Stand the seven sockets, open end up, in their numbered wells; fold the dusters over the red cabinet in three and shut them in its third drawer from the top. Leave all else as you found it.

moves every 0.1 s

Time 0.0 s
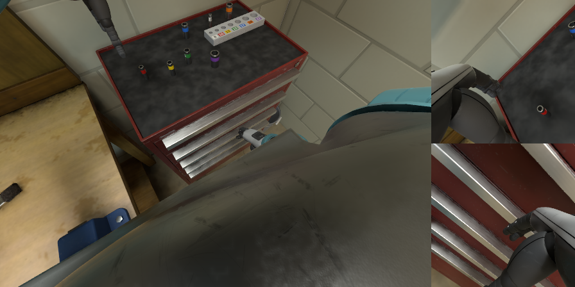C567 R531642304500600500449500586096t515488623i521606624m504606625e597588235 L439560342500600500551500414096t515512623i521394624m504394625e407534267 E469567

hold
E501490
E502466
E504432
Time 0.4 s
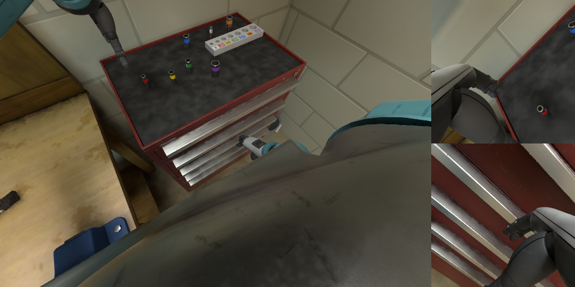C562 R531643303500600500450500587096t515488623i521606624m504606625e597589233 L440561341500600500550500413096t515512623i521394624m504394625e407536266 E470562

E505400
E506379
E507374
E506386
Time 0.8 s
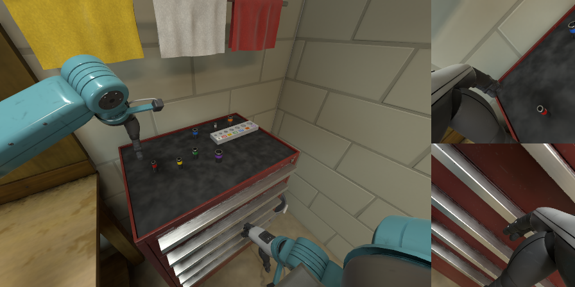C533 R533653297500600500452500588096t515488623i521606624m504606625e597600226 L442572338500600500548500412096t515512623i521394624m504394625e408546264 E471533

E505414
hold
hold
hold
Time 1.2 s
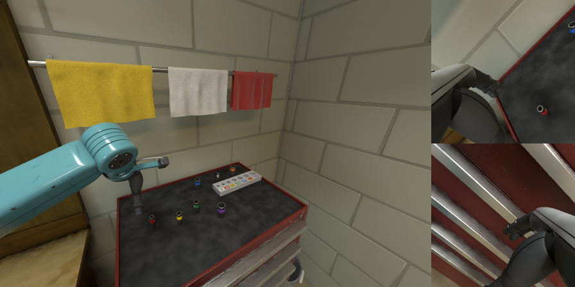C520 R534659296500600500453500588096t515488623i521606624m504606625e597605224 L444577338500600500547500412096t515512623i521394624m504394625e408551264 E472520

hold
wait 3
E504500
E523500
E554500
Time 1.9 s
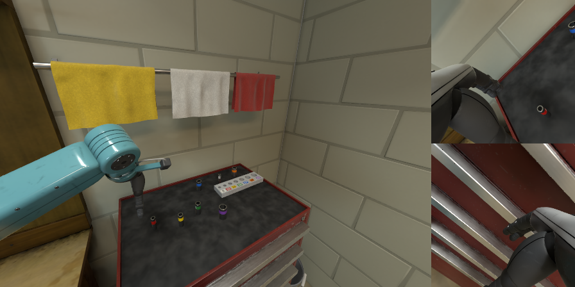C520 R535659295500600500455500589096t515488623i521606624m504606625e597605222 L447577339500600500545500411096t515512623i521394624m504394625e409551267 E473520

E586500
E609500
E616500
E604500
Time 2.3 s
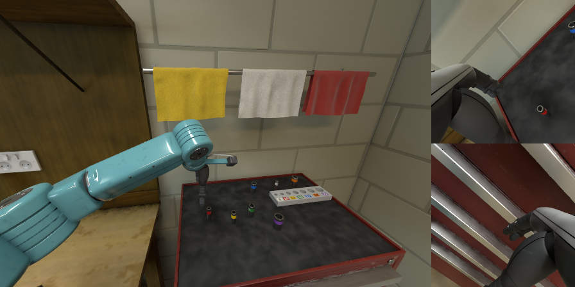C520 R560659275500600500495500600096t515488623i521606624m504606625e587605183 L496577351500600500505500400096t515512623i521394624m504394625e433551299 E497520

E574500
hold
hold
hold
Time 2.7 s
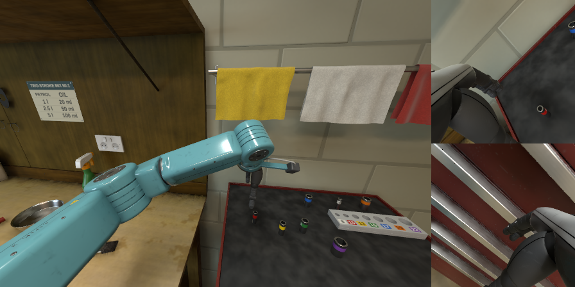C520 R570659258500600500520500598096t515488623i521606624m504606625e573605162 L527577348500600500480500402096t515512623i521394624m504394625e453551314 E512520

hold
hold
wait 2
R507499499t500505501i500495501m500494500
R516498498t500511501i500489501m500489500
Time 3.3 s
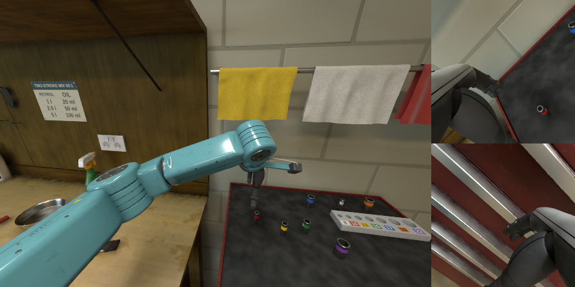C520 R571659258500600500521500598096t515489623i521604625m504605625e574604162 L528577348500600500479500402096t515512623i521394624m504394625e454551314 E512520

R528497496t500511501i500488501m500488500
R537494495t500513500i500489500m500488500
R542490495t500512500i500489500m500488500
R543488495t500512500i500489500m500488500
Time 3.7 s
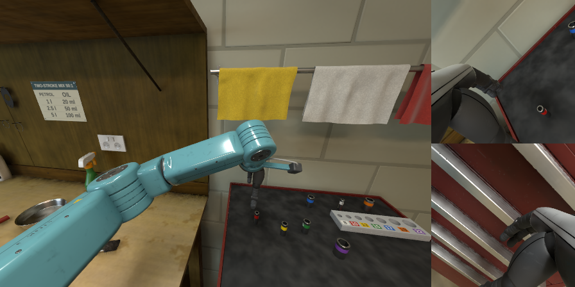C520 R585656256500600500520500598069t515505624i521588626m504589625e586597160 L528577348500600500479500402096t515512623i521394624m504394625e453551314 E512520

R543486496t500505500i500498500m500498500
R543483496t501518498i500490499m500495499
R543481497t500503500i500497500m500497500
R542480498t500511499i500491499m500493499e515481500
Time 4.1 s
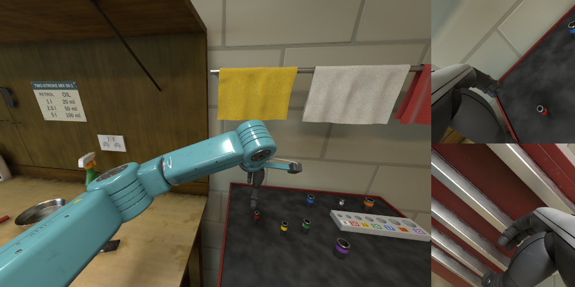C520 R603649254500600500520500598046t516519624i521579625m504582625e599585160 L528577348500600500479500402096t515512623i521394624m504394625e453551314 E512520

R540478498t499494500i500502500m500499500e502495499
R538475498t500495500e496505500
R537472498e496510503
R535470499e498514507
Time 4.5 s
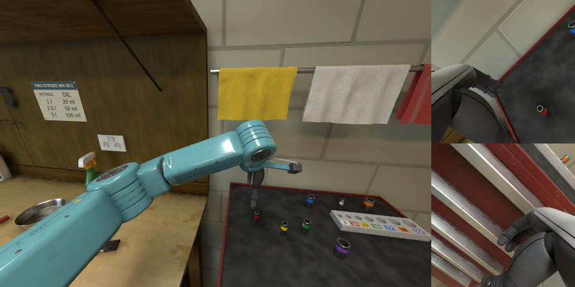C520 R619639254500600500520500598051t515514624i521580625m504580625e600585160 L528577348500600500479500402096t515512623i521394624m504394625e453551314 E512520

R532468500e506506509
R528466502e514497510
R522462506e516499514
R515459510e517501517
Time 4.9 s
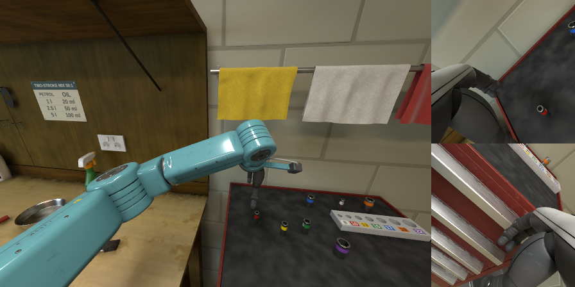C520 R631624255500600500520500598052t515514624i521580625m504580625e603586164 L528577348500600500479500402096t515512623i521394624m504394625e453551314 E512520

R508458514
R504458517
R501459520
R500460523
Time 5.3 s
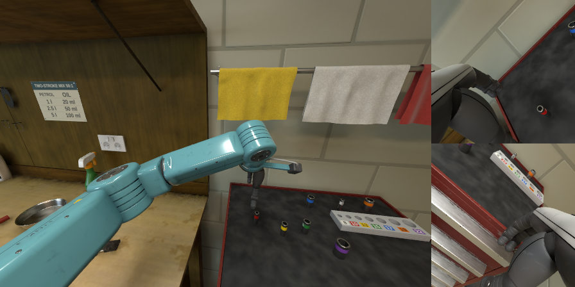C520 R634607261500600500520500598052t515514624i521580625m504580625e613582172 L528577348500600500479500402096t515512623i521394624m504394625e453551314 E512520

R496465528
R492470532
R484476534
R476481533
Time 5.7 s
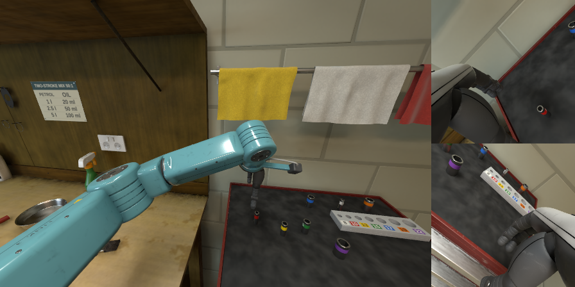C520 R630594274500600500521500598052t515514624i521580625m504580625e624573184 L528577348500600500479500402096t515512623i521394624m504394625e453551314 E512520

R470485531
R467488529
R464491528
R463493527
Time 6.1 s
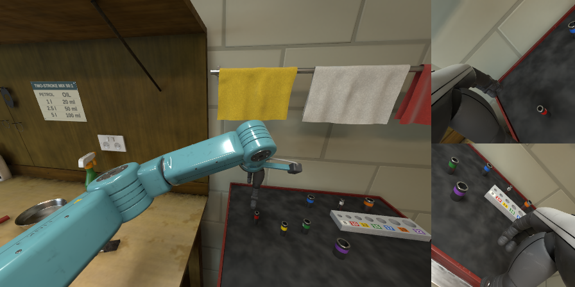C520 R616588287500600500521500598052t515514624i521580625m504580625e631561196 L528577348500600500479500402096t515512623i521394624m504394625e453551314 E512520

R462494526
R462496525
R462497523
R465498521e499470536
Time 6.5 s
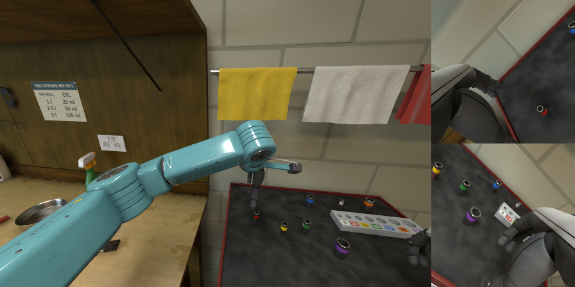C520 R601586297500600500521500598052t515514624i521580625m504580625e633545210 L528577348500600500479500402096t515512623i521394624m504394625e453551314 E512520

R472499516
R481500511
R491500506
R497500502
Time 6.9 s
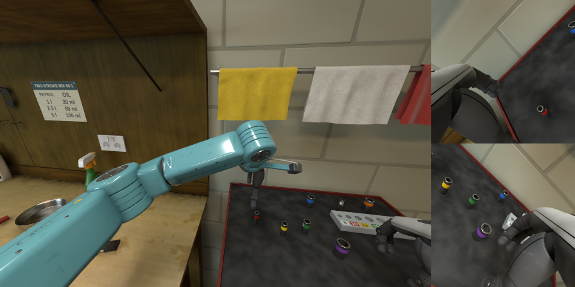C520 R592586302500600500520500598052t515514624i521580625m504580625e632539220 L528577348500600500479500402096t515512623i521394624m504394625e454551314 E512520

hold
hold
B501496501
B503486503
B506472505
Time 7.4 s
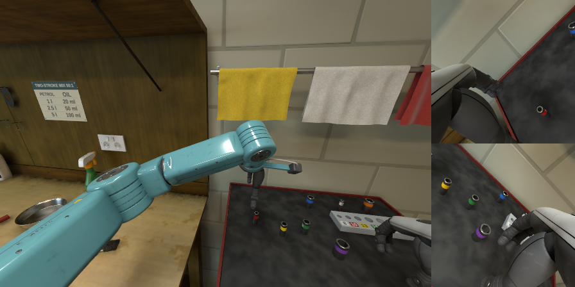C520 R592586302500600500521500598052t515514624i521580625m504580625e633539220 L528577348500600500479500402096t515512623i521394624m504394625e455551314 E512520

B508458507
B510448509
B512443511
B512444511
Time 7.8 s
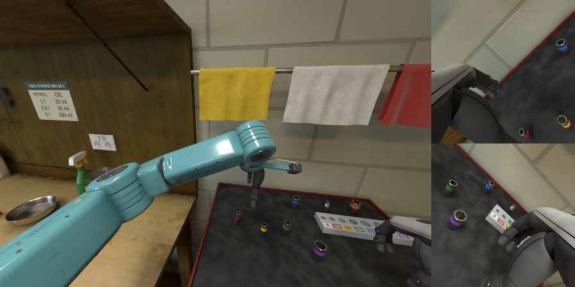C520 R592586302500600500521500598052t515514624i521580625m504580625e632539220 L528577348500600500479500402096t515512623i521394624m504394625e453551314 E512520

B511448510
B509457508
B506469506
B503483503
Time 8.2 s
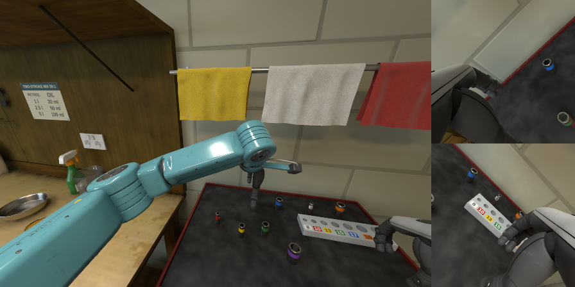C520 R592587302500600500520500598052t515514624i521580625m504580625e631539220 L528577348500600500479500402096t515512623i521394624m504394625e452551314 E512520

hold
hold
hold
hold
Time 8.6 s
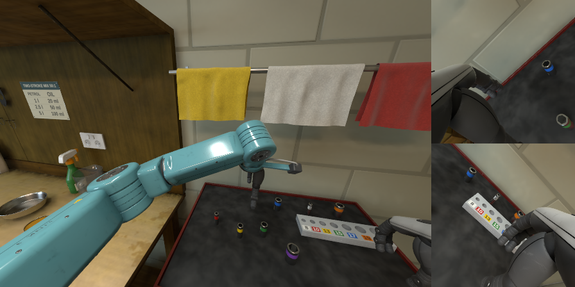C520 R592586302500600500520500598052t515514624i521580625m504580625e633539220 L528577348500600500479500402096t515512623i521394624m504394625e454551314 E512520

hold
hold
hold
E498501
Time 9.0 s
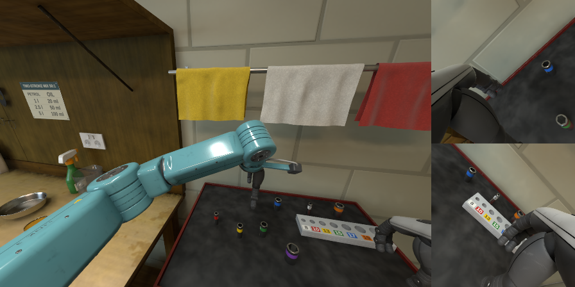C520 R592586302500600500520500598052t515514624i521580625m504580625e632539220 L528577348500600500479500402096t515512623i521394624m504394625e454551314 E512520

E482508
E452522
E420537
E398548
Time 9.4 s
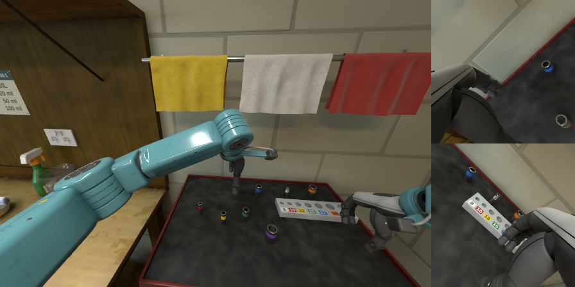C524 R578585316500600500504500600052t515514624i521580625m504580625e632537242 L508576351500600500495500400096t515512623i521394624m504394625e440550305 E503524

E395549
E412541
E444526
hold
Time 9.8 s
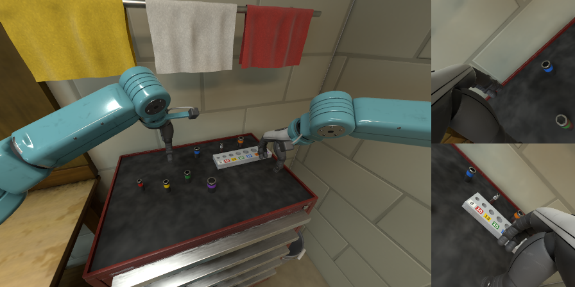C535 R538580340500600500466500594052t515514624i521580625m504580625e616533292 L460571345500600500534500406096t515512623i521394624m504394625e414546277 E480535

hold
hold
hold
hold
hold
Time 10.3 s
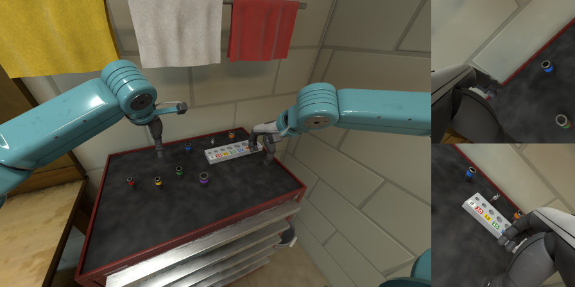C536 R534580342500600500462500593052t515514624i521580625m504580625e614532296 L456571344500600500537500407096t515512623i521394624m504394625e413545274 E478536

R497500499 L494500495
R494500498 L486499490500499500500
R489500497 L476499483e475495487
R485501496 L470499477500498500500e467493481
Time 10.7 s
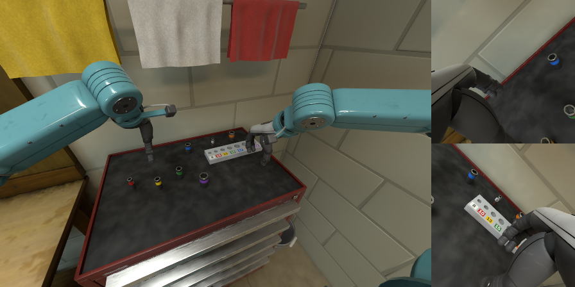C536 R531580341500600500462500593052t515514624i521580625m504580625e612531298 L449571339500600500539500408096t515512623i521394624m504394625e407545271 E478536

R482501496 L465498473500498500500e464497477
R480502496 L464499471500498500500e466502475
R480502496500501500500 L463499470499498500500
R480502497 L464499470499498500500
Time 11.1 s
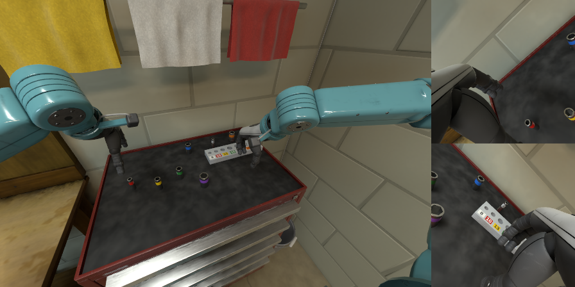C536 R523581339500600500463500593052t515514624i521580625m504580625e605526303 L434570327500600501541501409096t515512623i521394624m504394625e392545261 E478536

R479502497 L464499469499498500500
R479503498 L465499469499498500500
R479503497 L465500469499498500500
R478503497 L465500469500498500500
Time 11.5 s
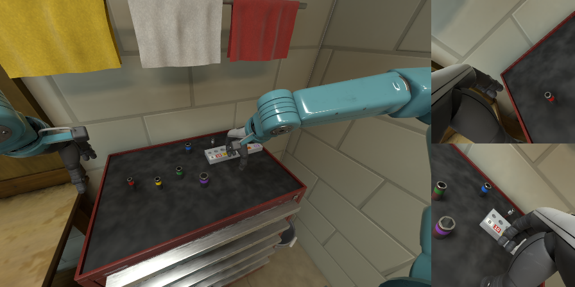C536 R514582338500600500463500593052t515514624i521580625m504580625e597521308 L419570314500600500544500410096t515512623i521394624m504394625e380547247 E478536

R477504498 L466500468500498500500e477500458
R477505499e476497512 L466500467499498500500e480498456
R477506499 L467500467
R477507500 L467501467499499500500
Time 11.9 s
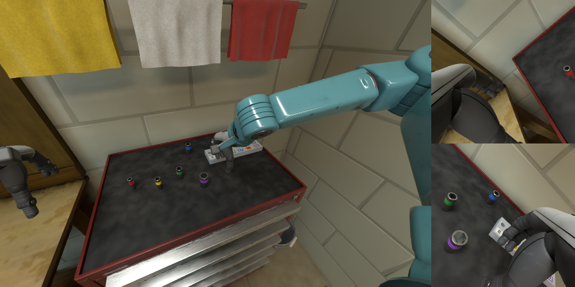C536 R504584338500600500463500593052t515514624i521580625m504580625e586519313 L405570300500600500546500411096t515512623i521394624m504394625e371547228 E478536

R476508501 L467502466500499500500
R475509501 L468502465500499500500
R475509501 L470502466500499500500
R477509502 L473501469500499500500
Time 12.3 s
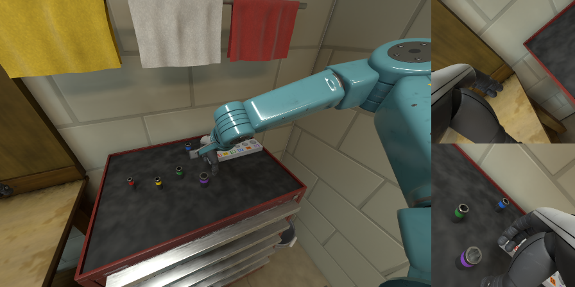C536 R494588338500600500463500593052t515514624i521580625m504580625e575518318 L392571286500600501547501412096t515512623i521394624m504394625e368547207 E478536

R482507502 L479501476499499500500
R487505501 L485501483499499500500
R493503501 L493501492
L498501497
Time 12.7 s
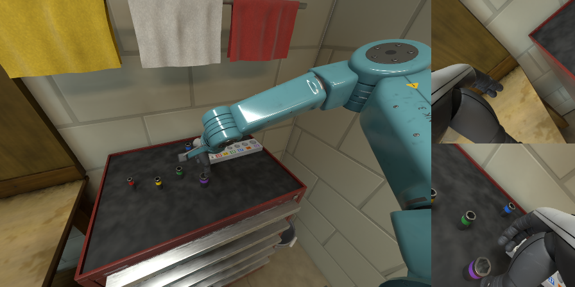C536 R489590339500600500463500593052t515514624i521580625m504580625e568518319 L387571280500600500548500412096t515512623i521394624m504394625e369546195 E478536

L500500500
hold
hold
R500504500
R499509501
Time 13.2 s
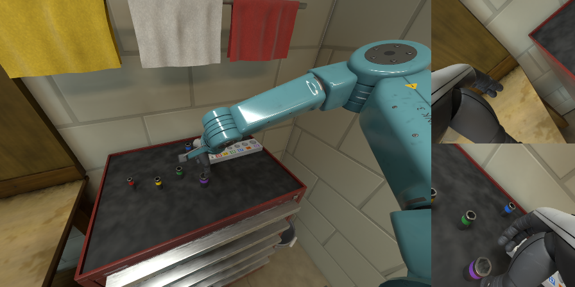C536 R489591339500600500463500593052t515514624i521580625m504580625e568519319 L386571280500600500548500412096t515512623i521394624m504394625e368546195 E478536

R499516501e498512505
R499521501500501500500
R500523501
R500523500
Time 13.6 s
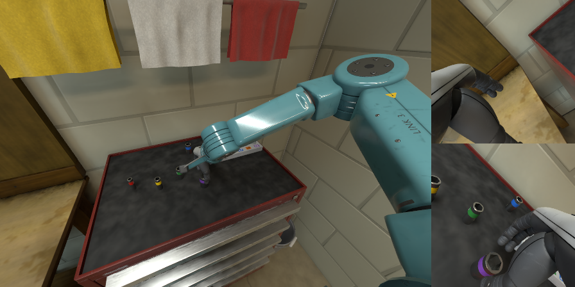C536 R489600339500600500464500593052t515514624i521580625m504580625e566524321 L386571280500600500548500412096t515512623i521394624m504394625e368546195 E478536

R500519500
R500513500
R500506500
hold
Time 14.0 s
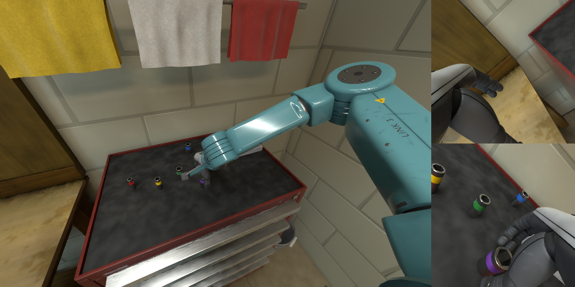C536 R489604339500600500464500593052t515514624i521580625m504580625e565527323 L386571280500600500548500412096t515512623i521394624m504394625e368546195 E478536

hold
R500500500
Rt500503500i500497500m500498500
Rt500505500i500495500m500496500
Rt500505500m500496500
Rt500504500i500495500m500496500
Rt500504500i500495500m500496500
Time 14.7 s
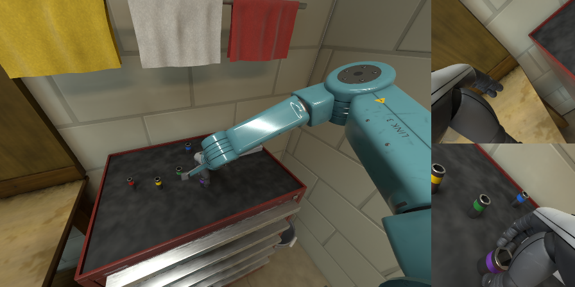C536 R489604339500600500464500593042t515518624i521575625m504576625e565527323 L386571280500600500548500412096t515512623i521394624m504394625e368546195 E478536

Ri500495500m500496500
Rt500503500i500496500m500496500
Rt500503500i500496500m500496500
Rt500503500i500496500m500496500
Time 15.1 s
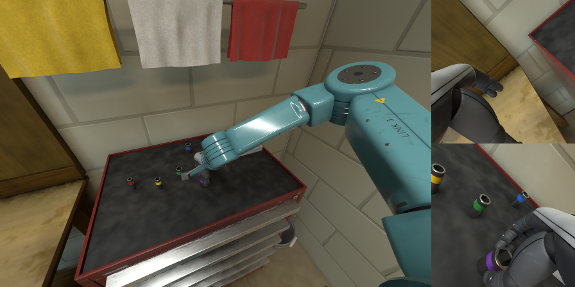C536 R489604339500600500464500593033t516522624i521569625m504571625e565527323 L386571280500600500548500412096t515512623i521394624m504394625e368546195 E478536

Rt499503500i500496500m500496500
Rt499503500i500495500m500496500
Rt500504500i500501500m500496500
Rt500499500m500496500
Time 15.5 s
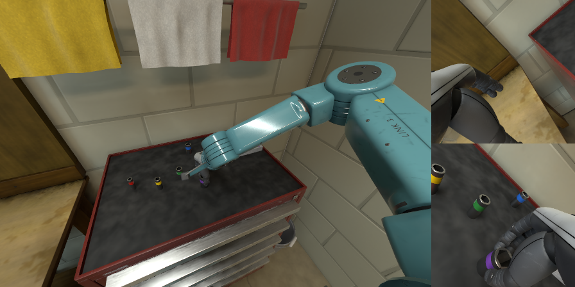C536 R489604339500600500464500593027t515525624i521566626m504566625e565527323 L386571280500600500548500412096t515512623i521394624m504394625e368546195 E478536

Rm500496500
Rt500504500i500496500m500500499
Rt501510498i500493498m500500499
Ri500494499
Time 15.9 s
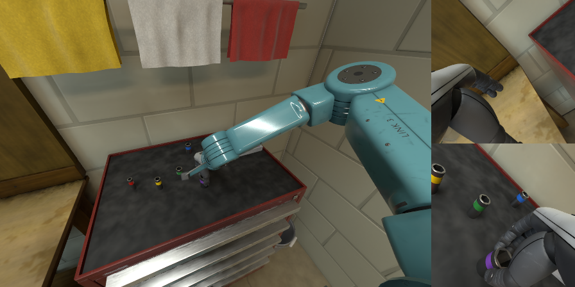C536 R489604339500600500464500593025t515525624i521566625m504566625e565527323 L386571280500600500548500412096t515512623i521394624m504394625e368546195 E478536

Rm500498500
Ri499494499
hold
hold
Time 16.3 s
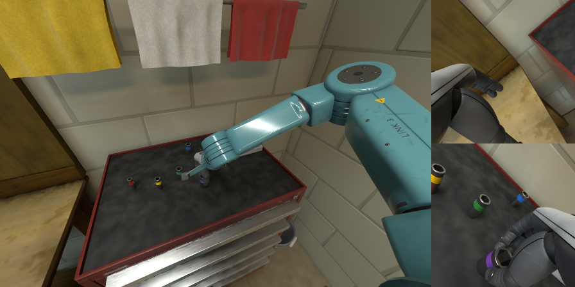C536 R489604339500600500464500593024t515526624i521566625m504566625e565527322 L386571280500600500548500412096t515512623i521394624m504394625e368546195 E478536

R500493500
R501486501500499500500
R505478505
R511474510
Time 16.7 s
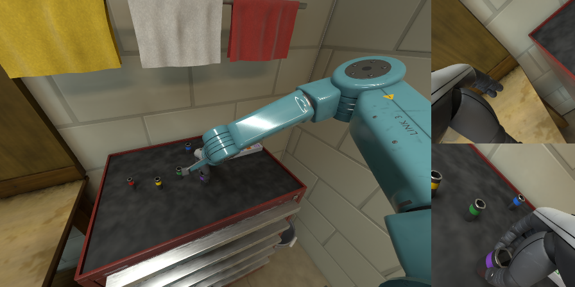C536 R490599340500600500463500593024t515526624i521566626m504566625e567524321 L386571280500600500548500412096t515512623i521394624m504394625e369546195 E478536

R519476518t500509498i500493498m500497499
R525483524t500511498i500492498e530499492
R529491527t500512497i500491497m500496498
R530496529e526500491
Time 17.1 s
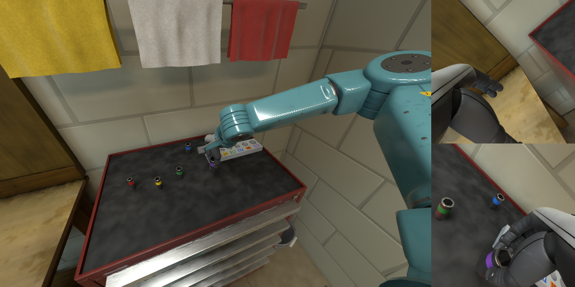C536 R499592349500600500463500593024t515527624i521565625m504565625e579522318 L386571280500600500548500412096t515512623i521394624m504394625e368546195 E478536

R529498530t501513497i500490497m500495498e519496491
R528499530
R528500530
R528500530e513498493
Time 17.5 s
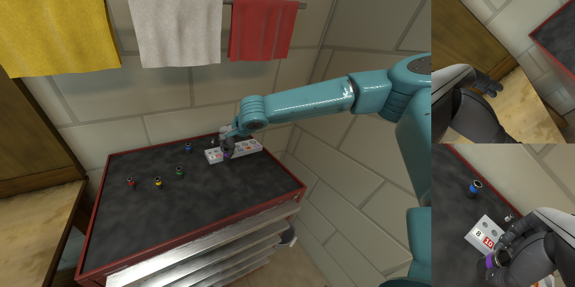C536 R511592361500600500463500593023t515526624i522565625m504565625e587522315 L386571280500600500548500412096t515512623i521394624m504394625e369546195 E478536

R528499530e510498494
R527498530e509502496
R527500531e509505497
R527500531
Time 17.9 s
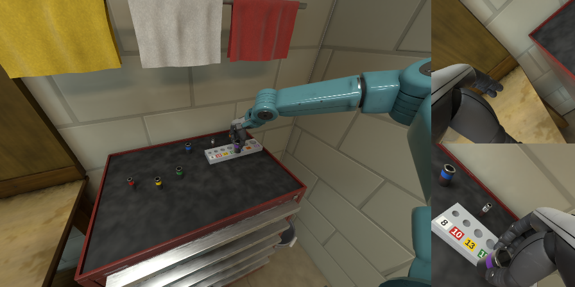C536 R523592374500600500463500593023t515526624i522565625m504565625e591523313 L386571280500600500548500412096t515512623i521394624m504394625e368546195 E478536

R528500531
R528500530
R527500530e499504502
R527500530e496504504
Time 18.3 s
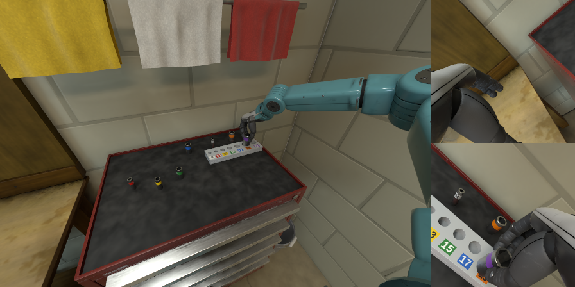C536 R534592387500600500463500593023t515526624i522565625m504565625e592525313 L386571280500600500548500412096t515512623i521394624m504394625e368546195 E478536

R525504529e493504505
R522508526e492506506
R514511517e493507506
R506512507e497506503
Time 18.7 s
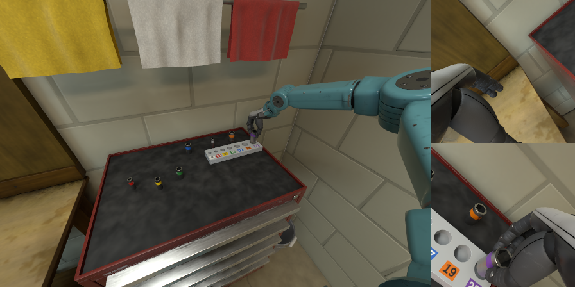C536 R543595397500600500463500593023t515526624i522565625m504565625e589528315 L386571280500600500548500412096t515512623i521394624m504394625e368546195 E478536

R502509501e499503501
Re499500501
hold
hold
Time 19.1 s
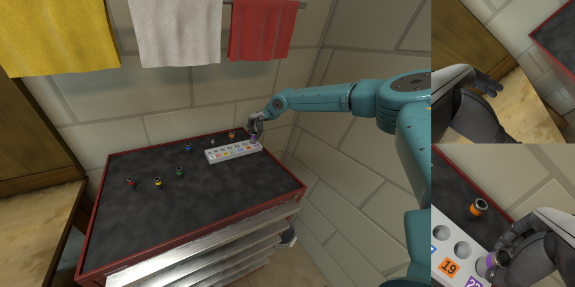C536 R544597398500600500463500593023t515526624i522565625m504565625e588528316 L386571280500600500548500412096t515512623i521394624m504394625e368546195 E478536

hold
R499500500
R499500501
Rt502514497i499491498m501496499
R500500500
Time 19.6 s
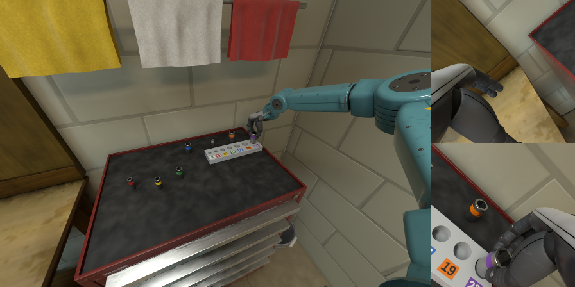C536 R543597398500600500463500593023t515526624i522565625m504565625e588529316 L386571280500600500548500412096t515512623i521394624m504394625e368546195 E478536

hold
R500500500
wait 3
R500501500
R500502500
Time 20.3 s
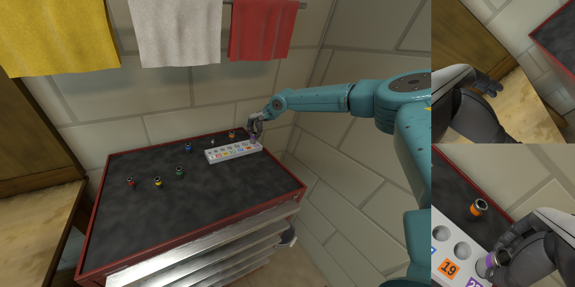C536 R543598398500600500463500593023t515527624i522565626m504565625e588529316 L386571280500600500548500412096t515512623i521394624m504394625e368546195 E478536

R500503500
R500504500
R500505500
R500505499e498499501
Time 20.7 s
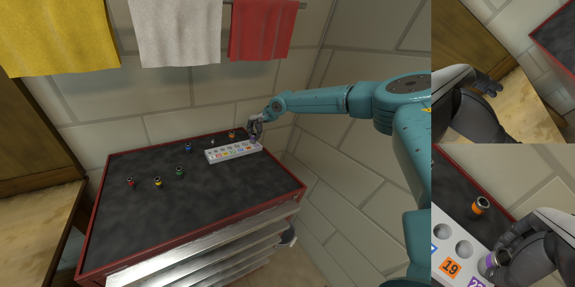C536 R543600398500600500463500593023t515527624i522565626m504565625e588529316 L386571280500600500548500412096t515512623i521394624m504394625e368546195 E478536

R500504499e497497501
R500503500e496496501
R500502500
R500501500
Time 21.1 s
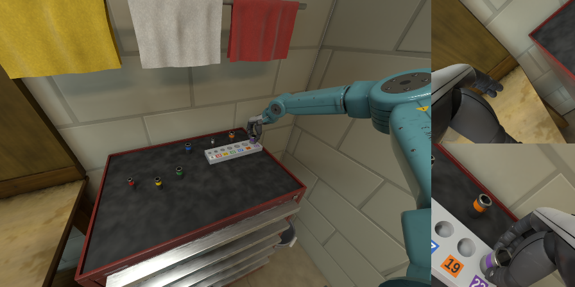C536 R543602398500600500463500593023t515527624i522565626m504565625e586529317 L386571280500600500548500412096t515512623i521394624m504394625e368546195 E478536

hold
hold
R500501500t502510498i499493498m500497499
Rt501503499i500498499m500499499
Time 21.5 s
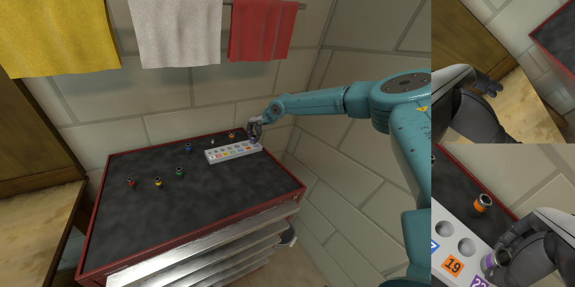C536 R543602398500600500463500593024t515526625i521565626m504565625e586529317 L386572280500600500548500412096t515512623i521394624m504394625e368546195 E478536

Rt500499500i500501500m500501500
Ri500501500m500502500
Rt500499500i500502500m500502500
Rt500498500i500503500m500503500
Rt500495500i500507500m500506500
Rt500492500i500509500m500509500
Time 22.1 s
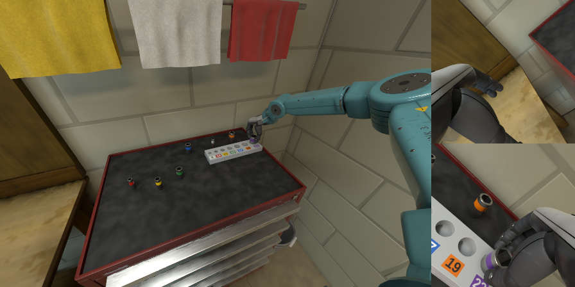C536 R543602398500600500463500593032t515523625i522570626m504569625e586529317 L386571280500600500548500412096t515512623i521394624m504394625e368546195 E478536

Rt500494500
hold
hold
Ri499500500
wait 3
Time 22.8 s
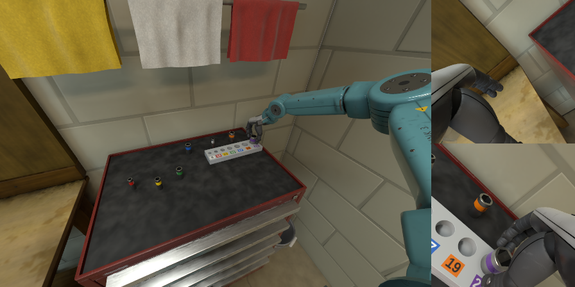C536 R543602398500600500463500593045t515517625i521577626m504577625e586529317 L386571280500600500548500412096t515512623i521394624m504394625e368546195 E478536

R500494500
R499487500
R495481503
R488479506
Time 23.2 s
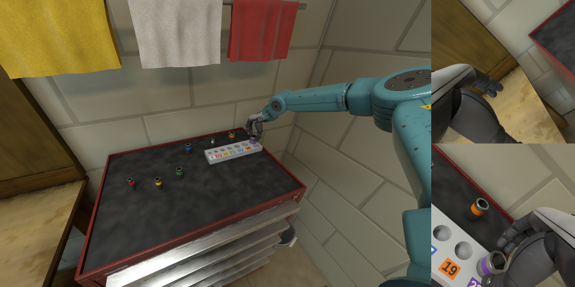C536 R543598399500600500463500593045t515517625i521577626m504577625e586527317 L386571280500600500548500412096t515512623i521394624m504394625e368546195 E478536

R478484510
R471493514
R468499516
R467501516
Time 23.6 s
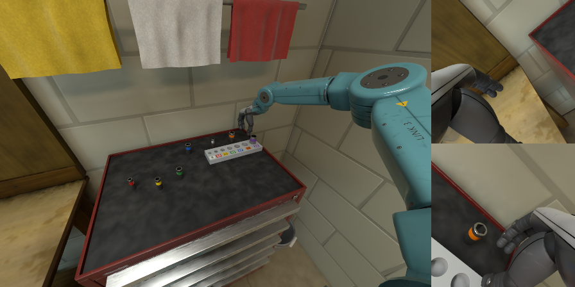C536 R532593404500600500463500593045t515517625i521577626m504577625e576528321 L386572280500600500548500412096t515512623i521394624m504394625e368546195 E478536

R468503515
R477504511
hold
R499500501
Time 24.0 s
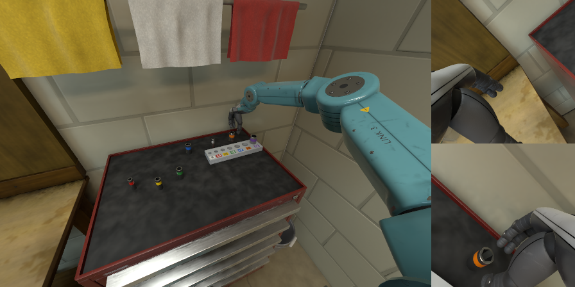C536 R523595408500600500463500593045t515517625i521577626m504577625e565532324 L386572280500600500548500412096t515512623i521394624m504394625e369546195 E478536

hold
hold
hold
R502494498
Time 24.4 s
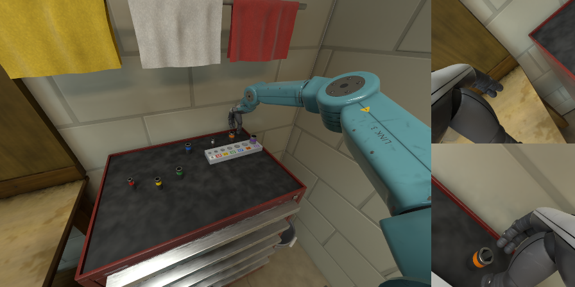C536 R523594408500600500463500593045t515517625i521577626m504577625e565531324 L386572280500600500548500412096t515512623i521394624m504394625e369546195 E478536

R506486495
R513478488
R520476482
R526479476
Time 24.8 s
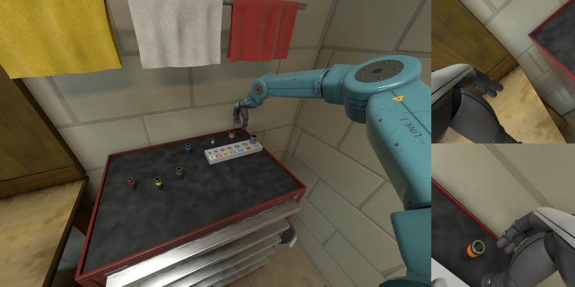C536 R529586403500600501463500593045t515517625i521577626m504577625e573524320 L386572280500600500548500412096t515512623i521394624m504394625e369546195 E478536

R530484473500500500500
R532488470
R533491469
R532494467
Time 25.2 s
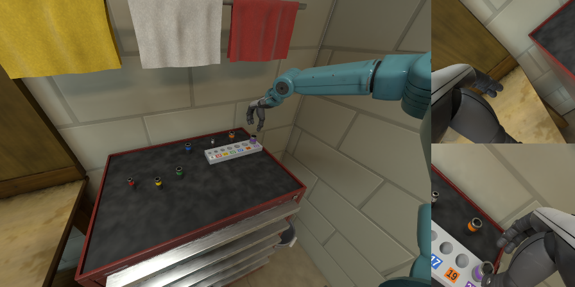C536 R542581390500600501463499593045t515517625i521577626m504577625e591518311 L386572280500600500548500412096t515512623i521394624m504394625e368546195 E478536

R531496466
R530497465
R529498464
R528498463
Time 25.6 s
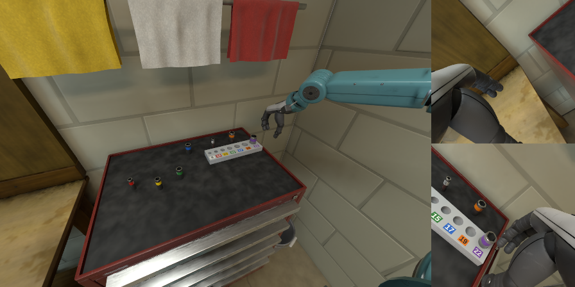C536 R554580375500600501463499593045t515517625i521577626m504577625e608521298 L386572280500600500548500412096t515512623i521394624m504394625e368546195 E478536

R527499462
R525499463
R522500466
R517500473
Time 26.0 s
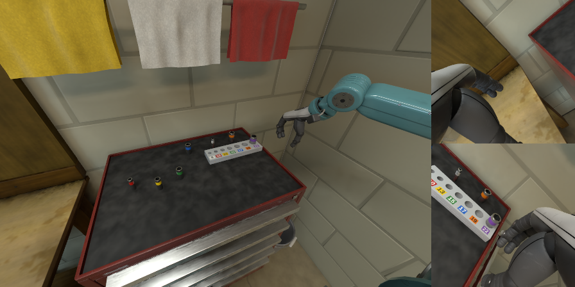C536 R564579361499600502463498593045t515517625i521577626m504577625e621540286 L386571280500600500548500412096t515512623i521394624m504394625e368546195 E478536

R512501481e504546492
R507501490
hold
hold
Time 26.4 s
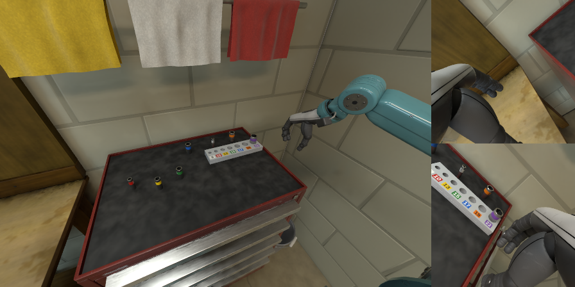C536 R566579357500600501463499593045t515517625i521577626m504577625e623553283 L387571280500600500548500412096t515512623i521394624m504394625e368545195 E478536

hold
hold
hold
R502500501500501500500
R504501502500502501500
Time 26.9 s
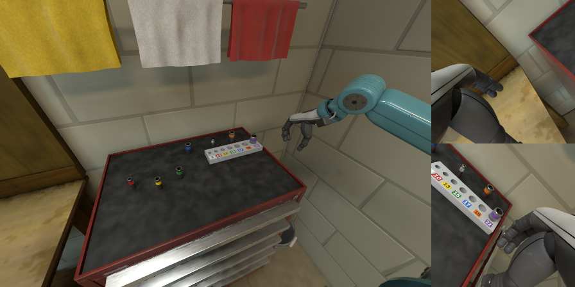C536 R566579357500600501464499593045t515517625i521577626m504577625e623552283 L386571280500600500548500412096t515512623i521394624m504394625e368545195 E478536

R505503505499503502500e499510500
R506505507499503502500e497515502
R505506509499504502500e495516505
R504508510499505503500e494520505
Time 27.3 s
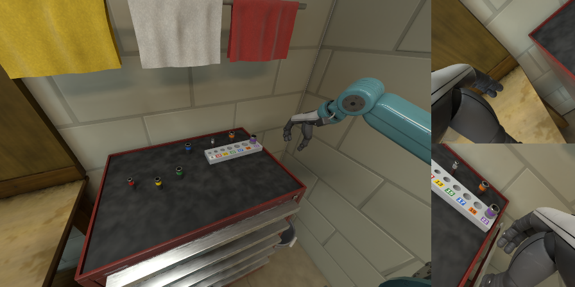C536 R569581359497600500468500595045t515517625i521577626m504577625e621558284 L386571280500600500548500412096t515512623i521394624m504394625e368546195 E478536

R500508512499504503500e491520509
R496508513499503503500e487521513
R490507514499502503500e484520516
R484506515498501502500e481518520
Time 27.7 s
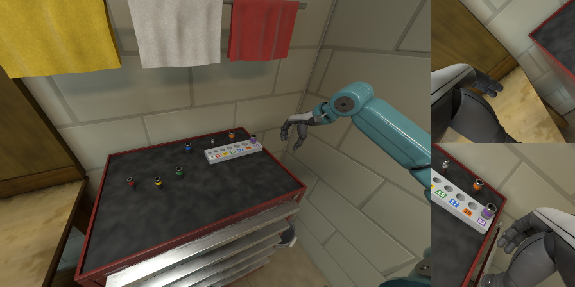C536 R567584365492600498473500596045t515517625i521577626m504577625e616566289 L386571280500600500548500412096t515512623i521394624m504394625e368546195 E478536

R478504516498500501500e478515523
R473501517499498501500e475512525
R470497517500497500500e473507526
R469493515501497498500e473502526
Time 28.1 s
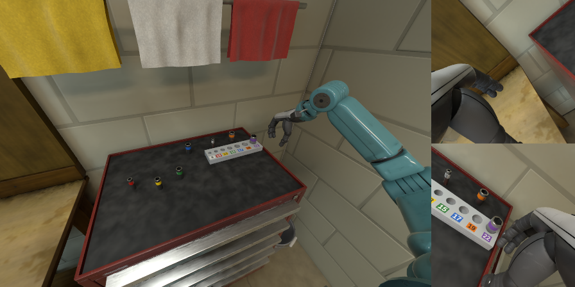C536 R556584371491600495471502596045t515517625i521577626m504577625e606571300 L386571280500600500548500412096t515512623i521394624m504394625e368546195 E478536

R468489513502496497500e474498525
R469487511502496497500e475496522
R472486510502497497500e477492520
R476486508502497497500e481490516
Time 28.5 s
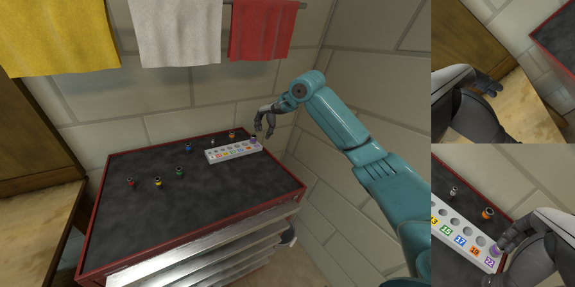C536 R544579377496600497466501594045t515517625i521577626m504577625e595569310 L386571280500600500548500412096t515512623i521394624m504394625e368546195 E478536

R481488506502498497500e485491513
R486490504502498497500
R492494502
R497497501
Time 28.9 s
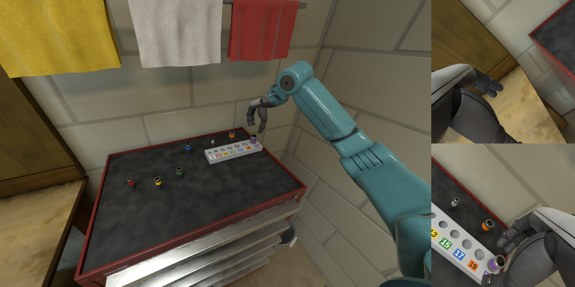C536 R538575378500600499464501593045t515517625i521577626m504577625e590566314 L386571280500600500548500412096t515512623i521394624m504394625e369546195 E478536

hold
R500500500
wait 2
R497501504
R493503510
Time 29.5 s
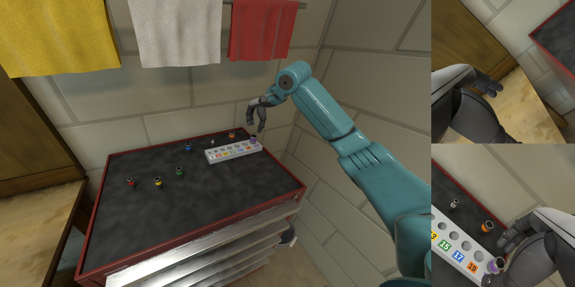C536 R537575380500600500464500593045t515517625i521577626m504577625e589566314 L386571280500600500548500412096t515512623i521394624m504394625e368546195 E478536

R488507518
R485510524501500500500
R482513527
R482514528
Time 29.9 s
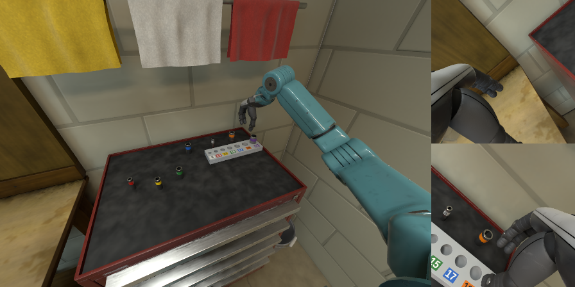C536 R530580390500600500463500593045t515517625i521577626m504577625e581566318 L386571280500600500548500412096t515512623i521394624m504394625e368546195 E478536

R483517528
R483518528
R484520527
R484521527
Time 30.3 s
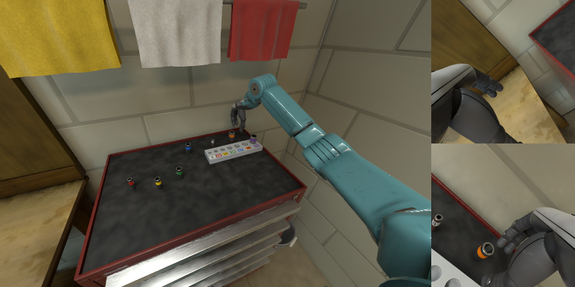C536 R524587401500600499463500593045t515517625i521577626m504577625e570565322 L386571280500600500548500412096t515512623i521394624m504394625e368546195 E478536

R485522526
R487523524
R492527516
R496530508
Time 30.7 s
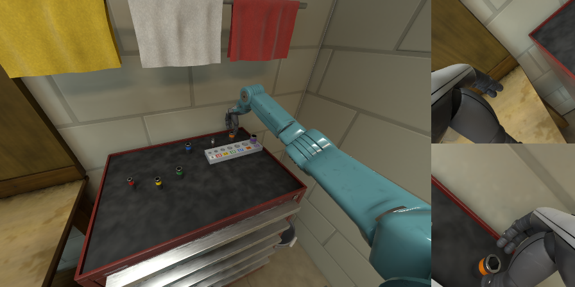C536 R519598409500600500463500593045t515517625i521577626m504577625e559563324 L387571280500600500548500412096t515512623i521394624m504394625e369546195 E478536

R500526503
R500518501
R500509500
hold
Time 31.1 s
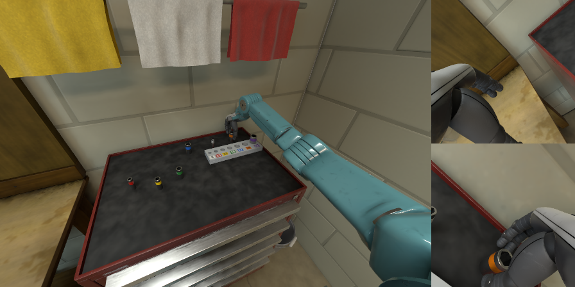C536 R519604410500600500463500593045t515517625i521577626m504577625e558567323 L386571280500600500548500412096t515512623i521394624m504394625e368546195 E478536

hold
hold
R501500501t500506500i500494500m500496501
R502500502
Ri500494500m500495500
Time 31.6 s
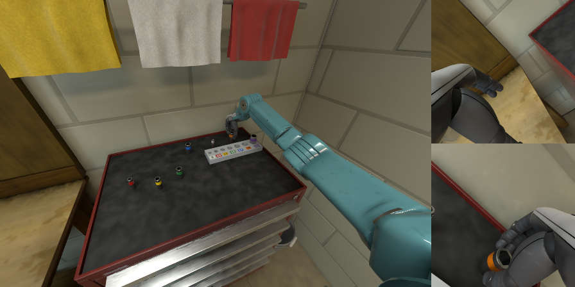C536 R520604410500600500464500593036t515521625i521571626m504573626e558566323 L386571280500600500548500412096t515512623i521394624m504394625e368546195 E478536

Rt500505500i500494500m500494500
Rt500504500i500494500m500494500
Rt500504500i500494500m500495500
Rt500505500i500494500m500494500
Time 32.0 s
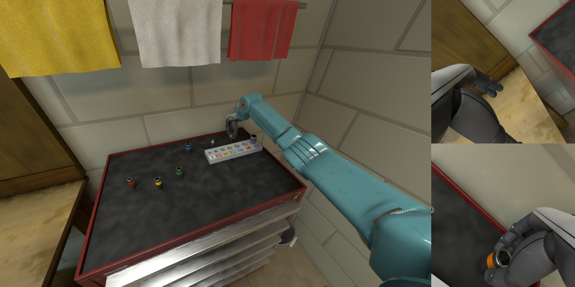C536 R519604410500600500464500593025t515526625i521565626m504567626e558566323 L386571280500600500548500412096t515512623i521394624m504394625e368546195 E478536

Rt500505500i500494500m500494500
Rt500500499i500499500m500494500
R500498500t500500499i500500499m500497499
R500492500t500508498i500494498m500499499
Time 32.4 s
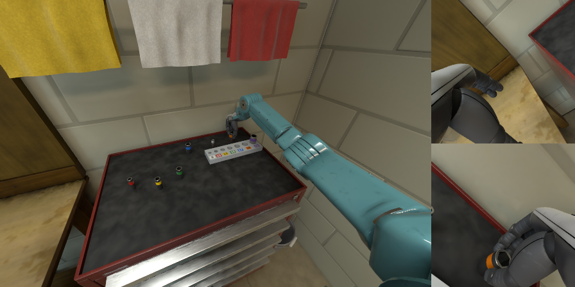C536 R519604410500600500464500593023t515525624i521564626m504562626e558566323 L386571280500600500548500412096t515512623i521394624m504394625e368545195 E478536

R501484499t501514498i500491498m500498499
R502476498m500498499
R506476493
R513482485t501511497i499491497m500497498
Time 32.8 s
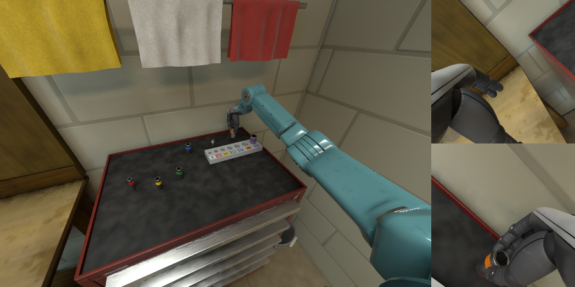C536 R521595408500600501464499593020t515528625i522563626m504563626e560564323 L386571280500600500548500412096t515512623i521394624m504394625e369545195 E478536

R520491478t501512497i499490497m500496498
R523496476t501513496i499489496e537512490
R522501476499499500500t502515496e536510488
R520504476
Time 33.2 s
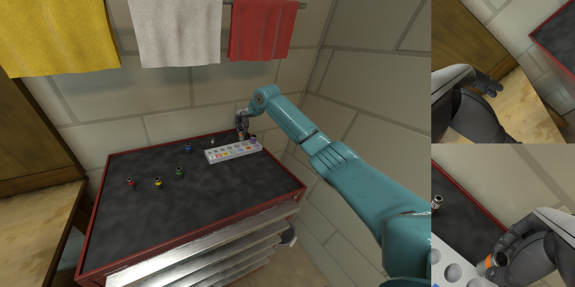C536 R530594398500600501463499593020t515528625i521563626m504562625e575569319 L386571280500600500548500412096t515512623i521394624m504394625e368545195 E478536

R516506481
R509509490
R504509497
hold
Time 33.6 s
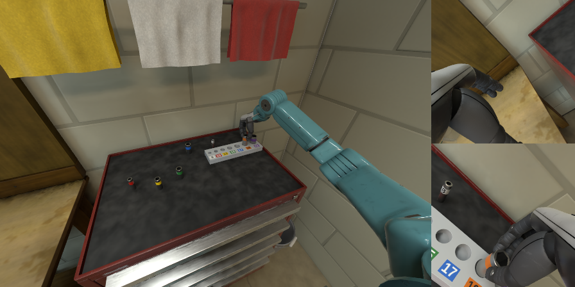C536 R534597394500600500463500593020t515528625i521563626m504562625e581572316 L386571280500600500548500412096t515512623i521394624m504394625e368546195 E478536

hold
hold
R499500500
hold
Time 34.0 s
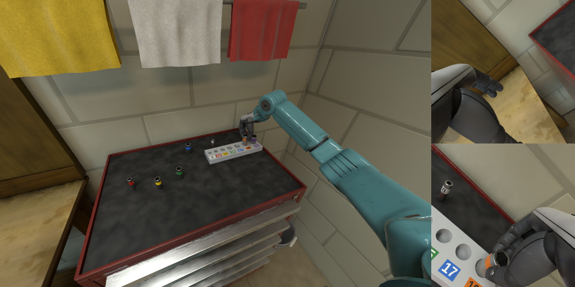C536 R534597394500600500463500593020t515528625i521563626m504562625e581573316 L386571280500600500548500412096t515512623i521394624m504394625e368546195 E478536

R499502500
R500503500
R500504500
R500504500
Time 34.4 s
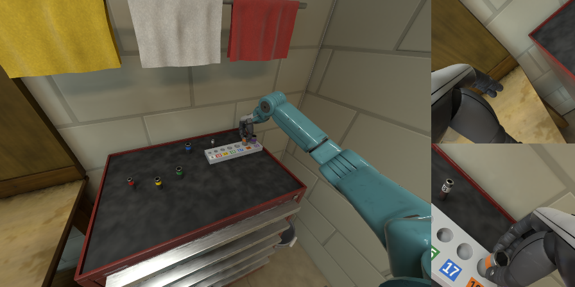C536 R533599395500600500463500593020t515528625i521563626m504562625e581573316 L386571280500600500548500412096t515512623i521394624m504394625e368546195 E478536

R500504500
R500504500
R500503500
hold
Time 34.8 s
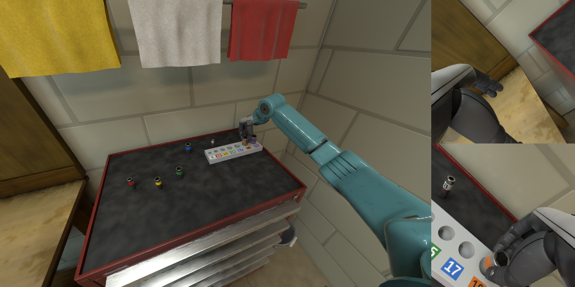C536 R533600395500600500463500593020t515528625i521563626m504562625e581574315 L386571280500600500548500412096t515512623i521394624m504394625e368546195 E478536

hold
R500500500
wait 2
Rt501508498i500495498m500498499
Rt501500500i500499500m500499500
Rt500499500i500501500m500501500
Rt500499500i500502500m500502500
Rt500498500i500502500m500503500
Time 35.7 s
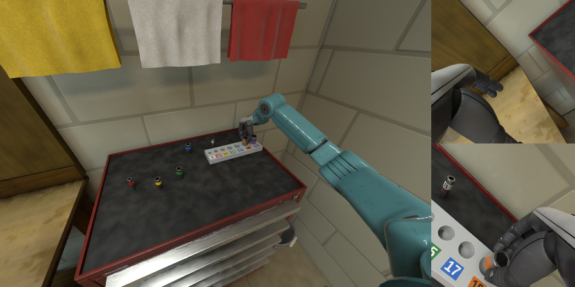C536 R533600395500600500463500593023t515525625i521564626m504563625e581574315 L386571280500600500548500412096t515512623i521394624m504394625e368546195 E478536

Rt500498500i500503500m500503500
R500501500t500492500i500509500m500509500
Ri500510500m500510500
Rt500495500
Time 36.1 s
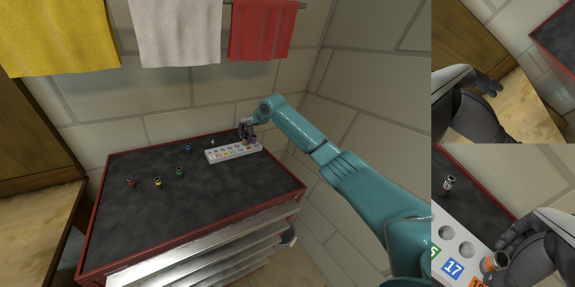C536 R533601395500600500463500593038t515519625i521572626m504572625e581574315 L386571280500600500548500412096t515512623i521394624m504394625e368546195 E478536

hold
hold
hold
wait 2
R500493500
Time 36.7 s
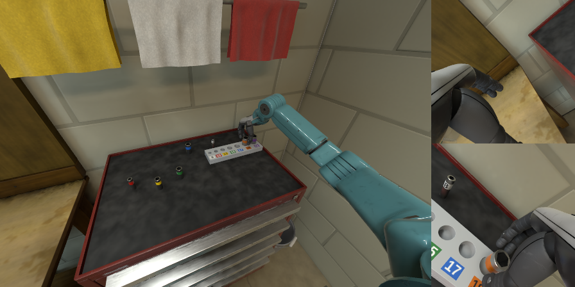C536 R533600395500600500463500593043t515518625i521576626m504575625e581574315 L386571280500600500548500412096t515512623i521394624m504394625e368546195 E478536

R498486499
R490482498
R480482497
R470488496
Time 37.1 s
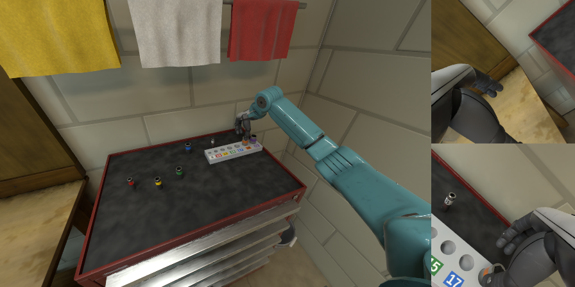C536 R528593394500600500463500593043t515518625i521576626m504575625e579572317 L386571280500600500548500412096t515512623i521394624m504394625e368546195 E478536

R464495495
R461500494
R460500495
R460500494
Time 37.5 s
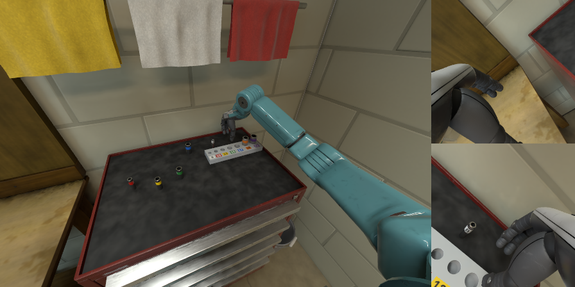C536 R512593391500600500463500593043t515518625i521576626m504575625e569572320 L386571280500600500548500412096t515512623i521394624m504394625e368546195 E478536

R461500494
R461500494
R460500494
R460500495
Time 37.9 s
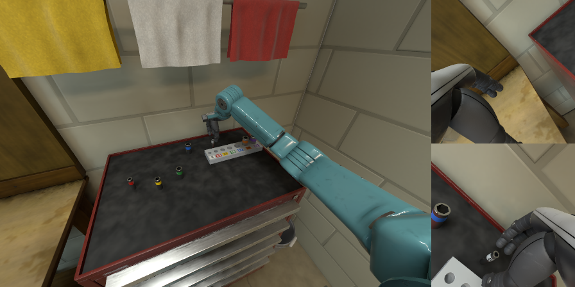C536 R495593389500600500463500593043t515518625i521576626m504575625e557571321 L386571280500600500548500412096t515512623i521394624m504394625e368546195 E478536

R461500495501501499500
R461500494
R461501494500500500500
R461502494
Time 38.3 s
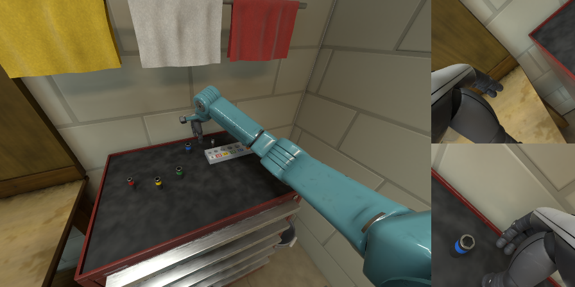C536 R479593387501600500463500593043t515518625i521576626m504575625e543568321 L386571280500600500548500412096t515512623i521394624m504394625e368546195 E478536

R463505495
R473515496
R485525498
R494526499
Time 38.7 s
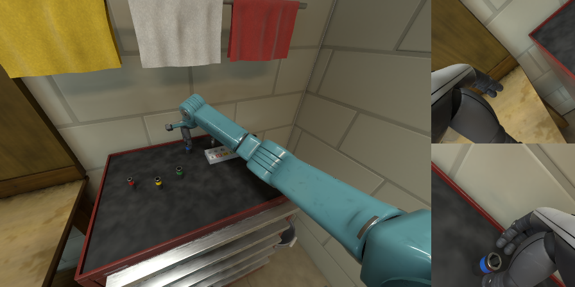C536 R469601385501600500463501593043t515518625i521576626m504575625e534568319 L386571280500600500548500412096t515512623i521394624m504394625e368546195 E478536

R498519500
R500510500
hold
hold
hold
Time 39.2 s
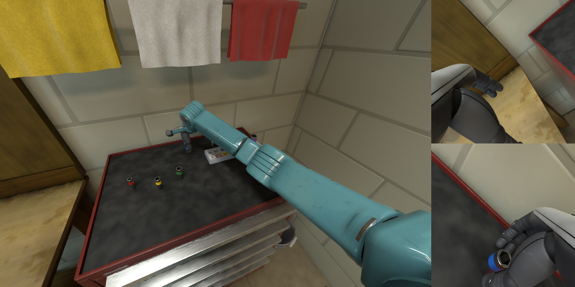C536 R469604385501600500463500593043t515518625i521576626m504575625e534571318 L386571280500600500548500412096t515512623i521394624m504394625e368546195 E478536

Rt501508500i500494500m500495500
R501500500
Ri500494500m500495500
Rt500506500i500493500m500495500
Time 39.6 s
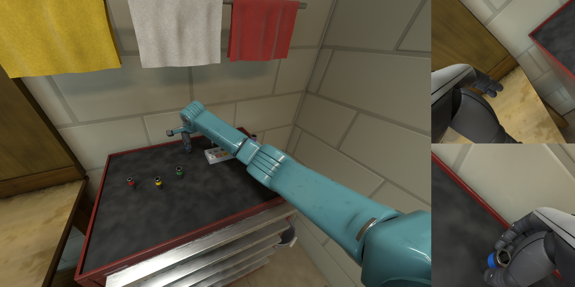C536 R469604385501600500463500593029t516525625i521569626m504570625e534571318 L386571280500600500548500412096t515512623i521394624m504394625e368546195 E478536

Rt500505500i500493500m500495500
Rt500506500i500493500m500495500
Rt500506500i500493500m500495500
Rt500500499i500498499m500495500
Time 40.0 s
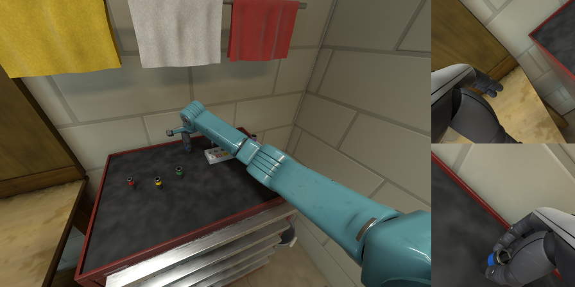C536 R469604385500600500463500593019t515529625i522563627m504563625e534571318 L386571280500600500548500412096t515512623i521394624m504394625e368546195 E478536

Rm500495500
Rm500495500
Rt500505499i499497499m500500499
Rt500512498i499493499m500499499
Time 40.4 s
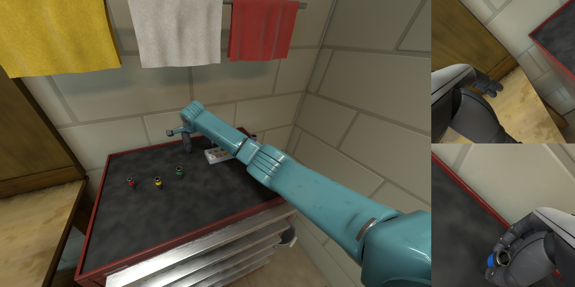C536 R469604385501600500463500593019t515528624i521563625m504561625e534571318 L386571280500600500548500412096t515512623i521394624m504394625e368546195 E478536

Rt501515497i499492498m500498499
Rt501513497i500491498m500497499
R500500501i500491497m501496498
hold
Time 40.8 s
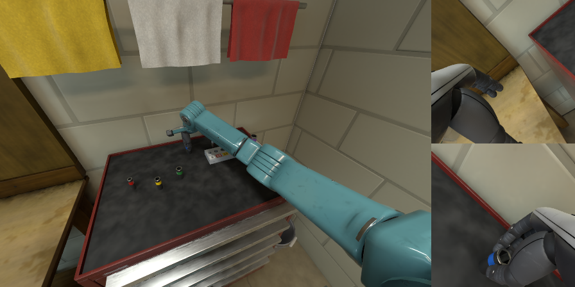C536 R469604386501600500463500593017t515530625i522562626m504561625e534571318 L386571280500600500548500412096t515512623i521394624m504394625e368546195 E478536

Ri499490497
Rt501513496
hold
Rt501514496
Rm500496498
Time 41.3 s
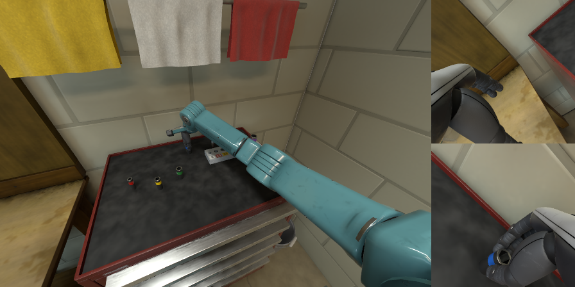C536 R469604386500600500463500593017t515530624i521562626m504561625e534571318 L386571280500600500548500412096t515512623i521394624m504394625e368546195 E478536

Rt502514496
Ri499489497
Rt502515496
Ri499489496
hold
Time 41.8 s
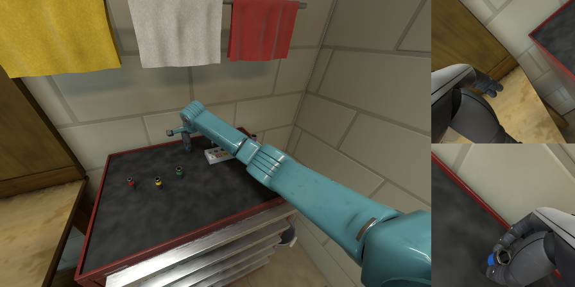C536 R469604386500600500463500593017t515530624i521562626m504561625e534571318 L386571280500600500548500412096t515512623i521394624m504394625e368546195 E478536

Rt502516495m500495498
hold
Ri499489496
hold
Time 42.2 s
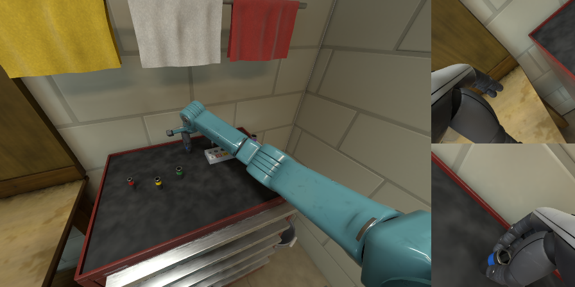C536 R469604386501600500463500593016t515530624i521562626m504561625e534571318 L386571280500600500548500412096t515512623i521394624m504394625e368546195 E478536

hold
R500493500e502494502
R500486500
R503477500
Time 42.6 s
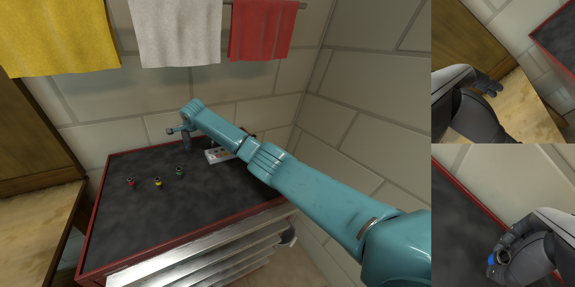C536 R469602386501600500464500593016t515530624i521562625m504561625e534569319 L386571280500600500548500412096t515512623i521394624m504394625e368546195 E478536

R508474498
R519478497
R530489496
R537496495
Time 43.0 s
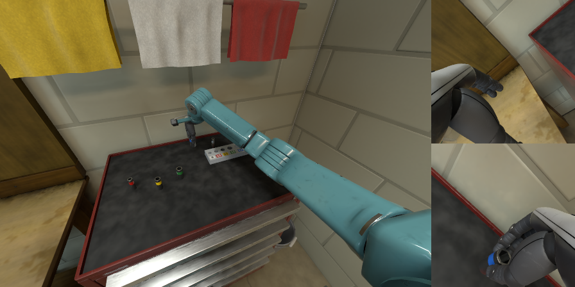C536 R476594385500600500463500593016t515530624i521562625m504561625e541568321 L386571280500600500548500412096t515512623i521394624m504394625e369546195 E478536

R538498494
R537499495
R537500497
R538500502
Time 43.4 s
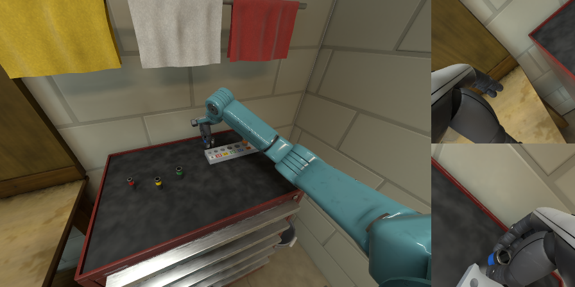C536 R492593383500600500463500593016t515530624i521562625m504561625e556573321 L386571280500600500548500412096t515512623i521394624m504394625e369546195 E478536

R537500505
R537500508e529499498
R536500510
R536500511
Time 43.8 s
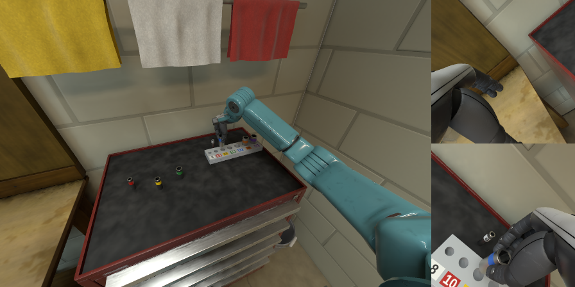C536 R508593385501600500463500593016t515530624i521562625m504561625e567573319 L386571280500600500548500412096t515512623i521394624m504394625e368545195 E478536

R536501510
R534503510
R531505509
R521508506
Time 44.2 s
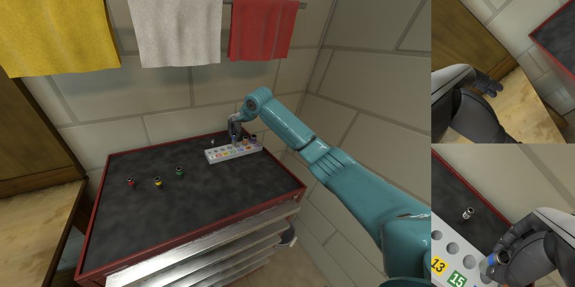C536 R522594389500600500463500593016t515530624i521562625m504561625e576573317 L386571280500600500548500412096t515512623i521394624m504394625e368546195 E478536

R510510503
R503508501
hold
hold
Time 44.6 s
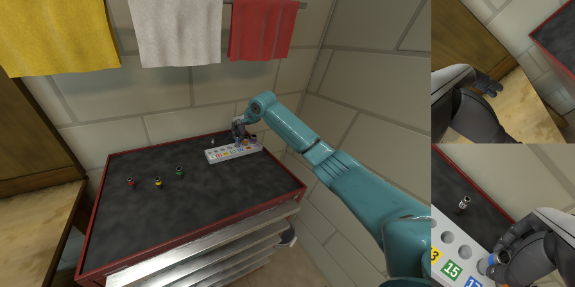C536 R524597390500600500463500593016t515530624i521562625m504561625e578574316 L386571280500600500548500412096t515512623i521394624m504394625e368545195 E478536

hold
R499500500
R498500500
hold
R500501500
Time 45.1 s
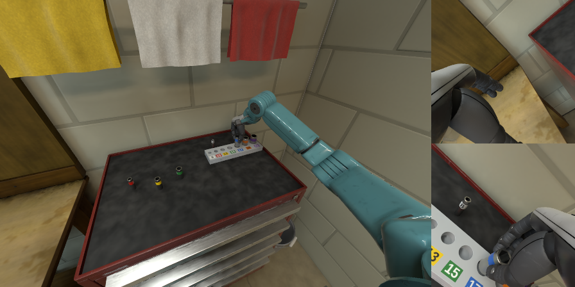C536 R524597390501600500463500593016t515530624i521562625m504561625e577574316 L386571280500600500548500412096t515512623i521394624m504394625e368545195 E478536

R500502500
R500503500
R500504499
R500505499
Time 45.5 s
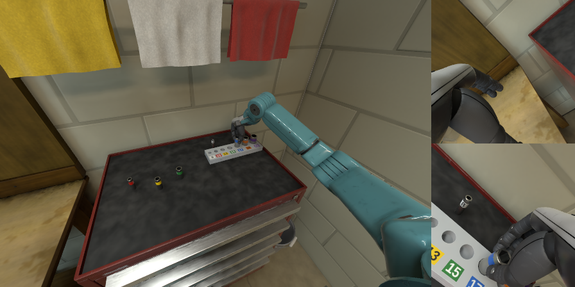C536 R524599390501600500463500593016t515530624i521562625m504561625e577575316 L386571280500600500548500412096t515512623i521394624m504394625e368545195 E478536

R500505500
R500505500
R500505500
R500503500
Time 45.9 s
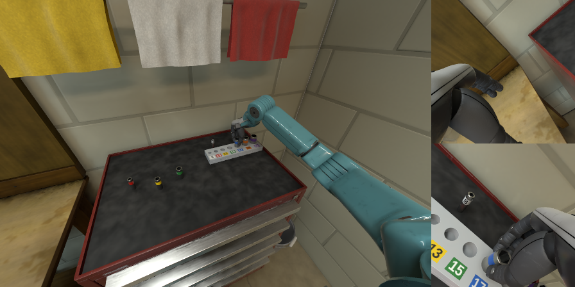C536 R524601390501600500463500593016t515530624i521562625m504561625e578576316 L386571280500600500548500412096t515512623i521394624m504394625e368545195 E478536

R500502500
hold
hold
R500500500
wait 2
Rt500508498i500494498m500498499
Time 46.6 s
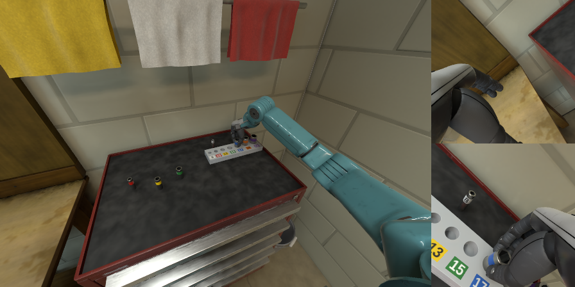C536 R524602390501600500463500593016t515530624i521562625m504561625e578576316 L386571280500600500548500412096t515512623i521394624m504394625e368546195 E478536

Rt500501500i500500501m500499500
Rt500499500i500501500m500501500
Rt500499500i500501500m500502500
Rt500498499i500502499m500503499
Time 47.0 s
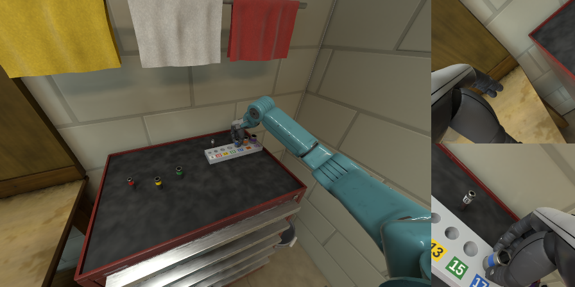C536 R524602390501600500463500593021t515528625i521564626m504563625e578576316 L386571280500600500548500412096t515512623i521394624m504394625e368546195 E478536

Rt500498500i500503500m500503500
Rt500492500i500508500m500509501
Ri500508500m500509501
Rt500495500
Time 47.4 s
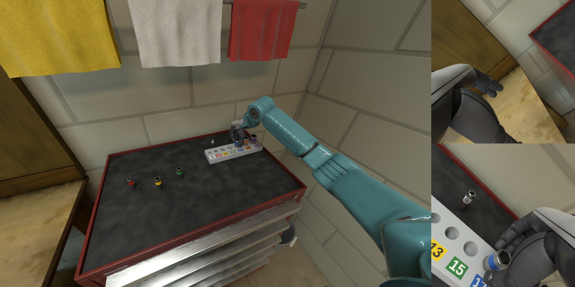C536 R524602390501600500463500593036t515521625i521572626m504571626e578576316 L386571280500600500548500412096t515512623i521394624m504394625e368546195 E478536

hold
hold
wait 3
R500494500
R499487499
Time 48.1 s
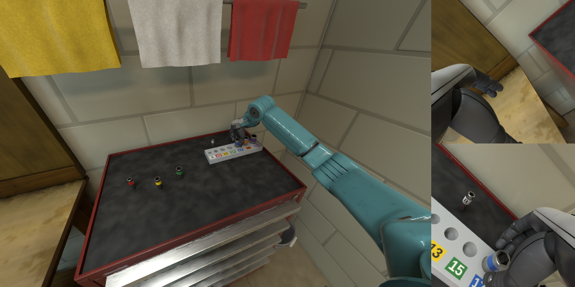C536 R524600390501600500463500593038t515520624i521573625m504573626e578576316 L386571280500600500548500412096t515512623i521394624m504394625e368546195 E478536

R494480496
R487479491
R478485484
R471494479
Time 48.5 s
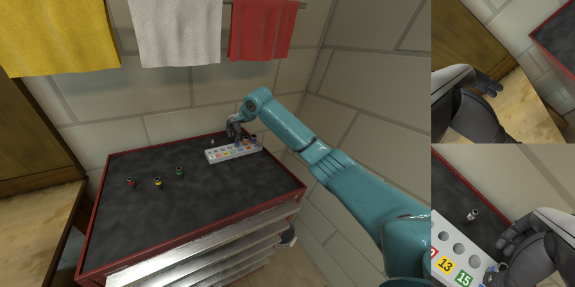C536 R517593385501600500463500593038t515520624i521573625m504573626e575574317 L386571280500600500548500412096t515512623i521394624m504394625e368546195 E478536

R468499477
R468500477
R469501476500500501500
R468501476e485503501
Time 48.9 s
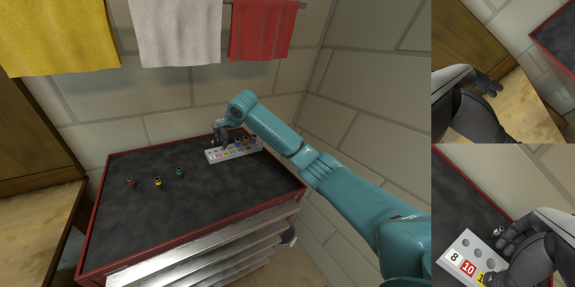C536 R504593376500600500464500593038t515520624i521573625m504573626e569576318 L386571280500600500548500412096t515512623i521394624m504394625e369546195 E478536

R468500477
R468499477
R468500476
R468500477
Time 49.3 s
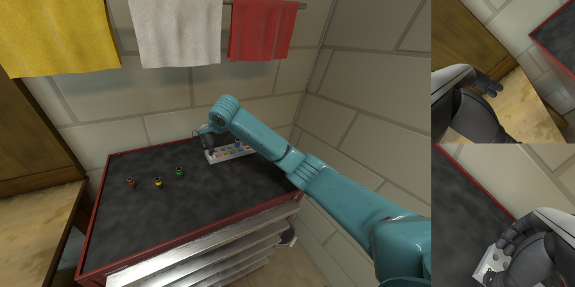C536 R491593366500600500464500593038t515520624i521573625m504573626e561578318 L386571280500600500548500412096t515512623i521394624m504394625e368546195 E478536

R468500477
R469500477
R469500476
R468500477
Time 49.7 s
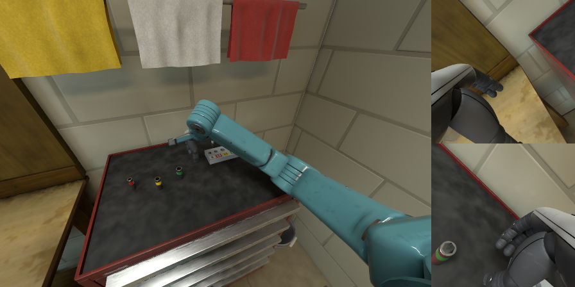C536 R477593356500600500463500593038t515520624i521573625m504573626e551579318 L386571280500600500548500412096t515512623i521394624m504394625e368546195 E478536

R468502477
R471506478
R479516484
R488526491e496510494
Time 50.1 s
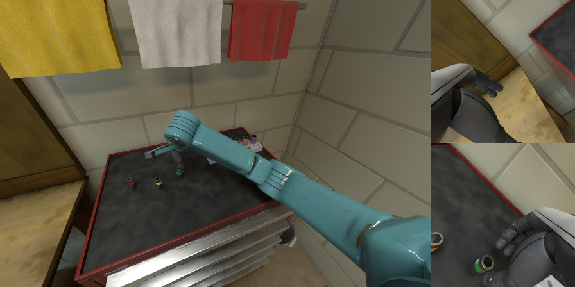C536 R467598348500600500464500593038t515520624i521573625m504573626e542581316 L386571280500600500548500412096t515512623i521394624m504394625e369546195 E478536

R495525497
R499518500
R500510500
hold
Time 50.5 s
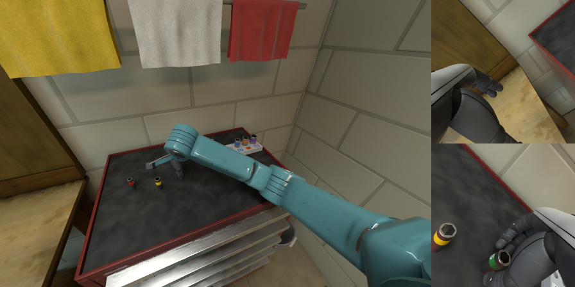C536 R466604348500600500463500593038t515520624i521573625m504573626e542584314 L386571280500600500548500412096t515512623i521394624m504394625e368546195 E478536

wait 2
Rt500506500i500495500m500494500
hold
R500500501t500506500i500495500m500494500
Rt500505500i500494500m500494500
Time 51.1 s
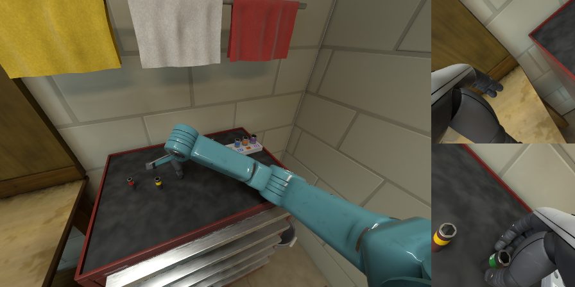C536 R466604348500600500463500593027t515526624i521568626m504567626e542584314 L386571280500600500548500412096t515512623i521394624m504394625e368546195 E478536

Rt500504500i500495500m500494500
Rt500504500i500494500m500494500
Rt500505500i500494500m500494500
Rt500505500i500494500m500494500
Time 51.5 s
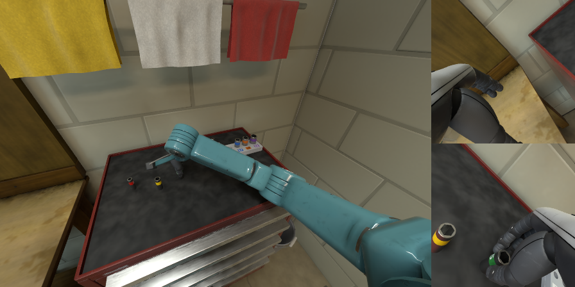C536 R466604348500600500463500593016t515530625i522562626m504560626e542584314 L386571280500600500548500412096t515512623i521394624m504394625e368546195 E478536

Rt500502499i500498499m500499499
Rt501507498i499495498m501498498
Rt501514496i499492497m501497498
Rt502517495i499490497m501495498
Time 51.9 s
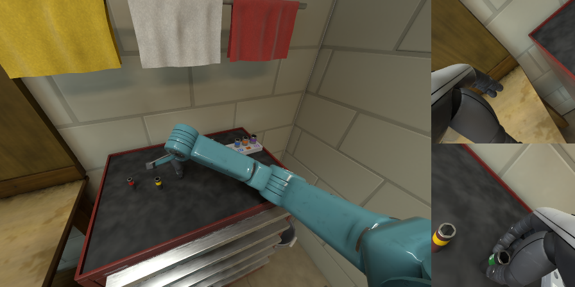C536 R466604348500600500463500593014t515530625i521561626m504559625e542584314 L386571280500600500548500412096t515512623i521394624m504394625e368546195 E478536

Rm500495498
Ri499489496m500494498
hold
hold
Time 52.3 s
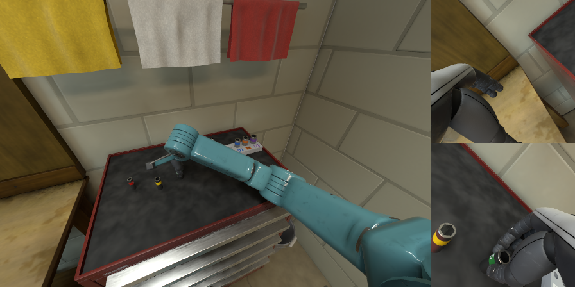C536 R466604348500600500463500593013t515531624i521561625m504559625e542584314 L386571280500600500548500412096t515512623i521394624m504394625e368546195 E478536

hold
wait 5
R500494500
R500487500
R502478501
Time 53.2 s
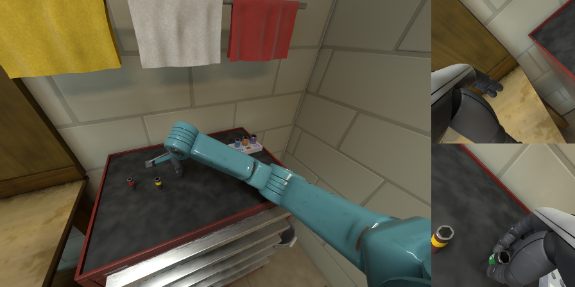C536 R466602348500600500463500593013t515531624i521561625m504559626e542583315 L386571280500600500548500412096t515512623i521394624m504394625e368546195 E478536

R506473504
R514479512
R523489518
R528496522
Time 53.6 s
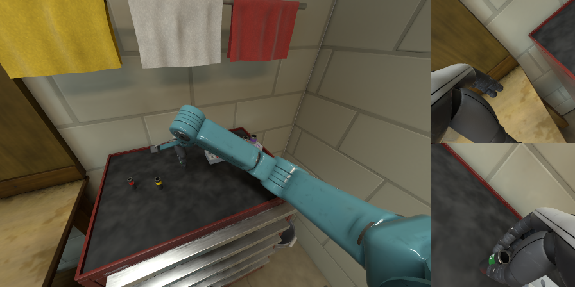C536 R472594353500600500463500593013t515531624i521561625m504558625e545579317 L386571280500600500548500412096t515512623i521394624m504394625e369546195 E478536

R529499523
R529500523
R529500523
R529500523e524495503
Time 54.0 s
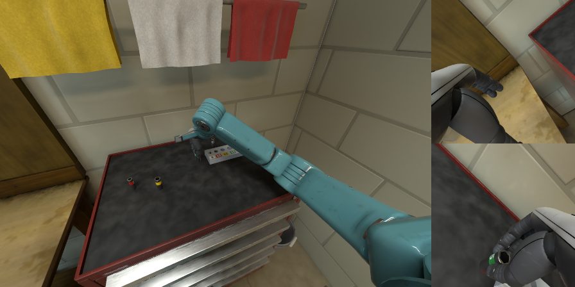C536 R484594362500600500463500593013t515531624i521561625m504558625e555579318 L386571280500600500548500412096t515512623i521394624m504394625e368546195 E478536

R529499523500501500500
R529499523
R529500523
R529500523
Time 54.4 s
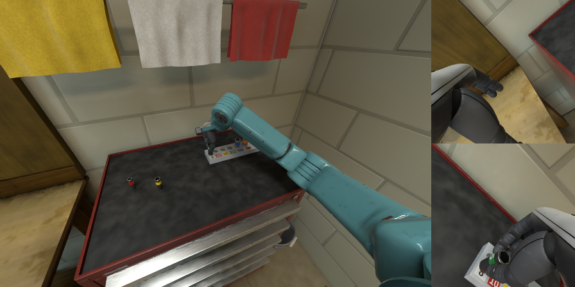C536 R496593372500600500464500593013t515531624i521561625m504558625e563577319 L386571280500600500548500412096t515512623i521394624m504394625e368546195 E478536

R529500523
R529500523
R529500522
R528501521
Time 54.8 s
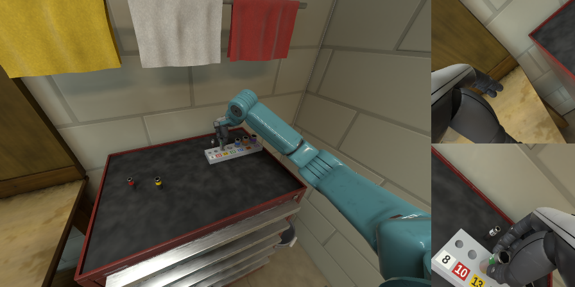C536 R508594381500600500464500593013t515531624i521561625m504558625e570575318 L386571280500600500548500412096t515512623i521394624m504394625e368546195 E478536

R524504519t501516495
R516508513
R508511506
hold
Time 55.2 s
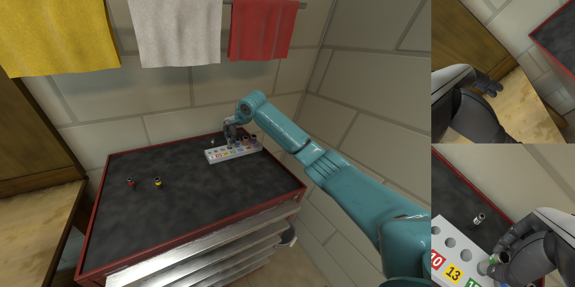C536 R515597387500600500464500593013t515531624i521561625m504559626e573575317 L386571280500600500548500412096t515512623i521394624m504394625e368546195 E478536

R501503500
hold
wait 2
R499500500
hold
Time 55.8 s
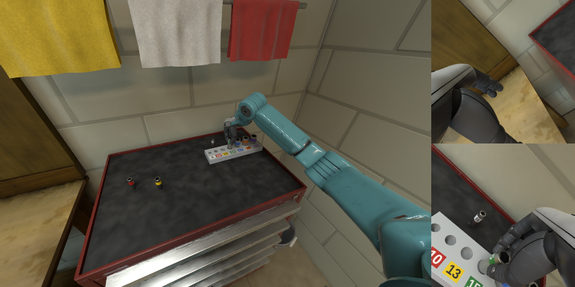C536 R515597387500600500464500593013t515531624i521561625m504559626e573576317 L386571280500600500548500412096t515512623i521394624m504394625e368546195 E478536

R499500500
R500501500
R500502500
R500504500
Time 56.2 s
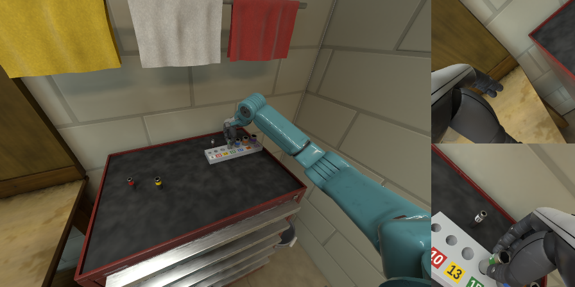C536 R515598387500600500464500593013t515531624i521561625m504559626e573576317 L386571280500600500548500412096t515512623i521394624m504394625e368546195 E478536

R500504500
R500505500
R500505500
R500505500
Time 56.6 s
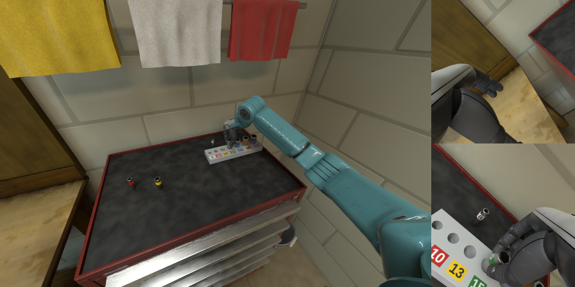C536 R515600387500600500464500593013t515531624i521561625m504559626e573577317 L386571280500600500548500412096t515512623i521394624m504394625e368546195 E478536

R500504500
R500503500
R500502500
R500502500
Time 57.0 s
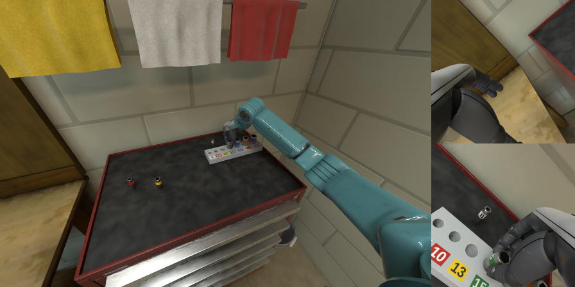C536 R515602387500600500464500593013t515531624i521561625m504559626e573577316 L386571280500600500548500412096t515512623i521394624m504394625e368546195 E478536

hold
R500500500
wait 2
Rt501508498i500495499m500497499
Rt501500500i500499500m500499500
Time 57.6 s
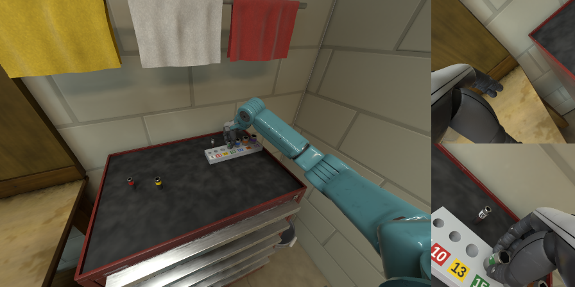C536 R515602387500600500464500593014t515531624i521561626m504559626e573577316 L386571280500600500548500412096t515512623i521394624m504394625e368546195 E478536

Rt500499500i500501500m500501500
Rt500499500i500502500m500502500
Rt500499500i500502500m500503500
Rt500498500i500503500m500503500
Rt500492500i500508500m500510500
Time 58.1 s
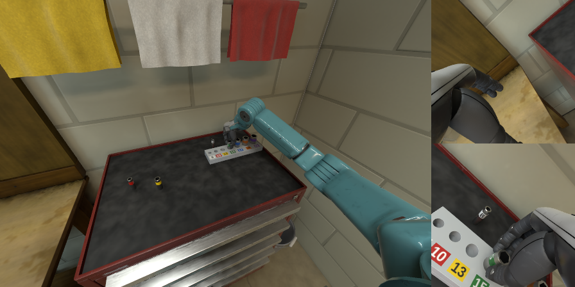C536 R515602387500600500464500593019t515528625i521564626m504562626e573577316 L386571280500600500548500412096t515512623i521394624m504394625e368546195 E478536

Rt500492500i500508500m500510500
Rt500495500
hold
hold
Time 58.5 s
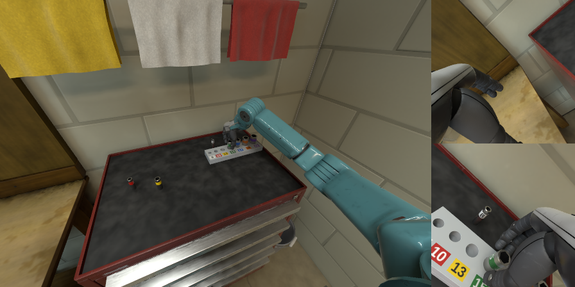C536 R515602387500600500464500593035t515521625i521572626m504572626e573577316 L386571280500600500548500412096t515512623i521394624m504394625e368546195 E478536

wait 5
R500494500
R499486499
R494479495
R487478490
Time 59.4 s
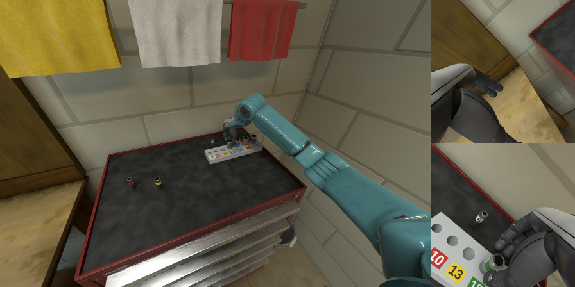C536 R514597386500600500464500593035t515521625i521572626m504572626e573576317 L386571280500600500548500412096t515512623i521394624m504394625e368546195 E478536

R478485483
R471495477
R468500475e486502502
R468500475
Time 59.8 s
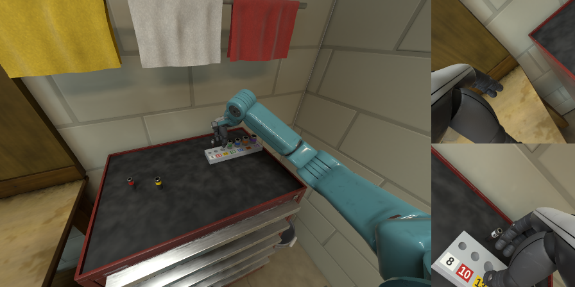C536 R504593378500600500464500593035t515521625i521572626m504572626e568576318 L386571280500600500548500412096t515512623i521394624m504394625e368546195 E478536

R468500475
R467500475
R468500475
R468500475
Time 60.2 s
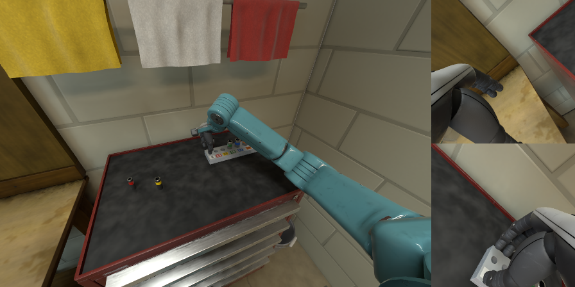C536 R490593367500600500464500593035t515521625i521572626m504572626e559577319 L386571280500600500548500412096t515512623i521394624m504394625e369546195 E478536

R468500474500499500500
R468500475
R468500475
R468500475
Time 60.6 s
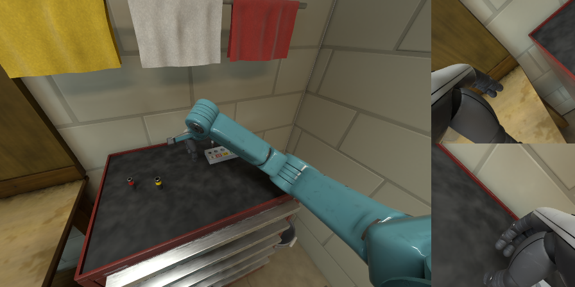C536 R477593357500600500464500593035t515521625i521572626m504572626e549579318 L386571280500600500548500412096t515512623i521394624m504394625e368546195 E478536

R468500475
R468500475e475492499
R468500475e479484502
R469500475e480481503
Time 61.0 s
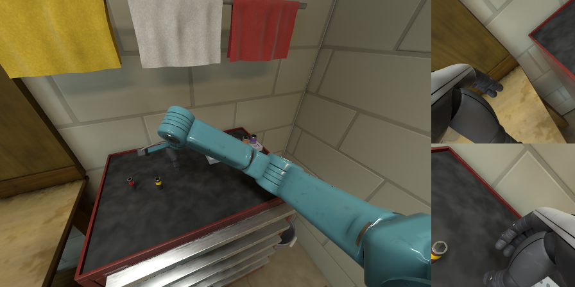C536 R463593346500600500464500593035t515521625i521572626m504572626e539576318 L386571280500600500548500412096t515512623i521394624m504394625e368546195 E478536

R469502475e479481502
R470505476e479482501
R478515483e487490499
R488525490e494503497
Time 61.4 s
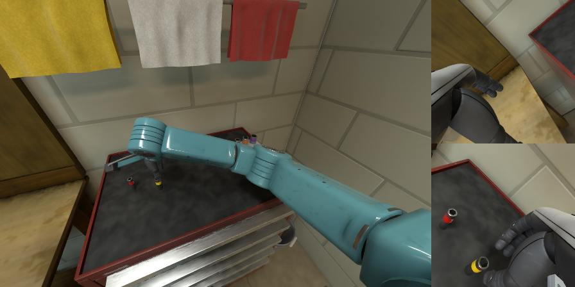C536 R452596337500600501464500593035t515521625i521572626m504572626e531569318 L386571280500600500548500412096t515512623i521394624m504394625e369546195 E478536

R495526496
R499520498
R500509500
R500503500
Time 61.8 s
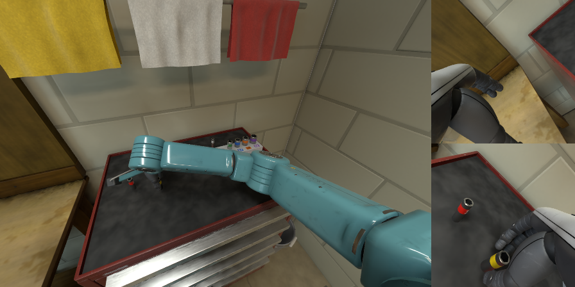C536 R450604336500600500464500593035t515521625i521572626m504572626e531573317 L386571280500600500548500412096t515512623i521394624m504394625e368546195 E478536

hold
hold
Rt500507500i500493500m500494500
R500500501
Rt500507500i500493500m500494500
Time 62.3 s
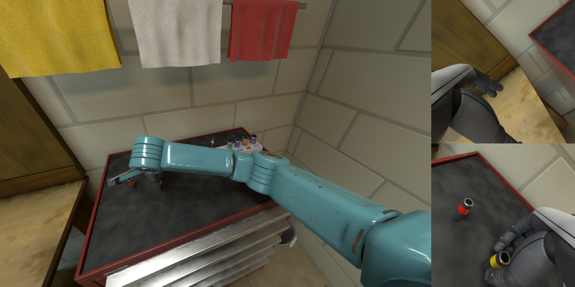C536 R450604336500600500463500593024t515527625i521566626m504567626e531573317 L386571280500600500548500412096t515512623i521394624m504394625e368546195 E478536

Rt500506499i500493499m500494499
Rt500505500i500493500m500494500
Rt500504500i500494500m500494500
Rt500499500m500495500
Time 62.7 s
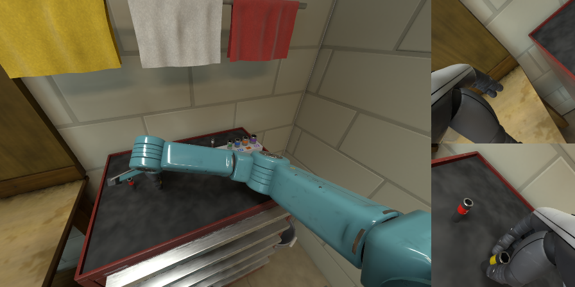C536 R450604336500600500463500593014t515531625i522559626m504560626e531573317 L386571280500600500548500412096t515512623i521394624m504394625e368546195 E478536

Ri500500499m500494499
Rm500494499
Rt500502500i500499500m500499500
Rt501509498i499494499m501500499
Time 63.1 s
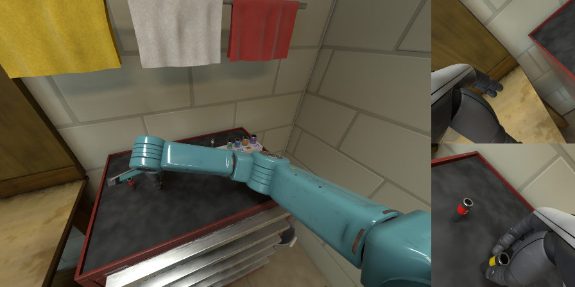C536 R450604336500600500463500593013t515529625i522559626m504556626e531573317 L386571280500600500548500412096t515512623i521394624m504394625e368546195 E478536

Rt501514496i499491497m501498498
Ri499491497m501496498
hold
hold
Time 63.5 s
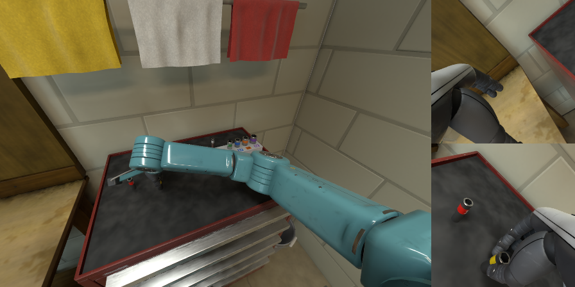C536 R450604336500600500463500593011t515531624i521558626m504557625e531573317 L386571280500600500548500412096t515512623i521394624m504394625e368546195 E478536

R500494500
R500487500
R501478501
R504475504500500499500
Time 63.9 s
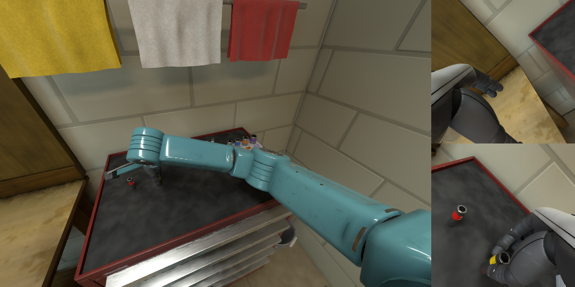C536 R451598337500600500463500593011t515531624i521558626m505557625e531571317 L386571280500600500548500412096t515512623i521394624m504394625e368546195 E478536

R512479511
R521488517m500496498
R526495521t501513496i499490497m500495498
R527499523t501515496i499489496e527498508
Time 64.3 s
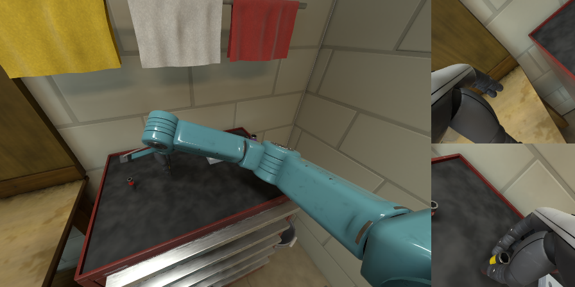C536 R459594344500600500463500593011t515531624i521558626m504557625e536568320 L386571280500600500548500412096t515512623i521394624m504394625e368546195 E478536

R527500523e528498507
R527500523e527499505
R527500523t501516495e525499503
R527500523499500500500
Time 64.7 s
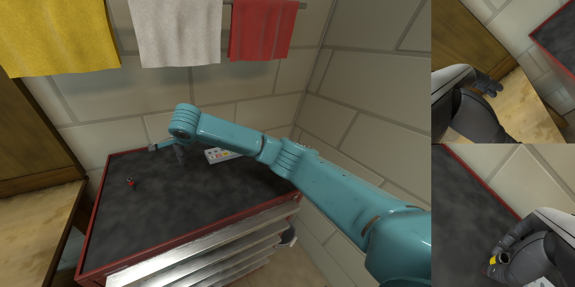C536 R470594353500600500463500593010t515531624i521557626m504556625e548568322 L386571280500600500548500412096t515512623i521394624m504394625e368546195 E478536

R527500522
R527500522
R527500523
R527500523
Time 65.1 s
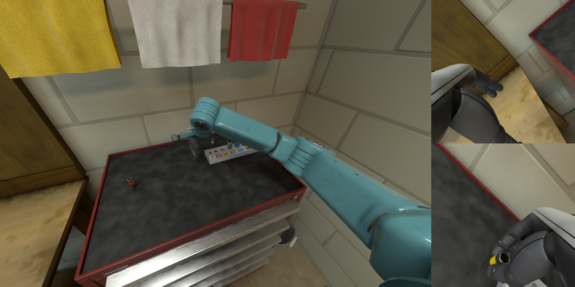C536 R482594363500600499463501593010t515531624i521557626m504557625e557567323 L386571280500600500548500412096t515512623i521394624m504394625e368546195 E478536

R526500523
R527500523
R527499523
R527500522
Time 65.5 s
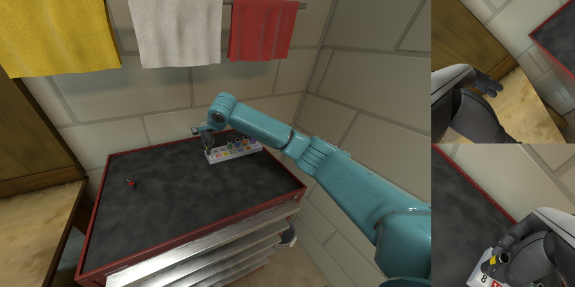C536 R493594372500600499463501593010t515531624i521557626m504557625e565567322 L386571280500600500548500412096t515512623i521394624m504394625e368546195 E478536

R527500522
R526500522e516494499
R525502522
R523505519
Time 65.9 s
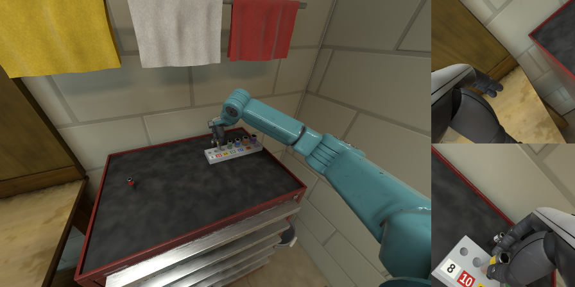C536 R504594381501600499463501593010t515531624i521557626m504557625e572565321 L386571280500600500548500412096t515512623i521394624m504394625e368545195 E478536

R515508512
R507510506
R502507502
hold
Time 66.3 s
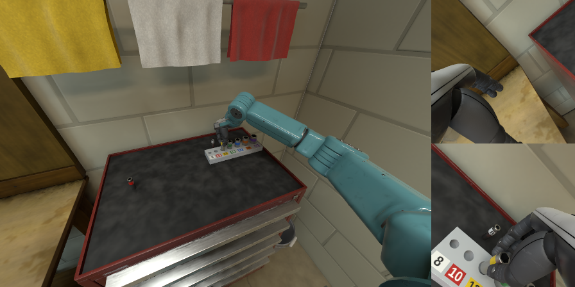C536 R507597384500600499463501593010t515531624i521557626m504557625e574566321 L386571280500600500548500412096t515512623i521394624m504394625e368546195 E478536

hold
R500500499
hold
R500500500
R499500501
hold
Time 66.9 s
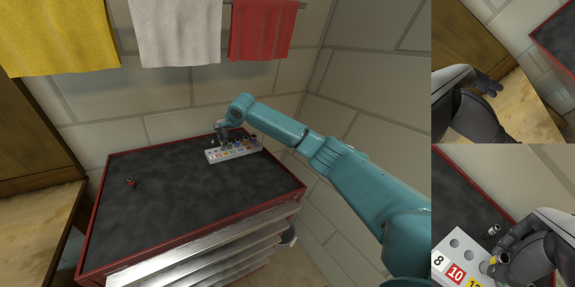C536 R507597384500600499463501593010t515531624i521557626m504557625e574566321 L386571280500600500548500412096t515512623i521394624m504394625e368546195 E478536

R499501500
R500502500
R500503500
R500504500
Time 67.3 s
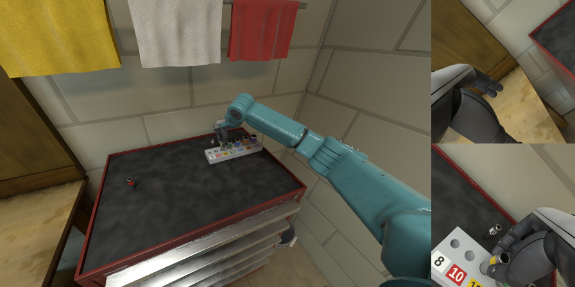C536 R507598384500600499463501593010t515531624i521557626m504557625e574566320 L386571280500600500548500412096t515512623i521394624m504394625e368546195 E478536

R500505500
R500505500
R500505500
R500505500
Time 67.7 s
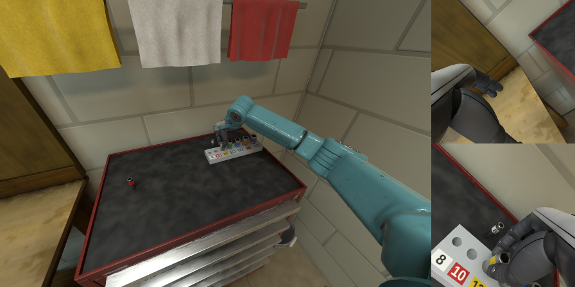C536 R507600384500600499463501593010t515531624i521557626m504557625e574567320 L386571280500600500548500412096t515512623i521394624m504394625e368546195 E478536

R500504500
R500503500
R500502500
hold
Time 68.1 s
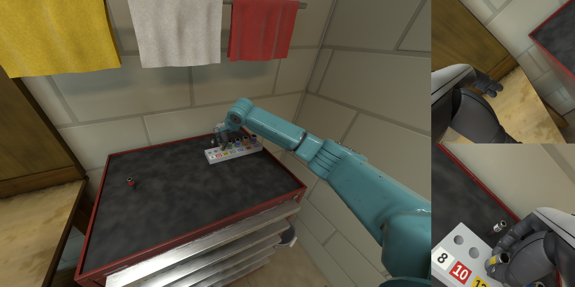C536 R507602384500600500463501593010t515531624i521557626m504557625e574568320 L386571280500600500548500412096t515512623i521394624m504394625e368546195 E478536

hold
R500501500t501508498i500495498m500498499
Rt501500500i500499500m500499500
Rt500499500i500501500m500501500
Rt500499500i500502500m500502500
Rt500499500i500502500m500503500
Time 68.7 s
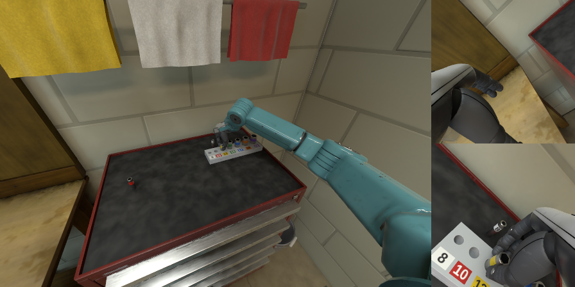C536 R507602384500600499463501593014t515529625i521559626m504558625e574568320 L386571280500600500548500412096t515512623i521394624m504394625e368546195 E478536

Rt500498500i500503500m500503500
Rt500492500i500510500m500510500
Rt500492500i500510500m500511500
Rt500495500
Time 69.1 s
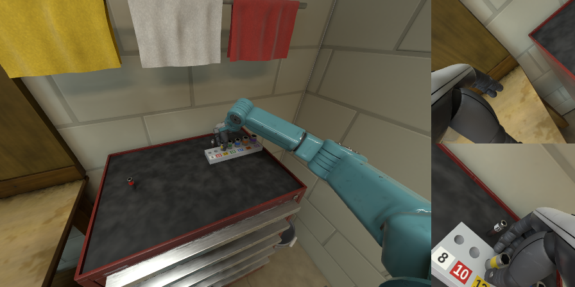C536 R507602384501600499463501593029t515523625i521567626m504567625e574568320 L386571280500600500548500412096t515512623i521394624m504394625e368546195 E478536

Rt501500500
hold
hold
Rt500501500
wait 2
R500493500
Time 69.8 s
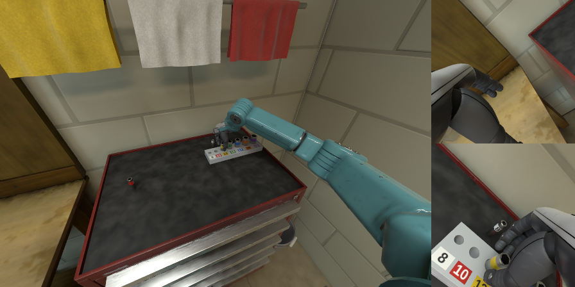C536 R507602384500600499463501593032t515523625i521570626m504571626e574568320 L386571280500600500548500412096t515512623i521394624m504394625e368546195 E478536

R499486499
R493479496
R485478491
R475484485
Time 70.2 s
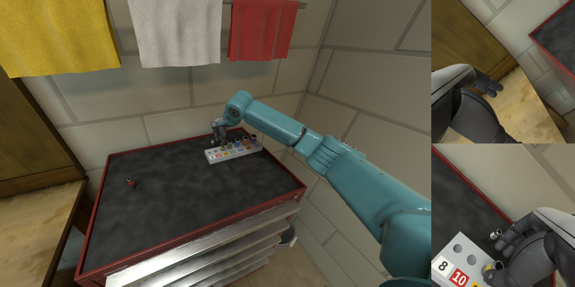C536 R504594382500600500463501593032t515523625i521570626m504571626e572565321 L386571280500600500548500412096t515512623i521394624m504394625e368546195 E478536

R469494481
R465499479
R464500478
R464500478e476499502
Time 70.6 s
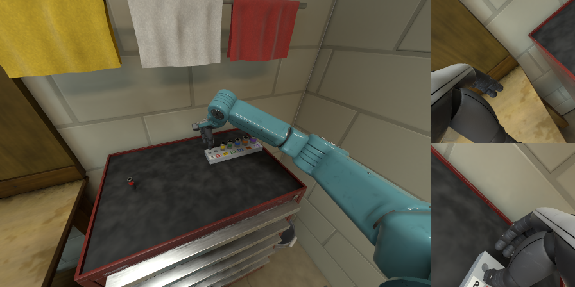C536 R490593374501600499463501593032t515523625i521570626m504571626e563566323 L386571280500600500548500412096t515512623i521394624m504394625e368546195 E478536

R465500479e476498502
R465500479
R464501478
R464500478
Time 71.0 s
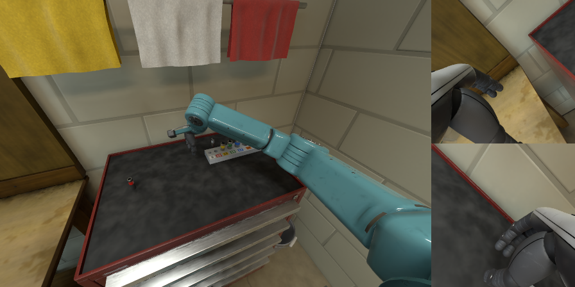C536 R475593365501600499463501593032t515523625i521570626m504571626e551565323 L386571280500600500548500412096t515512623i521394624m504394625e368546195 E478536

R465500478
R465500479
R465500479
R465500478
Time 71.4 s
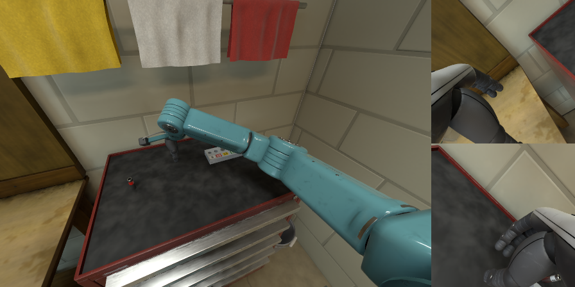C536 R460593356501600499463501593032t515523625i521570626m504571626e538565321 L386571280500600500548500412096t515512623i521394624m504394625e368546195 E478536

R465500478e470495492
R465500478501500500500e469493491
R464500479
R464500478
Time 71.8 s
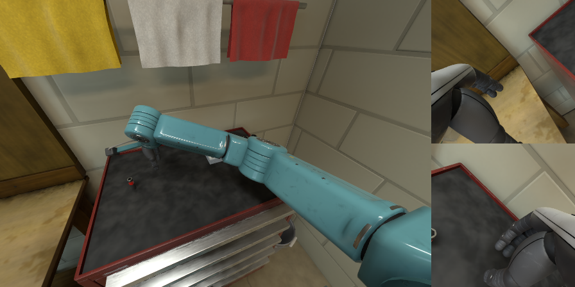C536 R445593347501600500464500593032t515523625i521570626m504571626e525563317 L386571280500600500548500412096t515512623i521394624m504394625e368546195 E478536

R465500478e471486488
R465501478e473479488
R467504481e474479487
R475515485500500501500e481487489
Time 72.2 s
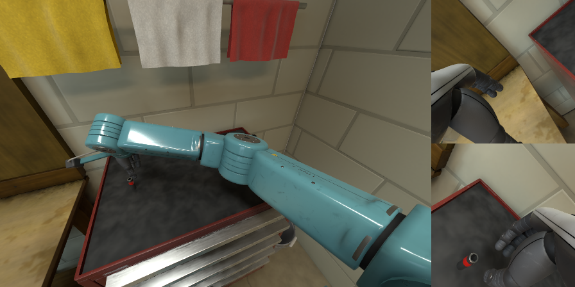C536 R431594338501600500463500593032t515523625i521570626m504571626e512556312 L386571280500600500548500412096t515512623i521394624m504394625e368546195 E478536

R485525491e490496493
R494525497e497498498
R499519499e500498501
R501510501e502497502
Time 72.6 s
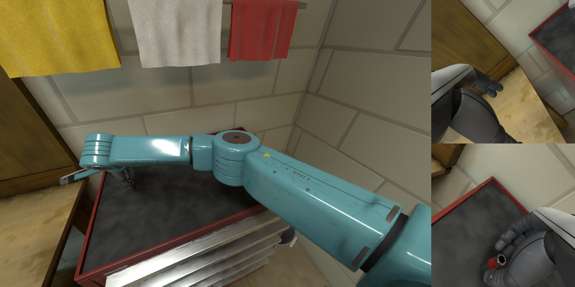C536 R427603336500600500464500593032t515523625i521570626m504571626e510554310 L386571280500600500548500412096t515512623i521394624m504394625e368546195 E478536

Re500501500
R500500500
hold
hold
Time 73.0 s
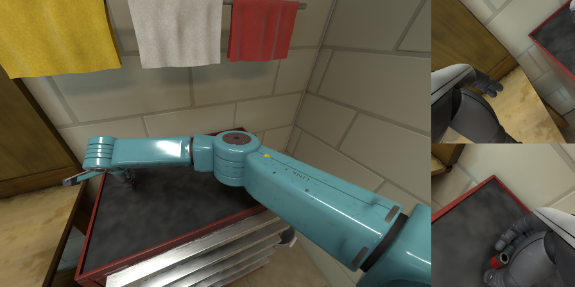C536 R427604336500600500464500593032t515523625i521570626m504571626e510555310 L386571280500600500548500412096t515512623i521394624m504394625e368546195 E478536

Rt500506500i500493500m500494500
hold
Rt500506500i500493500m500494500
Rt500505500i500493500m500494500
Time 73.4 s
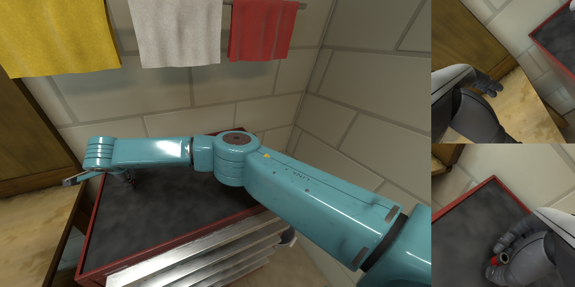C536 R427604336500600500464500593019t515530625i521563626m504564626e510555310 L386571280500600500548500412096t515512623i521394624m504394625e368546195 E478536

Rt500505500i500493500m500494500
Rt500505500i500493500m500494500
Rt500505500i500493500m500494500
Rt500500499i500498499m500494500
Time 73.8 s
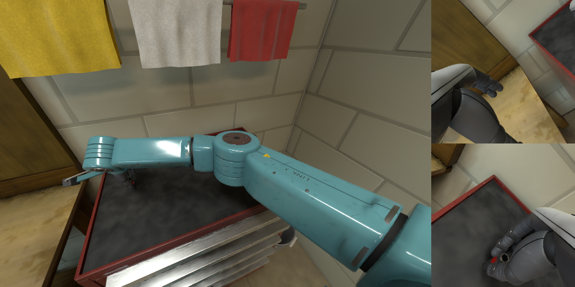C536 R427604336500600500464500593009t515533625i522557627m504557626e510555310 L386571280500600500548500412096t515512623i521394624m504394625e368546195 E478536

Rt500500499m500496499
Rt500508498i499493498m500499499
Rt501514497i499491498m500499499
Rm500499499
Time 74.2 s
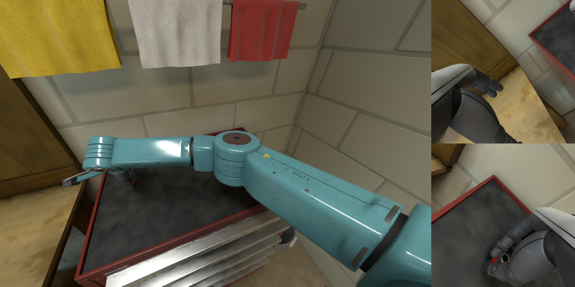C536 R427604336500600500464500593007t515534625i521555627m504557626e510555310 L386571280500600500548500412096t515512623i521394624m504394625e368546195 E478536

Ri499491497m500497498
hold
Rm501496498
Ri499490496
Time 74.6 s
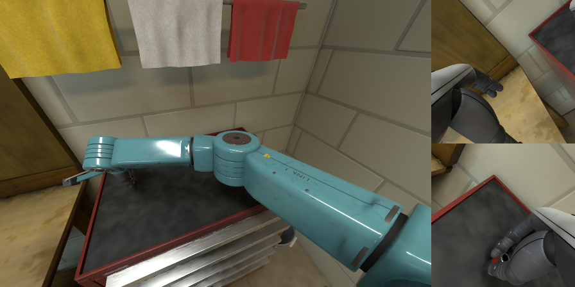C536 R427604336500600500464500593007t515534625i521555627m504557625e510555310 L386571280500600500548500412096t515512623i521394624m504394625e368546195 E478536

Rt501512496
hold
Rt502513496
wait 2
Rt502514496
hold
Rm500495498
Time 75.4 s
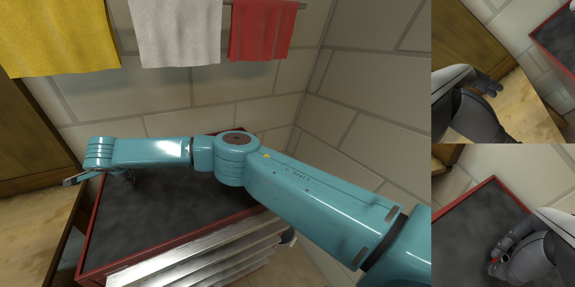C536 R427604336500600500464500593006t514534625i521555626m504557625e510555310 L386571280500600500548500412096t515512623i521394624m504394625e368546195 E478536

hold
R500499500t503515495i499490496
R500494500
R500487500
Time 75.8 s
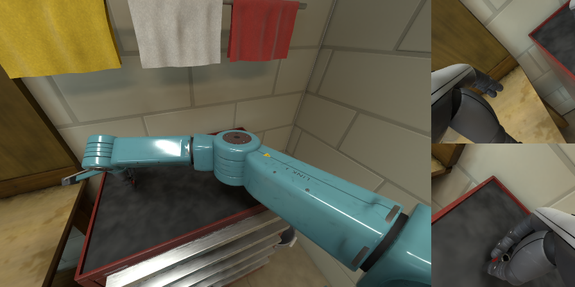C536 R427603336500600500463500593006t515535625i521554626m504557626e510555310 L386571280500600500548500412096t515512623i521394624m504394625e368546195 E478536

R502479501
R506474504
R515479510
R525489515e525493517
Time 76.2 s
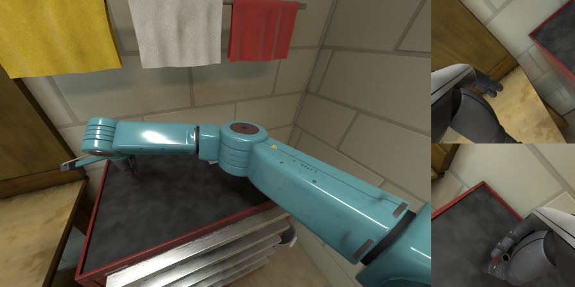C536 R431594339500600500464500593006t516535625i521554626m504557626e513551313 L386571280500600500548500412096t515512623i521394624m504394625e369546195 E478536

R530496519e529496518
R531499520500500499500e529499516
R531500519e529500514
R531501519
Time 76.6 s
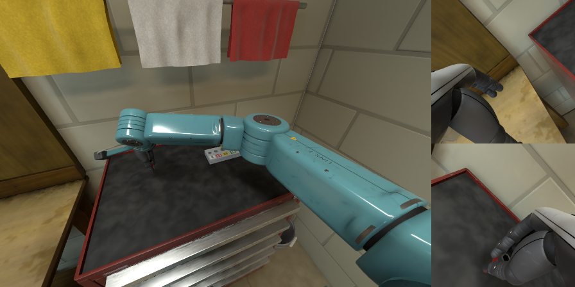C536 R444594346501600501463500593006t516535625i521554626m504557626e525550319 L386571280500600500548500412096t515512623i521394624m504394625e369546195 E478536

R531500520500500499500
R531500519
R530500519
R530500519500500499500
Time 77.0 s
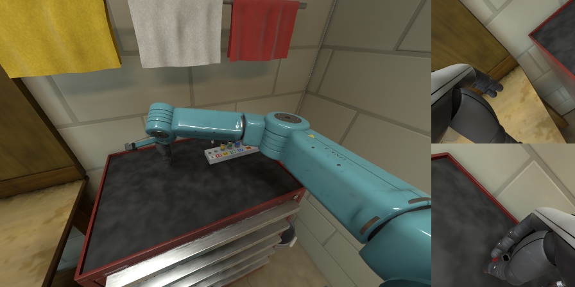C536 R457594355501600501463500593006t516535625i521554626m504557626e537550323 L386571280500600500548500412096t515512623i521394624m504394625e368546195 E478536

R531500519
R531500519e529498504
R531500520t501514495m500494497e529498503
R531499520501500499500e527498502
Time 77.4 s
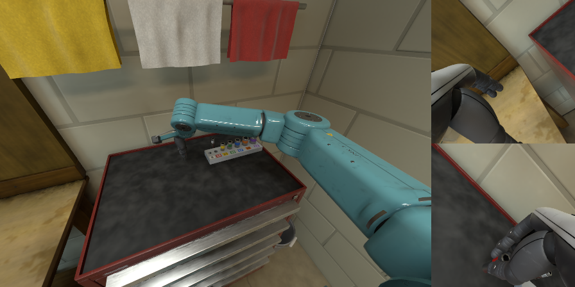C536 R470594363502600501463500593005t516535624i521554626m504556625e549550325 L386571280500600500548500412096t515512623i521394624m504394625e368546195 E478536

R531500519e526500501
R531500519e526499500
R531500520
R531500520
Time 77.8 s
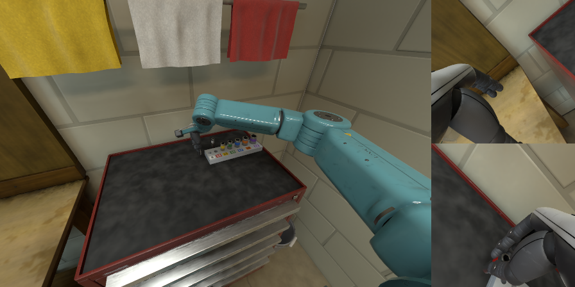C536 R483594371503600502463499593005t515535624i521554626m503556625e560550325 L386571280500600500548500412096t515512623i521394624m504394625e368546195 E478536

R531500519
R530500519500500499500
R529501518
R526504517
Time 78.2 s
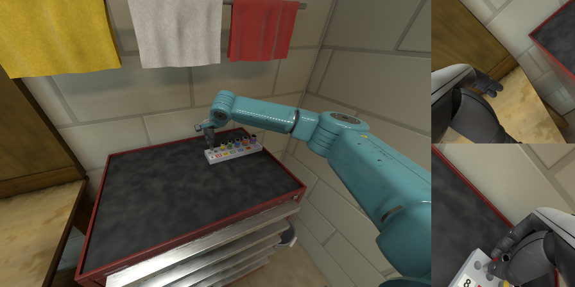C536 R496594379504600502463500593005t515535624i521554626m503556625e569551324 L386571280500600500548500412096t515512623i521394624m504394625e369546195 E478536

R518508511t500514496
R509510505
R503507502501500500500
hold
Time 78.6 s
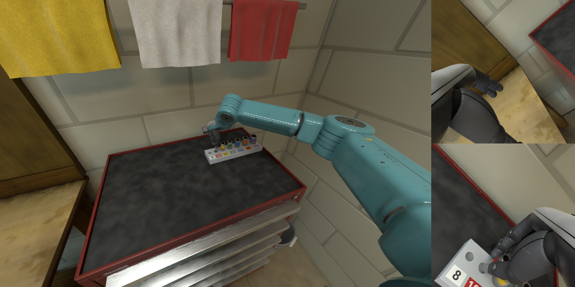C536 R499597381503600502463499593005t515535625i521554626m503556625e572553323 L386571280500600500548500412096t515512623i521394624m504394625e369546195 E478536

hold
hold
R499501499500500501500
R499502499499500502500
R500502499499500502500
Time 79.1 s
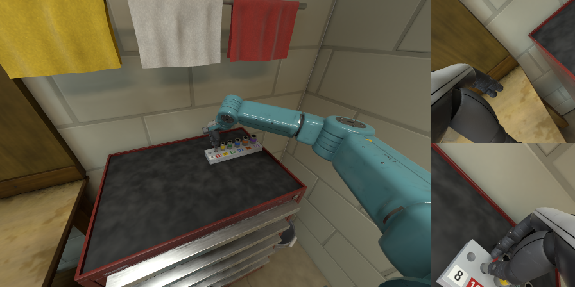C536 R499598381502600502463499593005t515535625i521554626m503556625e572553323 L386571280500600500548500412096t515512623i521394624m504394625e368546195 E478536

R500501500500500502500
hold
R499499500500500501500
hold
R500500500
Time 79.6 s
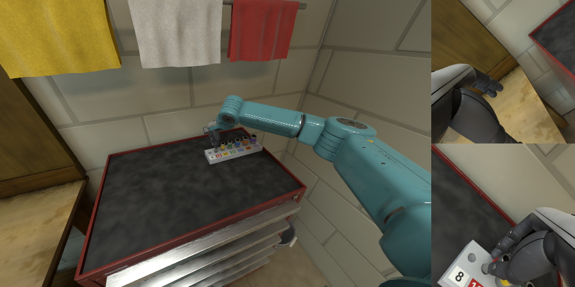C536 R499598381500600502463498593005t515535625i521554626m503556625e573554323 L386571280500600500548500412096t515512623i521394624m504394625e368546195 E478536

hold
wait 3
R500501500t500515495i500492497
R500502500
R500503500
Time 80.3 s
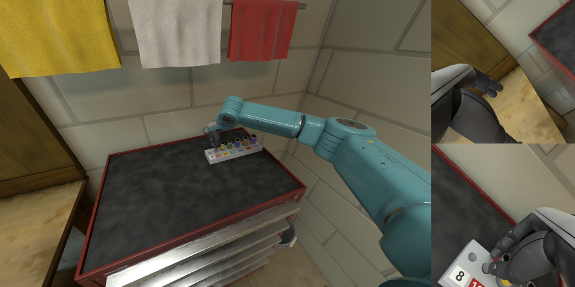C536 R499599381500600502463498593004t514535624i522553625m503557625e573554323 L386571280500600500548500412096t515512623i521394624m504394625e368546195 E478536

R500504500
R500504499
R500505499e501498500
R500505500i499494498m501492496
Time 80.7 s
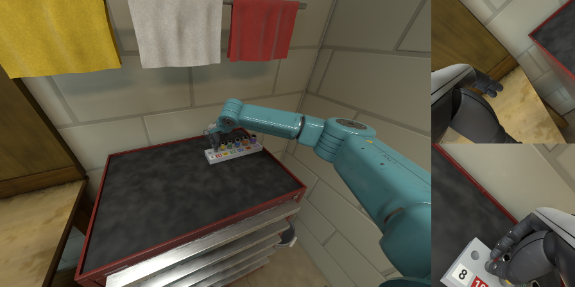C536 R499601380500600502463498593004t514536624i522552625m503558626e573554323 L386571280500600500548500412096t515512623i521394624m504394625e368546195 E478536

R500504500
R500503500
R500502500t501511496i499495498
R500502500t501509497i499497499m501493497
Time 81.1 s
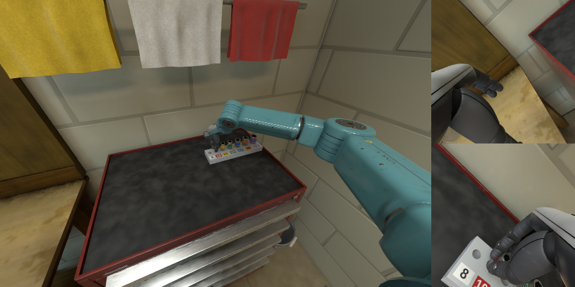C536 R499602380500600502463498593004t514535624i522552625m503557625e573554323 L386571280500600500548500412096t515512623i521394624m504394625e368546195 E478536

hold
Rt501510497
Ri499496499
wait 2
Rt501505499i500498499m501497499
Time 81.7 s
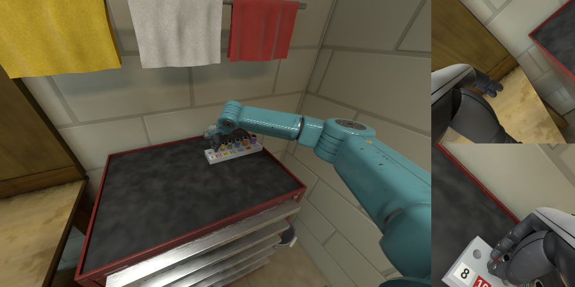C536 R499602380500600502463498593005t514535624i521553626m503557625e573554323 L386571280500600500548500412096t515512623i521394624m504394625e368546195 E478536

Rt500501500i501500500m500499500
Rt500499500i500501500m500501500
Rt500499500i500502500m500502500
Rt500498500i499503500m500502500
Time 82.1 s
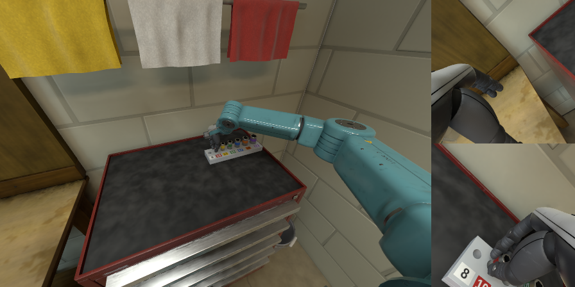C536 R499602380500600502463498593008t514533625i522554626m503559626e573554323 L386571280500600500548500412096t515512623i521394624m504394625e368546195 E478536

Rt500498500i500504500m500503500
Rt500492499i500512499m500508499
Rt501490499i500513499m501509499
Rt501494500i500510500
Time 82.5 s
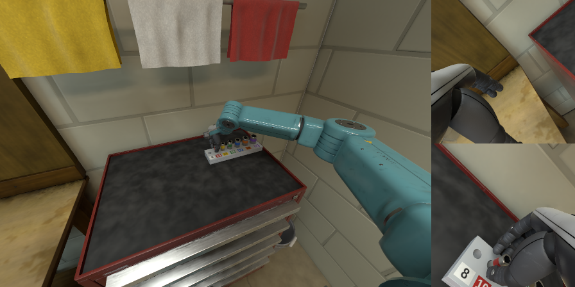C536 R499602380500600502463498593023t514527624i522564625m503566625e573554323 L386571280500600500548500412096t515512623i521394624m504394625e368546195 E478536

hold
hold
hold
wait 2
R500493500
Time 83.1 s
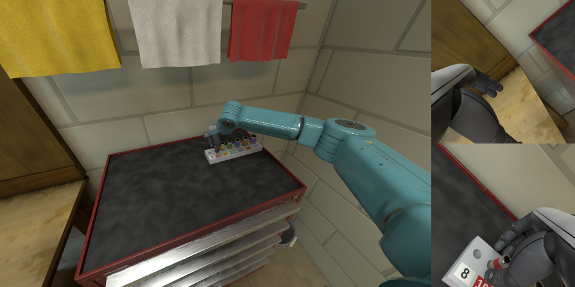C536 R499602380500600502463499593030t515524625i522569626m504569625e573554323 L386571280500600500548500412096t515512623i521394624m504394625e368546195 E478536

R500486502
R499479509
R496479518
R494487529499500500500
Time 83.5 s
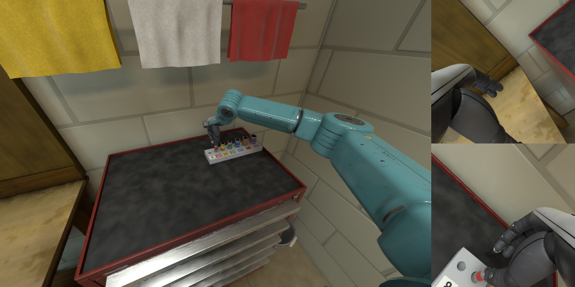C536 R498594386500600501463499593030t515524625i522569626m504569625e571551324 L386571280500600500548500412096t515512623i521394624m504394625e368546195 E478536

R493499535498500500500
R494515530
R496526519
R499527508
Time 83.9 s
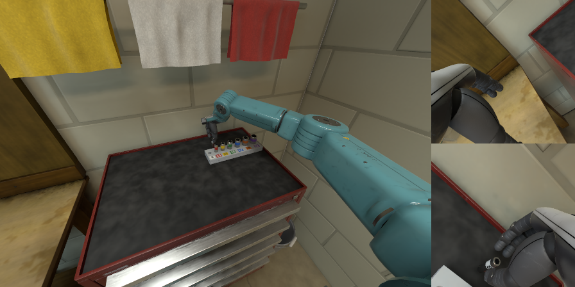C536 R496600396500600499463501593030t515524625i522569626m504569625e560553325 L386571280500600500548500412096t515512623i521394624m504394625e369546195 E478536

R500520502
R500511500
hold
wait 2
Rt500506500i500494500m500496500
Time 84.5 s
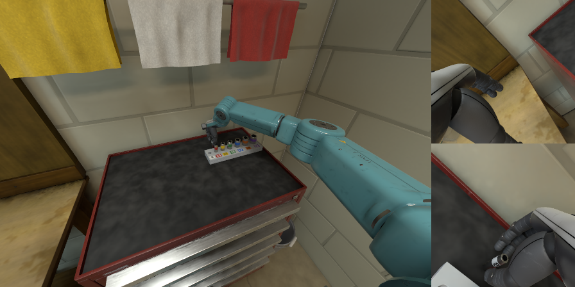C536 R496604396500600500463500593030t515524625i522569626m504569625e559556325 L386571280500600500548500412096t515512623i521394624m504394625e368546195 E478536

hold
Rt500506500i500494500m500496500
Rt500505500i500494500m500496500
Rt500505500i500494500m500496500
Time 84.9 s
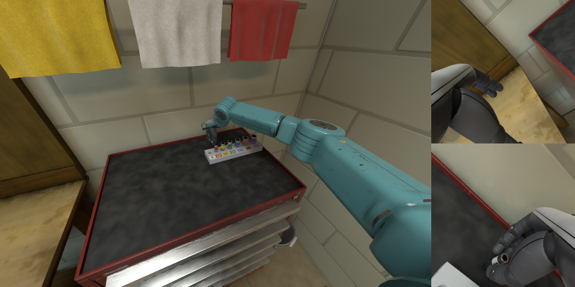C536 R496604396500600500463500593017t515531625i522561626m504565625e559556325 L386571280500600500548500412096t515512623i521394624m504394625e368546195 E478536

Rt500505500i500494500m500496501
Rt500505500i499493500m500495501
Rt500505500i499493500m500495500
Rt500505499m500494499
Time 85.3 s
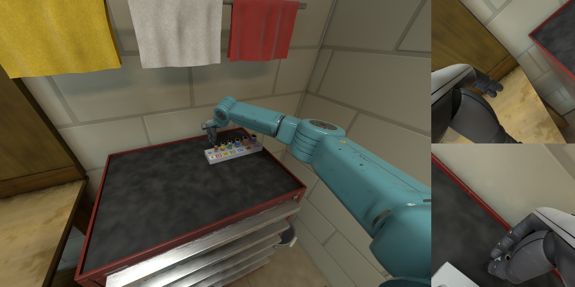C536 R496604396500600500463500593006t515536625i521554626m504559626e559556325 L386571280500600500548500412096t515512623i521394624m504394625e368546195 E478536

Rt500503499i500497499m500498499
Rt500507498i500495498m500498499
Rt501510496i500495497m500497498
Rt501510496i500499499m500495498
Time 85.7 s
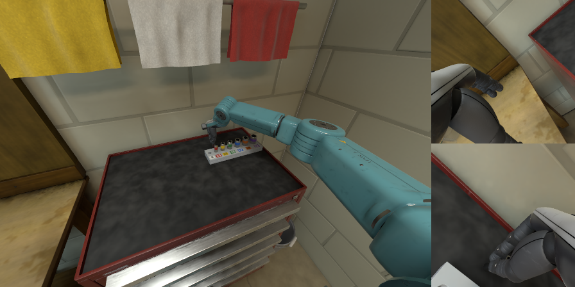C536 R496604396500600500463500593000t515538624i521547624m504559626e559556325 L386571280500600500548500412096t515512623i521394624m504394625e368546195 E478536

Rt501511497i500497499m500493498
Rt501509498i500498499m501494498
Rt501509498m501495498
hold
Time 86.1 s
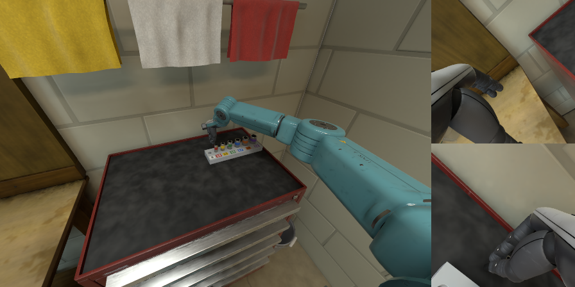C536 R496604396500600500463500593000t515537625i521546624m504558626e559556325 L386571280500600500548500412096t515512623i521394624m504394625e368546195 E478536

hold
hold
hold
Rt500505499i500499500m500498499
Rt500501500i500501500m500499500
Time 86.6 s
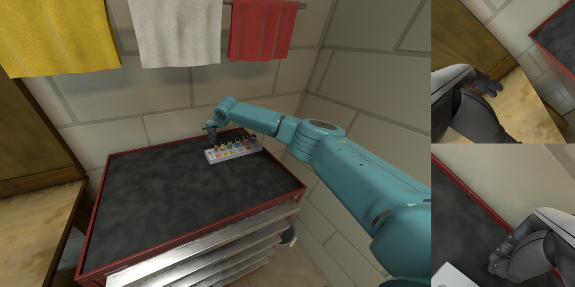C536 R496604396500600500463500593000t515537625i521546624m504558626e559556325 L386571280500600500548500412096t515512623i521394624m504394625e368546195 E478536

Rt500499500m500501500
Rt500499500i500502501m500502500
Rt500498499i500503501m500503499
Rt501498500i500505502m500503500
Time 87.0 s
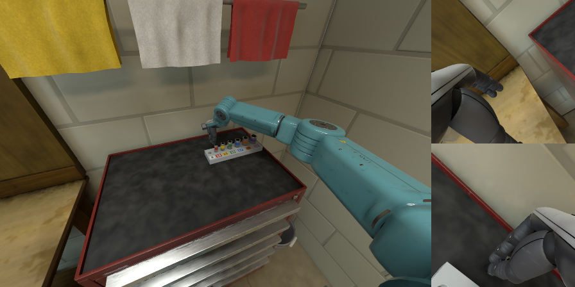C536 R496604396500600500463500593004t514534625i521547624m504560626e559556325 L386571280500600500548500412096t515512623i521394624m504394625e368546195 E478536

Rt501493500i501514502m500507500
Rt501491500i500520502m500510500
Rt500494499i500517500m500506499
Rm500501499
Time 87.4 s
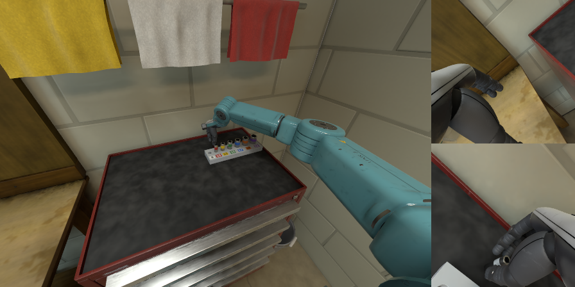C536 R496604396500600500463500593025t515527625i521564626m504569625e559556325 L386571280500600500548500412096t515512623i521394624m504394625e368546195 E478536

Rm500498500
hold
hold
hold
R502500500
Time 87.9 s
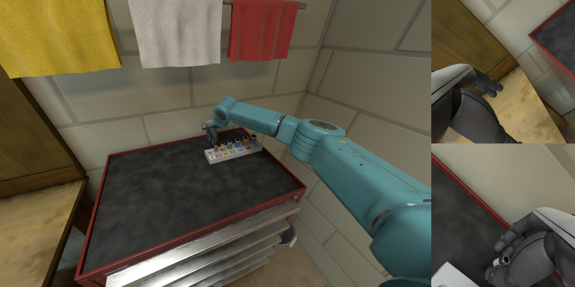C536 R496604396500600500463500593026t515526624i521568626m504567625e559556325 L386571280500600500548500412096t515512623i521394624m504394625e368546195 E478536

R503500501
hold
hold
hold
Rt499502501i501497500m500497500
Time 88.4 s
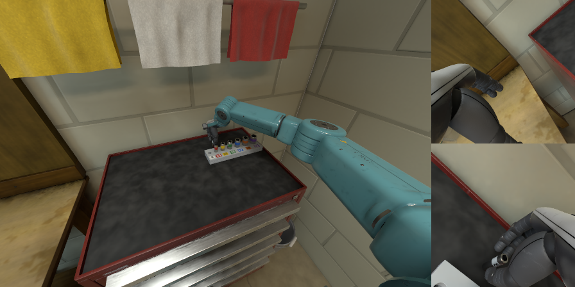C536 R497604397500600500463500593026t515526624i521568626m504567625e560556325 L386571280500600500548500412096t515512623i521394624m504394625e368546195 E478536

hold
Rt500503500
Rt501505500i500497500m500497500
Rt501505500
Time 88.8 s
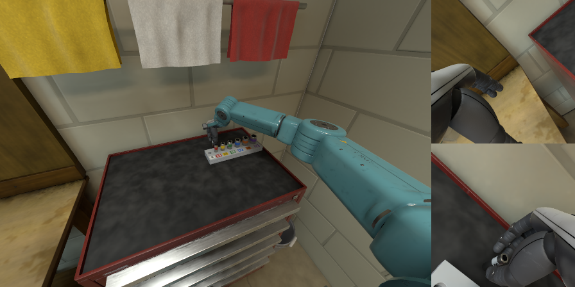C536 R497604397500600500463500593020t515529625i522564626m504564625e560556325 L386571280500600500548500412096t515512623i521394624m504394625e368546195 E478536

Rt501505500i499497500m500497500
Rt501506500i500497500m500497500
Rt501506499i500497500m500497500
Ri500497500m500497500
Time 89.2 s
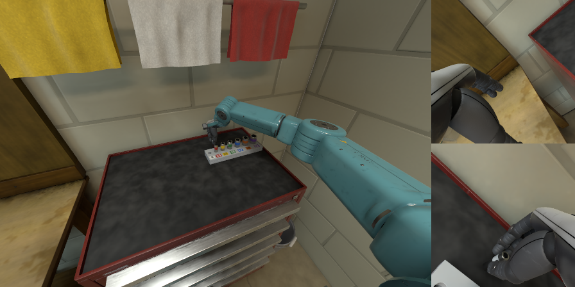C536 R497604397500600500463500593009t516536625i522561626m504560626e560556325 L386571280500600500548500412096t515512623i521394624m504394625e368546195 E478536

Rt500502500m500497500
Rt500502500i499497499
Rt499503500i499496499m500496499
Rt499505499m500496499
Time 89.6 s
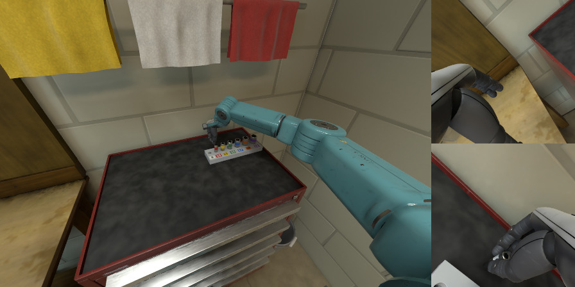C536 R497604397500600500463500593006t516537625i521559626m504558626e560556325 L386571280500600500548500412096t515512623i521394624m504394625e368546195 E478536

Ri500496499m500496499
R500500501t498503499i500497499m501496498
Rt498502499i500499499
R499499502t497501499m501498498
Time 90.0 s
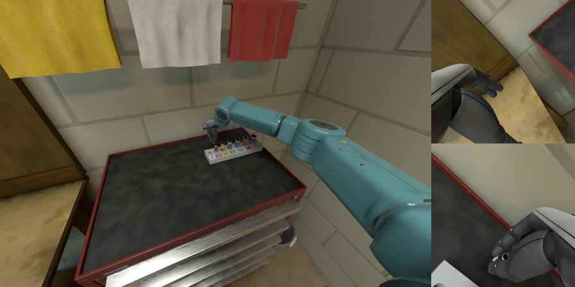C536 R497604397500600500463500593006t515536625i521557625m504556625e560556325 L386571280500600500548500412096t515512623i521394624m504394625e368546195 E478536

R499497501
R500496501
R500497500t500506499i500501501m499501501
Rt501509498i501500501m499500501
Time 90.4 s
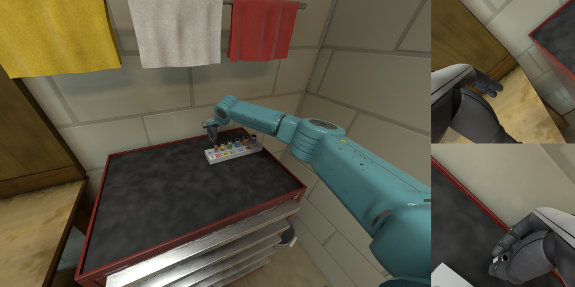C536 R496603397500600500463500593007t513535625i521558625m505557625e559555325 L386571280500600500548500412096t515512623i521394624m504394625e368546195 E478536

Rt501510498
Rm499497500
Rt501505498i500499499m500495498
R500499500t500501499i499500499
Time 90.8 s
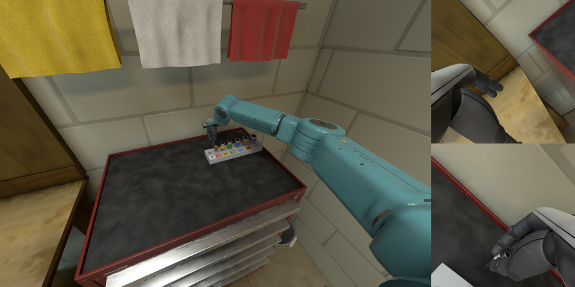C536 R496603397500600500463500593004t515540624i522559626m503559627e559555325 L386571280500600500548500412096t515512623i521394624m504394625e368546195 E478536

R500494500
R500488499
R499480497e503487501
R496476493501501500500t499500500i500498500
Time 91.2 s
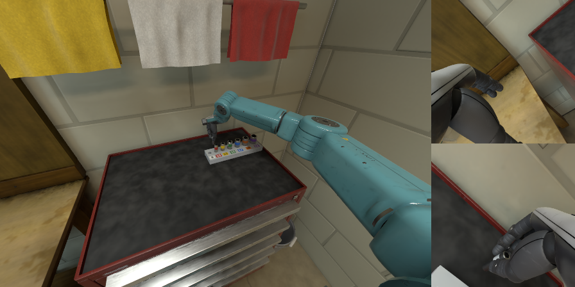C536 R496599397500600500463500593006t515538624i521559625m503558626e560553325 L386571280500600500548500412096t515512623i521394624m504394625e368546195 E478536

R490482484505501501500i500497500
R486492476509500501500t499501500
R490498471510500502500t499503499m500497498
R496500470508500502500t499505498m501496498
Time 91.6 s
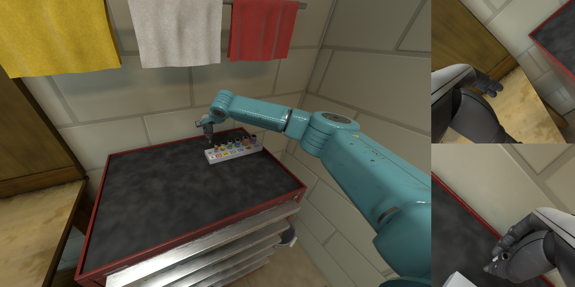C536 R492593388498599511464489593006t514536625i521558626m503556625e566551325 L386571280500600500548500412096t515512623i521394624m504394625e369546195 E478536

R502503470504500501500
R505505472
R504509481
R502511491
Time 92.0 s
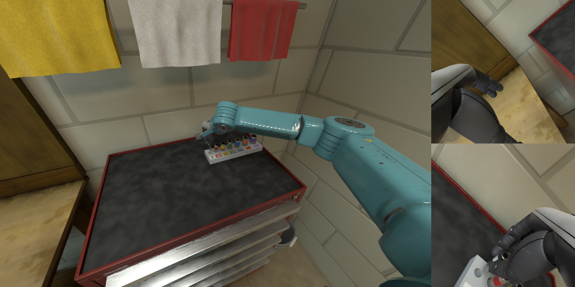C536 R493595377497599515464485592005t514537624i521558626m504556625e573554323 L386571280500600500548500412096t515512623i521394624m504394625e368546195 E478536

hold
R500502500
hold
hold
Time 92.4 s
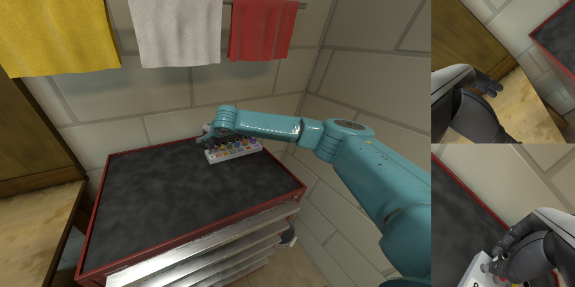C536 R493597377497599514464486592005t514537624i521558626m504556625e573554323 L386571280500600500548500412096t515512623i521394624m504394625e368546195 E478536

R500500501498500502500
R500501502496500504500
R501501502496500504500
R500500502496500503500
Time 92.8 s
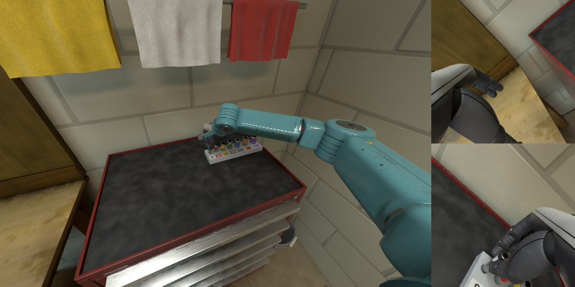C536 R493598377493599510465488593005t514537624i521558626m504556625e574555323 L386571280500600500548500412096t515512623i521394624m504394625e368546195 E478536

R500500501497500502500
hold
hold
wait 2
R500501500
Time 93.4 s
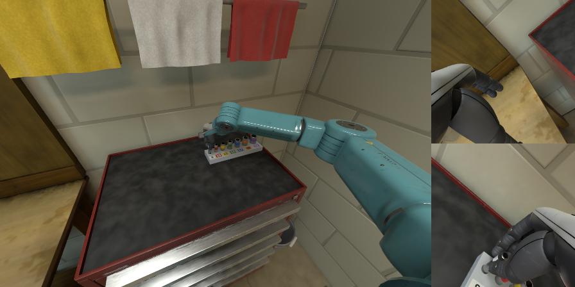C536 R493598377492599508465490593005t514537624i521558626m504556625e574555323 L386571280500600500548500412096t515512623i521394624m504394625e368546195 E478536

hold
R500502500
R500502500
R500503499
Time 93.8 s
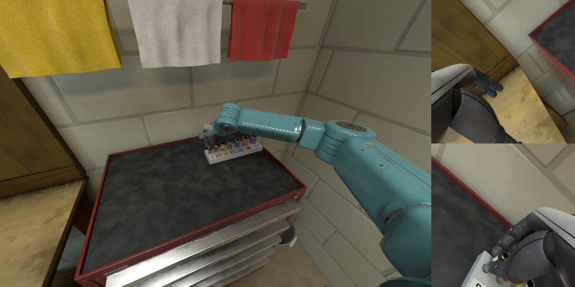C536 R493598377492599508465490593005t514537624i521558626m504556625e574555323 L386571280500600500548500412096t515512623i521394624m504394625e368546195 E478536

R500504499
R500505500
R500505501e500499500
R500505500
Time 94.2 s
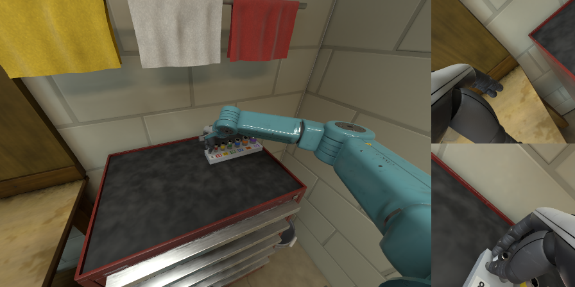C536 R493601377492599508465490593005t514537624i521558626m504556625e574556323 L386571280500600500548500412096t515512623i521394624m504394625e368546195 E478536

R500503500
R500503500
hold
R500501500
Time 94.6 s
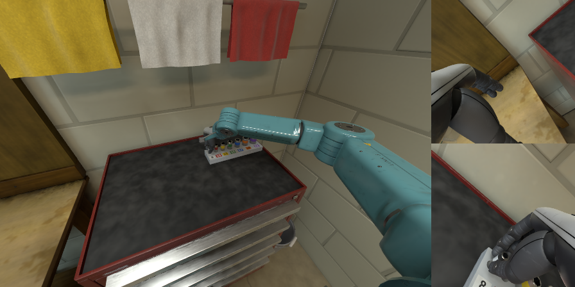C536 R493602377492599508465490593005t514537624i521558626m504556625e574556323 L386571280500600500548500412096t515512623i521394624m504394625e368546195 E478536

hold
hold
Rt499501500i500501500m500497499
Rt500501500i500501500m500499500
Rt500499500m500501500
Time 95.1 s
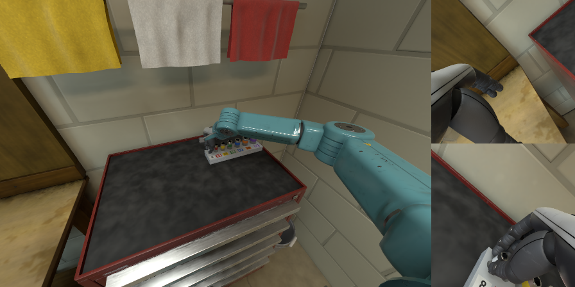C536 R493602377492599508465490593007t514536625i521559626m504556625e574556323 L386571280500600500548500412096t515512623i521394624m504394625e368546195 E478536

Ri500501500m500502500
Rt500498500i500502500m500502500
Rt500498500i500503500m500503500
Rt500494500i500505500m500506500
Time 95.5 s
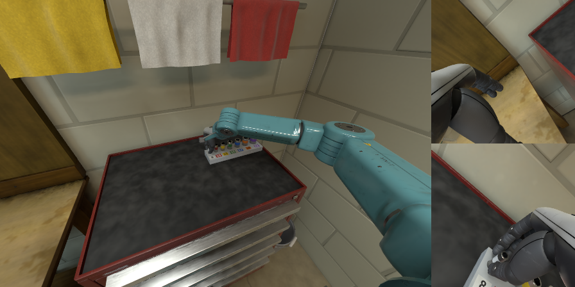C536 R493602377492599508465490593012t514534625i521561626m504560625e574556323 L386571280500600500548500412096t515512623i521394624m504394625e368546195 E478536

Rt500490500i500509500m500510500
Rt501491500m500509500
R499501500
hold
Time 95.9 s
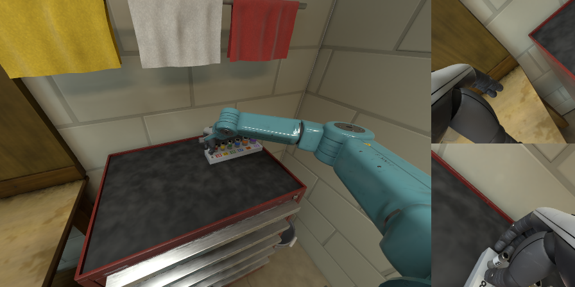C536 R493602377492599508465490593030t515524625i521569626m504569625e574556323 L386571280500600500548500412096t515512623i521394624m504394625e368546195 E478536

hold
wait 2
R501494499
R501487499
R501477498
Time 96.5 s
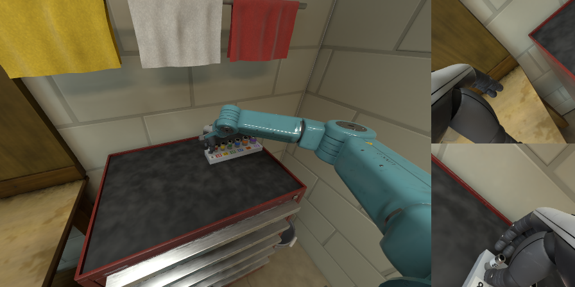C536 R493598377492599508465490593030t515524625i521569626m504570625e574555323 L386571280500600500548500412096t515512623i521394624m504394625e368546195 E478536

R501472494
R502470487
R503472480501500500500
R506477476506500501500e515489496
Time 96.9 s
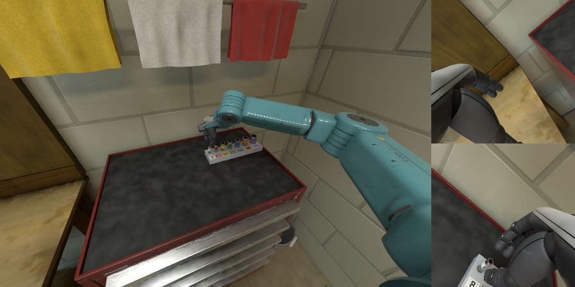C536 R494586371491599510465488593030t515524625i521569626m504570625e576551322 L386571280500600500548500412096t515512623i521394624m504394625e368546195 E478536

R508483473511500501500
R510488471514500501500
R509491472513500501500
R508496477510500501500
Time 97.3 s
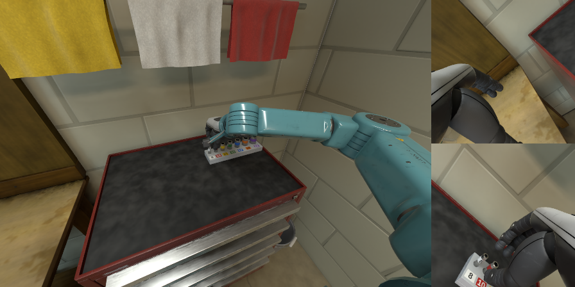C536 R498581360489595528465470589030t515524625i521569626m504570625e584550320 L386571280500600500548500412096t515512623i521394624m504394625e368546195 E478536

R506499484507500501500
R503500491
hold
hold
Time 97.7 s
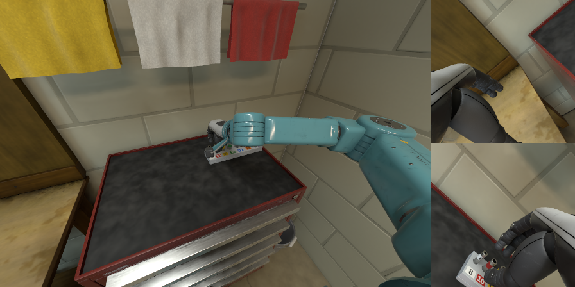C536 R499581357489594533466465587030t515524625i521569626m504570625e587551319 L386571280500600500548500412096t515512623i521394624m504394625e368546195 E478536

hold
E507496
E523484
E539473
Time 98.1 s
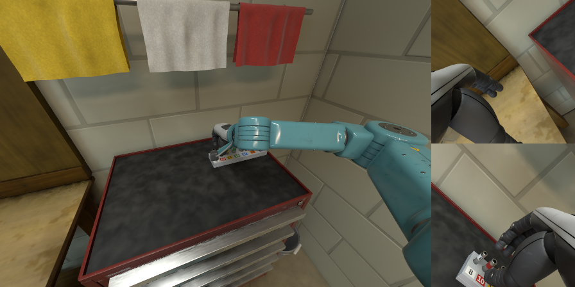C534 R505582357490594533470466589030t515524625i521569626m504570625e591551314 L389572285500600500543500410096t515512623i521394624m504394625e367546201 E481534

E541471
hold
hold
hold
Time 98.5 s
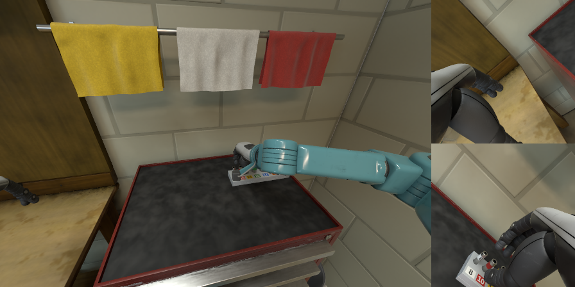C529 R521584355494594534481466592030t515524625i521569626m504570625e601553302 L397574298500600500532500405096t515512623i521394624m504394625e365548217 E488529

hold
hold
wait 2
R500499504502500500500t500502500i500498500m500498500 L503499506503501500500t500496501i500504501m500504500
R500497508504499501500 L506498515505501500500t500490501i500510501m500510500
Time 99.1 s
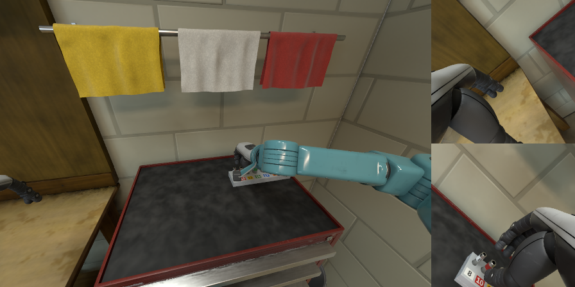C529 R521584356494593536481464591029t515525625i521568626m504569625e601553302 L398574300500600503531502405096t515510624i521397625m504396625e365548218 E488529

R501494513507499503500 L511498525509502500500t500490501i500512501m500512500
R501492517509499504500 L515497533512503501500t500488500i500512500m500512500
R501490519511499505500 L518495537514504501500t500488500i500511500m500512500
R501489520512498505500 L519494540515505501500t500488500i500511500m500512500
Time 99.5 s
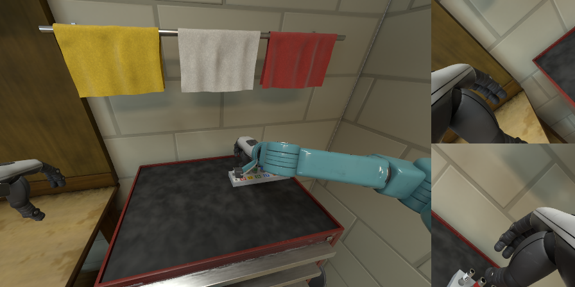C529 R521580363488587548482451585027t515526625i521567626m504568625e602555301 L404572314499598519527519406067t515494624i521413626m504412625e366551226 E488529

R501488521512498505500e504502497 L520493540516505501500t500487500i500511500m500512500
R501488520512498505500 L521493539517505501500t500489500i500511500m500512500
R500488519513498506500 L522492538518505501500t500490500i500512500m500512500
R501487518514499506500 L523491537518504501500t500491500i500507500m500511500
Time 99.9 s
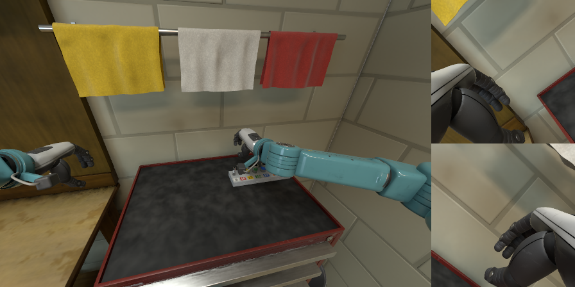C529 R521574372481576562484435575027t515526625i521567626m504568625e604556299 L413568331500591542520541411039t515481625i521427626m504427625e369556237 E488529

R502487517514499505500 L523491535518504502500t500492500i500506500m500505500
R502486516514498505500 L523491534518503502500t500497500i500504500m500503500
R501486516514497505500 L522491533518502502500i500501500
R501486516514498505500 L522489532519502502500t500495499i500505499m500503499e515515523
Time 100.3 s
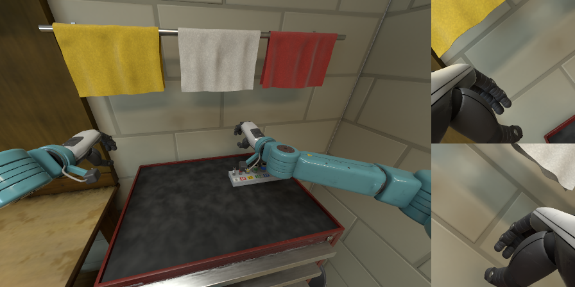C529 R521567379474561575487421560027t515526625i521567626m504568625e604560298 L423564346500577563515563424030t515476625i521431626m504432625e374562248 E488529

R501486515514498504500 L522488531519502502500t500498500i500501500m500501500e516516522
R501486513514498504500 L522488529518501502500e518516523
R501486512514497504500 L522488527518501502500
R501486510514497505500e497509500 L523487525519502503500i500499500
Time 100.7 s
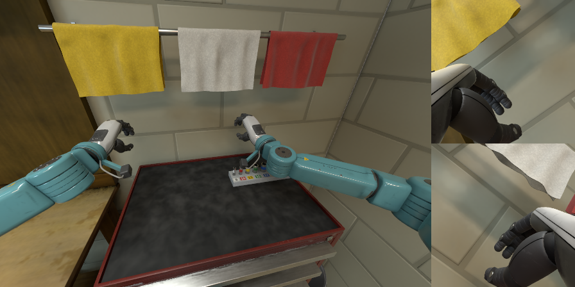C529 R522561385468543584490410542027t515526625i521567626m504568625e603564298 L432558359499558581511581442027t515474624i521433626m504433625e381568257 E488529

R502485507514498505500 L523487520519502503500
R502486505515498504500 L524487515519501502500
R502487502515498504500 L524487512518502502500
R502487500515498504500 L524488510518502503500e521516512
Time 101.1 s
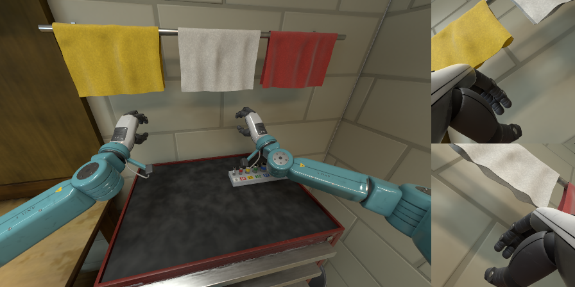C529 R522554387463523590495403523027t515526625i521567626m504568625e602569298 L442551366500535594507593465027t515474625i521432626m504433625e390577264 E488529

R502486500515498503500 L524487508518502504500
R502486500515498503500 L524487508518502504500
R501487500515498503500 L524486508519502503500
R501487500515498503500 L524487507519502503500e525510512
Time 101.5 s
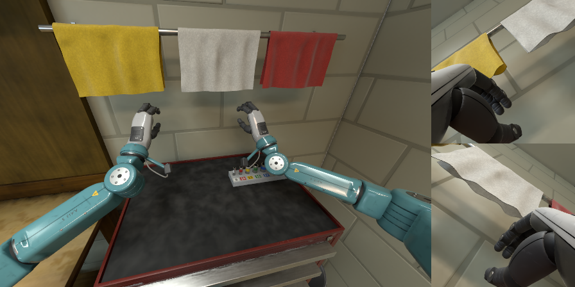C529 R523548387460502592499400501027t515526625i521567626m504568625e600573298 L452545369502510600502600490027t515474625i521432626m504433625e400583269 E488529

R501488500515498503500 L524488506518502503500e523504512
R501489499515498503500 L523489506518502504500
R502489500515498503500 L523491505518501504500
R502490500515499503500 L523492504518501504500
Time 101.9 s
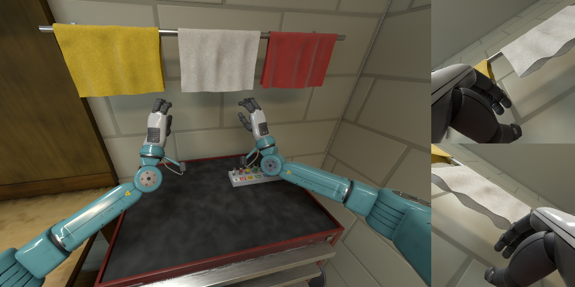C529 R523542387458480589503402480027t515526625i521567626m504568625e596574300 L462540372504484599496599516027t515474625i521432626m504433625e410584274 E488529

R502491498516499504500 L522493503518501503500
R502492496516500504500 L522494503518501503500
R502492495516500503500 L522495502518500504500
R503493494516500503500 L521496501518500504500
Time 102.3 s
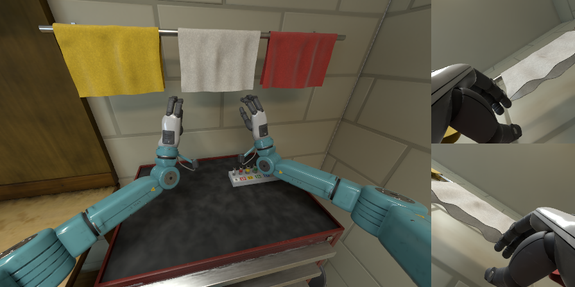C529 R524538385459458581508410458027t515526625i521567626m504568625e590575303 L471537373506459591492591541027t515474625i521432626m504433625e421580281 E488529

R504494493516500503500 L520497500517500504500
R504495493515500503500 L518497500515500503500
R503496494512500503500 L514498500512500502500
R501497496508500502500 L510499499508500502500
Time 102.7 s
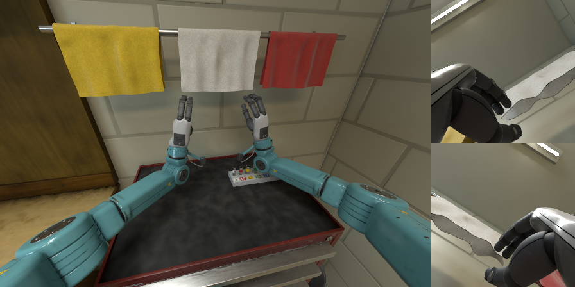C529 R526536382461442571512420441027t515526625i521567626m504568625e584575306 L478535372508442581488580559027t515474625i521432626m504433625e435575285 E488529

R500498498504500501500 L505500499504500501500
L501500500
hold
hold
R500498501 L500497501
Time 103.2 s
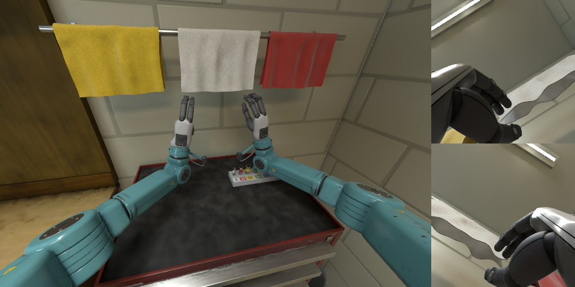C529 R526535381461440570512421440027t515526625i521567626m504568625e582575306 L479535372509440580488579560027t515474625i521432626m504433625e439573286 E488529

R499495501 L500494501e497493502
R498491502 L500490501e496490503
R498488502 L499488502500499500500e495491503
R499486501 L499486502e495490503
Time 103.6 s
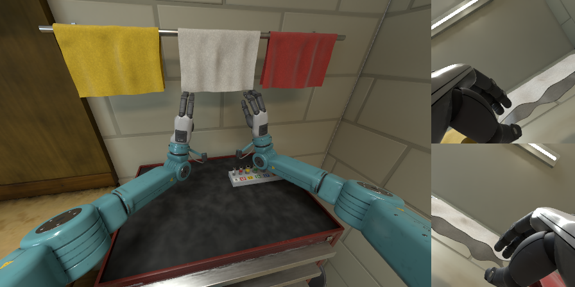C529 R525532382461440570512421440027t515526625i521567626m504568625e582574307 L479531372508440580488579560027t515474625i521432626m504433625e438570287 E488529

R499485501 L500485501e494489503
R499484501 L500483500
R500485499 L500485500
R501486498 L500486499
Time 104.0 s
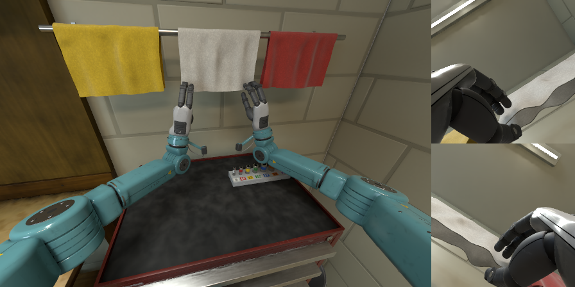C529 R525525382461440570512421440027t515526625i521567626m504568625e583571307 L479525373508440580488579560027t515474625i521432626m504433625e436566288 E488529

R501487497 L501488497
R500490496 L501491496
R501494496 L501494496
R501497497
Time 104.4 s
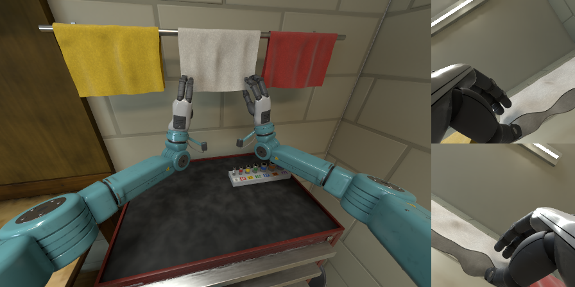C529 R525521381461440570512421440027t515526625i521567626m504568625e585570307 L479521371508440580488579560027t515474625i521432626m504433625e433565288 E488529

L500499499
hold
hold
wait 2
R500501499t500506500i500494500m500495500 L500501499t500494500i500505500m500505500
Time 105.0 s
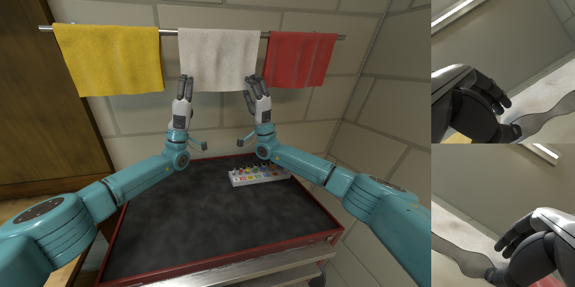C529 R525521380461440570512421440027t515526625i521567626m504568625e586570307 L479520371508440580488579560027t515474625i521432626m504433625e432565288 E488529

R500501498 L501501498
R501501498i500493500m500495500 L501501498i500506500m500505500
R501501498t500505500i500493500m500495500 L500501498t500495500i500506500m500505500
Rt500505500i500493500m500495500 Lt500495500i500506500m500505500
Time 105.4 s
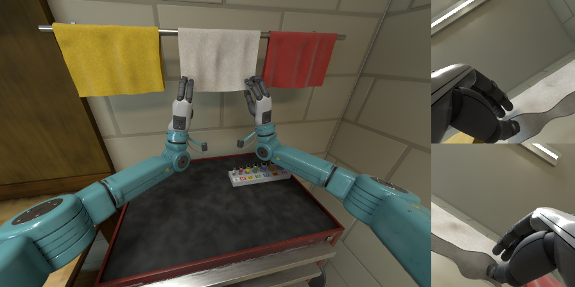C529 R525521380461440570512421440013t515532625i521560626m504562626e586570306 L479521370508440580488579560014t515468625i521439626m504439626e432566288 E488529

Rt500505500i500493500m500494500 Lt500495500i500506500m500505500
Rt500505500i500493500m500494500 Lt500495500i500506500m500505500
Rt500505500i500493499m500494500 Lt500495500i500506500m500505500
Rt500505499i500493498m500494499 Lt500495500i500507500m500506500
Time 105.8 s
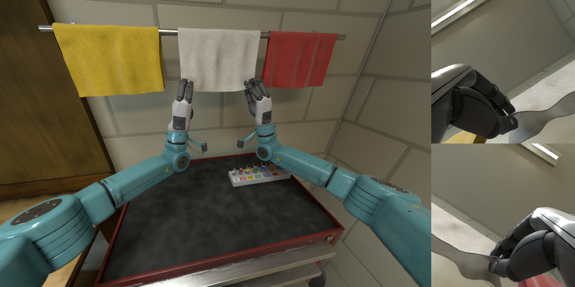C529 R526521380461440570512421440001t516538625i522552626m504554626e586570306 L479521370508440580488579560002t516462625i521446626m504445626e431566288 E488529

Rt500506499m500494499 Lt500495500i500507499m500506500
Rt500505500i499497499m500494500 Lt499493499i500507498m500506499
Rt500509497i498493498m500498499 Lt500493499m500505499
Rt503525489i497482492m501493495 Lt501482493i498513495m500506497
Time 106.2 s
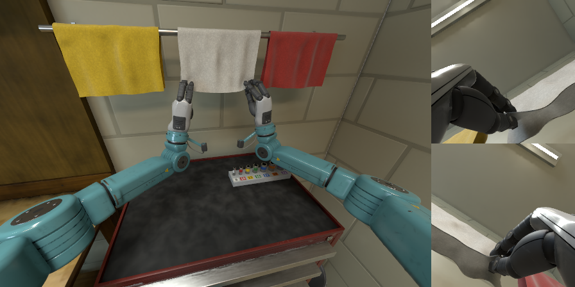C529 R526521380461440570512421440000t515538626i522552626m504550626e586570306 L479521370508440580488579560000t515462626i522448626m504450626e431566288 E488529

Rt505539479i496472485m502487492 Lt504467484i496523489m501511494
Rt507543476i496470483m501486492 Lt506456475i495531483m501515491
hold
Ri496475485 Lm500513492
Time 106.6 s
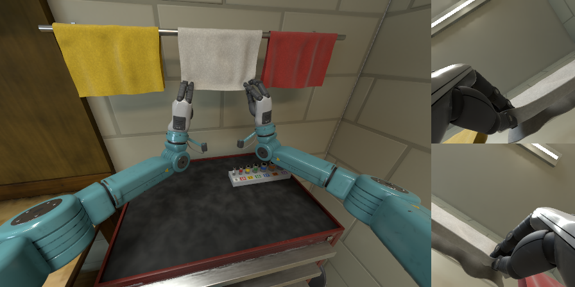C529 R525521380461440570512421440000t513542624i521547624m505550625e586570306 L479521370508440580488579560000t515461625i522449626m505452625e431566288 E488529

Rt507539477
hold
hold
Li495530483
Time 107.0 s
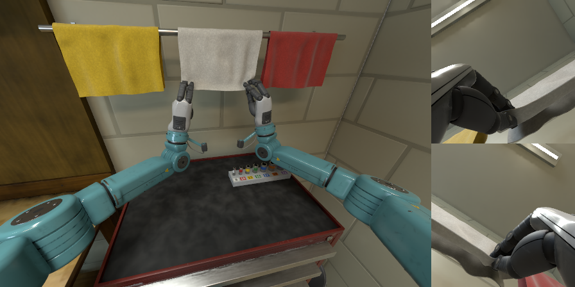C529 R525521380461440570512421440000t513542624i522547625m506551626e586570306 L479521370508440580488579560000t515461625i522449626m505452625e432566288 E488529

hold
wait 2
L500500500t506457475
hold
hold
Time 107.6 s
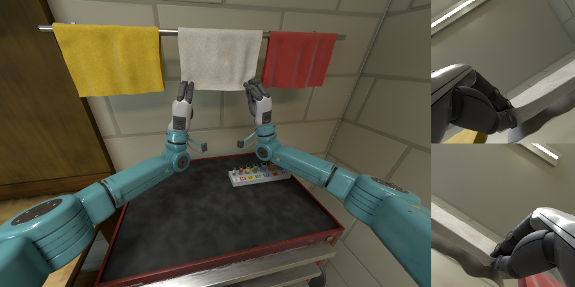C529 R525521380461440570512421440000t513542624i522547625m506551626e586570306 L479521370508440580488579560000t515461625i522449626m505452625e432566288 E488529

R501499496498500500500 L501500496498500500500
R502498492496500499500e515497494 L502499492496500499500
R504496486493500498500 L502497487492500498500
R504495482490500498500 L504496482490500498500
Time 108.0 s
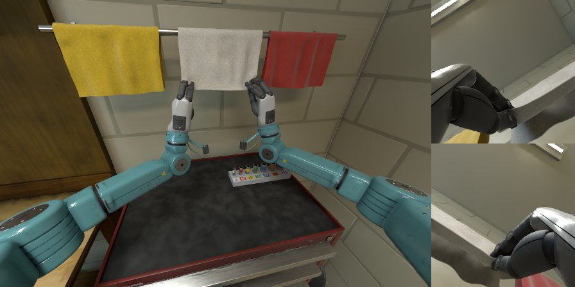C529 R527520376460447575511417446000t513542624i522547625m506551626e592569304 L480520366507447585489584553000t515460625i522449626m505452625e426567286 E488529

R504496480488500498500 L504496480489500498500
R504496480488499498500 L503496480489500498500
R504497481488499498500 L504497481488500498500
R504497482488500497500 L504497482488500498500
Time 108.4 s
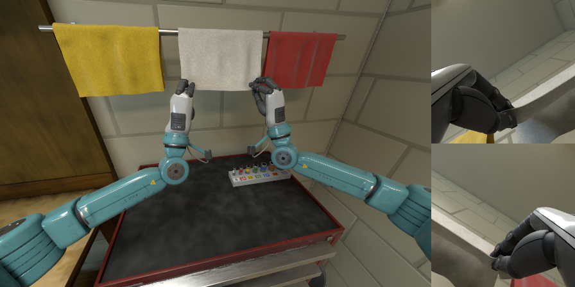C529 R528520368459462583508408462000t513542624i522547625m506551626e603569297 L482520358505462592492592538000t515460625i522449626m505452625e418572283 E488529

R504497484489500497500 L503497483489500498500e492506495
R503497486490500498500 L503498485490500498500e494503496
R502499489492500498500 L502499489491500498500
R501500493494500499500 L502499493494500499500
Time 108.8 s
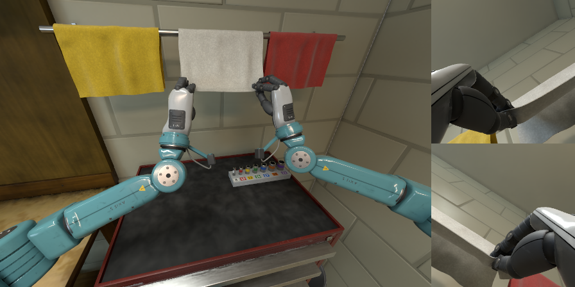C529 R529520363458475587505403474000t513543624i522547625m506551626e610566292 L483520353505475597494597525000t515460625i522449626m505452625e416575281 E488529

R501500497 L501500497
R500500499499500500500
hold
hold
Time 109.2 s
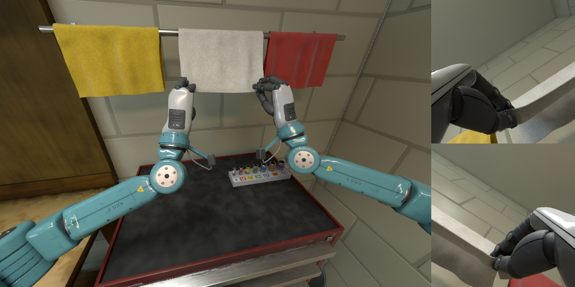C529 R529520362458476587505403476000t513543624i522547625m506551626e611566291 L483520353505476597494597524000t515460625i522449626m505452625e416575281 E488529

hold
hold
hold
hold
B496500500
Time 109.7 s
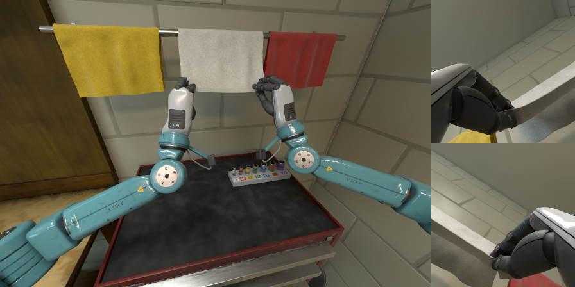C529 R529520362458476587505403476000t513543624i522547625m506551626e611566291 L483520353505476597494597524000t515460625i522449626m505452625e416575281 E488529

B486500500
B472500500
L501498495500501500500 B459500500
B449500500
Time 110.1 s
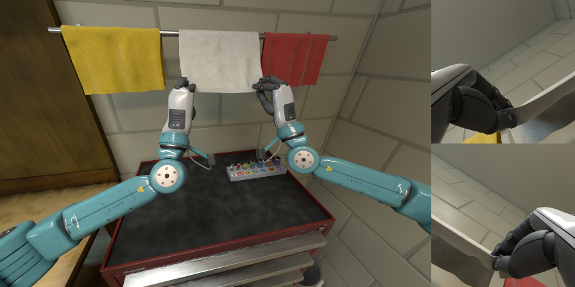C529 R529520362458476587505403476000t513543624i522547625m506551626e611566291 L483520353505476597494597524000t515460625i522449626m505452625e416575280 E488529

R501499498 B442500501
L500500500 B440500501
B442500501
B449500500
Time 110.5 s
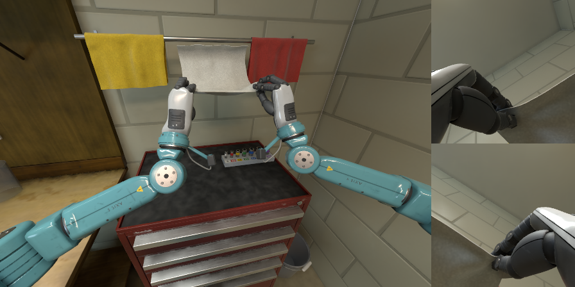C529 R529519362458476587505403476000t513543624i522547625m506551626e611566291 L483519353505476597494597524000t515460625i522449626m505452625e415575281 E488529

B459500500
B471500500
B485500500
hold
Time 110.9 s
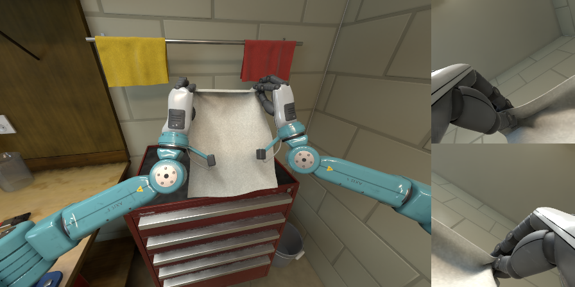C529 R529519362458476587505403476000t513543624i522547625m506551626e611566292 L483519353505476597494597524000t515460625i522449626m505452625e415575282 E488529

hold
hold
hold
hold
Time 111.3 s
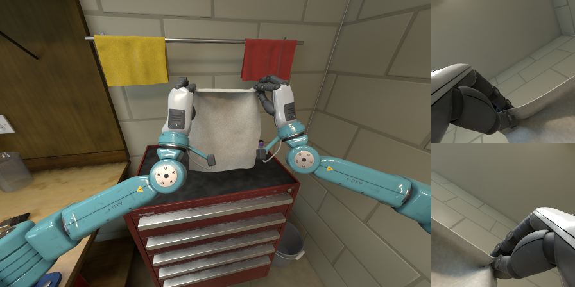C529 R529520362458476587505403476000t513543624i522547625m506551626e611566291 L483520353505476597495597524000t515460625i522449626m505452625e415575281 E488529

hold
hold
hold
hold
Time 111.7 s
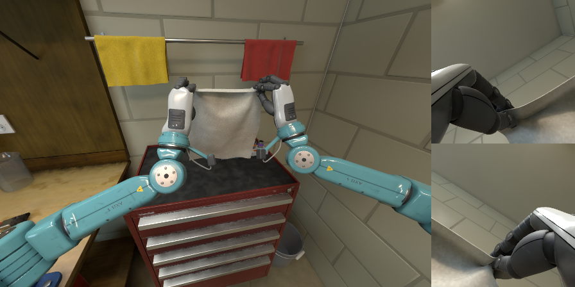C529 R529520362458476587505403476000t513543624i522547625m506551626e611566291 L483520353505476597495597524000t515460625i522449626m505452625e415575281 E488529

hold
hold
hold
hold
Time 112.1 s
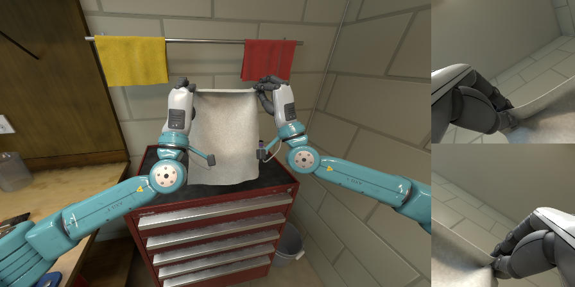C529 R529520362458476587505403476000t513543624i522547625m506551626e611566291 L483520353505476597495597524000t515460625i522449626m505452625e415575281 E488529

hold
hold
hold
hold
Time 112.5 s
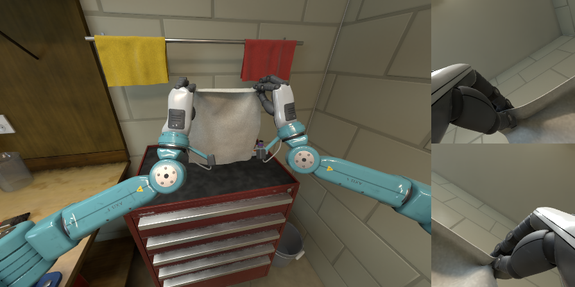C529 R529520362458476587505403476000t513543624i522547625m506551626e611566291 L483520353505476597495597524000t515460625i522449626m505452625e415575281 E488529

hold
hold
hold
hold
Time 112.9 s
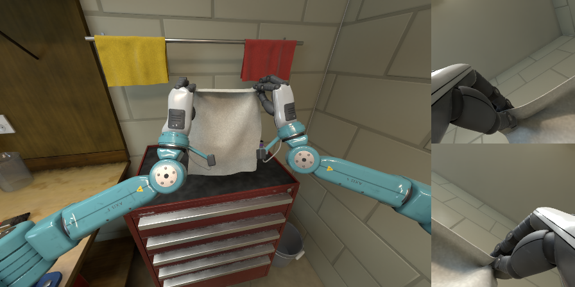C529 R529520362458476587505403476000t513543624i522547625m506551626e611566291 L483520353505476597495597524000t515460625i522449626m505452625e415575281 E488529

hold
hold
hold
hold
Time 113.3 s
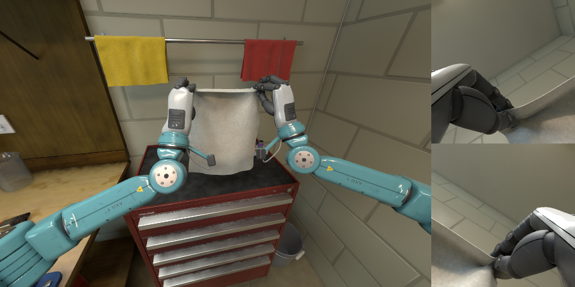C529 R529520362458476587505403476000t513543624i522547625m506551626e611566291 L483520353505476597495597524000t515460625i522449626m505452625e415575281 E488529

hold
hold
hold
hold
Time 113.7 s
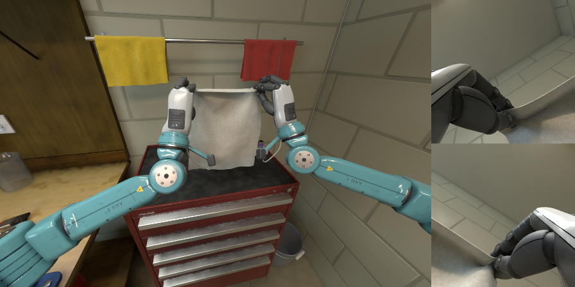C529 R529520362458476587505403476000t513543624i522547625m506551626e611566291 L483520353505476597495597524000t515460625i522449626m505452625e415575281 E488529

hold
hold
hold
hold
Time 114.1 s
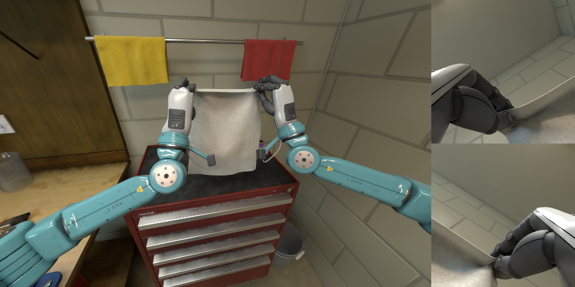C529 R529520362458476587505403476000t513543624i522547625m506551626e611566291 L483520353505476597495597524000t515460625i522449626m505452625e415575281 E488529

hold
hold
hold
hold
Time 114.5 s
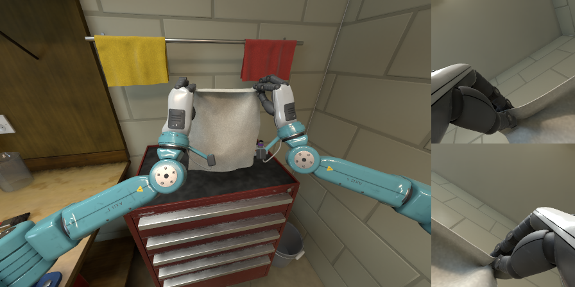C529 R529520362458476587505403476000t513543624i522547625m506551626e611566291 L483520353505476597495597524000t515460625i522449626m505452625e415575281 E488529

hold
hold
hold
hold
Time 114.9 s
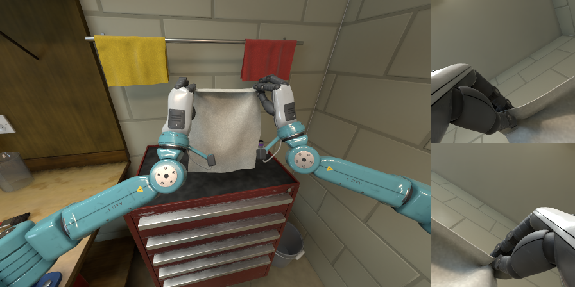C529 R529520362458476587505403476000t513543624i522547625m506551626e611566291 L483520353505476597495597524000t515460625i522449626m505452625e415575281 E488529

hold
hold
hold
hold
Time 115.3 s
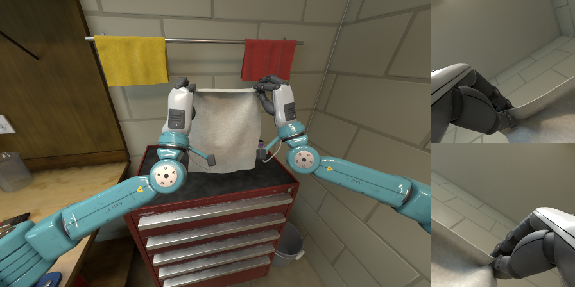C529 R529520362458476587505403476000t513543624i522547625m506551626e611566291 L483520353505476597495597524000t515460625i522449626m505452625e415575281 E488529

hold
hold
hold
hold
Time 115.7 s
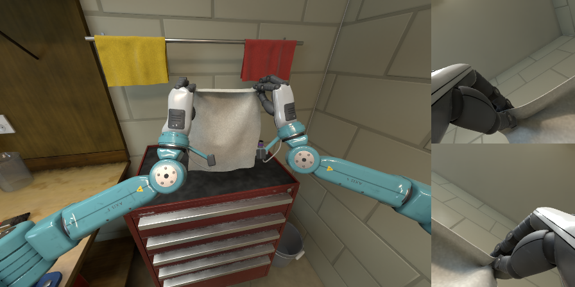C529 R529520362458476587505403476000t513543624i522547625m506551626e611566291 L483520353505476597495597524000t515460625i522449626m505452625e415575281 E488529

hold
hold
hold
hold
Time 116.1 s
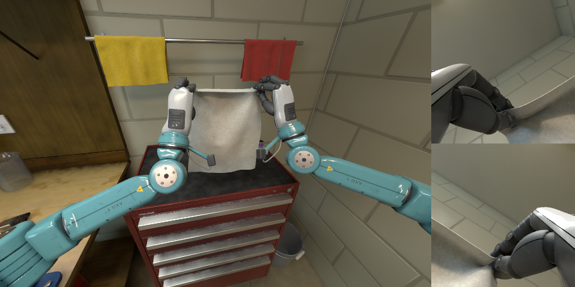C529 R529520362458476587505403476000t513543624i522547625m506551626e611566291 L483520353505476597495597524000t515460625i522449626m505452625e415575281 E488529

hold
hold
hold
hold
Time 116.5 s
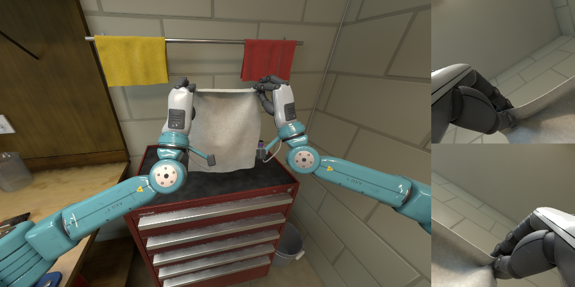C529 R529520362458476587505403476000t513543624i522547625m506551626e611566291 L483520353505476597495597524000t515460625i522449626m505452625e415575281 E488529

hold
hold
R500500499497500500500 L500500499497500499500
R500501497494500499500 L499501497494500499500
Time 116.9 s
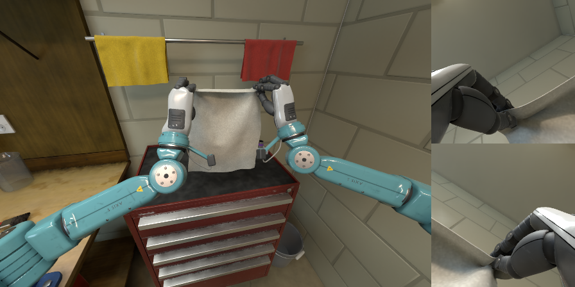C529 R529520362458478588505403477000t513543624i522547625m506551626e611565291 L483520353505478597495597523000t515460625i522449626m505452625e415575281 E488529

R499501494490500498500 L499501494491500498500
R499502492487500497500 L498502493488500497500
R499504492485500497500 L499504492485500497500
R499505492484500497500 L499505492484500497500
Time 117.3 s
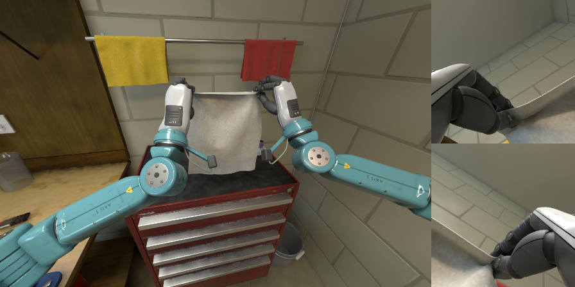C529 R529521359457494590501400494000t513543624i522547625m506551626e614562288 L483521350505494600499600506000t515460625i522449626m505452625e415576280 E488529

R499505491484500497500 L499506491483500497500e501496502
R499506491484500497500 L499506491483499496500e502494503
R499507491483500496500 L499506491484499496500
R500507492483500496500 L500506492484500497500
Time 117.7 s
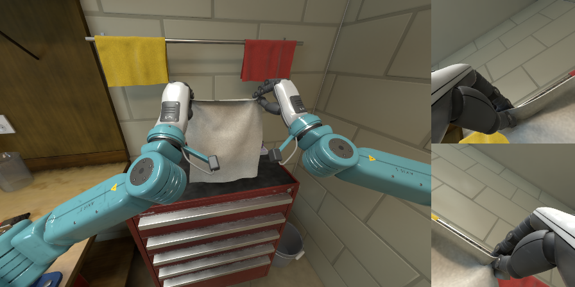C529 R528525356457517589497402517000t513543624i522547625m506552626e617557286 L482525346505517598504598483000t515459625i522448626m505452625e416574281 E488529

R500508491483500497500 L500508491484500497500
R500510491484500497500 L499509491484500497500
R500510491484500497500 L499510491484500497500
R500511491483500497500 L500510491483500497500
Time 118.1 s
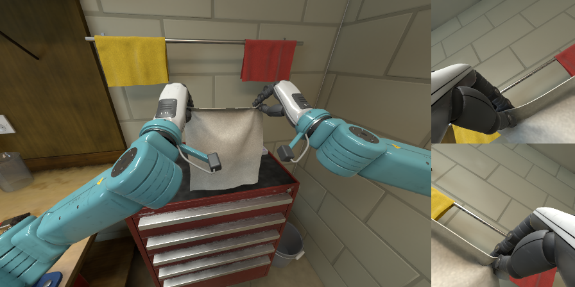C529 R528529352458539582492409540000t513543624i522547625m506552626e619552284 L482530342507539592508591460000t515459625i522448626m505452625e419573283 E488529

R500512492483500496500 L500512492483499496500e509494505
R500514493483500496500 L500513492484500496500
R500516494483500497500 L500515494484500497500
R500517495484500497500 L500517496483500497500
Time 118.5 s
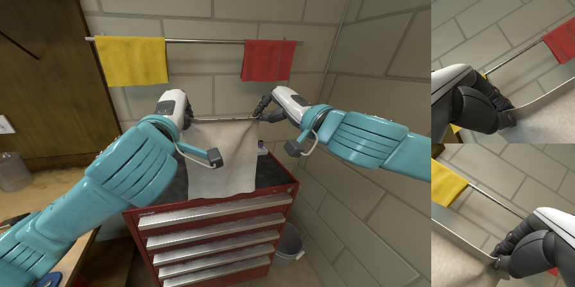C529 R528536348461560570488421560000t512544624i522547625m506552627e619549285 L482536339509559580512579440000t515459625i522448626m505452625e423572284 E488529

R501519497485500497500 L501520498484500497500
R501520498485500497500e499494501 L501520498485500497500e503499502
R500517499488500497500 L500517499488499498500e498495502
R500512499492500498500 L499512499492499499500e496494501
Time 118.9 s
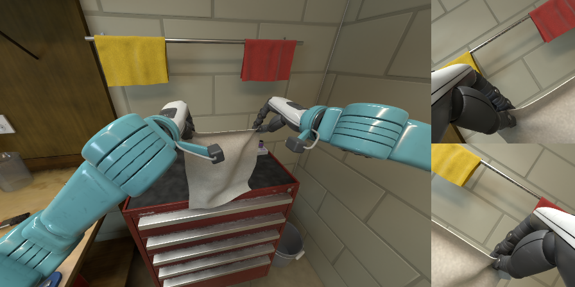C529 R528544347464574557485435575000t512544623i522547625m506552627e619546285 L483544337511574566515564425000t515459625i522448626m505452626e425572285 E488529

R500506500496500499500 L500506500496500499500
R501502500 L500502500
hold
hold
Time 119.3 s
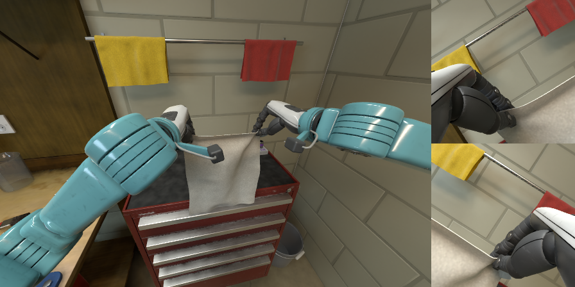C529 R529546346464576554484438577000t512544623i522547625m506552627e618546285 L483546337512576563516562423000t515459625i522448626m505452626e424571285 E488529

hold
hold
hold
hold
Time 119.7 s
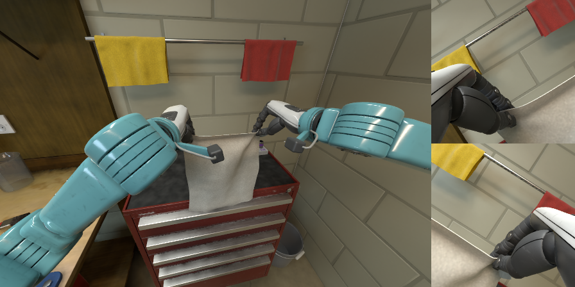C529 R529546346464576554484438577000t512544623i522547625m506552627e618546285 L483546337512576563516562423000t515459625i522448626m505452626e424571285 E488529

hold
hold
hold
hold
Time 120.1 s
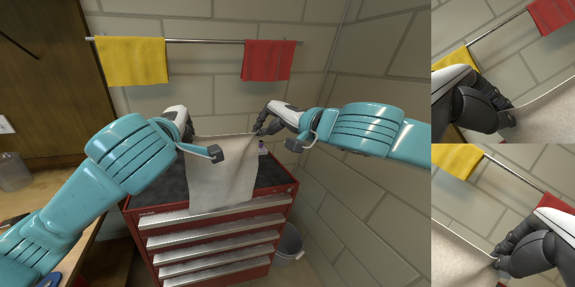C529 R529546346464576554484438577000t512544623i522547625m506552627e618546285 L483546337512576563516562423000t515459625i522448626m505452626e424571285 E488529

hold
hold
hold
hold
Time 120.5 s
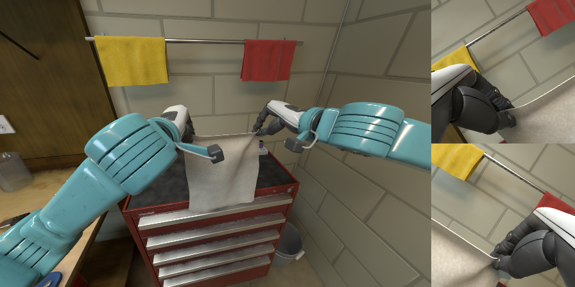C529 R529546346464576554484438577000t512544623i522547625m506552627e618546285 L483546337512576563516562423000t515459625i522448626m505452626e424571285 E488529

hold
hold
hold
hold
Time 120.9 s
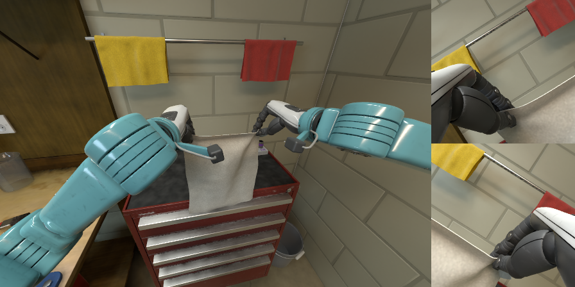C529 R529546346464576554484438577000t512544623i522547625m506552627e618546285 L483546337512576563516562423000t515459625i522448626m505452626e424571285 E488529

hold
hold
hold
hold
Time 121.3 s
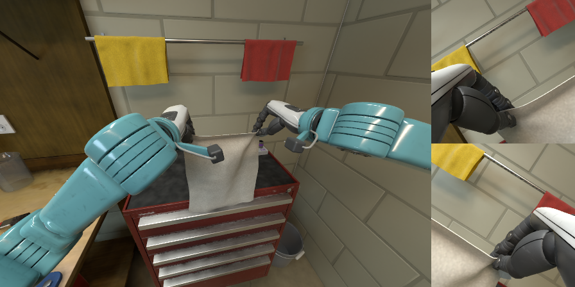C529 R529546346464576554484438577000t512544623i522547625m506552627e618546285 L483546337512576563516562423000t515459625i522448626m505452626e424571285 E488529

hold
hold
hold
R499500504499500500500 L499500504e497496501
R498501510 L498500510499500500500e493493501
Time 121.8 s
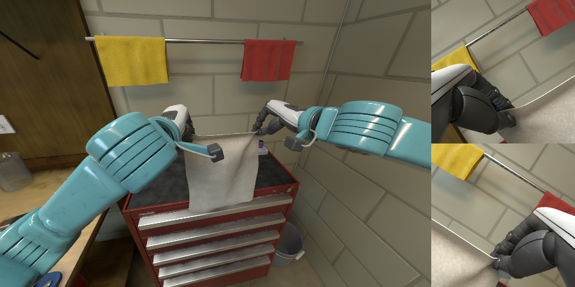C529 R528546348464577553484439577000t512544623i522547625m506552627e618546286 L482546338512576563515562423000t515459625i522448626m505452626e423570285 E488529

R497502517498501500500 L496502517498500500500e490489501
R496503522497501499500 L495503521497500500500e488487500
R495505524497500499500 L494505524497500499500e488487500
R495506525497500499500 L494506526497500499500e492492499
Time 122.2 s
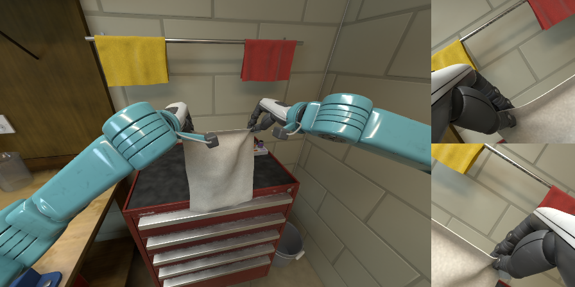C529 R527548356465579551484442580000t512544623i522547625m506552627e615547290 L481548347512579560516558420000t515459625i522448626m505452626e419565285 E488529

R495509525497500500500t508537478 L494509526e496499499
R495510525498500500500 L494510525498500499500
R496514523498500500500 L495514523498500499500
R496516522498501500500 L495515522498500500500
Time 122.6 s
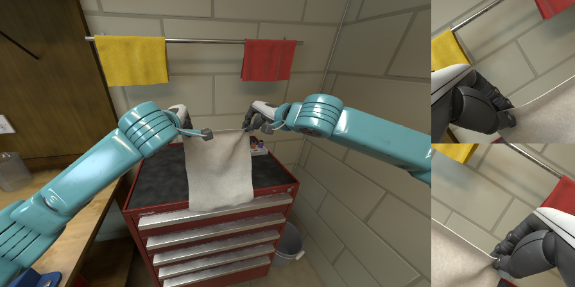C529 R525552366465581547483445582000t512544623i522547625m506552627e610548294 L479552357513581558516556418000t515459625i522448626m505452626e419566285 E488529

R496517521498501499500 L495517521498500500500
R496517520 L496518521498500499500
R496517520499500500500 L496519520498500499500
R496518520498500500500 L496518520
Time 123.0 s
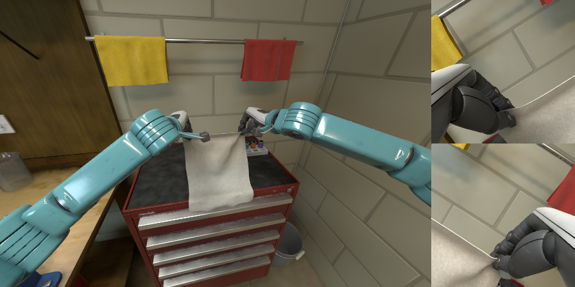C529 R523560375466582546483447583000t512544623i522547625m506552627e606551298 L477560365513582555517553417000t515459625i522448626m505452626e419568284 E488529

R497518520 L496518520499500500500
R496518520499500500500 L496519520499500500500
R497518520 L496519520499500500500
R496518520499500500500 L495519520e502501500
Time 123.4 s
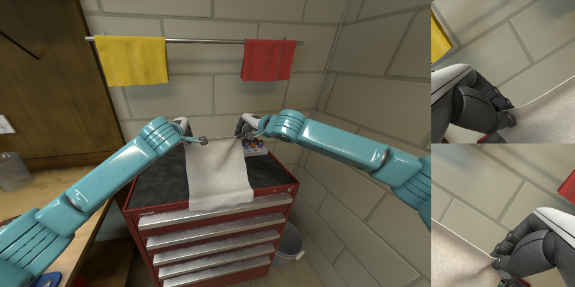C529 R521567383466583544483449584000t512544623i522547625m506552627e602554301 L475567374513583554517551416000t515459625i522448626m505452626e421570284 E488529

R496519519 L495519519499500500500
R496519519499500500500 L495518519
R497519519e489502507 L496519519499500499500
R497519519e488503507 L496519519
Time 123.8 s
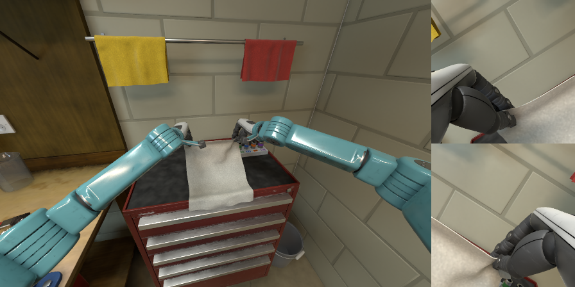C529 R519576391466584543483450585000t512544623i522547625m506552627e597557304 L473575382514584552517550415000t515459625i522448626m505452626e423571285 E488529

R496518519500501500500 L496520519
R496518519 L496519519
R497519519 L496519519
R497520518500500500500 L496519519
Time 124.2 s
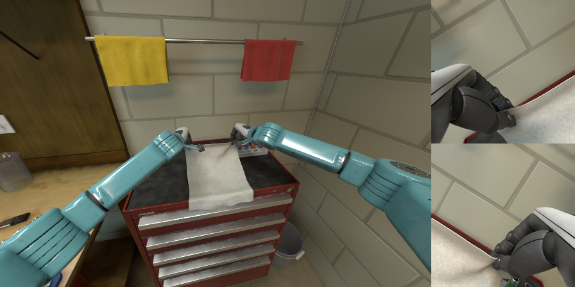C529 R518584399467584543483450585000t512544623i522547625m506552627e591560307 L472583390514584552517550415000t515459625i522448626m505452626e427572285 E488529

R497519518 L496519518
R497517516 L496517516
R497513513 L497513513
R498509509 L498509509
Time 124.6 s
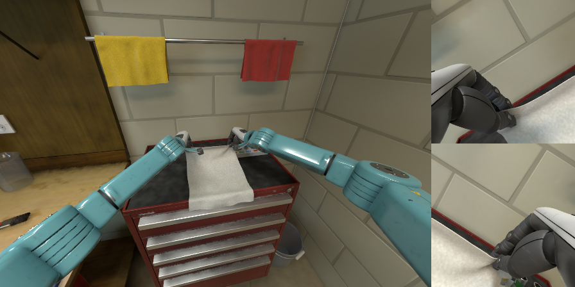C529 R516590406467584543483450585000t512544623i522547625m506552627e585562309 L471590396514584552517550415000t515459625i522448626m505452626e432571286 E488529

hold
R500501501 L499502501
hold
hold
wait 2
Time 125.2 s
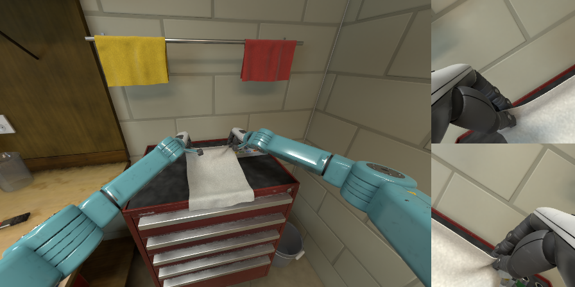C529 R516591406467584543483450585000t512544623i522547625m506552627e584563309 L470591397514584553517550415000t515459625i522448626m505452626e433571286 E488529

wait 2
R500499502501500500500 L500499502501500501500
R500498504503500500500 L499498504502500501500
R500498507505500501500 L499497507505500501500
R499497508506500502500 L498497508506500501500e501496501
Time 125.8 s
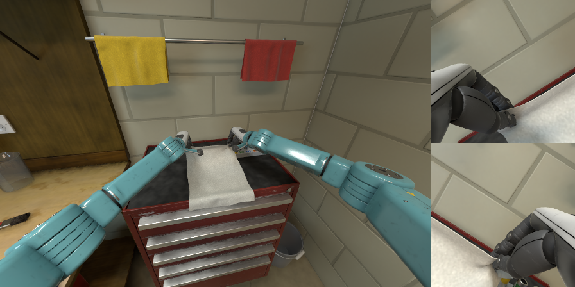C529 R516590408466582546483447583000t512544623i522547625m506552627e583564310 L470590399513582556517553417000t515459625i522448626m505452626e435571287 E488529

R498497509507500502500 L498497509507500501500e502495502
R498496510508500501500 L497496510508500501500e504495502
R499497510508500501500 L498496510508500501500e506496501
R499496509507500502500 L498496509507500502500e507496502
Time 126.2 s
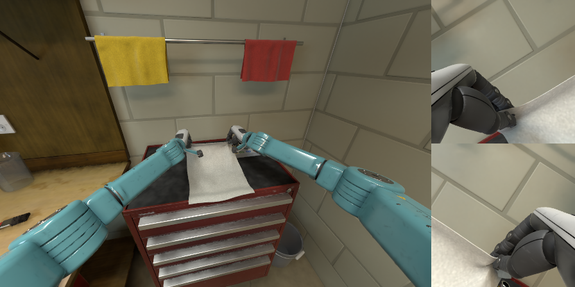C529 R515588412465576554484438577000t512544623i522547625m506552627e580567310 L469588403512576564516562423000t515459625i522448626m505452625e436569287 E488529

R499498507505500501500 L499498507505500501500e506497501
R500499505504500501500 L499499505504500501500e504498501
Le502499500
R500500501
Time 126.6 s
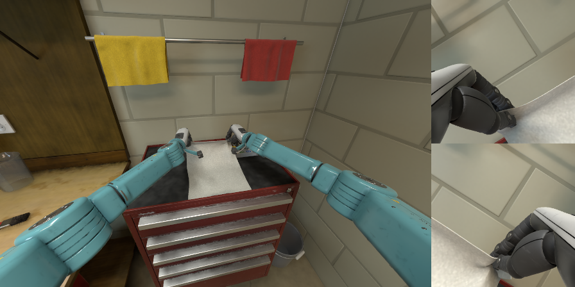C529 R515587414463572558485433573000t512544623i522547625m506552627e578569309 L469587405511572568514567427000t515459625i522448626m505452625e438567288 E488529

hold
hold
hold
hold
R501496495 L500495496
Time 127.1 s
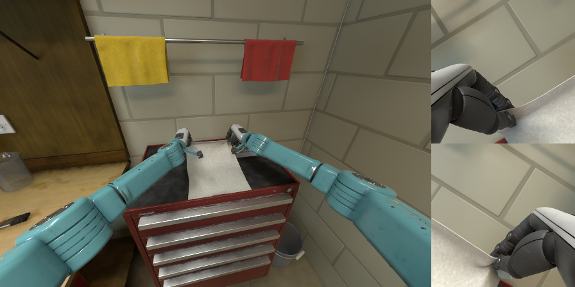C529 R515587415463572559485433573000t512544623i522547625m506552627e578570310 L469587405511572568515567427000t515459625i522448626m505452625e438568288 E488529

R502491490 L501490490e482500499
R504485483 L503485483499500500500e473498498
R505481478499501499500 L504481477e470497497
R505478474 L505479474498500500500
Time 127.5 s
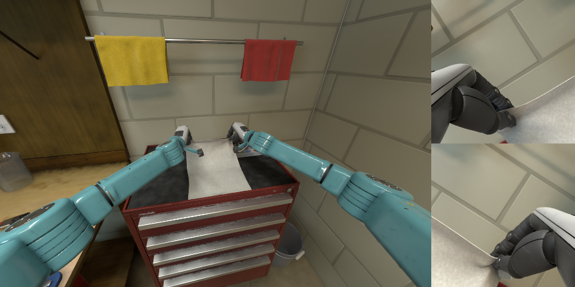C529 R516582408464573558485434573000t512544623i522547625m506552627e585569307 L470582399511573568515566427000t515459625i522448626m505452625e429567287 E488529

R505475473498500500500 L505477473
R506475473e524486492 L505476473498500499500
R506475473e521486493 L505475473
R506475473e520487492 L505474474
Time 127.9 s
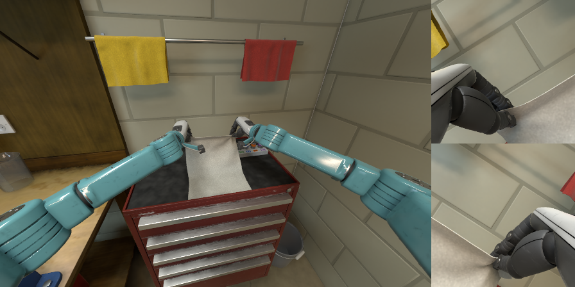C529 R518572397464574557485435574000t512544623i522547625m506552627e594564304 L472572387511574567515565425000t515459625i522448626m505452625e420566285 E488529

R505475474 L505474474
R505474475 L505474474
R505473475500500500500 L505473475501500501500
R506473475501500500500 L505473475e491488499
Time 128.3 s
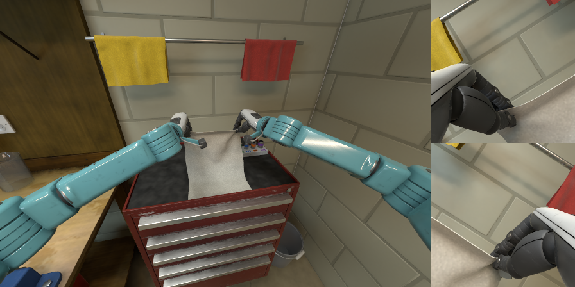C529 R520561386464573558485435574000t512544623i522547625m506552627e601560301 L474561377511573567515565426000t515459625i522448626m505452625e416563284 E488529

R506473475 L505474475501500500500e492487499
R506474475501500500500 L505474475501500500500
R505474474 L505474475
R505475474501500500500 L505474474501500501500
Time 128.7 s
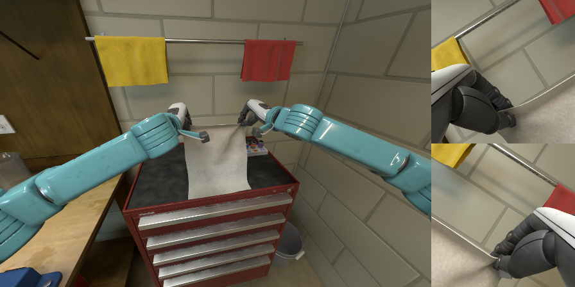C529 R523550375464572559485433573000t512544623i522547625m506552627e606555298 L477550366511572568515567427000t515459625i522448626m505452625e413558284 E488529

R506474474502500501500 L505475474502500501500
R506474474503500501500 L505475474503500501500
R506475474503500500500 L505474474503500501500e499485501
R506478472503500500500 L506477472503500501500e499485501
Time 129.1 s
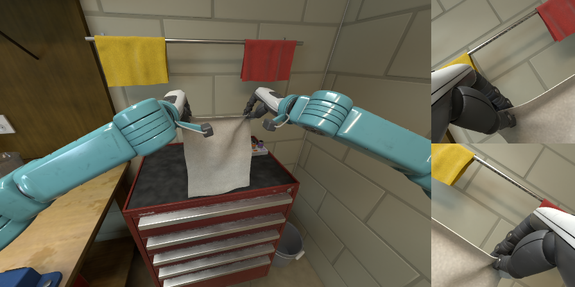C529 R525539364464570562486430571000t512544623i522547624m506552627e610551295 L479539355510570571514570430000t515459625i522448626m505452625e413553285 E488529

R506482470503500501500e512490488 L506482470503500500500e500489501
R507491468 L507492467501500500500e502494501
R507501468498500499500i496475485 L507501467498500500500
R505512476494500498500 L505512476494500499500
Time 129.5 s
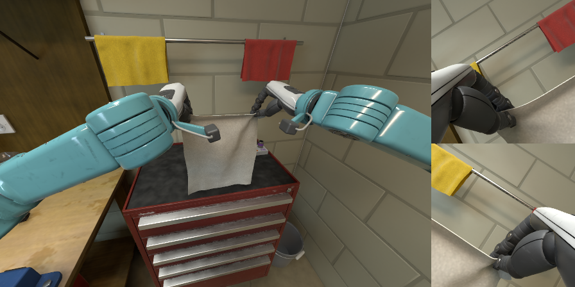C529 R528535351463569563486429569000t512544623i522547624m506552627e615548289 L482535342510568572514571431000t515459625i522448626m505452625e413550285 E488529

R503519487491500498500 L502520487491500498500
R501520495491499499500 L500521496491500498500
R500517499493500499500 L500516499493500499500
L500508500
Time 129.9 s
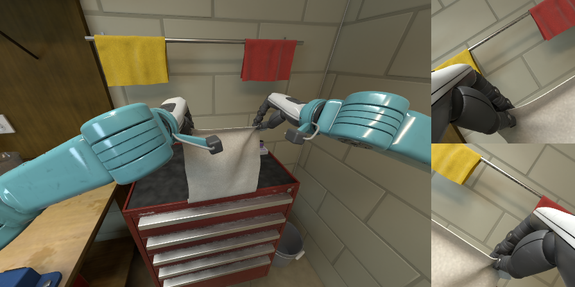C529 R528543347465576555485437576000t512544623i522547624m506552627e617548288 L482543338512576564515562423000t515459625i522448626m505452625e414554285 E488529

R500503500
hold
hold
L500500500
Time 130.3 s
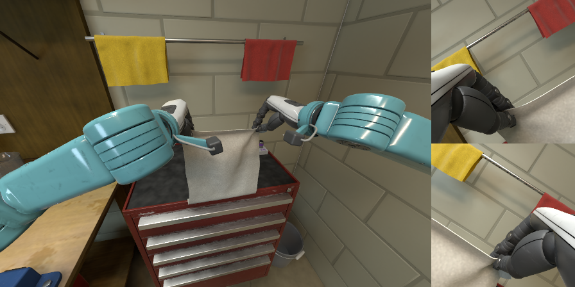C529 R528543347465576554485438577000t512544623i522547624m506552627e616549288 L482543338512576563515562423000t515459625i522448626m505452625e414554285 E488529

hold
hold
hold
hold
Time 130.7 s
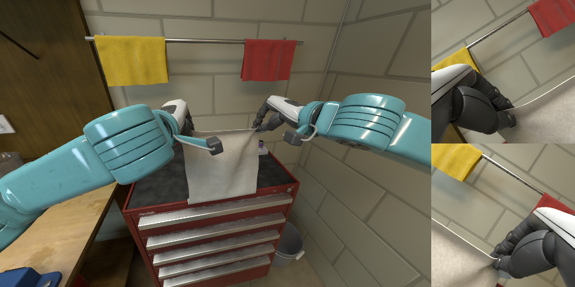C529 R528543347465576554485438577000t512544623i522547624m506552627e616549288 L482543338512576563515562423000t515459625i522448626m505452625e414554285 E488529

hold
hold
hold
hold
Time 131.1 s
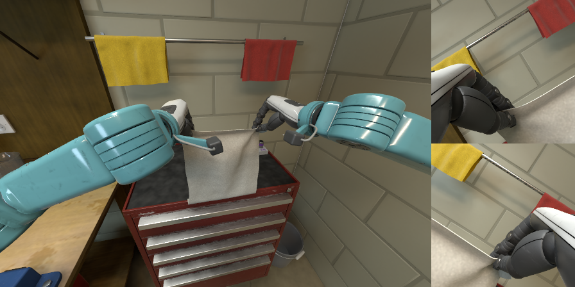C529 R528543347465576554485438577000t512544623i522547624m506552627e616549288 L482543338512576563515562423000t515459625i522448626m505452625e414554285 E488529

hold
hold
hold
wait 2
R500501505499500500500 L499501505
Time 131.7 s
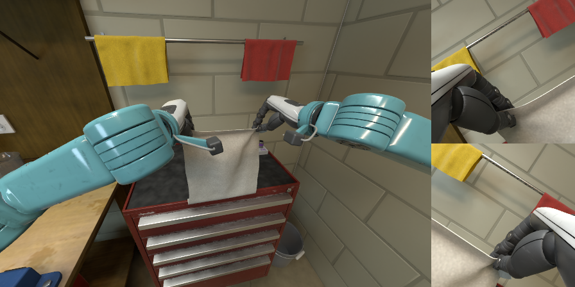C529 R528543347465576554485438577000t512544623i522547624m506552627e616549288 L482543338512576563515562423000t515459625i522448626m505452625e414554285 E488529

R499502511 L497502511499500500500
R497504518498499499500 L496504518497499500500
R495505523497499499500 L495505523497499499500e498499499
R495507527497500500500 L495507526497500499500
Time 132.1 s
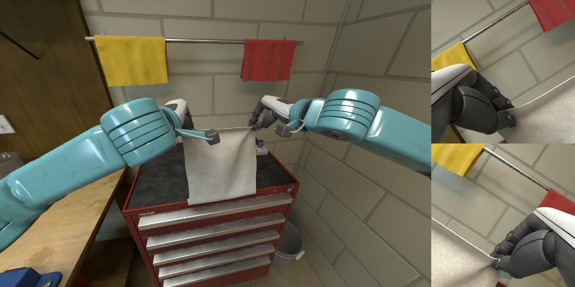C529 R527545355465578551483441579000t512544623i522547624m506552627e614550291 L481545346512578561517559421000t515459625i522448626m505452625e414554285 E488529

R495510528497500500500 L494509527497500500500
R495513527497500499500 L494513527497500500500
R496515525497500499500 L495516526498500499500
R495517523498500500500 L495518524498500499500
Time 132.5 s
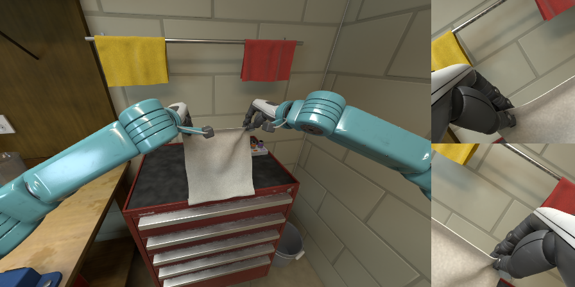C529 R525551366466581547483445582000t512544623i522547624m506552627e609552295 L479551357513581557517555418000t515459625i522448626m505452626e414557285 E488529

R496519523498500500500e492505507 L495519522498500500500
R496520523498500500500 L495520522498500500500
R496519522498500500500 L495520523498500499500
R496519522 L495519522e501505499
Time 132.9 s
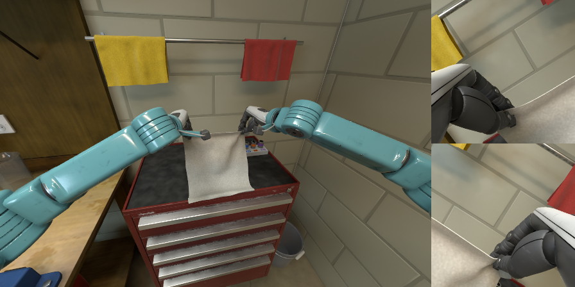C529 R523559375466583545483448583000t512544623i522547624m506552627e605554298 L477559366513583555517552417000t515459625i522448626m505452626e415560285 E488529

R496519522499500500500 L495520522499500500500
R496520521 L495520522499500500500
R496522521499500499500 L495522521
R496521521499500499500 L495521521499500500500
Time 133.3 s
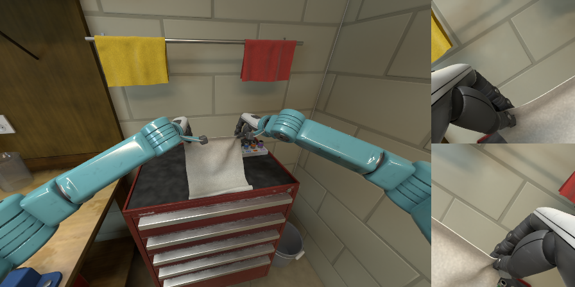C529 R521568384466584543482449584000t512544623i522547624m506552627e601558301 L475568375513583553518551416000t515459625i522448626m505452626e417562285 E488529

R496521521499501500500 L495521521
R496520521 L496521521
R497521521499500500500 L496522521499500499500
R497521521 L496522521
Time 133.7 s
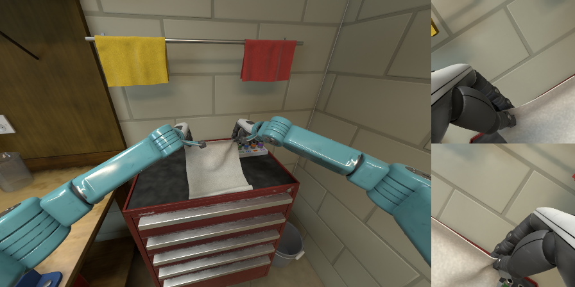C529 R519577393466584542482450585000t512544623i522547624m506552627e595561304 L473577384514584552518549415000t515459625i522448626m505452626e421565286 E488529

R496521521 L495521521500500500500
R496520520 L495521521
R496520520 L495521521
R497520520e484503507 L496521520
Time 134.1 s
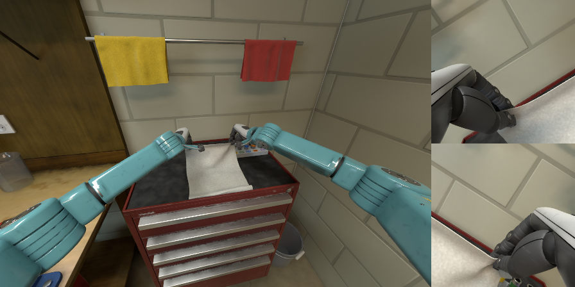C529 R517585402466584542482450585000t512544623i522547624m506552627e588564307 L471585392514584552518550415000t515459625i522448626m505452626e426567287 E488529

R497519519 L496519519
R498514515 L497515515
R498510510 L498510510
L498505505
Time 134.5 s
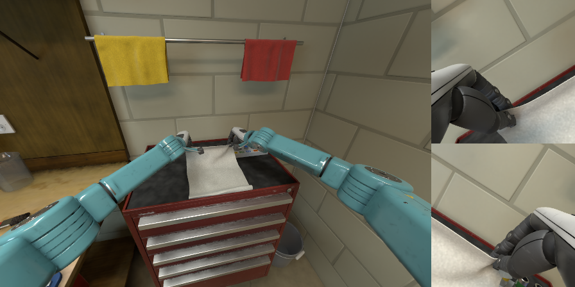C529 R516591407466584542482450585000t512544623i522547624m506552627e583565309 L470591398514584552518550415000t515459625i522448626m505452626e433567288 E488529

R500501501
L500500500
hold
hold
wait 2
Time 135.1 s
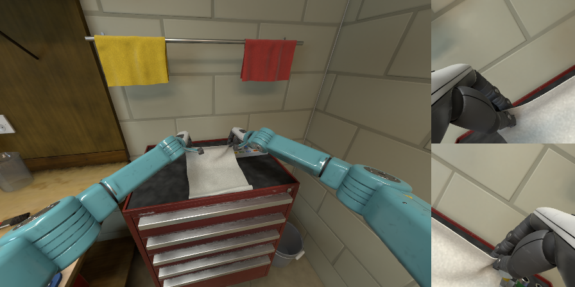C529 R516591407466584542482450585000t512544623i522547624m506552627e582565309 L470591398513584552518550415000t515459625i522448626m505452626e433567288 E488529

R501495497501500500500 L500495496501500500500
R502489493 L501489492e487498499
R503481487503501501500 L502482487502500501500
R504475482504501501500 L503476482503501501500
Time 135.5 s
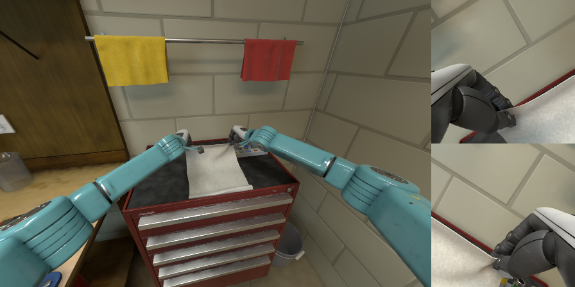C529 R517586404466583544483448584000t512544623i522547624m506552627e586565308 L471586395513583554517552416000t515459625i522448626m505452626e429566287 E488529

R504472479504500501500 L504472479504501501500
R504470478504500501500 L504470478504500501500
R505470477504500501500 L504470477504500500500
R505471477503500501500e518490492 L504470477504500500500
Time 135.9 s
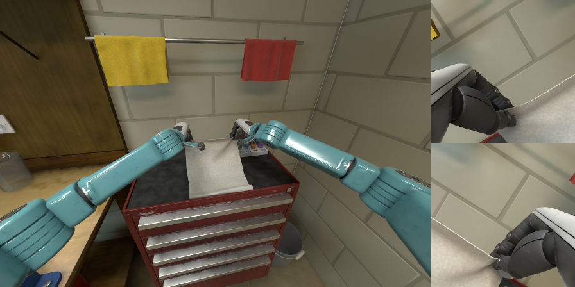C529 R519574395465579550484443580000t512544623i522547624m506552627e594564305 L473574386513580559516557419000t515459625i522448626m505452625e421566285 E488529

R505471477504500501500 L505471477504500501500
R505471476504500500500 L505471477504500501500e488491498
R506472476504500501500 L505472476505500501500
R505471476505500501500 L505472475505500501500
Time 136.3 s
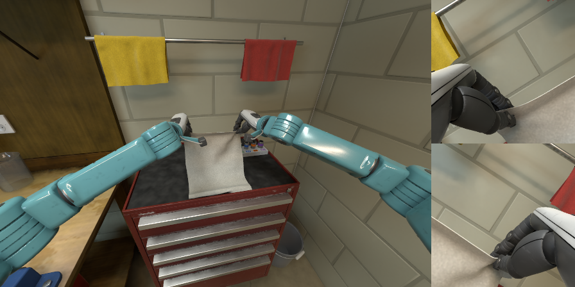C529 R521562386465576554485438577000t512544623i522547624m506552627e601560301 L475562376512576564516562423000t514459625i522448626m505452625e416563285 E488529

R505472476505500501500 L505472475504500502500
R505471475505500501500 L505472476504500501500
R506471476504500501500 L505472476504500501500
R505471476504500501500 L504471476505500501500e495487500
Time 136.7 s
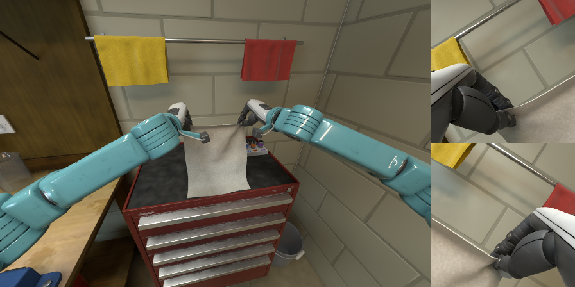C529 R523550376463571560486432572000t512544623i522547624m506552627e606557298 L477550366511572569515567428000t514459625i522448626m505452625e414561284 E488529

R505471478505500501500 L504470478505500502500
R504469480506500501500e510487493 L504470480506500502500
R504468481506499501500e508487494 L504469481506500501500
R505469480506500501500e508490494 L504469480506500501500
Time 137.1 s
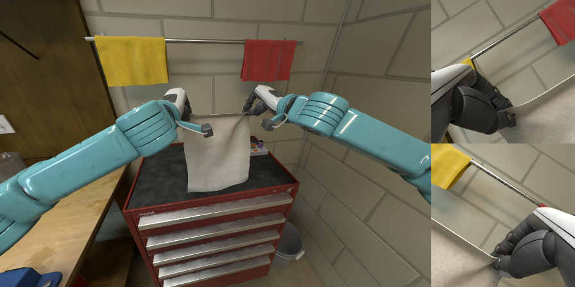C529 R525537367462566565487426566000t512544623i521547624m506552627e609553295 L478537358510566575513574434000t514459625i522448626m505452625e413555285 E488529

R505475476506500501500 L505474475506500501500
R506481471506500501500 L506482471506500502500
R507489468504500501500 L506490468
R507495468 L506495468e502494501
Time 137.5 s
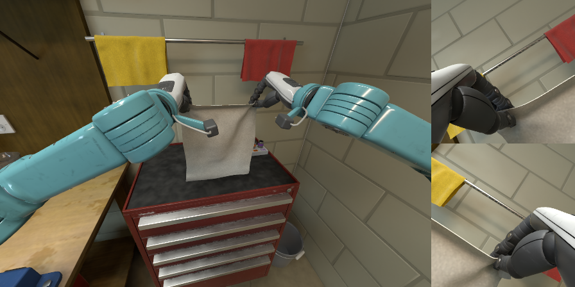C529 R527528355462560570488421560000t512544623i521547624m506552627e613550291 L481529346509560580512579440000t514459625i522448626m505452625e414552285 E488529

R505499475 L505498474500500500500e502494501
R504499482 L503499483e502496501
R502500491 L502500492e503499501
Le501499500
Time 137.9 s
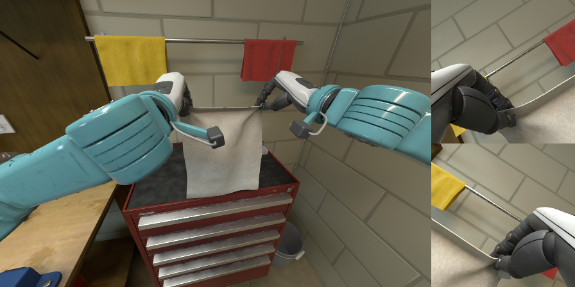C529 R529528347462560571488421560000t512544623i521547624m506552627e616549288 L482528338509560580512579440000t514459625i522448626m505452625e414550286 E488529

hold
L499501500
hold
hold
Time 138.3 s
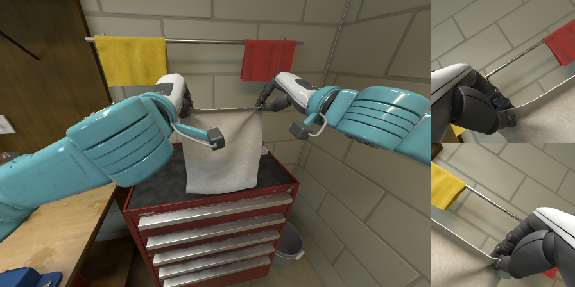C529 R528528347462560570488421560000t512544623i521547624m506552627e617549288 L482528338509560580512579440000t514459625i522448626m505452625e414550286 E488529

hold
hold
hold
hold
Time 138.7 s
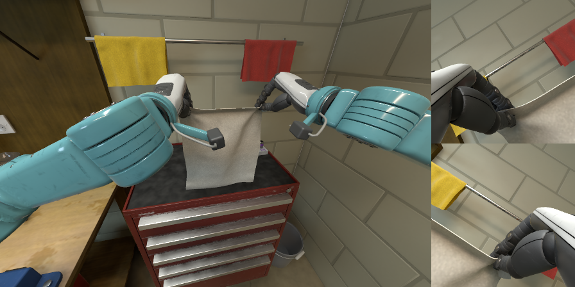C529 R528528347462560570488421560000t512544623i521547624m506552627e616549288 L482528338509560580512579439000t514459625i522448626m505452625e414550286 E488529

hold
hold
hold
hold
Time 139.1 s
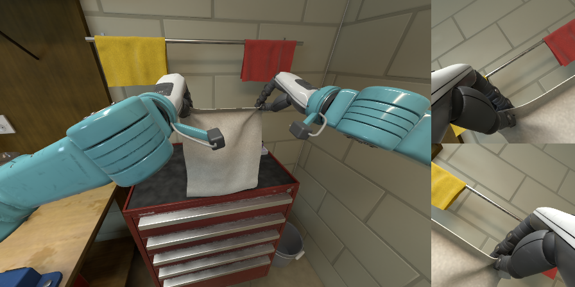C529 R528528347462560570488421560000t512544623i521547624m506552627e616549288 L482528338509560580512579439000t514459625i522448626m505452625e414550286 E488529

hold
hold
hold
hold
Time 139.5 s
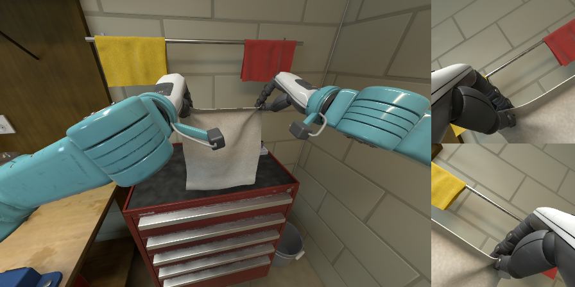C529 R528528347462560570488421560000t512544623i521547624m506552627e616549288 L482528338509560580512579439000t514459625i522448626m505452625e414550286 E488529

hold
hold
hold
hold
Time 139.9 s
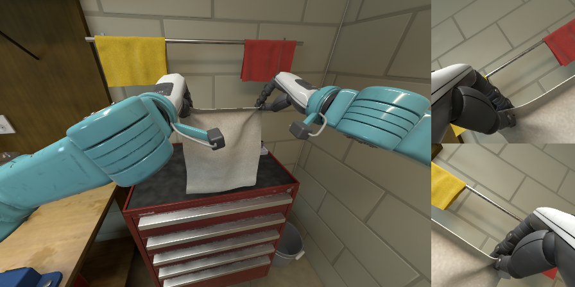C529 R528528347462560570488421560000t512544623i521547624m506552627e616549288 L482528338509560580512579439000t514459625i522448626m505452625e414550286 E488529

hold
hold
hold
hold
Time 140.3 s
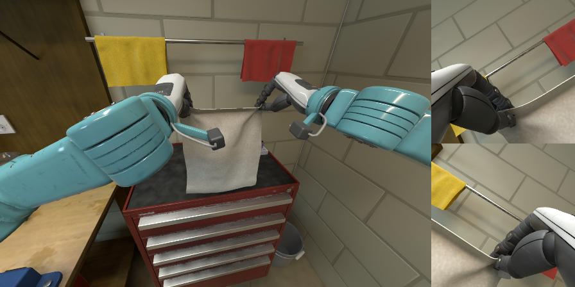C529 R528528347462560570488421560000t512544623i521547624m506552627e616549288 L482528338509560580512579439000t514459625i522448626m505452625e414550286 E488529

hold
hold
hold
hold
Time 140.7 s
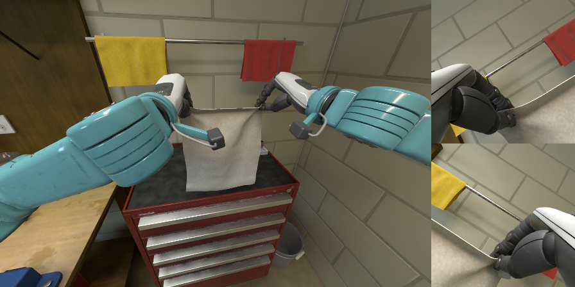C529 R528528347462560570488421560000t512544623i521547624m506552627e616549288 L482528338509560580512579439000t514459625i522448626m505452625e414550286 E488529

hold
hold
hold
hold
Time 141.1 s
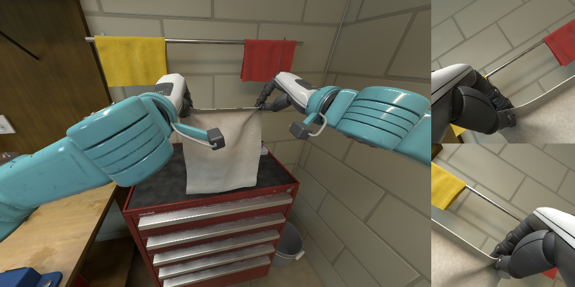C529 R528528347462560570488421560000t512544623i521547624m506552627e616549288 L482528338509560580512579439000t514459625i522448626m505452625e414550286 E488529

hold
R501503500499500500500 L500503500499500500500
R501507500497500500500 L500506500497500499500
R500511501495499499500 L500511500495500499500
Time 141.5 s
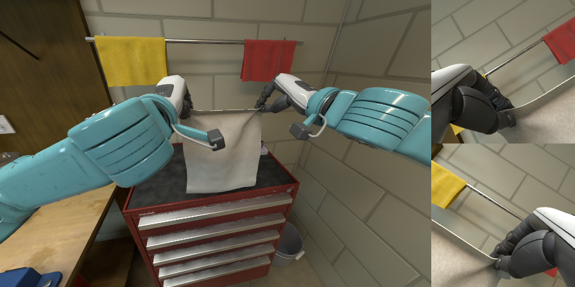C529 R529530347461561569488422562000t512544623i521547624m506552627e617549288 L483530338509561578512578438000t514459625i522448626m505452625e415551286 E488529

R500514501493499498500 L499514500493499499500
R500517501492500498500 L499517501492499499500
R500518501492500499500 L499518501492500498500
R500519502492500499500 L499519502492500498500
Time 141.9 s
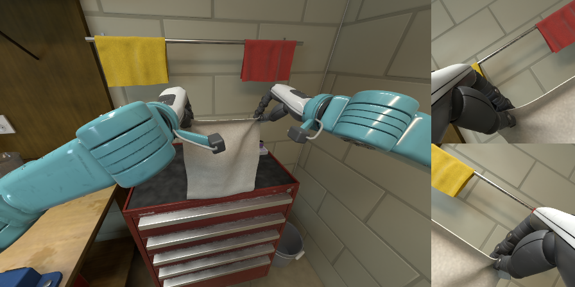C529 R528537348462569562486430570000t512544623i521547624m506552627e617550288 L482537338510569572514570430000t514459625i522448626m505452625e415554286 E488529

R499518504492500498500 L498518504492500498500
R498515508492500498500 L498515508492500499500
R498511512493500499500 L497511512493500499500e499501500
R497507516495500499500e494499507 L496507516495500499500e498499500
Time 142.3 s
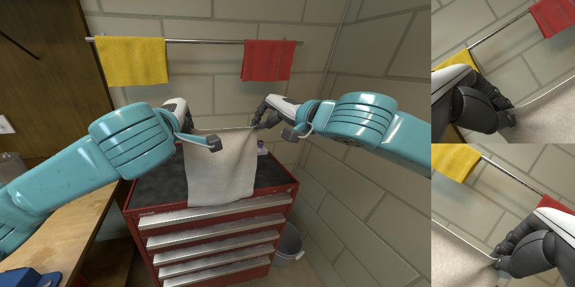C529 R528543350464576554485438577000t512544623i521547624m506552627e615551289 L482543341512576564515562423000t514458625i522448626m505452625e415557285 E488529

R497503518 L496503519e498499499
R496500519499500500500 L495500519499500500500
R496501519498500500500 L495501519499500500500
R496502520 L495502520498500499500
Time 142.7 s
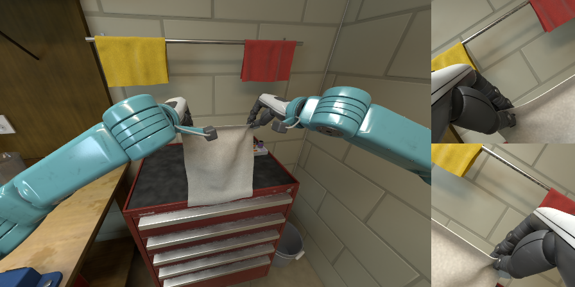C529 R526545358464578551484441579000t512544623i521547624m506552627e612551293 L480545349512578561516559421000t514458625i522448626m505452625e415557285 E488529

R497503520498500499500 L496503520498500499500
R497505518 L497505518498500500500
R497505515499500500500 L497506516499500500500
R498505512499500500500 L497505512499500500500
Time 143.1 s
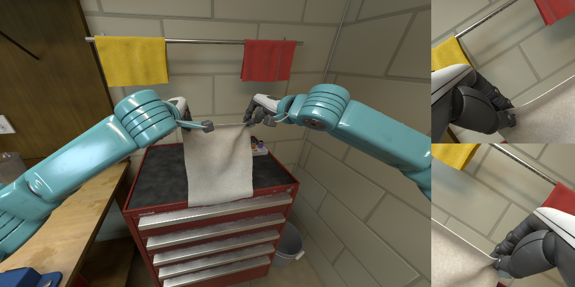C529 R525547365465580549483443581000t512544623i521547624m506552627e608552296 L479547356512580559516557419000t514458625i522448626m505452625e416557286 E488529

R499504509499500500500 L497504508
L499502504
R500500501 L499500502500500500500
hold
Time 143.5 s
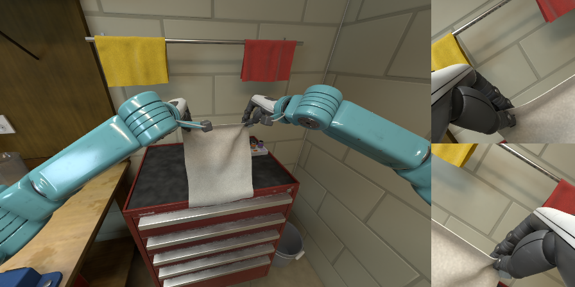C529 R524548368465580548483444581000t512544623i521547624m506552627e607552297 L478548358513581558516556419000t514458625i522448626m505452625e416558286 E488529

hold
hold
hold
hold
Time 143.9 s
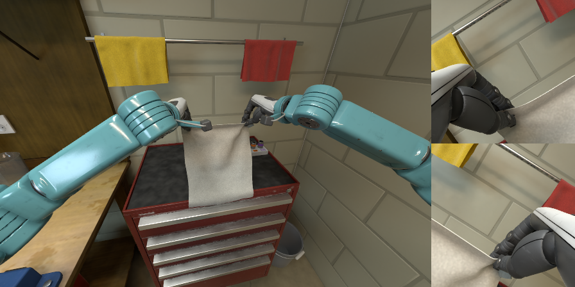C529 R524548368465580548483444581000t512544623i521547624m506552627e607552297 L478548358513580558516556419000t514458625i522448626m505452625e416558286 E488529

hold
hold
R500503503 L499503503
R499506506 L499506506
R498510510499500500500 L498509510499500499500
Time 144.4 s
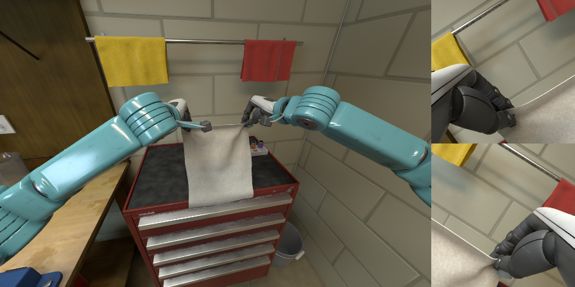C529 R524549369465580548483444581000t512544623i521547624m506552627e607553298 L478549359512580558516556419000t514458625i522448626m505452625e416558286 E488529

R498512513 L497512513
R498514515499501499500 L496515515
R497515515 L497516515499500500500
R497516515 L497515515e500504500
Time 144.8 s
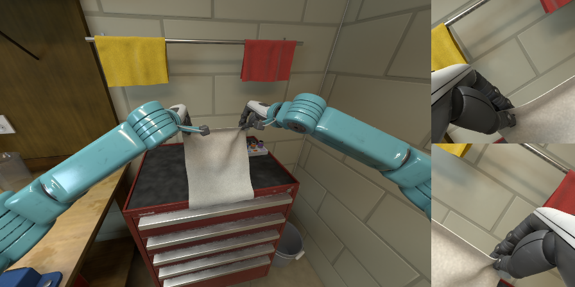C529 R523554375466581547483445582000t511544623i521547624m506552627e604555299 L477554365513581557517555418000t514458625i522448626m505452625e416561285 E488529

R498516516500500500500 L497516516e500504500
R497516515 L496516516
R497516515 L496516515
R497517515 L497517514
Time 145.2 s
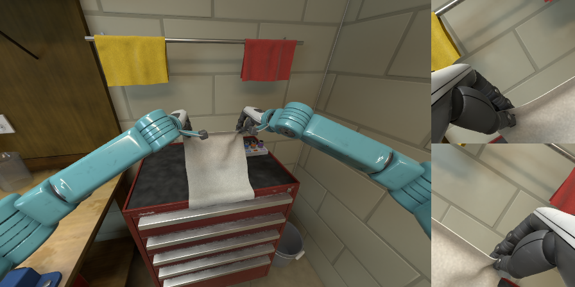C529 R522561381466581547483446582000t511544623i521547624m506553627e601558301 L475560371513581557517554418000t514458625i522448626m505452625e417563285 E488529

R498517515 L497518515
R498517515e494504503 L497517515
R497517515 L497517514
R497516514 L497517514
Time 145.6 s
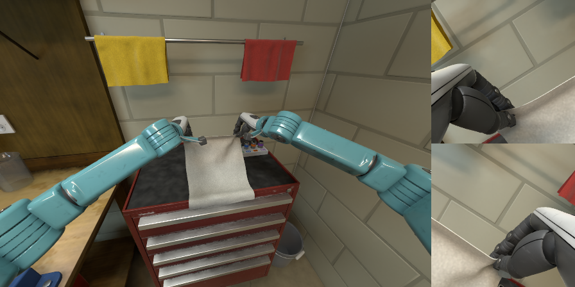C529 R520568387466581547483446582000t511544623i521547624m506553627e598560303 L474568378513581557517554418000t514458625i522448626m505452625e419566285 E488529

R497517514 L496517515501500500500
R498517515501500500500 L497517515
R498517515 L497518515501500500500
R498517514 L497517514
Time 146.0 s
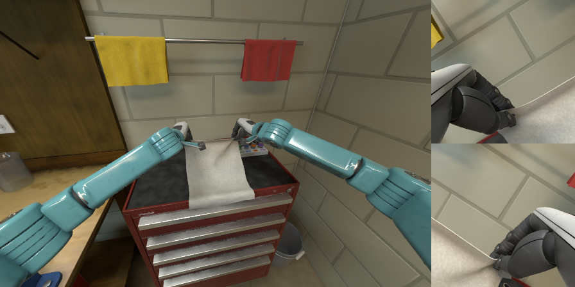C529 R519575393466581547483445582000t511544623i521547624m506553627e595564304 L473575384513581557517555418000t514458625i522448626m505452625e421568285 E488529

R498517513501500501500 L497518513501500500500
R498518513502500501500 L497519513502500500500
R498519512503500500500 L498520512503500500500e505506499
R498519510503501500500 L498519510503500501500
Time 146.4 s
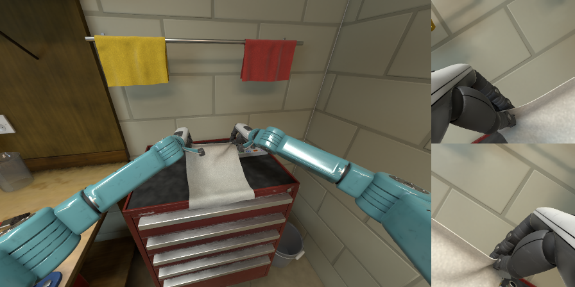C529 R518583399465580549483443581000t511544623i521547624m506553627e591568305 L472582389513580559517557420000t514458625i522448626m505452625e424571285 E488529

R499517509503501501500 L498518509503500501500
R499514507503500501500 L498515507
R500510505 L499511504502500500500
R500505502 L499505502
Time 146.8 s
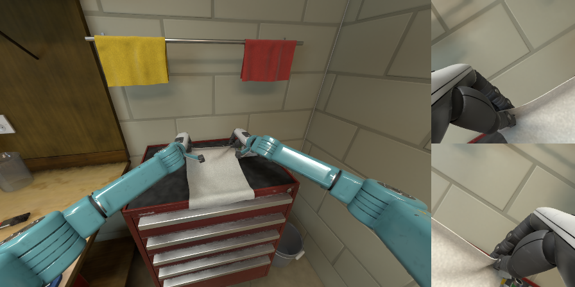C529 R517588402465578552484440579000t511544623i521546624m506553627e588572305 L471588392512578562516560422000t514458625i522448626m505452625e426573284 E488529

hold
hold
hold
R500502501 L500502501
R500504503 L499505503
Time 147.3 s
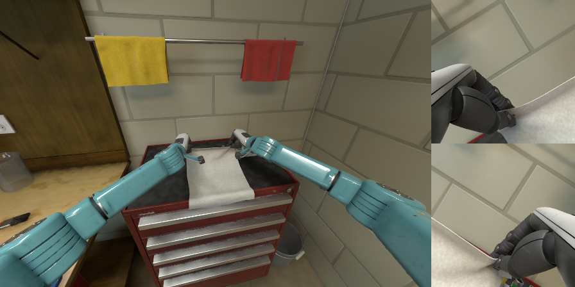C529 R517589402465578552484440578000t511544623i521546624m506553627e588573305 L471589393512577562516560422000t514458625i522448626m505452625e426574284 E488529

R500508505501500500500 L499508505
R499510506 L499510506
R499511508 L499512507501500500500
R499511509501500500500 L498512508
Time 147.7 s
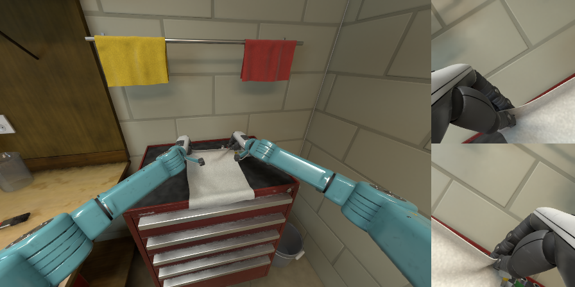C529 R517593404465577553484440578000t511544623i521546624m506553627e586574305 L471593395512577563516561422000t514458625i522448626m505452625e429575285 E488529

R498512509 L498512509
R499511509501501500500 L498511509
R499511509 L498511509
R498511509 L498511510501500501500e512494504
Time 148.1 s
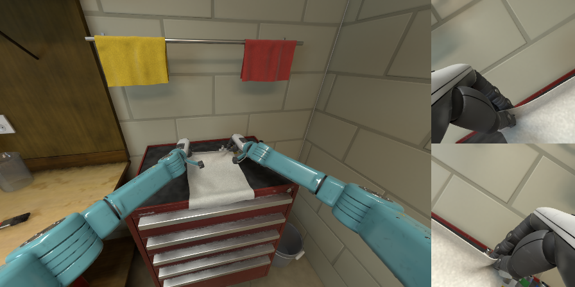C529 R516598408465577554485439578000t511544623i521546624m506553627e581576306 L470598399512577563516561422000t514458625i522448626m505452625e434575285 E488529

R498510509 L498510510e513492504
R499509509 L498509509500500500500e515492503
R499507507 L498506507e513493502
R499505505 L499504504e510495502
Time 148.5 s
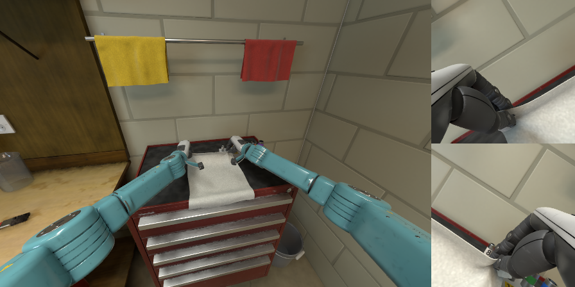C529 R515602412465577554485439577000t511544623i521546624m506553627e577577307 L469602403512577563516561423000t514458625i522448626m505452625e439571287 E488529

L499503502
R500500501
hold
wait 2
R500500501 L499499501
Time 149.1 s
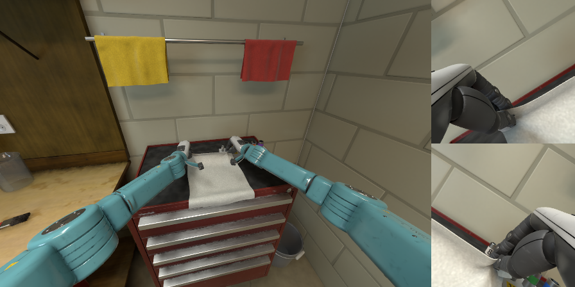C529 R515602413465577554485439577000t511544623i521546624m506553627e576577308 L469602403512577563516561423000t514458625i522448626m505452625e441571287 E488529

R500499502501500501500 L499498502501500500500
R500497503 L499496503
R500497503501499500500 L499496503501500501500e504493502
R500496503501499500500 L499496503501500501500e503493502
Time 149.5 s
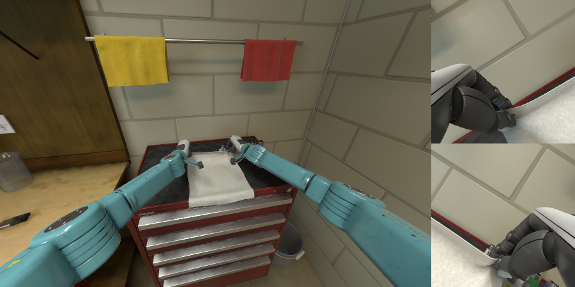C529 R515601414464576554484438577000t511544623i521546624m506553627e575576308 L469601404512576564516562423000t514458625i522448626m505452625e442569287 E488529

L499498502e503495502
R500499501 L499499501e502498501
R500499501501500500500 Le500499500
R500500500
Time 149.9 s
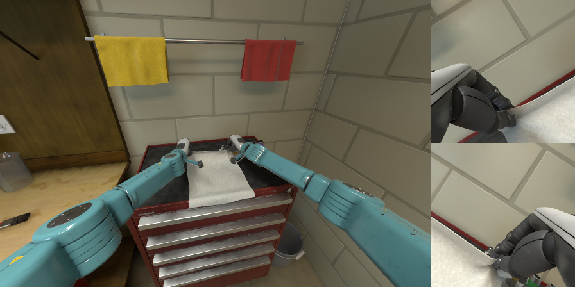C529 R515601414464575555484437576000t511544623i521546624m506553627e574576308 L469601405512575565515563424000t514458625i522448626m505452625e443568288 E488529

hold
hold
hold
hold
R501497498 L500497499501500500500
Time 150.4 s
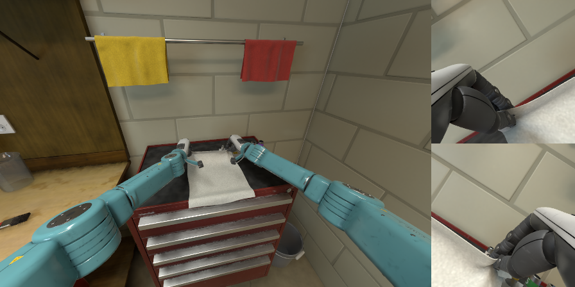C529 R515601414464575555484437576000t511544623i521546624m506553627e574576308 L469600405512575565515563424000t514458625i522448626m505452625e443568288 E488529

R502495495 L501495496
R503492491 L501493492e477500500
R503490488 L502491488
R503490486501501501500 L502491485501500500500
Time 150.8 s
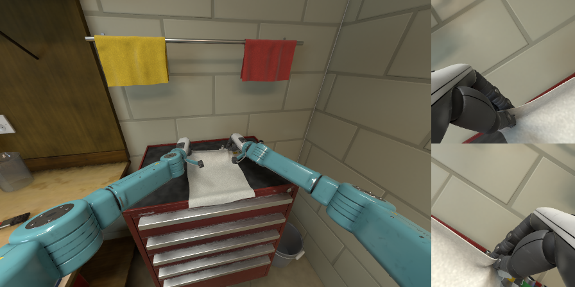C529 R516597410464575556484436576000t511544623i521546624m506553627e579577307 L470597401511575565515564425000t514458625i522448626m505452625e435568287 E488529

R504492484e517503493 L503492483
R504494482501500500500 L503494482502500500500
R505495481502500500500 L504495482502500501500i495531483
R505498481503500501500 L503498481502500501500
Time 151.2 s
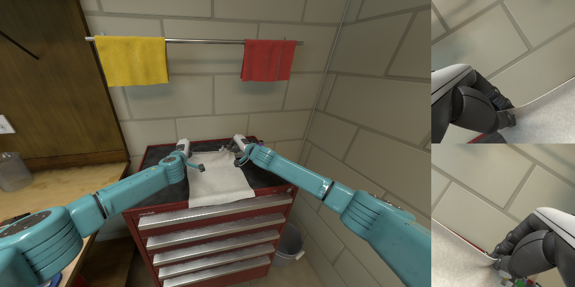C529 R517595403464573558485434574000t511544623i521546624m506553627e586579303 L471594394511573568515566426000t514458625i522448626m505452625e426571285 E488529

R505500481503500501500 L503499481503500501500
R504503482503500501500 L503503481503500500500
R504506482503500500500 L504506482503500500500e489509494
R504509483503500500500 L503509483503500501500e491509494
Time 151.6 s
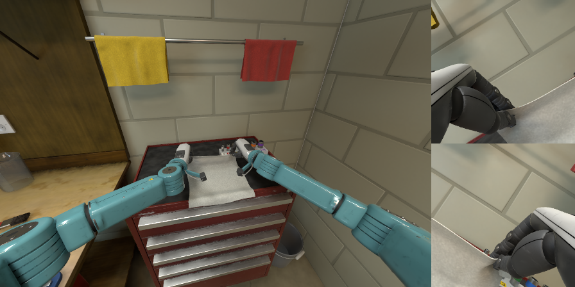C529 R519596395463570561486431571000t511544623i521546624m506553627e591584298 L473596386511570571515569429000t514458625i522448626m505452625e420574283 E488529

R504510484503500501500 L503510484504500501500e493511493
R504511484503500501500 L503512484503500501500
R504513484504500501500 L503513484503500501500
R503514486 L502514485503500501500
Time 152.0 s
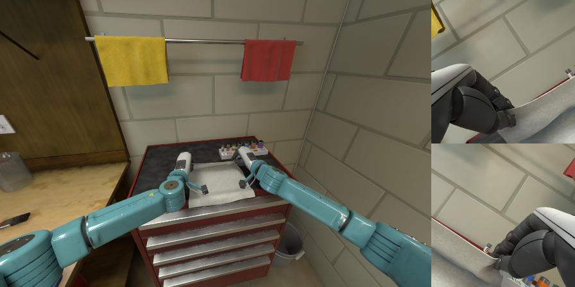C529 R520601388463567564487428568000t511545623i521546624m506553627e594591291 L474600379510567574514573433000t514458625i522448626m505452625e418579280 E488529

R503514486503499501500 L502514486503500500500
R503514486503500501500 L502515486503500500500
R503515487503500500500 L503515487503500501500
R503514488502500500500 L502514488
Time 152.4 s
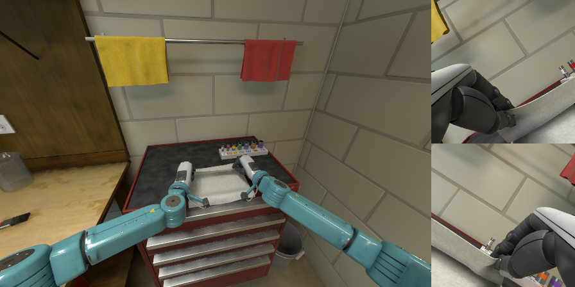C529 R521606383462564567487425565000t511545623i521546624m506553627e594598285 L475606374509564577513576436000t514458625i522448626m505452625e417585276 E488529

R503514489502500500500 L502514489502500501500e499507495
R502511491 L501511492
R501508494501500501500 L500508495501500500500
L500504497
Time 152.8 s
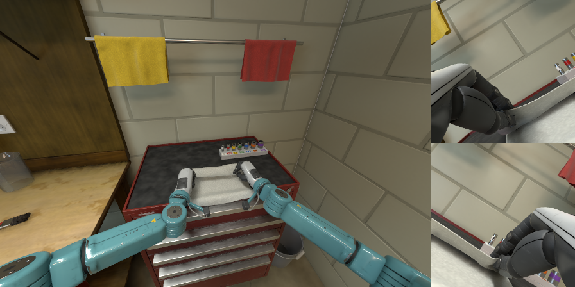C529 R522610380461563568488424563000t511545623i521546624m506553627e594602279 L476610371509562578513577437000t514459625i522448626m505452625e416588275 E488529

L500502499
hold
hold
Rt509532482i497479488m499485491 Lt506463480i496527486m500510493
R500499500t506515493i499494496m499495495 Lt503481491i498511495m500500497
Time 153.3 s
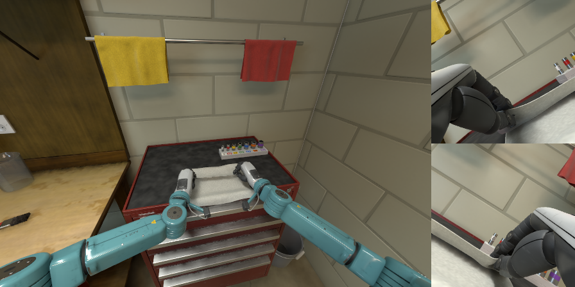C529 R522610380461562568488424563000t511544623i521546624m506553627e593603279 L476610370509562578513577437000t515459625i522448626m507451625e416588274 E488529

Rt505493500i500514502m498507498 L499499500t501504499i499494499m499488500
Rt504485501i500518501m498511498 L499498500t501512500i499486500m498486500
R500499500t505482502i499518501m499510499 Lt501514500i499486499m498486500
Rm500506500 Li499491499m499492500
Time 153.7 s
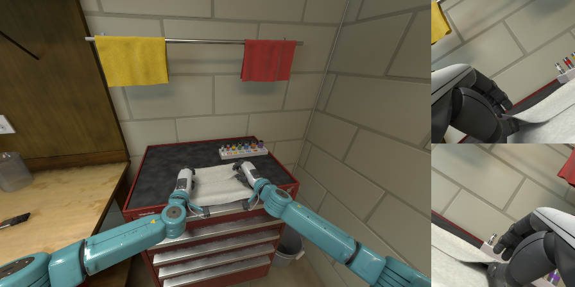C529 R522610380461563568488424563019t515530624i521565625m504564625e594602279 L475610370509562578513577437019t515469624i521435625m504436625e416588274 E488529

Rt500496500i500503500 Lt500504500i500499499m500498500
Ri500499500m500499500
Rt500501500i500498500 L501500500t500499500
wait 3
R500500498 L501500498
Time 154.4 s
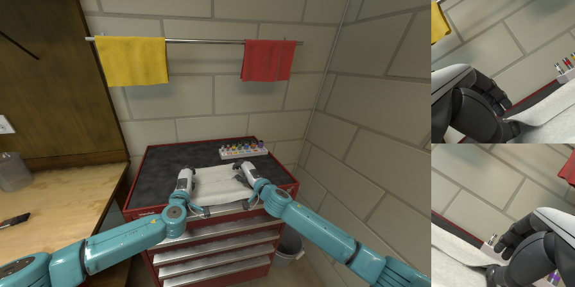C529 R522610380461563568488424563020t515529624i521565625m504564625e594602279 L476610370509562578513577437020t515471624i521435625m504436625e416588274 E488529

R501500496 L501500496
R502500493 L502500493
R502499490501500499500e508499496 L502499490
R502498489 L503499488
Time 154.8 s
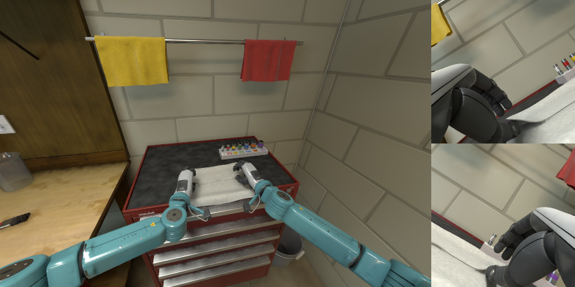C529 R523610377462562568487423563020t515529624i521565625m504564625e596602277 L476610368509562578513577437020t515471624i521435625m504436625e415589274 E488529

R502498488 L503498488
R502497488 L502497488
R502497488 L502497488500499500500e496499498
R502497489 L502496489
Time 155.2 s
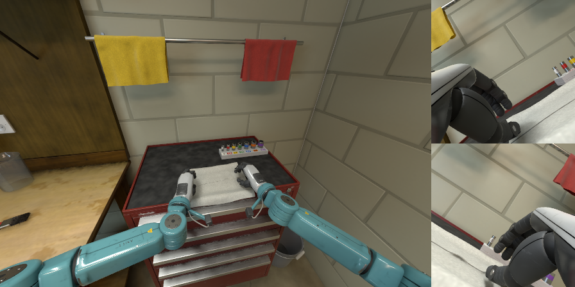C529 R523608372462562568487423563020t515529624i521565625m504564625e599602275 L477608362509562578513577437020t515471624i521435625m504436625e413589272 E488529

R502496490 L503496490
R502496492 L502497492
R501497495 L501497495
hold
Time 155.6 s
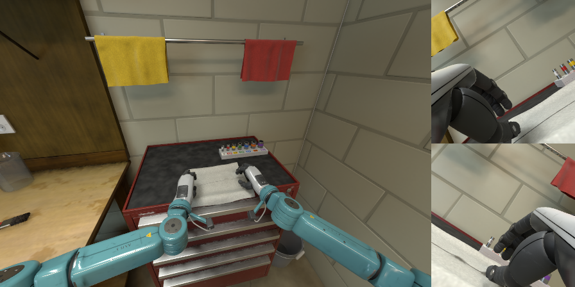C529 R524607368462562568487423563020t515529624i521565625m504564625e601601273 L478607359509562578513577437020t515471624i521435625m504436625e413589272 E488529

R500499499 L500500499
hold
R500500500
hold
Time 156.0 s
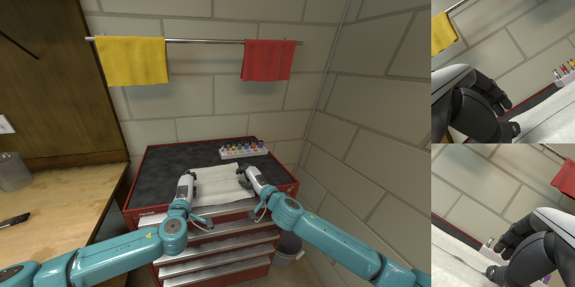C529 R524607368462562568487423563020t515529624i521565625m504564625e601601273 L478607359509562578513577437020t515471624i521435625m504436625e412590272 E488529

R501499499t500494500i500506500m500507500 L501499499t500507501i500493501m500493501
R503497496t500491500i500509500m500509500 L501498496t500509501i500491501m500491501
R506496492501500501500 L502496491501500501500t500508500
R508495488502499501500 L502494487502500501500i500497500
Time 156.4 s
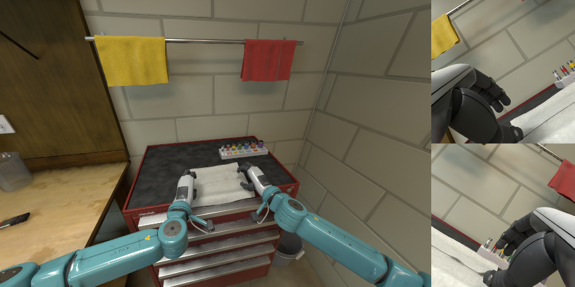C529 R526606366461561569488423562037t515521624i521573625m504573625e603601271 L479606356508562578513577438037t515479625i521427626m504427626e412590271 E488529

R509495485 L504494483502501500500
R510496483502500500500 L505496481502501500500e497502496
R509498481503500501500 L505498480503500501500e498503496
R508500480503500501500 L504499480503500501500e499505495
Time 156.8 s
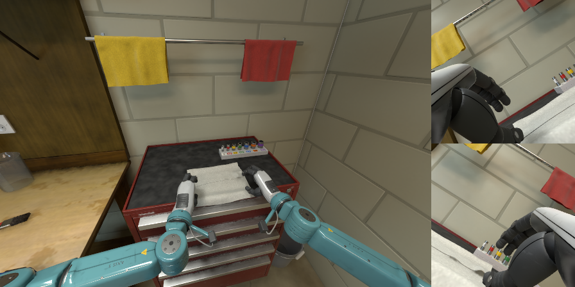C529 R530604359460559571488420559038t515520624i521574625m504573625e607601265 L481604348508559581512580441038t515480624i521427626m504427626e411591270 E488529

R507503480504500501500 L504502479504500501500e499508494
R505505480505500501500 L504506480505500501500
R503509481505500501500e493515471 L504510482505500501500
R502513485506500501500e486519468 L504514484505500501500
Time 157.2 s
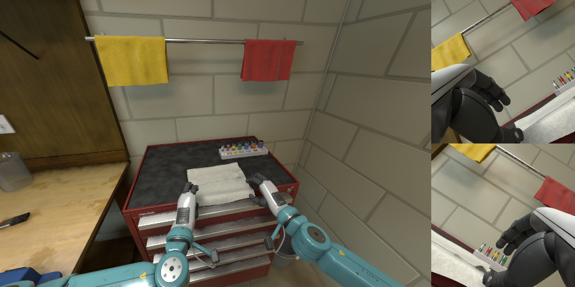C529 R532606351460553574489416554038t515520624i521574625m504573625e607605253 L482607340508553584510583446038t515480624i521427626m504427626e410595266 E488529

R502517489505500501500e478523467 L503517489505500501500
R501520493504500501500e471524469 L502519494504500501500
R500518497e470521474 L500517497503500501500
R500514499502500500500e472516481 L500513498
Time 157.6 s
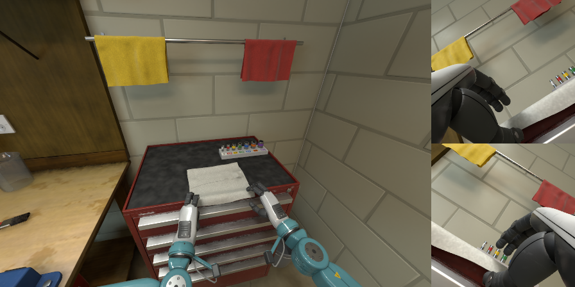C529 R532614348459549577490414549038t515520624i521574625m504573625e596614241 L483614338507549587509586451038t515480624i521427626m504427626e412599264 E488529

R500508499e481510488 L500508499
R500504500e491505494
Re498501499 L500501501500500500500
hold
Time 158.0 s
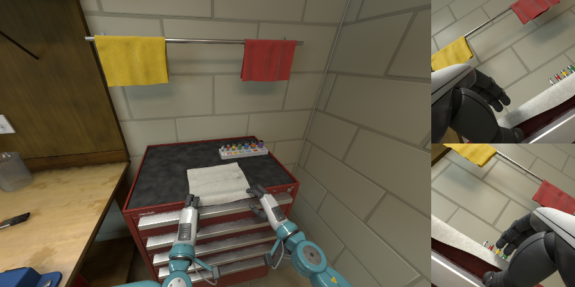C529 R532615348459548577490413549038t515520624i521574625m504573625e591617238 L483615338507549587509587451038t515480624i521427626m504427626e412599263 E488529

L500500500
hold
R500500501 L500501501
R500501503 L499501504
R499501505499501501500 L498502506
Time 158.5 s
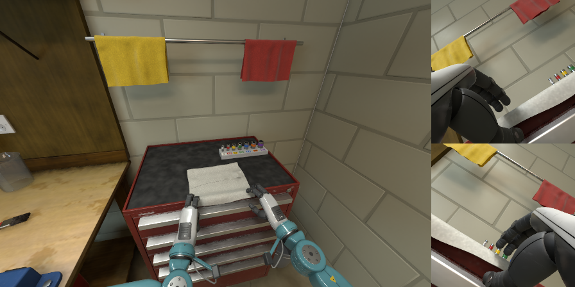C529 R532615349459548577490413549038t515520624i521574625m504573625e591617238 L482615339507549587509587451038t515480624i521427626m504427626e413599263 E488529

R499501507 L498502508
R498501509 L498502509500500499500
R498500510 L498501510
R498500510 L498500510
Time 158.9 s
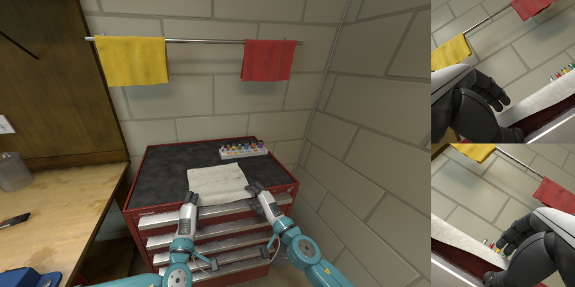C529 R531615353459548577491413549038t515520624i521574625m504573625e591617242 L482616343507549587510587451038t515480624i521427626m504427626e413599264 E488529

R498499509 L498499509
R498497507 L498496507
R499494505 L499494505
R500492502 L500492502
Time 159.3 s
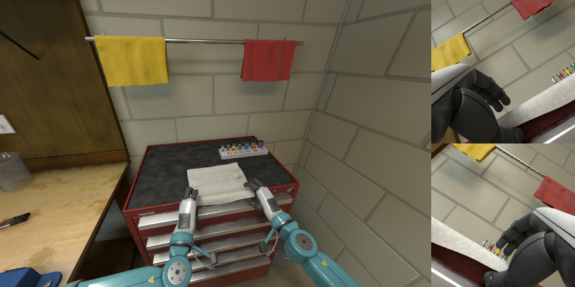C529 R531614355459549577491414549038t515520624i521574625m504573625e593616246 L481614345507549587510587451038t515480624i521427626m504427626e413598265 E488529

R500490501 L500491500
R500490500 L499490500e498495504
R500491500 L500491500e498495504
R500493500 L500492500e499496503
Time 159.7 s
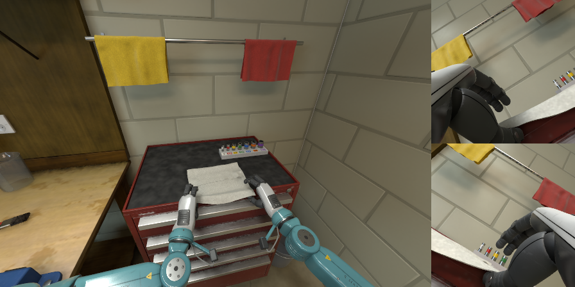C529 R531610355459549577491414549038t515520624i521574625m504573625e598612250 L481610345507549587510587451038t515480624i521427626m504427626e412596266 E488529

R500495500 L500495500
hold
hold
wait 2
R500501499t500505500i500495500m500496500 Lt500494500i500506500m500506499
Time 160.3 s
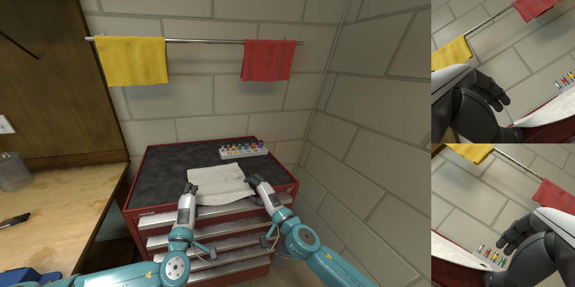C529 R531609355459549577491414549038t515520624i521573625m504573625e599611251 L481610345507549587510587451038t515480624i521427626m504427626e412596266 E488529

L500501499
R501501499i500495500m500496500 L501502498i500506500m500506500
R501501499t500504500i500495500m500496500 Lt500496500i500506500m500505500
R501501498i500495500m500496500 L501501498t500496500i500506500m500505500
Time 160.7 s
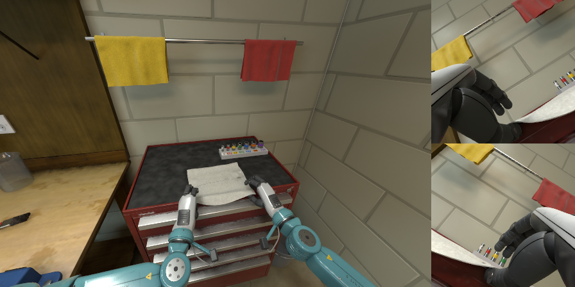C529 R531610355459549577491414549026t515526624i521566625m504567625e598612250 L481610345507549587510587451023t515473624i521435626m504435625e412596266 E488529

R500501498t500503500i500495500m500496500 L500502498i500506500m500505500
R500502498t500503500i500495500m500496500 Lt500496500i500506500m500505500
Rt500504500i500495500m500496500 L500502499t500496500i500506500m500505500
R500502499t500504500i500494500m500495500 Lt500496500i500506500m500505500
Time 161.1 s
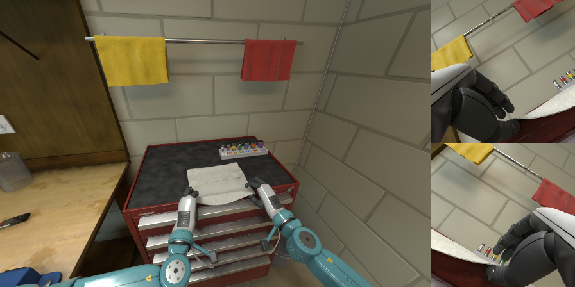C529 R531610354459549577491414549017t516530624i521560626m504562625e598612249 L481611344507549587510586451012t516469624i521443626m505441625e412596266 E488529

R500502498t500504500i500494500m500495500 L501501498t500496500i500507500m500505500
Rt500504500i500494500m500495500 L501501498t499496500i500507499m500505500
R501501498t500504500i500494500m500495500 L500501498t499496500i500508498m500505500
Rt499504500i500494499m500495500 L500501499t500495500m500505500
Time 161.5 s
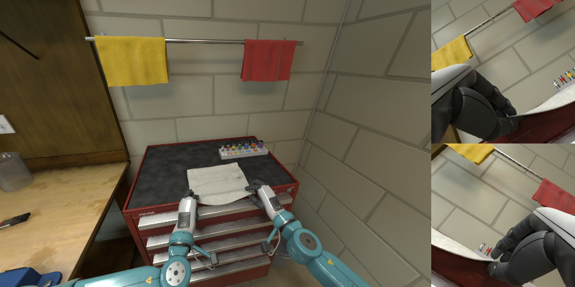C529 R531611353459549577491414549005t516534624i521553626m504556625e597613248 L481611344507549587510587451001t515465625i521450625m505447626e412597265 E488529

R500500500t499504500i500493499m500495500 Lt500495500m500505500
Rt500504500m500495500 Lt500493499m500506499
Rt500505500i500496499m500495500 Lt501490497i499505498m500504498
Rt500506500m500495500 Lt503474490i497516493m500509495
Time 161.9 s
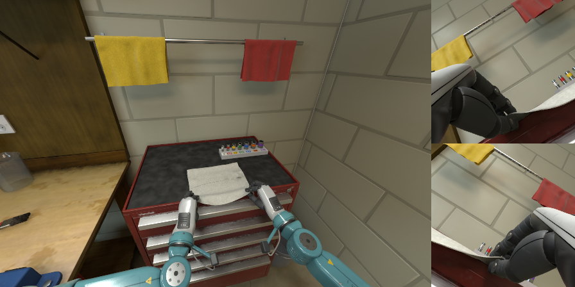C529 R531611354459549577491414549000t515536625i522550626m504551626e597613248 L482611343507549587510587451000t515464625i522449626m504449626e412597265 E488529

Rt500507500m500495500 Lt505461480i496526487m501513492
Rt501511496i499493497m500497498 Lt505458476i495528484m501515491
Rt503527489i497482492m501492495 Lt505457476
Rt505539478i495473485m502487492 Li495528484
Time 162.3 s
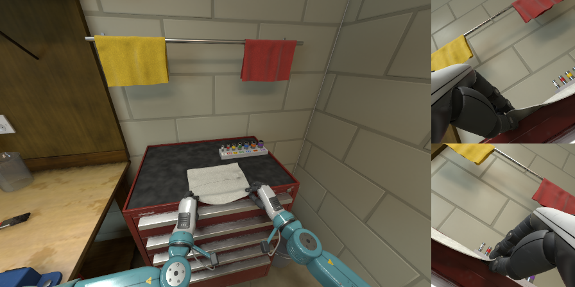C529 R531611354459549577491414549000t515539625i522549625m504548625e597613248 L482611344507549587510587451000t515463625i521450626m504451625e412597265 E488529

Rt506542476i495471484m501486492
hold
hold
Rm501487492
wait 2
R501500497 L500500498
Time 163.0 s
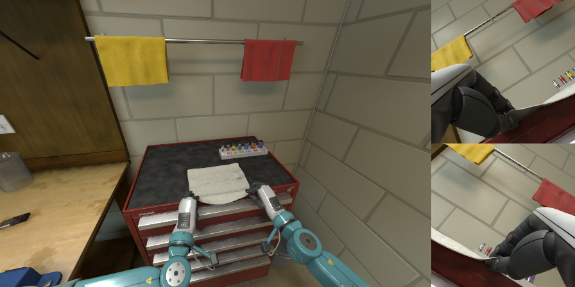C529 R531611354459549577491414549000t514540625i522547625m504547625e597613248 L482611344507549587510587451000t516463625i522450626m505451625e412597265 E488529

R501500495 L501499495
R502499491499500499500 L502499491
R502499488 L502499488499499500500
R503499486499500499500 L503498486
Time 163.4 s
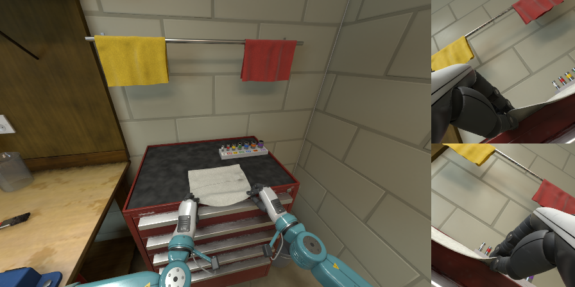C529 R532611350460550577490414550000t514540624i522547625m504547625e600611245 L482611340507549587510586451000t516463625i522450626m505451625e412598264 E488529

R503498486 L503497485498500500500
R503497485499500500500 L503497485e498500499
R503497485498500500500 L503497486498500499500
R503497486497500499500 L503496486497500499500
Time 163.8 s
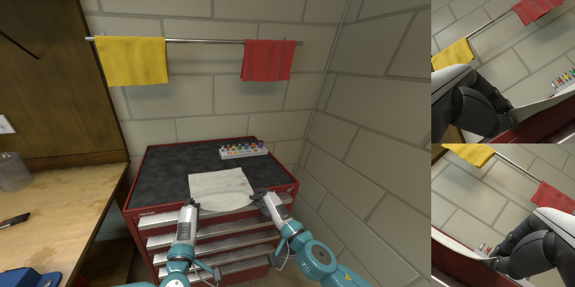C529 R533610344460551576489415552000t514540624i522547625m504547625e604609241 L484610334507551586511585449000t516463625i522450626m505451625e411599263 E488529

R503496486496500499500 L503496486496500499500
R503495486495500499500 L503495486496500499500
R503495486495500499500e520481505 L503494487495500499500
R503494487495500499500e519481506 L503494487494500499500
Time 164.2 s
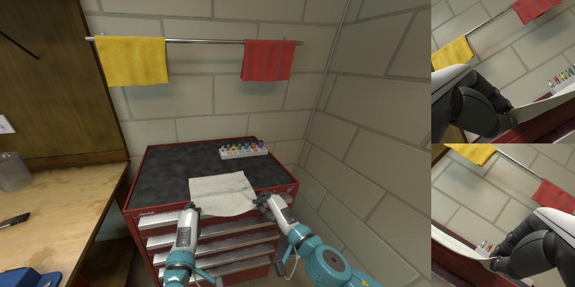C529 R534608338461556573488419557000t514540624i522547625m504547625e612602242 L485608328508556582512581443000t516463625i522450626m505451625e411600262 E488529

R502492488494500499500e517480507 L502493487494500499500
R502490490493500499500e517478511 L502491489493500499500
R502490491492500498500e516477515 L502489492492499499500
R501492494493500498500 L502491494493500499500
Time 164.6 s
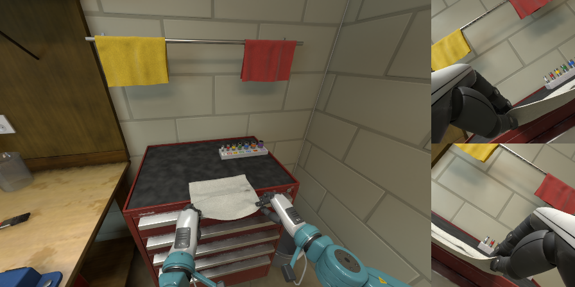C529 R535604333462564567487425564000t514541624i522547625m504547625e619593246 L486605323509564576513575435000t516463625i522450626m505451625e412599263 E488529

R501494496495500498500 L501493496496500499500
R500496498 L500497498498500499500
R500498500499501500500
L500500500
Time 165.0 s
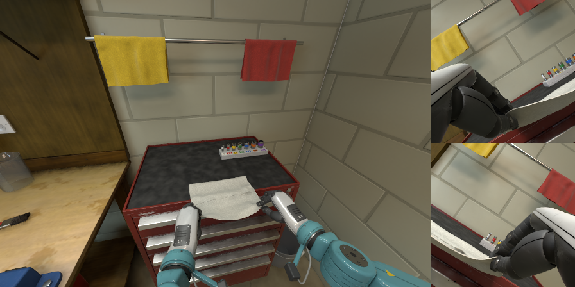C529 R536603332463567564486428568000t514541624i522547625m504547625e621590249 L486603322510567573514572432000t516463625i522450626m505451625e412599263 E488529

R500500500
hold
hold
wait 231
R500500499502499501500 L500500500501500501500
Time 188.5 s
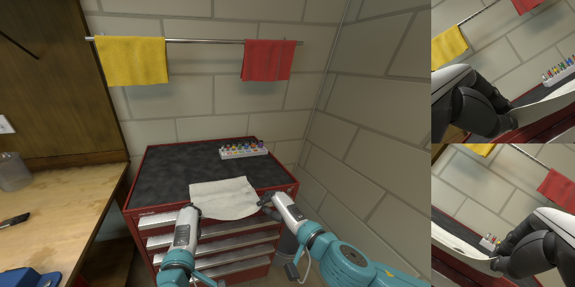C529 R536603332463567564486428568000t514541624i522547625m504547625e621590249 L486603322510567574514572432000t516463625i522450626m505451625e412599263 E488529

R501498498504499501500 L500499500
R500494499502500500500 L500496501500500500500
R499490503499500500500 L500492503497500499500
R498488508496500500500 L499489507495500499500e500491509
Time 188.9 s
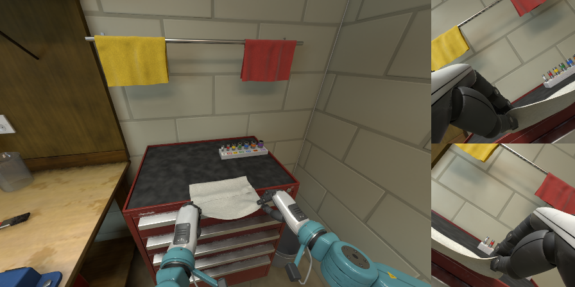C529 R535600332462565565486426566000t514541624i522547625m504547625e621590249 L486601322510568573514572432000t516463625i522450626m505451625e412599264 E488529

R498487511494500499500 L498487510493500499500
R498487513492500498500 L498487512492500498500
R497488514491500498500 L497488513492500498500
R497490514489500498500 L497490514490500498500
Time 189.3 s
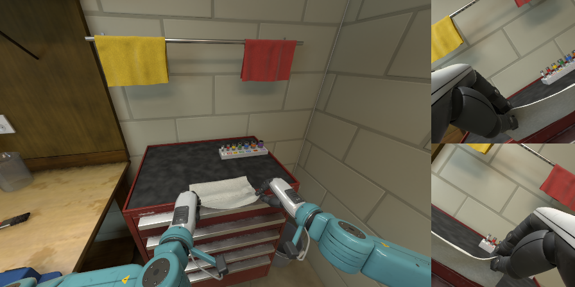C529 R534595337463573558485434573000t514541624i522547625m504547625e622584259 L485596327511575565515564425000t516463625i522450626m505451625e412594268 E488529

R498492515488500497500 L497492514488500498500
R498492516487500497500 L497492515487500498500
R497493516486500497500 L496493516487500497500e502487511
R496494516486500497500 L496494516487500497500e502487510
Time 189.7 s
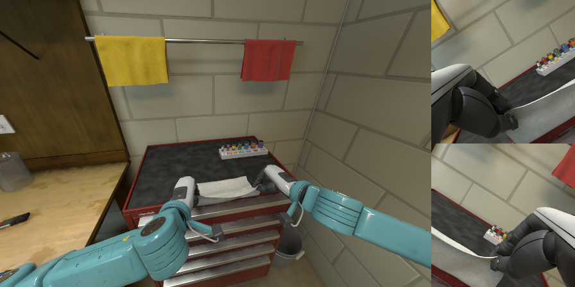C529 R534593343466583544483449584000t514541624i522548625m504547625e619580271 L484594333514585551517549414000t516463625i522450626m505451625e414590272 E488529

R496496516486500497500 L497497516487500497500e503489509
R496498516486500498500 L497498516487500497500
R496500517486500498500 L496500516487500498500
R496500517486500497500 L496500516488500498500
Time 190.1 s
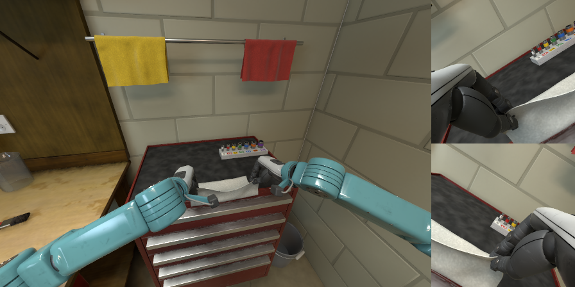C529 R532592349470592526481467593000t514541624i522548625m504547625e613579281 L482593339517593534519531407000t515463625i522450626m505451625e415586276 E488529

R497501517486500497500 L497502516488500497500
R497502516486500497500 L497502516487500497500
R497503516487500497500 L497503516487500497500
R496504516487500497500 L497503517488500497500
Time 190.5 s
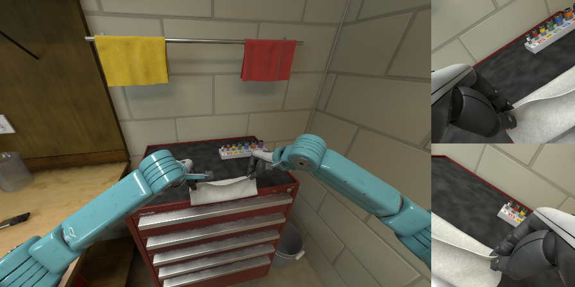C529 R531593355474596507480487597000t514542624i522548625m504547625e605578291 L481594345521597516520512403000t514461624i522450625m505453624e419582279 E488529

R496505516486500497500 L496507515487500497500m501512493
R497507516487501497500 L496508515487500497500
R497510516487501497500 L497509515487500497500t507461478i495528484m501512493
R497512515487500497500 L497511514487500497500
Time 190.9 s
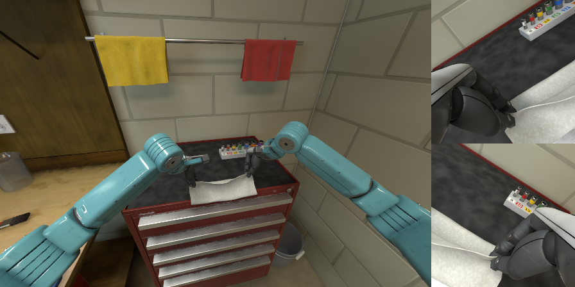C529 R530596361478597488480508598000t514542624i522548625m504547625e596577299 L480598350525597497520492402000t514459624i522451625m504454624e423578282 E488529

R497512514487500498500 L497511513488500498500
R497513513488500498500 L497512512489500498500m501512493
R498514512489500497500 L498512512489499498500t507462478i495528484
R498514511490500497500 L498513511490499498500
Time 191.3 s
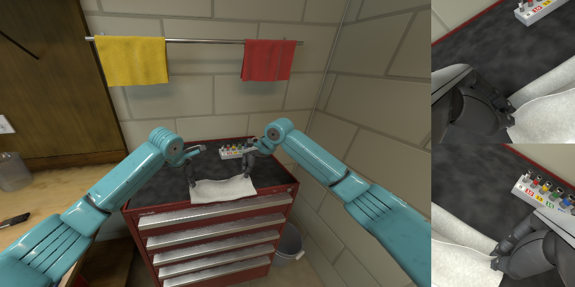C529 R529602366481593470480526594000t514542624i522548625m504547625e587575305 L479602355528594480519474405000t513458624i522451625m505453624e429574285 E488529

R498514510491500498500 L498513511491500498500
R497515509492500498500 L498513510491500498500e514485506
R498514508492500498500 L498512508492500498500e513483506
R499511506494500498500 L498510506494500499500e511486504
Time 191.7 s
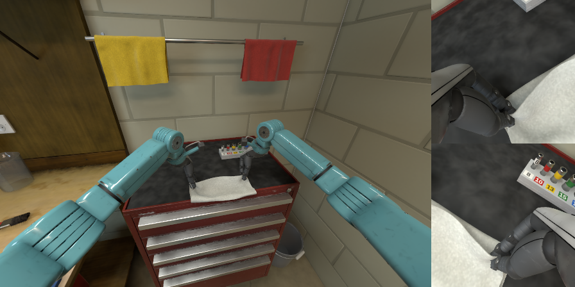C529 R528607369483589458481539590000t514542624i522548625m504547625e578573308 L479608358531589467518461410000t513457624i522452625m505453625e435568287 E488529

R499508504496500499500 L499507504496500499500e509490503
L500503502
R500501501
L500500500
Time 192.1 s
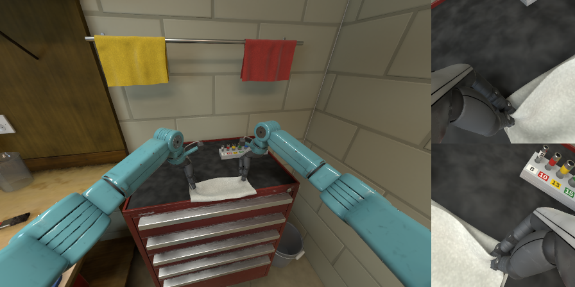C529 R528610370484588455481542589000t514542624i522548625m504547625e576572309 L478609359532588464518457411000t513457624i522452625m505453625e438565288 E488529

hold
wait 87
Rt506538478
Rt505532483i496478488m501491494 Lt506469483i496521488m500509494
R500499500t503512494i499497498m500503499 Lt504488494i498505496m499496499
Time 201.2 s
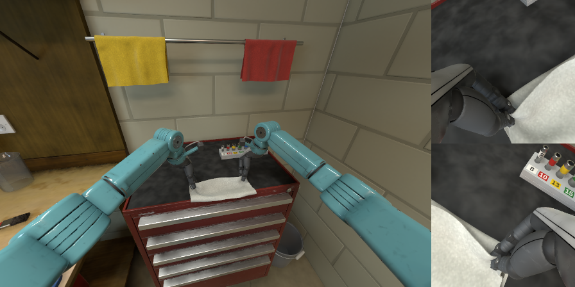C529 R528610370484588455481542589000t515542624i522549625m504547625e576572309 L478609359532588464518458411000t514457623i522451625m506452625e437565288 E488529

Rt501492500i500512501m500514501 Lt502508500i500488501m499489501
Rt501486500i499515500m500515500 Lt501515501i499485500m498484501
Rt501484501i498514499m500516501 Lt502517502i499486500m499486501
Rt500491501i499508499m500508500 Lt501510501
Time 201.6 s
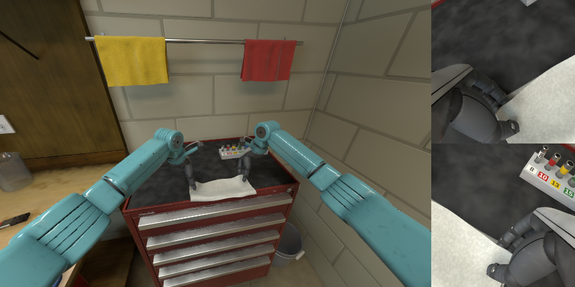C529 R528609370484588455481542589020t516529624i521564625m504564625e576572309 L478609359532588464518457411020t515471624i521435625m504435626e437565288 E488529

Rt500497501i500502500m500502501 Lt500503500i500498500m500498499
Rt500501500m500499500 Lt500499500
R500500501 L500499500i500502500m500501500e498496501
Ri500499500 Li500501500e497495501
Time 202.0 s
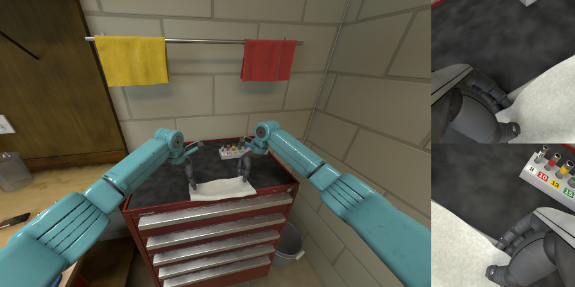C529 R528609371484588455481542589021t516529624i521565625m504565625e576572309 L478609359532588464518458411021t515471624i521435625m504435625e437565288 E488529

R500499501 L499499501
L499499502
R500499501 Le499495501
R500499502 L500499502
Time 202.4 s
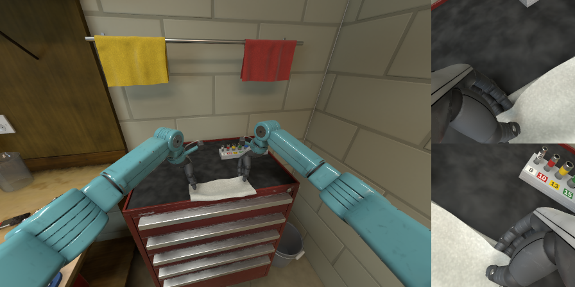C529 R528609371484588455481542589020t516529624i521564625m504565625e575572310 L478609360532588464518458411021t515471624i521435625m504435625e437563289 E488529

hold
hold
hold
R499500502 L499500502
R499499505 L499499505
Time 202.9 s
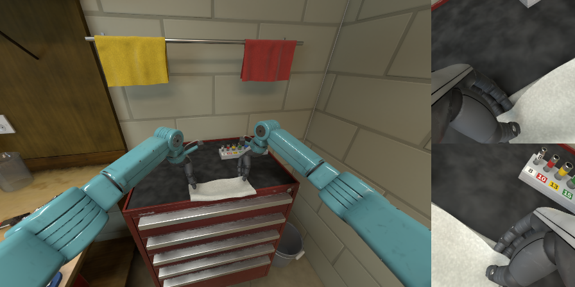C529 R527609372484588455481542589020t516529624i521564625m504565625e575571310 L478609360532588464518457411021t515471624i521435625m504435625e437562289 E488529

R498497509500501500500 L499497509e512486502
R498495512 L498495511501500501500e515482503
R497493512501500500500 L497492512502500501500e517482501
R497490511503500500500 L498490511503500501500e513485500
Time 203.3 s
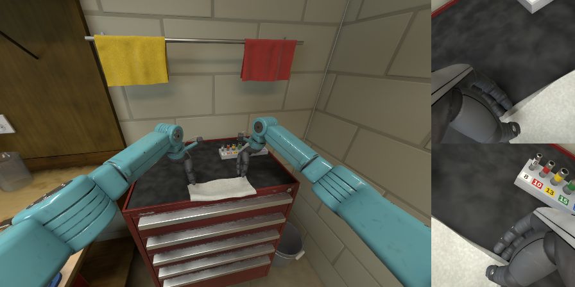C529 R527607376484588455482542589020t516529624i521564625m504565625e570568312 L477607364531588465518458411021t515471624i521435625m504435625e444555290 E488529

R498488506505500500500 L499487507505500501500e495492501
R500486502506500501500 L499486503506499501500e479498501
R500485500506500501500 L499486500506499501500e476498501
R500486499505500501500 L500487499505500501500e480496500
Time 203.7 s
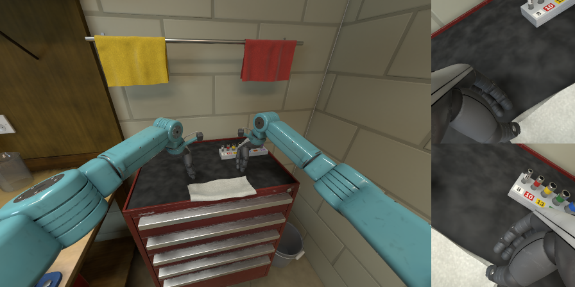C529 R526602378483591462481535592020t516529624i521564625m504565625e572567312 L477601367530591472519466408021t515471624i521435625m504435625e438553290 E488529

R501489500503500501500 L500489499e487494499
R501493500502500501500 L500492499502500500500e491495500
R500496500
hold
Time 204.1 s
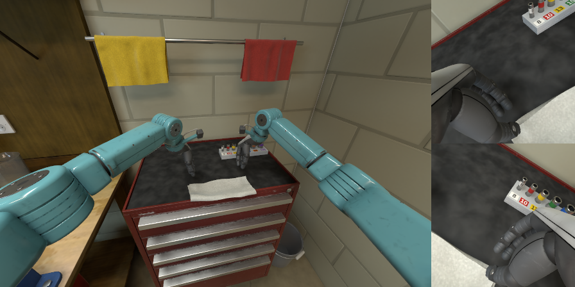C529 R526598378482592466481531593020t516529624i521564625m504565625e574567311 L477598366530592476519469407021t515471624i521435625m504435625e434551290 E488529

hold
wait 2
E500509
E498532
E496563
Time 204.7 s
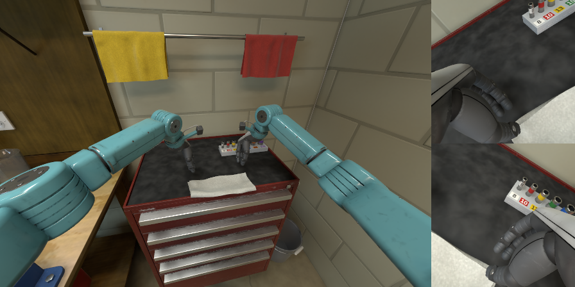C531 R526597378482592465481531593020t516529624i521564625m504565625e574566312 L477597366530592476519469407021t515471624i521435625m504435625e434551290 E488531

E494589
E494596
E495582
E496552
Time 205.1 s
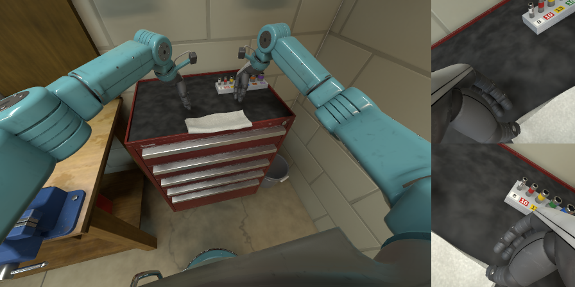C553 R522589381483592465479531593020t516529624i521564625m504565625e572558316 L473589369530592476521469407021t515471624i521435625m504435625e433542291 E486553

hold
hold
hold
hold
hold
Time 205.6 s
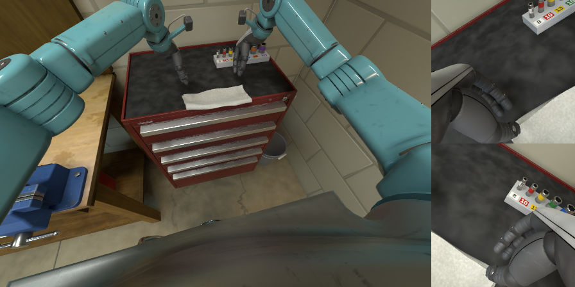C558 R521587383483592465478531592020t516529624i521564625m504565625e571556318 L472587370530592476522469408021t515471624i521435625m504435625e432541292 E486558

hold
R504497494503499499500
R508493487506497499500
R514490478510494499500
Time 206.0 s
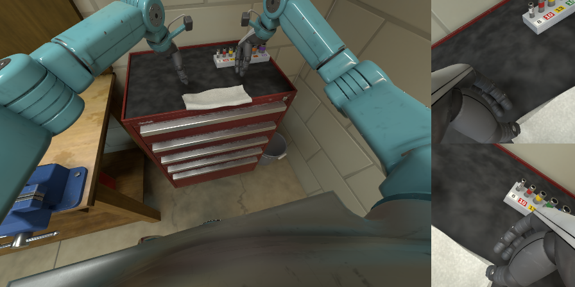C558 R523586379485594470476526594020t516529624i521564625m504565625e576558316 L472587370531592476522469408021t515471624i521435625m504435625e432541292 E486558

R517488472514492498500
R519490469516491497500e547507478
R519493469516491497500
R518497471514489495500
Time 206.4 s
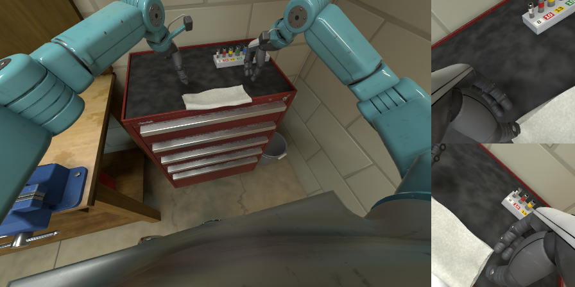C558 R531582368492599492465505593020t516529624i521564625m504565625e594561308 L472587370531592476522469408021t515471624i521435625m504435625e432541292 E486558

R516501474512488492500
R515504476511488491500
R514507477511488490500
R515509478512488490500
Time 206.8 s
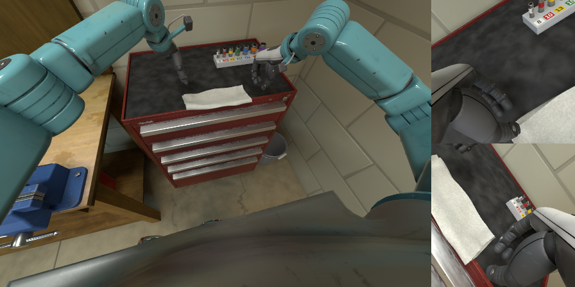C558 R538584358506599509449495586020t516529624i521564625m504565625e606561299 L472587370531592476522469408021t515471624i521435625m504435625e432541292 E486558

R514511480512488490500
R513513481511488490500
R512514482511488490500
R511514484512488490500
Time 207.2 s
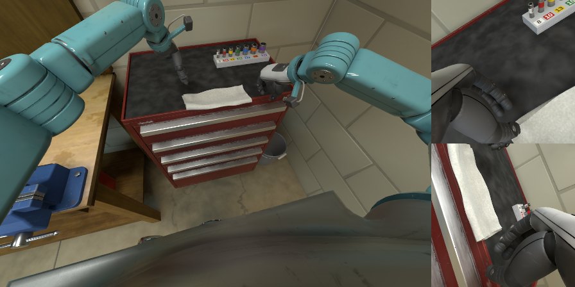C558 R544589351517594528434490574020t516529624i521564625m504565625e616559290 L472587370531592476522469408021t515471624i521435625m504435625e432541292 E486558

R510514486512488490500
R509515488510488489500
R508516490509488487500
R508517491508489486500
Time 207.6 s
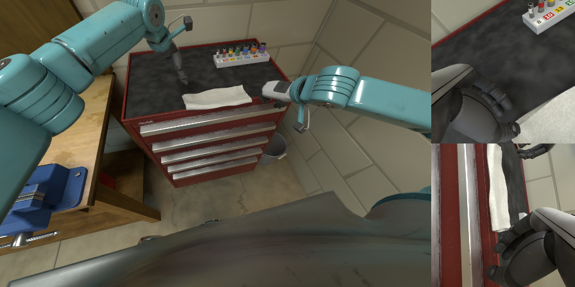C558 R548595347526585546420492560020t516529624i521564625m504565625e621556283 L472587370531592476522469408021t515471624i521435625m504435625e432541292 E486558

R508518492508489485500
R508520492508489485500
R507521492508489485500
R507522492507490486500
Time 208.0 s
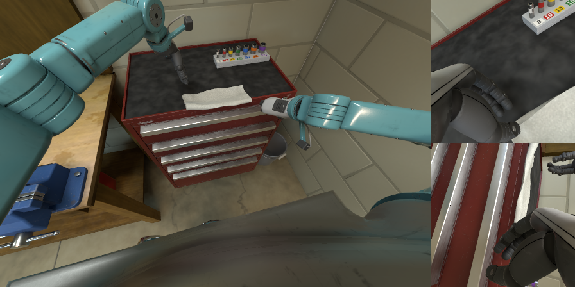C558 R551603344535572560412504546020t515529624i521564625m504565625e623556279 L472587370531592476522469408021t515471624i521435625m504435625e432541292 E486558

R506523493507490486500
R506524494508490485500
R506525494508489485500
R505525495508489485500
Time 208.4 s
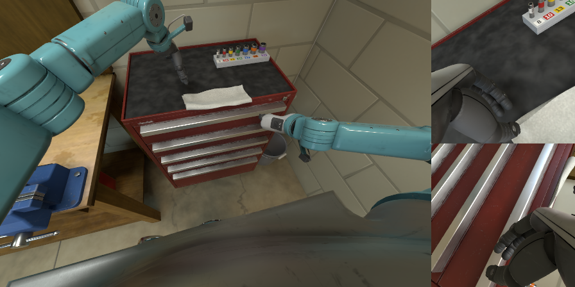C558 R554613342539557573408519534020t515529624i521564625m504565625e623559277 L472587370531592476522469408021t515471624i521435625m504435625e432541292 E486558

R503524496508489485500
R502524497507490485500
R501524497507490485500
R501524499506490485500
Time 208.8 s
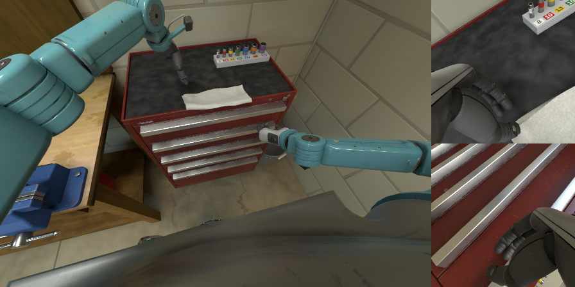C558 R555622341538540584410536523020t515529624i521564625m504565625e622565276 L472587370531592476522469408021t515471624i521435625m504435625e432541292 E486558

R500524499505490484500
R499523500504490483500
R498524500504490483500
R497524500504490484500
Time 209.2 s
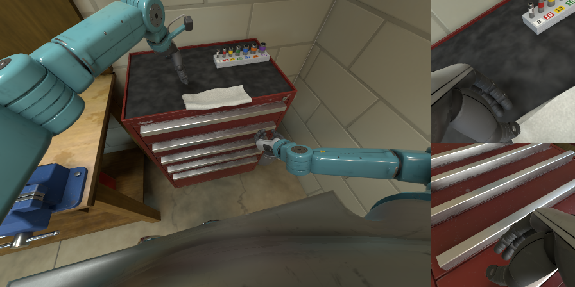C558 R554631342533526591418556513020t515529624i521564625m504565625e619571276 L472587370530592476522469408021t515471624i521435625m504435625e432541292 E486558

R497524500504490484500e490513504
R497524500504490484500e489513505
R497525501505490483500
R497526501505490483500
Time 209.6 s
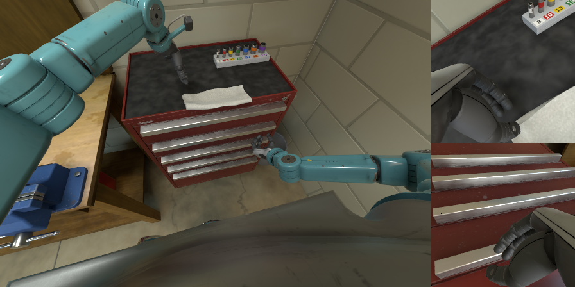C558 R553641342524512596433574507020t515529624i521564625m504565625e614577277 L472587370530592476522469408021t515471624i521435625m504435625e432541292 E486558

R497526502504491484500
R496526502504491484500
R496527502504490484500
R495528503503490483500
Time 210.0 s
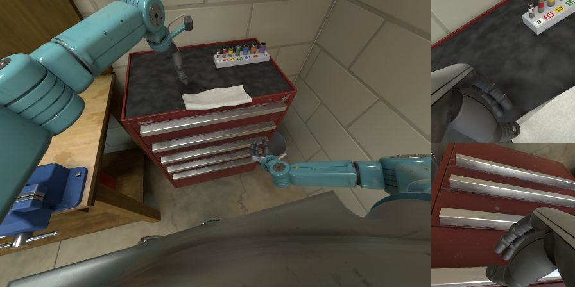C558 R551652343512502599451587504020t515529624i521564625m504565625e609584278 L472587370530592476522469408021t515471624i521435625m504435625e432541292 E486558

R494529504503489483500
R492530506503489484500
R492531507502489484500
R489532509502489484500
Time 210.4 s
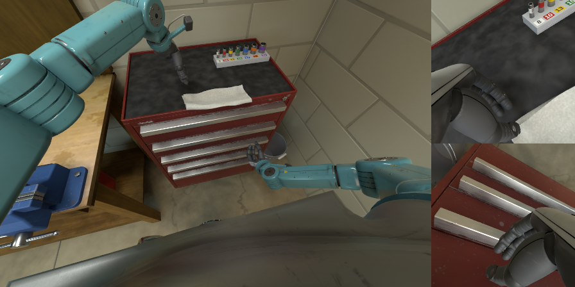C558 R547665346496497600473596502020t515529624i521564625m504565625e600590280 L472587370530592477522469408021t515471624i521435625m504435625e432541292 E486558

R488532510502489484500
R488532510502490485500
R488530511502491486500e468513508
R490524508501492489500
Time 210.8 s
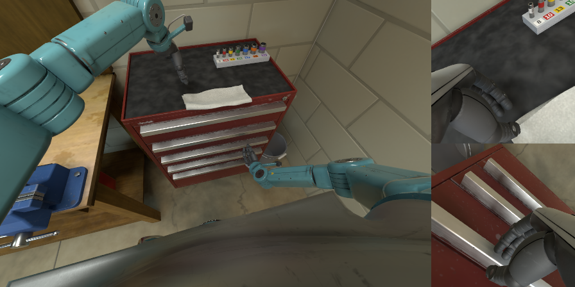C558 R541677350480496598494600503020t515529624i521564625m504565625e588597282 L472587370530592477522469408021t515471624i521435625m504435625e432541292 E486558

R493516506500495492500
R497509503500498496500
hold
hold
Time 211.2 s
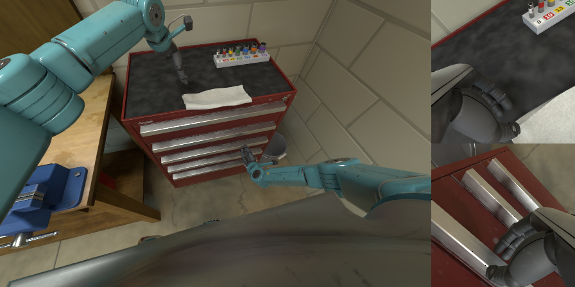C558 R539681352477496597499600504020t515529624i521564625m504565625e582599283 L472587370530592476522469408021t515471624i521435625m504435625e432541292 E486558

hold
Rt504502501i500505501m500501501
R500500500t526512498i501522501m500513504
Rt545531485i503550493m499545503
Rt545548469i505562480m500572487
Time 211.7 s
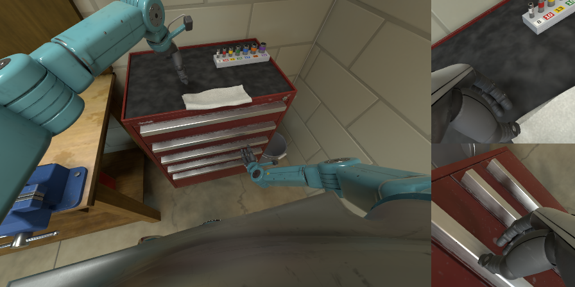C558 R539681352477496597499600503030t542541622i522589626m504582630e582599283 L472587370530592476522469408021t515471624i521435625m504435625e432541292 E486558

Rt521556458i504553472m501568476
Rt496547462i502528480m501543475
Rt488528477i501512489
Rt492511491i500501499m500505495
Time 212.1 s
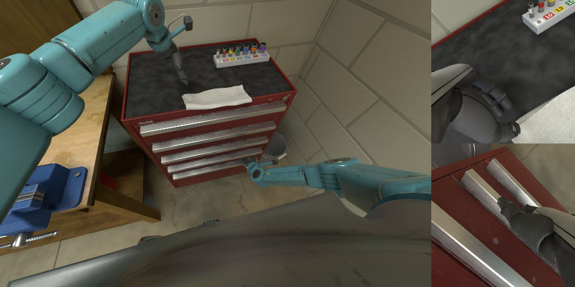C558 R539681352477496597499600503030t561600576i526640600m504651605e582599283 L472587370530592476522469408021t515471624i521435625m504435625e432541292 E486558

Rt498501499i499484510m500491506
Rt502497503i498459513m500466516
Rt504495504i497449504m500445510
Rt505494504i498460495m500449500
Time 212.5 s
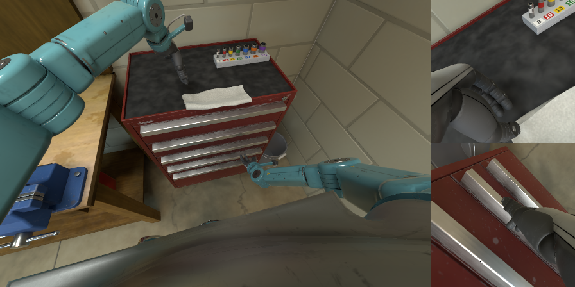C558 R539681352477496597499600503000t561600577i524601612m504617620e582599283 L472587370530592476522469408021t515471624i521435625m504435625e432541292 E486558

Ri499481494
Ri500493496m500489496
Rm500495496
hold
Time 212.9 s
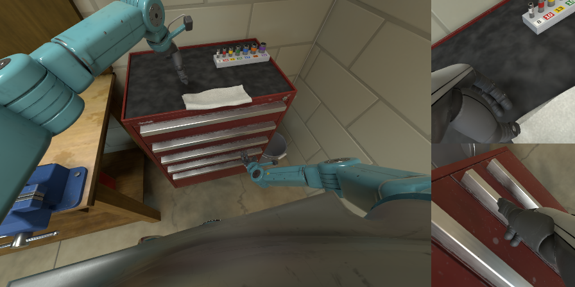C558 R539681352477496597499600503000t564596579i523581605m504586613e582599283 L472587370530592476522469408021t515471624i521435625m504435625e432541292 E486558

R500500500500499500500
R500500501499498501500
R500500502499496502500
R500499504499495504500
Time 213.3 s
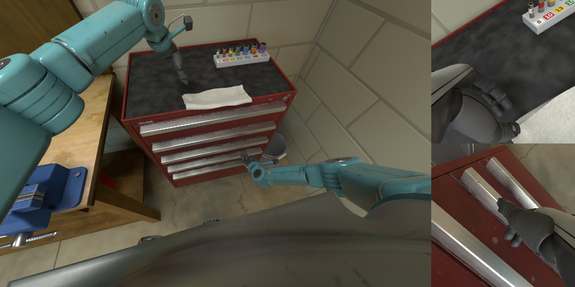C558 R539681352474497597497600502000t564596579i523581605m504585611e583598283 L472587370531592476522469408021t515471624i521435625m504435625e432541292 E486558

R500499505499494505500
R499499506498493505500
R499499507498493505500
R500498508498493505500
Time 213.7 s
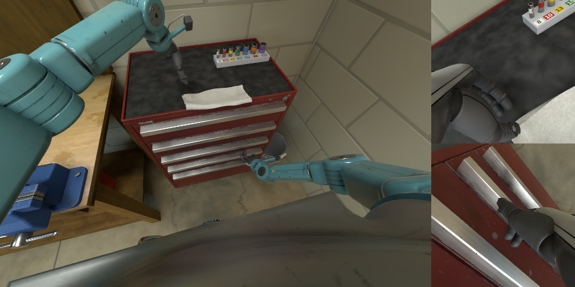C558 R539680354466497594490599500000t564596579i523581605m504585611e585597285 L472587370530592476522469408021t515471624i521435625m504435625e432541292 E486558

R499498507498493505500
R499498507498493505500
R499498508498495503500
R498498510
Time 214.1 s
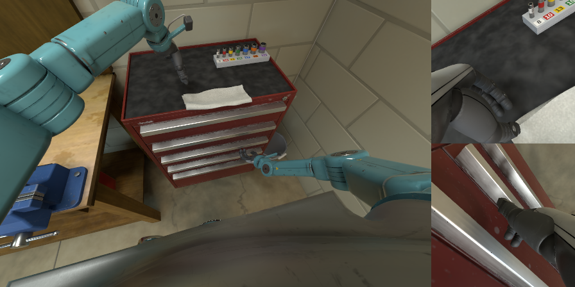C558 R538679357458497591484599496000t564596579i523581605m504585611e586595287 L472587370530592476522469408021t515471624i521435625m504435625e432541292 E486558

R497497510
R497495509
R498492507
R499490504
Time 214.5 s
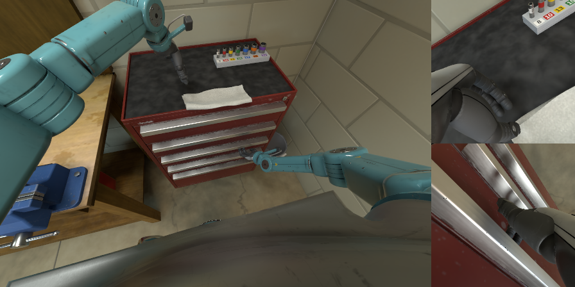C558 R537677361457497590484599495000t564596579i523581605m504585611e585594288 L472587370530592476522469408021t515471624i521435625m504435625e432541292 E486558

R499490501
R500490500
R500491500
R500493501
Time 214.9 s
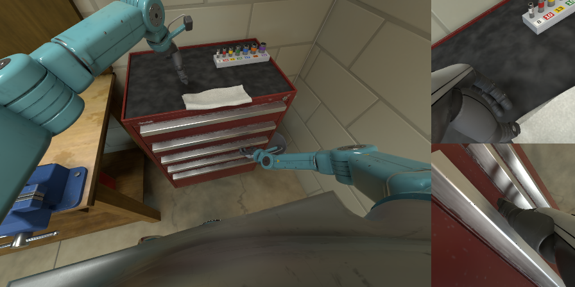C558 R537673361458497590484599495000t564596579i523581605m504585611e589592289 L472587370531592476522469408021t515471624i521435625m504435625e432541292 E486558

R500496500
hold
hold
hold
R500500498i500498500m501499501
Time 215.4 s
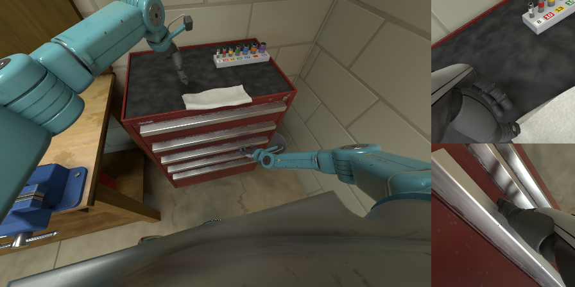C558 R537672361457497590483599496000t564596579i523582605m504585611e590591289 L472587370530592476522469408021t515471624i521435625m504435625e432541292 E486558

R501500497
R501500496
R502500494i499498500m500499500
R502500493
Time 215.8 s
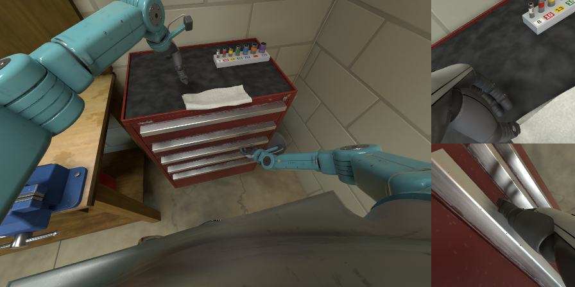C558 R537672360458496590483599496000t564596579i524582605m505585612e590591288 L472587370531592476522469408021t515471624i521435625m504435625e432541292 E486558

R502500492i499497500
R502500492i499496499
R502501490m499498499 L500499499
R503501489i499495498
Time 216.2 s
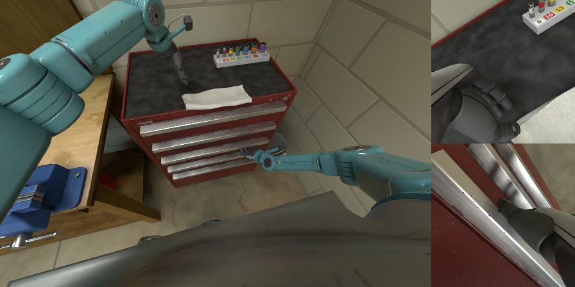C558 R537672359458495590483599498000t564596579i523583606m505585612e591591287 L472587370530592476522469408021t515471624i521435625m504435625e432541291 E486558

R503501488
R503501489i499495498m500498499
R502500491i499495498
Ri499496498
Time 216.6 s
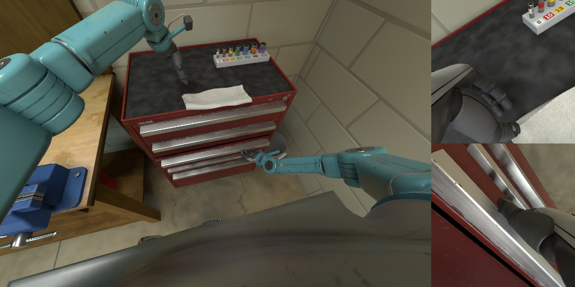C558 R538672356458496590483599497000t564596579i523580605m505584611e592591287 L472587370531592476522469408021t515471624i521435625m504435625e432541292 E486558

R501499497
hold
hold
R501499496
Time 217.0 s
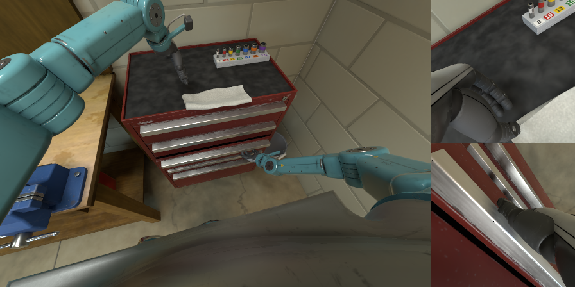C558 R538672355457496590483599496000t564596579i523580604m505584611e593591286 L472587370530592476522469408021t515471624i521435625m504435625e432541292 E486558

R502499492
R503500487i500497500
R504500483
R505500479
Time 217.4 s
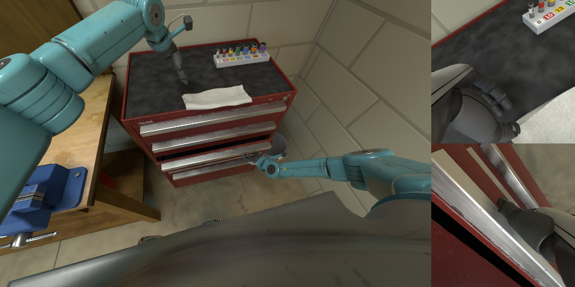C558 R539672350458496590483599496000t564596579i523580605m505584611e595591285 L472587370531592476522469408021t515471624i521435625m504435625e432541292 E486558

R506499475
R506499473m500500501
R507500472
R507500473
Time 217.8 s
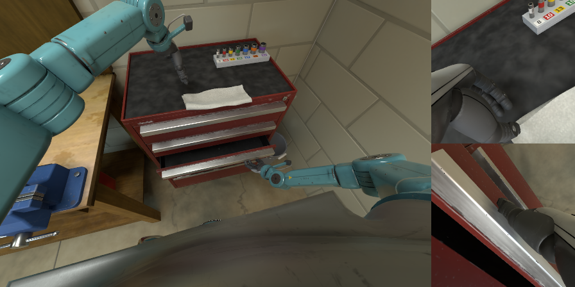C558 R542672340458496590483599496000t564596579i523580605m505584612e600590281 L472587370531592476522469408021t515471624i521435625m504435625e432541292 E486558

R507499473
R506499473
R506499473m500500499e509497493
R507499473e508497493
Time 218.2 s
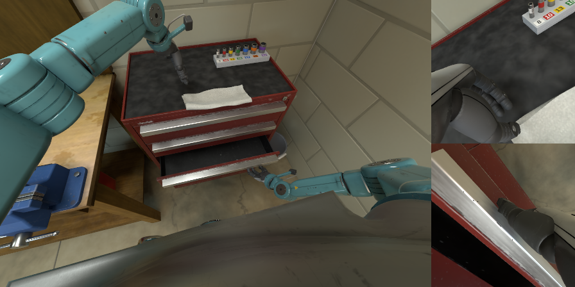C558 R544672330458496590483599496000t564596579i523581605m505584611e603589277 L472587370531592476522469408021t515471624i521435625m504435625e432541292 E486558

R507500472e508497492
R507500472499500501500m500499500
R507499472
R506499472
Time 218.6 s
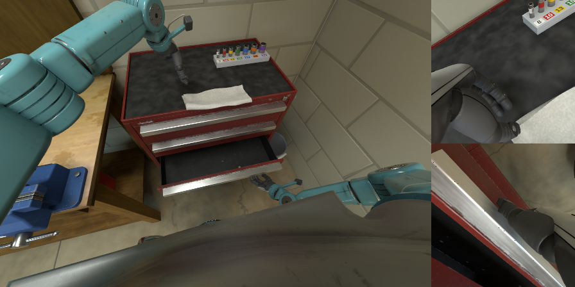C558 R547672319458496591482598496000t564596579i523581605m505584611e606589273 L472587370531592476522469408021t515471624i521435625m504435625e432541292 E486558

R506500473
R506499473
R507499472
R507499472
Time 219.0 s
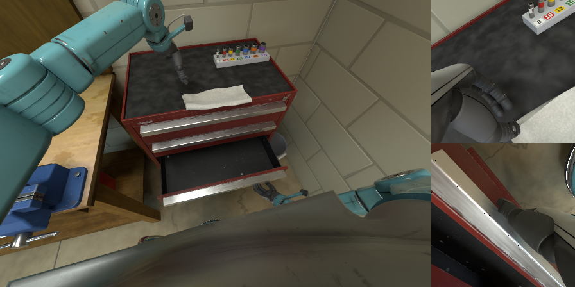C558 R549672308458496590482598496000t564596579i523580605m505584611e608589269 L472587370531592476522469408021t515471624i521435625m504435625e432541292 E486558

R506499473
R505500476
R505500480
R503499485
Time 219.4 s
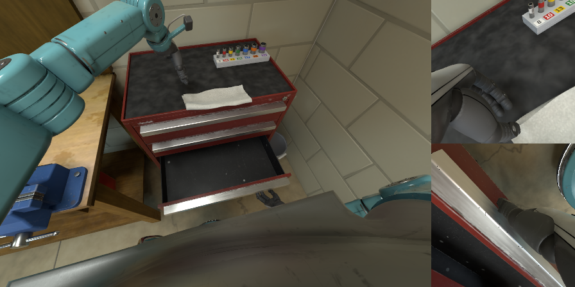C558 R551672300458496591482598496000t564596579i523580605m505584611e610589266 L472587370531592476522469408021t515471624i521435625m504435625e432541292 E486558

R502499489
R501499493
hold
hold
hold
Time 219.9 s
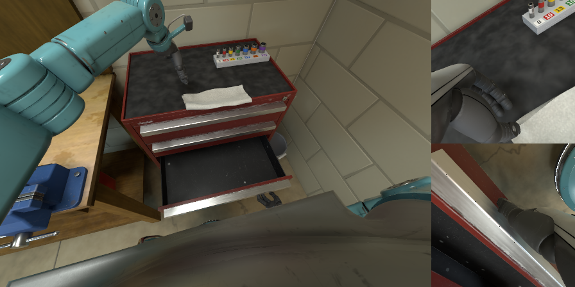C558 R552672298458496590482598496000t564596579i523580605m505584611e610589265 L472587370530592476522469408021t515471624i521435625m504435625e432541292 E486558

R501499496
R502499493i500498500
R502500491
R502500491
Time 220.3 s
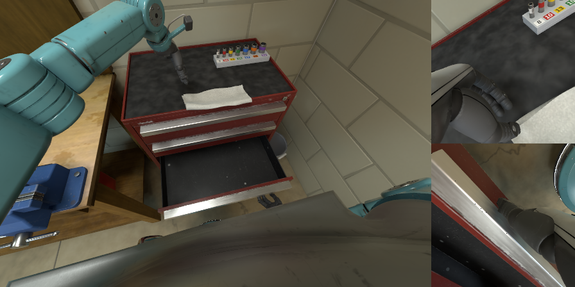C558 R552672296458496590482598496000t564596579i523581605m505584611e610589264 L472587370530592476522469408021t515471624i521435625m504435625e432541292 E486558

R502499491
R502499490
R502500490i499497499
R502499491499500499500
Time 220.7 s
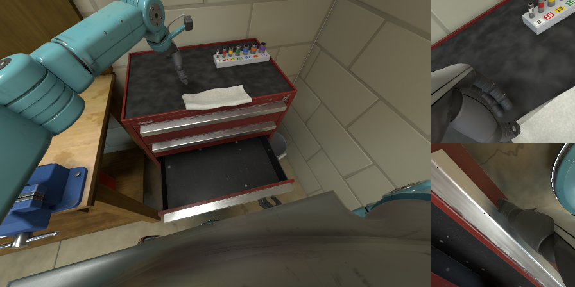C558 R553672293458496591482598496000t564596579i523581605m505584611e610589263 L472587370530592476522469408021t515471624i521435625m504435625e432541292 E486558

R502499491
R502499491
Re500499502
hold
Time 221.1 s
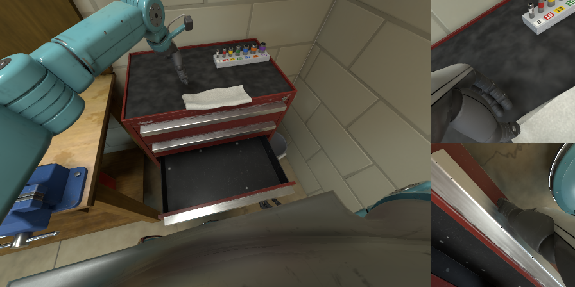C558 R553672291458497591483598496000t564596579i523581605m505584611e611589262 L472587370530592476522469408021t515471624i521435625m504435625e432541292 E486558

hold
R500500499
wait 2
R501499496
R502499493
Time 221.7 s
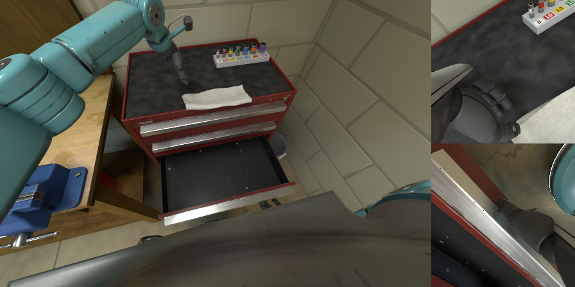C558 R554672290458497591483598496000t564596579i523581605m505584611e610590262 L472587370530592476522469408021t515471624i521435625m504435625e432541292 E486558

R502499491
R502499490i500497499
R502499490
R502499490
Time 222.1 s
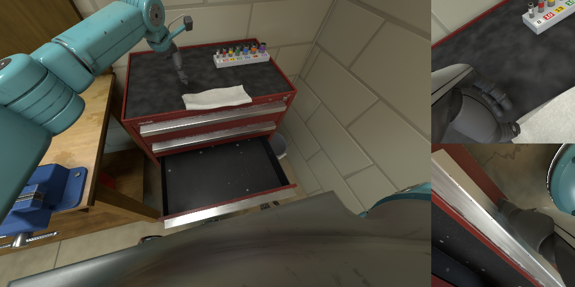C558 R554672287458496590483598496000t564596579i523581605m505584611e610590261 L472587370530592476522469408021t515471624i521435625m504435625e432541292 E486558

R502499490m499500500
R502499491
Ri500496500
R501499496m500499500
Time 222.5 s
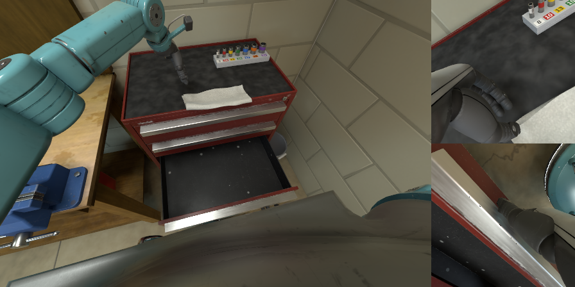C558 R555672285458497590483598496000t564596579i523581605m504585611e611590260 L472587370530592476522469408021t515471624i521435625m504435625e432541292 E486558

hold
hold
R501499496
R502499493
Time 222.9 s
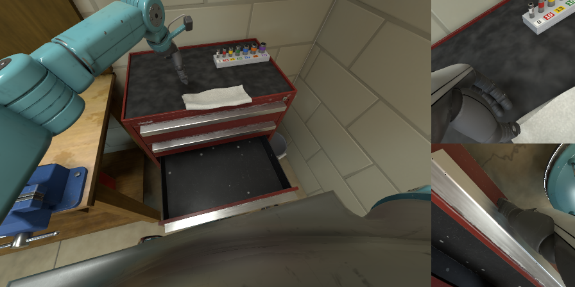C558 R555672284458496591483598496000t564596579i524581605m504585611e611590260 L472587370530592476522469408021t515471624i521435625m504435625e432541292 E486558

R503500491
R503500490i499496499
R503499490
R503499490m501499500
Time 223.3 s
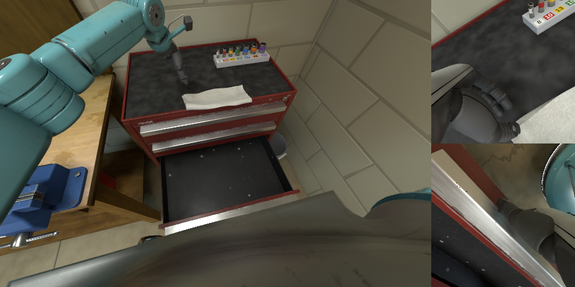C558 R556672281458496591483598496000t564596579i523581605m504584611e611590258 L472587370530592476522469408021t515471624i521435625m504435625e432541292 E486558

R503499491
R502499492499501500500
R502499494
Ri500496499
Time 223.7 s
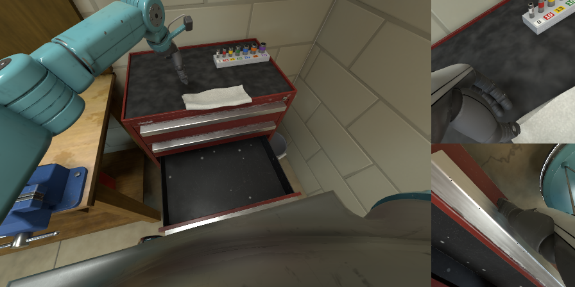C558 R556672278458496591482598496000t564596579i523580605m505584611e611591257 L472587370530592476522469408021t515471624i521435625m504435625e432541292 E486558

hold
Rm499499499
hold
R500501499
R500505501499499499500i499497499m500499500
R500510501
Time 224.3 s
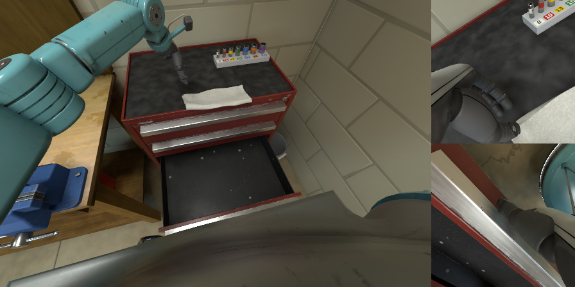C558 R556674279458497591483598496000t564596579i523578604m505583610e610591257 L472587370530592476522469408021t515471624i521435625m504435625e432541292 E486558

R501516500m500500501
R502516495i500502500m500501501
R504511488i501503501m500501500
R505506482
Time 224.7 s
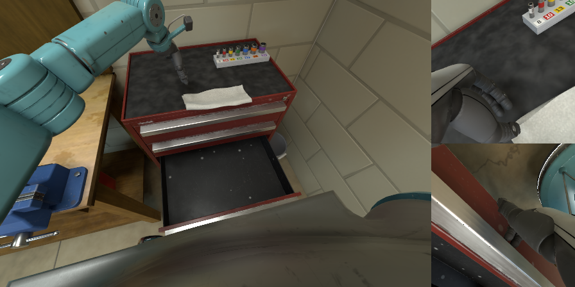C558 R558679275458497591483598495000t564596579i523580605m505584611e607594255 L472587370531592476522469408021t515471624i521435625m504435625e432541292 E486558

R506502479
R507497480
R508491484
R508485488
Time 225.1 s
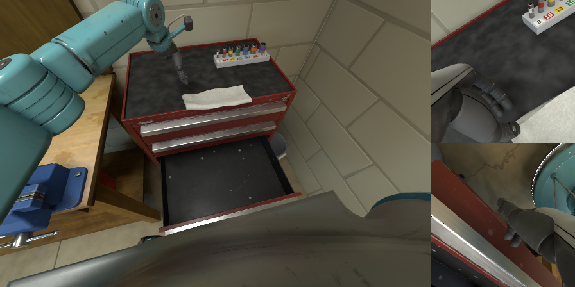C558 R560677268458498591483598495000t564596579i523580605m505584611e608594251 L472587370531592476522469408021t515471624i521435625m504435625e432541292 E486558

R507481492
R506479496e513486506
R505477498
R504477500
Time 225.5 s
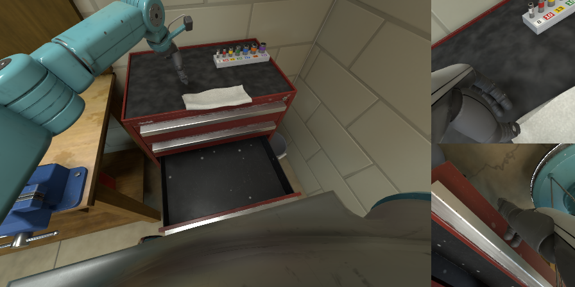C558 R563668266458498591484598494000t564596579i523580605m505584611e613589253 L472587370530592476522469408021t515471624i521435625m504435625e432541292 E486558

R504478500
R504478501
R504477502
R504478503
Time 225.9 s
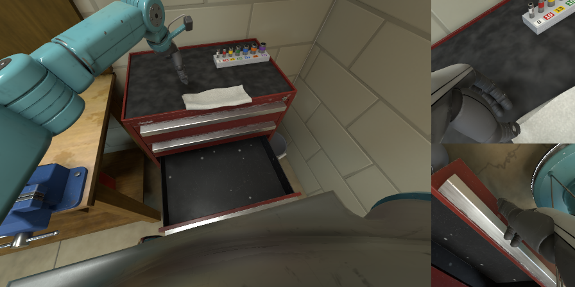C558 R564659267458498591483598495000t564596579i523580605m505584611e619582254 L472587370530592476522469408021t515471624i521435625m504435625e432541292 E486558

R503479504
R502482504
R502487503
R501492502
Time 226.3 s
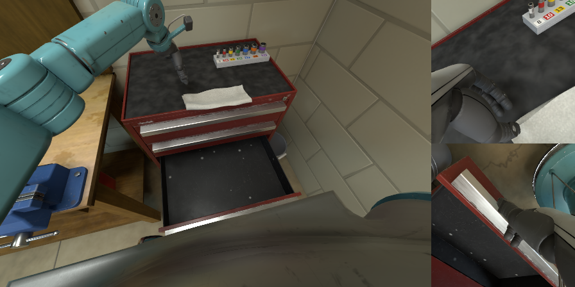C558 R565652268458498591483598495000t564596579i523580605m505584611e622576256 L472587370530592476522469408021t515471624i521435625m504435625e432541292 E486558

hold
hold
hold
Rt502498502i500501502
Rt512478515i499506512m500503504
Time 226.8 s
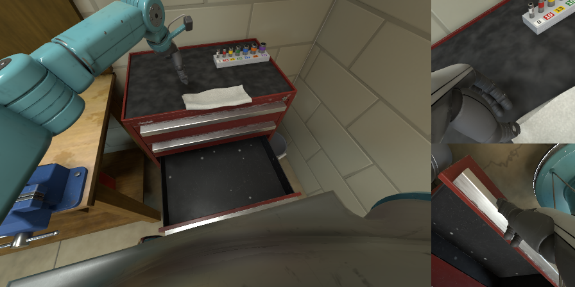C558 R565651268458497591483598495000t566594581i523581607m505584611e623575256 L472587370530592476522469408021t515471624i521435625m504435625e432541292 E486558

Rt506447533i498515518m500508508
Rt478420542i498519516m500514511
Rt443414528i499514507m500518510
Rt447442512
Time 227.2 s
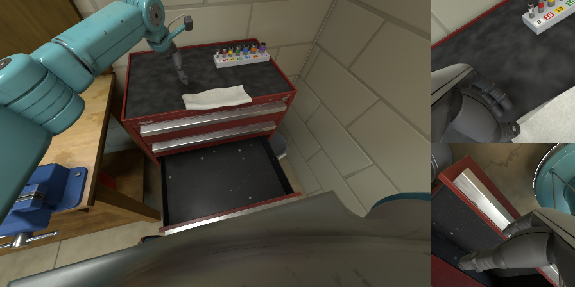C558 R565651268458497591483598495081t537506626i521602625m505603624e623576256 L472587370530592476522469408021t515471624i521435625m504435625e432541292 E486558

Rt467469499i500504499
hold
Rt495496498
hold
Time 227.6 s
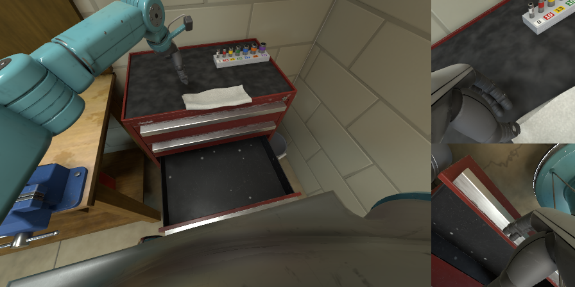C558 R565651268458497591483598495096t516489623i522606624m505606625e623576256 L472587370530592476522469408021t515471624i521435625m504435625e432541292 E486558

R502500502499501501500t498506501i500491501m500494500 L500499500501500501500t500506500i500494500m500494500
R505500507499503503500t499511501i500488501m500489500 L500498499503500501500t500512500i500488500m500489500
R509500513499507506500t500516501i500488500m500488500 L500496498505500501500t500514500i500486500m500487500
R513500518499510508500t500514500i500488500m500488500 L501494496506500501500m500491500
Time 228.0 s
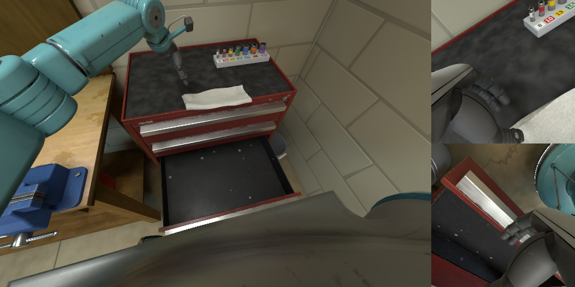C558 R568651272464496593477597495076t515502624i521592625m505594625e623575257 L472586370529594481523474406045t515483624i521423625m504423626e429541292 E486558

R516499522498513510500t500513500i500487500m500488500 L501492495507500502500
R516498525498515512500t500507500i500489500m500488500 L502492494509500502500i500499500
R514498525498515512500t500507500i500495500m500495500 L502493494509500502500
R513497524498515512500i500497500m499495500 L502494494509501502500
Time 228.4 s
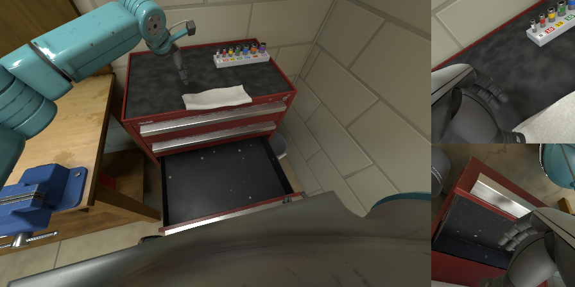C558 R575651282485495599461592499054t515512624i521581625m505583625e624572258 L473583368526596493523487404050t515486624i521421625m504421626e421541290 E486558

R511497523498515512500t500504500i500497500m500499500 L502494494509501502500
R508496523498515512500t501512499i499491499m500496499 L502494493509500502500
R505496522498515512500t500502500i500498500m500499500 L501496493509500502500e487497496
R502495521498515512500t500497500i500502500m500499500 L501497494509500502500
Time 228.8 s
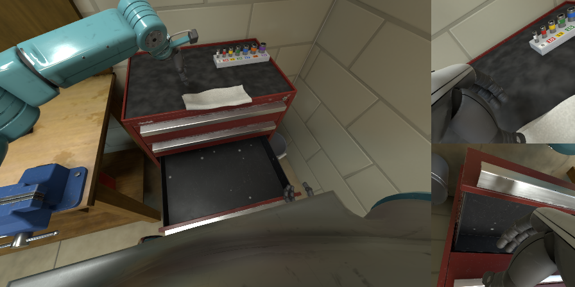C558 R579649292507497600445584507044t516519624i521576625m504580625e624571260 L473581365523597507523501403050t515486624i521421625m504421626e415541288 E486558

R500495520498514513500 L502498493509500502500
R497494520498512514500 L502499493509500502500
R495494518498509516500 L502500493508500502500
R493493517499507517500 L502500493508500502500
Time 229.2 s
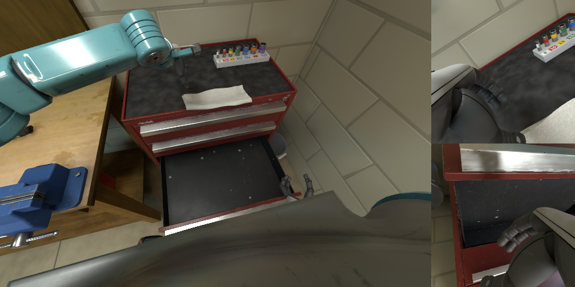C558 R579647299523503597430570514050t515514624i521579625m504580625e624570262 L474580363520596519523514404050t515486624i521421625m504421626e411542286 E486558

R491491517499506518500e500495508 L503501492508500502500
R490490517499505519500 L502501491508500502500
R489489516499505519500 L502501491508500502500
R488488515499505518500 L502501492508500502500
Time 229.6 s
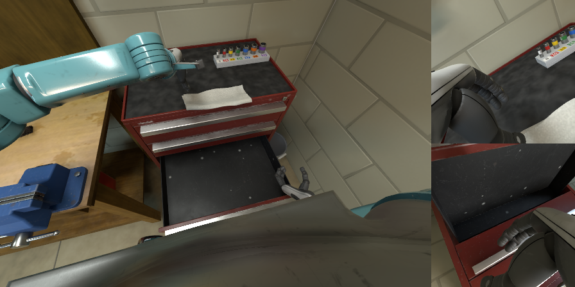C558 R575643306529512595415550520050t515514624i521579625m504580625e625568265 L475581360518594530522526406050t515486624i521421625m504421626e408544285 E486558

R487487515499506518500 L502501492508500502500
R487486515499506518500 L502501491508500502500
R487486515499505518500 L503501491508500502500e496502498
R487486514499505518500 L503501491508500502500
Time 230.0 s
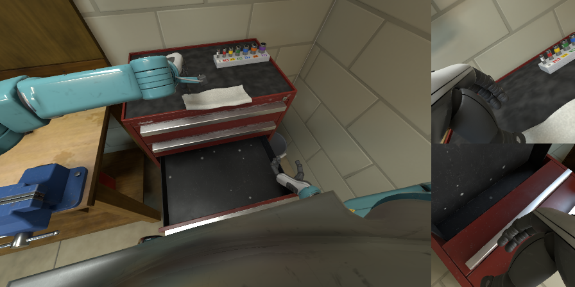C558 R569638312533521592407527527050t515514624i521579625m504580625e625566266 L476581357515590542522538410050t515486624i521421625m504421626e407546284 E486558

R486486514499505519500 L502501491508500502500
R486486514499505519500 L502502491507500502500
R486486514499505518500 L502501492507500502500
R487487514499505518500 L502501492508500502500
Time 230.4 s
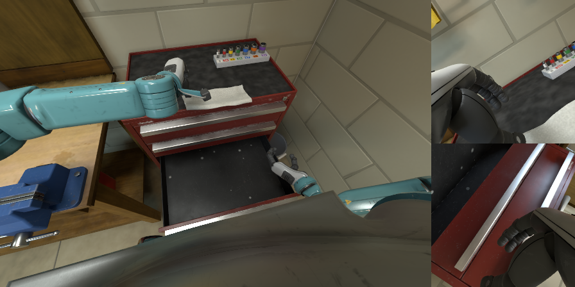C558 R563632318532532589406502534050t515514624i521579625m504580625e625566267 L477581353512585551520548415050t515486624i521421625m504421626e406548283 E486558

R487488513498503519500 L502502491508500502500
R487487513498502519500 L502503491507500502500
R487487512498501519500 L503503491506500502500
R487488511498501519500 L503504491506500502500
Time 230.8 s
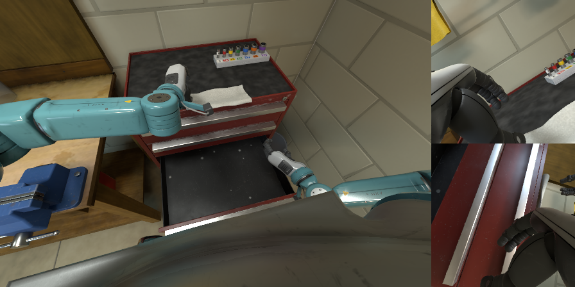C558 R558627323525543587410477537050t515514624i521579625m504580625e625565268 L478582350510580560519557420050t515486624i521421625m504421626e406551283 E486558

R487488511498501519500 L503505491506500501500e501505500
R486488511498501519500 L503505491506500501500
R486488511497501519500 L502505491507500502500
R486488511497501519500 L502506491507500502500
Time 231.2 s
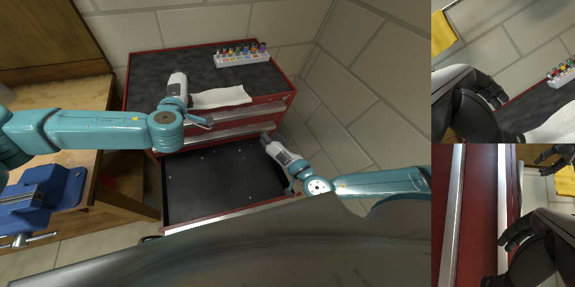C558 R552622328513551585420455540050t515514624i521579625m504580625e624565270 L478583346508574567517565426050t515486624i521421625m504421626e407553283 E486558

R486488511498501519500 L503507491506500501500
R486488512498501519500 L503507492506500501500
R486488512498501519500e496503507 L502507493506500502500
R486487513498501519500 L501508493507500502500
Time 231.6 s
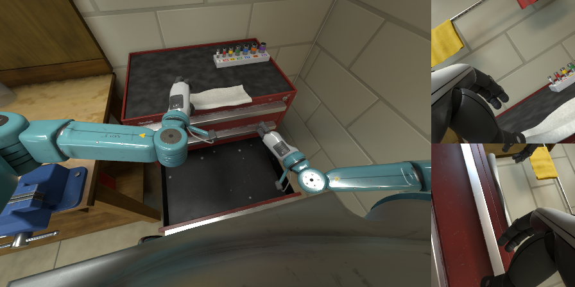C558 R545618333500556583436436543050t515514624i521579625m504580625e623567272 L479586343507568573516572432050t515486624i521421625m504421626e408557282 E486558

R486487514498501519500 L501508494507500502500
R486487515497500519500 L501510495506500502500
R486486515497499519500 L501511497506500501500e505507500
R487486517498499519500 L501513497507500501500
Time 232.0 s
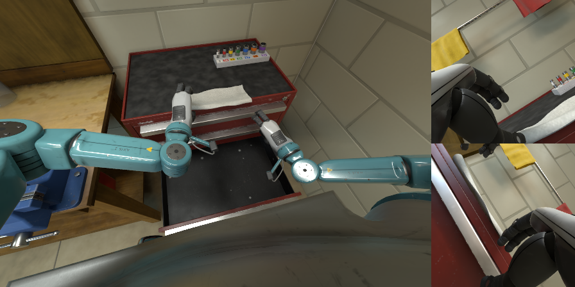C558 R539612339484557581456423545050t515514624i521579625m504580625e621569274 L480590342506560580514578440050t515486624i521421625m504421626e410561282 E486558

R487485518498498519500 L502515496507500502500
R487485520497498519500 L501518496506500502500
R487485520497498519500 L501519497506500502500
R487485520498498518500 L501519498506500501500
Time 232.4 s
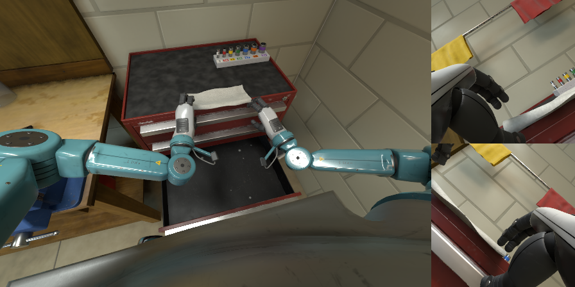C558 R533606347466553578477415548050t515514624i521579625m504580625e618571277 L480597340504553585512584447050t515486624i521421625m504421626e412567281 E486558

R489487517499498515500 L501517499505500501500e507510498
R492490513499498511500 L500513499504500501500e505506499
R495494508499499507500 L500508500
R498498504
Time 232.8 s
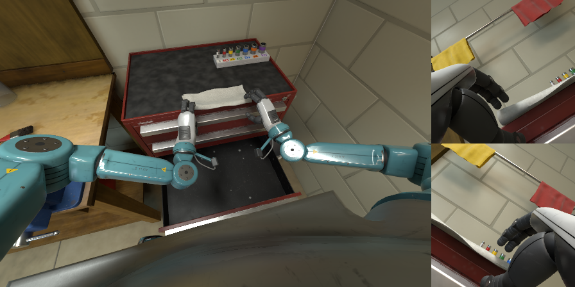C558 R529602352458548576489413549050t515514624i521579625m504580625e616573279 L480602340504549587511587451050t515486624i521421625m504421626e415570280 E486558

R499500501500500501500 L500501500
hold
hold
R500500501 L500500502
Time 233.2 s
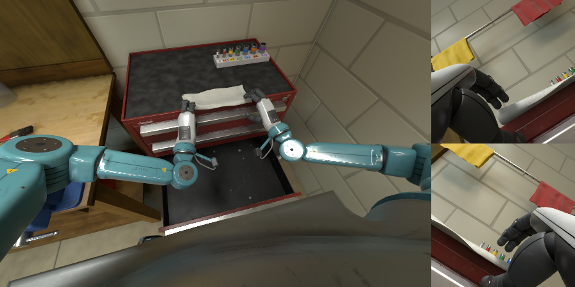C558 R529602352457548577489413548050t515514624i521579625m504580625e615574279 L480602340504549587511587451050t515486624i521421625m504421626e415571280 E486558

R499499502 L501499504e499504498
R499498505 L501498506e498506496
R498498507 L500499507e499505497
R498497508 L500498509e500501499
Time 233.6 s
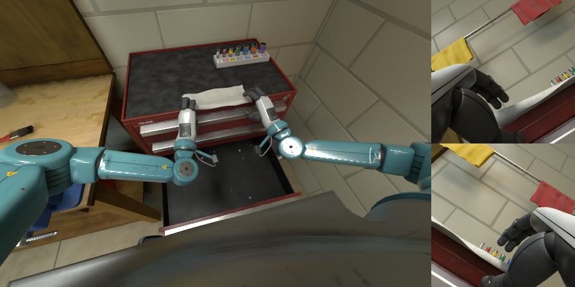C558 R528601354457548577489413548050t515514624i521579625m504580625e615574280 L480601343504549587511587451050t515486624i521421625m504421626e415572279 E486558

R498498509 L501499509e501499501
R498498509499499500500 L500499509
R498499509 L499499510
R498499509 L498498510
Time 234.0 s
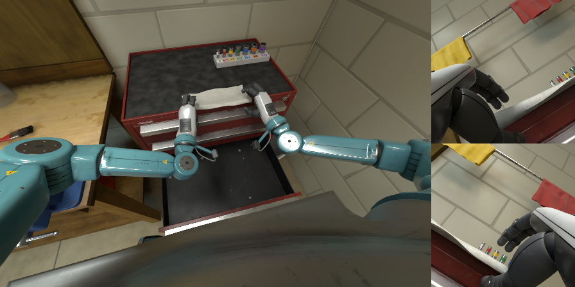C558 R528601358457549576489414549050t515514624i521579625m504580625e614574281 L480601347504549587511587451050t515486624i521421625m504421626e415572279 E486558

R498499509 L498499509
R498498508 L497498508
R498496507 L498496507
R499494505 L499493505
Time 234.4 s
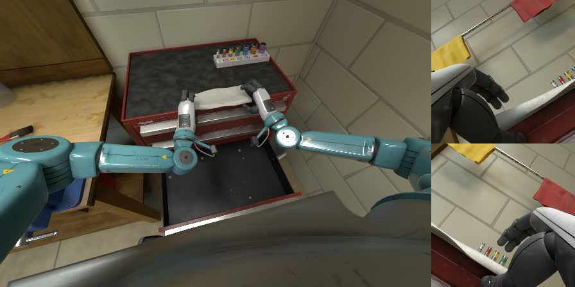C558 R527599361457549576489414549050t515514624i521579625m504580625e612575283 L479600350504549587511587451050t515486624i521421625m504421626e415571280 E486558

R500492502 L500492502
R500493500 L500494500
R500495500 L500496500
hold
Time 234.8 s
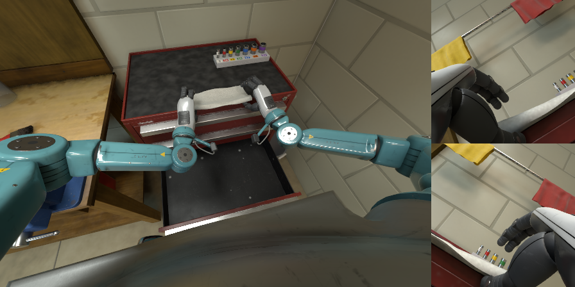C558 R527597362457549576488414549050t515514624i521579625m504580625e613574283 L479597351504549587511587451050t515486624i521421625m504421626e414570280 E486558

L500499500
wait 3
R500501499t500505500i500495500m500495500 Lt500494500i500505500m500505500
L500501499
R500502498t500505500m500495500 L500502498i500505500m500505500
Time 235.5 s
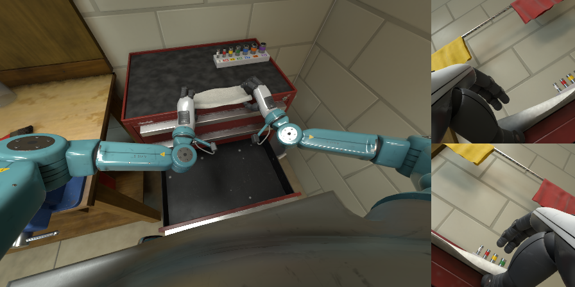C558 R527597361457549576488414549043t515517624i521575625m504576625e613574283 L479597350504549587511587451043t515482624i521424625m504424626e414570280 E486558

Rt500504500i500496500m500495500 L500502498t500496500i500505500m500505500
R501502498t500504500i500496500m500495500 L500501498t500496500i500505500m500505500
Ri500496500m500495500 L501501498t500496500i500505500m500505500
R501501499t500503500i500496500m500495500 L501502498t500496500i500505500m500506500
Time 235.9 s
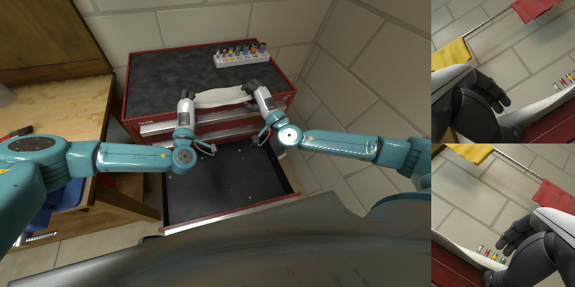C558 R527598361457549576489414549034t516522624i521571625m504570625e613574283 L480598350504549587511587451033t515478624i521430625m504430626e414570280 E486558

R500501499t500503500i500496500m500495500 Lt500496500i500505500m500506500
R500502498t499504500i500496500m500495500e500498502 L500502499t500496500i500505500m500506500e501498501
R500502498i500496500m500495500 Lt500496500i500505500m500506500
R501501499t500504500i500496500m500495500 L501501499t500495500i500505500m500506500
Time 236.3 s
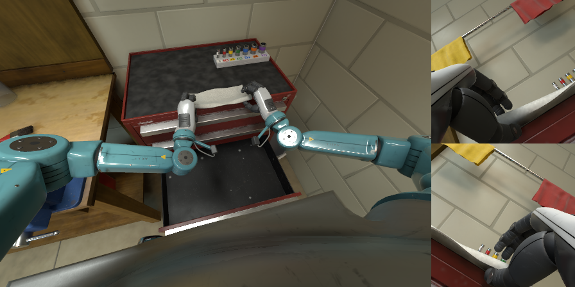C558 R527598360457549576488414549025t515525624i521566625m504564625e613573283 L480599349504549587511587451021t515473624i521436625m504438626e414570280 E486558

R501501499t500504500i500496500m500495500 L501502498t500495500i500505500m500506500
R501501498t500504500i500496500m500495500 Lt500495500i500505500m500506500
R500501498t500504500i500496500m500495500 L500501498t500495500i500505500m500506500
R500502499t500504500i500496500m500495500 L500501498t500495500i500506500m500506500
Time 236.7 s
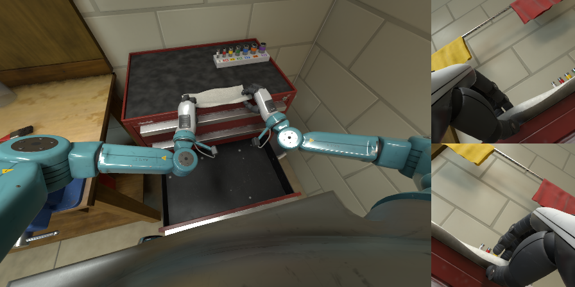C558 R527599359457549576489414549015t515530624i521561625m504558625e613573283 L480599348504549587511587451009t516468625i521442626m504445626e415570280 E486558

R500502499t500504500i500496500m500495500 L501502498t500495500i500506500m500506500
R501502498t500504500i500496500m500495500 Lt500494499i500507499m500507499
Rt500504500i500496500m500495500 L500501499t500492499i500508499
Rt500505500i500495500m500495500 Lt500497499i500508498
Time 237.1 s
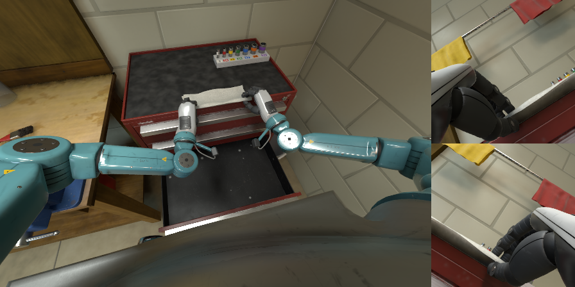C558 R527600359457549576489414549006t515534624i521556625m504552626e614573282 L480600348504549587511587451003t515466625i522446626m504451626e415571280 E486558

Rt500505500i500495500m500494500 Lt501488497i499508497m501505498
Rt500506500i500494500 L500500500t503472489i497518492m501510494
R500500500t500502499i500493498 Lt505459479i496526486m502515491
Rt500505499i500493498m500496498 Lt506457477i495527485m502516490
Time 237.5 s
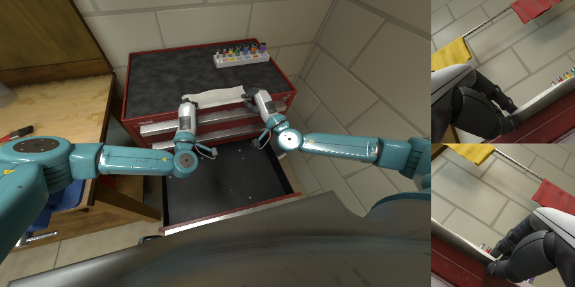C558 R527600359457549576488414549003t515534626i522554627m504551628e614573282 L480600348504549587511587451000t515464625i525450625m502450627e415571280 E486558

Rt501520493i498487495m500491495 Li493524486
Rt503535485i497479490m501486492 Li495526486
Rt505544476i497472484m502483489 Li496527485m502518490
hold
Rt505542477
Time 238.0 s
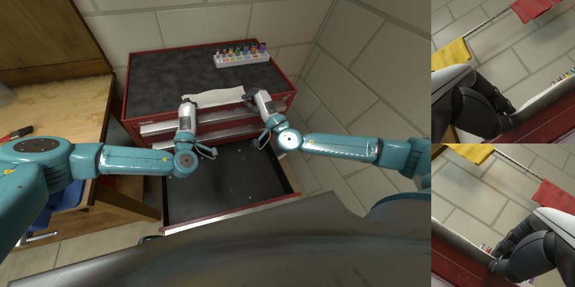C558 R527600359457549576489414549000t516537625i521551626m504550627e614574282 L480600348504549587511587451000t514463624i522450626m503449627e415571280 E486558

R500499500 L500499500m502518489
R500497499499500499500 L500497499499500499500
R501493499498500499500 L500493498498500499500
R501489499496500499500 L500489498496500499500
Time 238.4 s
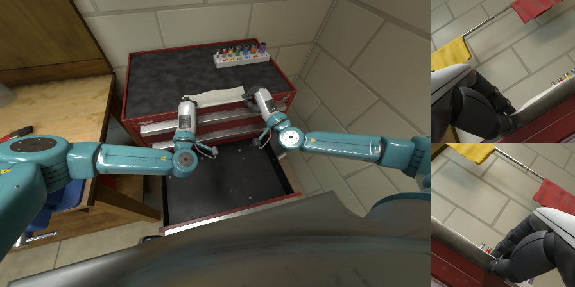C558 R527598358457551575488415551000t516537625i521552626m504550627e614572282 L480598347504550586512585450000t514463624i522450626m504449627e414570280 E486558

R501487498495501499500 L500487497495500498500
R501486497494501498500 L500485496494500498500
R502485496493500498500 L500485496493500498500e493487503
R502485496492500498500 L501485496492501498500e494485504
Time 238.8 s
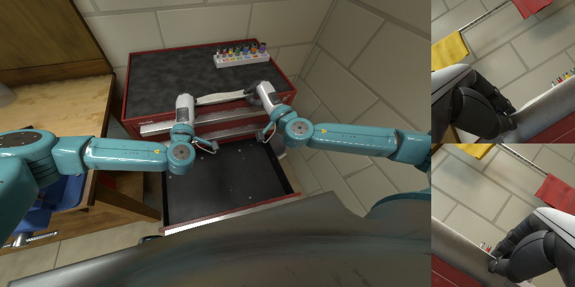C558 R528592357459559570486420559000t516537625i521552626m504550627e617568283 L481592345506558581515580442000t514463624i522450626m504449627e412567280 E486558

R502486496492500498500 L501486496491500498500
R501487495492500498500 L501487495491500498500
R501489495493500498500 L501489495493500499500
R501492496494499498500 L501492496495500499500
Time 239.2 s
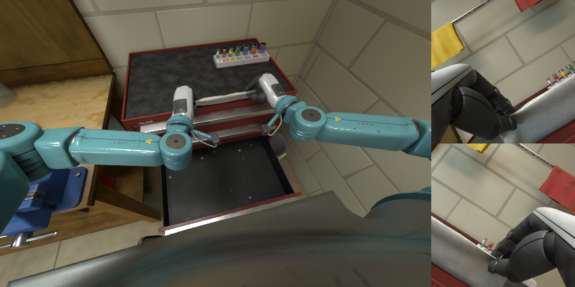C558 R528588355461567563484427567000t516537625i521552626m504550627e619562283 L481588343507567574516573433000t514463624i522450626m504449627e410562281 E486558

R501495498 L500495498497500499500
L500498499
hold
R500500500
hold
R500500500499500500500
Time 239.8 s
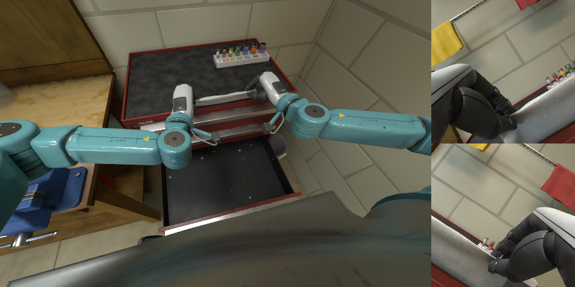C558 R528587354461568562483429568000t516537625i521552626m504550627e620560283 L481587343508568573517571432000t514463624i522450626m504449627e410562282 E486558

R500498500498500500500 L500498500498500500500
R500496500497500500500 L500496500497500500500
R501494499496501499500 L500493499496501499500
R501492498495501499500 L500493498494501499500
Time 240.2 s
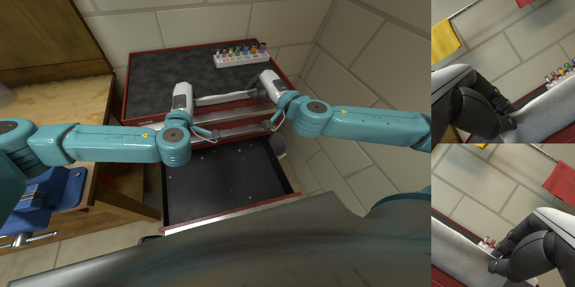C558 R528585354461571559483432571000t516537625i521552626m504550627e620559284 L481585343508571570517569429000t514463624i522450626m504449627e409560282 E486558

R501491497493500498500 L500491496493500498500
R501492496491500498500 L500492495491500498500
R502493494491500498500 L501493495491500498500e499490502
R502495493491500498500 L501495494491500498500
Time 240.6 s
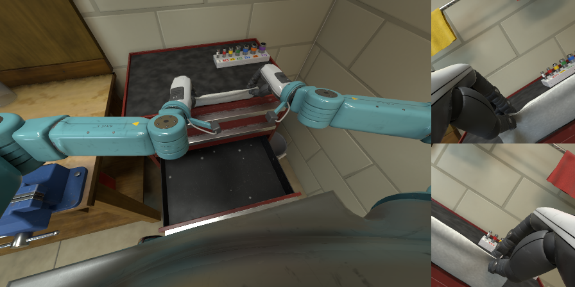C558 R529582352463578551482440578000t516537625i521552626m504550627e620555284 L482582341511578562518559422000t513462624i522449626m504450627e408557282 E486558

R503498492490500498500 L502498492491500498500
R502500491490500498500 L501500490490500498500
R503501490491500498500 L501501489490500498500
R503503488491500497500 L502503488491500498500
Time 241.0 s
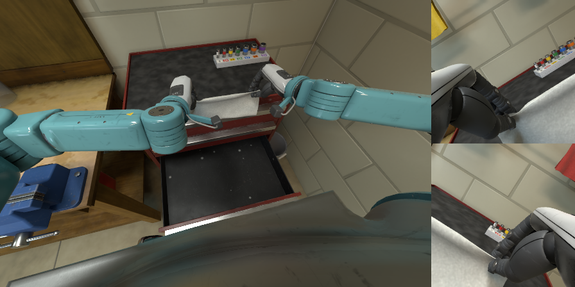C558 R530583347466585540480452586000t516537625i521552626m504550627e621552284 L483582336513585551520548414000t513461624i522450626m504450627e408556283 E486558

R504508488493500498500 L503508488493500499500
R504513488495500499500 L503514488495500499500
R503519490 L502519489497500499500e500508498
R502523492 L501523491
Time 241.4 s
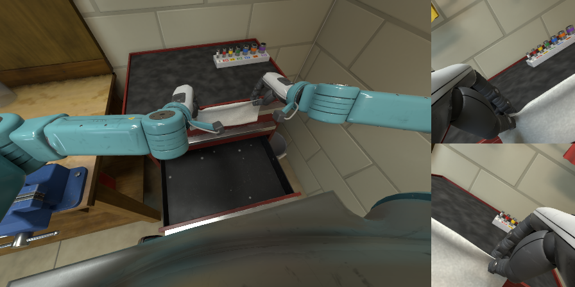C558 R531587342467589533480459589000t516537625i521552626m504550627e622551283 L484588331515589544521541411000t513461624i522450626m504450627e409559282 E486558

R502526494 L500526494
R502527496 L500527496
R501528498 L500527498
R501527499 L500527499501500501500e501511496
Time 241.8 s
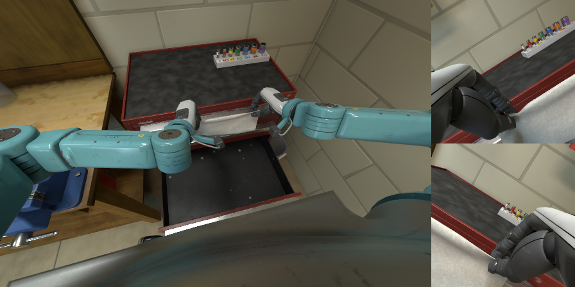C558 R531598340467589533479459589000t516537625i521552626m504550627e622555282 L485598329515589544521540411000t513461624i522450626m504450627e409565280 E486558

R501527500501500500500 L499527499e501510496
R501527499 L500527500501500500500e501512495
R501528499501500500500e496510501 L499527500501500500500e501514494
R501527500501500500500 L499527499502500500500e502513494
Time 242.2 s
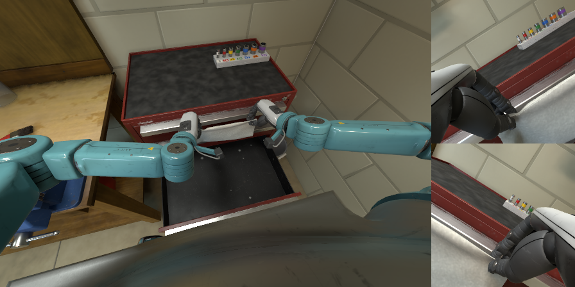C558 R532609340467588534480459589000t516537625i521552626m504550627e621560281 L485609329514588545521542411000t513461624i522450626m504450627e410570278 E486558

R500527500502500500500 L499527499e502513494
R501528500 L500527499e503513494
R501528500501500500500 L500527500501500500500e503512494
R501527500 L500527500e504512494
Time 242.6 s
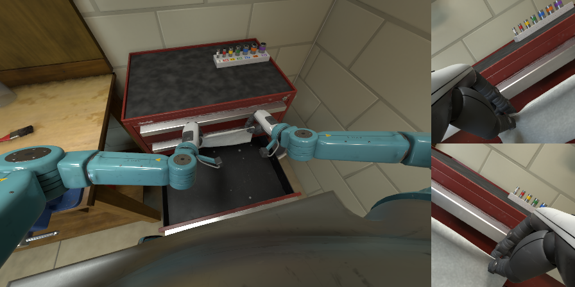C558 R532620340467588535480457588000t516537625i521552626m504550627e619565281 L485620329514588546521543412000t513461624i522450626m504450627e412575276 E486558

R501527500501500501500 L499527500501501501500e504512494
R501527500 L499527500501501501500e504512494
R500527500501500500500 L499527500e505512495
R500527500501500500500 L499528500501500500500e506512495
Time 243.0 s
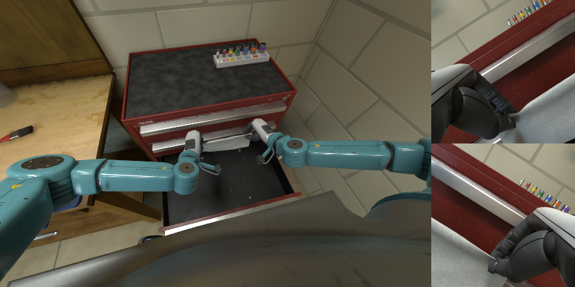C558 R532631340467587536480456587000t516537625i521552626m504550627e616571281 L485631329514587547520544412000t513461624i522450626m504450627e414580274 E486558

R501528500501500500500 L499527500e507512494
R501527500501500500500 L500527500502500500500e508511494
R501527499501500500500 L499527500
R501527500 L499527500
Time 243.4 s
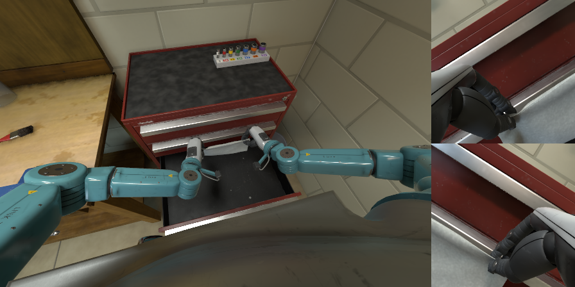C558 R532642341466586538480455587000t516537625i521552626m504550627e613577279 L484642330513586549520546413000t513461624i522450626m504450627e417584272 E486558

R501528500501500500500 L500527500
R500528500 L499527500501500500500
R500527500501500500500 L499527500e511510495
R500527500501499500500 L499527500502500501500e512509496
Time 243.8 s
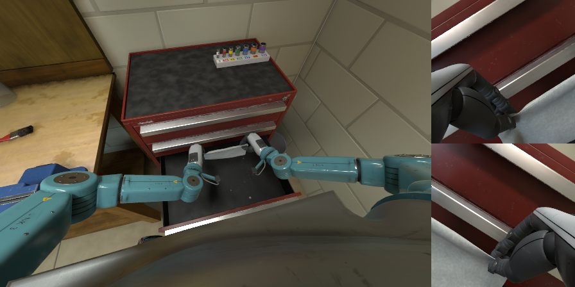C558 R531653341466586538480454586000t516537625i521552626m504550627e609584278 L484653330513586549521546414000t513461624i522450626m504450627e421589269 E486558

R501527501 L500526501
R501528500501500501500 L499527500
R500527500502500501500 L499527501501501500500
R500526500e485513499 L499526501502501500500
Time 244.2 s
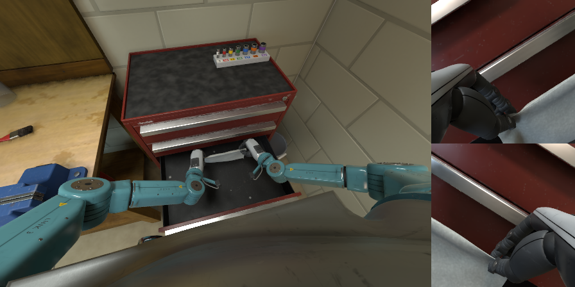C558 R531664341465585540481452585000t516537625i521552626m504550627e603590276 L484664330513585551520548414000t513461624i522450626m504450627e426594266 E486558

R500523501501500500500 L499523501
R500519502 L499519501
R501515500 L499515500501500501500
R501511499 L500510500
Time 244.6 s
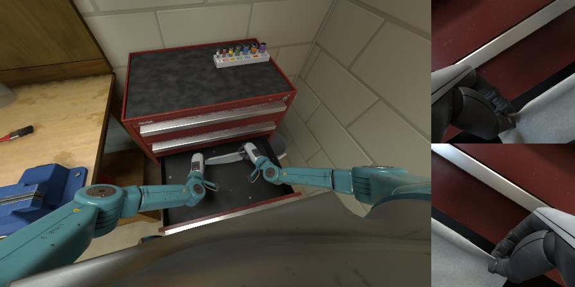C558 R531672342465584541481451585000t516537625i521552626m504550627e598594276 L484672331512584552520549415000t513461624i522450626m504450627e432597263 E486558

hold
hold
R501501500501500500500
hold
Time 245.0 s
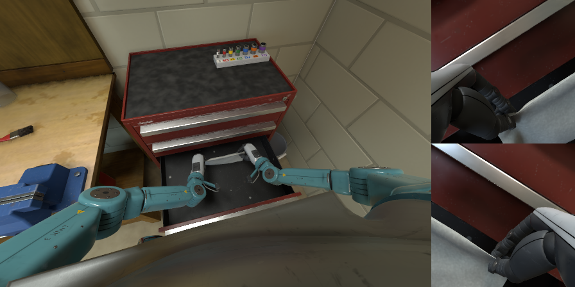C558 R531673342465584541481450585000t516537625i521552626m504550627e597595276 L484673331512584552520550415000t513461624i522450626m504450627e433598263 E486558

hold
hold
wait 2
R500502500 L499502501
R500503502 L498503502501500500500
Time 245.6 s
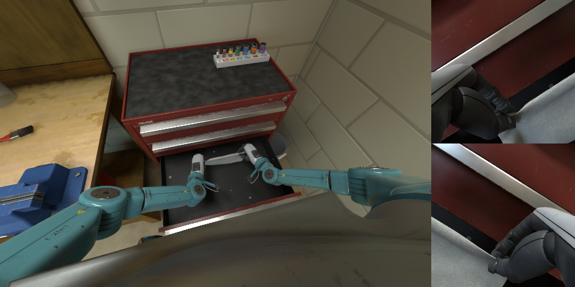C558 R531674342465584542481450585000t516537625i521552626m504550627e597595276 L484674331512584552520550416000t513461624i522450626m504450627e434598263 E486558

R500505504501499500500 L498505504502500500500
R499507504502499500500 L498506505
R499508504502499500500 L498508505502500501500
R500509504502499500500 L498509505503500501500
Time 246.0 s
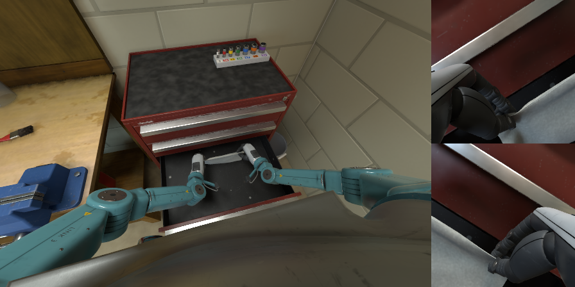C558 R531676344465583544480448583000t516537625i521552626m504550627e594597276 L484676333512583555520552417000t513461624i522450626m504450627e437599262 E486558

R500510504503500500500 L499510504503501500500e516507490
R500511502503500500500 L499511502503501500500e517508488
R500511501 L498511501503500501500e520507489
R501511500502499500500 L500511500503500501500e522506490
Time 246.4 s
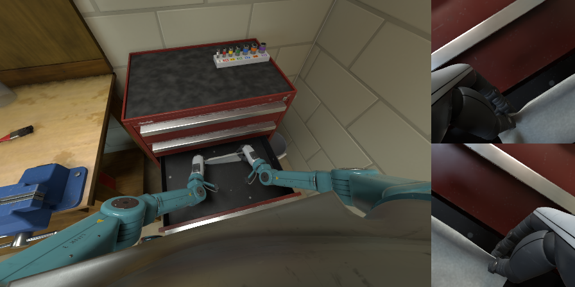C558 R530681346464581546480445581000t516537625i521552626m504550627e589599277 L483681335511581558519556419000t513461624i522450626m504450627e445602258 E486558

R501510498 L500510499e522504490
R501509496 L500509496
R502506493 L500506493
R503505490499500500500 L502504490499500500500
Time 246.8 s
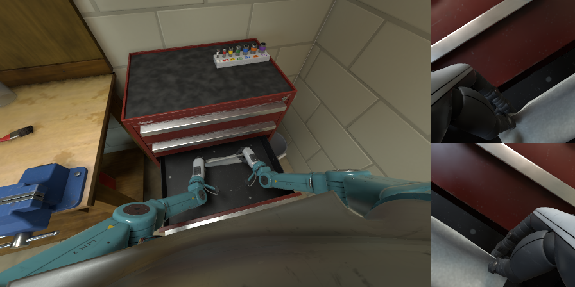C558 R531684344464581547480444581000t516537625i521552626m504550627e586601277 L484684333511580559519556420000t513461624i522450626m504450627e452603254 E486558

R503503489498500500500 L501503490498500500500
R503503490497500499500 L501502491497500500500e486504495
R503504490497500499500 L501503491497501500500e489505494
R503505490497500499500 L501504491497501499500e492504494
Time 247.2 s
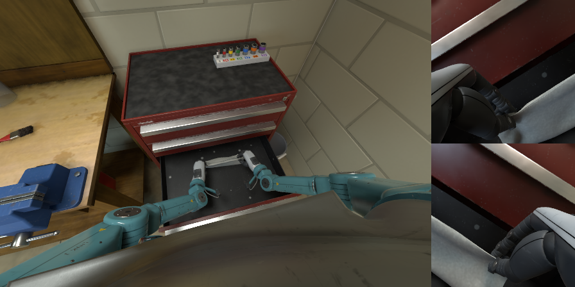C558 R532685340465582544480447583000t516537625i521552626m504550627e588601275 L485685329512582555520553417000t513461624i522450626m504450627e447604252 E486558

R503505491497500499500 L502506491497500499500e495504495
R503506492496500499500 L502506491497500499500e496504494
R503506491496500499500 L501506491497500500500e496504494
R503506491496499499500 L501506492497501500500e497503494
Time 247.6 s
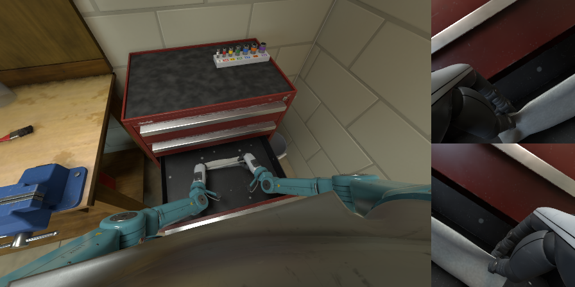C558 R533687336466585540480452585000t516537625i521552626m504550627e589601273 L486687325513585552521549415000t513461624i522450626m504450627e446606250 E486558

R503507491496499499500 L501507492496501499500e498503495
R503508492495500499500 L501507492496500499500e498502495
R502508492495500499500 L501508492496500499500e499502495
R502508493496500499500 L501508493495500499500e499502495
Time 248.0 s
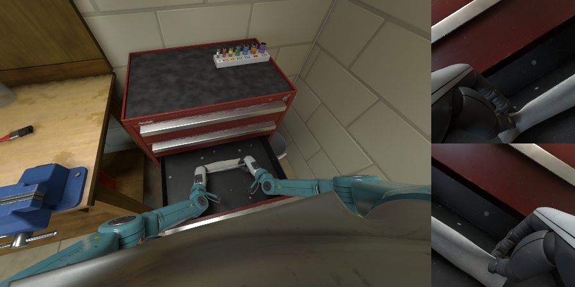C558 R533690333467588535479457588000t516537625i521552626m504550627e590601273 L486690322514587547521543412000t513461624i522450626m504450627e446607248 E486558

R503508493496500499500 L501508493495501499500
R502508493495500499500 L501508493496501499500
R502508493495499499500 L501508493496500499500
R503508493496499499500 L501508493496500499500
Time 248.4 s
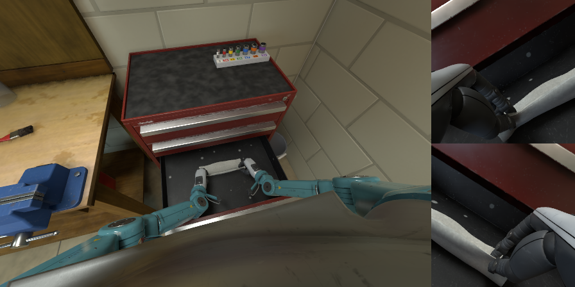C558 R534694330468590529478463590000t516537625i521552626m504550627e589601272 L487694319516590541522537410000t513461624i522450626m504450627e446607247 E486558

R503508493497500499500 L501508493497500500500
R502508492497500499500 L501508493497500500500
R502508492496500499500 L501508493497500500500
R502508492496500499500 L501508493497501499500
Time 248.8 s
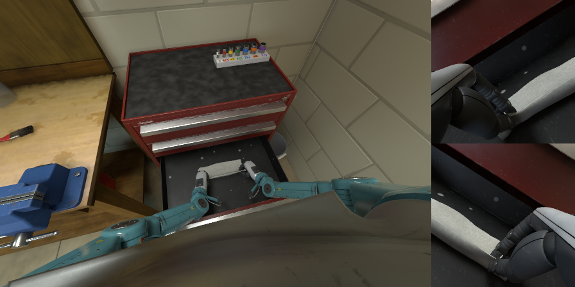C558 R535697327469592525478467592000t516537625i521552626m504550627e589602272 L488697316516591537522533408000t513461624i522450626m504450627e448607246 E486558

R503507493497500499500 L501508493497501499500
R502507493497500499500 L501507493497500499500
R502506494 L501505495
R502504496 L500504496498500500500
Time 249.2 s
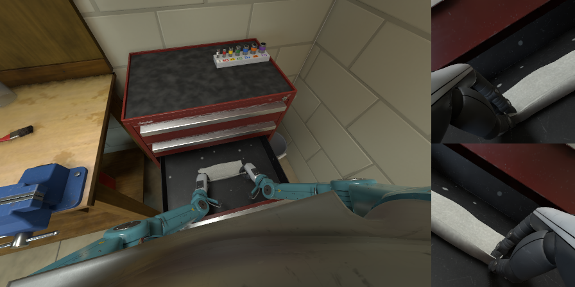C558 R535699325470593523478470593000t516537625i521552626m504550627e588602271 L488699314517592534522530407000t513461624i522450626m504450627e449608245 E486558

R501503498
L499502499
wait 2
Rt505541478i497473485m502483490 Lm502517490
Rt503531485i498481490m501490493 Lt506471486i498518491m501510493
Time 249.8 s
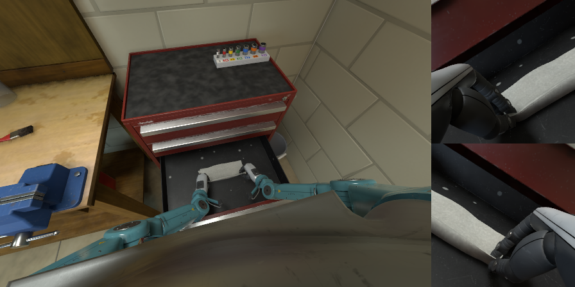C558 R535699325470593523478470593000t516537625i521552626m504550627e588603271 L488700313517593533522529407000t513461624i522450626m503450627e449608245 E486558

R501501498498499500500t501510496i500500498m500504498 Lt503492497i499500498m500496498
Rt499495499i500514500m501512498 Lt502507500i500488500m501488498
Rt499491500i499512499m501513499 Lt503511501i501486500m501487499
R500500500500500500500t498488501i499510499m501512499 Lt502513501i500488499m501488499
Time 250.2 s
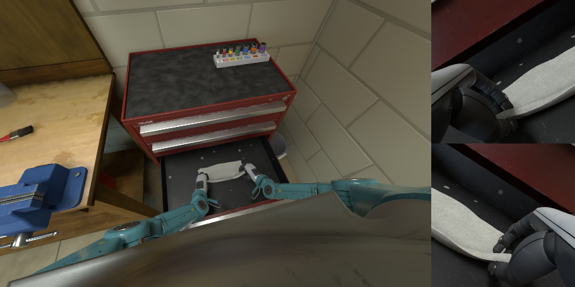C558 R536700324470593521477471593016t515532624i521563625m504563625e589602271 L488700313517593533522529407016t515468624i521437625m504437625e449608245 E486558

Rt499494501i499503500m500505500 L501499500t501507501i500495500m500495501
Rt500499500m500500501 Lt500501500m500500501
Rm500498501 Li500501500
R500500499 Li500501500m500501500
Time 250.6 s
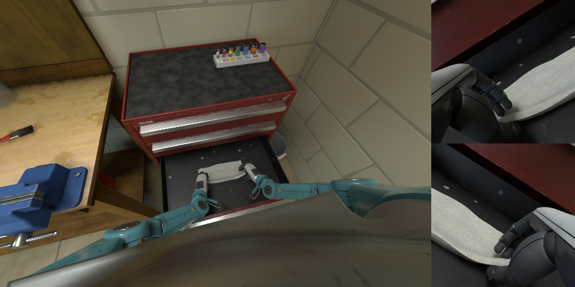C558 R536700324470593521477471593021t515529624i521565625m504565626e588602271 L488700313517593533522529407021t515471624i521435625m504435626e449608245 E486558

L500499500i500501500
R500499499 L500499499
R500499499 L500499499
R501499499 L501499498
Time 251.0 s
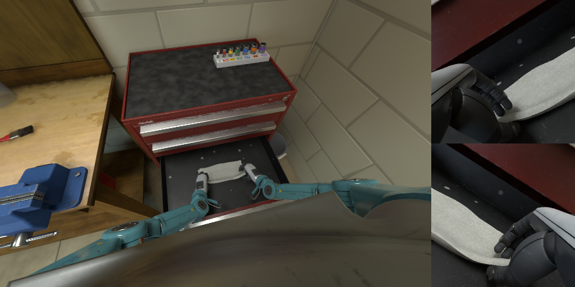C558 R536699324470593521477471593020t515529624i521565625m504564626e589602271 L488699313517593533522529407021t515471624i521436625m504435626e448608245 E486558

R501499499 L501499498
hold
hold
hold
R500500497 L501500498
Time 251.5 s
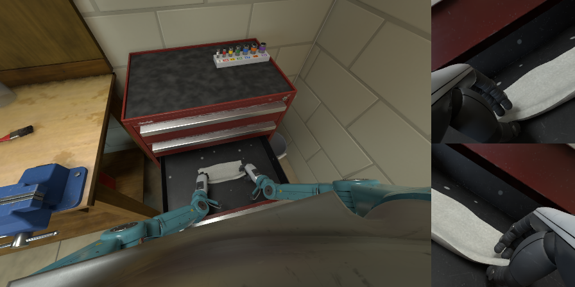C558 R536699324470593521477471593020t515529624i521565625m504564626e589602270 L488699312517593533522529407021t515471624i521436625m504435626e447608245 E486558

R501499495 L501499495499500500500
R501496492499501500500 L502496492
R502494490498501499500 L502494490498500500500
R502491489496500499500 L503491490496500499500
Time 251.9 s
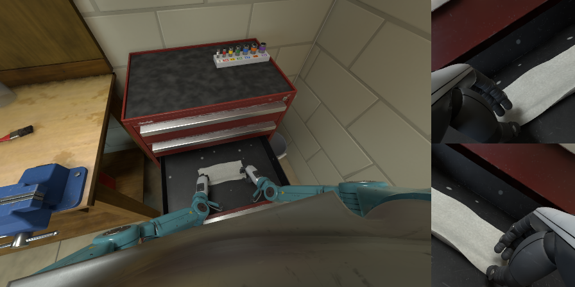C558 R536697320471594520478473594020t515529624i521565625m504564626e592601269 L489697309517594531522527406021t515471624i521436625m504435626e443609243 E486558

R502489491496500499500 L503489491496500499500
R502487494496500499500 L502487494496500499500
R501486497497500499500 L501485497497500499500
R500484499497500500500 L500484499498501499500
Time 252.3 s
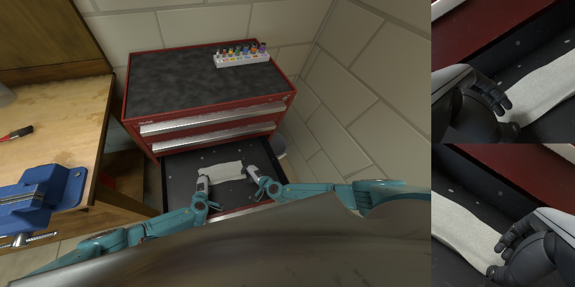C558 R537692318472595515478479595020t515529624i521565625m504564626e598597269 L490691306519595526523522405021t515471624i521436625m504435626e436609241 E486558

R500484499498500500500e511489507 L500485499498500499500
R500485499498500500500 L500485500498500499500
R500485500 L500485500498500500500
R500485500499500500500 L500485500
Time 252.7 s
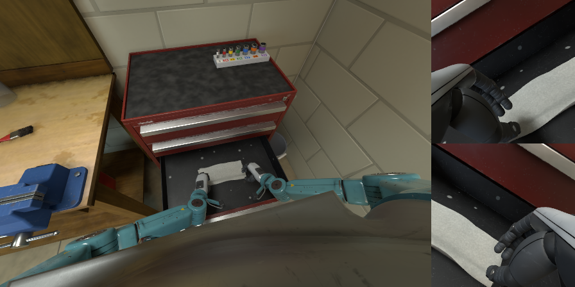C558 R537685317472595513478481596020t515529624i521565625m504564626e603593271 L490685306519595523523519404021t515471624i521436625m504435626e430609241 E486558

R500486500499500499500 L500486499499500500500e490498503
R500489500 L500489500
R500493501499500500500 L500493500499500500500
hold
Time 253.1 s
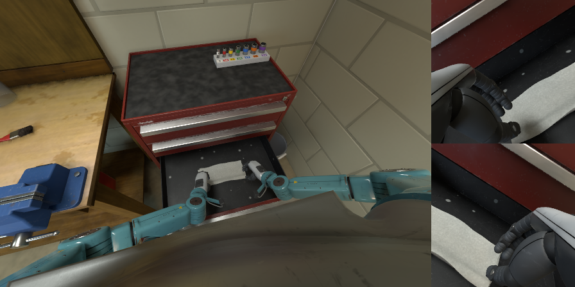C558 R537681317473596511478482596020t515529624i521565625m504564626e606590272 L490681306519596522523518404021t515471624i521436625m504435626e427608242 E486558

R500499500 L500499500
hold
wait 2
R501494496 L500492501501500500500
R503486492502500500500 L499482501502500500500
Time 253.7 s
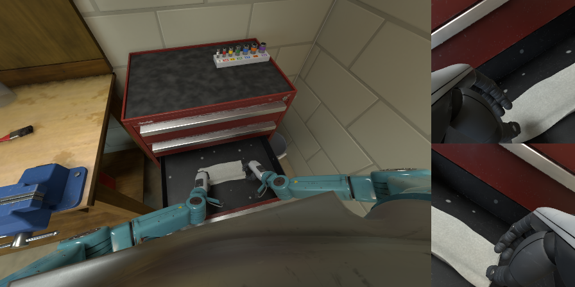C558 R537680317473596511478482596020t515529624i521565625m504564626e607589272 L490680306519595523523518404021t515471624i521436625m504435626e427608241 E486558

R507478486503500501500 L498470502503500500500
R510473482505500502500 L496462502504500501500e483495502
R512473477505499502500 L496455504505500501500e482493504
R513478473506499501500 L495453505506500501500e484493504
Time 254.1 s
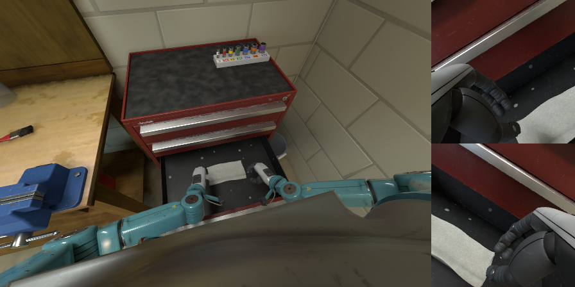C558 R541670310471594517478476595020t515529624i521565625m504564626e614583268 L489665307519594528522523405021t515471624i521436625m504435626e420606242 E486558

R515486469507500501500 L494452507507500502500e486494504
R517493465508500502500 L494453508508500502500e488494505
R519496461508500503500 L493453510509500502500e489493507
R521498458508500503500 L492454510509500502500e490492508
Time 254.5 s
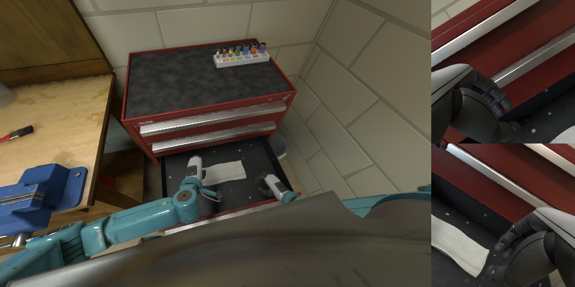C558 R548665296469591527478466591020t515529624i521565625m504564626e619579261 L486645311517591538522534409021t515471624i521436625m504435626e414603244 E486558

R522499457509500502500 L492454512508500502500e491492509
R521500459509500502500 L491455512508500502500e491491510
R517500461508500502500 L491454513509500503500e492491511
R515502465507500502500 L491454512510500503500e492491511
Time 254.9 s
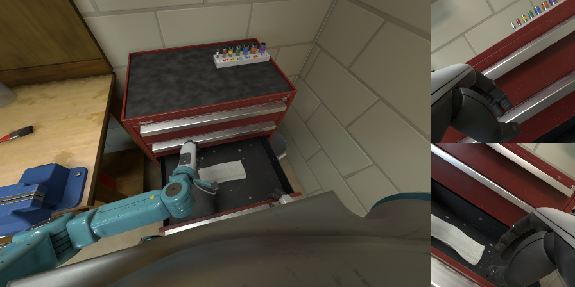C558 R556665279466586537479454587020t515529624i521565625m504564626e621579253 L482625316514586549520546414021t515471624i521436625m504435626e410600248 E486558

R514505467506500502500 L490455512510500502500e492490511
R512508468505500501500 L490455512510500502500e492489512
R511511472505500501500 L489455513510500503500e493488512
R509512476505500501500 L489456514511500503500e492487512
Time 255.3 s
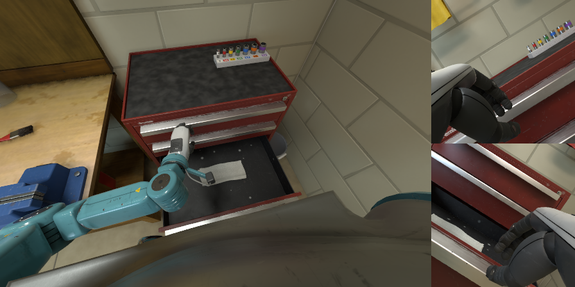C558 R561667267465582545480447582020t515529624i521565625m504564626e618583247 L479608321512580559519556419021t515471624i521436625m504435626e408596253 E486558

R498497506499500500500 L500502501500500500500
hold
hold
hold
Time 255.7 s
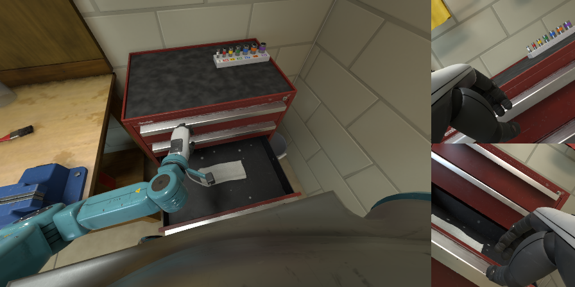C558 R561667268464583544480448583020t515529624i521565625m504564626e619583247 L479609320512580559518556419021t515471624i521436625m504435626e407596252 E486558

hold
E503499
E519493
E547482
E581469
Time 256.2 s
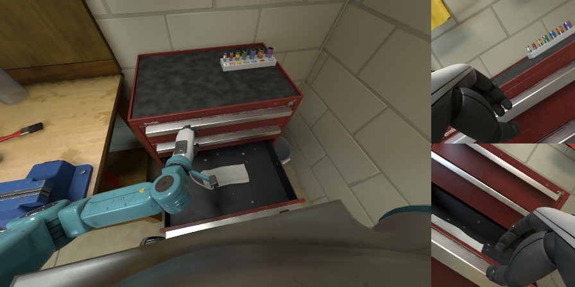C556 R563667263468583546486448584020t515529624i521565625m504564626e619583239 L485609321516580558513556418021t515471624i521436625m504435626e409597258 E490556

E611457
E632449
E642445
E638446
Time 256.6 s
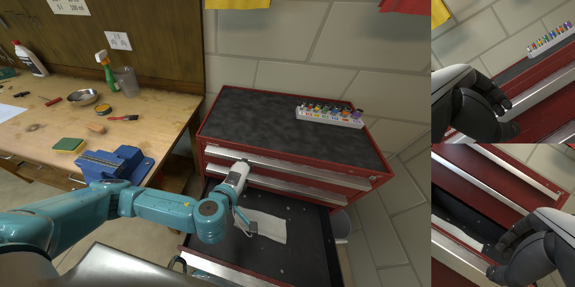C545 R571671224495583556530448580020t515529624i521565625m504564626e607587175 L532613314543580542470556423021t515471624i521436625m504435626e435601297 E520545

E622453
E593464
E557478
hold
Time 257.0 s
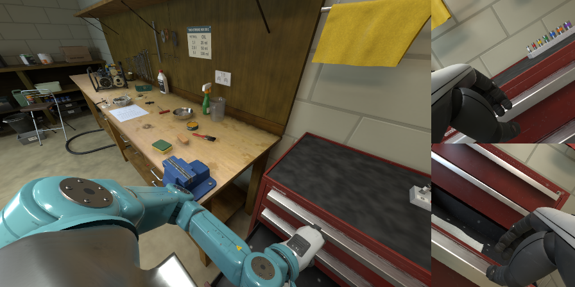C535 R562675193520583553562448558020t515529624i521565625m504564626e573591132 L566617290557580519440556444021t515471624i521436625m504435626e471605317 E546535

L501500501
hold
hold
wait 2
R498502499
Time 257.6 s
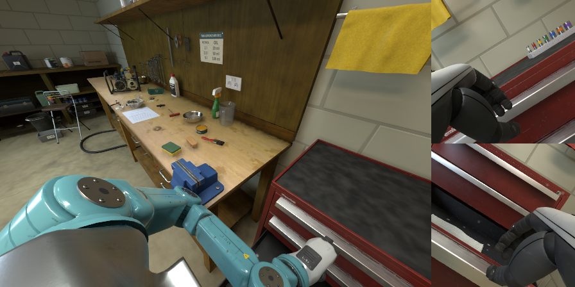C534 R560675190522583552564448556020t515529624i521565625m504564626e570591130 L568617287557580517438556446021t515471624i521436625m504435626e474605318 E548534

R497504496500500499500
R494506493501500498500
R493509492502500498500
R493512492503500497500
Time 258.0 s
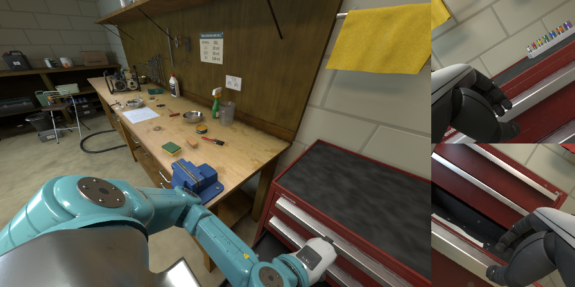C534 R558678188524581553563445555020t515529624i521565625m504564626e567594130 L568617287557580517438556446021t515471624i521436625m504435626e474605318 E548534

R495515494503500496500
R497516496502500497500
R499517499501500498500
R501518501501500499500
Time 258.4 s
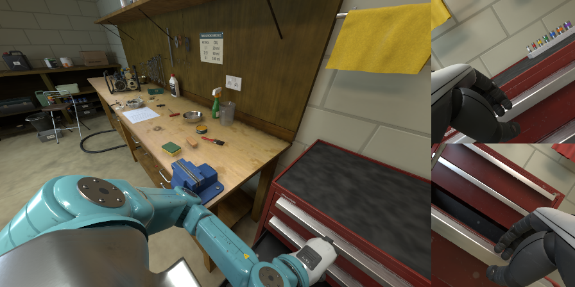C534 R557684186527578556560440554020t515529624i521565625m504564626e561600134 L568617287557580517438556446021t515471624i521436625m504435626e474605318 E548534

R503517503501500499500
R506512505
R508507507500500499500
R508504507
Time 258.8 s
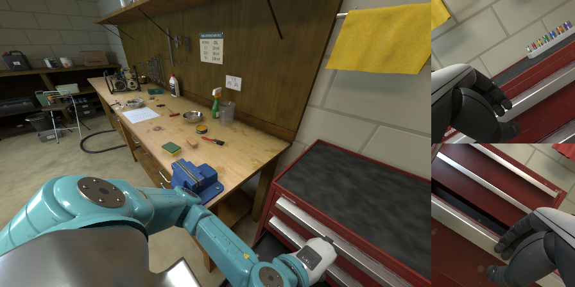C534 R559689188528577557559439553020t515529624i521565625m504564626e558604137 L568617287558580517438556446021t515471624i521436625m504435626e474605318 E548534

R506502506
R505501504
Rm500502500
Rm499503500 L501500501
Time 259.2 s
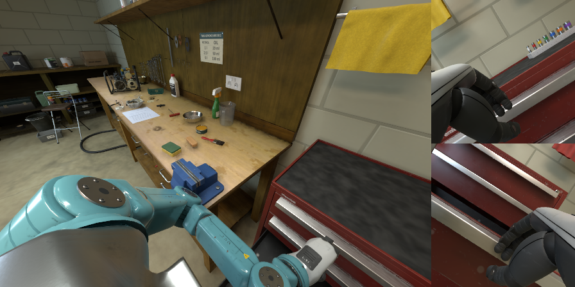C534 R560690189529577557559439553020t515529624i521565625m504563624e559604138 L568617287558580517438556446021t515471624i521436625m504435626e474605318 E548534

hold
Rm499503501
R503500502
R505500504m500503502
R508500506m500504502
R511501508
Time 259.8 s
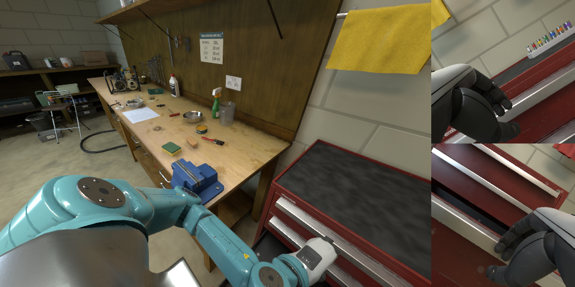C534 R561690190529577557559439553019t515529624i521565625m504563625e560604138 L568617287558580517438556446021t515471624i521436625m504435626e474605318 E548534

R513501511
R515500513m500505501
R518500515
R520500517m500505502
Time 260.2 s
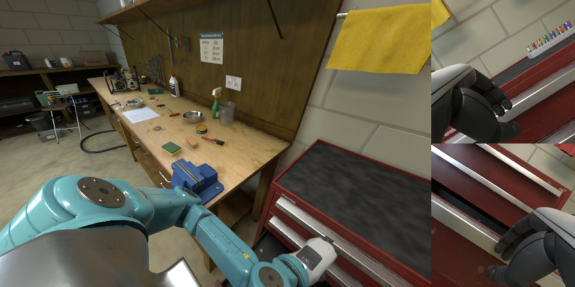C534 R566690195529577557559439553019t515529624i521565625m504563624e563604139 L568617287558580517438556446021t515471624i521436625m504435626e474605318 E548534

R521501518
R522500519
R522500519
R522500518
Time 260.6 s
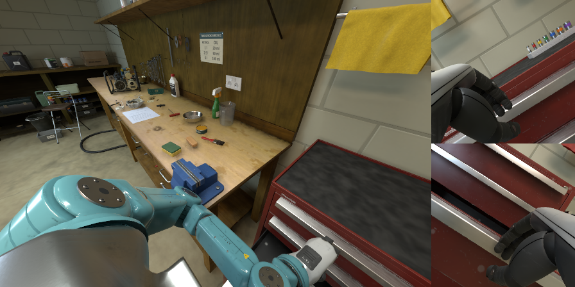C534 R574690202529577557559439553020t515529624i521565625m504565626e566604141 L568617287558580517438556446021t515471624i521436625m504435626e474605318 E548534

R521500518500501500500
R521500518m499504501
R522500518
R522500518
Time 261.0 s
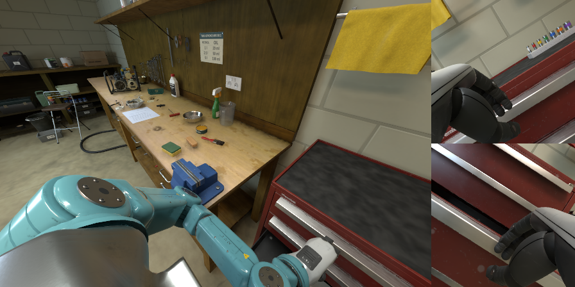C534 R582690209529577557559439552020t515529624i521565625m504565626e570604144 L568617287558580517438556446021t515471624i521436625m504435626e474605318 E548534

R522500518
R522500518
R522500518
R522500518m500503500
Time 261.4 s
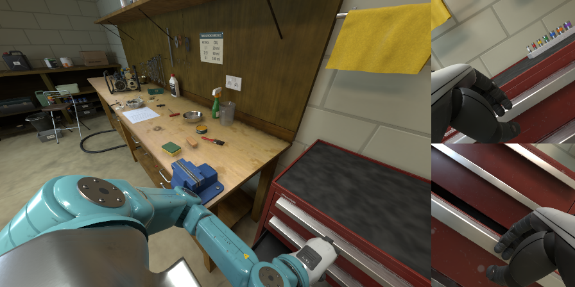C534 R590690216529577557559439552021t515529624i521565625m504565626e573605147 L568617287558580517438556446021t515471624i521436625m504435626e474605318 E548534

R522500518
R522500518501500501500
R521500517
R519500516
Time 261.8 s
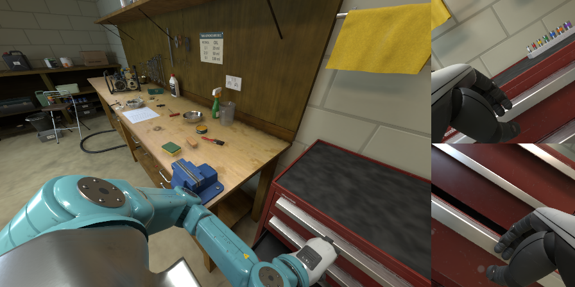C534 R598690223529576558559438552020t515529624i521565625m504564625e575605151 L568617287558580517438556446021t515471624i521436625m504435626e474605318 E548534

R516500514
R514500511m500503502
R511500509
R509500507
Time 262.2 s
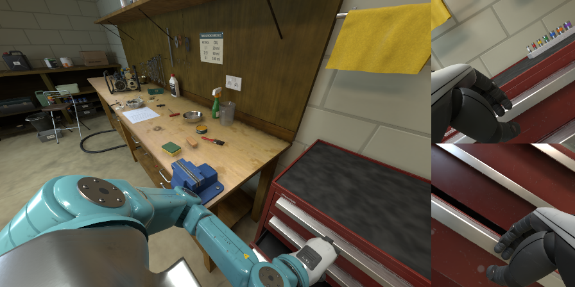C534 R604690227529576558559438552020t515529624i521565625m504565626e577606154 L568617287558580517438556446021t515471624i521436625m504435626e474605318 E548534

R506500505
hold
hold
hold
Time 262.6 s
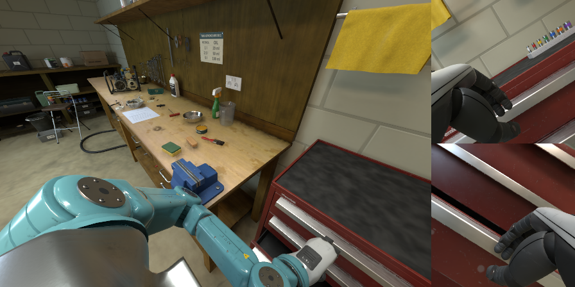C534 R605690228529576558560439552020t515529624i521565625m504565626e577606155 L568617287558580517438556446021t515471624i521436625m504435626e474605318 E548534

R497495498m499502500
R492488494
R488478491500500499500m500499499e508484480
R488469492
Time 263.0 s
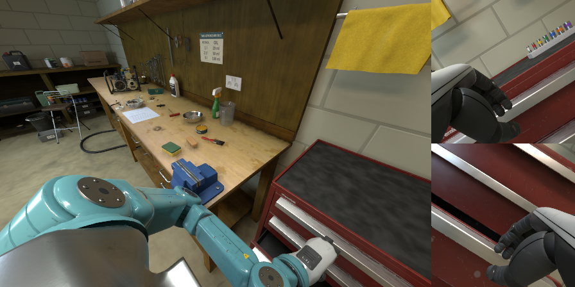C534 R601683226529576558559438552021t515529624i521565625m504566625e579602150 L568617287558580517438556446021t515471624i521436625m504435626e474605318 E548534

R492461498501500498500
R496456504502500498500m500499500
R499454508502500498500m500499500
R500455510502499498500
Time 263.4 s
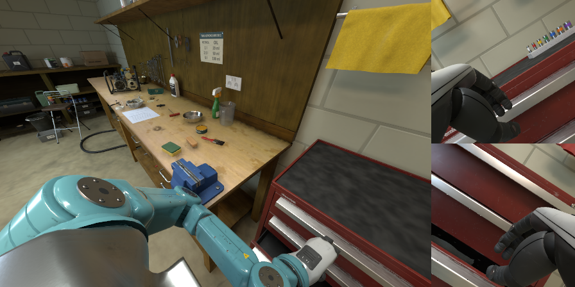C534 R600664227532574559558436550020t515529624i521565625m504565625e583593141 L568617287558580517438556446021t515471624i521436625m504435626e474605318 E548534

R501455511503499497500
R501455512503500497500
R501455513503500497500
R501456514503500498500
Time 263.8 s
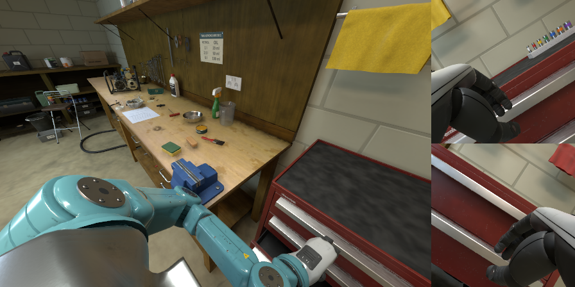C534 R600645232534571562555432548020t515529624i521565625m504565625e587584137 L568617287558580517438556446021t515471624i521436625m504435626e474605318 E548534

R501456515503500497500
R502457516504500496500e509487500
R503457518505500495500
R503458520505500495500
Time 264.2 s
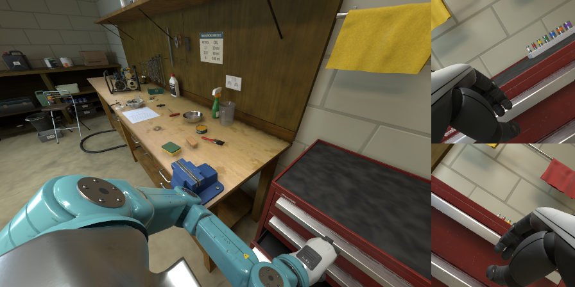C534 R601627239538565565551426544020t515529624i521565625m504565625e590579137 L568617287557580517438556446021t515471624i521436625m504435626e474605318 E548534

R503459522504500495500
R504461523504500495500
R504463523504499495500
R504466522504499496500
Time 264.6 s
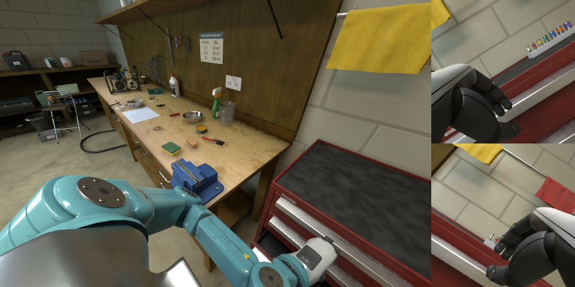C534 R602610249542559569545420540020t515529624i521565625m504565625e592579139 L568617287557580517438556446021t515471624i521436625m504435626e474605318 E548534

R503473518504500497500
R502482513503500498500
R501491507
hold
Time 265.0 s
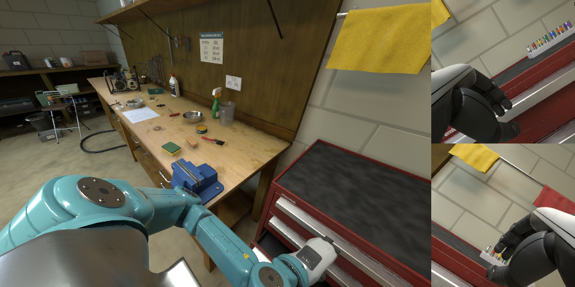C534 R603603253544556571543418538020t515529624i521565625m504565625e593581142 L568617287557580517438556446021t515471624i521436625m504435626e474605318 E548534

hold
hold
hold
R501501500
hold
R501501500
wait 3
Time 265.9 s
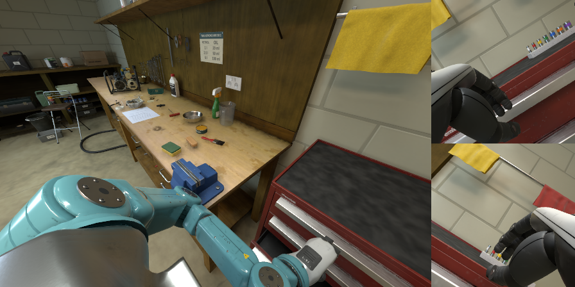C534 R603604253544556571543418538020t515529624i521565625m504565625e593581142 L568617287557580517438556446021t515471624i521436625m504435626e474605318 E548534

B500495504
B501483514
B502468526
B503457534
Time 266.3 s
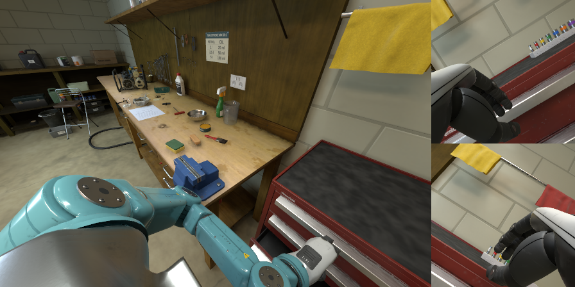C534 R603604253544556571543418538020t515529624i521565625m504565625e591581142 L568617287558580517438556446021t515471624i521436625m504435626e474605320 E548534

R502500498500500500500 B503454536
R501500500 B502462530
B501478517
hold
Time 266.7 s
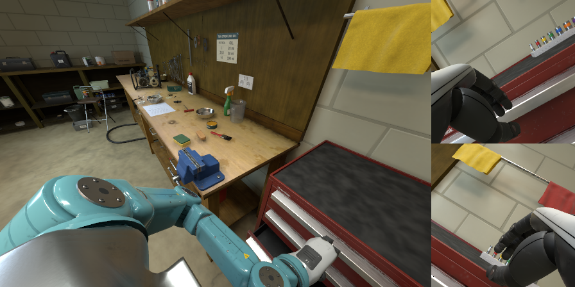C534 R603604253544556571543418538020t515529624i521565625m504565625e592581143 L568617288557580517438556446021t515471624i521436625m504435626e473605319 E548534

hold
hold
hold
hold
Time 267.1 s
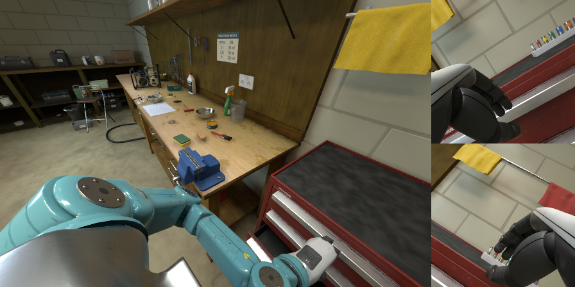C534 R603604253544556571543418538020t515529624i521565625m504565625e593581142 L568617287557580517438556446021t515471624i521436625m504435626e474605318 E548534

hold
hold
R500497500e494502497 L500497499e491509487
R500490500e483505492 L501489499e475520462
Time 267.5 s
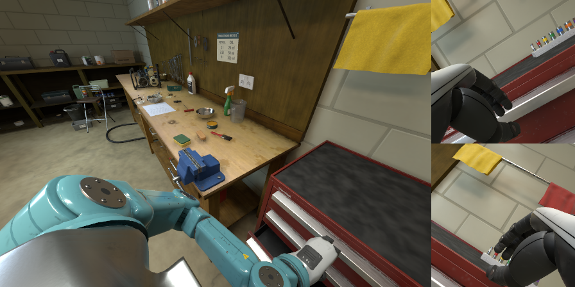C534 R603604253544556571543418538020t515529624i521565625m504565625e592582142 L568617287557580517438556446021t515471624i521436625m504435626e473607316 E548534

R499482499e472506489 L500481499e467520441
R499478499e464507488 L498478500e469511433
R500480500e457512491 L499481501e475503432
R501487500e449522495 L500487501e481501434
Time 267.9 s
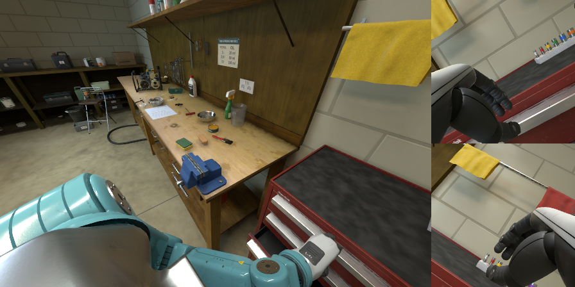C534 R605604255544556571543418538020t515529624i521565625m504565625e581594139 L570617289557580517437556446021t515471624i521436625m504435626e463621293 E548534

Re450527500 L500495501e488503444
Le494503468
Re490507501
hold
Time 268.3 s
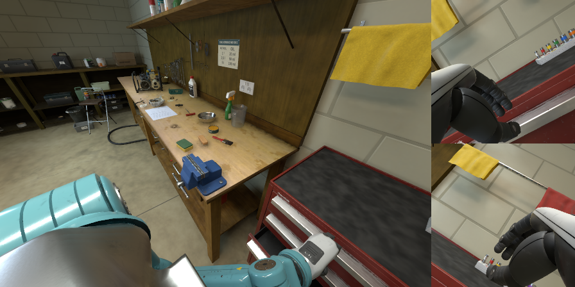C534 R605604255544556570543418538020t515529624i521565625m504565625e568602139 L570618289557580517437556446021t515471624i521436625m504435626e460622278 E548534

L500500500
hold
E488498
E462494
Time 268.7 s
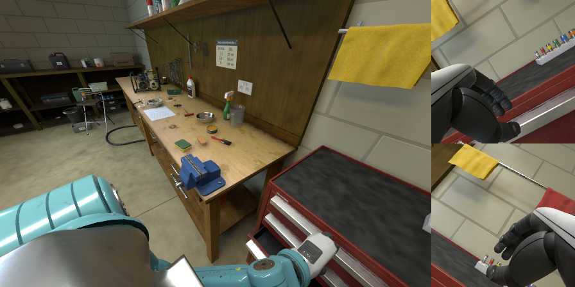C534 R605604258542556572542418539020t515529624i521565625m504565625e570602141 L569618291557580518439556444021t515471624i521436625m504435626e459622277 E547534

E428488
E400484
E387482
E393483
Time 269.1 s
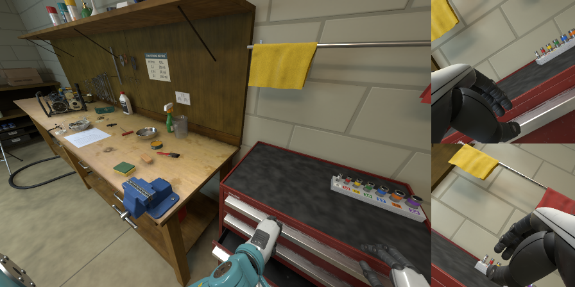C530 R584606297510556582523418553020t515529624i521565625m504565625e598603176 L537619313545580540466556424021t515471624i521436625m504435626e443624257 E523530

E418487
hold
hold
hold
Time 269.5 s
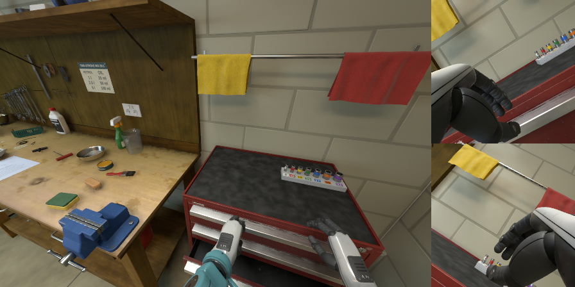C528 R566606314492556583511418556020t515529624i521565625m504565625e607604199 L518620320535580549484556419021t515471624i521436625m504435626e438624244 E510528

hold
hold
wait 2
R500496504502501500500t500496500i501503500m500503500 L500495506503500499500t500503500i500497500m500497500e496499510
R499490510505501499500 L500489513506501499500e494498516
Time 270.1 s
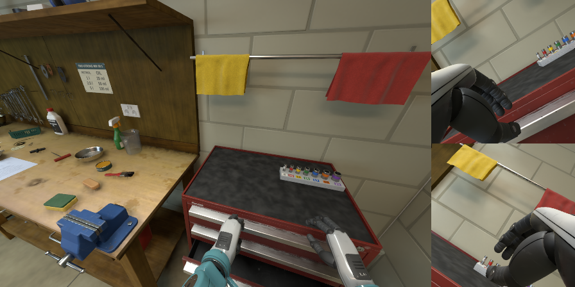C528 R566605315492554584511417555023t515528624i521566625m504566625e607605200 L517618321535578551484559421023t515472624i521434625m504434626e437624245 E510528

R497483517508502498500m500503500 L500482522509502498500i500497500e494497520
R495478522510503497500i500501500 L499477529512503497500e494496522
R493475525512504497500 L498473534515504496500e491496525
R491474526513504497500 L496470536517504495500e491495525
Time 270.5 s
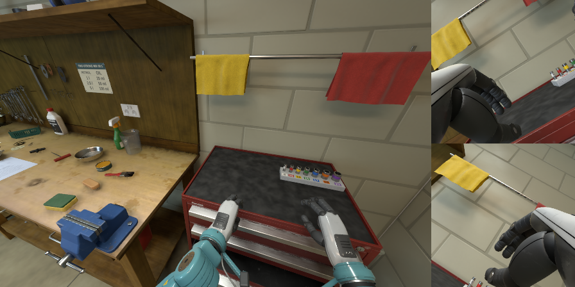C528 R564595325498541591509409541027t515526624i521568625m504568625e601611208 L517608334541566562484573433027t515474624i521432625m504432626e434623254 E510528

R490474526514504497500 L494470535517504495500e491494522
R488474525514503496500 L492469533518503496500e492493519
R486474524514503496500 L490470531518503496500
R485475522514504497500 L488471529517504495500
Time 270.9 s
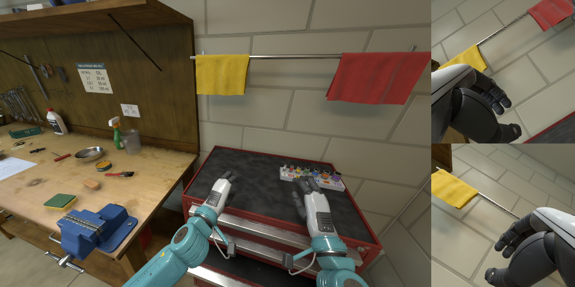C528 R559584336505522598506403521027t515526624i521568625m504568625e589618220 L514595348548546574486588455027t515474624i521432625m504432626e431620263 E510528

R483476521514502497500 L486471528517502495500
R481477520513501496500 L484470527518501494500
R480478520513500496500 L483470526518500494500
R479478520513500496500 L480471526517500495500
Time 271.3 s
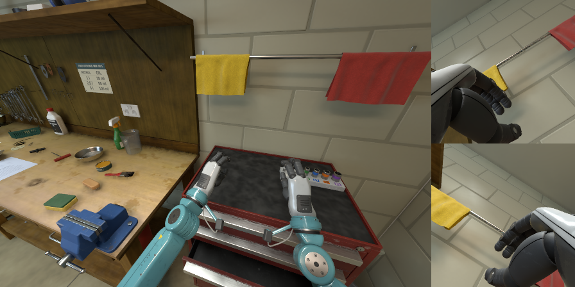C528 R551573344507502600501400502027t515526624i521568625m504568625e581619233 L507581360552522582493597478027t515474624i521432625m504432626e437621263 E510528

R477478520513500496500 L478472525517500495500
R475479519513500495500 L477473524517500494500e541494507
R474480519513499495500 L476474522517500494500e525490517
R474481519512499496500 L474473522518499494500e510488525
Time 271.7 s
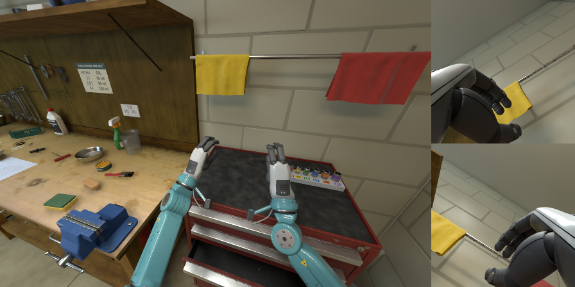C528 R541564352506483598495402483027t515526624i521568625m504568625e579615249 L497569370553497585501600503027t515474624i521432625m504432626e452619266 E510528

R474481519512500496500 L474475519518499494500e502487528
R475482519513500496500 L474476517518500494500e496486529
R475482518513500496500 L475478516517500494500e491484531
R475483518513500495500 L475479516517500494500e488481532
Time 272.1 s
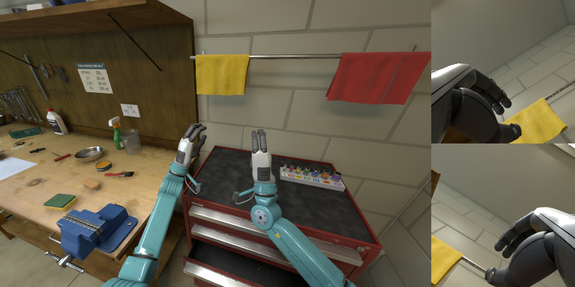C528 R530556360505464593489407465027t515526624i521568625m504568625e573607263 L487558377552472581509596528027t515474624i521432625m504432626e451613278 E510528

R475483518513500495500 L474481515517500494500e488478533
R475484518513500496500 L474481515517500495500
R475485517512499496500 L475483514516500495500
R476487515511500496500e473465528 L477485512515500495500
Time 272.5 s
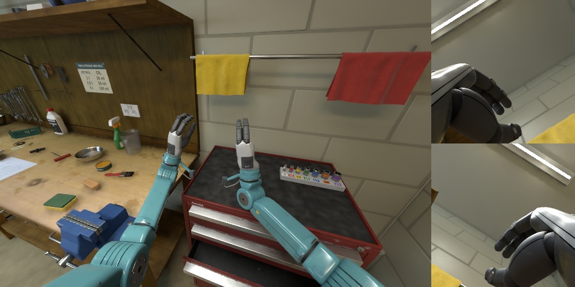C528 R519548367502447585484416448027t515526624i521568625m504568625e563595277 L476550383549449571517585550027t515474624i521432625m504432626e447602292 E510528

R482490512509500497500e476468522 L482489509512500496500
R488493508506500498500e480475515 L488492506508500498500
R494497504503500499500e489488507 L493496503504500499500
hold
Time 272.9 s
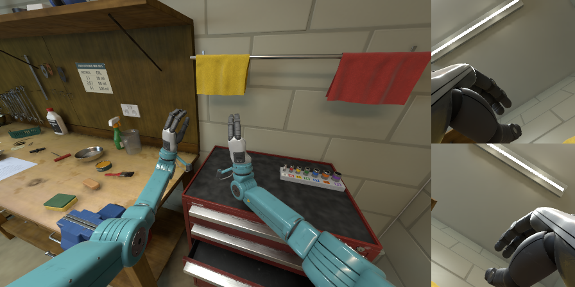C528 R515545369500440580482421441027t515526624i521568625m504568625e555585284 L471547385547440565519579559027t515474624i521432625m504432626e446592300 E510528

hold
hold
hold
B503500500
B513500500
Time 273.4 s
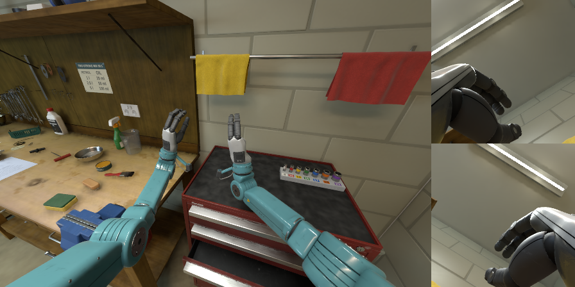C528 R515545369500440580482421441027t515526624i521568625m504568625e555585284 L471546385547440565519579559027t515474624i521432625m504432626e446592301 E510528

B527500500
B540500500
B550500500
B557500500
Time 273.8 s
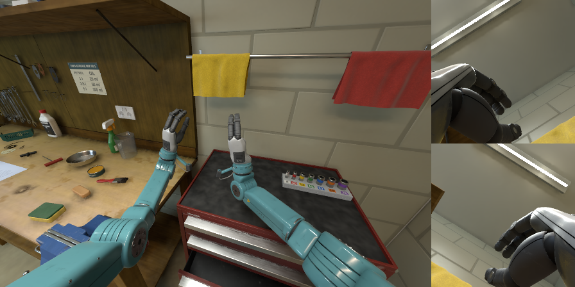C528 R515546369501440580482421441027t515526624i521568625m504568625e555585284 L471547385547440565519579558027t515474624i521432625m504432626e446592300 E510528

B560500500
R500500501 B560500500
B557501501
B550501501
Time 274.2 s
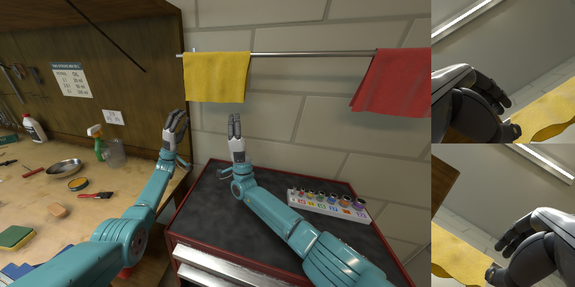C528 R515546369500440580482421441027t515526624i521568625m504568625e555585283 L471547385547440565519579558027t515474624i521432625m504432626e446592300 E510528

B540500500
L500499498 B528499500
B514500500
hold
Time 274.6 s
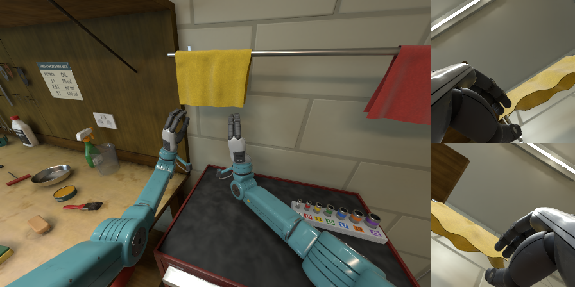C528 R515546369501440580482421442027t515526624i521568625m504568625e554585283 L471547385547440565519579558027t515474624i521432625m504432626e445592300 E510528

hold
hold
hold
hold
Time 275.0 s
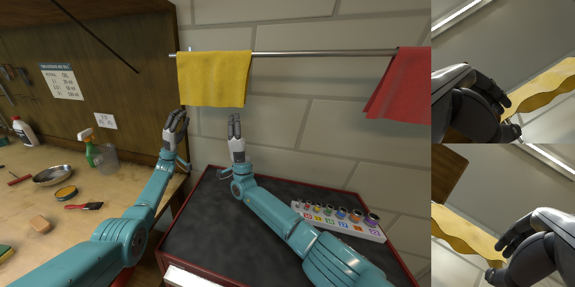C528 R515545369500440580482421441027t515526624i521568625m504568625e555585284 L471547385547440565519579558027t515474624i521432625m504432626e446592300 E510528

hold
hold
hold
hold
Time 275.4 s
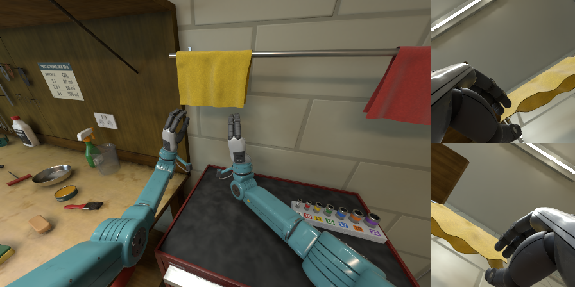C528 R515545369500440580482421441027t515526624i521568625m504568625e555585284 L471547385547440565519579559027t515474624i521432625m504432626e446592300 E510528

R500499501 L501499500
R501497501 L503497499
R502494502 L505495499
R503492502e506493504 L506494499
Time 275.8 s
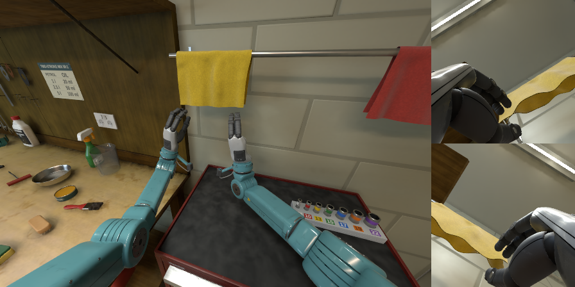C528 R515544370500440580482421441027t515526624i521568625m504568625e555584284 L472546385547440565519579558027t515474624i521432625m504432626e446592300 E510528

R503491503e507492504 L506492499
R503491503e506493504 L506492499
R503491503e505494503 L505491500
R502489502e505493503 L505491500
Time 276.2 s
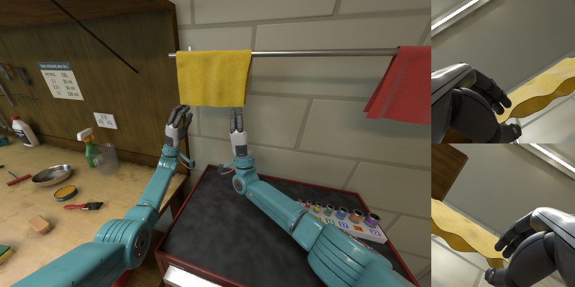C528 R516540371500440580482421441027t515526624i521568625m504568625e558581286 L475542384547440565519579558027t515474624i521432625m504432626e448592300 E510528

R502490501e505494502 L504490499
R501490501e505494502 L503490499
R501489500e505494503 L502490500
R500490500e505494503 L501489500
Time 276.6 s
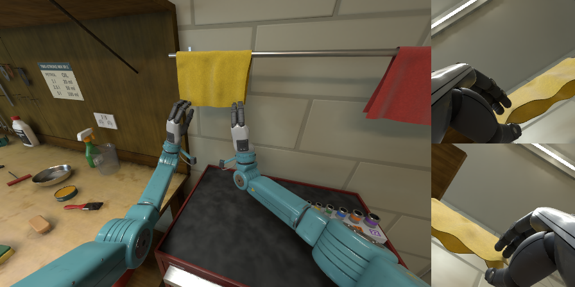C528 R517536371500440580482421441027t515526624i521568625m504568625e560579287 L476538384547440565519579558027t515474624i521432625m504432626e448592300 E510528

R500490500e505494503 L501489499
R500490500e505494503 L500489499
R500490499e505494502 L499490499
R499491498e505495502 L497491498
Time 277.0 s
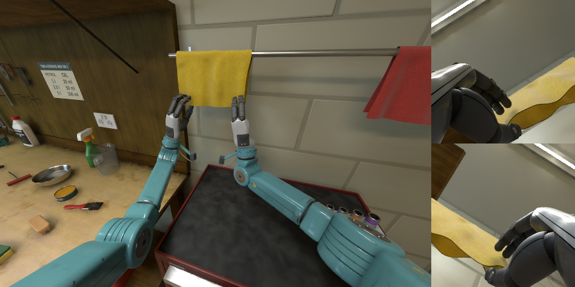C528 R517532371501440580482421441027t515526624i521568625m504568625e562576288 L476534384547440565519579558027t515474624i521432625m504432626e448592300 E510528

R498493497 L494494498
R497496497 L492497498
R498498498 L493498499
R499499498 L495499499
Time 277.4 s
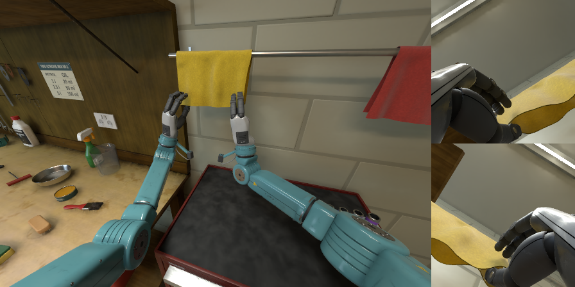C528 R516530370500440580482421441027t515526624i521568625m504568625e563575288 L473532383547440565519579558027t515474624i521432625m504432626e447593300 E510528

hold
L499500500
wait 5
R499499499
hold
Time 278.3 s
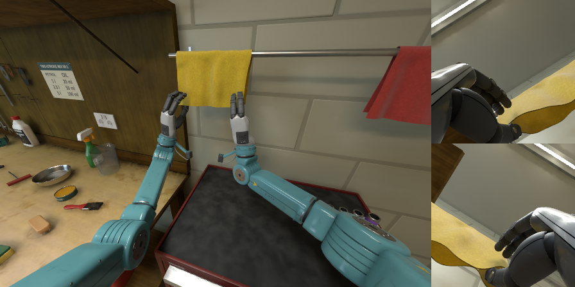C528 R516529370500440580482421441027t515526624i521568625m504568625e563575288 L473531383547440565519579558027t515474624i521432625m504432626e447593300 E510528

hold
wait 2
Rt500504500i500495500m500495500 L500501499t500495500i500505500m500506500
R500501498 L499501498
R499501497t500504500i500495500m500495500 L499501498t500495500i500505500m500506500
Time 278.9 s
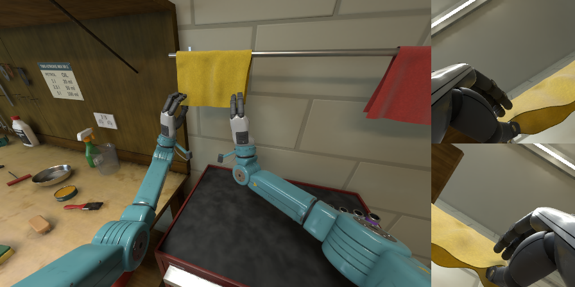C528 R516529369500440580482421441020t515529624i521564625m504564625e564576288 L473532382547440565519579558018t515470624i521436625m504437626e447593299 E510528

R499501498t500503500i500495500m500495500 L499501498t500496500i500505500m500506500
R499501499t500503500i500495500m500495500 Lt500496500i500505500m500506500
Rt500503500i500495500m500495500 Lt500496500i500505500m500506499
Rt500503500i500495500m500495500 Lt500496500i500505500m500506499
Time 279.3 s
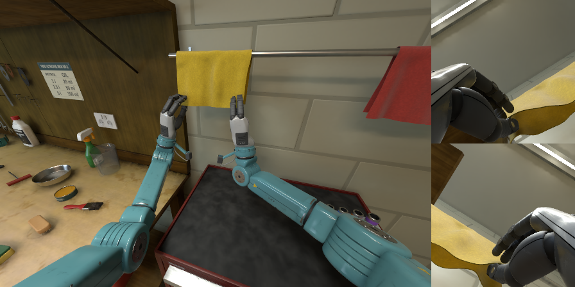C528 R515530369500440580482421441011t515532624i521558625m504558625e564576287 L472532382547440565519579558007t516465624i521442626m504444625e446594299 E510528

Rt500503500i500495500m500495500 Lt500496500i500505500m500505500
Rt500504500i500494500m500495500 Lt499496500i500506500m500505500
Ri500494500m500495500 Lt499496500i500506500m500505500
Rt500504500i500494499m500494500 Lt500495500i500506499m500505500
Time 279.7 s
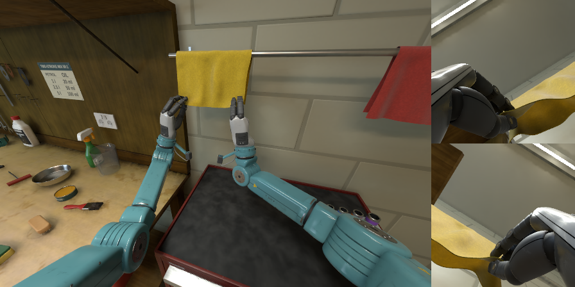C528 R515530369500440580482421441001t515536624i521552626m504552626e564576287 L472532382547440565519579558000t515462625i521448626m504450626e446594299 E510528

Rt500504500i500494498m500494499 Lt500495500i500506498
Rt500505500m500495499 Lt500493499
Rt500502499i499498499m500498499 Lt501489496i499508497m500504497
Rt501518494i498489496m501494497 Lt503474488i497518492m501509494
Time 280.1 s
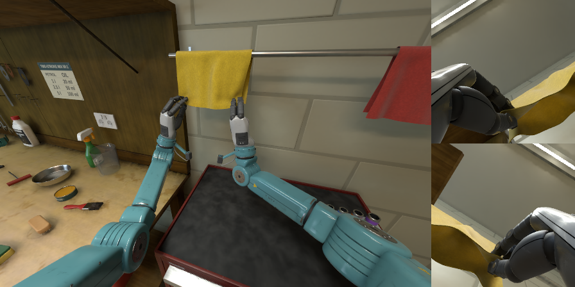C528 R515530369500440580482421441000t515536625i521550625m504548626e564576287 L472532382547440565519579559000t515461625i522449626m504452626e446594299 E510528

Rt503532485i497479490m501489494 Lt505461478i496527486m501514491
Rt505541477i496473484m502486491 Lt506458476i496528485m501515491
Li495526485
Ri496474485 Li496526485
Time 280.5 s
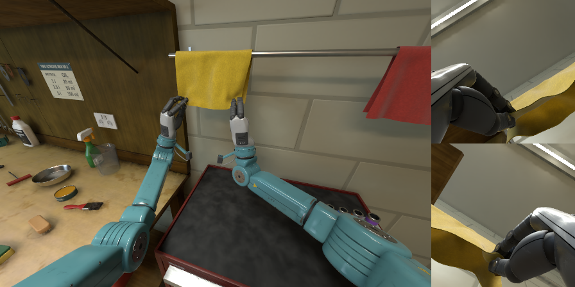C528 R515530369500440580482421441000t516538624i522549625m504547625e564576288 L472532382547440565519579559000t513459624i521452625m504453625e446594299 E510528

Rt505539478i496474485 Li496527485
Rt505539478 Li496526485
Ri496473485m502487493
hold
R500500499 L500500499
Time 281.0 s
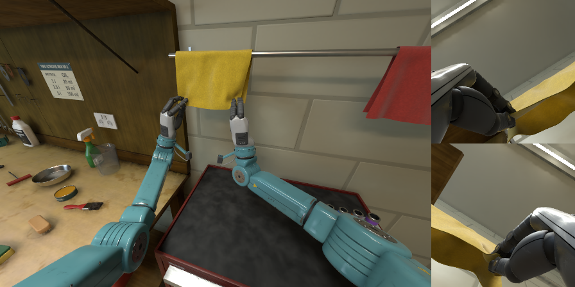C528 R515530369500440580482421441000t516537624i521548625m504546625e564576287 L472532382547440565519579559000t513459624i521453625m504453625e446594299 E510528

R500499497498500501500t505540478i496473484 L500499497498500500500
R500498493496500501500m501487492 L499498494496500501500
R499498489494500501500 L498496489494500502500
R499498485493500502500 L497495486493500503500e487519484
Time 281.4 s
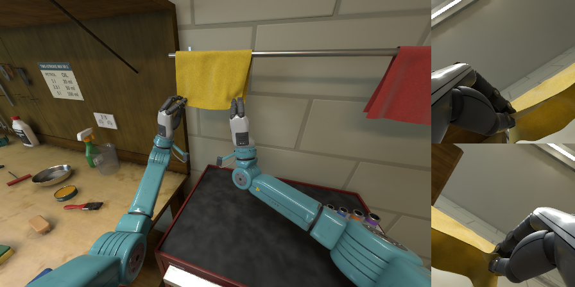C528 R515529365501446584483417447000t516538624i522548625m504547625e568579286 L472531379548446569517583553000t513459624i521453625m504453625e445598296 E510528

R499497483492500503500 L498494484492500503500e482519483
R500497482491501503500 L498495484491500503500e482517483
R500497483490500503500 L499496484490500503500e483515483
R500497484490500503500 L499496484490500503500
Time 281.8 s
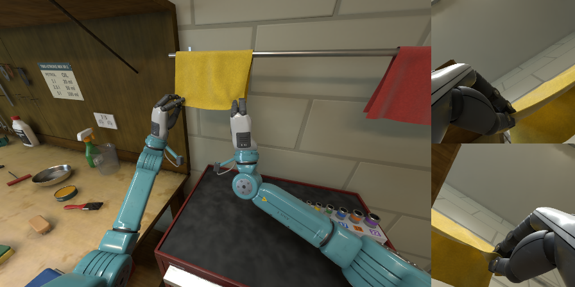C528 R515529359504458591487410459000t516538624i522549625m505547625e573585282 L471529373550458576513590541000t513459624i521453625m504453625e438605289 E510528

R500497484490500503500 L500497485490500503500
R501498485490500503500 L500497486491500503500
R501498486491500503500 L501497486491500503500
R501499488492500503500 L501498488491500503500
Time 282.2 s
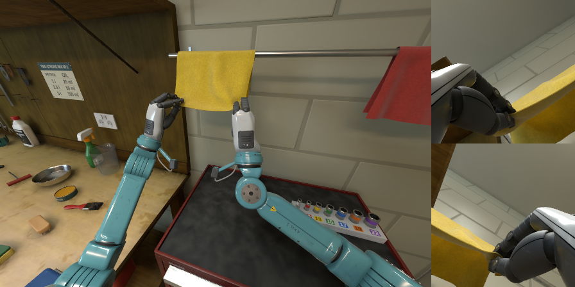C528 R515528353505471596491405472000t516538624i522549625m505547625e574591278 L472529367552471580509595528000t513459624i521453625m504453625e430609284 E510528

R501499491494500502500 L500499491493500502500
R501499494496500501500 L500499494496500501500
R501500498498500501500
hold
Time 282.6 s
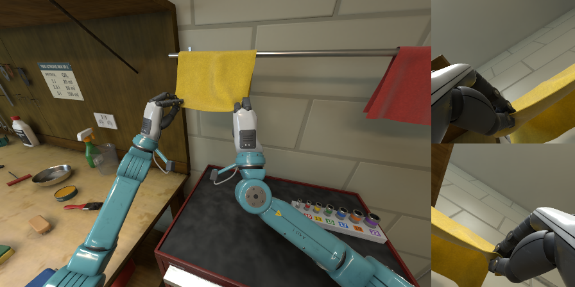C528 R516528351506476597492403477000t516538624i522549625m505547625e574593277 L472529365552476582508597523000t513459624i521453625m504453625e425609282 E510528

R500500500
hold
hold
hold
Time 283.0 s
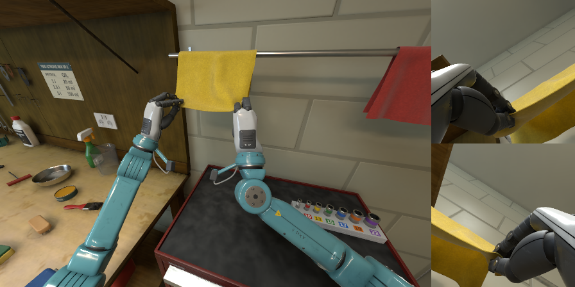C528 R516528351506476597493403477000t516538624i522549625m505547625e574593277 L472529365552476582508597523000t513459624i521453625m504453625e425609282 E510528

hold
hold
hold
hold
hold
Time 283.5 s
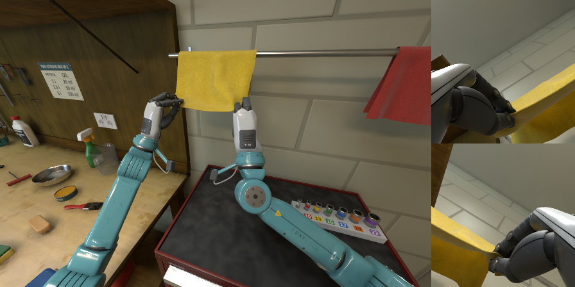C528 R516528351506476597493403477000t516538624i522549625m505547625e574593277 L472529365552476582508597523000t513459624i521453625m504453625e425609282 E510528

hold
B499500500
B492497498
B481493494
B469489490
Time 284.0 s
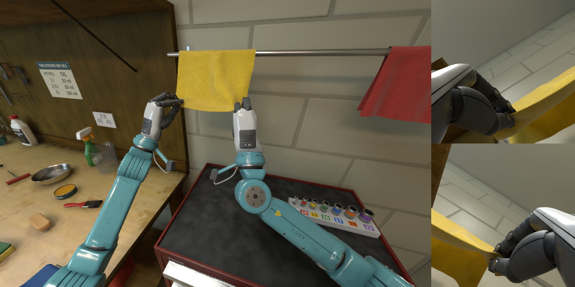C528 R516528350506476597493403477000t516538624i522549625m505547625e573593278 L472529365552476582508597523000t513459624i521453625m504453625e425609283 E510528

B458485486
B449482483
B444480482
B441479481
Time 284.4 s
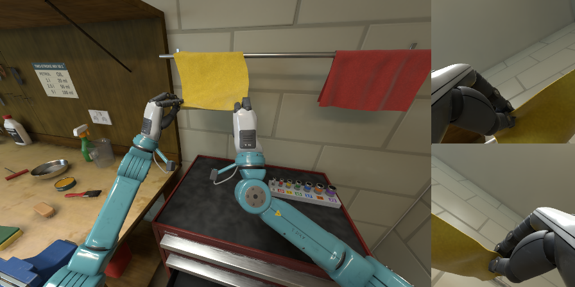C528 R516528351506476597493403477000t516538624i522549625m505547625e573593281 L472529365552476582508597523000t513459624i521453625m504453625e424609285 E510528

L500500499499500500500 B441480481
B444481482
B450482484
Lt508460477 B458485486
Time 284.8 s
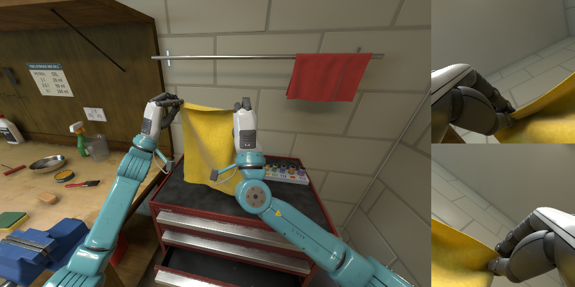C528 R516528351506476597493403476000t516538624i522549625m505547625e573593280 L472529365552477582508597523000t513458624i521453625m504452625e424609285 E510528

B468489489
B480493493
hold
hold
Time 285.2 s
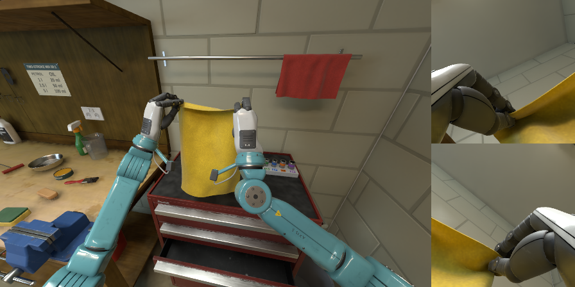C528 R516528351506476597493403477000t516538624i522549625m505547625e574593277 L472529365552477582508597523000t513458624i521453625m504452625e425609282 E510528

hold
hold
hold
hold
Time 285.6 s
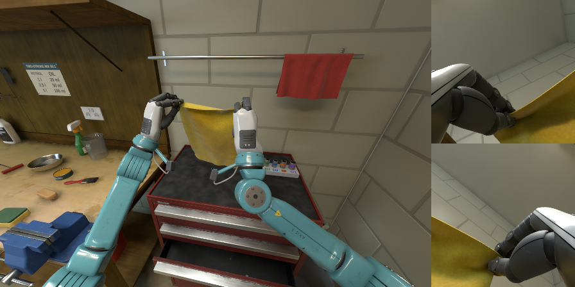C528 R516528351506476597493403477000t516538624i522549625m505547625e574593277 L472529365552477582508597523000t513458624i521453625m504452625e425609282 E510528

hold
hold
hold
hold
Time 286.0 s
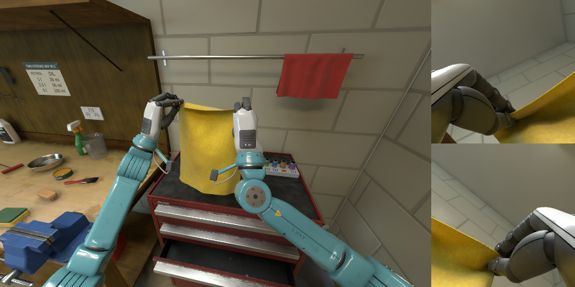C528 R516528351506476597493403477000t516538624i522549625m505547625e574593277 L472529365552477582508597523000t513458624i521453625m504452625e425609282 E510528

E499501
E487510
E469524
E457534
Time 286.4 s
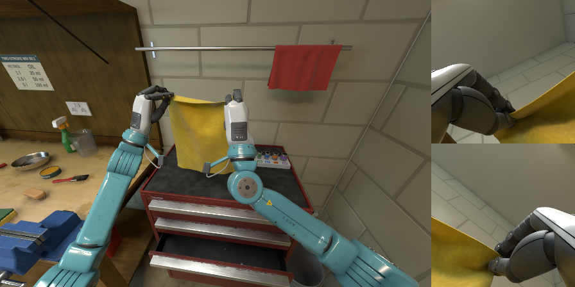C531 R507527352499476597494403476000t516538624i522549625m505547625e570592282 L462527363546477586506597523000t513458624i521453625m504452625e421607277 E506531

E463530
hold
hold
hold
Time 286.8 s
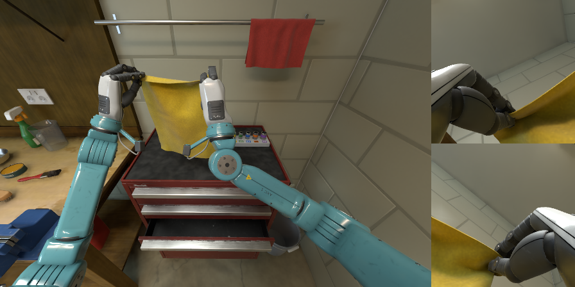C536 R494525352489476596497403476000t516538624i522549625m505547625e564590289 L448526359537477590504597524000t513458624i521453625m504452625e416606269 E500536

hold
hold
hold
hold
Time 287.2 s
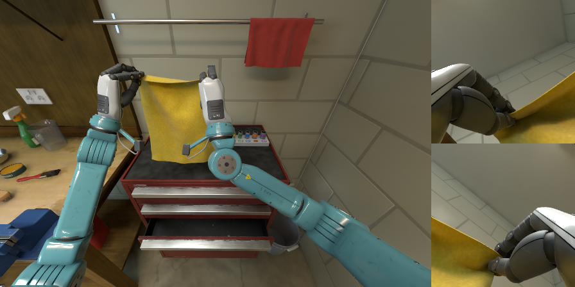C536 R494525352489476596497403476000t516538624i522549625m505547625e564590289 L448526358537477590504597524000t513458624i521453625m504452625e416606269 E500536

hold
hold
hold
hold
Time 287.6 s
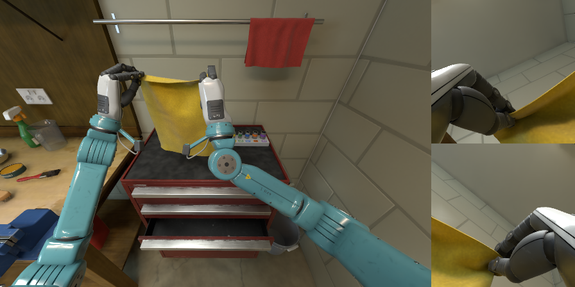C536 R494525352489476596497403476000t516538624i522549625m505547625e564590289 L448526358537477590504597524000t513458624i521453625m504452625e416606269 E500536

hold
hold
hold
hold
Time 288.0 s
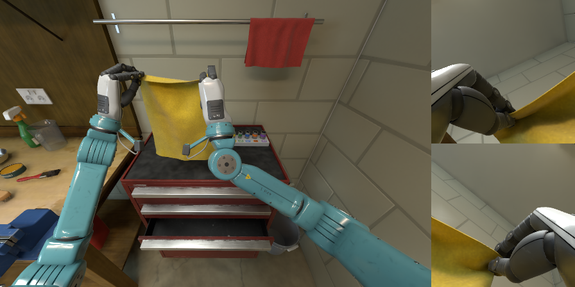C536 R494525352489476596497403476000t516538624i522549625m505547625e564590289 L448526358537477590504597524000t513458624i521453625m504452625e416606269 E500536

hold
hold
hold
hold
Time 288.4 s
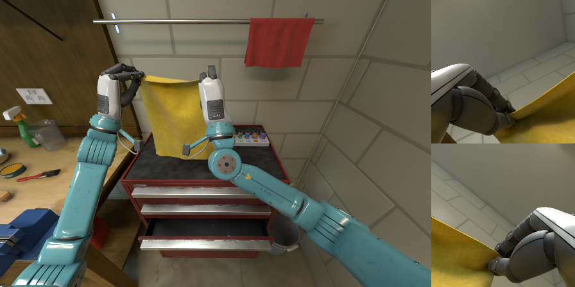C536 R494525352489476596497403476000t516538624i522549625m505547625e564590289 L448526358537477590504597524000t513458624i521453625m504452625e416606269 E500536

hold
hold
hold
hold
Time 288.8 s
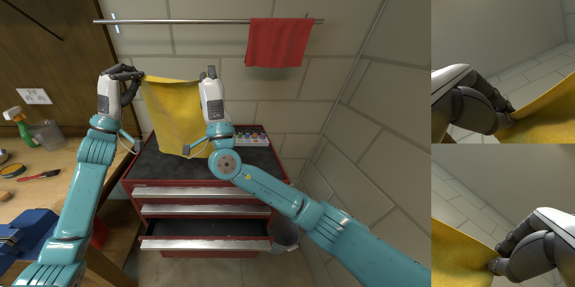C536 R494525352489476596497403476000t516538624i522549625m505547625e564590289 L448526358537477590504597524000t513458624i521453625m504452625e416606269 E500536

hold
hold
hold
hold
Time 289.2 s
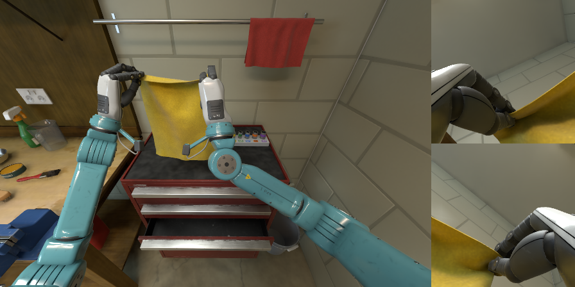C536 R494525352489476596497403476000t516538624i522549625m505547625e564590289 L448526358537477590504597524000t513458624i521453625m504452625e416606269 E500536

hold
hold
hold
hold
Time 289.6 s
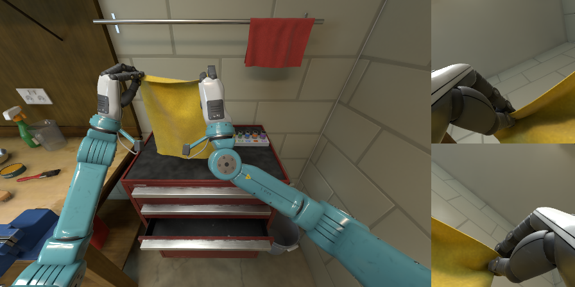C536 R494525352489476596497403476000t516538624i522549625m505547625e564590289 L448526358537477590504597524000t513458624i521453625m504452625e416606269 E500536

hold
hold
hold
hold
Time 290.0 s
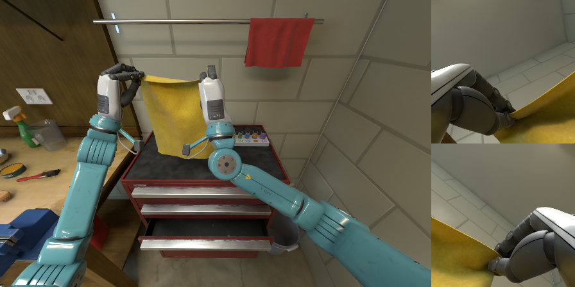C536 R494525352489476596497403476000t516538624i522549625m505547625e564590289 L448526358537477590504597524000t513458624i521453625m504452625e416606269 E500536

hold
hold
hold
hold
hold
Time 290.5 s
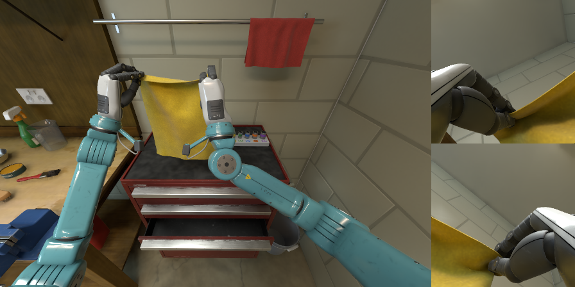C536 R494525352489476596497403476000t516538624i522549625m505547625e564590289 L448526358537477590504597524000t513458624i521453625m504452625e416606269 E500536

R501500500499500500500 L501500499499500500500
R502501500497499500500 L502500499497499500500
R504501499496499500500 L504501498496499500500
R506501499495498501500 L505501498495498501500
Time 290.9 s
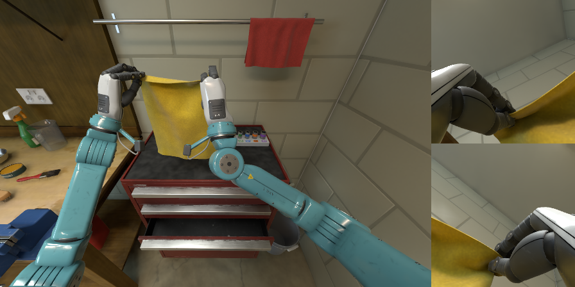C536 R495525352488479597497402479000t516538624i522549625m505547625e565590289 L449526358536480591504598520000t513458624i521453625m504452625e415606268 E500536

R507501499493498501500 L506501497493498501500
R507502499492498500500 L508501496492498501500
R509502498491497500500 L509502495491497500500
R511503498489497501500 L510502494490496501500
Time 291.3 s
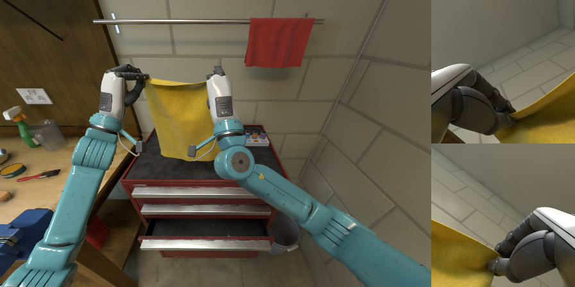C536 R498526352484490598498401490000t516538624i522549625m505547625e567592288 L452527357533490594502600510000t513458624i522452625m504452625e412605268 E500536

R512503498489497501500 L511502494489497501500
R511503498489497501500 L511503494489497501500
R511503498489497501500 L512503495489497501500
R512503497489497501500 L512502494489496501500
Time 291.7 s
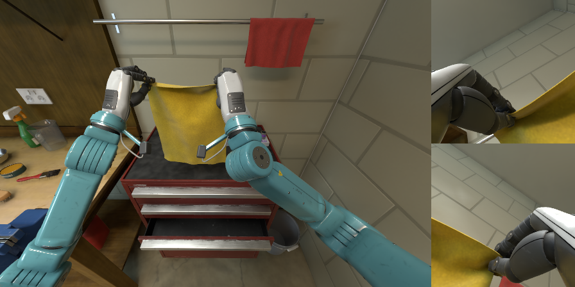C536 R502528351480506598500400506000t516538624i522549625m505547625e571592287 L456529354529506596500600494000t512457624i522452625m503451626e409602269 E500536

R513503497489497500500 L512502493489497501500
R512503498489497500500e514491503 L511503494489497501500
R512502497489498500500e512490504 L512503494489499500500
R513503496488500501500e509492503 L513502494489500500500
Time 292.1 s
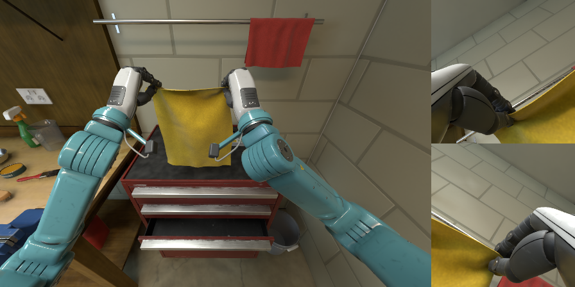C536 R507530349476521595500402522000t516538624i522549625m505547625e577589288 L461530352525521595500598478000t512456624i521453625m503450626e410599273 E500536

R513503495488500500500 L513502493488500500500
R512502495488500500500 L513503492488500500500
R513503495488500500500 L513504492488500500500
R513503495488501500500 L513503492488500501500
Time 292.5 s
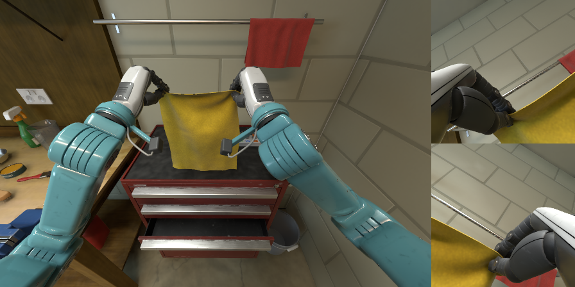C536 R513532347476537590500407538000t516538624i522549625m505547625e580586289 L467532348525537590500593462000t512456624i521453625m503450626e413595279 E500536

R513503494489500500500 L513502492489500501500
R513503493489500500500 L513502492489500500500
R513503493489500500500 L512503493489500500500
R512502494490500500500 L511503493490500500500
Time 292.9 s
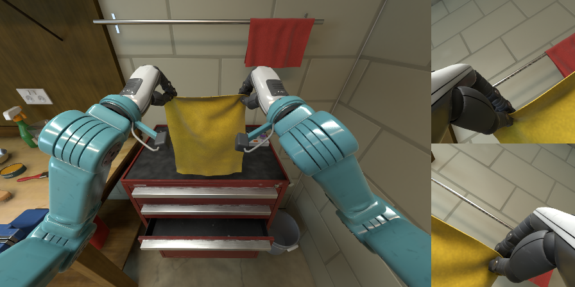C536 R518534344476550583500415552000t516538624i522549625m505547625e582583290 L472534345525550583499586448000t511456623i521453625m503450627e418591286 E500536

R510502496492500500500 L510502494492500500500
R508501496494500500500 L508501494493500500500
R506501496495500500500 L506501496495500500500
R505501498496501500500 L504501498496500500500
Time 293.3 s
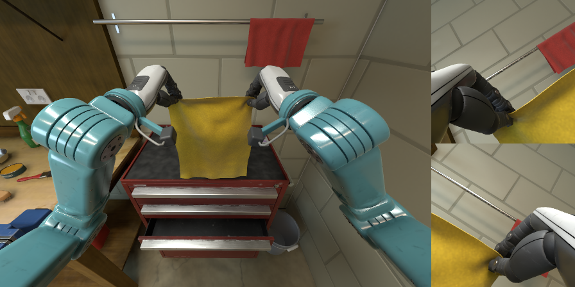C536 R522535342475558578500420560000t516538624i522549625m505547625e583581291 L475535342525558577499580440000t511456623i521453625m503450627e423588289 E500536

L502501499
hold
R500500500
hold
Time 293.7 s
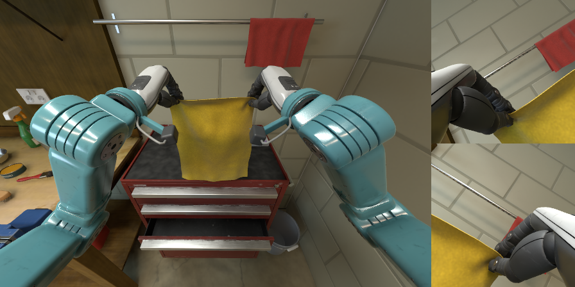C536 R522535342476560577501421562000t516538624i522549625m505547625e583581291 L476535342525560576499579438000t511456623i521453625m503450626e424587290 E500536

hold
hold
hold
R500500501 L500500501
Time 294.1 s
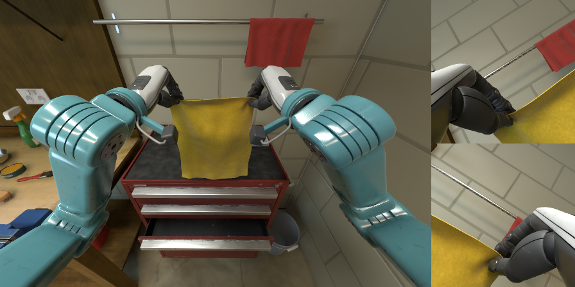C536 R522535342476560577501421561000t516538624i522549625m505547625e583581291 L476535342525560576499579438000t511456623i521453625m503450626e424587290 E500536

hold
hold
hold
hold
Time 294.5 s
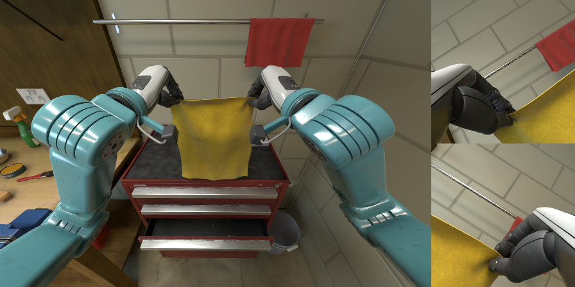C536 R522535342476560577501421561000t516538624i522549625m505547625e583581291 L476535342525560576499579438000t511456623i521453625m503450626e424587290 E500536

hold
hold
hold
R500502500499500500500 L500502499499499500500
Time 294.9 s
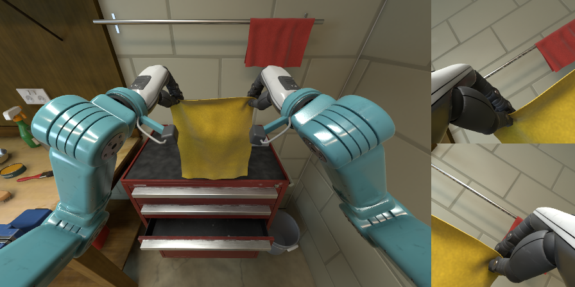C536 R522535342476560577501421561000t516538624i522549625m505547625e583581291 L476535342525560576499579438000t511456623i521453625m503450626e424587290 E500536

R500505499498500500500 L500504499498499500500
R500508498496500500500 L500507499497500500500
R500510498495500499500 L500510499495500500500
R500511499494500499500 L500512499494500500500e498501499
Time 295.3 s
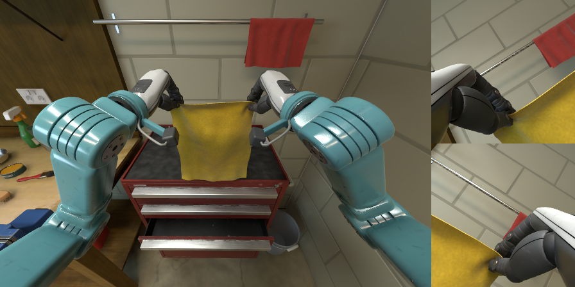C536 R522538341476563574500424565000t516538624i522549625m505547625e583581291 L476538342524563574499576435000t511456623i521453625m503450626e424588289 E500536

R501512500494500500500 L500512499494500500500
R501513500494500500500 L500513500494499500500
R500513500494500500500e503501499 L500513500494500500500
R500513501494500500500 L500513501494500500500
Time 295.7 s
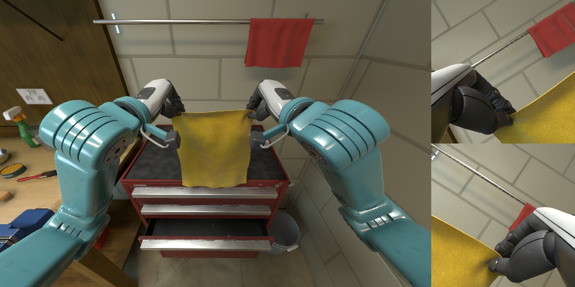C536 R522544341476569568500430571000t516538624i522549625m505547625e583582290 L476544341524569568500570429000t511456623i521453625m503450626e424589289 E500536

R500513502494500500500 L500512503494500500500
R500512504494500500500 L500512504494500500500
R500511506494500500500 L500512505494500500500
R500508509495500500500 L500509508495499500500
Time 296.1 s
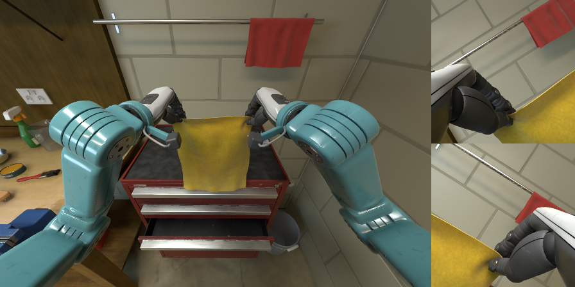C536 R522549342476575562500436577000t516538624i522549625m505547625e583583290 L476549342524575562500564423000t511456623i521453625m503449627e425590288 E500536

R500506511496500500500 L500506512496499500500
R500503512 L500503513
R500501513498500500500 L500501513499500500500
R500501514 L500500513499500500500
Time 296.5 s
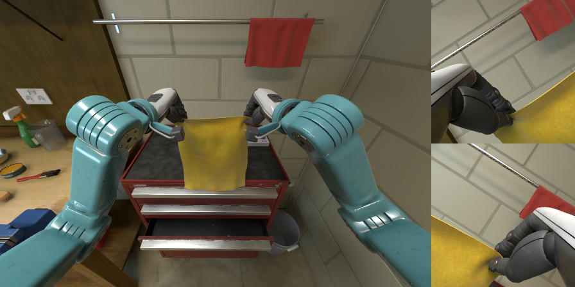C536 R522551347476578559500440580000t516538624i522549625m505547625e582583290 L476551347524577559500561421000t511456623i521453625m503449627e425590289 E500536

R500500514 L500500514499500500500
R501501513499500500500 L500500514499500500500
R500501513 L500501514
R500502514499500500500 L500502513499500500500
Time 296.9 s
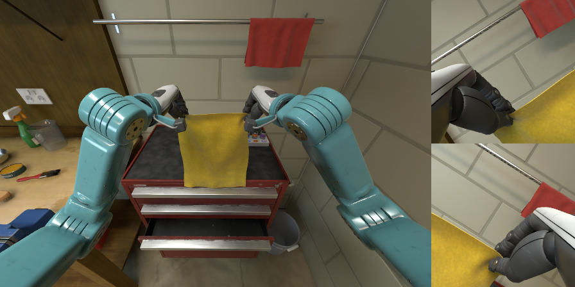C536 R523551353476578557500441581000t516538624i522549625m505547625e581582291 L476551353524578558500559420000t511456623i521453625m503449627e426588290 E500536

R500502514499500500500 L500502513498500500500
R500503513498500500500 L500503513
R500504512 L500504513499500500500
R500505512499500500500 L500505512499500500500
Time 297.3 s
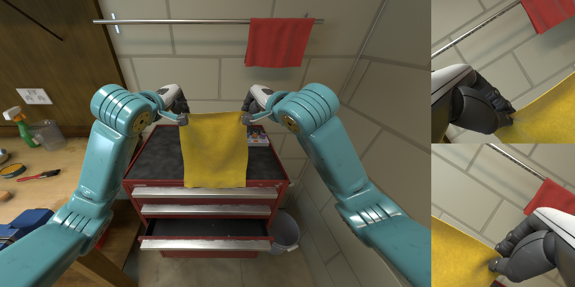C536 R522553358476580556500443582000t516538624i522549625m505547625e581581291 L476553359524579556500558418000t511456623i521453625m503449627e426587290 E500536

R500505511499500500500 L500504511499500500500
R500504508 L500504508
R500502506499500500500 L500503506499500499500
R500501503
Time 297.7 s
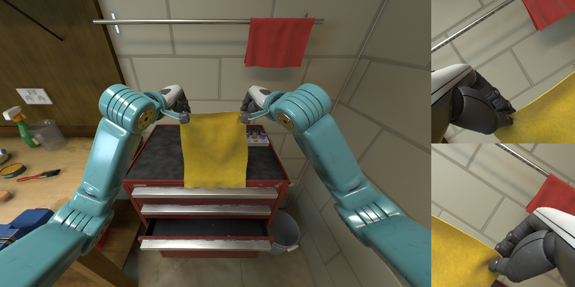C536 R522554362476581554500444583000t516538624i522549625m505547625e580581292 L476554362524580555500556417000t511456623i521453625m503449627e427587291 E500536

hold
hold
hold
hold
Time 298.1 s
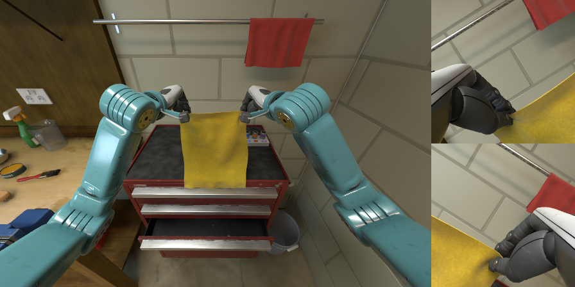C536 R522554362476581554500444583000t516538624i522549625m505547625e580581292 L476554362525580554500556417000t511456623i521453625m503449627e427587291 E500536

hold
hold
hold
hold
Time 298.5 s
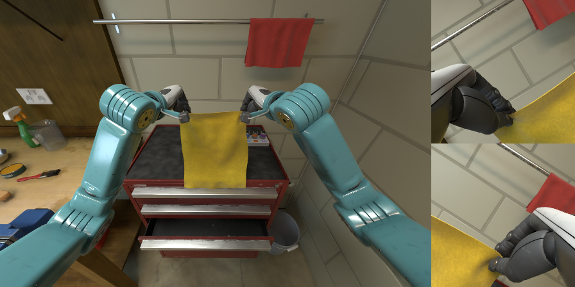C536 R523554362476581554500444583000t516538624i522549625m505547625e580581292 L476554362525580554500556417000t511456623i521453625m503449627e427587291 E500536

hold
hold
hold
hold
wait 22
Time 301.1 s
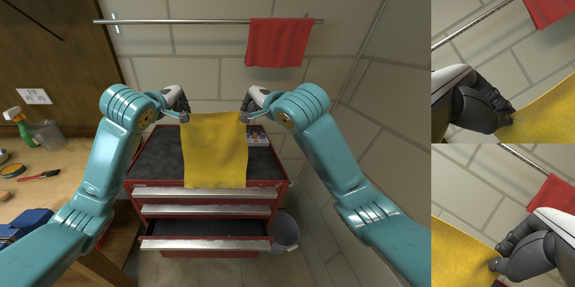C536 R523554362476581554500444583000t516539624i522549625m505547625e580581292 L476554362525580554500556417000t511456623i521453625m503449627e427587291 E500536

hold
hold
hold
hold
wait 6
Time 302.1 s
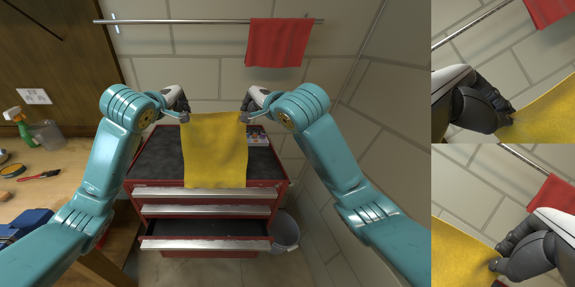C536 R523554362476581554500444583000t516539624i522549625m505547625e580581292 L476554362525580554500556417000t511456623i521453625m503449627e427587291 E500536

hold
hold
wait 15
R500502502 L500502502
R500504504 L500504505
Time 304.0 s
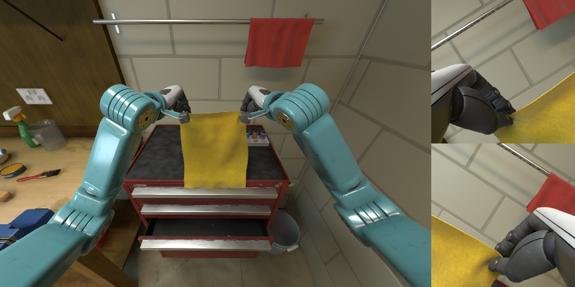C536 R523555363476581554500444583000t516539624i522549625m505547625e580581292 L476555363525580554500556417000t511456623i521453625m503449627e427587291 E500536

R500507507 L500507508499500501500
R500509510 L500509510
R500511511499500500500 L500510511
R500512511 L500511512
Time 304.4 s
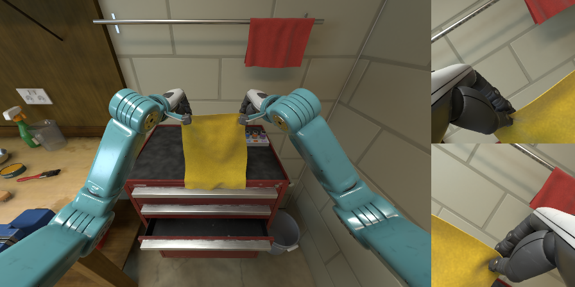C536 R523559367476581554500445583000t516539624i522549625m505547625e580583291 L476559367524581554500555417000t511456623i521453625m503449627e427588290 E500536

R500512512 L500512512499500500500
R500511512 L500512512
R501511512 L500512511
R501512511 L500512511
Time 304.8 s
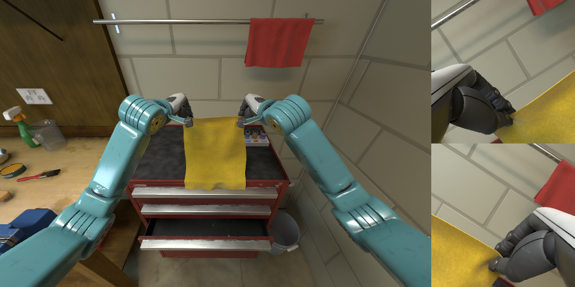C536 R523564372476581553500445584000t516539624i522549625m505547625e579584290 L476564372524581553499555416000t511455623i521453624m503449627e427589289 E500536

R500512511 L500512511
R500512511499500501500 L500512511
R500512511 L500512511
R500512511500500500500 L500512511
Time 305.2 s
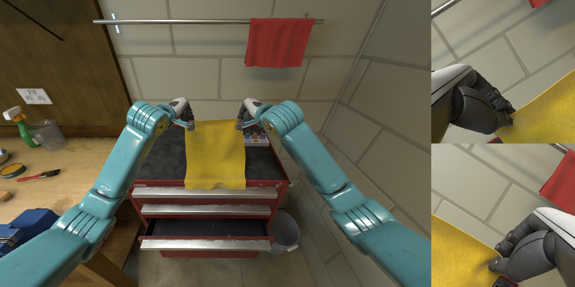C536 R523569376476582553501446584000t516539624i522549625m505547625e578585290 L476569377524581553499555416000t511455623i521453624m503449627e428590289 E500536

R500512511 L500512511e498499500
R500512511 L500512511e494497501
R500512511 L500512511e494496502
R500513511 L500512511e495497502
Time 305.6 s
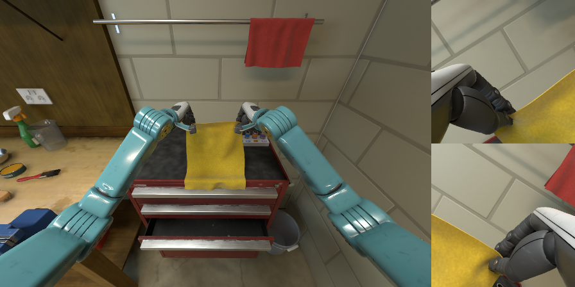C536 R523574381476581553500446584000t516539624i522549625m505547625e577586290 L476574381524581553499554416000t511455623i521453624m503449627e426589289 E500536

R500513511 L500512511e497498501
R500513511 L499513511
R500512511501500500500 L500513511
R500512510 L500513511
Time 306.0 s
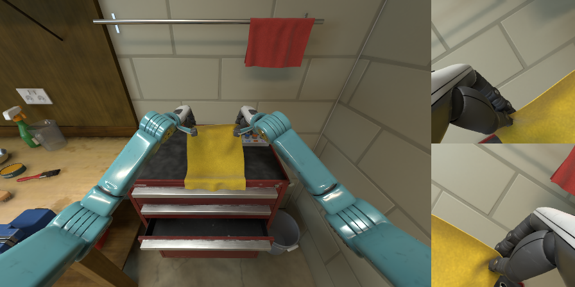C536 R523579386476581553500445584000t516539624i522549625m505547625e576587289 L476579386524581553499555416000t511455623i521453624m503449627e426589289 E500536

R500513510 L500512511501500500500
R500513511 L500512510
R501513511501500500500 L500513510
R501512510e499499501 L500513510
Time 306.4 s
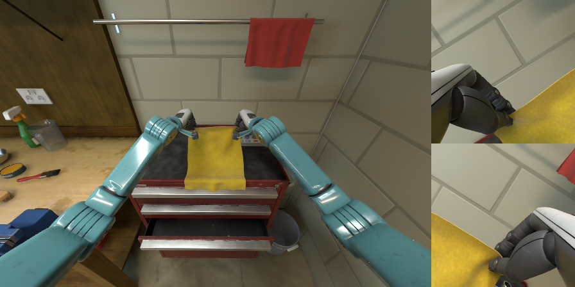C536 R523585390476581554500444583000t516539624i522549625m505547625e574588289 L476584390524581553499555417000t511455623i521453624m503449627e427589289 E500536

R500513510 L500513510501500500500e499497502
R500513510501500500500 L500513510502500500500e496495502
R500514509502500500500 L499513510e498497502
R500514508 L500513509502500500500e502500501
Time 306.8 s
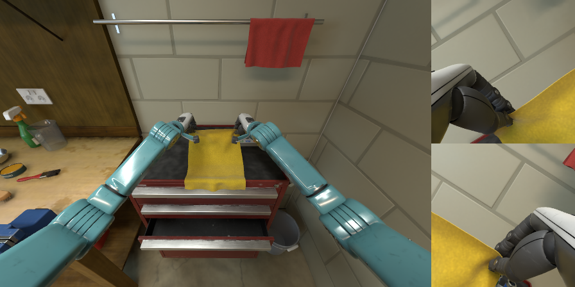C536 R523590394476580555500443582000t516539624i522549625m505547625e573588290 L476590395524580555499557418000t511455623i521453624m503449627e427588290 E500536

R500514508502500500500 L501514508
R500514508 L501514508502500500500
R501515508502500500500 L500515508502499500500
R500514509 L500515508502499500500m502518490
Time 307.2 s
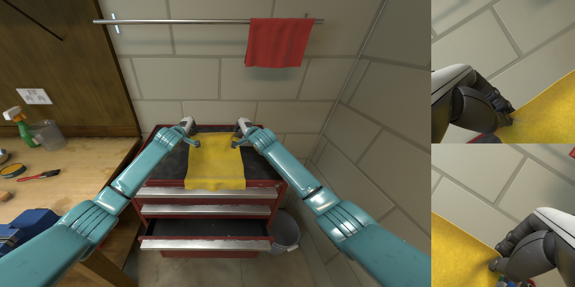C536 R523596398476578557500441581000t516539624i522549625m505547625e571589289 L476596398524579557500559419000t511455623i521453624m503449627e429589290 E500536

R500514509502500500500 L500515508502500500500
R500513508 L500514509
R500514508502500500500 L501514509502500500500
R500514509 L500514509
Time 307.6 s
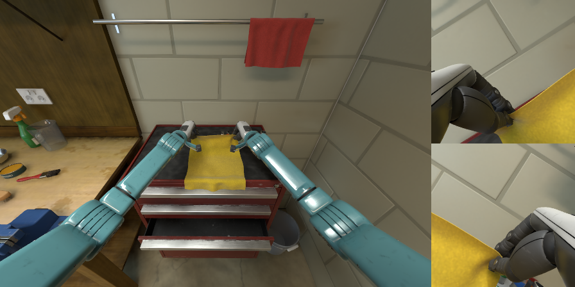C536 R523602401476577559500439579000t516539624i522549625m505547625e568589289 L477602402524577559499561421000t511455623i521454624m504449628e432589290 E500536

R500514510501500500500 L500513509
R500512510 L499512510501500500500
R500512510 L500512510
R501512509 L500511510
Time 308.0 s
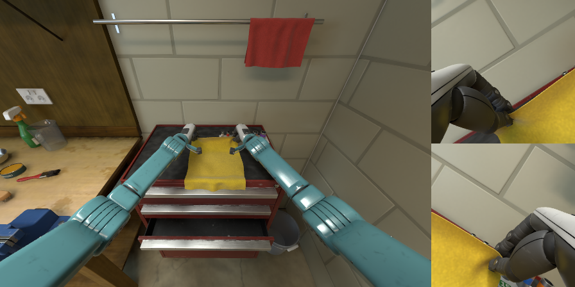C536 R523607406476577559500439579000t516539624i522549625m505547625e564588291 L476607406524577560499562421000t511455623i521454624m504449628e436588291 E500536

R500509507 L500508508
R500505505 L500506505
R500502503
R500501501
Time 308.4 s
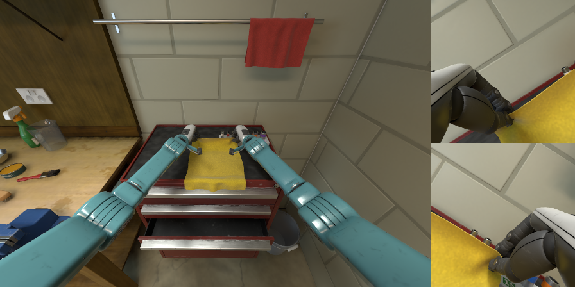C536 R523609408476577560500439579000t516539624i522549625m505547625e561586292 L476609408524577560499562421000t511455623i521454624m504449628e438586293 E500536

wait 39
Lm501519488
hold
hold
hold
hold
hold
hold
hold
hold
hold
hold
hold
hold
hold
hold
hold
hold
hold
hold
hold
hold
hold
hold
hold
hold
hold
hold
hold
hold
hold
hold
hold
hold
hold
hold
hold
hold
hold
hold
R500500501 L500500501
hold
R500499502501500500500 L500499502
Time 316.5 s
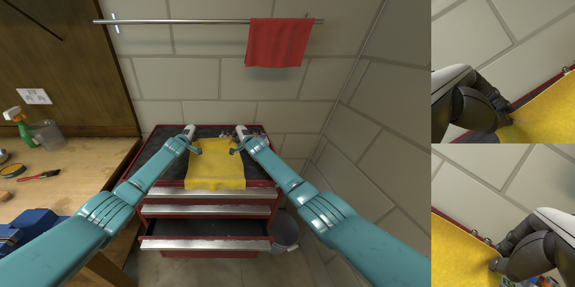C536 R523609408476577560500439579000t516539624i522549625m505547625e561585293 L476609408524577560499562421000t511456623i521454624m504449628e438585293 E500536

R500498502 L500498502
R500498502 L500498502
R500498502 L500498502501500500500
R500498502501500501500 L500498502
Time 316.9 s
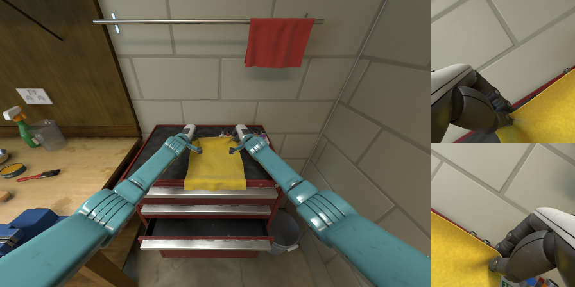C536 R523609409476576560500438578000t516539624i522549625m505547625e560585293 L477609409524576560499562422000t511455623i521454624m504449628e439584293 E500536

R500498502 L500498502
R500499502 L500498502
R499498502 L500499502
L499499502
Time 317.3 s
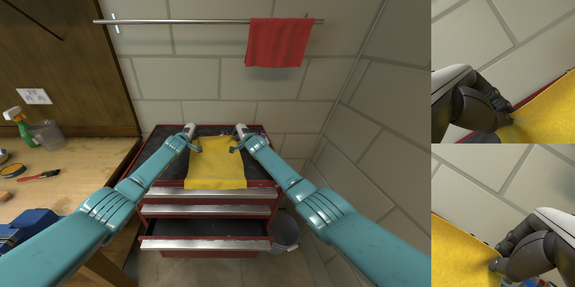C536 R523608410475575561501437578000t516539624i522549625m505547625e560584294 L477608410524576560499562422000t511456623i521454624m504449628e440583294 E500536

R500499501
L500499501501500499500
R500500500501501500500
L500500500500500500500
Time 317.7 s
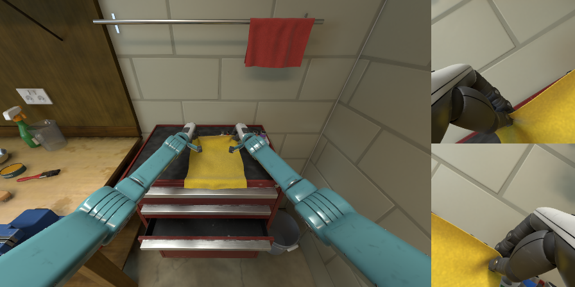C536 R523608410476575562501437577000t516539624i522549625m505547625e559584294 L477608410525575561500563422000t511456623i521454624m504449628e440583294 E500536

R500500500500500500500
hold
hold
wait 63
R500499501 L500499501
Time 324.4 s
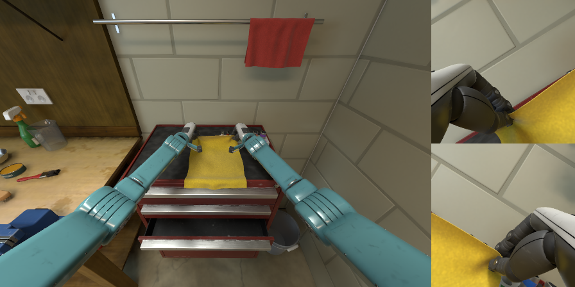C536 R523608410476575561501437578000t516539624i522549625m505547625e559584294 L476608410524576561500563422000t511455623i521454624m504449628e440583294 E500536

R500498501 L500498501
R499497501500500499500 L500498501
L500498501
R500498501
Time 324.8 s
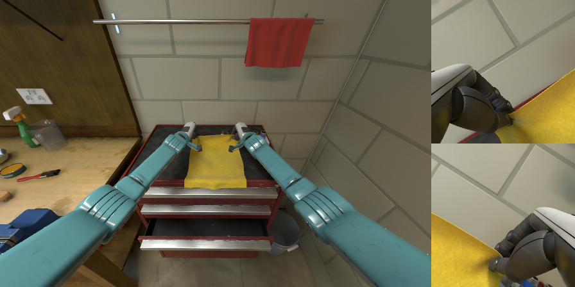C536 R523607410476575561500437578000t516539624i522549625m505547625e559583294 L476607411524576561500563422000t511455623i521454624m504449628e440582295 E500536

L500499500
hold
L500500500
hold
hold
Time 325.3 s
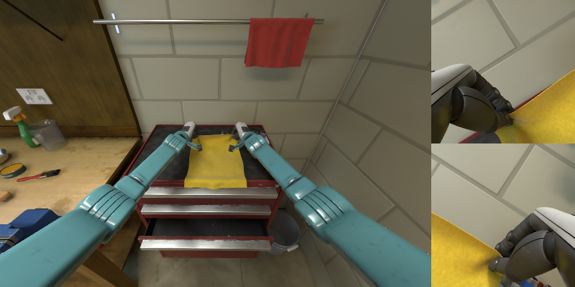C536 R523607410477575561500437578000t516539624i522549625m505547625e559583294 L477607411524576561500563422000t511455623i521454624m504449628e440582295 E500536

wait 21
R500498498 L500498498
R500497496 L500497496501500500500
R500495493 L499495493
R499494491 L500493491
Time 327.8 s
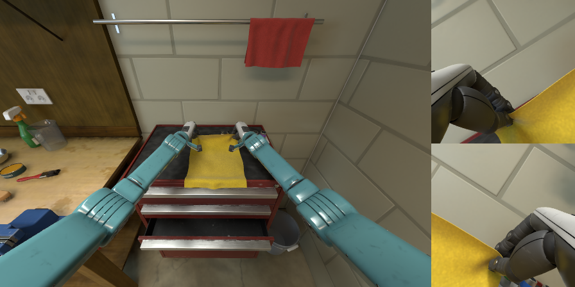C536 R523605409477575561500437578000t516539624i522549625m505547625e561585293 L476605409524575561500563423000t511455623i521454624m504449628e438584293 E500536

R499494489501500500500 L500493489501500500500
R500493488 L500494488
R500495487 L500495487
R500496487501500501500 L500496486501500499500
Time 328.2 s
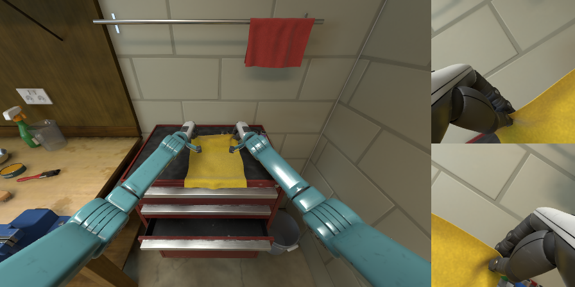C536 R523603404477575562500436577000t516539624i522549625m505547625e565589290 L477603404524575562500564423000t511455623i521454624m504449628e434589290 E500536

R500497486502499501500 L500497486502500500500
R500498486502499500500 L500498486502500500500
R500499486e509510491 L500499486502500500500
R500499486502500500500e508510491 L500500486
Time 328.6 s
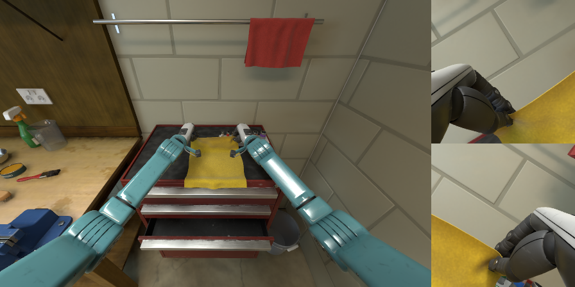C536 R523601398476573564500434575000t516539624i522549625m505547625e568594286 L476602398525573564500566425000t511455623i521454624m504449628e431595286 E500536

R500501486e507511489 L500500486502500500500
R500501486502500500500e504511489 L500500486502500500500
R500503487503500500500e503511488 L500504486502500500500
R500505487 L500505487503500500500
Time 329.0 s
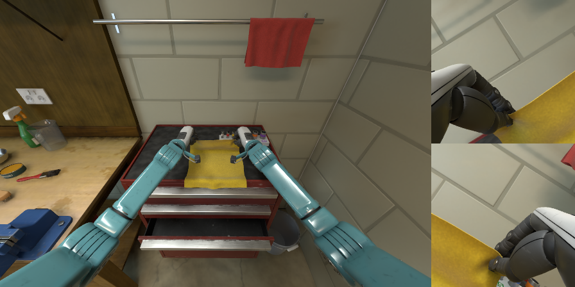C536 R523602392476571566500432573000t516539624i522549625m505547625e570599281 L476602392525571566500568427000t511455623i521454624m504449628e430600281 E500536

R500508487502500500500 L500507488503500500500
R500508488503500500500 L500508488503500500500e496510488
R500508488503500500500 L500508488e497510488
R500507488502500500500 L500508488502500500500e499510487
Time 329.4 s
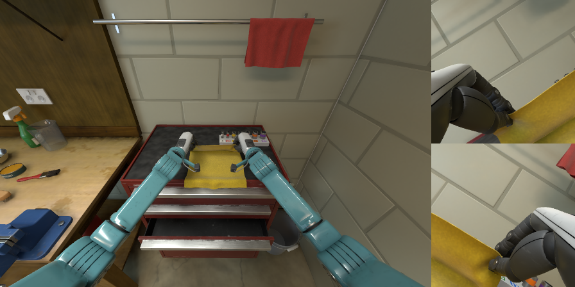C536 R523605387476569569500429571000t516539624i522549625m505547625e571604275 L476605387524569569500571429000t511455623i521454624m504449628e429604275 E500536

R500509488502500500500 L500508489503500499500
R500509489503500500500 L500510489
R500510490 L500510489502500500500
R500510490502500500500 L500510490502500500500
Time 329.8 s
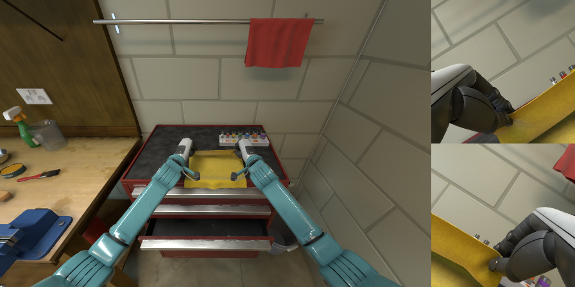C536 R523609383476566571500427568000t516539624i522549625m505546625e570608270 L476609383525566571500573432000t511456623i521454624m504449628e429608270 E500536

R500511490502500500500 L500510490503500500500
R499511490502500500500 L500511490
R500510490502500500500 L500511490502500500500
R500510490502500500500 L500511491
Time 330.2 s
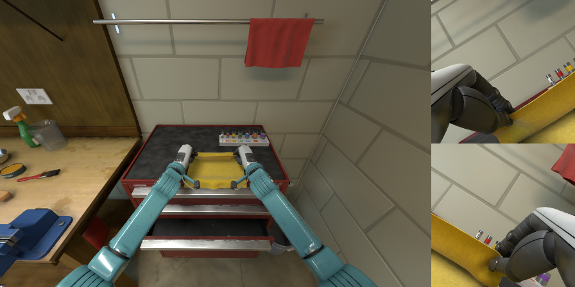C536 R523613378476564573500425566000t516539624i522549625m505546625e568612264 L476613379525564573500575434000t511456623i521454624m504449628e431612264 E500536

R500511491502500500500 L501510491502500500500
R499510492 L500510492
R500508494501500500500 L500508494501500500500
R500506496 L500505496501500500500
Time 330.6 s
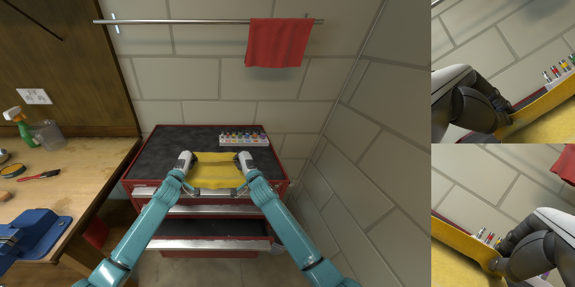C536 R523617375476563574500424565000t516539624i522549625m505546625e566614259 L476617375525563574500576435000t511456623i521454624m504449628e433615259 E500536

L500503498
hold
R500500500
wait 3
R500499500t504535481i496476487m501489493 Lt508467481i497521488m501516490
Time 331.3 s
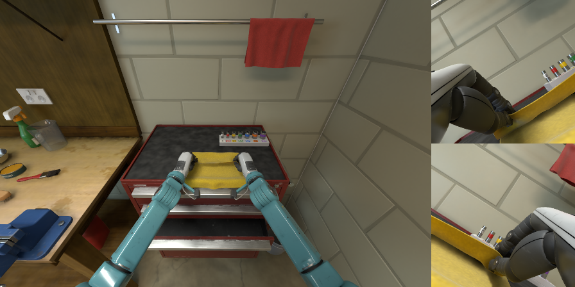C536 R522618375476563574500424565000t516539624i522549625m504546625e566615259 L476618375525562574500577436000t511456623i521454624m504449628e434615258 E500536

Rt501519492i498491495m500501497 L500499500t506485492i499504497m500504494
R500499500t499499499i499509500m500514501 Lt504507500i500489501m500491498
R500499500t499491501i500514500m500517501 L500498500t504515501i500483501m500488498
Rt499488501i500515500m500516501 Lt506518502i500481501m501489499
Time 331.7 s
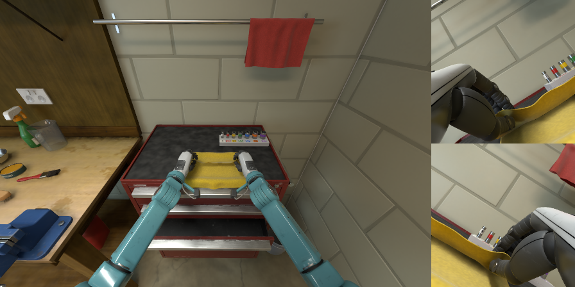C536 R523617375476563574500424565010t515535624i521559625m504560625e566615259 L476617375525562574500577436009t514464624i521441625m504439625e434615259 E500536

Rt500490501i500510500m500509500
Rt500496500i500503500m500502500 Lt500504500i500496500m500498500
Ri500499500 Li500501500
Lt499498500
hold
Rt500501500
R500500499 L500500499
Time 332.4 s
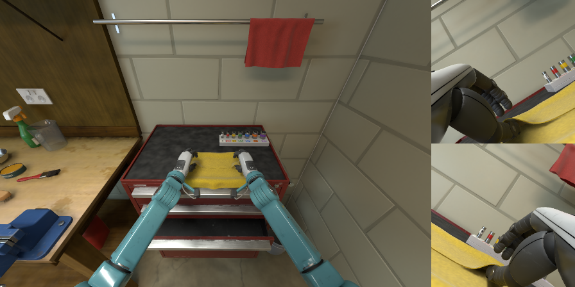C536 R523617375476563574500424565021t515529624i521564625m504565625e566615259 L476617375525562574500577436021t515471624i521435625m504435625e434615259 E500536

R500500497 L500500497
R500499494 L500500494
R500498491501501500500 L500500491
R500498489 L500499489
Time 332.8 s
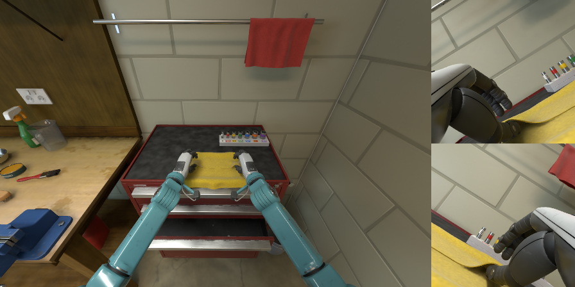C536 R523617372476562574500423564020t515529624i521564625m504565625e566616257 L476617373525562574500577436021t515471624i521435625m504435625e433616257 E500536

R500499488 L500499487
R501498488 L500498487
R500497488e508502492 L500498488
R500496488 L500496489
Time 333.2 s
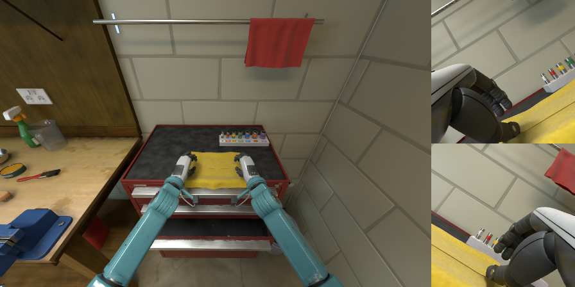C536 R523616367477562575500423564020t515529624i521564625m504565625e568617253 L476616367525562574500577436021t515471624i521435625m504435625e432617252 E500536

R500496489 L500496489
R500496491 L500496491
R500497494 L500497493
R500498496 L500498496
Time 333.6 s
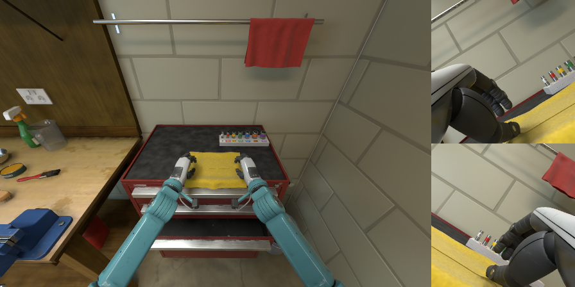C536 R523614363477562575501423564020t515529624i521564625m504565625e569618250 L476614364525562574500577436021t515471624i521435625m504435625e430618250 E500536

hold
hold
hold
Le490498505
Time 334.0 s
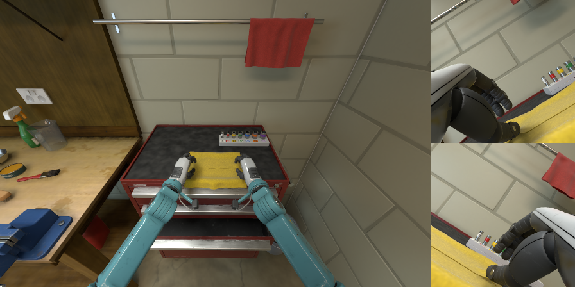C536 R523614363477562575500423564020t515529624i521564625m504565625e570618250 L476614363525562574500577436021t515471624i521435625m504435625e430618249 E500536

Le481494510
L500500500e475491513
L500500500500501500500e474489514
Le474487516
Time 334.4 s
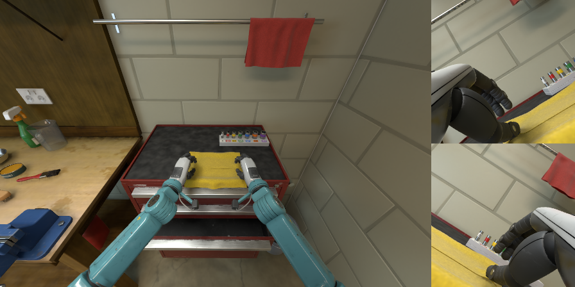C536 R523614363477562575500423564020t515529624i521564625m504565625e570618250 L476614363525562574499577436021t515471624i521435625m504435625e421615254 E500536

Le475484517
Re505498502 Le481487514
Re512496506
Re518494510
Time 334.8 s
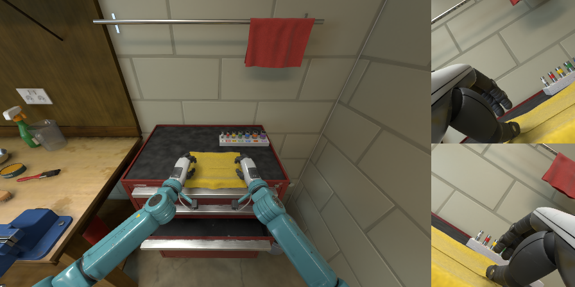C536 R523614363477562575501423564020t515529624i521564625m504565625e572617251 L476614363525562574499577436021t515471624i521435625m504435625e414610259 E500536

Rt500498500i500501500m500501500e520492511 Lt500502500i500498500m500498500
R501499498t500493500i500507500m500507500e516494507 L500499498t500508500i500493500m500493500
R501497496t500491500i500509500m500509500e510497501 L499497495t500509500i500492500m500492500
R501496491501500501500e506500495 L498496491501500500500
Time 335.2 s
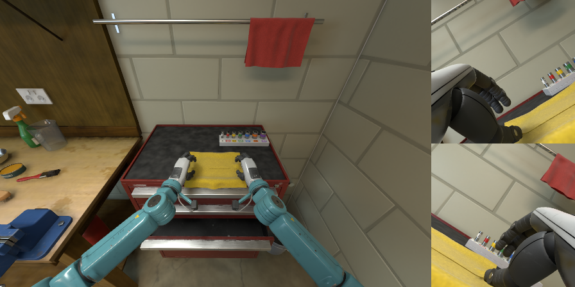C536 R523613362477562575501423564034t515522624i521572625m504572626e578615253 L476613362525562574499577436035t515478624i521428625m504428625e413610259 E500536

R502495487e506502490 L497494487
R502495484502500500500 L497495484502500500500
R503496483 L498496483502500500500
R502498482502499500500 L498497482502500500500
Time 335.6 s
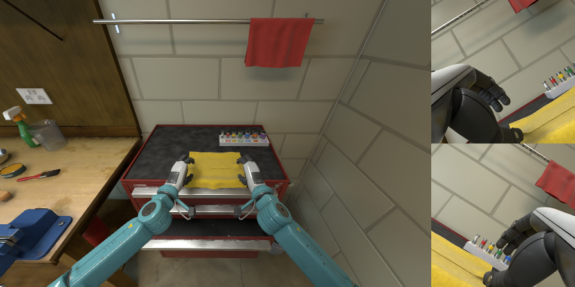C536 R524611355476560576501422562038t515520624i521573625m504574626e580616248 L475611355525560576499578438038t515480624i521427625m504427625e410611254 E500536

R502499481503499500500 L498498482502500500500
R501501481503500500500 L499501481503500500500e496504483
R500503481504500500500 L499503481505500500500e499505481
R500506482505500500500 L500506482505500500500
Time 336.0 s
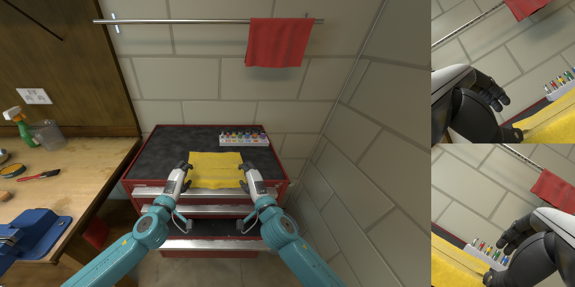C536 R524612347476556579501418558038t515520624i521574625m504574626e580618240 L474612347525556579499582442038t515480624i521427625m504427625e409613247 E500536

R500509483505500500500 L500509483505500500500
R500511486505500500500e483506473 L501511485505500500500
R500514488505500500500e483504475 L500514488504500500500
R499516491e486503481 L500516491503500500500
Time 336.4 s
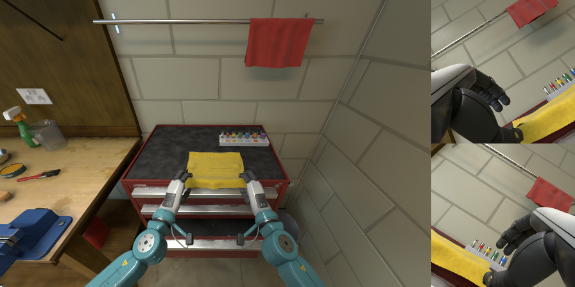C536 R524617341476550583500415552038t515520624i521574625m504574626e574620228 L474616342525551582499585447038t515480624i521427625m504427625e411616238 E500536

R499517494502500500500e494501490 L501517494503500500500
R500515496502500500500e501500497 L500515497
R500510498502500500500 L500511499501500500500e498499501
R500505499 L500506499e496498504
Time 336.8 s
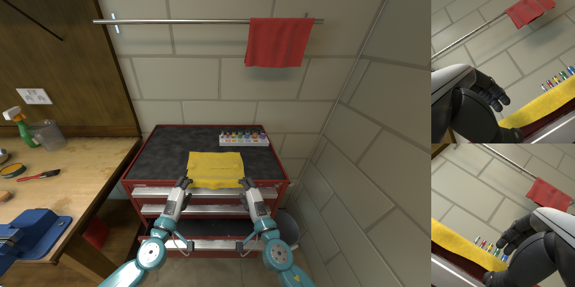C536 R524622340476548584501413550038t515520624i521574625m504574626e573620226 L475622340525549584499586450038t515480624i521427625m504427625e412616235 E500536

R500502500
L500501500500500500500
hold
hold
R500500502 L500500501
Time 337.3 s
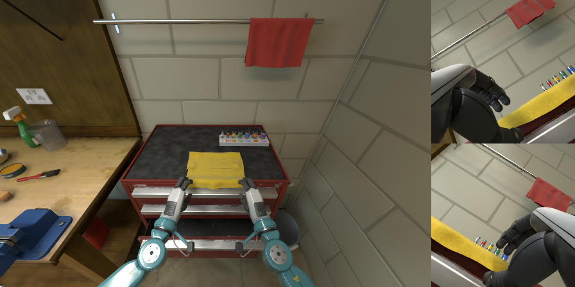C536 R524622340476548584500413550038t515520624i521574625m504574626e574620226 L474622340525549584499587450038t515480624i521427625m504427625e412616236 E500536

R500501503 L499501503
R500502505 L499502505
R500502506500501500500 L499502506
R500502507 L499501506500499500500
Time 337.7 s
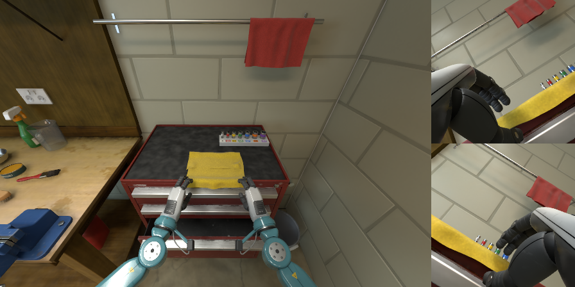C536 R524623342476548584501413550038t515520624i521574625m504574626e573620227 L474623342525549584499586450038t515480624i521427625m504427625e412616237 E500536

R500501508 L499500507
R500500508 L500500508
R500501508 L500501508
R500500508 L500501508
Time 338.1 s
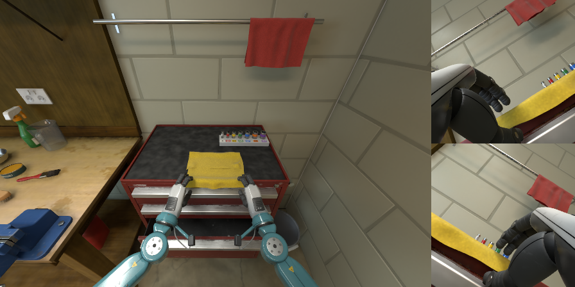C536 R524623345476548584501413550038t515520624i521574625m504574626e573620230 L474623345524549584500586450038t515480624i521427625m504427625e413616239 E500536

R500499508 L500500508
R500500508 L500499508
R500501507 L500500507
R500500505 L500500506
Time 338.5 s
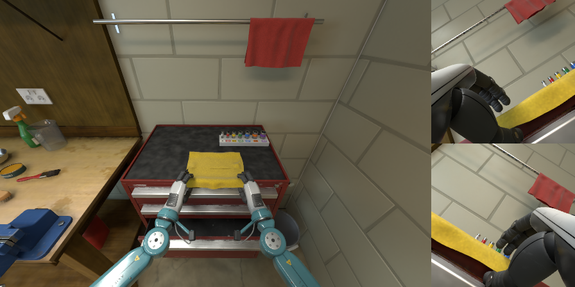C536 R524623348476548584501413550038t515520624i521574625m504574626e572620233 L474623348524549584500587450038t515480624i521427625m504427625e414616241 E500536

R500500504e503499505 L500500504
Re503499504
hold
hold
R500499500 L500499500
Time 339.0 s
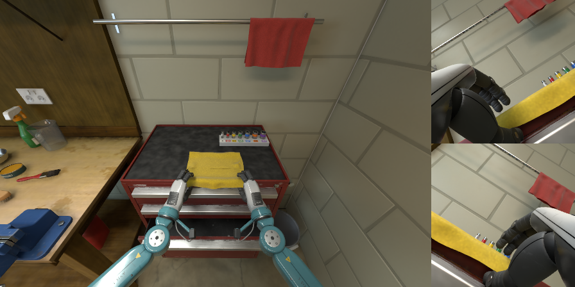C536 R524623349477548584501413550038t515520624i521574625m504574626e573620235 L474623349524549584500587450038t515480624i521427625m504427625e415616242 E500536

R500497500 L500497500
R499494499 L500495500
R499493499500499499500 L500493500
R500492500 L500492500501501500500
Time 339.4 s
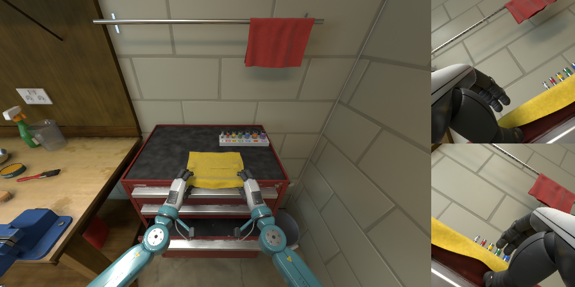C536 R524621349476548584500413550038t515520624i521574625m504574626e572620234 L474621349524549584500586450038t515480624i521427625m504427625e415616242 E500536

R500491500 L500492500
R500492500 L500492500
R500492500 L500492500
R500494500 L500493500
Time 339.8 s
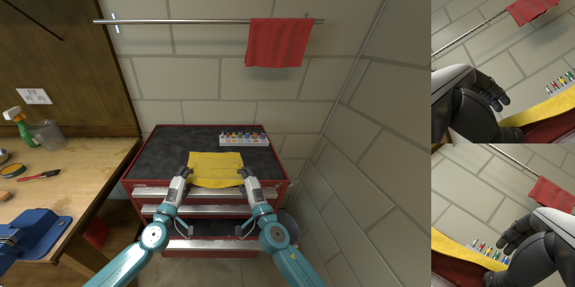C536 R524618349476549584500413550038t515520624i521574625m504574626e572620234 L474618349525548584499587451038t515480624i521427625m504427625e414616242 E500536

R500496500 L500496500
L500498500
L500499500
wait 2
L500500499
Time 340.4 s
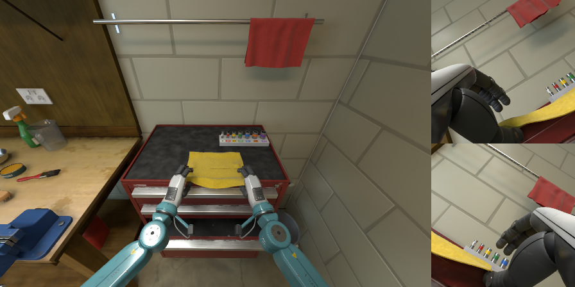C536 R524617349476549584500413550038t515520624i521574625m504574626e573620235 L474616349525548584499587451038t515480624i521427625m504427625e413616243 E500536

L500500497
L500501496
L500501496
L500501497
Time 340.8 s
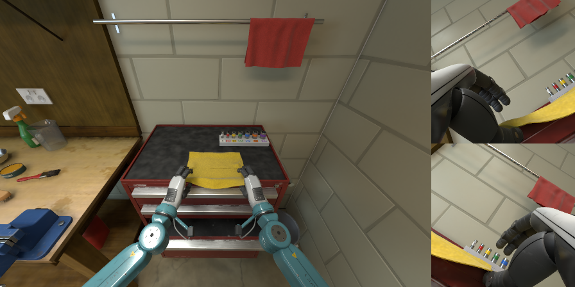C536 R524617349476549584500413550038t515520624i521574625m504574626e573620235 L474617348525548584499587451038t515480624i521427625m504427625e413616242 E500536

L500501497
L500501496
L500500496
hold
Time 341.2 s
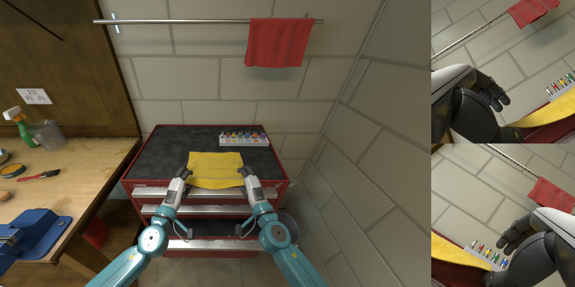C536 R524617349476549584500413550038t515520624i521574625m504574626e573620235 L474617347525548584499587451038t515480624i521427625m504427625e413616240 E500536

hold
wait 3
L500501501
L500501503
L500501504
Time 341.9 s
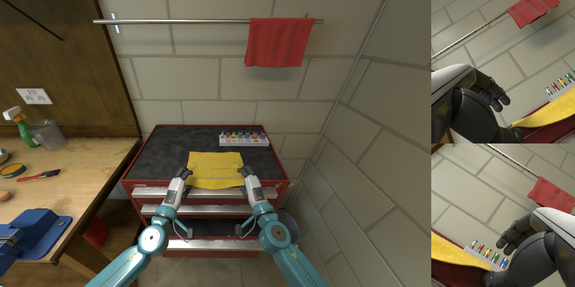C536 R524617349476549584500413550038t515520624i521574625m504574626e573620235 L474617347525548584499587451038t515480624i521427625m504427625e413616241 E500536

L500501504
L500501504
L500500504
L500499504
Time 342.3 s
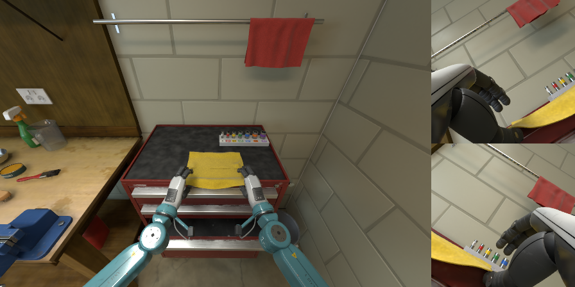C536 R524617349476549584500413550038t515520624i521574625m504574626e573620235 L474617349525548584499587451038t515480624i521427625m504427625e414616242 E500536

L500499503
hold
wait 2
R500500499t500506500i500495500m500494500 Lt500495500i500504500m500505500
L500501499
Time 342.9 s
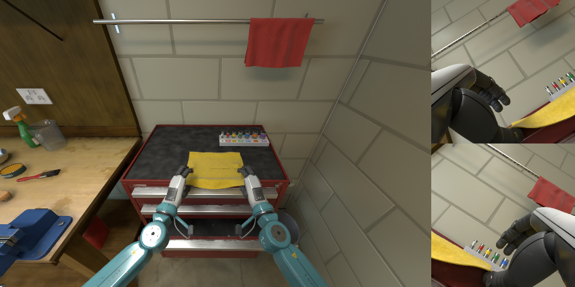C536 R524617349476549584500413550036t515521624i521573625m504573626e573620235 L474617349525548584499587451036t515479624i521428625m504428625e414616242 E500536

R500501498i500495500m500494500 L500501498t500495500i500504500m500505500
R500502498t500504500i500495500m500494500 L500501498t500496500i500504500m500505500
Rt500504500i500495500m500494500 L500501498t500496500i500504500m500505500
R500502499t500504500i500495500m500494500 Li500504500m500505500
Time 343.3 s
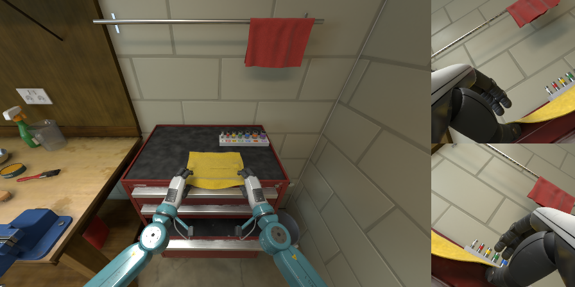C536 R524617349476548584500413550022t515528624i521566625m504564626e573620234 L474618349525548584499587451024t515473624i521433625m504435625e414616242 E500536

R500502498t500504500i500495500m500494500 L500501499t500496500i500504500m500505500
R500502498t500504500i500495500m500494500 L500501499t500496500i500504500m500505500
Rt500504500i500495500m500494500 L500501498t500496500i500504500m500505500
R500501499t500504500i500495500m500494500 L500501498t500496500i500504500m500505500
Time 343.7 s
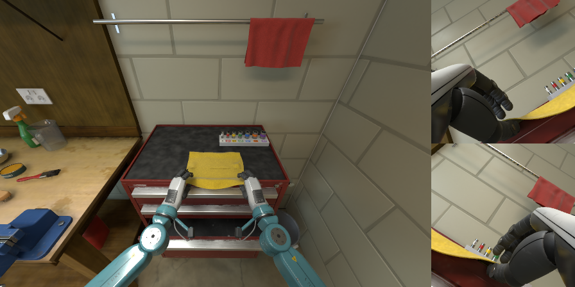C536 R524618348476549584500413550011t515532624i521560625m504557626e572620233 L474618348525548584499587450014t515469624i521438625m504441625e414616241 E500536

R500502498t500504500i500495500m500494500 Lt500496500i500504500m500505500
Rt500505500i500495500m500494499 L500501499t500496500i500504500m500505500
Rt500505500i500494500m500494499 Lt500496500i500504500m500505500
R500500500t500505500i500494500m500495500 Lt500496500i500505500m500505500
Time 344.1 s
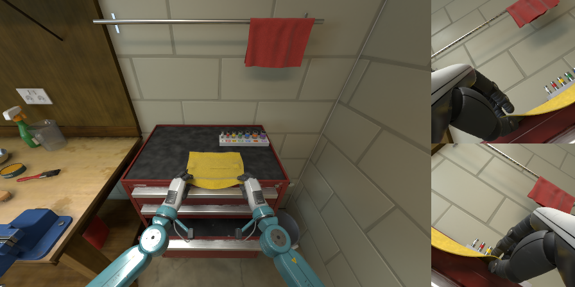C536 R524618347476549584500413550000t515538625i521554626m504550625e572620232 L474618348525548584499587451004t515464624i521443625m504447626e414616241 E500536

Rt500505500i500494499 Lt500496500i500505500m500506500
Rt500507499i500494498 Lt500496500i500505500m500505500
Ri500497499 Lt500494500i500506500
Rt501519493i498487495m501492496 Lt500495500i500507499
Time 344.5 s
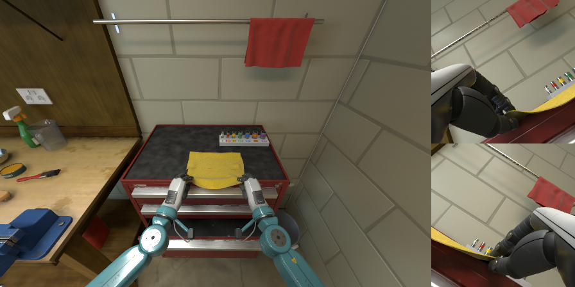C536 R524618347476549584500413550000t516538626i522551626m504549627e572620232 L474618348525548584499587451000t515463626i522446626m504451627e414616241 E500536

Rt503532484i497478489m502487492 Lt500489497i499507498m501505498
Rt505542476i496470484m502484490 Lt502473489i498517493m501510494
Lt505460479i496526487m502515491
Rt505540476 Lt505455474i495529484m502517489
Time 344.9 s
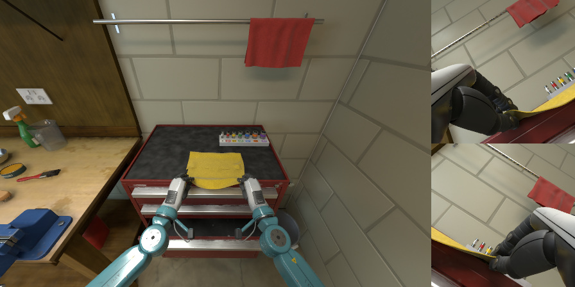C536 R524618347476549584500413550000t516540625i521549625m504547626e572620232 L474618348525548584499587451000t517463626i525449626m503451627e414616241 E500536

Rt505541476 Li493527485
Li495529484
hold
hold
R500500498499500500500 L500500498
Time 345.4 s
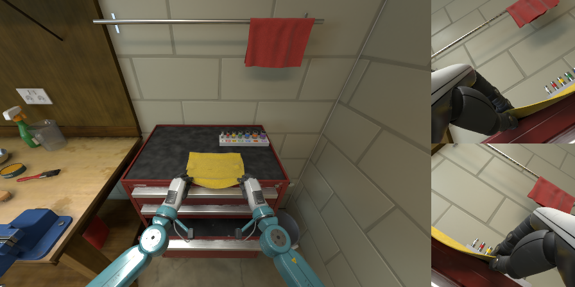C536 R524618347476549584500413550000t516540625i521549625m504547626e572620232 L474618348525548584499587451000t515462625i521448626m503452626e414616241 E500536

R500500495 L500500495499500500500
R500500492499500500500 L500499492
R500499489 L500499489499499500500
R500498488499500500500 L500498488499499499500e495499493
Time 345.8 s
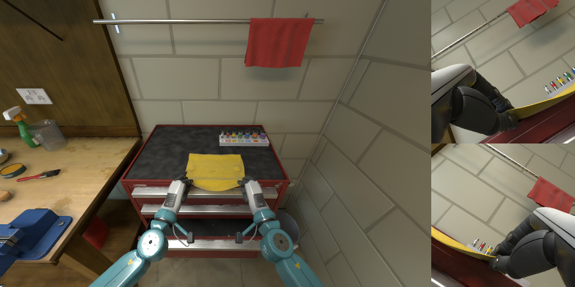C536 R524618344476550583500414551000t516540625i521549625m504547626e573620230 L474618344525549584500586449000t515462625i521448626m503452626e413616238 E500536

R500498488498500500500 L501498488498500499500
R500498488 L500498488
R500498487499501501500 L500497487499500501500
R501497487499501501500 L500496487498500500500
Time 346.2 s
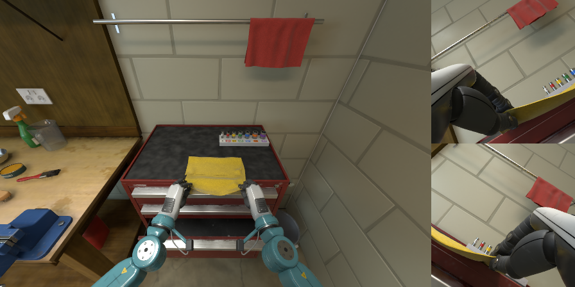C536 R524617338476551583501415553000t516540625i521549625m504547626e575620226 L474617339525551583500585448000t515462625i521448626m503452626e411616235 E500536

R500497487498500500500 L500497487497500500500
R500496488497500500500 L500496488497500500500
R500496489496500500500 L500496489496500500500
R500495489495500500500 L500495489496500500500
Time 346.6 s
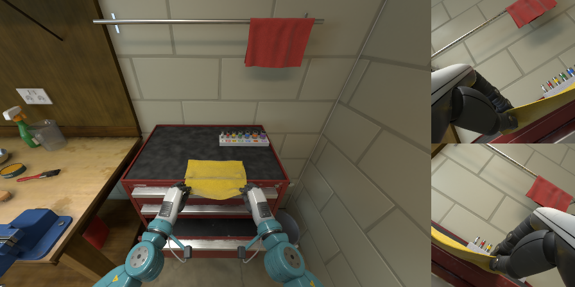C536 R524616333476555580501418557000t516541625i522549625m504547626e579619224 L474615333525555580500582443000t515462625i521448626m503452626e408615233 E500536

R500495489495500500500 L500495489495500500500
R501493489495500500500 L500494489495500500500
R500493490494500500500 L500492490494500500500
R500491492493500500500 L500491491493499500500
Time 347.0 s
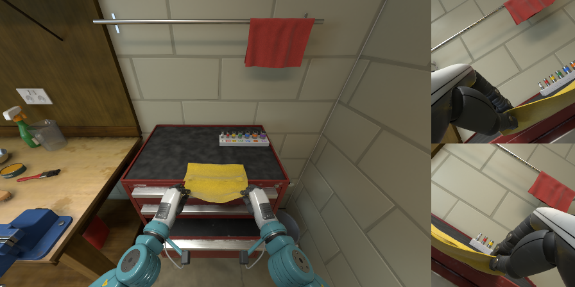C536 R524613329476561575501423563000t516541625i522549625m504547626e584617224 L474613329525561575500578437000t515462625i521448626m503452626e405614232 E500536

R500491493492500500500 L500491493492500500500
R500493495493500500500 L500493495493500500500
R499495496495500500500 L500495497496500500500t506456475
L500497498498500500500m502511493
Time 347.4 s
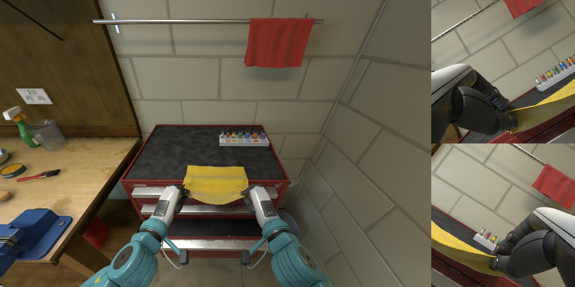C536 R524610326476568570501428570000t516541625i522549625m504547626e587616228 L474610327525567570500572431000t516462625i522449626m504457623e404612235 E500536

hold
hold
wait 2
R501497502499500500500 L500497502499500500500
R501494503497500500500 L500494504497500500500
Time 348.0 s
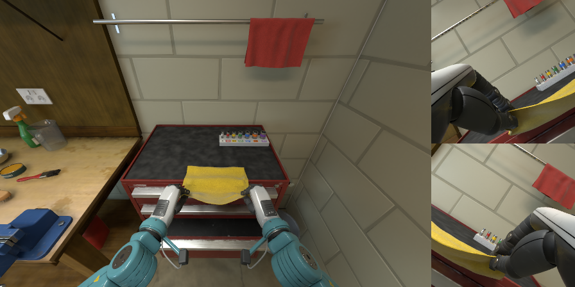C536 R524610327476568569501429570000t516541625i522549625m504547626e587616229 L474610327525568569500572430000t516462625i522449626m504457623e403612235 E500536

R500490506495500500500 L500490506495500500500
R500487508494500500500 L500487508494500501500
R500486511492500500500 L500486511492500501500
R500487512490499499500 L501487513490501500500
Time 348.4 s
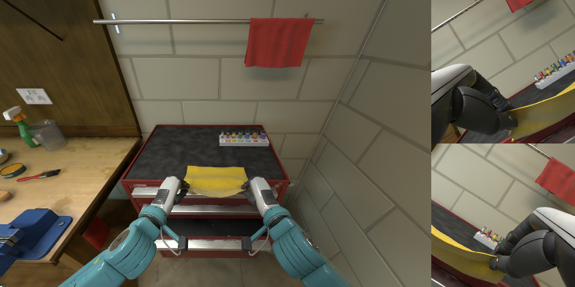C536 R524605330476574563501435576000t516541625i522549625m504547626e588615238 L474605330524574563500565424000t516462625i522449626m504457623e404611244 E500536

R500488514488499500500 L500489514488501500500
R500490515487500500500e497491538 L500490515487500500500
R500492516486500500500 L500491516486500500500
R500493516486500500500 L500493517486500500500
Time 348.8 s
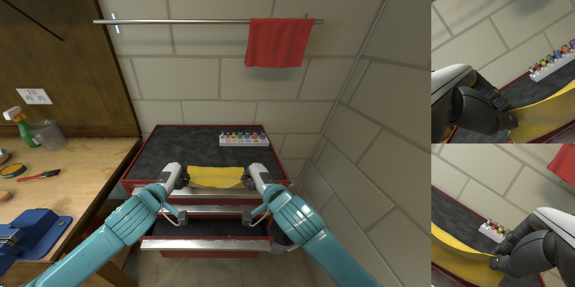C536 R524602335476584549500450586000t516541624i522549625m504547626e586612253 L474602336525584549499550414000t516462625i522449626m504457623e406607257 E500536

R500495517486500500500 L500495517486500501500
R500496517486500500500 L500496517486500500500
R501498518485500500500 L500498518485500500500
R501500518485500500500 L500500518486500500500
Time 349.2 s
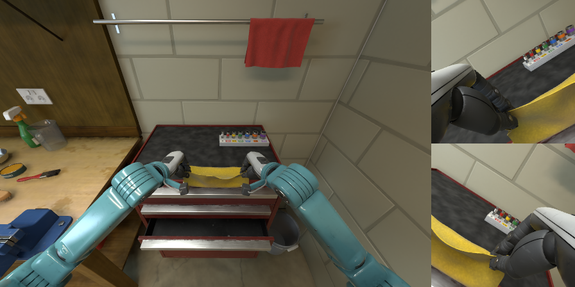C536 R524601342476592531500469595000t516541624i522549625m504547626e582607266 L474601342524592530499531405000t516462625i522449626m504457623e410603269 E500536

R500502519486500500500 L500502518486500500500
R500502519486500500500 L500502518486500500500
R500503518486500500500 L500503518486500500500
R500504517486500500500 L500504518486500500500
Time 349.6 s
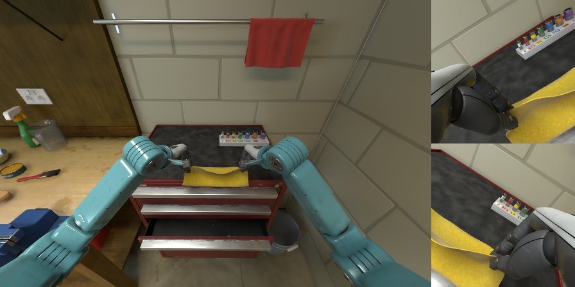C536 R524602349476596511500489599000t516542624i522549625m504547626e577601276 L474602349524596511499511401000t516462625i522449626m504457623e415597279 E500536

R500506516486500500500 L500506517486500500500
R500508515486500500500 L500508515486500501500
R500510515486500500500 L500510515486500500500
R501511514487500500500e495482517 L500511514487500500500
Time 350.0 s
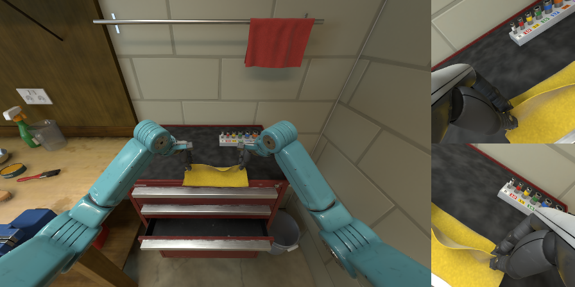C536 R524605354476597490500510600000t516542624i522550625m504547626e572595284 L475605355524597490499490400000t516462625i522449626m504457623e421591286 E500536

R500512514487500500500e499479517 L499512514487500500500
R501513513487501500500e500478517 L500513513487500500500
R500513512488501500500e498479515 L500514513488499500500
R500514512490500500500e497480514 L500514512489499501500
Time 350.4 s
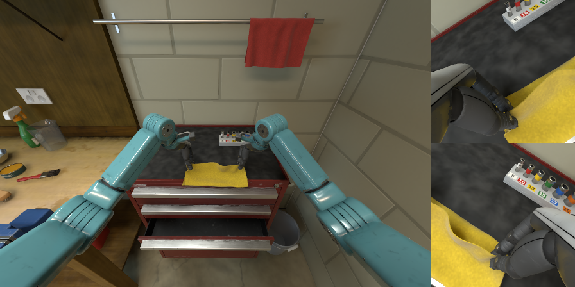C536 R524610359476593472500528596000t516542624i522550626m504547626e571586291 L474610359524593472499471404000t516462625i522449626m504457623e427585292 E500536

R500514511491500500500e496480513 L500514511491500500500
R501514510491500500500 L500513510492500500500
R501510508493500500500 L500511507493500500500
R500507504495500500500t505539477 L500507504495500500500
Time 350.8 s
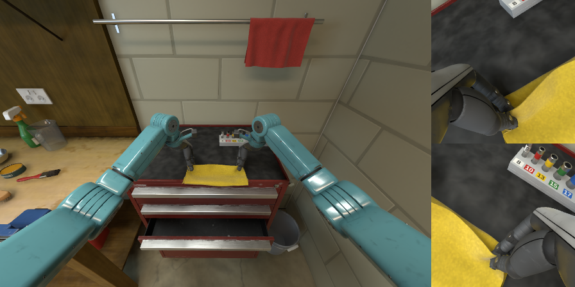C536 R524616363476589461500541591000t516542624i522550626m504547626e568579296 L475615363524589460499459409000t516462625i522449626m504457623e433580296 E500536

R500504502 L500504502
hold
hold
hold
hold
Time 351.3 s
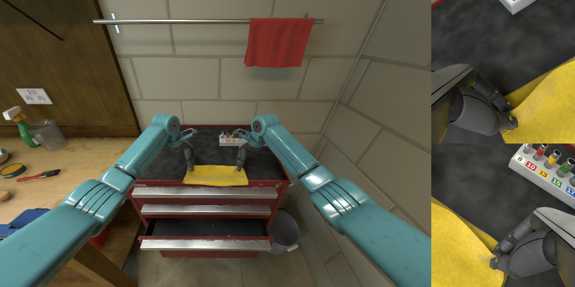C536 R524616363476588459500542591000t516542624i522550626m504547626e567578296 L475616363524588459499458409000t516462625i522449626m504457623e434579296 E500536

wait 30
Rt504537479i496473485m502487492 Lt505458476i496527485m501508494
R500499500t502523488i497484492m501496495 Lt503471486i498515492m501499498
Rt500501498i499502499m500510499 L500499500t500494496i499497498m500486501
Rt499487500i499513500m501512499 Lt500508499i500485501m500484502
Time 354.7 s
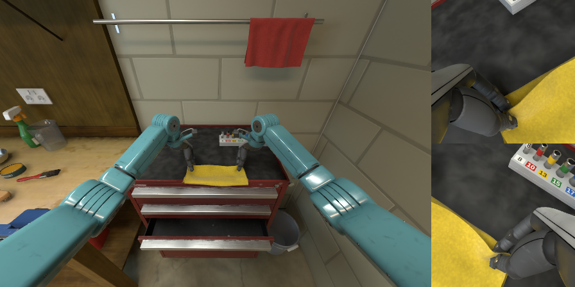C536 R524616363476588459500542591000t517543623i523552626m504550625e567578296 L475616363524588459499458409000t515461625i521447626m505453623e434579296 E500536

Rt498485501i498516500m500516500 Lt500511500i500487500m499482503
Rt499485501i499513499m500512501 Lt500513501i500489500m500485502
Rt500495501i500504500m500506501 Lt500505500i500497499m500493500
Lt500501500i500501500m500499500
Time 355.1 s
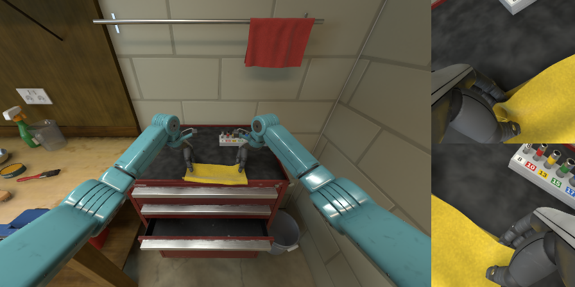C536 R524616363476588459500542591023t515528624i521566625m504565625e567578296 L475616363524588459499458409023t515472624i521434625m504434625e434579296 E500536

Ri500498500m500499500
Rt500501500 L500500501
R500499501
L500499501
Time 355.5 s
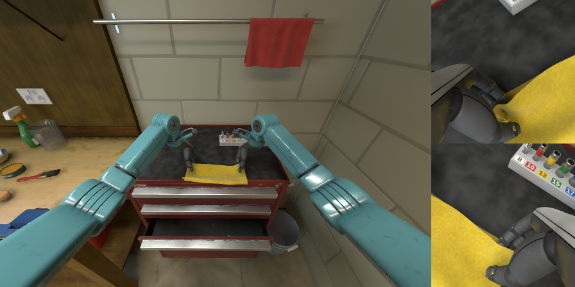C536 R524616363476588459500542591021t515529625i521564625m504564625e567578296 L475616364524588459499458409021t515471624i521436626m504435625e434579296 E500536

R500499501 L500499501
R500499501 L500499501
R500499502 L500499501
hold
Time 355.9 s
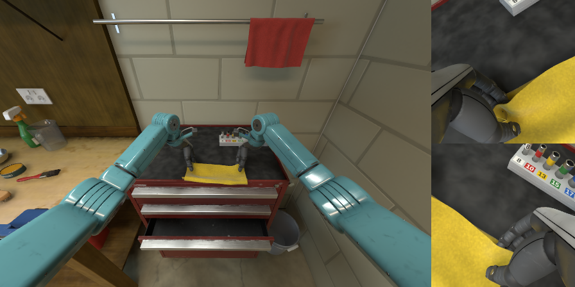C536 R524616364476588459500542591021t515529625i521564625m504564625e567577297 L475616364524588459499458409021t515471624i521436626m504435625e434578297 E500536

L500500501
hold
hold
hold
R500500502 L499500502
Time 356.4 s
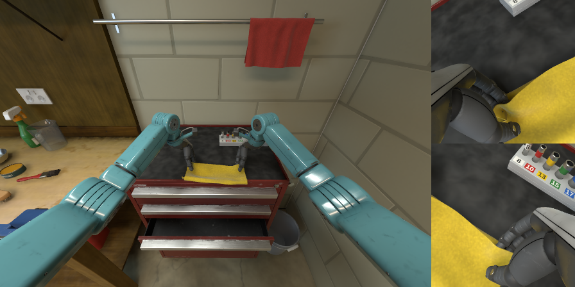C536 R524616364476588459500542591021t515529625i521564625m504564625e566577297 L475616364524588459499458409021t515471624i521436626m504435625e434578297 E500536

R499499505 L499499505
R499497509 L500497509
R500495511501501500500 L500495511501500501500
R500493512502501500500 L500492512502500501500
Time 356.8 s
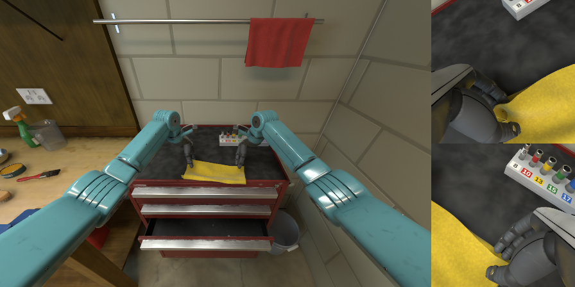C536 R524614368475588460501542591021t515529625i521564625m504564625e564574298 L474614368524588459499458409021t515471624i521436626m504435625e436574298 E500536

R499491511503500500500 L500491511503500500500
R500488507504500500500 L500488507505500500500
R500486503506500500500 L500486502506500500500
R501486500506500499500 L499485500506500500500
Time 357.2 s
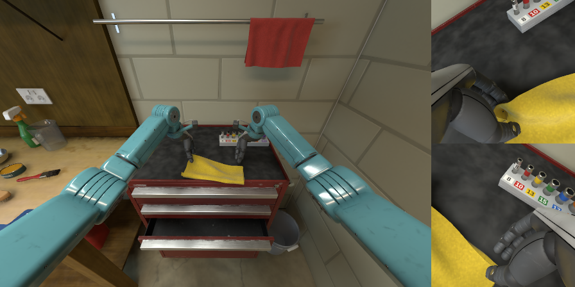C536 R524609371475591466501535594021t515529625i521564625m504564625e564572299 L474609371524591465499465406021t515471624i521436626m504435625e436572299 E500536

R500487499505500499500 L500486499505500500500
R500489499503500500500 L500489499503500500500
R500492499502500501500 L500493499502500500500
hold
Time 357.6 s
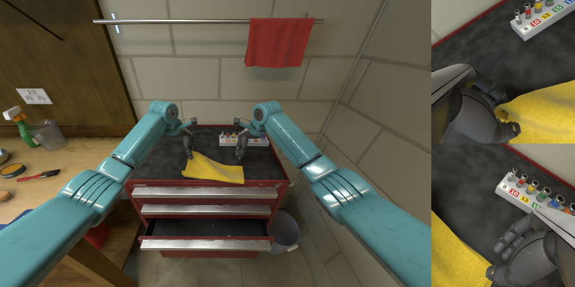C536 R524605370476592470501531595021t515529625i521564625m504564625e566573298 L474605371523592470499469405021t515471624i521436626m504435625e434574298 E500536

L500499500
hold
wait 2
L500502500
L500504500499500500500
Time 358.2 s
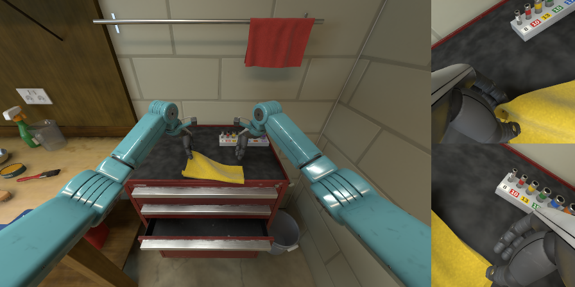C536 R524605370475592470500531595021t515529625i521564625m504564625e567573298 L474605371524592470499469405021t515471624i521436626m504435625e434574298 E500536

L499506499498500500500
L499507498497500500500
L498510497497499500500
L498510496497499500500
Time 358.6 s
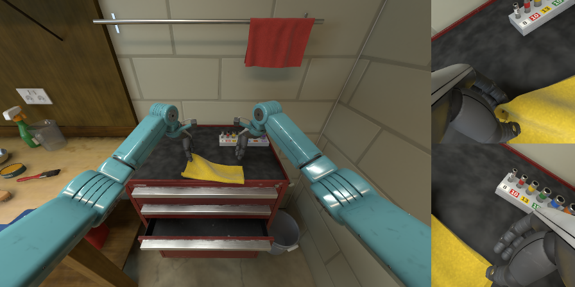C536 R524605370475592470500531595021t515529625i521564625m504564625e567573298 L474608370524591467500466406021t515471624i521436626m504435625e434574298 E500536

L498510496497500500500
L498509496496500500500
L498509495497500500500
L498509495497500500500
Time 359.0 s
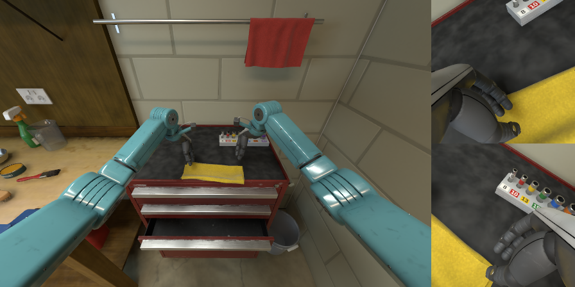C536 R524605370475592470500531595021t515529625i521564625m504564625e567573298 L473612368524590462500461408021t515471624i521436626m504435625e434575298 E500536

L498508494
L499507494498500500500
L499505495498500500500
L499504497
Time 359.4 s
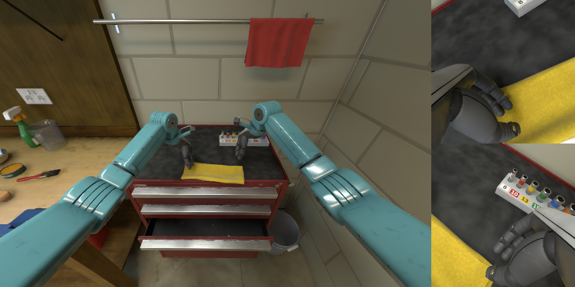C536 R524605370475592470500531595021t515529625i521564625m504564625e567573298 L473615365524588460500458409021t515471624i521436626m504435625e434577297 E500536

hold
hold
hold
Li500497500m500487500
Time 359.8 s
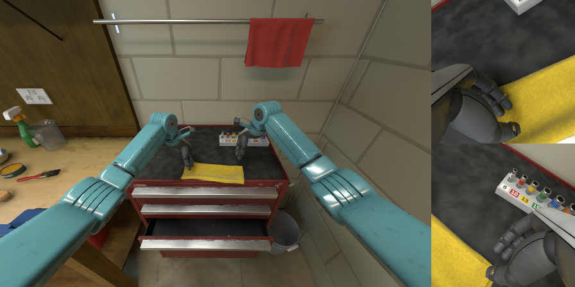C536 R524605370475592470500531595021t515529625i521564625m504564625e567573298 L472616365524588459500458409021t515471624i521436626m504435625e433578297 E500536

hold
Lm500486500
Lm500489500
Lm500492500
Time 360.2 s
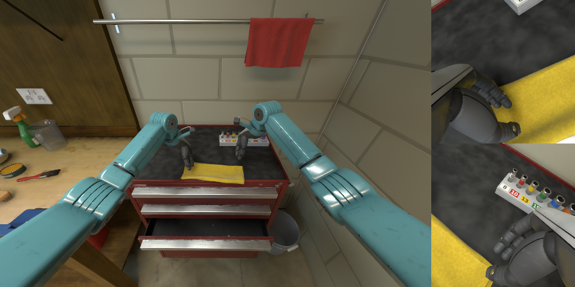C536 R524605370475592470500531595021t515529625i521564625m504564625e567573298 L472616365524588459500458409031t515471624i521433626m504417626e433578297 E500536

hold
hold
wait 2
R500501500501500499500t500495500i500506500m500506500 L500499500t500507500i500496500m500514500
R499503501501500498500t500493500i500507500m500507500 L501497502501501501500
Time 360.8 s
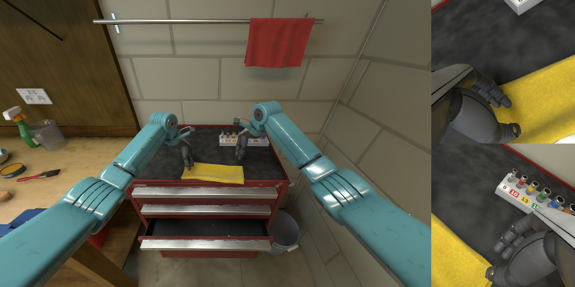C536 R524605370476593471501530595026t515526625i521567625m504567625e567573298 L472615365524588459500458409033t515474624i521431626m504422626e433578297 E500536

R498506500501499497500 L502494504502501502500
R497507500501499497500 L502492506502501503500
R496509500501499496500 L502493508503502504500
R496510500501499495500 L503494509503502504500
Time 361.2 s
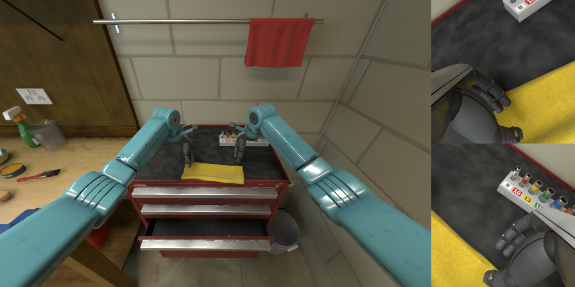C536 R523609371481594471501529596034t515522625i521571625m504571625e565574298 L473613368518591462499461408034t515478624i521429626m504429625e435575298 E500536

R497509499501498495500 L502498510504502504500
R497508499501498496500 L502499511504502504500
R497507499501499497500 L502502511504501504500
R497506499501499496500 L502502511504501504500
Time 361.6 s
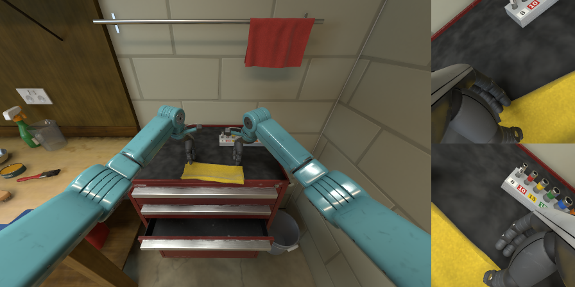C536 R522612370487595472501528596034t515522625i521571625m504571625e563574298 L474613373513593467500466406034t515478624i521429626m504429625e439571300 E500536

R497506499501499496500 L502504510504501504500
R497506499500499496500 L503505509505501504500
R498509498500499497500 L502507508504501503500
R499510498 L502509505502501502500
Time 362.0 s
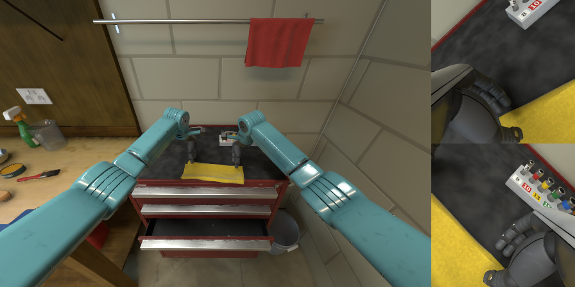C536 R521615369493596473501527596034t515522625i521571625m504571625e562575298 L474615376507595471499471404034t515478624i521429626m504429625e442569300 E500536

R499511499500500499500 L502510503
R500510500 L502510502501500500500
R499508500 L501508501
R500505500 L500506500
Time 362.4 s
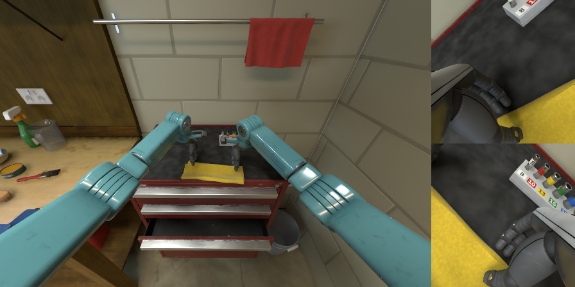C536 R521619369493596473501528596034t515522625i521571625m504571625e561577297 L475619377507596472499472404034t515478624i521429626m504429625e443570300 E500536

L500503500
hold
hold
R500502499 L500501499
L500501498
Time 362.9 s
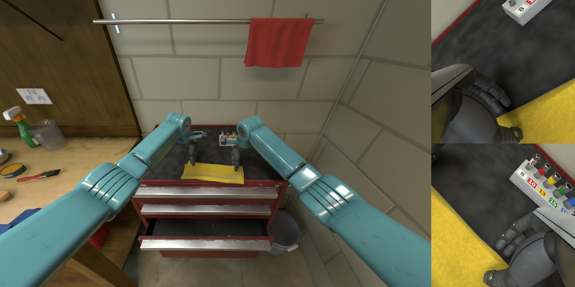C536 R521619369493596473501527596034t515522625i521571625m504571625e561577297 L475619377507596472499472404034t515478624i521429626m504429625e443570300 E500536

R500503498 L500501497
R500503497 L500501495m500499500
R500502496m500501501 L500501495
Ri500500501 L500501495
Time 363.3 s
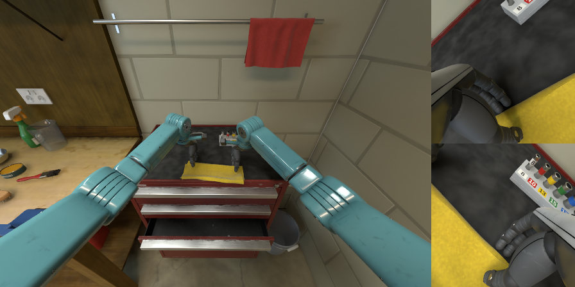C536 R521619369493596473501527596034t515522625i521571625m504571625e562578297 L475619375507596473499473404034t515478624i521429626m504429625e442573299 E500536

R500502497 L500501495
R500503497 L500501495
R500503497 L500501495
R500503496 L500501495e493503499
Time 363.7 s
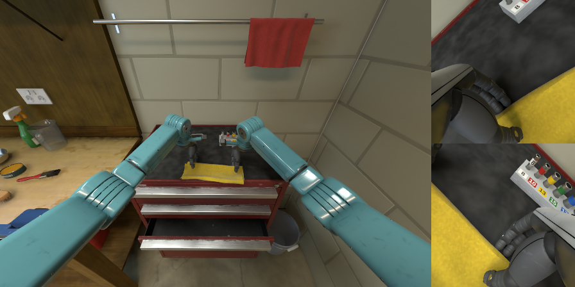C536 R521619368493596473501527596034t515522625i521571626m504571625e562578297 L475619373507596473499473404034t515478624i521429626m504428625e440575298 E500536

L499501495
R501503496 L499501495
Rm500501500 L500501495i500499499
R501503496i500500499 L500501495
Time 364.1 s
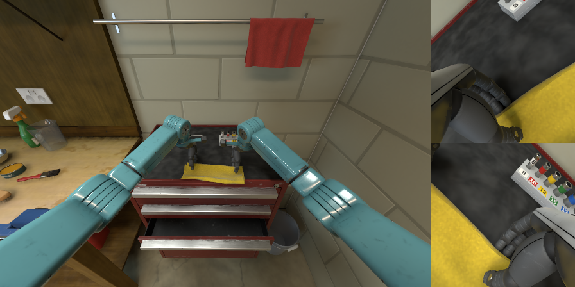C536 R521619367493596474501527596034t515522625i521571626m504572625e563579296 L475619371507596473499473404034t515478624i521429625m504428625e437577298 E500536

L500501495
R500503497 L500501495i500500501
R500503497 L500501495
R500503497 L500501495
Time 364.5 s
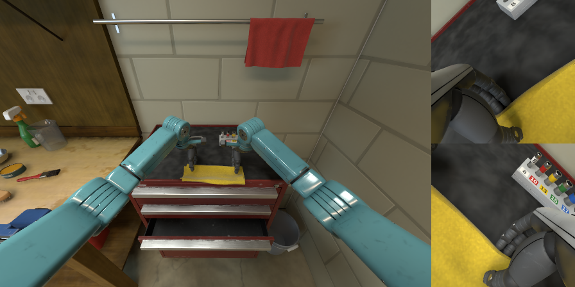C536 R521619366493596473501527596034t515522625i521571625m504571625e564580296 L475619369507596473499473404035t515478624i521428626m504428625e436578297 E500536

R500502497 Lm500500501
Ri500500501m500501501
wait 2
Li500501499
L500501499
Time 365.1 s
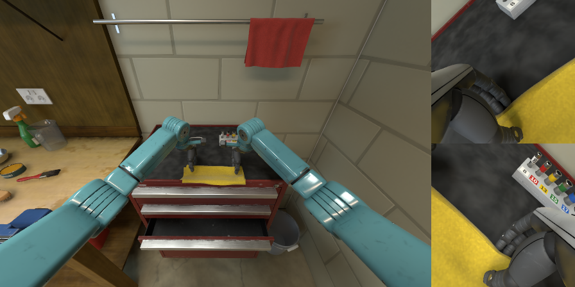C536 R521619366493596473501527596034t515522625i521571626m504572625e564580296 L475619369507596473499473404034t515478624i521429626m504429626e435579296 E500536

R500503499 L500501497
R500503498i500501500 L500501496i500499500m500499500
L500501496
R500503498 L500501496
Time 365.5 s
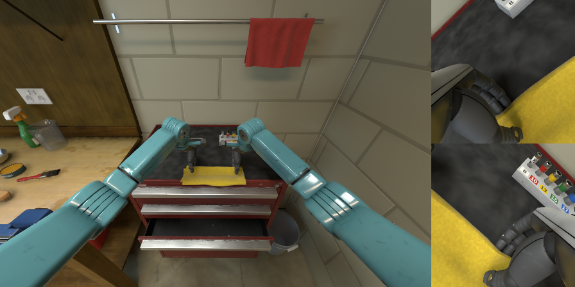C536 R521619365493596473501527596035t515522625i521572626m504572625e564580295 L475619367507596473499473404034t515478624i521429625m504429625e434580296 E500536

R500503497 L500501495
L500501495
L500501496
R500503498i500500499 L500501496
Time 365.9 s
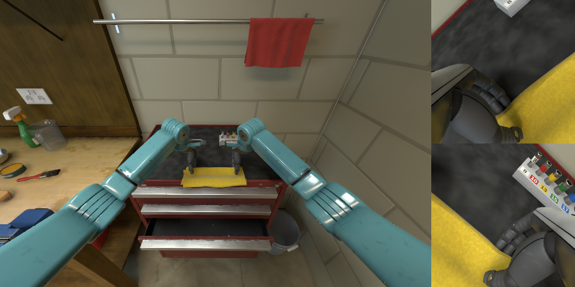C536 R521619365493596473501527596035t515522625i521572626m504572625e565581295 L475619365507596473499473404034t515478624i521429625m504429625e433581295 E500536

R500503497 L500501496
L500501497
L500501498
Ri500500501
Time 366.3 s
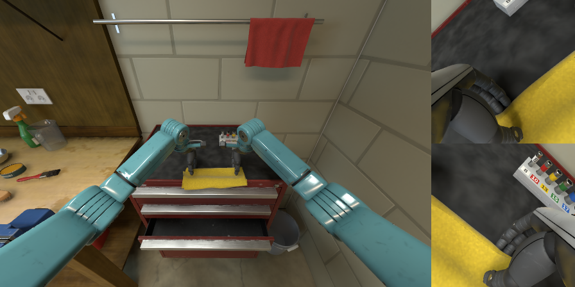C536 R521619364493596473501527596035t515522625i521572625m504572625e565581295 L475619364507596473499473404034t515478624i521429625m504429625e432582294 E500536

hold
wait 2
Ri500499500
hold
R500503501m499501501 L500501502
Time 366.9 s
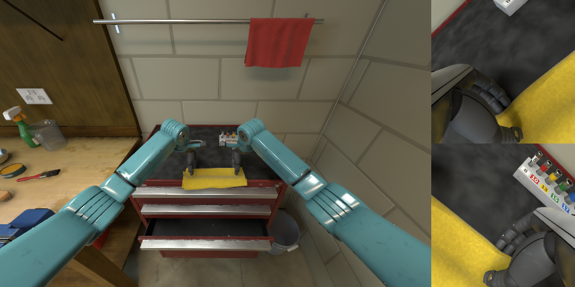C536 R521619364493596473501527596034t515522625i521571626m504571625e565581295 L475619364507596472499472404034t515478624i521429625m504429625e432582294 E500536

R500502503 L500500504
R500499505 L500497506m500498501
R501495507m500502501 L500493507
R500489506i500501500 L500488506m500499500
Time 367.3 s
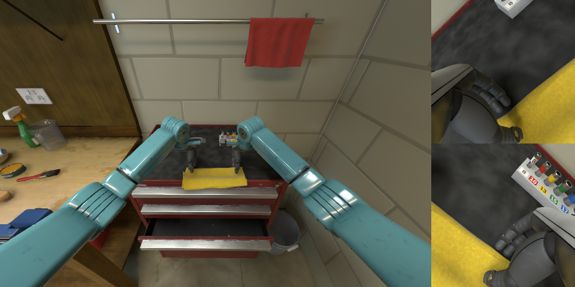C536 R521618366493596473501528596034t515522625i521571625m503572626e564579296 L475617366507596472499472404035t515478624i521429625m504427626e433580295 E500536

R500484503m501500500 L500485504m500501499
R500482501m501500499 L500483502
R500482501 L501481500m500501500
R500483499 L501483498
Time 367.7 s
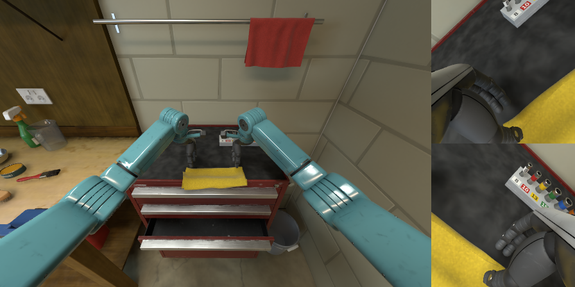C536 R521611367493596473501527596035t515522625i521571625m504572625e563576298 L475610367507596472499472404035t515478624i521429625m504429625e434577297 E500536

R500486496 L500486496
R500491497 L499491497
hold
hold
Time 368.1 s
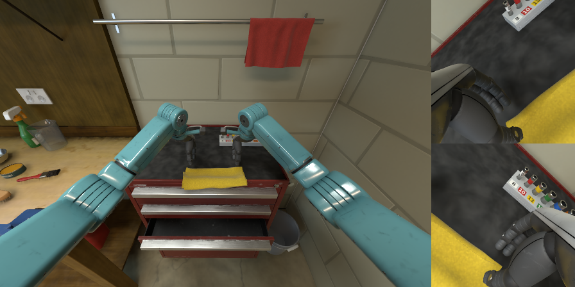C536 R521607366493596473501527596035t515522625i521571625m504572625e564575298 L475607366507596472499472404034t515478624i521429625m504429625e433576297 E500536

hold
E500508
E500531
E500559
E500577
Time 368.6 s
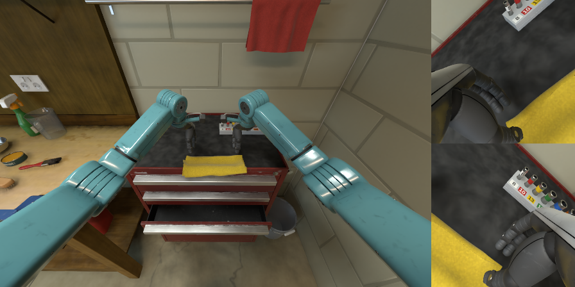C542 R521605367493596473501527596035t515522625i521571625m504572625e564572299 L475605366507596472499472404034t515478624i521429625m504429625e433574298 E500542

E500573
E500548
hold
hold
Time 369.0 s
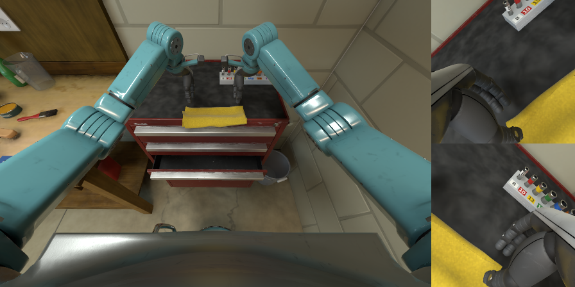C556 R521600369493596473501528596035t515522625i521571625m504572625e564567301 L475600369507596472499472404034t515478624i521429625m504429625e433569301 E500556

hold
hold
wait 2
R504496494503500501500t500497500i500503500m500503500
R509492487506500502500t500492500i500509500m500508500e523512492
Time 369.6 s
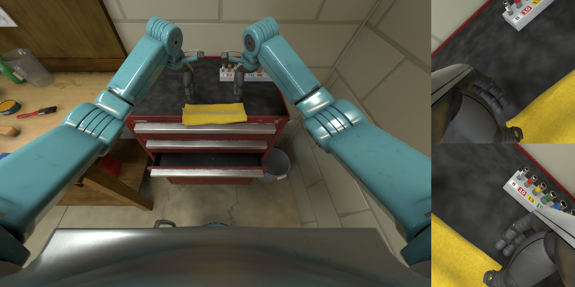C557 R521599369493596474501526597036t515521625i521572625m504572625e565568301 L475600369507596472499472404034t515478624i521429625m504429625e434569301 E500557

R515488479510500503500t500487500i500514500m500513500e535518486
R519486471513500503500t500487500i500513500m500512500
R522489464515501504500
R524492461515501504500i500503500
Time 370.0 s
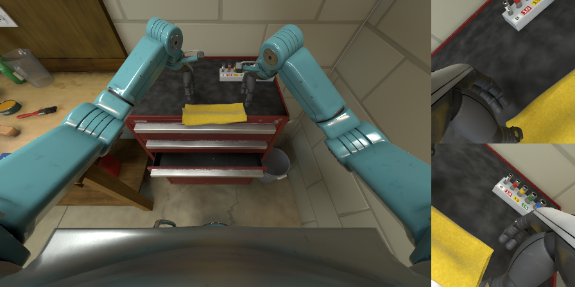C557 R528594358488599492501508600064t515508625i521587626m504586625e581578292 L475600369507596472499472404034t515478624i521429625m504429625e433569301 E500557

R523499459512500504500
R521505459508500503500
R520512460505500503500
R519516462504500503500
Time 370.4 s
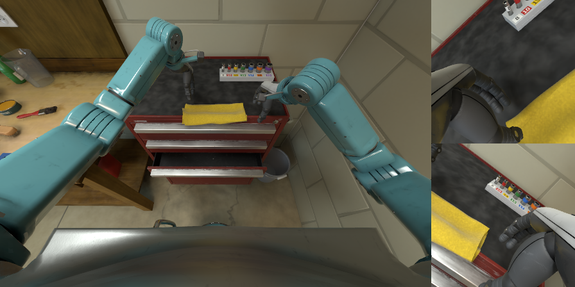C557 R537596342484598507501493600066t515506625i521588626m504587625e597586276 L475600369507596472499472404034t515478624i521429625m504429625e433569301 E500557

R519520463504499503500
R518524466505499503500
R517531473504500502500
R515537480502500502500
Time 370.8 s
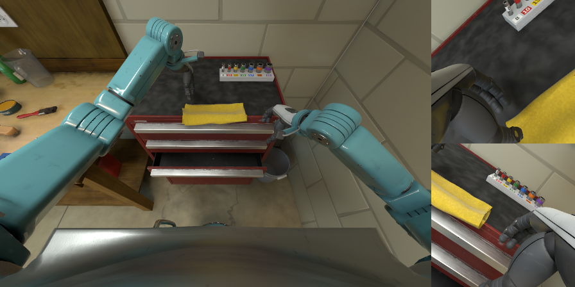C557 R544606328480597514501486599066t515506625i521588626m504587625e609589256 L475600369507596472499472404034t515478624i521429625m504429625e433569301 E500557

R512541486e516499464
R510543490500500502500e510499471
R508544493
R507545494500500501500
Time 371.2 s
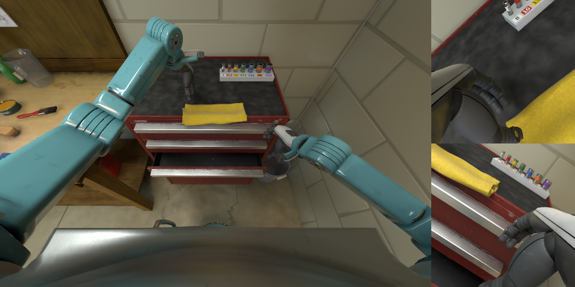C557 R549623323477596514501486599066t515506625i521588626m504587625e614589243 L475600369507596472499472404034t515478624i521429625m504429625e433569301 E500557

R505545496500500501500
R504545498
R503545500
R503545500
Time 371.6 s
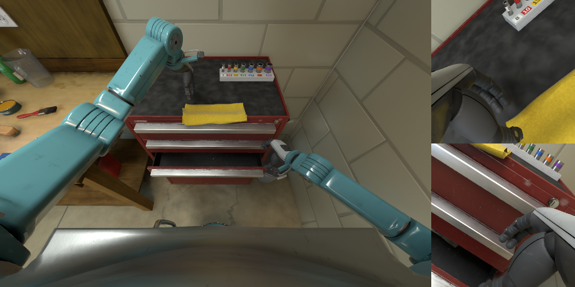C557 R551642322476596514501486599066t515506625i521588626m504587625e611593237 L475600369507596472499472404034t515478624i521429625m504429625e433569301 E500557

R502545501
R501545502
R501545503
R501544503
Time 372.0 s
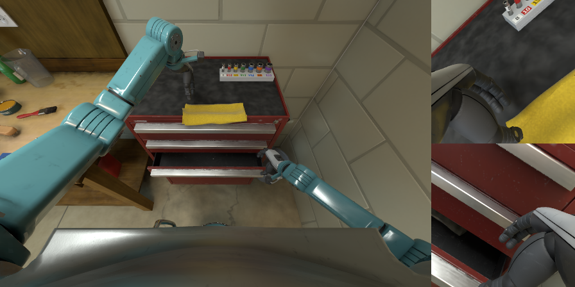C557 R551661323476596514501486599066t515506625i521588626m504587625e604599235 L475600369507596472499472404034t515478624i521429625m504429625e433569301 E500557

R501542504e483511505
R500539505
R501531505
R500521504
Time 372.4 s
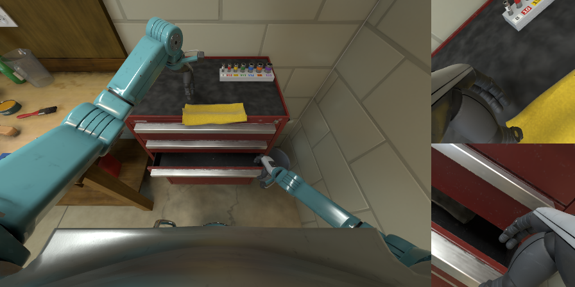C557 R551677325476596514501486599066t515506625i521588626m504587625e597604238 L475600369507596472499472404034t515478624i521429625m504429625e433569301 E500557

R500510503
hold
R501500500500500500500
hold
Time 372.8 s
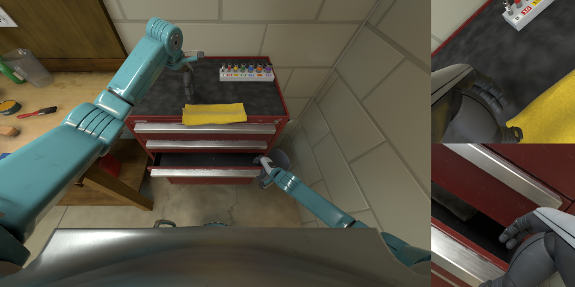C557 R551680326476596514501486599066t515506625i521588626m504587625e595605239 L475600369507596472499472404034t515478624i521429625m504429625e433569301 E500557

hold
R500502500t500504500i500496500m500496500
R500505500
R500507500i500496500
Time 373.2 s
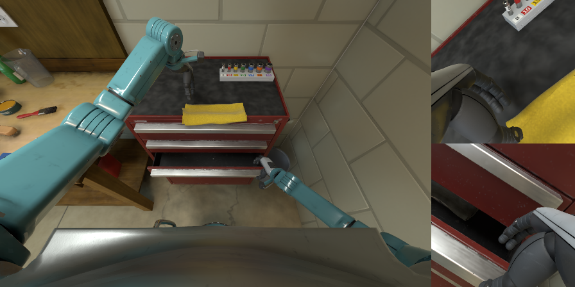C557 R552681326476596514501486599061t515509625i521585626m504584625e595605239 L475600369507596472499472404034t515478624i521429625m504429625e433569301 E500557

R500509500t500503500
R499511500t501513499i500492499m500495499
R499512500t500501500i500499500m500499500
R500511500
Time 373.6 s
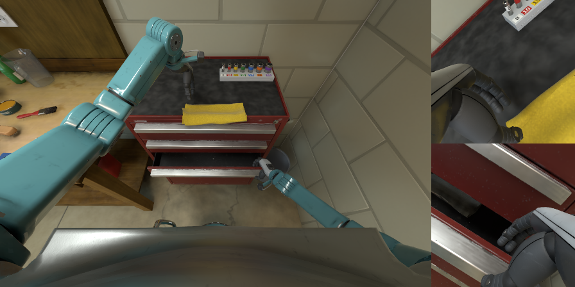C557 R551685326476596514501486599048t515517624i521579625m504581625e592606239 L475600369507596472499472404034t515478624i521429625m504429625e433569301 E500557

R500510500
R500509500
R500506500
R500503500
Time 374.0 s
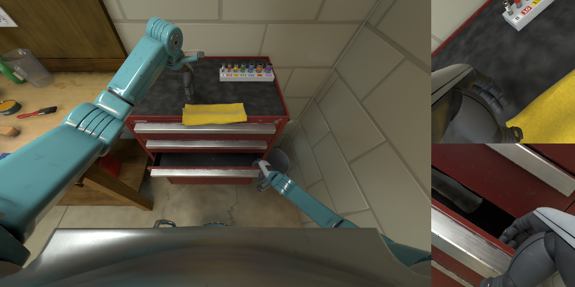C557 R551689326476596514501486599056t515511625i521582626m504582625e589607240 L475600369507596472499472404034t515478624i521429625m504429625e433569301 E500557

hold
hold
hold
Rt500504500i500495500m500495500
hold
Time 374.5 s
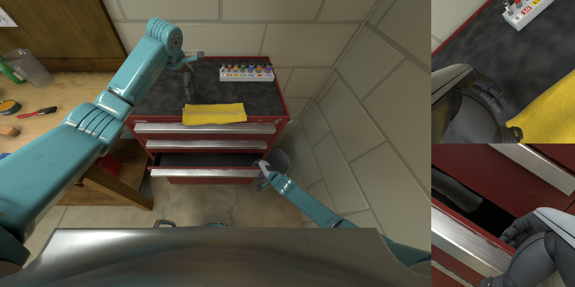C557 R551689326476596514501486599053t515513625i521581626m504580625e589607240 L475600369507596472499472404034t515478624i521429625m504429625e433569301 E500557

Ri500500499m500499500
Rt500504500i500501500m500501500
Ri500497500m500498500
R500500499t501515498i500487499m500493499
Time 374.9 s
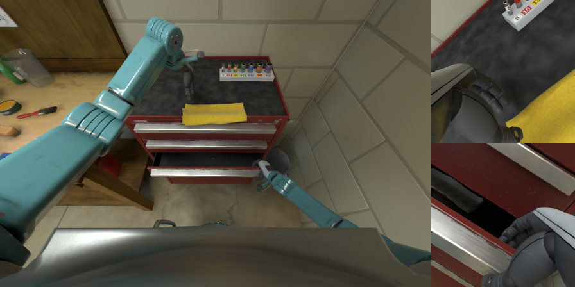C557 R551689326476596514501486599048t515517625i521581626m504580626e589607240 L475600369507596472499472404034t515478624i521429625m504429625e433569301 E500557

Rt503529492i499478496m500488497
Rt503536488i499473494m500485496
Rt503531490i499477495m500487497
Rt502528492m500486497
Rt502524493i500480496m500488497
Rt501519495i500483497m500490498
Rt501515497i500486498m500491499
Rt501513498i500488499m500493499
Rt501511499i500489499
Ri500490499
hold
Rm500494499
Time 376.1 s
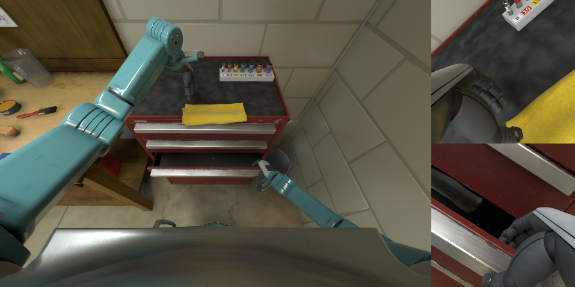C557 R551689326476596514501486599046t515518625i521579626m504579626e589607240 L475600369507596472499472404034t515478624i521429625m504429625e433569301 E500557

R500500496
R500500493
R500500489
R500500486
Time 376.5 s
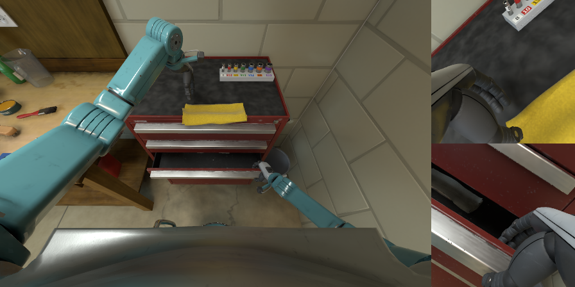C557 R551689323476596514501486599046t515518625i521579626m504579626e590607238 L475600369507596472499472404034t515478624i521429625m504429625e433569301 E500557

R500501482t500511498
R500500479
R500500476
R500500474t500512497i499489498m500493498
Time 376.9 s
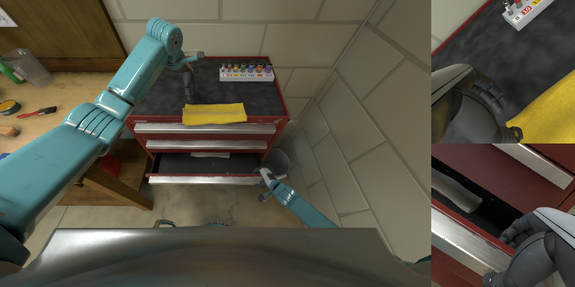C557 R551689315476596514501486599046t515518625i521579626m504579626e590607231 L475600369507596472499472404034t515478624i521429625m504429625e433569301 E500557

R500500473t500514497i499488498
R500500473m500492498
R500500473t501518497i500487498
R500500473t501519496i500486497m500492498
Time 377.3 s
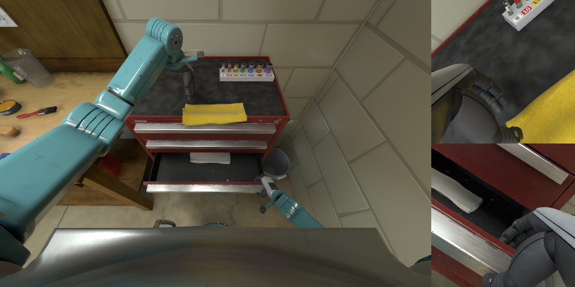C557 R551689304476596514501486599045t515518624i521578626m504578626e590607221 L475600369507596472499472404034t515478624i521429625m504429625e433569301 E500557

R500500473
R500500473i500486498
R500500473
R500500472
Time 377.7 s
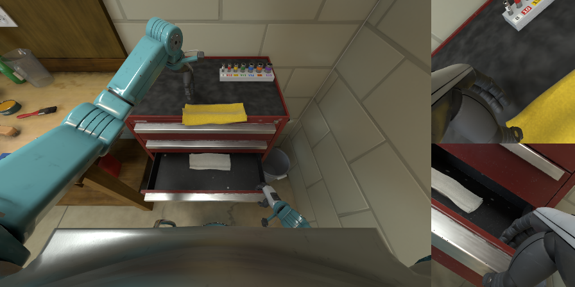C557 R551689294476596514501486599045t515519624i521579625m504579625e588605211 L475600369507596472499472404034t515478624i521429625m504429625e433569301 E500557

R500500472
R500500472
R500500473
R500500473
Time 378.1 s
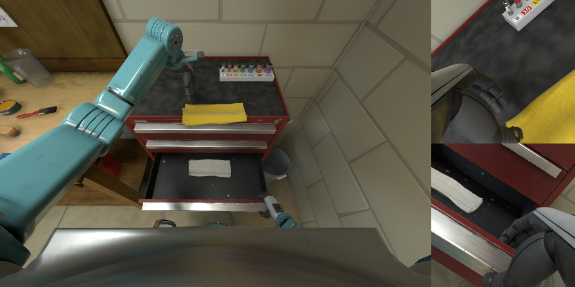C557 R551689283476596514501486599045t515519624i521579626m504579625e586602201 L475600369507596472499472404034t515478624i521429625m504429625e433569301 E500557

R500500473
R500500473
R500500475
R500500477
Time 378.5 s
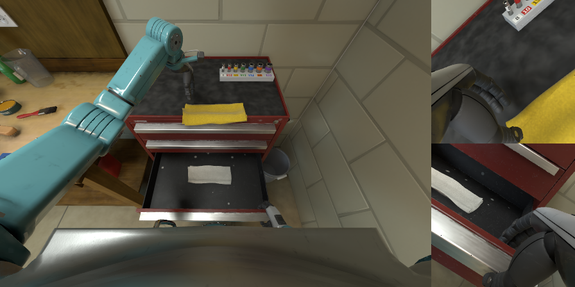C557 R551689273476596514501486599045t515519624i521579626m504579625e582599193 L475600369507596472499472404034t515478624i521429625m504429625e433569301 E500557

R500500481
R500500484t501517497m501491498
R500500488
R500500491
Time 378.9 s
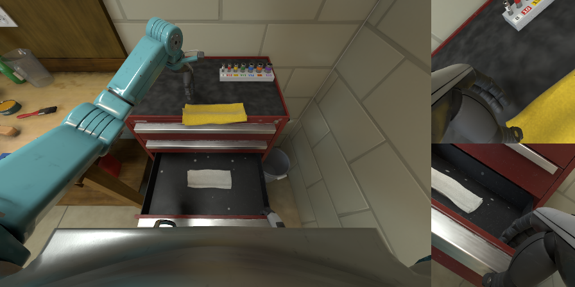C557 R551689267476596514501486599045t515518624i521578626m505578625e580597188 L475600369507596472499472404034t515478624i521429625m504429625e433569301 E500557

hold
R500500497
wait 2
Rt500509499i499493499m500496499
Rt500501500i500500501m500499500
Rt500499500i500501500m500501500
Rt500498500i500501500m500502500
Rt500498500i500501500m500502500
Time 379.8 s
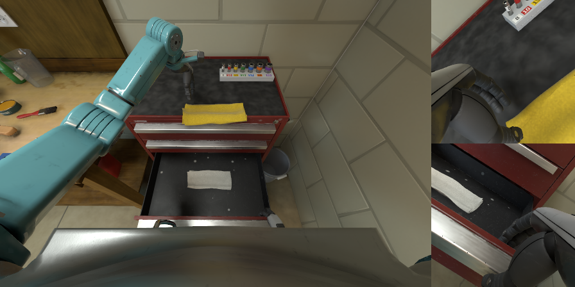C557 R551689266476596514501486599049t515517624i521581626m505581626e579596187 L475600369507596472499472404034t515478624i521429625m504429625e433569301 E500557

R500500500499500501500t500497500i500502500m500502500
Rt500494500i500505500m500504500
Ri500504499
Ri500501500m500501500
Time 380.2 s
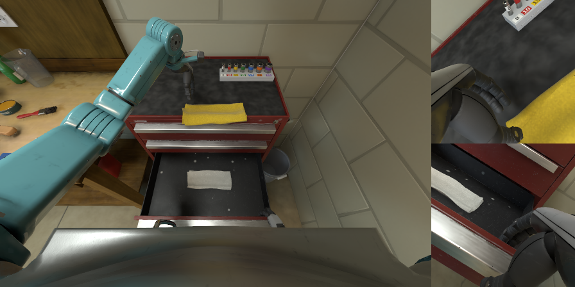C557 R551689266475596513501487599058t515512624i521585626m505584626e581596188 L475600369507596472499472404034t515478624i521429625m504429625e433569301 E500557

Ri500498500
Ri500498500
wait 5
Re505500502
hold
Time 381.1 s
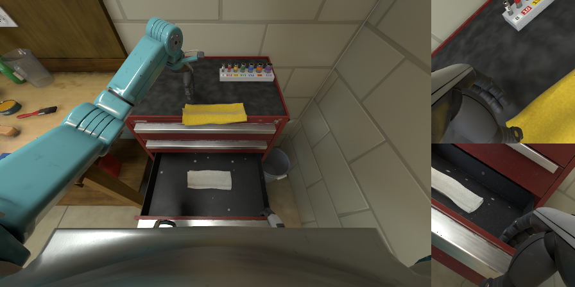C557 R551689266475596513501487599058t515510624i521583625m505584626e581596188 L475600369507596472499472404034t515478624i521429625m504429625e433569301 E500557

Re506500503
Re507499503
R501498500t500502500i500499500m500499500e510498503 L500499500501500500500t500506500i500494500m500494500
R500493500t501509500i500495500m500497500e511496501 L500497498504500499500t500508500i500492500m500492500
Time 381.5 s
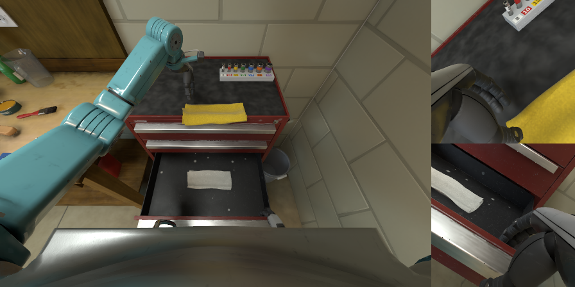C557 R551689266475596513501487599058t515511624i521583625m505584626e584596189 L475600369507596473499473404037t515479624i521427625m504427625e433569301 E500557

R500486501501500499500t500503500i500498500m500499500e516493500 L499494495508500498500
R500479500t500509499i500494499m500496499e521489500 L498490492512499497500
R500474501502500500500t500497500i500501500m500499500 L499490489514499497500
R499471503504500500500t500496500 L499492487516500497500
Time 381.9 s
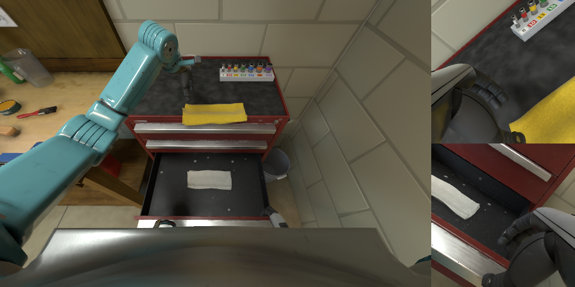C557 R551681266476596515501485599047t515518624i521578625m505580625e592592189 L475596367511599488499488401050t515486624i521421625m504421625e427575297 E500557

R497470507506500500500 L499495485516500497500
R494469513509500500500 L499496484516500497500
R492468520510500500500 L500496483516501497500
R490469524510500500500 L500497483516501497500
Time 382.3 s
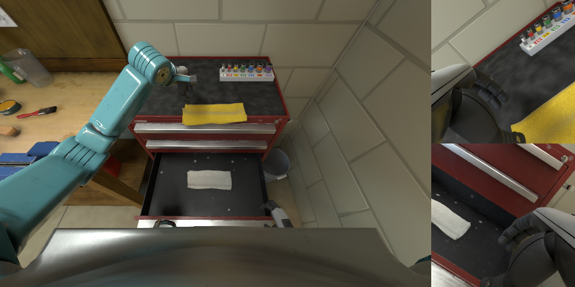C557 R549668272476594525501474597054t515513624i521581625m505581626e591589185 L475594361515598512499513401050t515486624i521421625m504421625e418584288 E500557

R489470528510500500500 L499498483516500498500
R488471528510500500500 L499500483515500498500
R488471528511500500500e495508507 L500501483515501498500e483514477
R488471527511500500500e493509506 L500501483514501498500
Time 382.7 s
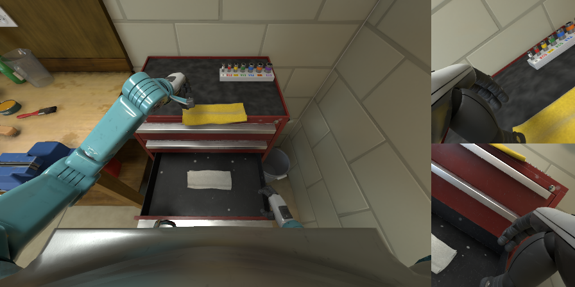C557 R544655284476589538501461592054t515512624i521581625m505581626e590591187 L474593355518592534499535406050t515486624i521421625m504421625e411591278 E500557

R488471527511500500500e490510506 L500503482513501498500
R488471528512500500500e487511507 L500504482512501498500
R487472528512500500500e487513509 L500505481512501498500
R487472528511500500500e487514511 L500506482512501499500
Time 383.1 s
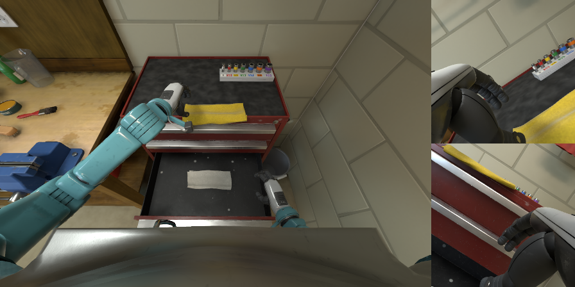C557 R539643296477582553501446584054t515512624i521581625m505581626e585596190 L475594348521584550499552414050t515486624i521421625m504421625e406596268 E500557

R487473529511500500500 L500508483512501499500
R487474530511500500500 L500509485512501499500
R487475530511500500500 L500509488512501498500
R488475531511500500500 L500510491512500498500
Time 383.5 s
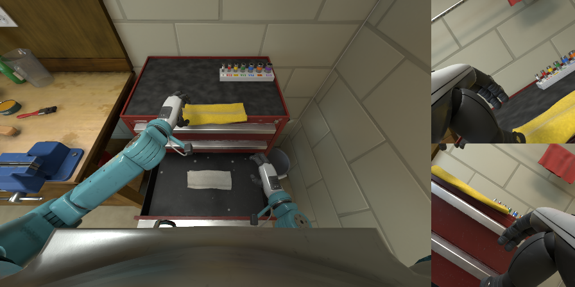C557 R534631309477573565500434575054t515512624i521581625m505581626e579602196 L475597342524573564499566425050t515486624i521421625m504421625e404601255 E500557

R488476532511500500500 L500512495512500499500
R488478533511499500500e484515525 L500513497511500500500
R489479534511499500500e491514530 L500515499510500500500
R489480535510500500500e495512534 L500518500510500500500
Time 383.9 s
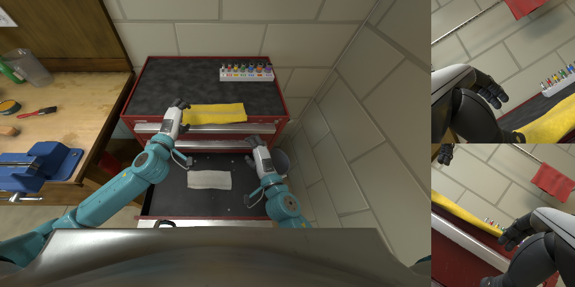C557 R529621323477562575500423563054t515512624i521581625m505581626e573609207 L475602341524562575500577436050t515486624i521421625m504421625e406605245 E500557

R489481535510500500500e495510535 L500520500510500500500
R490482534509500500500e499508537 L500521499510500500500e513508480
R492486528508500500500e506505535 L500519499508500500500
R495490522506500500500e507503528 L500515499506500500500
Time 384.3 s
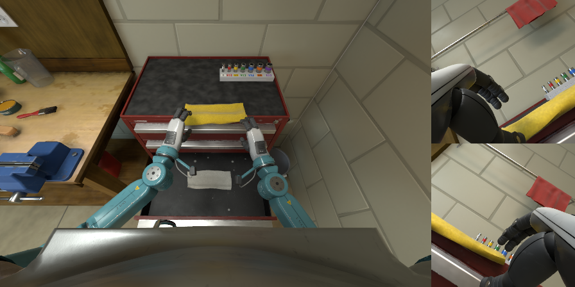C557 R525614337477551583500415553054t515512624i521581625m505581626e573612222 L475610341524551582500585447050t515486624i521421625m504421625e411608237 E500557

R497494513504500500500e503501516 L500509500504500500500
R499497505
hold
R500500500
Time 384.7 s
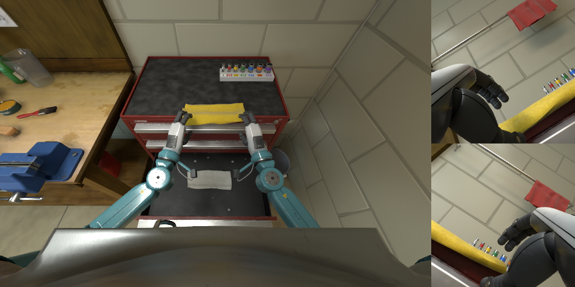C557 R524612340477548584500413550054t515512624i521581625m505581626e574612227 L475612341525549584500587450050t515486624i521421625m504421625e412609237 E500557

hold
L499500500
R500499502 L499501501
R500499504 L500502502
R500499506 L500503505
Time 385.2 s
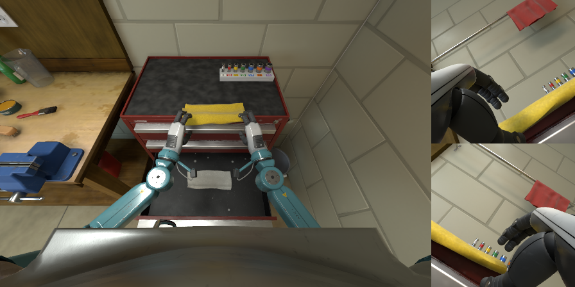C557 R524612341477548584500413550054t515512624i521581625m505581626e573613227 L474613341524549584500587450050t515486624i521421625m504421625e412609237 E500557

R499499508 L500503507
R499499510 L499502508
R500499510 L499501509
R500499510 L500501509
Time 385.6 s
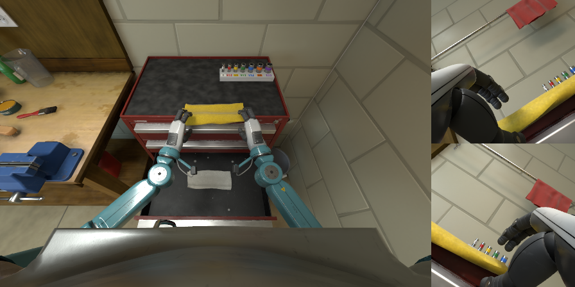C557 R524612345477548584500413550054t515512624i521581625m505581626e572613230 L474613345524548584500587450050t515486624i521421625m504421625e413609239 E500557

R500499510 L500501509
R500499511 L500500509
R500499511 L500500510
R500499510e502500511 L501501510
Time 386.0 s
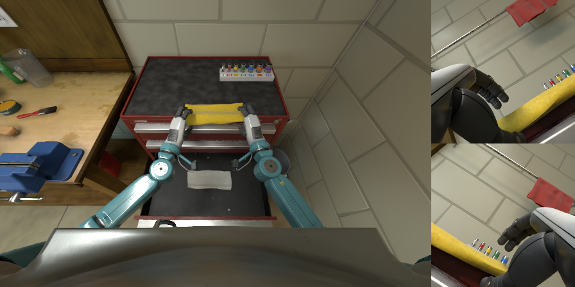C557 R524611350477548584500413550054t515512624i521581625m505581626e571613234 L474614349524549584500587450050t515486624i521421625m504421625e414609242 E500557

R500500510e505499512 L500500510
R500499509e503499511 L500498508
R500497508e501499508 L500495506
R500496504 L500493504
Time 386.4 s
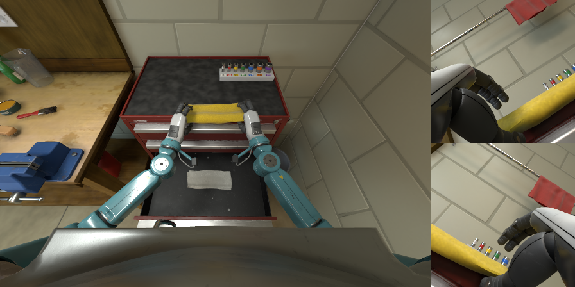C557 R524610353477548584500413550054t515512624i521581625m505581626e572612239 L474613352525549584500587450050t515486624i521421625m504421625e415609245 E500557

R500495502 L500490502
R500494500 L500489500
R500493500 L500490500
R500494500 L500493500
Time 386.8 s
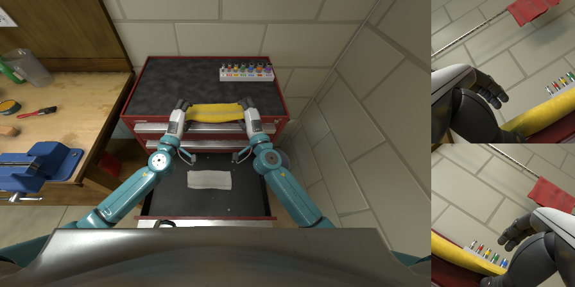C557 R524608354477548584500413550054t515512624i521581625m505581626e573612240 L475609352524549584500587450050t515486624i521421625m504421625e414608246 E500557

R500496500 L499495500
R500498500
L500499500
hold
hold
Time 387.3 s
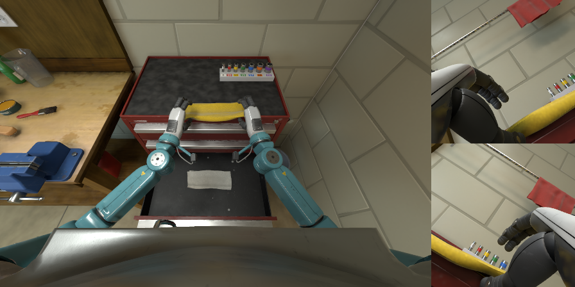C557 R524607354477548584500413550054t515512624i521581625m505581626e574612240 L474607352524549584500587450050t515486624i521421625m504421625e414608246 E500557

hold
L500500498
L500500497
L500501494
L500501493
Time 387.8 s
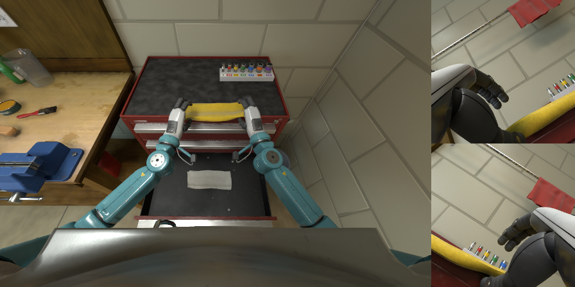C557 R524607354477548584500413550054t515512624i521581625m505581626e574612240 L474607351524549584500587450050t515486624i521421625m504421625e414608245 E500557

L500501491
L500501491
L500503491
L500505492
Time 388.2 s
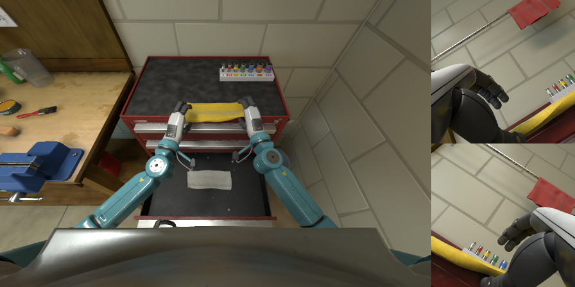C557 R524607354477548584500413550054t515512624i521581625m505581626e574612240 L474608347524549584500587450050t515486624i521421625m504421625e413609242 E500557

L500507493
L500507495
L501508497
L501508498
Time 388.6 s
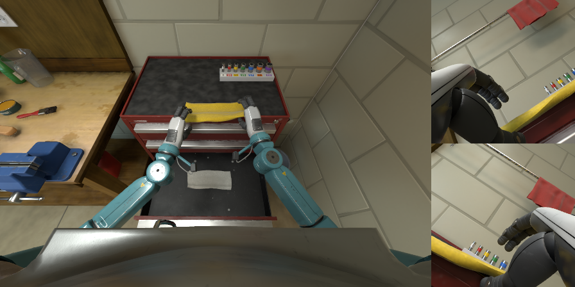C557 R524607354477548584500413550054t515512624i521581625m505581626e574612240 L474611345524549584500587450050t515486624i521421625m504421625e413609239 E500557

L500507499
L500505499
hold
hold
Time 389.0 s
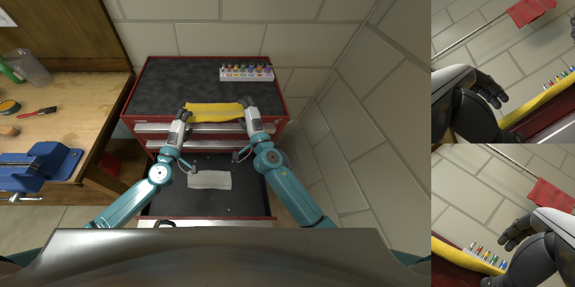C557 R524607354477548584500413550054t515512624i521581625m505581626e574612240 L475613345524549584500587450050t515486624i521421625m504421625e414609239 E500557

hold
L500500502
R500501499 L499500504
R500503498 L499500506
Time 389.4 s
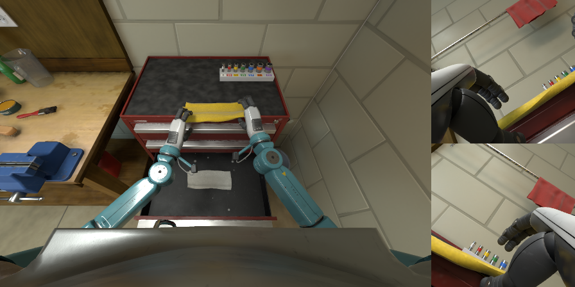C557 R524607353477548584500413550054t515512624i521581625m505581626e574612240 L474613346524549584500587450050t515486624i521421625m504421625e414609239 E500557

R500504498 L500500507
R500504498 L500500509
R500505499 L500500510
R500505500 L500499510
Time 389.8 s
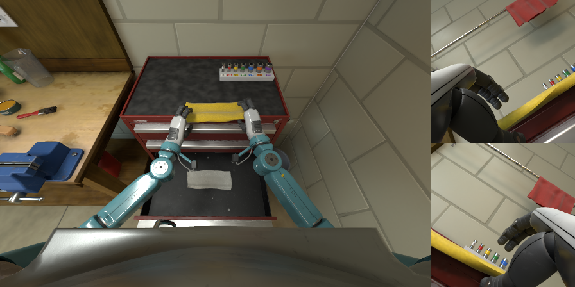C557 R524609353477548584500413550054t515512624i521581625m505581626e573612239 L475613349525549584500587450050t515486624i521421625m504421625e415609242 E500557

R500505501 L500499509
R500505501 L500499509
R500505502 L500500508
R500503502 L500500507
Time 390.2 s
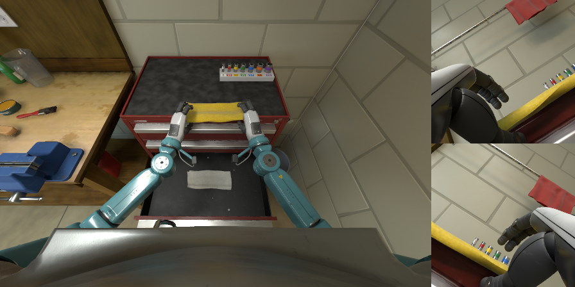C557 R524611353477548584500413550054t515512624i521581625m505581626e572613238 L474613353524549584500587450050t515486624i521421625m504421625e416609245 E500557

R500502502 L500500505
hold
hold
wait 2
R500500499t500503500i500497500m500497500 L500500499t500496500i500502500m500503500
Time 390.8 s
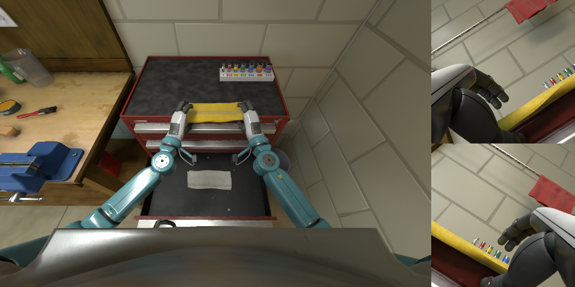C557 R524611354477548584500413550054t515512624i521581625m505581626e571613239 L475613354524549584500587450050t515486624i521421625m504421625e416609246 E500557

R500500498t500506500i500495500m500494500 L500499498t500494500i500504500m500505500
R500500498i500495500 L500499498i500505500m500505500
R500500498t500504500i500495500m500494500 L500499498t500495500i500504500m500505500
R500500498t500504500i500495500m500494500 L500499498t500496500i500504500m500505500
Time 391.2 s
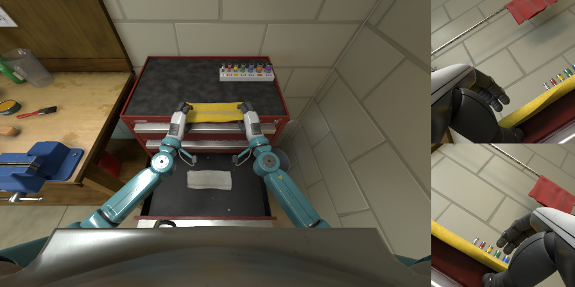C557 R524612353477548584500413550041t515518624i521575626m505574626e572613238 L475613353524549584500587450038t515479624i521426625m504427625e416609245 E500557

R500500498i500495500m499494500 L500499498t500496500i500504500m500505500
R500500498t500504500i500495500m499494500 L500499498t500496500i500504500m500505500
R500500498t500504500i500494500m500494500 Lt500496500i500504500m500505500
Rt500504500i500494500m500494500 L500499499t500496500i500504501m500505500
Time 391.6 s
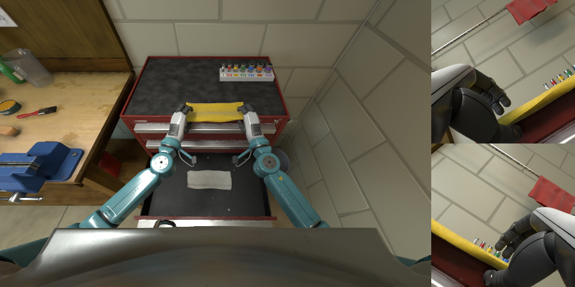C557 R524611352477548584500413550029t515523624i521568626m504566626e572613237 L474612352524549584500587450028t515475624i521431625m504434625e416609244 E500557

R500500498t500504500i500494500m500494500 L500499498t500496500m500505500
R500500498t500504500i500494500m500494500 L500499498t500495500i500505500m500505500
R500500498t500505500i500494500m500494500 L501499498t500495500i500507500m500505500
R501500498t500505500i500494500m500494500 L501499498t500495500i500507500m500505500
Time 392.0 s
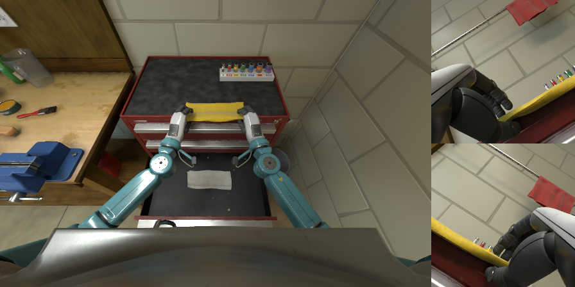C557 R524611351477548584500413550017t516528624i521561626m504559626e572613237 L475612352524549584500587450016t516469625i521437626m504440626e416609244 E500557

R501500498t500505500i500494500m500494500 L500499498t500495500i500506500m500505500
R500500498t500505500i500494500m500494500 L500499498t500495500i500507500m500506500
Rt499505500i500494500m500493499 L500499498t499495500i500507500m500506500
R500500499t499505500i500493499m500493499 Lt499495500i500507500m500506500
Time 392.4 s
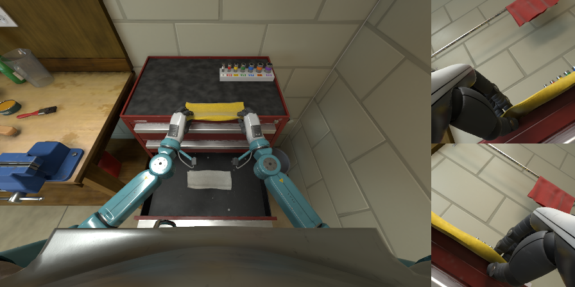C557 R524611351477548584500413550005t515533625i521554626m504552626e572613236 L475611351524549584500587450003t515464625i521445626m504446626e415609243 E500557

Rt500505500i500493499m500493499 Lt500495500i500507499m500506500
Rt500506500i500494499 Lt500494500i500508498m500507499
Rm501497498 Lt500494499i500505498m500504498
Rt502519494i498488495m501490495 Lt502480493i498514495m501509496
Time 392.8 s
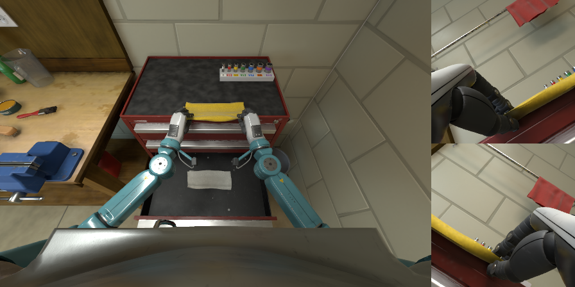C557 R524611351477548585500413549003t515533626i522550625m504552627e572613236 L475611351524549584500587450001t515465626i521449626m504448627e415609243 E500557

Rt504535485i497479490m502485492 Lt504465484i497523489m501514492
Rt506545475i496472484m502481489 Lt506455475i496529484m502518490
Rt506544476
hold
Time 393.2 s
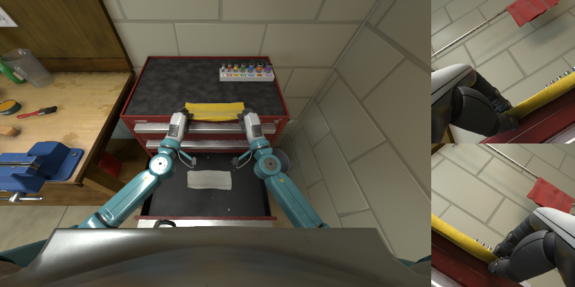C557 R524611351477548585500413549000t515535625i521549625m504551627e572613236 L475611351524548584500587450000t515463626i522450626m503449627e415609243 E500557

hold
Lt506455475
Li495529483
R499501500 L500500500499500500500m503518490
R499499500498500501500 L500498500
R500496499497500501500 L499494500498500500500
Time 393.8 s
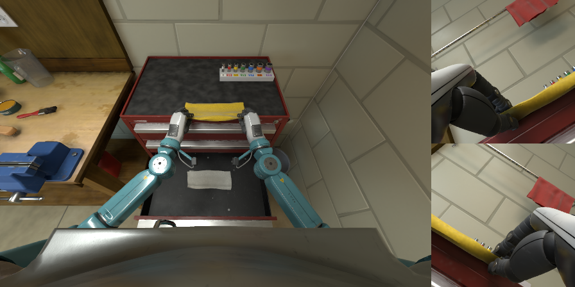C557 R524610351477549584500413550000t515536625i521549625m504551627e572613236 L475611351524549584500586449000t515463626i522450626m503449627e415609243 E500557

R500492498496500500500 L499490499496500500500
R500489498496500500500e512497506 L500488498496500500500
R500488498495500501500e514495509 L500487498496500500500
R500487497494500501500e517494512 L500487498495500500500
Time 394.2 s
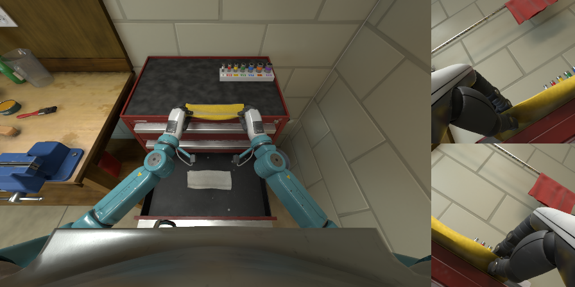C557 R524607350476553581501417555000t515536625i521549625m504550627e577612238 L475607350524554581500583445000t515463626i522450626m504449627e412608245 E500557

R500487497493500500500 L500486497493500500500
R500488497493500500500 L500487496492500500500
R500487496492500500500 L500487496492500500500
R500487495492499500500 L500488496493501500500
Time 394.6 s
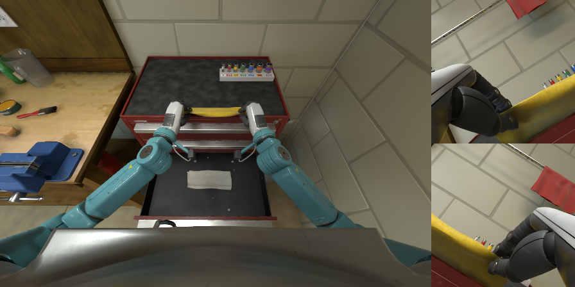C557 R524602348476561575501423564000t515536625i521549625m504550627e584609244 L475601348525562575500577436000t515463626i522450626m504449627e408605250 E500557

R500488496493499500500 L500489496493500500500
R500491496494500500500 L500490496494500500500
R500493497495500500500 L500493496495500500500
R500496498 L500496498497501500500
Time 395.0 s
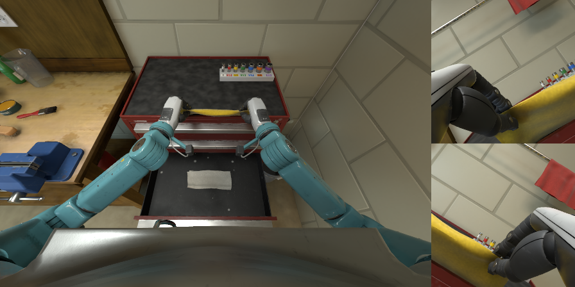C557 R524598346476568569501429570000t515535625i521549625m504550627e587607249 L475598346525568569500571430000t515463626i522450626m504449627e405602254 E500557

R500498499499500499500
L500499500
hold
hold
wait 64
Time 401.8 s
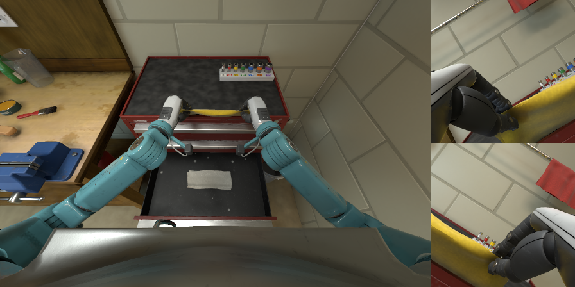C557 R524598346476569569501429571000t515536625i521549625m504550627e587606249 L475597346525569568499571429000t515463626i522450626m504449627e405602254 E500557

R500498500498500500500 L500498500498499500500
R500495500497500500500 L500496499497499500500
R500492499496500500500 L500493499496500500500
R501491498495500500500 L500491498494500500500
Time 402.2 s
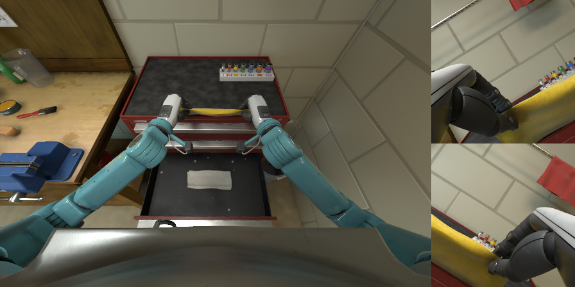C557 R524596345476571566501432573000t515536625i521549625m504550627e587606252 L475596346525571566500568427000t515463626i522450626m504449627e405601256 E500557

R501490497493500501500 L500489497493500500500
R501489495491500500500 L500490495491500500500
R500491494490500500500 L500492494490500500500i495529483
R500494493490500500500 L500495492490499501500
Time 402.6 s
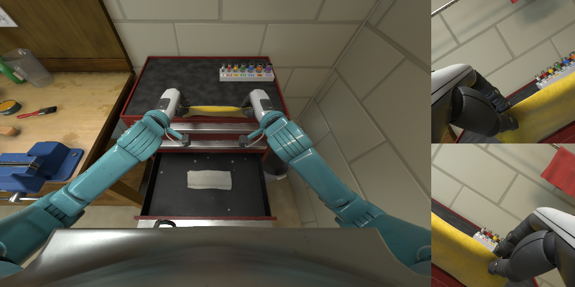C557 R524592343476578557501441581000t515535625i521549625m504550627e588604257 L475592344525578557500559419000t515463626i522450626m504449627e405599262 E500557

R500498492490500500500e501495511 L500498491490500501500
R500500490491500500500e501496509 L500500490491500500500
R500502489491500500500 L500502489491500500500
R500504487490500500500 L500504488491500500500
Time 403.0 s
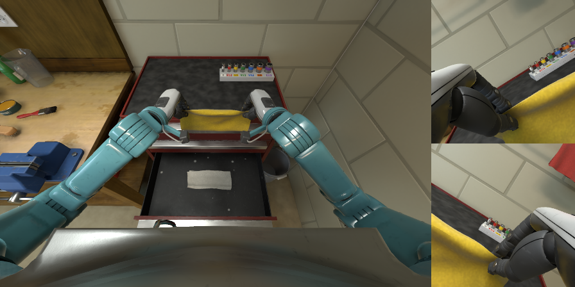C557 R524592339476585546501453588000t515535625i521549625m504550627e588602261 L475592339524586546500547412000t515463626i522450626m504450627e406598265 E500557

R499508487493500500500 L499508487493500500500
R498514487496500500500 L498515487495500500500e494501491
R496520487 L497520488e491502485
R495522489 L496522489e490503481
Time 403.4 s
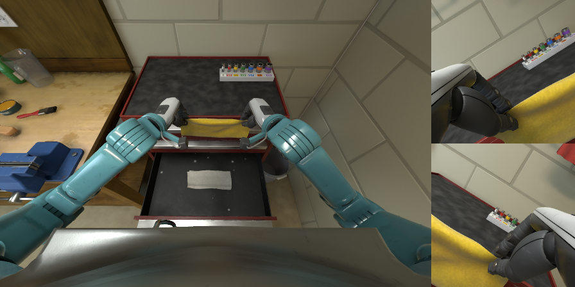C557 R523598333476588540502459591000t515535625i521549625m504550626e587604257 L474598333524589539500541409000t515463626i522450626m504450627e404598261 E500557

R495524491 L495524490
R495524491 L495524491
R494525491 L493524492
R492524491 L492524492
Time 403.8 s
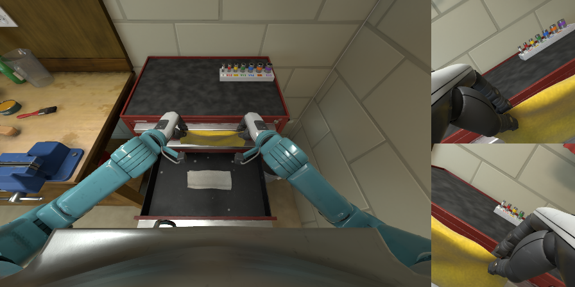C557 R521608329476588540501459591000t515535625i521549625m504550626e587606249 L472608330524589539500541409000t515463626i522450626m504450627e400600253 E500557

R491523492 L491523492
R490523492 L490523492
R489523493 L489523493
R488523493e494504491 L489523493
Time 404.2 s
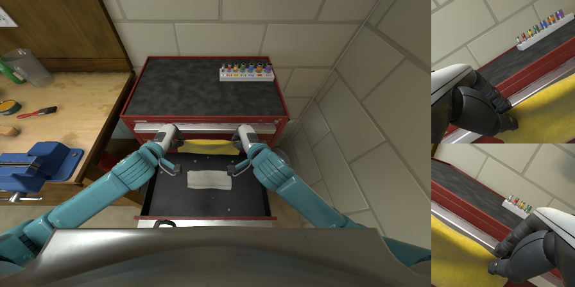C557 R517618326476588540501459591000t515535625i521549625m504550626e585609243 L468618326524589539500541409000t515463626i522450626m504450627e396599244 E500557

R488522493 L488522493e489495486
R488522493 L488522493e489494486
R488522493 L487522494
R487521493 L487522494
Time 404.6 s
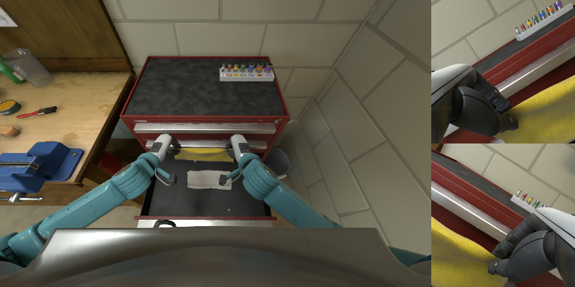C557 R512627323476588540501459591000t515535625i521549625m504550626e581610239 L462627324524589539500541409000t515463626i522450626m504450627e392597238 E500557

R487522494 L487522493
R488522494 L487522493
R488522493 L488522493
R488522493 L488522493
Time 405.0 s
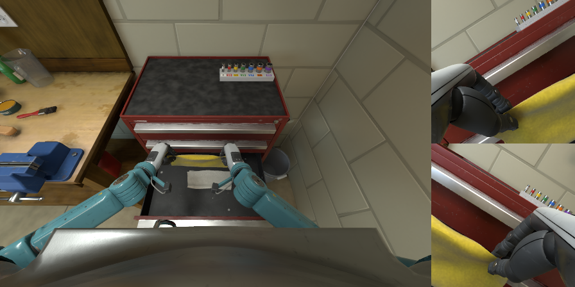C557 R506636321476588540501459591000t515535625i521549625m504550626e577612235 L457636321524589539500541409000t515463626i522450626m504450627e390596232 E500557

R487522493 L488522493
R487522493 L487522493
R487521492e490502496 L487521493
R487521492 L487522493
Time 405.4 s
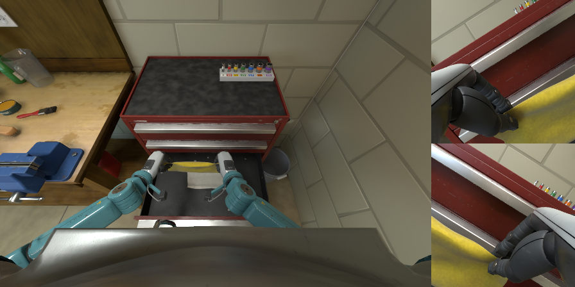C557 R501645317476588540501459591000t515535625i521549625m504550626e572613232 L452645318524589539500541409000t515463626i522450626m504450627e390595226 E500557

R487521493 L487522493e501499490
R487522493 L487521493
R487521493 L487521494
R487522493 L487522494
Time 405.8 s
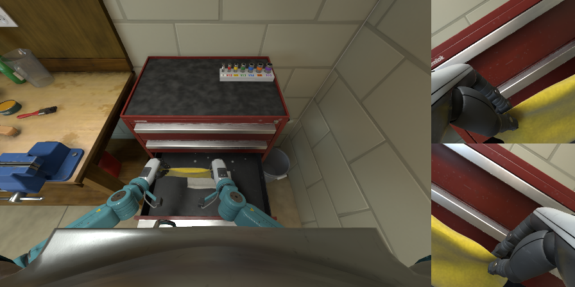C557 R496654315476588540501459591000t515535625i521549625m504550626e566614230 L446654315524589539500541409000t515463626i522450626m504450627e391596222 E500557

R488522493 L487522494
R489522494 L488523494
R489523495 L489523494
R490524495 L490523495
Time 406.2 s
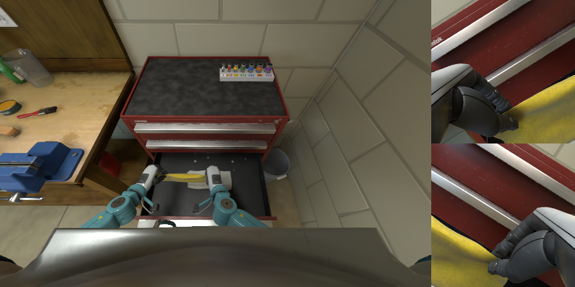C557 R491664312476588540501459591000t515535625i521549625m504550626e560614229 L441664313524589539500541409000t515463626i522450626m504450627e396599216 E500557

R490523495 L491523495
R491523496 L491524496501500500500
R492524496501499500500 L491524496
R492524496 L492524496501499501500
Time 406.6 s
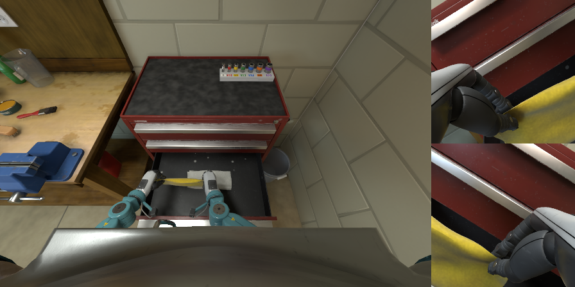C557 R487674310476588541501458591000t515535625i521549625m504550626e554614231 L437674311525588540500541409000t515463626i522450626m504450627e410605210 E500557

R493521497 L493521497e544514496
R494517498e492499514 L495519496e534510501
R497513498e496499514 L496514498500500500500e520507504
R498509499e497500511 L497509499e512504504
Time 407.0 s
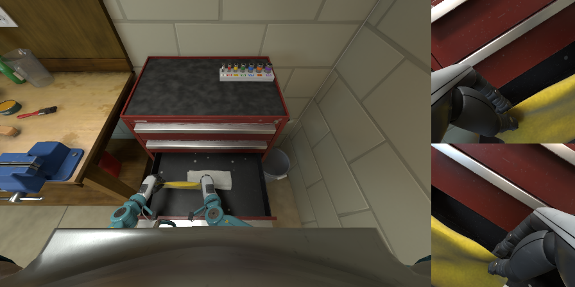C557 R484681309475588541501458591000t515535625i521549625m504550626e551613236 L435682309524588541500542409000t515463626i522450626m504450627e425609210 E500557

R499505499500500500500e498500506 L498504500
hold
hold
hold
hold
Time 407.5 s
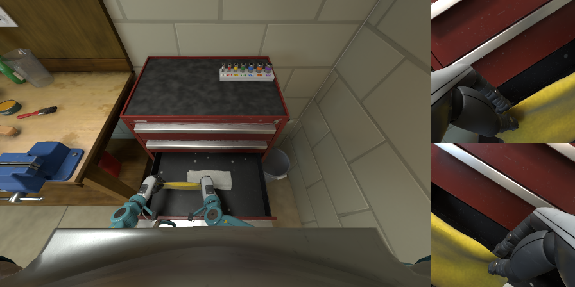C557 R484683309475588541501458591000t515535625i521549625m504550626e550613237 L435683309524588541500542409000t515463626i522450626m504450627e426610211 E500557

hold
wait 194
Re503500507
Re506499514
R500500501e507499519
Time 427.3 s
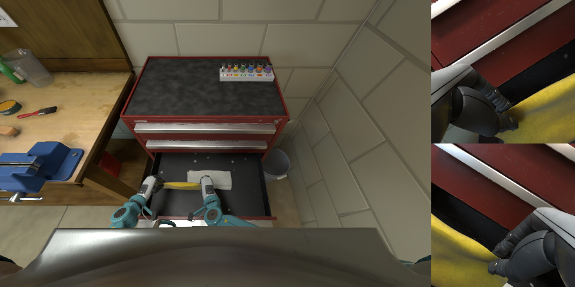C557 R484683309475588541501458591000t515536625i521549625m504550626e552613240 L435683309524588541500542409000t515463626i522450626m504450627e426610211 E500557

Re506498519
Re505497519
Re503497518 L500501500
R501502501 L500502501
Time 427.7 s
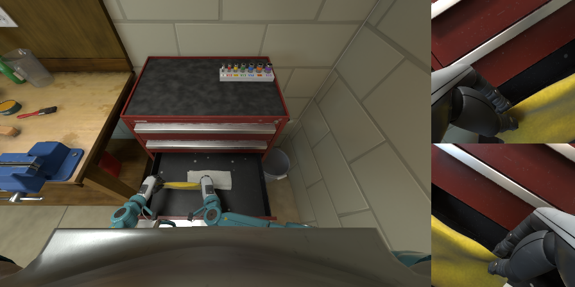C557 R484683309475588541501458591000t515536625i521549625m504550626e554612248 L435683309524588541500542409000t515463626i522450626m504450627e426610211 E500557

R501504501 L500504502
R500507501498500500500 L500506502499500500500
R500508503 L501508503498500500500
R500509504498500499500 L500509503498500500500
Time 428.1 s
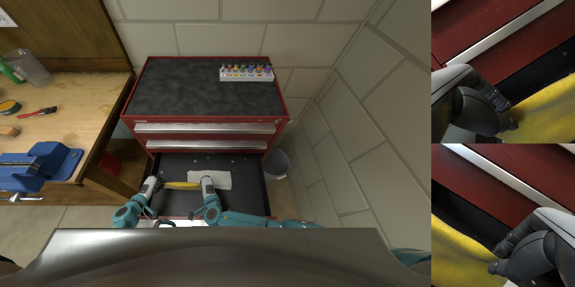C557 R484685310476588540501459591000t515536625i521549625m504550626e552612249 L435685310524589540500541409000t515463626i522450626m504450627e427611213 E500557

R499510503498500499500 L500510502498501500500
R499510502498500500500 L500511502498501500500
R500510501497500500500e493498507 L500511502497500500500
R500510501497500500500 L500510502497500500500
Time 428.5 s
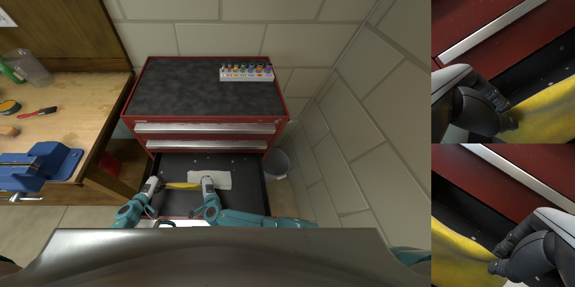C557 R484689311476590537501462593000t515536625i521549625m504550626e549611251 L435690311524590537499538407000t515463626i522450626m504450627e427611217 E500557

R501510501497500499500 L500509501496500500500
R500508499495500500500 L500508499495500500500
R499506497494500500500 L500507497494500500500
R500504495494500500500 L500504495494500500500
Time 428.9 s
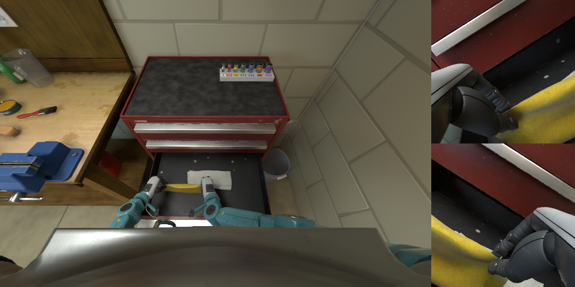C557 R484693310476592531501468595000t515536625i521549625m504550626e547610252 L435693311524592531499532405000t515463626i522450626m504450627e423611219 E500557

R500503492494500500500e506501502 L500502492494500500500
R500502491494500500500e508501503 L500502491494500500500
R500502491494500500500e507500503 L501502491494501499500
R500503491494500500500 L502502493494501499500
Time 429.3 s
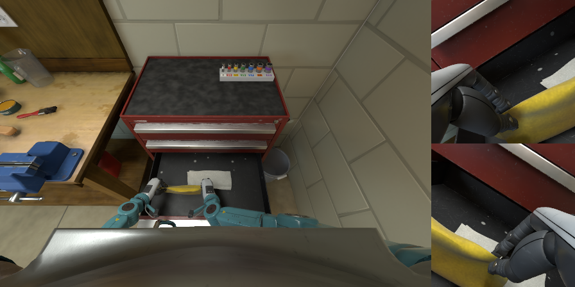C557 R484694306476594523501476597000t515536625i521549625m504550626e550610253 L435694307525594523499524403000t515463626i522450626m504450627e410607221 E500557

R500504491493499500500 L500505491494500500500e467486519
R500505491493500500500 L499506490494500500500
R500506491493500500500 L499506490493500500500
R500506492493500500500 L499506492493500500500
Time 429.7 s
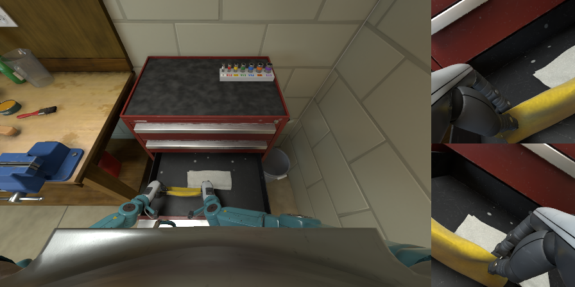C557 R484696302476596514501486599000t515536625i521549625m504550626e551611252 L435696303525596514499515401000t515463626i522450626m504450627e399602228 E500557

R500506493494500500500 L499506492493500500500
R500506493494500500500 L500506492493500500500
R500507492494500500500 L500507492493501500500
R500507493494500500500 L499508493494501500500
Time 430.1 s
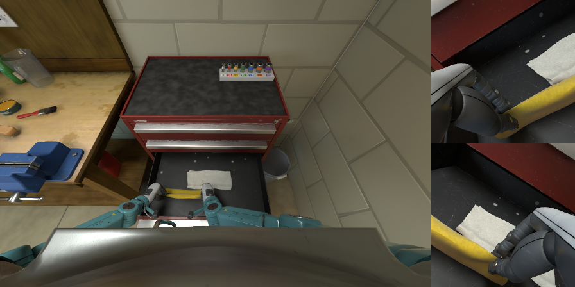C557 R484699299476597506501495600000t515536625i521549625m504549626e551611252 L435699299524597505499505400000t515463626i522450626m504450627e395600234 E500557

R500507493494500500500 L500507493494500500500
R500507494493500500500 L500507494494500500500
R500507494493500500500e498498506 L500507494493500500500
R500507494494500500500e497497508 L500508493493500500500
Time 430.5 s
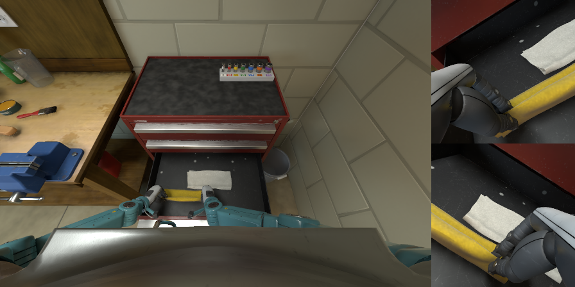C557 R484702296476597496501504600000t515536625i521549625m504549626e550610253 L435702296525597496499496400000t515463626i522450626m504450627e394599239 E500557

R500508493494499500500e497498506 L500508493494500500500
R500507494494500500500e496498504 L500508493494500500500
R500507494494500500500e496499503 L500507494494500500500
R500507494494500500500 L500507494494500500500
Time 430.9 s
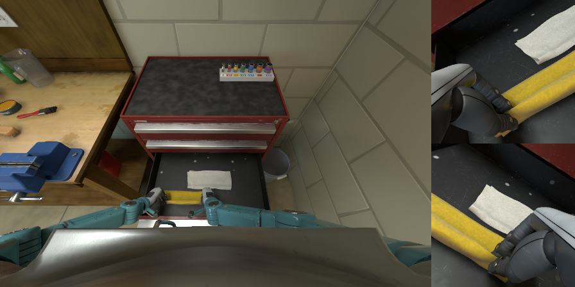C557 R484705293476596488501512599000t515536625i521549625m504549626e548609255 L435705293525596488499488401000t515463626i522450626m504450627e394598244 E500557

R500507494494500500500 L500507495494500500500
R500505496495500500500 L500505497496500500500
R500504498 L500503498497500500500
R500502499
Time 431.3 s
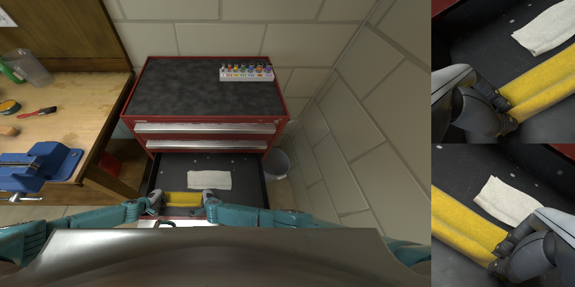C557 R484707291476595482501519598000t515536625i521549625m504549626e547609255 L435707291525595482500481402000t515463626i522450626m504450627e394597247 E500557

L500500499
hold
L500500500
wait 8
Rt506541478i496474486m502484491 Lt506456476i496528484m502517490
Rt504530486i498484492m501492494 Lt504468485i497517491m501508493
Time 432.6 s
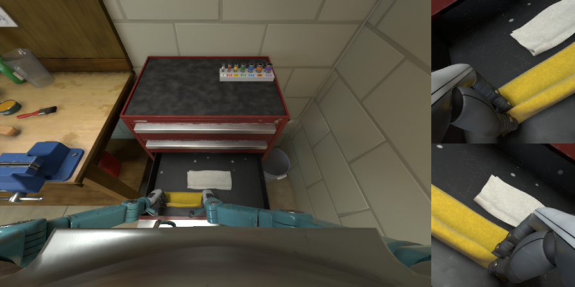C557 R484707291476595482501519598000t515536625i521549625m504549626e546609255 L435707291525595481499481402000t515463626i522450626m504450627e394597247 E500557

Rt501508496i499503499m500507499 Lt501492495i499496499m500493498
Rt500494499i500515500m501516499 Lt500507499i499488499m501486500
Rt500491500i501518501m500516500 Lt500511499i499485499m501487499
Rt500489501i501515500m500512500 Lt500513501i499486500m501490500
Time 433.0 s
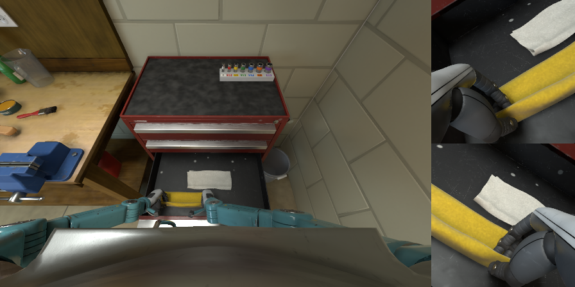C557 R484707291476595482501519598014t515533624i521561625m504563625e546609255 L435707291525595481499481402014t515467624i521440625m504437626e394597247 E500557

Rt500495501i500505500m500504500 Lt500506500i500494500m500497499
Rt500499500m500499500 Lt500501501i500500501
Ri500498500 Lt500499500
R500499500m500499500
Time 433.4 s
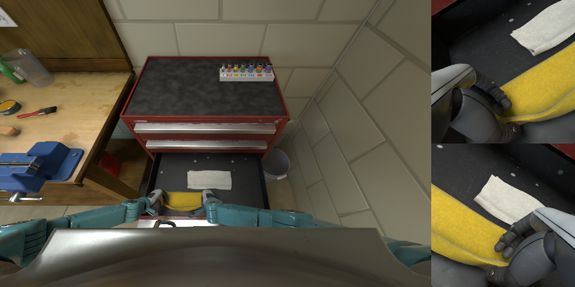C557 R484707291476595482501519598023t515528624i521566625m504566625e546609255 L435707291525595481499481402024t515473625i521434626m504434625e394597247 E500557

R500499499 L500499499t500499500
hold
R500499499 L500499499
R500499499 L500499499
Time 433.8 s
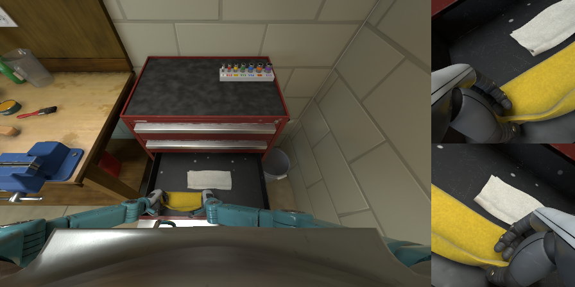C557 R484707290476595482501519598023t515528624i521566625m504565625e547609255 L435707291525595481499481402023t515472625i521435626m504434625e394597247 E500557

R500499498 L500499498
hold
hold
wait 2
R500499499499500500500 L499499499
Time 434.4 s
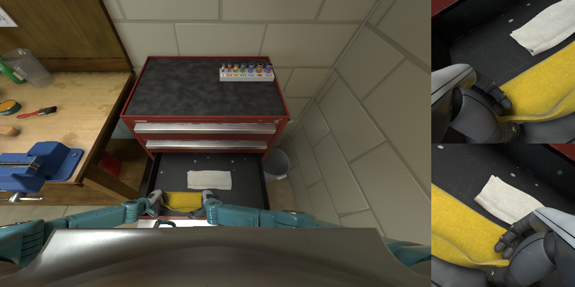C557 R484707290476595482501519598023t515528624i521566625m504565625e548609254 L435707290525595481499481402023t515472625i521435626m504434625e394597247 E500557

R500498498498500500500 L499498498499500501500
R500497498497500500500 L499497498497500501500
R500496497496499500500 L500496498496501500500
R500495497497499500500 L500495497497501500500
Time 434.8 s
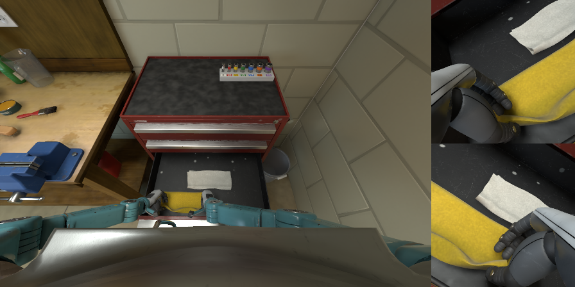C557 R484706289476595478501523597023t515528624i521566625m504566625e549609255 L434706289524595478499478403023t515472625i521435626m504434625e392595249 E500557

R500494497498500500500 L500494497497500500500
R500494498498500500500 L499493497
R500494498 L500493497
R500494499499500500500 L500494498499500500500
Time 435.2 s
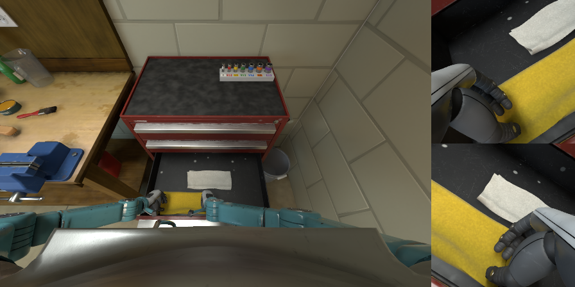C557 R484703287476594476500525597023t515528624i521566625m504566625e552610256 L434703288524594476499475403023t515472625i521435626m504434625e390593250 E500557

R500494499 L500494499
R500495500 L500495500
R500496500 L500497500
hold
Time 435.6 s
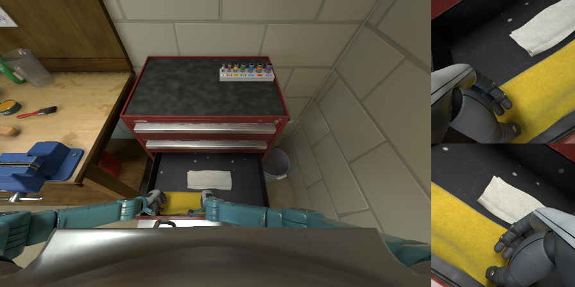C557 R484701287476594475500526597023t515528624i521566625m504566625e554610256 L434701288524594475499475403023t515472625i521435626m504434625e388591251 E500557

hold
hold
R500494501t500494500i500506500m500506500 L501495500t500502500i500498500m500498501
R500486502501500501500t500489500i500511500m500512500 L501489500502500500500
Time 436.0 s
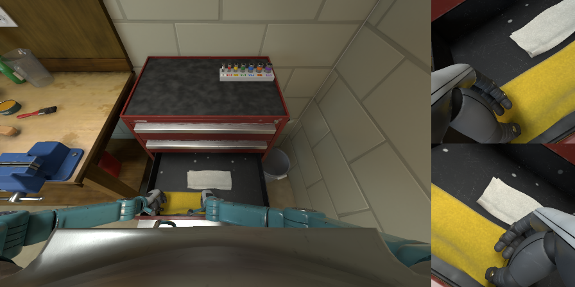C557 R484699287476594475501526597029t515525624i521569625m504569625e555610256 L435699288524594475499475403024t515473625i521434626m504433625e388591251 E500557

R501475503503500501500t500484500i500516500m500516500 L501482501504500500500t500502500m500498500
R503468502504500500500t500484500i500515500m500515500e521499504 L503476502505500500500
R504464502504500500500m500510500e522498505 L505469504506500500500e485485496
R506465502504500500500e521498503 L507466505507500500500
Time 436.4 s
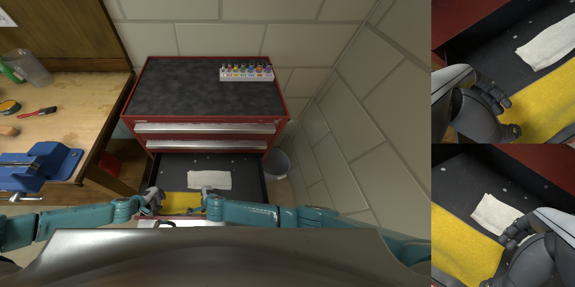C557 R485686289475595481500520598062t515508624i521585626m504586625e563609257 L436688289524596483499483402027t515474625i521433626m504432625e383586248 E500557

R509471500505500500500e520498500 L510464507509500499500
R512478498505500500500 L513464508511500499500
R517484496505500500500 L515466511511501500500
R521487495505500500500 L518468514511500500500
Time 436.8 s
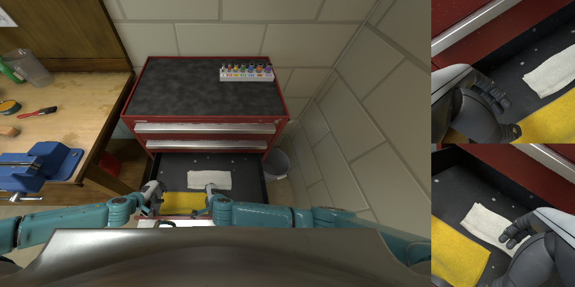C557 R491677288475596488501513599064t515507624i521586625m504586625e572609256 L441674294524597497499498400027t515474625i521433626m504432625e379582245 E500557

R524489494504500500500 L520469515512500500500
R526490493504500500500 L521470515512500500500
R526493493504500500500e527494493 L521470515511500500500
R526496493504500500500e526493493 L521470515511500500500
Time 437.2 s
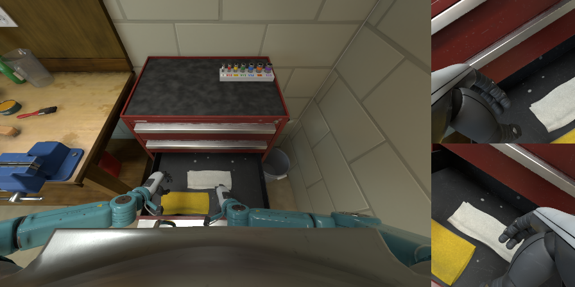C557 R502673286475597494501507600064t515507624i521586625m504586625e583607253 L450661301524596513499514401027t515474625i521433626m504432625e379583245 E500557

R526498493504500500500e524493492 L521470515511500500500
R526499492504500500500e523493490 L521470514510500499500
R526500491504500500500e523493489 L521469513509500499500
R526500490504500500500e522492489 L522470513509500500500
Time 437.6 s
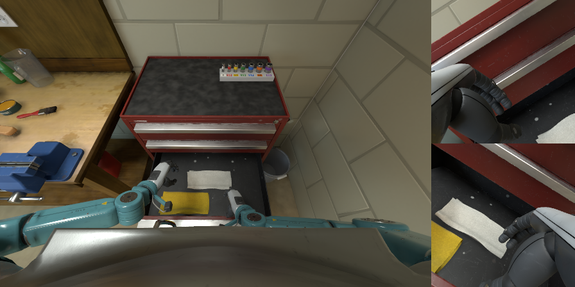C557 R513672282475597499501501600064t515507624i521586625m504586625e593604249 L459648307524593527499528404027t515474625i521433626m504432625e381585246 E500557

R526501490503500500500 L522470513509500500500
R527501490503500500500 L522470512509500500500e511508511
R527500489503500500500 L522469512509500500500
R527500488503500500500 L522469513509500500500
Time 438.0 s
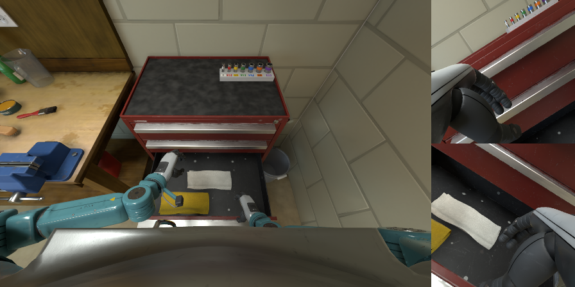C557 R524672278475597504501496600064t515507624i521586625m504586625e602600244 L468635313524589539499540408027t515474625i521433626m504432625e386589250 E500557

R527501488504500500500 L520469514509500500500
R527501489504500500500 L519468514509500500500
R528501489503500500500 L517469515509500500500
R529502488502500500500e518485492 L516468517509500500500e513504517
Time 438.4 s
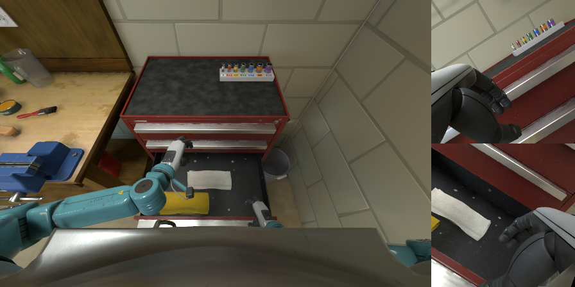C557 R536673273475596509500491600064t515507624i521586625m504586625e610594238 L476622319524583550499551414027t515474625i521433626m504432625e392593255 E500557

R530504487502500500500e516485493 L515468518509500500500
R530506487502500500500e514486492 L514469518509500500500
R527508487502500500500 L513468519509500500500
R523510489502500500500 L512468519509500500500
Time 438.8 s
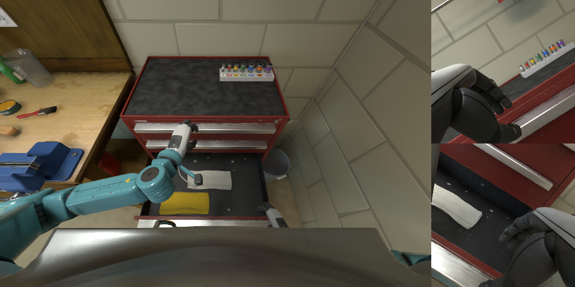C557 R547675268475596511500488599064t515507624i521586625m504586625e616588235 L482608327524576560499562422027t515474625i521433626m504432625e397594262 E500557

R515512493502500500500 L510468520510500500500
R509515497 L509469521511500500500
R503521499 L507470520511501500500e507495516
R502526500 L506472519511501500500e505494515
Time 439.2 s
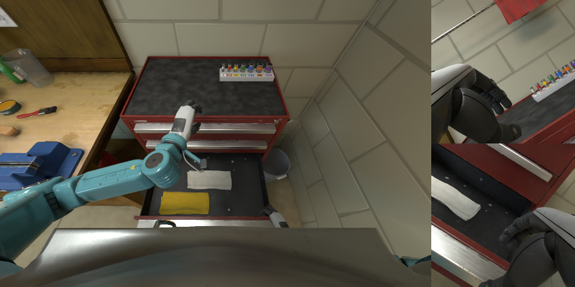C557 R551683267475596513500487599064t515507624i521586625m504586625e615589233 L485594336524566571499573432027t515474625i521433626m504432625e402593268 E500557

R500523500 L504478515510500499500e505495511
R500517499 L503485511507500499500e504497506
R500509499 L502493505
L500497502501500500500
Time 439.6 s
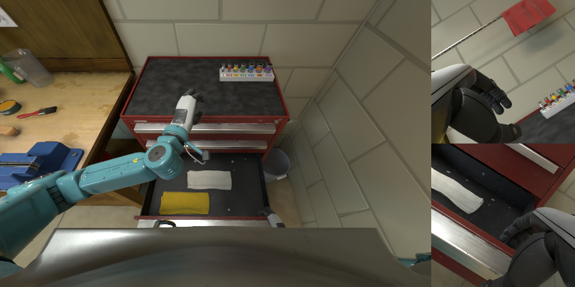C557 R551689266475596513500487599064t515507624i521586625m504586625e611593233 L486589340525560576499578438027t515474625i521433626m504432625e403592272 E500557

hold
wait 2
Rt500506500i500495500m500494500
Rt500512500i500489500m500489500
Rt501506500i500497500m500498500
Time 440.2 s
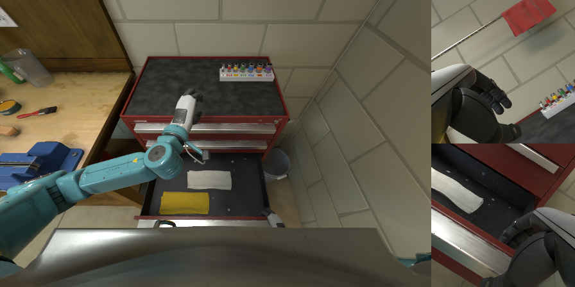C557 R551689266475596513500487599050t515514624i521579626m504579626e611593233 L486589340525560576499579438027t515474625i521433626m504432625e403592272 E500557

Rt501518498i499489499m500495499
Rt502530492i499481496m500491497
Rt504539487i499474493m500487496
Rt503535488i499475494m500489497
R500500501t503534489m501487497
Rt502529492i500478496m501489498
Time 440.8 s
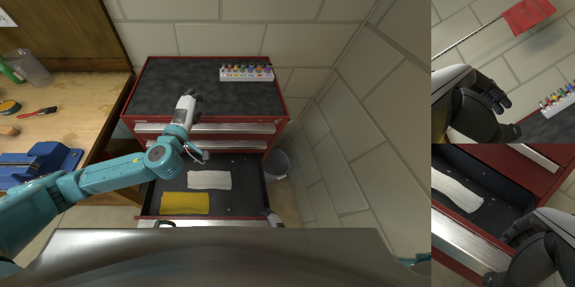C557 R551689266475596512500487599044t515519624i521578625m504578625e611593233 L486589340525560576499578438027t515474625i521433626m504432625e403592272 E500557

Rt502524494i500482497m500491499
Rt501519496i500486498m500493499
Rt501514497i500489498m500495499
Rt500511499i500492499m500496500
Rt500509499i500493499m500497500
Rt500512498i500492499m500496499
Rt501516498i500490499
Rt501518497i500488498m500495499
Rt501521496i499487498m500494499
R500500503501500500500t501520496
R500500506
R500500511t501519496
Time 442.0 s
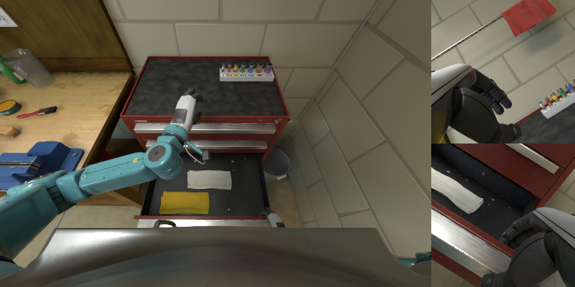C557 R551689267475596513500487599045t515517624i521577625m504577625e611593233 L486589340525560576499579438027t515474625i521433626m504432625e403592272 E500557

R500500515
R500500519t501518497i500489498m500496499
R501500522
R501500525
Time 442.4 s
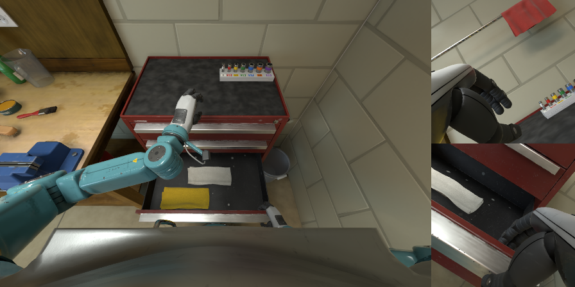C557 R551689274475596513500487599045t515516624i521576625m504577625e611593235 L486589340525560576499579438027t515474625i521433626m504432625e403592272 E500557

R500500528e497501514
R500500529t500518497i500491498e497501515
R500500529501501499500e497502514
R501500528e496502512
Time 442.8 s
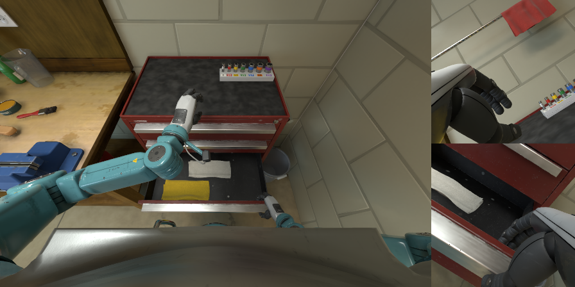C557 R551689285476596513501487599045t515516624i521577625m504577625e610593241 L486589340525560576499578438027t515474625i521433626m504432625e403592272 E500557

R501500528t501519497i500490499
R501500528t501520496
R501500529i499489498
R501500529
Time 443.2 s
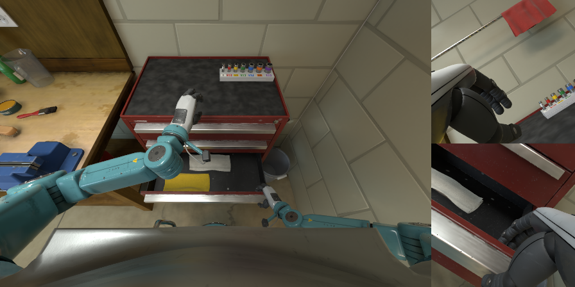C557 R551689296476596513501487599045t515517624i521577625m504577625e609594245 L486589340525560576499579438027t515474625i521433626m504432625e403592272 E500557

R501500529t501519496
R501500528
R501500528e494501515
R501500528e493501516
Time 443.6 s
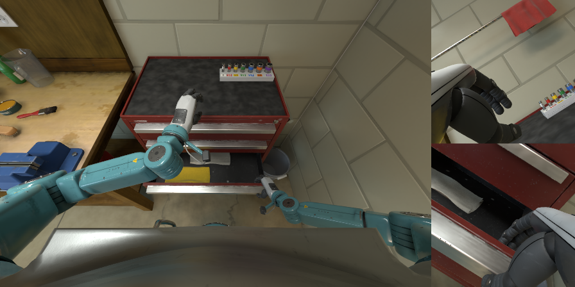C557 R551689306476596513501487599045t515516624i521576625m504577625e607594251 L486589340525560576499578438027t515474625i521433626m504432625e403592272 E500557

R501500529t501521496m501495499e493501514
R501500528e492501513
R501500528e491501513
R501500525e492501512
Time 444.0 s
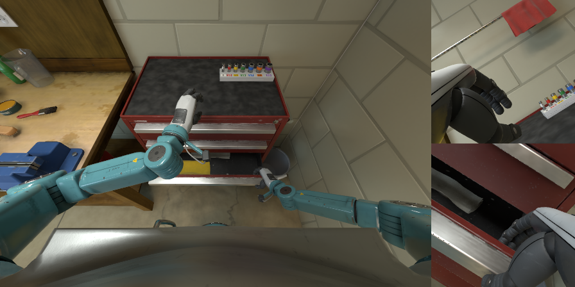C557 R551689317476596513501487599045t515516624i521576625m504577625e604594256 L486589340525560576499579438027t515474625i521433626m504432625e403592272 E500557

R501500523e492501511
R501500519e493501509
R501500516502500499500e494501507
R501500513
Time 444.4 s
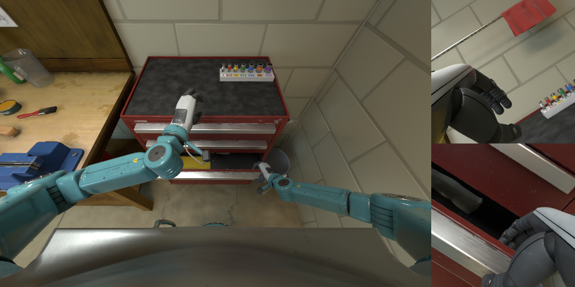C557 R551689324476596514500486599045t515517624i521577625m504577625e601594260 L486589340525560576499578438027t515474625i521433626m504432625e403592272 E500557

R501500510
R501500506
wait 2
Rt500516498i500491499m500496499
Rt500505500i500497500m500499500
Rt500499500i500501500m500501500
Rt500499500i500501500
Rt500499500i500502500m500502500
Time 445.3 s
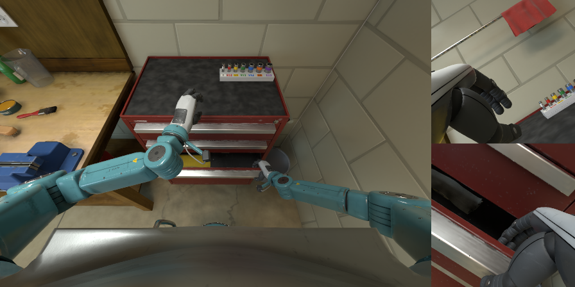C557 R552689326477596514501485599049t516514624i521578625m504578625e600595261 L486589340525560576499578438027t515474625i521433626m504432625e403592272 E500557

Rt500499500i500503500m500503500
Rt500496500i500505500m500505500
Rt499496500
Rm500503500
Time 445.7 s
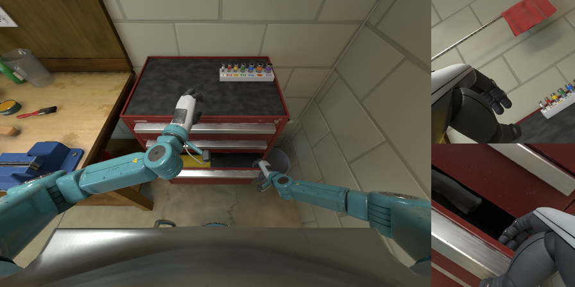C557 R552689326477596515501485599058t515510624i521583625m504583625e600595261 L486589340525560576499578438027t515474625i521433626m504432625e403592272 E500557

Rt500499500
hold
Rt500501500
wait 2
R500496500
R500492500
R500486500499500501500
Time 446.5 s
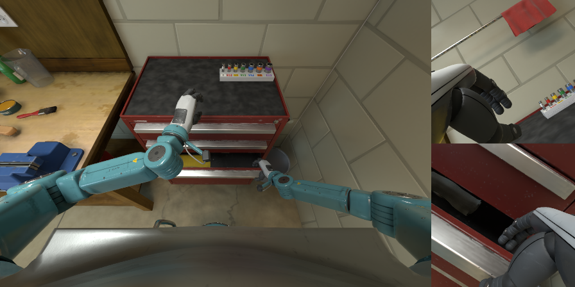C557 R552687326476596515501485599058t515510624i521583625m504583625e601594261 L486589340525560576499578438027t515474625i521433626m504432625e403592272 E500557

R500482499
R499479499
R500479500
R500484499
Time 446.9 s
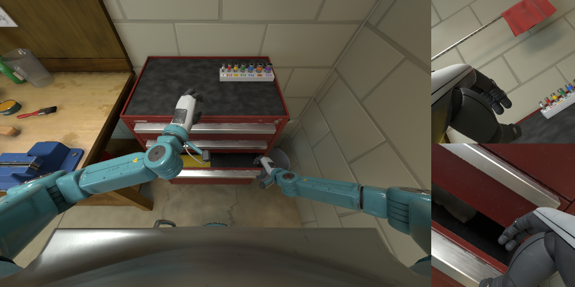C557 R551678325476596514501486599058t515510624i521583625m504583625e607589262 L486589340525560576499579438027t515474625i521433626m504432625e403592272 E500557

R500489500
hold
R500498500
hold
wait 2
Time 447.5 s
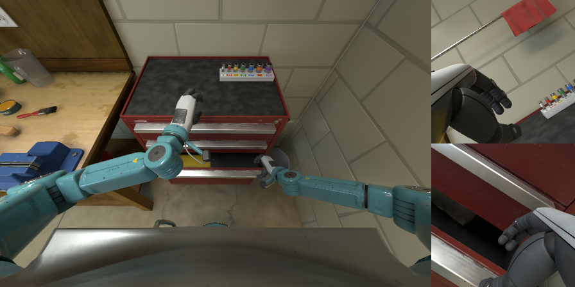C557 R551676325476596514501486599058t515510624i521583625m504583625e608587262 L486589340525560576499578438027t515474625i521433626m504432625e403592272 E500557

R500492498501500500500t500506500i500494500m500495500e505495501 L501500501501500500500
R501482496503500500500t500511500i500489500m500489500e510491498 L501500501502500500500
R502468494506500500500t500512500i500488500m500488500e516486492 L501498503502500500500
R502458493509500500500t500510500i500493500m500490500e520484488 L502497504503500500500
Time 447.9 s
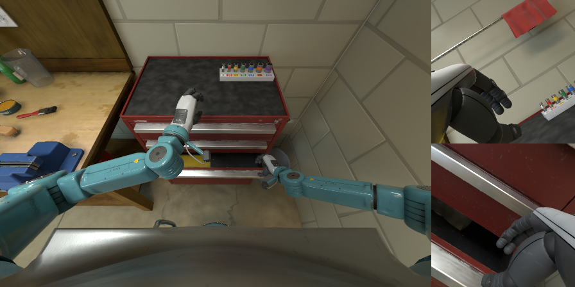C557 R552669324476595518501482598039t515519624i521573625m504574625e612584261 L487589341525559577499580440027t515474625i521433626m504432625e403592272 E500557

R501452494510500500500t500508498i500494499m500498499e521482488 L504494506504500500500
R501449496510500500500t500499500i500498500m500499500e519481489 L505493507504500500500
R502447498511500500500t500499500i500500501e518480489 L505491509505500500500
R502447498512500500500t501512497i500492498m500495499e516480489 L505491509505500500500
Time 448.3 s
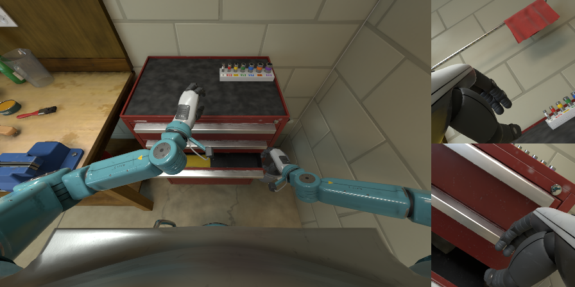C557 R552648322476592532501467595031t515523624i521569625m504570625e621576256 L488585344525554581499583445027t515474625i521433626m504432625e405592274 E500557

R502448501514500500500t500501500i500499500m500499500e513483489 L506489510507500500500
R502448506517500500500t500505499i500495499m500498500e511485491 L508487512509500500500
R503449509517500500500t501512497i500491498m500495499 L509485513511500500500
R503450513517500500500t500500501i500499500m500499500 L509483514511500500500
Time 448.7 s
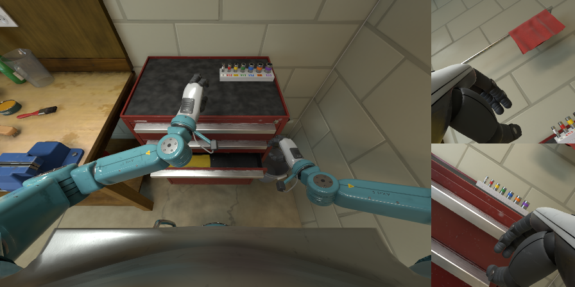C557 R553626324477583551501448585017t516532622i521562624m504567625e625569252 L491580349524544587499589455027t515474625i521433626m504432625e409592277 E500557

R503451516517500500500t499494502i500506501m500501501 L510481515511500499500
R502452517518500501500 L511480515511500499500
R503454518519499501500 L511481513511500500500
R503456519519499500500 L511481512512500500500e511494512
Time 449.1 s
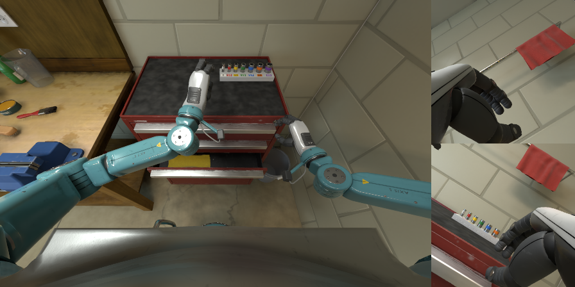C557 R555605332476567570501428569025t515527624i521568625m504567625e627565251 L496571355525529592500595470027t515474625i521433626m504432625e415591280 E500557

R503457523520500500500t500499500 L511481511513500500500
R503458526520501500500e497499511 L511480511514500500500
R504460528520500500500 L510481511514500500500
R504461529520500500500 L510480510514501500500
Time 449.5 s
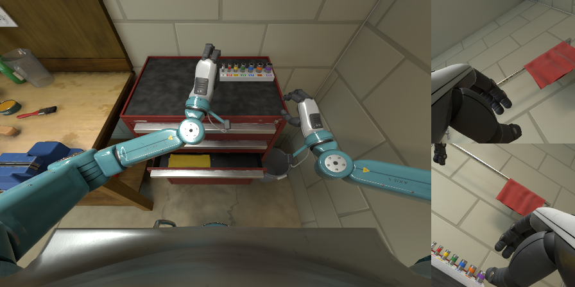C557 R556586343476545586501411546026t515526624i521568625m504567625e627564254 L500562360524511596500599489027t515474625i521433626m504432625e420588285 E500557

R503463528520500500500 L511480509514501500500
R503464527520500500500 L511481510514500500500
R503466525519500500500 L510482509513500500500
R503468522519500500500 L510483508513500500500
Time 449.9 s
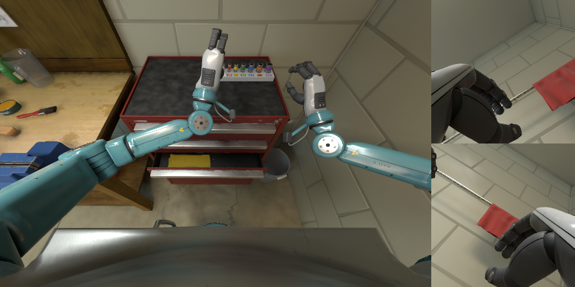C557 R558570355476519595500402520026t515526624i521568625m504567625e623567260 L505554364525491596500600509027t515474625i521433626m504432625e426585290 E500557

R503469518520500500500e490504517 L509484508513500500500
R503470515520500500500e489503518 L510485507513500500500
R502471514520500500500e488503518 L509486507513500500500
R502473514519500500500 L509486507513500500500
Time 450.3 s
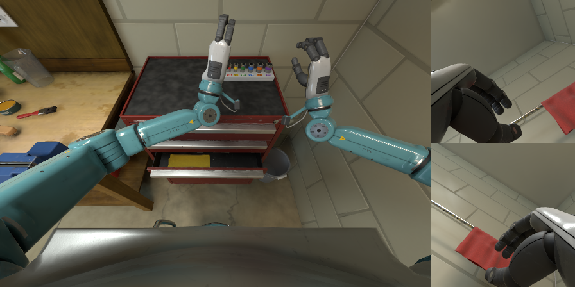C557 R559556362476491597500400491026t515526624i521568625m504567625e619569267 L509546367525473593500596528027t515474625i521433626m504432625e433580294 E500557

R502474513519500500500 L509487507513500500500
R502475512519500500500 L509488506513500500500
R502475511520500500500 L508488505513500500500
R502477510520500500500 L508488505512500499500
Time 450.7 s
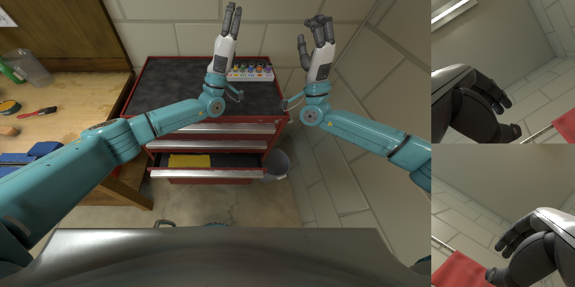C557 R560545366476465590500407464026t515526624i521568625m504567625e612570276 L512540369525455586500589546027t515474625i521433626m504432625e442575298 E500557

R502479508519500500500 L508490505512500500500
R502481507517500501500 L508491505511500500500
R501485505513501501500 L506493503509500500500e524484504
R500490503509501500500 L504495502506500500500e518487502
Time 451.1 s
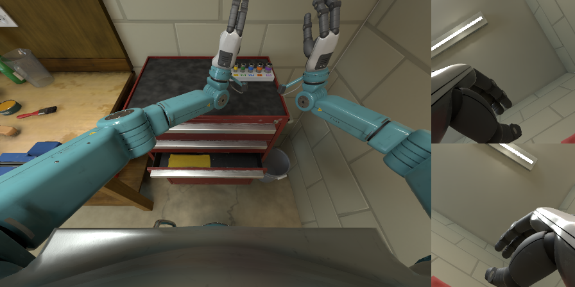C557 R560536369476444579500419442026t515526624i521568625m504567625e604570284 L516536371525442578501580560027t515474625i521433626m504432625e453569300 E500557

R500495501505500500500 L501497501e509493501
Le502498501
hold
hold
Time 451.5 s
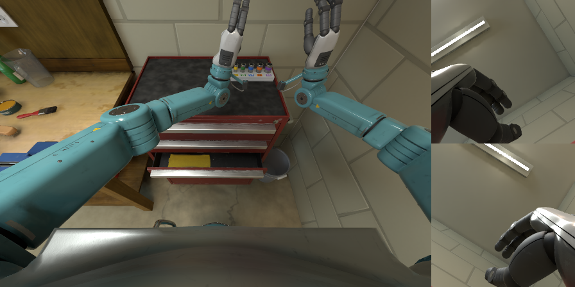C557 R560535369476440576500421438026t515526624i521568625m504567625e602569286 L516535371525440576501579562027t515474625i521433626m504432625e455567300 E500557

hold
hold
Re497510496
Re494518493
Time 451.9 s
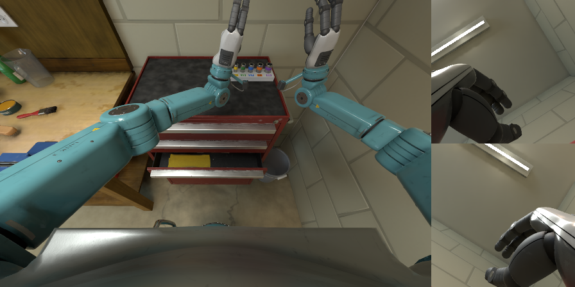C557 R560535369476440577500421439026t515526624i521568625m504567625e602571285 L516535371525440576500579561027t515474625i521433626m504432625e455567300 E500557

Re492520493
Re491518494
Re490518494
Re489518494
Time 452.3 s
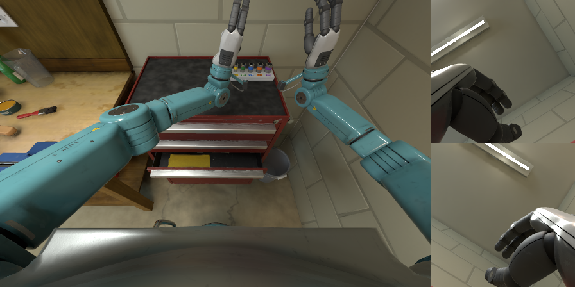C557 R560535369476440577500421439026t515526624i521568625m504567625e598579282 L516535371525440576500579561027t515474625i521433626m504432625e455567300 E500557

Re487518494
Re487515495
hold
hold
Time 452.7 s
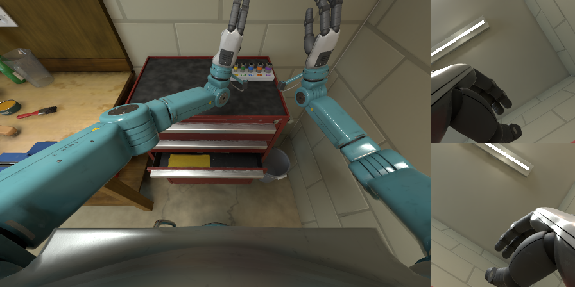C557 R560535369476440577500421439026t515526624i521568625m504567625e594584281 L516535371525440576500579561027t515474625i521433626m504432625e455567300 E500557

hold
E498495
E489474
E477443
E465415
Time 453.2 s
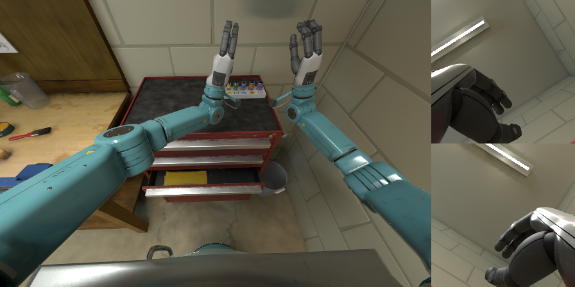C549 R552537371472440575503421439026t515526624i521568625m504567625e591587285 L508538370520440578497579561027t515474625i521433626m504432625e451569296 E497549

E460403
E464413
E476442
hold
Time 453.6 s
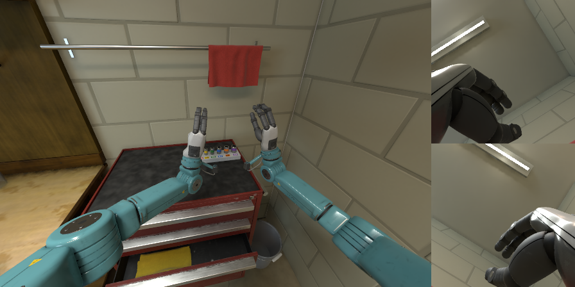C529 R532545375461440570512421440026t515526624i521568625m504567625e582594295 L488545367509440580488579560027t515474625i521433626m504432625e442577286 E489529

hold
hold
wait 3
B501500500
B506498500
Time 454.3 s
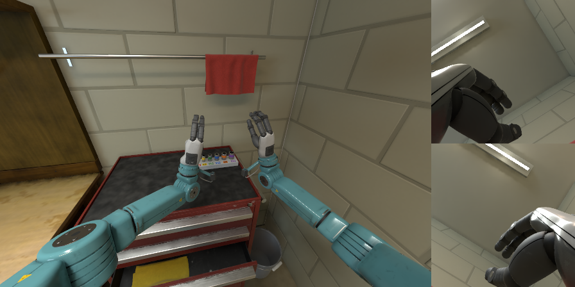C528 R530545375461440570513421440026t515526624i521568625m504567625e581595296 L486546367508440580488579560027t515474625i521433626m504432625e441577285 E488528

B516494500
B529488500
L501502504500500500500 B540484500
B549480500
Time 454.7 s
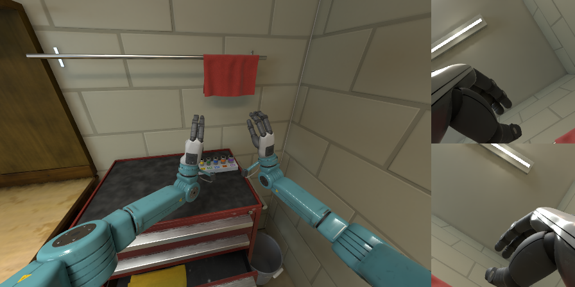C528 R530545375461440570513421440026t515526624i521568625m504567625e581595296 L486546367508440580488579560027t515474625i521433626m504432625e441578286 E488528

R500501501 B555478500
B558477500
B557478499
B553479499
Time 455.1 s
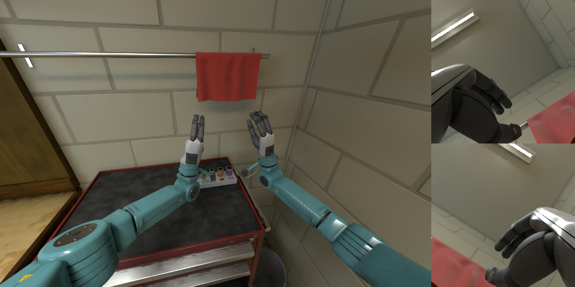C528 R530546375461440570513421440026t515526624i521568625m504567625e581595295 L486546367508440580488579560027t515474625i521433626m504432625e442577285 E488528

B547481500
B539484500
B529488500
B517493500
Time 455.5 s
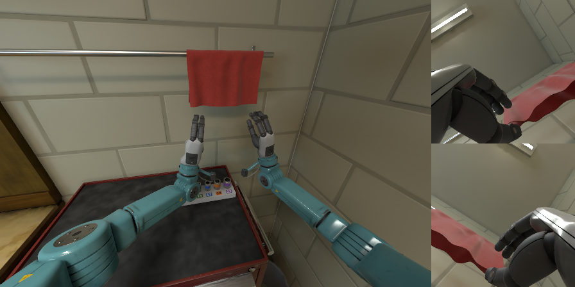C528 R530546375461440570513421440026t515526624i521568625m504567625e581595295 L486546367508440580488579560027t515474625i521433626m504432625e442577285 E488528

hold
hold
hold
hold
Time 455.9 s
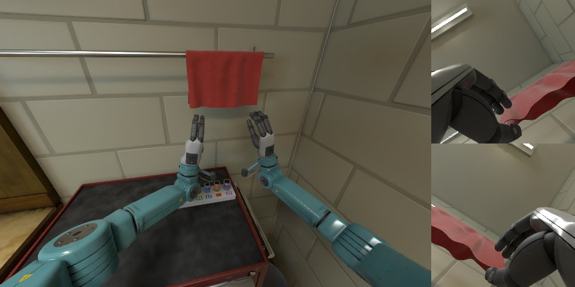C528 R530545375461440570513421440026t515526624i521568625m504567625e581595296 L487546367508440580488579561027t515474625i521433626m504432625e442577286 E488528

hold
hold
hold
hold
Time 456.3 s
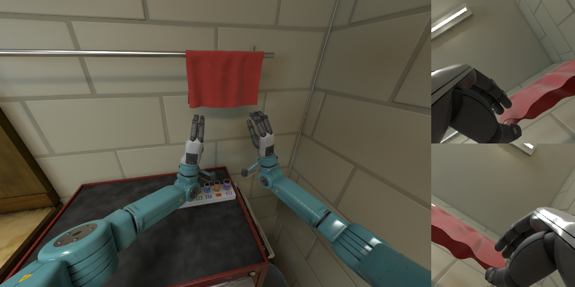C528 R530545375461440570513421440026t515526624i521568625m504567625e581595296 L486546367508440580488579560027t515474625i521433626m504432625e442577286 E488528

hold
R500499502 L500499501
R499498503e501495504 L499497502
R499496505e501493506 L498495503
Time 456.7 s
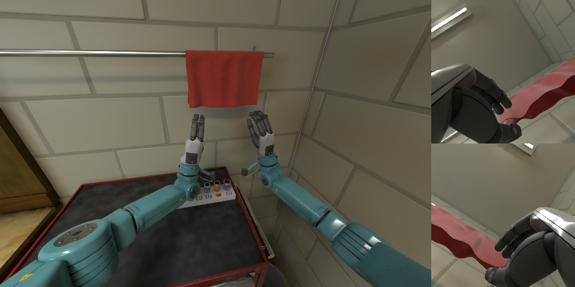C528 R530545375461440570513421440026t515526624i521568625m504567625e581594296 L486545368508440580488579560027t515474625i521433626m504432625e442577286 E488528

R499495507e499492506 L497494504
R499494507e498491507 L497493505
R498492507e498491507 L497493505
R499492507e499491507 L498492504
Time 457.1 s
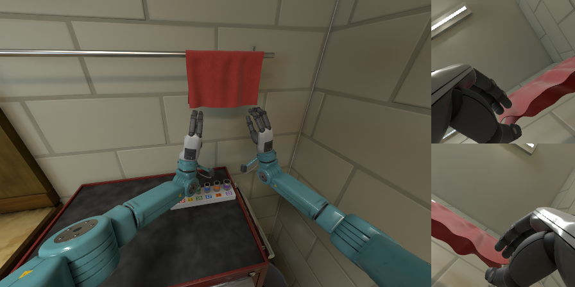C528 R530543378461440570513421440026t515526624i521568625m504567625e581591299 L485543369508440580488579560027t515474625i521433626m504432625e443575286 E488528

R499492506e499491506 L498491504
R499492505e500492505 L498490503
R499490504e501492505 L498490502
R499490503e503493504 L499490502
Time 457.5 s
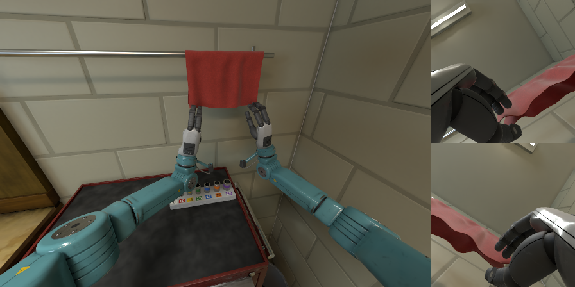C528 R529539380461440570513421440026t515526624i521568625m504567625e580587301 L484539371508440580488579560027t515474625i521433626m504432625e442573287 E488528

R500489501e504493503 L500490501
R500490500 L500490500
R501489500 L500489500
R500490500 L500490500
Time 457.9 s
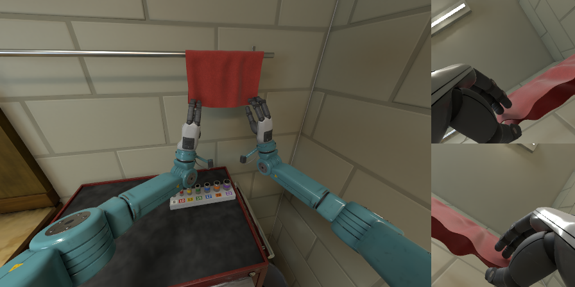C528 R529534381461440570513421440026t515526624i521568625m504567625e582585302 L484534371508440580488579560027t515474625i521433626m504432625e440571288 E488528

R500490499 L500490499
R501491497 L501492497
R501492495 L502493495
R501495495 L501496495e493496501
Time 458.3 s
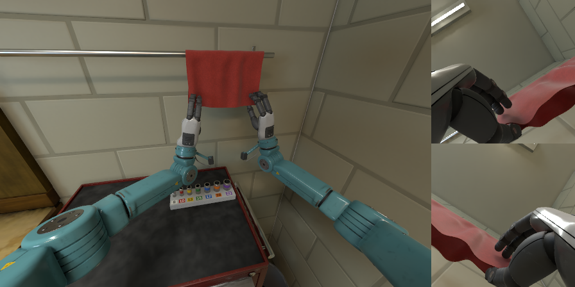C528 R529531380461440570513421440026t515526624i521568625m504567625e583584302 L485531370508440580488579560027t515474625i521433626m504432625e438571288 E488528

R501498496 L500497497e494494501
L500499498
hold
hold
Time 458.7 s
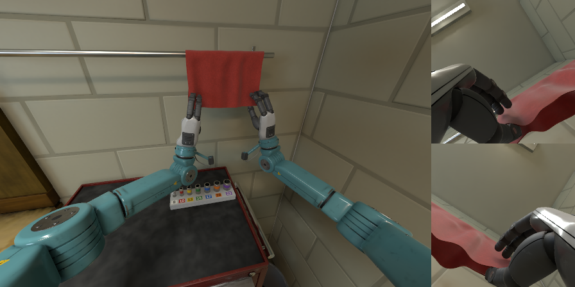C528 R530530379461440570513421440026t515526624i521568625m504567625e584584302 L485530369508440580488579560027t515474625i521433626m504432625e436569288 E488528

hold
hold
L501500500
R500500499
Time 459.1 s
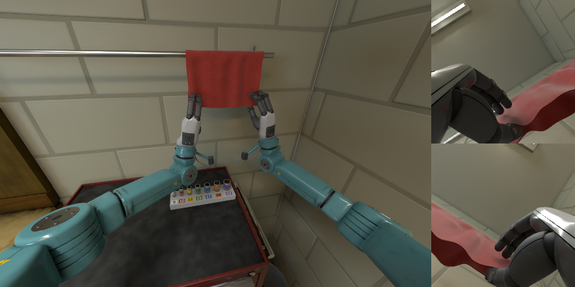C528 R530530379461440570513421440026t515526624i521568625m504567625e584584302 L485530369508440580488579560027t515474625i521433626m504432625e436569288 E488528

hold
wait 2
R500500499t500505500i500496500m500495500 L500501499t500494500i500507500m500505500
R501501498 L501501498
R501501498t500505500i500496500m500494500 L501501497t500494500i500507500m500505500
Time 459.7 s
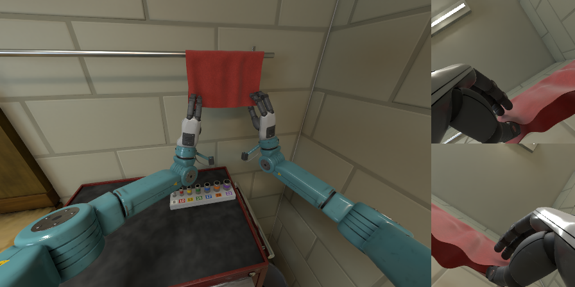C528 R530530378461440570513421440020t515529624i521565625m504564626e585584301 L485531369508440580488579560019t515470625i521438626m504436625e436570288 E488528

R501501498t500504500i500496500m500494500 L500501497t500495500i500507500m500505500
Rt500504500i500496500m500494500 Lt500495500i500507500m500505500
Rt500504500i500496500m500494500 L500501500t500495500i500507499m500505500
Rt500504500i500496500m500494500 Lt500495500i500508499m500505500
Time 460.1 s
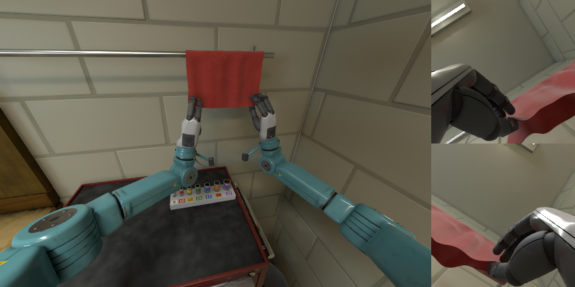C528 R530531377461440570513421440009t515534624i521560625m504557626e585585301 L485531368508440580488579560006t515464625i521446626m504441625e435570288 E488528

Rt500504500i500496500m500494499 Lt500495500i500506499m500505500
Rt500504500i500495500m500494499 Lt500494500i500506499m500505500
Rt500504500i500495500m500495500 Lt500492500m500505500
Rt500505500i500495500m500496500 Lt500492499i500503499m500505500
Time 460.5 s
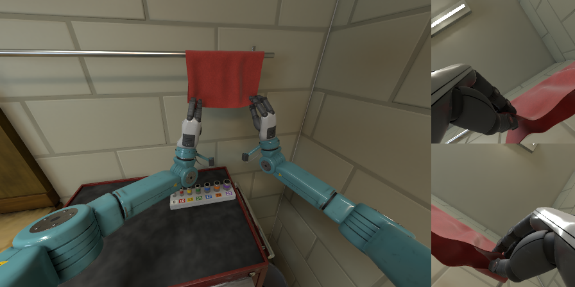C528 R530531377461440570513421440000t515538625i521555625m504550625e585585301 L485531368508440580488579560000t515463626i522449626m504447626e435570288 E488528

Rt500505500i500495500m500496500 Lt500496498m500506500
Rt500507499i500494499 Lt501485496i499509497m500504499
Rt500507499i500493498 Lt503469489i497519492m501508496
Rt501512496i499493497m500495497 Lt506455479i496527486m501512492
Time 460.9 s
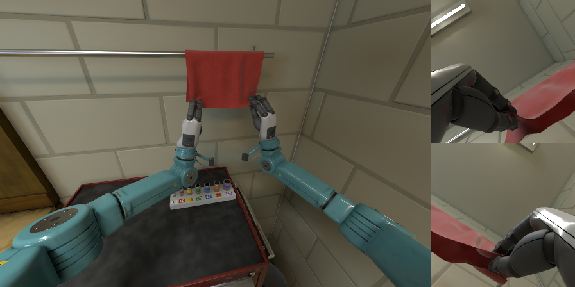C528 R530531377461440570513421440000t515539626i522552626m504549627e585585301 L485531368508440580488579560000t514462626i522449626m504451626e435570288 E488528

Rt503527488i498483492m501490494 Lt507451474i495530483m501513491
Rt505540478i497475487m501485491 Lm501514492
Rt506542475i498472484m501484490 Lt507452474m501513492
Ri499473485m500485491
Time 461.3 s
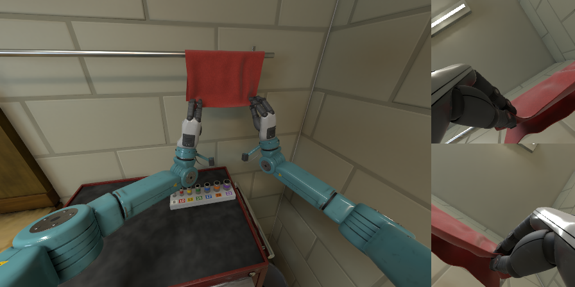C528 R530530377461440570513421440000t515541625i520550625m505547625e585585301 L485531368508440580488579560000t514460626i522448626m504453625e435570288 E488528

hold
hold
Rt505540476
hold
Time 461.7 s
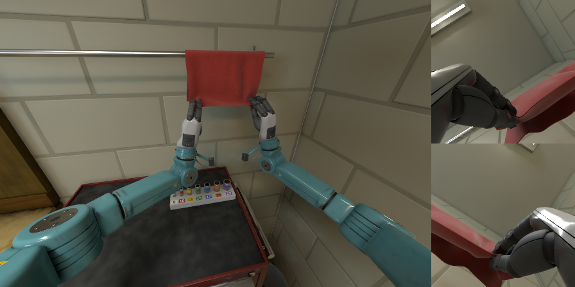C528 R530531377461440570513421440000t516542625i522550625m504546625e585585301 L485531368508440580488579560000t514459626i522448626m504453625e435570288 E488528

hold
hold
hold
hold
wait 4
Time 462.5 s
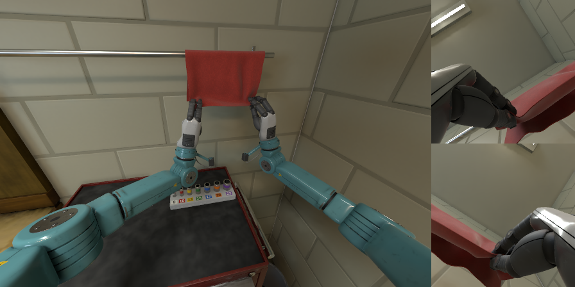C528 R530531377461440570513421440000t516542625i522550625m504546625e585585301 L485531368508440580488579560000t514459626i522448626m504453625e435570288 E488528

R500499497499500500500 L500499497499500500500
R500499494497500499500 L500498494497500499500
R501498489494500499500 L500497490494500498500
R502497486493500499500 L501496486492500499500
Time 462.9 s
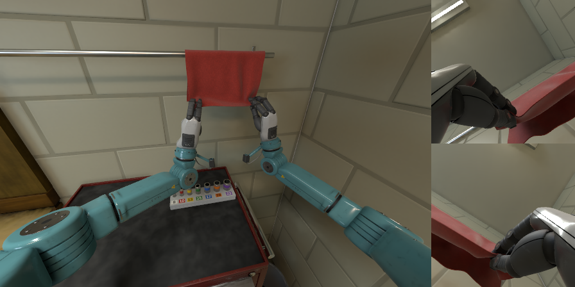C528 R530530375460444573512418444000t516542625i522550625m504546625e589586299 L485531366507444582489582557000t514459626i522448626m504453625e431571287 E488528

R501497483492500498500 L501496483492500499500
R501496483491500498500 L500496483491500498500
R501497484490500498500 L499496484490500498500
R501497484490500498500 L499496485490500498500
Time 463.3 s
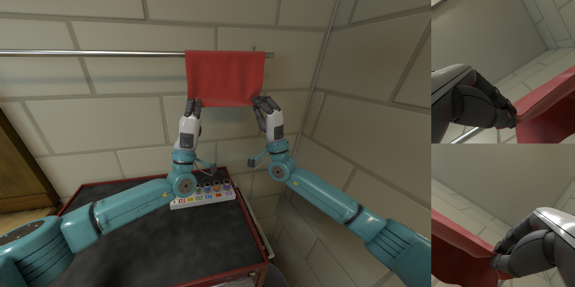C528 R530529369459455579510411455000t516542624i522550625m504546625e597588292 L485529359506455589491589545000t514459626i522448626m504452625e421574284 E488528

R500497485490500498500 L499497485490500498500
R500497486490500498500 L499497486490500498500
R500497488490500498500 L498497487491500498500
R500497489491500498500 L498498489491500498500
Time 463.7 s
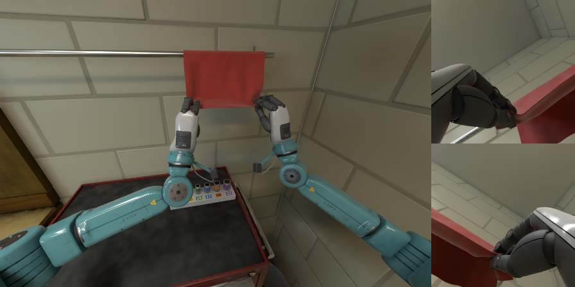C528 R530529363458469585507405469000t516542624i522551625m504546625e601590287 L485529354505469595493595531000t514459626i522448626m504452625e417577281 E488528

R500498491493500498500 L498498491493500498500
R500499494495500499500 L499499494495500499500
hold
R500499500499500500500
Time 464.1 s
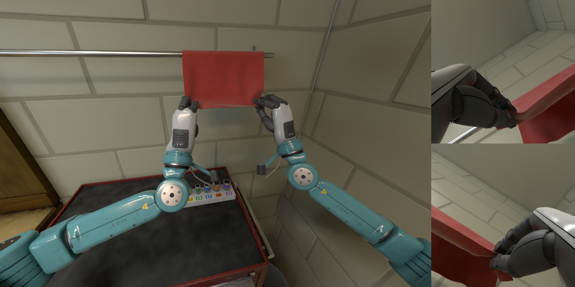C528 R530528361457476587505403476000t516542624i522551625m504545625e603591284 L484528351505476597495597524000t514459626i522448626m504452625e415578280 E488528

R500500500 L500500500
hold
hold
hold
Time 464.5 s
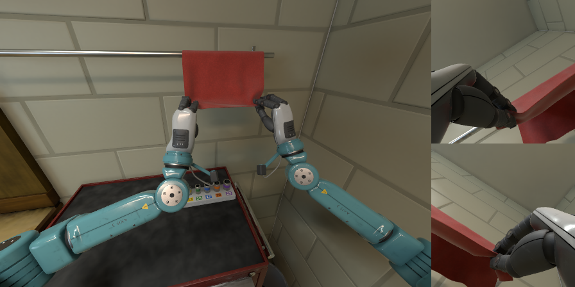C528 R530528360457476587505403476000t516542624i522551625m504545625e603591284 L484528351505476597495597524000t514459626i522448626m504452625e415578280 E488528

hold
hold
hold
B498501500
B490503500
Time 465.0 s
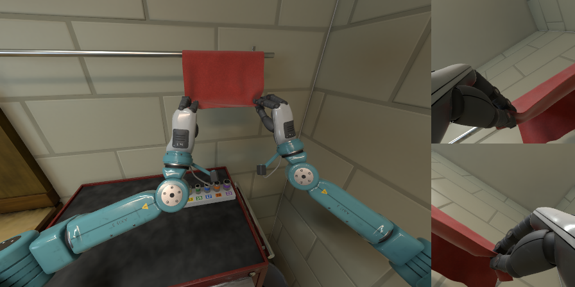C528 R530528361457476587505403476000t516542624i522551625m504545625e603591284 L484528351505476597495597524000t514459626i522448626m504452625e415578280 E488528

B477506500
L500498496500500500500 B464510500
L500498495 B454513499
B446516499
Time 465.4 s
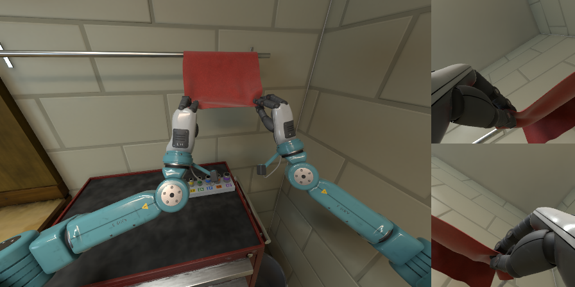C528 R530528361457476587505403476000t516542624i522551625m504545625e603591284 L484528351505476597495597524000t514459626i522448626m504452625e415578280 E488528

B441517500
B440517500
B443516499
B449515499
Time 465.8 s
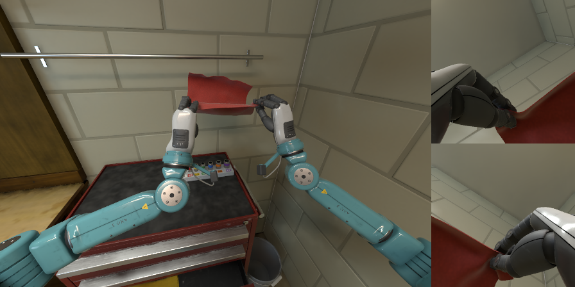C528 R530528361457476587505403476000t516542624i522551625m504545625e603591285 L484528351505476597495597524000t514459626i522448626m504452625e415578281 E488528

B457512500
B468509500
B480506500
hold
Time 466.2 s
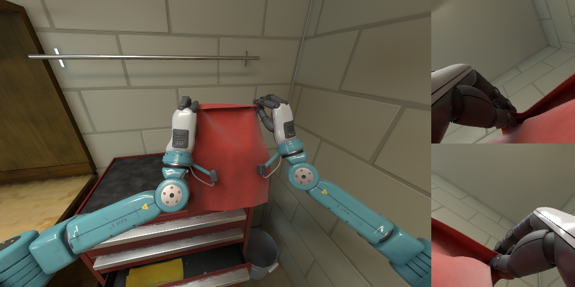C528 R530528361457476587505403476000t516542624i522551625m504545625e603591285 L484528351505476597495597524000t514459626i522448626m504452625e415578281 E488528

hold
R500501503
hold
hold
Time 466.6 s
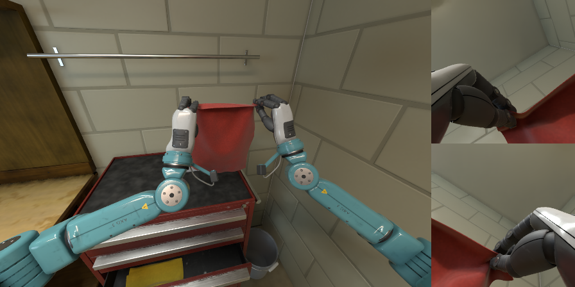C528 R530528361457476587505403476000t516542624i522551625m504545625e603591284 L484528351505476597495597524000t514459626i522448626m504452625e415578280 E488528

hold
hold
hold
hold
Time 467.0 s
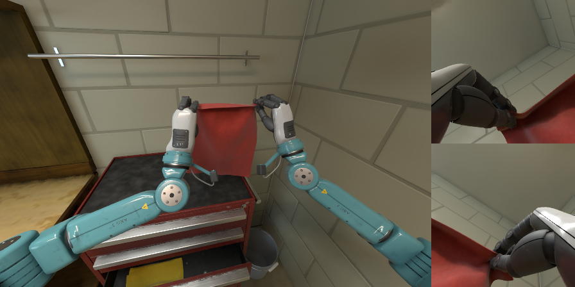C528 R530528361457476587505403476000t516542624i522551625m504545625e603591284 L484528351505476597495597524000t514459626i522448626m504452625e415578280 E488528

hold
hold
hold
E502503
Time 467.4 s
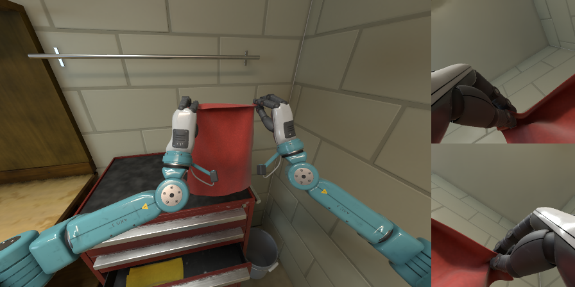C528 R530528361457476587505403476000t516542624i522551625m504545625e603591284 L484528351505476597495597524000t514459626i522448626m504452625e415578280 E488528

E511521
E526548
E539573
E544580
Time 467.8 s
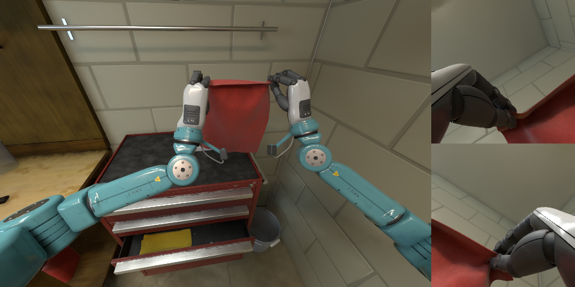C537 R542525358465476591503403476000t516542624i522551625m504545625e608587276 L495525352513476596497597524000t514459626i522448626m504452625e420575288 E493537

E535564
hold
hold
hold
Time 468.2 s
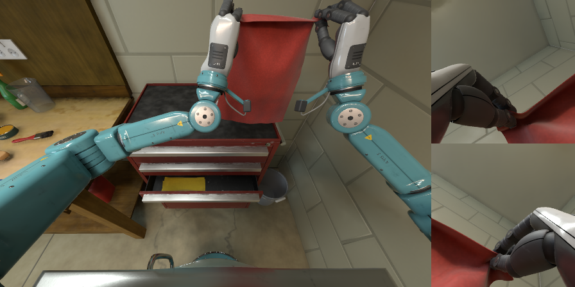C550 R557520354476476594500403476000t516542624i522551625m504545625e612582264 L510520354525476594500597524000t514459626i522448626m504452625e428570299 E500550

hold
hold
hold
hold
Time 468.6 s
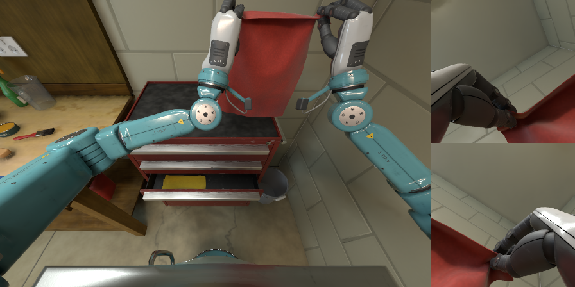C550 R557520354477476594500403476000t516542624i522551625m504545625e613582264 L510520354525476594500597524000t514459626i522448626m504452625e428570299 E500550

hold
hold
hold
hold
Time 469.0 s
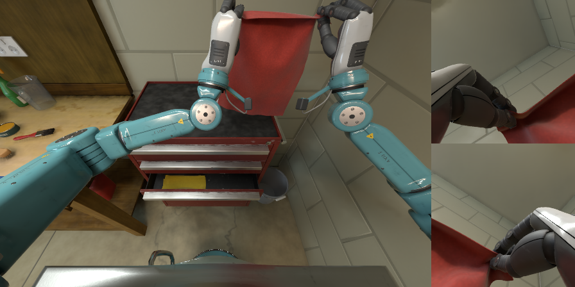C550 R557520354477476594500403476000t516542624i522551625m504545625e613582264 L510520354525476594500597524000t514459626i522448626m504452625e428570299 E500550

hold
hold
hold
hold
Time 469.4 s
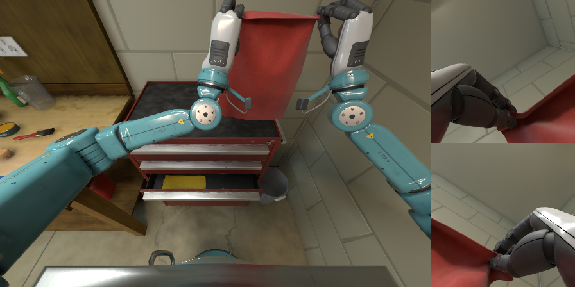C550 R557520354477476594500403476000t516542624i522551625m504545625e613582264 L510520354525476594500597524000t514459626i522448626m504452625e428570299 E500550

hold
hold
hold
hold
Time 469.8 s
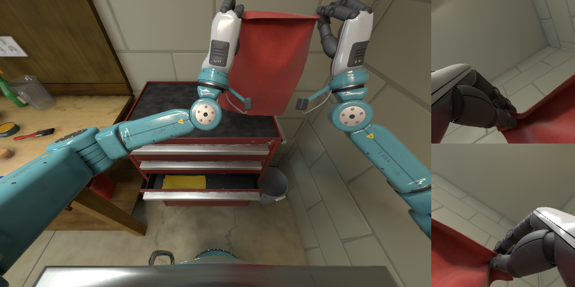C550 R557520354477476594500403476000t516542624i522551625m504545625e613582264 L510520354525476594500597524000t514459626i522448626m504452625e428570299 E500550

hold
hold
hold
hold
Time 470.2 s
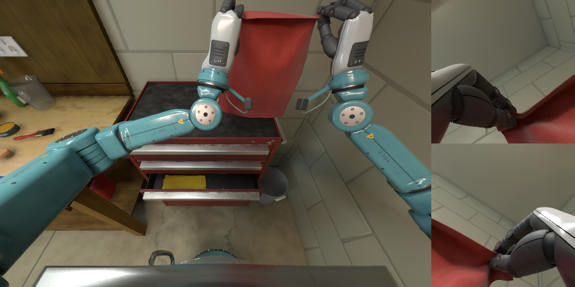C550 R557520354477476594500403476000t516542624i522551625m504545625e613582264 L510520354525476594500597524000t514459626i522448626m504452625e428570299 E500550

hold
hold
hold
hold
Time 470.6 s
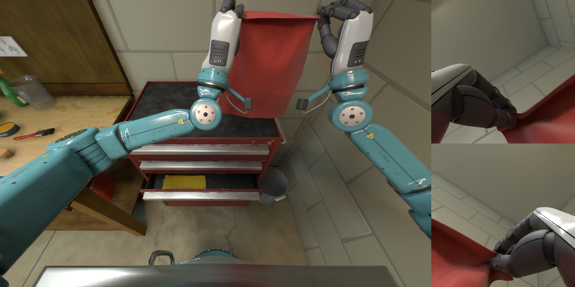C550 R557520354477476594500403476000t516542624i522551625m504545625e613582264 L510520354525476594500597524000t514459626i522448626m504452625e428570299 E500550

hold
hold
hold
hold
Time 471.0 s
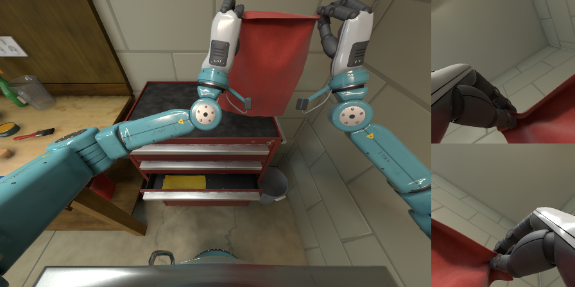C550 R557520354477476594500403476000t516542624i522551625m504545625e613582264 L510520354525476594500597524000t514459626i522448626m504452625e428570299 E500550

R498500500499500500500 L498500500499500500500
R495501500497500500500 L495501500497500500500
R493501500495500500500 L492501500495500500500
R491501500494500500500 L490501500494500500500
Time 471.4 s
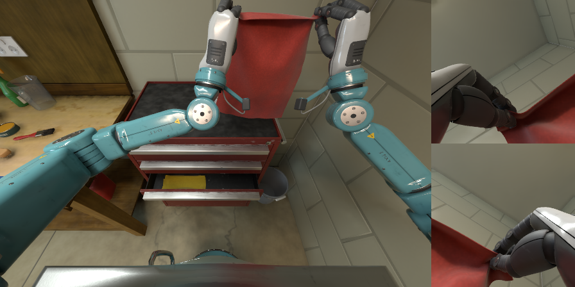C550 R556520354477480595500402480000t516542624i522551625m504545625e612583264 L509520354525480595500598521000t514459626i522448626m504452625e426570299 E500550

R488501499492500500500 L488502500492500500500
R486502499491500500500 L486503499491500500500
R483503499489499500500 L483503499489499500500
R482503498488499500500 L481502499488499500500
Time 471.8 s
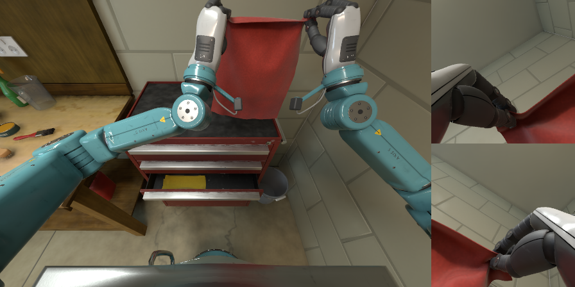C550 R550522354476492597501400492000t516543624i522551625m504545625e612581267 L503522354525492597500600508000t514459626i522448626m504452625e421571297 E500550

R481503498487500500500 L481503498487500500500e483495497
R481504498487500500500 L481503497487500500500e483493497
R481504498486499500500 L481503497487499500500e484493497
R482504497486499500500 L481504497486499500500
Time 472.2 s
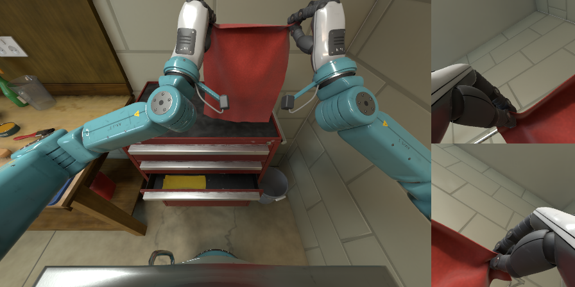C550 R542524353476510596501401511000t516543624i522551625m504545625e612575272 L495524353524511596500599489000t514459626i522448626m504452625e414569296 E500550

R482503496485500499500 L482504497485500500500
R482503496485500499500 L482503496485500500500
R482504494485500500500 L482503494485500500500
R482504493485500500500 L482504493485500500500
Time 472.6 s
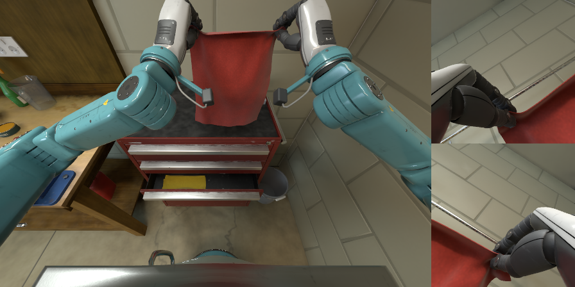C550 R534526351476530592500405531000t515543624i522551625m504545625e608570280 L487526351524531592500595468000t514459626i522448626m504452625e409566295 E500550

R483503492485500500500e487485520 L483504492486500500500
R484503491485500500500 L484503491486500500500e488487499
R486504491487500500500 L486503491487500500500e490487499
R487503491489500500500 L487503492488499500500
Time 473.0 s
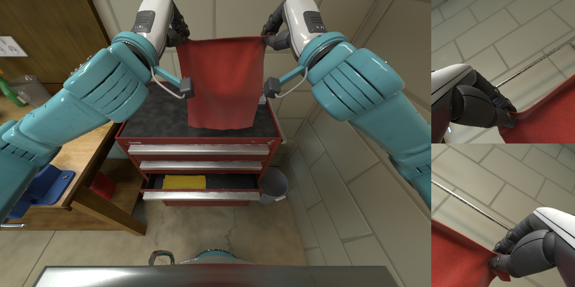C550 R528529347476548584500413550000t515543624i522551625m504545625e602564288 L481528347525549584500587450000t514458626i522447626m504452625e403561294 E500550

R490502493490500500500 L490503493490499500500
R492502494492500500500 L491502495492500500500
R494502496494500500500 L494502496494500500500
R495501497496500500500 L496501497496500500500
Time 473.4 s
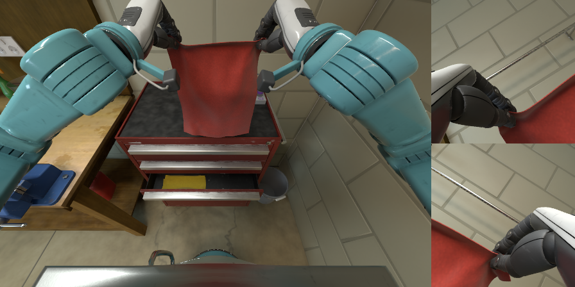C550 R524530344476558578500420560000t515543624i522551625m504545625e598562292 L477530344524558578500580440000t514458626i522447626m504452625e401559293 E500550

R498500498497500500500 L498500498
L499500499499500500500
R500500500
hold
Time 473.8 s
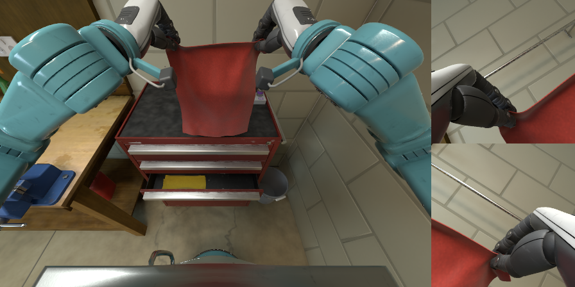C550 R523530344476560576500421562000t515543624i522551625m504545625e596561293 L476530344524560576500579438000t514458626i522447626m504452625e401558293 E500550

hold
hold
hold
R501500501
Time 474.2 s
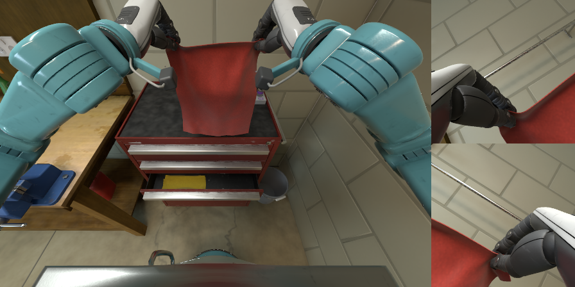C550 R523530344476560576500421562000t515543624i522551625m504545625e596561293 L476530344524560576500579438000t514458626i522447626m504452625e401558293 E500550

hold
hold
hold
hold
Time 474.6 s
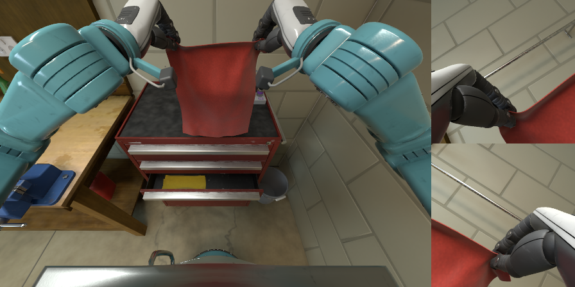C550 R523530344476560576500421562000t515543624i522551625m504545625e597561293 L476530344524560576500579438000t514458626i522447626m504452625e401558293 E500550

hold
hold
hold
hold
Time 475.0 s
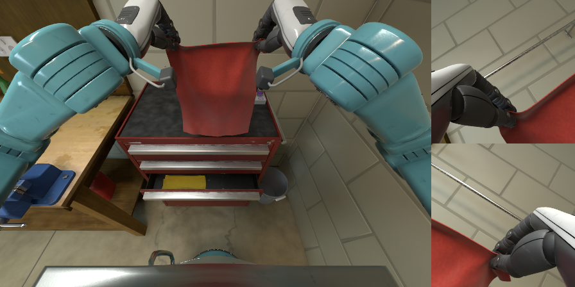C550 R523530344476560576500421562000t515543624i522551625m504545625e597561293 L476530344524560576500579438000t514458626i522447626m504452625e401558293 E500550

hold
R500501499 L500501500
R500503498499500500500 L500503499499500500500
R500505498497500500500 L499506499497500500500
R500507498496500500500 L499507498496500500500
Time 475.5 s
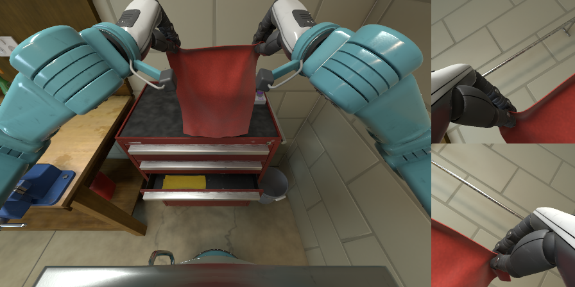C550 R523532343476562575500423564000t515543624i522551625m504545625e597561293 L476532343524562575500577436000t514458626i522447626m504452625e401559293 E500550

R500509498496500500500 L500510498495500500500
R500512497495500500500 L500512498495500500500
R500513498494500500500 L500512499494500500500
R499512499493499500500 L500512500494500500500
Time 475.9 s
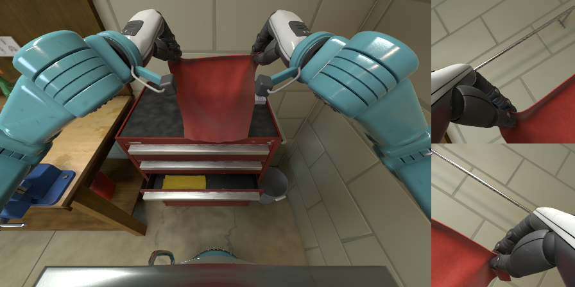C550 R523537342476567570500428569000t515543624i522551625m504545625e596563292 L476537342524567570500572431000t514458626i522447626m504452625e401560293 E500550

R500512500493499500500 L500513500494500500500
R500513501494500500500 L500513501494500500500e499500499
R500513503494501500500 L500513503494500500500
R500512505495500500500e501500499 L499512505494500500500
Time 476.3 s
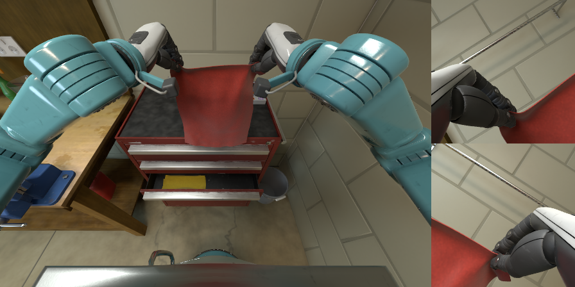C550 R523542343476573564500434575000t515543624i522551625m504545625e596564292 L476542343524573564500566425000t514458626i522447626m504452625e401561293 E500550

R500510507495500500500 L499511507494500500500
R501508509495500500500 L500508509495500500500
R500505511496500500500 L500505511496500500500
R500503513497500500500 L500502513
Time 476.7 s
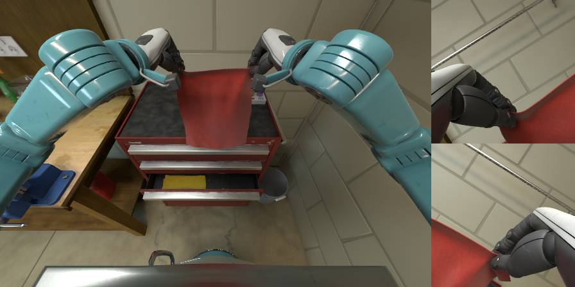C550 R523546347476577559500439579000t515543624i522551625m504545625e596564292 L476545347524577559500561421000t514458626i522447626m504452625e401562293 E500550

R500501514 L500501514499500500500
R500500513 L500501514
R500500513499500500500 L500500513499500500500
R500500513 L499500513
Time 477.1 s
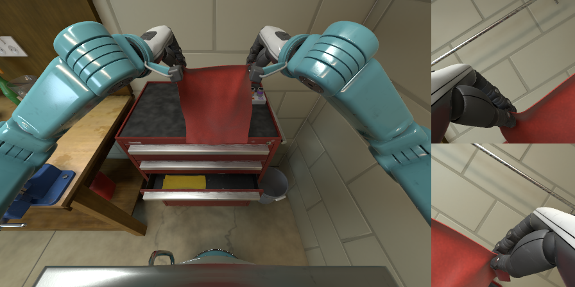C550 R523546352476578558500440580000t515543624i522551625m504545625e595564293 L476546352524578558500560420000t514458626i522447626m504452625e402561293 E500550

R500501514499500500500 L499501513499500500500
R500502514499500500500 L500502514
R500502513 L500502514499500500500
R500503513499500501500 L500503513
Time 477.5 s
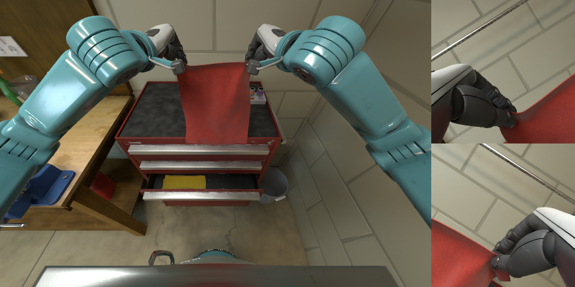C550 R523546358476579557500441581000t515543624i522551625m504545625e594564293 L476547358524579557500558419000t514458626i522447626m504452625e403561294 E500550

R501504513498500500500 L500503512498500500500
R500504512498500500500 L500505512
R500504510 L500504511499500500500e501497501
R500504508499500500500 L500504509499500500500
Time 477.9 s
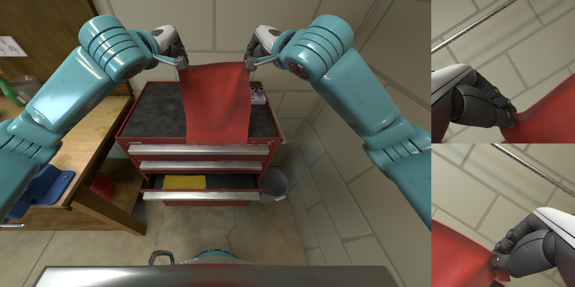C550 R523548363476580555500443582000t515543624i522551625m504545625e593564294 L476548363524580555500557418000t514458626i522447626m504452625e405561294 E500550

R500503506 L499502506
R500502505 L500502504
hold
hold
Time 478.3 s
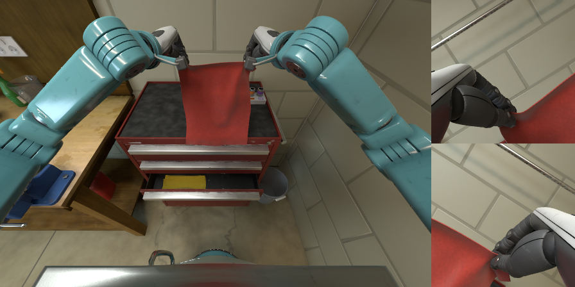C550 R523549364476580555500444583000t515543624i522551625m504545625e592564294 L476549364524580555500556417000t514458626i522447626m504452625e405561295 E500550

hold
hold
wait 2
R500502502 L500502502
R500504504499500500500 L500504504499500500500
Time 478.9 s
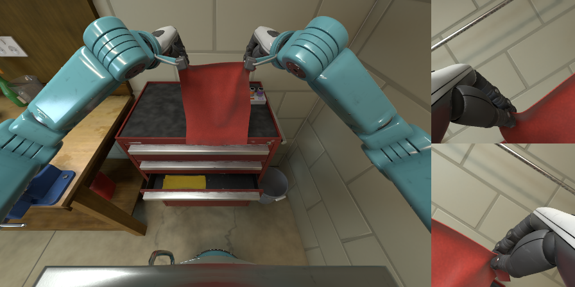C550 R523549365476580555500444583000t515543624i522551625m504545625e592564294 L476549365524580555500556417000t514458626i522447626m504452625e405561295 E500550

R500506506 L500506506
R500508508 L500507508
R500510510499499501500 L500510511
R501511512e501501499 L500512513499500500500
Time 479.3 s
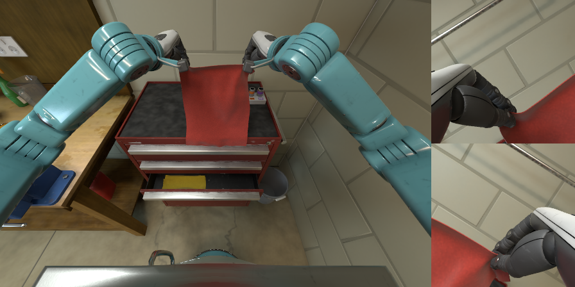C550 R523553368476581554500445583000t515543624i522551625m504545625e592566294 L476552368524581554500556417000t514458626i522447626m504452625e405562295 E500550

R501512513499500500500 L500513513
R500513513 L500513513499500500500
R500514513 L499513513
R500514513 L499513513
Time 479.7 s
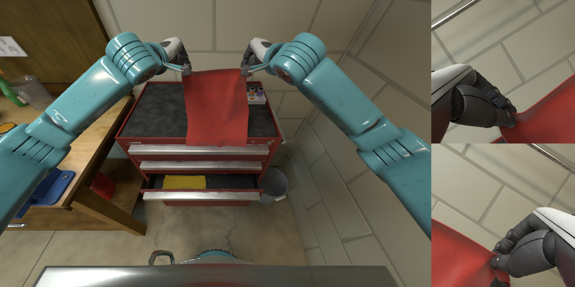C550 R523558373476581553500446584000t515543624i522551625m504545625e591567294 L476558374524582553500554416000t514458626i522447626m504452625e407564295 E500550

R500514513 L500514513
R500513513 L500514512
R500513512 L500514512
R500514512 L500514513
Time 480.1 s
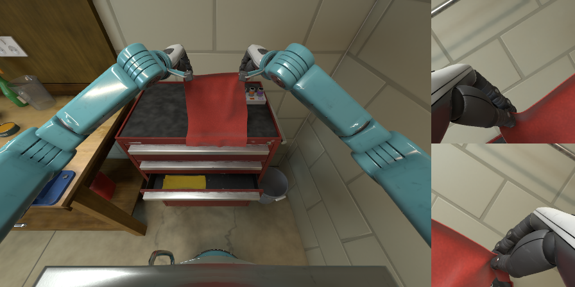C550 R523564379476581553500446584000t515543624i522551625m504545625e589569294 L476564379524582553500554416000t514458626i522447626m504452625e409567295 E500550

R500515512 L500514513
R500514512 L499514512
R500513512 L500514512
R500513512 L500514512
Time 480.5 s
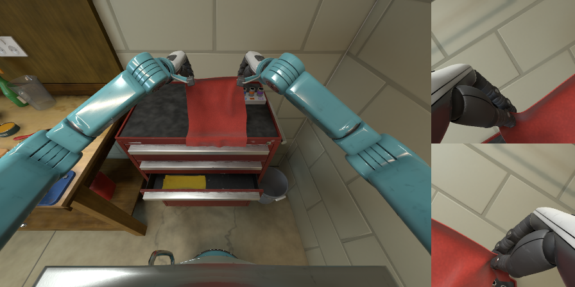C550 R523570384476581553500446584000t515543624i522551625m504545625e587571294 L476570384524582553500554416000t514458626i522447626m504452625e411569295 E500550

R500514513 L500514512e504501501
R500515513 L499514512501500500500
R500514512 L499513512
R501514511501500500500 L500515512
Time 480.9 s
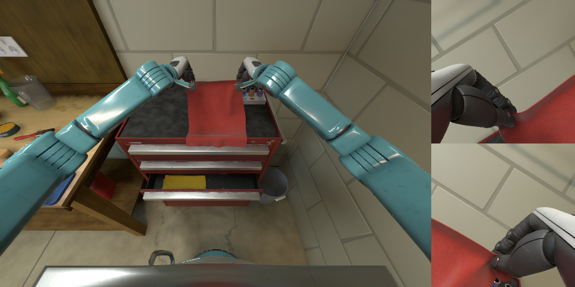C550 R523576389476581553500446584000t515543624i522551625m504545625e585572294 L476576389524581553500555416000t514458626i522447626m504452625e413570295 E500550

R500514512 L501514512
R500515512 L500514512501499500500
R500514511501500500500 L499514511
R500515510502500500500 L500515511502500500500
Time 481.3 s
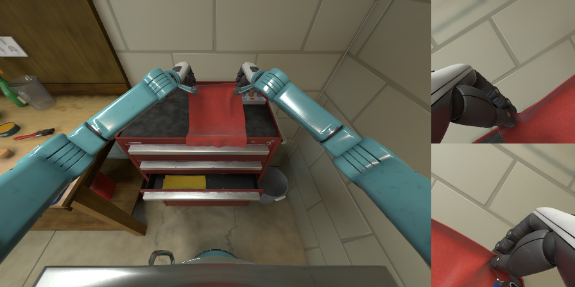C550 R523582394476581554500444583000t515543624i522551625m504545625e582574294 L476582394524581554500555417000t514458626i522447626m504452625e416572295 E500550

R500516510 L500516510
R500516510502500500500 L500517509502500500500
R500516509e495503500 L500516509502500500500
R500516509502500501500 L500516510502500500500
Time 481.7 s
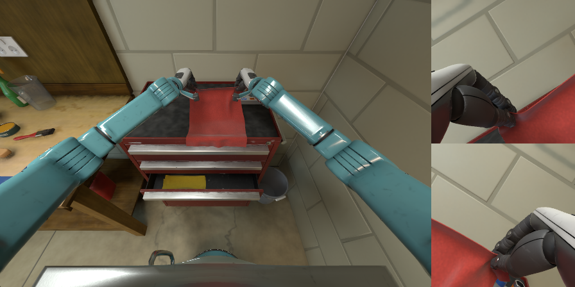C550 R523588398476579556500442582000t515543624i522551625m504545625e579576294 L476588398524579556500558418000t514458626i522447626m504452625e419575295 E500550

R501515509502500500500 L500516509502500500500
R500516509502500500500 L499516509502500500500
R500516509502500500500 L499516509502500500500
R500516510502500500500 L500516510502500500500
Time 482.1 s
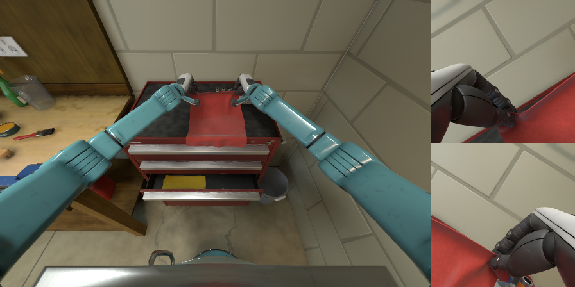C550 R523595402475578558500440580000t515543624i522551625m504545625e575578294 L476595402524578558500560420000t514458626i522447626m504452625e423577295 E500550

R500516510 L500515511
R500515510501500500500 L500515511501500500500
R500515511 L500514511
R501513512 L500514511
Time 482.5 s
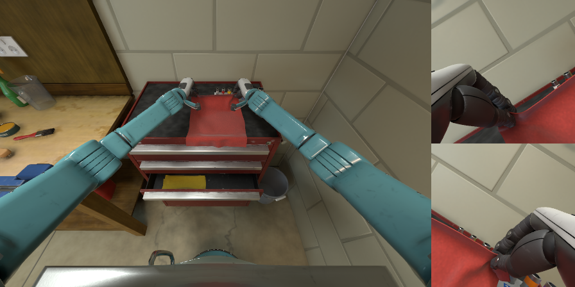C550 R523602407475577559500439579000t515543624i522551625m504545625e569578295 L476601407524577559500561421000t514458626i522447626m504452625e429577296 E500550

R500508512501500500500 L500508511501499500500
R500502510 L500502510
R500498507501500500500 L500497508502500500500
R500496505 L500496505
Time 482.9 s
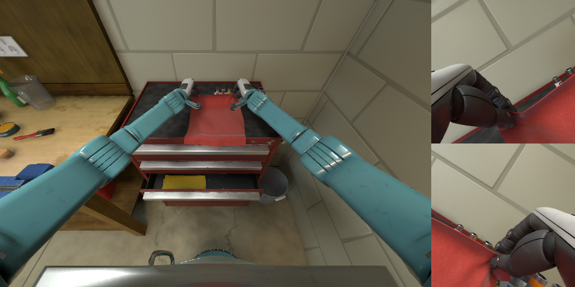C550 R523603411475576560499438578000t515543624i522551625m504545625e564576297 L476603411524576561500562422000t514458626i522447626m504452625e435575297 E500550

hold
L500499501
hold
hold
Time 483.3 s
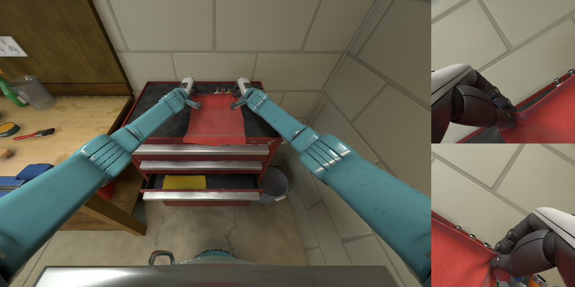C550 R523603412475576560500438578000t515543624i522551625m504545625e563575297 L476602412524576561500563422000t514458626i522447626m504452625e435575298 E500550

hold
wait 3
R500499501501500500500
R500498501
R500498501 L499499501
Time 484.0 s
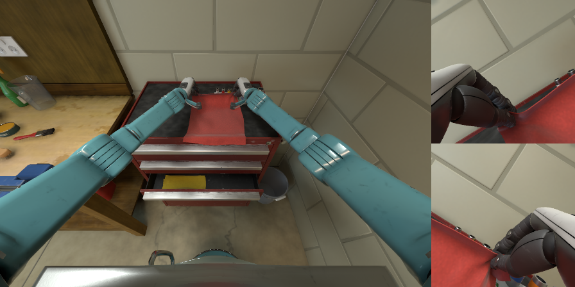C550 R523602412475575561500437578000t515543624i522551625m504545625e563575297 L476602412524576561500563422000t514458626i522447626m504452625e435575298 E500550

R500497502
R500497503500501500500
R500497502
R501498502 L500499500
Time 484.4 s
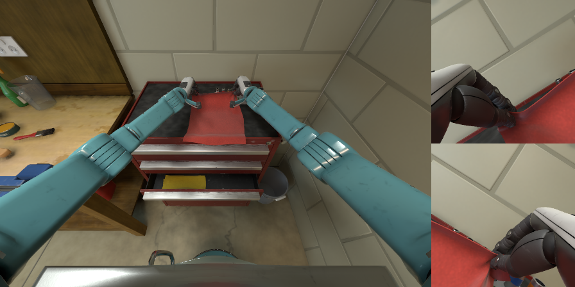C550 R523601413476575561500437578000t515543624i522551625m504545625e562574298 L476602412524576561500563422000t514458626i522447626m504452625e436574298 E500550

hold
R500499501
hold
hold
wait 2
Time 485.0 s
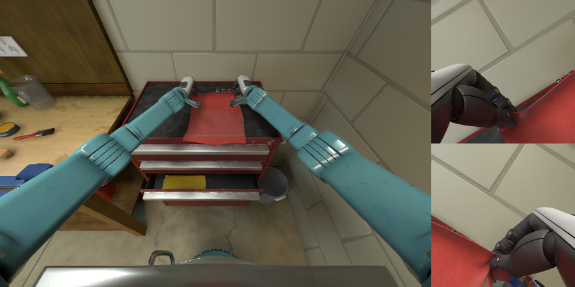C550 R523601413476575561500437578000t515543624i522551625m504545625e562573298 L476602412524576561500563422000t514458626i522447626m504452625e435574298 E500550

R500499498501500500500 L500499499
R500498496 L500497497
R501497493 L500495495
R500496491 L500494493501500500500
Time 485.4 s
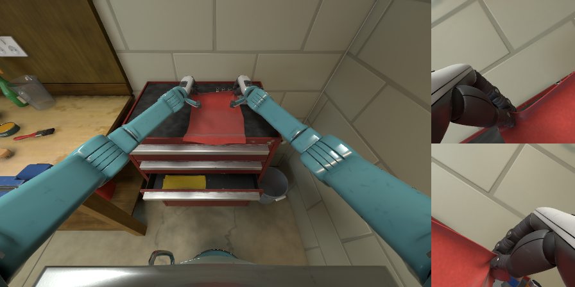C550 R523599411476575562500436577000t515543624i522551625m504545625e564575297 L476600411524575561500563422000t514458626i522447626m504452625e433575298 E500550

R500495488 L500493490e485504496
R500495486501500500500 L500493488501500500500
R500495485 L500493487
R500496485501499500500e516509493 L500495486501500500500
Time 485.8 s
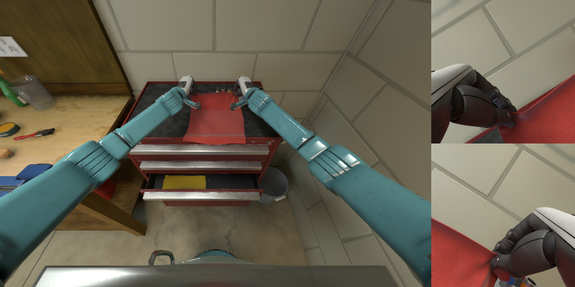C550 R523597406476574563500435576000t515543624i522551625m504545625e570580294 L476597406524574562500564423000t514458626i522447626m504452625e427578295 E500550

R500497485501499500500e516508492 L500496485
R500498484502500500500e513510491 L499498485502500500500
R500498484502500500500 L499499484502500500500
R500499484502500500500 L500499484502500500500
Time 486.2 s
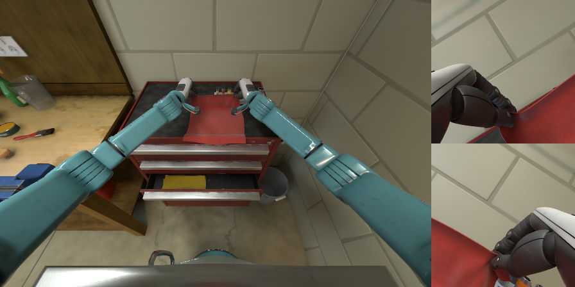C550 R523596399476573565500433575000t515543624i522551625m504545625e575584290 L476596399524573564500566425000t514458626i522447626m504452625e422582292 E500550

R500501484502500500500 L500500484502500500500
R501503485503500500500 L500503485503500500500
R500505485503500500500 L500506485503500500500
R500507486503500501500 L500508486503500500500
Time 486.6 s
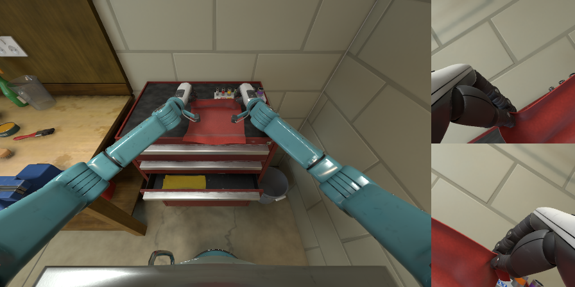C550 R523598392476570567500431572000t515543624i522551625m504545625e578589285 L476598393524570567500569428000t514458626i522447626m504452625e419587287 E500550

R500509486503500501500 L500509486503500500500
R500509486503500500500 L500509486503500500500
R500510486 L500509487503500500500
R500510487502500500500 L500510487
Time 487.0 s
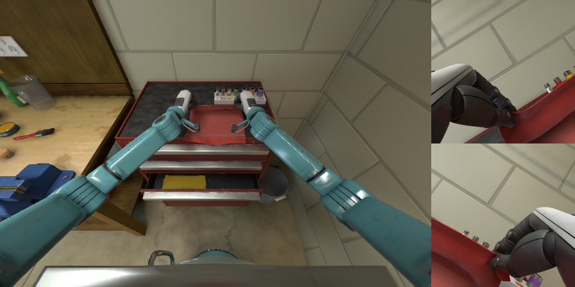C550 R523601387476568570500428570000t515543624i522551625m504545625e579595279 L476601387524567570500572431000t514458626i522447626m504452625e418593281 E500550

R500511488503500500500 L501511488502500500500
R500512488503499500500 L500512488503500500500
R500512488503500500500 L500512488503500500500e499510487
R500511489502500500500 L500512489502500500500
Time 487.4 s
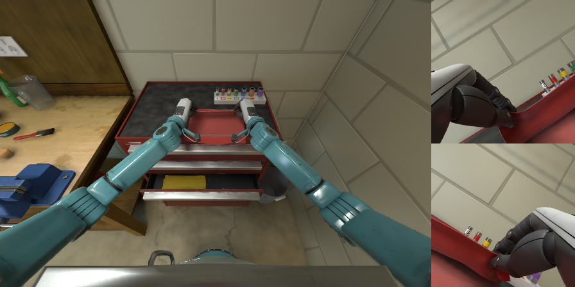C550 R523606382476565572500425567000t515543624i522551625m504545625e578600273 L476606382524565572500574433000t514458626i522447626m504452625e418598276 E500550

R499512489502500500500 L500512489502500500500
R500512490502500500500 L500512490502500500500
R500511491502500500500 L500510491502500500500
R500508493 L500509493
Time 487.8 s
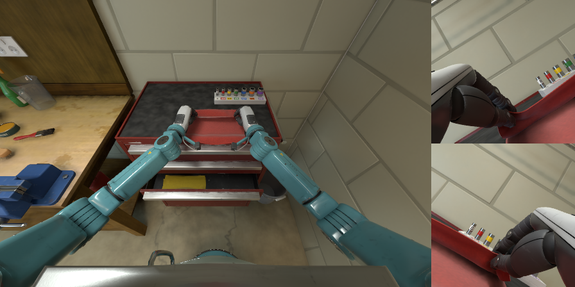C550 R523611378476563574500424565000t515543624i522551625m504545625e576604267 L476611378524563574500576435000t514458626i522447626m504452625e419602271 E500550

R500507495501500500500 L500507495501500500500
R500505496 L500505497
L500503498
hold
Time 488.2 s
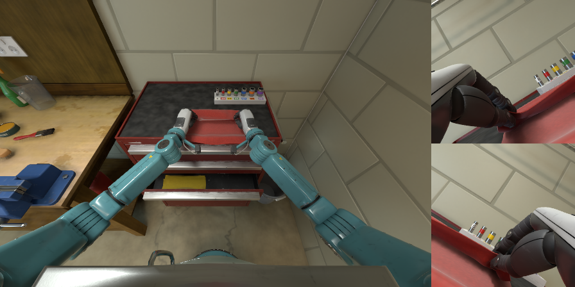C550 R523612377476562574500423564000t515543624i522551625m504545625e575606265 L476612377524563574500576435000t514458626i522447626m504452625e420603268 E500550

L500500500
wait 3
Rt505539477m501489492 Lt507455475
R501499500t504528486i497483491m500496496 L500499500t505467484i496522489m501506495
Rt501505497i500502499m500510500 Lt503492495i498504496m500494498
R500499500t500489500i499512500m500517501 L500499500t501511499i499490499m500486500
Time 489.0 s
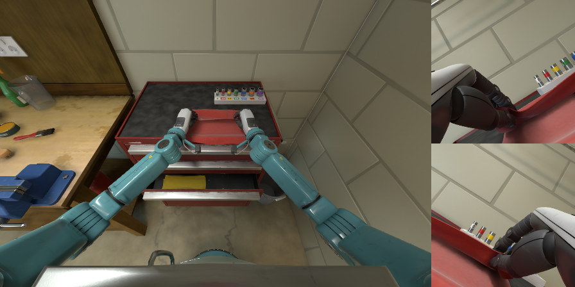C550 R523612377476562574500423564000t516543624i523554625m504550624e575606265 L476612377524563574500576436000t514458625i522446626m505447624e420603268 E500550

Rt499485501i499513500m501516501 L500499500t501514499i499486500m499485500
Rt500483501i498512500m501514501 Lt502516500i499488500m499487501
Rt500492500i499505500m500506500 Lt500507500i499495500m500495501
Rt500499500m500501500 Li500501499m500500501
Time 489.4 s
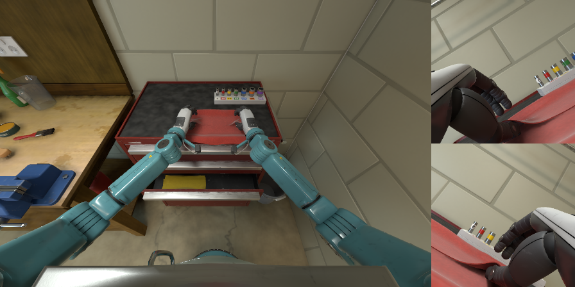C550 R523612377476562574500423564023t515528624i521566625m504566625e575606265 L476612377524563574500576436023t515472624i521434625m504434626e419603268 E500550

Ri500498500 Lt500499500i500502500m500502500
hold
Lt500499500
R500500499 L500500499
R500499498 L500500498
R500499495e505500499 L500500495
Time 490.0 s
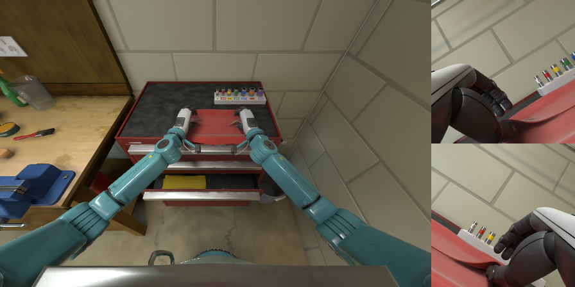C550 R523612376476562574500423564020t515529625i521564625m504564625e576606265 L476612377524563574500576436020t515471624i521436625m504435625e419603268 E500550

R500499493e506500497 L500500492
R500499491 L500499490
R500499490 L500499490
R500499490 L500498490
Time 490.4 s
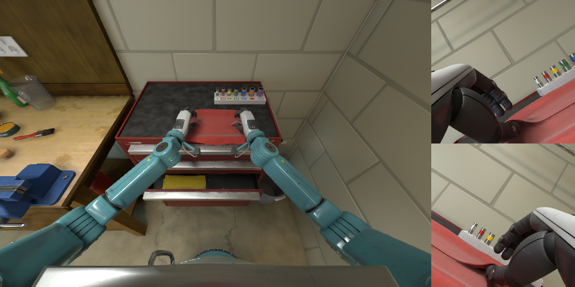C550 R523611373476562574500423564020t515529625i521564625m504564625e578606263 L476611373524563574500576436020t515471624i521436625m504435625e418604266 E500550

R500498490 L500498490
R500497490 L500498490
R500497490 L500497490501501500500
R500497491 L500497490
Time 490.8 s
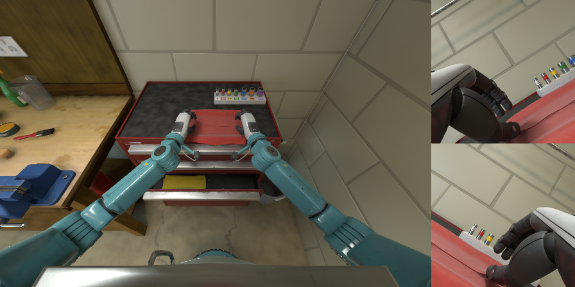C550 R523610369476562574500423564020t515529625i521564625m504564625e580607260 L476610369524562574500577436020t515471624i521436625m504435625e416605263 E500550

R500496491 L500496491500500500500
R500496492 L500496492
R500498495 L500497494
R500498497
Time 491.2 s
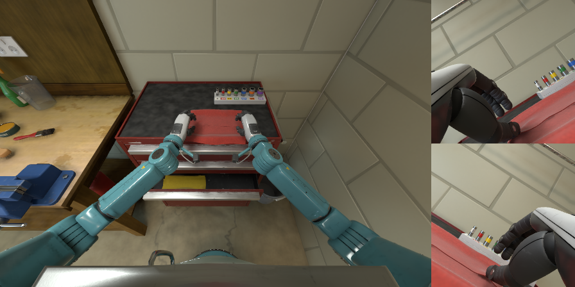C550 R523609365476562574500423564020t515529625i521564625m504564625e581607258 L476609365524562574500577436020t515471624i521436625m504435625e414605261 E500550

L500500499
hold
hold
hold
R500499498t500494500i500506500m500506500 L500498498t500506500i500494500m500494500
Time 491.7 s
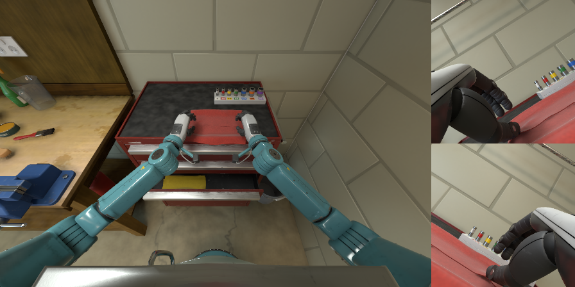C550 R523609365476562574500423564020t515529625i521564625m504564625e581607258 L476609365524562574500577436021t515471624i521435625m504435625e414605261 E500550

R500497494501500500500t500491500i500509500m500509500 L499497494501500500500t500509500i500491500m500491500
R500495489 L498496489e493500494
R501495486502500500500 L498495486502500500500e492501492
R501496484502500500500 L498495484502500500500
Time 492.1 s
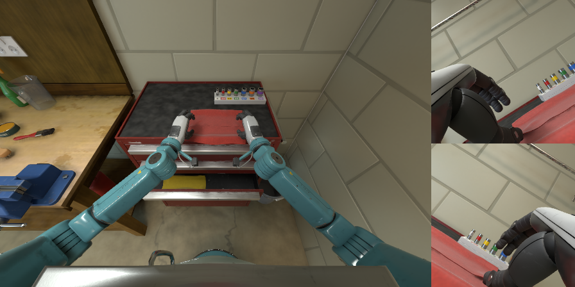C550 R523607360476561576500422562037t515521625i521573625m504573625e583608255 L476607360524561576500578437038t515479624i521427625m504427625e412605259 E500550

R500497483502500500500 L498496483502500500500
R500497481502500500500e505502486 L498497482502500500500
R500499481502500500500 L498499481503500500500
R500502481503500500500 L499502481504500500500
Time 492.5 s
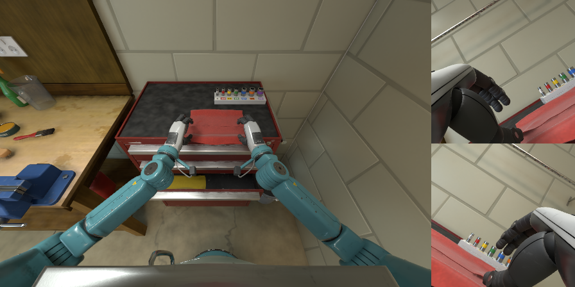C550 R523606353476558577500420560038t515520624i521573625m504573625e585609249 L475606353524558578500580440038t515480624i521427625m504426625e409607252 E500550

R500505482505500500500 L500504482504500500500
R500507482505500500500 L500507483504500500500
R500509484505500500500 L500509484505499500500e503506479
R500512486505500500500 L500512485505500500500
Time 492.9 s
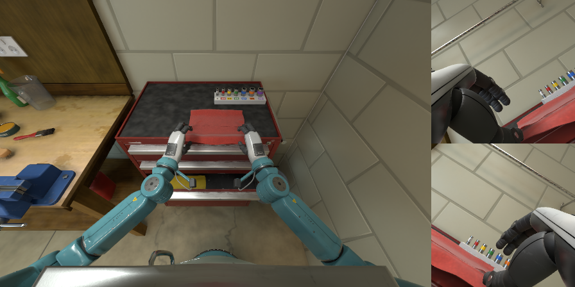C550 R523609346476553581500416554038t515520624i521573625m504573625e582612239 L475609346524553582500584446038t515480624i521427625m504426625e410609243 E500550

R500515488504500500500e488505478 L500515488504500500500
R500516491503500500500e490504483 L500516491503500500500
R500515494503500500500e492502488 L501515493503500499500
R500513496 L500513496
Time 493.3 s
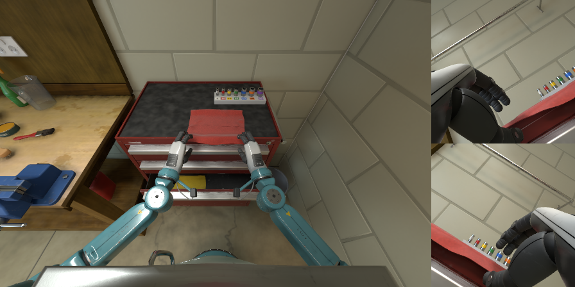C550 R523615342476549584500414550038t515520624i521573625m504573625e577614231 L475615342524549584500586450038t515480624i521427625m504426625e412611237 E500550

R499509498501500500500 L500510498501500500500
R499505499
hold
hold
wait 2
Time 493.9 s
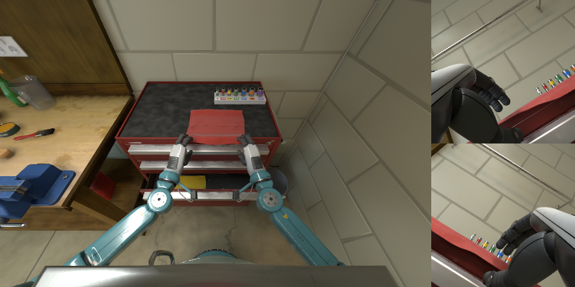C550 R523617342476548584500413550038t515520624i521573625m504573625e577614230 L475617342524548584500587450038t515480624i521427625m504426625e413611237 E500550

hold
L500500501
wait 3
R501500501 L499500501
R501501503 L499500503
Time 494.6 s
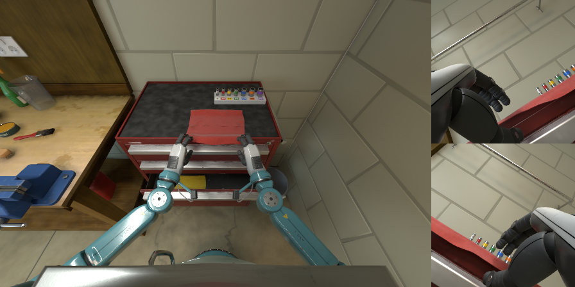C550 R523617342476548584500413550038t515520625i521573625m504573625e577614230 L475617342524548584500587450038t515480624i521427625m504426625e413611237 E500550

R501501506 L499500506
R500501507 L500501507
R500500508 L500501508
R500500508 L500500508
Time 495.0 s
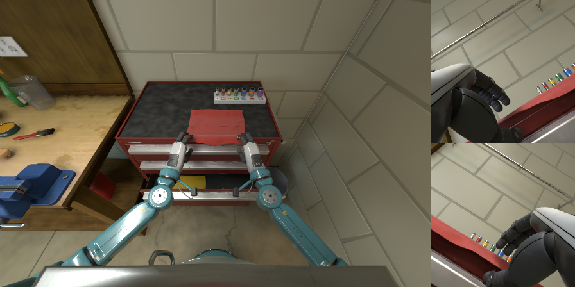C550 R523617345476548584500413550038t515520624i521573625m504573625e577614233 L474617345524548584500587450038t515480624i521427625m504426625e413611239 E500550

R500500509 L500500508
R500500509 L500500508
R500500508 L500500509
R500500508 L500500509
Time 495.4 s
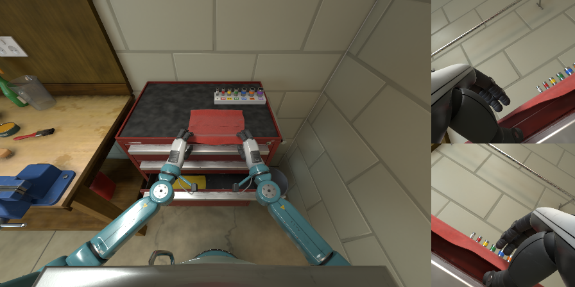C550 R523617348476548584500413550038t515520625i521573625m504573625e576614236 L474617348524548584500587450038t515480624i521427625m504426625e414611242 E500550

R500500508 L500500508
R500499508 L500499507
R500497506 L500496506
R500494503 L500494503
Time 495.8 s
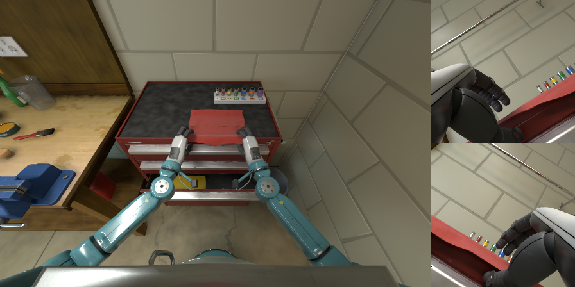C550 R523617351476548584500413550038t515520625i521573625m504573625e575614238 L474616351524548584500587450038t515480624i521427625m504426625e415611244 E500550

R500492501 L500492501
R500491500 L500492500
R500492500 L500492500
R500493500 L500492500
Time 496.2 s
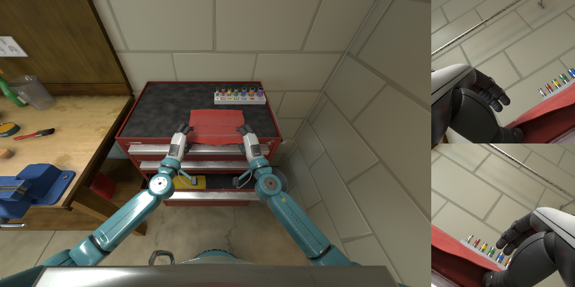C550 R523613352476549584500413550038t515520624i521573625m504573625e575614238 L474613352524548584500587450038t515480624i521427625m504426625e415611244 E500550

R500494500 L500494500
R500496500 L500496500
hold
R500499500
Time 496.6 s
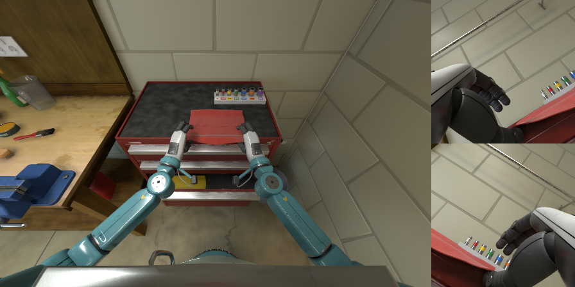C550 R523612352476548584500413550038t515520625i521573625m504573625e575614239 L474611352524548584500587450038t515480624i521427625m504426625e415611245 E500550

hold
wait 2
Rt500507500i500495500m500495500 Lt500495500i500505500m500505500
R501501499 L500501500
Rt500506500i500495500m500495500 Lt500495500i500505500m500505500
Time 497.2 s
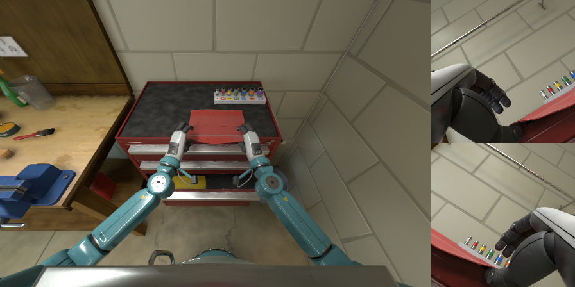C550 R524612351476548584500413550028t515526625i521569625m504569625e575614239 L474611352524548584500587450030t515476624i521431625m504431625e415611244 E500550

R500501498t500505500i500495500m500495500 L500501499t500496500i500505500m500505500
R500501498t500500499i500495500m500495500 L500501499t500496500i500505500m500505500
R500502498t500499500i500495500m500495500 Lt500496500i500505500m500505500
Ri500495500m500495500 L500501500t500496500i500506500m500506500
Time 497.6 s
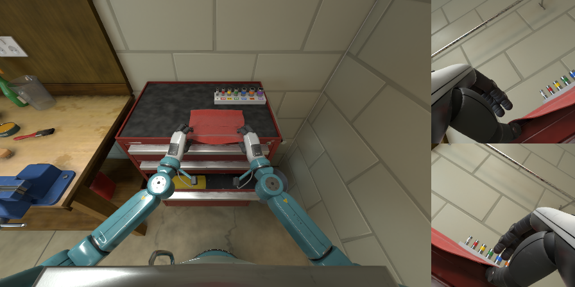C550 R524612351476548584500413550021t515527624i521563625m504563625e575614238 L474612351524548584500587450021t515473624i521437626m504437626e415611244 E500550

R500502499i500495500m500495500 L500501500t500495500i500505500m500506500
R500502499i500495500m500495500 L500501500t500495500i500506500m500506500
R500502498i500495500m500495500 L500501500t500494500i500506500m500506500
Ri500495500m500495500 L500501500t500493500i500506500m500506500
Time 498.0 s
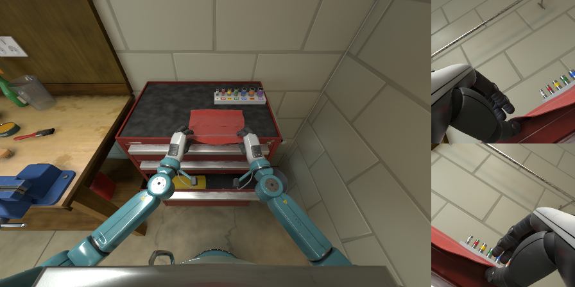C550 R524613350476548584500413550016t515526625i521557626m504557625e575614237 L474612351524549584500587450011t515470625i521444626m504444626e415611244 E500550

R500501499i500494500m500495500 L500501500t500493500i500506500m500506500
Ri500494500m500495500 Lt500492499i500506499m500506499
Ri500494499m500495500 Lt500496499i500507499m500506500
R500500500i500494499m500495500 Lt500490497m500502499
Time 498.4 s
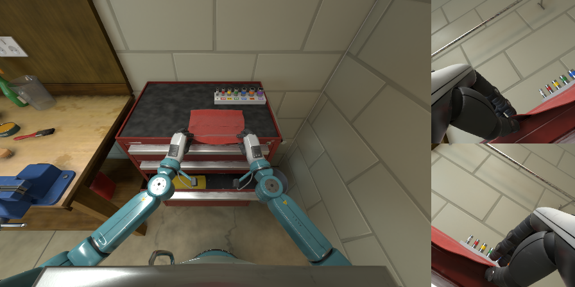C550 R524613350476548584500413550009t515526625i521550625m504551626e575614237 L474613351524549584500586450000t515467625i521451625m504451626e415611243 E500550

Rm500495500 Lt500488497i500505499m501502499
Rt501513497i499494497m500498498 Lt500488497
Rt500505500i500499500m500498500
Rt500506500 L499499502
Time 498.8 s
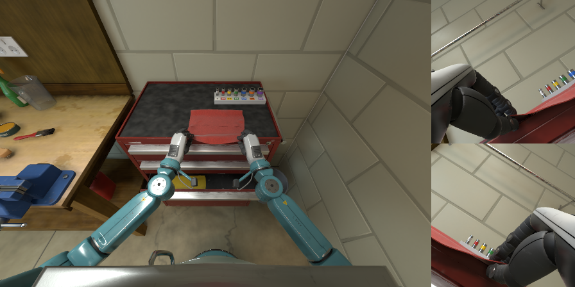C550 R524613350476548584500413550001t515530624i520545624m504548625e575614237 L475613351524549584500586450000t515465625i522451625m505452625e415611243 E500550

Rt501513497i500494498m500496499
Rt503528489i498484492m501490494
Rt505540479i496476485m501485491
hold
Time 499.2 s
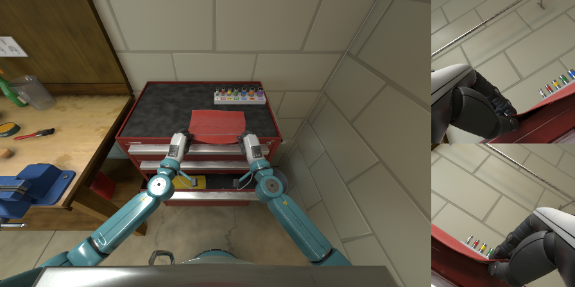C550 R524613350476548584500413550000t514535623i521544624m504544624e575614237 L474613350524549584500586450000t515464625i522451625m505452625e415611243 E500550

Rm502490494
Rt506537481
Rm501489493
Rt506537481
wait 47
R500500499 L499499501
R500500498 L499498499
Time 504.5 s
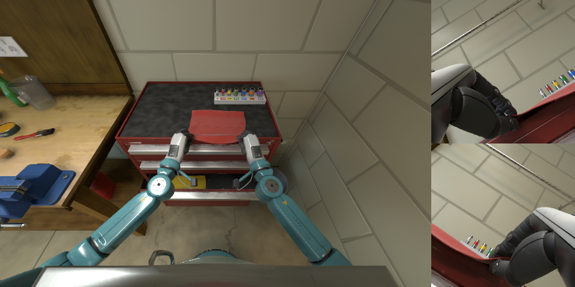C550 R524613350476548584500413550000t514536623i521545624m504545624e575614237 L474613350524549584500586450000t515464625i522451625m505452625e415611243 E500550

R500499496 L499498496
R500499495 L500499493t501490497
R500499492 L500499491t501489497i499505498
R500499490499501501500 L501499489t501488496i499506498m500502499
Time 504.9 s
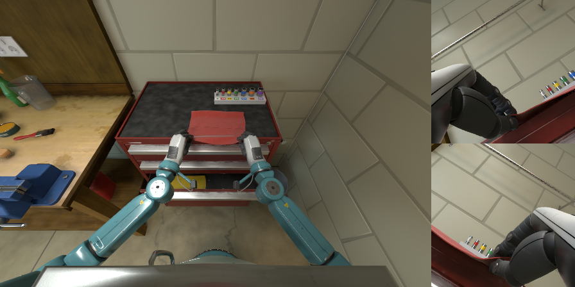C550 R524613347476548584500413550000t514536623i521545624m504545624e576614235 L474612348524548584500587450000t515463625i522451625m505452625e414611241 E500550

R500498489 L500499489t501487496i499507497
R500498489498500500500 L500499488499500500500t501486496i498508497
R500499489 L500499488498500500500t501485495i498508496m500503498
R500499489499500500500 L501499489498500500500t501484494i498510496
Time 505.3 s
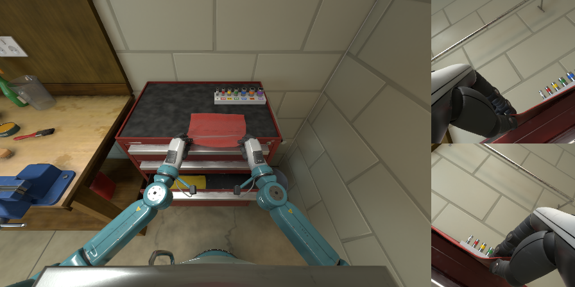C550 R524612343476550583500414552000t514536623i521545624m504545624e577614231 L474612343524550583500586449000t515462625i521450625m505452625e412611237 E500550

R500499488498500500500 L500499489498500500500t502483494i499511496m500504498
R500498488497500500500 L500498489498500500500t502483494
R500497489497500500500 L500497489497500500500t502481493i499512495m500505498
R500496490496500500500 L500496489496500500500i499512495
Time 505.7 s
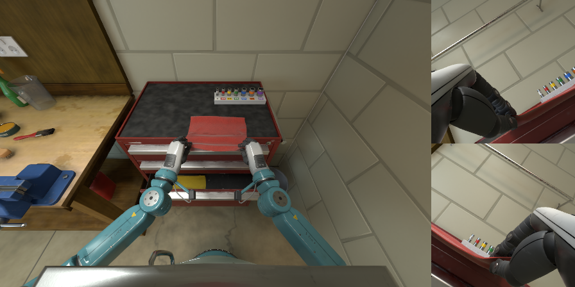C550 R524611338476553581500416555000t514536623i521545624m504545624e580613228 L474611338524552582500584446000t514463625i520451625m504452625e411611235 E500550

R500495490496500500500 L500495489496500500500t503479492i499513495
R500494490496500500500 L500495490495500500500t503478491m501505497
R500494490495500500500 L500494490495500500500
R500494490495500500500 L500493491495500500500
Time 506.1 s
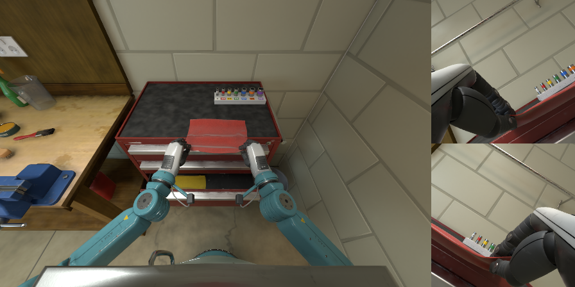C550 R524609333476558578500420560000t514536623i521545624m504545624e584612228 L474609334524558578500580440000t514462625i520451625m505452625e408610234 E500550

R500494492495500500500 L500494492496500500500
R500495494495500500500 L500495494496500500500
R500496496496500500500 L500496496496500500500t503479492
R500497497 L500496497
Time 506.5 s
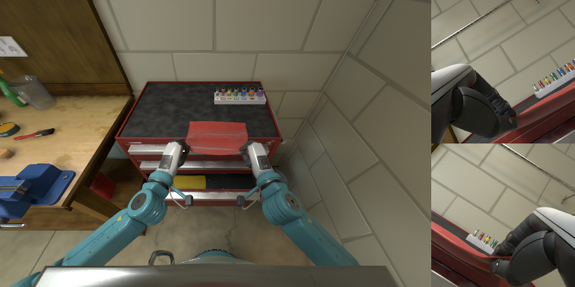C550 R524607330476563574500424565000t514537623i521545624m504545624e587611229 L474607331524562574500576436000t514462625i519451625m505452625e406609234 E500550

R500498499499500500500 L500498498499500500500
hold
hold
R500500500
hold
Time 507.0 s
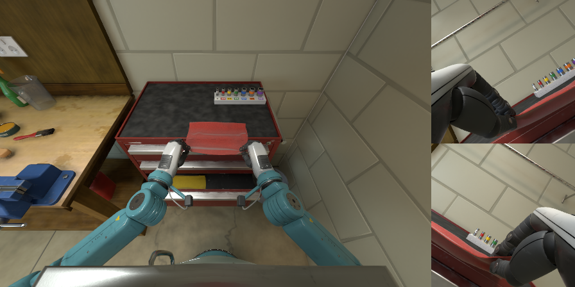C550 R524607330476564573500425566000t514537623i521545624m504545624e587611230 L474606330524563574500576435000t514462625i519451625m505452625e406608235 E500550

hold
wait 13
R500499500499500500500 L500499499499500500500
L500499497498500500500
R500497500498500500500 L500497495497500500500
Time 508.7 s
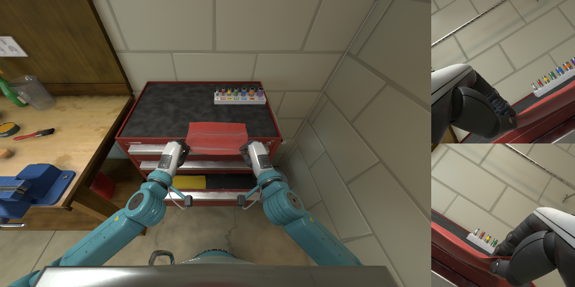C550 R524606330476565572500425567000t514537623i521545624m504545624e588611230 L474606329524564572500575433000t514462625i519451625m505452625e405608235 E500550

R500496500496500500500 L500496495496500500500
R500492502494500500500 L500492499494500500500
R500490503493500500500 L500490502493500501500
R500490505493500500500 L501488506493500501500
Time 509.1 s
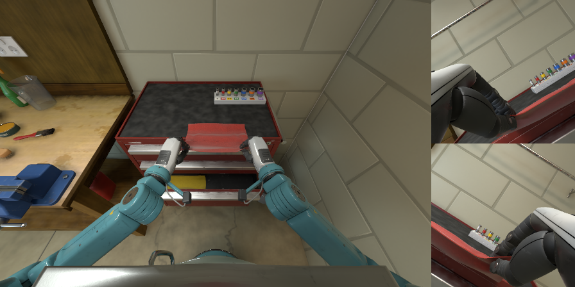C550 R524603331476570567500431573000t514537623i521545624m504545625e589610235 L474603329524571567500569427000t514462625i519451625m505452625e404607238 E500550

R500490506494500500500 L501489507494500500500
R500490508494500500500 L500489509494500500500e499496523
R500490508494500500500 L500490509494500500500
R500491510492500500500 L500491511492500500500
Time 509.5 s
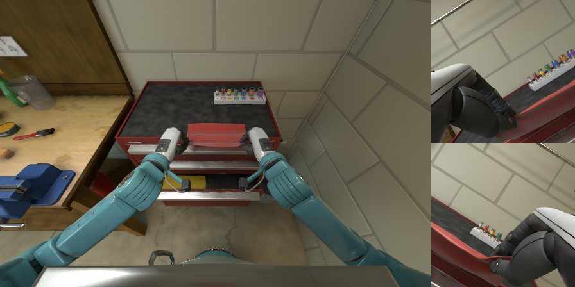C550 R524599333476576560500438578000t514537623i521545624m504545625e589609244 L475599332524576560500562422000t514462625i519451625m505452625e405606247 E500550

R500493511490500500500 L500492512490500500500
R500494512489500500500 L500492513489500500500
R500494512489500500500 L499493513489500500500
R500494512489500500500e496490529 L499494513489500500500
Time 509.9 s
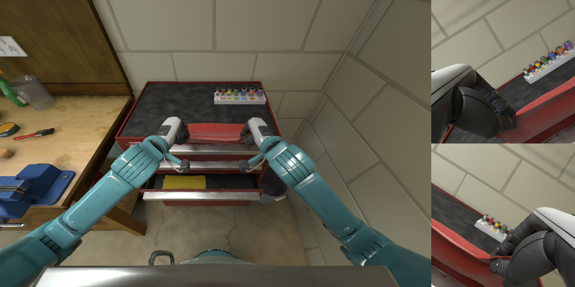C550 R523597338475584548500451587000t514537623i521545624m504545625e587607255 L474596337524585548500549413000t514462625i519451625m505452625e407603258 E500550

R500495513489500499500 L500495513489500500500
R500497513489500499500 L500497514489500500500
R500498513489500500500 L500498514489500500500
R500498513489500500500 L500498514489500500500
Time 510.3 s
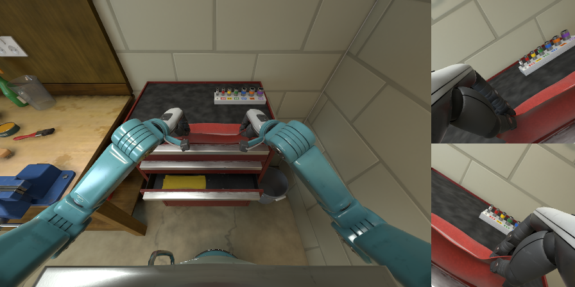C550 R524596343476591534500465594000t514538623i521545624m504545625e584603266 L475595342524591533500534406000t514462625i519451625m505452625e410600268 E500550

R500499513489500500500 L500499514489500500500
R500501513489500500500 L500500514490500500500t503479492
R500501514490500500500 L499501514490500500500
R500502513490500500500 L500502514490500500500
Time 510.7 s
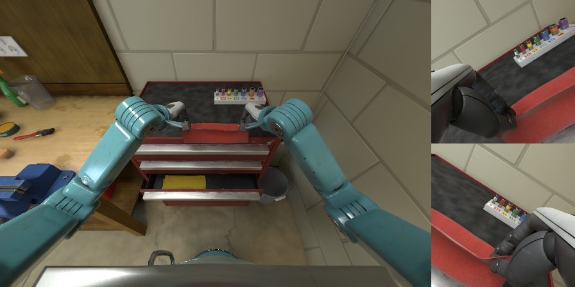C550 R523597348476595520500480598000t514538623i521546624m504545625e581599274 L474596348524595519500520402000t514462625i519451625m505452625e414596276 E500550

R500503513489500500500 L500502514489500500500
R501503513489500500500 L500503514489500500500
R500503513489500500500 L500503514489500500500
R500504512489500500500 L500505513489500500500
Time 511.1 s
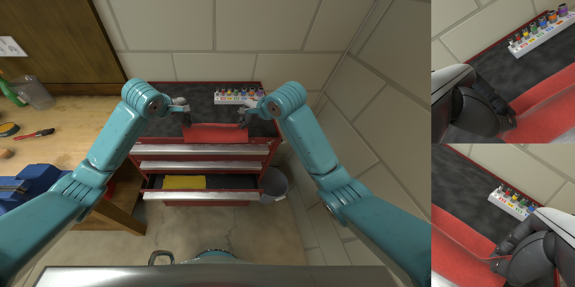C550 R524598353476597504500496600000t514538623i521546624m504545625e577594281 L475597353524597503499504400000t514462625i519451625m505452625e418591283 E500550

R500505512489500500500 L500506513489500500500
R500507512489500500500 L499508512489500500500
R500508511489500500500 L499508512490500500500
R500508510489501500500 L500509511490500500500
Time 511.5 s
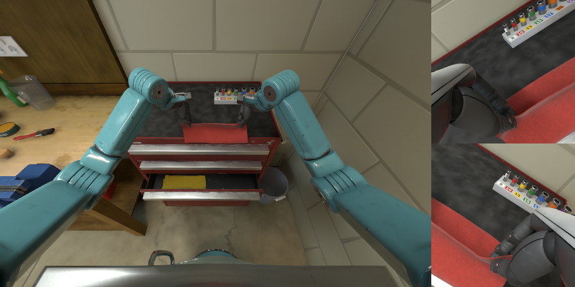C550 R523601357476596488500512599000t514539623i521546624m504545625e573589286 L474600357524596488499488401000t514462625i519451625m505452625e422587288 E500550

R500508509490501500500e496485513 L500509510490500500500
R500509509490500500500e499484512 L500509510490499500500
R501509510491500500500e499484512 L500510510491499500500
R500509509492500500500e496486511 L500511509491500500500e506487510
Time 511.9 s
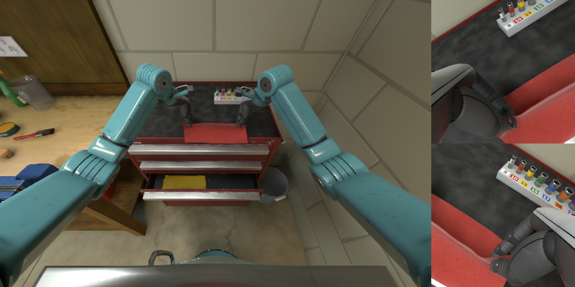C550 R523605360476594474500526596000t514539623i521546624m504545625e571583292 L474604361524594474500473404000t514462625i519451625m505452625e427582292 E500550

R500510508492500499500e496487510 L500510509492500500500e504485510
R500510507492500500500e495486509 L500510509493500500500e504485509
R500510507493500500500e494487508 L500511508493500500500e506487508
R500509506494500500500 L499509506494500500500
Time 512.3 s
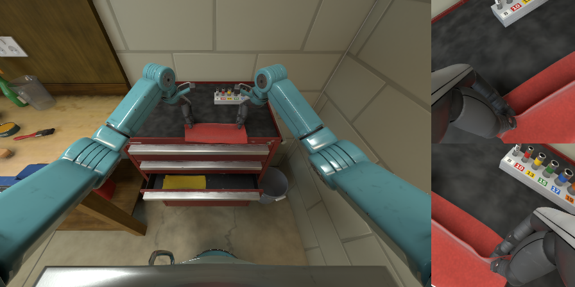C550 R524609363476590464500537593000t514539623i521546624m504545625e569577295 L474609364524590464500463407000t514462625i519451625m505452625e429576296 E500550

R500508505495500500500 L499508505495500500500
R500505503496500500500 L500506504496500500500
R500503502497500500500 L500504502497500500500
R500502501
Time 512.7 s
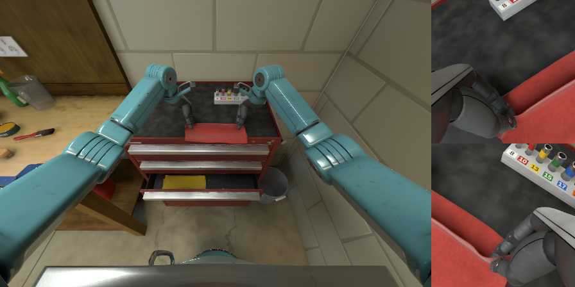C550 R523611364476588459500542591000t514539623i521546624m504545625e566575297 L474611365524588459499458409000t514462625i519451625m505452625e432573298 E500550

L500500501
hold
L500500500
hold
hold
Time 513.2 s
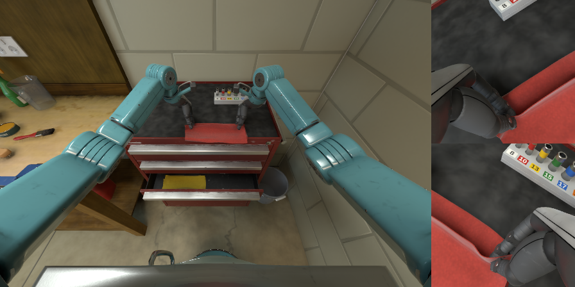C550 R523611364476588459500542591000t514539623i521546624m504545625e566574297 L474611365524588459499458409000t514462625i519451625m505452625e432573298 E500550

hold
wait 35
R501500501 L501500500
R502501501 L502501500
R503501502 L502501501
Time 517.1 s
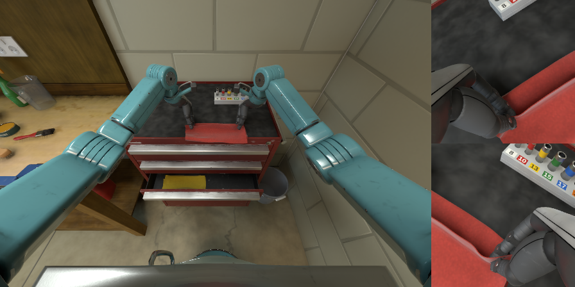C550 R524611364476588459500542591000t514539623i521546624m504545625e566574297 L475611365524588459499458409000t514462625i519451625m505452625e432573298 E500550

R503501502 L502501501
R503500502 L503500501
R503500502 L503501500500499500500
R503500502 L503501500
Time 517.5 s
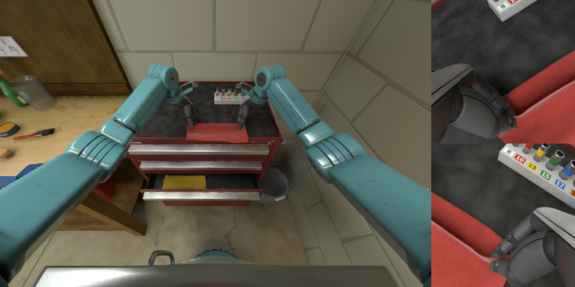C550 R525612365476588459500542591000t514539623i521546624m504545625e567574298 L476612365524588459500458409000t514462625i519451625m505452625e433573299 E500550

R502500502 L502501500
hold
hold
R500500500
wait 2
Rt505530484i497479487m501490493 Lt503482493i500511495m499504497
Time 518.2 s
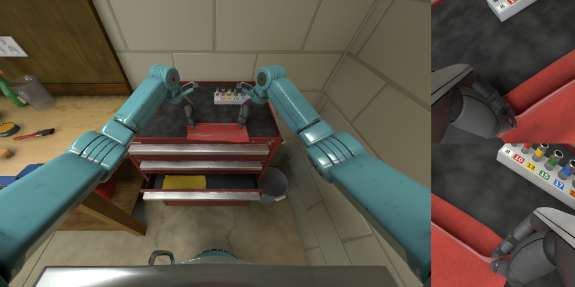C550 R526612366476588459500542591000t514539623i521546624m504545625e567573298 L476612365524588459500458409000t514462625i519451625m505452625e433573299 E500550

Rt503516493i499496497m500502497 Lt502492497i501501499m499496500
Rt501497501i501511501m500514501 Lt501505499i502489500m499487500
Rt501490502i500519502m500514500 Lt501510500i501486500m500485501
Rt501487503i499516500m500516501 Lt501512501i501486500m500488501
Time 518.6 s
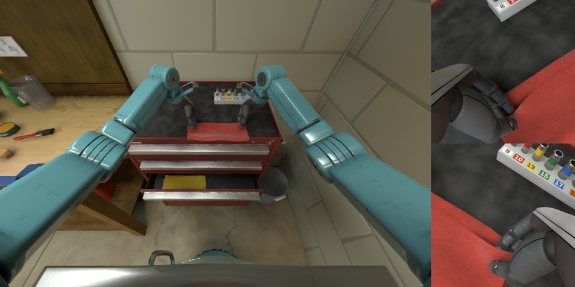C550 R526612366476588459500542591010t515535623i522560626m504559625e567573298 L476612365524588459500458409013t515467624i521439625m504438625e433573299 E500550

Ri499510500m500509500 Lt500507501i500493500
Rt500497501i500502500m500504501 Lt500502500m500499500
Ri500499500
Rt500501500m500499500 L500499500
R500499500
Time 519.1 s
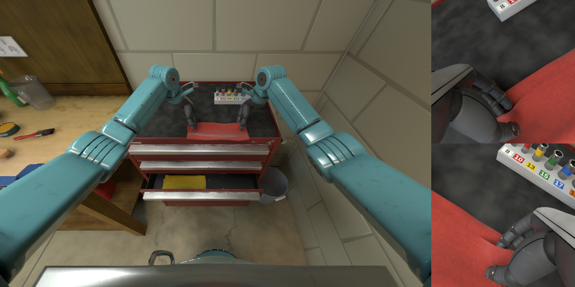C550 R526612366476588459500542591021t515529625i521565625m504565626e567573298 L476612365524588459500458409020t515471624i521435625m504436625e433573299 E500550

R500499501 L500499501
R500499501
R500499501 L501499502
R500499501
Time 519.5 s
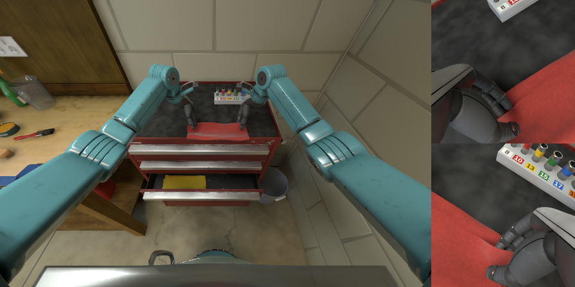C550 R526611366476588459500542591020t515529625i521565625m504564625e566573298 L476611366524588459500458409020t515471624i521435625m504436625e434572299 E500550

R500499502 L500499501
R500500501
hold
hold
hold
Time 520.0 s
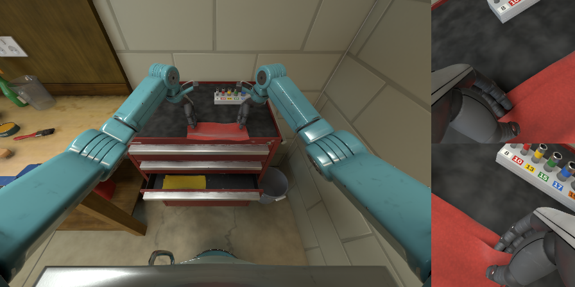C550 R526611366476588459500542591020t515529625i521565625m504564625e566573298 L476611366524588459500458409020t515471624i521435625m504436625e434572299 E500550

R500500501 L500500502
R500499503 L500499503
R500498505 L501498505
R500498505 L501498505
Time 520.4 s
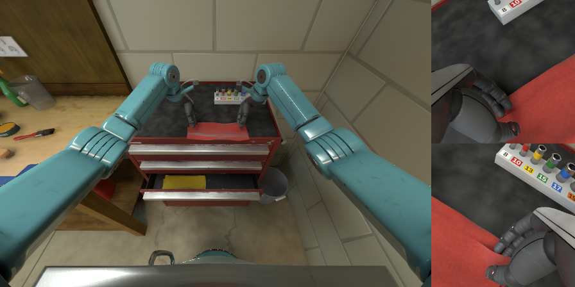C550 R526611368476588459500542591020t515529625i521565625m504564625e565571299 L477610368524588459500458409020t515471624i521435625m504436625e435571300 E500550

R499497505500501500500 L500498506
R499498505 L500498505
R500498505 L500497505
R500499504 L501498504
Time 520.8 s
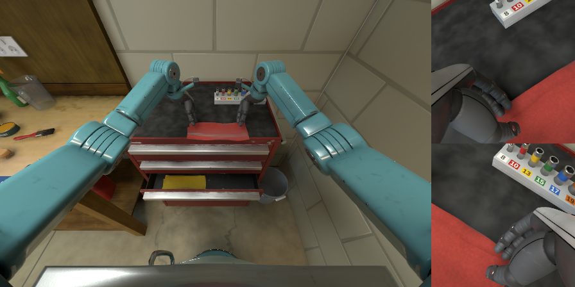C550 R526610370476588459501542591020t515529625i521565625m504564625e564569300 L477610370524588459500458409020t515471624i521435625m504436625e437568301 E500550

R500499502
L500500501500501501500
hold
hold
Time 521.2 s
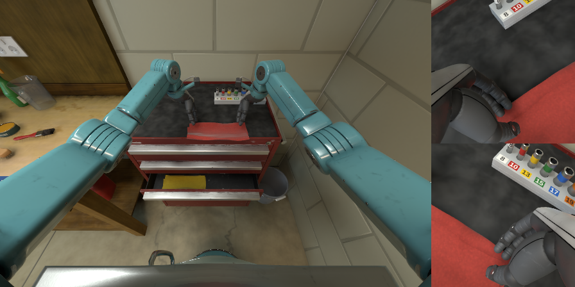C550 R526610370476588459501542591020t515529625i521565625m504564625e563568300 L477609370523588459500458409020t515471624i521435625m504436625e438567301 E500550

hold
R500500501500500499500 L500500501
R500499503 L500500502501500500500
R499499504501499499500 L501499503502500501500
R498499505501499498500 L502499504502500502500
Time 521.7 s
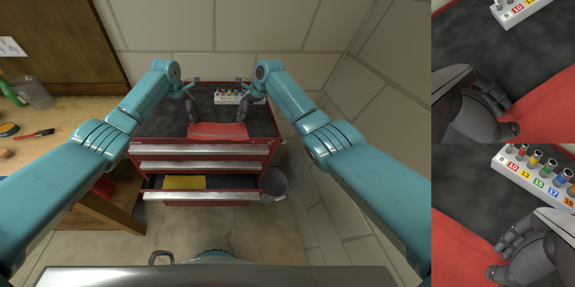C550 R526609371477588459501542591020t515529625i521565625m504564625e562567301 L477609371523589460500459409020t515471624i521435625m504436625e438567301 E500550

R498499506502498497500 L503499506502501502500
R498499506502498497500 L502500506502501502500
R499500506502499497500 L502501505502501503500
R498501506502499497500 L502501505502501504500
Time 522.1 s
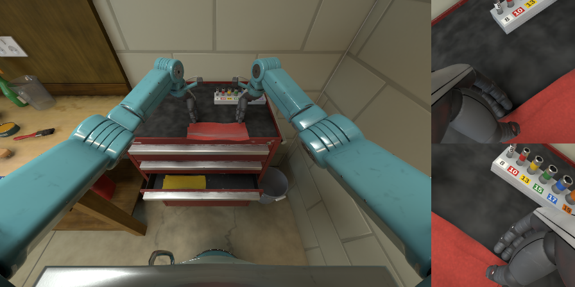C550 R525609373481590461500540592020t515529625i521565625m504564625e559564302 L478609373519590462500461408020t515471624i521435625m504436625e440564302 E500550

R498503505502498497500 L502502505502501503500
R499504504502498496500 L502504504502501503500
R499505503502499496500 L501505503502501503500
R498505502502499497500 L502505502502502503500
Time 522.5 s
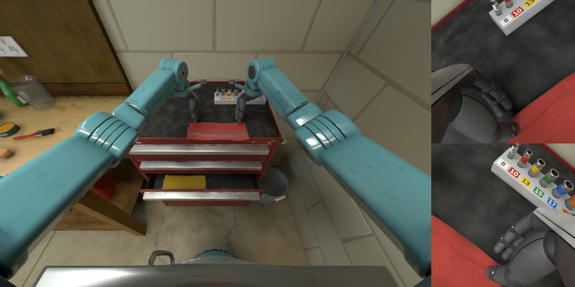C550 R525611375487592463500537593020t515529625i521565625m504564625e557562302 L478611375514592464500464407020t515471624i521435625m504436625e443563303 E500550

R498506501502499498500 L501506500502501503500
R499507500501499498500 L501506499501501503500
R499506498501499498500 L501506498501501502500
R499505497501499498500 L502505497501501502500
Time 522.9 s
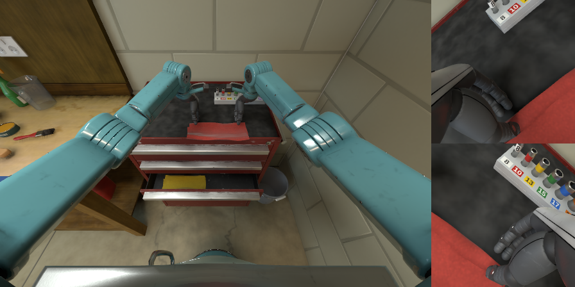C550 R524613375490593465500535594020t515529625i521565625m504564625e556564302 L479613375510593466500466406020t515471624i521435625m504436625e444564302 E500550

R500504496 L501504495
R500502496 L500502494
R500501495 L499501494
R500501494 L499501494
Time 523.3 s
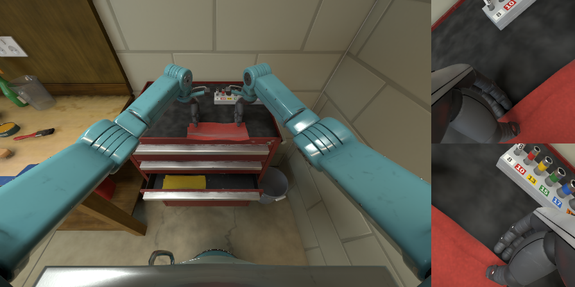C550 R524614374491593465500535594020t515529625i521565625m504564625e558567301 L479614373509594466500466406020t515471624i521435625m504436625e442568301 E500550

R500501495 L500500494
R500501495 L500500494
R500501496 L500500495
R500501497500500500500 L500500497
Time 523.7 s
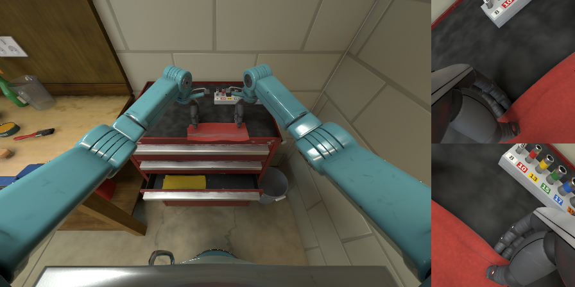C550 R524614372491593466500535594020t515529625i521564625m504564625e560569300 L478614370509594466500466406020t515471624i521435625m504436625e439570300 E500550

Ri501500501
Rm500501501
hold
R500501500
Ri500501500
L500500499
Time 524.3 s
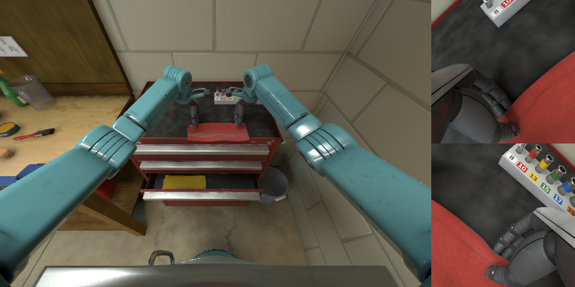C550 R524614372491594466500534594019t515529625i522563626m504564625e560569300 L479614370509594466500466406020t515471624i521435625m504436625e439570300 E500550

hold
R500501499 L500500498
R500501498 L501500497
Ri499501500 L501500497
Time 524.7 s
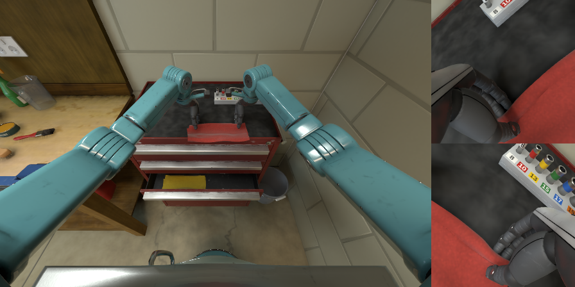C550 R524614371491594466500534594020t515529625i522564626m504564625e560570300 L479614369509594466500466406020t515471624i521435625m504436625e439571300 E500550

L500500498
R500501499 L500500499
hold
hold
hold
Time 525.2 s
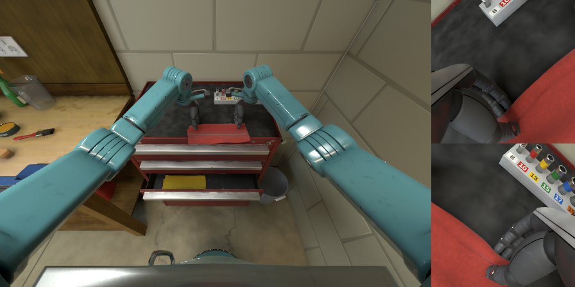C550 R524614371491594466500534594020t515529625i521564626m504564625e560570300 L479614368509594466500466406020t515471624i521435625m504436625e438572299 E500550

R500500502m500502500 L500498502
R500499504500501500500i501501500 L500496505
R500494505 L499493506
R500490504501500501500i501500500m499500500 L499489505501500499500
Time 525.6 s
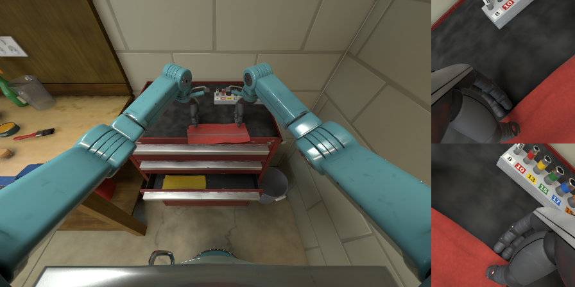C550 R524613372491594466501534594021t515529625i521565626m504566625e559568300 L478612370509594466500466406020t515471624i521435625m504436625e439570300 E500550

R500486502502500502500i500499500m500499500 L499486504502500497500
R501484500503501502500 L499484502502499497500
R502483498504501501500 L499484500503499497500
R502484497504500501500 L499484498504499497500
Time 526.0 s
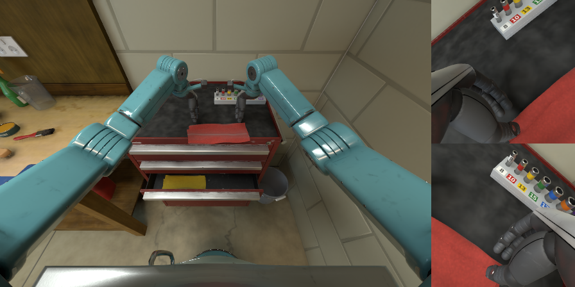C550 R524606372489595471501530596020t515529625i521564626m504565625e562569300 L478606371514594470500470405020t515471624i521435625m504436625e437569300 E500550

R500485494504500501500 L499485496505499497500
R500486493505500501500 L499486495505499498500
R500487492505501502500 L499487494504499498500
R501488491504501502500 L499488494504500498500
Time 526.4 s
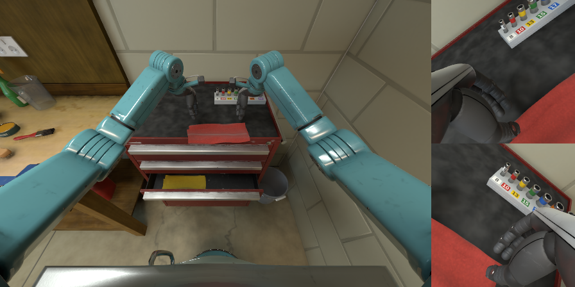C550 R524600370486597478501523597020t515529625i521564626m504565625e567572299 L478600369517596477500477403020t515471624i521435625m504436625e432572299 E500550

R500491492502500501500 L499491495503500498500
R500494494501500500500 L499495495
L500497498501500499500
L500499500
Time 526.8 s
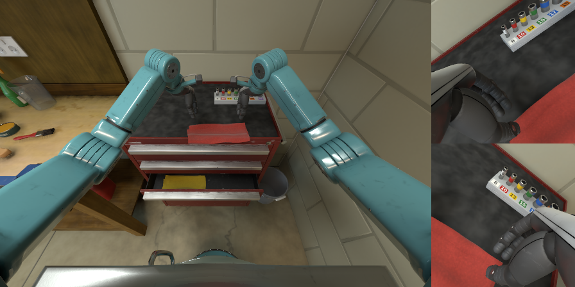C550 R524598368486597479501521598020t515529625i521564626m504565625e569573298 L478598368519596480500480402020t515471624i521435625m504436625e430574298 E500550

L500500500500500500500
hold
hold
hold
R500499498501500500500t500498500i500502500m500502500e505500499 L500499498502500500500t500503500i500497500m500497500e494501499
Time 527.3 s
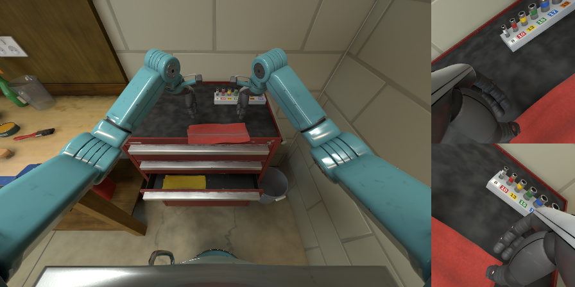C550 R524598367486597479501521598020t515529625i521564626m504565625e569573298 L478598368519596480500479402021t515471624i521435625m504436625e430574298 E500550

R500497496503500500500t500492500i500508500m500507500 L500499496505500499500t500509500i500492500m500491500
R500496492504500500500t500487500i500513500m500513500 L500498492508500499500t500514500i500487500m500486500
R500496488505499500500t500484500i500516500m500516500 L500497489511500499500t500512500i500489500m500488500
R501496484506499500500t500485500i500515500m500515500 L500497487513500498500i500493500
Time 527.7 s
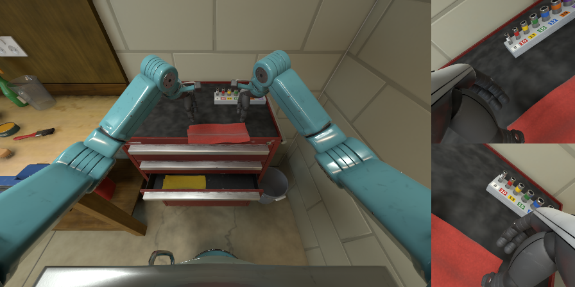C550 R524596364486598486500514599050t515515625i521579626m504580626e573576296 L478596365520598493500493400047t515484624i521422625m504422625e425578295 E500550

R502496482507500501500 L500498486515500498500
R503498480507500501500 L500498485515500498500
R504499478507500500500 L500499484515500498500
R504500476507500500500 L500500483515500498500
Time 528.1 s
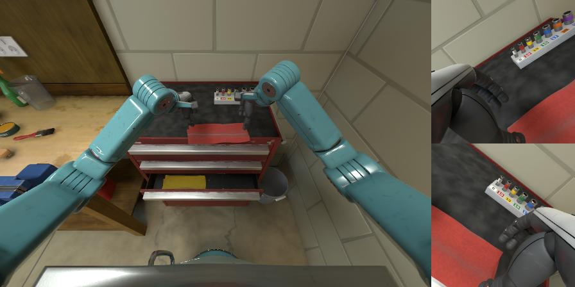C550 R526595356486599497500503600064t515508625i521586626m504586625e579582290 L478596359523596515500515401050t515486624i521421625m504420625e418586287 E500550

R504501474506499501500 L500500483516500498500
R507504471506499501500 L500501483515500499500
R511507467505500502500 L501503483514500500500
R514510466504500502500 L501504484513500500500
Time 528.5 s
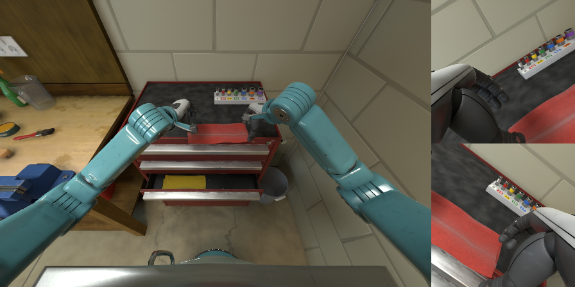C550 R529597343484598505500494600064t515507625i521586626m504587625e587589281 L478596353524590535500536407050t515486624i521421625m504420625e412594277 E500550

R515513466504500502500 L501504485513500500500
R515516467504500502500 L501504485512500500500
R515518469504500503500e529508463 L500505485512500500500
R515522474504500503500 L500506485513500500500
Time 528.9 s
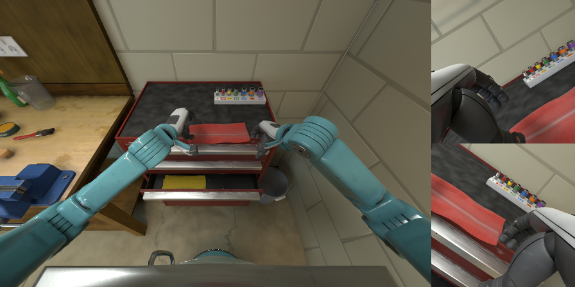C550 R535604330480597512500488599064t515507625i521586626m504587625e598594267 L478597347524583551500552415050t515486624i521421625m504420625e409599268 E500550

R514526478503499502500 L501507485514500500500
R513531483 L501508486512500500500e494509475
R511535488500500501500 L500508488510500500500e495507478
R509537492500500502500 L500508489509500500500e497507480
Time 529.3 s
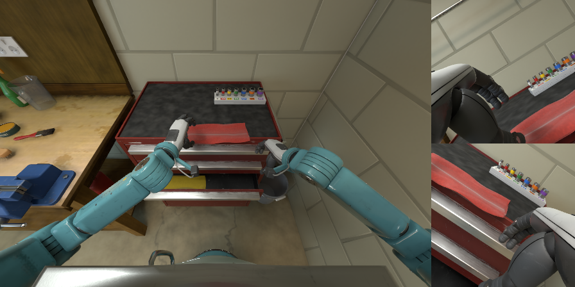C550 R540618324478597514500486599064t515507625i521586626m504587625e607596252 L478600342524573564500566425050t515486624i521421625m504420625e407603257 E500550

R507538493 L501509490508500500500
R506538494500500501500 L500508492508500500500
R505538496500500501500 L500508494507500500500
R505538497 L500508495507500500500
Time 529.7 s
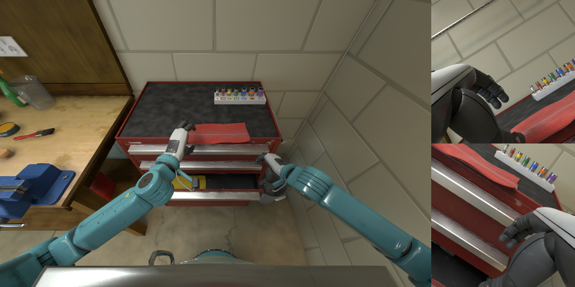C550 R542633322476596514500486599064t515507625i521586626m504587625e608597242 L479603339524565572500574433050t515486624i521421625m504420625e407606250 E500550

R504539498500500501500 L500509496507500500500
R503539499 L500508497506500500500
R502538500 L500507498504500500500
R502538501 L500506499503500500500
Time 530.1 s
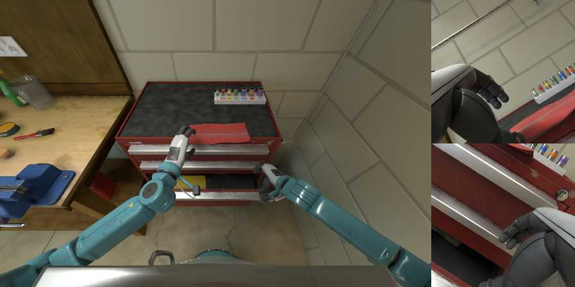C550 R544649321475596514500486599064t515507625i521586626m504587625e606600237 L479606338524560576500579438050t515486624i521421625m504420625e408608244 E500550

R502539501 L500507499503500500500
R501539501e489508498 L500507499504500500500
R500538502 L500507499504500500500
R501538503 L500509500504500500500
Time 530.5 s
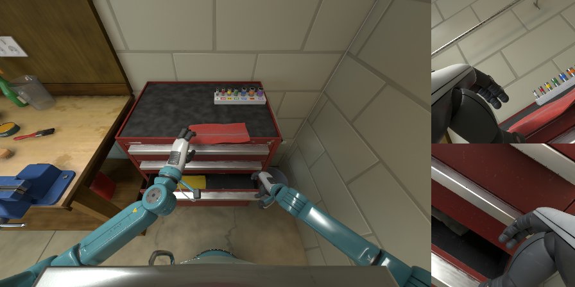C550 R544666322475596514500486599064t515507625i521586626m504587625e601604236 L479609338524555580500582443050t515486624i521421625m504420625e409609241 E500550

R501537502 L500511500504500500500
R500534502 L500511502505500500500
R500529504 L500511504505500500500
R500522504 L500510504504500500500
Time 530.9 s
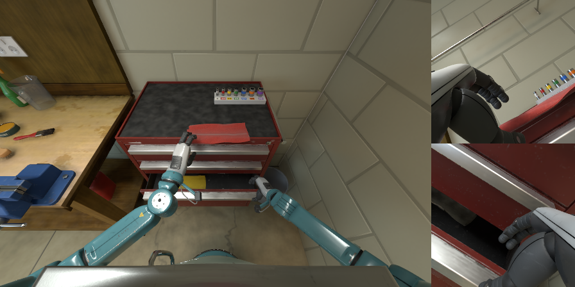C550 R544679323475596514500486599064t515507625i521586626m504587625e594608237 L479613339524550583500586449050t515486624i521421625m504420625e411610239 E500550

R500516503 L499507502
R500508501 L500504501501500500500
hold
R500500500
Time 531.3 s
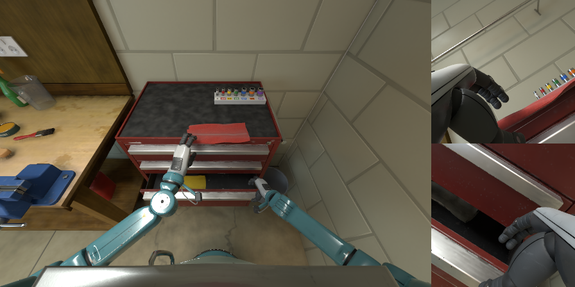C550 R544682324475596514500486599064t515507625i521586626m504587625e591609237 L479615339524549584500587450050t515486624i521421625m504420625e412611239 E500550

hold
hold
R500503500t500499500
R500506500t501508500i500495500m500497500
R500510500t500501500i500499500m500498500
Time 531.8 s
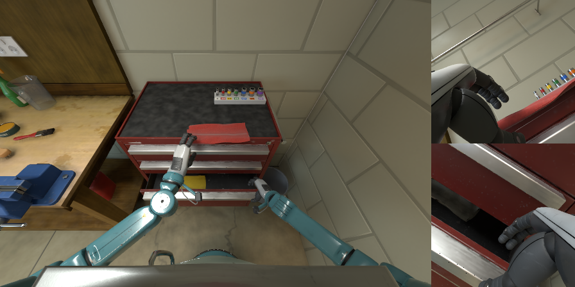C550 R544684324475596514500486599059t515510625i521584626m504585625e591609238 L479615339524549584500586450050t515486624i521421625m504420625e412611239 E500550

R501512500t500506500i500496500m500497500
R501514500t500499500i500500499m500499500
R500514500
R500512500i500501500
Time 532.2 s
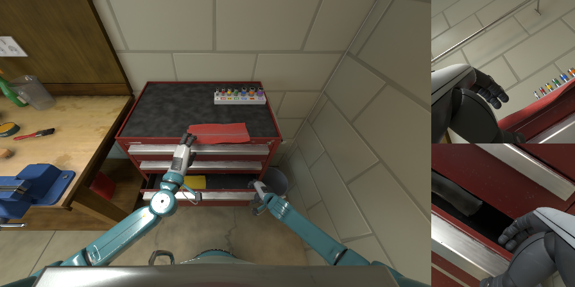C550 R544690324475596514500486599058t515511625i521583625m504584626e587611238 L479615339524549584500586450050t515486624i521421625m504420625e412611239 E500550

R500508499
R500504499
hold
hold
R500500500t500501500i500497500m500497500
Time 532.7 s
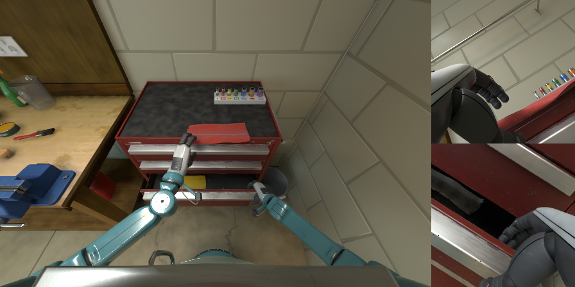C550 R544691324476596514500486599058t515510625i521584625m504584626e586611238 L479615339524549584500586450050t515486624i521421625m504420625e412611239 E500550

Rt500507500i500495500m500495500
Rt500508500i500495500m500495500
Rt500503500i500495500m500495500
Rt500503500i499500500m500495500
Rt501514498i499491499m500495499
Rt502530492i499481496m500491497
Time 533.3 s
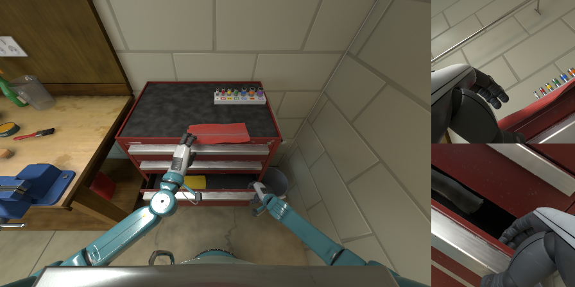C550 R544691324475596514500486599046t515517625i521578625m504578626e586611239 L479615339524549584500586450050t515486624i521421625m504420625e412611239 E500550

Rt503537488i500476494m500488496
Rt502531491i500479496m500489497
Rt502528492i500480496m500488497
Rt501523494i499483497m500490498
Rt501518496i500486498m500492498
Rt500515498i500489499m500494499
Rt500512498i500491499
Rt500511498i500492499m500495499
Rt500510498i500493499
Rt500513498i500492499
Rt500517497i500489498m501494498
R500500498t501520496i500487498m501493498
R500500496
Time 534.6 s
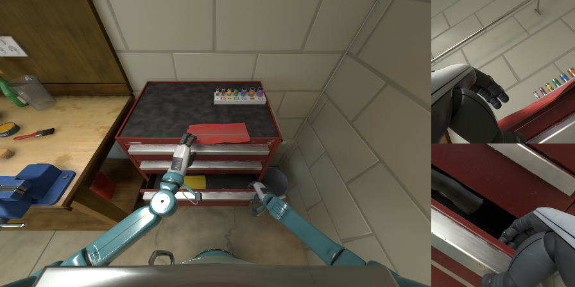C550 R544691324475596514500486599045t515517624i521578625m504577625e586611238 L479615339524549584500586450050t515486624i521421625m504420625e412611239 E500550

R500500492499500499500
R500500488m500492499
R500500484500500500500
R500500481
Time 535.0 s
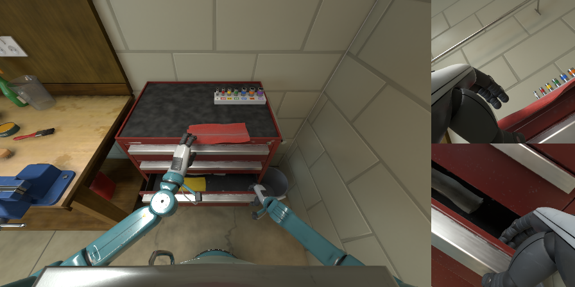C550 R544691320476596514500486599045t515518624i522578626m504578626e586611235 L479615339524549584500586450050t515486624i521421625m504420625e412611239 E500550

R500500478t500517497m500492498
R501500475
R501500473
R500500473t500516497i499488498e504497478
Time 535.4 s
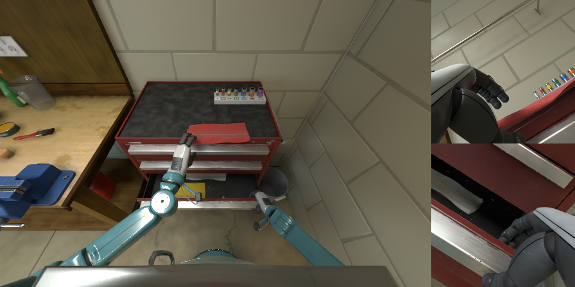C550 R544691310476596514500486599045t515518624i522578626m504578626e586611226 L479615339524549584500586450050t515486624i521421625m504420625e412611239 E500550

R500500473m500493498
R501500473
R501500473
R501500473
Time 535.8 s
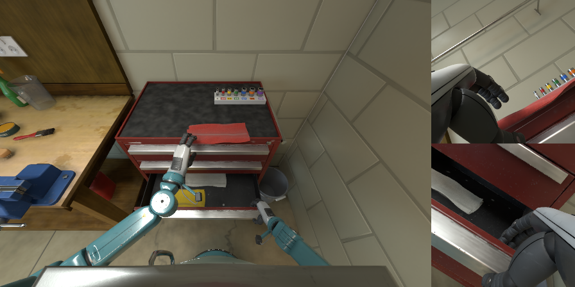C550 R544691300476596514500486599045t515518624i521578625m504578625e587610216 L479615339524549584500586450050t515486624i521421625m504420625e412611239 E500550

R501500473
R501500473
R501500473
R501500473
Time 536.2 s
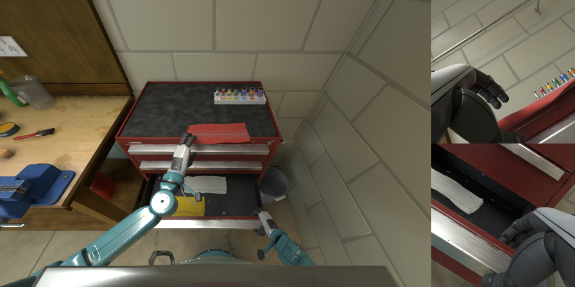C550 R544691289476596514500486599045t515518624i521578625m504578625e585608207 L479615339524549584500586450050t515486624i521421625m504420625e412611239 E500550

R501500473499500499500
R501500473
R501500473
R501500473
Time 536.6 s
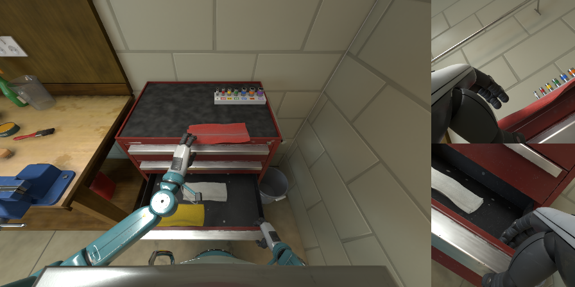C550 R544691279476596513500486599045t515518624i521578625m504578625e582605197 L479615339524549584500586450050t515486624i521421625m504420625e412611239 E500550

R501500474
R501500477
R501500480
R501500483
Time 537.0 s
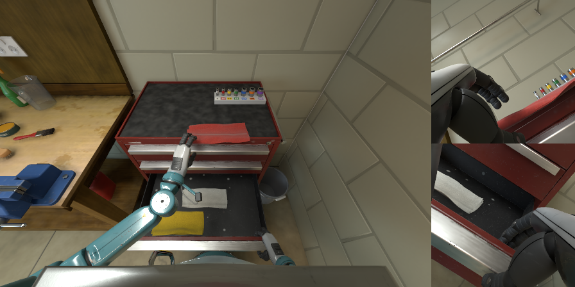C550 R544691270476596513500486599045t515518624i521578625m504578625e579602190 L479615339524549584500586450050t515486624i521421625m504420625e412611239 E500550

R501500486
R501500489
R501500492
hold
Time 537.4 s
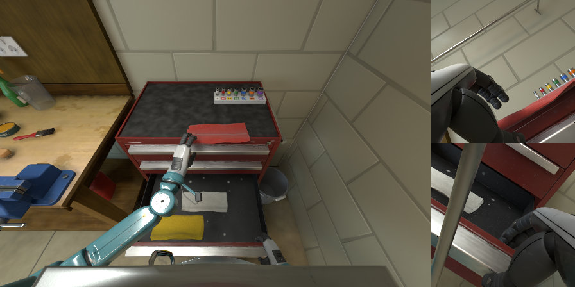C550 R544691266476596513500486599045t515518624i521578625m504578625e576600186 L479615339524549584500586450050t515486624i521421625m504420625e412611239 E500550

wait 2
Rt500509499i500494499m500496499
Rt500501500i500500501m500499500
Rt500499500i500501500m500501500
Rt500499500i500501500m500502500
R501500500t500498500i500502500m500502500
Rt500497500i500502500m500502500
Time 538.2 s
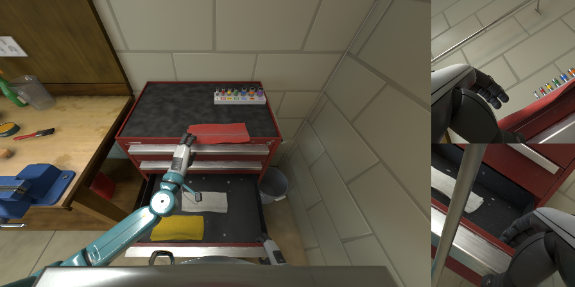C550 R544691265476596513500487599050t515516624i521581626m504580626e577600186 L479615339524549584500586450050t515486624i521421625m504420625e412611239 E500550

Rt500494500i500505500m500504500
Ri500503500m500503500
Rt500497500i500501500
hold
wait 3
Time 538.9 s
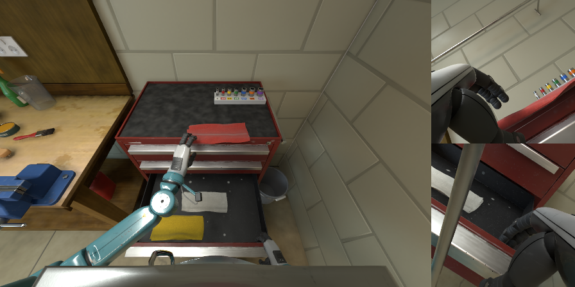C550 R544691265476596513500487599058t515510624i521584626m504584626e577600186 L479615339524549584500586450050t515486624i521421625m504420625e412611239 E500550

hold
R500494500
R500488500
R500480500
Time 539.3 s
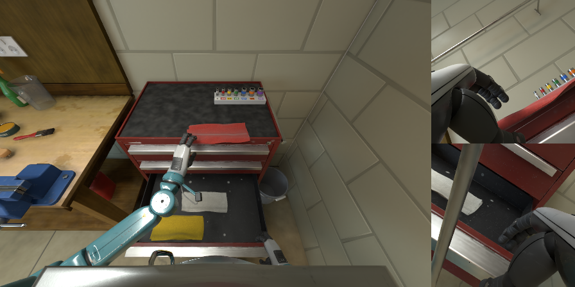C550 R545688265477596513500487599058t515510624i521584626m504584626e578599186 L479615339524549584500586450050t515486624i521421625m504420625e412611239 E500550

R500474500501500501500
R499469502504500501500e510487489
R497466505507500500500e502487486
R495466512509500500500e495492488
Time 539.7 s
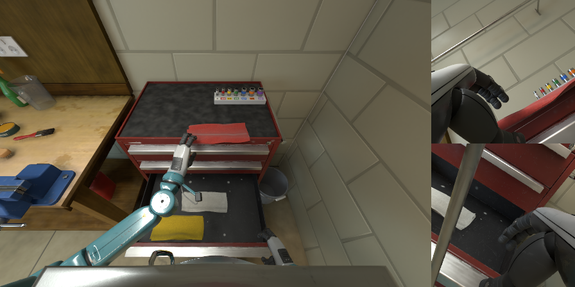C550 R544675267476595519500480598058t515510624i521584626m504584626e583594181 L479615339524549584500586450050t515486624i521421625m504420625e412611239 E500550

R493469518510500500500e492497493
R492472523510500500500
R491473525509500501500
R491474526509500501500
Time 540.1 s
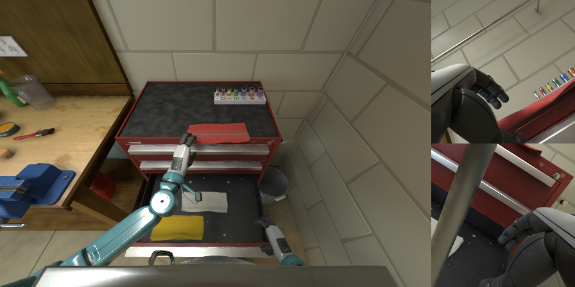C550 R540663277475592532500467595058t515510624i521584626m504584626e580594180 L479615339524549584500586450050t515486624i521421625m504420625e412611239 E500550

R491475526510500500500
R491475525510500500500
R491474524510500500500
R490474524510500500500
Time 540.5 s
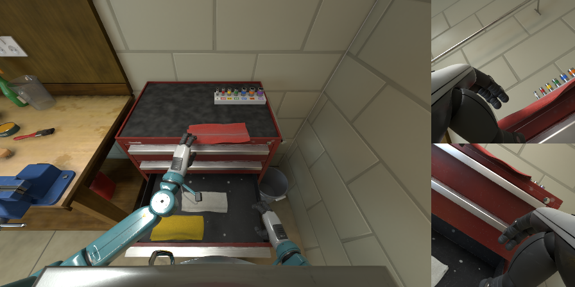C550 R537652288476586544500454589058t515510624i521584626m504584626e576597182 L479615339524549584500586450050t515486624i521421625m504420625e412611239 E500550

R490474525510500500500
R490474525510500500500
R489475525510500500500
R489476526511500500500
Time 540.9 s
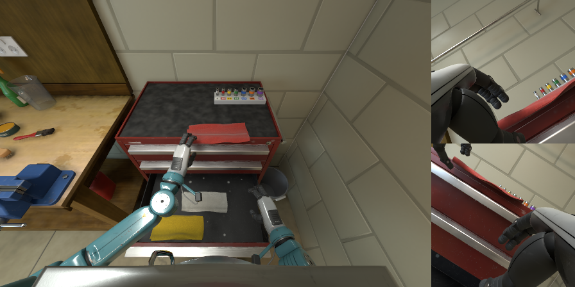C550 R532641299476579556500442581058t515510624i521584626m504584626e571601186 L479615339524549584500586450050t515486624i521421625m504420625e412611239 E500550

R490476527511500500500
R491477527510500501500
R492478528510500501500
R494479529510500500500
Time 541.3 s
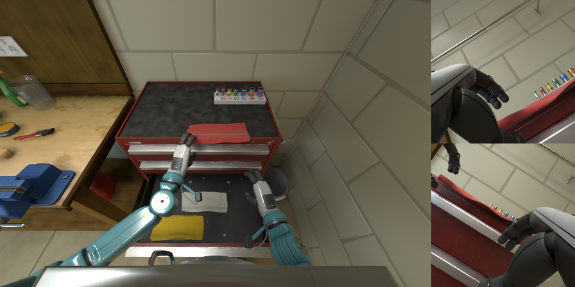C550 R529631311476570568500430572058t515510624i521584626m504584626e565606193 L479615339524549584500586450050t515486624i521421625m504420625e412611239 E500550

R495478530510500500500
R496479531510500500500
R496481531510500500500
R497482532509500500500
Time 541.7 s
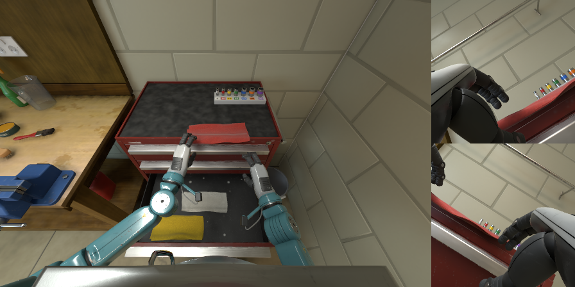C550 R527622324476559577500421561058t515510624i521584626m504584626e561611203 L479615339524549584500586450050t515486624i521421625m504420625e412611239 E500550

R498483532509500500500
R499485530508500500500
R498487525507500500500
R499490519506500500500
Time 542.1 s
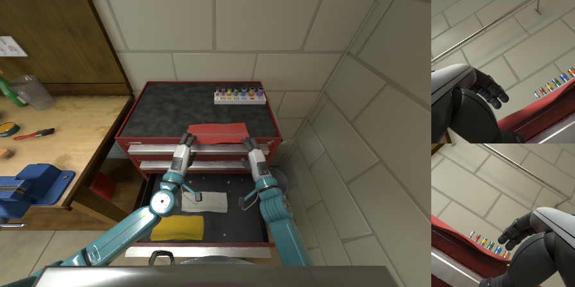C550 R526616336476551583500415552058t515510624i521584626m504584626e557615214 L479615339524549584500586450050t515486624i521421625m504420625e412611239 E500550

R500494514504500500500
R500497507
hold
R500500500
hold
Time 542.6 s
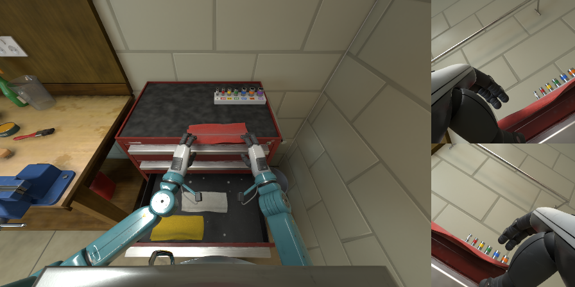C550 R526614339476548584500413550058t515510624i521584626m504584626e555615217 L479615339524549584500586450050t515486624i521421625m504420625e412611239 E500550

hold
R500500501t500504500i500496500m500496500 L500500501
R500500503 L500500503
R499500506t500501500i500500499m500499500 L500500506
R499500508t500508499i500496499m500498499 L500501508
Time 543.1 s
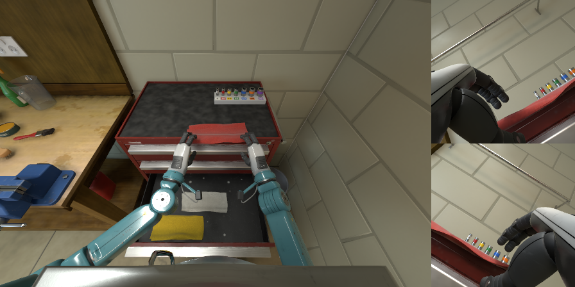C550 R526614341476549584500413550053t515513624i521581625m504581626e555615219 L479615341524549584500586450050t515486624i521421625m504420625e412611240 E500550

R499500509t500501500i500499500m500499500 L500501509499500500500
R499500510499500500500t500505500i500496500m500497500 L500500509
R499500510t500497500i500501500m499500500 L499500510
R499500510499500500500t500498500i500501500 L500501510
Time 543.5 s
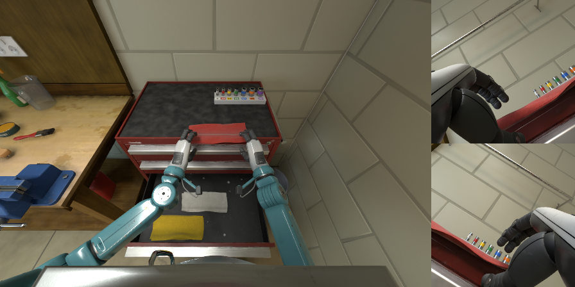C550 R526614345476549584500414551048t515516624i521579625m504579625e556616223 L478615345524549584500586449050t515486624i521421625m504420625e413611242 E500550

R500500510m500501500 L500500509499500500500
R500500510499500500500 L500500509
R500499509 L500500510499500500500
R500499509 L500500510
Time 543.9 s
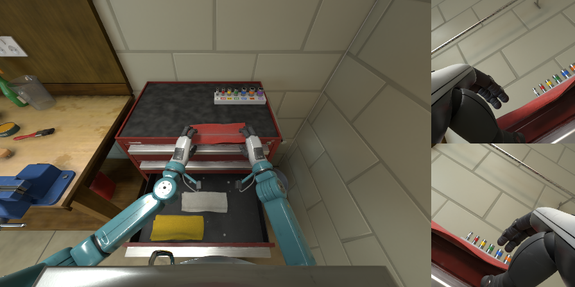C550 R526614349476550583500414552050t515515624i521579625m504580625e557616227 L479615349524550583500585448050t515486624i521421625m504420625e414611245 E500550

R500500509499501500500 L500500509
R500500509 L500500508499500500500
R500499507499500500500 L500499507
R500499505 L500500505
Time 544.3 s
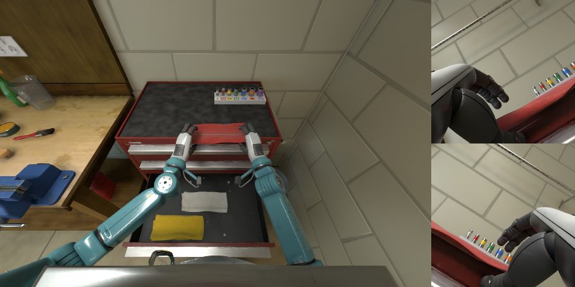C550 R526614352476551583500415553050t515515624i521579625m504580625e558616231 L479615352524551582500585447050t515486624i521421625m504420625e415610248 E500550

L500500503
hold
hold
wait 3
L500501499
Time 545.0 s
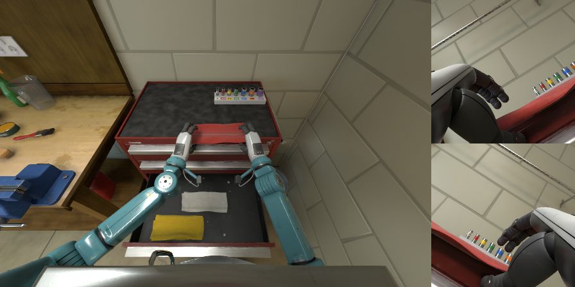C550 R526614353476551582501415553050t515515624i521579625m504580625e558616232 L479615353524551582500585447050t515486624i521421625m504420625e416610248 E500550

hold
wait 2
Rt500505500i500495500m500495500 L500500499t500494500i500505500m500505500
R500500499 L500499498
R500500498t500505500i500495500m500495500 L500499498i500505500m500505500
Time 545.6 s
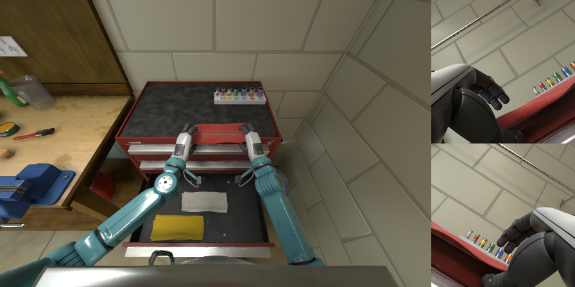C550 R526614352476551582501415553043t515518624i521576625m504576625e558616232 L479615352524551582500585447043t515482624i521424625m504424625e416610248 E500550

R500500498t500504500i500495500m500495500 L500499498t500496500i500505500m500505500
R500499498t500504500i500495500m500495500 Lt500496500i500505500m500505500
Ri500495500m500495500 L500499498i500505500m500505500
R500499498t500504500i500495500m500495500 L500499498t500496500i500505500m500505500
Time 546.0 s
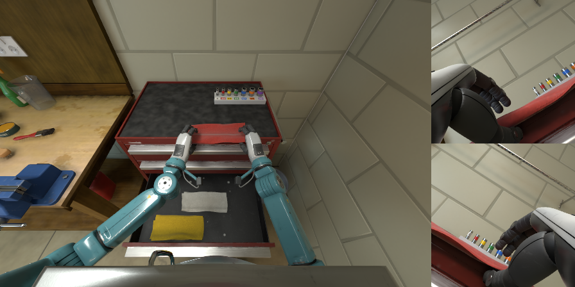C550 R526614352476551582501415553033t515522624i521570625m504570625e558616231 L479615351524551582500585447033t515478624i521430625m504430625e415610247 E500550

Rt500504500i500495500m500495500 L500499498t500496500i500505500m500505500
R500500498t500504500i500495500m500495500 L500499498t500496500i500505500m500505500
Rt500504500i500495500m500495500 Lt500496500i500505500m500505500
R500499498t500504500i500495500m500495500 L500500498t500496500i500505500m500505500
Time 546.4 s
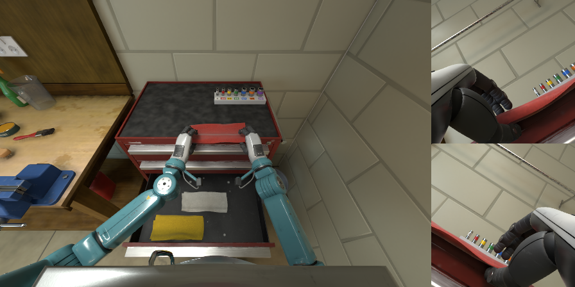C550 R526614351476551582501415553022t516526624i521564625m504564625e559616230 L479614351524551582500585447022t515473624i521436625m504436625e415611247 E500550

Rt500504500i500495500m500495500 L500500498t500496500i500505500m500505500
R500499498t499505500i500495500m500495500 L500499498t500496500i500505500m500505500
Rt499505500i500495500m500495500 L500499498t500495500i500505500m500505500
R501500498t500505500i500495500m500495500 Lt500495500i500505500m500506500
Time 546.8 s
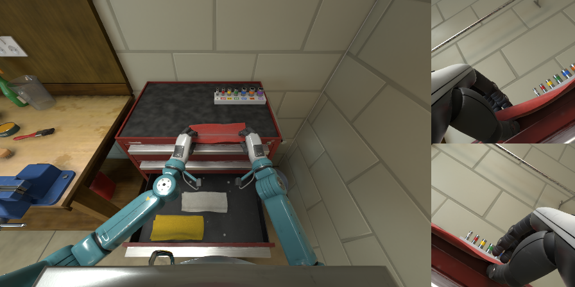C550 R526613350476551582501415553011t515532624i521558626m504558625e559616230 L479614350524551582500585447011t515468624i521442626m504442626e415611246 E500550

Rt500505500i500494500m500495500 L500500498t500495500i500506500m500506500
R500499499t500505500i500494500m500495500 Lt500495500i500506500m500506500
Rt500505500i500494500m500494500 Lt500495500i500506499m500506499
R500500500t500506499i500493498m500494499 Lt500494500i500507498m500507499
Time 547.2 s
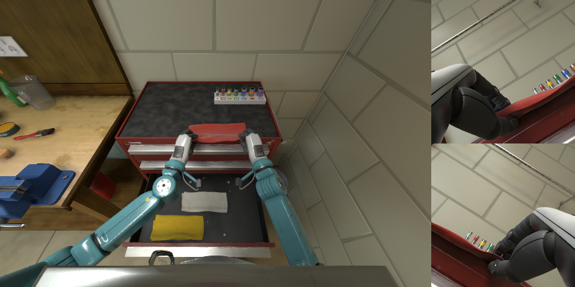C550 R526613350476551582501415553002t515536625i521552626m504553627e559616229 L479614349524551582500585447002t515465625i521448626m504448626e415611246 E500550

Rt500507499m500493498 Lt500492499
Rt501511497i499493498m500495497 Lt501482494i499512496m501508496
Rt503528489i497484492m501489494 Lt503466485i497522490m502513493
Rt505541479i496475486m502484491 Lt506456475i495530483m502518489
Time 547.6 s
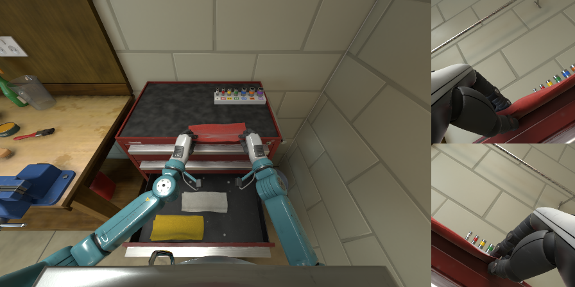C550 R526613350476551583500415553000t515536625i522549625m504552627e559616229 L479614349524551583500585447000t516464626i522450626m506449627e415611246 E500550

Rt506544476i495472484m502482490
hold
hold
hold
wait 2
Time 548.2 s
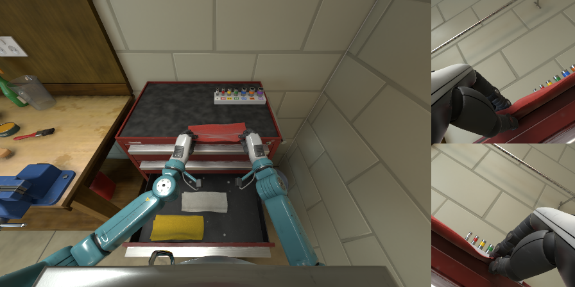C550 R526613350476551583500415553000t514537625i522549625m503552627e559616229 L479614349524551583500585448000t515463625i522450626m504450626e415611246 E500550

R500499499499500500500m502482490 L500499500499500500500e497498503
R500497499498500500500 L500497500498500500500
R500493498497500500500e520499506 L499493500497500500500
R500491497496500500500i495472484m501482490 L500489499496500500500
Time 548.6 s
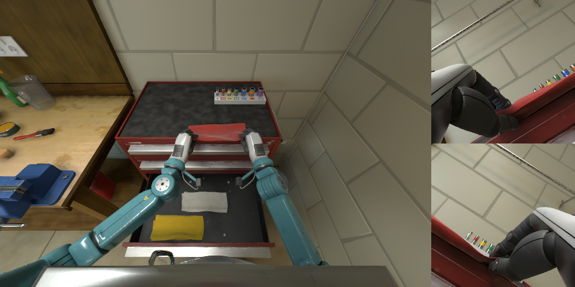C550 R526612349476553581500416555000t514537625i522549625m505551627e563616230 L479612349524553581500584445000t515463625i522449626m504450626e413610247 E500550

R501488497495500500500 L500487498495499500500
R500488497494500500500 L500487497495499500500
R500488497494500500500t507544476 L500487497494500500500
R500488496494500500500 L500486497494500500500
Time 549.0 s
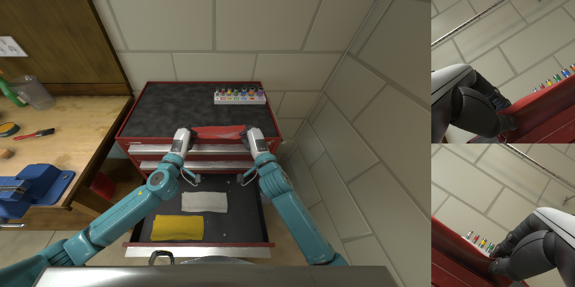C550 R526607348476559577500421561000t514537625i522548625m504550627e573615235 L479607348524559577501580439000t516463625i522450626m504452626e411608250 E500550

R501487496494500500500m502483490 L500486497494500500500
R502488495494500500500 L501488496494500501500
R502488496494499500500 L501488496494500501500
R501489496494499500500 L501489495494500500500
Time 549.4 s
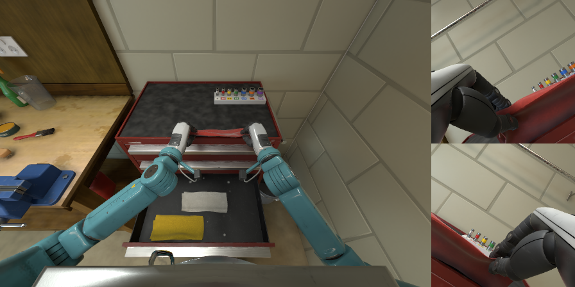C550 R526602346476565572500426568000t514537625i522548625m503549626e579613240 L479602346523565572500574433000t516463625i522450626m504452626e409606254 E500550

R501491497496500499500 L501492496495500500500
R501495497497500499500 L501495497497501500500
R501497498
L500499499
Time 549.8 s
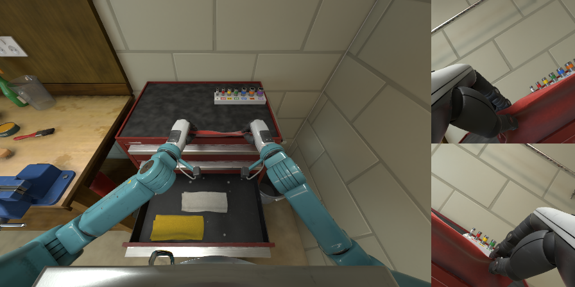C550 R526600344476569568499429571000t514537625i522548625m503549626e581612242 L480600345524569569500571429000t516463625i522450626m504452626e408605256 E500550

hold
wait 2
R500498500499500501500e503498504 L500498500498500500500
R500496499497500501500 L500495500497500500500
R501493499495500500500 L500492499496499500500
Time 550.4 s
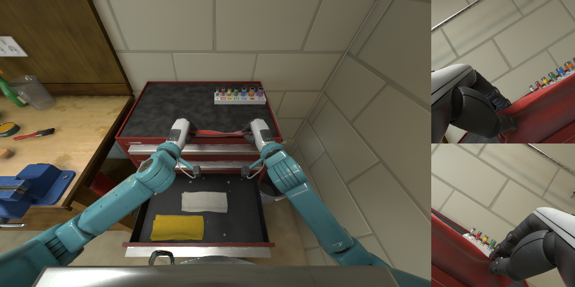C550 R526599344475570567500431572000t514537625i522548625m503549626e582611243 L480599344524570567500569428000t516463625i522450626m504452626e408605257 E500550

R501491498494500500500 L500491498494499500500
R502490497493501500500 L501490497493500500500
R502490495492501500500 L501490495491500500500
R503492494490500500500 L502492493490500500500
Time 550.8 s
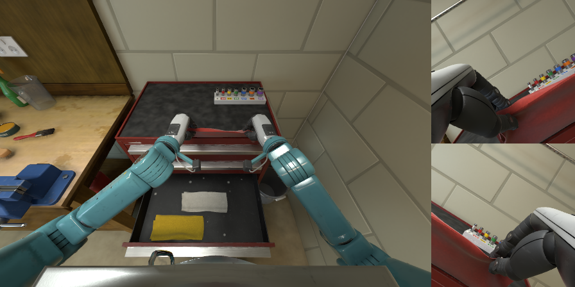C550 R527595343476576560501438579000t514537625i522548625m503548626e583610249 L480595343524576560500562421000t516463625i522450626m504452626e409603261 E500550

R504494492489500500500 L503494491489500500500
R505497489488500500500 L505497489488500500500
R506501486488500500500 L507501487488500500500e508497511
R508504485489500500500 L508505486489500500500e508499508
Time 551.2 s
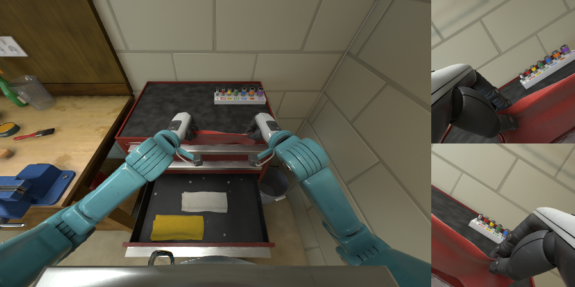C550 R529595338476585547501452588000t514537625i522548625m503548626e584608253 L482595338524585547500548412000t516463625i522450626m504452625e413602266 E500550

R510508486491500499500 L509507486491500500500
R510513487 L509513486
R510518488498500499500 L509518488498500500500
R509521490 L508522490
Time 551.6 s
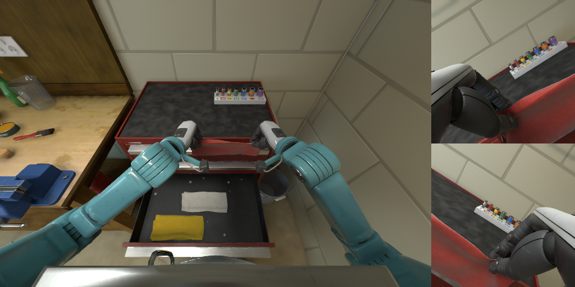C550 R533600332476589540500459591000t514537625i522548625m503548626e588608248 L486600332524589539500541409000t516463625i522450626m504452625e416604265 E500550

R508523491 L508523491
R507524492500501499500 L507523492
R507523491e509499479 L507523492
R506523491 L506523491
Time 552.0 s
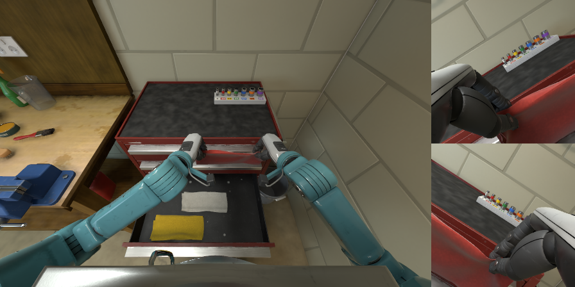C550 R536609328478589540501459591000t514537625i522548625m503548626e592608238 L489609328524589539501540409000t516463625i522450626m504452625e417607259 E500550

R506524492 L506523491
R506524492 L505523492e498503488
R506524492 L505524492e498503489
R506524493 L505524493
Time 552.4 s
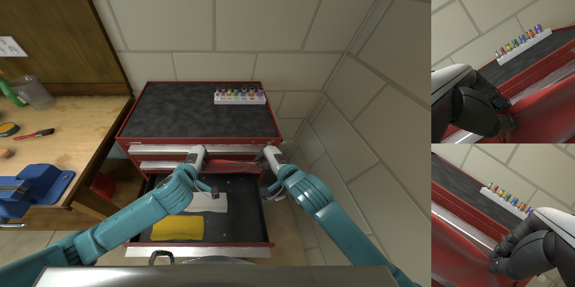C550 R538619325478589540501459591000t514537625i522548625m503548626e594608229 L491619325524589540501541409000t516463625i522450626m504452625e416609253 E500550

R505524493500500499500 L505524493
R505523493 L504524493
R504524492 L504524492
R504524492 L504524492
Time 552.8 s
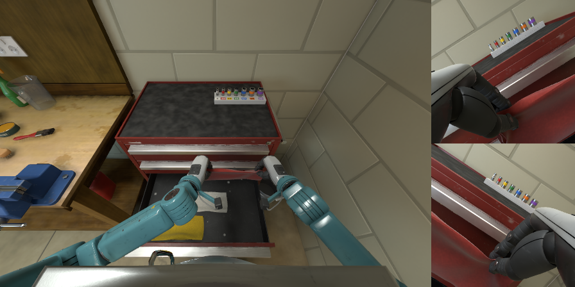C550 R540629322478589540500459591000t514537625i522548625m503548626e595607222 L493629322524589539500540409000t516463625i522450626m504452625e417611248 E500550

R504524493 L504524493
R504524493499501499500 L503524493e500501492
R504524493 L503524493
R503524492 L502525492
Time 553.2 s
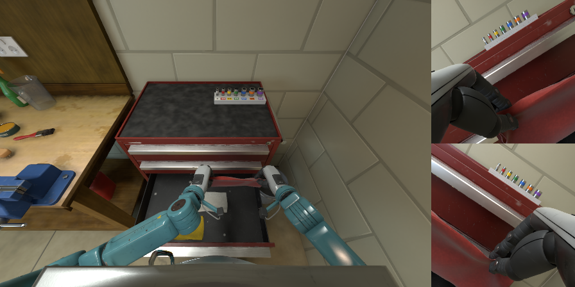C550 R542640319479589540501460591000t514537625i522548625m503548626e593607217 L495639319524589540500541409000t516463625i522450626m504452625e418612244 E500550

R503524492 L503524492
R503524492 L503524492
R504524492 L503524492
R503524492e493501490 L503524492
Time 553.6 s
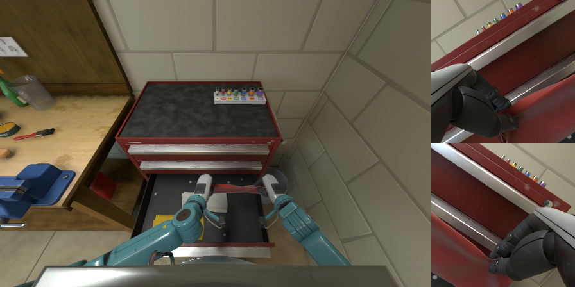C550 R543650316479589540501460591000t514537625i522548625m503548626e589608212 L496650316524589539500541409000t516463625i522450626m504452625e420613239 E500550

R503524491500500499500e492501491 L502524492
R502524492e490502491 L502524492
R502524493e488503492 L502524492
R502524494e486503493 L501524493
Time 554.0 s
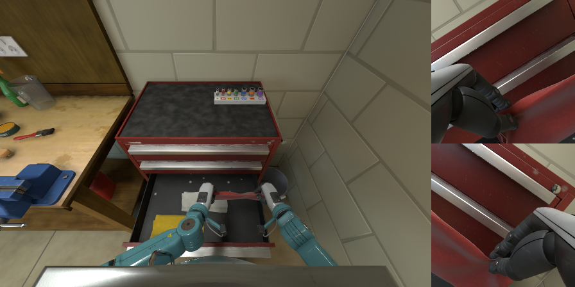C550 R544660312480590540500459591000t514537625i522548625m503548626e585608208 L497660312524589540500541409000t516463625i522450626m504452625e422614236 E500550

R502524494500501499500e484503494 L501524494
R501525494 L500525494
R501525494 L500525494
R500525495501500499500 L500525495e506501501
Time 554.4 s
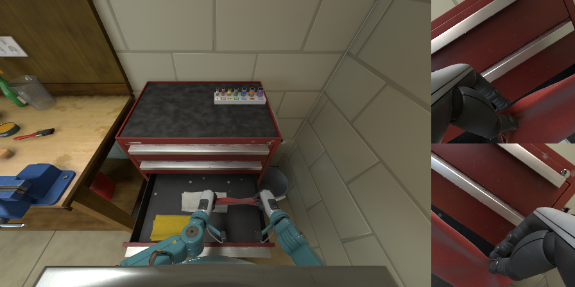C550 R544670310481590540501459591000t514537625i522548625m503548626e578610206 L498670310524589539500541409000t516463625i522450626m504452625e425615235 E500550

R500525496 L499525496501500500500
R500523496 L499523497
R500520497 L500520497
R500517497 L500516498
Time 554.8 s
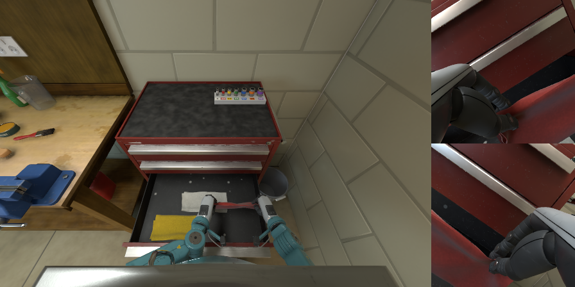C550 R544680308482589541500458591000t514537625i522548625m503548626e569612206 L497680308524588540501542409000t516463625i522450626m504452625e428615235 E500550

R500514498501501499500 L500514498
R500510499 L500511498
R500507499 L499508499
R500504499
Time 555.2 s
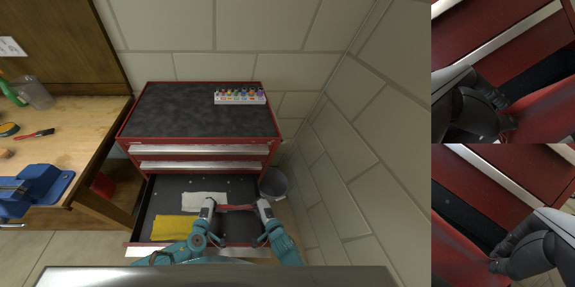C550 R544684308483589542501457590000t514537625i522548625m503548626e563613207 L497685308524588540501541409000t516463625i522450626m504452625e431616236 E500550

L500501500
Rt507544476
hold
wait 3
R500502501 L499502500
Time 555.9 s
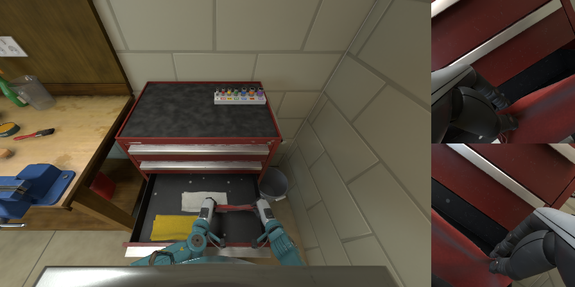C550 R544685307483589542501457590000t514538625i522549625m503548626e562613207 L497685308524588540500541409000t516463625i522450626m504452625e431616236 E500550

R500504501499500500500 L499504500
R500506501 L499506501
R500507500498500500500 L499508501499500500500
R499509500 L499509501498501500500
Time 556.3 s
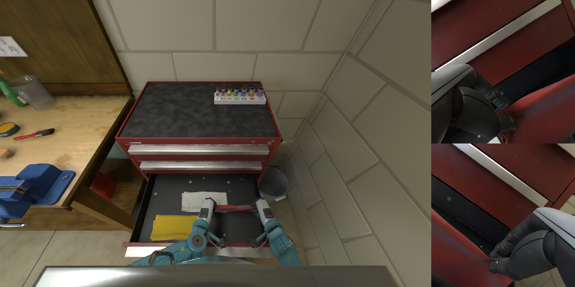C550 R544687308483590541501459591000t514538625i522549625m503548626e562613208 L497687308524589540500541409000t516463625i522450626m504452625e432616237 E500550

R499510501498500499500 L499510500
R499510501497500499500 L498510500498500500500
R500510501 L499510500498500500500
R500510500497500500500 L499510501497500500500
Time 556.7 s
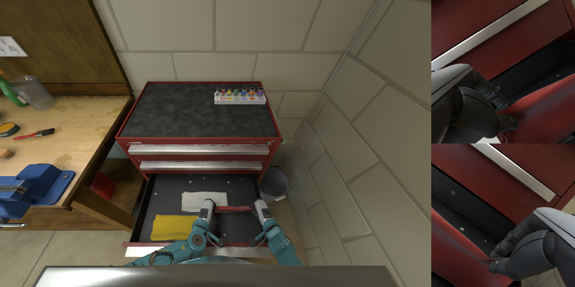C550 R544691308483591538500462592000t514538625i522549625m503548626e561614211 L497691308524590537500539408000t516463625i522450626m504452625e434616238 E500550

R499510500497500500500 L499510500
R500509500496500499500 L499510500497500500500
R500509500496500499500 L499509500496500500500
R500507498495500499500 L499507498494500500500
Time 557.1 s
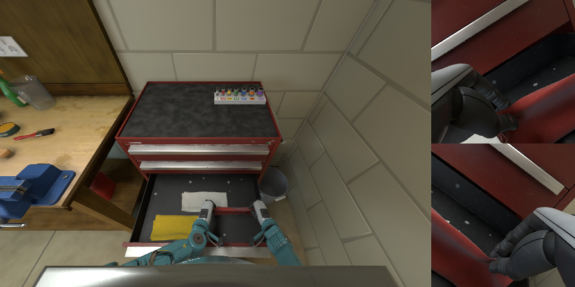C550 R543695308484593533500466594000t514538625i522549625m503548626e561615214 L496696308524591533500534406000t516463625i522450626m504452625e436616240 E500550

R500505495493500499500 L500505494493500500500
R500504492493500499500 L500504492493500500500
R501503491493500499500 L500503492494500500500
R500504491493500499500 L499504492494501500500
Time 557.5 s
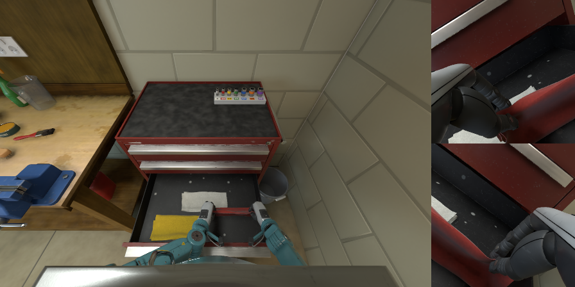C550 R543697305485596524500475597000t514538625i522549625m503548626e568614214 L497698305524594525500526403000t516463625i522450626m504452625e435616238 E500550

R500504492493500499500 L499504491493501500500
R500505492494500500500 L499505491493500500500
R501505491494500500500 L500505492493500500500
R501505492493500500500 L500505492493500500500
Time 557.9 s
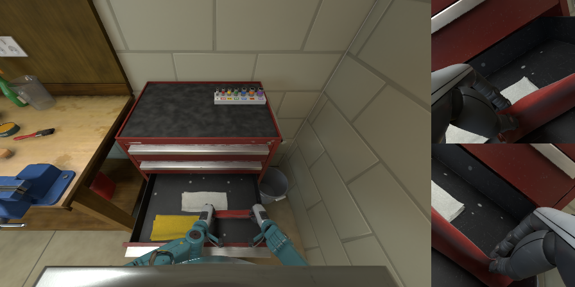C550 R543700301486598516500484599000t514538625i522549625m503548626e573614215 L496700301524596515500516401000t516463625i522450626m504452625e434616238 E500550

R501505493493500500500e518498509 L500505493494500500500
R500505493493500500500e515498509 L500505493494500500500
R500506492493500500500 L500505493494500500500
R500506493494500500500 L499506493493500500500
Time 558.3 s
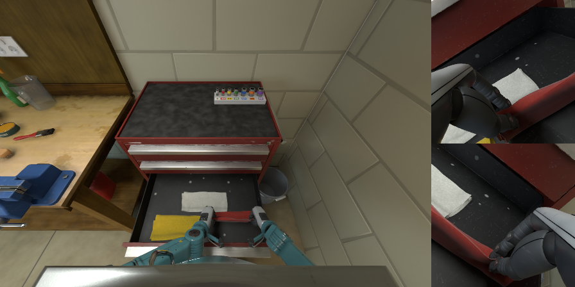C550 R543702297486599506500494600000t514538625i522549625m503548626e578613218 L496702297524597507500507400000t516463625i522450626m504452625e433616238 E500550

R501506493494500500500 L500507493493500500500
R501507493493499500500 L500506493494500500500
R500507493493499500500 L500506493494500500500
R500507494494500500500 L499507493494500500500
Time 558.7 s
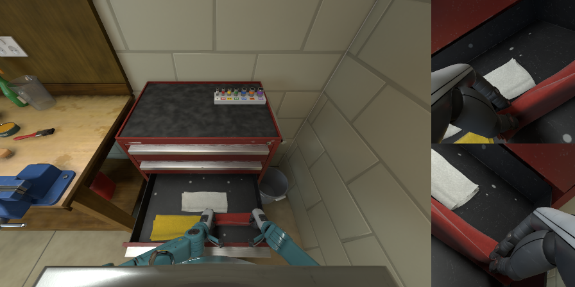C550 R543705294486599497500503600000t514538625i522549625m503548626e581613222 L496705294524597498500498400000t516463625i522450626m504452625e434616239 E500550

R500507493494500500500 L500507494493500500500
R501507494493500500500 L500507494493500500500
R501507494493500500500 L500507494493501500500
R501507494493500500500 L499507494494501500500
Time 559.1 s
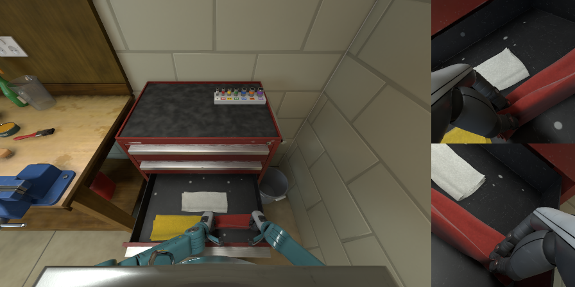C550 R543708291486598488500512599000t514538625i522549625m503548626e582613225 L497708291524596489500488401000t516463625i522450626m504452625e434615241 E500550

R501506494494500500500 L499506495494500500500
R500505496495500500500 L499505496495500500500
R500504497 L499504497497500500500
hold
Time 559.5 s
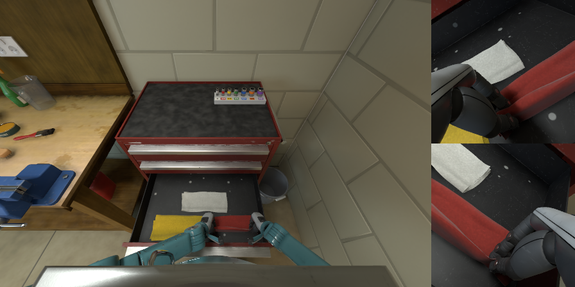C550 R543710289486597481500519598000t514538625i522549625m503548626e583613227 L496710289524595482499482402000t516463625i522450626m504452625e435615243 E500550

R500501499499500500500
hold
hold
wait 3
Rt506539479i496476486m502488492 Lt504461479i496526486m501512492
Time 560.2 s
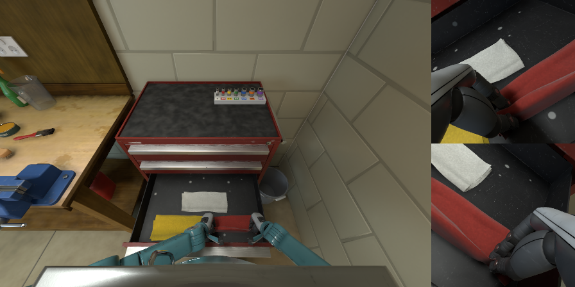C550 R543710289485597481500519598000t514538625i522549625m503548626e583613228 L496710289525595482499482402000t516463625i522450626m504452625e435615243 E500550

Rt503521490i498493496m501499496 Lt502478491i498510495m500500497
R500499500t501499498i499509499m501513500 Lt500500498i499490500m500486500
Rt501490500i500516501m500516501 Lt499509499i499487499m500483500
Rt501487500i500514499m501515500 Lt499512500i500486499m500486500
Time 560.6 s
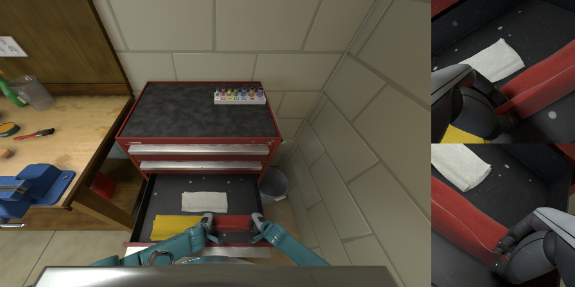C550 R544710289486597481500520598006t515537623i521558625m504559625e583613228 L496710289524595482500482402007t516463623i521442625m504440625e435615243 E500550

R500500500t500489501i500510500m500508500 Lt499510501m500493500
Rt500496501i500502500m500502500 Lt500503500i500497500m500499500
Rm500499500
Rt500501500
hold
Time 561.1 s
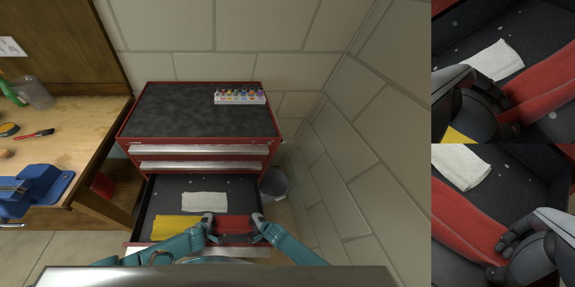C550 R544710289486597481500520598023t515528625i521566626m504566625e583613228 L496710289524595482499482402023t515472624i521434625m504434625e435615243 E500550

R500499499 L501499499
hold
R500499499 L500499498
R499499499 L499499498
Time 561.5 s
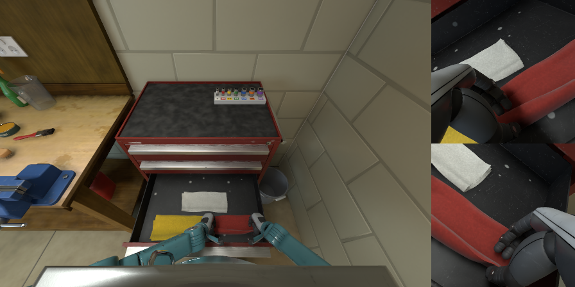C550 R543709288486597481500520598022t515528625i521566626m504566625e583612227 L496709288524595482500482402023t515472624i521434625m504434625e435615242 E500550

R500499498
hold
R500500500
hold
hold
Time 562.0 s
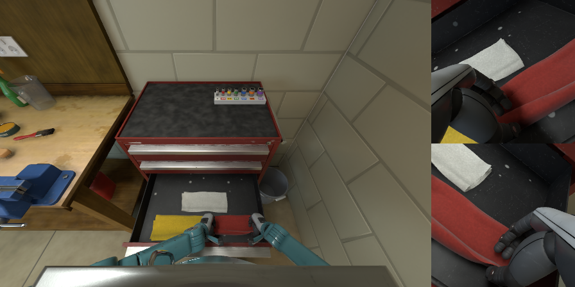C550 R543709288486597481500520598022t515528625i521566626m504566625e583612227 L496709288524595482499482402023t515472624i521434625m504434625e434615242 E500550

R500499499 L501499499499500500500
R500498498499500500500 L501498498498500500500
R500497497497500499500 L500497498497500501500
R500496497496500499500 L500496497496500501500
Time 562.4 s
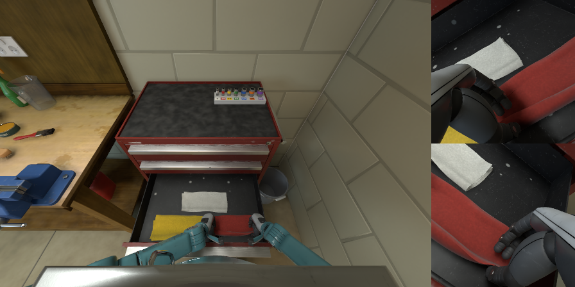C550 R543708287486597478500522598022t515528625i521566626m504566625e584612227 L496708287524595479500479402023t515472624i521434625m504434625e434615242 E500550

R500495498 L501494497496500500500
R500494498498500500500 L500494497497500500500e493499504
R500494497 L500494498498500500500
R500494498 L499494498
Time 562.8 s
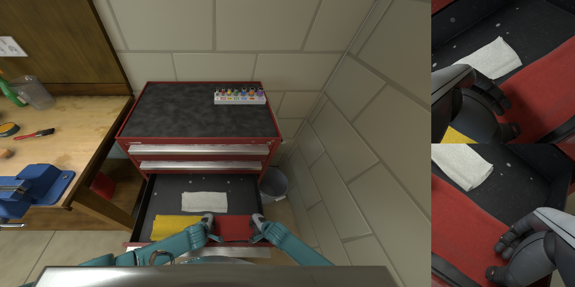C550 R543706286486596476500525597022t515528625i521566626m504566625e586611226 L497706286524594476500475403023t515472624i521434625m504434625e431615244 E500550

R500494499499500500500 L501493498499500500500
R500494499 L500494498
R500495499 L500495500
R500496499
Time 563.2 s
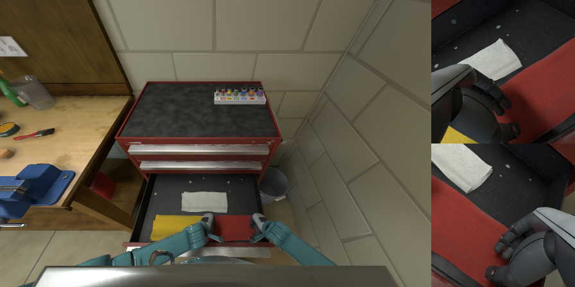C550 R543703285486596475500525597022t515528625i521566626m504566625e587611226 L497703285524594475500474403023t515472624i521434625m504434625e430615243 E500550

L500498500
L500499500
hold
hold
R500496500 L500496500
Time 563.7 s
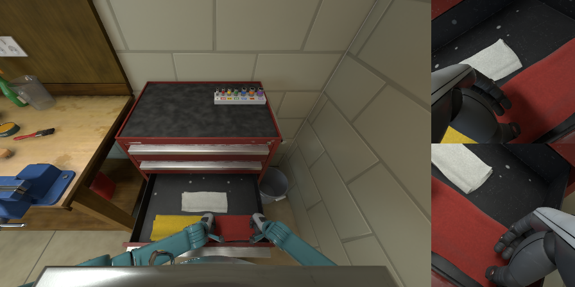C550 R543703285486596475500525597022t515528625i521566626m504566625e587611225 L497703285524594475500474403023t515472624i521434625m504434625e429615243 E500550

R500491500 L500492500
R500485499501500500500 L499487499501500500500
R500481499502500500500 L499482499502500500500
R500477497502500500500e513493492 L498477498503500499500
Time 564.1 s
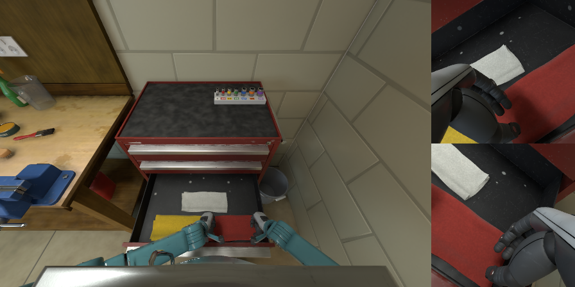C550 R543696285486596477500524597022t515528625i521566626m504566625e590609223 L496697285524594477500476403023t515472624i521434625m504434625e426614242 E500550

R500475496503500500500 L497474497503500499500
R500475494504500501500 L495473497504500500500e483497495
R500477492504500501500 L494472497504500500500
R500479489505500502500 L491473496505500500500
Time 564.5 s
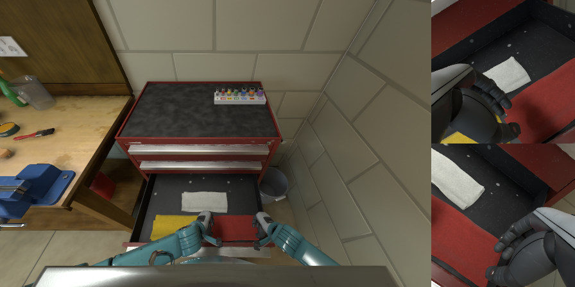C550 R543686283485597482500518598022t515528625i521566626m504566625e595606218 L494685284525595482500482402023t515472624i521434625m504434625e419613239 E500550

R501482486505500502500 L488475495505500500500
R500486483506500502500 L486477495506500500500
R501490482506500502500 L484478494506500500500
R500495478507500502500 L482479494506500500500
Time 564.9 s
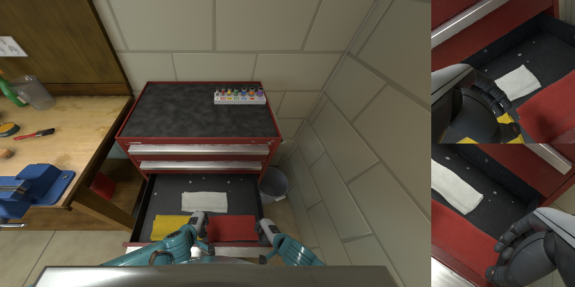C550 R544680276482598491500509600022t515528625i521566626m504566625e598602208 L488675282525596491500490400023t515472624i521434625m504434625e411611234 E500550

R500497476508500502500 L481480492506500500500e477490490
R500498473508500502500 L480482492506500500500e476488490
R501499472508500501500 L478484491506500500500e477487489
R500500472507500501500 L477485491506500500500
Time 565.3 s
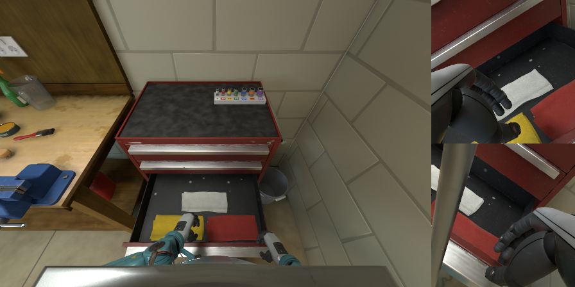C550 R543680265480598502499498600022t515528625i521566626m504565625e595597194 L479668279525597499500499400023t515472624i521434625m504434625e401606230 E500550

R500501473507500502500 L477486491505500500500
R500504475507500502500 L476488491505500500500
R500507475506500502500 L475490490505500500500
R500508479505500502500 L474491490505500500500
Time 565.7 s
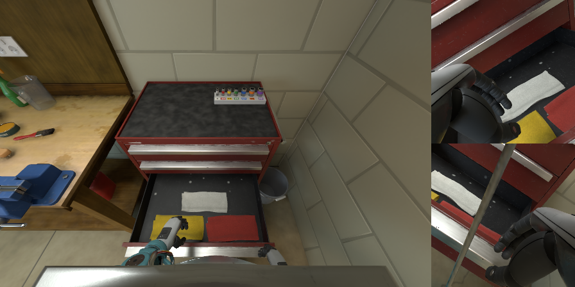C550 R543681255477597511499489599022t515528625i521566626m504565625e584591180 L469662275525597506500507400023t515472624i521434625m504434625e391599224 E500550

R501510483505500501500 L474492490504500500500
R501513490504500501500 L474493491504500500500
R500516494503500501500 L474494491504500500500e480478495
R500518498503500500500 L477496491503500501500e483480497
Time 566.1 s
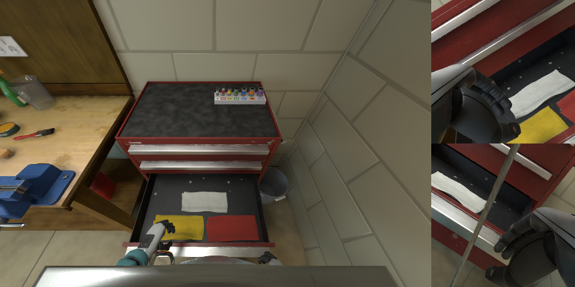C550 R544687251475596516499483599022t515528625i521566626m504565625e568591174 L458659272525596512500512401023t515472624i521434625m504434625e382589220 E500550

R500519499 L480497493503500500500e486482497
R499516500501501500500e476509508 L484498495
R500511500 L489499496501500500500
R500511498499500500500 L494500499
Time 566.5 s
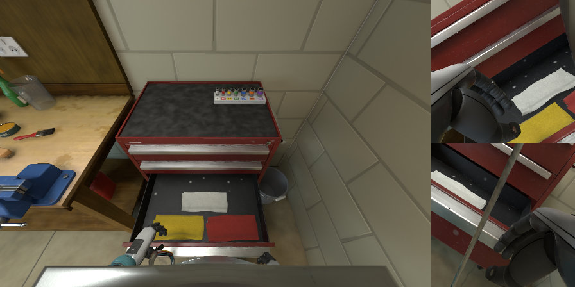C550 R544691252476595520500479598022t515528625i521566626m505565624e558594176 L452659270525596514500515401023t515472624i521434625m504434625e378583220 E500550

R500510499m499502502
hold
hold
Rm499501502
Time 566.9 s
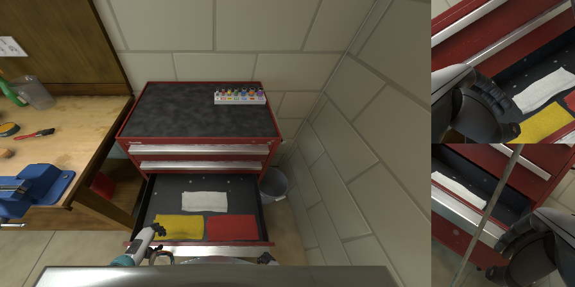C550 R544691252476595521500478598023t515528624i521566626m504566625e556594176 L452659270525596514500515401023t515472624i521434625m504434625e377583220 E500550

hold
L501499501
Rm499499501
Rm499499501
L500500501
Rm499498501
hold
R500510499
R500510501
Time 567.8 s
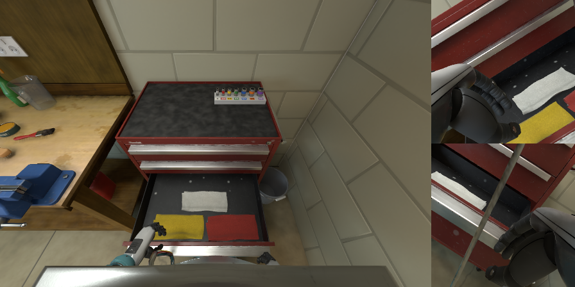C550 R544691252476595522500478597022t515528624i521566626m504566626e556594176 L452659270525596514500515401023t515472624i521434625m504434625e377583220 E500550

R501511503m499498500
R501512505
R501513507
R501514510496500501500
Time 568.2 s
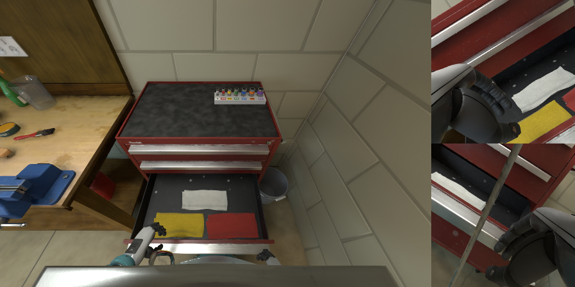C550 R544691255476595522499477597021t515528624i521566626m504564625e557595178 L452659270525596514500515401023t515472624i521434625m504434625e377583220 E500550

R502514512497501501500m499501501
R502514513497501501500 L501500501
R502514515497500500500
R502514517498500500500
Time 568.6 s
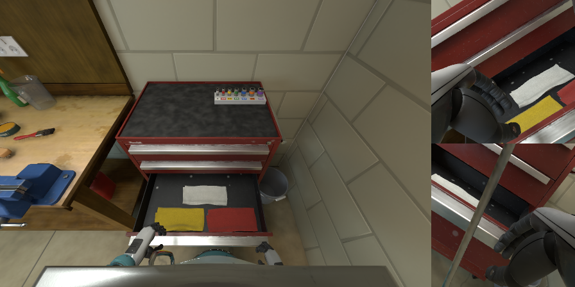C550 R544691261476594525499474597023t515528624i521566626m504566625e558598181 L452659270525596514500515401023t515472624i521434625m504434625e377583220 E500550

R502514519498501501500
R501514520498501501500m498498501
R502513520498500500500
R501511521499500501500m499498501
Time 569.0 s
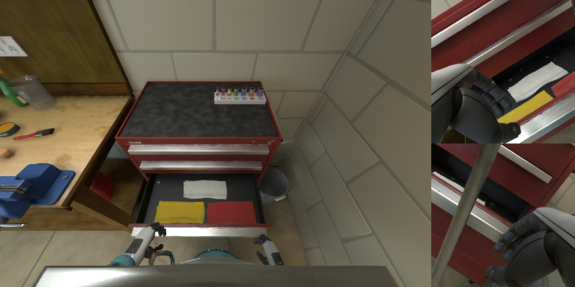C550 R544694269476593527500472596020t515528624i521566626m503562625e557602186 L452658270525596514500515401023t515472624i521434625m504434625e377583220 E500550

R500502523501500501500m500502500
R500501523501500500500m500504501
R500501523502500500500m501505501
R500500523502500500500m501506501
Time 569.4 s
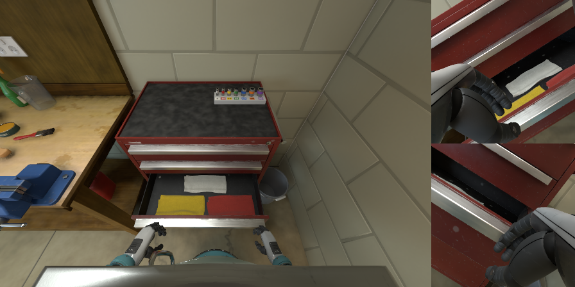C550 R544695278476592530501469595021t515528624i521566626m504563625e558606192 L452658270525596514500515401023t515472624i521434625m504434625e377583220 E500550

R500500522503500500500
R499500522503499500500m501506501
R499500523503499500500
R500499523503500500500
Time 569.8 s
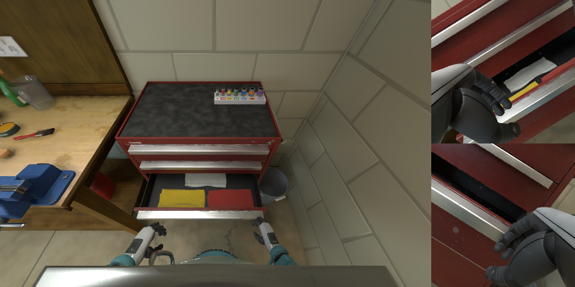C550 R544695287475591534500465594022t515528624i521566626m505565625e558609198 L452658270525596514500515401023t515472624i521434625m504434625e377583220 E500550

R500499523503500500500m500505501
R500499523503500500500
R500499524504500500500e502507517
R500499523504500500500m500505501e503506517
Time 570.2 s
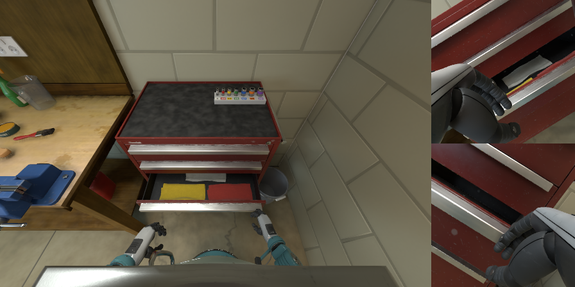C550 R544695295475589538501461592022t515528624i521566626m505565625e557612204 L452658270525596514500515401023t515472624i521434625m504434625e377583220 E500550

R500499523503500500500
R500499523503500500500
R500499523503500500500m499505501
R500499523503500500500e503505518
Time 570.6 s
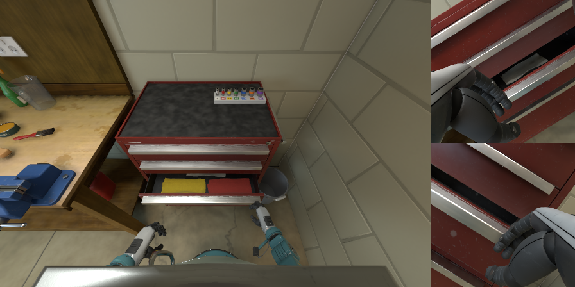C550 R544696304475588542501457590022t515528624i521566626m504566625e557614212 L452659270525596514500515401023t515472624i521434625m504434625e377583220 E500550

R500498523503499500500e503504519
R501498523503499499500e502504520
R501499524503500499500e502503520
R501499524
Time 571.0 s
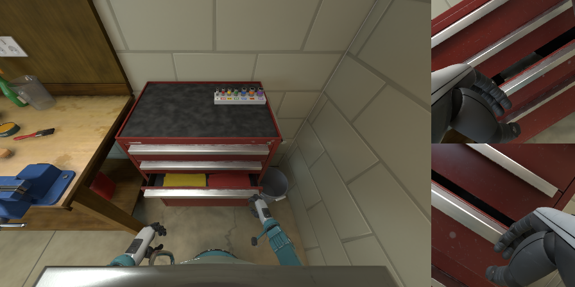C550 R544696313476586545500454589022t515528624i521566626m504566625e558616220 L452659270525596514500515401023t515472624i521434625m504434625e377583220 E500550

R501499523502500500500
R501499523502500500500
R500499523502500500500m500504501
R500499522502500500500
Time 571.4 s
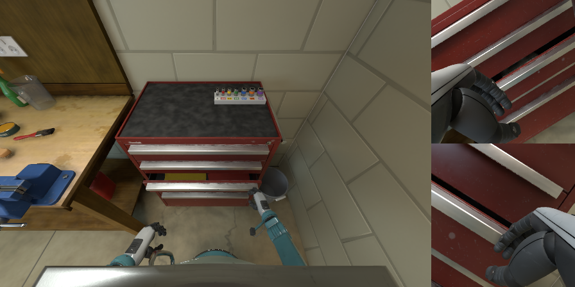C550 R544696322475585547500452587022t515528624i521566626m504566625e557616228 L452658270525596514500515401023t515472624i521434625m504434625e377583220 E500550

R500499520502500500500m500503501e503500521
R501499518502500500500
R501499516
R501499514501500500500
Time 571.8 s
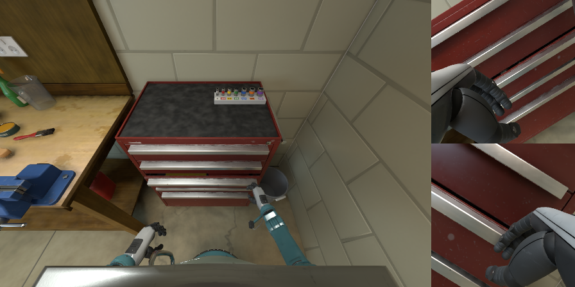C550 R544696328475584549500450586022t515528624i521566626m504565625e558616236 L452659270525596514500515401023t515472624i521434625m504434625e377583220 E500550

R501499512
R500499510501500499500
R501499508501500499500
hold
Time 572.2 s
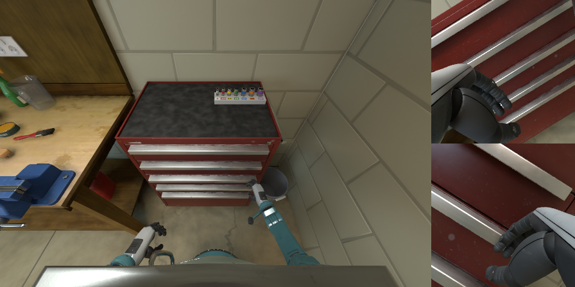C550 R544695332476583550500448586024t515528624i521566626m504568626e558616241 L452659270525596514500515401023t515472624i521434625m504434625e377583220 E500550

Rm500499500
Rm500497499
hold
hold
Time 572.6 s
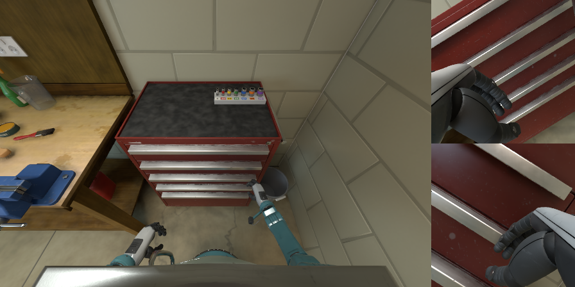C550 R544695332476583550500449586023t515528624i521566626m504566625e558616241 L452659270525596514500515401023t515472624i521434625m504434625e377583220 E500550

R500499497t500495500i500505500m500505500 Lt500507500i500493500m500493500
R500498495t500489500i500511500m500511500 L499500501t500513500i500488500m500488500
R501497492499500500500t500484500i500515500m500515500 L499500501501500500500t500517500i500483500m500483500
R502496489498500500500t500482500i500517500m500517500 L498500502t500518500i500483500m500483500
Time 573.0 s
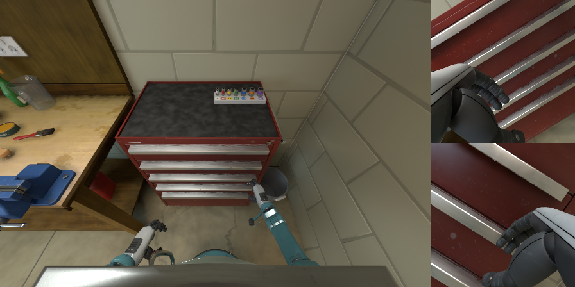C550 R544694329476584549500450586048t515516625i521578626m504579625e558616237 L451659270525596515500515401051t515486624i521420625m504420625e377583220 E500550

R503495485498500500500t500482500i500517500m500517500 L498500502t500518500i500482500m500482500
R504494483498500500500t500482500i500518500m500518500 L498500502500499501500t500518500i500485501m500482500
R503493482498500500500t500482499i500514500m500517500 L498500502t500518499i500486500m500482500
R503492482498500500500t500486498i500510499m500514500 L498500503
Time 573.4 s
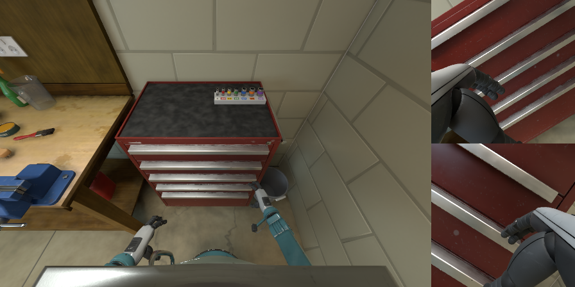C550 R546692322476585546500452588093t515492624i521600626m504601626e561616227 L450659271524596515501516401096t515509624i521399626m504397626e377583220 E500550

R503491482498500500500i500507498 L498500503i500493499
R504491483498500500500 L498500502
R504491483497500500500 L498500502
R505490484497500500500 L498500503501500500500
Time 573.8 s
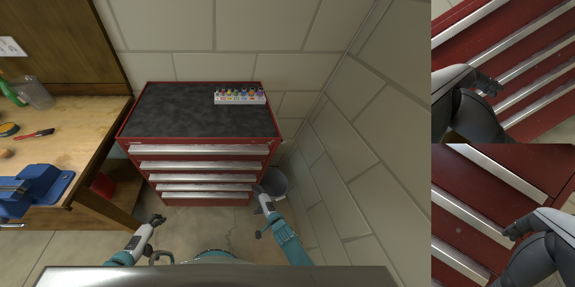C550 R547688315476587543500456590096t515488623i521602625m504606626e567615217 L450659272524596515501516401096t515512623i521395625m504394626e377582220 E500550

R504489484497500501500 L498500503
R504489484497500501500 L498500502
R504489484496499500500 L498500502
R505489485496500500500 L498500503
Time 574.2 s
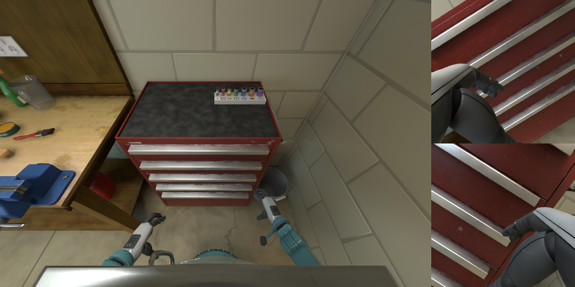C550 R549683308476589538500461592096t515488623i521602625m504606626e575612210 L449659273524596516501516401096t515512623i521395625m504394626e376582221 E500550

R505488485496500500500 L498500503
R504487485497500500500 L498500502
R505487486497500500500 L499500502
R505487486496500500500 L499500503
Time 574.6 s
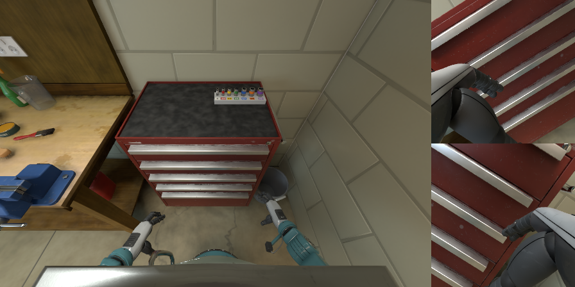C550 R551678302476591534500466594096t515488623i521602625m504606626e583608205 L448659274524596516500516401096t515512623i521395625m504394626e376582221 E500550

R505487487496500500500 L499500503
R505486487496500500500 L498500502
R505486487497500500500 L498500502
R505485488497500500500
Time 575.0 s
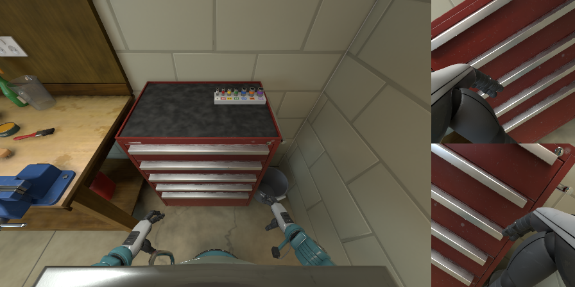C550 R553672296476593529500471596096t515487623i521602625m504606626e591603201 L448659276524596516501516401096t515512623i521395625m504394626e376581222 E500550

R505485489496500500500 L499500502
R505485488496499500500
R506485489497499500500 L499500502
R506486489497500500500e519485498
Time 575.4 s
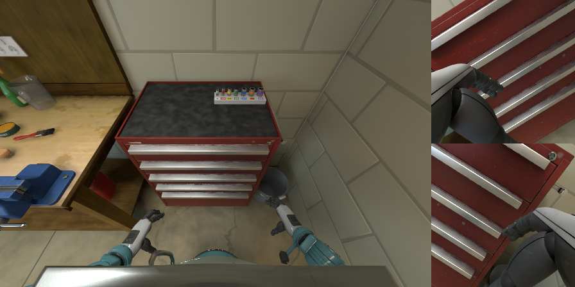C550 R555666291475594524500475597096t515487623i521602625m504607626e599597199 L447659276524596516501516401096t515512623i521395625m504394626e376581222 E500550

R505487491497500500500e517487499 L499500501
R504489493497500500500e513489499 L500500501
R503492495e508492499 L500500501
R502494497499500500500 L500500501
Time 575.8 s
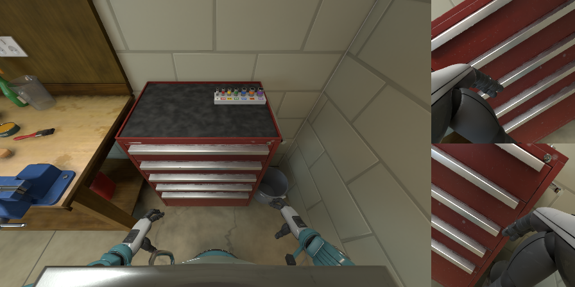C550 R557662288476595521500479598096t515487623i521602625m504606626e604593198 L447659277524596516501516401096t515512623i521395625m504394626e376581222 E500550

hold
R500499500
hold
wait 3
L500500499
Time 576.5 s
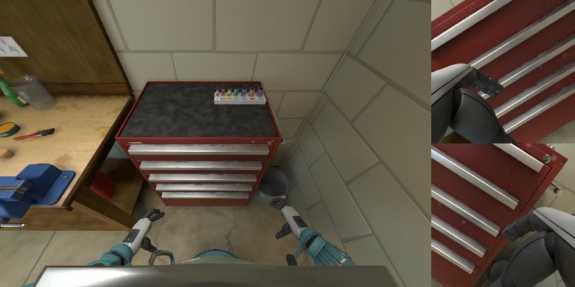C550 R557661288476595520500479598096t515487623i521602625m504607626e605592198 L447659277524596516501516401096t515512623i521395625m504394626e376581222 E500550

hold
hold
hold
hold
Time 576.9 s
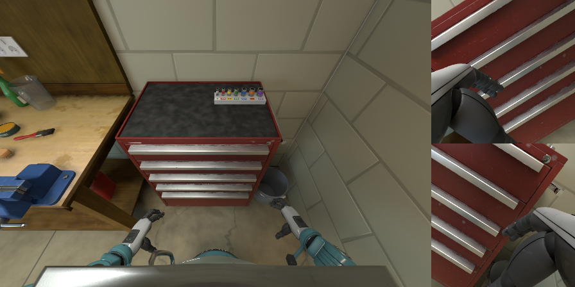C550 R557661288476595520500479598096t515487623i521602625m504606626e605592198 L447659277524596516501516401096t515512623i521395625m504394626e376581222 E500550

hold
hold
hold
hold
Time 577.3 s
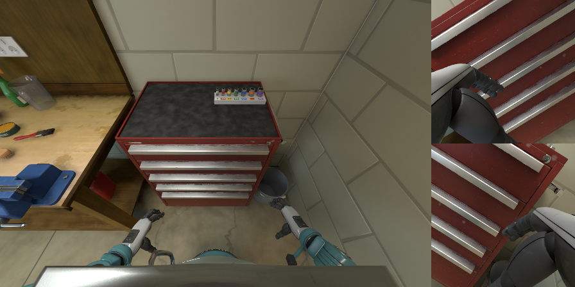C550 R557661288476595520500479598096t515487623i521602625m504606626e605592198 L447659276524596516501516401096t515512623i521395625m504394626e376581222 E500550

done
